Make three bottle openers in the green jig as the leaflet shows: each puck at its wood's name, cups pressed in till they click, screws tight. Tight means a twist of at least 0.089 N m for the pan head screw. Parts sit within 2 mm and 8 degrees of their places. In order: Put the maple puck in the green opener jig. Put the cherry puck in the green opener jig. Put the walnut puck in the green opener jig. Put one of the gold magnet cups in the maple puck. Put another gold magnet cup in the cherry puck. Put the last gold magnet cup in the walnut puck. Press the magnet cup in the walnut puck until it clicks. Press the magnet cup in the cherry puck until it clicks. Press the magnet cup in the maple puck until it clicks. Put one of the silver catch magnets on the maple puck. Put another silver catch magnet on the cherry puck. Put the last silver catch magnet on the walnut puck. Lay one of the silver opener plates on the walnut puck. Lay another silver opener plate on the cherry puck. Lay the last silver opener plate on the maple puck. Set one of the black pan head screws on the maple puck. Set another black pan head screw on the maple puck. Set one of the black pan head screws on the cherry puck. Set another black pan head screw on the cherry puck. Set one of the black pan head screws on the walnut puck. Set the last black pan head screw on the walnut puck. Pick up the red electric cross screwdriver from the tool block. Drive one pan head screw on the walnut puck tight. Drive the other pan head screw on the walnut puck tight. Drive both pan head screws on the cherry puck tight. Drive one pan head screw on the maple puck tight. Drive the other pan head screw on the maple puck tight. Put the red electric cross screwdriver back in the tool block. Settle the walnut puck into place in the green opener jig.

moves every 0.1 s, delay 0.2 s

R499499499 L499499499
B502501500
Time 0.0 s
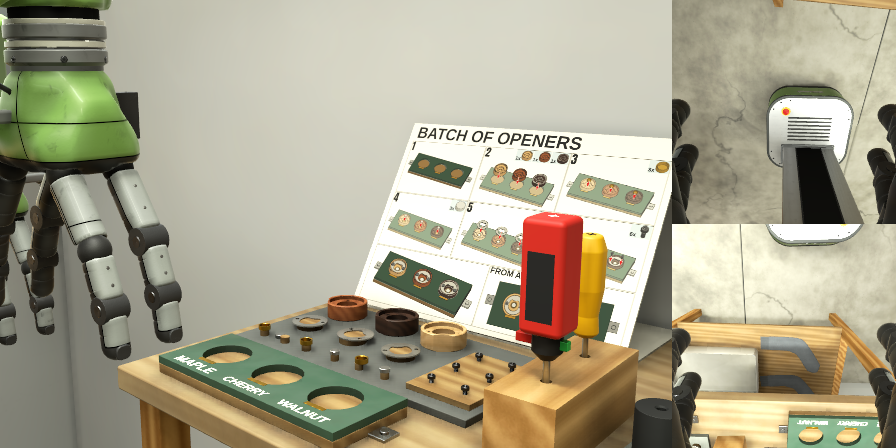C511 R460538373500600500424500565126t518426647i518574647m482574647r482426647e424503310 L417558434500600500576500435126t518574647i518426647m482426647r482574647e360511384

B509503499
B517506498
B526508498
B534511497
B541513496
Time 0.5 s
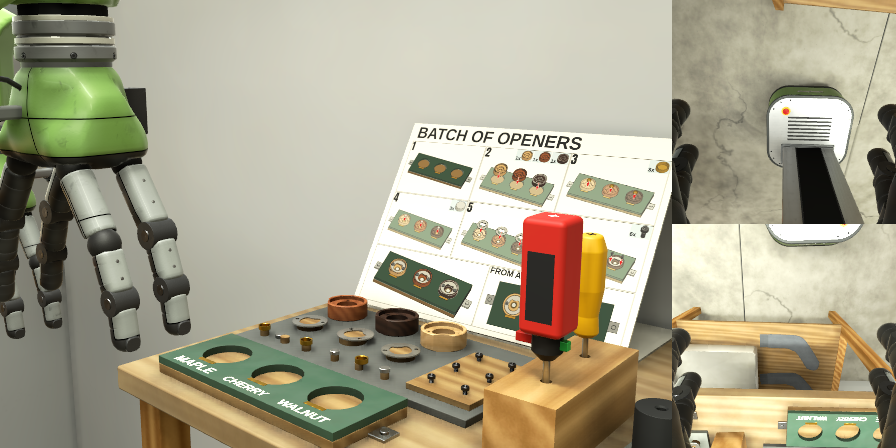C511 R461537376500600500424500565126t518426647i518574647m482574647r482426647e426503314 L419557437500600500576500435126t518574647i518426647m482426647r482574647e362511388

B546515496
B551517496
B555518495
R499500500 B557518495
B557519495
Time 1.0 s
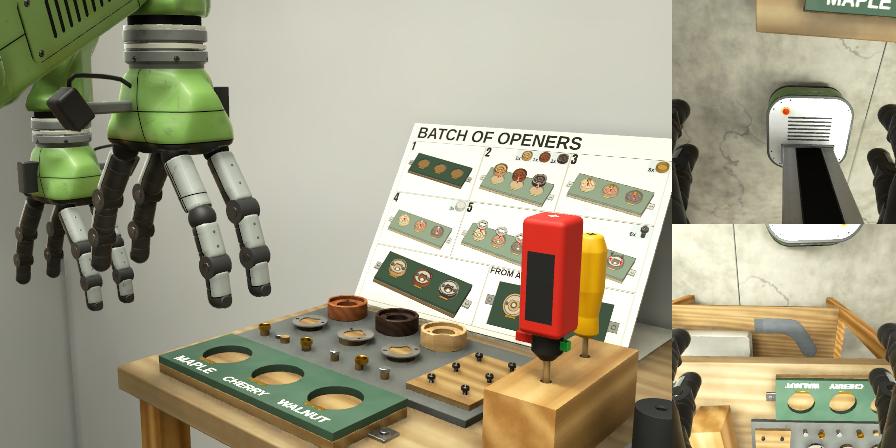C511 R472538400500600500425500566126t518426647i518574647m482574647r482426647e435503335 L431558461500600500575500434126t518574647i518426647m482426647r482574647e372511410

B556519495
B555518495
B552516496
L499499498 B547515496
B541513496
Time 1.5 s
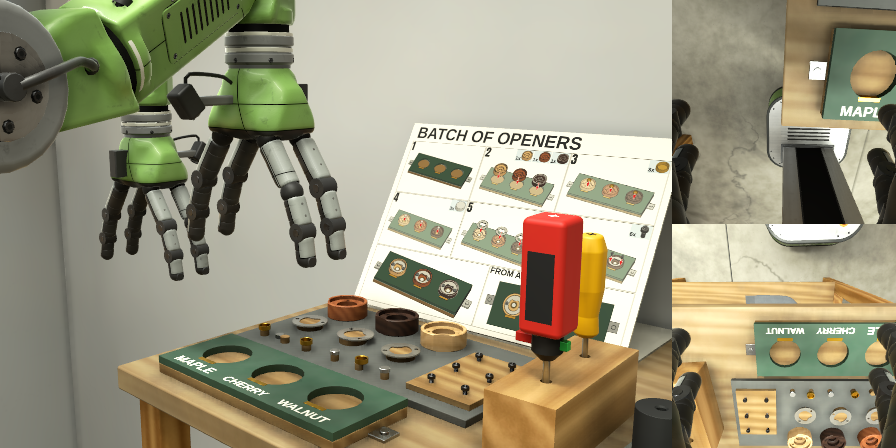C511 R486538428500600500426500568126t518426647i518574647m482574647r482426647e447503364 L446558490500600500574500433126t518574647i518426647m482426647r482574647e386511440

B534511497
B526509498
B518506498
B510503499
hold
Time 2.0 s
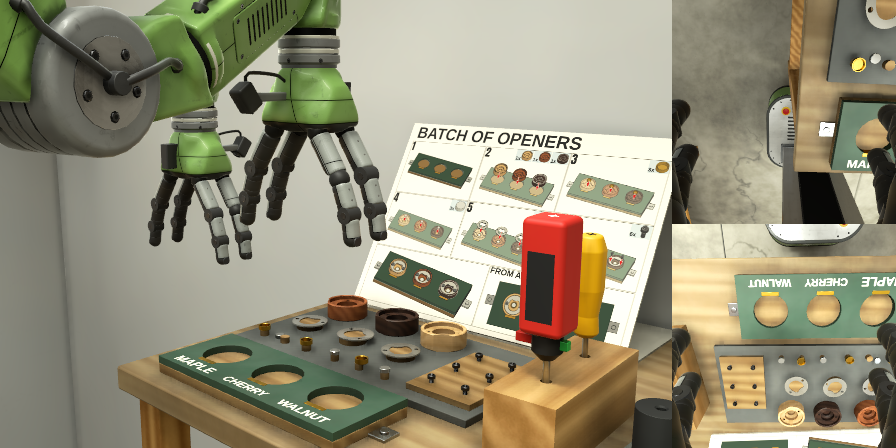C511 R495538445500600500427500568126t518426647i518574647m482574647r482426647e456503383 L455558508500600500573500432126t518574647i518426647m482426647r482574647e395511460

hold
hold
hold
hold
hold
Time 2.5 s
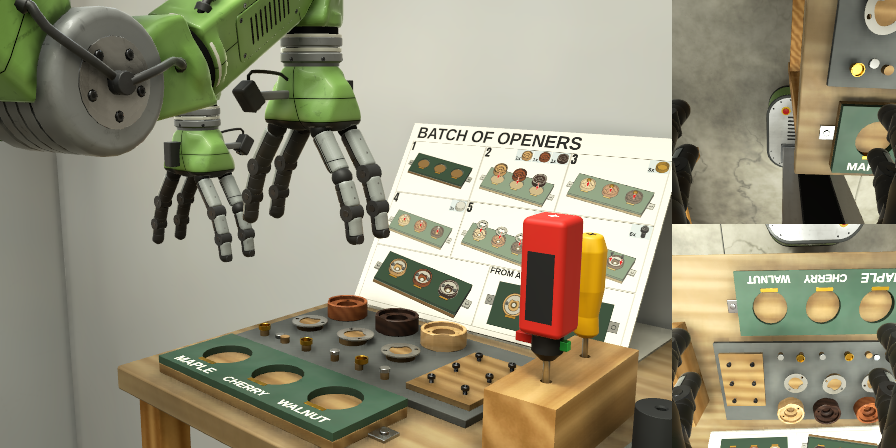C511 R495538446500600500427500569126t518426647i518574647m482574647r482426647e457503385 L456558508500600500573500432126t518574647i518426647m482426647r482574647e397511462

hold
hold
hold
R505501505500498500500t500503500i500498500m500498500r500502500 L490499506500497500500
R513503514500496500500t500508500i500492500m500492500r500508500 L480499515500494500500
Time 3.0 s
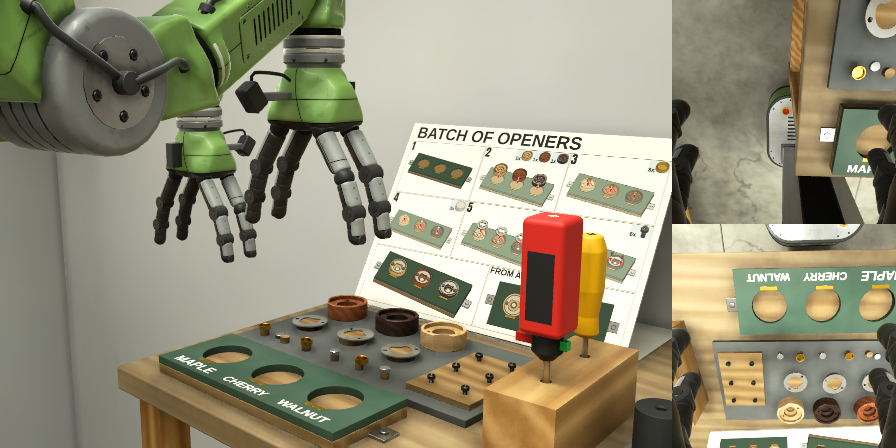C511 R496538446500600500427500569126t518426647i518574647m482574647r482426647e457503386 L456558509500600500573500432126t518574647i518426647m482426647r482574647e397511462

R519506521500493500500t500512500i500488500m500488500r500512500 L472499522500489500500
R521509524500490500500t500511500i500489500m500489500r500511500 L468499526500486500500
R523511526501488499500t500508500i500489500m500489500r500511500 L468499526500485500500
R525513526501486499500t500505500i500489500m500489500r500511500 L469498523500485501500
R525514526501485499500t500504500i500489500m500489500r500511500e519502525 L472498520501487501500
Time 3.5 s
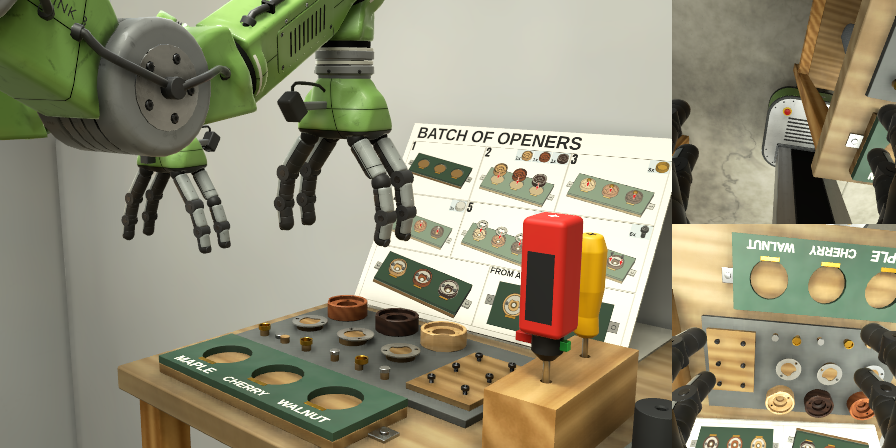C511 R504541456499600499419500559106t518439647i518561647m482561647r482439647e463504395 L443558519501600499584499446126t518574647i518426647m482426647r482574647e394511462

R524515526501484499500t500505500i500489500m500489500r500511500e518499523 L476499517501490501500
R524516526501483499500t500507500i500489500m500489500r500511500e518501523 L481499514501493501500
R524517525502483499500t500508500i500489500m500489500r500511500 L485498511500496500500
R524518525502483499500t500509500i500491500m500491500r500509500 L491499506500498500500
R523519524501484499500t500509500i500495500m500495500r500505500
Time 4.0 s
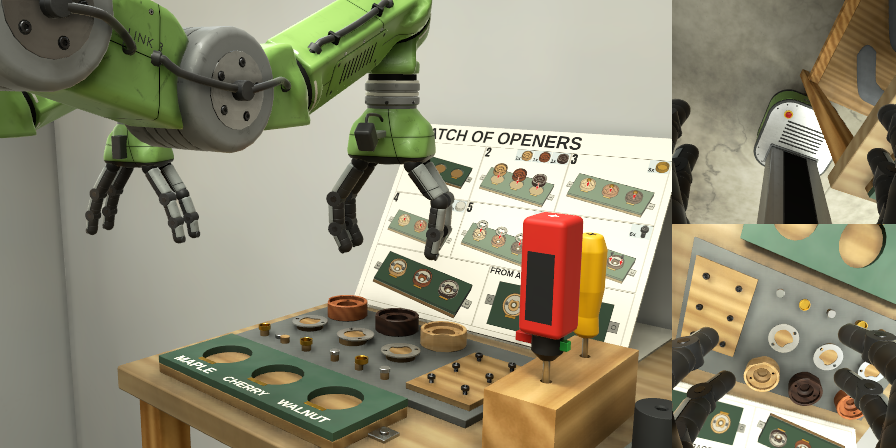C511 R516549470499600499407500536084t518447647i518546647m482546647r482454647e474505409 L431557528500600500593500462126t518574647i518426647m482426647r482574647e392511464

R522520523501485499500t500509500i500497500m500497500r500503500
R521521522502486499500t500504500i500499500m500499500r500501500
R519522520502488499500t500505499i500487498m500487498r500513498
R516522517501491499500t500502500i500499500m500499500r500501500
R512521512501494499500t500506499i500494499m500494499r500507499
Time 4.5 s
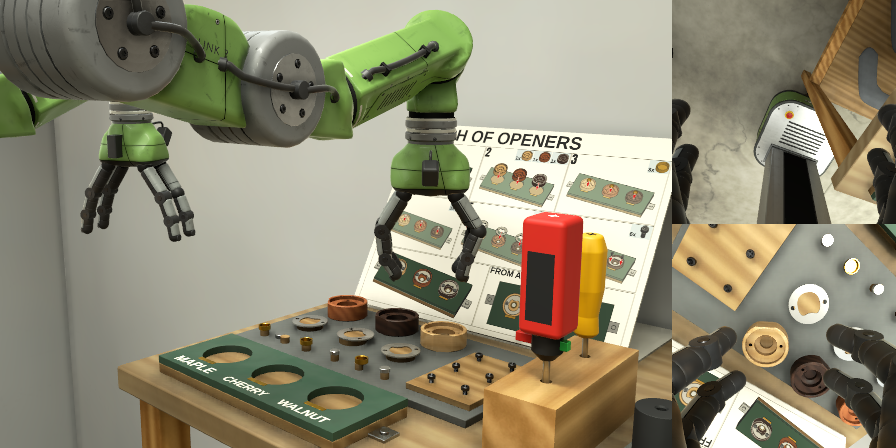C511 R529561485499600499400499505062t518460647i518538647m482538647r482462647e484505422 L429557530500600500593500464126t518574647i518426647m482426647r482574647e392511464

R508520509502496499500t500502500i500505500m500505500r500495500
R505518505i500504500m500504500r500496500
R503515502
R500509500t500499500
hold
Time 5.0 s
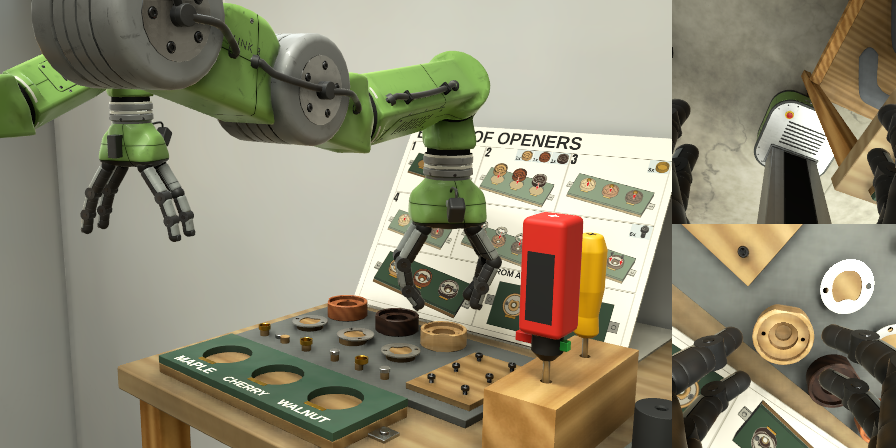C511 R535572491500600500400500497056t518464646i518535646m482535646r482465646e489505428 L429557530500600500593500464126t518574647i518426647m482426647r482574647e392511464

R499500499
R500500499500500500500
hold
hold
hold
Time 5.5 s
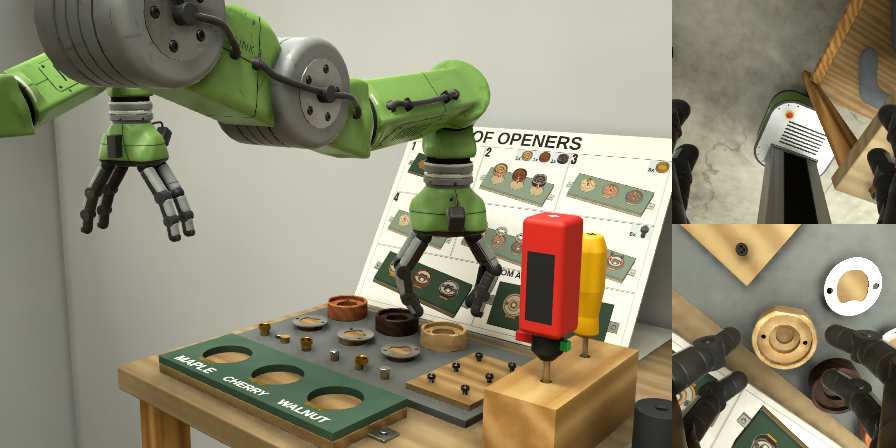C511 R535574491500600500400500497058t518463646i518537646m482537646r482463646e489506429 L429557530500600500593500464126t518574647i518426647m482426647r482574647e392511464

hold
R499498498 L499499498
hold
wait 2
R498507498 L500499499
R498513497
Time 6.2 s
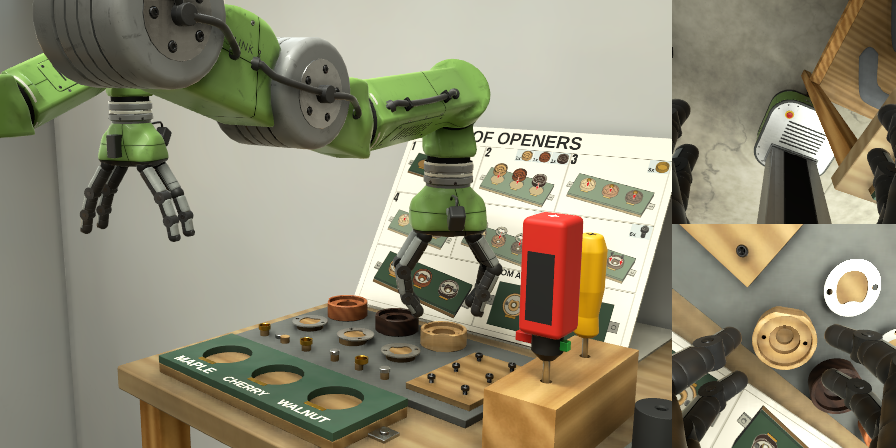C511 R535573491500600500400500497058t518463646i518537646m482537646r482463646e489506428 L429557529500600500593500464126t518574647i518426647m482426647r482574647e392511464

R499514497
R500511498 L499499499
R499508499
R499506499
hold
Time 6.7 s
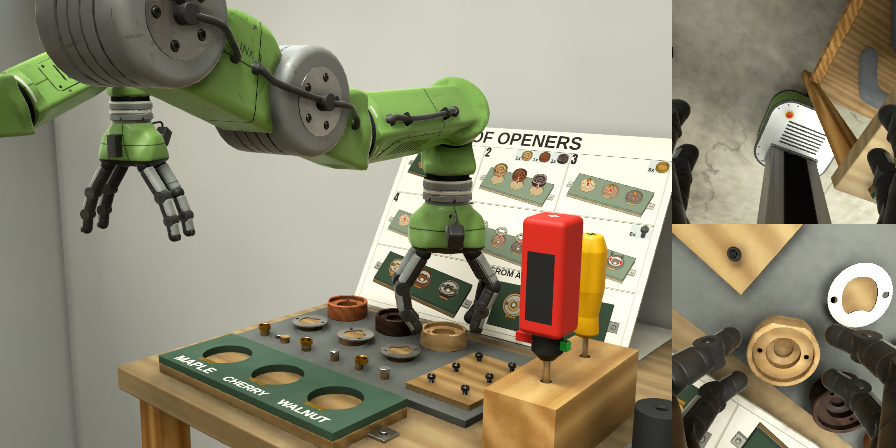C511 R535579490500600500400500497058t518463646i518537646m482537646r482463646e489508428 L429557529500600500593500464126t518574647i518426647m482426647r482574647e392511464

hold
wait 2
Rt500505500i500495500m500495500r500505500
hold
Rt500505500i500495500m500495500r500505500
Rt500505500i500495500m500495500r500505500
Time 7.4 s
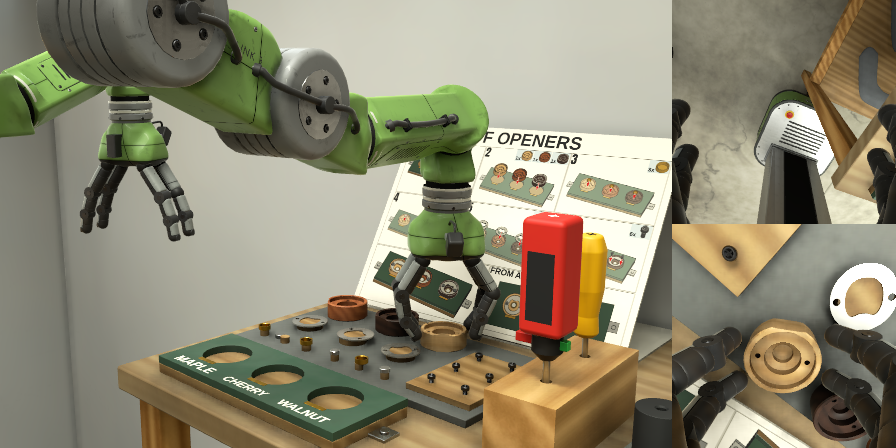C511 R534581490500600500400500497056t518464646i518536647m482536647r482464647e489508428 L429557529500600500593500464126t518574647i518426647m482426647r482574647e392511464

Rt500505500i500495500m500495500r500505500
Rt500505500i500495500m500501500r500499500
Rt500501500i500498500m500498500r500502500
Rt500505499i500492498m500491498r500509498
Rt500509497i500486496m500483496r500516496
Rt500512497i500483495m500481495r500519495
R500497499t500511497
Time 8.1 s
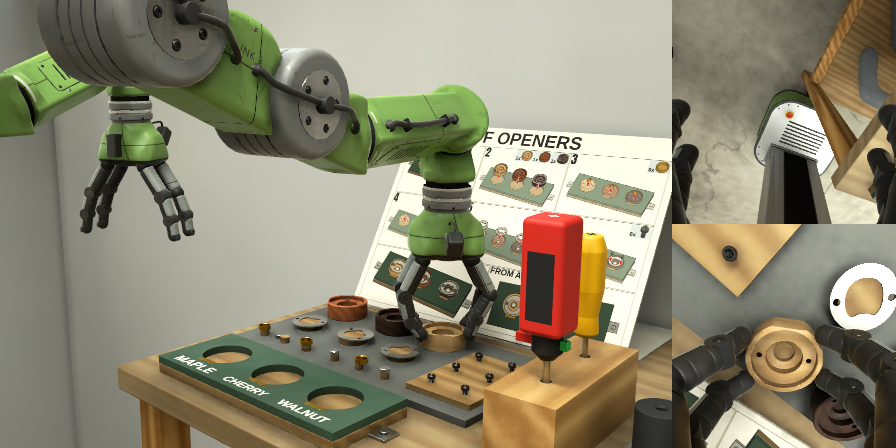C511 R534581490500600500400500497042t518471647i518529646m482531647r482469647e489508428 L429557529500600500593500464126t518574647i518426647m482426647r482574647e392511464

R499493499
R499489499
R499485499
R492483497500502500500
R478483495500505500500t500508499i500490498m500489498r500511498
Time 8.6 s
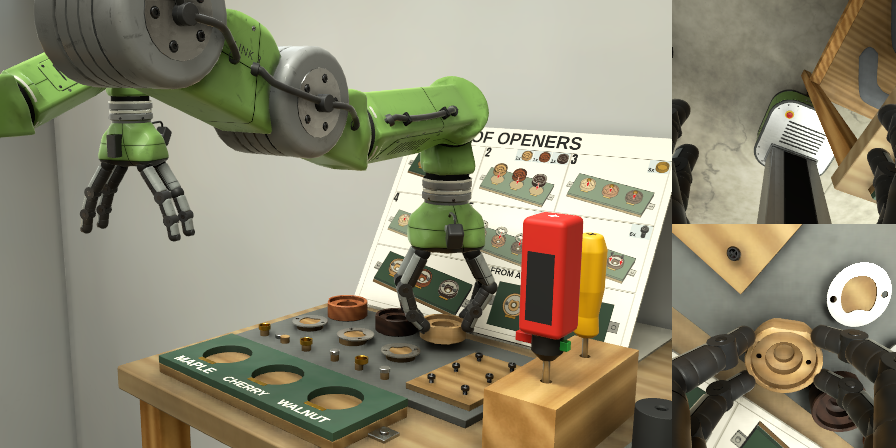C511 R534578490500600500400500497031t519476645i518523645m482526645r482474646e489508428 L429557530500600500593500464126t518574647i518426647m482426647r482574647e392511464

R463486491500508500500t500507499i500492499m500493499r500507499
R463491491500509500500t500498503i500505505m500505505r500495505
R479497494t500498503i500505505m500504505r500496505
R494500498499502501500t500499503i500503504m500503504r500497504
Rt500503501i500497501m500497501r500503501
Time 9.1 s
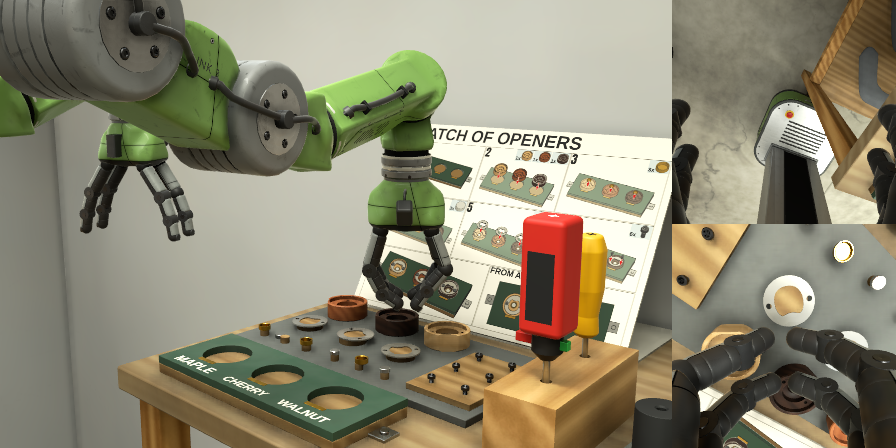C511 R521571487501600501400501508011t519485645i518512644m482512644r482488644e480511421 L429557529500600500593500464126t518574647i518426647m482426647r482574647e392511464

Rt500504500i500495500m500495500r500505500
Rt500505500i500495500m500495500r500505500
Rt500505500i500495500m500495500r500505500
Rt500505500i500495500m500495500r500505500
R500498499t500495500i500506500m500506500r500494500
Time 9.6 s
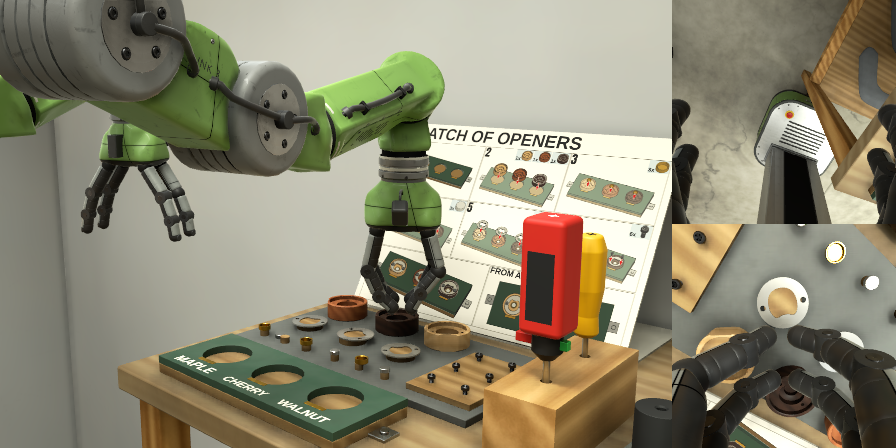C511 R521571487500600500400500509005t519489646i518510647m482510647r482490647e480511421 L429557530500600500593500464126t518574647i518426647m482426647r482574647e392511464

R504497500500499500500t500488500i500513500m500513500r500487500
R507496501500498500500t500483500i500519500m500518500r500481500
R509496502500497500500t500482500i500520500m500520500r500480500
R510497502500496500500t500483500i500519500m500519500r500481500
R511498502500495500500
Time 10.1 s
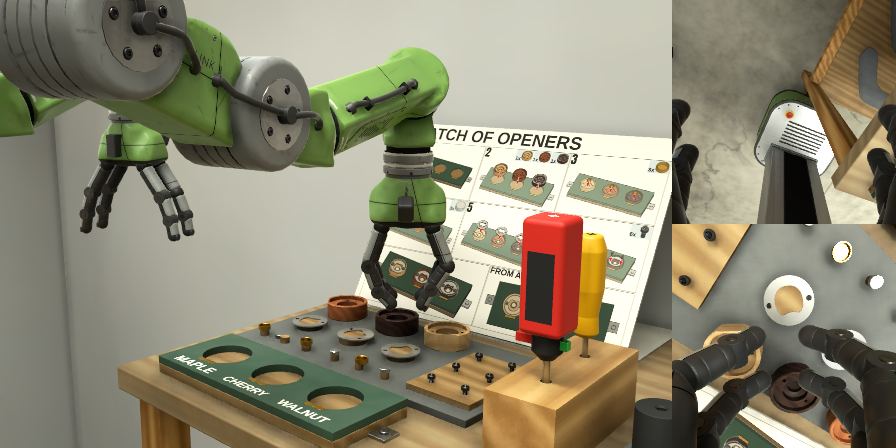C511 R523570487500600500400500507028t519477647i518521647m482521647r482479647e481510422 L429557530500600500593500464126t518574647i518426647m482426647r482574647e392511464

R512498502500495500500
R513499502501495499500
R512500501501495499500
R511501502500496500500
R510502502500496500500
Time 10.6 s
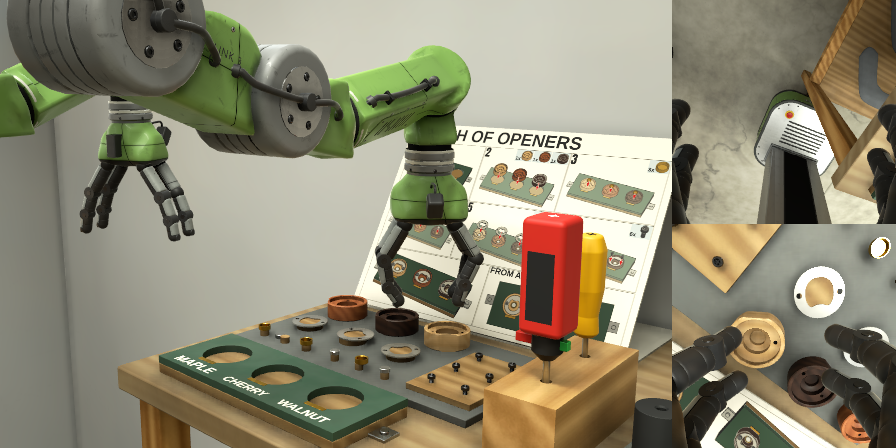C511 R530570489500600500400500498057t519463647i518537647m482537647r482463647e485508425 L429557529500600500593500464126t518574647i518426647m482426647r482574647e392511464

R509502501500496500500
R507503500500497500500
R506504501
R504505500501499499500
R502505500
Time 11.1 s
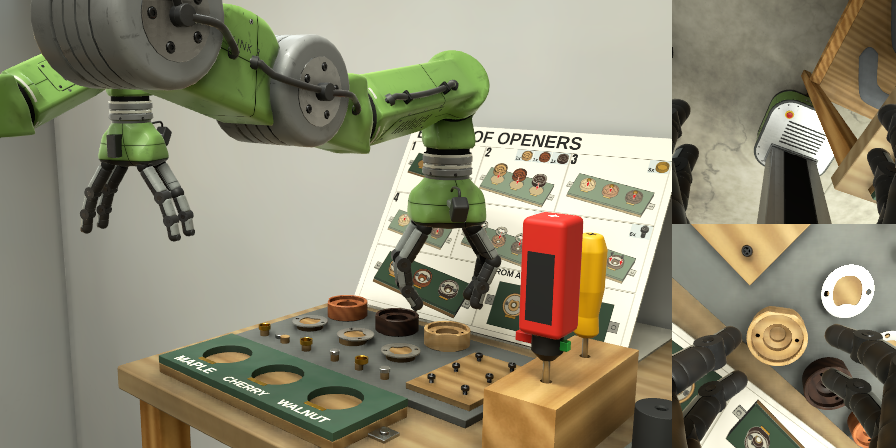C511 R534571490500600500400500491058t519463647i518537647m482537647r482463647e489506428 L429557530500600500593500464126t518574647i518426647m482426647r482574647e392511464

R501505499
R500502499500500500500
hold
hold
R499507499500498500500
R499514499500496500500
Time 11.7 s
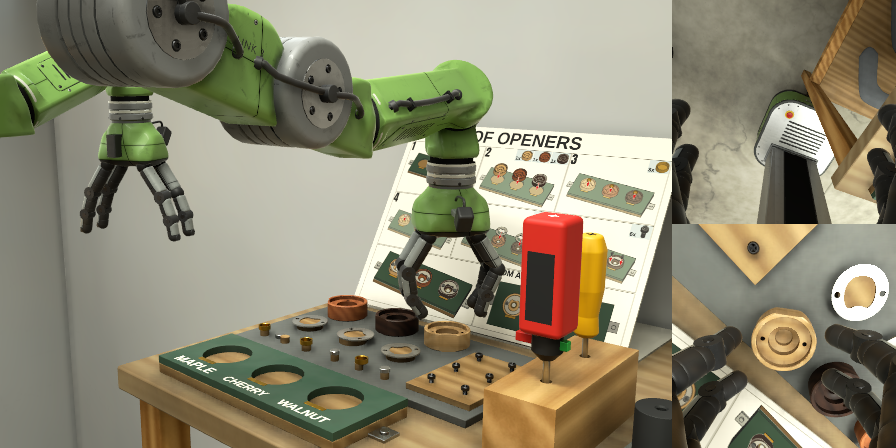C511 R536574491500600500400500490058t519463647i518537647m482537647r482463647e490506429 L429557529500600500593500464126t518574647i518426647m482426647r482574647e392511464

R499515499
R500511499
R500509499
R499506499
R499502499
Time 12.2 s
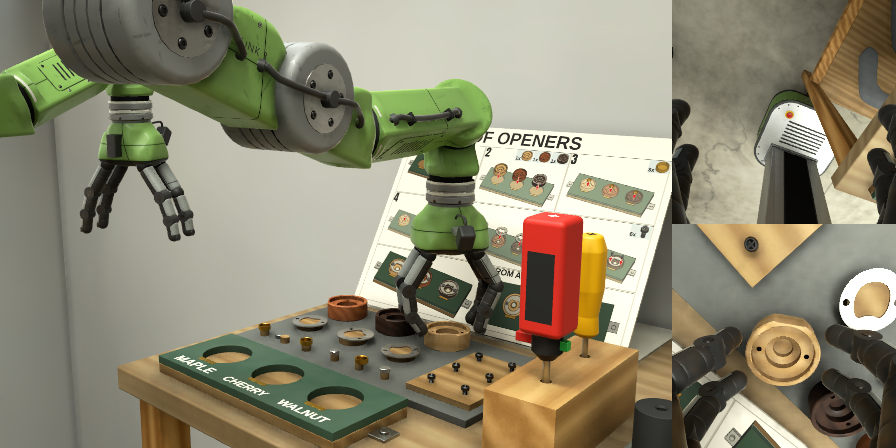C511 R536580491500600500401500487058t519463647i518537647m482537647r482463647e490507429 L429557530500600500593500464126t518574647i518426647m482426647r482574647e392511464

hold
hold
hold
Rt500505500i500495500m500495500r500505500
hold
Rt500505500i500495500m500495500r500505500
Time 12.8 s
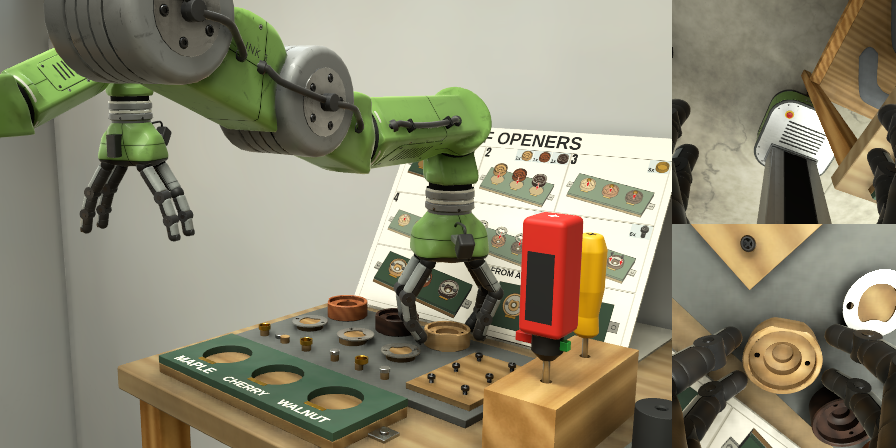C511 R536582491500600500401500487058t519463647i518537647m482537647r482463647e490508429 L429557529500600500593500464126t518574647i518426647m482426647r482574647e392511464

Rt500505500i500495500m500495500r500505500
Rt500505500i500495500m500495500r500505500
Rt500505500i500495500m500494500r500506500
Rt500504499i500494499m500493499r500506499
Rt500513496i500481494m500481494r500519494
Rt500521492i500470488m500469488r500531488
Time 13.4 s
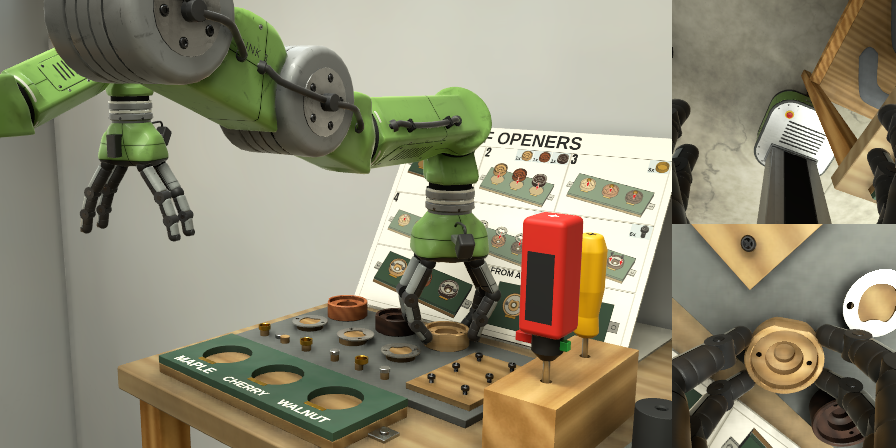C511 R536582491500600500401500487044t519470647i518530647m482531647r482469647e490508429 L429557529500600500593500464126t518574647i518426647m482426647r482574647e392511464

Rt500524491i500467487m500466486r500534486
R500497499t499522492m500467487r500533487
R500493499
R500489499i500470489
R499484499
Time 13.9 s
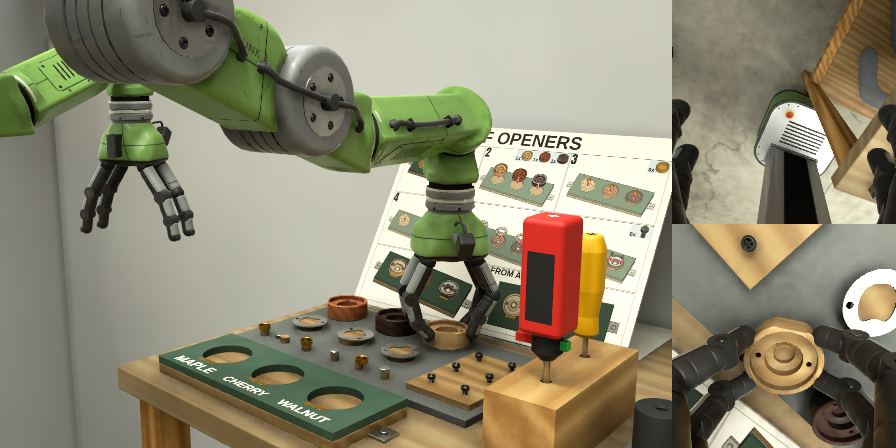C511 R536581491500600500401500487038t520474646i518527645m482528646r482471646e490508429 L429557530500600500593500464126t518574647i518426647m482426647r482574647e392511464

R491482497500502500500
R477483494500505500500
R463487491500509500500
R452491488500514500500
R446494487499517501500
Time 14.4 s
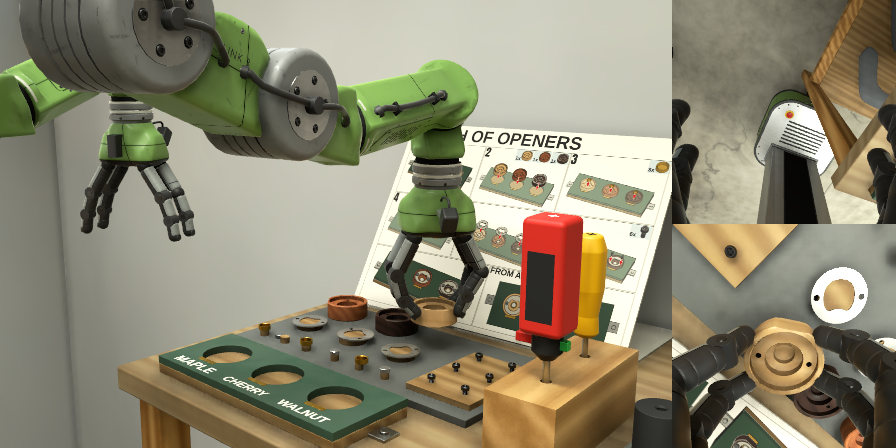C511 R530573489501600501400501492038t520473646i518528646m482529646r482471646e486508426 L429557530500600500593500464126t518574647i518426647m482426647r482574647e392511464

R445497487499519501500
R445499487500520501500
R445501487500521501500
R445502487499520501500
R445503488499518501500
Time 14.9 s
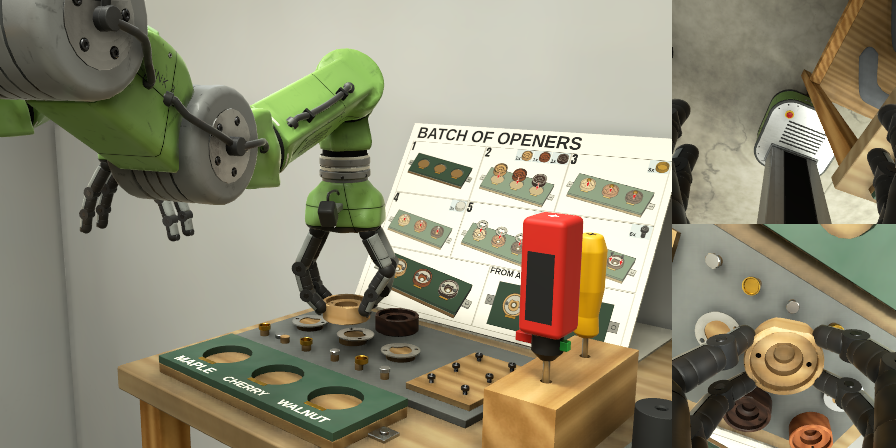C511 R504570483501600501402501522038t520473646i518528646m482529646r482471646e470516413 L429557529500600500593500464126t518574647i518426647m482426647r482574647e392511464

R449505488500515501500
R455506489500512501500
R463508491500507501500
R472510493
R483509495
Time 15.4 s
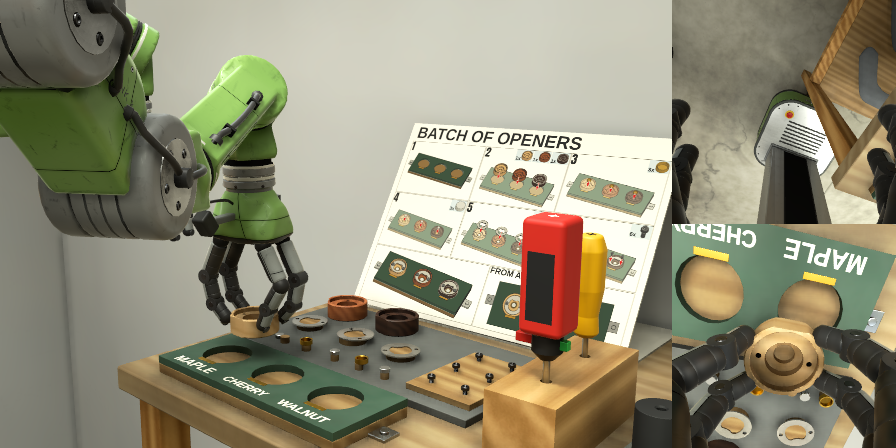C511 R477572476501600501414501550038t520473646i518528646m482529646r482471646e461521401 L429557529500600500593500464126t518574647i518426647m482426647r482574647e392511464

R493504498500500501500
hold
hold
hold
R499503498i501469488m501468487r501533487
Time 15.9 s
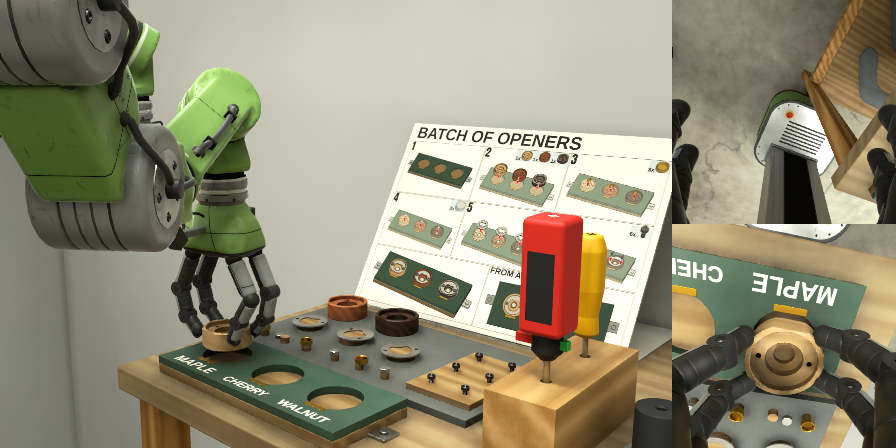C511 R469576474500600500415500552038t520473646i518528646m482529646r482471646e459523398 L429557530500600500593500464126t518574647i518426647m482426647r482574647e392511464

R499506498500499500500i501469488m501468487r501533487
R500507499i501469488m501468487r501533487
R500506499i501469488m501468487r501533487
R500506499i501469488m501468487r501533487
R500506499i501469488m501468487r501533487
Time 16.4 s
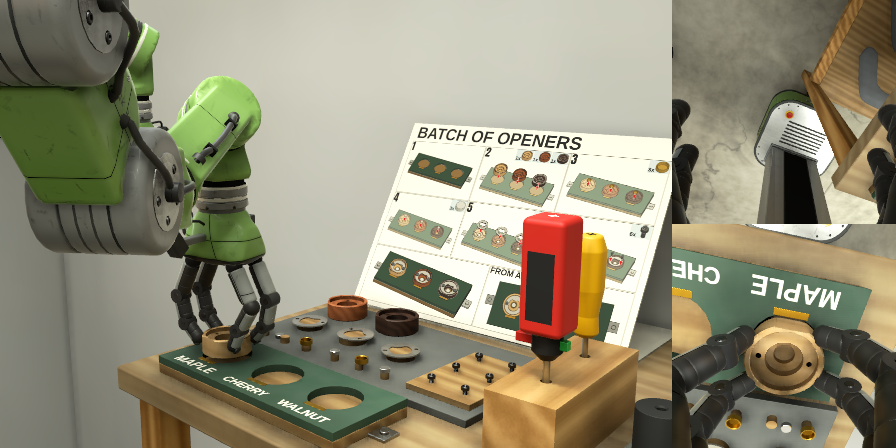C511 R468578474500600500414500552038t520473646i518528646m482529646r482471646e459523398 L429557529500600500593500464126t518574647i518426647m482426647r482574647e392511464

R499505499i501469488m501468487r501533487
R499503499i502469488m501468487r501533487
R500501499i502469489m502468488r502533487
Ri502469489m502468488r502533487
Ri502469488m502468487r502533487
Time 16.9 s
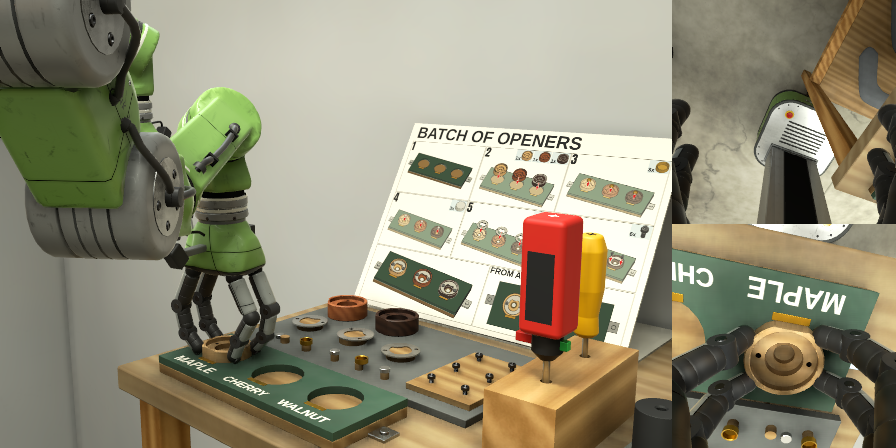C511 R468581474500600500414500552038t520473646i518528646m482529646r482471646e459524398 L429557529500600500593500464126t518574647i518426647m482426647r482574647e392511464

Ri502469488m502467487r502533487
Ri502469488m502467487r502533487
Ri502469488m502468487r502533487
Rt499511497i501484495m501483495r501517495
Rt500499500i500499500m500499500r500501500
Ri500501500m500501500r500499500
Rt500499500i500501500m500501500r500499500
Rt500499500i500501500m500502500r500499500
Rt500498500i500502500m500502500r500498500
Rt499493500i500507500m500507500r500493500
Rt499491500i500508500m500508500r500492500
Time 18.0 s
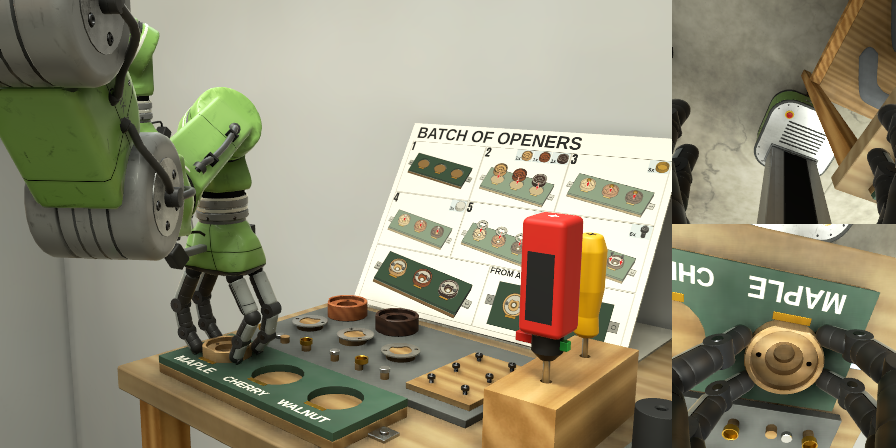C511 R468581474500600500414500552044t520470646i518531646m482531646r482469646e459524397 L429557530500600500593500464126t518574647i518426647m482426647r482574647e392511464

Rt499494500i500508500m500508500r500492500
Rt499498500
R499498499i500504501
R499494499m500502501e500495500
R500489499i500499501m500498501r500501501
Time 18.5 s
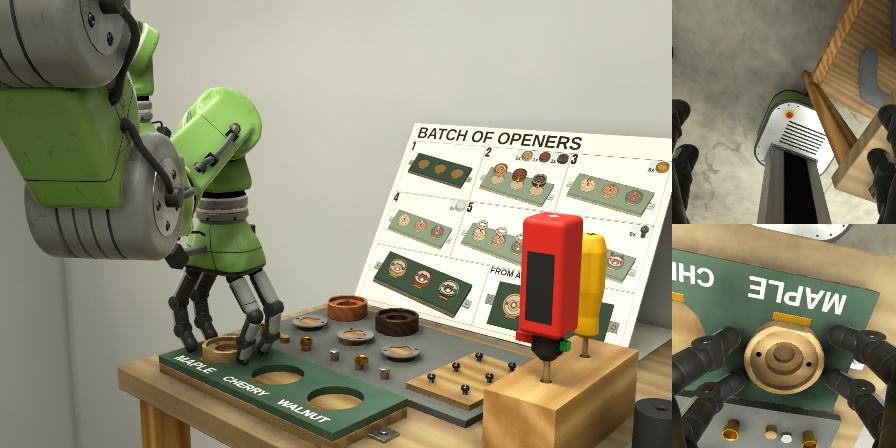C511 R468581474500600500414500552061t519463646i518539646m482540646r482461646e459524397 L429557530500600500593500464126t518574647i518426647m482426647r482574647e392511464

R500485499i500497500m500497500r500503500
R504483503500502500500i500496500r500503500
R510482512500506500500m500498500
R518484523500512500500
R525488531500518500500
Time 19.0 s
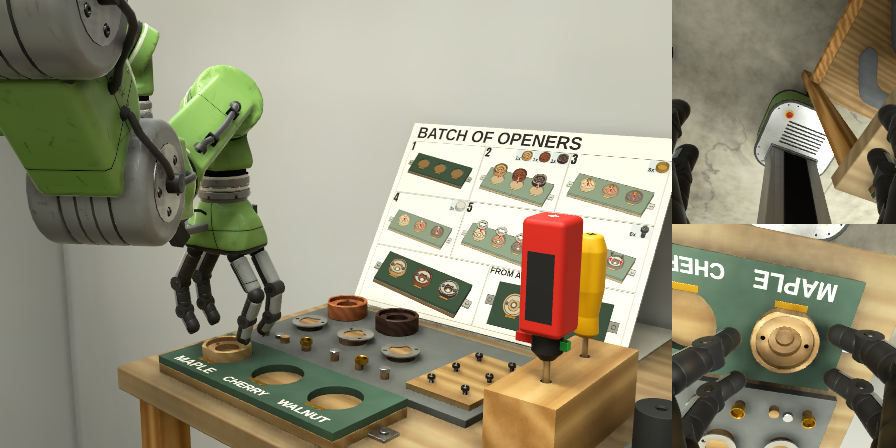C511 R470574475500600500416500554059t518463646i518538647m482538646r482462646e459522398 L429557529500600500593500464126t518574647i518426647m482426647r482574647e392511464

R529492536500522500500
R531494538500526500500
R531496537500527499500
R531498537501527499500
R530500536502526500500
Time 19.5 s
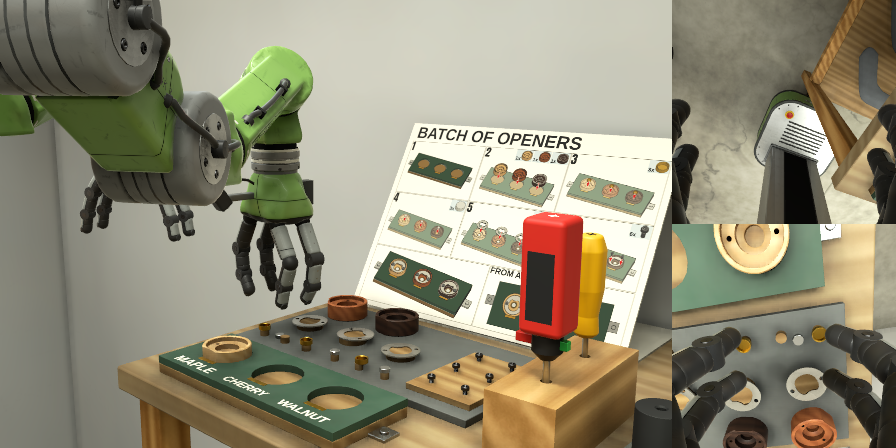C511 R484569494500600499443501582058t518463646i518537647m482537647r482463646e465517418 L429557530500600500593500464126t518574647i518426647m482426647r482574647e392511464

R529501535501524500500
R527502532501519499500
R524504529502514499500
R519506523502509499500
R513508516
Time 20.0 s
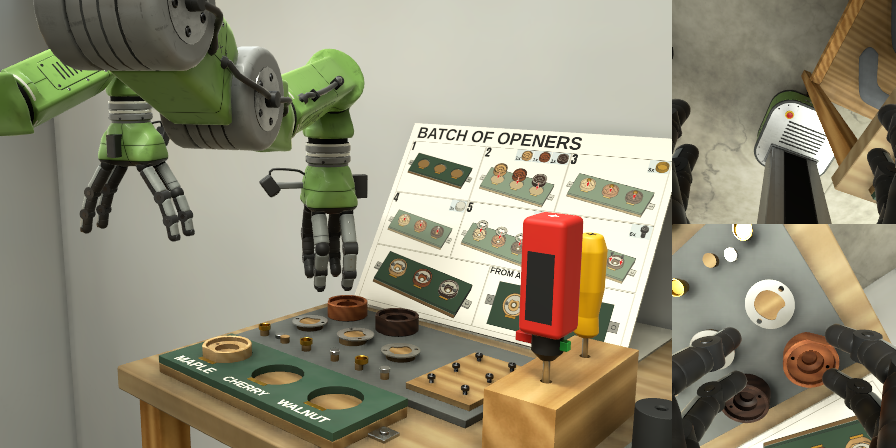C511 R499570514500600499481501598058t518463646i518537647m482537647r482463646e474508439 L429557530500600500593500464126t518574647i518426647m482426647r482574647e392511464

R507508509
R503504503
hold
hold
R500507498
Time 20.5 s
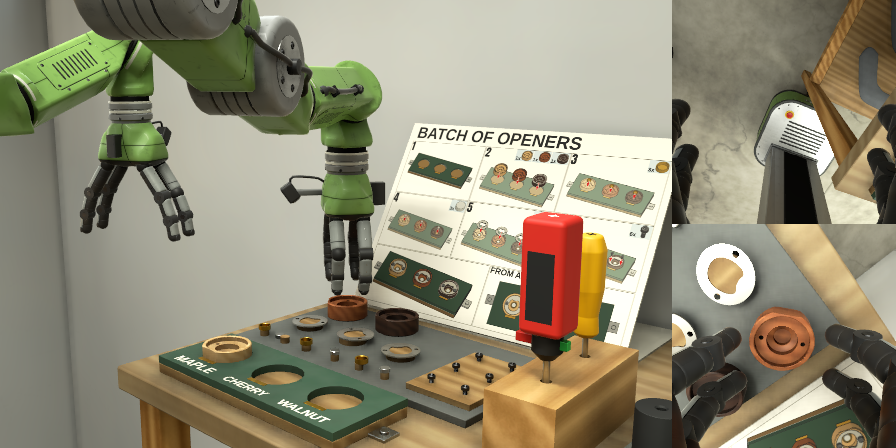C511 R504574521500600500487501599058t518463646i518537647m482537647r482463646e479500448 L429557530500600500593500464126t518574647i518426647m482426647r482574647e391511464

R500514497
R499515497
R499512498
R499509498
R500505499
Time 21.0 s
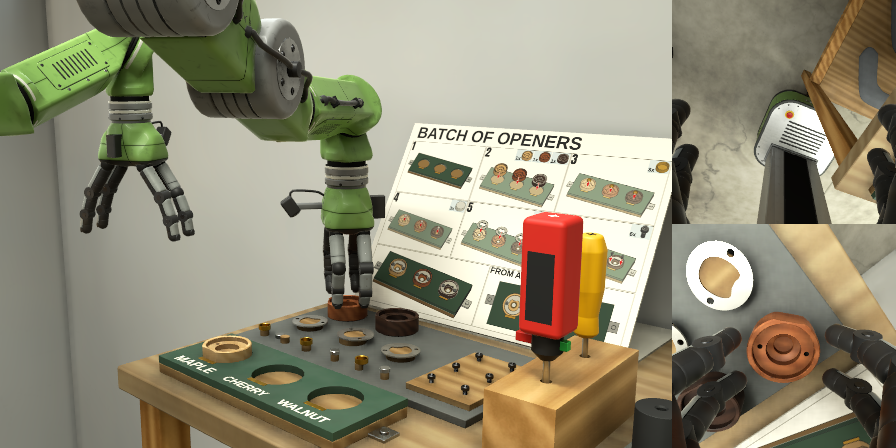C511 R504579520500600500487500599058t518463646i518537647m482537647r482463646e479501448 L429557530500600500593500464126t518574647i518426647m482426647r482574647e392511464

R500503498
hold
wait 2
Rt500504501i500495500m500495500r500505500
hold
Rt500505500i500495500m500495500r500505500
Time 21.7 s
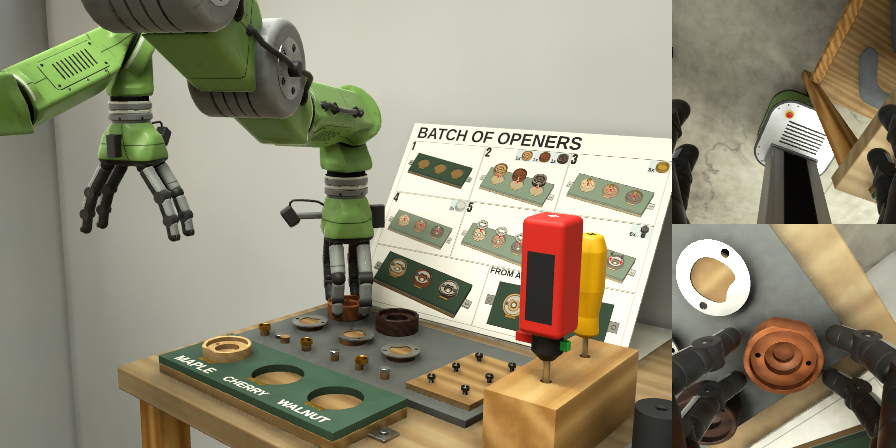C511 R504582520500600500487500599058t518463646i518537647m482537647r482463646e479501449 L429557530500600500593500464126t518574647i518426647m482426647r482574647e391511464

Rt500505500i500494500m500495500r500505500
Rt500505500i500494500m500495500r500505500
Rt500505500i500494500m500494500r500505500
Rt500502499i500496499m500496499
Rt500507498i500489497m500489497r500510498
Rt500511497i500483495m500483495r500516496
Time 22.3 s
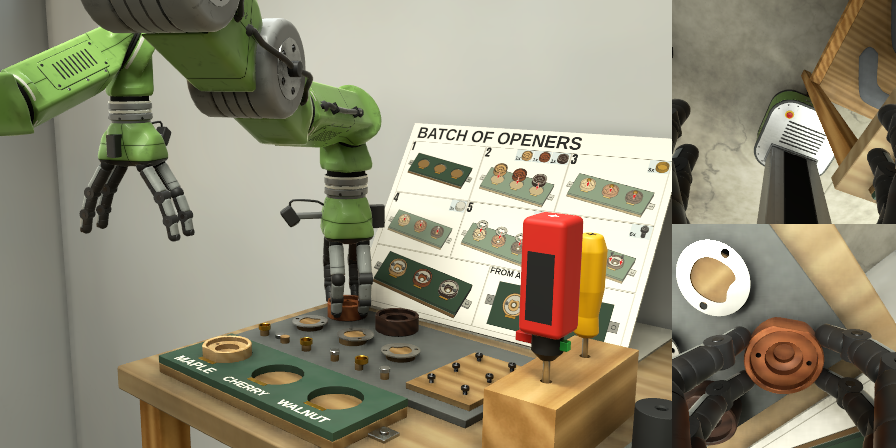C511 R504582520500600500487500599044t518470647i518530647m482531647r482469647e479501449 L429557530500600500593500464126t518574647i518426647m482426647r482574647e391511464

Rt500512497i500483495m500483495r500518495
R500496498
R500493498i500485496
R500489498
R500484499
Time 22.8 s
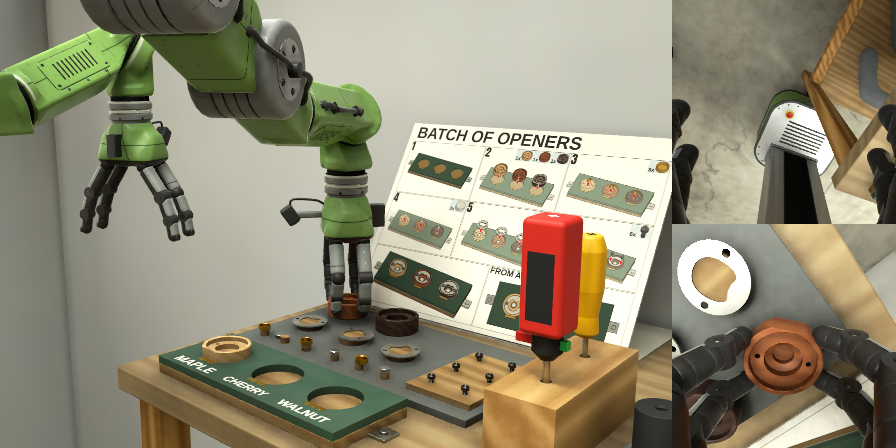C511 R504581520500600500487500599040t519471646i518527646m482529646r482470646e479501449 L429557530500600500593500464126t518574647i518426647m482426647r482574647e391511464

R497482492500498501500
R493483479500493500500
R489487465500488500500
R485491455499482500500
R483494449499478500500
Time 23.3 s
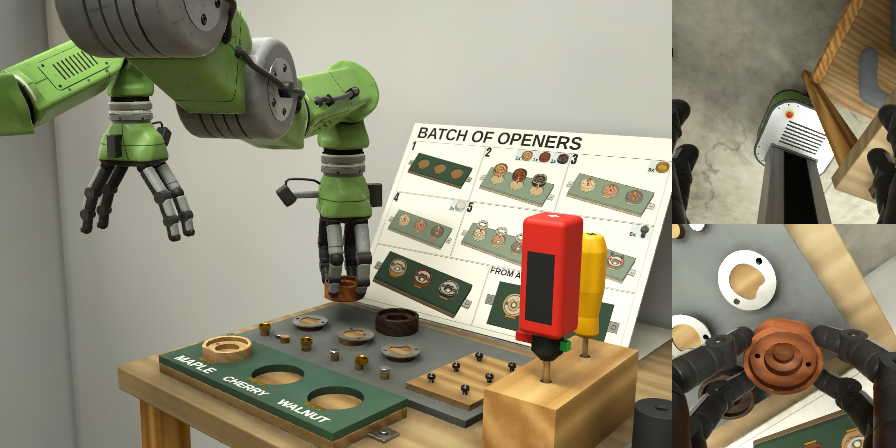C511 R502573515500600501480499598039t519472646i518527646m482529646r482470646e477506443 L429557530500600499593500464126t518574647i518426647m482426647r482574647e391511464

R482497448499475500500
R483499448499474500500
R483501449498473500500
R483502449498474501500
R483503450498476501500
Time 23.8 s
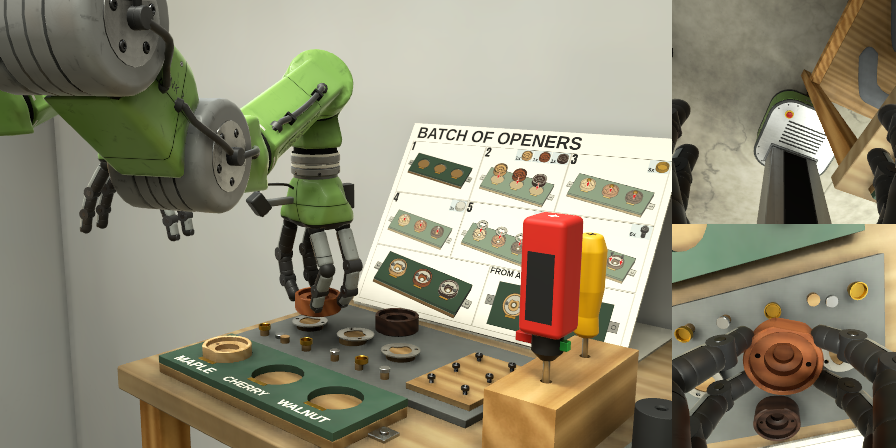C511 R494571488501600502441499580038t519472646i518526646m482529646r482470646e469519418 L429557529500600500593500464126t518574647i518426647m482426647r482574647e392511464

R485505454499481500500
R486506459499486500500
R488508466499491500500
R492511475
R495510484i501488497r501518495
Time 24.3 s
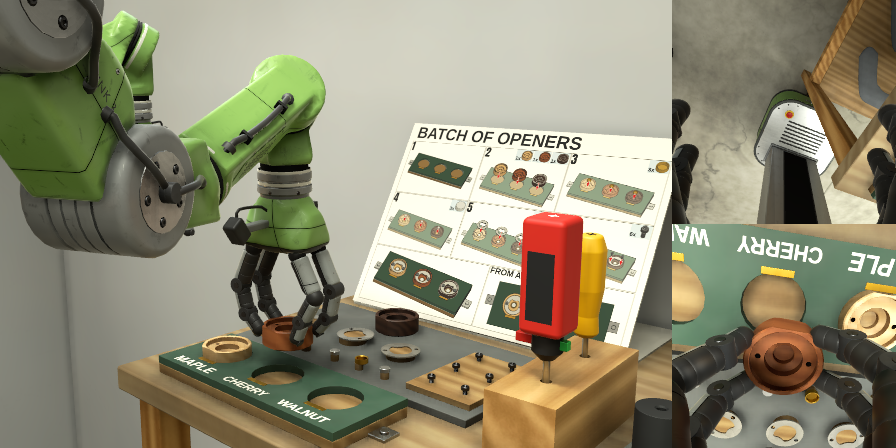C511 R486573464500600501416499554038t519472646i518526646m482529646r482470646e460522394 L429557529500600500593500464126t518574647i518426647m482426647r482574647e392511464

hold
R499501498
R499500499
hold
R499501499
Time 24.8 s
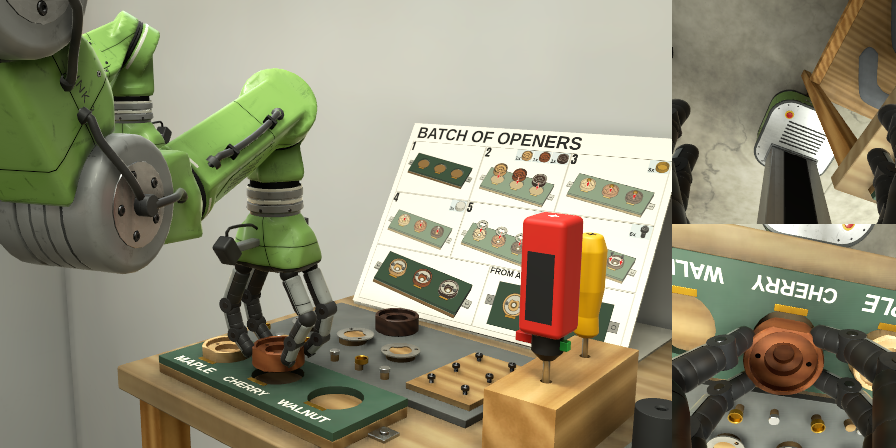C511 R485576459500600500415500553037t519473646i518526646m482529646r482471646e458523387 L429557530500600500593500464126t518574647i518426647m482426647r482574647e392511464

R499504499
R499507499
R499507499
R500506500
R500506499
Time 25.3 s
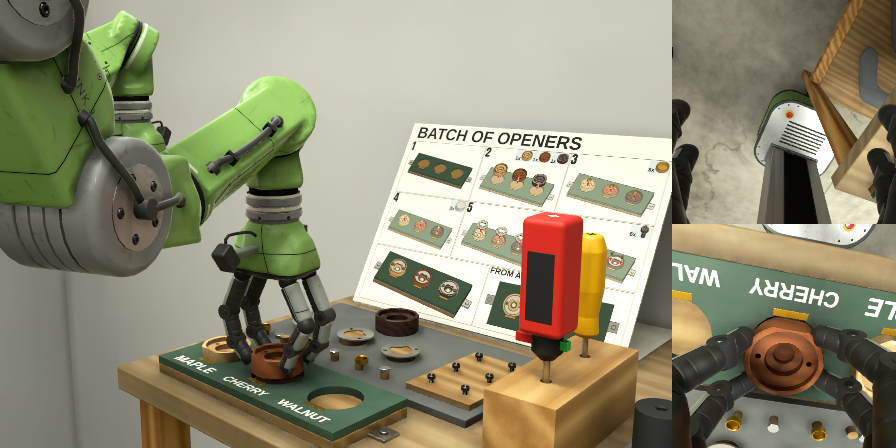C511 R485578458500600500415500553038t519473646i518526646m482529646r482471646e458524387 L429557529500600500593500464126t518574647i518426647m482426647r482574647e392511464

R500505499
R499504499i501486496m501484496r501517495
R499503499
hold
hold
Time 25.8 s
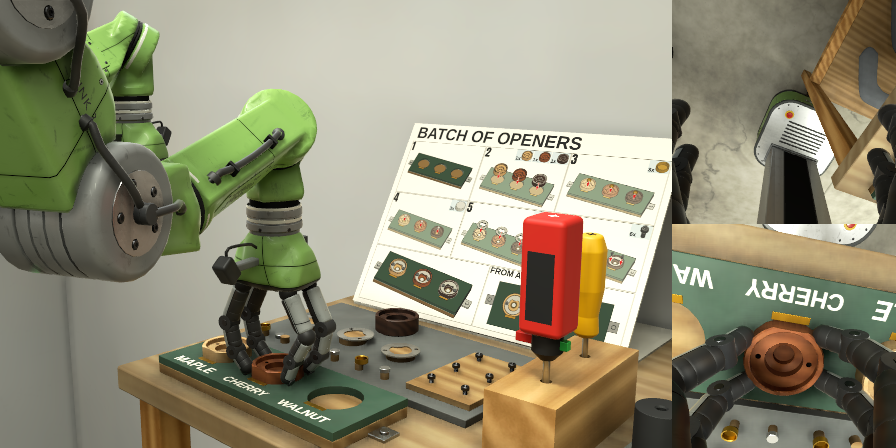C511 R485581459500600500415500553040t519472646i518528646m482529646r482470646e458525386 L429557529500600500593500464126t518574647i518426647m482426647r482574647e392511464

Rt500505499i501492498m501492498r501509498
Rt500499500i500499500m500499500r500500501
Ri500501500m500501500r500499500
Rt500499500i500502500m500502500r500498500
Rt500498500i500502500m500502500r500498500
Rt500497500i500503500m500503500r500497500
Rt499493500i500508500m500507500r500493500
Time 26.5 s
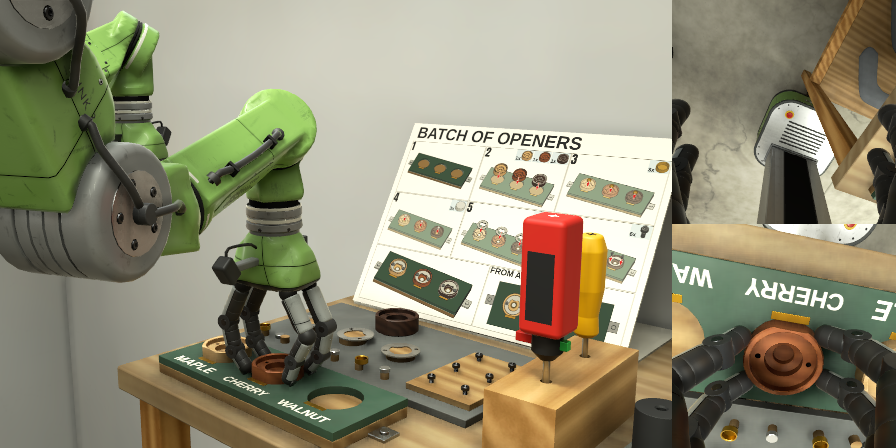C511 R485581459500600500415500553044t519470646i518529646m482531646r482468646e458525386 L429557529500600500593500464126t518574647i518426647m482426647r482574647e392511464

Ri500509500m500508500r500492500
Ri500509500m500508500r500492500
Ri500507501r500494501
R499499499i500505501m500504501
R499495498
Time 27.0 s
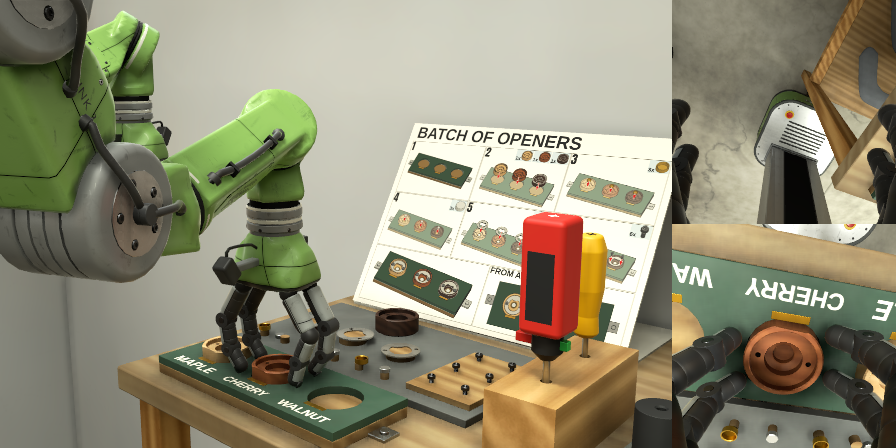C511 R485581459500600500415500553059t518463646i518538646m482538646r482462646e458525386 L429557529500600500593500464126t518574647i518426647m482426647r482574647e392511464

R500489498i500500501m500498500r500499500
R500484499i500497500m500496500r500503500
R504482504i500496500r500504500
R510483512500501500500
R518485522500503500500
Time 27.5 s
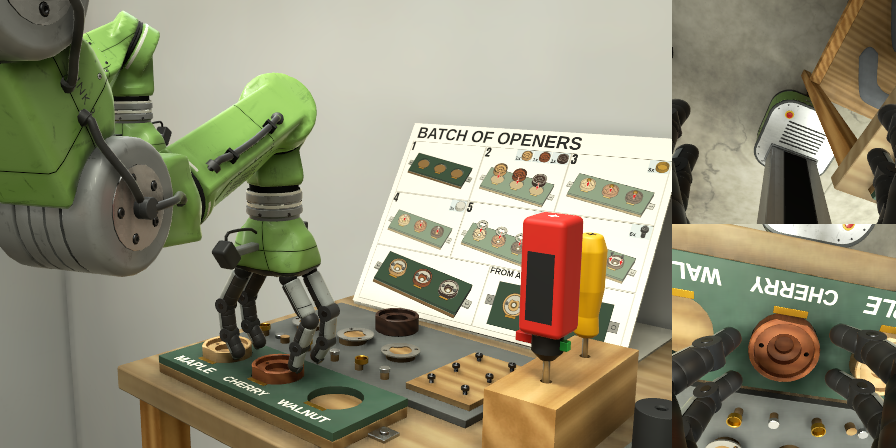C511 R485576459500600501415500553061t518463646i518540647m482539647r482460647e458524386 L429557529500600500593500464126t518574647i518426647m482426647r482574647e392511464

R525488531500504500500
R529492536500505500500
R531495538500506500500
R531496538500506500500
R531497537501506499500
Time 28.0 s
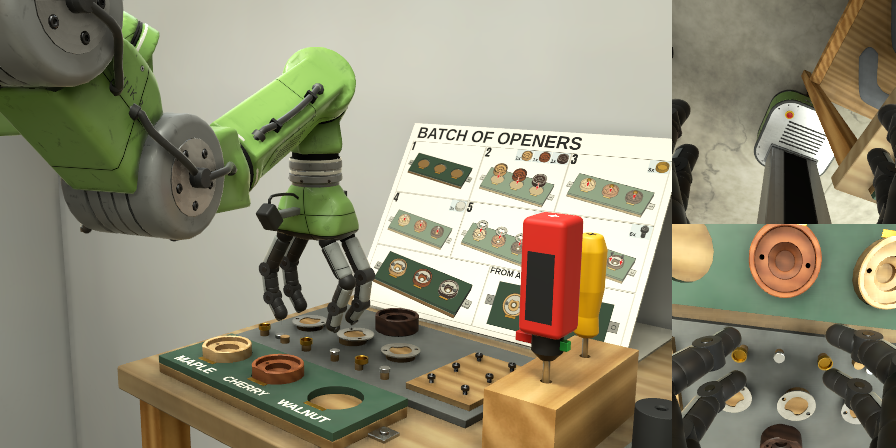C511 R497570474500600500419500559059t518463646i518538647m482537647r482462647e465521402 L429557530500600500593500464126t518574647i518426647m482426647r482574647e392511464

R531499536501506499500
R530501535501505499500
R527503532501504499500
R523504528501503499500
R519506523
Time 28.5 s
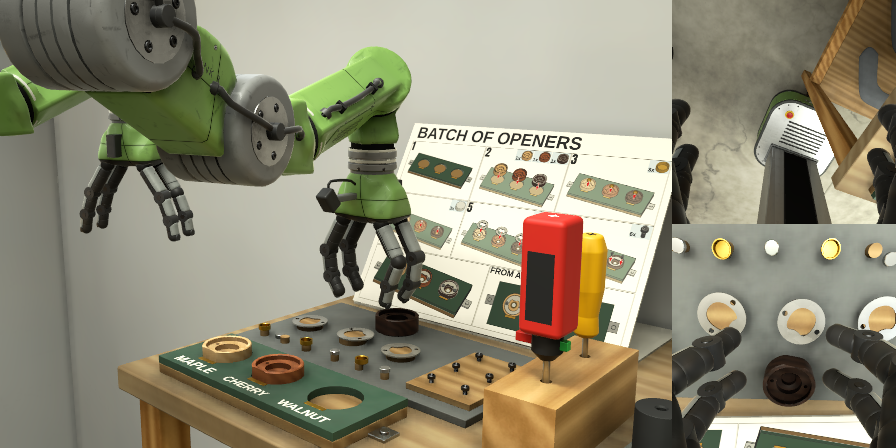C511 R513570495500600499426500567059t518463646i518537647m482537647r482462647e477514425 L429557529500600500593500464126t518574647i518426647m482426647r482574647e392511464

R514509517502501500500
R508508509
R503504503
hold
hold
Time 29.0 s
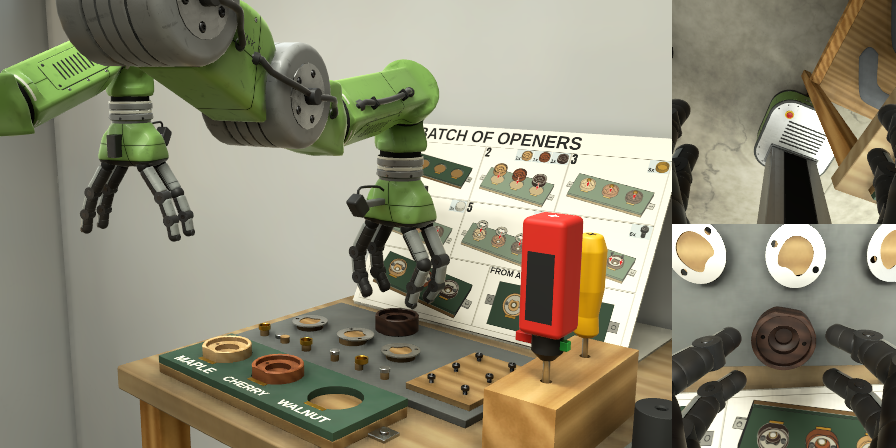C511 R521574505499600500427500569059t518463646i518537647m482537647r482462647e485507437 L429557530500600500593500464126t518574647i518426647m482426647r482574647e391511464

hold
R499507498
R498514498
R499515498
R499512498
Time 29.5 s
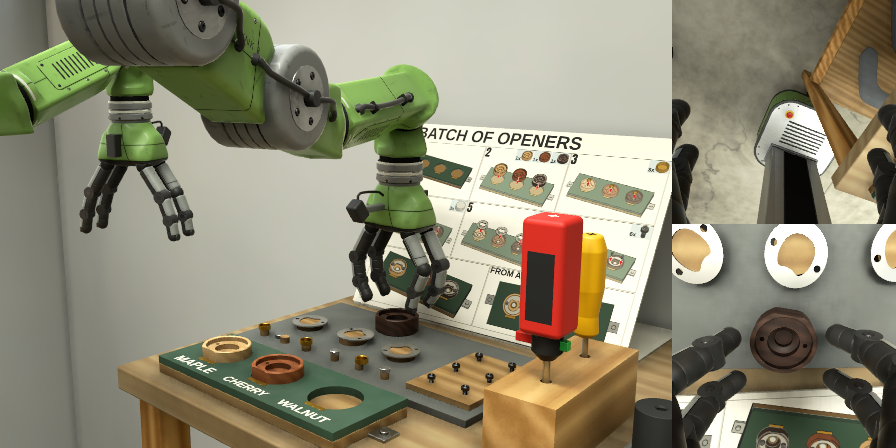C511 R521576505500600500427500569059t518463646i518537647m482537647r482462647e485507437 L429557530500600500593500464126t518574647i518426647m482426647r482574647e392511464

R499509498
R500506499
hold
hold
hold
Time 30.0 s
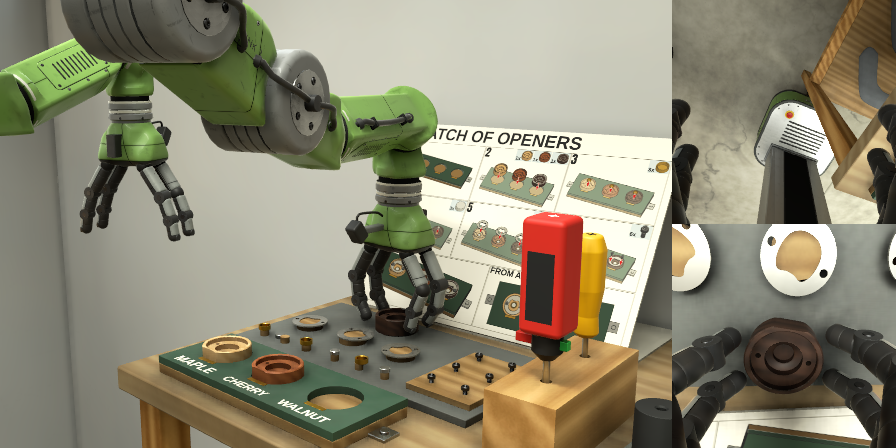C511 R521582505500600500427500569059t518463646i518537647m482537647r482462647e485509437 L429557530500600500593500464126t518574647i518426647m482426647r482574647e391511464

hold
Rt500505500i500495500m500495500r500505500
hold
Rt500505500i500495500m500495500r500505500
Rt500505500i500494500m500495500r500505500
Rt500505500i500494500m500495500r500506500
Rt500505500i500494500m500495500r500506500
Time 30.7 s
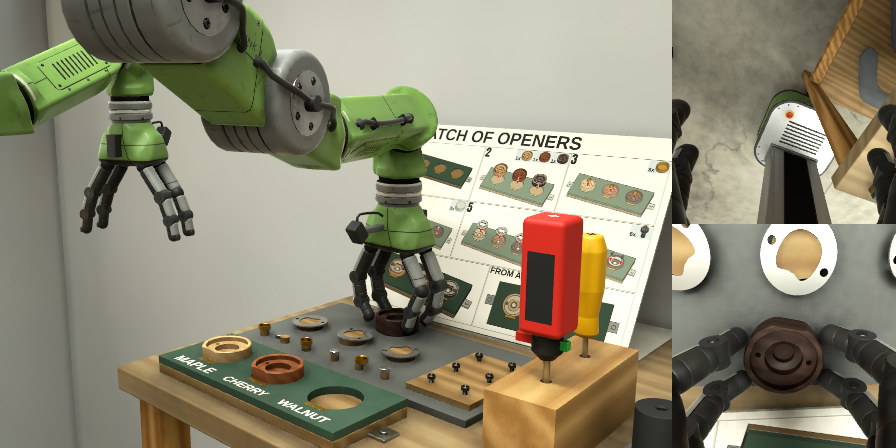C511 R521582505500600500427500569049t518468646i518533647m482533647r482467647e485509437 L429557530500600500593500464126t518574647i518426647m482426647r482574647e392511464

Rt500501500i500497499m500498499r500502499
Rt500505499i500491498m500491498r500508498
Rt500510498i500485496m500485496r500515496
Rt500512497i500482495m500482496r500518495
R499497498
R499493498
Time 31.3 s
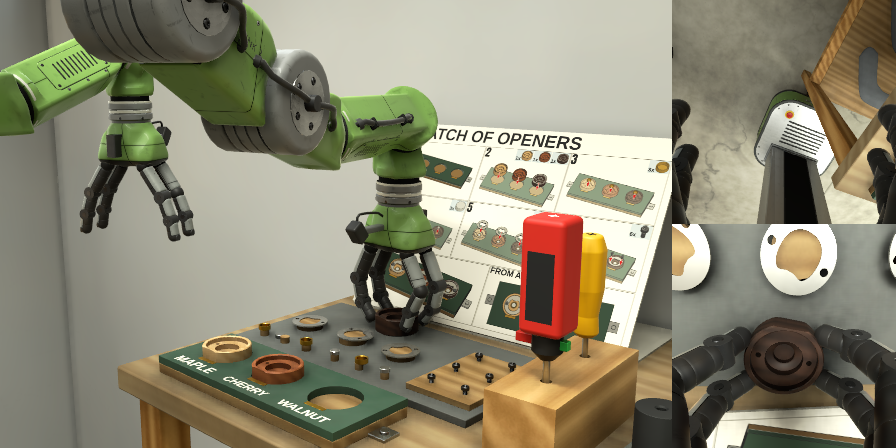C511 R521582505500600500427500569043t518470647i518529647m482530646r482470647e485509437 L429557530500600500593500464126t518574647i518426647m482426647r482574647e392511464

R500489499
R500485499
R497483491
R493483479500499500500
R488487466499497500500
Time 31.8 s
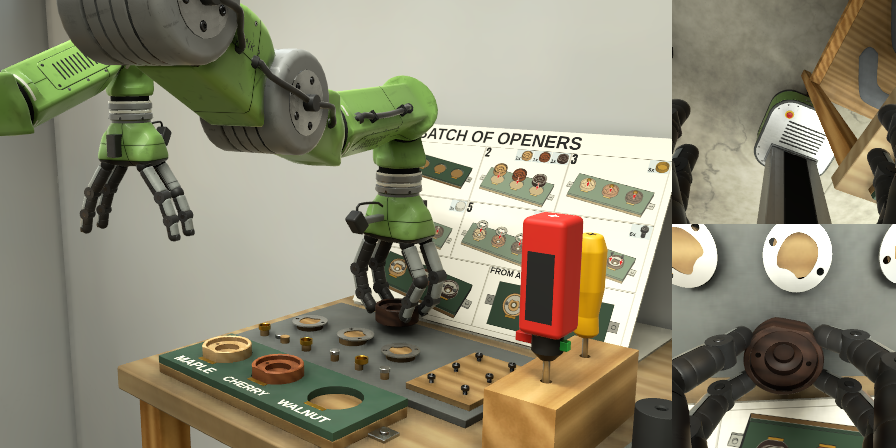C511 R521577505500600501427499569041t519471647i518529647m482529646r482471647e485508436 L429557530500600500593500464126t518574647i518426647m482426647r482574647e391511464

R484490455499496500500
R482494449499495500500
R482497448499494500500
R483500449499494501500
R483501449499494501500
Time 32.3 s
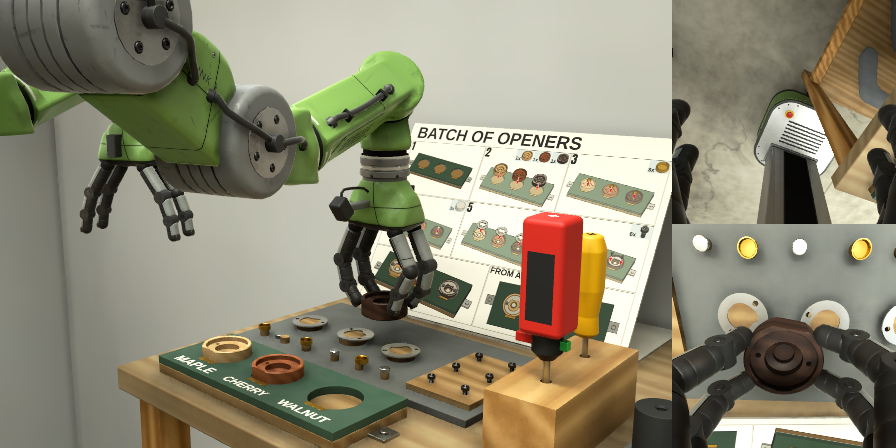C511 R515571486501600501424500564041t519471647i518528647m482529646r482471647e476517419 L429557529500600499593500464126t518574647i518426647m482426647r482574647e392511464

R482502449499494500500e476503458 Le500501501
R482504450499495500500
R483505454499496501500
R486507458498497501500
R489508467499498500500
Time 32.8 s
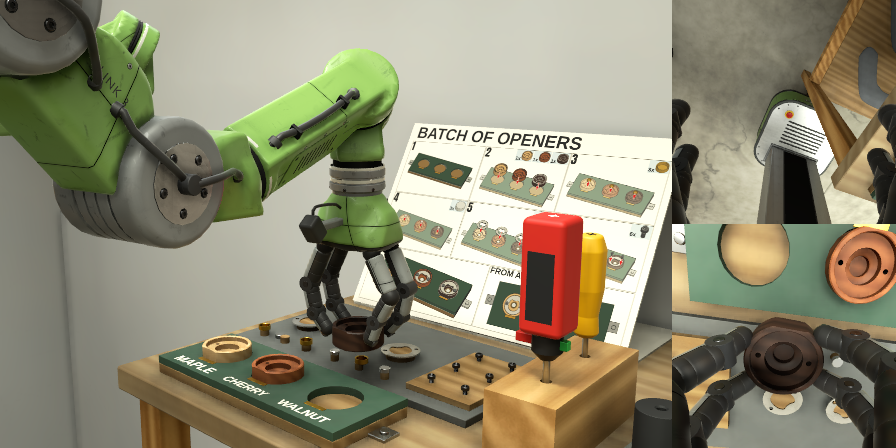C511 R506571459500600501417500556041t519471646i518528647m482529646r482471647e464521395 L429557530500600500593500464126t518574647i518426647m482426647r482574647e392511464

R491511475499499500500
R494509484
R497504493
hold
hold
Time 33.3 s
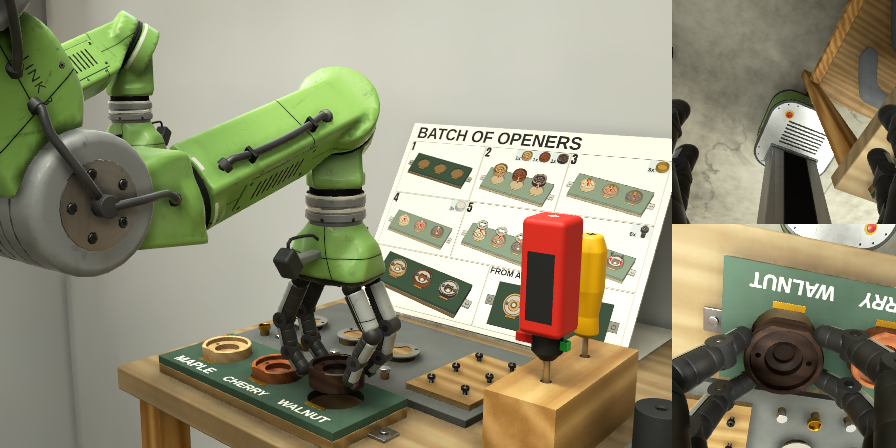C511 R501575444500600500415500553041t519471646i518528647m482529646r482471647e455522382 L429557529500600500593500464126t518574647i518426647m482426647r482574647e392511464

hold
R499503499500499500500
R499506499
R500507499500499500500
R500506500
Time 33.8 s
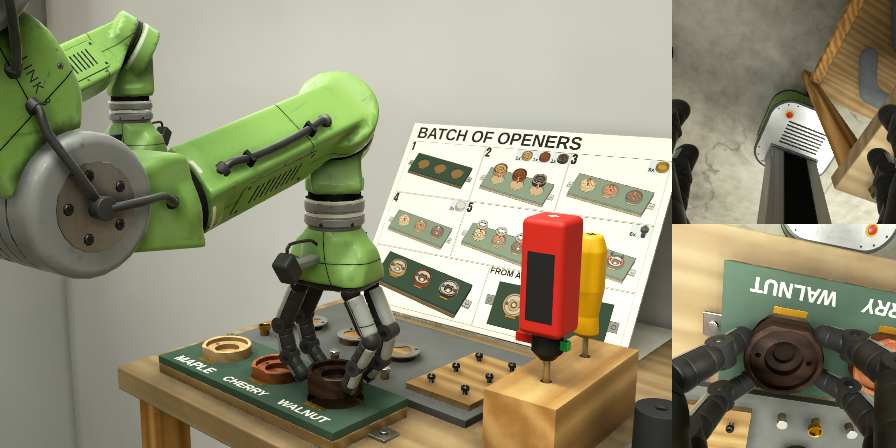C511 R501577443500600500415500553041t519471646i518528647m482529646r482471647e455522382 L429557529500600500593500464126t518574647i518426647m482426647r482574647e392511464

R499506499
R499506499
R499505499
R500503499
R500501499
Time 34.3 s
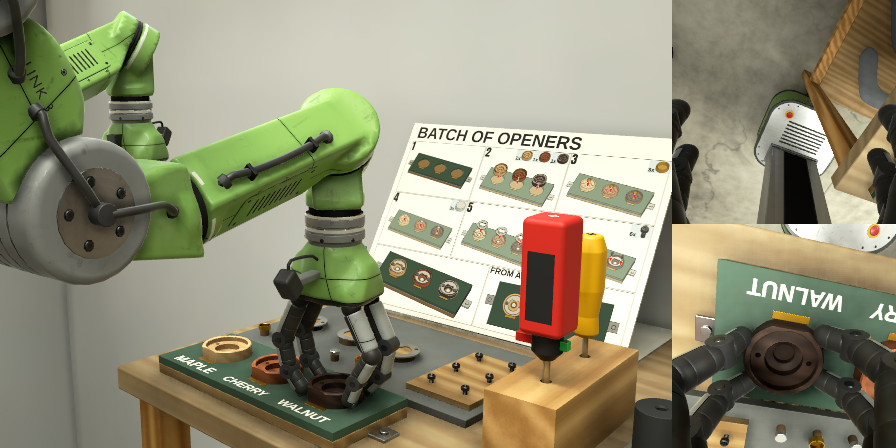C511 R501581443500600500415500552041t519471646i518528647m482529646r482471647e455523382 L429557529500600500593500464126t518574647i518426647m482426647r482574647e392511464

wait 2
Rt500506498i500492498m500492498r500509498
Rt500501500i500500501m500499500r500501500
Rt500499500i500501500m500501500r500499500
Rt500498500i500502500m500501500r500498500
R499502499t500498500i500502500m500502500r500498500
Rt500498500i500503500m500503500r500497500
Rt500494500i500508500m500507500r500493500
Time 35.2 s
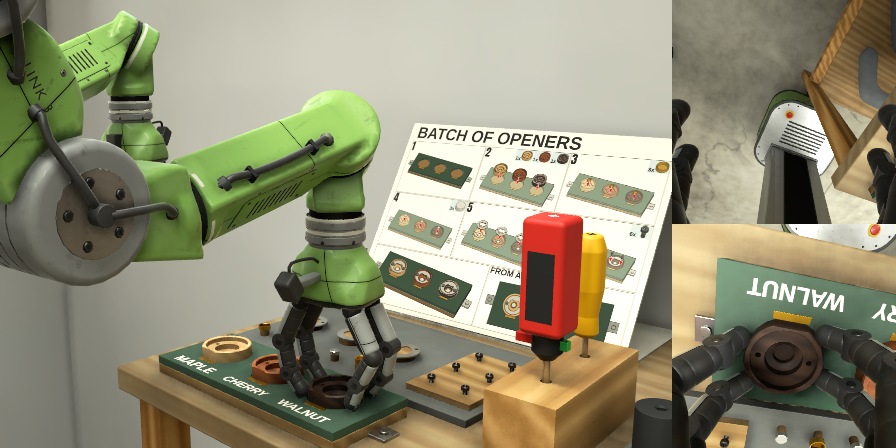C511 R501581443500600500415500552045t519469647i518530647m482531647r482469646e455524382 L429557529500600500593500464126t518574647i518426647m482426647r482574647e392511464

Ri500509500m500508500r500492500
Ri500509500m500508500r500492500
Ri500507500m500507500
R499499499r500495501
R499494499i500504501
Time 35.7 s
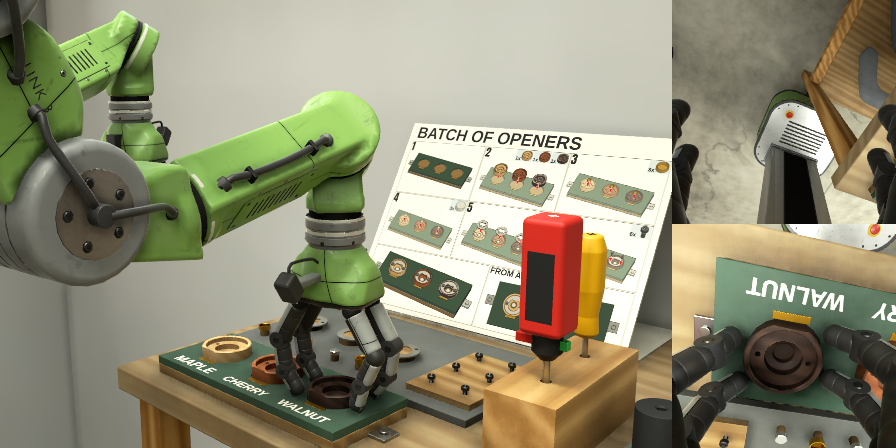C511 R501581443500600500415500552057t519463647i518536646m482536646r482463646e455524382 L429557529500600500593500464126t518574647i518426647m482426647r482574647e392511464

R499489499i500499500m500499500r500500501
R499485499i500497500m500497500r500503500
R499483499i500496500m500496501r500504500
R500481499m500497500
R500485499
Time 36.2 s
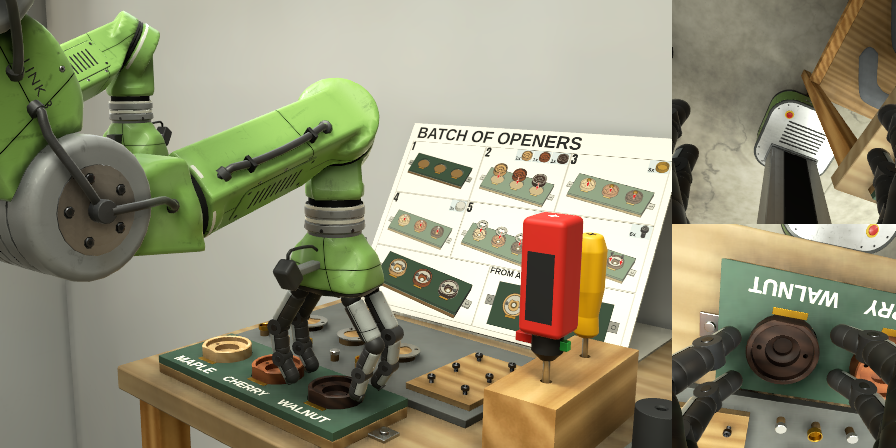C511 R501577443500600500415500552061t519463647i518540646m482540646r482460647e455523382 L429557530500600500593500464126t518574647i518426647m482426647r482574647e392511464

Rm500499500
hold
hold
hold
R499499499
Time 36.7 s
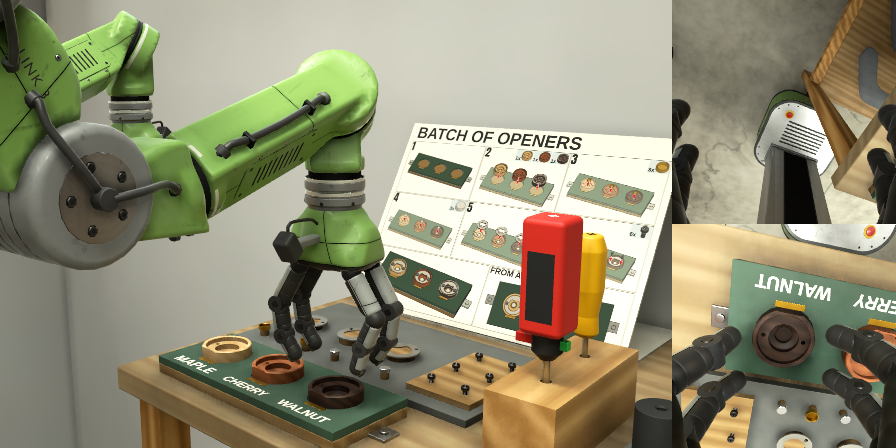C511 R501571443500600500415500552059t519463647i518537647m482537647r482462647e455521382 L429557529500600500593500464126t518574647i518426647m482426647r482574647e392511464

Rt500495502i500505502m500505502r500495501
Rt500483503i500517503m500517503r500483502
Rt500471501i500529501m500529501r500471501
Rt499473499i500530498m500531498r500470498
Rt499482498i500521497r500479497
Rt500489498
Ri500504499
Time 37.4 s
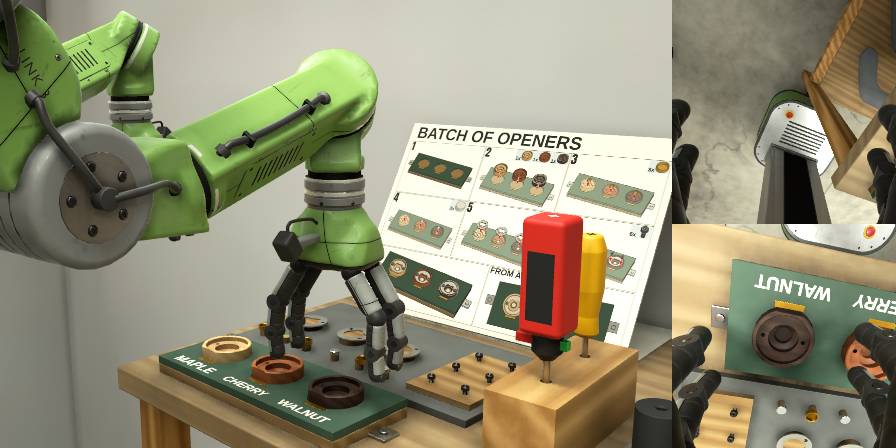C511 R501571443500600500415500552102t519441649i518558649m482558650r482441649e455521382 L429557529500600500593500464126t518574647i518426647m482426647r482574647e392511464

hold
R499499500t500506500i500498500m500498500r500503500
R496496507500499500500t500513500i500492500m500492500r500509500
R493493516500497500500i500488500m500488500r500512500
R491492524500496500500t500509500i500489500m500489500r500511500
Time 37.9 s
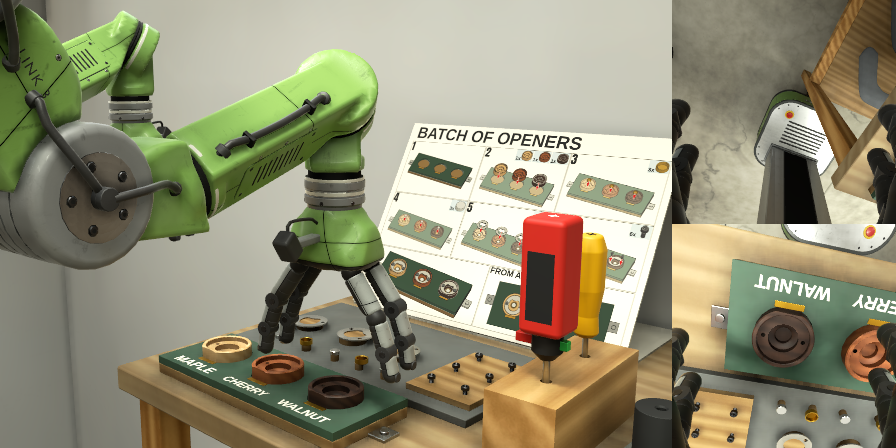C511 R501571443500600500415500552126t519426647i518573647m482573647r482427647e455521383 L429557529500600500593500464126t518574647i518426647m482426647r482574647e392511464

R489493530501495500500t500506500i500489500m500490500r500511500
R487494533501493500500t500505500i500489500m500489500r500511500
R486495535500492500500t500505500i500489500m500489500r500512500
R487497536500492500500t500506499i500489499m500489499r500511499
R487498536501491500500t500507499i500489496m500489496r500512494
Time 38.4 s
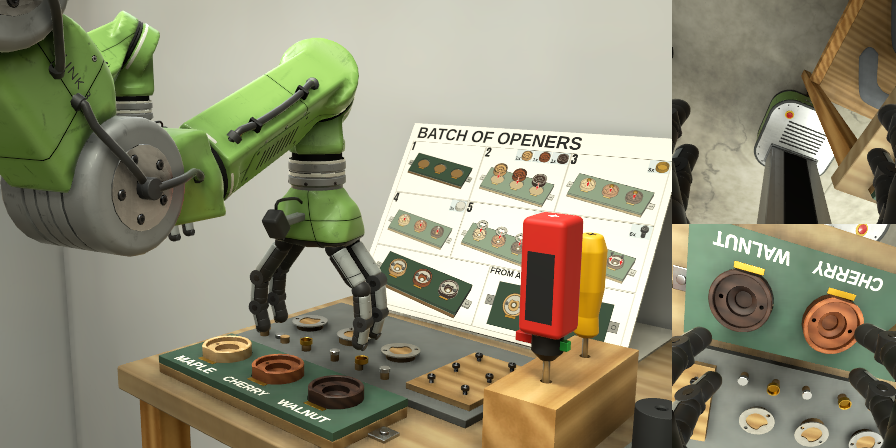C511 R496568457500600500410500545098t519442647i518556647m482556647r482445647e460520390 L429557529500600500593500464126t518574647i518426647m482426647r482574647e392511464

R486499535501491500500t500508500i500488492m500489492r500512490
R486501535501491500500t500508500i500487486m500487486r500513486
R486502536501490501500t500509496i500488487m500488487r500511489
R487504535501491501500t500509492i500490491m500489491r500510493
R487506535501492500500t500509490i500490497m500490497r500510498
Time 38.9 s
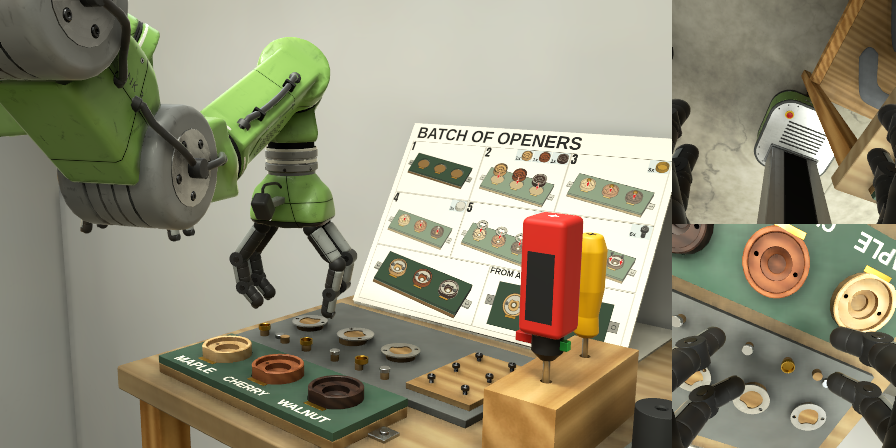C511 R488568477501600499404501529068t519453647i518537639m482537639r482465637e464519405 L429557530500600500593500464126t518574647i518426647m482426647r482574647e392511464

R487508533501492500500t500512487i500490499m500490499r500511499
R488509530502493500500t500510491i500489500m500489500r500510500
R490511526502495500500t500508495i500495500m500495500r500505500
R493513521501497500500t500506499i500495500m500495500r500504500
R494514516t500505500
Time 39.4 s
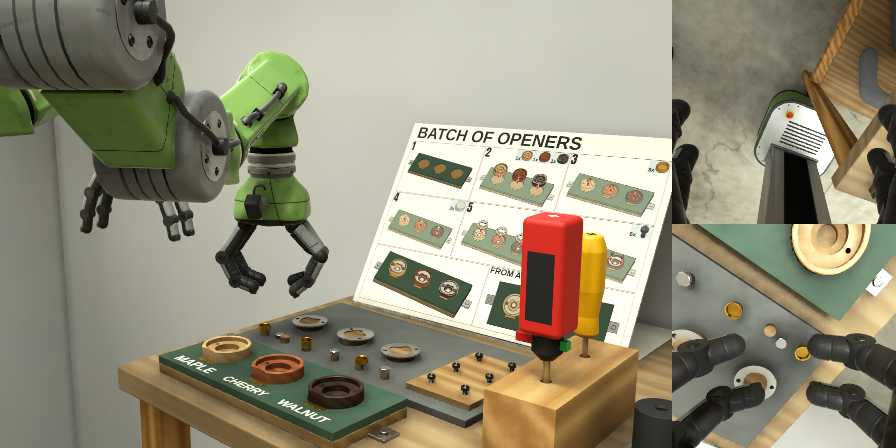C511 R480572495500600499401500514035t519470632i518521631m482521631r482480631e465517421 L429557530500600500593500464126t518574647i518426647m482426647r482574647e392511464

R497515509t500507500
R499514504t500507500
R500508500t500506500
R500502499t500501499i500498499m500498499r500501499
R500500498t500502498i500495498m500495498r500505498
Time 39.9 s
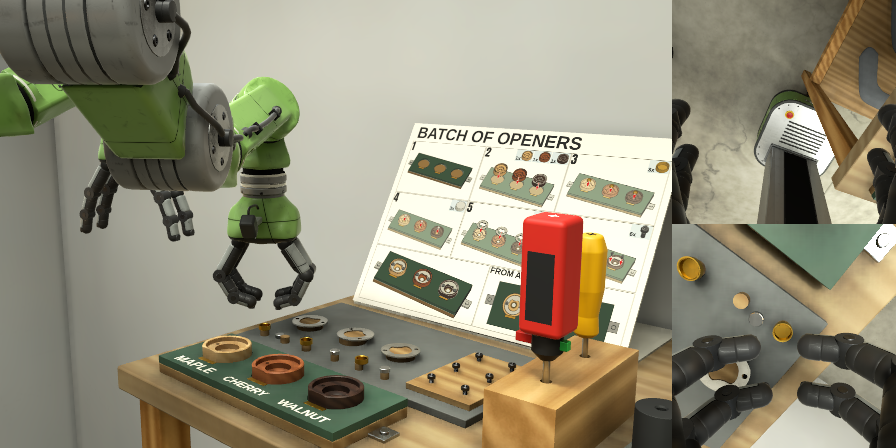C511 R477579504500600499401500511021t519480631i518516631m482516631r482484631e464516428 L429557530500600500593500464126t518574647i518426647m482426647r482574647e392511464

Rt500501500i500499500m500499500r500501500
Rt500503499i500497499m500497499r500503499
Rt500501501i500503501m500503501r500497501
R500502499
R500508500
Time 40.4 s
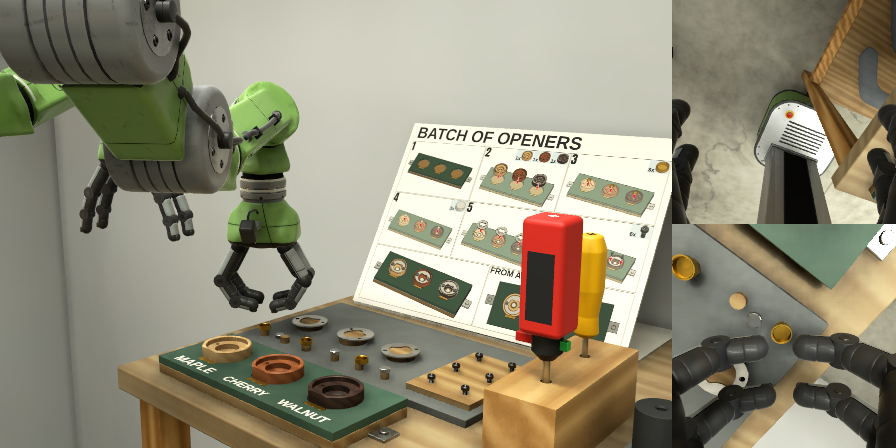C511 R477580504500600500401500512013t519484630i518513630m482513630r482487630e464516427 L429557530500600500593500464126t518574647i518426647m482426647r482574647e392511464

R500511500
R500509500
R501506499
R500505498
hold
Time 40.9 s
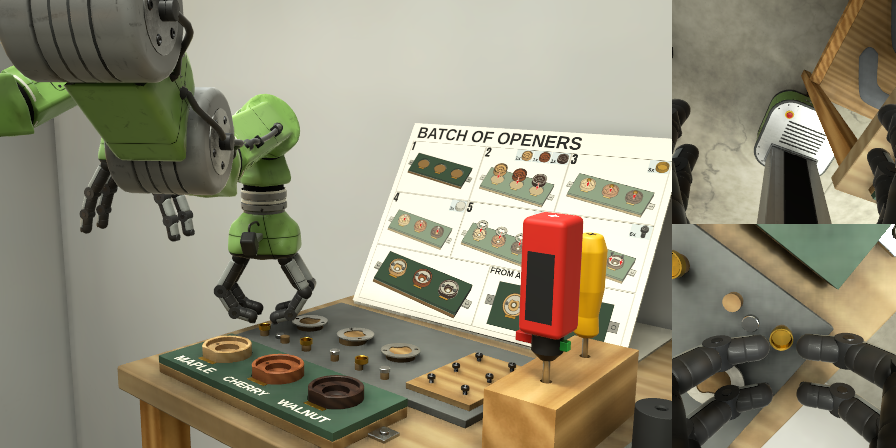C511 R477584504500600500401500511016t519484631i518516630m482516630r482484630e465517428 L429557530500600500593500464126t518574647i518426647m482426647r482574647e392511464

R500500499
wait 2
Rt500504500i500498500m500498500r500502500
Rt500506500i500495500m500495500r500505500
hold
Rt500499500i500500501m500495500r500505500
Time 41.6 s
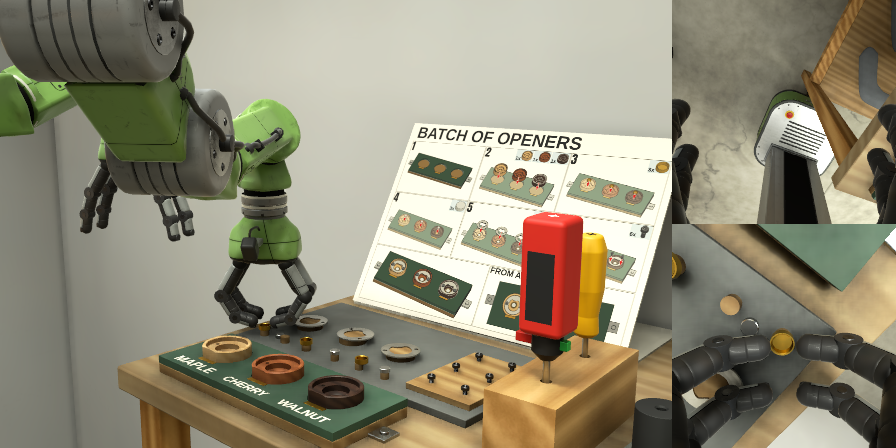C511 R477586504500600500401500512014t519486631i518515630m482515630r482485630e465517428 L429557530500600500593500464126t518574647i518426647m482426647r482574647e392511464

Rm500495500r500505500
Ri500500499m500495500r500505500
Rm500495500r500505500
Ri500499500m500498500r500502500
Rt500503498i500496498m500498498r500502498
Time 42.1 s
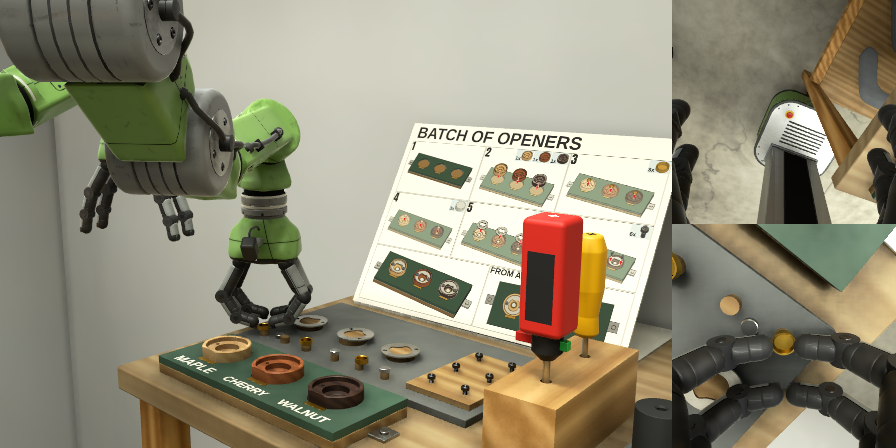C511 R477586504500600500401500512012t519486631i518514631m482508630r482492630e465517428 L429557530500600500593500464126t518574647i518426647m482426647r482574647e392511464

Rt500504498i500494498m500497497r500503497
Rt500504499r500503498
R500496499m500497499
R500492499
R500488499
R499486497
R496484489
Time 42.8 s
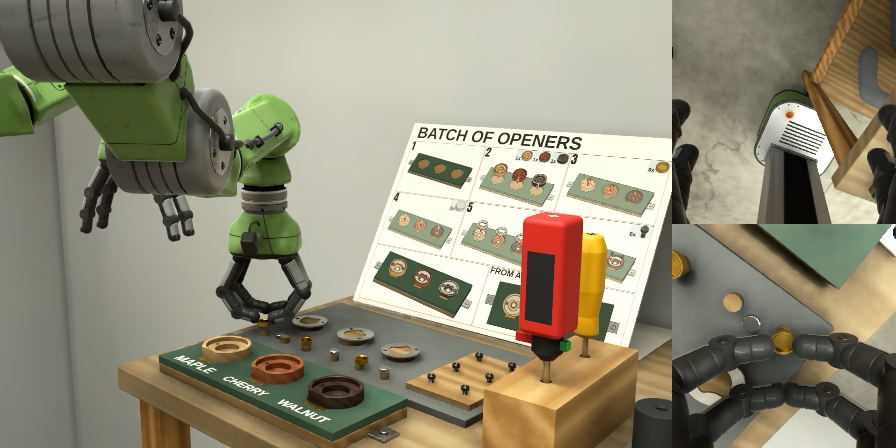C511 R477583504500600500401500512010t519487631i518513631m482506630r482493630e465517428 L429557530500600500593500464126t518574647i518426647m482426647r482574647e392511464

R492484478
R489489467500499500500
R486495460
R486499460
R488503465
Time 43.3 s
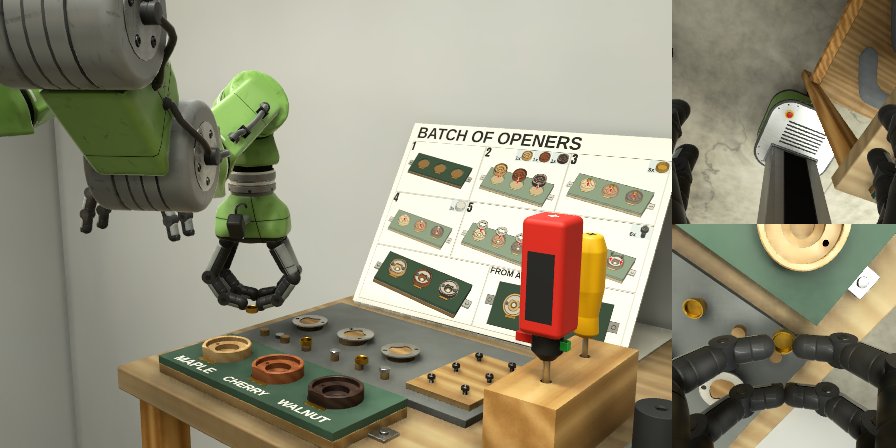C511 R474576494500600501401500511010t519487631i518513631m482506630r482493630e463519419 L429557530500600499593500464126t518574647i518426647m482426647r482574647e392511464

R491507473
R493509481
R496506490
hold
hold
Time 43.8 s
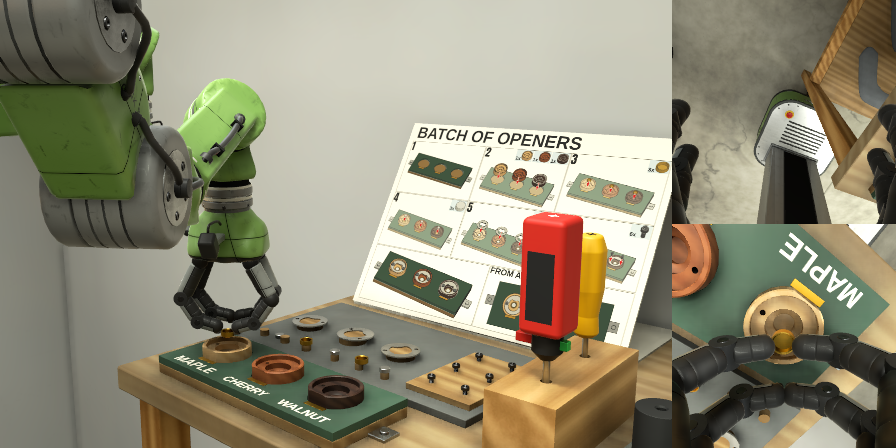C511 R469579479500600500401500511010t519487631i518513631m482506630r482493630e460523403 L429557529500600500593500464126t518574647i518426647m482426647r482574647e392511464

hold
R500503498
R500507498
R500508498
R500506499
R500503500
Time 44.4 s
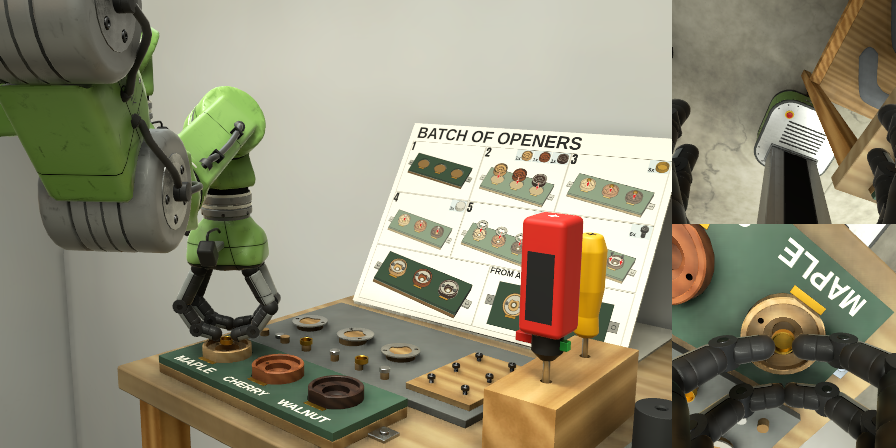C511 R469581479500600500401500511010t519487631i518513631m482506630r482493630e459524402 L429557530500600500593500464126t518574647i518426647m482426647r482574647e392511464

R499502499
hold
hold
R500500499
hold
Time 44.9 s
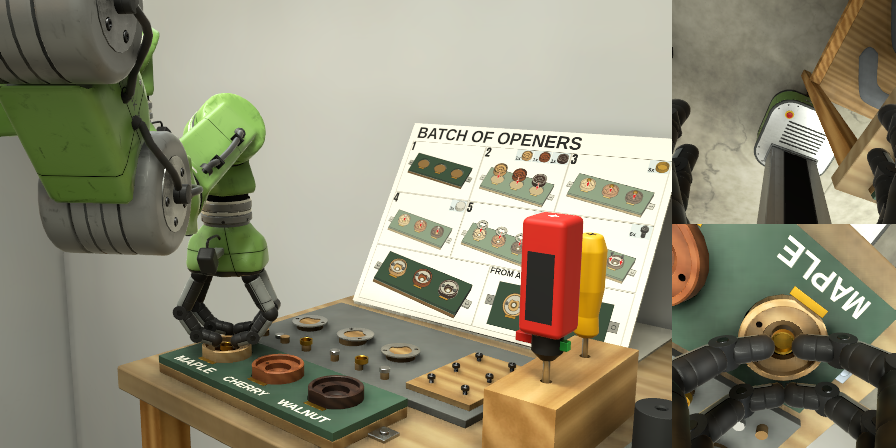C511 R469583479500600500401500511010t519487631i518513630m482506630r482493630e459524402 L429557530500600500593500464126t518574647i518426647m482426647r482574647e392511464

Rt500503498i500497499m500498499r500502499
Rt500501500i500499500m500499500r500501500
Rt500499500i500501500m500501500r500499500
Rt500498500
Rt500497500i500503500m500502500r500498500
Rt500496500i500504500m500503500r500497500
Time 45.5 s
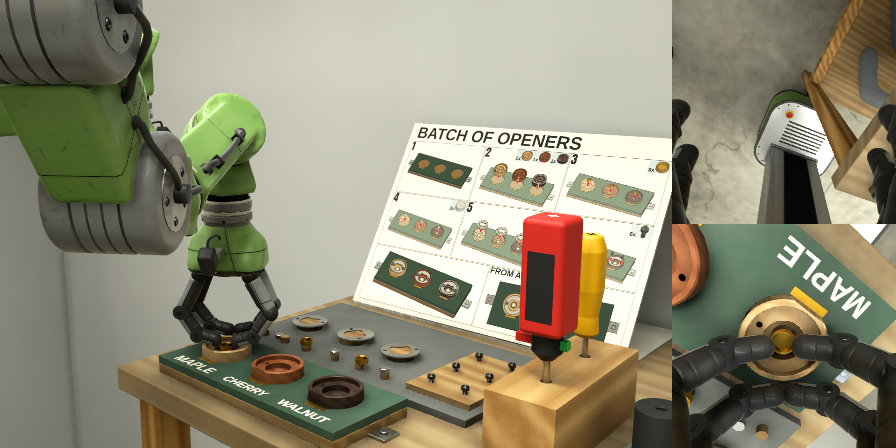C511 R469583479500600500401500511010t519487631i518513631m482507630r482493630e460524402 L429557530500600500593500464126t518574647i518426647m482426647r482574647e392511464

Rt500495501i500506501m500504500r500496500
Rt500495501
Ri500505501
Rt500496501
Ri500504501
R500498498
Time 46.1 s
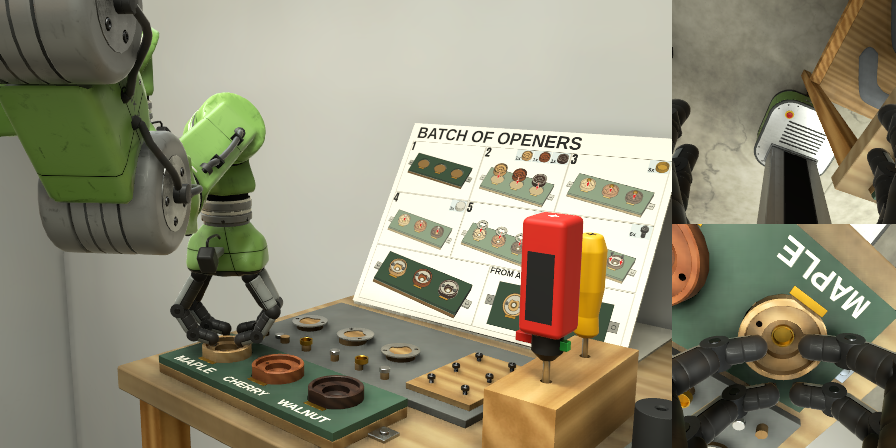C511 R469583479500600500401500511020t519482630i518518630m482511630r482488630e460524402 L429557529500600500593500464126t518574647i518426647m482426647r482574647e392511464

R500494498
R500489499
R501486500t500503500i500497500m500504500r500496500
R510486504500501500500t500504499i500495499
R521488508500503500500t500504499
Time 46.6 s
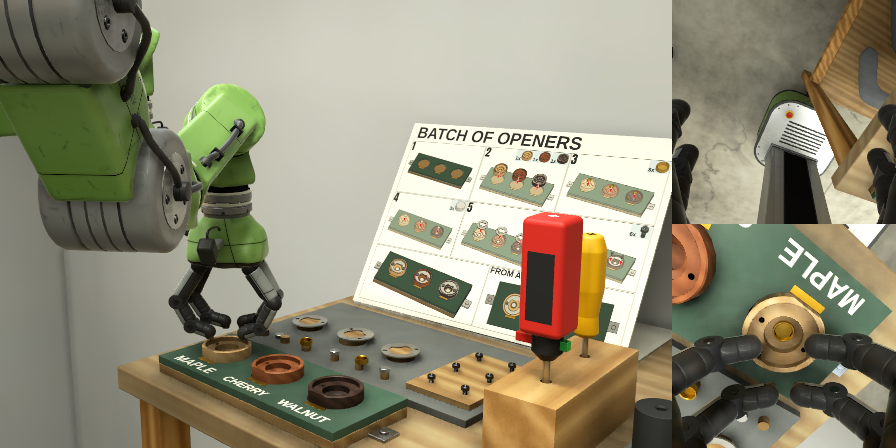C511 R469579479500600500401500511026t519479631i518521631m482512630r482488630e459524402 L429557530500600500593500464126t518574647i518426647m482426647r482574647e392511464

R531492513500504500500i500497500
R537497516500504500500
R536502516500504500500t500501500m500501500
R531505513500504500500
R522509508
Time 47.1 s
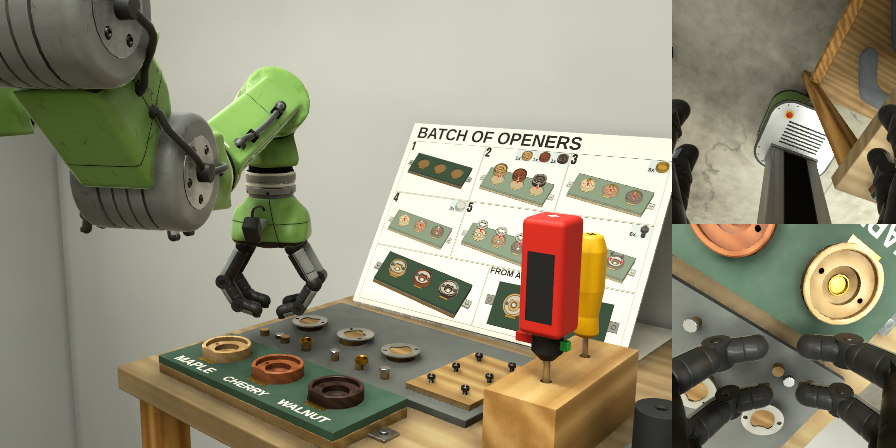C511 R483576485499600500401500517017t519483631i518516631m482515630r482484630e463521410 L429557530500600500593500464126t518574647i518426647m482426647r482574647e392511464

R514511505501501499500
R507507502
hold
hold
hold
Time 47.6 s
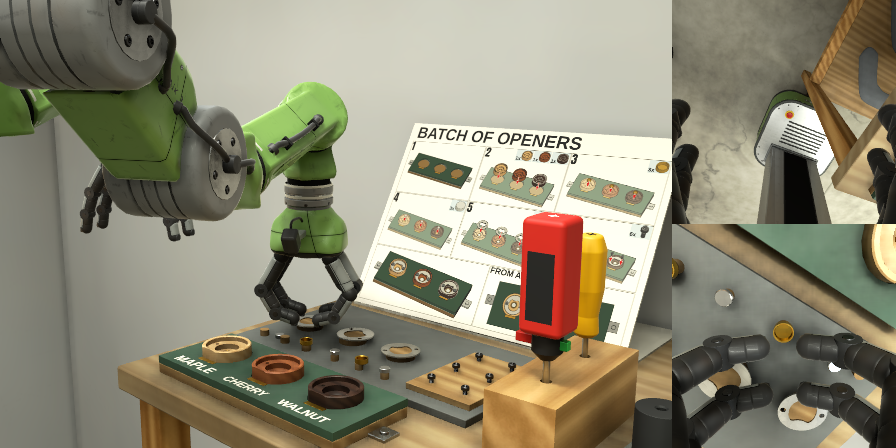C511 R492580490500600500402500520016t519484631i518516631m482516630r482484630e468520417 L429557530500600500593500464126t518574647i518426647m482426647r482574647e392511464

R499506500
R499511500
R500511500
R500508499
R500506498
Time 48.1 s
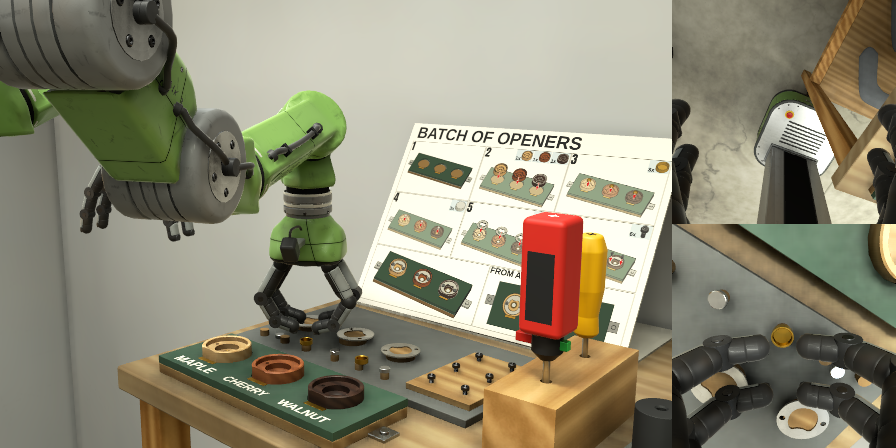C511 R492583490500600500402500520016t519484631i518516631m482516630r482484630e468521417 L429557530500600500593500464126t518574647i518426647m482426647r482574647e392511464

R499503499
R499501499
hold
hold
Rt500505500i500495500m500495500r500504500
hold
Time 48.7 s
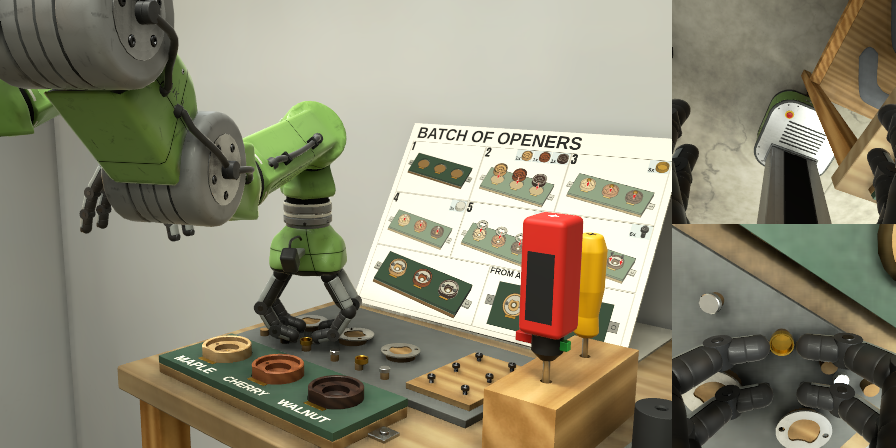C511 R492586490500600500402500520016t519484631i518516631m482516630r482484630e468521417 L429557530500600500593500464126t518574647i518426647m482426647r482574647e392511464

Ri500495500r500504500
Rt500499499i500500499m500495500r500504500
Rt500499499m500495500r500504500
Ri500500499r500504500
R500500499m500495500r500505500
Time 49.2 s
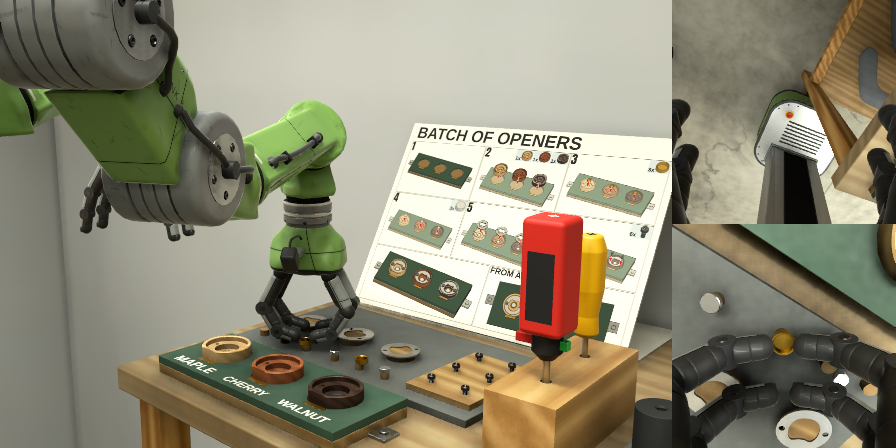C511 R492585490500600500402500520012t519486631i518514631m482510630r482489630e468521417 L429557529500600500593500464126t518574647i518426647m482426647r482574647e392511464

Rr500505500
Rt500501500i500498499m500499499r500501499
Rt500503499i500495498m500497497r500503497
R500498499
R500494499t500504499i500495498m500496498
R500491499r500503499
R500487499
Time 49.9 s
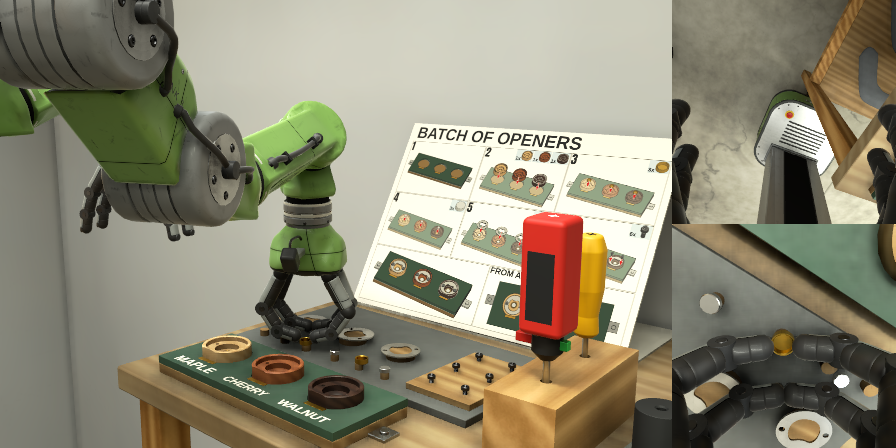C511 R492585490500600500402500520010t519487630i518513630m482506630r482493629e468521417 L429557530500600500593500464126t518574647i518426647m482426647r482574647e392511464

R498485493
R495484483
R492486471
R489491460
R489497457
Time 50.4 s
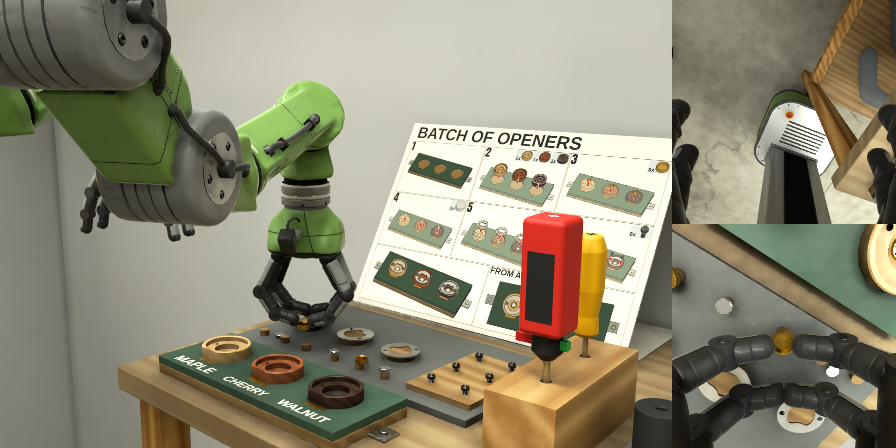C511 R491579487500600500402500520010t519487631i518513631m482506630r482493630e467521413 L429557530500600500593500464126t518574647i518426647m482426647r482574647e392511464

R490501460
R491505467
R493509476
R496508485
R498504493
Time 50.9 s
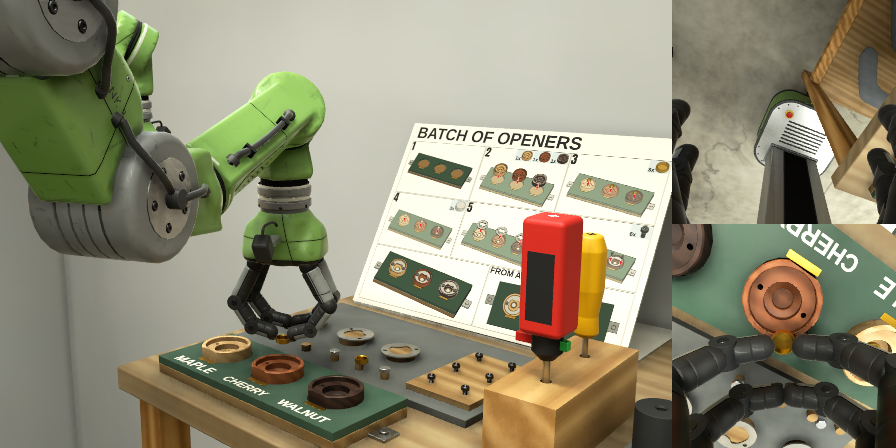C511 R486577467500600501402500520010t519487631i518513631m482506630r482493630e461524394 L429557529500600500593500464126t518574647i518426647m482426647r482574647e392511464

hold
hold
hold
R500503499
R500507500
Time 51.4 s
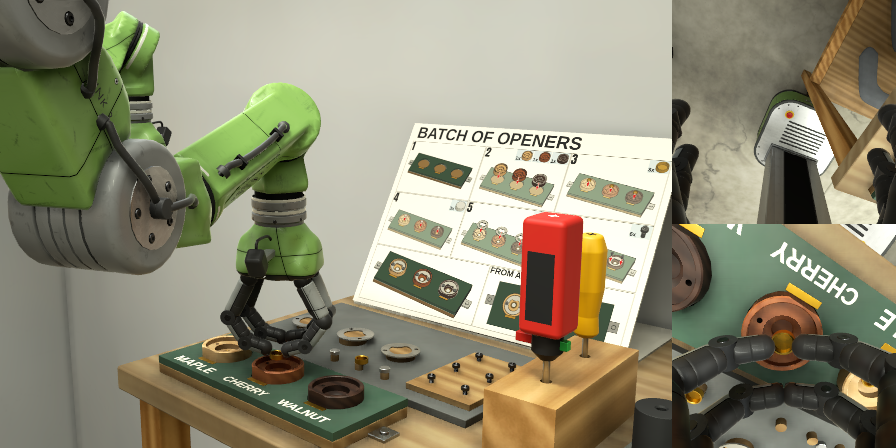C511 R486579463500600500402500520010t519487631i518513631m482506630r482493630e459525391 L429557530500600500593500464126t518574647i518426647m482426647r482574647e392511464

R500507500
R500505499
R500503499
R499502499
R499501499
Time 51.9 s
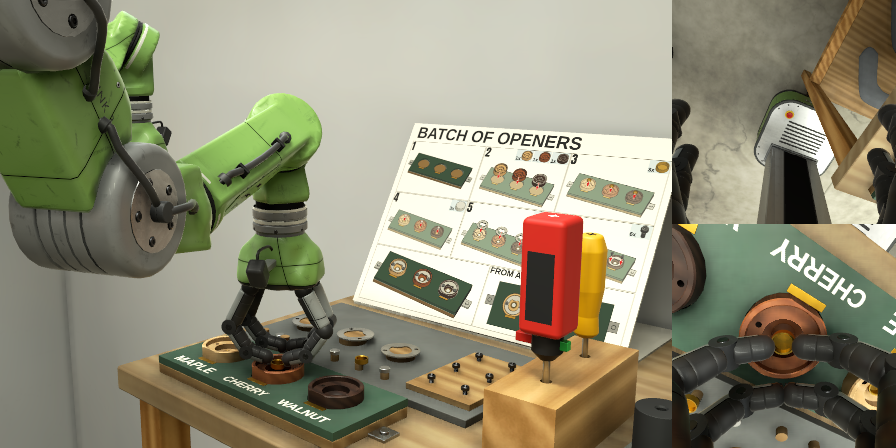C511 R486582463500600500402500520010t519487631i518513631m482506630r482493630e459525391 L429557530500600500593500464126t518574647i518426647m482426647r482574647e392511464

hold
hold
Rt500502498i500498499m500498499r500502499
Rt500500501i500499500m500499500r500501500
Rt500499500i500501500m500501500r500499500
Rt500498500i500502500m500502500r500498500
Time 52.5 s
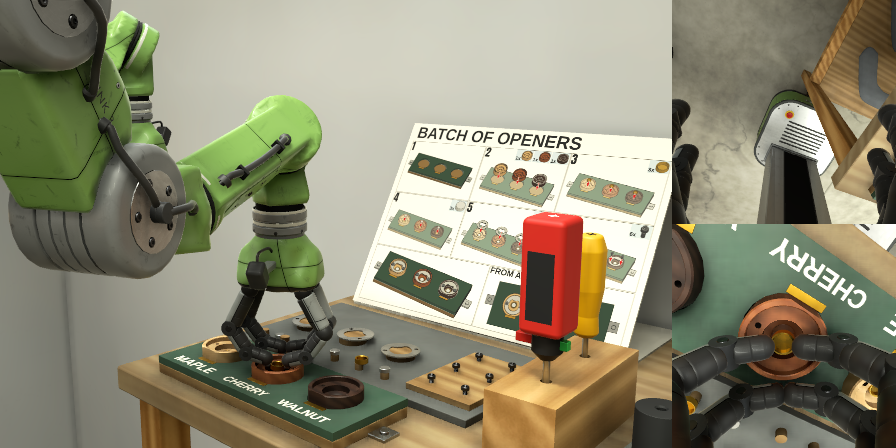C511 R486583463500600500402500520010t519487631i518513630m482506630r482493630e459525391 L429557529500600500593500464126t518574647i518426647m482426647r482574647e392511464

Rt500497500i500503500m500503500r500497500
Rt500496500i500504500m500503499r500497499
Rt500494501i500506501m500504500r500496500
Ri500506501
Rt500495501i500506501
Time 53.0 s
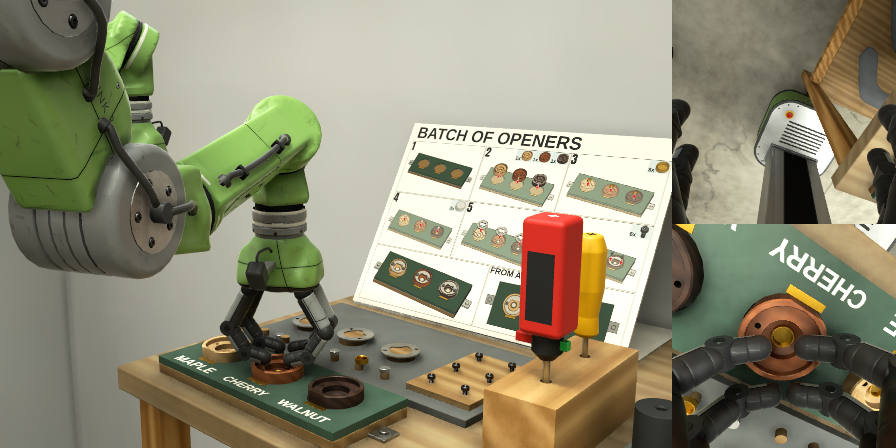C511 R486583463500600500402500520014t519485630i518515630m482509630r482490630e459525391 L429557529500600500593500464126t518574647i518426647m482426647r482574647e392511464

Rt500496501i500505501
R500499499
R500496499i500504502
R500491499
R500487499t500501500i500498500m500502500r500498500
R505485501502501500500t500504499i500495499m500504500r500497500
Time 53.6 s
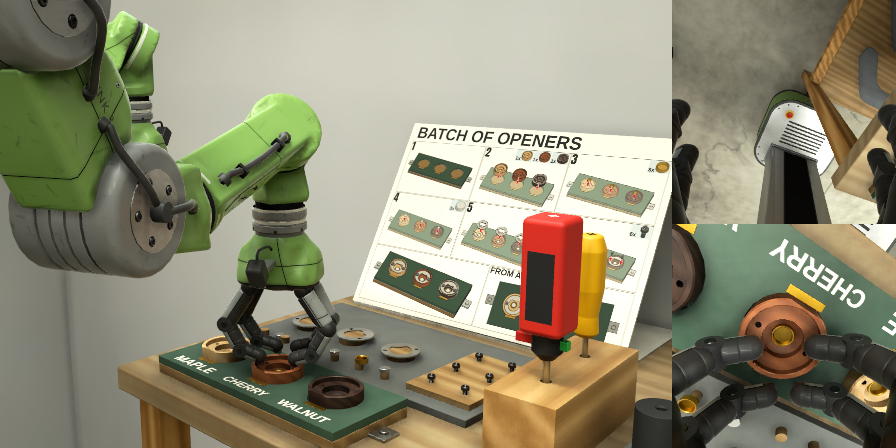C511 R486582463500600500402500520026t519479631i518521631m482511630r482488630e459525391 L429557530500600500593500464126t518574647i518426647m482426647r482574647e392511464

R515486505504503499500i500494499
R526489511508506498500t500504500i500496500
R535494514512508496500t500502500
R538499515513509495500
R535503514512508496500m500501500
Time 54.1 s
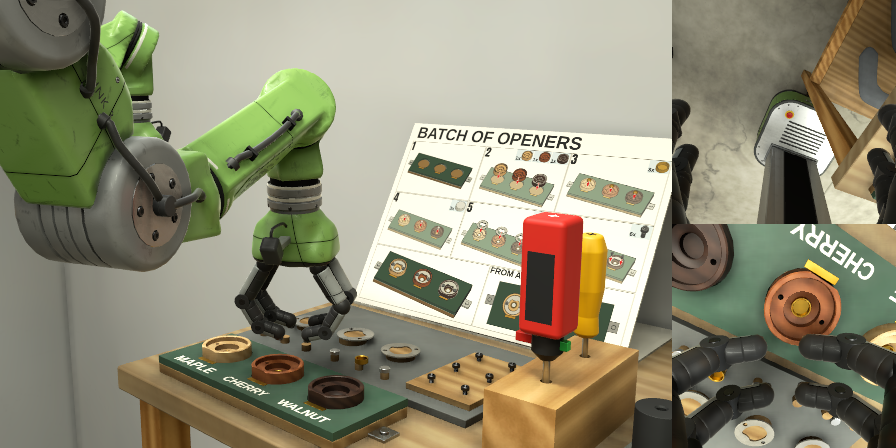C511 R492575466501600507403500524018t519483630i518517630m482515630r482485630e460524392 L429557529500600500593500464126t518574647i518426647m482426647r482574647e392511464

R528506511509506497500
R520509508505504497500
R511508504
R504504501
R501500500501500499500
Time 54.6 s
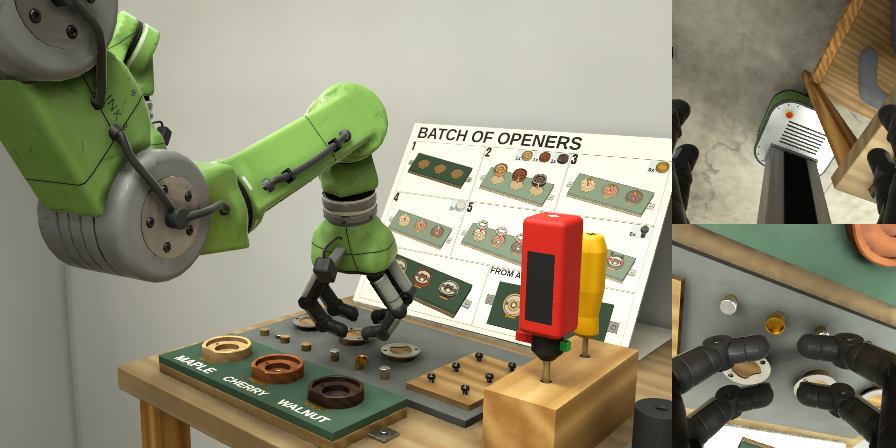C511 R509578474509597523407500536016t519484630i518516631m482516630r482485630e463527395 L429557529500600500593500464126t518574647i518426647m482426647r482574647e392511464

hold
hold
R499506499
R499511499
R499511500
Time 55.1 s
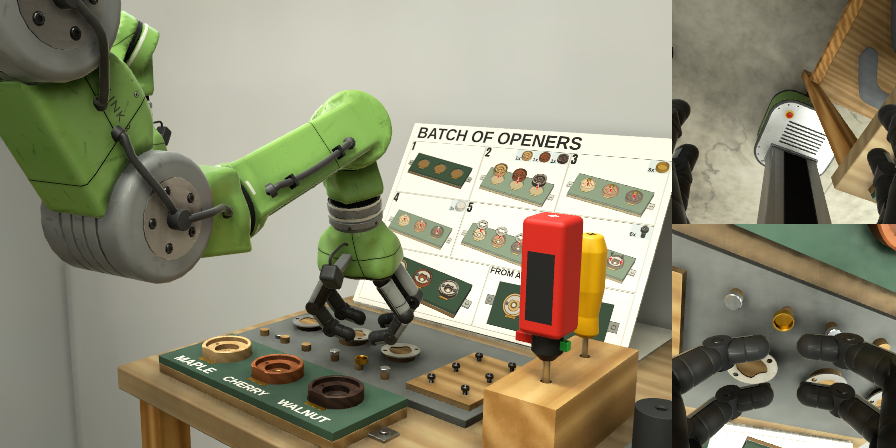C511 R510579475510597524407500536016t519484630i518516631m482516630r482485630e463527395 L429557529500600500593500464126t518574647i518426647m482426647r482574647e392511464

R500508500
R500505499
R499504498
R499502499
hold
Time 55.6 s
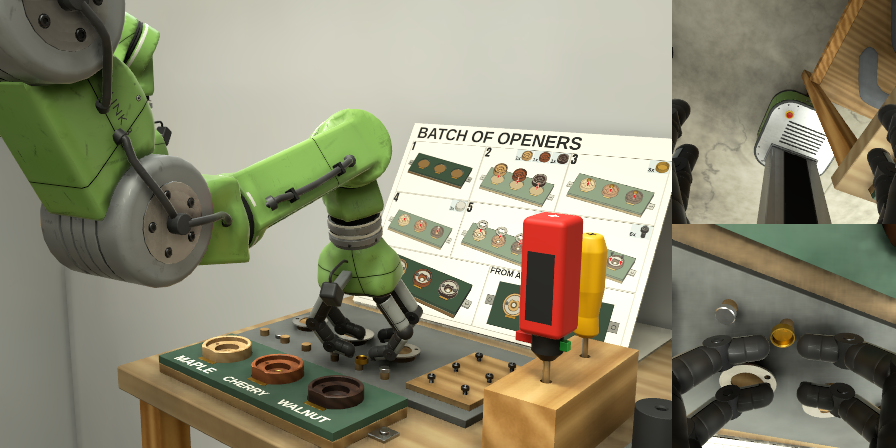C511 R510584475510597524407500536016t519484630i518516631m482516630r482485630e463528395 L429557530500600500593500464126t518574647i518426647m482426647r482574647e392511464

hold
hold
Rt500505500i500495500m500495500r500504500
hold
Ri500495499r500504500
Rt500499500i500500499m500495500r500504500
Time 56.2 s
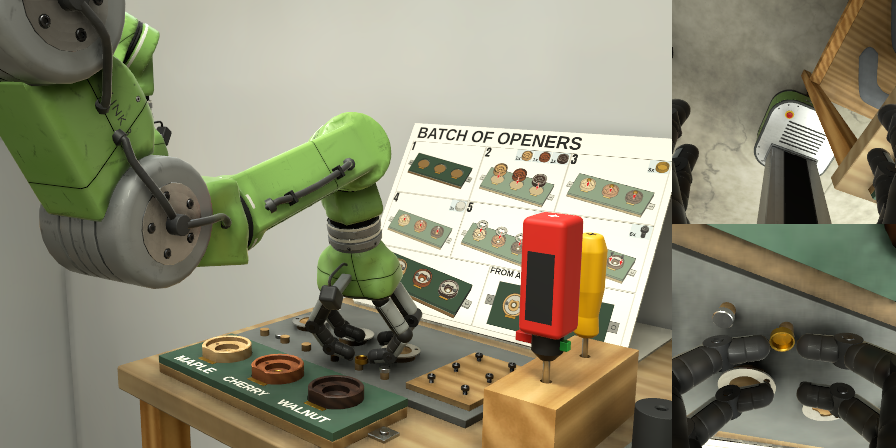C511 R510584475510597524407500536015t519485630i518515631m482516630r482485630e463528395 L429557529500600500593500464126t518574647i518426647m482426647r482574647e392511464

Rm500495500r500504500
Rm500495500r500504500
Rm500495500r500505500
hold
Rt500502499i500497499m500498499r500502499
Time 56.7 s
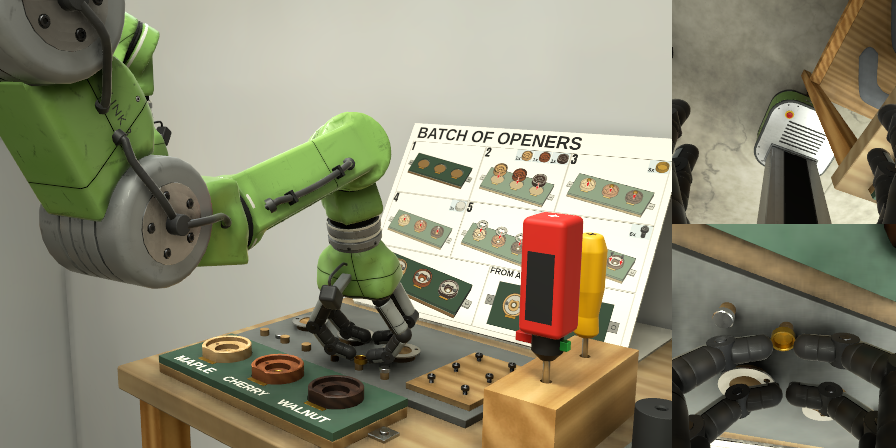C511 R510584475510597524407500536012t519486631i518514630m482508630r482491630e463528395 L429557529500600500593500464126t518574647i518426647m482426647r482574647e392511464

Rt500503499m500498498
R500498499t500504499i500496499m500497498r500502498
R500494499t500503499
R500490499
R500487499
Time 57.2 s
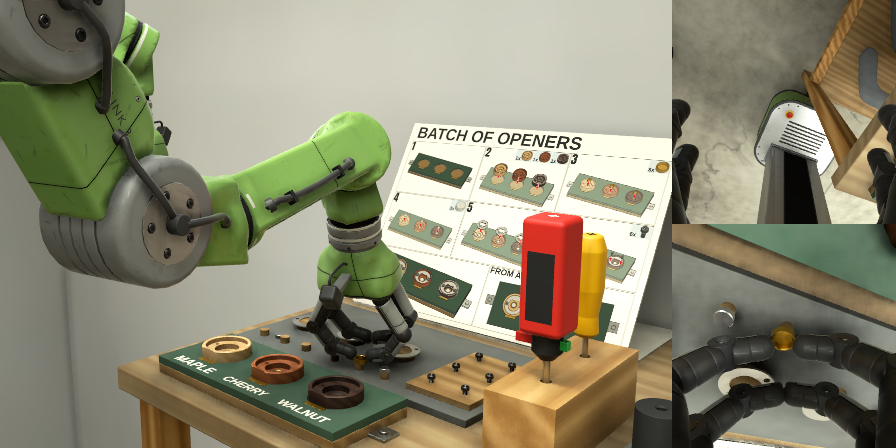C511 R510584475510597524407500536011t519487630i518513630m482506630r482493630e463528395 L429557529500600500593500464126t518574647i518426647m482426647r482574647e392511464

R497485493i500496498
R494483483
R491486471
R488491461
R488497458
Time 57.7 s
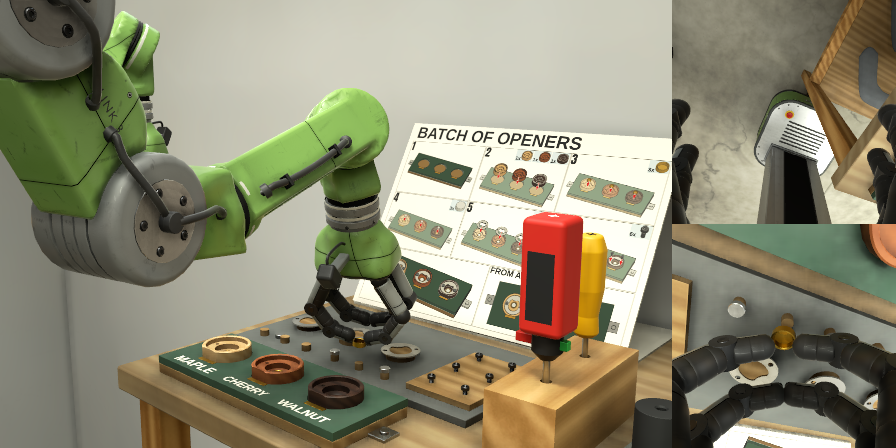C511 R509577472510597524407500536010t519487631i518513631m482506630r482493630e461527392 L429557530500600500593500464126t518574647i518426647m482426647r482574647e392511464

R488501461
R490505467i500495498m500497498r500503498
R493509476t500503498
R495509485i500496498
Rt500503499r500502499
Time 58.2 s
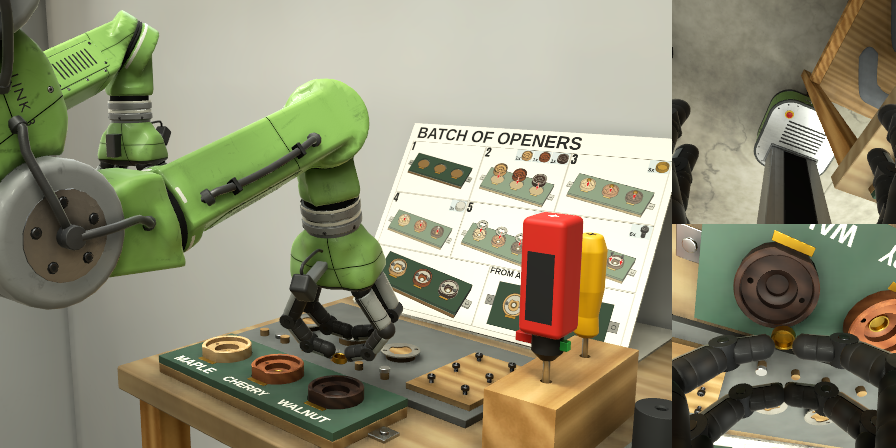C511 R504575453510596525407500536010t519487631i518513631m482506630r482493630e450526377 L429557529500600500593500464126t518574647i518426647m482426647r482574647e392511464

hold
hold
hold
R500503499
R500507500
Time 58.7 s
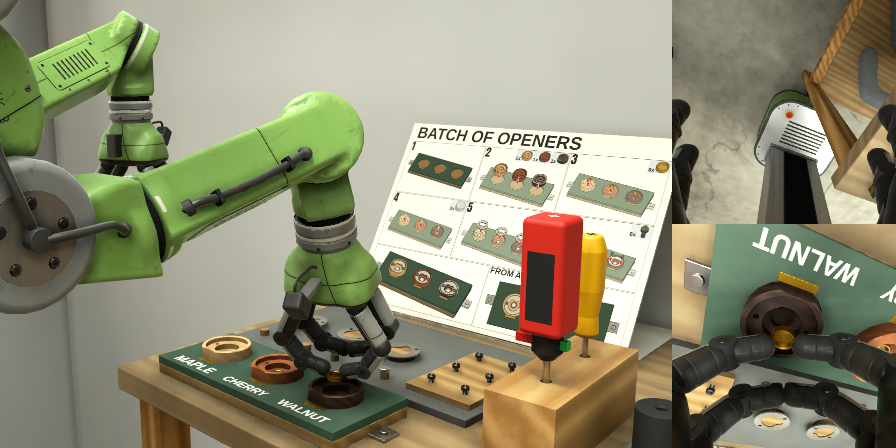C511 R503578448510597524407500536010t519487631i518513631m482506630r482493630e448526374 L429557529500600500593500464126t518574647i518426647m482426647r482574647e392511464

R500508500
R500506500
R500503500
hold
R499501499
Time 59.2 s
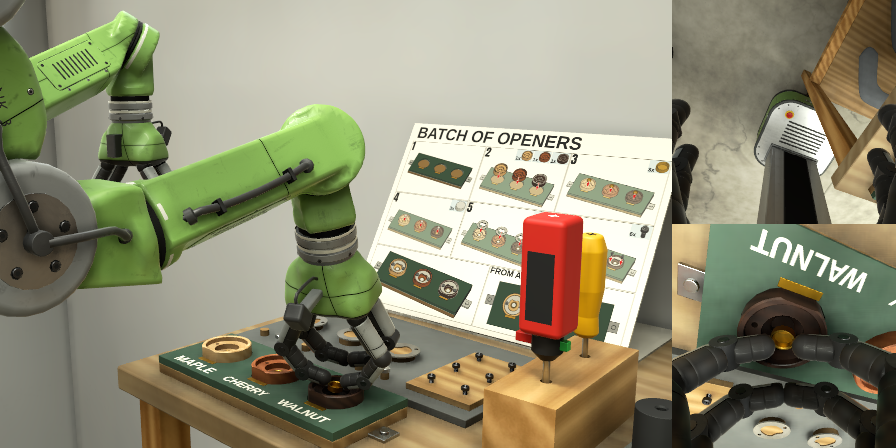C511 R503581448510597524407500536010t519487631i518513631m482506630r482493630e448526374 L429557529500600500593500464126t518574647i518426647m482426647r482574647e392511464

hold
hold
Rt500501499i500498499m500499499r500501499
Rt500501500i500500501m500499500r500501500
Rt500499500i500501500m500501500r500499500
Rt500498500i500502500m500502500r500498500
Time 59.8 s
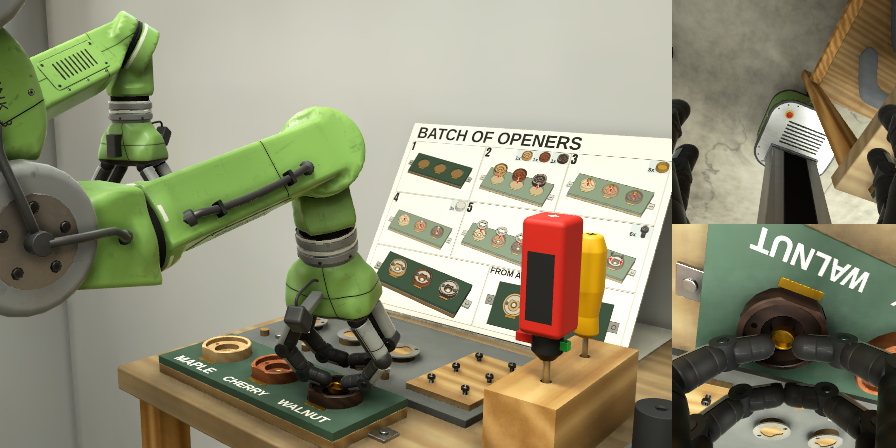C511 R503581448510597524407500536010t519487631i518513630m482506630r482493630e448526374 L429557529500600500593500464126t518574647i518426647m482426647r482574647e392511464

Rt500497500i500503500m500503500r500497500
Rt500496500i500504500m500503500r500497500
Rt500494501i500506501m500504500r500496500
Rt500494501i500507501
Rt500495501
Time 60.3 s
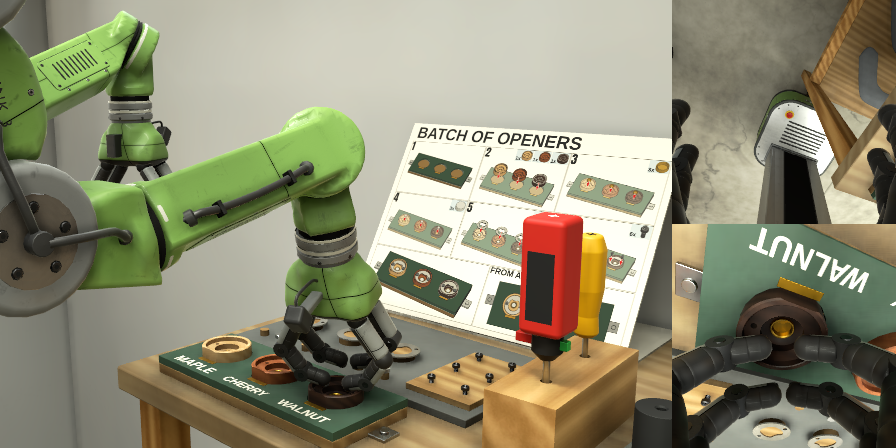C511 R503581448510597524407500536014t519485631i518515629m482509630r482490630e448526374 L429557529500600500593500464126t518574647i518426647m482426647r482574647e392511464

Rt500496501i500505501
R500499499i500505502
R500496499t500497502i500504502
R500492499
R499487499t500500501i500499501
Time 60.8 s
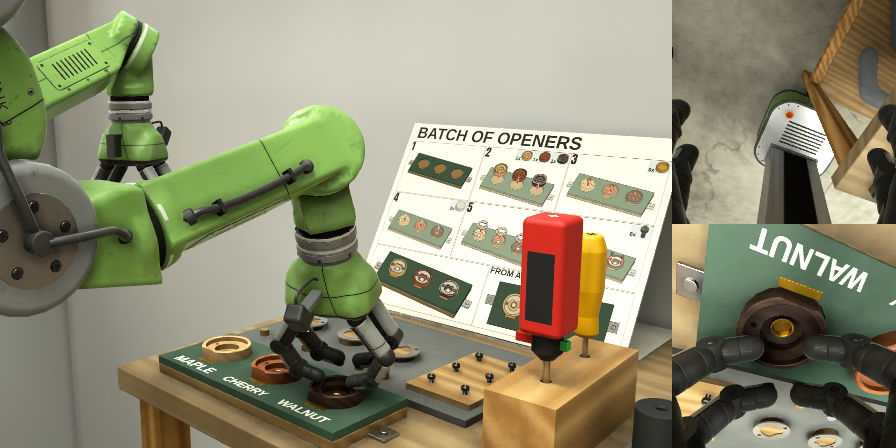C511 R503581448510597524407500536025t519480631i518521630m482512630r482487630e448526374 L429557529500600500593500464126t518574647i518426647m482426647r482574647e392511464

R499482499t500504499i500496499m500504500r500497500
R499476499i500494499
R499478500t500504498
R499489500t500502499
hold
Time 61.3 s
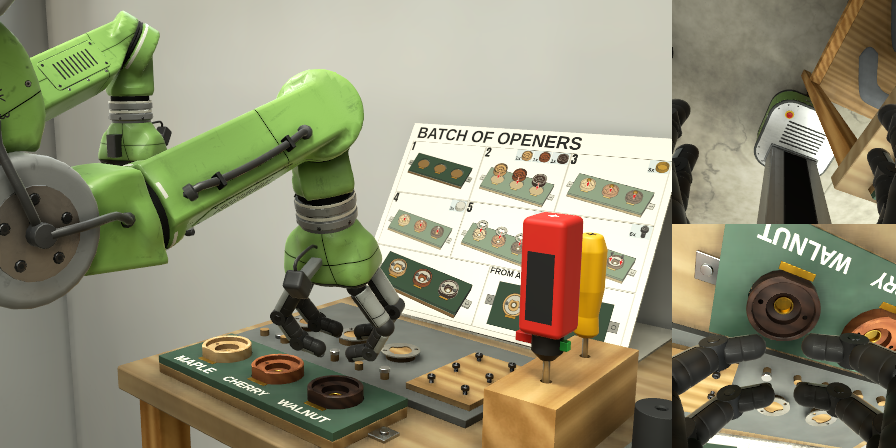C511 R503572448510597524407500536020t519482631i518518631m482515630r482485630e448525374 L429557529500600500593500464126t518574647i518426647m482426647r482574647e392511464

Rt500501500
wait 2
Rm500500501r500500501
Rt500506504i500497505m500498505r500502505
Rt500524509i500495516m500497516r500503516
Rt500540507i500498523m500494522r500506522
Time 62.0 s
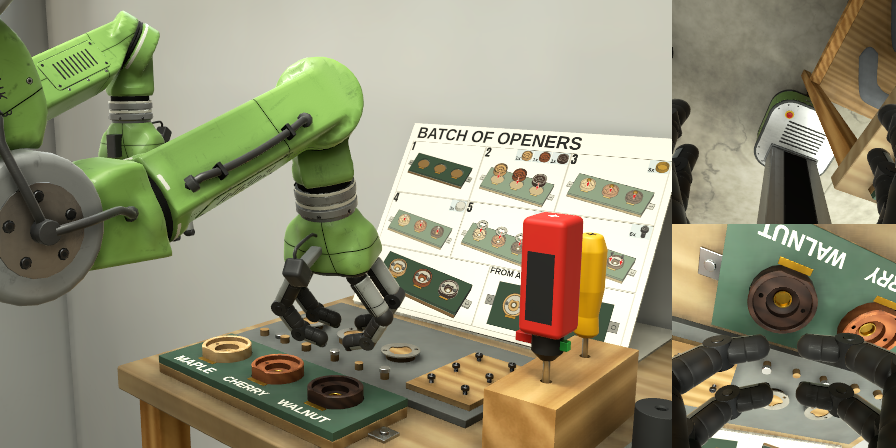C511 R503570448510597524407500536016t519484631i518516630m482516631r482484631e448525375 L429557529500600500593500464126t518574647i518426647m482426647r482574647e392511464

Rt500549495i500494518m500496519r500504519
Rt500537489i500493509m500494509r500506509
Ri500486501
Rt500515489i500488500r500505500
Rt498508493i500478496m500495497r500505497
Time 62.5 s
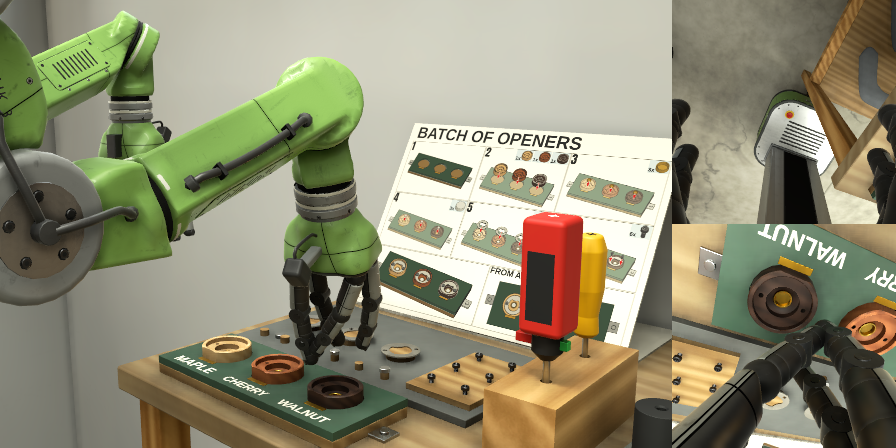C511 R503570448510597524407500536000t519523643i518532658m482513656r482487656e449525375 L429557529500600500593500464126t518574647i518426647m482426647r482574647e392511464

Rt491499497i500474484m500494485r500506485
Rt485484502i500473466m500498467r500503467
Rt485481501i500484455m500501458r500496458
Rt491483501i500490464m500504468r500495466
Rt497493500i500502482m500504484r500497484
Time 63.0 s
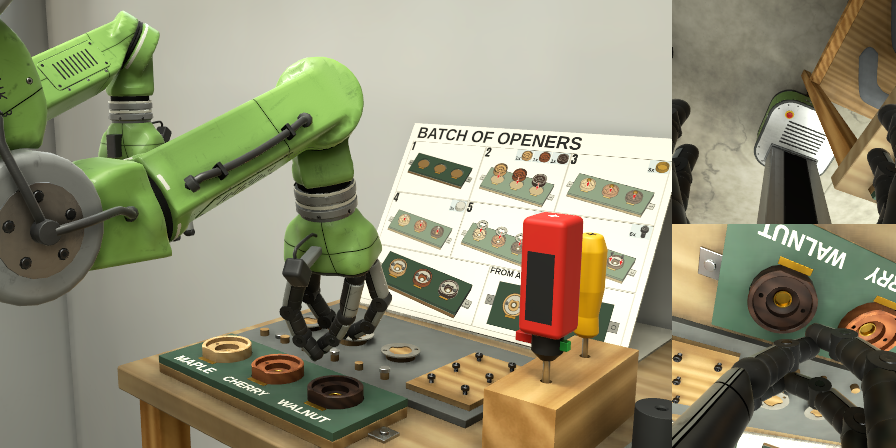C511 R503570448510597524407500536000t507514644i518517642m482506636r482494636e448525375 L429557529500600500593500464126t518574647i518426647m482426647r482574647e392511464

Rt497494501i500504496m500505496r500496497
Rt498497501i500501496m500503497r500498497
R499500498498502500500i500500496m500502496
R497502494487513501500t500501500i500499496m500500497r500500497
R495505492476524501500
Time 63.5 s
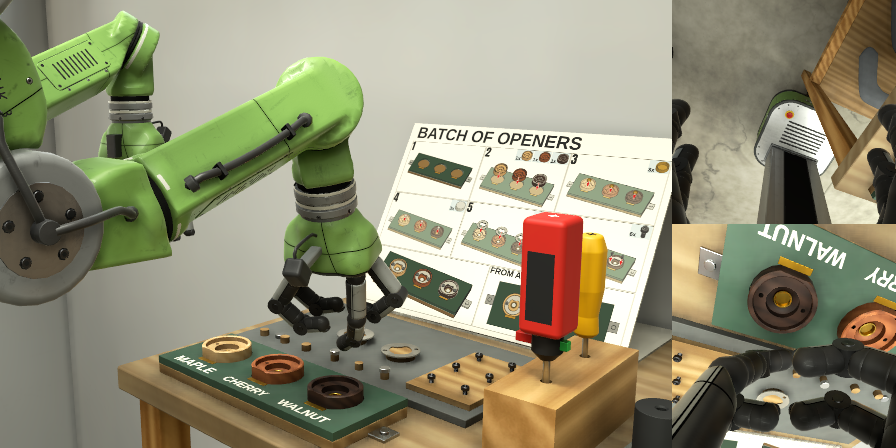C511 R503571448510597524407500537000t500499646i518513611m482511610r482489610e448525375 L429557529500600500593500464126t518574647i518426647m482426647r482574647e392511464

R494508493473527502500t500500501
R496510495476524503500t500500501i500499499
R497507497486515503500
hold
R499499498499501500500
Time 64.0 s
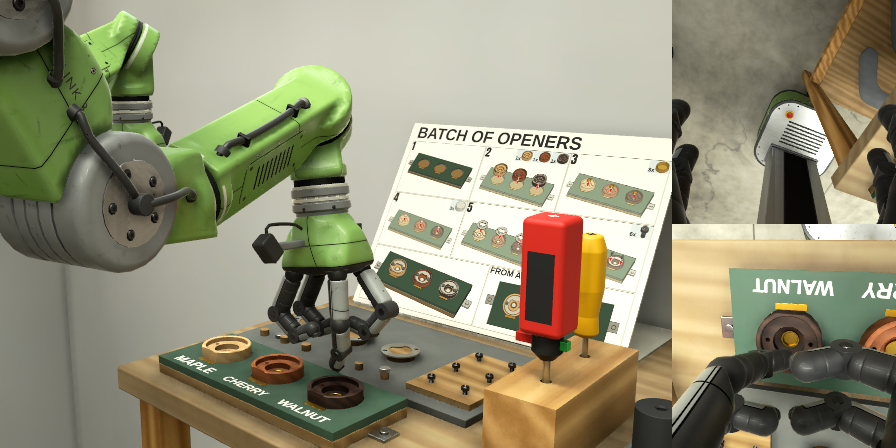C511 R501574444508598481427519566000t500500647i518512608m482511608r482489608e458523387 L429557530500600500593500464126t518574647i518426647m482426647r482574647e392511464

hold
hold
R499506499
R499513499
R500514499
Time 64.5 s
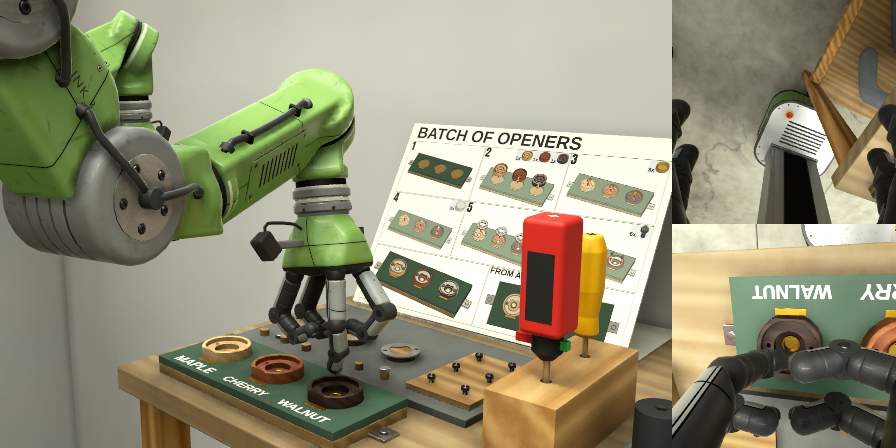C511 R501575443508598479429520567000t500500647i518511608m482511608r482489608e459522389 L429557529500600500593500464126t518574647i518426647m482426647r482574647e392511464

R500512499
R499509498
R499507498
R499506499
R500506499
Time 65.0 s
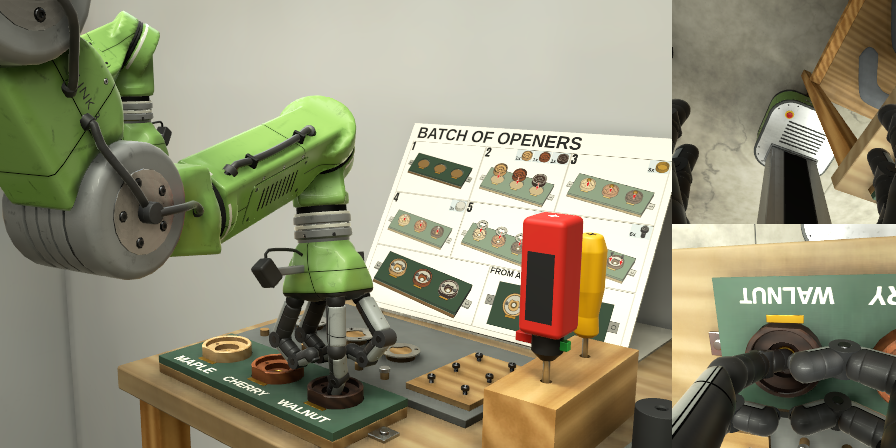C511 R501581443507598479429520567000t500500647i518511608m482511608r482489608e459525389 L429557529500600500593500464126t518574647i518426647m482426647r482574647e392511464

hold
R499505499
hold
hold
hold
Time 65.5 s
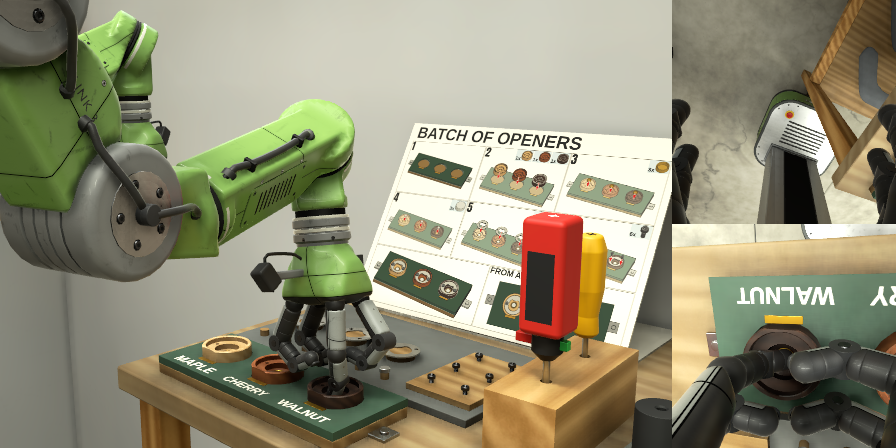C511 R501582443508598480429520567000t500500647i518511608m482511608r482489608e459525389 L429557529500600500593500464126t518574647i518426647m482426647r482574647e392511464

R500499498
R499492498
R500484499
R498479501
R487482511
R476487522
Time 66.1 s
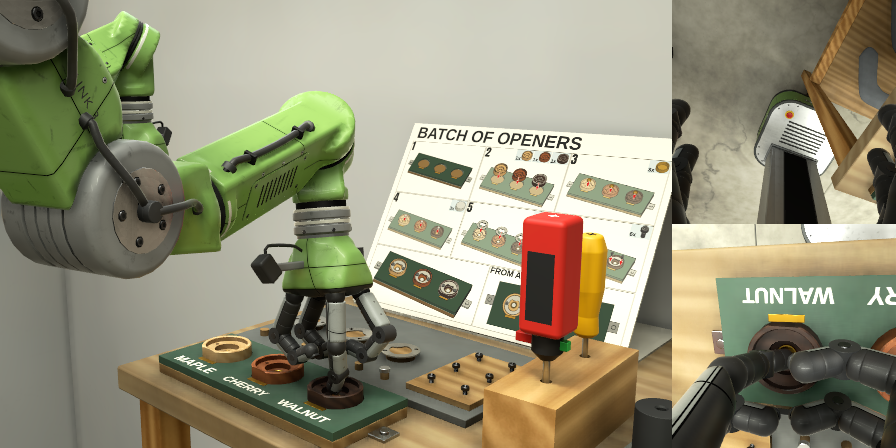C511 R501579443507598479429520567000t500500647i518511608m482511608r482489608e459524389 L429557530500600500593500464126t518574647i518426647m482426647r482574647e392511464

R472492528
R472498528
R477503524
R483505517
R490503509
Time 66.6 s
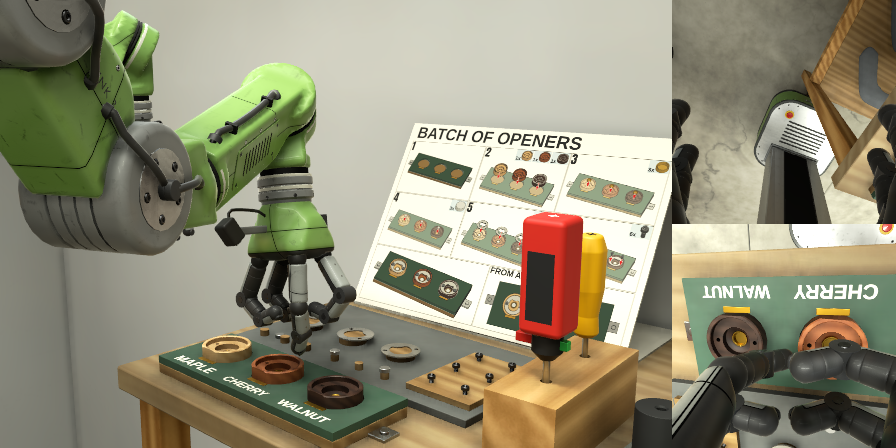C511 R489573454508597479429520567000t500500647i518511608m482511608r482489608e460522395 L429557529500600500593500464126t518574647i518426647m482426647r482574647e392511464

hold
hold
R500500498
hold
hold
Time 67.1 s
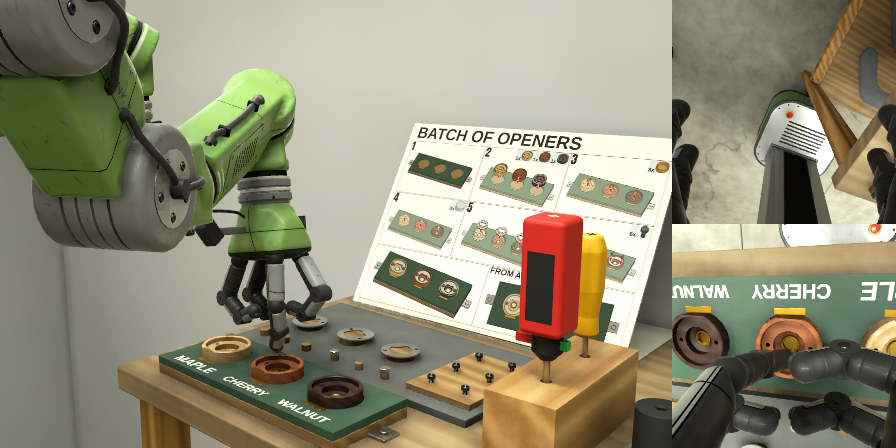C511 R484574459508598479429520567000t500500647i518511608m482511608r482489608e461523398 L429557529500600500593500464126t518574647i518426647m482426647r482574647e392511464

R500500500
hold
R500500499
hold
hold
R500506499
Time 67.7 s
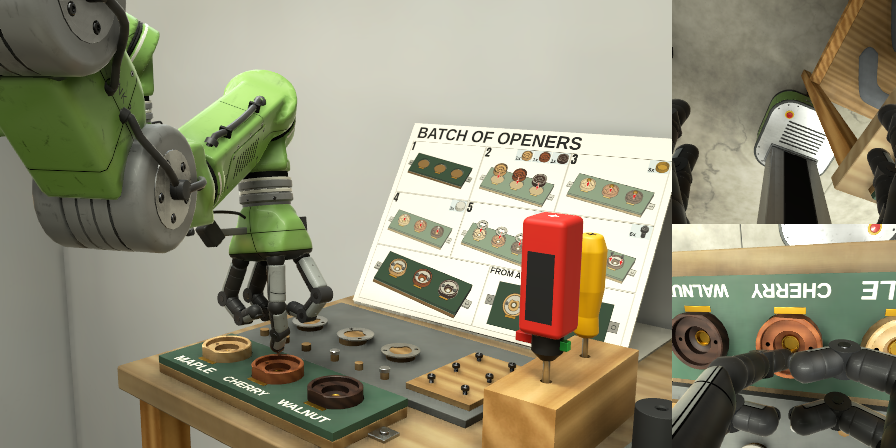C511 R485575459507598479429520567000t500500647i518511608m482511608r482489608e461523398 L429557530500600500593500464126t518574647i518426647m482426647r482574647e392511464

R500513499
R500514499
R499512499
R499509499
R500507499
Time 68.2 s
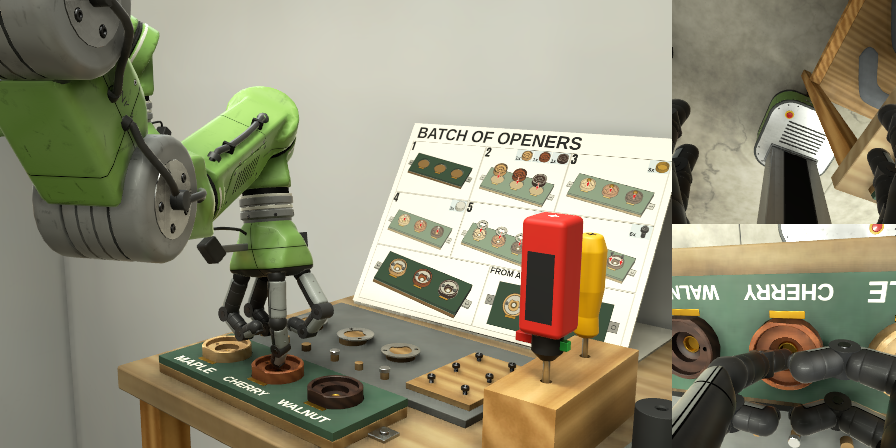C511 R485580459507597479429520567000t500500647i518511608m482511608r482489608e461525398 L429557530500600500593500464126t518574647i518426647m482426647r482574647e392511464

R500506499
R499506499
hold
R500506498
hold
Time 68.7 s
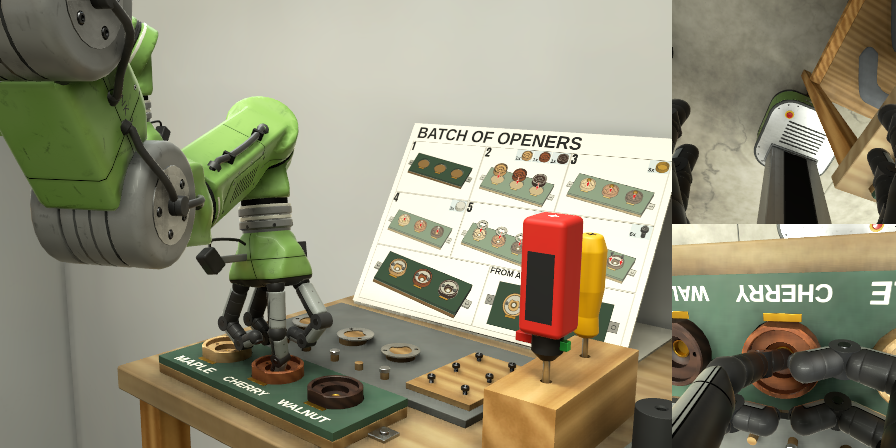C511 R484582459508598480429520567000t500499647i518511608m482511608r482489608e461526398 L429557529500600500593500464126t518574647i518426647m482426647r482574647e392511464

hold
Rt499501500
hold
R500505499
R500500499t500502500
R500493499
R500485499
R498480501t500499500
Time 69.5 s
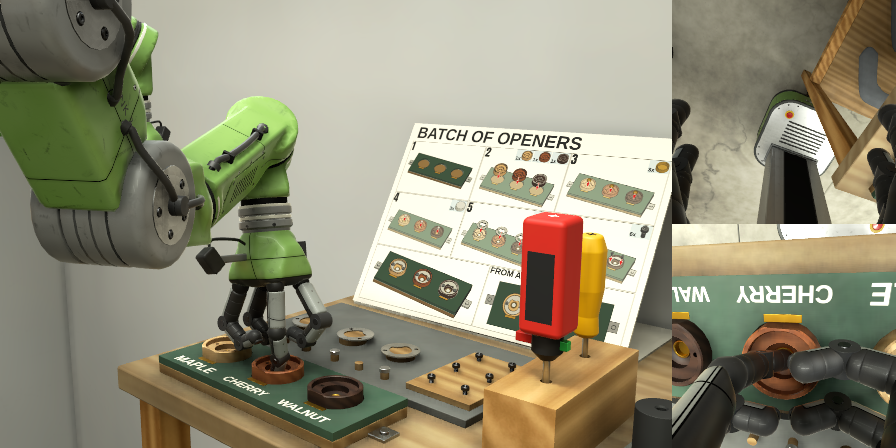C511 R484582459508598479429520567000t500500647i518511608m482511608r482489608e461526398 L429557529500600500593500464126t518574647i518426647m482426647r482574647e392511464

R488481510
R477486520
R472492527
R471498529
R476503524
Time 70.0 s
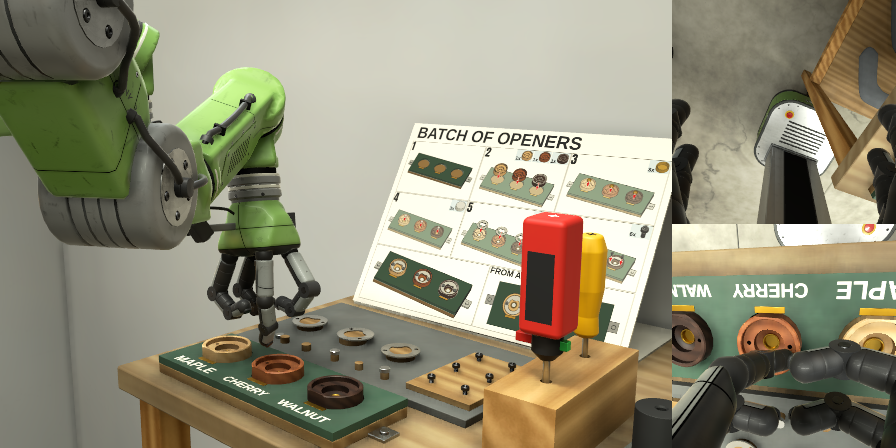C511 R480574464508598479429520567000t500500647i518511608m482511608r482489608e460522402 L429557529500600500593500464126t518574647i518426647m482426647r482574647e392511464

R482505517
R490503508
hold
hold
hold
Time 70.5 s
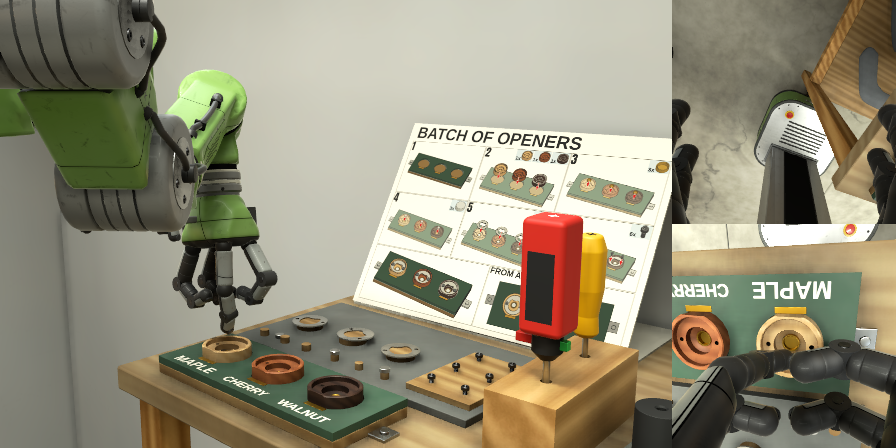C511 R468575475508597479429520567000t500500647i518511608m482511608r482489608e459522411 L429557530500600500593500464126t518574647i518426647m482426647r482574647e392511464

hold
hold
R500506499
R499513498
R499514498
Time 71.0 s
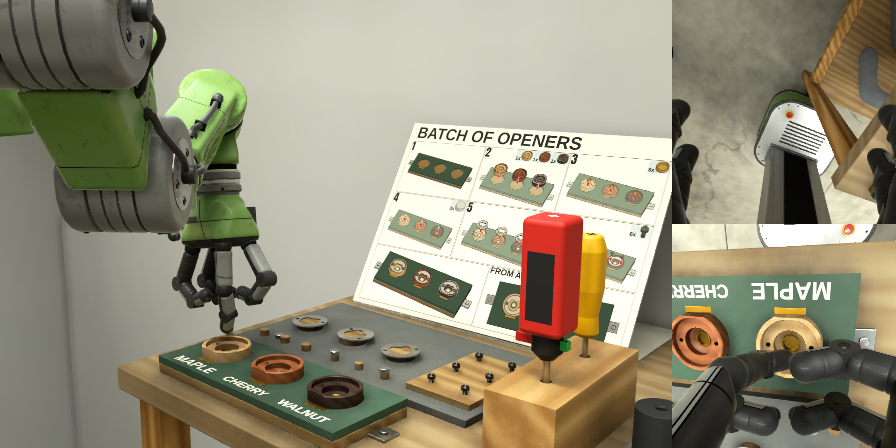C511 R468575475507598479429520567000t500500647i518511608m482511608r482489608e459522411 L429557530500600500593500464126t518574647i518426647m482426647r482574647e392511464

R500512498
R500509499
R500507499
R500506499
R500506499
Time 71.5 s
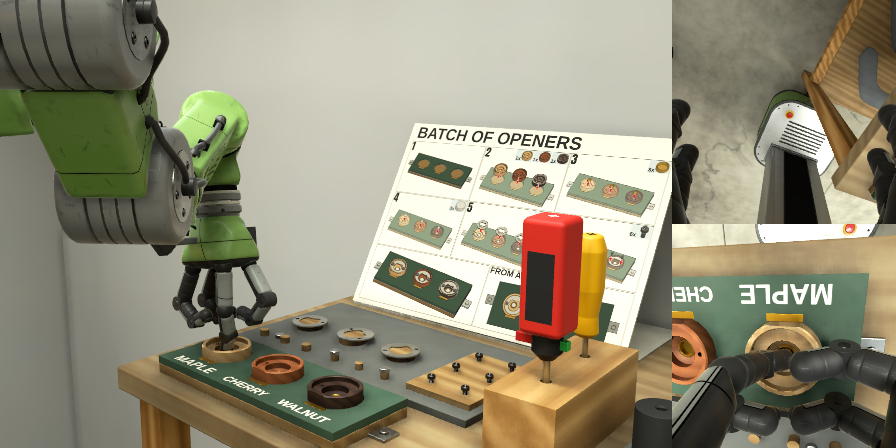C511 R468581475507598479429520567000t500500647i518511608m482511608r482489608e459525411 L429557530500600500593500464126t518574647i518426647m482426647r482574647e392511464

R500506498
hold
Rt500501500
hold
hold
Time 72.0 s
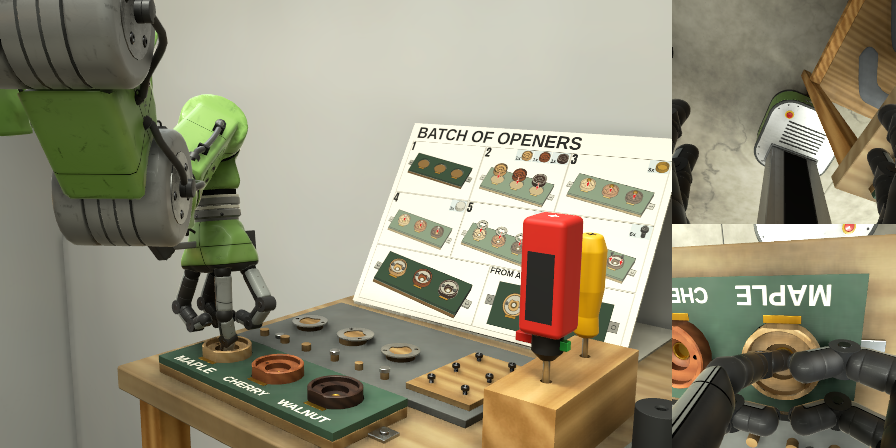C511 R468582475508598480429520567000t500499647i518511608m482511608r482489608e459525411 L429557529500600500593500464126t518574647i518426647m482426647r482574647e392511464

Rt500502500
hold
R500500498
R500493499
R500485499
R500478499t500499500
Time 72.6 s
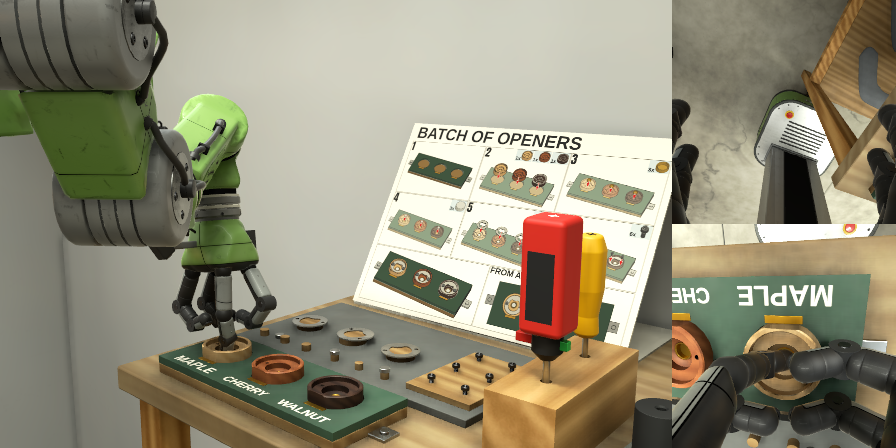C511 R468582474507598479429520567000t500501647i518511608m482511608r482489608e459525411 L429557529500600500593500464126t518574647i518426647m482426647r482574647e392511464

R499475498
R499476498
R500485498
hold
hold
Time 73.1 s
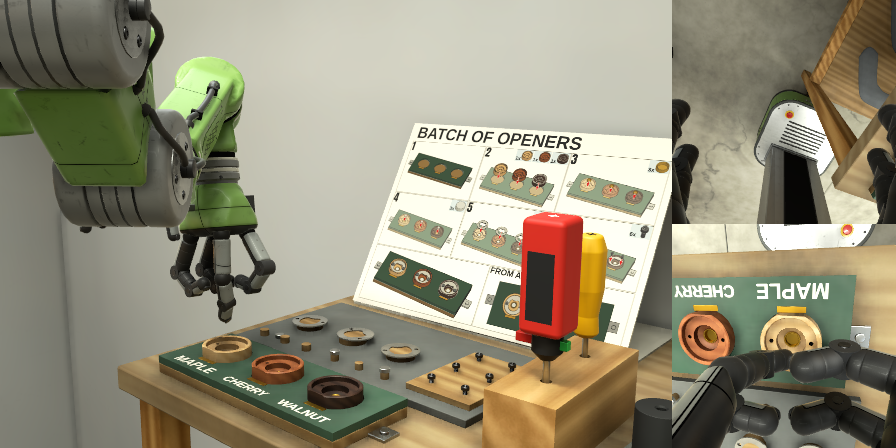C511 R468570475507598480429519567000t500500647i518511608m482511608r482489608e459521411 L429557529500600500593500464126t518574647i518426647m482426647r482574647e392511464

hold
Ri500500501
R500499499t503489504i500503511m500503511r500497511
Rt507467508i500520531m500520531r500480531
Rt513444505i500546538m500546538r500454538
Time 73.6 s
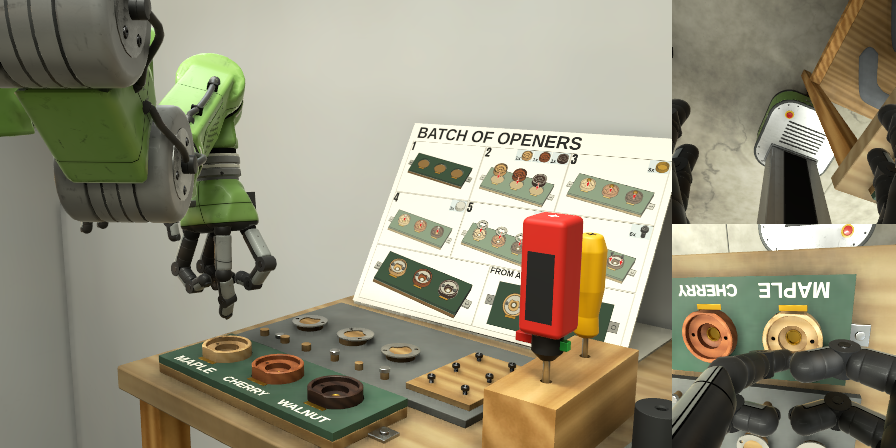C511 R468570475507598479429520567000t500500647i518511609m482511609r482489609e459520411 L429557530500600500593500464126t518574647i518426647m482426647r482574647e392511464

Rt514442497i500556526m500556526r500444526
Rt511458492i500541509m500541509r500460509e500495498
Rt506478493i500523499m500523499r500477499e500493499 Le500501500
hold
Rt501497499
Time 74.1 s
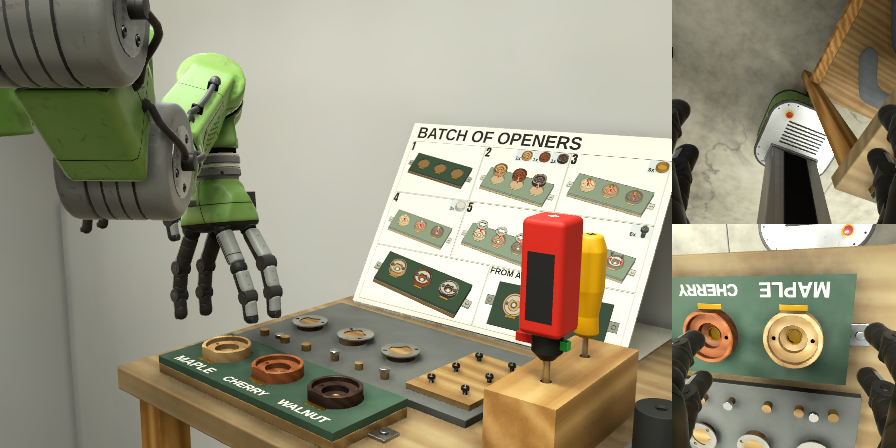C511 R468570475507598479429520567120t516431649i518568648m482567648r482433648e459519411 L429557530500600500593500464126t518574647i518426647m482426647r482574647e392511464

Rt501504500i500497500m500497500r500503500
R502499503501497500500t501511500i500491500m500491500r500510500
R504499507503494500500t500512500i500489500m500488500r500512500
R505499510504491499500t500510499i500490499m500489499r500511499
R506500512504488499500t500506499i500490499m500489499r500511499
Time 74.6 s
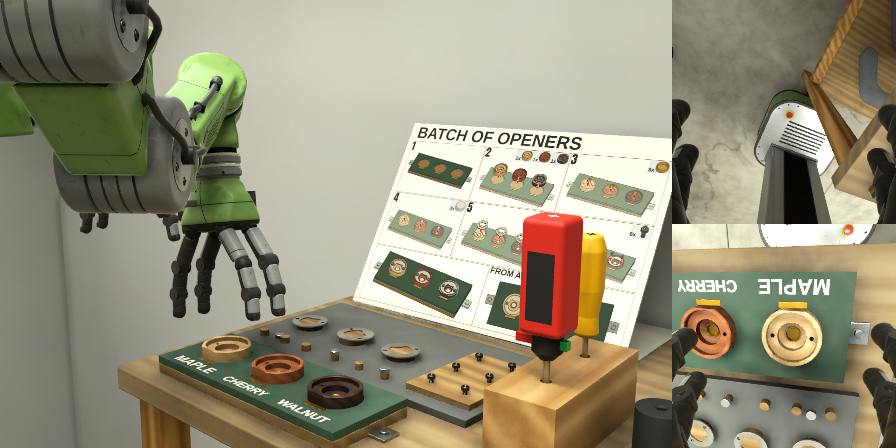C511 R469570476508598481427519565117t519434647i518567647m482567647r482433647e459518411 L429557529500600500593500464126t518574647i518426647m482426647r482574647e392511464

R507500513506485499500t500505500i500489500m500489500r500511500
R507500513507483499500t500505500i500488500m500488500r500512500
R507500513508481500500t500506500i500488500m500487498r500513498
R507501513508480500500t500507500i500488496m500488494r500512494
R507502512508481501500t500508500i500488491m500487488r500513488
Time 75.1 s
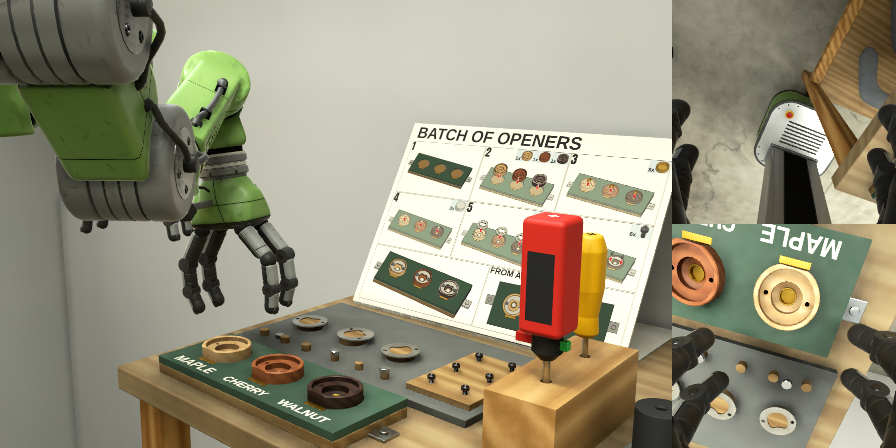C511 R472570484513599493412514545090t518445647i518551647m482549647r482451647e459520412 L429557530500600500593500464126t518574647i518426647m482426647r482574647e392511464

R508502512508481501500t500509499i500487485m500488486r500512486
R508502512508481502500t500509496i500489488m500489490r500511490
R507503513508481502500t500509492i500490493m500490495r500510495
R508504513507481503500t500509488i500490497m500490498r500510498
R508505512507481503500t500512488i500490499m500488500r500512500
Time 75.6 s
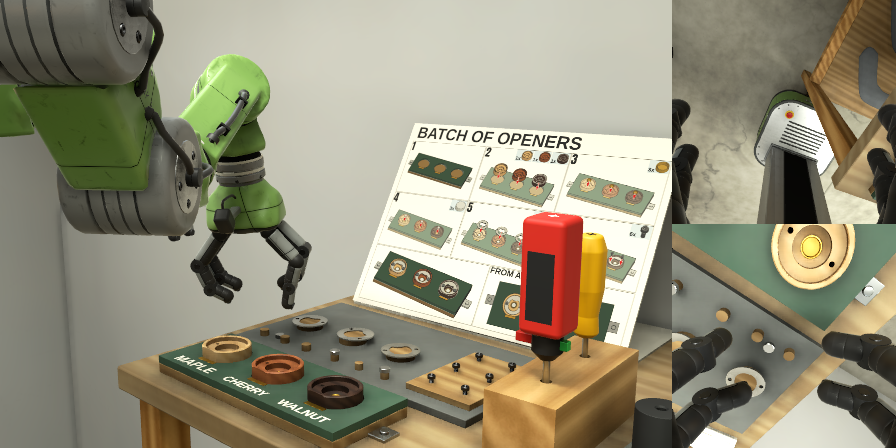C511 R476572492509599511401507512057t518458644i518531632m482530631r482470631e460522410 L429557530500600500593500464126t518574647i518426647m482426647r482574647e392511464

R507506511507483503500t500510492i500488500m500490500r500510500
R506507510506485503500t500508496i500495500m500495500r500505500
R505508509504487503500t500507499i500495500m500496500r500504500
R505509507503490502500t500509500i500497500
R504510504502494502500t500503499i500498499m500499499r500501499
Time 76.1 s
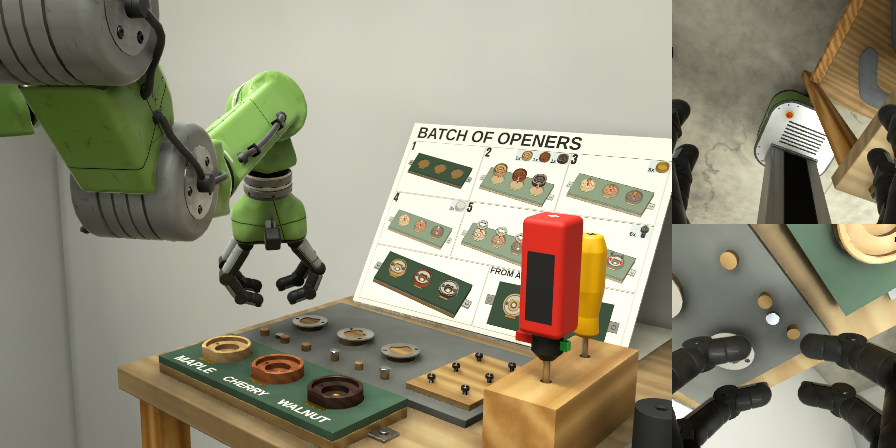C511 R480575499497597523402502480029t518473631i518518631m482517631r482483631e463523410 L429557530500600500593500464126t518574647i518426647m482426647r482574647e392511464

R502509503502496501500t500502499i500494498m500495498r500505498
R501508501t500502500i500499500m500499500r500501500
R500507499t500506500m500500501r500500501
R500504499t500502500i500500501m500501500r500499500
Rt500503499i500496498m500497498r500503498
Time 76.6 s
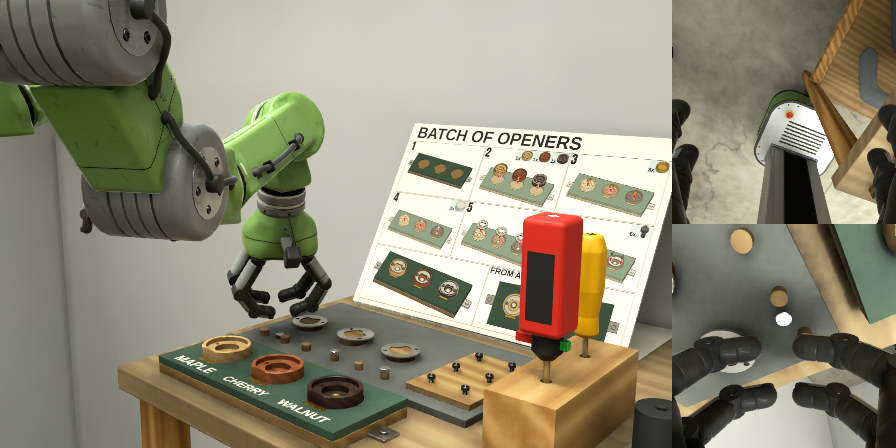C511 R481580502493597525404500471018t518480630i518514630m482513630r482487630e465524412 L429557530500600500593500464126t518574647i518426647m482426647r482574647e392511464

Rt500502500i500501500m500501500r500499500
hold
hold
hold
R499499498
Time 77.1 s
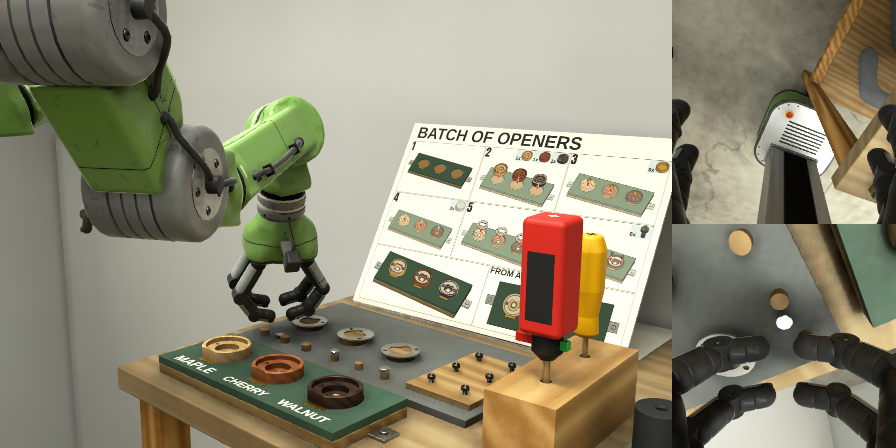C511 R481581502493597525404500471014t518485630i518515630m482514630r482486630e465524412 L429557530500600500593500464126t518574647i518426647m482426647r482574647e392511464

hold
hold
hold
R500505499e501507501 Le501504502
R499510499
R499510499
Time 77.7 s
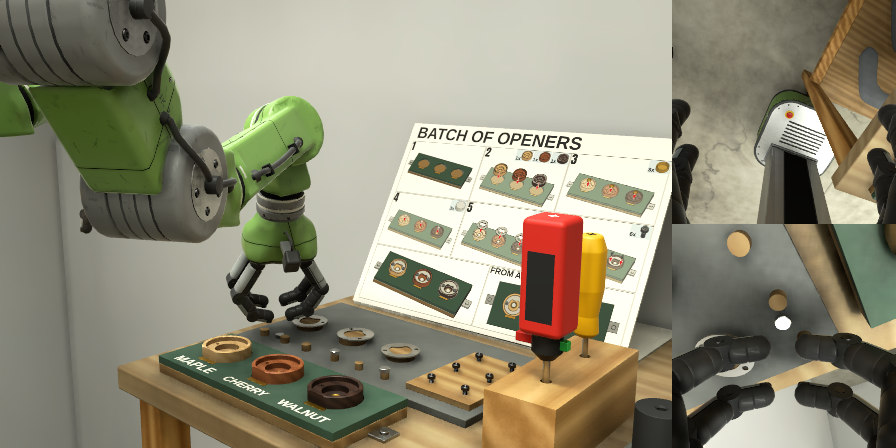C511 R481581502493597525404500471014t518485630i518515631m482515630r482485630e465524412 L429557530500600500593500464126t518574647i518426647m482426647r482574647e392511464

R500507499
R500506498
R500504499
hold
hold
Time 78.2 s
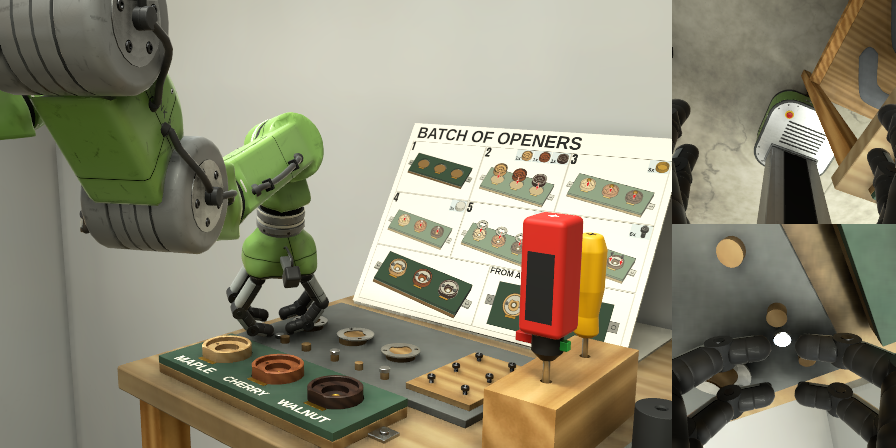C511 R481586502493597525404500471014t518485630i518515631m482515630r482485630e465526412 L429557530500600500593500464126t518574647i518426647m482426647r482574647e392512464

hold
Rt500505500i500495500m500495500r500505500
hold
Ri500495500m500495500r500505500
Rt500499500i500495500m500495500r500505500
Ri500500499m500495500r500505500
Rm500495500r500505500
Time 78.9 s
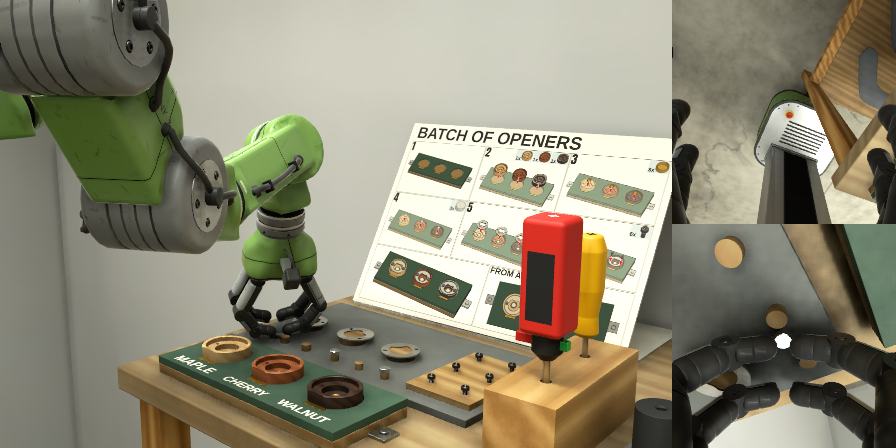C511 R481586502493597525404500471007t518489630i518512631m482510631r482490630e465526412 L429557530500600500593500464126t518574647i518426647m482426647r482574647e392512464

Rt500502499i500498499m500499499r500501499
Rt500504499i500494498m500497497r500503497
hold
hold
R500498498
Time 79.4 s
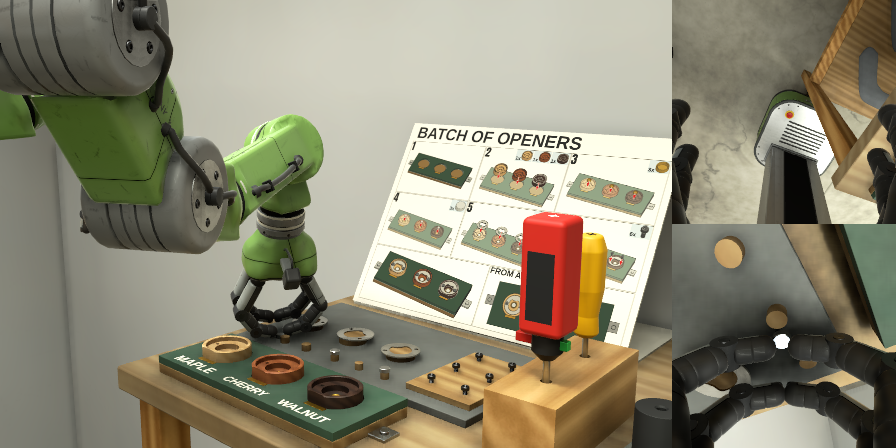C511 R481586502493597525404500471007t518488630i518510630m482507630r482493630e465526412 L429557530500600500593500464126t518574647i518426647m482426647r482574647e392512464

R500495499
R500491499
R499487499
R497483495
R492480487
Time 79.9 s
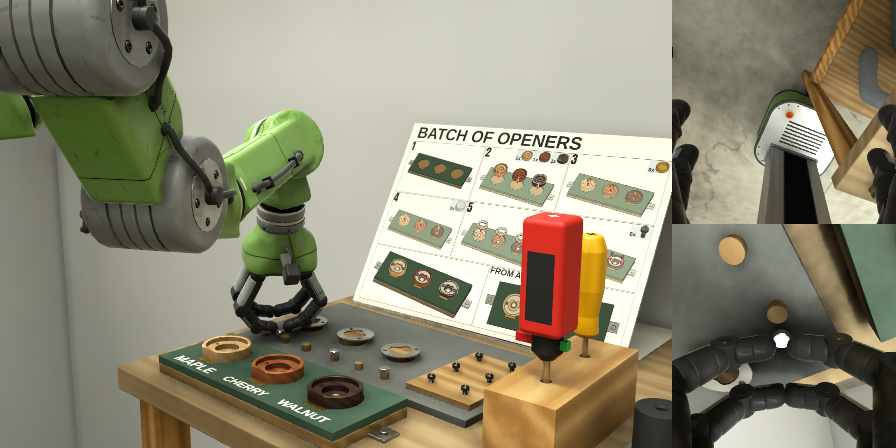C511 R481584502493597525404500471006t518488631i518510631m482506629r482494629e465526412 L429557530500600500593500464126t518574647i518426647m482426647r482574647e392512464

R486482477
R480487468
R477493464
R478499465
R482504472
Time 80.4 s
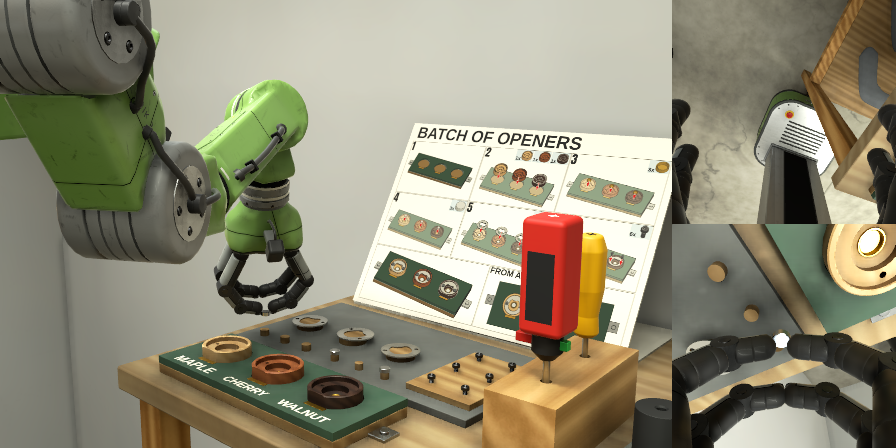C511 R475576493493596525404501471006t518488631i518510631m482506629r482494629e462527403 L429557530500600499593500464126t518574647i518426647m482426647r482574647e392512464

R487508479
R491508486
hold
hold
hold
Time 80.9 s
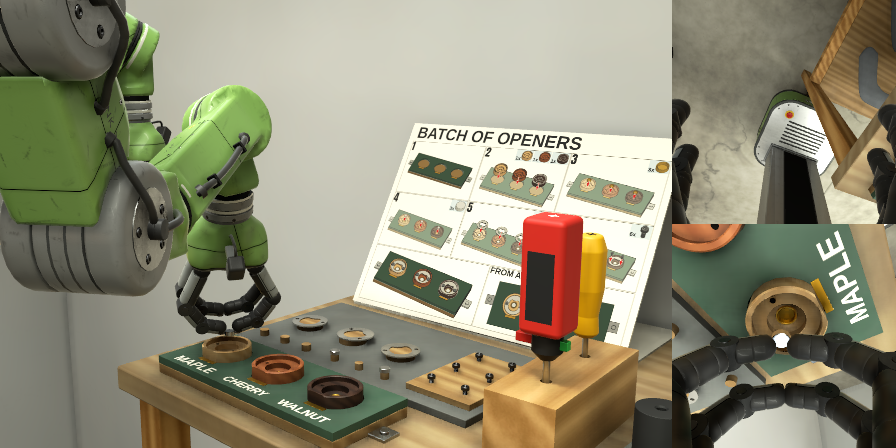C511 R467578479493597525404500471006t518488631i518510631m482506629r482494629e458528388 L429557529500600500593500464126t518574647i518426647m482426647r482574647e392512465

hold
R499503499
R499507500
R499507500
R499506499
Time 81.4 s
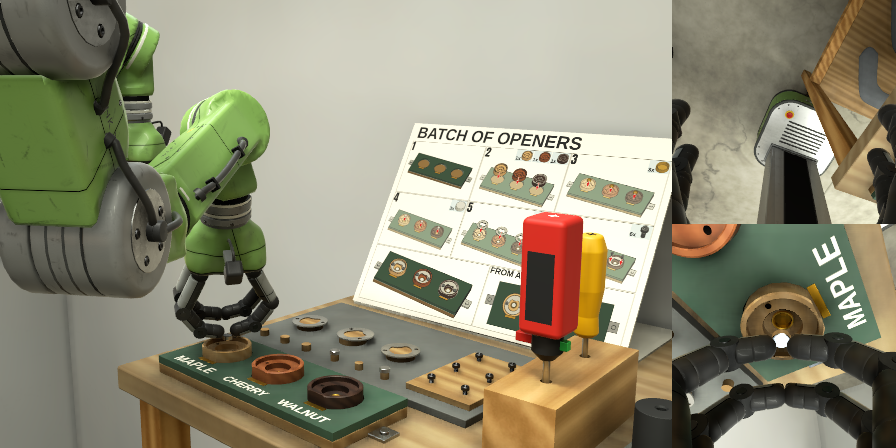C511 R467579479493597525404500471006t518488631i518510631m482506629r482494629e458529388 L429557529500600500593500464126t518574647i518426647m482426647r482574647e392512464

R499504499
R500502499
hold
hold
hold
Rt500502499i500497499m500499500r500501500
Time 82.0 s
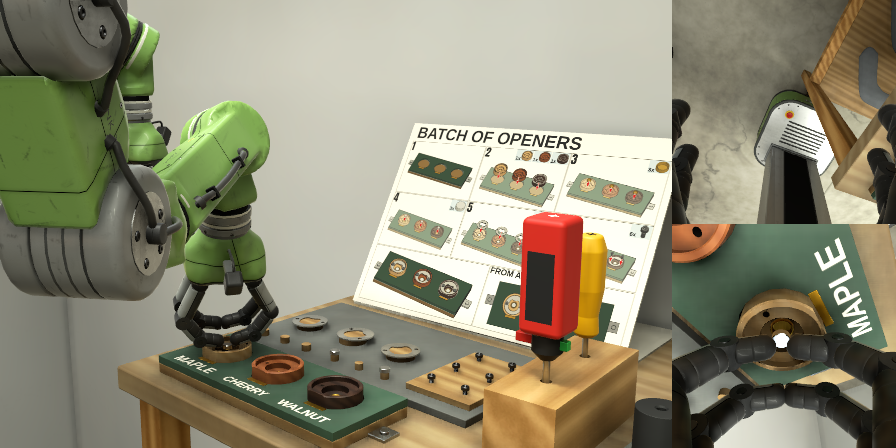C511 R467581479493597525404500471006t518488631i518510631m482506629r482494629e458529388 L429557529500600500593500464126t518574647i518426647m482426647r482574647e392512464

Rt500500499i500499500m500499500r500501500
Rt500499500i500501500m500501500r500499500
Rt500498500i500502500m500502500r500498500
Rt500497500i500503500m500503499r500497499
Rt500496500i500504500m500503499r500497499
Rt500496500i500506500m500503500r500497500
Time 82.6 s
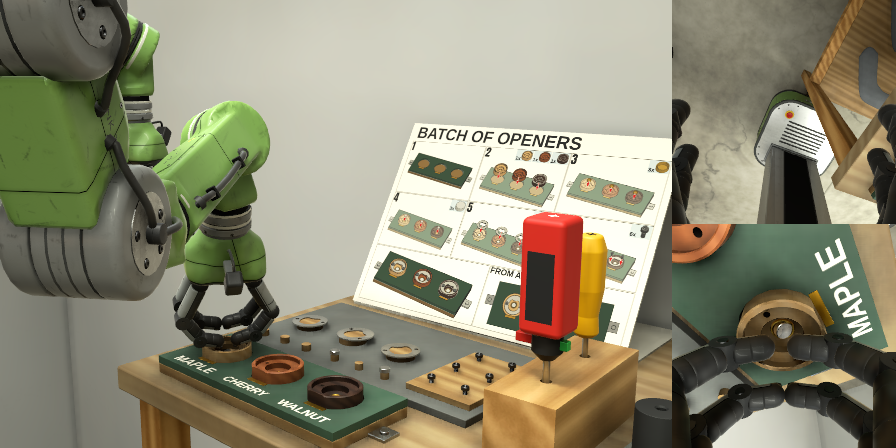C511 R467581479493597525404500471008t518487631i518510631m482508630r482492630e458529388 L429557530500600500593500464126t518574647i518426647m482426647r482574647e392512464

Rt500496500
Ri500505501
Rt500497501m500501500r500499500
R500498499
R499495499
R499491499i500501501
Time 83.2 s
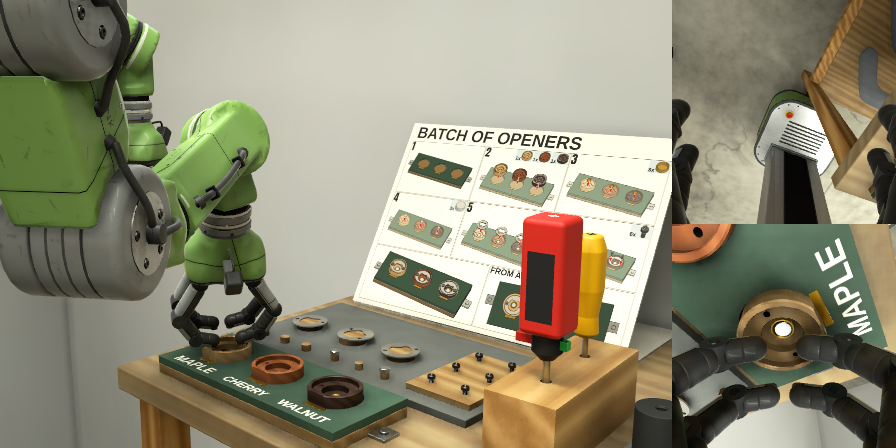C511 R467581479493597525404500471017t518482630i518516630m482511630r482489629e458529388 L429557530500600500593500464126t518574647i518426647m482426647r482574647e392512465

R499487499t500503500i500499500m500503501r500497501
R506485499499502500500t500504500i500498500
R516485500497507500500t500504499
R528488501494514499500
R539492502491521499500
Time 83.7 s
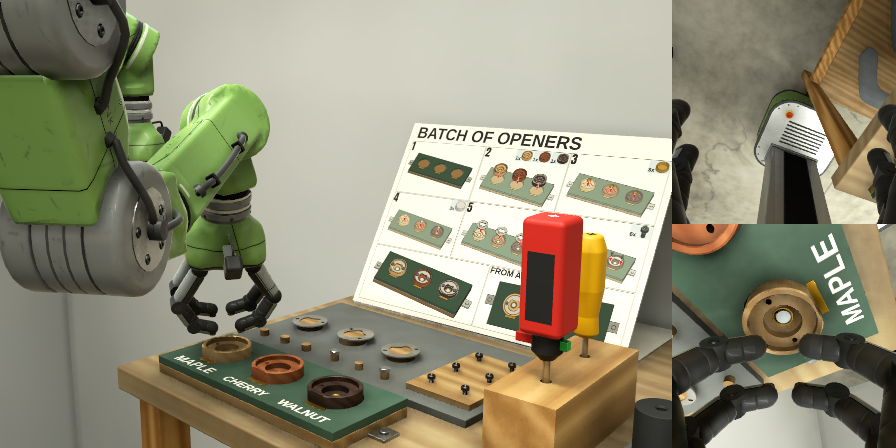C511 R467577479493597525404500472019t518482631i518517631m482513630r482487630e458528389 L429557530500600500593500464126t518574647i518426647m482426647r482574647e392512464

R544497502489525500500m500501500r500499500
R546501503488527500500
R543505502489524500500
R536509501492519501500
R527512500495513501500
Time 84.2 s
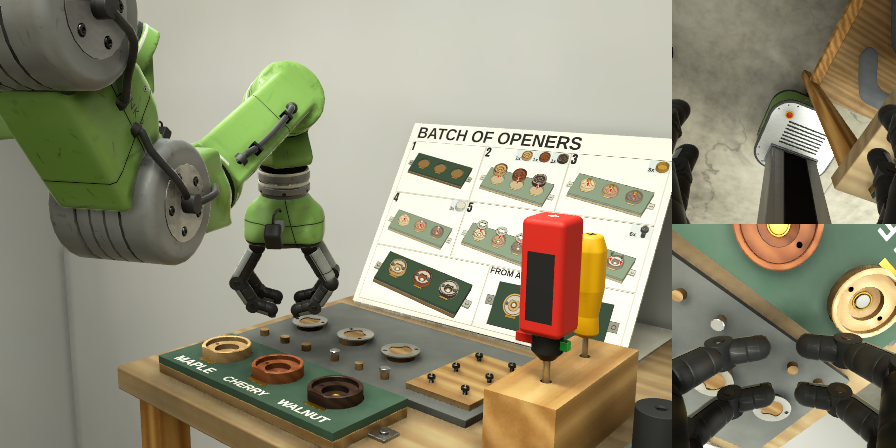C511 R489573481500600509401499511015t518485630i518516631m482515630r482485630e464525403 L429557530500600500593500464126t518574647i518426647m482426647r482574647e392512464

R518514499497506500500
R509511499499502499500
R503505499
hold
hold
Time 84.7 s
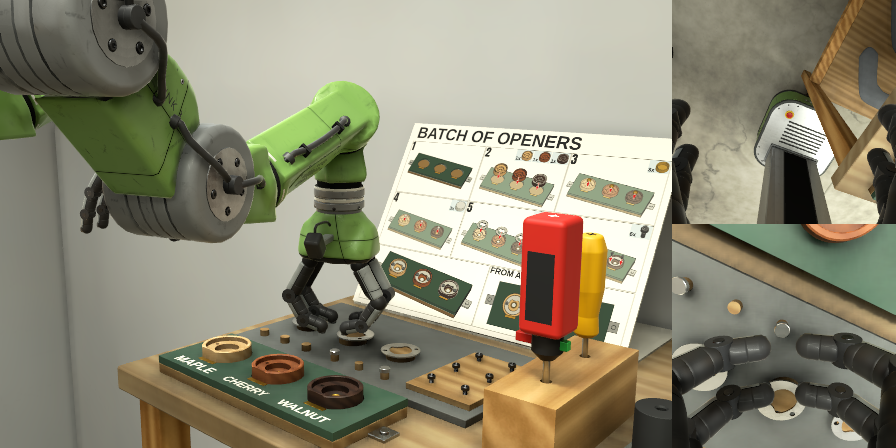C511 R502580481500600500405500531015t518485630i518516631m482515630r482485630e470523412 L429557530500600500593500464126t518574647i518426647m482426647r482574647e392512464

R499506499
R499511499
R499511499
R500508499
R500505499
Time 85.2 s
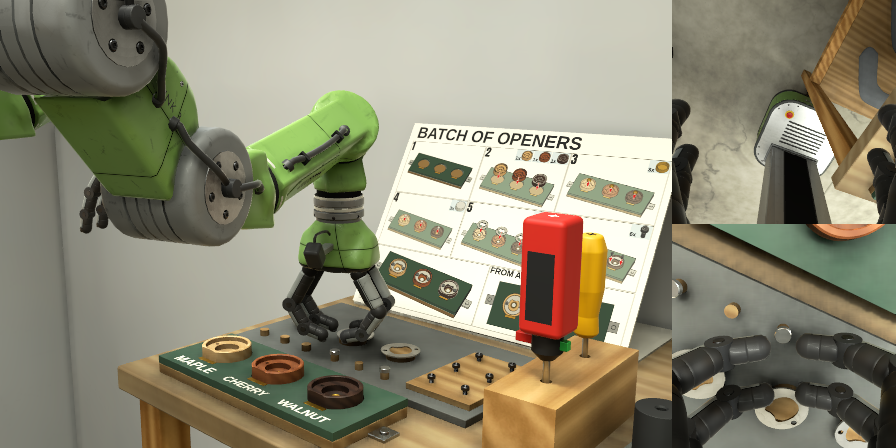C511 R502583481500600500405500531015t518485630i518516631m482515630r482485630e469524411 L429557529500600500593500464126t518574647i518426647m482426647r482574647e392512464

R500503499
hold
R500500499
hold
hold
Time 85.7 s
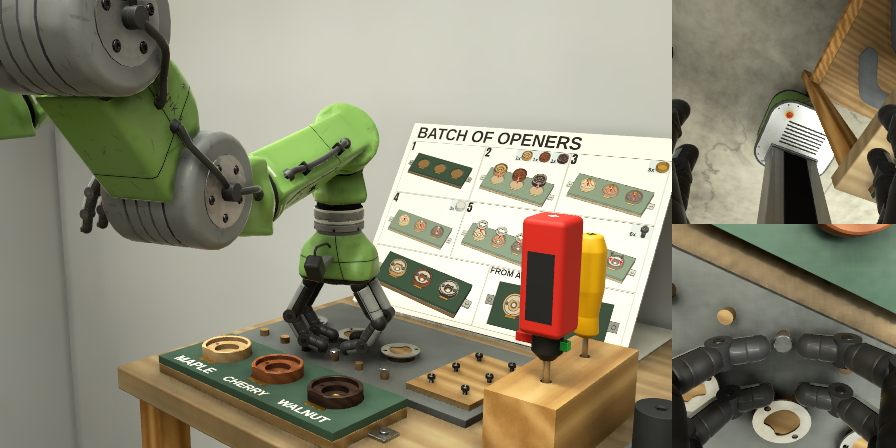C511 R502586481500600500405500531015t518485630i518516631m482515630r482485630e469525411 L429557529500600500593500464126t518574647i518426647m482426647r482574647e392512464

Rt500503500i500497499m500498500r500502500
Rt500505500i500494499m500495500r500505500
hold
Rt500504500i500495500m500495500r500505500
Rt500499500i500501500m500495500r500505500
Ri500501500m500495500r500505500
Rm500495500r500505500
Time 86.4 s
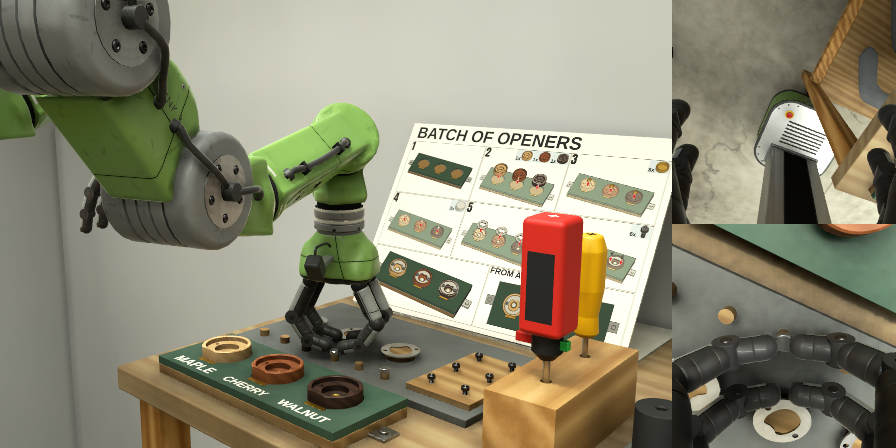C511 R502586481500600500405500531007t518489631i518512631m482510630r482490630e469525411 L429557529500600500593500464126t518574647i518426647m482426647r482574647e392512464

Rt500502499i500497499m500499499r500501499
R499499499t500504498i500494497m500497497r500503497
R499496499
R500493499t500503499i500495498m500497498r500503498
R500488499
R499486498
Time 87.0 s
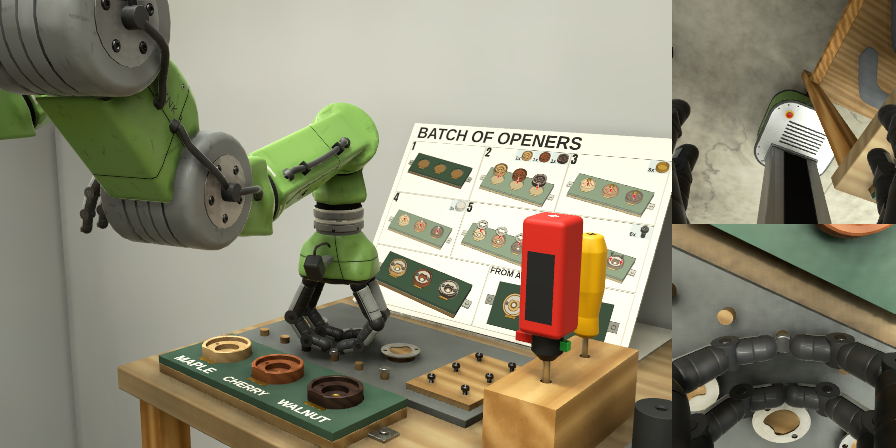C511 R502585481500600500405500531007t518489630i518511630m482506630r482494629e469525411 L429557530500600500593500464126t518574647i518426647m482426647r482574647e392512464

R493484492
R486485484
R480489477
R475494472
R475499472
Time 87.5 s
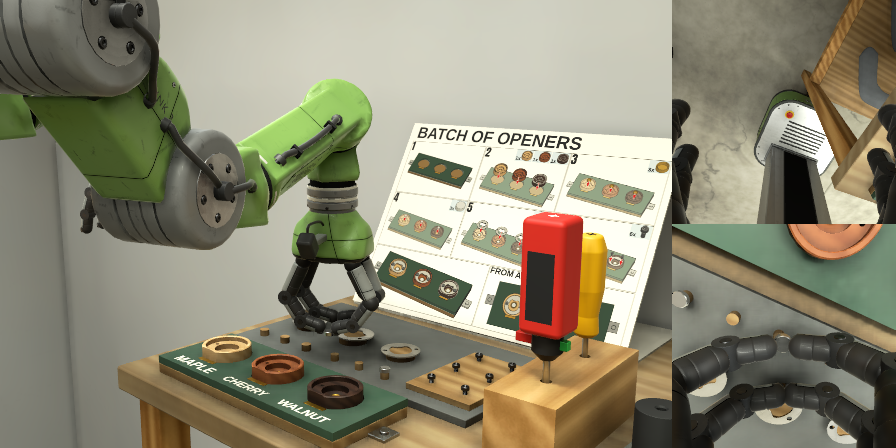C511 R499578478500600500405500531007t518489631i518511631m482506629r482494629e467524408 L429557530500600500593500464126t518574647i518426647m482426647r482574647e392512464

R478502475
R483506480
R488508486
R494506492
hold
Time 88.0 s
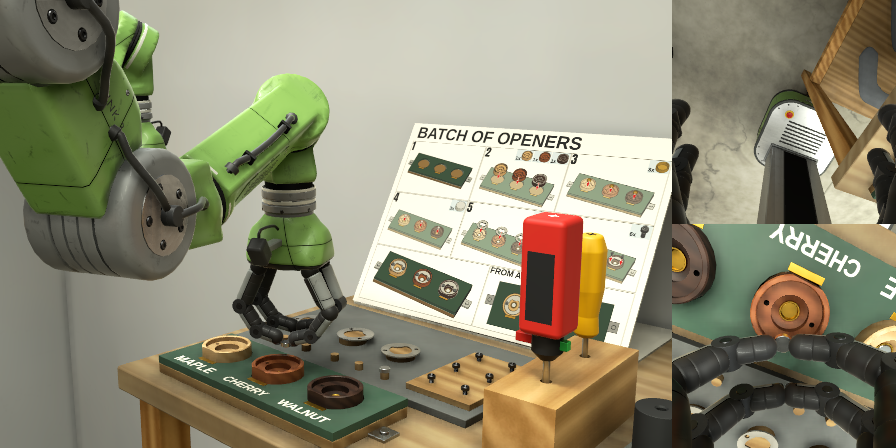C511 R488578465501600501405500531007t518489631i518511631m482506629r482494629e460527393 L429557529500600500593500464126t518574647i518426647m482426647r482574647e392512464

R499500499
hold
hold
hold
R499503499
R499507500
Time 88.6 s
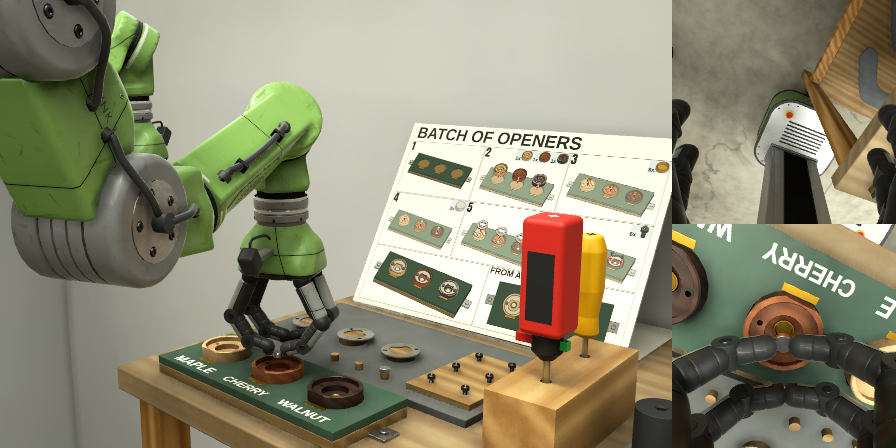C511 R486579463500600500405500531007t518489631i518511631m482506629r482494629e460527391 L429557529500600500593500464126t518574647i518426647m482426647r482574647e392512464

R500507500
R500505499
R500503499
R499502499
hold
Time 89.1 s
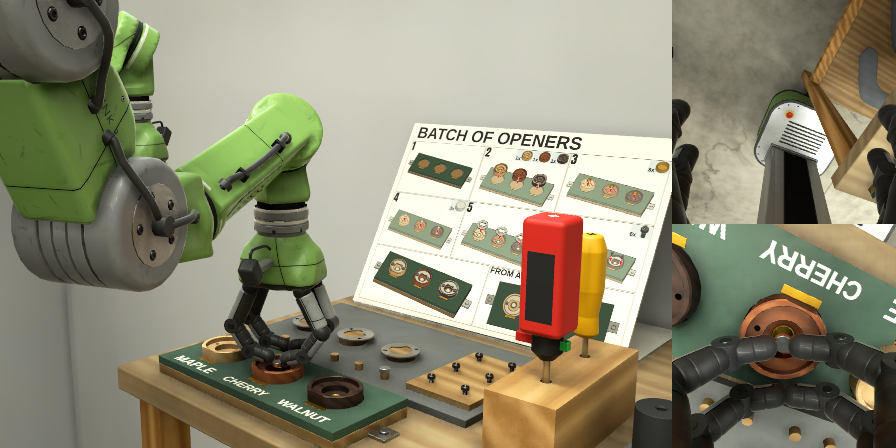C511 R486582463500600500405500531007t518489631i518511631m482506629r482494629e459528391 L429557530500600500593500464126t518574647i518426647m482426647r482574647e392512464

hold
R500500499i500496498m500498499r500502499
Rt500501500i500499500m500499500r500501500
Rt500499500i500501500m500501500r500499500
Rt500498500i500502500
Rt500497500i500503500m500502500r500498500
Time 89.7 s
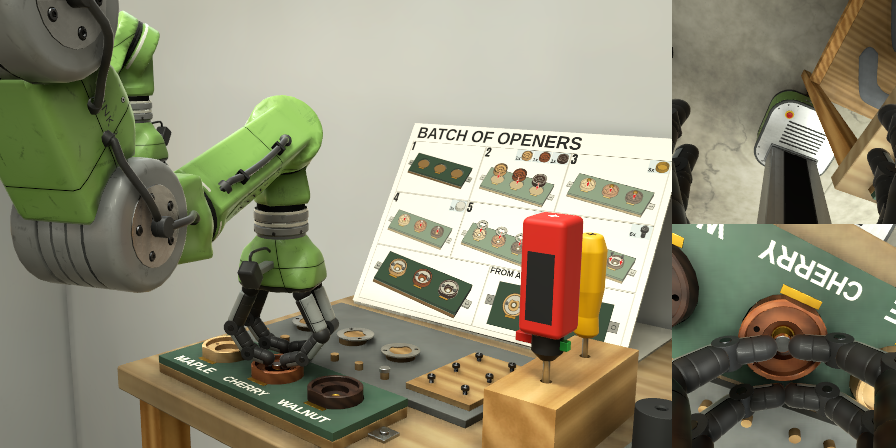C511 R486583463500600500405500531007t518489631i518511631m482506630r482494630e459528391 L429557529500600500593500464126t518574647i518426647m482426647r482574647e392512464

Rt500497500i500504500m500503500r500497500
Rt500496500i500505500m500504500r500496500
Rt500496500i500505501
Rt500496500i500504501
hold
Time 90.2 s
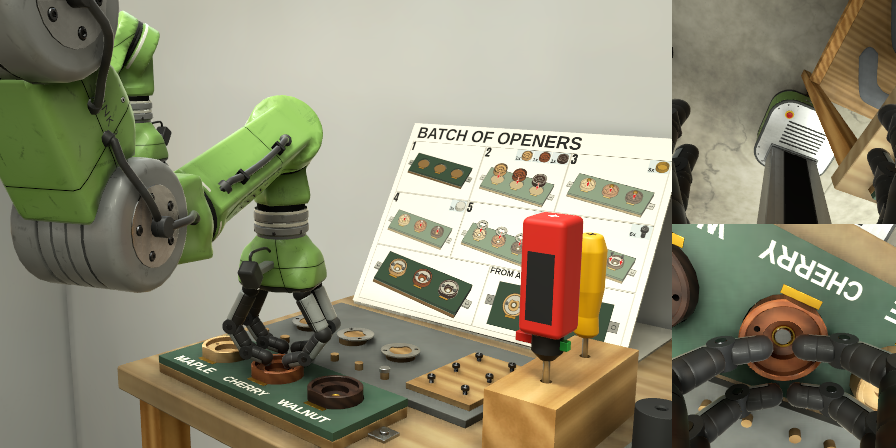C511 R486583463500600500405500531012t518485630i518514630m482510630r482490630e459528391 L429557529500600500593500464126t518574647i518426647m482426647r482574647e392512464

Ri500503501
R499497499t500498501
R499493499t500499501
R500489500t500501501i500500501m500502500r500498500
R502486500t500503500i500497500m500503500r500497500
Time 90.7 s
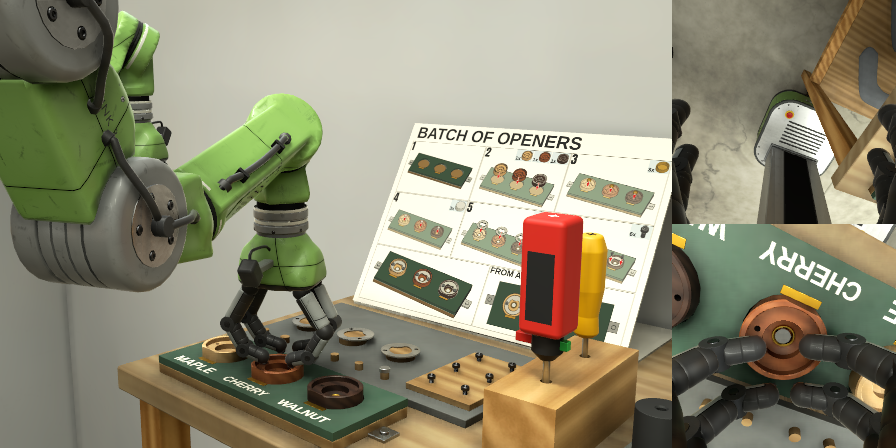C511 R486582463500600500405500531020t518481631i518518631m482512630r482488630e459528391 L429557529500600500593500464126t518574647i518426647m482426647r482574647e392512464

R513485500500502500500t500503500
R526486502500505500500m500502501r500498501
R540491503500507500500
R548497504500509500500
R547503504500509500500
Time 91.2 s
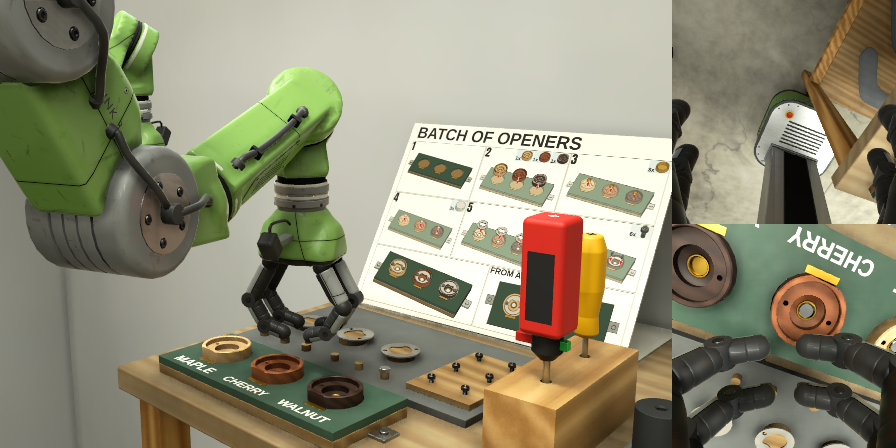C511 R494575464500600500407500536015t518484631i518515631m482514630r482486630e461526394 L429557529500600500593500464126t518574647i518426647m482426647r482574647e392512464

R541507504500507500500
R529511502500504499500
R518513501500502499500
R508509500
hold
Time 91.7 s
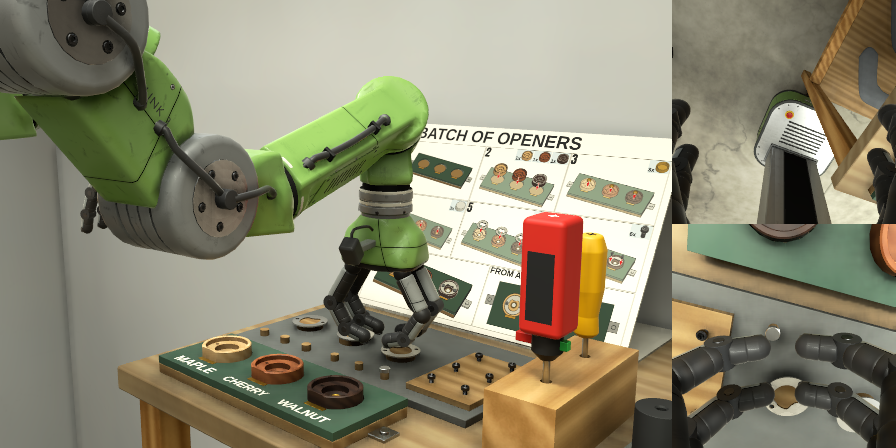C511 R515579467499600500412499547015t518485631i518515631m482515631r482485631e471525404 L429557530500600500593500464126t518574647i518426647m482426647r482574647e392512464

hold
hold
R500500499
R500503499
R501508499
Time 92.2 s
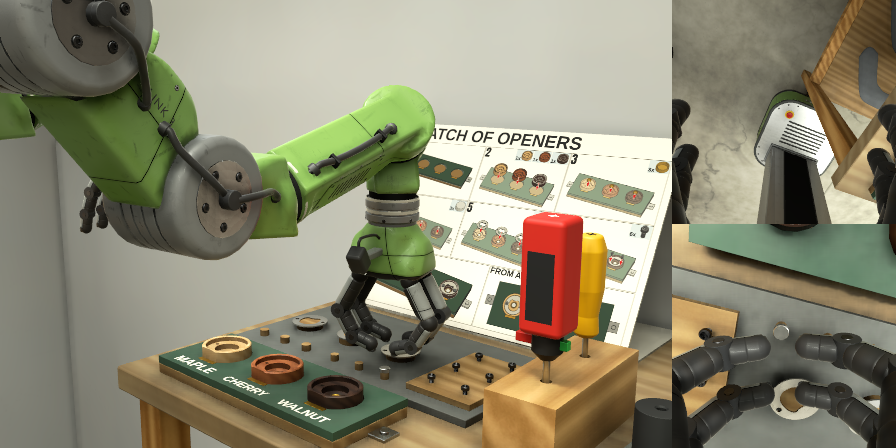C511 R516580467499600500412500547015t518485631i518515631m482515631r482485631e471525405 L429557529500600500593500464126t518574647i518426647m482426647r482574647e392512464

R500511499
R499509500
R499506500
R500504499
R500502499
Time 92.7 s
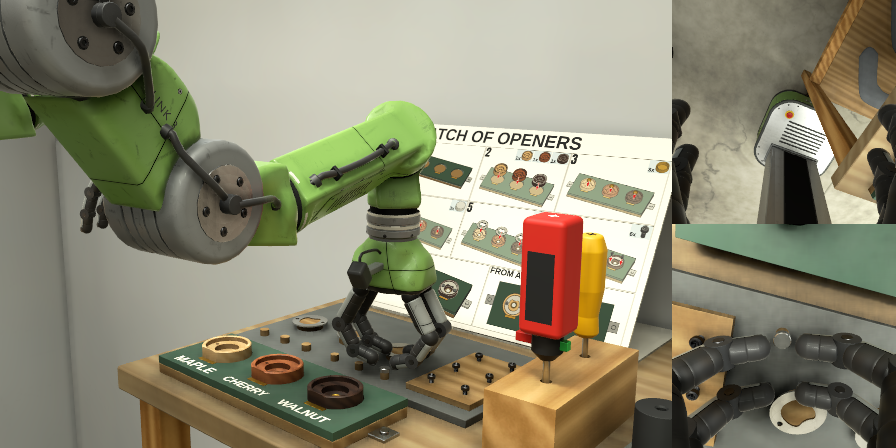C511 R517585467499600500412500547015t518485631i518515631m482515631r482485631e471526405 L429557529500600500593500464126t518574647i518426647m482426647r482574647e392512464

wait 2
Rt500503500i500497500m500497500r500503500
Rt500505500i500495500m500495500r500505500
Rt500505500i500495500m500495500r500505500
Rt500504500i500495500m500495500r500505500
Rt500499500i500499500m500495500r500505500
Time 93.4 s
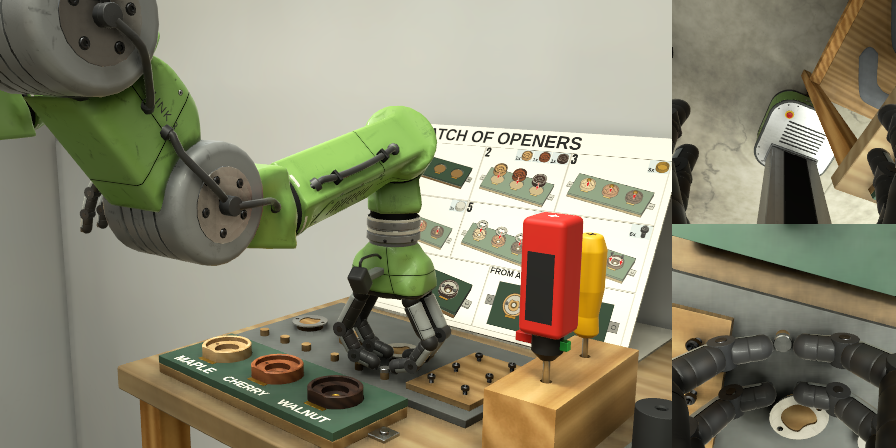C511 R517586467500600500412500547010t518487631i518513631m482513631r482487631e471526405 L429557529500600500593500464126t518574647i518426647m482426647r482574647e392512464

Rm500495500r500505500
Rt500501499i500497498m500499499r500501499
Rt500504498i500495497m500497497r500503497
hold
R499497499i500494497
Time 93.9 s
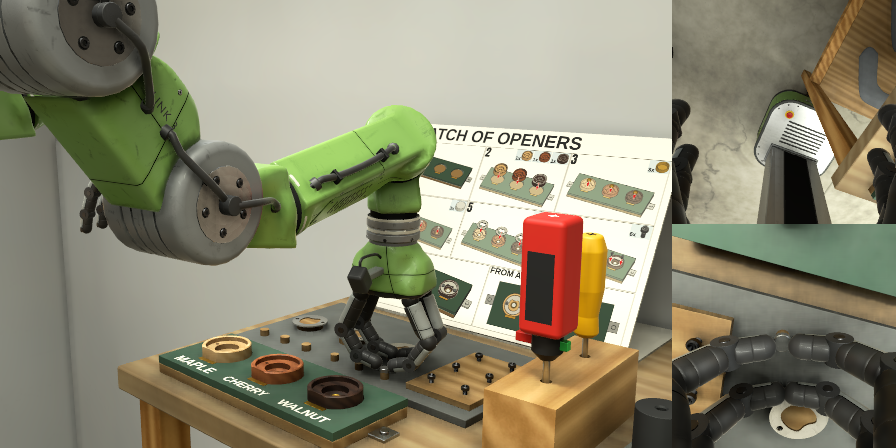C511 R517586467500600500412500547007t518488631i518511631m482507631r482493631e472526405 L429557529500600500593500464126t518574647i518426647m482426647r482574647e392512464

R499493499
R500488499
R499486498i500494498
R494485491
R488485484
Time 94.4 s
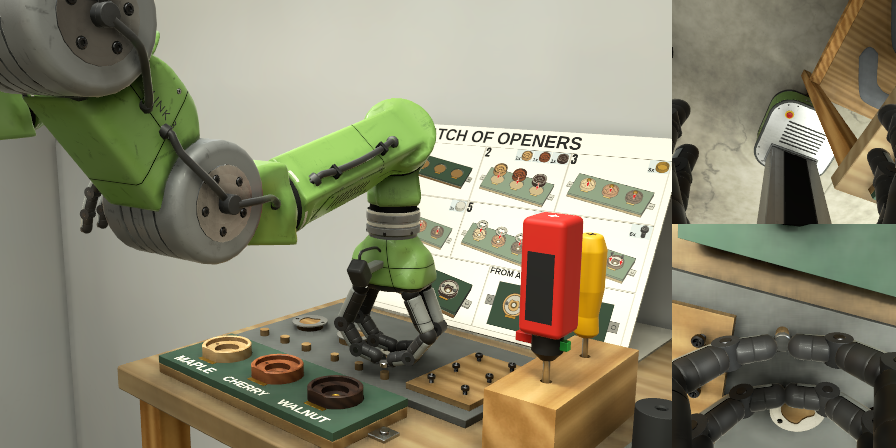C511 R517583467500600500412500547006t518489631i518511631m482506629r482494629e471526405 L429557529500600500593500464126t518574647i518426647m482426647r482574647e392512464

R482489475
R478494469
R478499469
R481503473
R485506479
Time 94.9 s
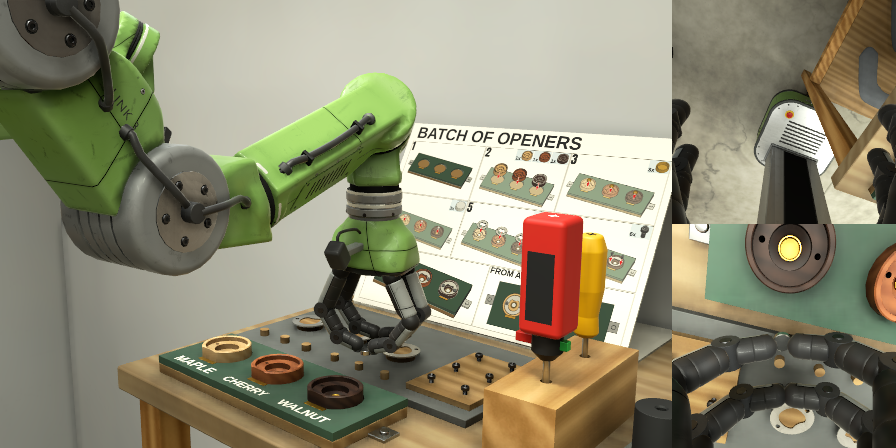C511 R510577457500600501412500547006t518489631i518510632m482506629r482494629e465526395 L429557529500600500593500464126t518574647i518426647m482426647r482574647e392512464

R490508485
R495506492
R497502497
hold
hold
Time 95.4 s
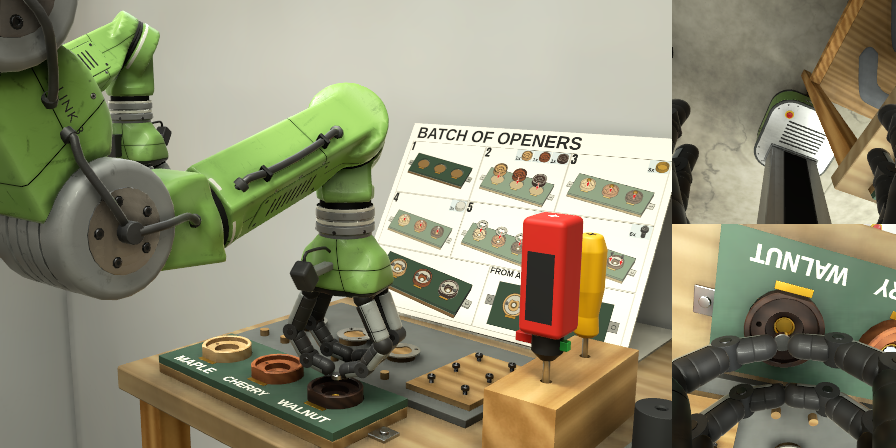C511 R503579447500600500412500547006t518489631i518510632m482506629r482494629e458527386 L429557529500600500593500464126t518574647i518426647m482426647r482574647e392512465

R499503499
R499507500
R500507500
R500505499
R499504499
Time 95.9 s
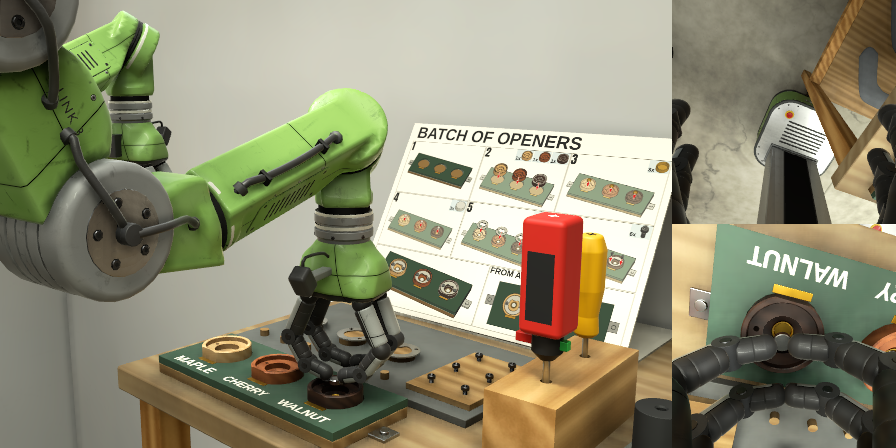C511 R503581447500600500412500547006t518489631i518511632m482506629r482494629e458528386 L429557529500600500593500464126t518574647i518426647m482426647r482574647e392512464

hold
hold
hold
Rt500502499i500497498m500499499r500501499
Rt500501500i500499500m500499500r500501500
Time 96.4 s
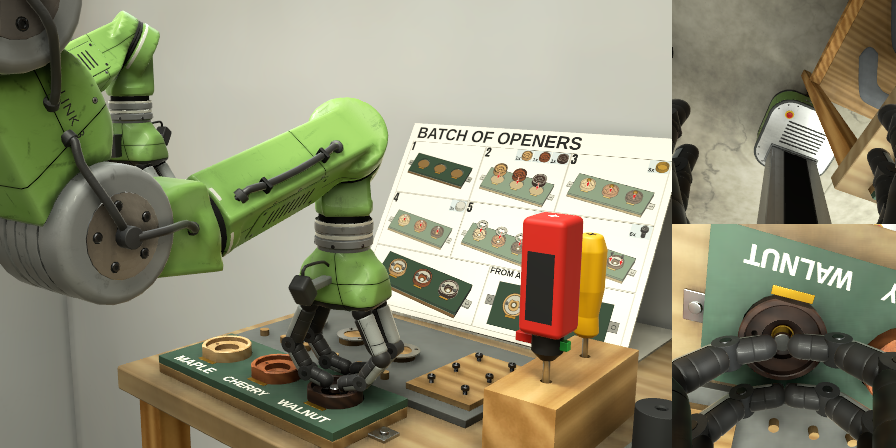C511 R503583447499600500412500547006t518488631i518510632m482506629r482494629e458528386 L429557529500600500593500464126t518574647i518426647m482426647r482574647e392512464

Rt500499500i500501500m500501500r500499500
R500500499t500498500i500502500m500502500r500498500
Rt500497500i500503500m500503500r500497500
Rt500496500i500504500m500503500r500497500
Rt500495500i500506500m500504500r500496500
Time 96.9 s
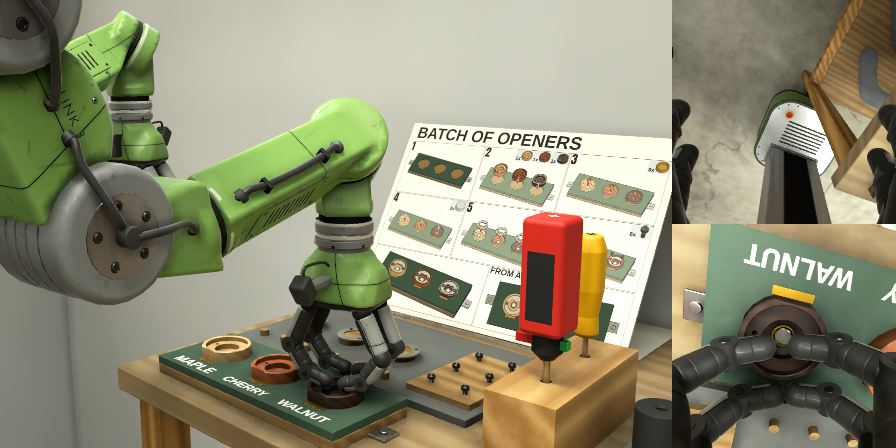C511 R503583447499600500412500547007t518487631i518511631m482508630r482492629e458528386 L429557529500600500593500464126t518574647i518426647m482426647r482574647e392512464

Rt500495500i500506501
Rt500496500i500505501
Rt500497501i500504501
R499499499
R499496499
R499491499i500502501
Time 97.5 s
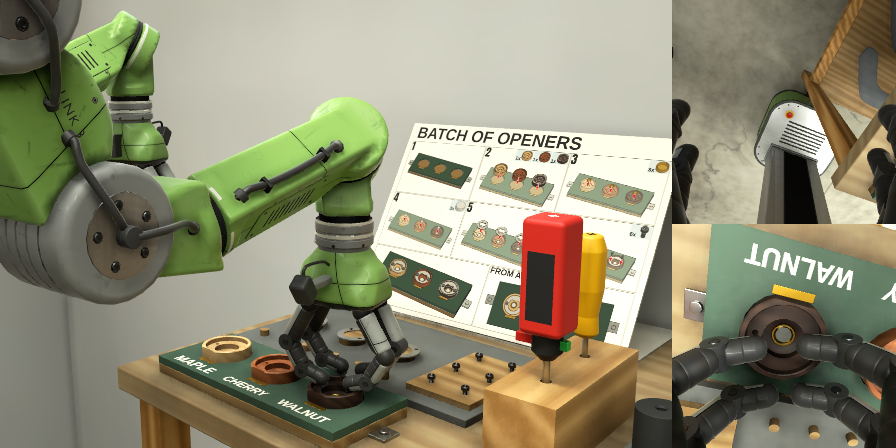C511 R503583447500600500412500547018t518482630i518516631m482512630r482488630e458528386 L429557529500600500593500464126t518574647i518426647m482426647r482574647e392512465

R500487499t500502500i500499500m500502500r500498500
R500482499t500504500i500497500m500502501r500498501
R500476500t500504499i500497499m500502501r500498501
R499479500
R499489499
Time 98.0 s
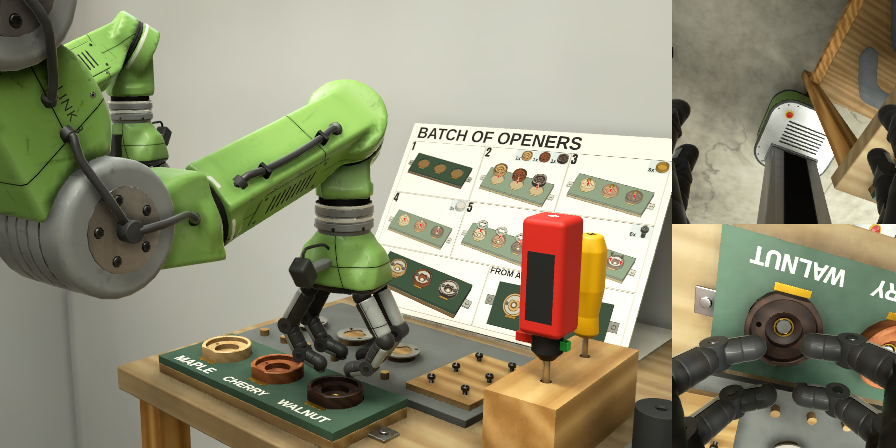C511 R503577447500600500412500547019t518483631i518518631m482513630r482487630e458527386 L429557529500600500593500464126t518574647i518426647m482426647r482574647e392512464

Rm500501500r500499500
Ri500499500
R500500500
R503497506500497500500t500494500i500505500m500506500r500494500
R509492516500492500500t500489500i500511500m500511500r500488500
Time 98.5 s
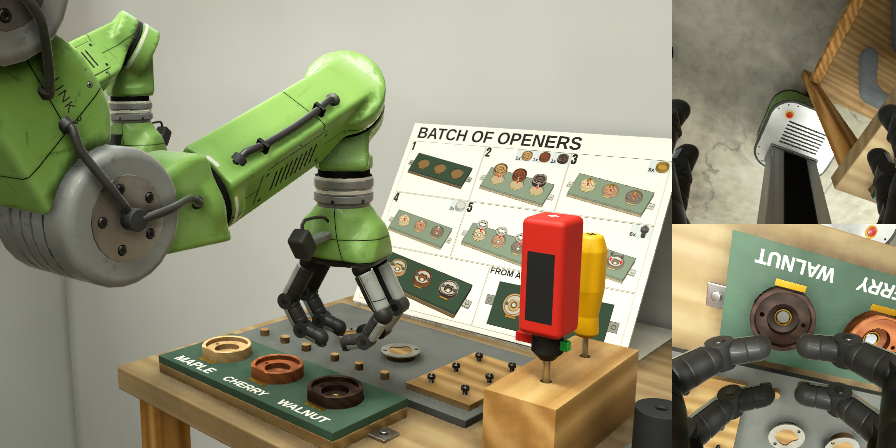C511 R503572447500600500412500547015t518485630i518516631m482515630r482485630e458525387 L429557529500600500593500464126t518574647i518426647m482426647r482574647e392512464

R516490528500485500500t500487502i500513500m500513500r500487500
R522493538500477499500
R524499543501472499500t500495501
R524506543501471500500
R522512539501473500500t500500499
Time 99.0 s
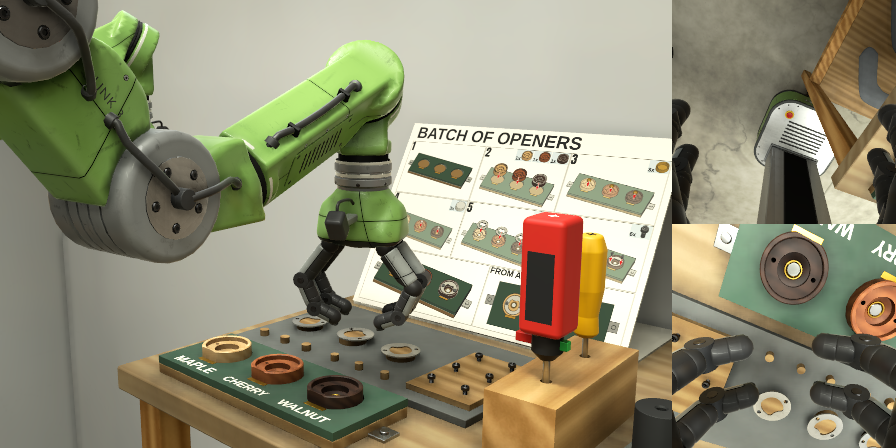C511 R509569459500600499404500526039t518472632i518527631m482527631r482473630e466523398 L429557529500600500593500464126t518574647i518426647m482426647r482574647e392512465

R518518531501478499500
R512521521501485499500
R506522511502493499500t500500499
R502517504502498499500
R500508500
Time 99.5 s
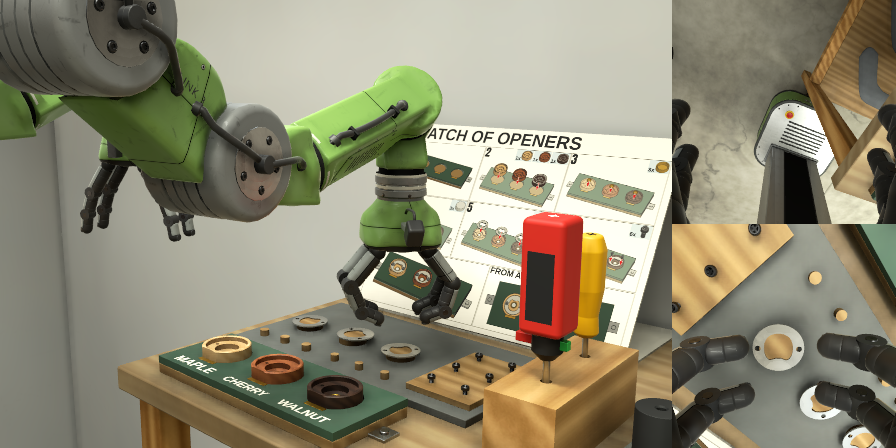C511 R520576478499600499401499483042t518471631i518529631m482529631r482471630e477519415 L429557530500600500593500464126t518574647i518426647m482426647r482574647e392512464

hold
hold
R500506498500500500500
R500511498
R500511498
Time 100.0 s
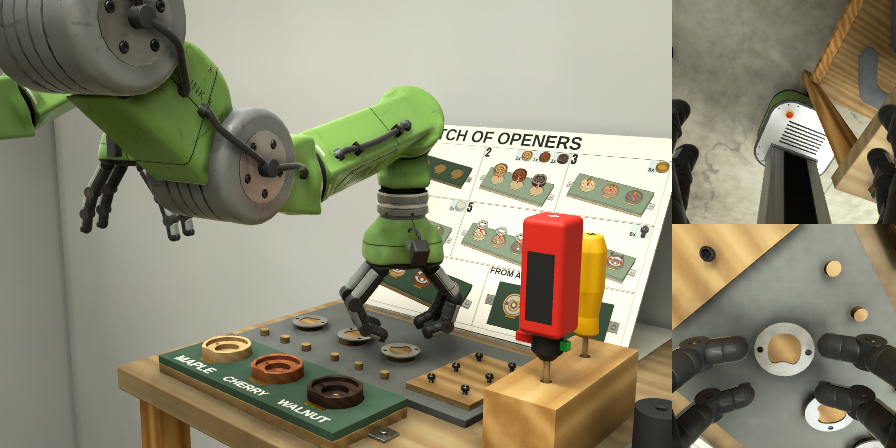C511 R520581480500600500402500481042t518471630i518529631m482529631r482471630e477520415 L429557529500600500593500464126t518574647i518426647m482426647r482574647e392512464

R499508499
R499505499
R499503499
hold
hold
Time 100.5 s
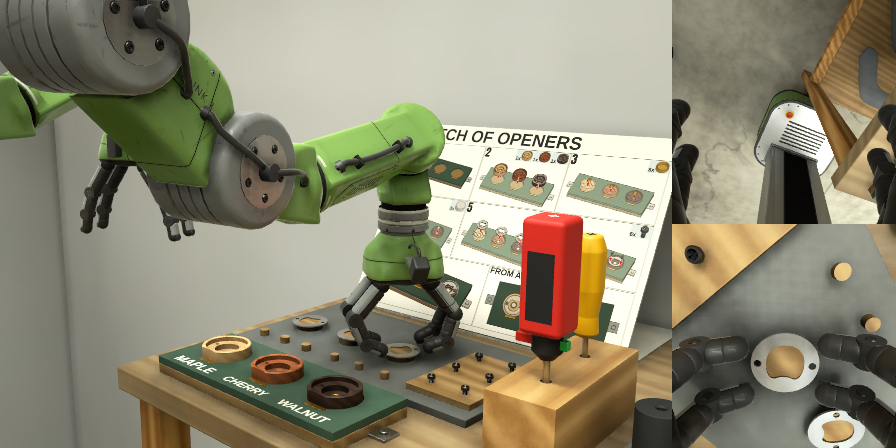C511 R521586480500600500402500481042t518471630i518529631m482529631r482471630e477521415 L429557530500600500593500464126t518574647i518426647m482426647r482574647e392512464

R500500499
hold
Rt500503500i500497500m500497500r500503500
R499499499t500505500i500495500m500495500r500505500
Rt500505500i500495500
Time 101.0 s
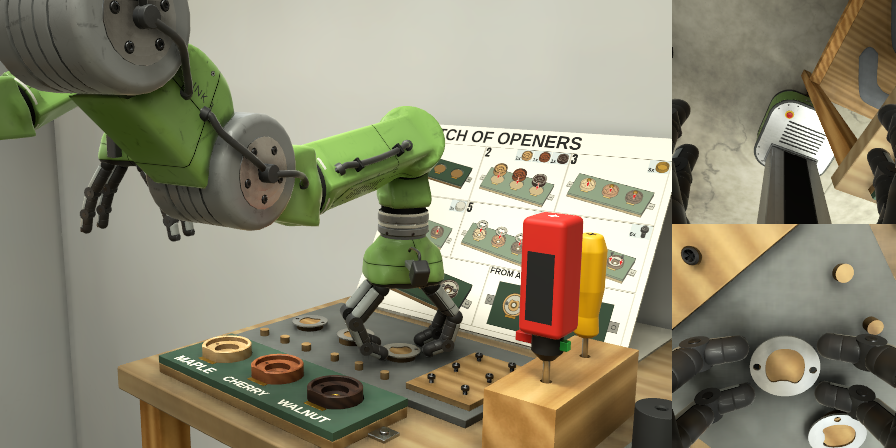C511 R521587479500600500402500481042t518471630i518529631m482529631r482471630e477521415 L429557529500600500593500464126t518574647i518426647m482426647r482574647e392512464

Ri500495500m500495500r500505500
Rt500502500i500495500m500495500r500505500
Rt500502500i500495500m500495500r500505500
Rt500498500i500499500m500499500r500501500
Rt500500499i500498499m500498499r500503499
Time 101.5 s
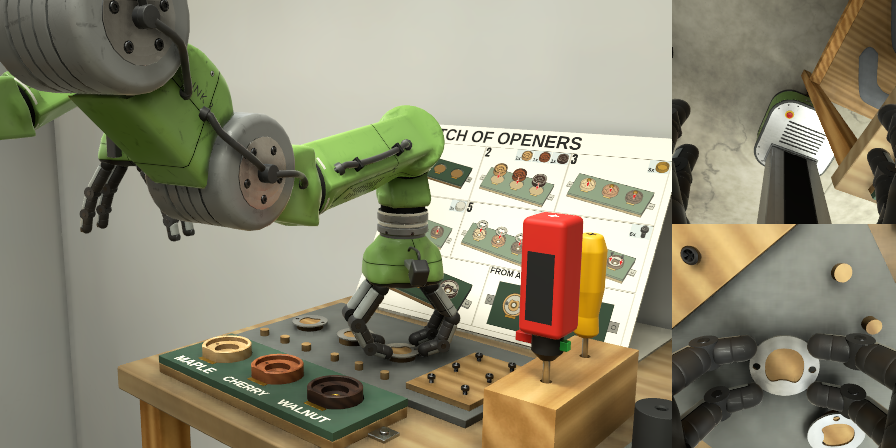C511 R520586479500600500402500481030t518476631i518522631m482523631r482477631e477521415 L429557529500600500593500464126t518574647i518426647m482426647r482574647e392512464

R500500499m500498498
R500497499t500500499
R500493499i500498499
R500488499
R498485497500501500500t500502500i500496498m500496499r500504498
R494481490500507500500i500496499
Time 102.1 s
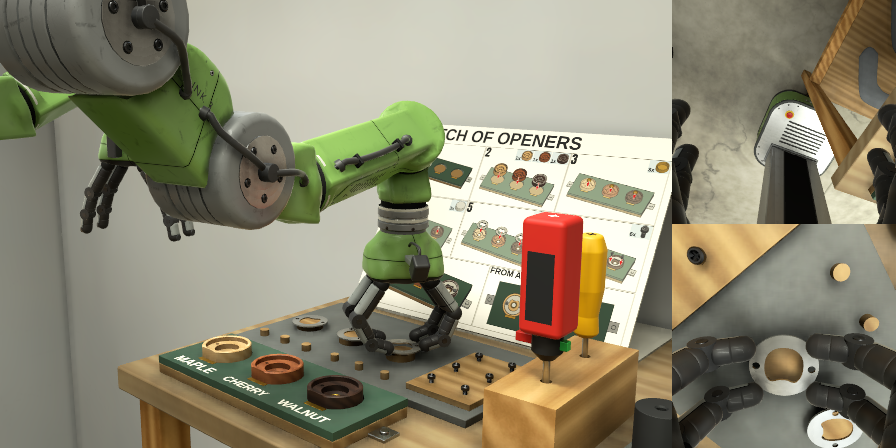C511 R521584479500600500402500481030t518475630i518522631m482522630r482477631e477521415 L429557530500600500593500464126t518574647i518426647m482426647r482574647e392512464

R489479480500514500500
R482483467500524500500
R476488457500533500500
R473494453500537501500
R474499454499537501500
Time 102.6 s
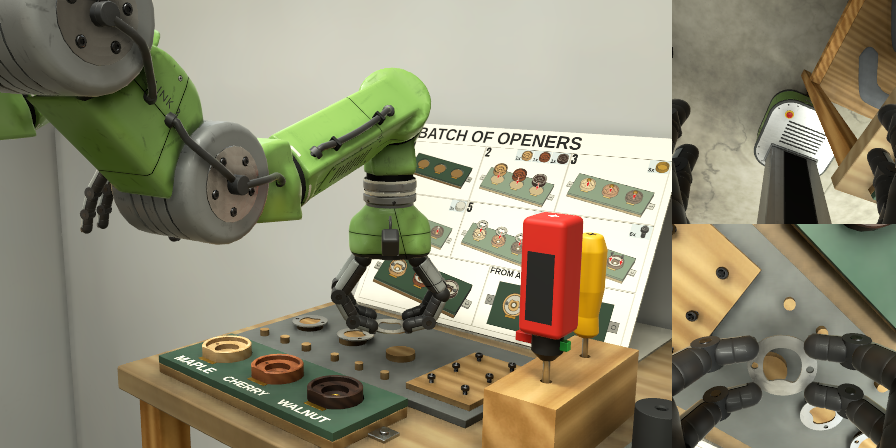C511 R515575469501600501400501508027t518477630i518520630m482521630r482476631e472523407 L429557530500600499593500464126t518574647i518426647m482426647r482574647e392512464

R476503458499532501500
R480506464499524501500
R484510472499514501500
R489512481499506501500
R494508490
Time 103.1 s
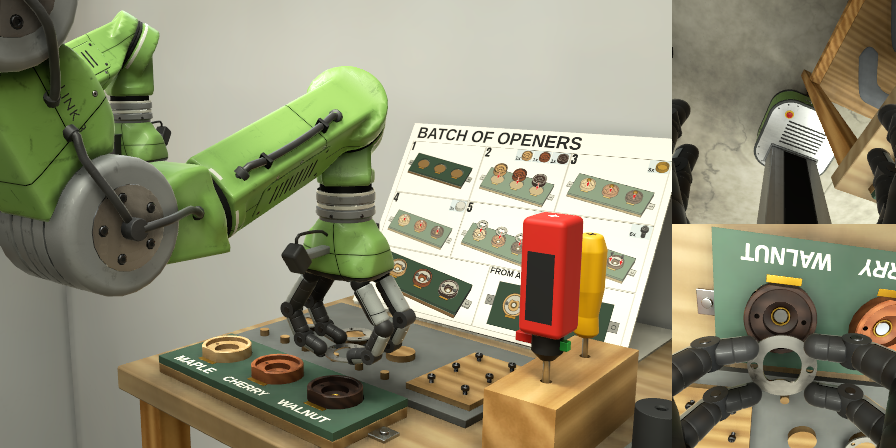C511 R503576447500600501420500560027t518477630i518520631m482521630r482476631e458527387 L429557529500600500593500464126t518574647i518426647m482426647r482574647e392512465

hold
hold
R499500499
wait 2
R499502499
R498505500
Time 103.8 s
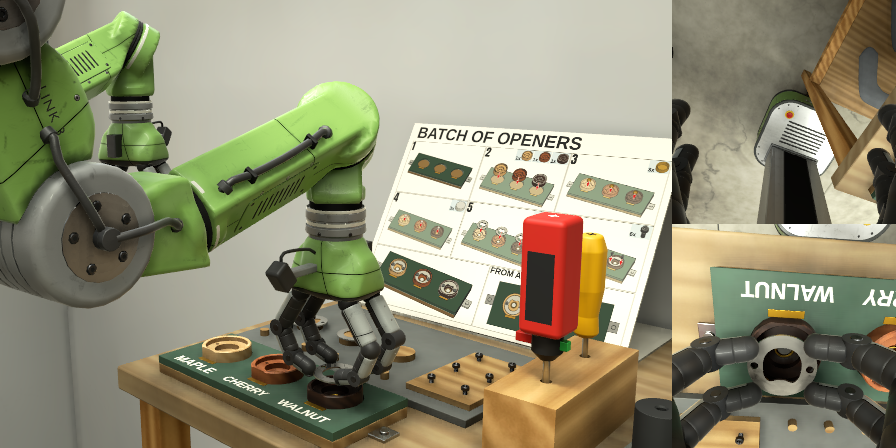C511 R501579443500600500422500562027t518477630i518520631m482521630r482476631e455527382 L429557529500600500593500464126t518574647i518426647m482426647r482574647e392512465

R498506500
R499506500
R500504499
hold
R499501499
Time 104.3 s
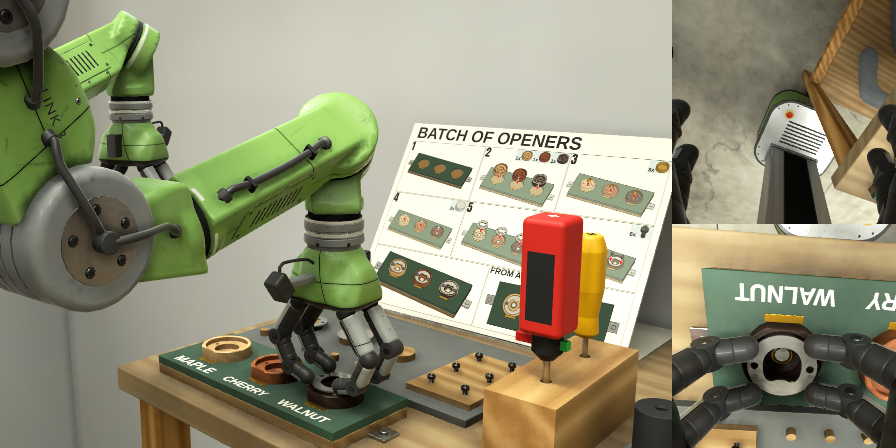C511 R501581443499600500422500562027t518477630i518520631m482521630r482476631e455528382 L429557529500600500593500464126t518574647i518426647m482426647r482574647e392512465

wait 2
Ri500498499r500505499
Rt500498500i500501499m500501500r500502499
Rt500495501i500506500m500505500r500497500
Rt500494502i500508500m500507501r500495500
Rt500494502i500508500m500508501r500494500
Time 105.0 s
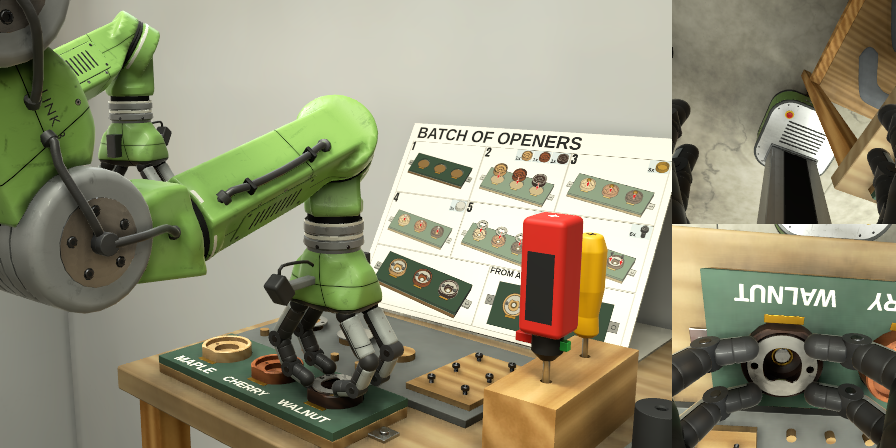C511 R501582443500600500422500562028t518477629i518521630m482522630r482477631e455528382 L429557529500600500593500464126t518574647i518426647m482426647r482574647e392512465

Rt500497500i500507500m500505500r500494500
Rt500497500i500503500m500503500r500495500
hold
R500499499i500499500r500498501
R500496499
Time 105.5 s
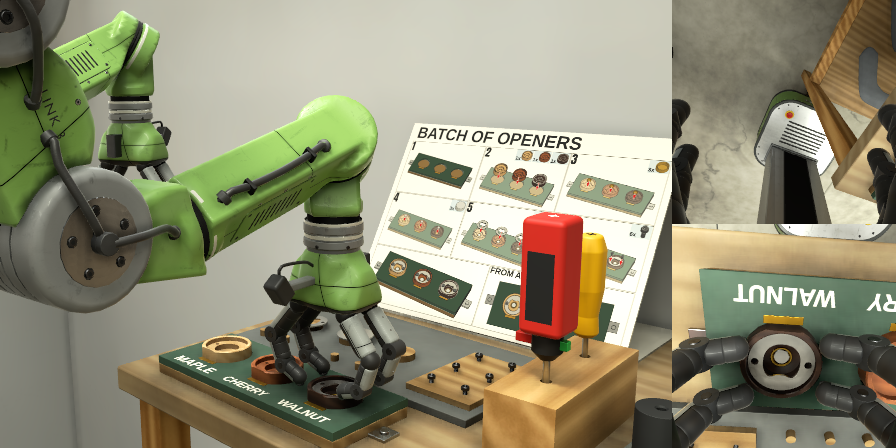C511 R501582443500600500422500562044t518471630i518530630m482529630r482470630e455528382 L429557529500600500593500464126t518574647i518426647m482426647r482574647e392512465

R500492499t500501500m500499500
R499487499r500502500
R500485503
R502485514
R504486527500501500500
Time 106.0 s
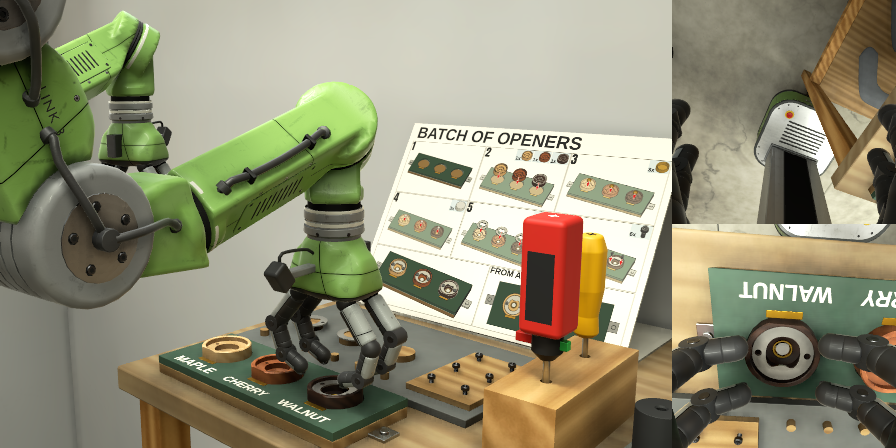C511 R501578443500600500422499562043t518471631i518529630m482529630r482469631e455528382 L429557529500600500593500464126t518574647i518426647m482426647r482574647e392512464

R505489540
R507493549
R508497552
R507500552
R507503551501501500500
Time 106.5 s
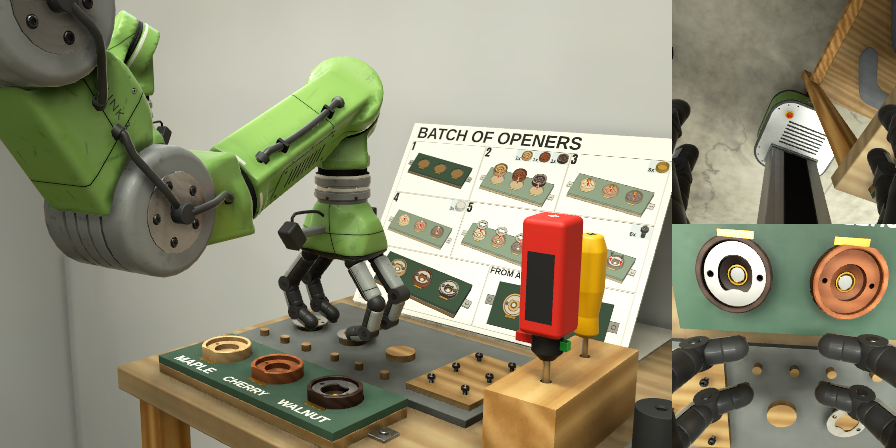C511 R503573463500600500422500563042t518471630i518529630m482529630r482471631e464526396 L429557529500600500593500464126t518574647i518426647m482426647r482574647e392512464

R506506547
R505509541
R505511534
R504514523
R502514513
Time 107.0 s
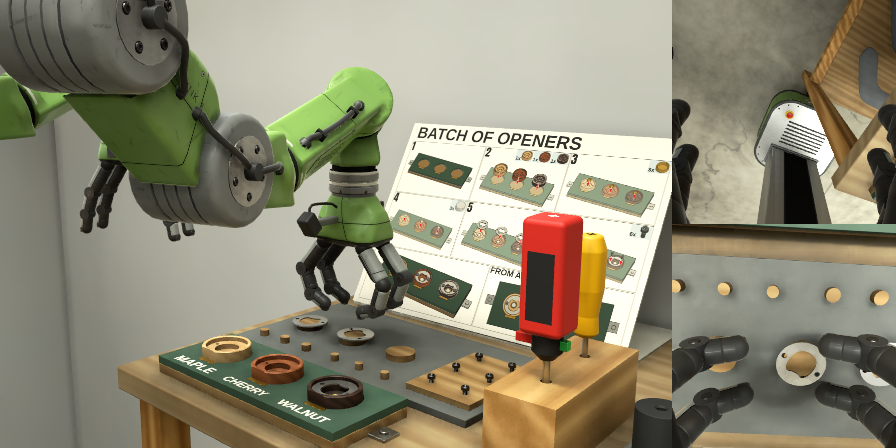C511 R506576487499600499423500564042t518471630i518529630m482529630r482471631e473522418 L429557530500600500593500464126t518574647i518426647m482426647r482574647e392512464

R500509505
hold
hold
hold
R500505498
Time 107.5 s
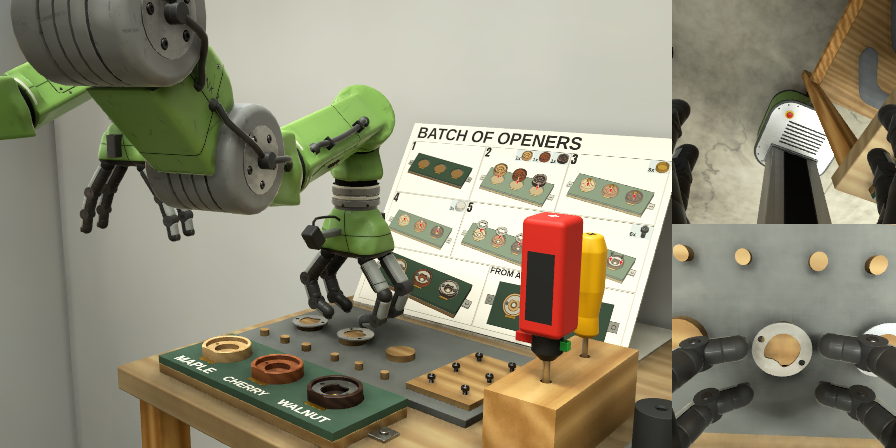C511 R507581494500600500423500564042t518471630i518529630m482529630r482471631e475520424 L429557530500600500593500464126t518574647i518426647m482426647r482574647e392512464

R500511497
R500511498
R500508498
R500505499
R500503499
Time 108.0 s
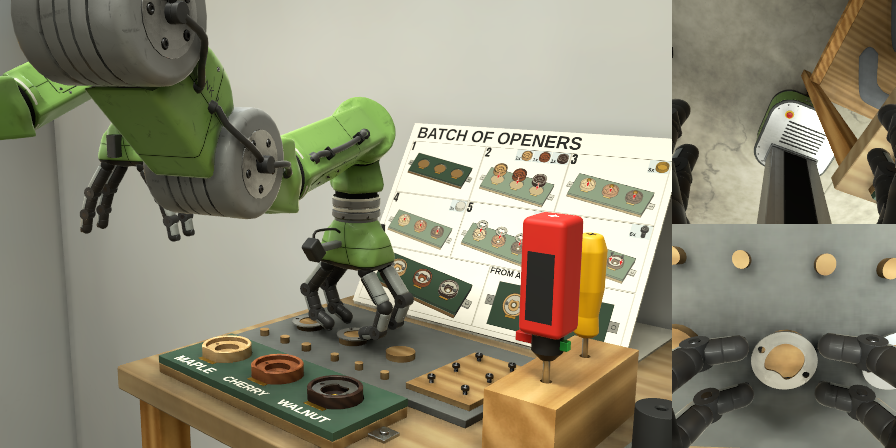C511 R507585494500600500423500564042t518471630i518529630m482529630r482471631e475521424 L429557530500600500593500464126t518574647i518426647m482426647r482574647e392512464

R500501499
hold
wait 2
Rt500505500i500495500m500495500r500505500
hold
Ri500495500m500495500r500505500
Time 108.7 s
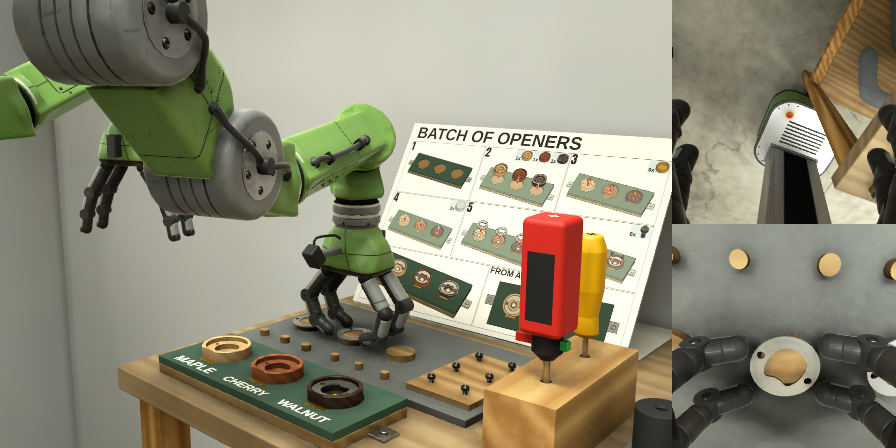C511 R507586494500600500423500564042t518471630i518529630m482529630r482471631e475521423 L429557530500600500593500464126t518574647i518426647m482426647r482574647e392512464

Rt500502500i500495500m500495500r500505500
Rt500502500i500495500m500495500r500505500
Rt500502500i500495500m500495500r500505500
Rt500503500i500501500m500501500r500499500
Rt500499499i500499499m500499499r500501499
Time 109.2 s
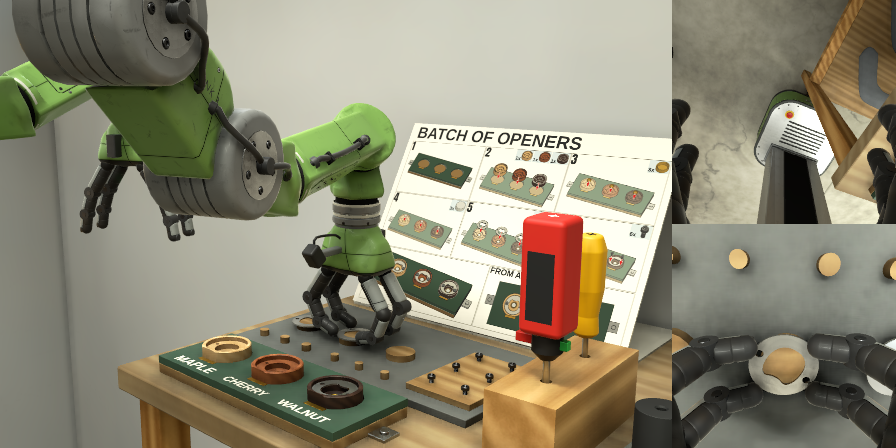C511 R507586494500600500423500564030t518476631i518522631m482522631r482477631e475521423 L429557530500600500593500464126t518574647i518426647m482426647r482574647e392512464

Rt500501499i500497499m500497499r500503499
Rt500500499i500496499m500496499
R499498499r500504499
R499495499t500501499
R500490499t500502499
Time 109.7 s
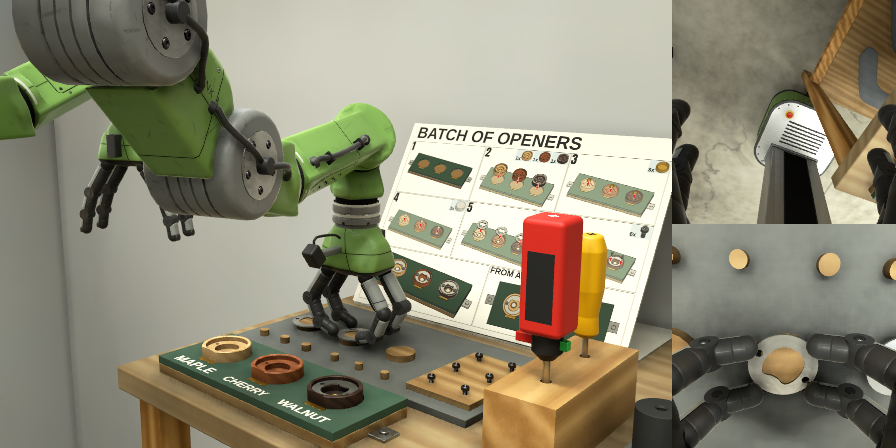C511 R507586494500600500423500564029t518476630i518522630m482521631r482477631e475521423 L429557530500600500593500464126t518574647i518426647m482426647r482574647e392512464

R500487499
R496483493500498500500
R491479485500495499500
R483481474500489500500
R476485463499483500500
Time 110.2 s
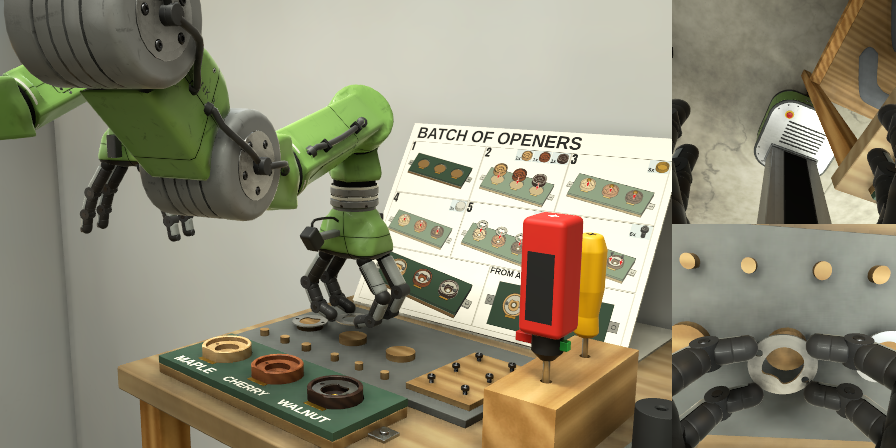C511 R506580492500600501422500562029t518477630i518522631m482521631r482477631e474521422 L429557530500600500593500464126t518574647i518426647m482426647r482574647e392512464

R472491456499479500500
R470497454499477500500
R471501456499479501500
R475504461499484501500
R480508469499489500500
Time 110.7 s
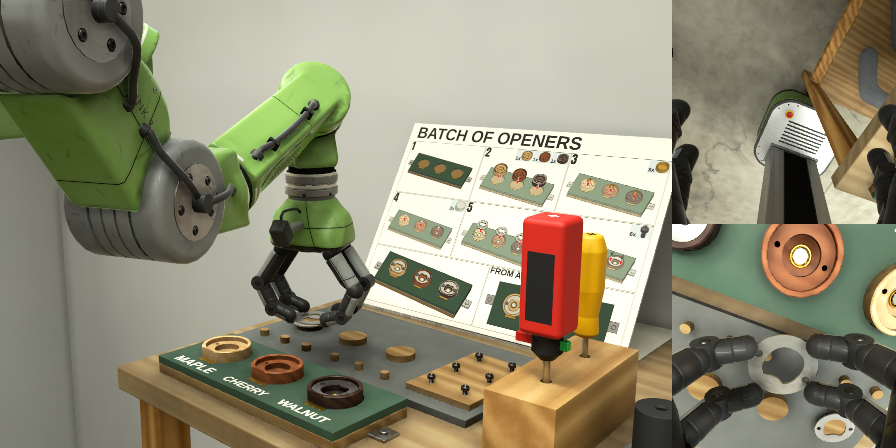C511 R493574471501600501405500532029t518477630i518522631m482521631r482478631e465526403 L429557529500600500593500464126t518574647i518426647m482426647r482574647e392512464

R485512477499494500500
R491511486
R495505494
hold
hold
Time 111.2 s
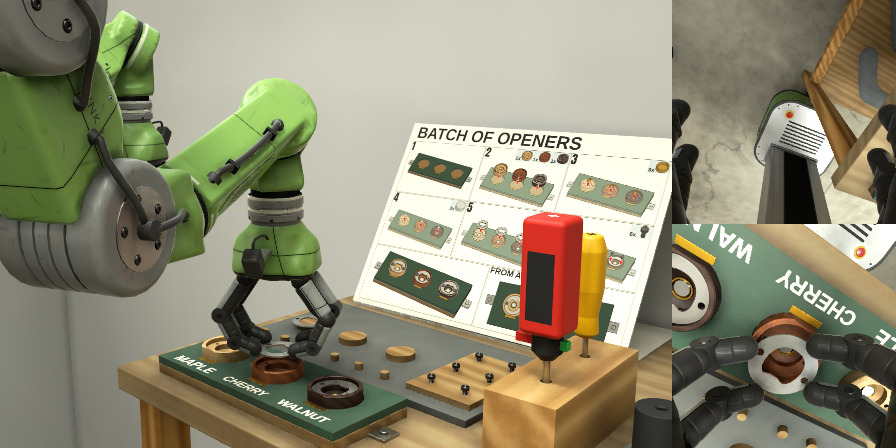C511 R485579459500600500402500519029t518477630i518522631m482521631r482478631e458528387 L429557529500600500593500464126t518574647i518426647m482426647r482574647e392512465

hold
R500503499500495500500
R499507500500492500500
R499507500500494500500
R499505500
R500503499
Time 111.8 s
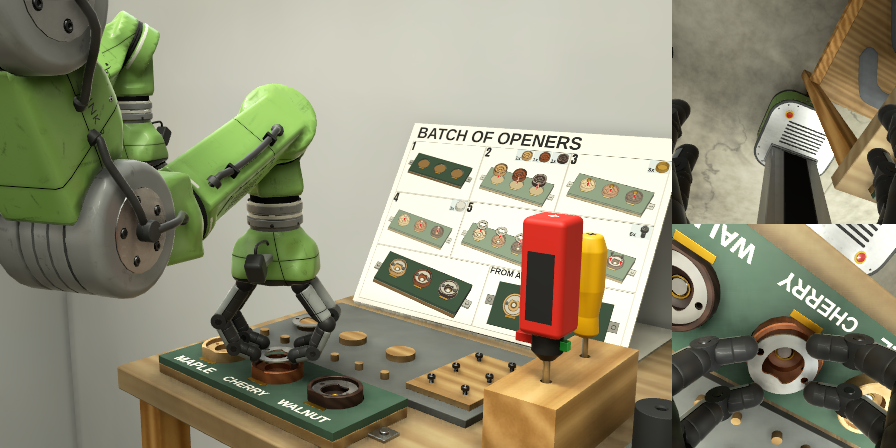C511 R485580459500600500401500513029t518477630i518522631m482521631r482478631e458528387 L429557529500600500593500464126t518574647i518426647m482426647r482574647e392512464

R500502499
Re499496498
hold
hold
R499500499
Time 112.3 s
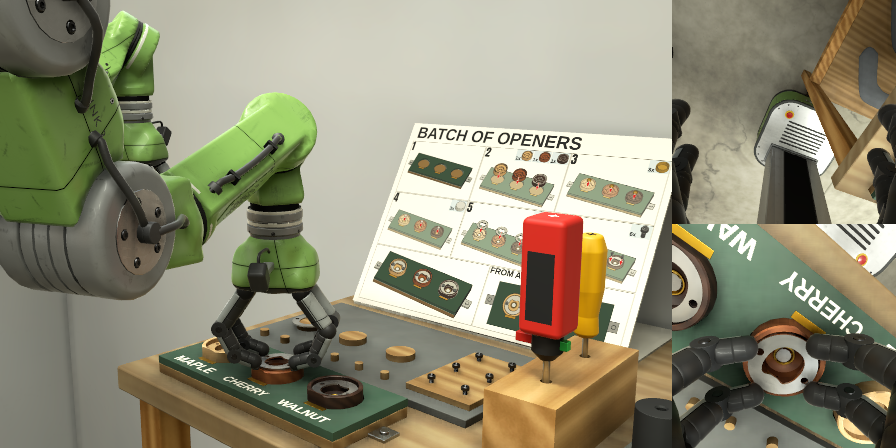C511 R485582459500600500401500511029t518477630i518522630m482521631r482478631e458528387 L429557529500600500593500464126t518574647i518426647m482426647r482574647e392512464

Rm500497499
Rt500499500i500499499m500499499r500501499
Rt500497501i500504500m500504500r500497500
Rt500494501i500507500m500508500r500494500
Ri500508500m500509500r500493500
Rt500495501i500505500m500508500
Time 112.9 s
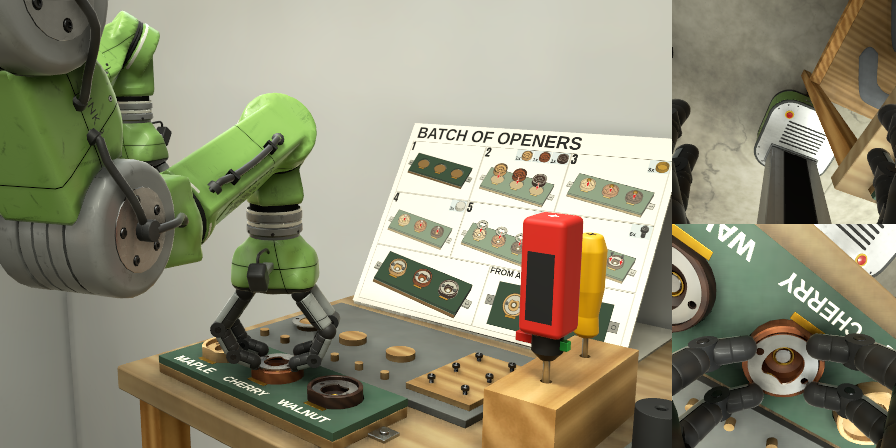C511 R485582459500600500401500511032t518475630i518523630m482522630r482477630e458528387 L429557529500600500593500464126t518574647i518426647m482426647r482574647e392512464

R500500499r500498500
Rt500497500
Rm500499500
R500497499
R500493499
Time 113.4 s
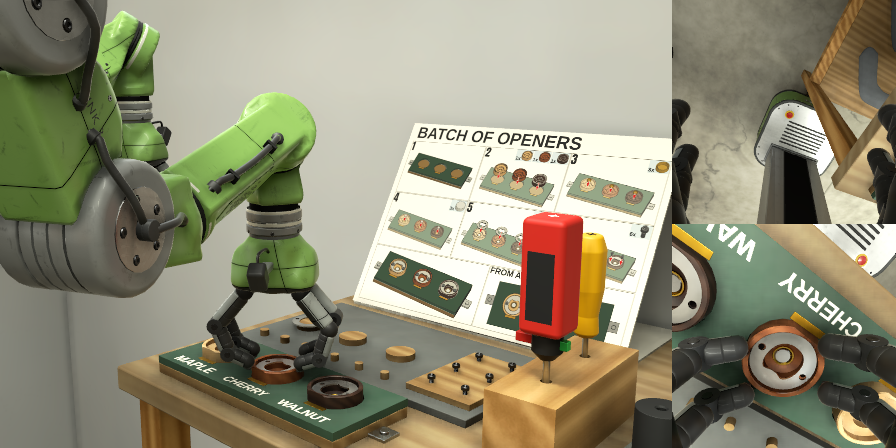C511 R485582459500600500401500511043t518470631i518529630m482531630r482471630e458528387 L429557530500600500593500464126t518574647i518426647m482426647r482574647e392512465

R499488499t500501500
R500485501t500502500
R502485511500497500500
R504485523500494500500
R506489536500491500500
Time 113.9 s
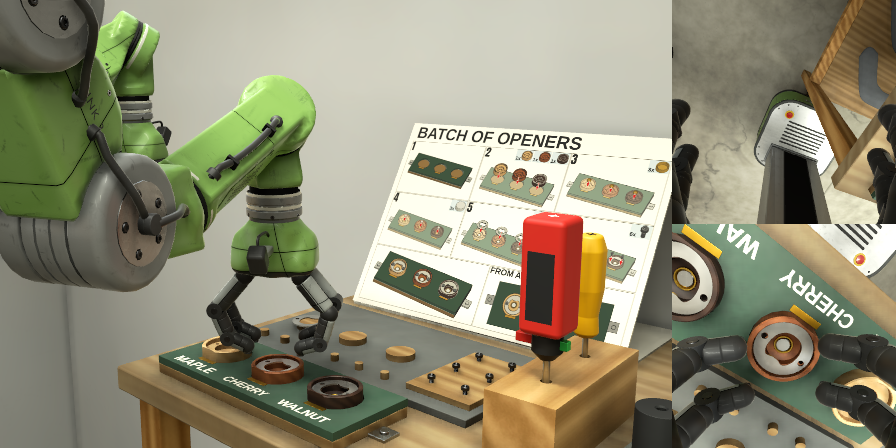C511 R485577459500600500401500510043t518470631i518529630m482529630r482471630e458527387 L429557529500600500593500464126t518574647i518426647m482426647r482574647e392512464

R508493545500488500500
R509497549500485500500
R509499550501483500500
R508502548501484500500
R507505546501486500500
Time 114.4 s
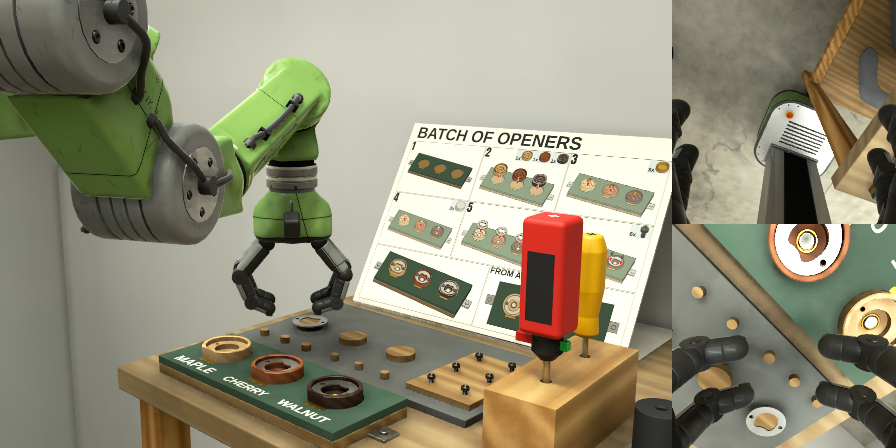C511 R488573479500600499400500491042t518471631i518529630m482529630r482471630e464523407 L429557530500600500593500464126t518574647i518426647m482426647r482574647e392512464

R507508541501489500500
R506510534502492500500
R504514523502495499500
R502515513
R501510505
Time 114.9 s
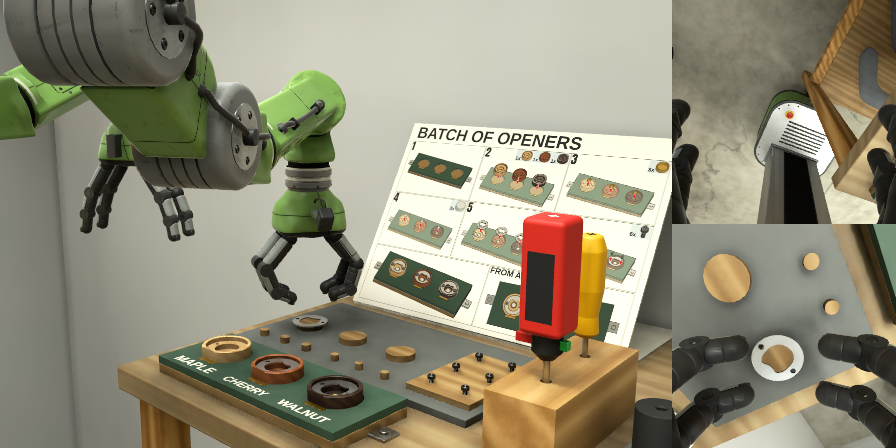C511 R492577505500600499406499467042t518471631i518529630m482529630r482471630e470516430 L429557530500600500593500464126t518574647i518426647m482426647r482574647e392512464

hold
hold
hold
R500505499
R499510499
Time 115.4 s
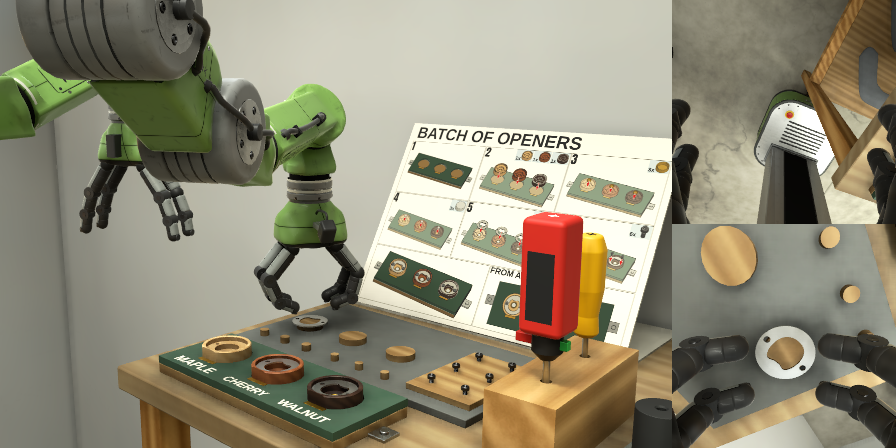C511 R492581507500600500406500466042t518471631i518529630m482529630r482471630e471515433 L429557530500600500593500464126t518574647i518426647m482426647r482574647e392512464

R498511499
R499508499
R500505499
R500503498
R500501498
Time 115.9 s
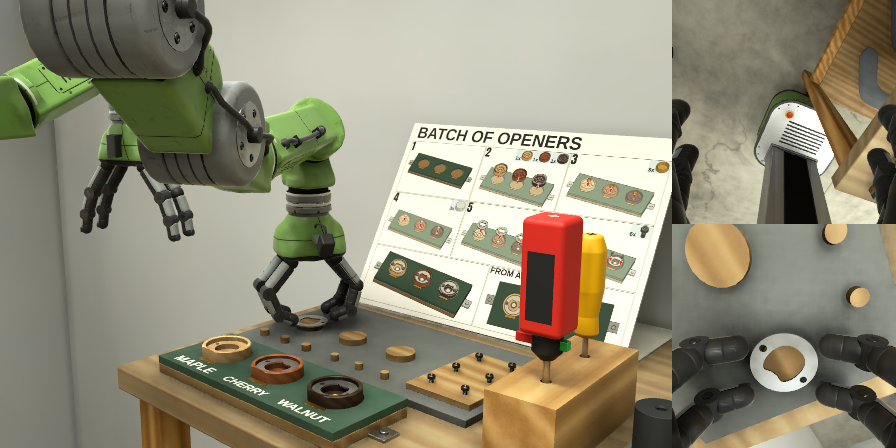C511 R492586507500600500406500467042t518471631i518529630m482529630r482471630e471516433 L429557530500600500593500464126t518574647i518426647m482426647r482574647e392512464

hold
hold
Rt500505500i500495500m500495500r500505500
hold
Rr500505500
Rt500502500i500495500m500495500r500505500
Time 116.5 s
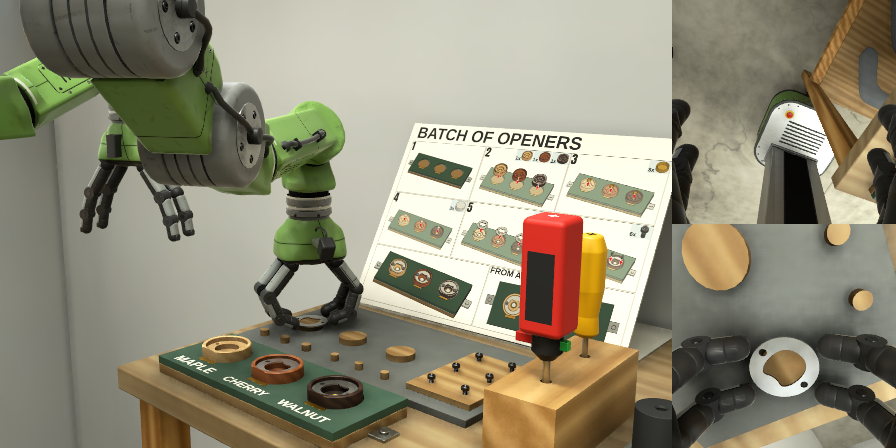C511 R492586507500600500406500467041t518472631i518528630m482528630r482472630e471516433 L429557530500600500593500464126t518574647i518426647m482426647r482574647e392512464

Rt500502500i500495500m500495500r500505500
Rt500502500r500505500
Rt500503500i500501500m500495500r500500501
Rt500504500i500501500m500501500r500500499
Rt500500499i500499499m500499499r500502499
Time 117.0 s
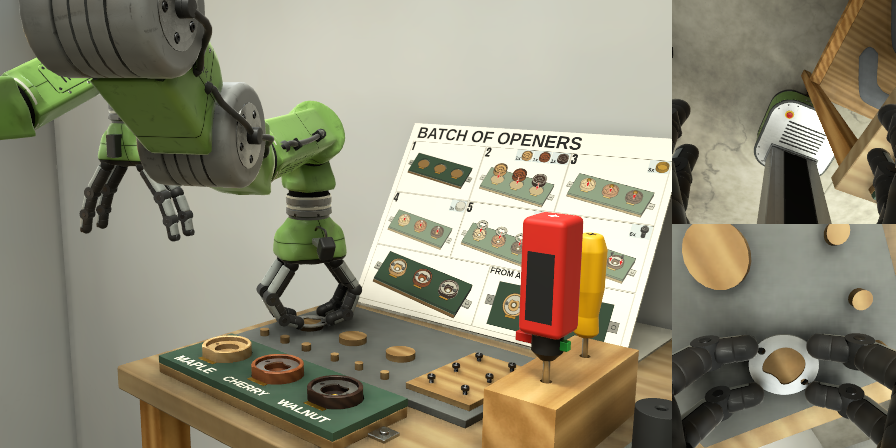C511 R492586507500600500406500467029t518477631i518522631m482522631r482478631e471516433 L429557530500600500593500464126t518574647i518426647m482426647r482574647e392512464

R500500499t500501498i500496498m500497498r500504498
R500498499t500500499i500496499
R500494499m500496499
R500490499
R500487498
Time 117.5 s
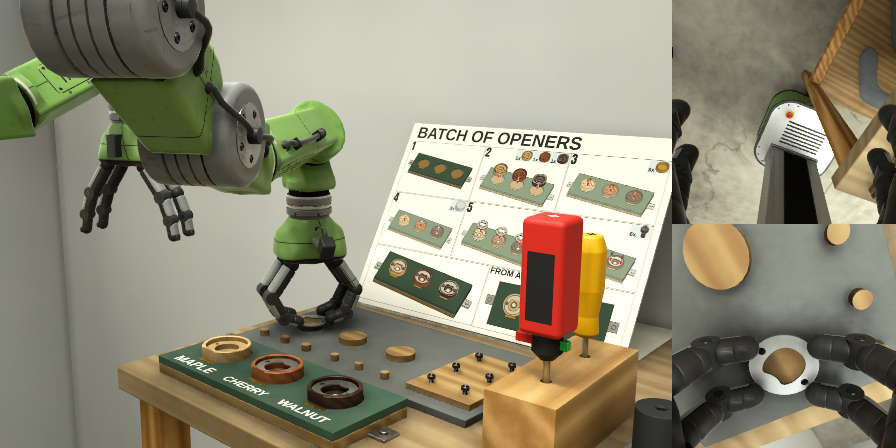C511 R492586507500600500406500467029t518477630i518522630m482522630r482478631e471516433 L429557530500600500593500464126t518574647i518426647m482426647r482574647e392512464

R496483494500501500500
R490480486500504501500
R483481476500508500500
R475485465499512500500
R470491458499514500500
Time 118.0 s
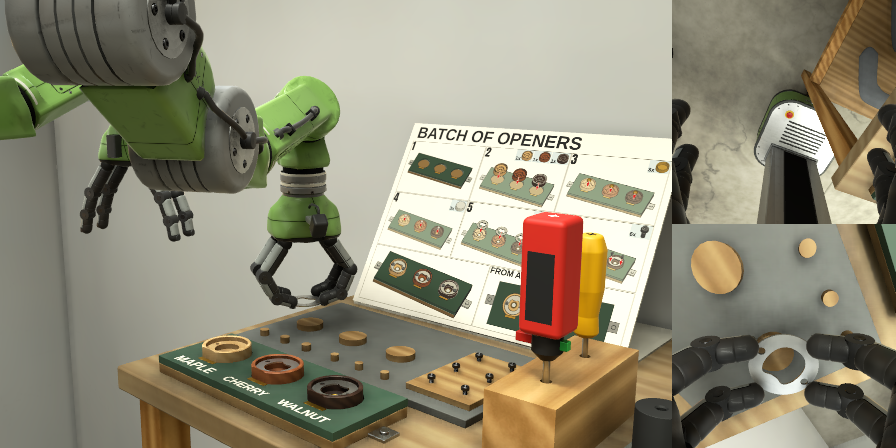C511 R489577504500600501404500471029t519477631i518522631m482521631r482478631e469516430 L429557530500600499593500464126t518574647i518426647m482426647r482574647e392512464

R468497456499515500500
R470501459499514501500
R474504464499511501500
R479508471499507501500
R484512479
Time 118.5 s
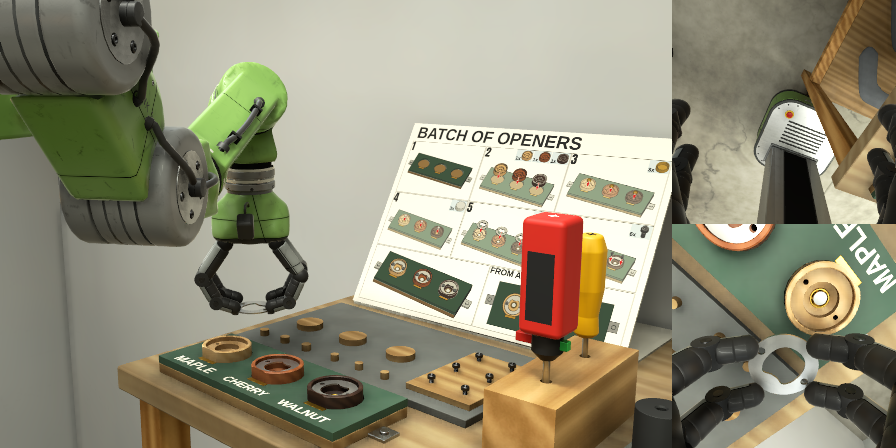C511 R474574482500600501400500495029t519477631i518522631m482521631r482478631e462524408 L429557529500600500593500464126t518574647i518426647m482426647r482574647e392512464

R491511486499501500500
hold
R498501498
hold
hold
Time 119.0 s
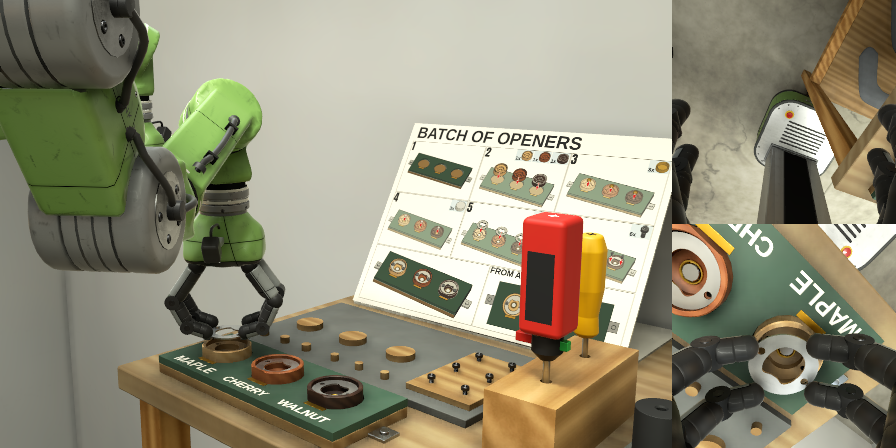C511 R469579474500600500400500500029t519477631i518522631m482521631r482478631e459527398 L429557530500600500593500464126t518574647i518426647m482426647r482574647e392512465

R499503499500503500500
R499506500500504500500
R499506500500503500500
R499505499
R500503499
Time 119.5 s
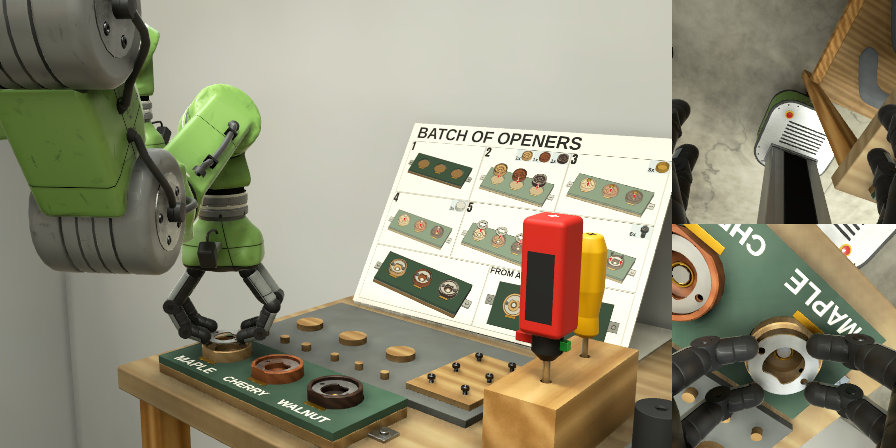C511 R468580474500600500400500504029t519477631i518522631m482521631r482478631e459527398 L429557529500600500593500464126t518574647i518426647m482426647r482574647e392512464

R500502499501500500500
hold
hold
Ri500497499
Rt500500499i500499499m500499499r500501499
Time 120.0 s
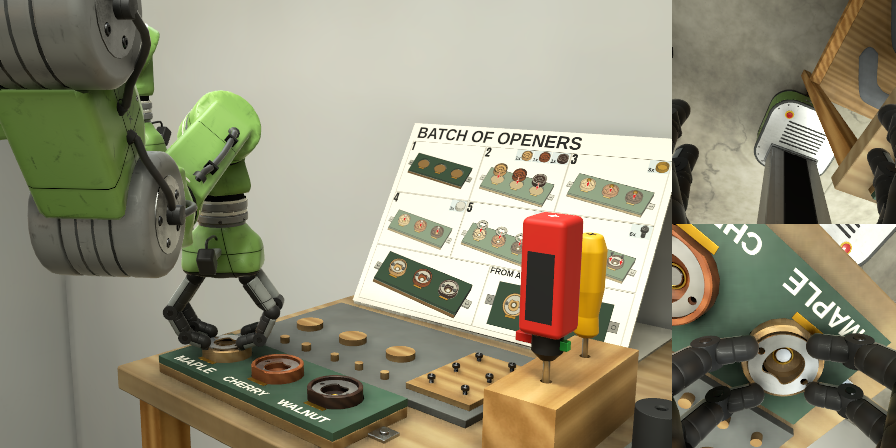C511 R468582474500600500400500504029t519477631i518522630m482521631r482478631e459528398 L429557529500600500593500464126t518574647i518426647m482426647r482574647e392512464

Rt500497500i500503500m500504500r500497500
Rt500494501i500506500m500507500r500494500
Ri500507500m500508500r500493500
Ri500506500m500506500
Rt500497500i500503500m500503500r500498500
Ri500501500m500501500
R500499499m500499500
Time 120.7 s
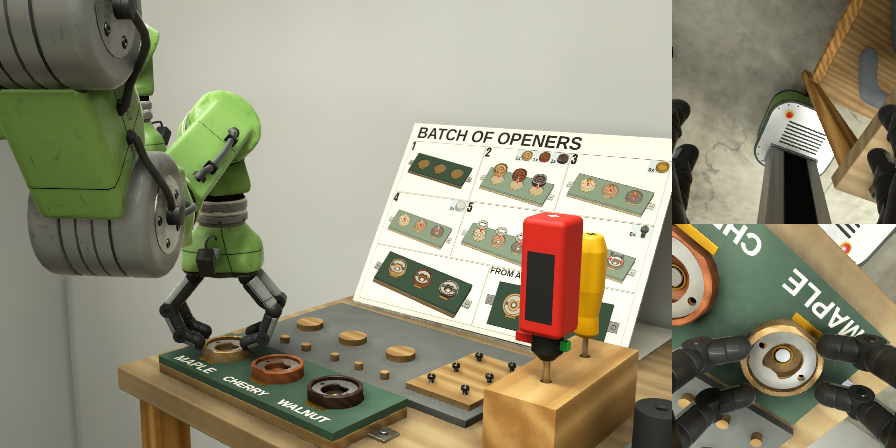C511 R468582474500600500400500504041t519472631i518529630m482529630r482471630e459528398 L429557529500600500593500464126t518574647i518426647m482426647r482574647e392512464

R500496499
R500493499t500501500
R500489499
R500485499
R500479499
R500475499
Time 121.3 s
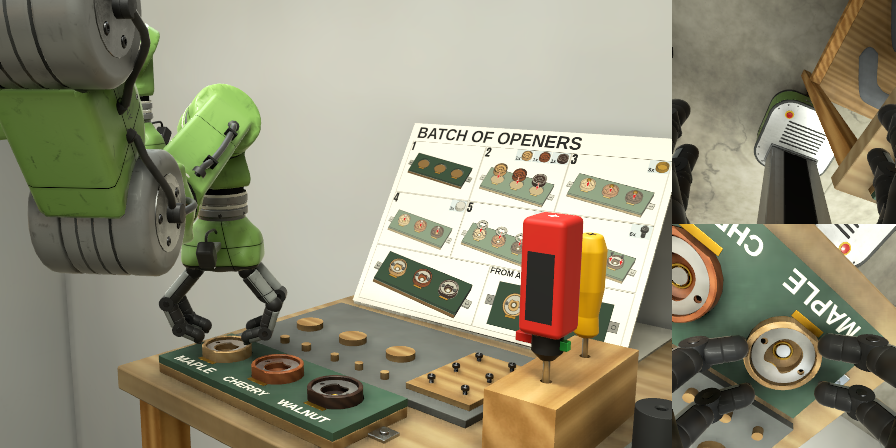C511 R468580474500600500400500504043t519471631i518529630m482528630r482471630e459527398 L429557530500600500593500464126t518574647i518426647m482426647r482574647e392512464

R500483499e500491503 Le500501500
hold
hold
hold
R512494496500499500500t500503500i500498500m500497500r500503500
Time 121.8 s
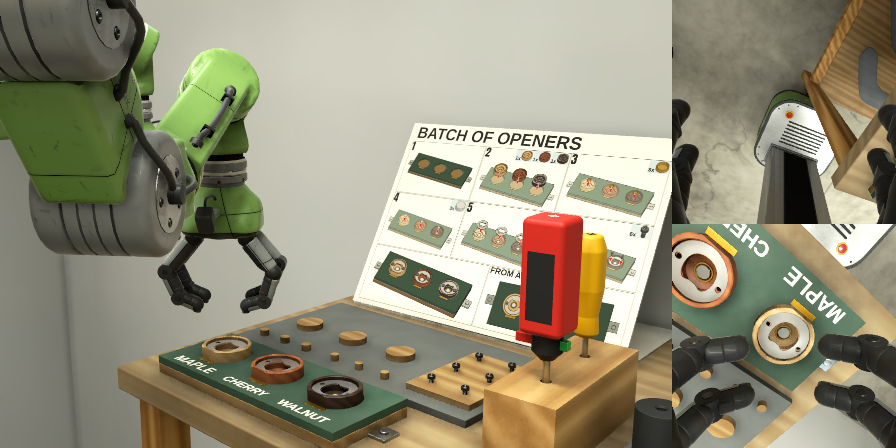C511 R468571474500600500400500504042t519471631i518529630m482528630r482471630e459524399 L429557530500600500593500464126t518574647i518426647m482426647r482574647e392512465

R526490492500497500500t500508500i500492500m500492500r500508500
R537490489500495500500t500512500i500488500m500488500r500512500
R545493487500494500500t500510500i500488500m500488500r500512500
R549496485500493500500t500507500i500495500m500495500r500505500
R550498485500493499500t500504500i500495500m500496500r500504500
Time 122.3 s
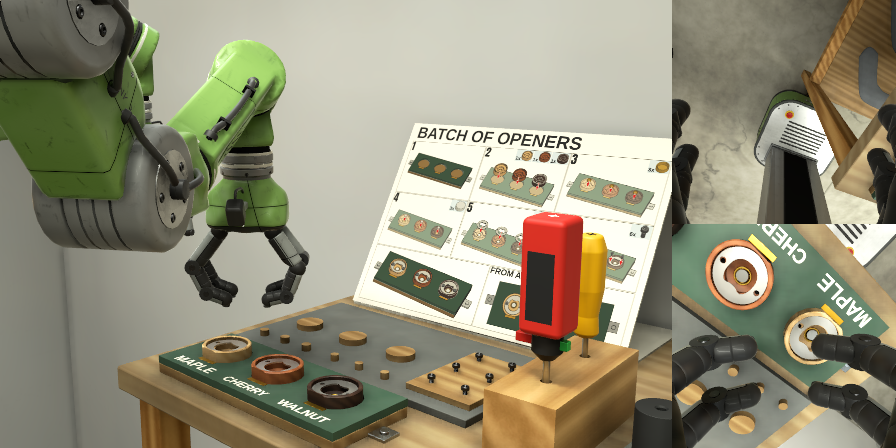C511 R476568472500600500400500501033t519476631i518525630m482524630r482476630e461523399 L429557530500600500593500464126t518574647i518426647m482426647r482574647e392512464

R550501486500492499500t500495499i500497499m500497499r500503499
R550504486499492499500t500496499i500496499m500495499r500505499
R549508486499493499500t500502500i500499500m500499500r500501500
R546511487500494499500t500503500i500498500m500499500r500501500
R539515489500495499500i500500501m500501501r500499501
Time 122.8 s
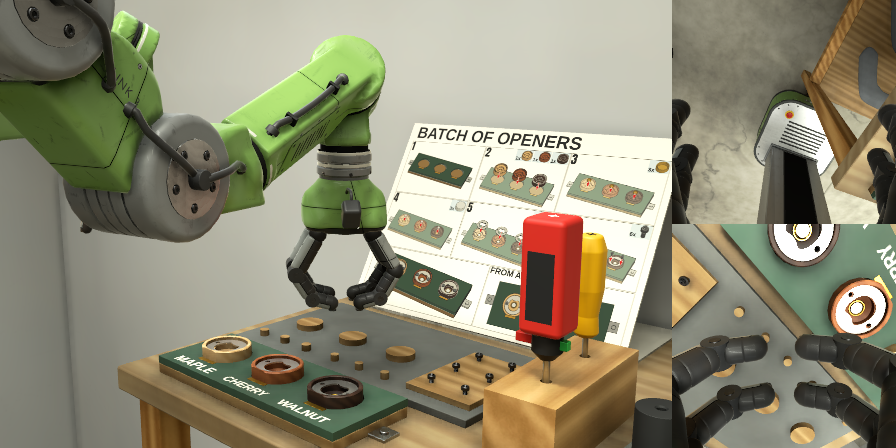C511 R503567466499600501401499488016t519483630i518515630m482514630r482485630e467520401 L429557529500600500593500464126t518574647i518426647m482426647r482574647e392512464

R531518491500496499500t500501500i500499500m500499500r500501500
R520519493i500501501m500501501r500499501
R511518496
R504511498t500501500
R500504499m500501500
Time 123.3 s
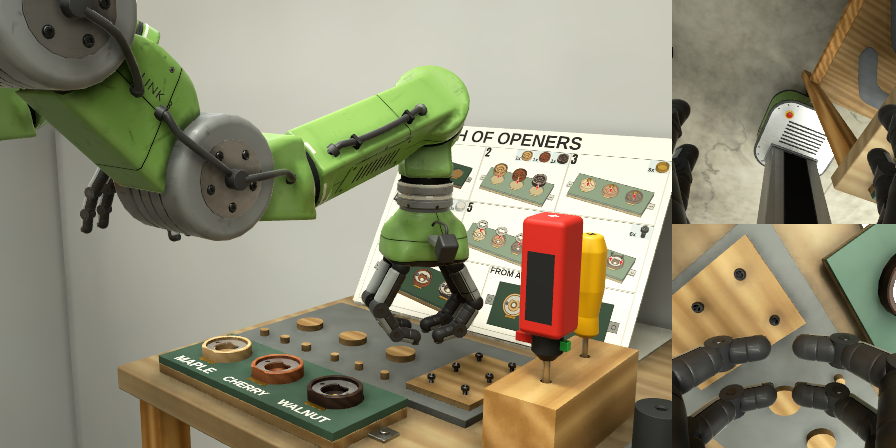C511 R524575461499600500402499478013t519485630i518513630m482513630r482487630e474521404 L429557529500600500593500464126t518574647i518426647m482426647r482574647e392512464

hold
hold
R499505500
R499510500
R499511500
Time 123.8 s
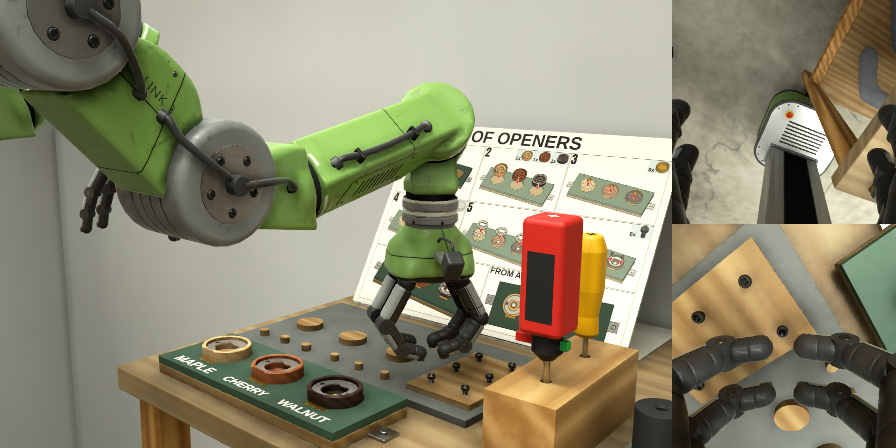C511 R526579460500600500402500478012t519486630i518514631m482514631r482486631e474522404 L429557529500600500593500464126t518574647i518426647m482426647r482574647e392512464

R499509499
R500505499
R500502499
R499501499
hold
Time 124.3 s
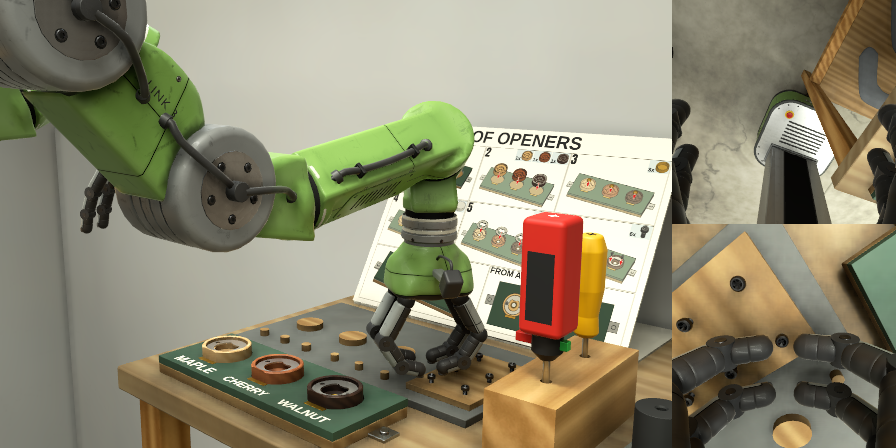C511 R526584460500600500402500478012t519486630i518514631m482514631r482486631e474523404 L429557529500600500593500464126t518574647i518426647m482426647r482574647e392512464

hold
hold
Rt500505501i500495500m500495500r500505500
hold
Rt500505500i500495500m500495500r500505500
Rt500504500i500494500m500495500r500506500
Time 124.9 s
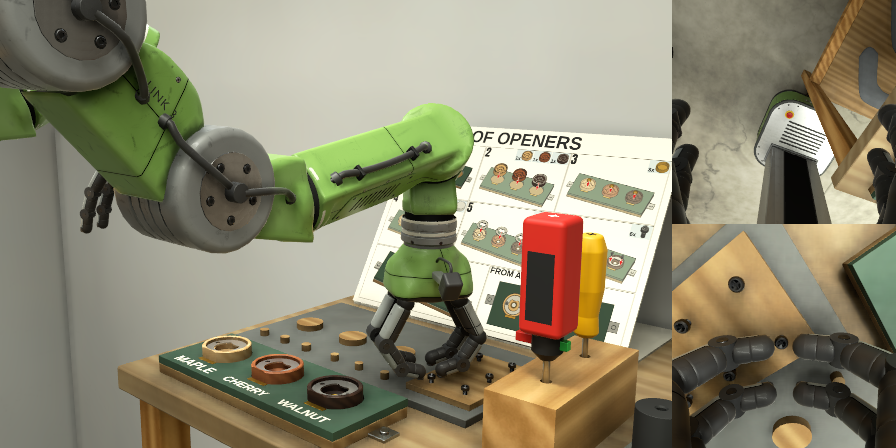C511 R526585460500600500402500478008t519488631i518512631m482512631r482488631e474523404 L429557529500600500593500464126t518574647i518426647m482426647r482574647e392512464

Rt500499500i500499500m500495500r500505500
Rt500500499i500498498m500499499r500501499
Ri500498498m500500499
Rt500502499i500497499m500499499r500501499
R500498499r500502499
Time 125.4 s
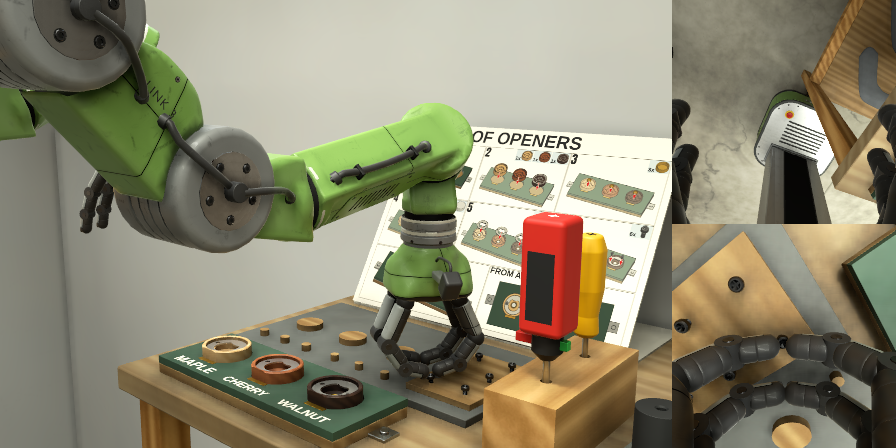C511 R526585460500600500402500478003t519490631i518509631m482507631r482493631e474523404 L429557529500600500593500464126t518574647i518426647m482426647r482574647e392512464

R500494499
R500491499
R499489499
R499488499
R499488500
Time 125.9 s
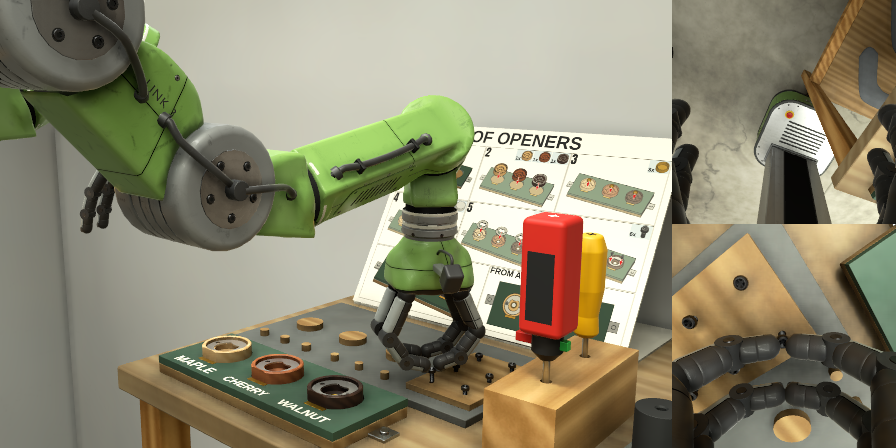C511 R526582460500600500402500478003t519490631i518509632m482507631r482493630e474523404 L429557529500600500593500464126t518574647i518426647m482426647r482574647e392512464

R500491500
hold
hold
hold
R486494504
R471489510
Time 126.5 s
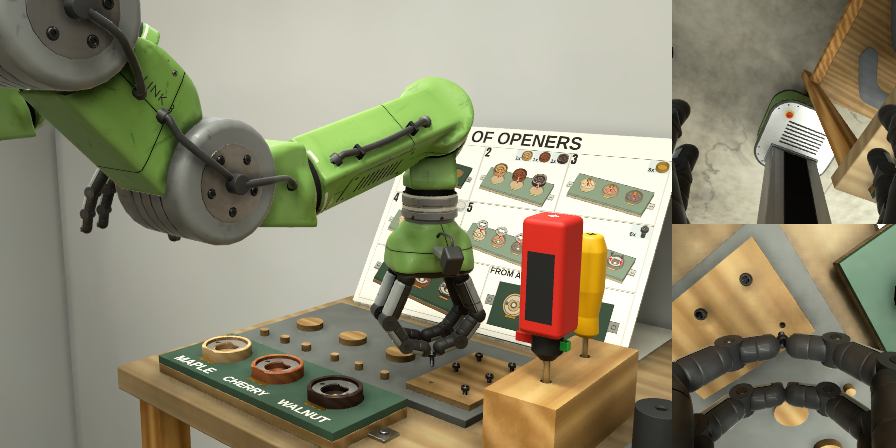C511 R526578460500600500402500478003t519490631i518509632m482507631r482493630e474522404 L429557529500600500593500464126t518574647i518426647m482426647r482574647e392512464

R459489514500500501500
R452491517499500502500
R449493519499500502500
R448496519499500503500
R448498519
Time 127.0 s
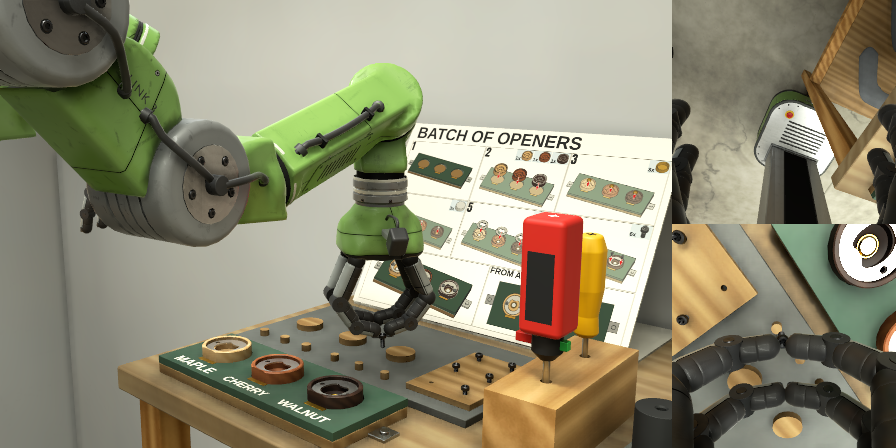C511 R510574466499600499402499478003t519490631i518509632m482507631r482493630e469522402 L429557529500600500593500464126t518574647i518426647m482426647r482574647e392512464

R448499519500500503500
R449501518
R451502517500500502500
R457504515500500502500
R465506513
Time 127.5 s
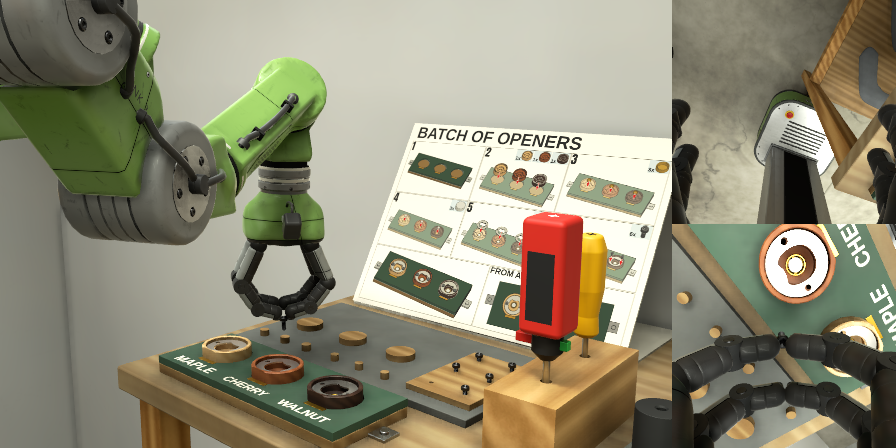C511 R485573475496600498402496479003t519490631i518509632m482507631r482493630e463522404 L429557530500600500593500464126t518574647i518426647m482426647r482574647e392512464

R475508510
R483509505
R491506502
hold
hold
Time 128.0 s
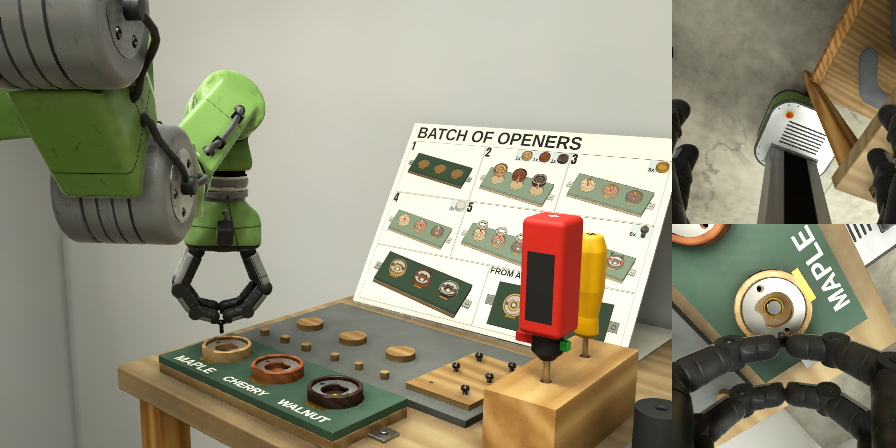C511 R465577482495600497402494479003t519490631i518509632m482507631r482493630e460524407 L429557530500600500593500464126t518574647i518426647m482426647r482574647e392512464

hold
R500502498
R500504498
R500504499
R500503500
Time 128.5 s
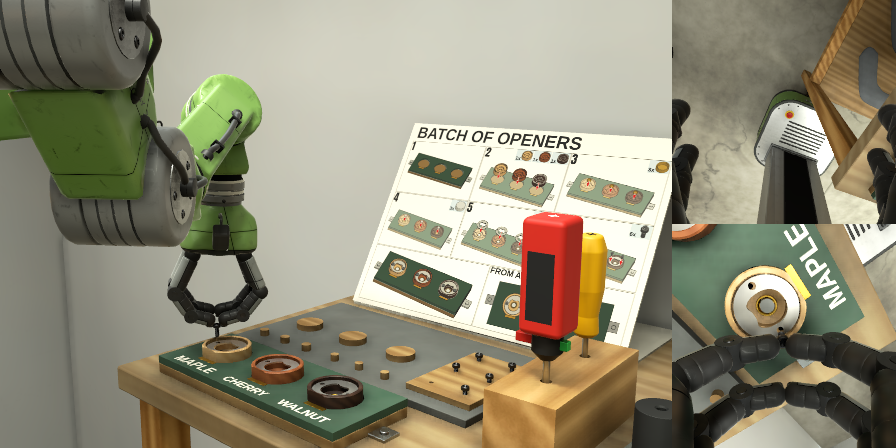C511 R464578482494600498403494479003t519490631i518509632m482507631r482493630e460524407 L429557530500600500593500464126t518574647i518426647m482426647r482574647e392512464

R500502499
R500502498
hold
R499501499
R499501499
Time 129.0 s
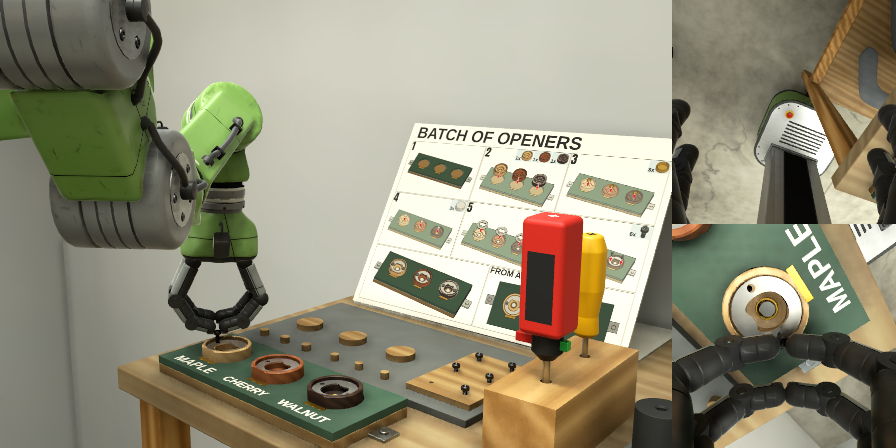C511 R464580482494600498403494479003t519490631i518509632m482507631r482493630e460525407 L429557530500600500593500464126t518574647i518426647m482426647r482574647e392512464

R500502499
hold
hold
hold
Rt500501500i500498499r500501500
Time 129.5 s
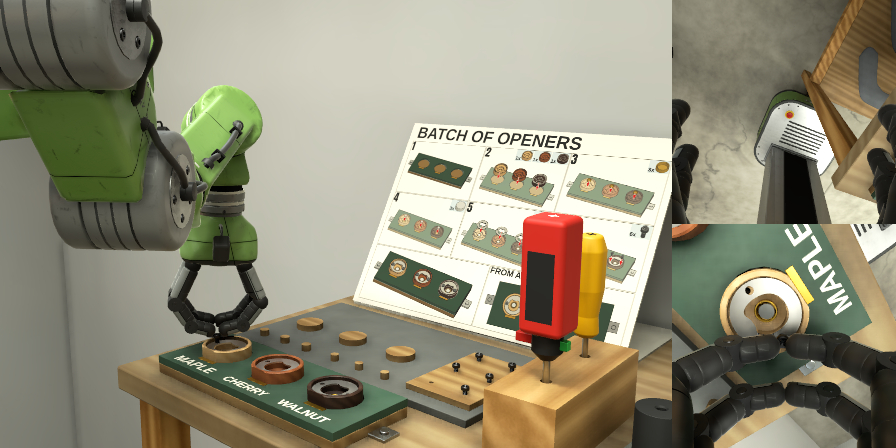C511 R464581482494600498402494479003t519490631i518509632m482507631r482493630e460525407 L429557530500600500593500464126t518574647i518426647m482426647r482574647e392512464

Rt500501500i500499500m500499500r500501500
Rt500499500i500501500m500501500r500499500
Rt500498500i500502500m500502500r500498500
Rt500497500i500503500m500503500r500497500
Rt500496500i500504500m500504500r500497500
Ri500504500m500505500r500494500
hold
Ri500501499
hold
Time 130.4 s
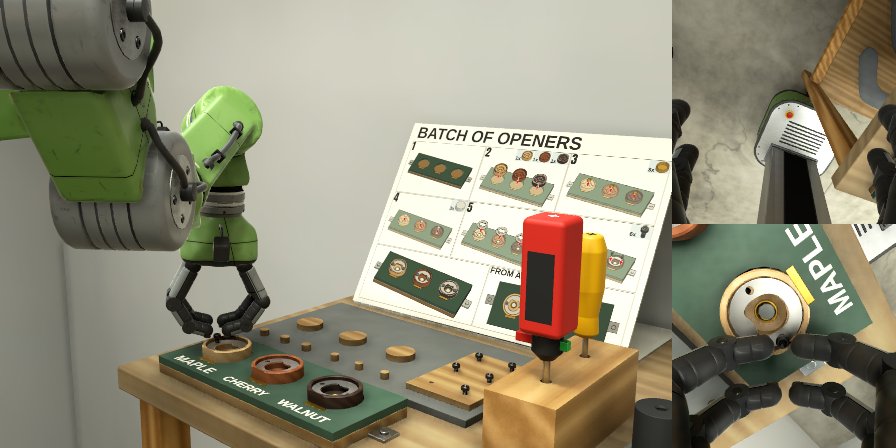C511 R464581482494600498403494479011t519486631i518513632m482511631r482489631e460525407 L429557530500600500593500464126t518574647i518426647m482426647r482574647e392512464

R500498499
R500495499
R500491498
R499487498
R505485496
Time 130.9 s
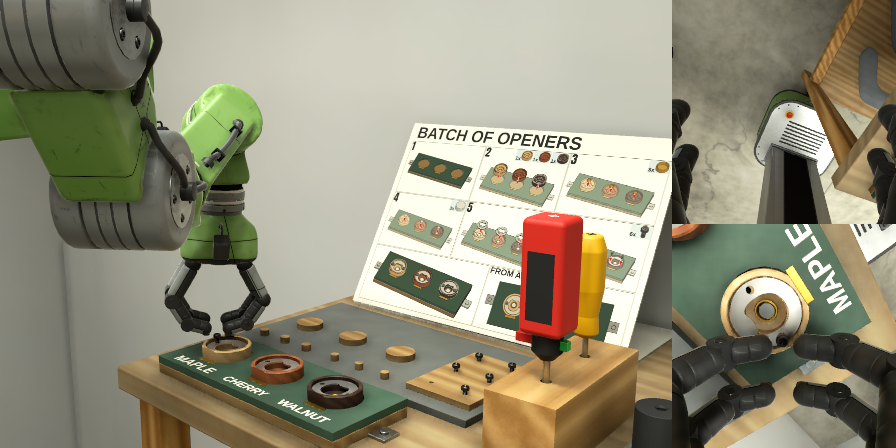C511 R464580482494600498403494479012t519486631i518514631m482514631r482486631e460525407 L429557530500600500593500464126t518574647i518426647m482426647r482574647e392512464

R516486492
R529488486
R540491481500500499500
R546494478
R548497477500500498500
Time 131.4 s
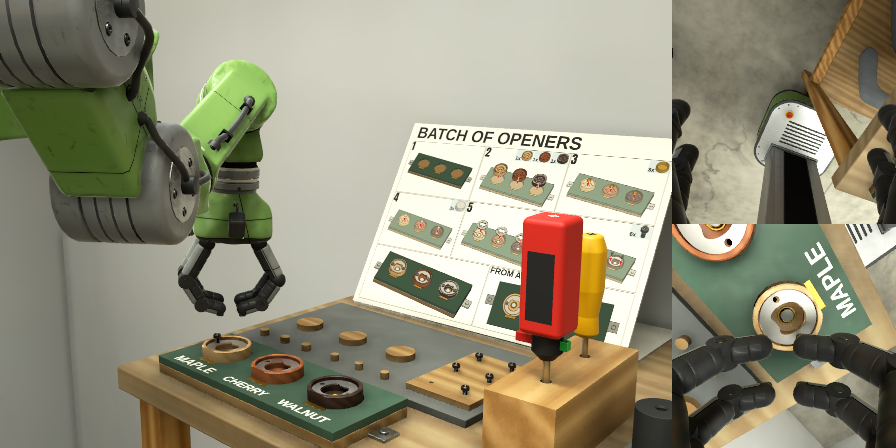C511 R471573479494600498403494479012t519486631i518514631m482514631r482486631e461523405 L429557530500600500593500464126t518574647i518426647m482426647r482574647e392512464

R549498477
R549499477500500498500
R549501477500500497500
R549503477500500497500
R549504477
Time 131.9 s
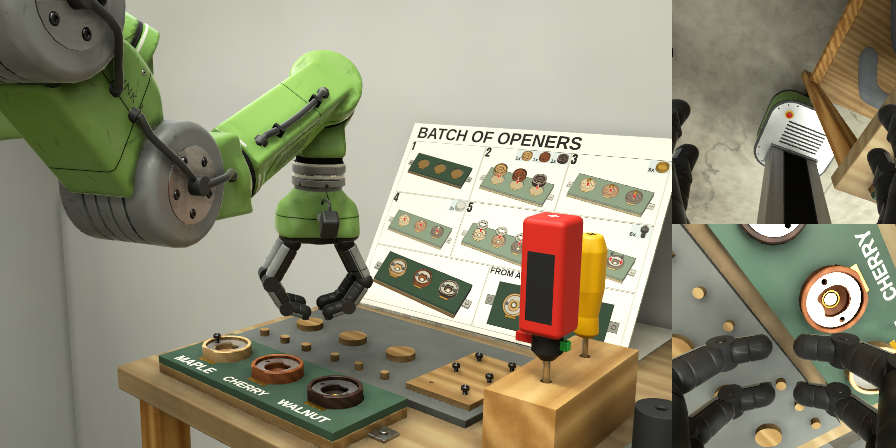C511 R497571468496600499402496479012t519486631i518514631m482514631r482486631e465522401 L429557529500600500593500464126t518574647i518426647m482426647r482574647e392512464

R548505477500500498500
R545507479
R539509482500500498500
R531511485
R522513489
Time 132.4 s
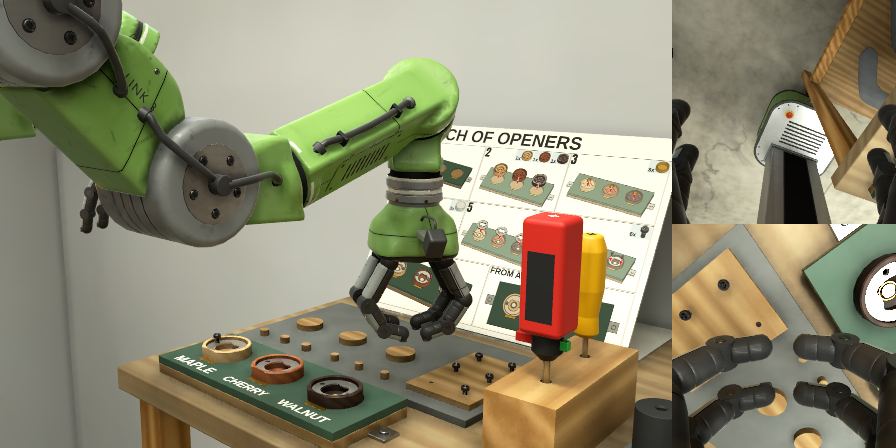C511 R523574457498600500402498479012t519486631i518514631m482514631r482486631e472521401 L429557529500600500593500464126t518574647i518426647m482426647r482574647e392512464

R513511494
R505505497
R500501499
hold
hold
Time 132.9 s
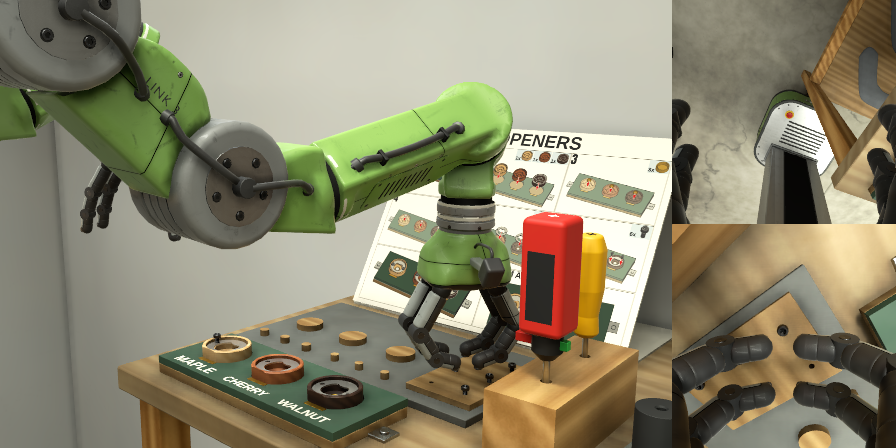C511 R534579453499600500402499479012t519486631i518514631m482514631r482486631e477522402 L429557529500600500593500464126t518574647i518426647m482426647r482574647e392512464

hold
R500505500
R500511500
R499511499
R499508500
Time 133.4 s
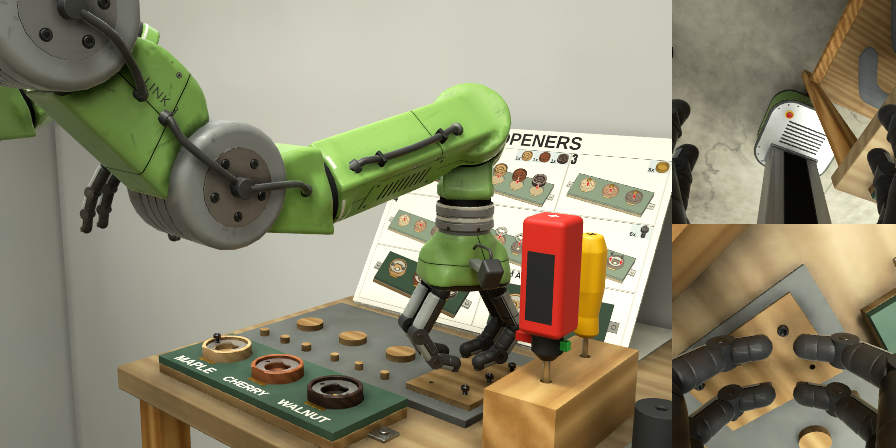C511 R534580453500600500402500479012t519486631i518514631m482514631r482486631e476522402 L429557529500600500593500464126t518574647i518426647m482426647r482574647e392512464

R499506499
R499503499
hold
hold
Rt500504500i500497500m500497500r500503500
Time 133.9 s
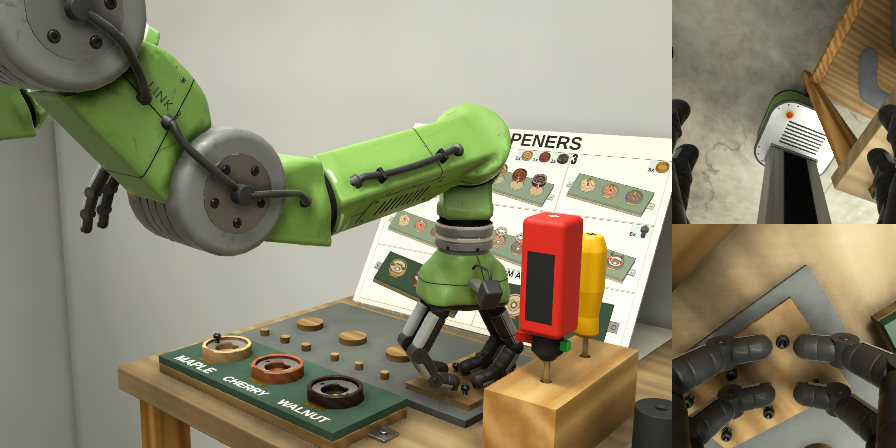C511 R534585453499600500402499479012t519486631i518514631m482514631r482486631e476523402 L429557529500600500593500464126t518574647i518426647m482426647r482574647e392512464

Rt500506500i500495500m500495500r500505500
R500500499m500495500r500505500
Rt500505500i500495500m500495500r500505500
Rt500499500i500499500m500495500r500505500
Rt500499499m500495500r500505500
R499500499t500500498i500498498m500499499r500501499
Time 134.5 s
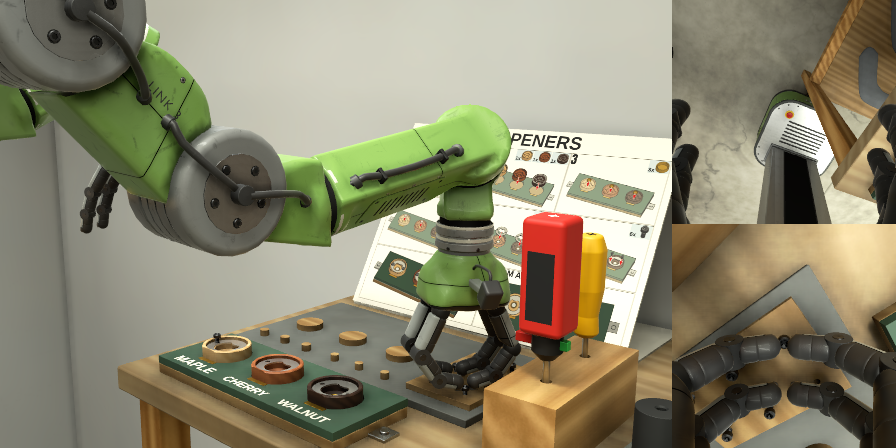C511 R534585453500600500402500479004t519491631i518510631m482509631r482491631e476523402 L429557529500600500593500464126t518574647i518426647m482426647r482574647e392512464

R499496500
R499493500t500502499i500497499r500501498
R499490499t500502500m500499499
R499488499
R500488499
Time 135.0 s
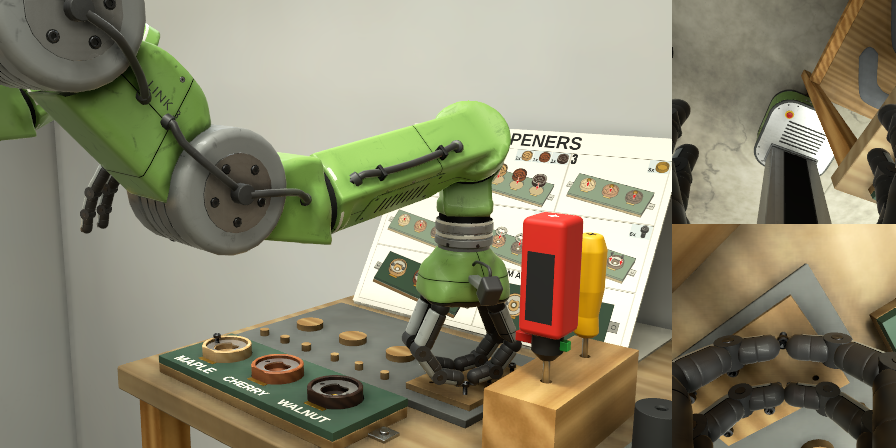C511 R534583453500600500402500479003t519490630i518510630m482507630r482493630e476523402 L429557529500600500593500464126t518574647i518426647m482426647r482574647e392512464

R500489500
R499493499
hold
hold
hold
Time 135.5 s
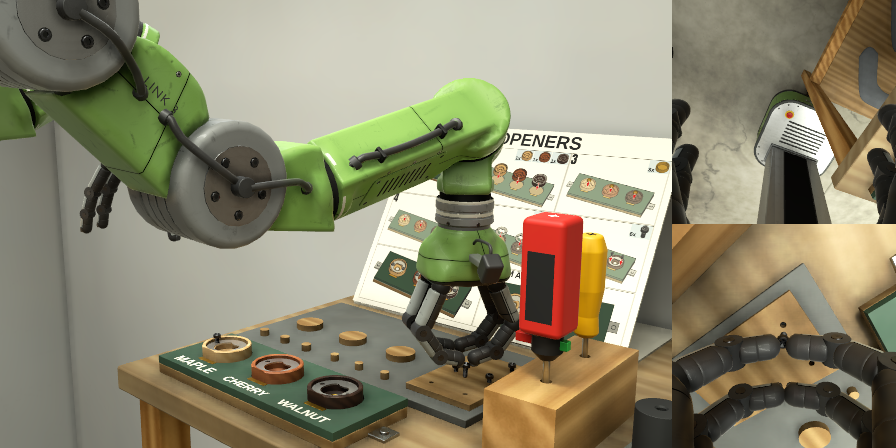C511 R534578453500600500402500479003t519490631i518509631m482507630r482493630e476522402 L429557529500600500593500464126t518574647i518426647m482426647r482574647e392512464

R487495505500502499500
R472490510500504499500
R459489514500507499500
R452491518499510499500
R449494520499512500500
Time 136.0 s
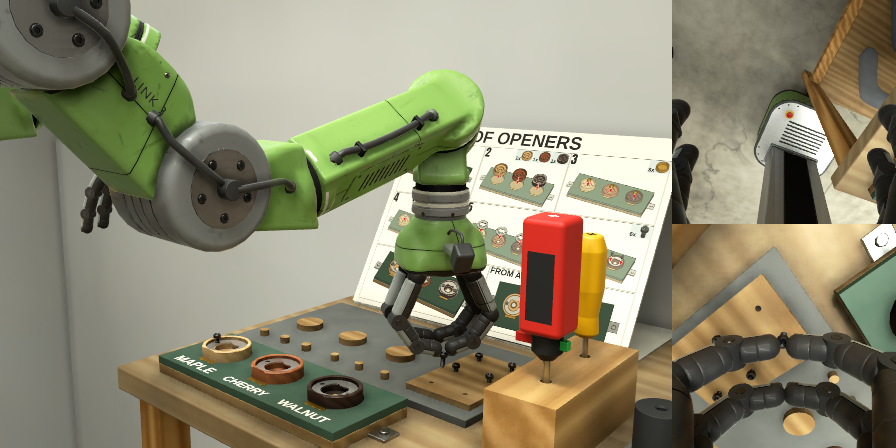C511 R526575456501600500401501483003t519490631i518509631m482507630r482493630e473522401 L429557529500600500593500464126t518574647i518426647m482426647r482574647e392512464

R448495520499513500500
R448498520499514499500
R448500520499514499500
R449501519500512500500
R452502518500510501500
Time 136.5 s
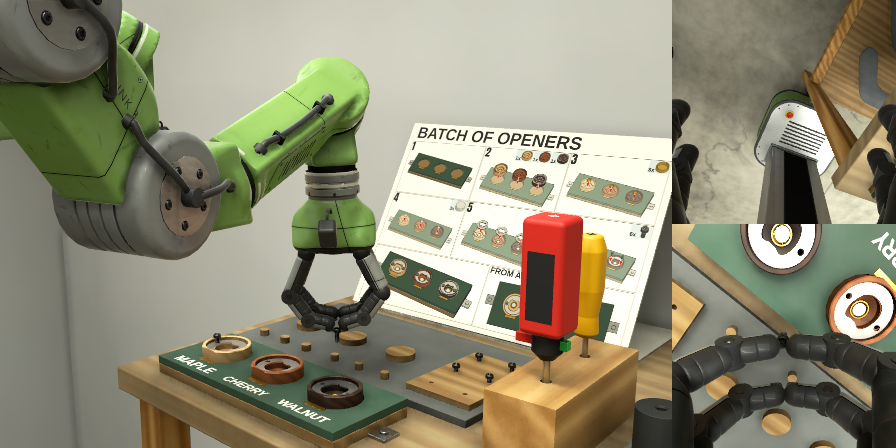C511 R499573466504600497400504506003t519490631i518509631m482507630r482493630e464524399 L429557529500600500593500464126t518574647i518426647m482426647r482574647e392512464

R457505515500508501500
R465506513500505501500
R475508509500503501500
R483509506
R491506502
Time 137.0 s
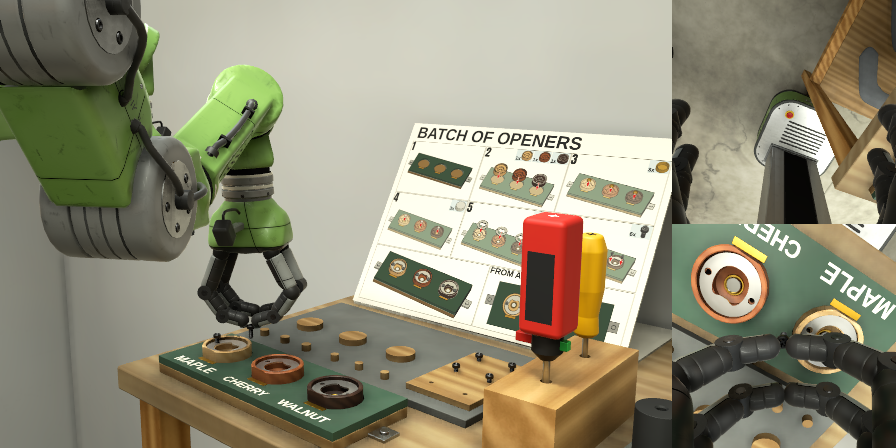C511 R476575474504600496402505521003t519490631i518509631m482507630r482493630e460525401 L429557530500600500593500464126t518574647i518426647m482426647r482574647e392512464

hold
hold
hold
R500502499
R500504499
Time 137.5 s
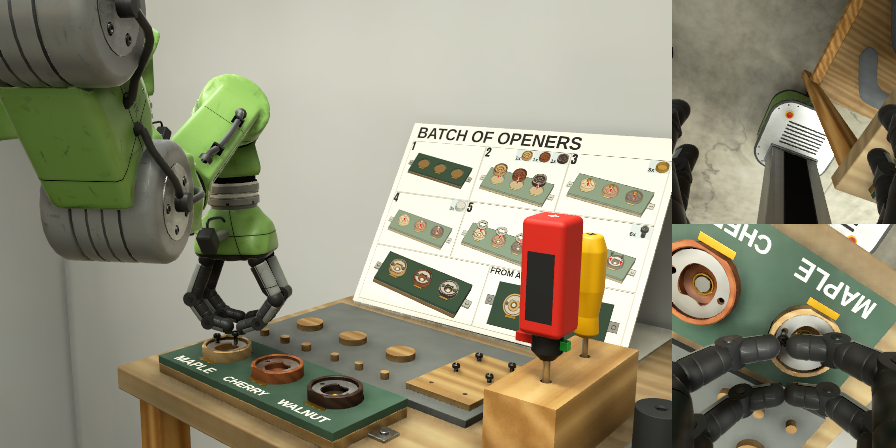C511 R473577475503600496402504522003t519490631i518509631m482507630r482493630e460526402 L429557530500600500593500464126t518574647i518426647m482426647r482574647e392512464

R500504500
R500503500
R500503499
R500502499
R500501499
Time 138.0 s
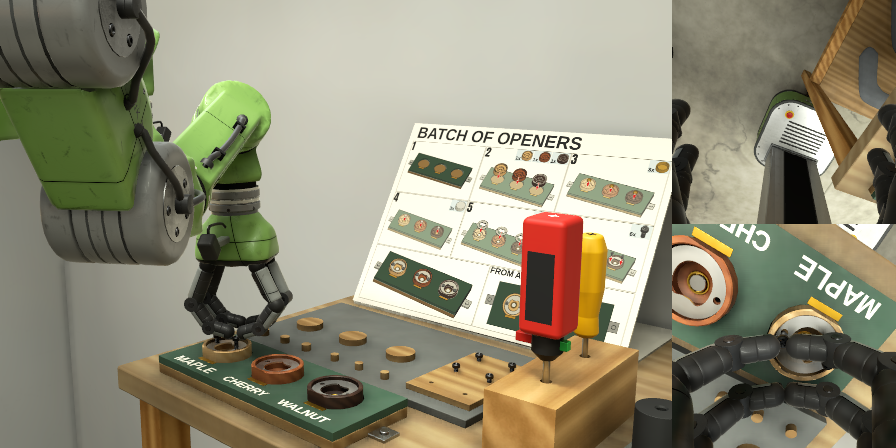C511 R473579475503600496402504522003t519490631i518509631m482507630r482493630e460526402 L429557530500600500593500464126t518574647i518426647m482426647r482574647e392512464

R500501499
R500502499
hold
R500501499
R500500499
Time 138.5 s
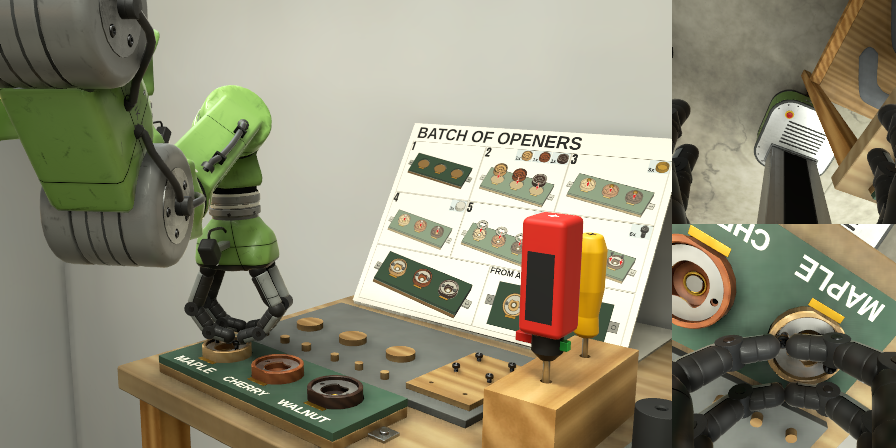C511 R473581475503600496402504522003t519490631i518509631m482507630r482493630e460527402 L429557530500600500593500464126t518574647i518426647m482426647r482574647e392512464

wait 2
Rt500501499i500499500
Rt500500501i500499500m500499500r500501500
Rt500499500i500501500m500501500r500499500
Rt500498500i500502500m500502500r500498500
Rt500497500i500503500m500503500r500497500
Rt500496500i500505500m500506500r500495500
Ri500503500r500495500
hold
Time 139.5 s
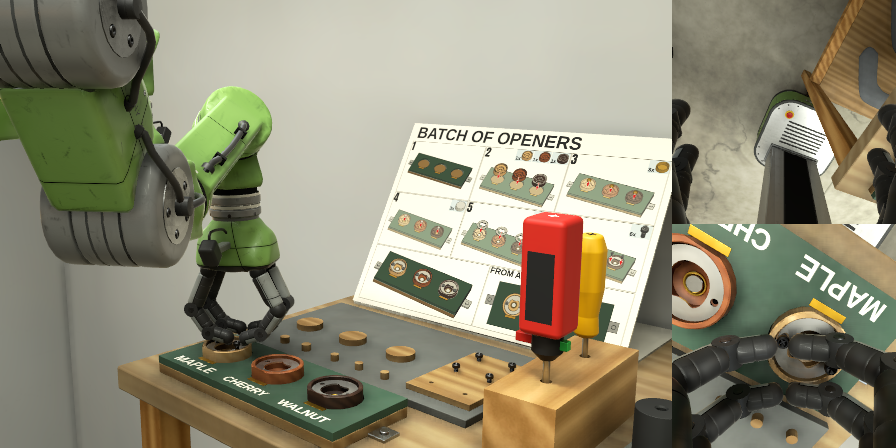C511 R473581475503600496402504522007t519488631i518511631m482509630r482491630e460527402 L429557530500600500593500464126t518574647i518426647m482426647r482574647e392512464

Rt500500499
hold
R500498499
R500494499
R500490499
R500487499
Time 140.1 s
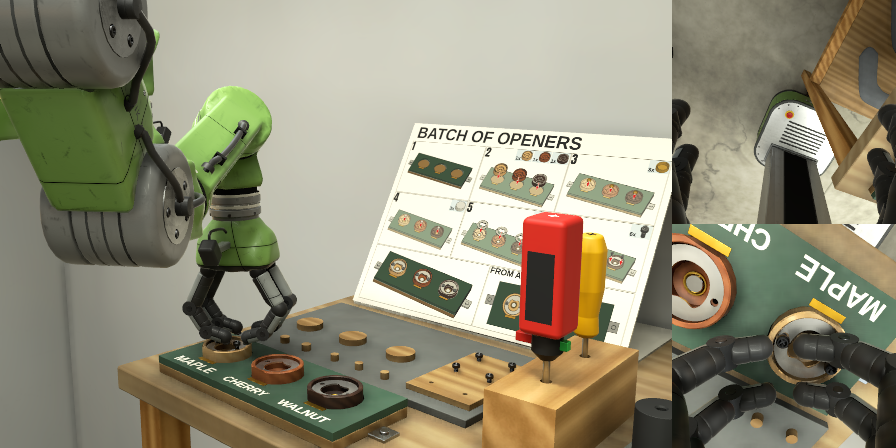C511 R473581475503600496402504522012t519486630i518514631m482514630r482486630e460527402 L429557530500600500593500464126t518574647i518426647m482426647r482574647e392512464

R506486498500499500500
R517485497500497500500
R531488495500494500500
R542492493501491500500
R549495492501489501500
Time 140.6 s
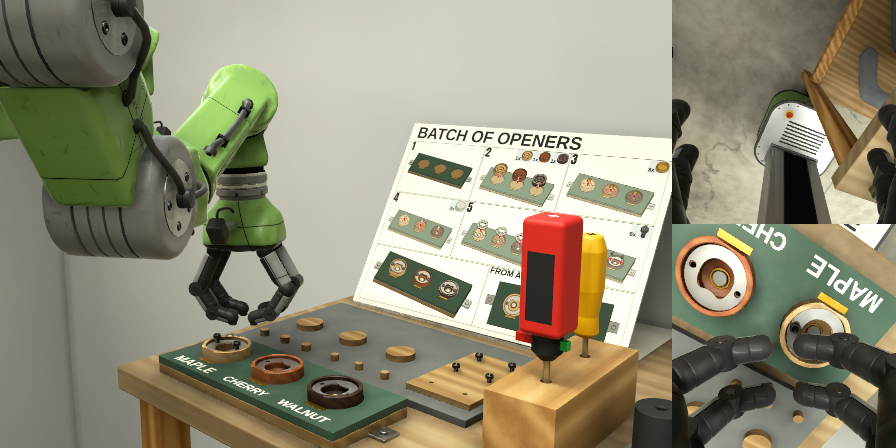C511 R476574475503600496402504520012t519486630i518514631m482514630r482486630e461525403 L429557530500600500593500464126t518574647i518426647m482426647r482574647e392512464

R551497491501488501500
R552498492501487500500
R551500492501487500500
R551503492501487500500
R549505492501488500500
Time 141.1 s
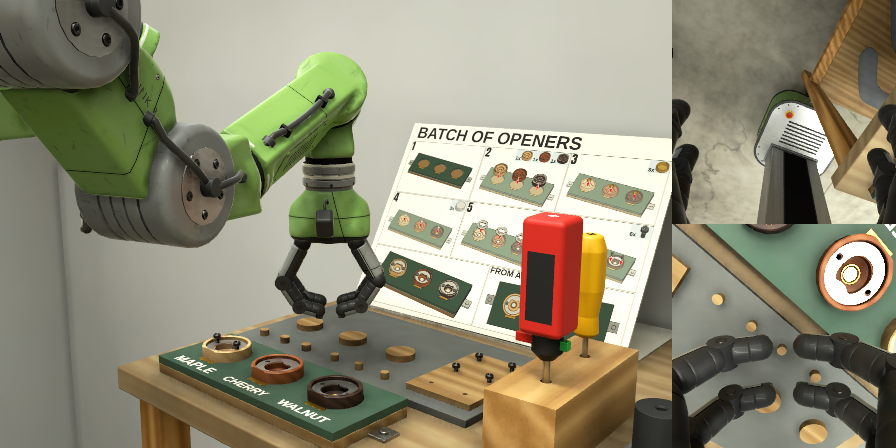C511 R502571472501600499400501499012t519486630i518514631m482514630r482486630e467523405 L429557529500600500593500464126t518574647i518426647m482426647r482574647e392512464

R545507493501491500500
R539508494500493500500
R530511495500496499500
R521513497
R511511498
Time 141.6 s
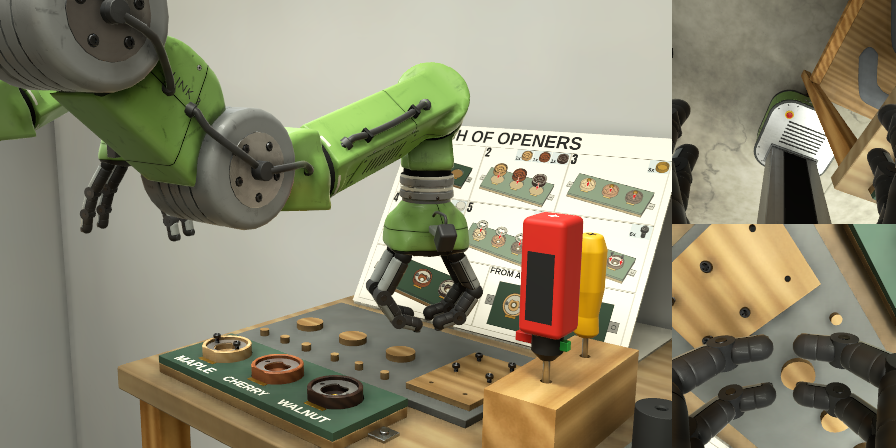C511 R526574469499600500402499481012t519486630i518514631m482514630r482486630e479520411 L429557529500600500593500464126t518574647i518426647m482426647r482574647e392512464

R504505499
hold
hold
R499499499
R499502499
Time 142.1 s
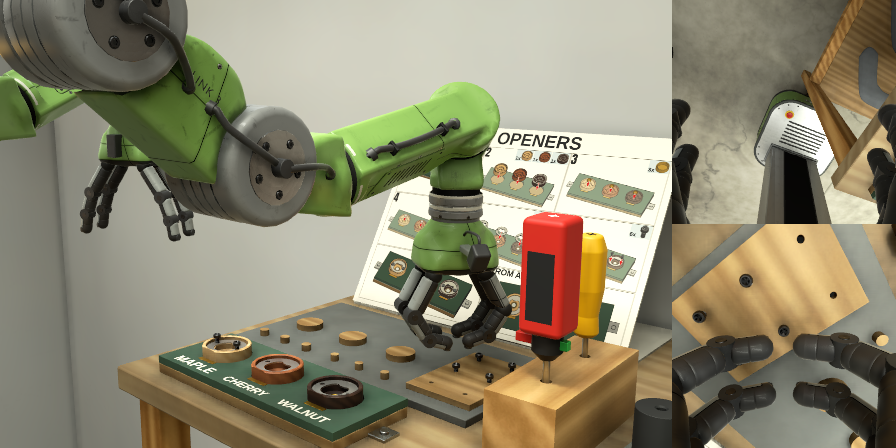C511 R534579469500600500402500479012t519486630i518514631m482514630r482486630e482520412 L429557529500600500593500464126t518574647i518426647m482426647r482574647e392512464

R499508500
R499511500
R499509499
R500506499
R500504499
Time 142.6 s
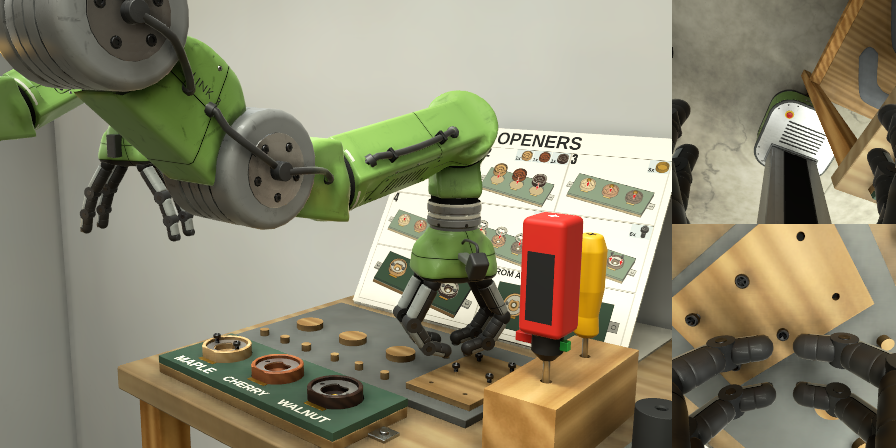C511 R534582469500600500402500479012t519486630i518514631m482514630r482486630e482520412 L429557529500600500593500464126t518574647i518426647m482426647r482574647e392512464

R499503499
hold
hold
hold
Rt500505500i500494499m500495500r500505500
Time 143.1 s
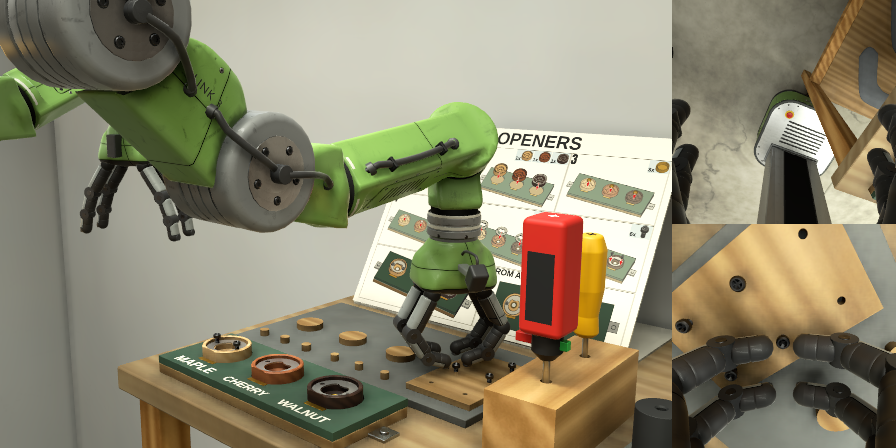C511 R534585469500600500402500479012t519486630i518514631m482514630r482486630e482521412 L429557529500600500593500464126t518574647i518426647m482426647r482574647e392512464

hold
Rt500505500m500495500
Rt500504500i500495500m500495500r500505500
Rt500499500i500501500m500495500r500505500
Rt500499499i500499499m500498500r500502500
Rt500500499i500498498m500500499r500500499
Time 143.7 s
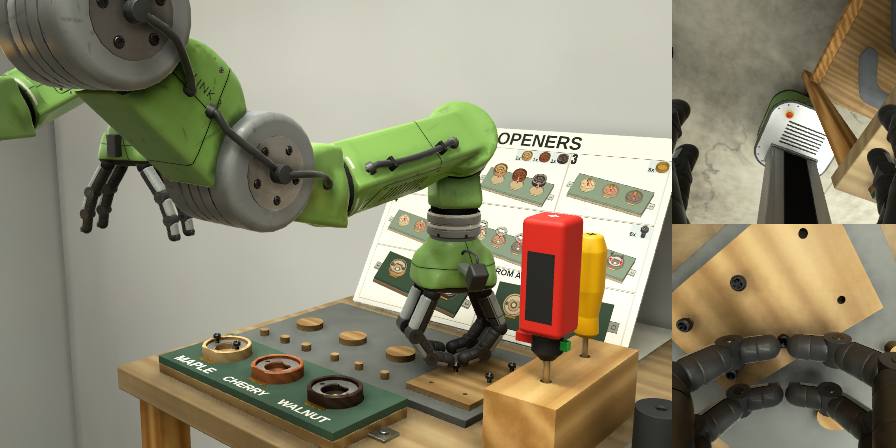C511 R534585469500600500402500479003t519491631i518510631m482507631r482492631e482521412 L429557529500600500593500464126t518574647i518426647m482426647r482574647e392512464

Rt500502500i500497499m500499499r500501499
R500497499t500502500r500501499
R499494499
R499491499
R499489499
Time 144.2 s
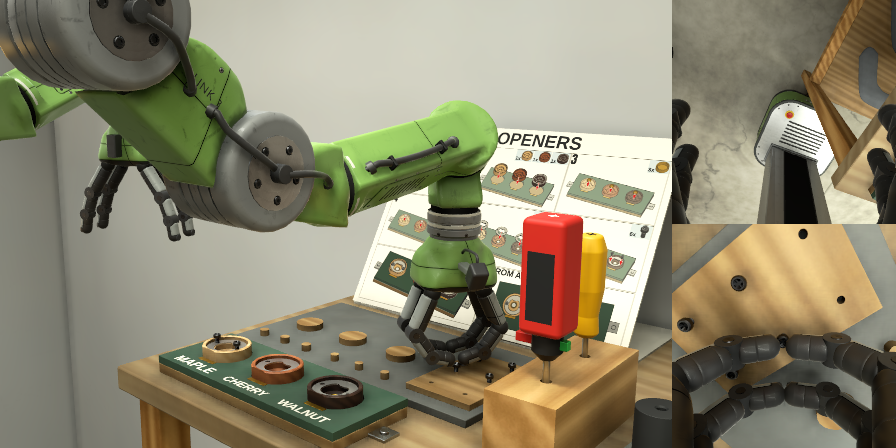C511 R534584469500600500402500479003t519490631i518509631m482507631r482493630e482521412 L429557529500600500593500464126t518574647i518426647m482426647r482574647e392512464

R500488499
R500488500
R500491499
hold
R499499499
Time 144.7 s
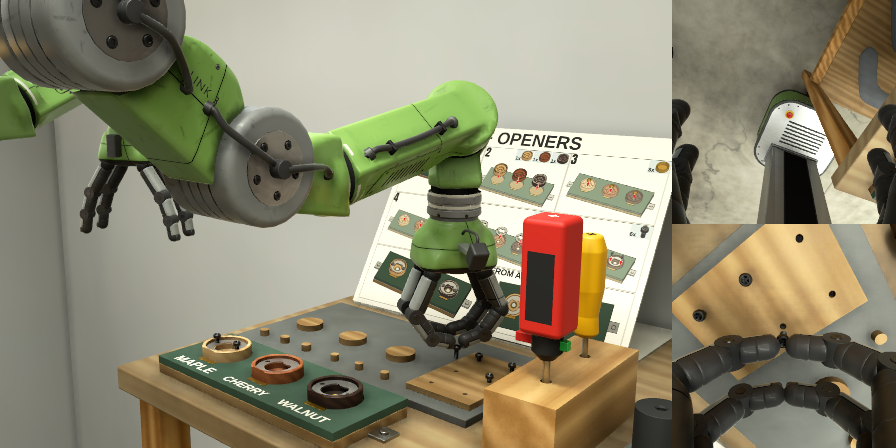C511 R534579469501600500402501479003t519490631i518509631m482507631r482493630e481520412 L429557529500600500593500464126t518574647i518426647m482426647r482574647e392512464

hold
hold
R486494499500502500500
R471488499500505499500
R458488499501509498500
R450490498501513498500
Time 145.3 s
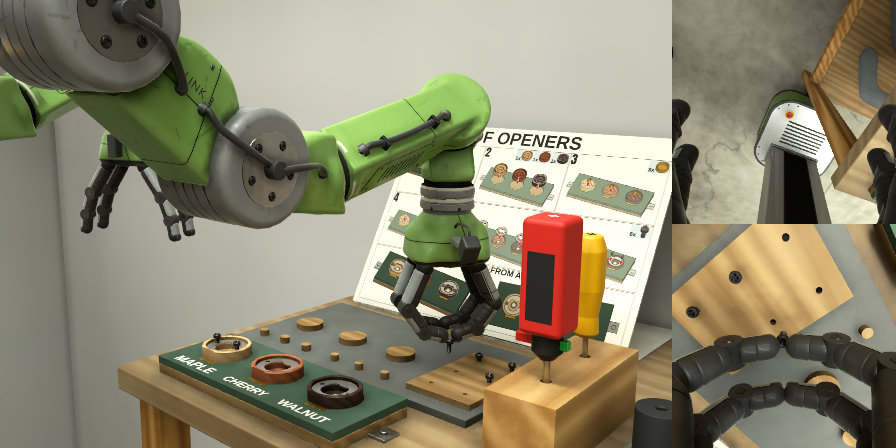C511 R530577468501600500402500481003t519490631i518509631m482507631r482493630e480520411 L429557530500600500593500464126t518574647i518426647m482426647r482574647e392512464

R445494498500516498500
R444497499500517498500
R447500499500516499500
R450502499500514499500
R456504499500511499500
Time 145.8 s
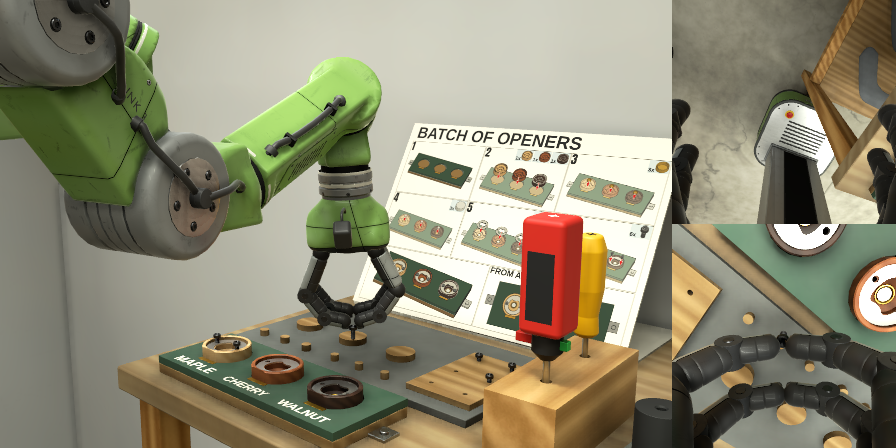C511 R503573467506600501400506507003t519490631i518509631m482507631r482493630e466524401 L429557529500600500593500464126t518574647i518426647m482426647r482574647e392512464

R463506499500507500500
R473508499
R482510499500501501500
R491507499
hold
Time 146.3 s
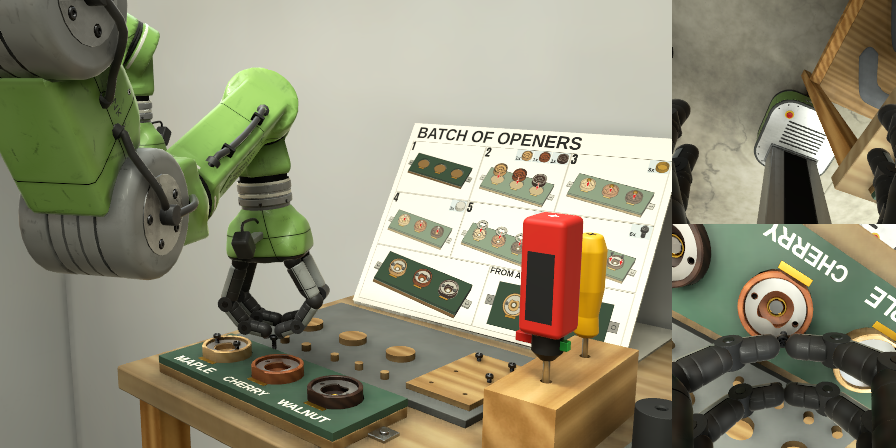C511 R484576467508600499403508521003t519490631i518509631m482507631r482493630e460527394 L429557529500600500593500464126t518574647i518426647m482426647r482574647e392512465

hold
hold
R500501499
R500504499
R500504499
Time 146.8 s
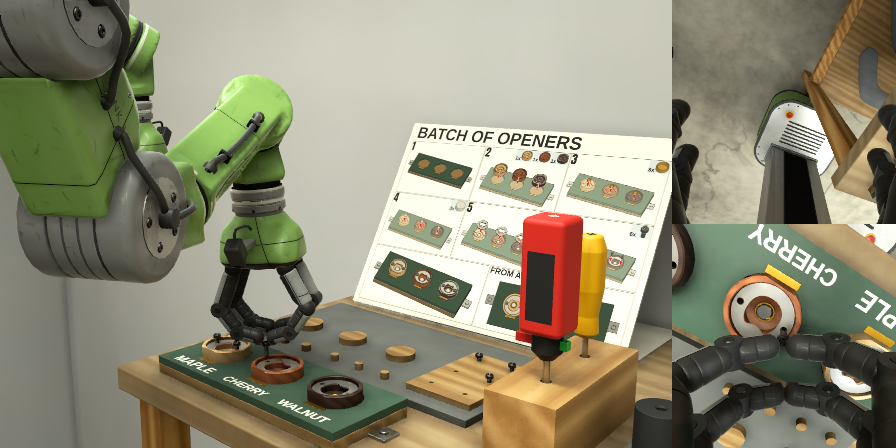C511 R482577467507600499403507521003t519490631i518509631m482507631r482493630e459527393 L429557530500600500593500464126t518574647i518426647m482426647r482574647e392512465

R500503499
R500502499
R499502499
R499502499
hold
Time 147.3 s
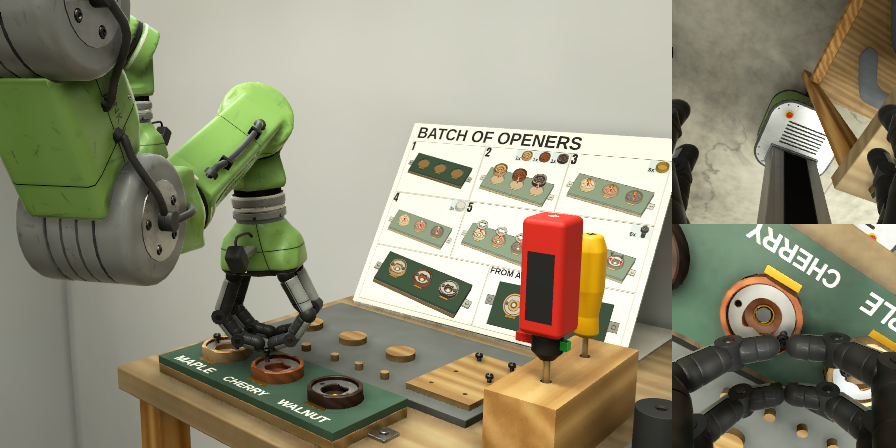C511 R483579467507600499403507521003t519490631i518509631m482507631r482493630e459528393 L429557530500600500593500464126t518574647i518426647m482426647r482574647e392512464

R500501499
R500502499
hold
hold
Ri500498500
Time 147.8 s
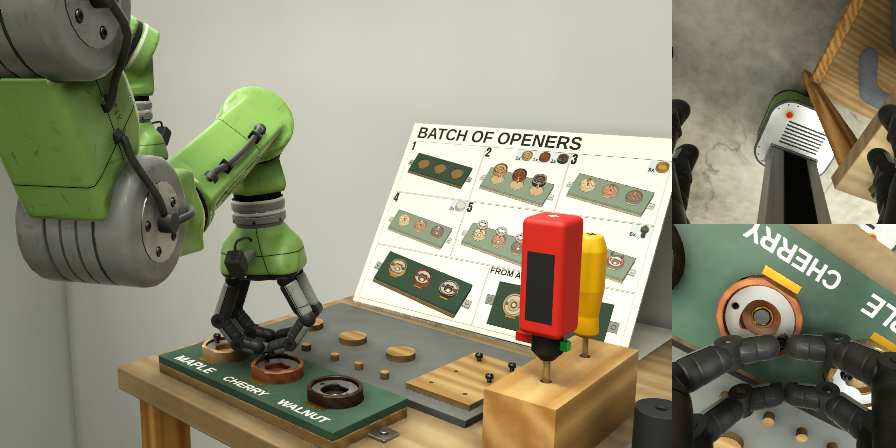C511 R482581467507600499403507521003t519490631i518509631m482507631r482493630e459528393 L429557529500600500593500464126t518574647i518426647m482426647r482574647e392512464

Rt500501500i500499500m500499500r500501500
Rt500499500i500501500m500501500r500499500
Rt500498500i500502500m500502500r500498500
Rt500497500i500503500m500503500r500497500
Rt500496500i500504500m500505500r500496500
Rm500506500r500495500
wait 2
Rm500501500
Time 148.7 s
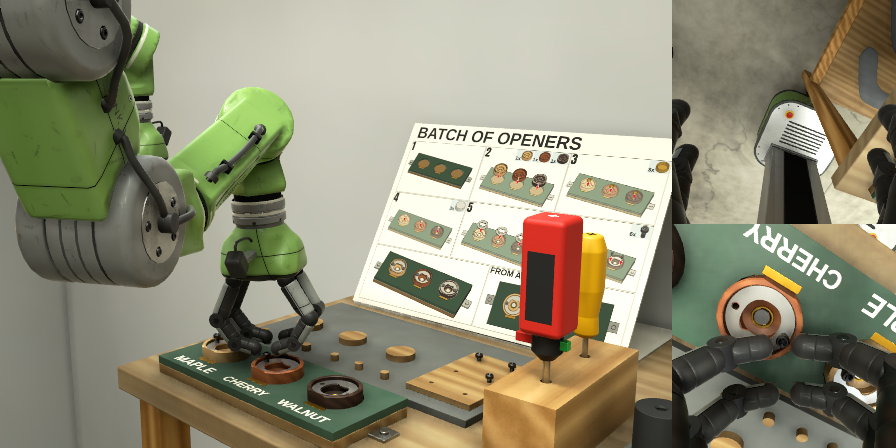C511 R482581467507600499403507521011t519486631i518513631m482512631r482488631e459528393 L429557530500600500593500464126t518574647i518426647m482426647r482574647e392512465

R499499499
R499496499
R500492499
R500489499
R501486499
R511485497500498500500
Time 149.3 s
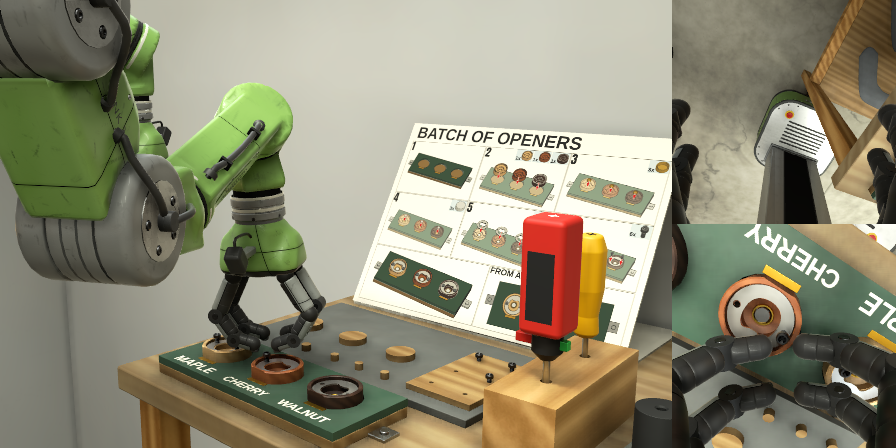C511 R482579467507600500403507521012t519485631i518514631m482514631r482486631e459528393 L429557530500600500593500464126t518574647i518426647m482426647r482574647e392512464

R524486496500496500500
R537490495500493501500
R545493494500490502500
R549496493500488501500
R550498492500487501500
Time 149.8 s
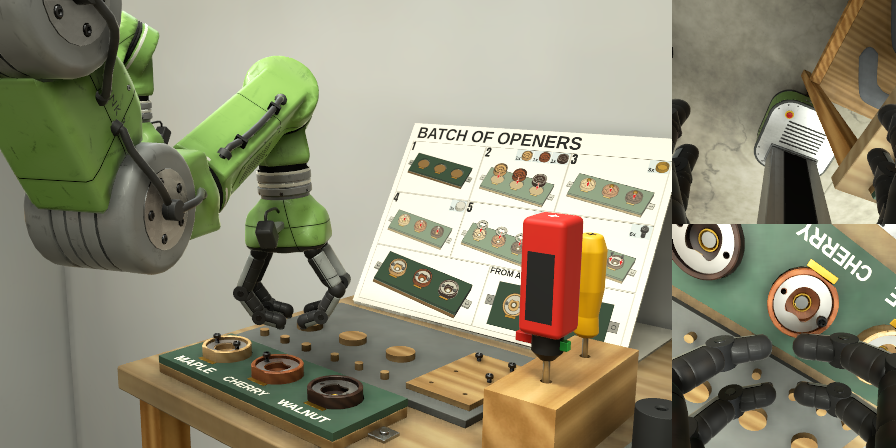C511 R492572466506600500401506515012t519485631i518514631m482514631r482486631e461525395 L429557529500600500593500464126t518574647i518426647m482426647r482574647e392512465

R551500492499487501500
R551501493499487501500
R549503493500488501500
R547506493500490501500
R541508494500492500500
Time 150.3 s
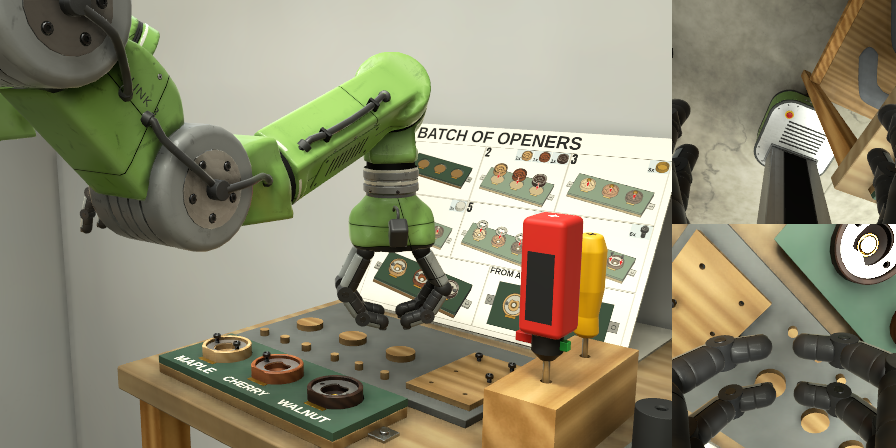C511 R519572463502600500400502492012t519485631i518514631m482514631r482486631e471522403 L429557529500600500593500464126t518574647i518426647m482426647r482574647e392512464

R534510495500494500500
R524513496
R515513498500499499500
R507508499
hold
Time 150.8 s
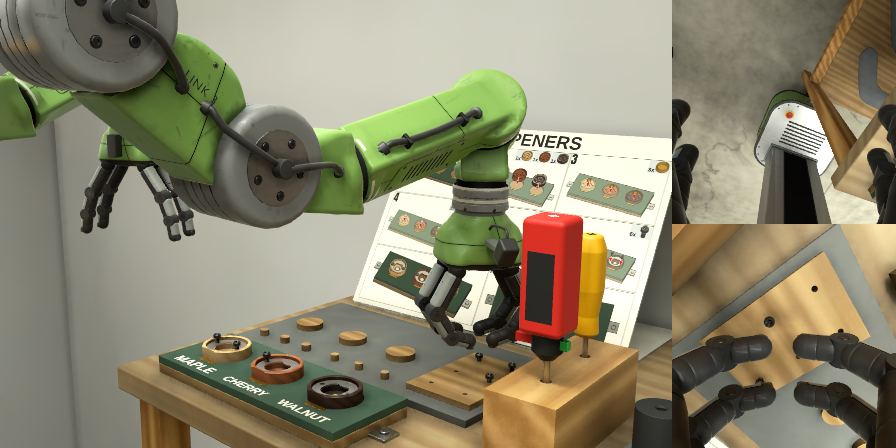C511 R540577461499600500402499478012t519485631i518514631m482514631r482486631e483519409 L429557529500600500593500464126t518574647i518426647m482426647r482574647e392512464

hold
hold
hold
hold
R499500500
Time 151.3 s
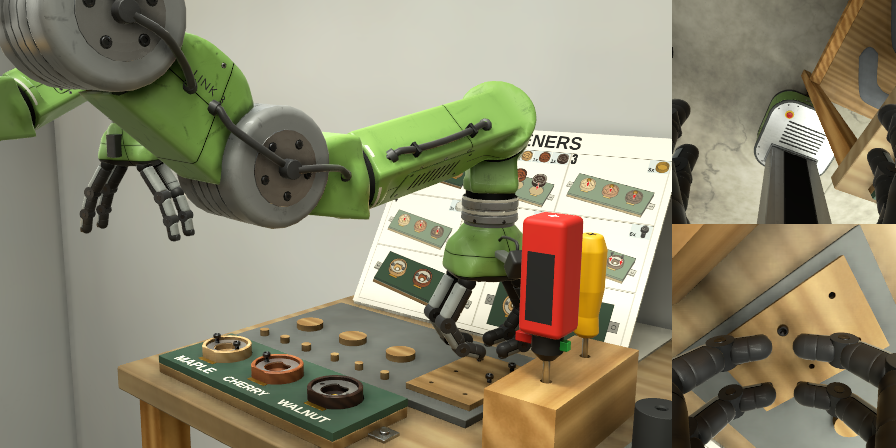C511 R542579461500600500402500478012t519485631i518514631m482514631r482486631e484519409 L429557529500600500593500464126t518574647i518426647m482426647r482574647e392512464

hold
hold
hold
R500505499
R500510500
R499511500
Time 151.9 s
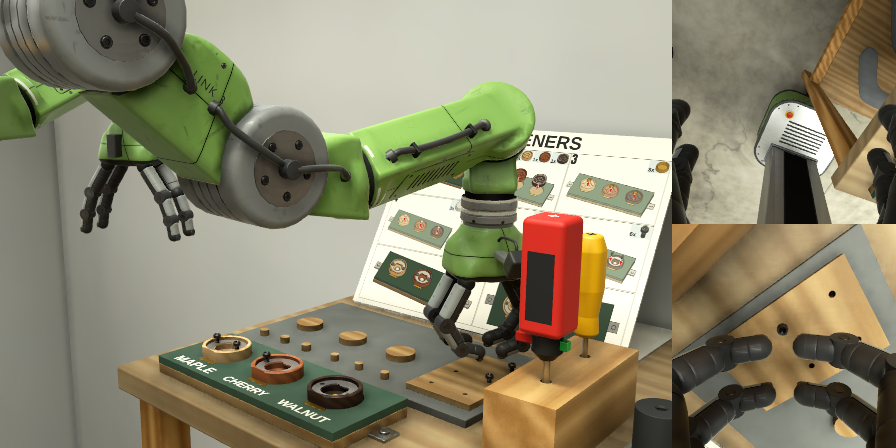C511 R542580461500600500402500478012t519485631i518514631m482514631r482486631e484520409 L429557529500600500593500464126t518574647i518426647m482426647r482574647e392512464

R499509499
R499506499
R499503499
hold
hold
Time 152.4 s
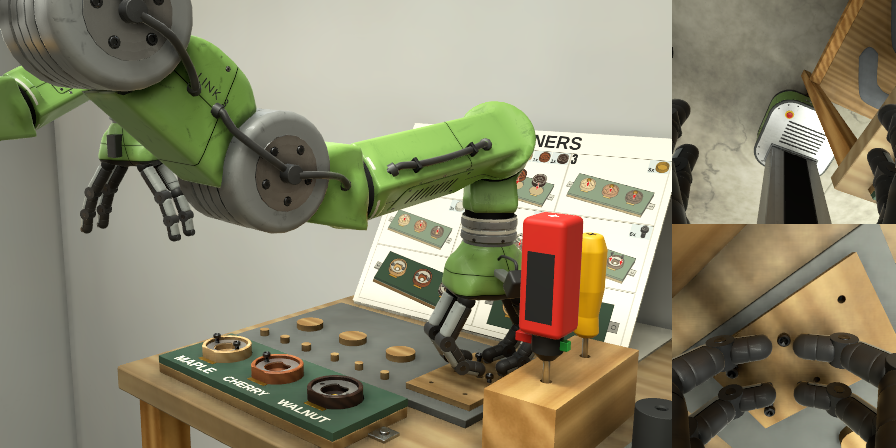C511 R542585461500600500402500478012t519485631i518514631m482514631r482486631e485520410 L429557529500600500593500464126t518574647i518426647m482426647r482574647e392512464

Rt500504500i500497500m500497500r500503500
Rt500506500i500494500m500495500r500505500
Rm500495500
Rt500505500i500494500m500495500r500505500
Rt500499499i500499499m500495500r500505500
Rm500495500r500505500
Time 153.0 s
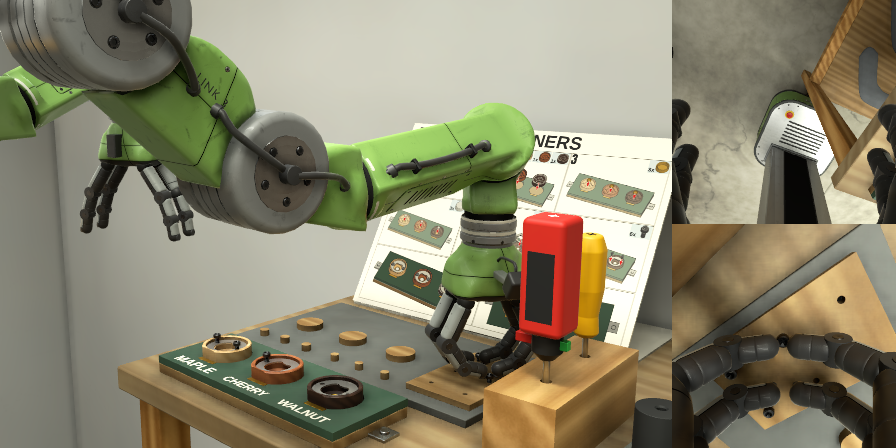C511 R542585461500600500402500478004t519490631i518510631m482510631r482490631e484521410 L429557529500600500593500464126t518574647i518426647m482426647r482574647e392512464

Rt500501498i500497498m500499499r500500499
R500496499
R500492499i500497499r500500498
R499490499r500501499
R499489499
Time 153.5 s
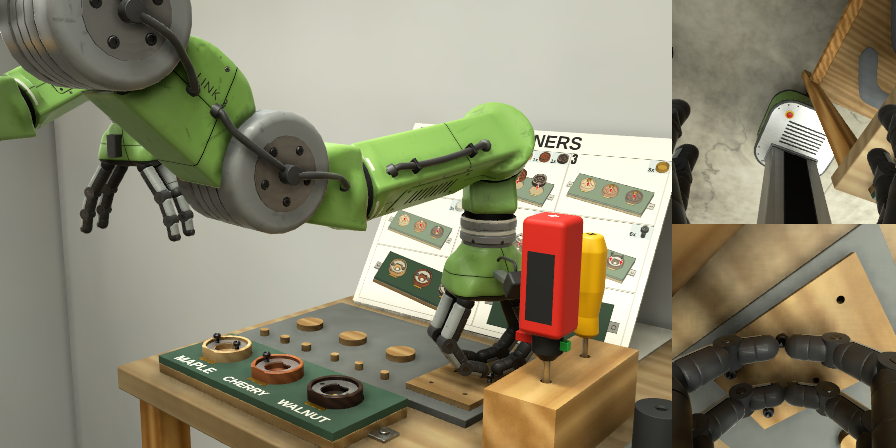C511 R542584461500600500402500478003t519490631i518509631m482507631r482493630e484520410 L429557529500600500593500464126t518574647i518426647m482426647r482574647e392512464

R499488500
R499488500
hold
R500497499
hold
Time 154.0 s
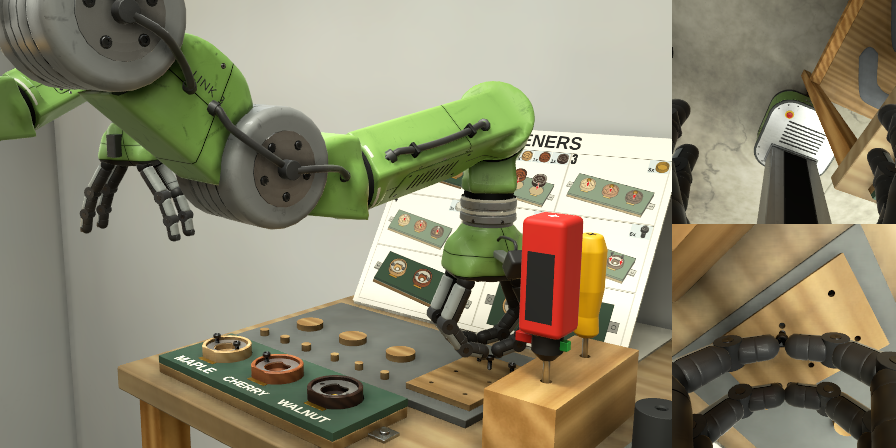C511 R542578461500600500402500478003t519490631i518509631m482507630r482493630e484519409 L429557529500600500593500464126t518574647i518426647m482426647r482574647e392512464

hold
R488495499500502500500
R475490500500504500500
R464489499500506499500
R457491500500508499500
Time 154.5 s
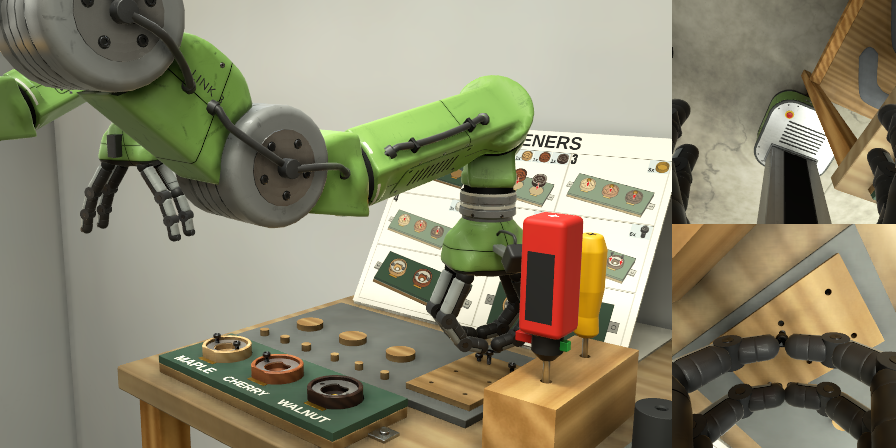C511 R540577461500600500402500479003t519490631i518509631m482507630r482493630e483520409 L429557529500600500593500464126t518574647i518426647m482426647r482574647e392512464

R453494500499510500500
R452496500499511501500
R452498500500511500500
R452500499500511500500
R455501499500510501500
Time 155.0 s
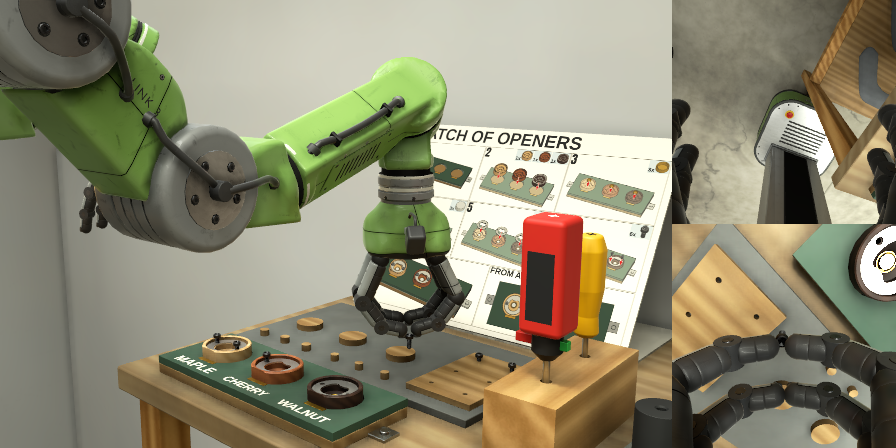C511 R518573460501600500400501495003t519490631i518509631m482507630r482493630e470523401 L429557529500600500593500464126t518574647i518426647m482426647r482574647e392512464

R459503499500508501500
R464505499500506501500
R471507499500504501500
R479508500
R486509500
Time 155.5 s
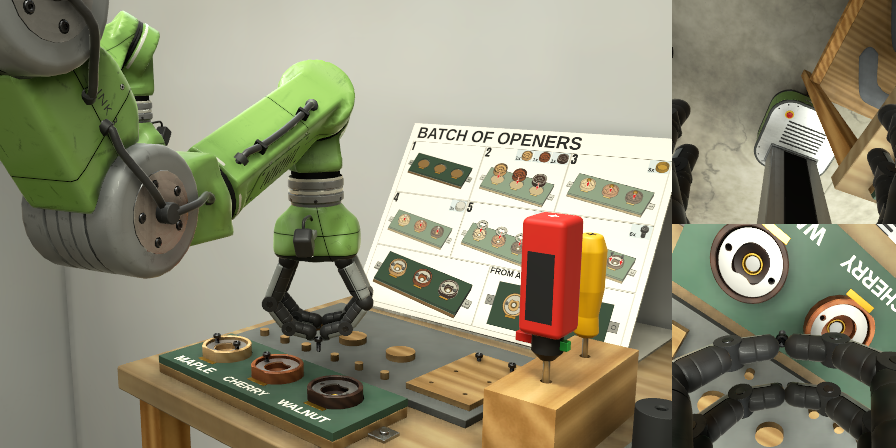C511 R495574460502600499401502512003t519490631i518509631m482507630r482493630e461526392 L429557529500600500593500464126t518574647i518426647m482426647r482574647e392512464

R493506499
R498502499500500500500
hold
hold
R500501499
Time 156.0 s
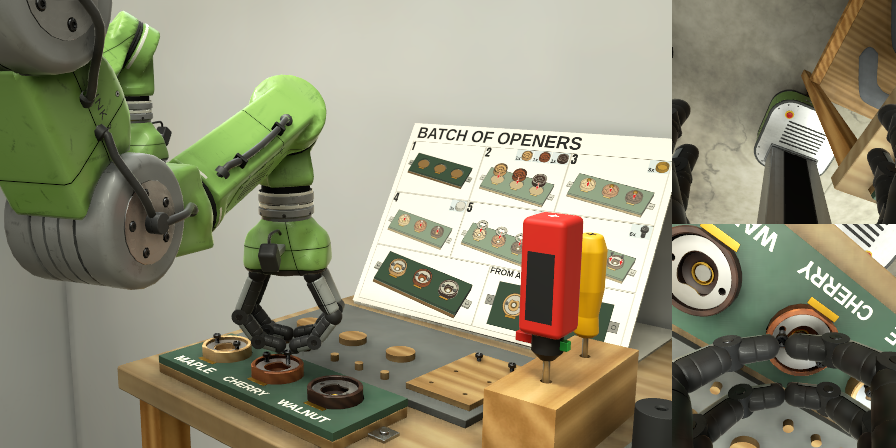C511 R488577460502600499401502513003t519490631i518509631m482507630r482493630e459527390 L429557530500600500593500464126t518574647i518426647m482426647r482574647e392512465

R500503499
R500504499
R500504500
R499503500
R499502500
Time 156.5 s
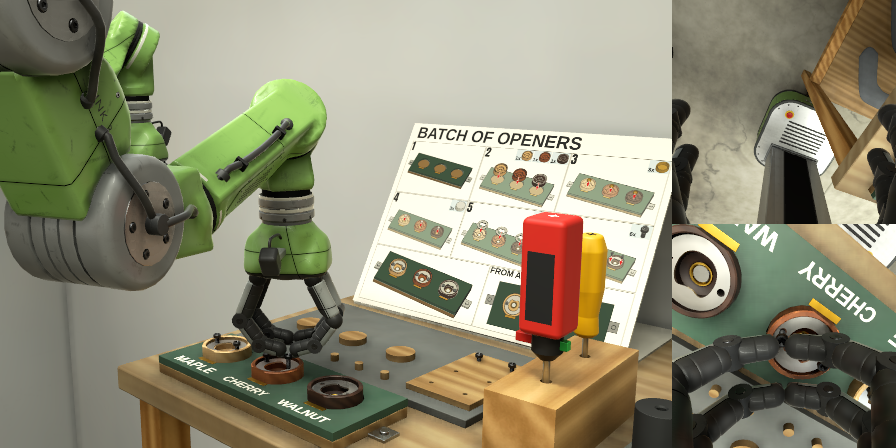C511 R489579460502600499401502513003t519490631i518509631m482507630r482493630e459527390 L429557529500600500593500464126t518574647i518426647m482426647r482574647e392512464

R500502499
R500502499
hold
hold
hold
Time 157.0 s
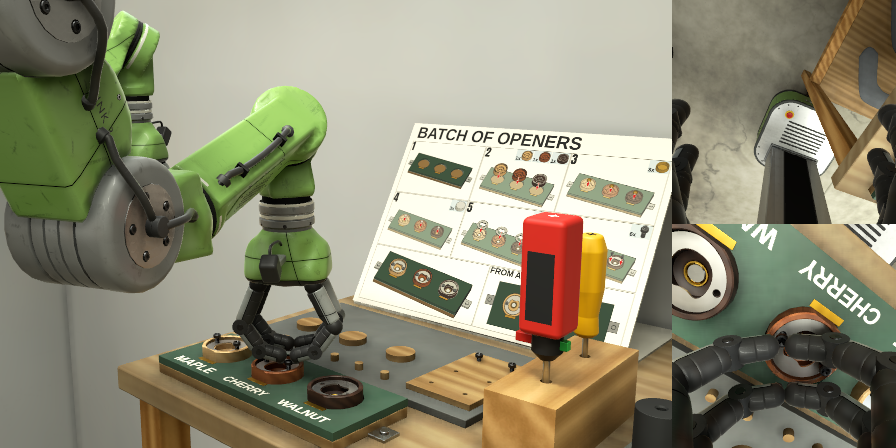C511 R489580460502600499401502513003t519490631i518509631m482507630r482493630e459528390 L429557529500600500593500464126t518574647i518426647m482426647r482574647e392512464

R499500499t500501500i500498499
Rt500499500i500499500r500501500
Ri500501500m500501500r500499500
Rt500498500i500502500m500502500r500498500
Rt500497500i500505500m500505500r500495500
Ri500505500m500506500r500494500
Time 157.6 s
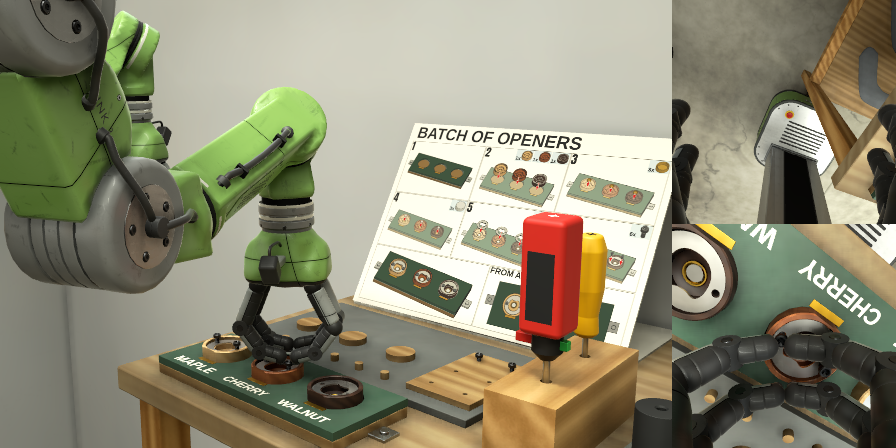C511 R488581460502600499401502513004t519489631i518509631m482508630r482492630e459528389 L429557529500600500593500464126t518574647i518426647m482426647r482574647e392512464

hold
Rr500497501
hold
hold
R500498499
R500494499
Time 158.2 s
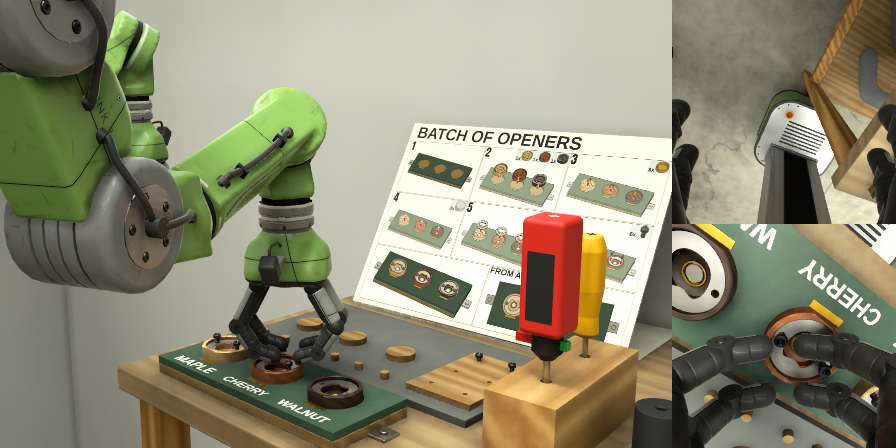C511 R488581460502600499401502513012t519486631i518514631m482514630r482486631e459528389 L429557529500600500593500464126t518574647i518426647m482426647r482574647e392512464

R500490499
R500487499
R505486501500501500500
R516486503500504500500
R529487506500508500500
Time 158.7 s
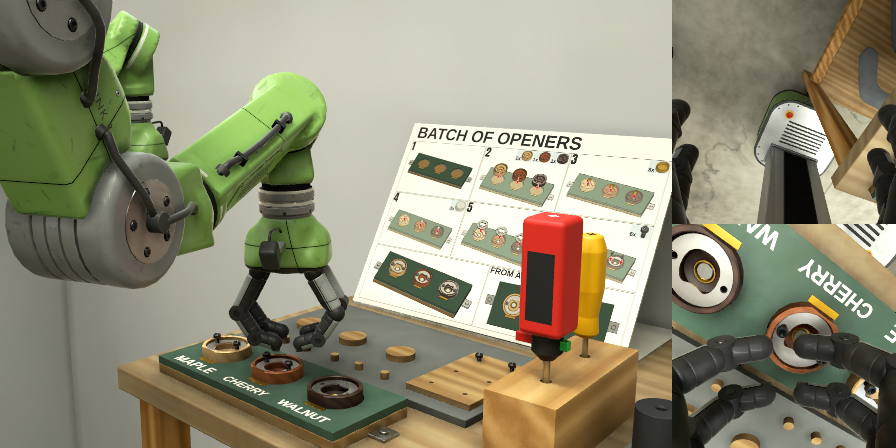C511 R489576460502600499401502513012t519486631i518514631m482514630r482486631e459527390 L429557529500600500593500464126t518574647i518426647m482426647r482574647e392512465

R541491509500512500500
R547494511500515501500
R549497511500517500500
R549499511500519500500
R548500511501519499500
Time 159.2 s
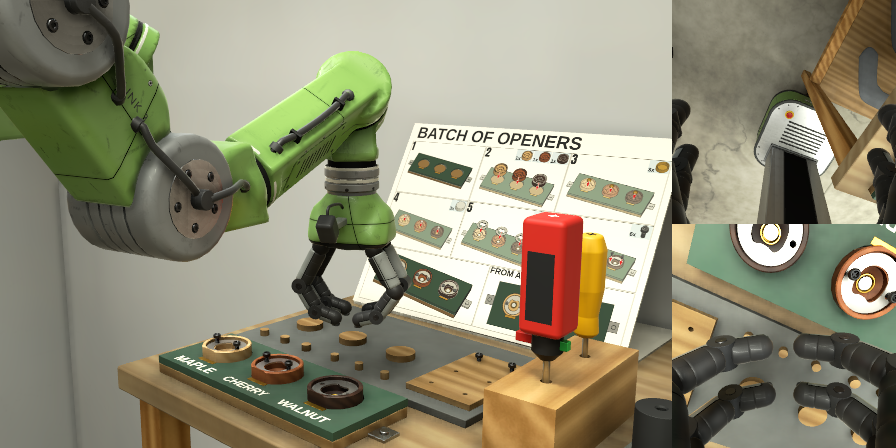C511 R508571465500600499406500533012t519486631i518514631m482514630r482486631e466524400 L429557530500600500593500464126t518574647i518426647m482426647r482574647e392512465

R548502511501518499500
R547504510501516499500
R542507509501513499500
R536509508501510499500
R528511507501506499500
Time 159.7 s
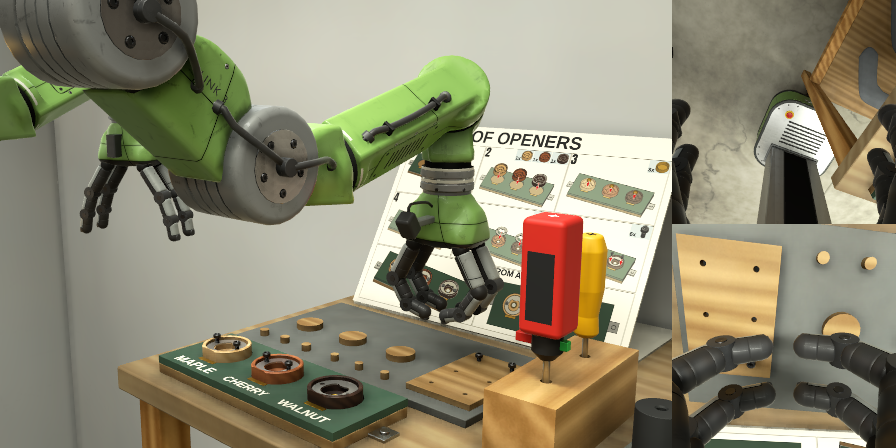C511 R532573472499600499420500560012t519486631i518514631m482514630r482486631e482520414 L429557529500600500593500464126t518574647i518426647m482426647r482574647e392512464

R519513505
R510511502
R503506500
hold
hold
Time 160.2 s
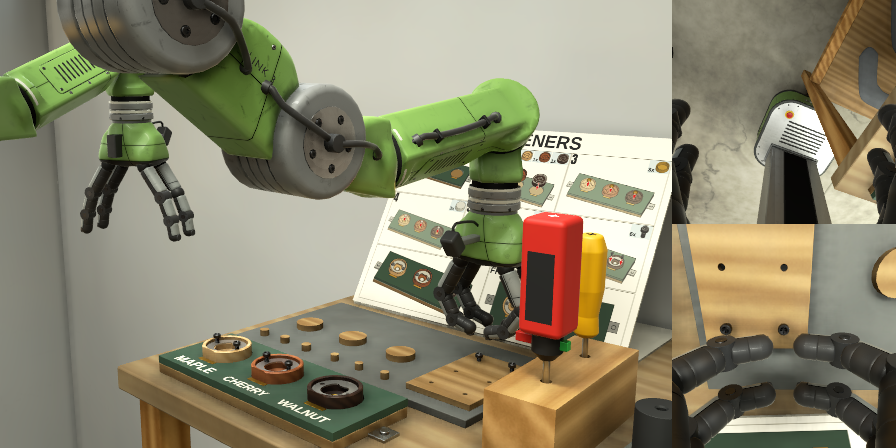C511 R546579476499600500426500567012t519486631i518514631m482514630r482486631e492516420 L429557529500600500593500464126t518574647i518426647m482426647r482574647e392512464

hold
hold
R499505500
R499510500
R499511499
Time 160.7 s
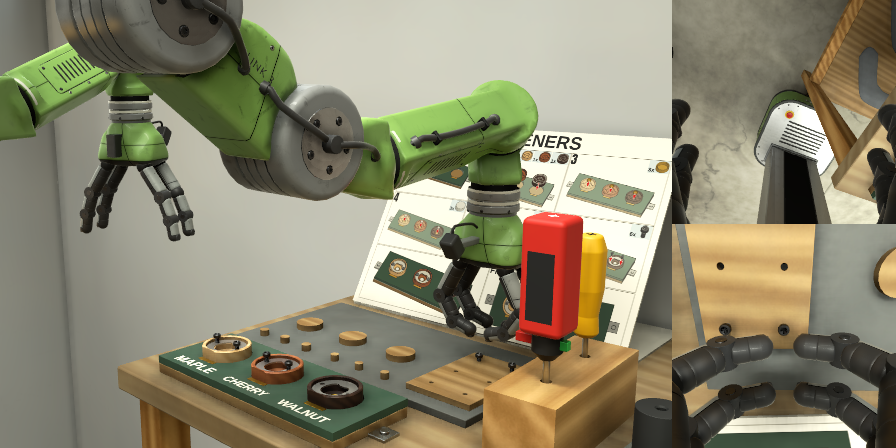C511 R546579476500600500426500567012t519486631i518514631m482514630r482486631e492516420 L429557529500600500593500464126t518574647i518426647m482426647r482574647e392512464

R499508499
R499505499
R499503499
hold
hold
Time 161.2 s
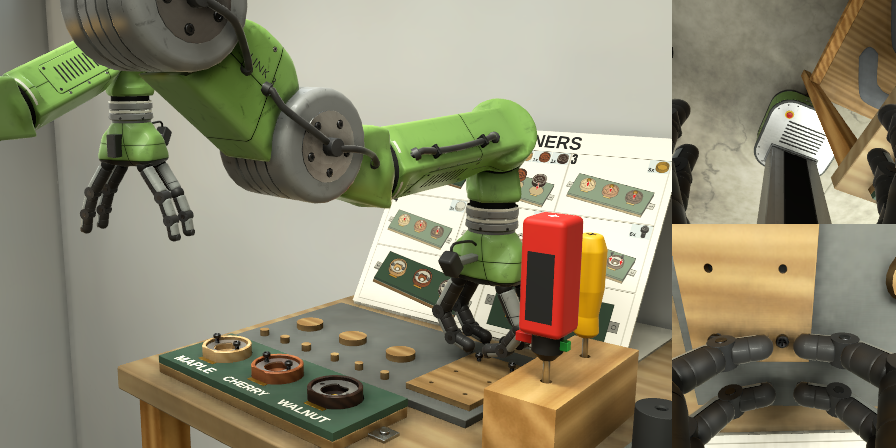C511 R546584476500600500426500567012t519486631i518514631m482514630r482486631e492516420 L429557529500600500593500464126t518574647i518426647m482426647r482574647e392512464

hold
Rt500506500i500494500m500495501r500505500
hold
Ri500494499m500495500r500505500
Rt500504500i500494500m500494500r500505500
Rt500499499i500499499m500494499r500505500
Rt500500499i500497498m500499499r500501499
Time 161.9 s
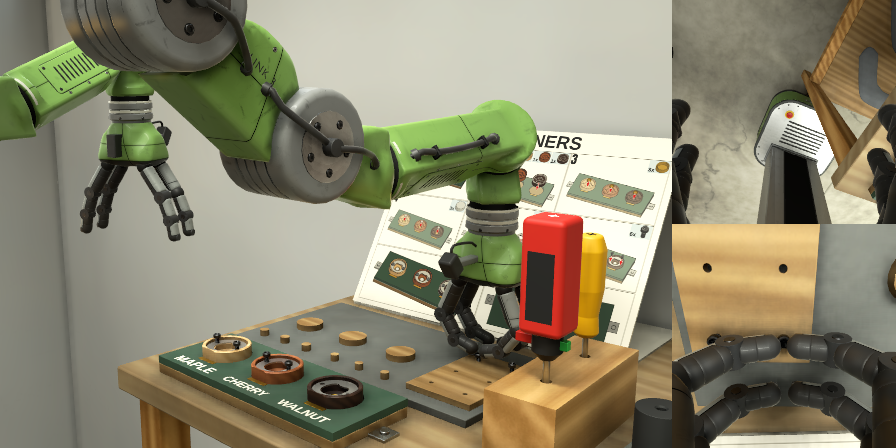C511 R546585476500600500426500567003t519491631i518510631m482510631r482490631e492516420 L429557529500600500593500464126t518574647i518426647m482426647r482574647e392512464

R500499499t500500498
R500495500t500501499i500498499
R499491500
R499489499
R499488499
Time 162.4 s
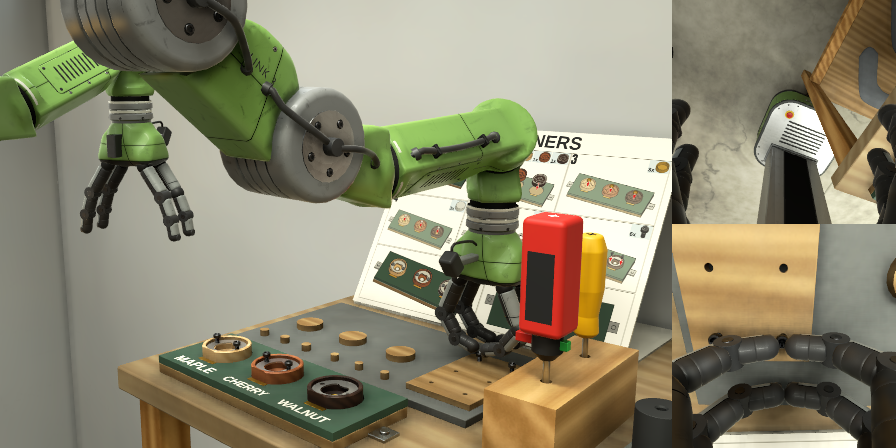C511 R546584476500600500426500567003t519490631i518509631m482507630r482492630e492516421 L429557529500600500593500464126t518574647i518426647m482426647r482574647e392512464

R499488499
R499491499
R500495499
hold
hold
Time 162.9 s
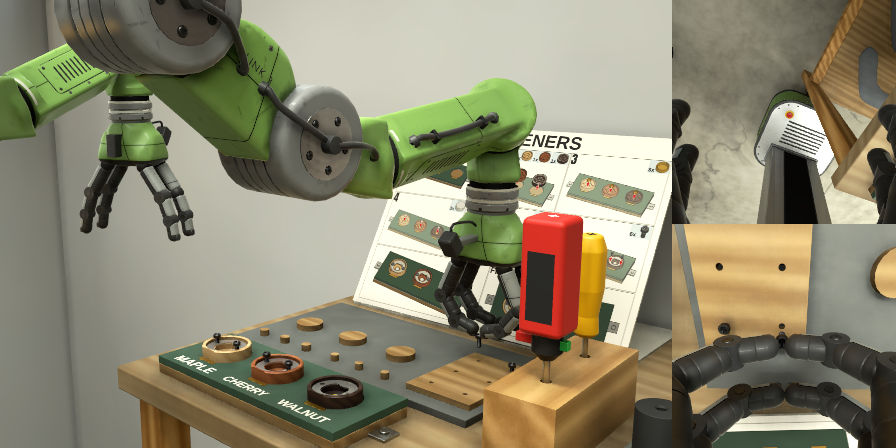C511 R546578476500600500426500567003t519490631i518509631m482508630r482492630e491516420 L429557529500600500593500464126t518574647i518426647m482426647r482574647e392512464

hold
R487493493
R474488486
R462489479
R455491475501500501500
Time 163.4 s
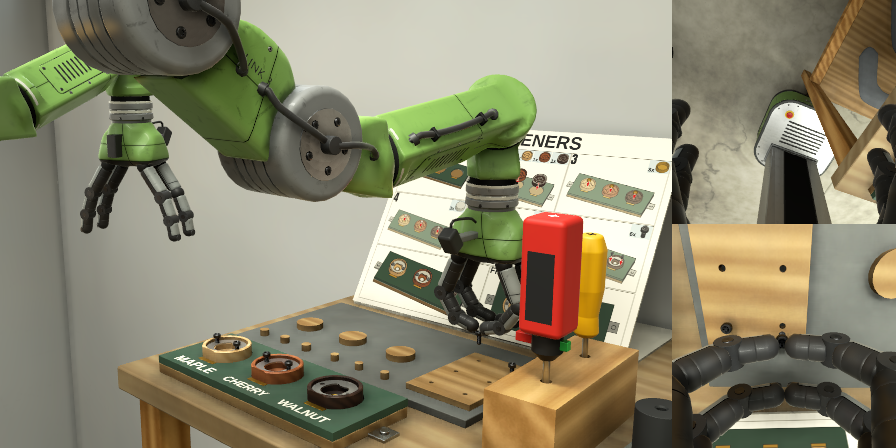C511 R546578475500600500426500567003t519490631i518509631m482508630r482492630e490517419 L429557530500600500593500464126t518574647i518426647m482426647r482574647e392512464

R451494473
R451497473500500502500
R453500474500500502500
R456503476501500502500
R460505479
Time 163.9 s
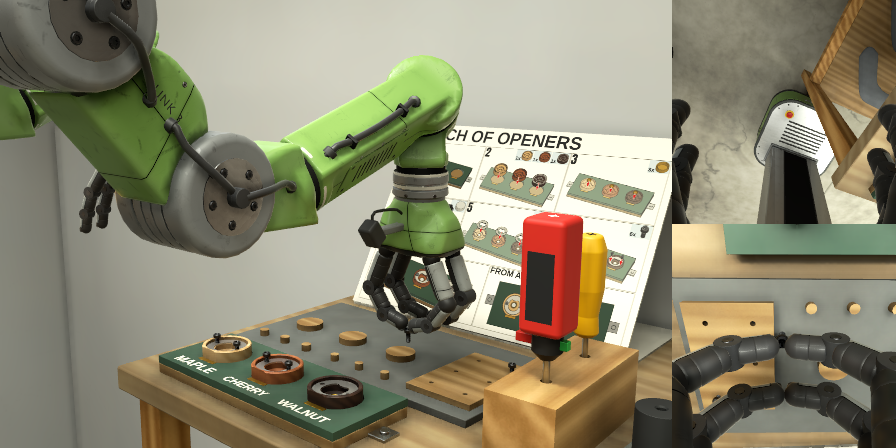C511 R521573462500600502426498567003t519490631i518509631m482508630r482492630e472525403 L429557529500600500593500464126t518574647i518426647m482426647r482574647e392512464

R467507482
R476509486
R484510491
R491507495
hold
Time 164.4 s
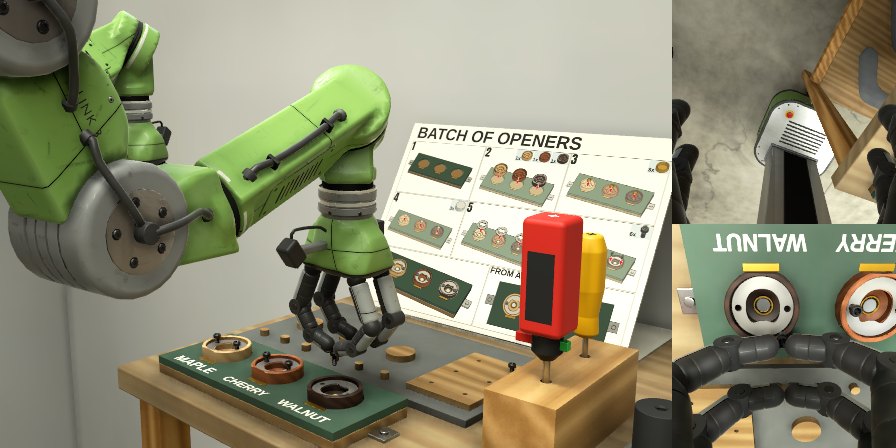C511 R503575451499600503426497567003t519490631i518509631m482508630r482492630e459528388 L429557529500600500593500464126t518574647i518426647m482426647r482574647e392512465

hold
hold
R499502499
R498504498
R499504499
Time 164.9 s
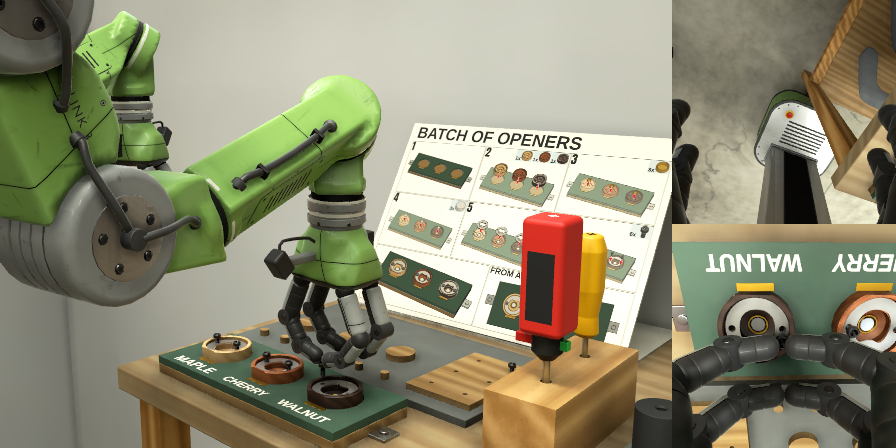C511 R501577450498600503426497567003t519490631i518509631m482508630r482492630e458528386 L429557530500600500593500464126t518574647i518426647m482426647r482574647e392512465

R500503500
R500503500
R500503499
R500503499
hold
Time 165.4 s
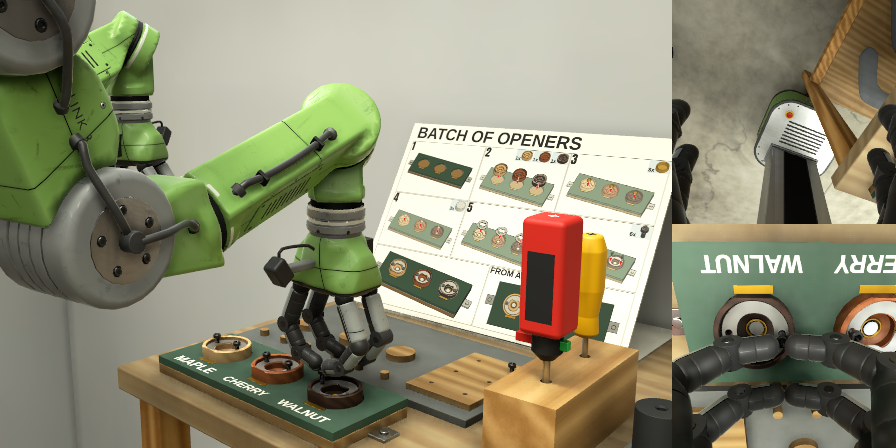C511 R500579450498600503426497567003t519490631i518509631m482508630r482492630e458529386 L429557529500600500593500464126t518574647i518426647m482426647r482574647e392512465

R499501499
hold
hold
Ri500499499
Rt500501500
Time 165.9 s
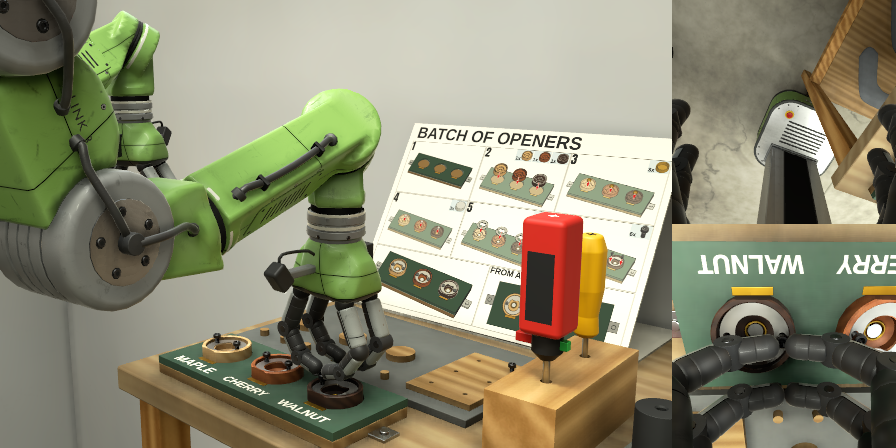C511 R500581450498600503426497567003t519490631i518509631m482508630r482492630e458529386 L429557529500600500593500464126t518574647i518426647m482426647r482574647e392512464

Rt500499500i500501500m500501500r500499500
Rt500498500i500502500m500502500r500498500
Rt500497500i500503500m500503500r500497500
Rt500496500i500505500m500505500r500495500
Rt500498500
hold
Ri500501500m500502501
R500496500
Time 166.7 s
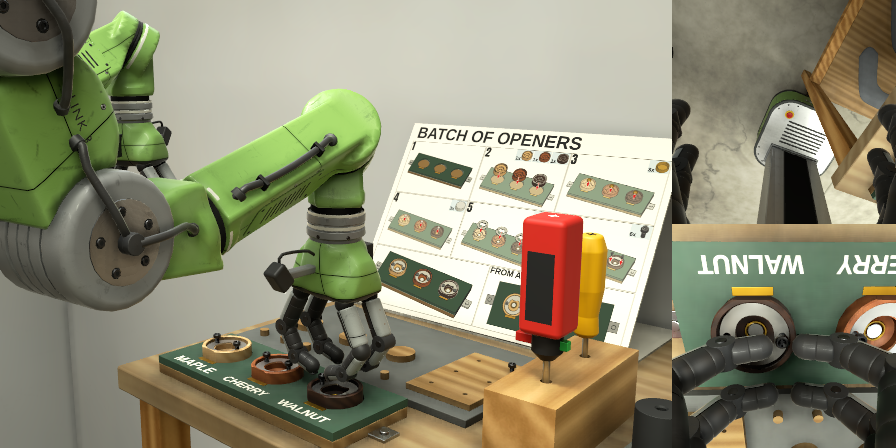C511 R500581450498600503426497567012t519486631i518514631m482512630r482487630e458529386 L429557529500600500593500464126t518574647i518426647m482426647r482574647e392512465

R500492500
R499489499
R501486499
R512484503500497500500
R525485508500493500500
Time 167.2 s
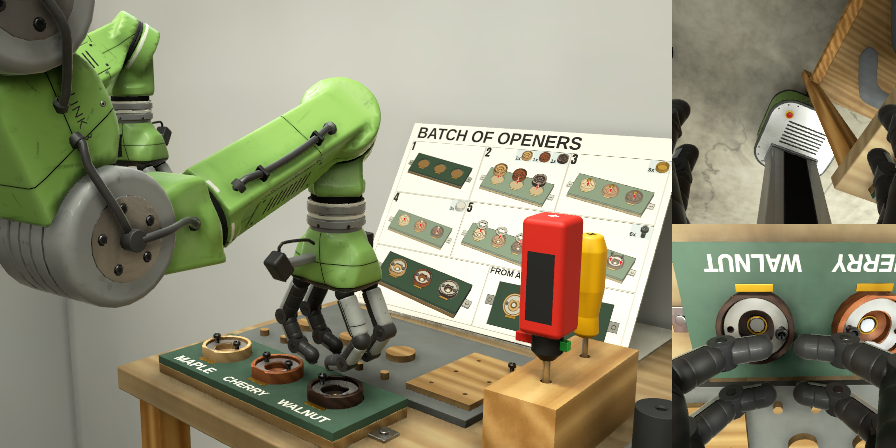C511 R501577450498600503426497567012t519486631i518514631m482514631r482487630e458529386 L429557529500600500593500464126t518574647i518426647m482426647r482574647e392512465

R538489513499487500500
R548493517499482499500
R552496518499480499500
R552499517499478498500
R551502516500479498500
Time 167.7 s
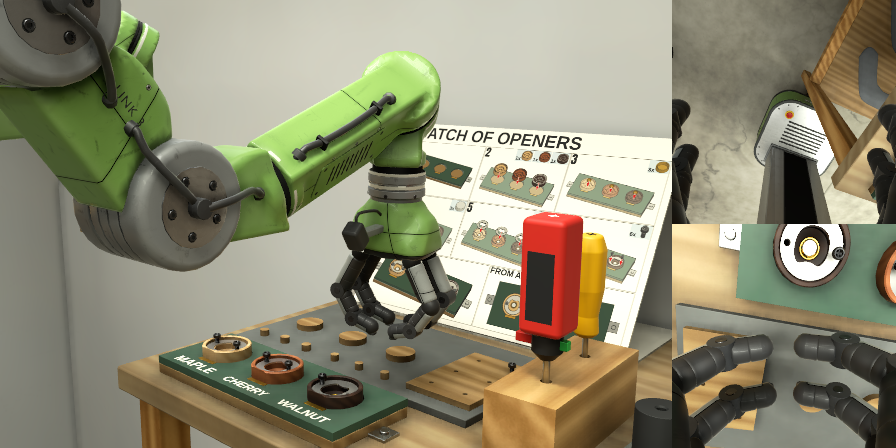C511 R519571457498600502413497549012t519486631i518514631m482514631r482487630e468525398 L429557530500600500593500464126t518574647i518426647m482426647r482574647e392512465

R549505516500480498500
R543508514500484498500
R536510512501489498500
R526513509501494498500
R517515506
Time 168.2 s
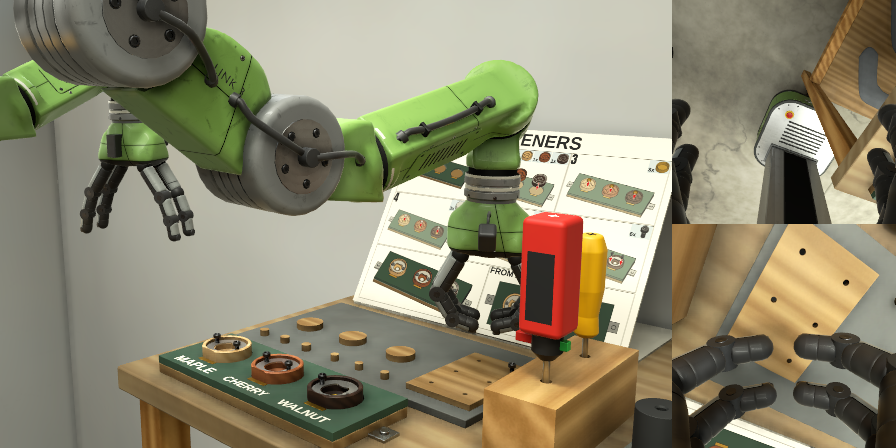C511 R545574466498600499401499517012t519486631i518514631m482514631r482487630e488518414 L429557529500600500593500464126t518574647i518426647m482426647r482574647e392512464

R508510502
R501503500501500499500
hold
hold
R498505500
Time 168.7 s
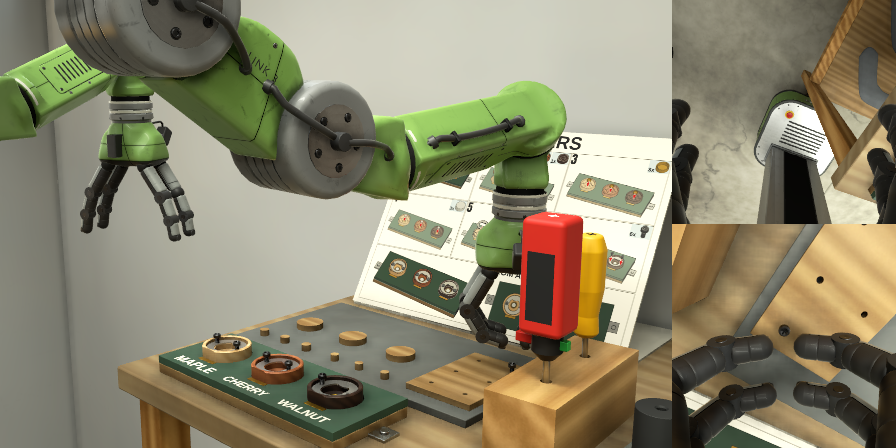C511 R552579469499600500401499513012t519486631i518514631m482514631r482487630e494515418 L429557529500600500593500464126t518574647i518426647m482426647r482574647e392512464

R499511500
R499511500
R499509499
R499506499
R499503499
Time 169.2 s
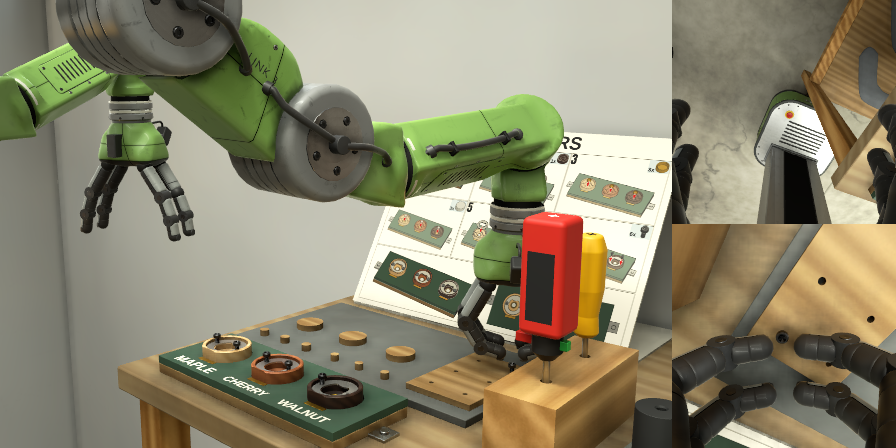C511 R551583469500600500401500513012t519486631i518514631m482514631r482487630e494516418 L429557529500600500593500464126t518574647i518426647m482426647r482574647e392512464

hold
hold
hold
Rt500506500i500494500m500495500r500504501
hold
Rm500494500r500505501
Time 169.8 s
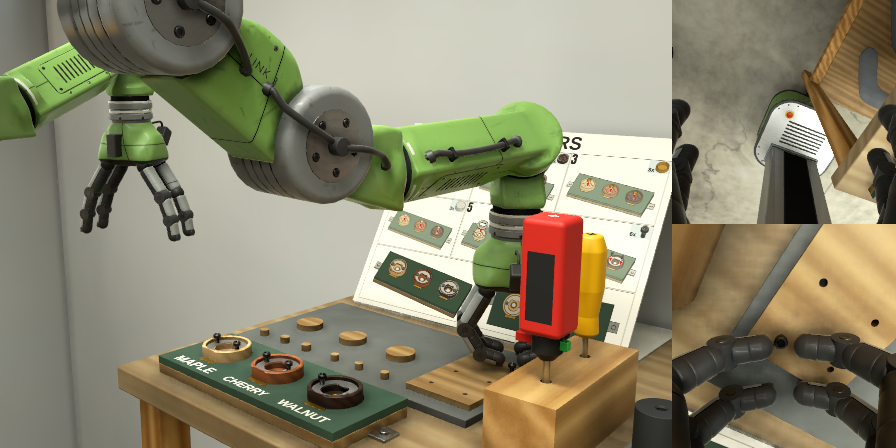C511 R551585469500600500401500513012t519486631i518514631m482514631r482487630e494516418 L429557529500600500593500464126t518574647i518426647m482426647r482574647e392512464

Rt500501500m500494500r500505500
Rt500499499i500499499m500495499r500506499
Rt500500499i500497498m500499499r500501499
R500498499
R500495499t500502500i500497499m500499499r500501499
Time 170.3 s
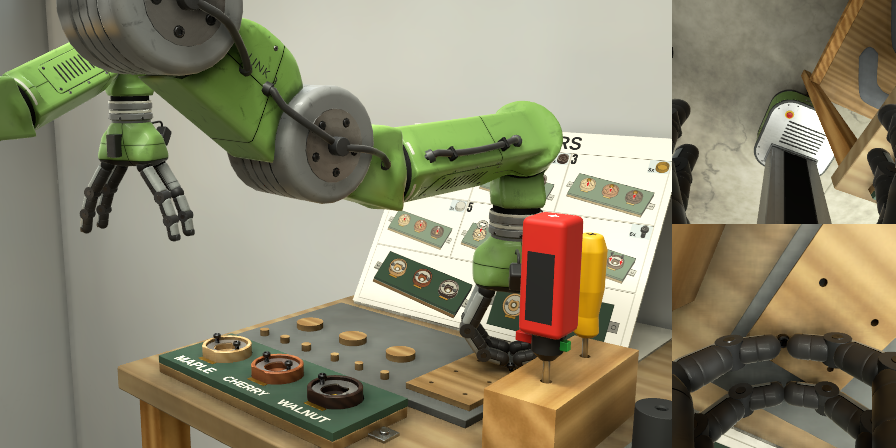C511 R551585469500600500401500513004t519490631i518510631m482506631r482493631e494516418 L429557529500600500593500464126t518574647i518426647m482426647r482574647e392512464

R499491499
R499489499
R499488500r500501499
R499487500
R499490499
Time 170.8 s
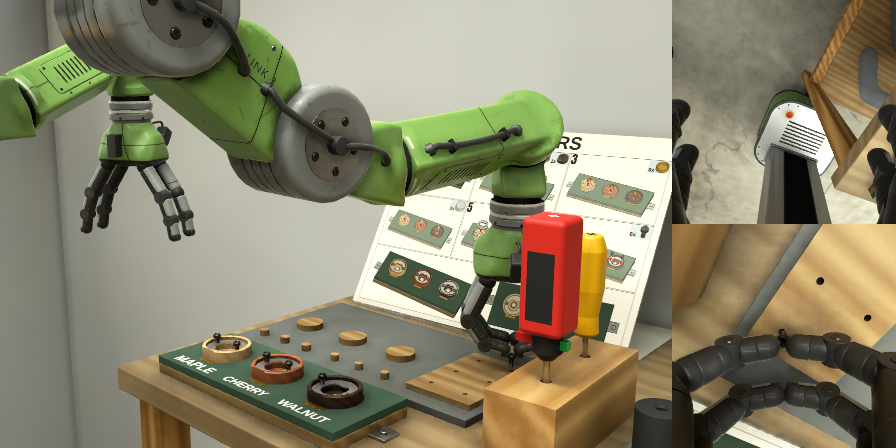C511 R551581469500600500401500513003t519490631i518509631m482507631r482493631e493516417 L429557529500600500593500464126t518574647i518426647m482426647r482574647e392512464

hold
hold
hold
hold
R487494493
R474488487500501499500
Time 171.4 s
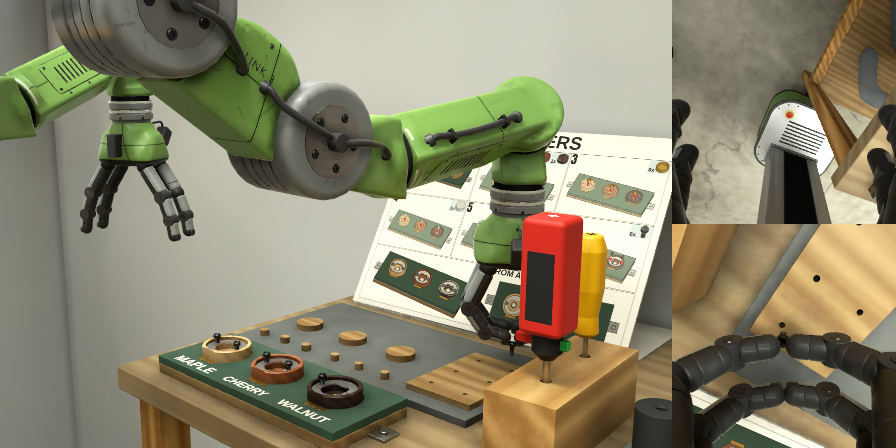C511 R551578469500600500401500513003t519490631i518509631m482507631r482493630e493515417 L429557529500600500593500464126t518574647i518426647m482426647r482574647e392512464

R462488481499502498500
R454490477499503498500
R450494475499503498500
R450497474499503498500
R452500475498503499500
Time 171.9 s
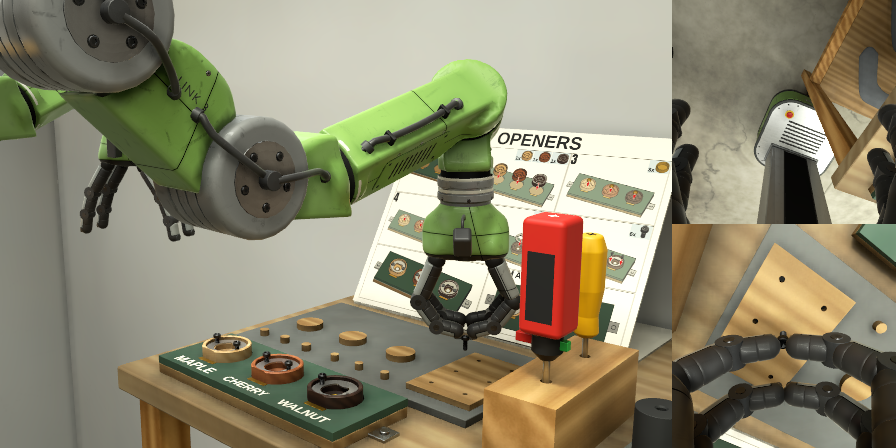C511 R537574461503600500401503516003t519490631i518509631m482507631r482493630e480521408 L429557529500600500593500464126t518574647i518426647m482426647r482574647e392512464

R454503477498503499500
R460505480
R467507483499501500500
R475509487
R483510491
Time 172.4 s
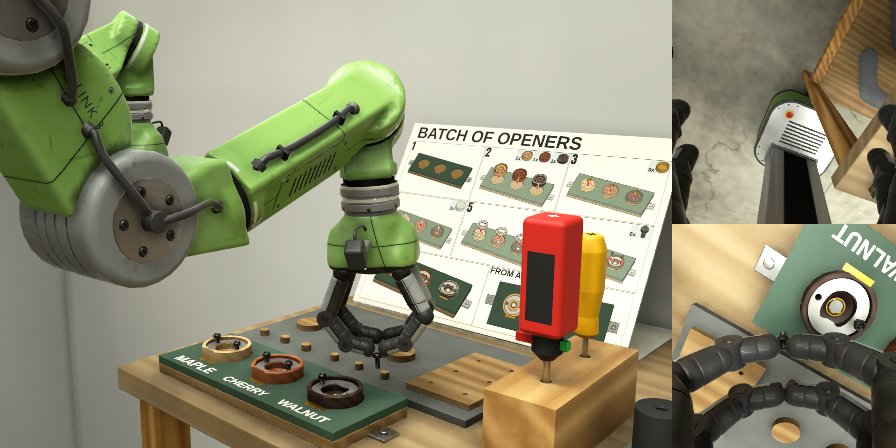C511 R511574447507600498402507521003t519490631i518509631m482507631r482493630e461526390 L429557529500600500593500464126t518574647i518426647m482426647r482574647e392512465

R492506496
hold
hold
hold
R499502498
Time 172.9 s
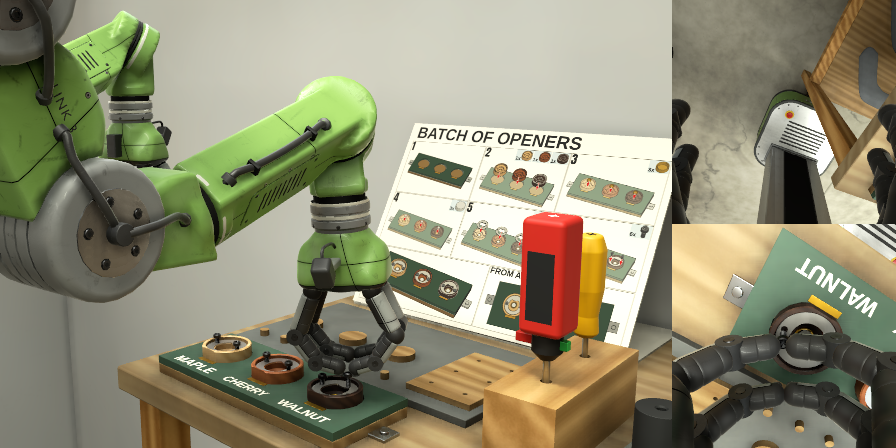C511 R505577444507600497402507521003t519490631i518509631m482507631r482493630e456527384 L429557529500600500593500464126t518574647i518426647m482426647r482574647e392512465

R499504498
R499504499
R500503500
R500503500
R500503499
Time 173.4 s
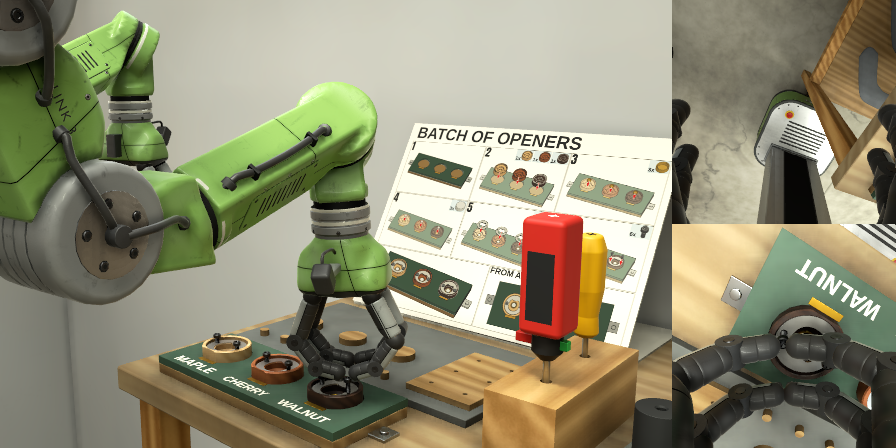C511 R505579444507600497402507521003t519490631i518509631m482507631r482493630e456527384 L429557529500600500593500464126t518574647i518426647m482426647r482574647e392512464

R499503499
R499502499
R499501499
hold
hold
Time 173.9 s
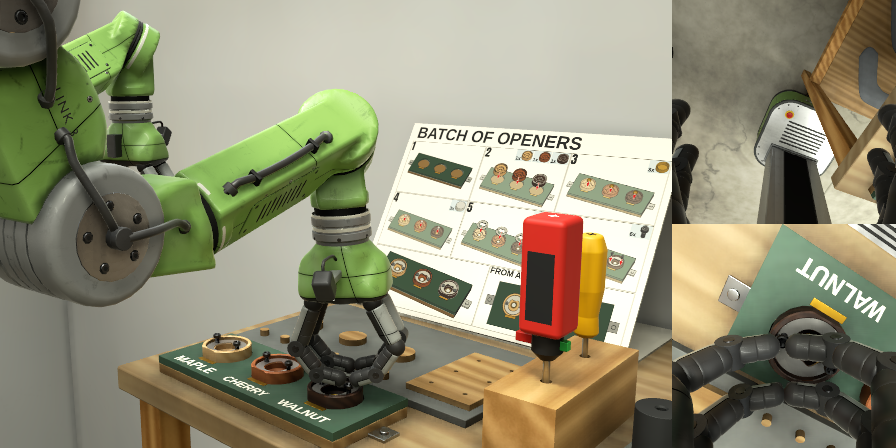C511 R505581444507600497402507521003t519490631i518509631m482507631r482493630e456528384 L429557529500600500593500464126t518574647i518426647m482426647r482574647e392512465

Rt500501499i500499500
Rt500501500i500500501m500499500r500501500
Rt500499500i500501500m500501500r500499500
Rt500498500i500502500m500502500r500498500
Rt500497500i500503500m500503500r500497500
Rt500496500i500504500m500504500r500496500
Ri500504500m500506500r500495500
hold
Ri500501499
hold
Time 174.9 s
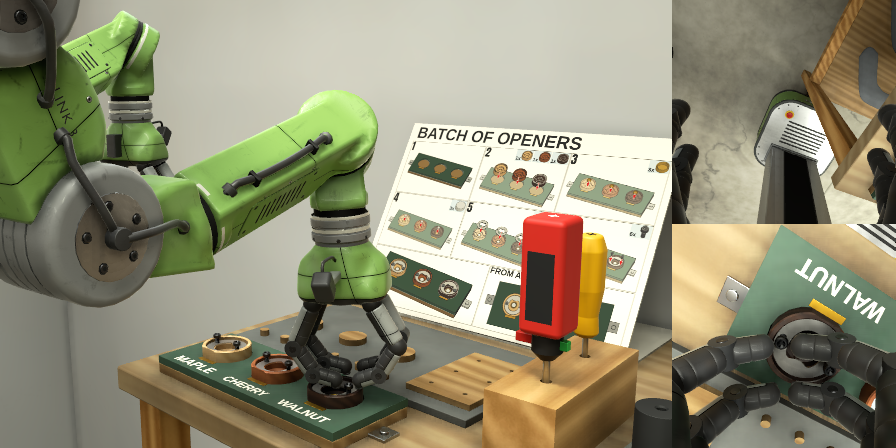C511 R505581444506600497402507521011t519486631i518513631m482511631r482489630e456528384 L429557529500600500593500464126t518574647i518426647m482426647r482574647e392512465

R499498500t500500499
R499494499
R500490499
R500487499
R500482499
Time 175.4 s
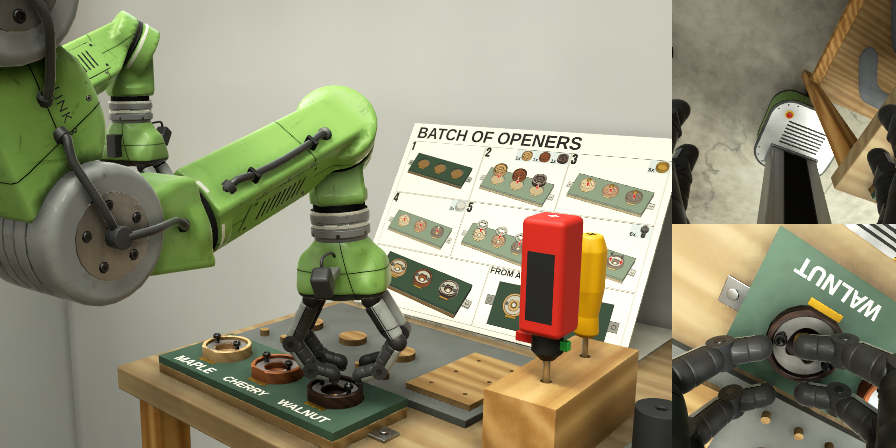C511 R505579444506600498402507521012t519486630i518514630m482514631r482486631e456528384 L429557529500600500593500464126t518574647i518426647m482426647r482574647e392512465

R500476500
R499479500
hold
R499498499500501500500
hold
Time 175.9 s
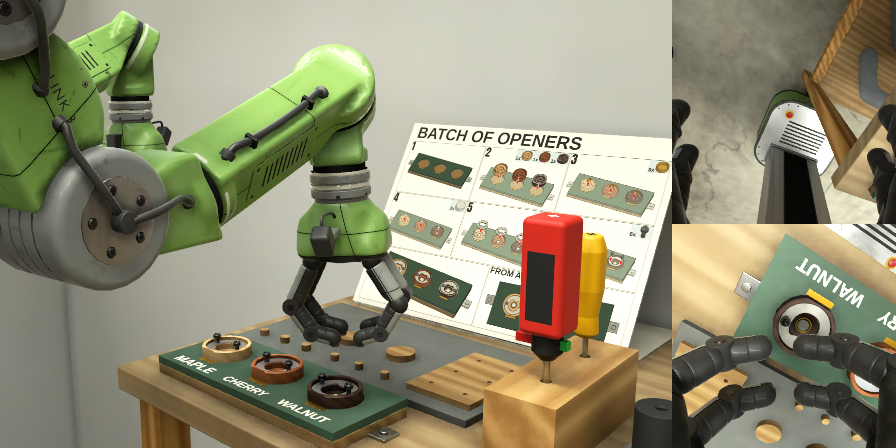C511 R505569444507600498402507521012t519486630i518514630m482514631r482486631e457525385 L429557529500600500593500464126t518574647i518426647m482426647r482574647e392512465

R500499499500500500500
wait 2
Rt500498503i500502503m500502503r500498503
Rt500486512i500515512m500514512r500485512
Rt500467518i500537518m500536518r500463518
Rt500453514i500549514m500549514r500451514
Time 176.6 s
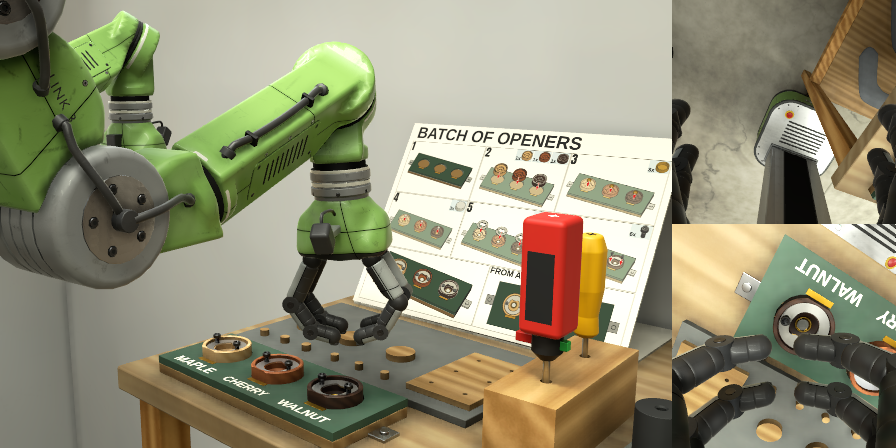C511 R505569444507600498403507522015t519484632i518515632m482515632r482485632e457525385 L429557529500600500593500464126t518574647i518426647m482426647r482574647e392512465

Rt500459505i500545504m500545504r500455504
Rt500472499i500528498m500528498r500472498
Rt500486497m500513497
hold
hold
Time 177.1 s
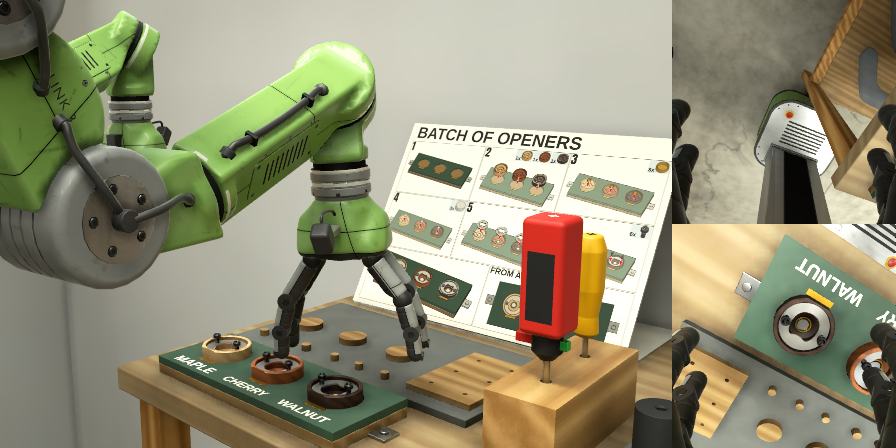C511 R505569444507600498403507522126t519429648i518571647m482571648r482429647e457525385 L429557529500600500593500464126t518574647i518426647m482426647r482574647e392512465

R505494500500499500500t500509500i500495500m500495500r500505500
R511489501t500515500i500489500m500489500r500511500
R516484501501498501500t500513500i500489500m500489500r500511500
R519481500500497501500t500508499i500490499m500490499r500510499
R521479500500497500500t500505500i500490500m500490500r500510500
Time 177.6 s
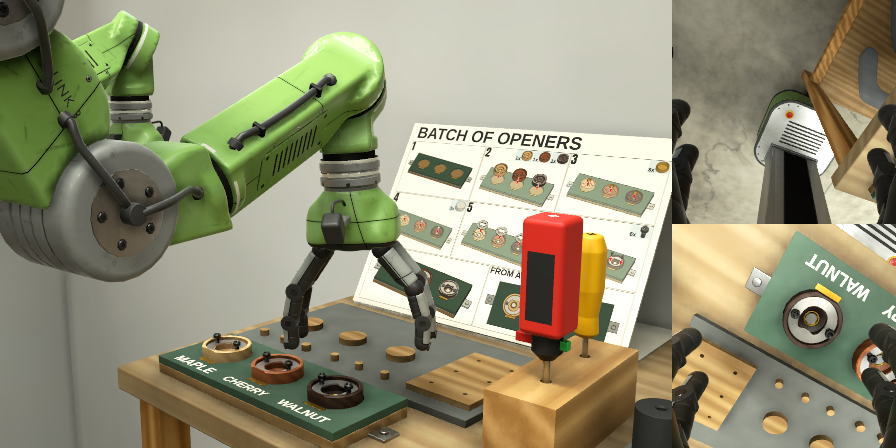C511 R508566445506600498402507520112t519437647i518566647m482566647r482434647e458524387 L429557529500600500593500464126t518574647i518426647m482426647r482574647e392512465

R522477500500496500500t500504500i500489500m500489500r500511500
R523476499500495501500t500504500i500488500m500488500r500511500
R524476498500495501500t500506500i500489500m500489500r500511500
R524477497501495501500t500507500i500489500m500489500r500511500
R524477496501495501500t500508500i500488500m500488500r500511500
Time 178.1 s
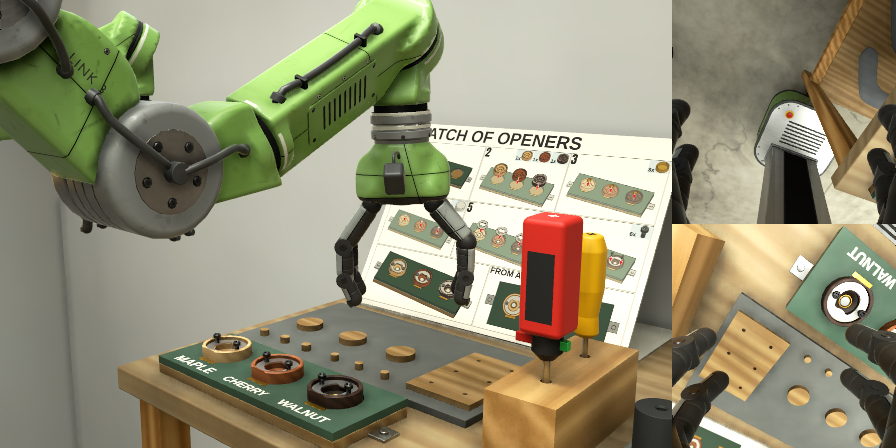C511 R521554445504600499401505513088t519446647i518549647m482550647r482450647e465518394 L429557529500600500593500464126t518574647i518426647m482426647r482574647e392512464

R523476494500495501500t500508500i500488500m500488500r500512500
R523476493500495500500t500508500i500489500m500489500r500511500
R523477491500495500500t500508500i500495500m500495500r500505500
R523478489500495501500t500510500i500496500m500496500r500504500
R522479486500495501500t500501500i500496499m500496499r500504499
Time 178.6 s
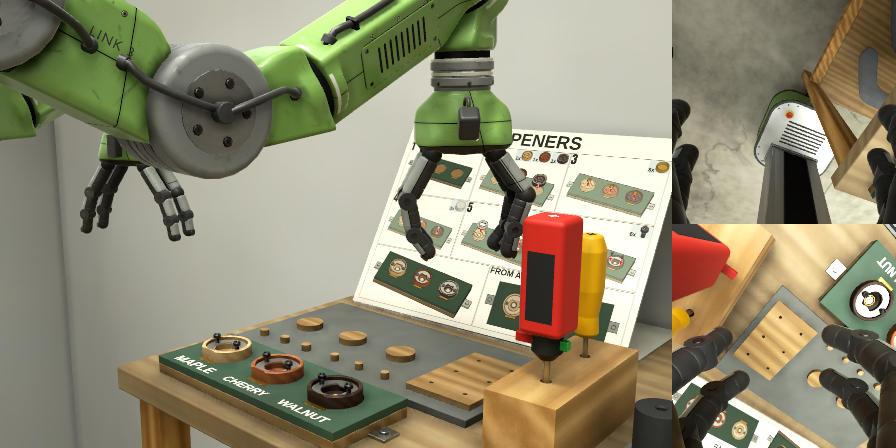C511 R534542443503600500400503503060t519458647i518533647m482533647r482466647e474508399 L429557529500600500593500464126t518574647i518426647m482426647r482574647e392512464

R521480484500495500500t500501500i500496499m500496499r500505499
R518483481500496500500t500504500i500499500m500499500r500501500
R515485479500497501500t500505500i500501500m500501500
R512489478500497500500t500505500e505483494 Le500501501
R509492478500498500500t500501500i500498500m500498500r500502500e503490494
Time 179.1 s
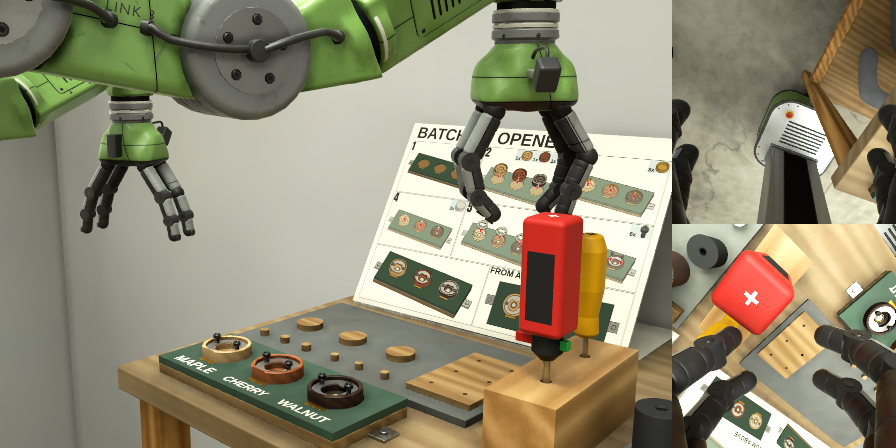C511 R545532435500600500400500494049t519465647i518530646m482530646r482470646e482498400 L429557529500600500593500464126t518574647i518426647m482426647r482574647e392512464

R505495479500499500500t500502500i500501500m500501500r500499500e503499495
R503497481e501501495
R502499484r500499500e499499495
R500500487
R499499492
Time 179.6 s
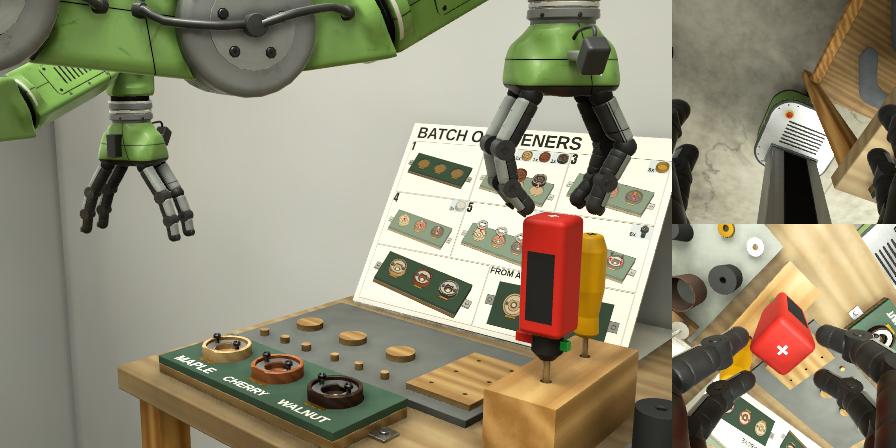C511 R550529424500600501400500492046t519469647i518530646m482531646r482469647e483494397 L429557529500600500593500464126t518574647i518426647m482426647r482574647e392513464

hold
hold
hold
R499519505
R499537510500499500500
R499542507e498528501
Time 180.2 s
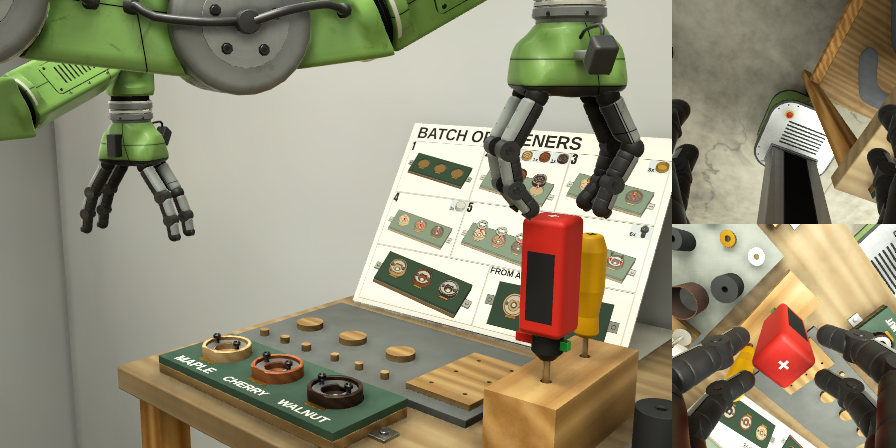C511 R550529422500600500400500492046t519469647i518531646m482531646r482469647e483493395 L429557529500600500593500464126t518574647i518426647m482426647r482574647e392513464

R500539502e495520499
R499534500e495515498
R498527499e496514499
R498520499
R499513499
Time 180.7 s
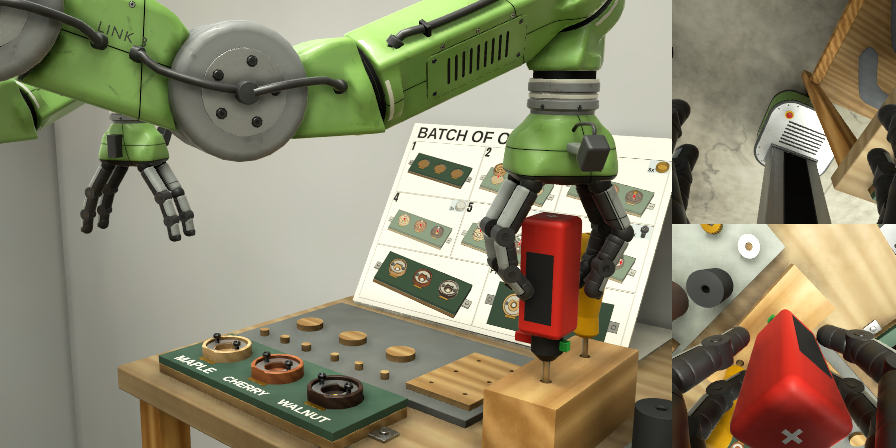C511 R550549425499600500400499491046t519469647i518531646m482531646r482469647e482505396 L429557529500600500593500464126t518574647i518426647m482426647r482574647e392514465

R500506500
hold
hold
hold
hold
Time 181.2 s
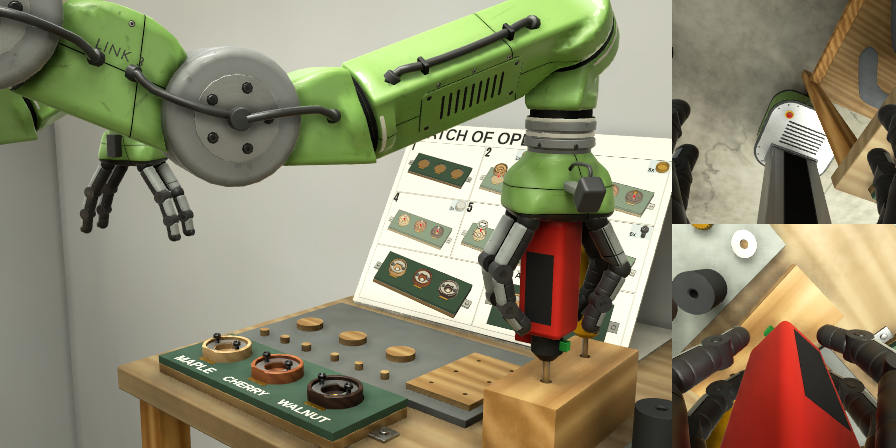C511 R550556425500600500400500491046t519469647i518531646m482531646r482469647e481509395 L429557529500600500593500464126t518574647i518426647m482426647r482574647e392514465

hold
R498500499
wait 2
R499500499
hold
Rt500503500i500498500m500498500r500503500
Rt500509500i500492500m500492500r500509500
Rt500512500i500489500m500488500r500512500
Rt500512500i500489500m500488500r500512500
Rt500505500i500490500m500490500r500506500
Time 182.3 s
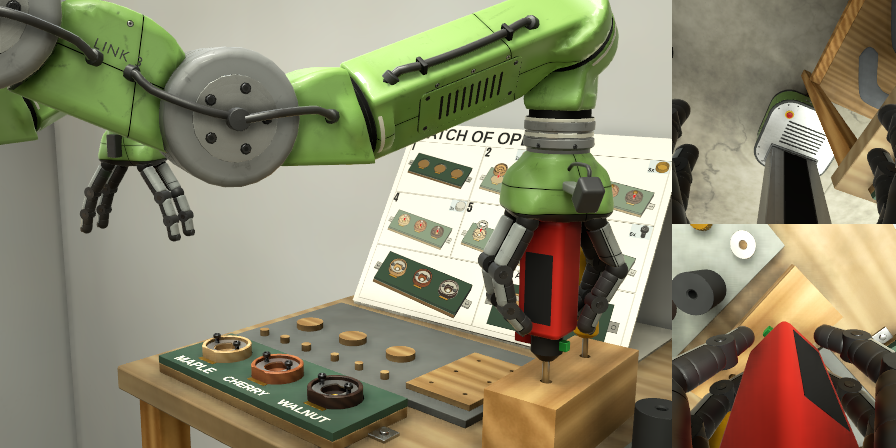C511 R550556425500600500400500491037t519474647i518527646m482527646r482474647e480509395 L429557529500600500593500464126t518574647i518426647m482426647r482574647e392514465

Rt500501500i500499500m500499500r500501500
Rt500512495i500484494m500484494r500517493
Rt500524489i500470485m500469485r500532484
R500499499t500529485i500462479m500462478r500539477
R499493499i500463479
R499484499r500537479
R499473500t499525487i500464480m500464480r500536479
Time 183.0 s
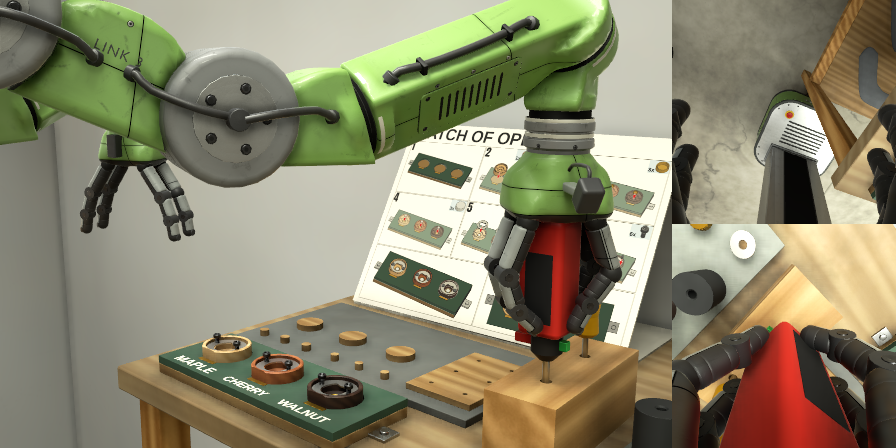C511 R550556425500600500400500491020t519483646i518519646m482519646r482483646e480509395 L429557529500600500593500464126t518574647i518426647m482426647r482574647e392514465

R499464500
R499458500
R497460502
R488478515500499500500
R477497529499497500500
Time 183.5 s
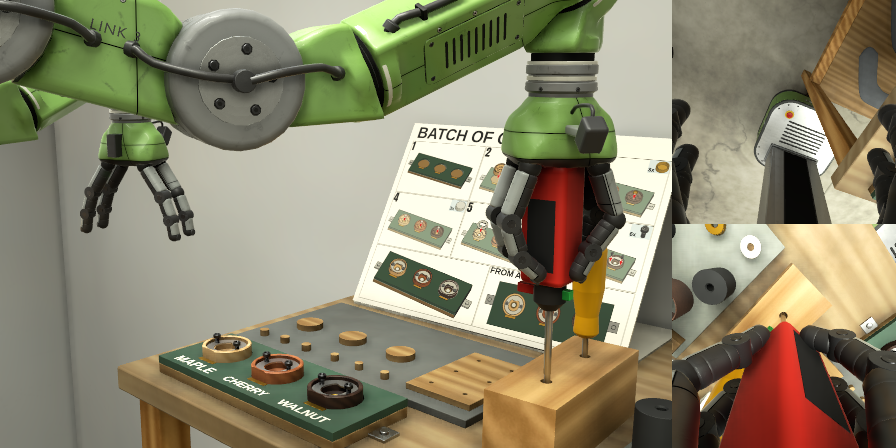C511 R550542425500600500400500491019t520483646i518519646m482518646r482483646e482501396 L429557529500600500593500464126t518574647i518426647m482426647r482574647e392514465

R468506535499495500500
R462508536500494500500
R457509532501493500500
R454510525501493501500
R452510514500493501500
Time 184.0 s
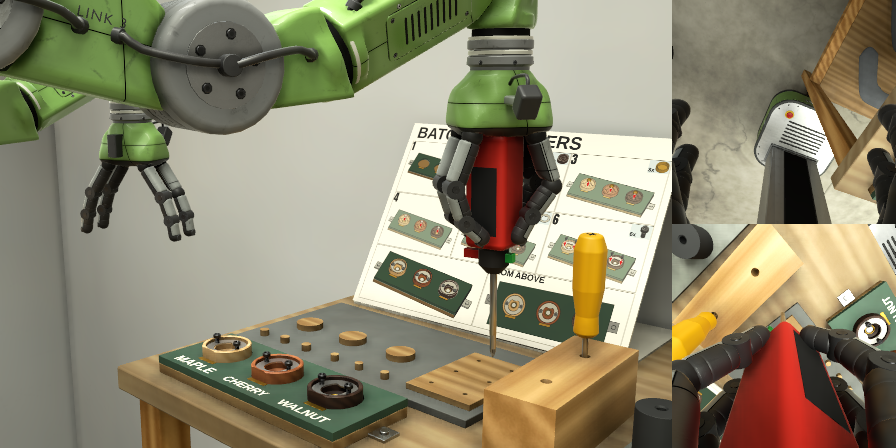C511 R537539439501600499401501485019t520483646i518519646m482518646r482483646e476501398 L429557529500600500593500464126t518574647i518426647m482426647r482574647e392514465

R452508504500494501500
R458506494501496501500
R466505488501497501500
R474503486
R482502487
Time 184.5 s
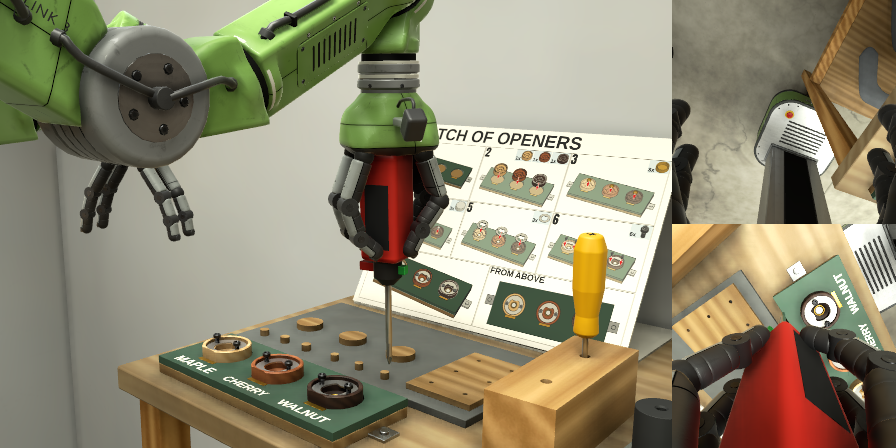C511 R512544445501600500404501474019t520483646i518519646m482518646r482483646e462506391 L429557529500600500593500464126t518574647i518426647m482426647r482574647e392514465

R490500491i501464480m501465480r501535480
hold
hold
hold
hold
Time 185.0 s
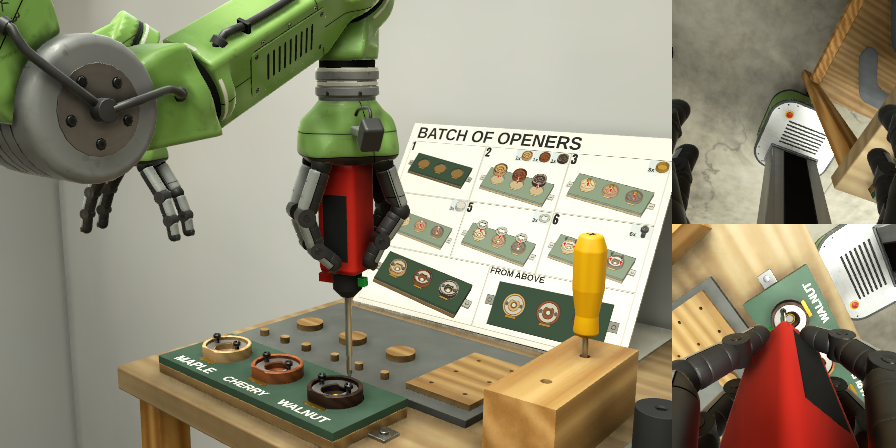C511 R504545439500600500404500472019t520483646i518519646m482518646r482483646e456507384 L429557529500600500593500464126t518574647i518426647m482426647r482574647e392514465

R500502500499500501500
R500506502
R500510501500500501500
R500512500
R499511499
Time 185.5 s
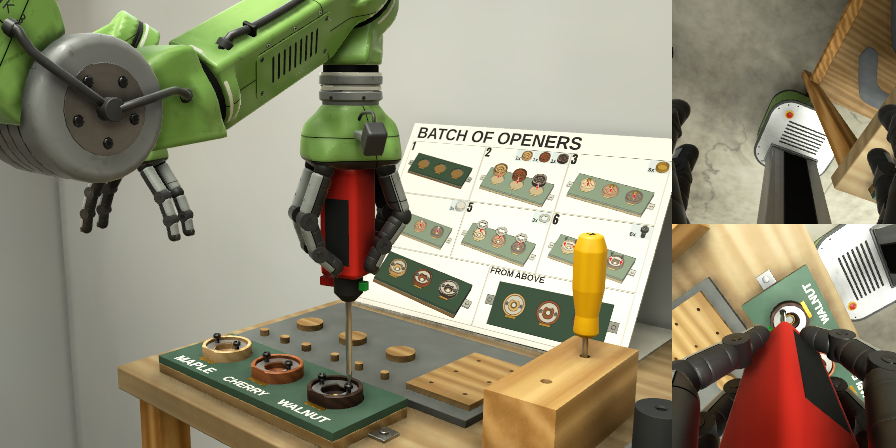C511 R504547440499600499404499472019t520483646i518519646m482518646r482483646e457507385 L429557529500600500593500464126t518574647i518426647m482426647r482574647e392514465

R499512499t499525487m500464480r500536479
R500513499
R501514499t499526486i500463479m500463479r500537478
hold
hold
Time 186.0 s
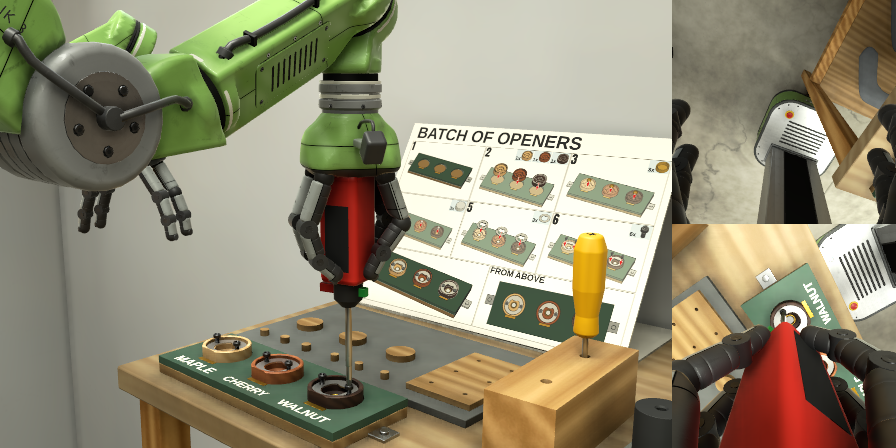C511 R505548440499600499404499472019t520484645i518519646m482518646r482483646e457509386 L428557529500600500593500464126t518574647i518426647m482426647r482574647e392514465

hold
hold
hold
hold
hold
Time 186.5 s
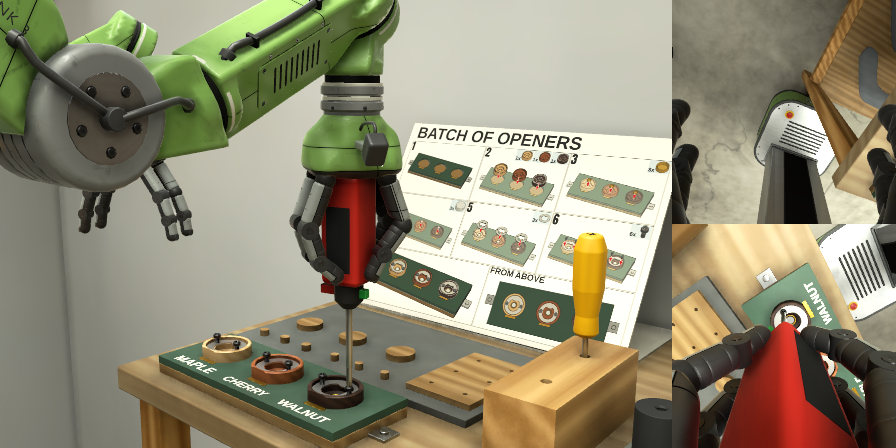C511 R505549441499600499404499472019t520484645i518519645m482518646r482483646e458509386 L428557529500600500593500464126t518574647i518426647m482426647r482574647e392514465

hold
hold
hold
hold
hold
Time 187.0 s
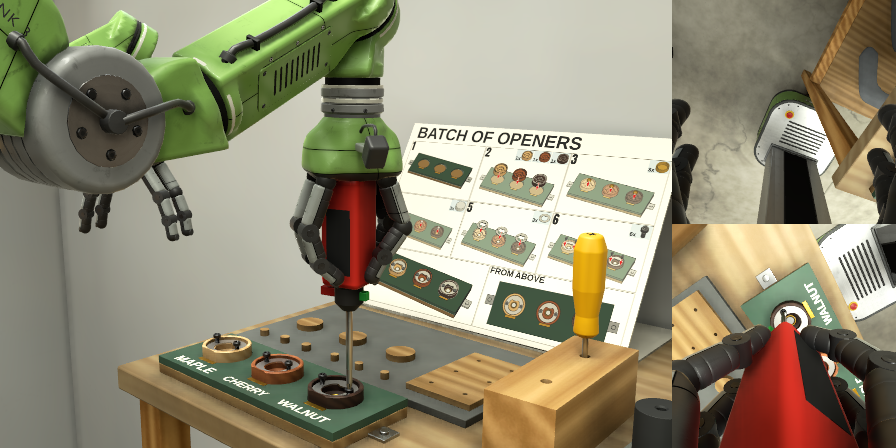C511 R505549441499600499404499472019t520484645i518519646m482518646r482483646e458509386 L428557529500600500593500464126t518574647i518426647m482426647r482574647e392514465

hold
hold
hold
hold
hold
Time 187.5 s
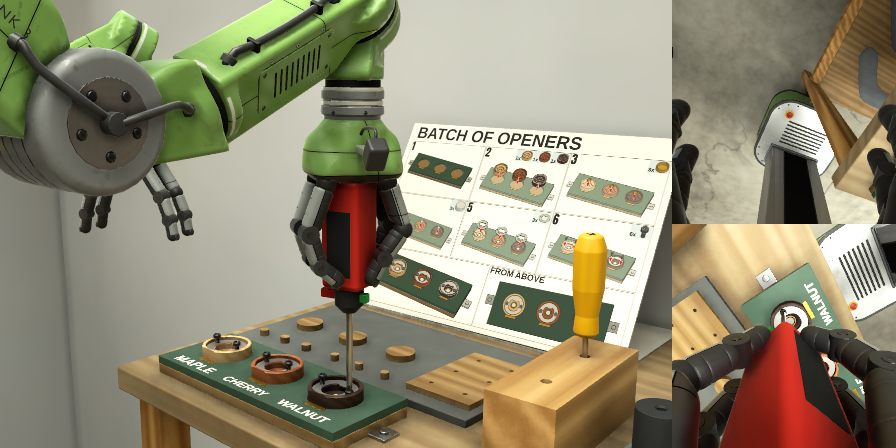C511 R505550440499600499404498472019t520484645i518519646m482518646r482483646e457509386 L429557529500600500593500464126t518574647i518426647m482426647r482574647e392514465

hold
hold
hold
Rt499526486i500461478m500461478r500537477
hold
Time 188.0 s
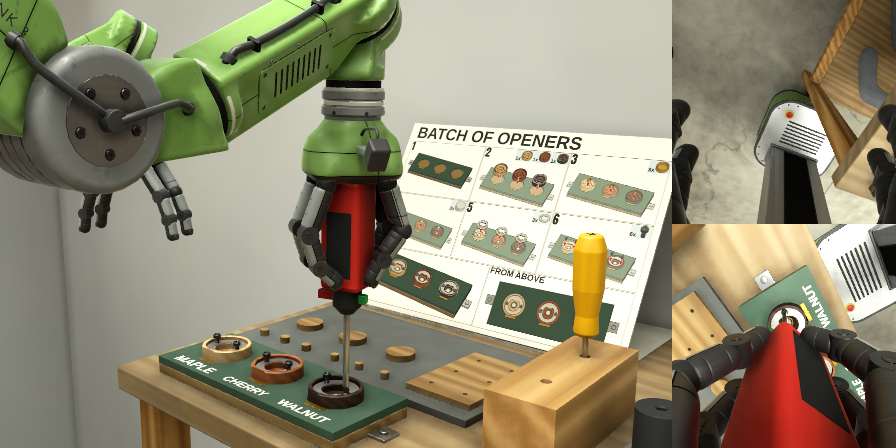C511 R505550440498600499405497470019t519484645i518519646m482519646r482484646e458509386 L428557529500600500593500464126t518574647i518426647m482426647r482574647e392514465

hold
R498503499502496498500
R497500497502490498500
R497497497502493498500
R498495498
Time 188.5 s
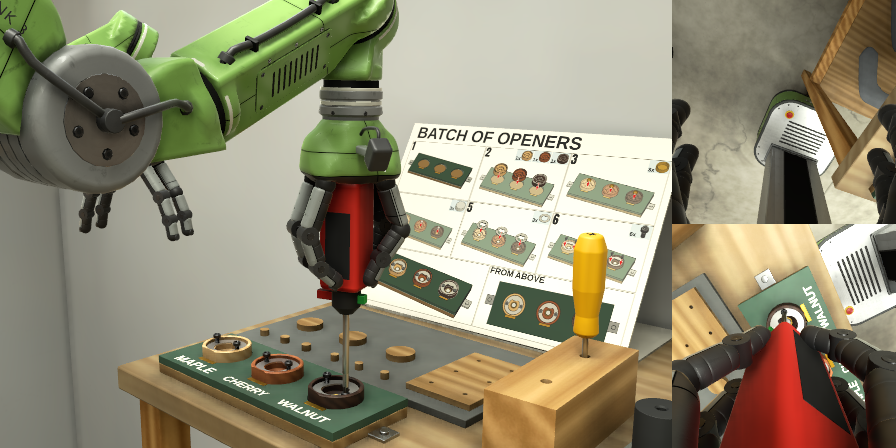C511 R504550440499600499407498464019t519484645i518519646m482519646r482484646e457509385 L429557529500600500593500464126t518574647i518426647m482426647r482574647e392514465

R499492499501500499500
R498490500
R494491507500504500500
R491492515500508500500
R489495518500509500500i500462478m500462478
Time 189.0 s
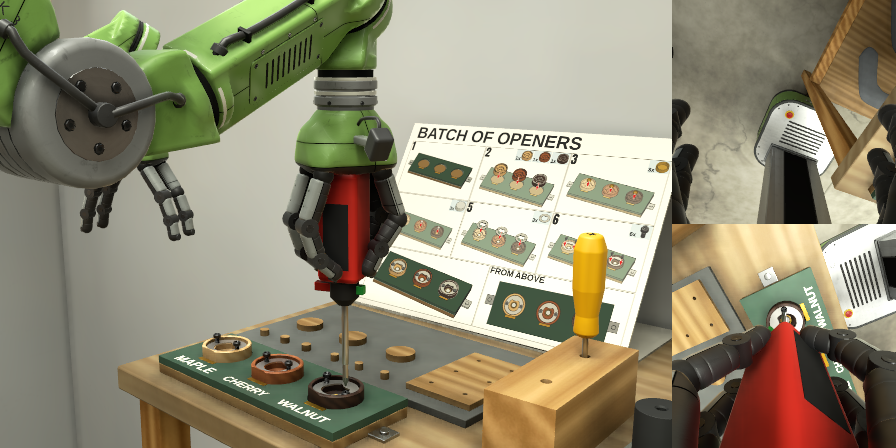C511 R503547440500600500408500461019t519484645i518519646m482519646r482484646e456508384 L429557529500600500593500464126t518574647i518426647m482426647r482574647e392514465

R489498517501507500500
R493500509
R497499502500501500500
hold
hold
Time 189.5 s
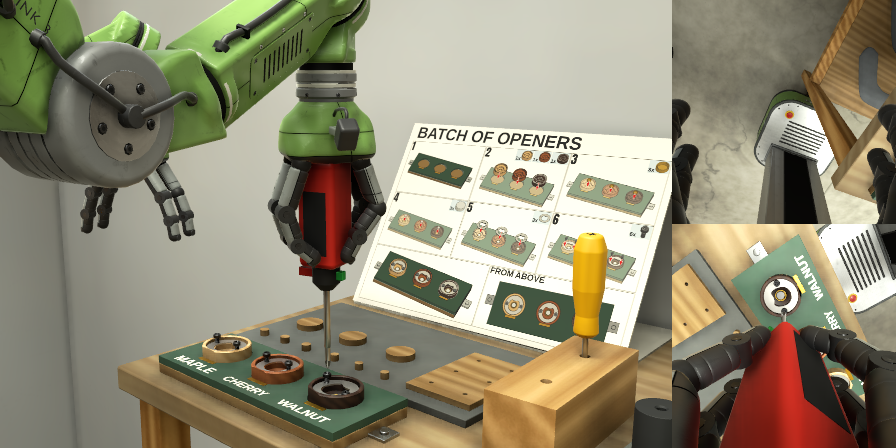C511 R499546447500600500404500472019t519484645i518519646m482519646r482484646e458508387 L429557530500600500593500464126t518574647i518426647m482426647r482574647e392514465

hold
hold
R500499500
hold
R500499499
hold
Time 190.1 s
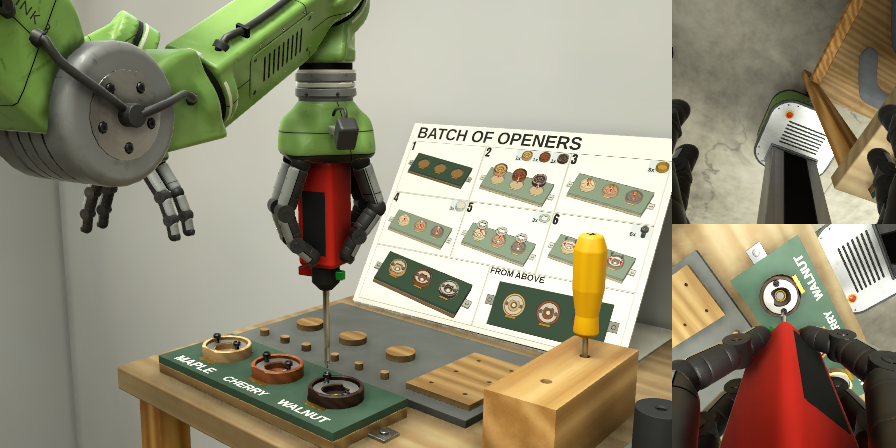C511 R499546447500600500404500472019t519484645i518519646m482519646r482484646e458508387 L429557529500600500593500464126t518574647i518426647m482426647r482574647e392514465

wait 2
R499501500500500501500
R499504500
R499509500e499501499
R499513499e498501497
R499511498
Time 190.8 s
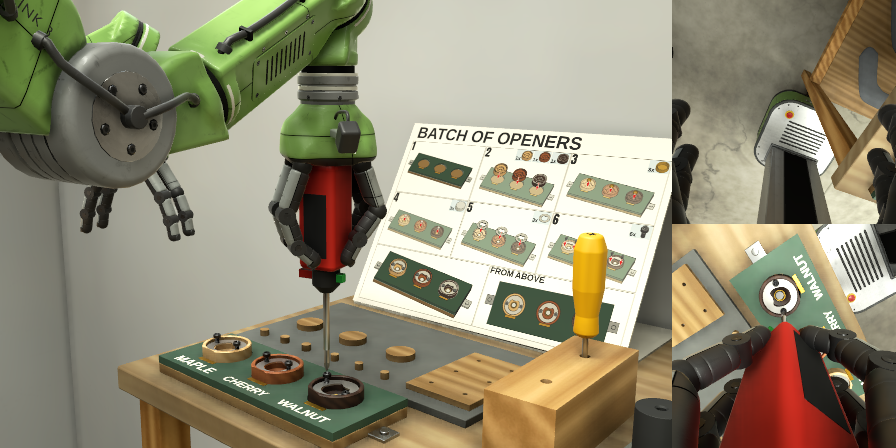C511 R499547448499600500404499472019t519484645i518519646m482519646r482484646e458509387 L429557529500600500593500464126t518574647i518426647m482426647r482574647e392514465

R499513498
R499514498
R498514497
R497514495
R496514495
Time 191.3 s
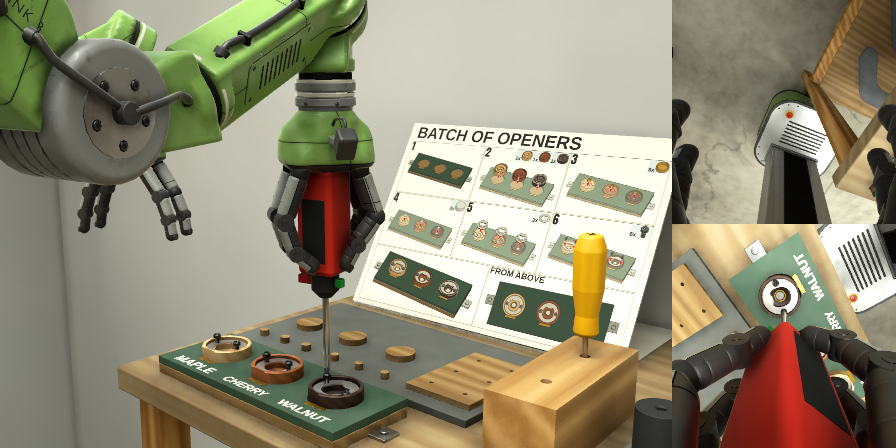C511 R499548448500600500404500472019t520484645i518519645m482518645r482484645e458508387 L428557529500600500593500464126t518574647i518426647m482426647r482574647e392514465

hold
R497513496
hold
Rt499527486i500461478m500461478r500539477
hold
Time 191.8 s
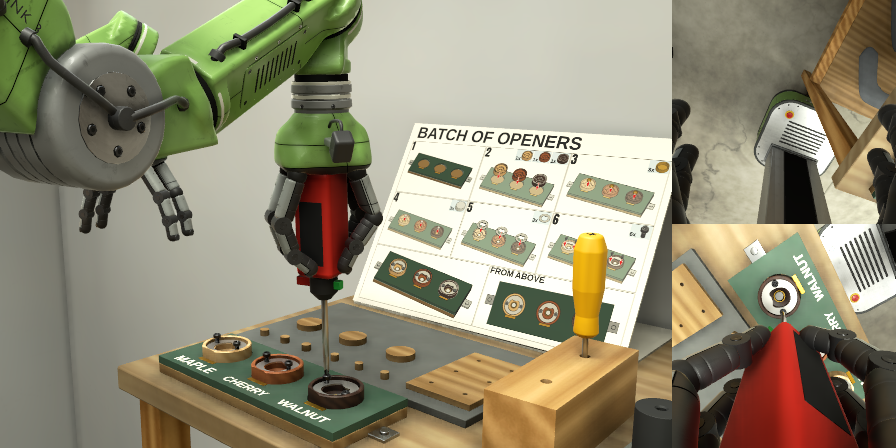C511 R498549447501600501404501472019t520484645i518519645m482518645r482483646e457509385 L428557529500600500593500464126t518574647i518426647m482426647r482574647e392514465

hold
hold
hold
hold
hold
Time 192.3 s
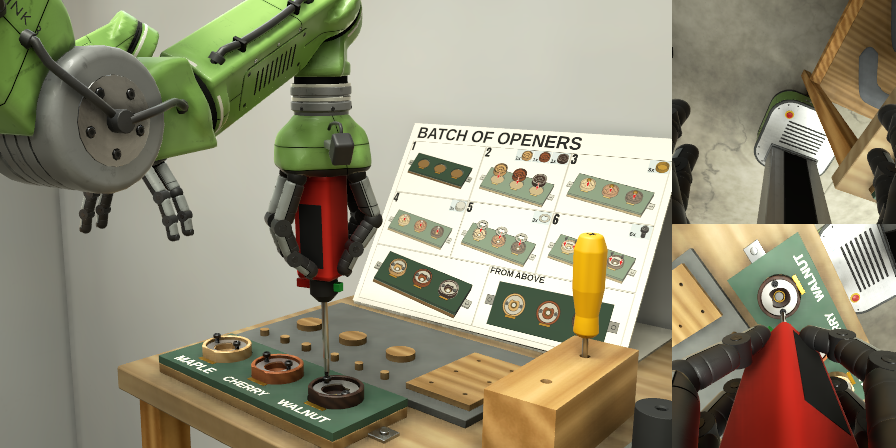C511 R498549447501600501404501472019t520484645i518519645m482518645r482483646e457509385 L429557529500600500593500464126t518574647i518426647m482426647r482574647e392514465

Ri500462479m500462478r500538477
hold
hold
hold
hold
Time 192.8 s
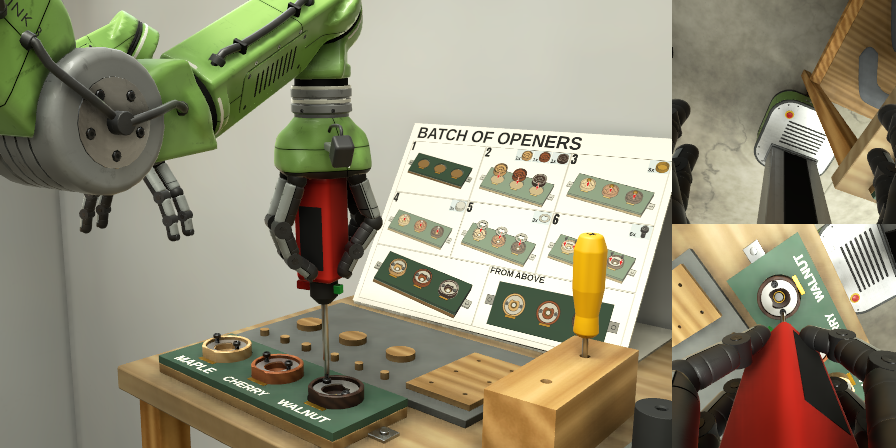C511 R498550447501600501404501472019t520484645i518519645m482518645r482483646e457509385 L429557529500600500593500464126t518574647i518426647m482426647r482574647e392514465

hold
hold
hold
hold
hold
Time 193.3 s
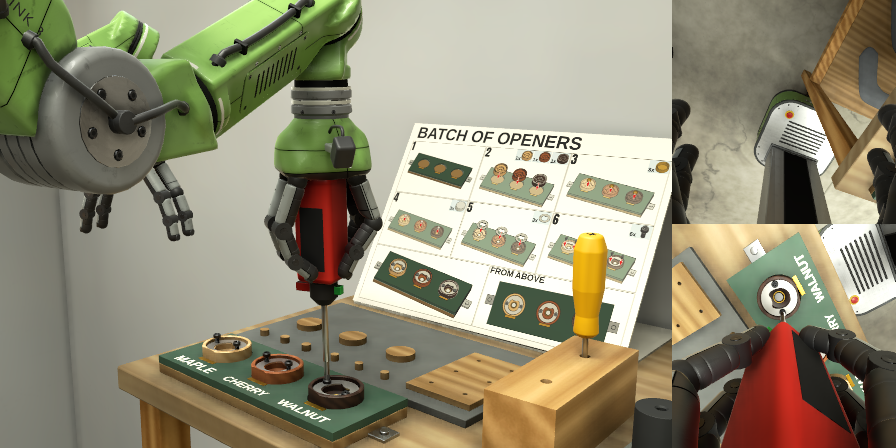C511 R498550447501600500405501470019t520484645i518518645m482518645r482483646e457509385 L429557530500600500593500464126t518574647i518426647m482426647r482574647e392514465

hold
R497503496499492502500
R496500495499481502500
R496499496499478502500
R496499496499479502500
R497500497499482502500t499526486i500464479m500464479r500538478
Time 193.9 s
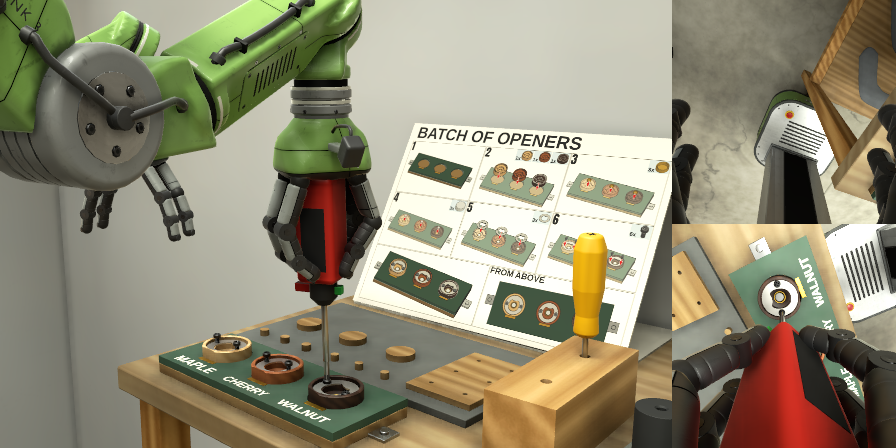C511 R498550447501600501410501456019t520484646i518518645m482518645r482483646e457508384 L429557530500600500593500464126t518574647i518426647m482426647r482574647e392514465

R497500497499486502500
R497500497499489501500
R497500498498489501500
R497500498498489501500
R498500498499490501500
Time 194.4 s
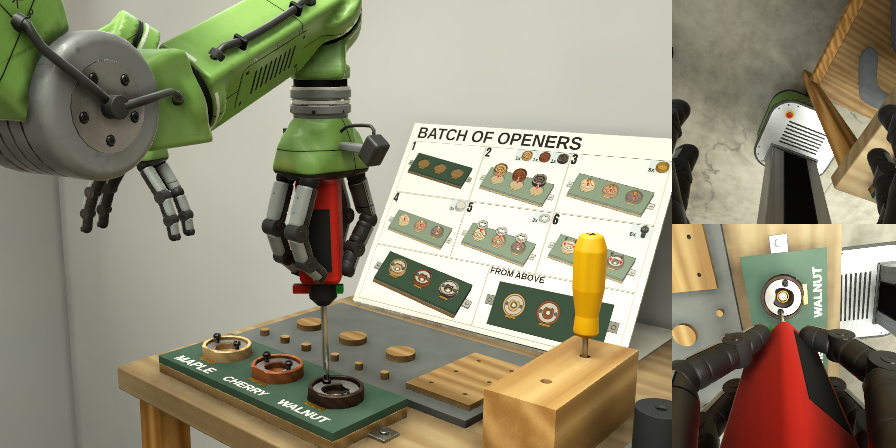C511 R498550447500600501426501432019t520484645i518518646m482517645r482482646e456506384 L429557529500600500593500464126t518574647i518426647m482426647r482574647e392514465

hold
R499499498499498501500
hold
hold
R501499500499506501500
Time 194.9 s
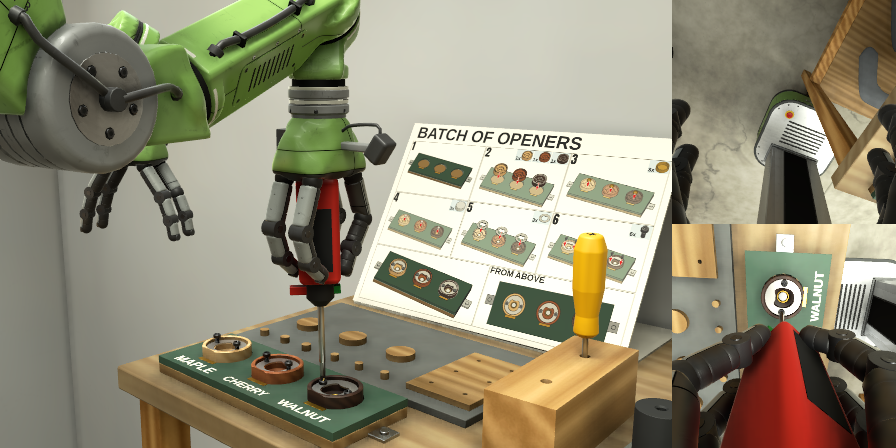C511 R497550446500600500436499423019t520484645i518518646m482518645r482483646e456505384 L429557529500600500593500464126t518574647i518426647m482426647r482574647e392514465

R501499501499511502500
R501498500499508501500
R500497499
R499495499
R499494499
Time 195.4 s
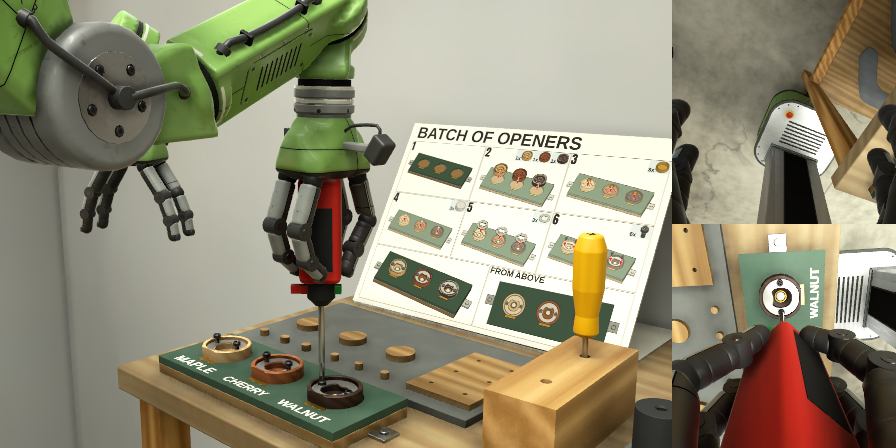C511 R497550447498600498429497430019t520484645i518518646m482518646r482483646e457505385 L429557529500600500593500464126t518574647i518426647m482426647r482574647e392514465

hold
hold
hold
R499495499
R498492500501502501500
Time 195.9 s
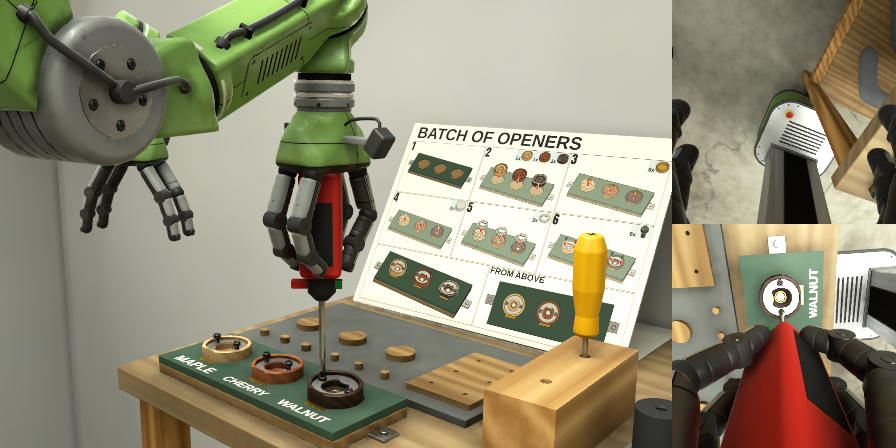C511 R498548446498600498429497430019t520484645i518519646m482518646r482483646e457504385 L429557529500600500593500464126t518574647i518426647m482426647r482574647e392514465

R494490505501509500500
R488491510500518500500
R484494514499526500500
R483497516499530500500
R485500514500523500500
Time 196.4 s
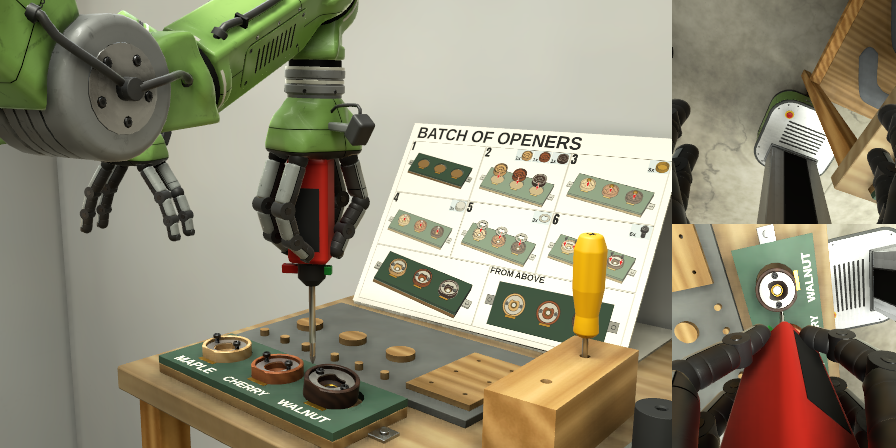C511 R494545450497600499417497445019t520484645i518519646m482518646r482483646e458504386 L429557529500600500593500464126t518574647i518426647m482426647r482574647e392514465

R488502511501513500500
R493501505501506500500
hold
hold
hold
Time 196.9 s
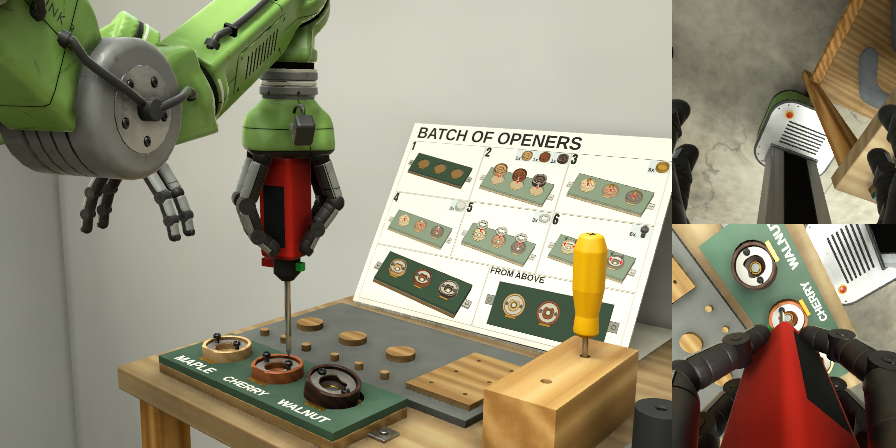C511 R488546456498600499404498472019t520484645i518519646m482518646r482483646e459507389 L429557530500600500593500464126t518574647i518426647m482426647r482574647e392514465

hold
R500501500
R500505500
R499510500e500503499
R499513499e499502498
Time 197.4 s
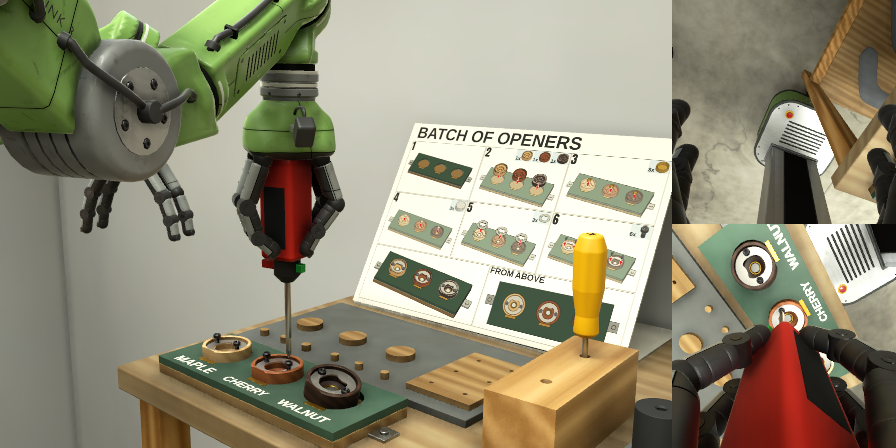C511 R488546456497600500404497472019t520484645i518519646m482518646r482483646e459508389 L429557529500600500593500464126t518574647i518426647m482426647r482574647e392514465

R499511498e499501498
R499512498
R500513499
R501514499t498526486i500462478m500463478r500538477
R501513499
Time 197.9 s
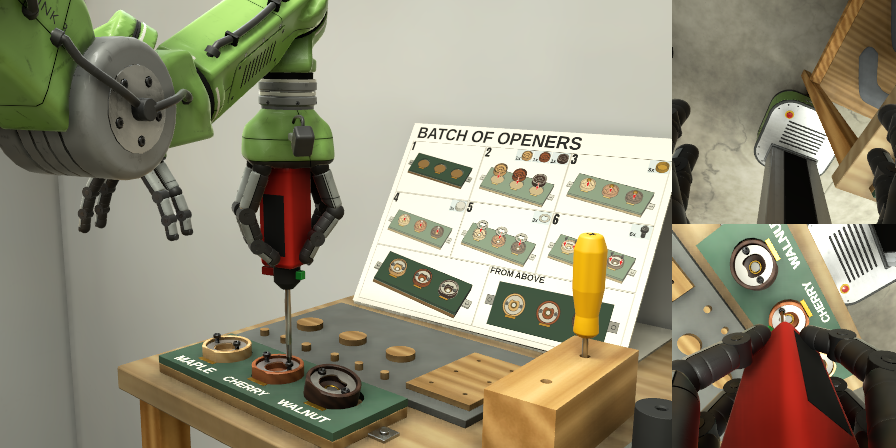C511 R488548456498600500404498472019t520484645i518519645m482518645r482483646e459507389 L428557529500600500593500464126t518574647i518426647m482426647r482574647e392514465

R501513499
hold
hold
hold
hold
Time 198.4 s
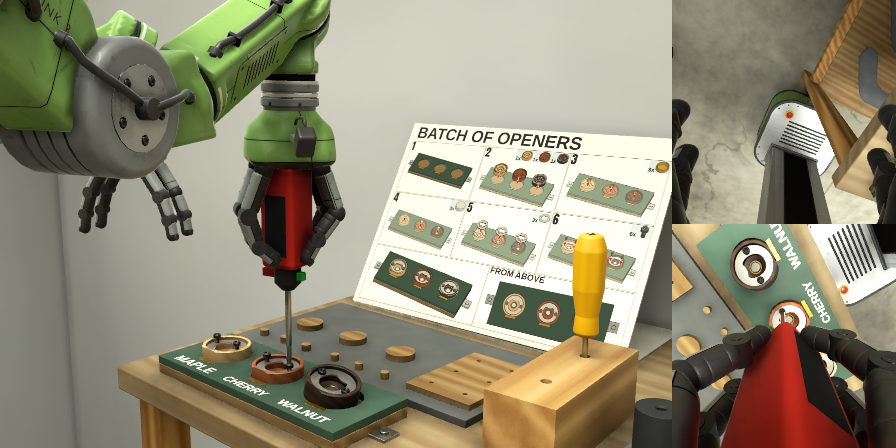C511 R488549456498600499404498472019t520484645i518519645m482518645r482483645e459507390 L428557529500600500593500464126t518574647i518426647m482426647r482574647e392514465

hold
R500511499
hold
hold
hold
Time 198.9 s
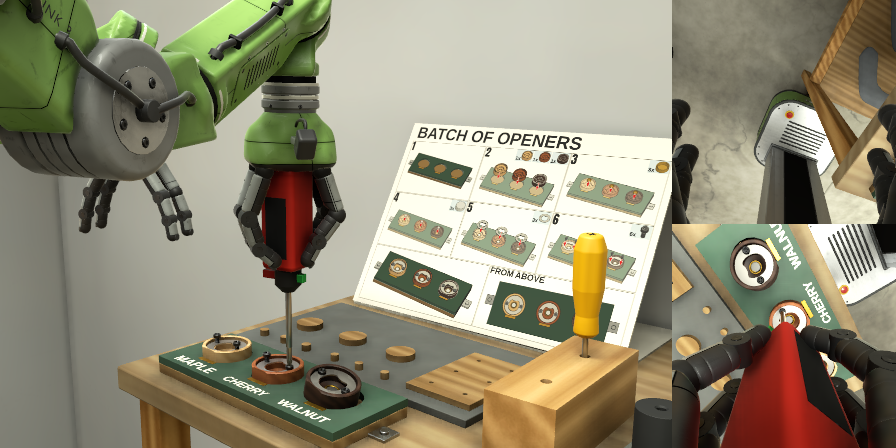C511 R489549456498600499404497472019t520484645i518519645m482518645r482483645e459508390 L428557529500600500593500464126t518574647i518426647m482426647r482574647e392514465

hold
hold
hold
hold
hold
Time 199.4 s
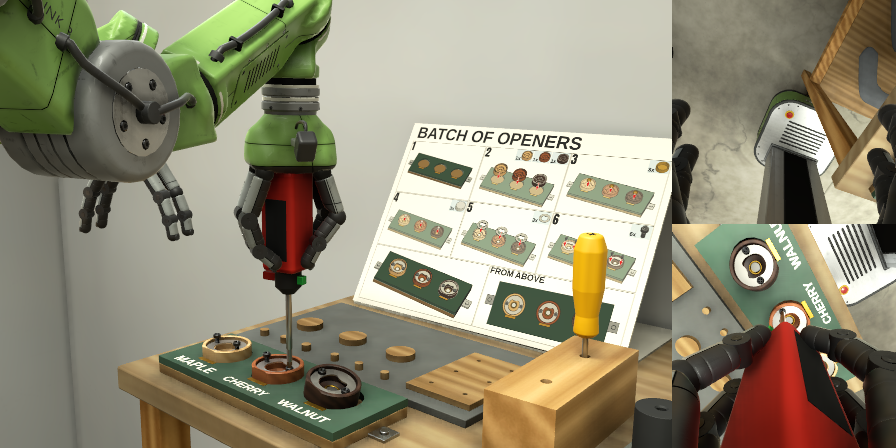C511 R489550456498600499404497472019t520484645i518519645m482518645r482483645e459508390 L429557529500600500593500464126t518574647i518426647m482426647r482574647e392514465

hold
hold
hold
hold
hold
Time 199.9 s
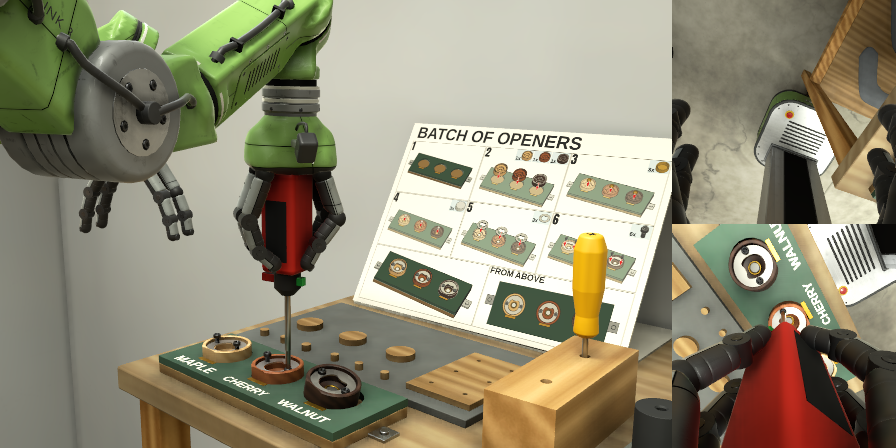C511 R488550456497600499404497471019t520484645i518519645m482519646r482484645e459508390 L429557529500600500593500464126t518574647i518426647m482426647r482574647e392514465

Rm500461477r500538477
hold
hold
R499503499501496499500
R497499497502490498500
R498497497502493498500
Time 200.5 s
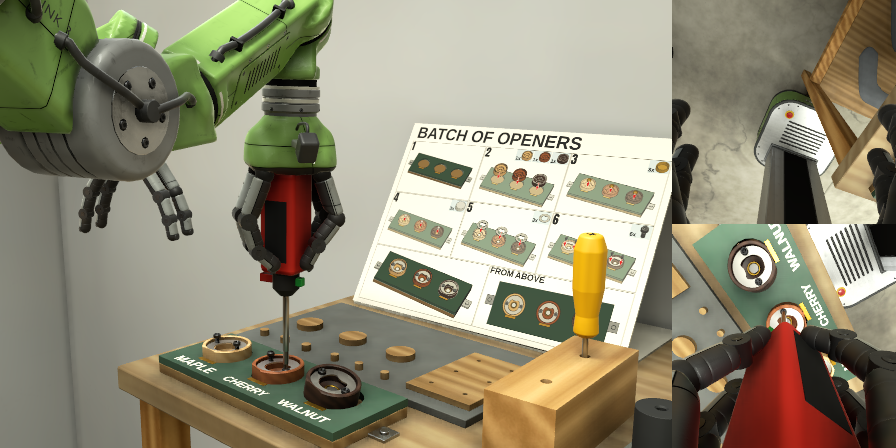C511 R488550456497600498405496469019t519484645i518519646m482519646r482484646e459508390 L429557529500600500593500464126t518574647i518426647m482426647r482574647e392514465

R499495498502498499500
R499492499
R498490500
R494491506500504499500
R491492514500508499500
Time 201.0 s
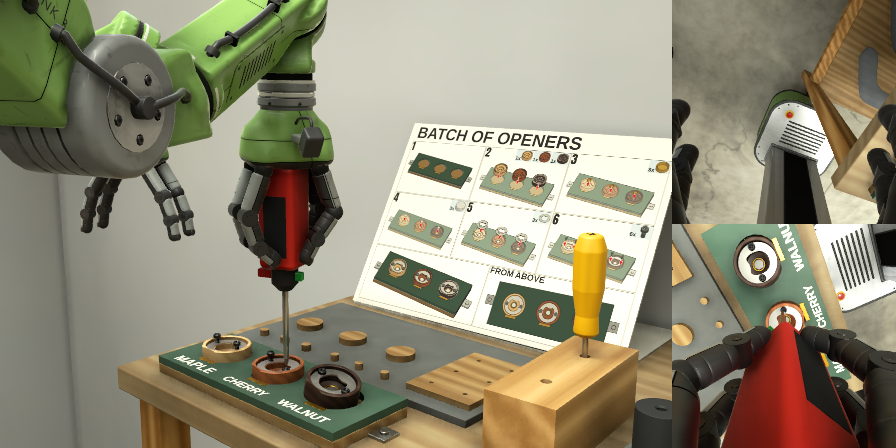C511 R488548455498600500408498461019t520484645i518519646m482519646r482484646e458507388 L429557530500600500593500464126t518574647i518426647m482426647r482574647e392514465

R489495519500508500500
R489498517500507501500
R493499509
R497499502
hold
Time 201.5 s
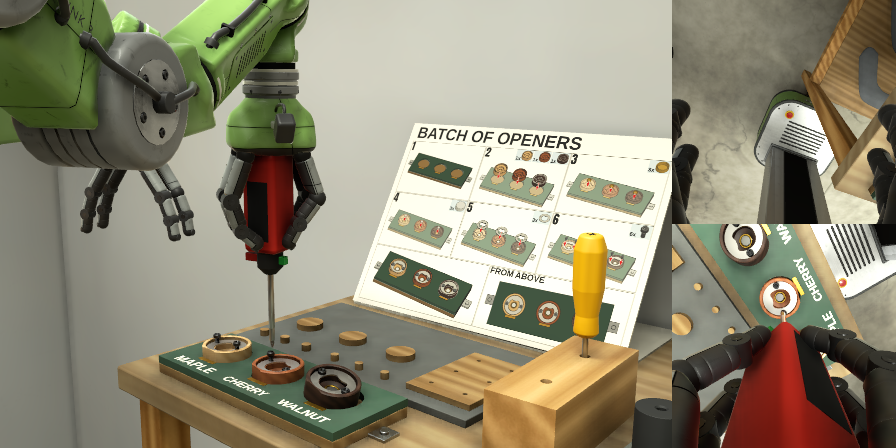C511 R483546463498600500404498472019t520484645i518519646m482519646r482484646e460506393 L429557530500600500593500464126t518574647i518426647m482426647r482574647e392514465

hold
hold
hold
R500501499
R500505499
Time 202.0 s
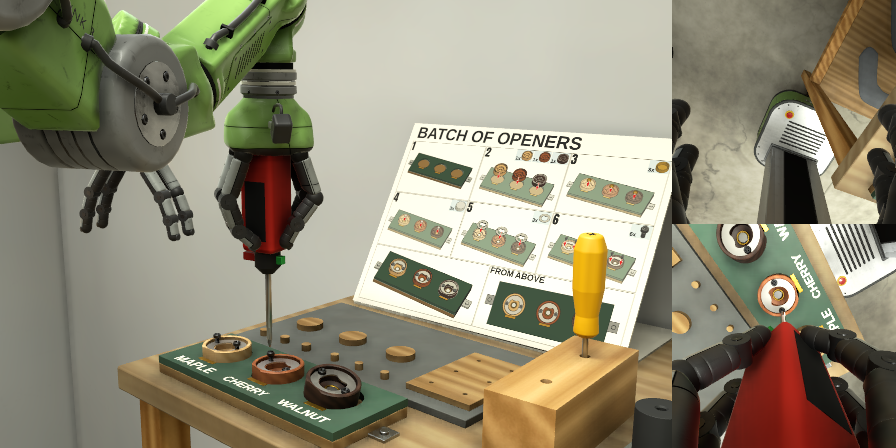C511 R483546463498600500404498472019t520484645i518519646m482519646r482484646e460507393 L429557529500600500593500464126t518574647i518426647m482426647r482574647e392514465

R500509499
R500512499
R500511498
R499513498
R499514498
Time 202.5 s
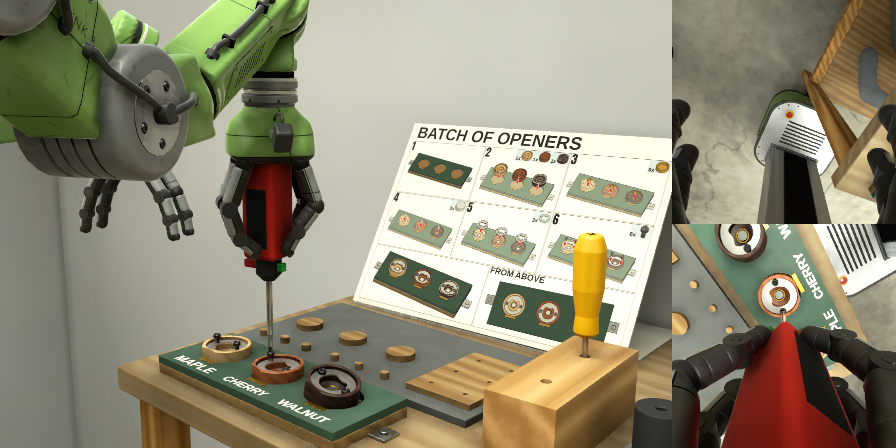C511 R483548463498600501404498472019t520484645i518519645m482518645r482484646e460508394 L429557529500600500593500464126t518574647i518426647m482426647r482574647e392514465

R498514497
R497514495499500501500
R496514495
hold
R497513495
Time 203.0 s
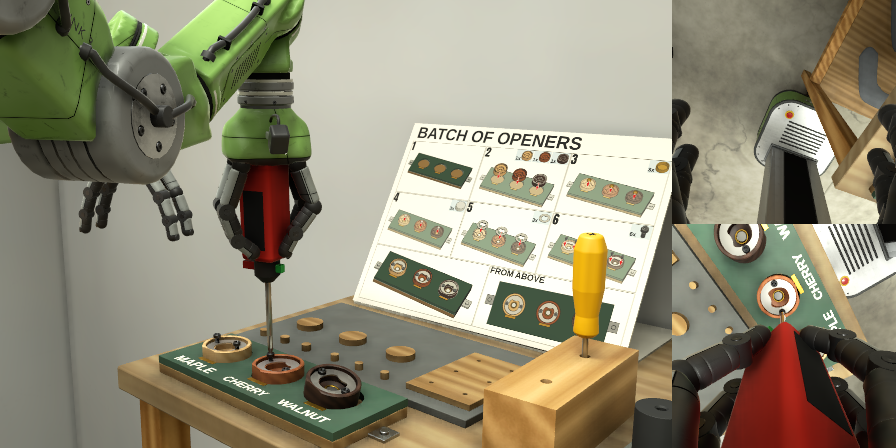C511 R482548463499600501404499472019t520484645i518519645m482518645r482483646e460509393 L429557529500600500593500464126t518574647i518426647m482426647r482574647e392514465

hold
hold
hold
hold
hold
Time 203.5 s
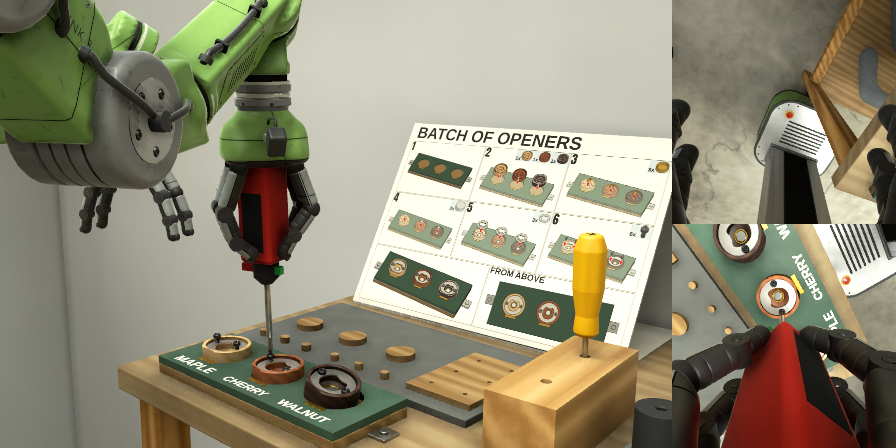C511 R482549463500600502404500472019t520484645i518519645m482518645r482483646e460510392 L429557529500600500593500464126t518574647i518426647m482426647r482574647e392514465

hold
hold
hold
hold
hold
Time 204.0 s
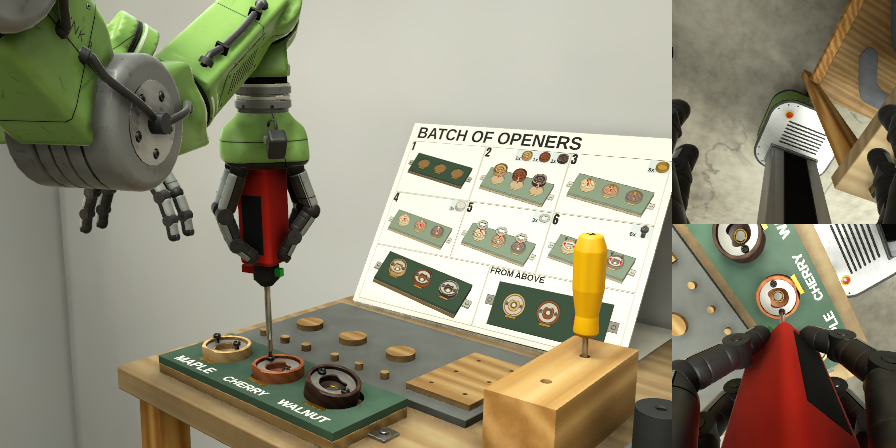C511 R482549463500600502404500472019t520484645i518519645m482518645r482483646e459510392 L429557529500600500593500464126t518574647i518426647m482426647r482574647e392514465

hold
hold
hold
hold
hold
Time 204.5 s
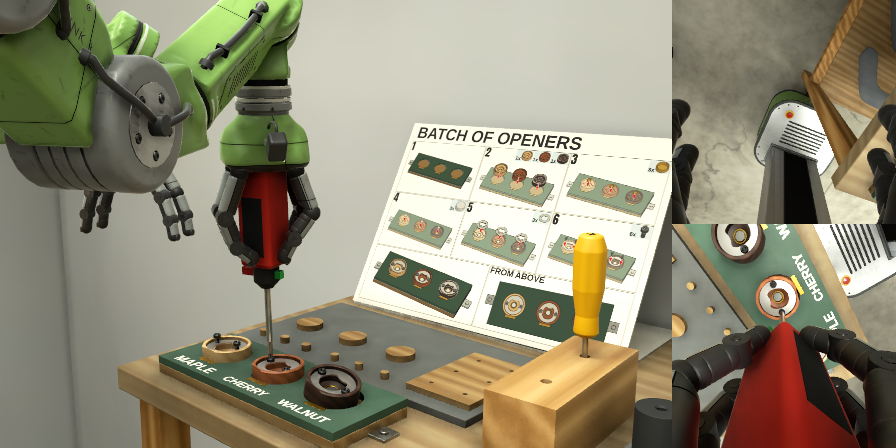C511 R482550463500600502404500472019t520484645i518519645m482518645r482483646e459510392 L429557529500600500593500464126t518574647i518426647m482426647r482574647e392514465

hold
hold
hold
Rt499528485i500461477m500461477r500539476
hold
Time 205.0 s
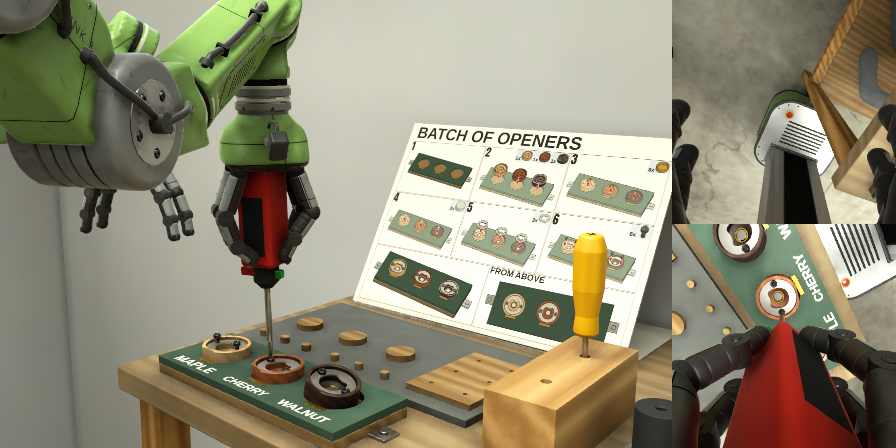C511 R482550463500600501405500470019t520484645i518519645m482518645r482483646e459510392 L429557530500600500593500464126t518574647i518426647m482426647r482574647e392514465

hold
R497503495499492502500
R497500495499481502500
R497499496498478502500
R497499496498479502500
R496500496498482502500
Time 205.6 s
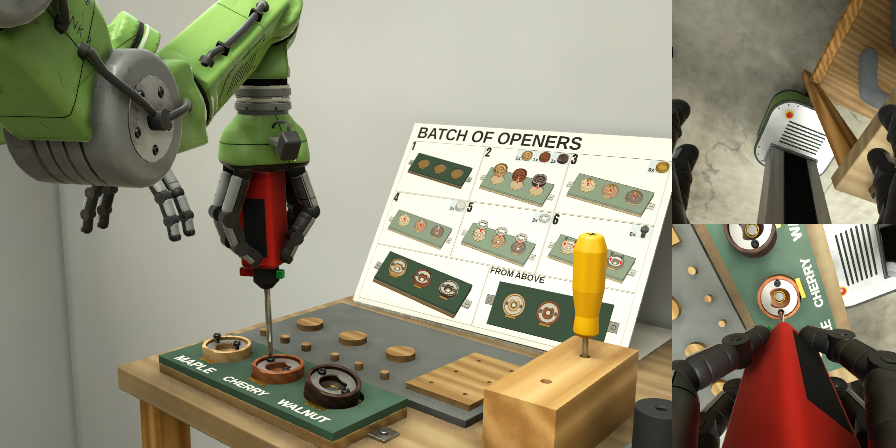C511 R482550462499600501412500453019t520484645i518518645m482518645r482483646e459509391 L429557530500600500593500464126t518574647i518426647m482426647r482574647e392514465

R496500497498486502500
R497500497498488501500
R498500497499489501500
R499500498499491501500
R500500499499492501500
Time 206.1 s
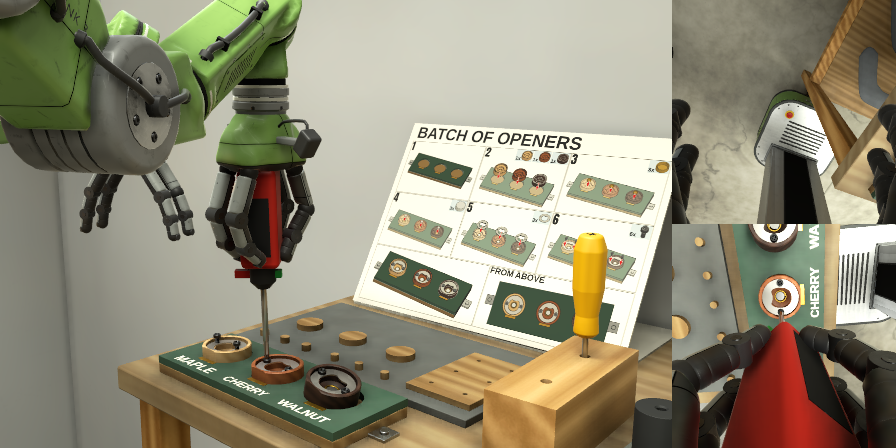C511 R481550462499600500429499430018t520484645i518518645m482518645r482483646e459507391 L429557529500600500593500464126t518574647i518426647m482426647r482574647e392514465

R500500499499494500500t498527486i500462478m500462478
hold
R499499499500500500500
hold
R500500499500501500500
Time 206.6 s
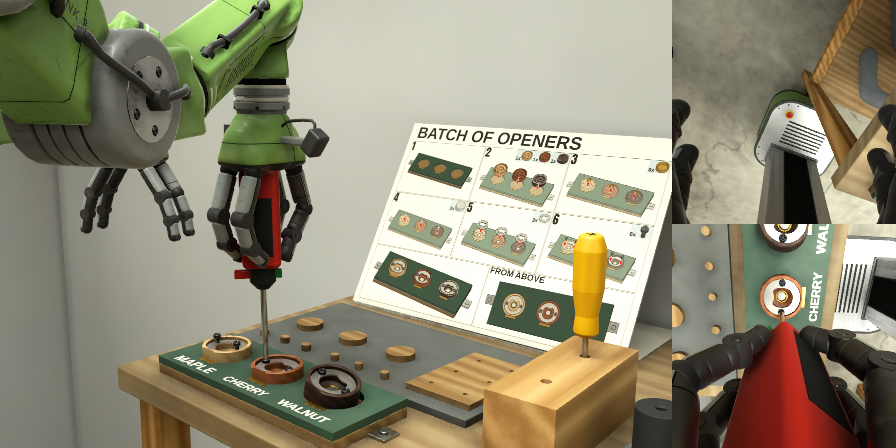C511 R481550462499600499436498423019t520484645i518519645m482518646r482483646e459506391 L429557530500600500593500464126t518574647i518426647m482426647r482574647e392514465

R500500500499506501500
R501499500499510501500t498526486m500463478r500538477
R501498500499508501500
R500497499
R500495499
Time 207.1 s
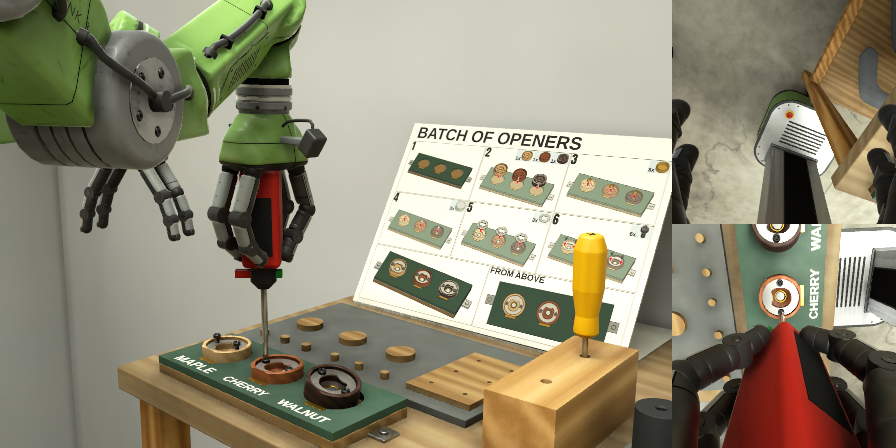C511 R481550462497600498429497430019t520484645i518519645m482518646r482483646e460506392 L429557529500600500593500464126t518574647i518426647m482426647r482574647e392514465

R499494499
R499496499
hold
hold
R500495499
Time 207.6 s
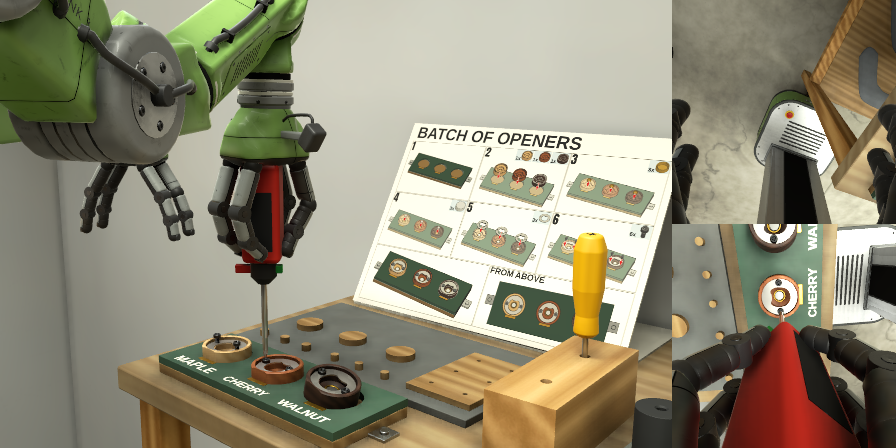C511 R481548462497600498428496430019t520484645i518519645m482518646r482483646e460505392 L429557529500600500593500464126t518574647i518426647m482426647r482574647e392514465

R499492500500501500500
R494491505500509500500
R488491510500518499500
R484493514500526499500
R483497516501530500500
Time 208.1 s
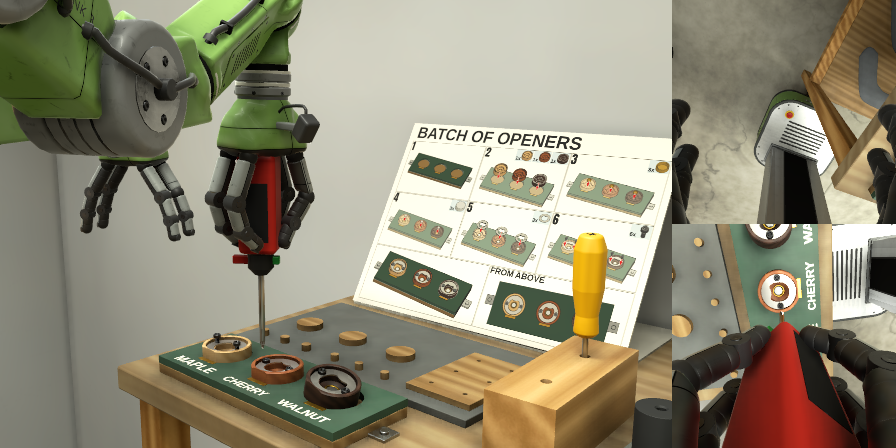C511 R480546464497600498422496437019t520484645i518519645m482518646r482483646e460504394 L429557529500600500593500464126t518574647i518426647m482426647r482574647e392514465

R485500514501523500500
R489501510500513500500e500501507
R494501505500506501500e500498503
hold
hold
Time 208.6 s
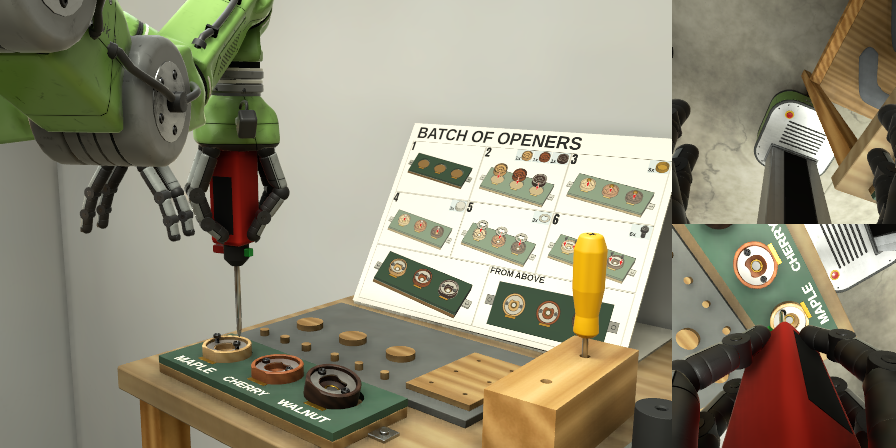C511 R472545471497600499404497472019t520484645i518519645m482518646r482483646e460507399 L429557530500600500593500464126t518574647i518426647m482426647r482574647e392514465

hold
hold
hold
R499501499m500462477
R499504499
R499509499e499502498
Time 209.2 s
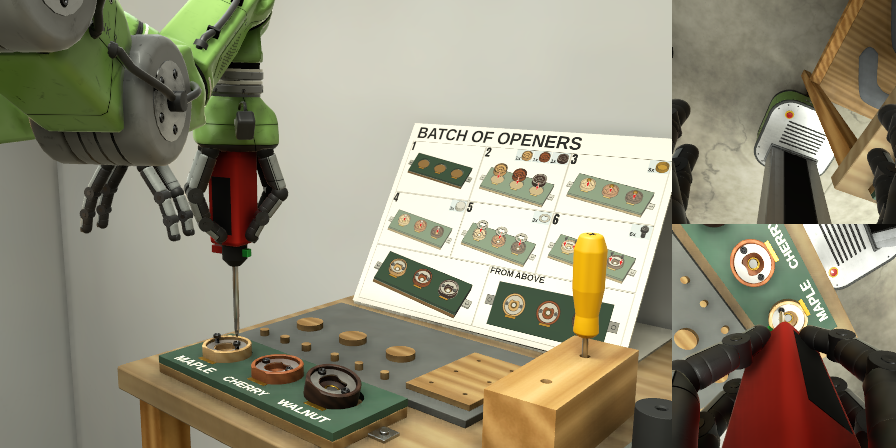C511 R472546471497600499404497472019t520484645i518519645m482518646r482483646e460507399 L429557529500600500593500464126t518574647i518426647m482426647r482574647e392514465

R500513499e499503497
R500511498
R500512498
R500513499
R501514499t499527485m500461477r500539476
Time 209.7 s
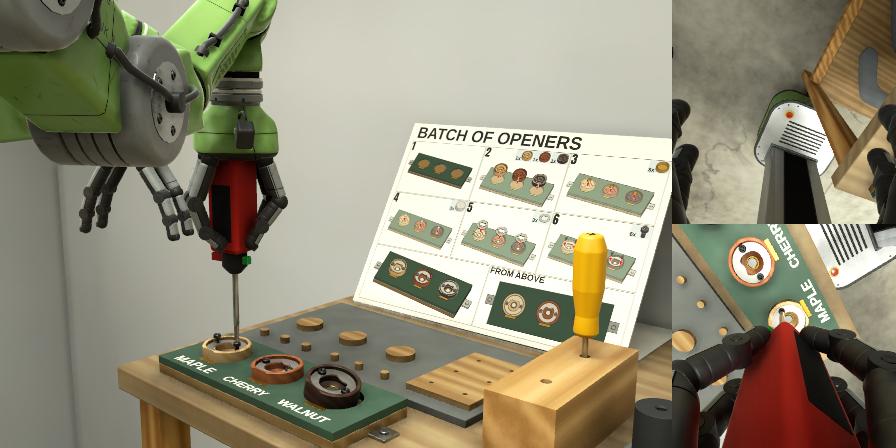C511 R472548471497600500404497472019t520484645i518519645m482518646r482483645e460507399 L429557529500600500593500464126t518574647i518426647m482426647r482574647e392514465

hold
R501513499
Ri500461477
hold
hold
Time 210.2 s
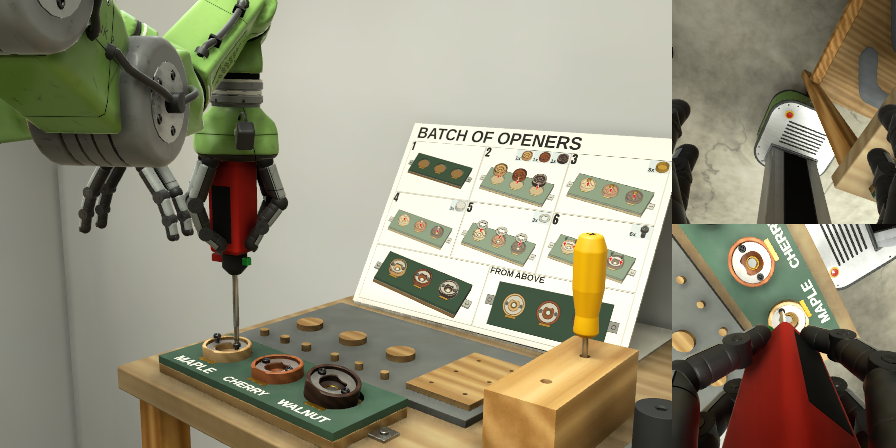C511 R472548472497600499404496472018t520484645i518519645m482518646r482483645e460507400 L429557529500600500593500464126t518574647i518426647m482426647r482574647e392514465

hold
hold
hold
hold
hold
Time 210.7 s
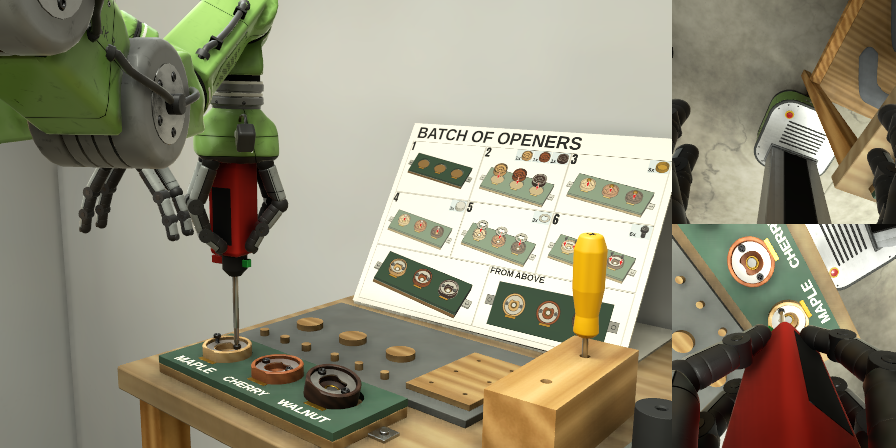C511 R472549472496600499404496472018t520484645i518519645m482518646r482483645e460507400 L429557529500600500593500464126t518574647i518426647m482426647r482574647e392514465

hold
hold
hold
hold
hold
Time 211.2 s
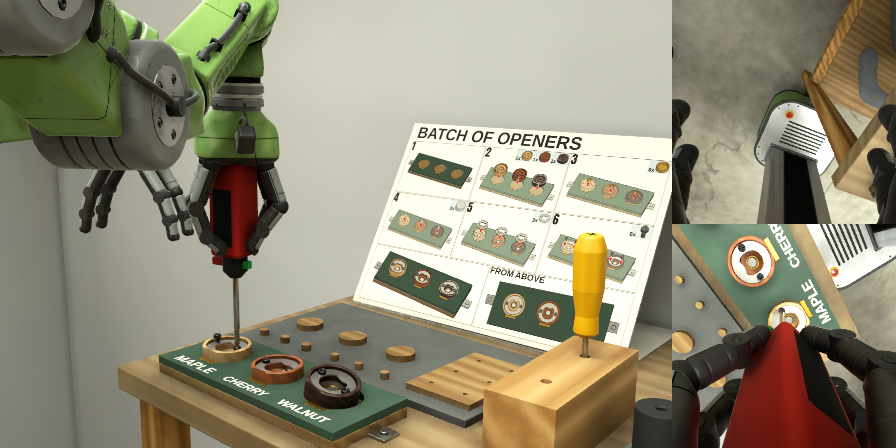C511 R472550472496600499404496472018t520484645i518519645m482518646r482483645e460508400 L429557529500600500593500464126t518574647i518426647m482426647r482574647e392514465

hold
hold
hold
hold
hold
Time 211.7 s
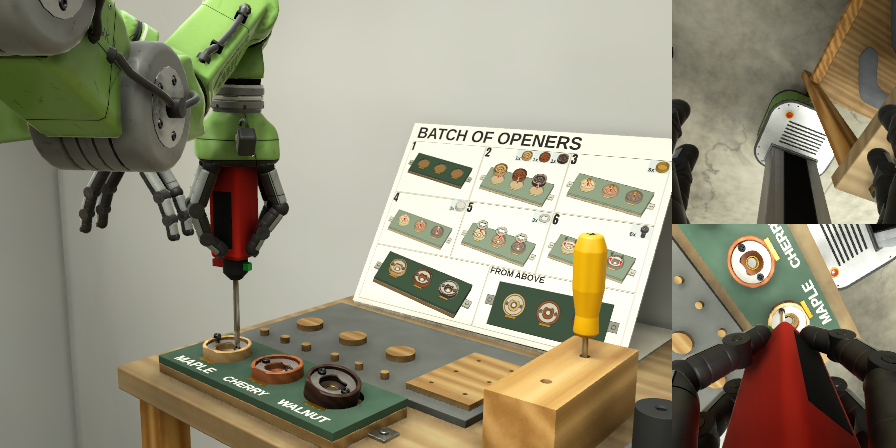C511 R472550472496600499404496472018t520484645i518519645m482518646r482483645e460508400 L429557529500600500593500464126t518574647i518426647m482426647r482574647e392514465

hold
hold
hold
R499503499501496498500
R497499497502490498500
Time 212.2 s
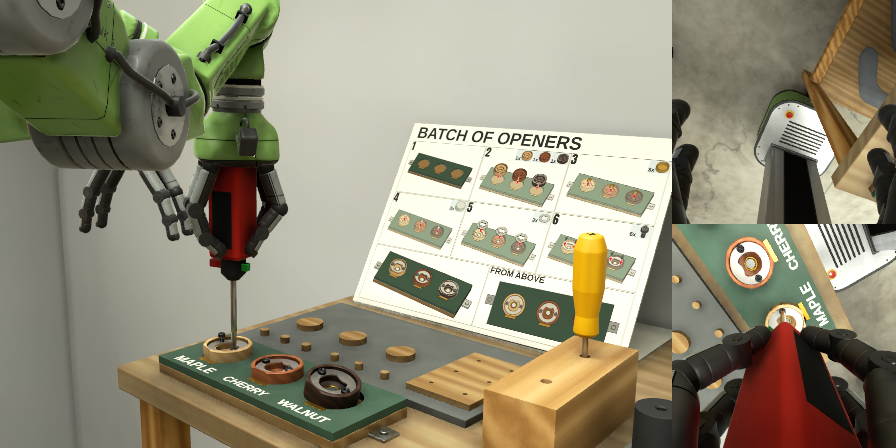C511 R472550471495600499405495470019t520484645i518519645m482518646r482484645e460507399 L429557529500600500593500464126t518574647i518426647m482426647r482574647e392514465

R498497497502493498500
R499495498
R499492498501500499500
R499490499
R495491507500504500500
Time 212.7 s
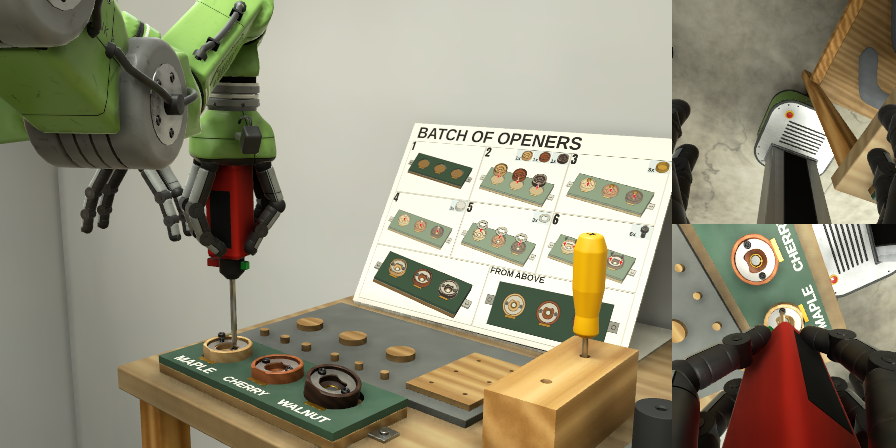C511 R471549471497600500408497461019t520484645i518519645m482518646r482483646e460507398 L429557530500600500593500464126t518574647i518426647m482426647r482574647e392514465

R491492515500508500500
R489495518500508500500
R489498517500507500500
R493499510
hold
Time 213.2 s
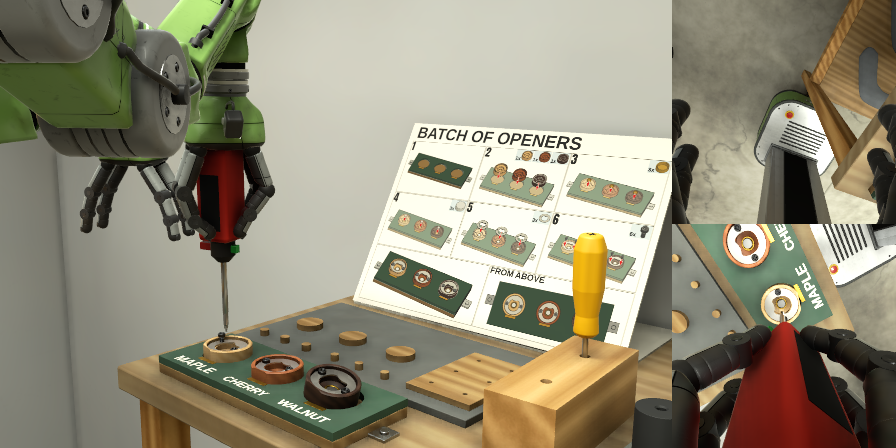C511 R468546476498600500405498469018t520484645i518519645m482518646r482483646e460505403 L429557529500600500593500464126t518574647i518426647m482426647r482574647e392514465

hold
hold
hold
hold
R500501500
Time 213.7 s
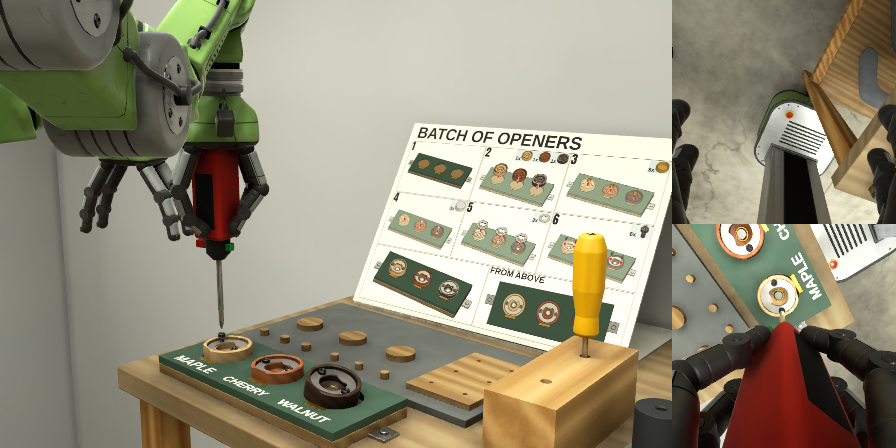C511 R466546478498600500404498472018t520484645i518519645m482518646r482483646e460506405 L429557529500600500593500464126t518574647i518426647m482426647r482574647e392514465

R500504499500501501500
R500509499
R500513498
R500511498
R500512498
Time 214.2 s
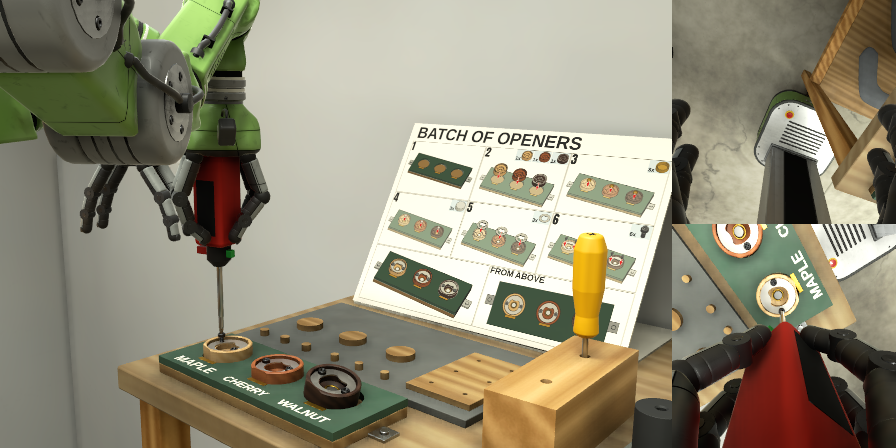C511 R466548479497600500404497473019t520484645i518519645m482518646r482484645e460507405 L429557530500600500593500464126t518574647i518426647m482426647r482574647e392514465

R499513497
R498514496
R497514495
R496513495
R496513495
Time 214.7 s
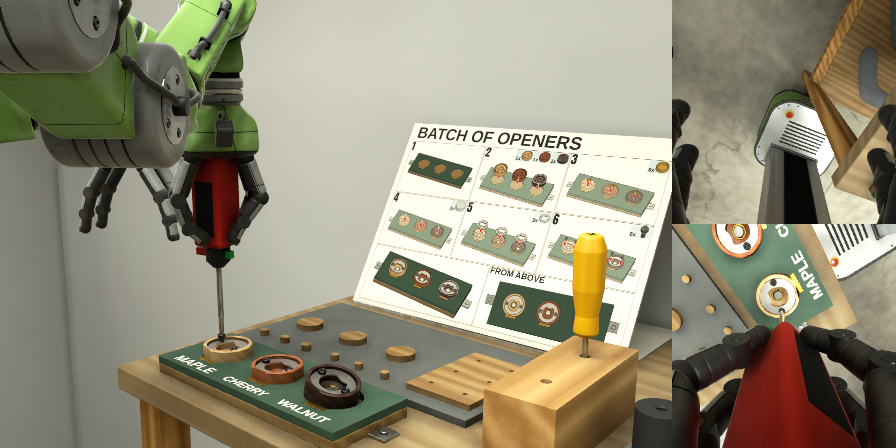C511 R466548479498600501404498473018t520484645i518519645m482518646r482483645e460508405 L429557529500600500593500464126t518574647i518426647m482426647r482574647e392514465

hold
hold
hold
hold
hold
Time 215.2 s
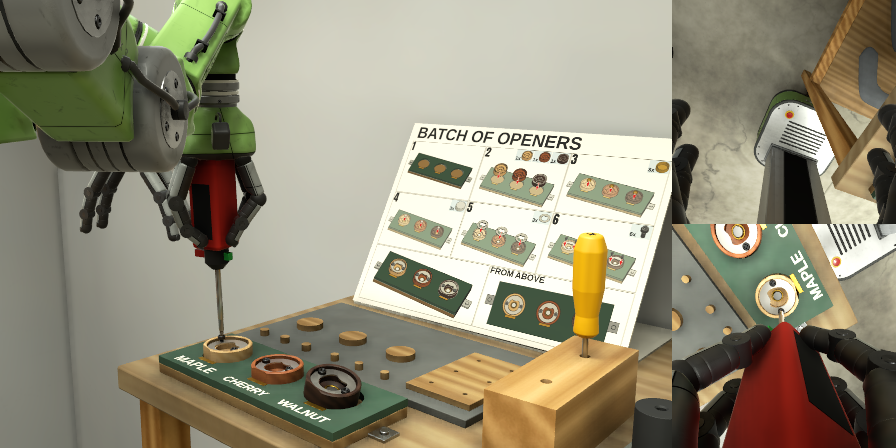C511 R466549478499600501404499473018t520484645i518519645m482518646r482483645e459509404 L429557529500600500593500464126t518574647i518426647m482426647r482574647e392514465

hold
hold
hold
hold
R498509496
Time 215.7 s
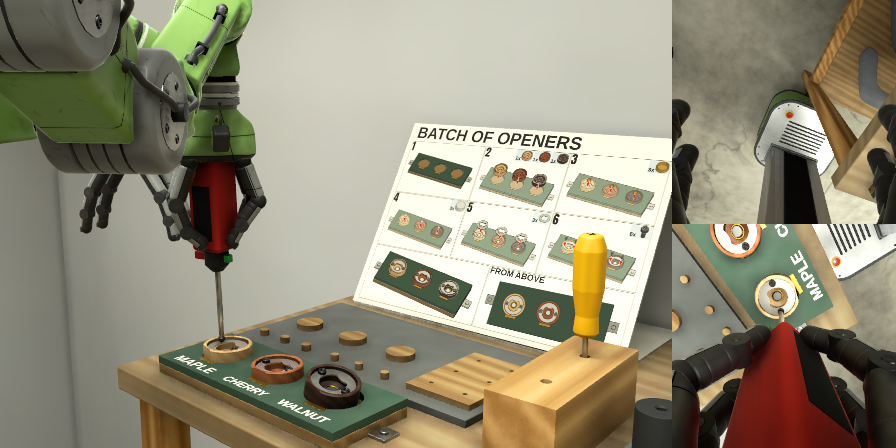C511 R466549478499600501404499473018t520484645i518519645m482518646r482483646e459509404 L429557529500600500593500464126t518574647i518426647m482426647r482574647e392514465

hold
hold
hold
hold
hold
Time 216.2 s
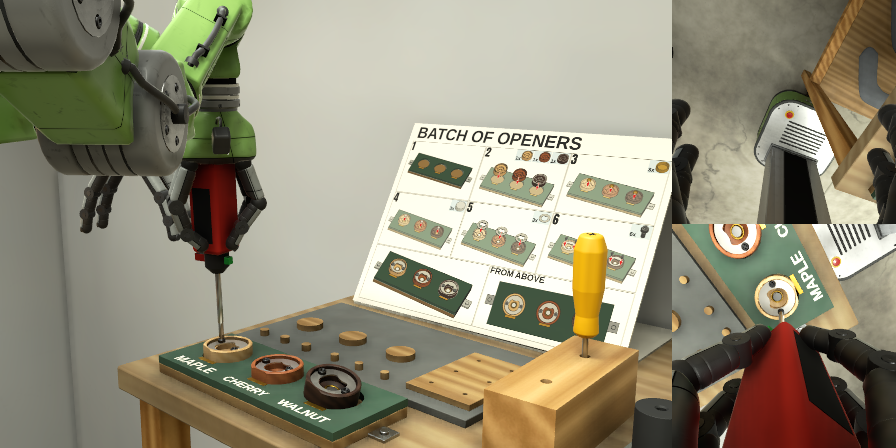C511 R466550478498600501404499473018t520484645i518519645m482518646r482483646e459509404 L429557529500600500593500464126t518574647i518426647m482426647r482574647e392514465

hold
hold
hold
hold
hold
R497503495499492502500
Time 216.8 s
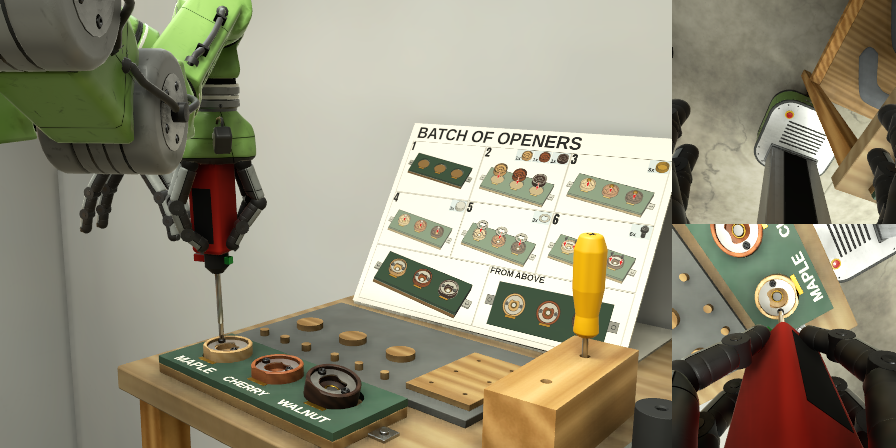C511 R466550478498600501405499470019t520484645i518518645m482518646r482483646e459509404 L429557529500600500593500464126t518574647i518426647m482426647r482574647e392514465

R497500495499481501500
R497499495499478501500
R497499496498478502500
R497499497498482502500
R497499497499486501500
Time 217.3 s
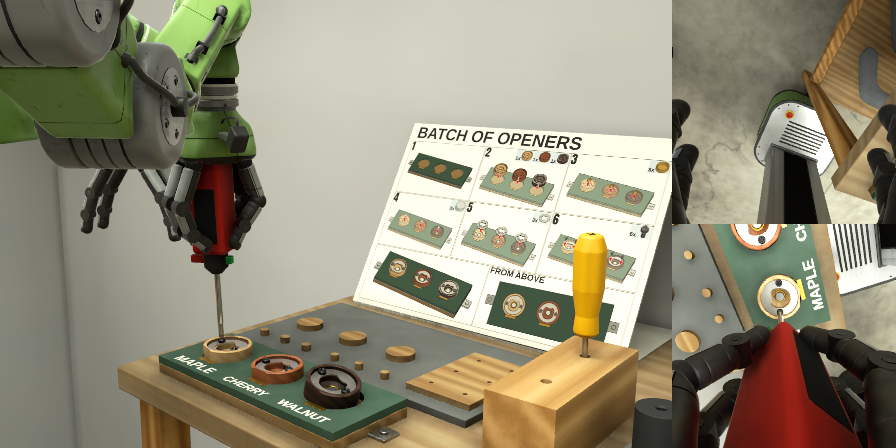C511 R465550478499600501416499446018t520484645i518518645m482518646r482483646e459508403 L429557530500600500593500464126t518574647i518426647m482426647r482574647e392514465

R497499496499489501500
R497499497498489502500
R498499497498489501500
R498499497498490501500
hold
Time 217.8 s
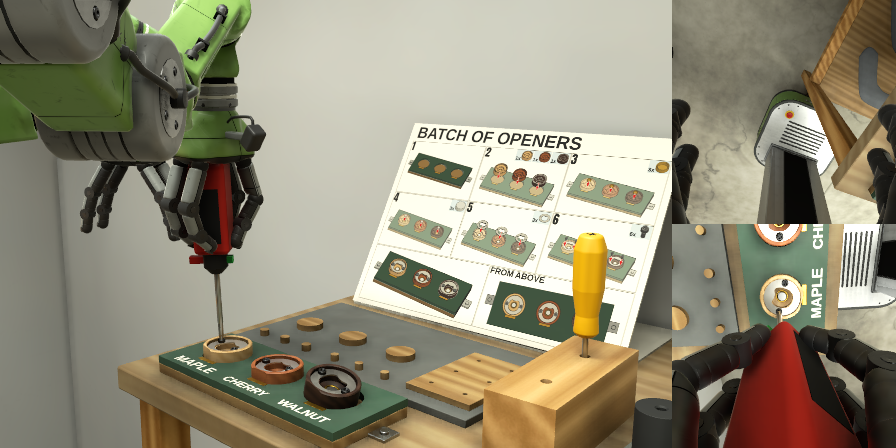C511 R465550478499600500430499428018t521484645i518518645m482517646r482482646e459506403 L429557530500600500593500464126t518574647i518426647m482426647r482574647e392514465

R498499497499497501500
hold
hold
R498499498498496502500
R498499497498494501500
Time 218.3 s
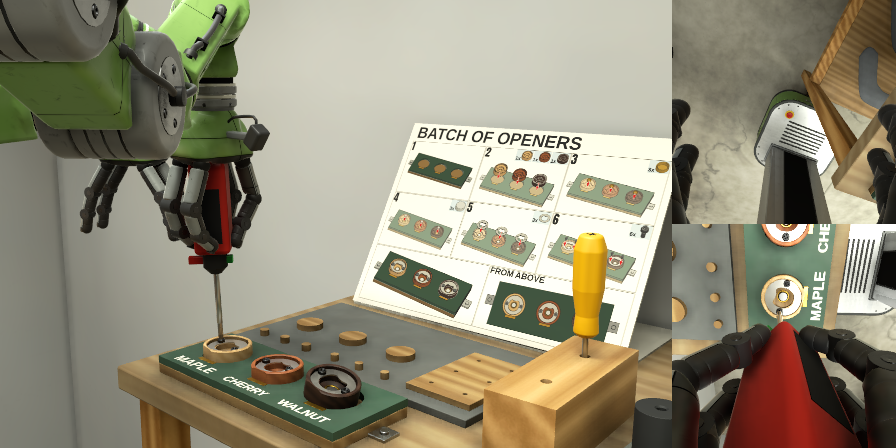C511 R465550478499600500435499424018t521484645i518518645m482517646r482482646e459506403 L429557530500600500593500464126t518574647i518426647m482426647r482574647e392514465

R498499497498493501500
R499499498499493501500
R499499499499494501500
R500499499499495501500
hold
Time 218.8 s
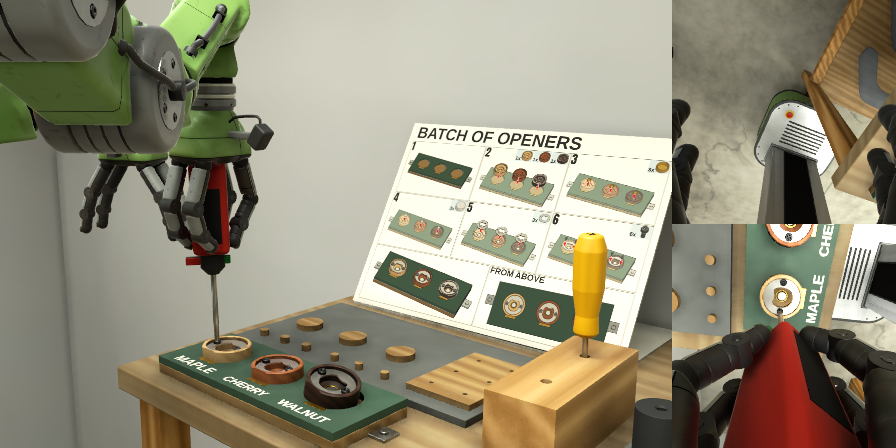C511 R464550477498600498443498418018t520484645i518518645m482517646r482483646e459505403 L429557529500600500593500464126t518574647i518426647m482426647r482574647e392514465

hold
R499499498
hold
R499499498500501500500
R500499500499506500500
R501499501498510500500
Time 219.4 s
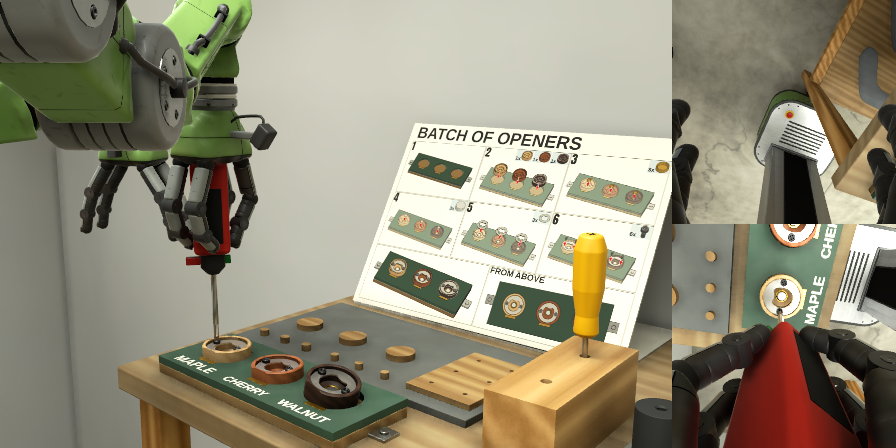C511 R465550477498600498446497416018t520484645i518518645m482517646r482483646e459504404 L429557530500600500593500464126t518574647i518426647m482426647r482574647e392514465

R501498501498508500500
R501497500
R500495499
R500494498
hold
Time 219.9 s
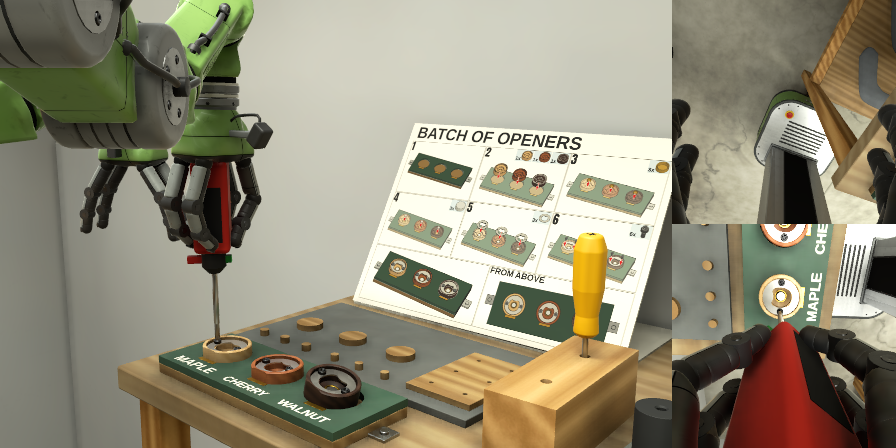C511 R465550478497600496437495422018t520484645i518518645m482517646r482483646e459504405 L429557530500600500593500464126t518574647i518426647m482426647r482574647e392514465

hold
R499498499
hold
hold
hold
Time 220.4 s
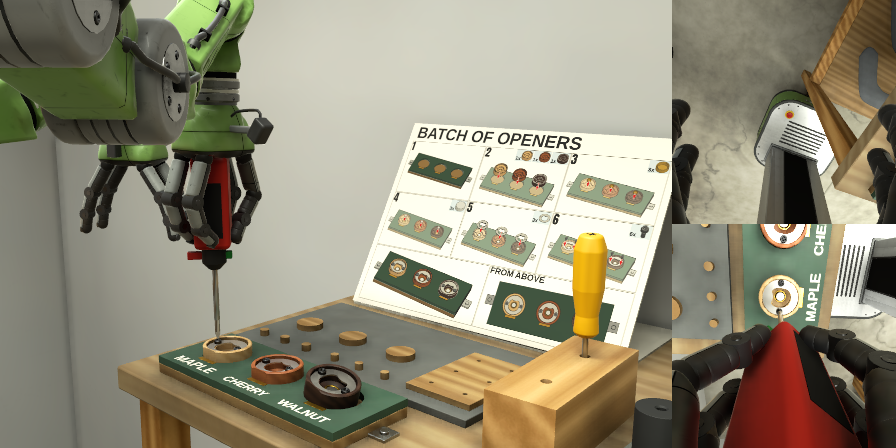C511 R465548478497600496437495422018t520484645i518518645m482517646r482483646e459503405 L429557529500600500593500464126t518574647i518426647m482426647r482574647e392514465

R500495499501500500500
R502493497
R510494492500502500500
R520496485500504500500
R531496478500507500500
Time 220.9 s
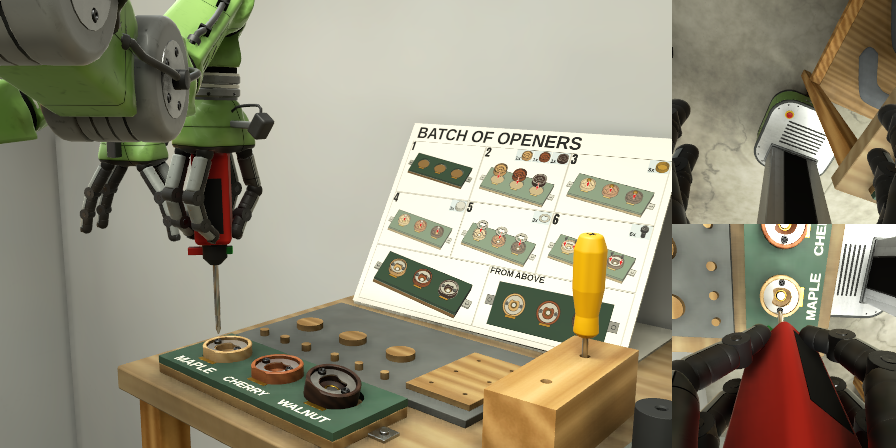C511 R466547477497600496437496422018t520484645i518518645m482517646r482483646e459503405 L429557530500600500593500464126t518574647i518426647m482426647r482574647e392514465

R539496473500509500500e504504485 Le500499500
R543495471500511500500e504504487
R545495470499513500500
R545493469499515499500
R545493469499516499500e505500494 Le500499500
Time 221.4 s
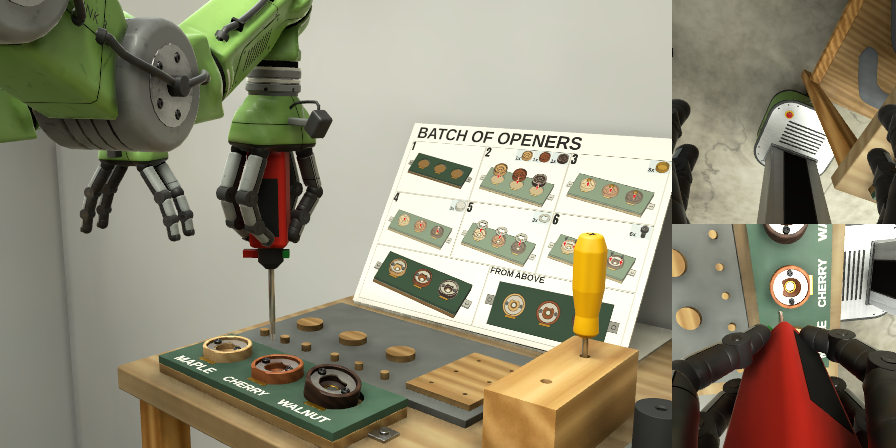C511 R485545465496600498425496434018t520484645i518518645m482517646r482483646e461504398 L429557529500600500593500464126t518574647i518426647m482426647r482574647e392513465

R545493470499517499500
R545493470499517499500
R545492470500516499500
R545492469500516499500
R545491469499516499500
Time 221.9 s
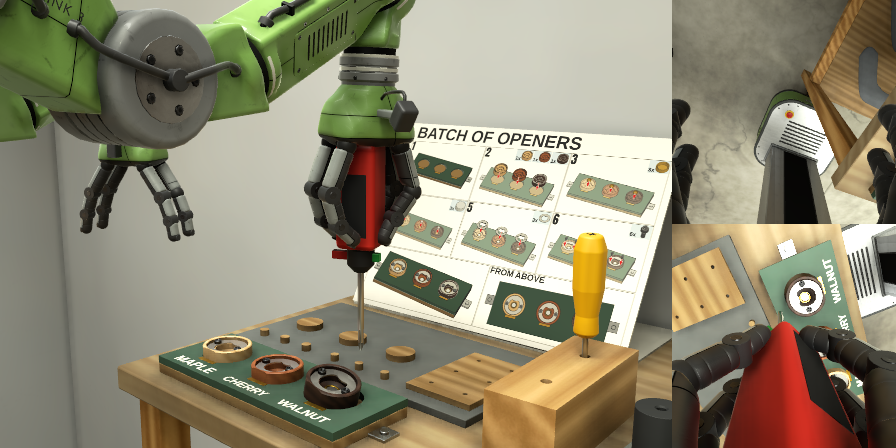C511 R510542450496600498409495459018t520484645i518518645m482517646r482483646e465503395 L429557529500600500593500464126t518574647i518426647m482426647r482574647e392513465

R545491470499515500500
R544492471500512499500
R543492471500510499500
R538493474499508499500
R533494477499505499500
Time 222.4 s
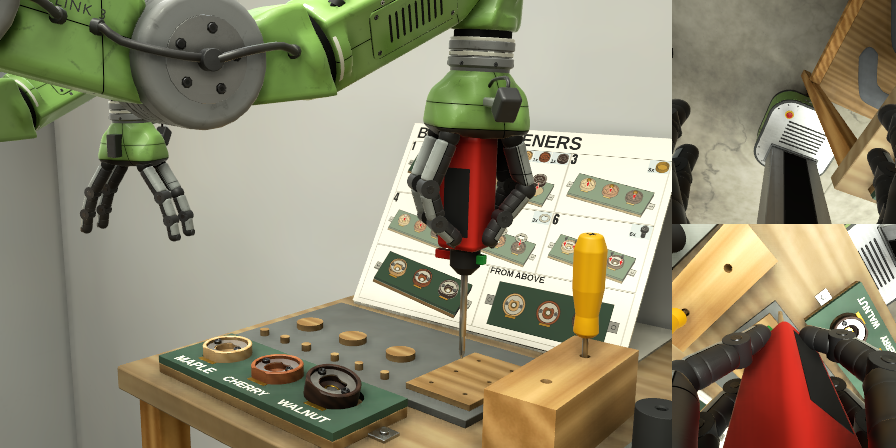C511 R535538435495600500401495484018t520484645i518518645m482517646r482483646e474499396 L429557529500600500593500464126t518574647i518426647m482426647r482574647e392513465

R526496481
R520497486
R510498492
hold
R499498500
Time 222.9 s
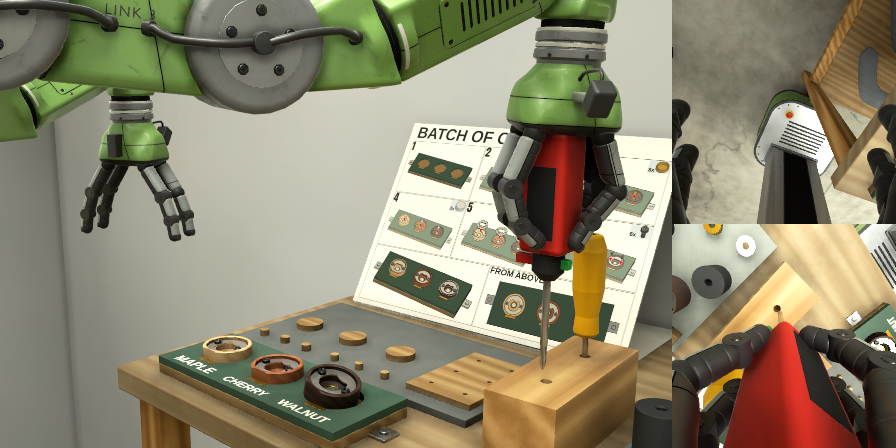C511 R550537425495600499401495490018t520484645i518518645m482517646r482483646e484496397 L429557529500600500593500464126t518574647i518426647m482426647r482574647e392513464

R499498500
R499499500
R499503500501501499500
R499508500502501499500
R498513499
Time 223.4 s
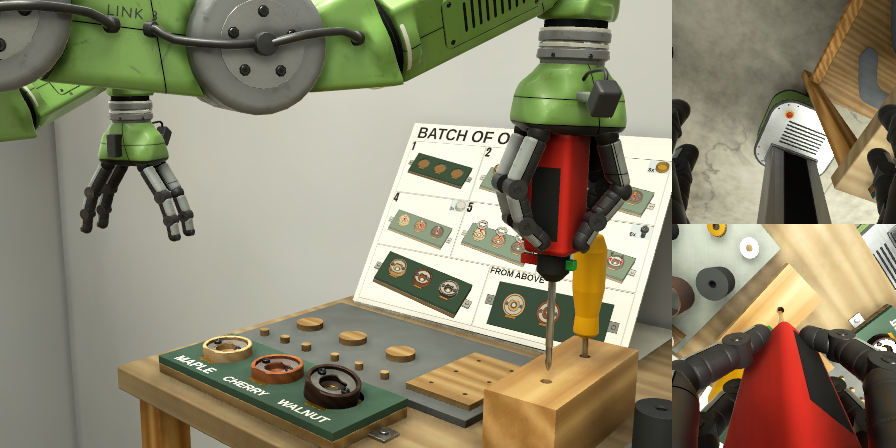C511 R551537425496600499401495490018t520484645i518518645m482517646r482483646e485497397 L429557529500600500593500464126t518574647i518426647m482426647r482574647e392513465

R498516499e498507499
R499521500e498508499 Le500498501
R499525500
R499524500
R499520500
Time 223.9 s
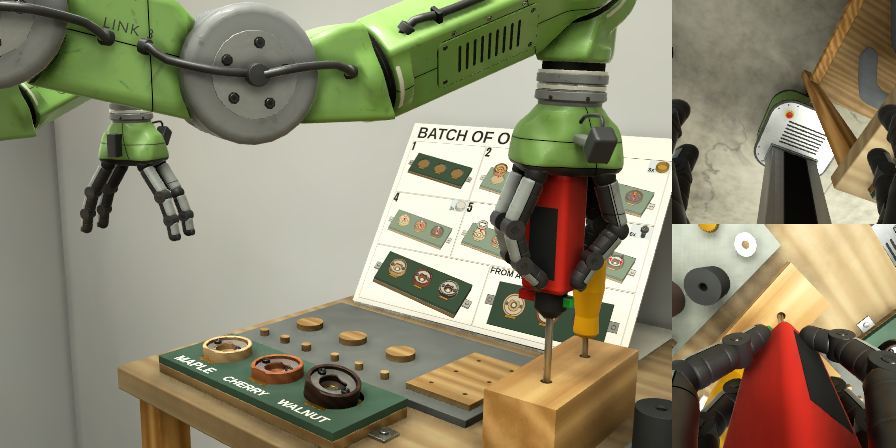C511 R550547425495600501401496491018t520484645i518519645m482517646r482483646e484502396 L429557529500600500593500464126t518574647i518426647m482426647r482574647e392513464

R499513500
R499506500
hold
hold
hold
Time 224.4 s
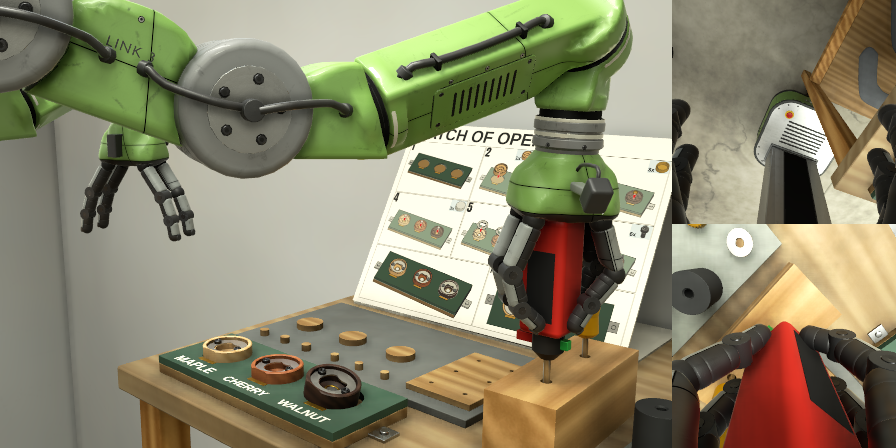C511 R550556425496600501401496491018t520484645i518519645m482517646r482483646e483507396 L429557529500600500593500464126t518574647i518426647m482426647r482574647e392513464

R500499500t499514494i500478491m500479490r500522490
Rt500499500i500499500m500499500r500501500
Ri500501500m500501500r500499500
R499499500t500498500i500501500m500501500r500499500
Ri500501500r500499500
Rt500498500i500501500m500501500r500498500
Rt499490501i500508500m500509500r500490500
Rt498481501i500516500m500517500r500482500
Rt498483501i500520499m500519499
Rt499490500i500510500m500510500r500490500
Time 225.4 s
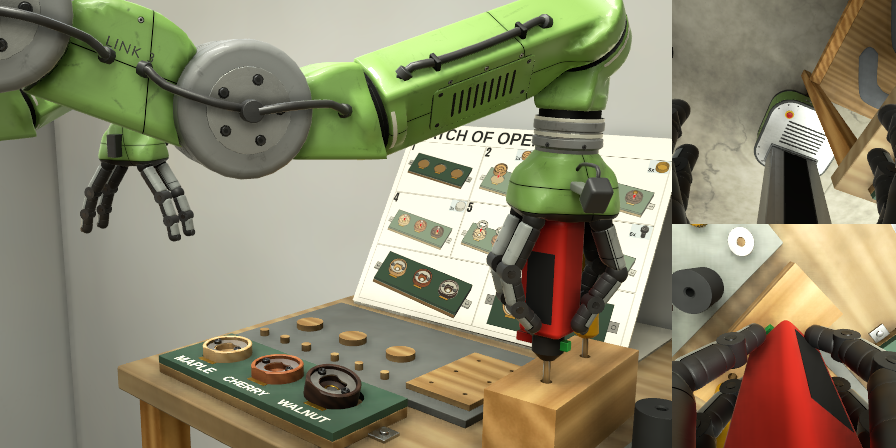C511 R551556425496600501400496491026t521481645i518522646m482521647r482480646e483508396 L429557529500600500593500464126t518574647i518426647m482426647r482574647e392513464

Rt499498500i500503500m500503500
Ri500498500r500499500
R499497499i500498500
R499492499
R499483499 Le501503502
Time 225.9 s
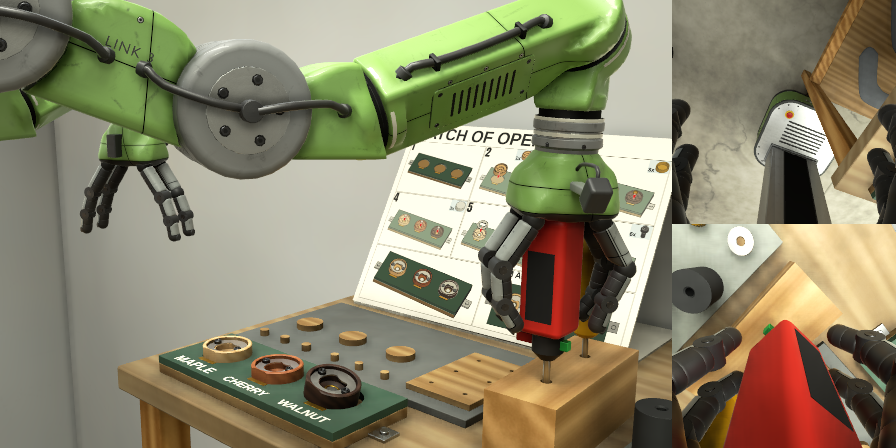C511 R550556425496600501400496491059t518463646i518538646m482537647r482463646e483508396 L429557529500600500593500464126t518574647i518426647m482426647r482574647e392513464

R499472499
R499463500
R499458500
R499461500
R499468499
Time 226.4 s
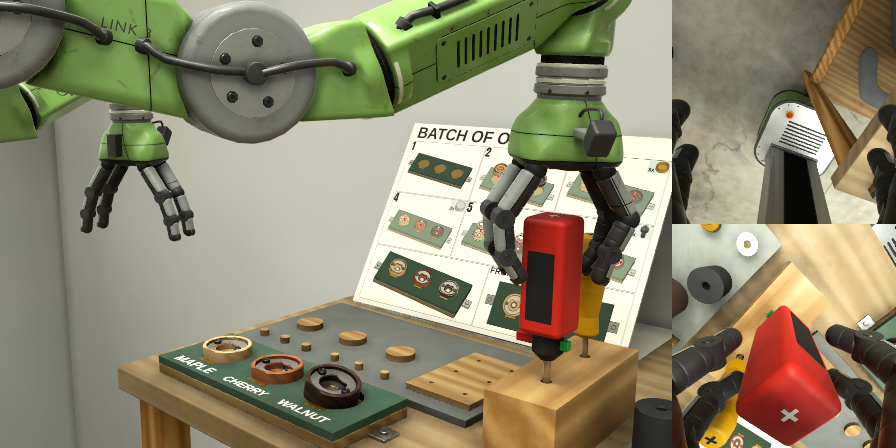C511 R550542425496600501400497491058t518463646i518537646m482537647r482463646e483501396 L429557529500600500593500464126t518574647i518426647m482426647r482574647e392513465

R500474508501498501500
R501478523502494501500
R494489533503491501500
R480505535504488500500
R468519528505485500500
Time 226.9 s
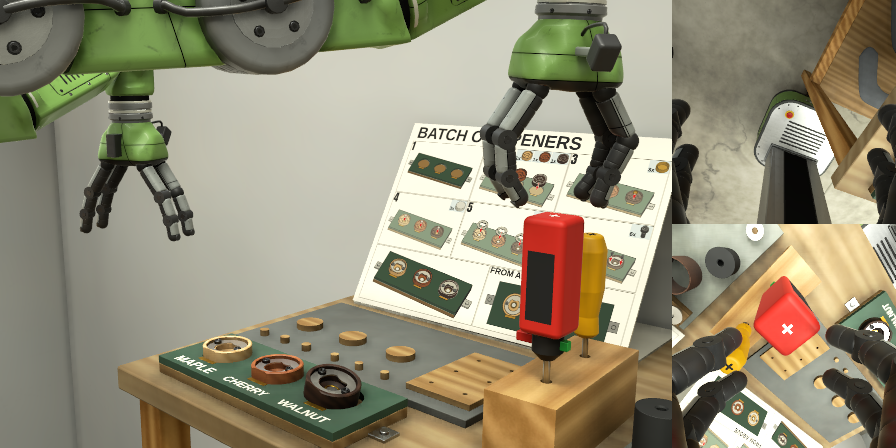C511 R551528430496600502401496487058t518463646i518537646m482537647r482463646e487490399 L429557529500600500593500464126t518574647i518426647m482426647r482574647e392513465

R461528518506483501500
R460532510506483502500
R461535505506483502500
R462537502506482503500
R463538501506482504500
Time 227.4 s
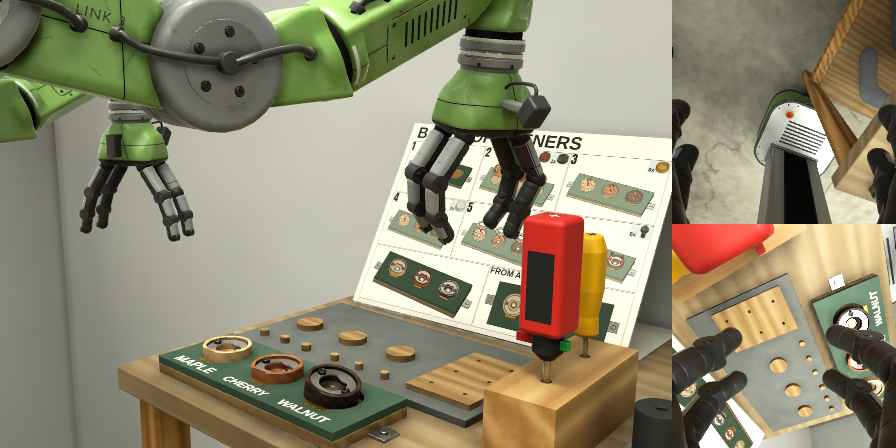C511 R532540443492599510410497457058t518463646i518537646m482537647r482463646e477500398 L429557529500600500593500464126t518574647i518426647m482426647r482574647e392513465

R464537500505484503500
R464536499504486503500
R466534498503489503500
R499499499500500500500
hold
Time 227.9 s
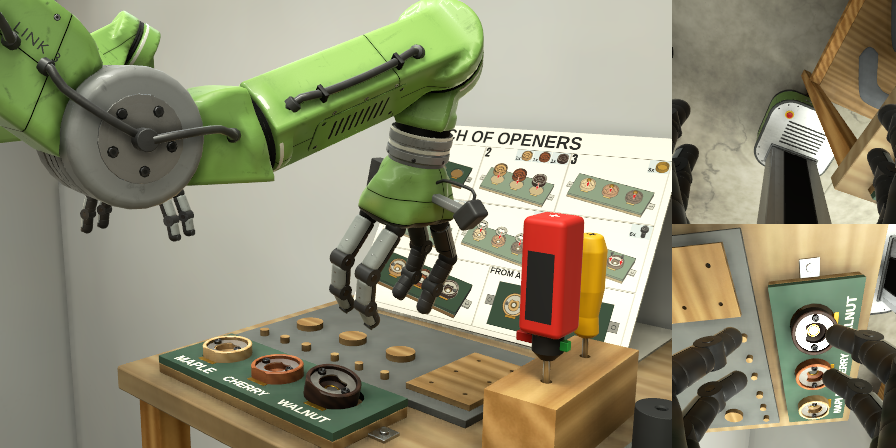C511 R512560443482597515427497432058t518463646i518537646m482537647r482463646e463512390 L429557530500600500593500464126t518574647i518426647m482426647r482574647e392513465

hold
hold
hold
R498500499
R492504499500501499500
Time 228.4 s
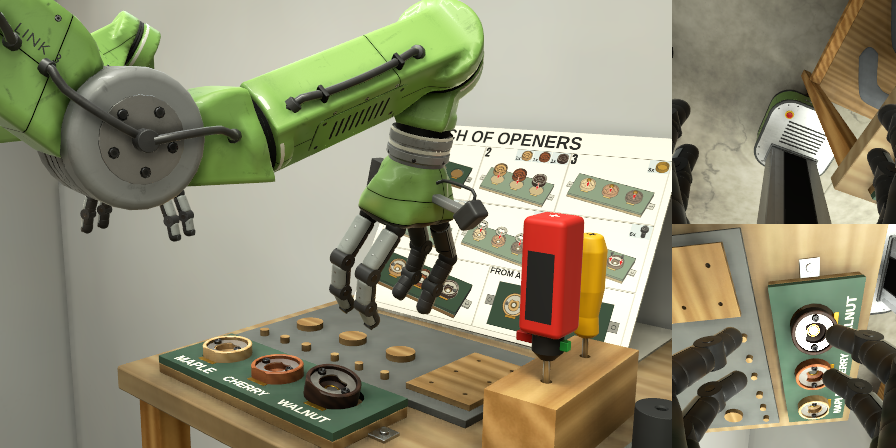C511 R514559443483598514426497433058t518463646i518537646m482537647r482463646e463512390 L429557530500600500593500464126t518574647i518426647m482426647r482574647e392513465

R486509498499502499500e490512494 Le500499500
R484513498499502499500
R485515499499502499500
R486515499499502498500
R487514499499502498500
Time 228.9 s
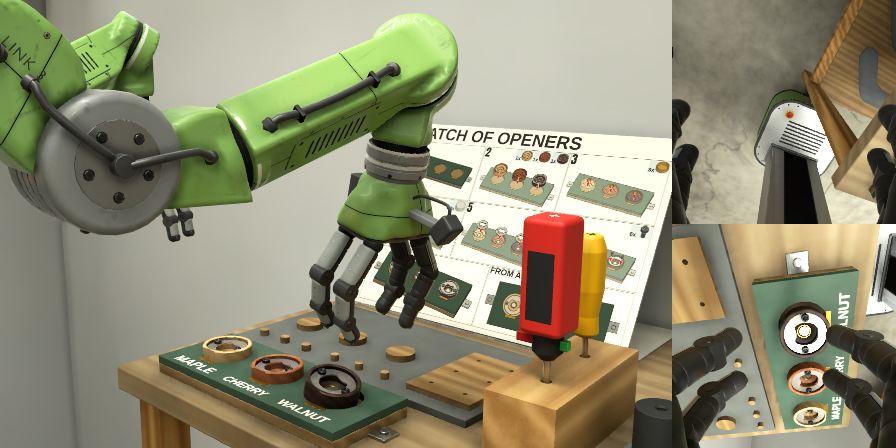C511 R509563443485598514424498435058t518463646i518537646m482537647r482463646e460516387 L429557529500600500593500464126t518574647i518426647m482426647r482574647e392513465

R488513499499502499500
R489512498499502499500
R491509498500502499500
R494506499
R497503499
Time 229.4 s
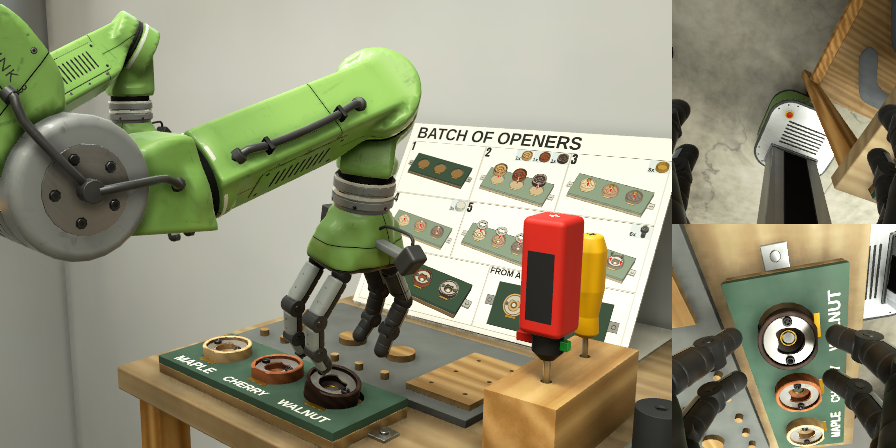C511 R503571442489599512421498438058t518463646i518537646m482537647r482463646e455520383 L429557529500600500593500464126t518574647i518426647m482426647r482574647e392513465

hold
hold
R497506501502501501500e498497498
R496513503504501502500
R497514502
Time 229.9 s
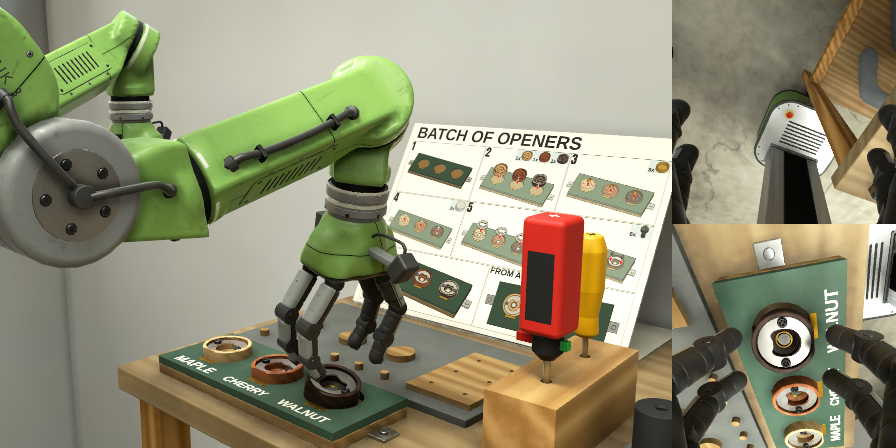C511 R502572442489599513421499439058t518463646i518537646m482537647r482463646e453520382 L429557529500600500593500464126t518574647i518426647m482426647r482574647e392513465

R498513500
R499510499
R499507499
R500503499
hold
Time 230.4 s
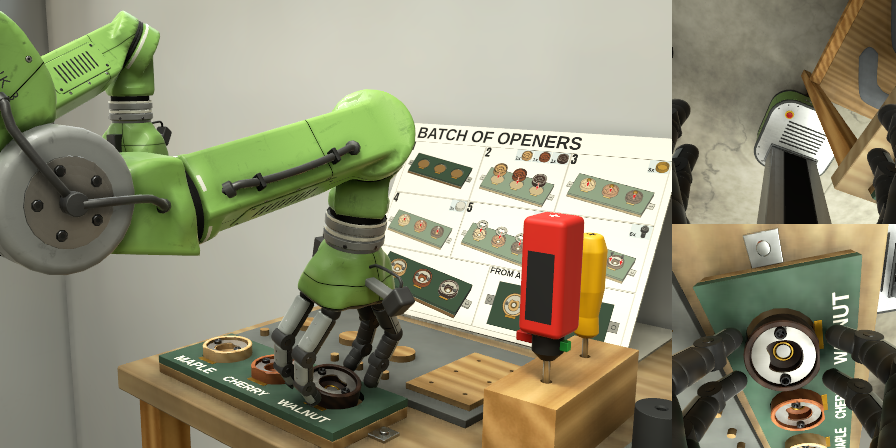C511 R501579443487598516421499439058t518463646i518537646m482537647r482463646e452521381 L429557529500600500593500464126t518574647i518426647m482426647r482574647e392513465

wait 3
Rt500503500i500497500m500497500r500503500
Rt500505500i500495500m500495500r500505500
Rm500495500
Rt500505500i500495500m500495500r500505500
Rt500505500i500495500m500495500r500505500
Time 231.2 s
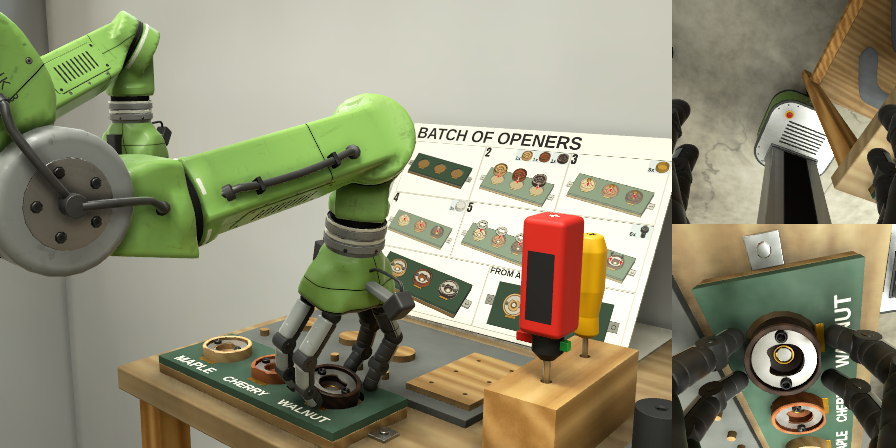C511 R501580443487598516421499439054t518466646i518535646m482535647r482465646e452521381 L429557529500600500593500464126t518574647i518426647m482426647r482574647e392513465

Rt500505500i500495500m500495500r500505500
Rt500499500i500495500m500499500r500501500
Rt500506498i500492498m500491498r500508498
Rt500513496i500482495m500481495r500518495
Rt500519495i500475492m500474492r500526492
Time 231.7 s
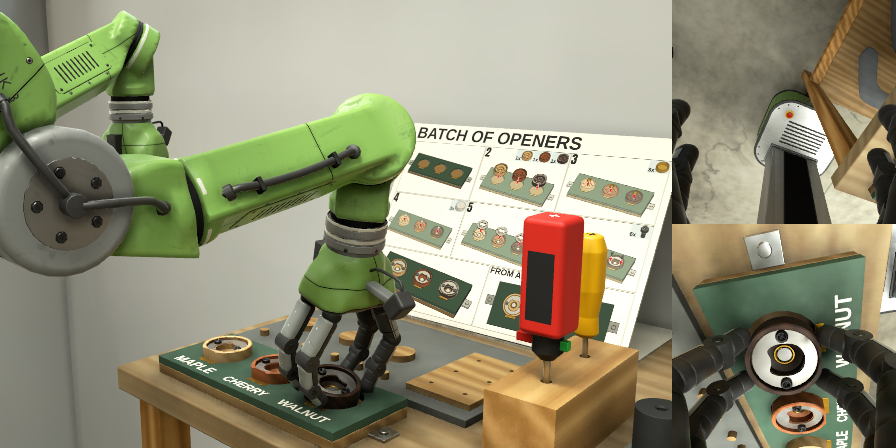C511 R501579443487598516420499439045t518469647i518530647m482531647r482469647e452521381 L429557529500600500593500464126t518574647i518426647m482426647r482574647e392513465

Rt500518495
R499497499
R499495499
R499494499499499499500
R499494499497498498500
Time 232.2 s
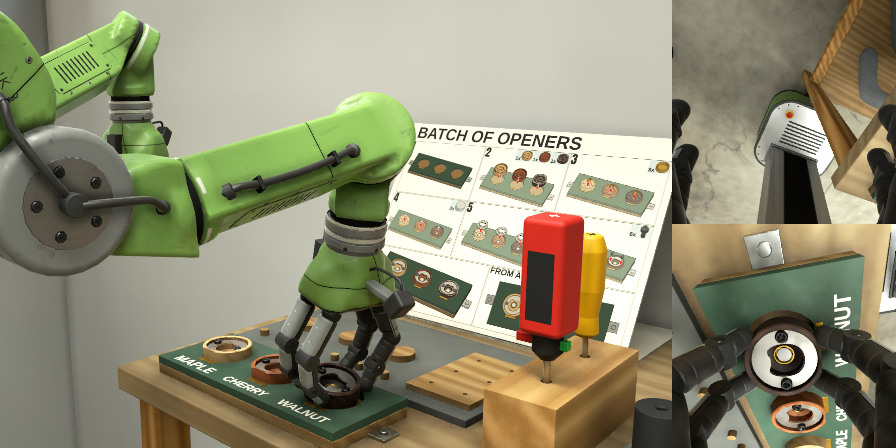C511 R501579443487598516420499439041t519472646i518529646m482529646r482471646e452521381 L429557530500600500593500464126t518574647i518426647m482426647r482574647e392513465

R500494500494496495500
R500496500492495493500
R499499500492495492500
R499500500492496493500
R500500499495498496500
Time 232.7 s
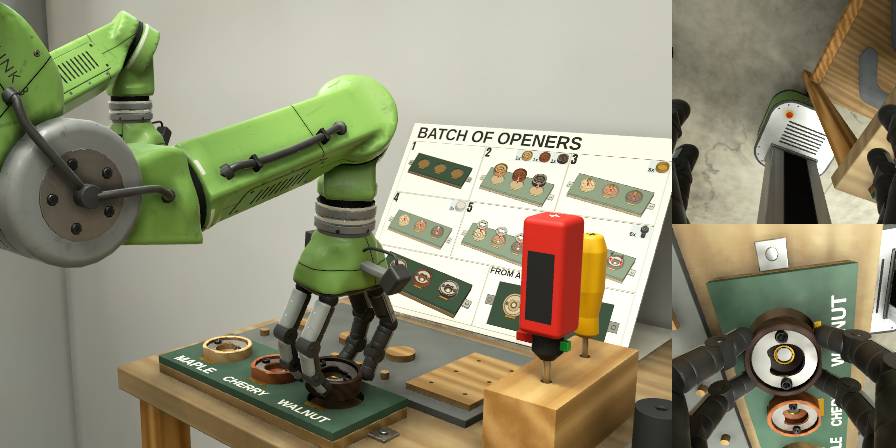C511 R501577443495600506424500435041t519472646i518529646m482529646r482471646e454520381 L429557529500600500593500464126t518574647i518426647m482426647r482574647e392513465

R500500499
hold
hold
R499501499497500499500
R500503500495500498500
R500505500497500499500
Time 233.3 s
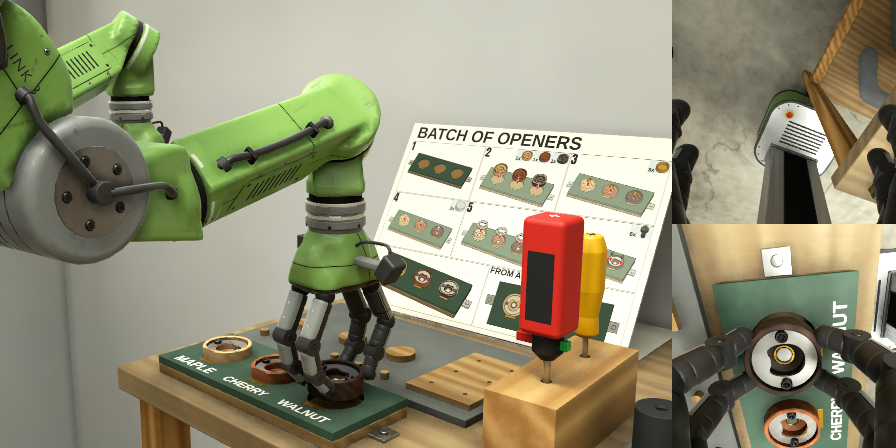C511 R501577443500600500426500433041t519472646i518529646m482529646r482471646e455520382 L429557529500600500593500464126t518574647i518426647m482426647r482574647e392513465

R499505500
R499505499
R499505499
R500504499
R500503499
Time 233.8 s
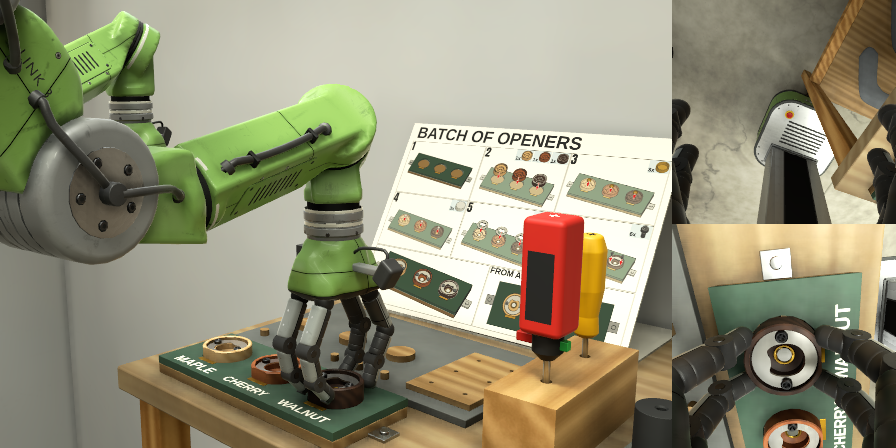C511 R501580443501600495426498433041t519472646i518529646m482529646r482471646e456520383 L429557530500600500593500464126t518574647i518426647m482426647r482574647e392513465

hold
hold
Rt500513497i500482495m500481495r500518495
Rt500504499i500494499m500493499r500506499
Rt500499500i500501500m500501500r500499500
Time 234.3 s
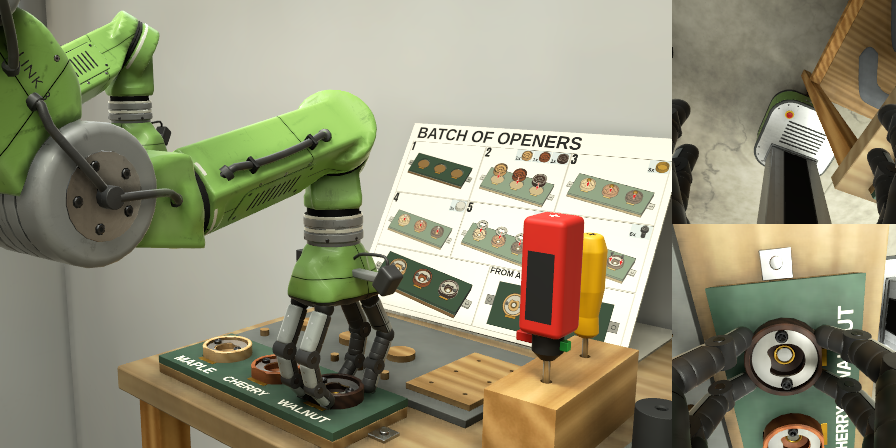C511 R501581443501600496426499433041t519472646i518529646m482529646r482472646e456521383 L429557529500600500593500464126t518574647i518426647m482426647r482574647e392513465

Rt500499500i500501500m500501500
Rt500498500i500501500m500501500r500498500
Rt500498500i500501500m500502500r500497500
Rt500494500i500505500m500506500r500493501
Rt500494500i500506500m500507500r500491501
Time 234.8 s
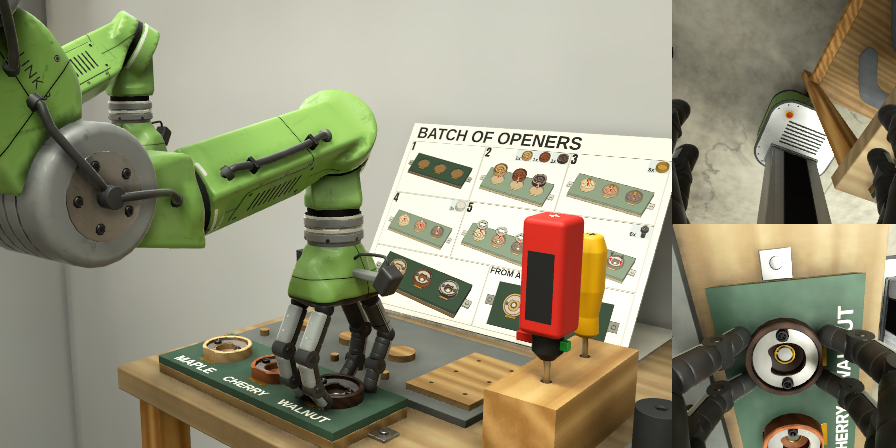C511 R501581443501600496426498433047t519469646i518532646m482531646r482471646e456521383 L429557529500600500593500464126t518574647i518426647m482426647r482574647e392513465

Ri500505500m500508500r500490501
Ri500502500r500490501
Rm500501500r500491501
R500497499m500499500r500492501
R500492499m500498500r500492502
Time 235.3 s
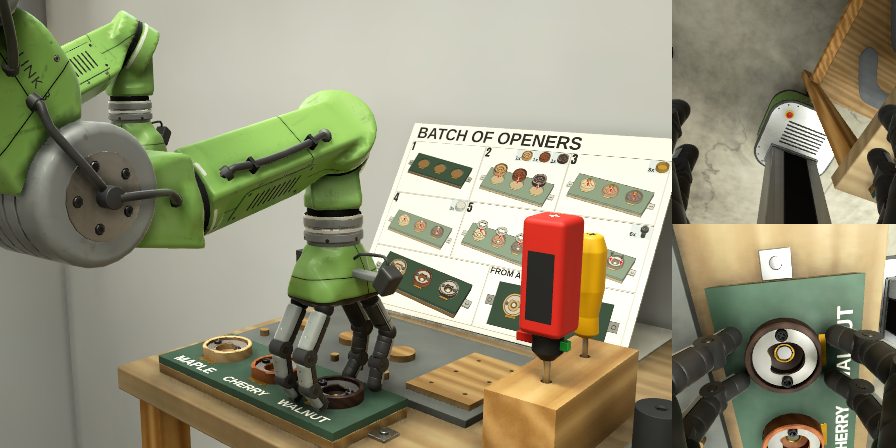C511 R501581443501600496426498433058t519463646i518537646m482539646r482465646e456521383 L429557529500600500593500464126t518574647i518426647m482426647r482574647e392513465

R500487499r500499501
R499482499r500504500
R499475499
R499468500r500504499
R499468499r500502500
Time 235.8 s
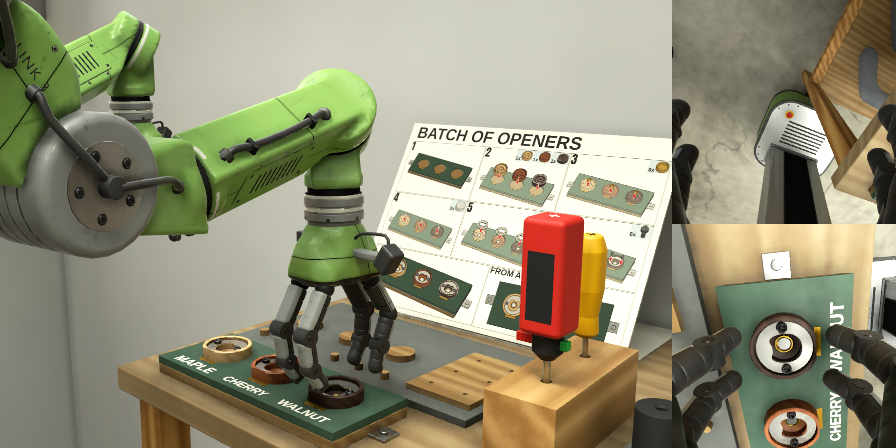C511 R501576443501600496426498433058t519463646i518537646m482537646r482459647e456519383 L429557530500600500593500464126t518574647i518426647m482426647r482574647e392513465

R499472500
R500483500
hold
hold
hold
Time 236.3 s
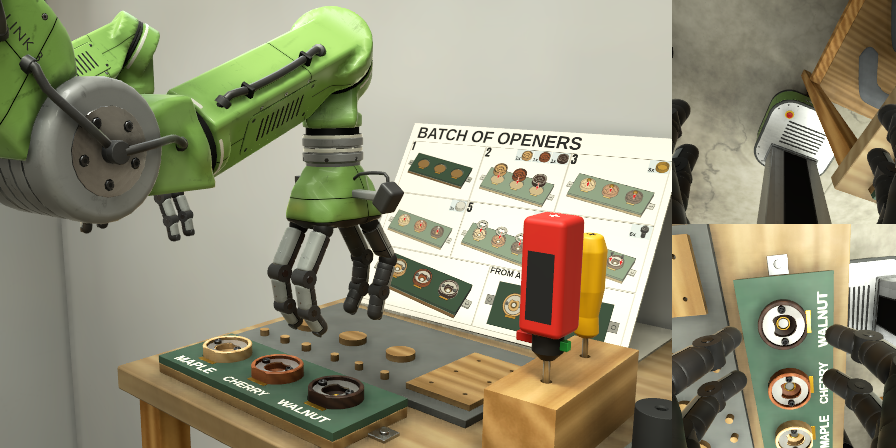C511 R501561443501600496426498433058t519463646i518537646m482537646r482463647e456514384 L429557529500600500593500464126t518574647i518426647m482426647r482574647e392513465

hold
hold
hold
hold
hold
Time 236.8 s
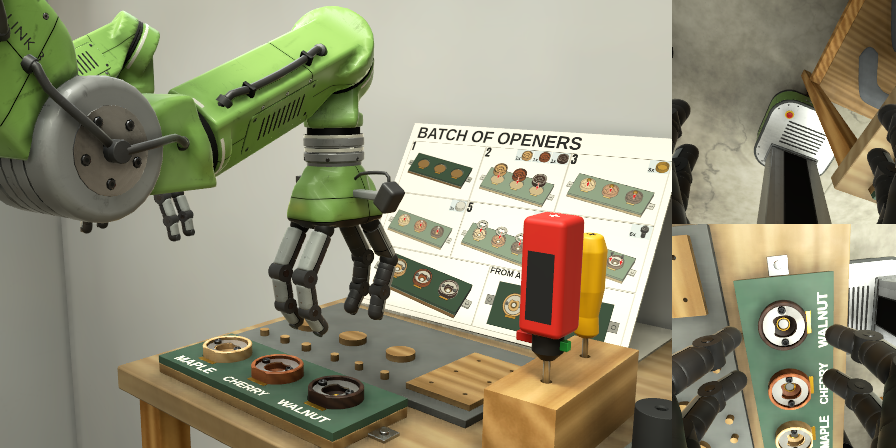C511 R501561443501600496426498433058t519463646i518537646m482537646r482463647e457514384 L429557529500600500593500464126t518574647i518426647m482426647r482574647e392513465

hold
hold
hold
hold
hold
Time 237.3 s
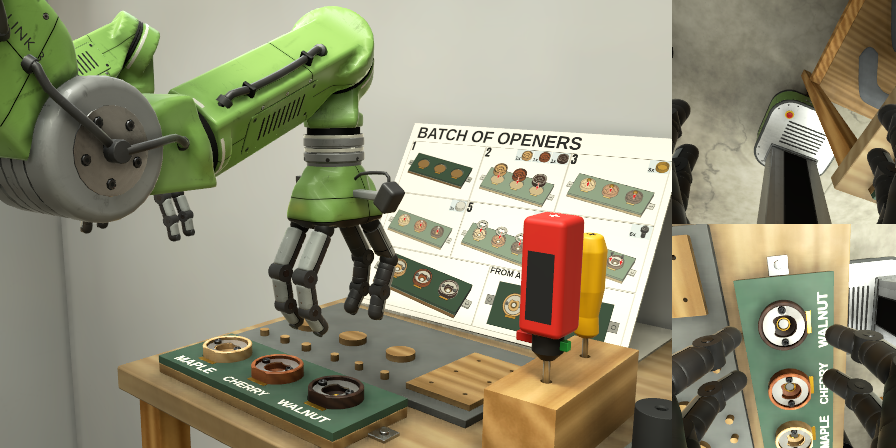C511 R501561443501600496426498433058t519463646i518537646m482537646r482463647e457514384 L429557529500600500593500464126t518574647i518426647m482426647r482574647e392513465

done
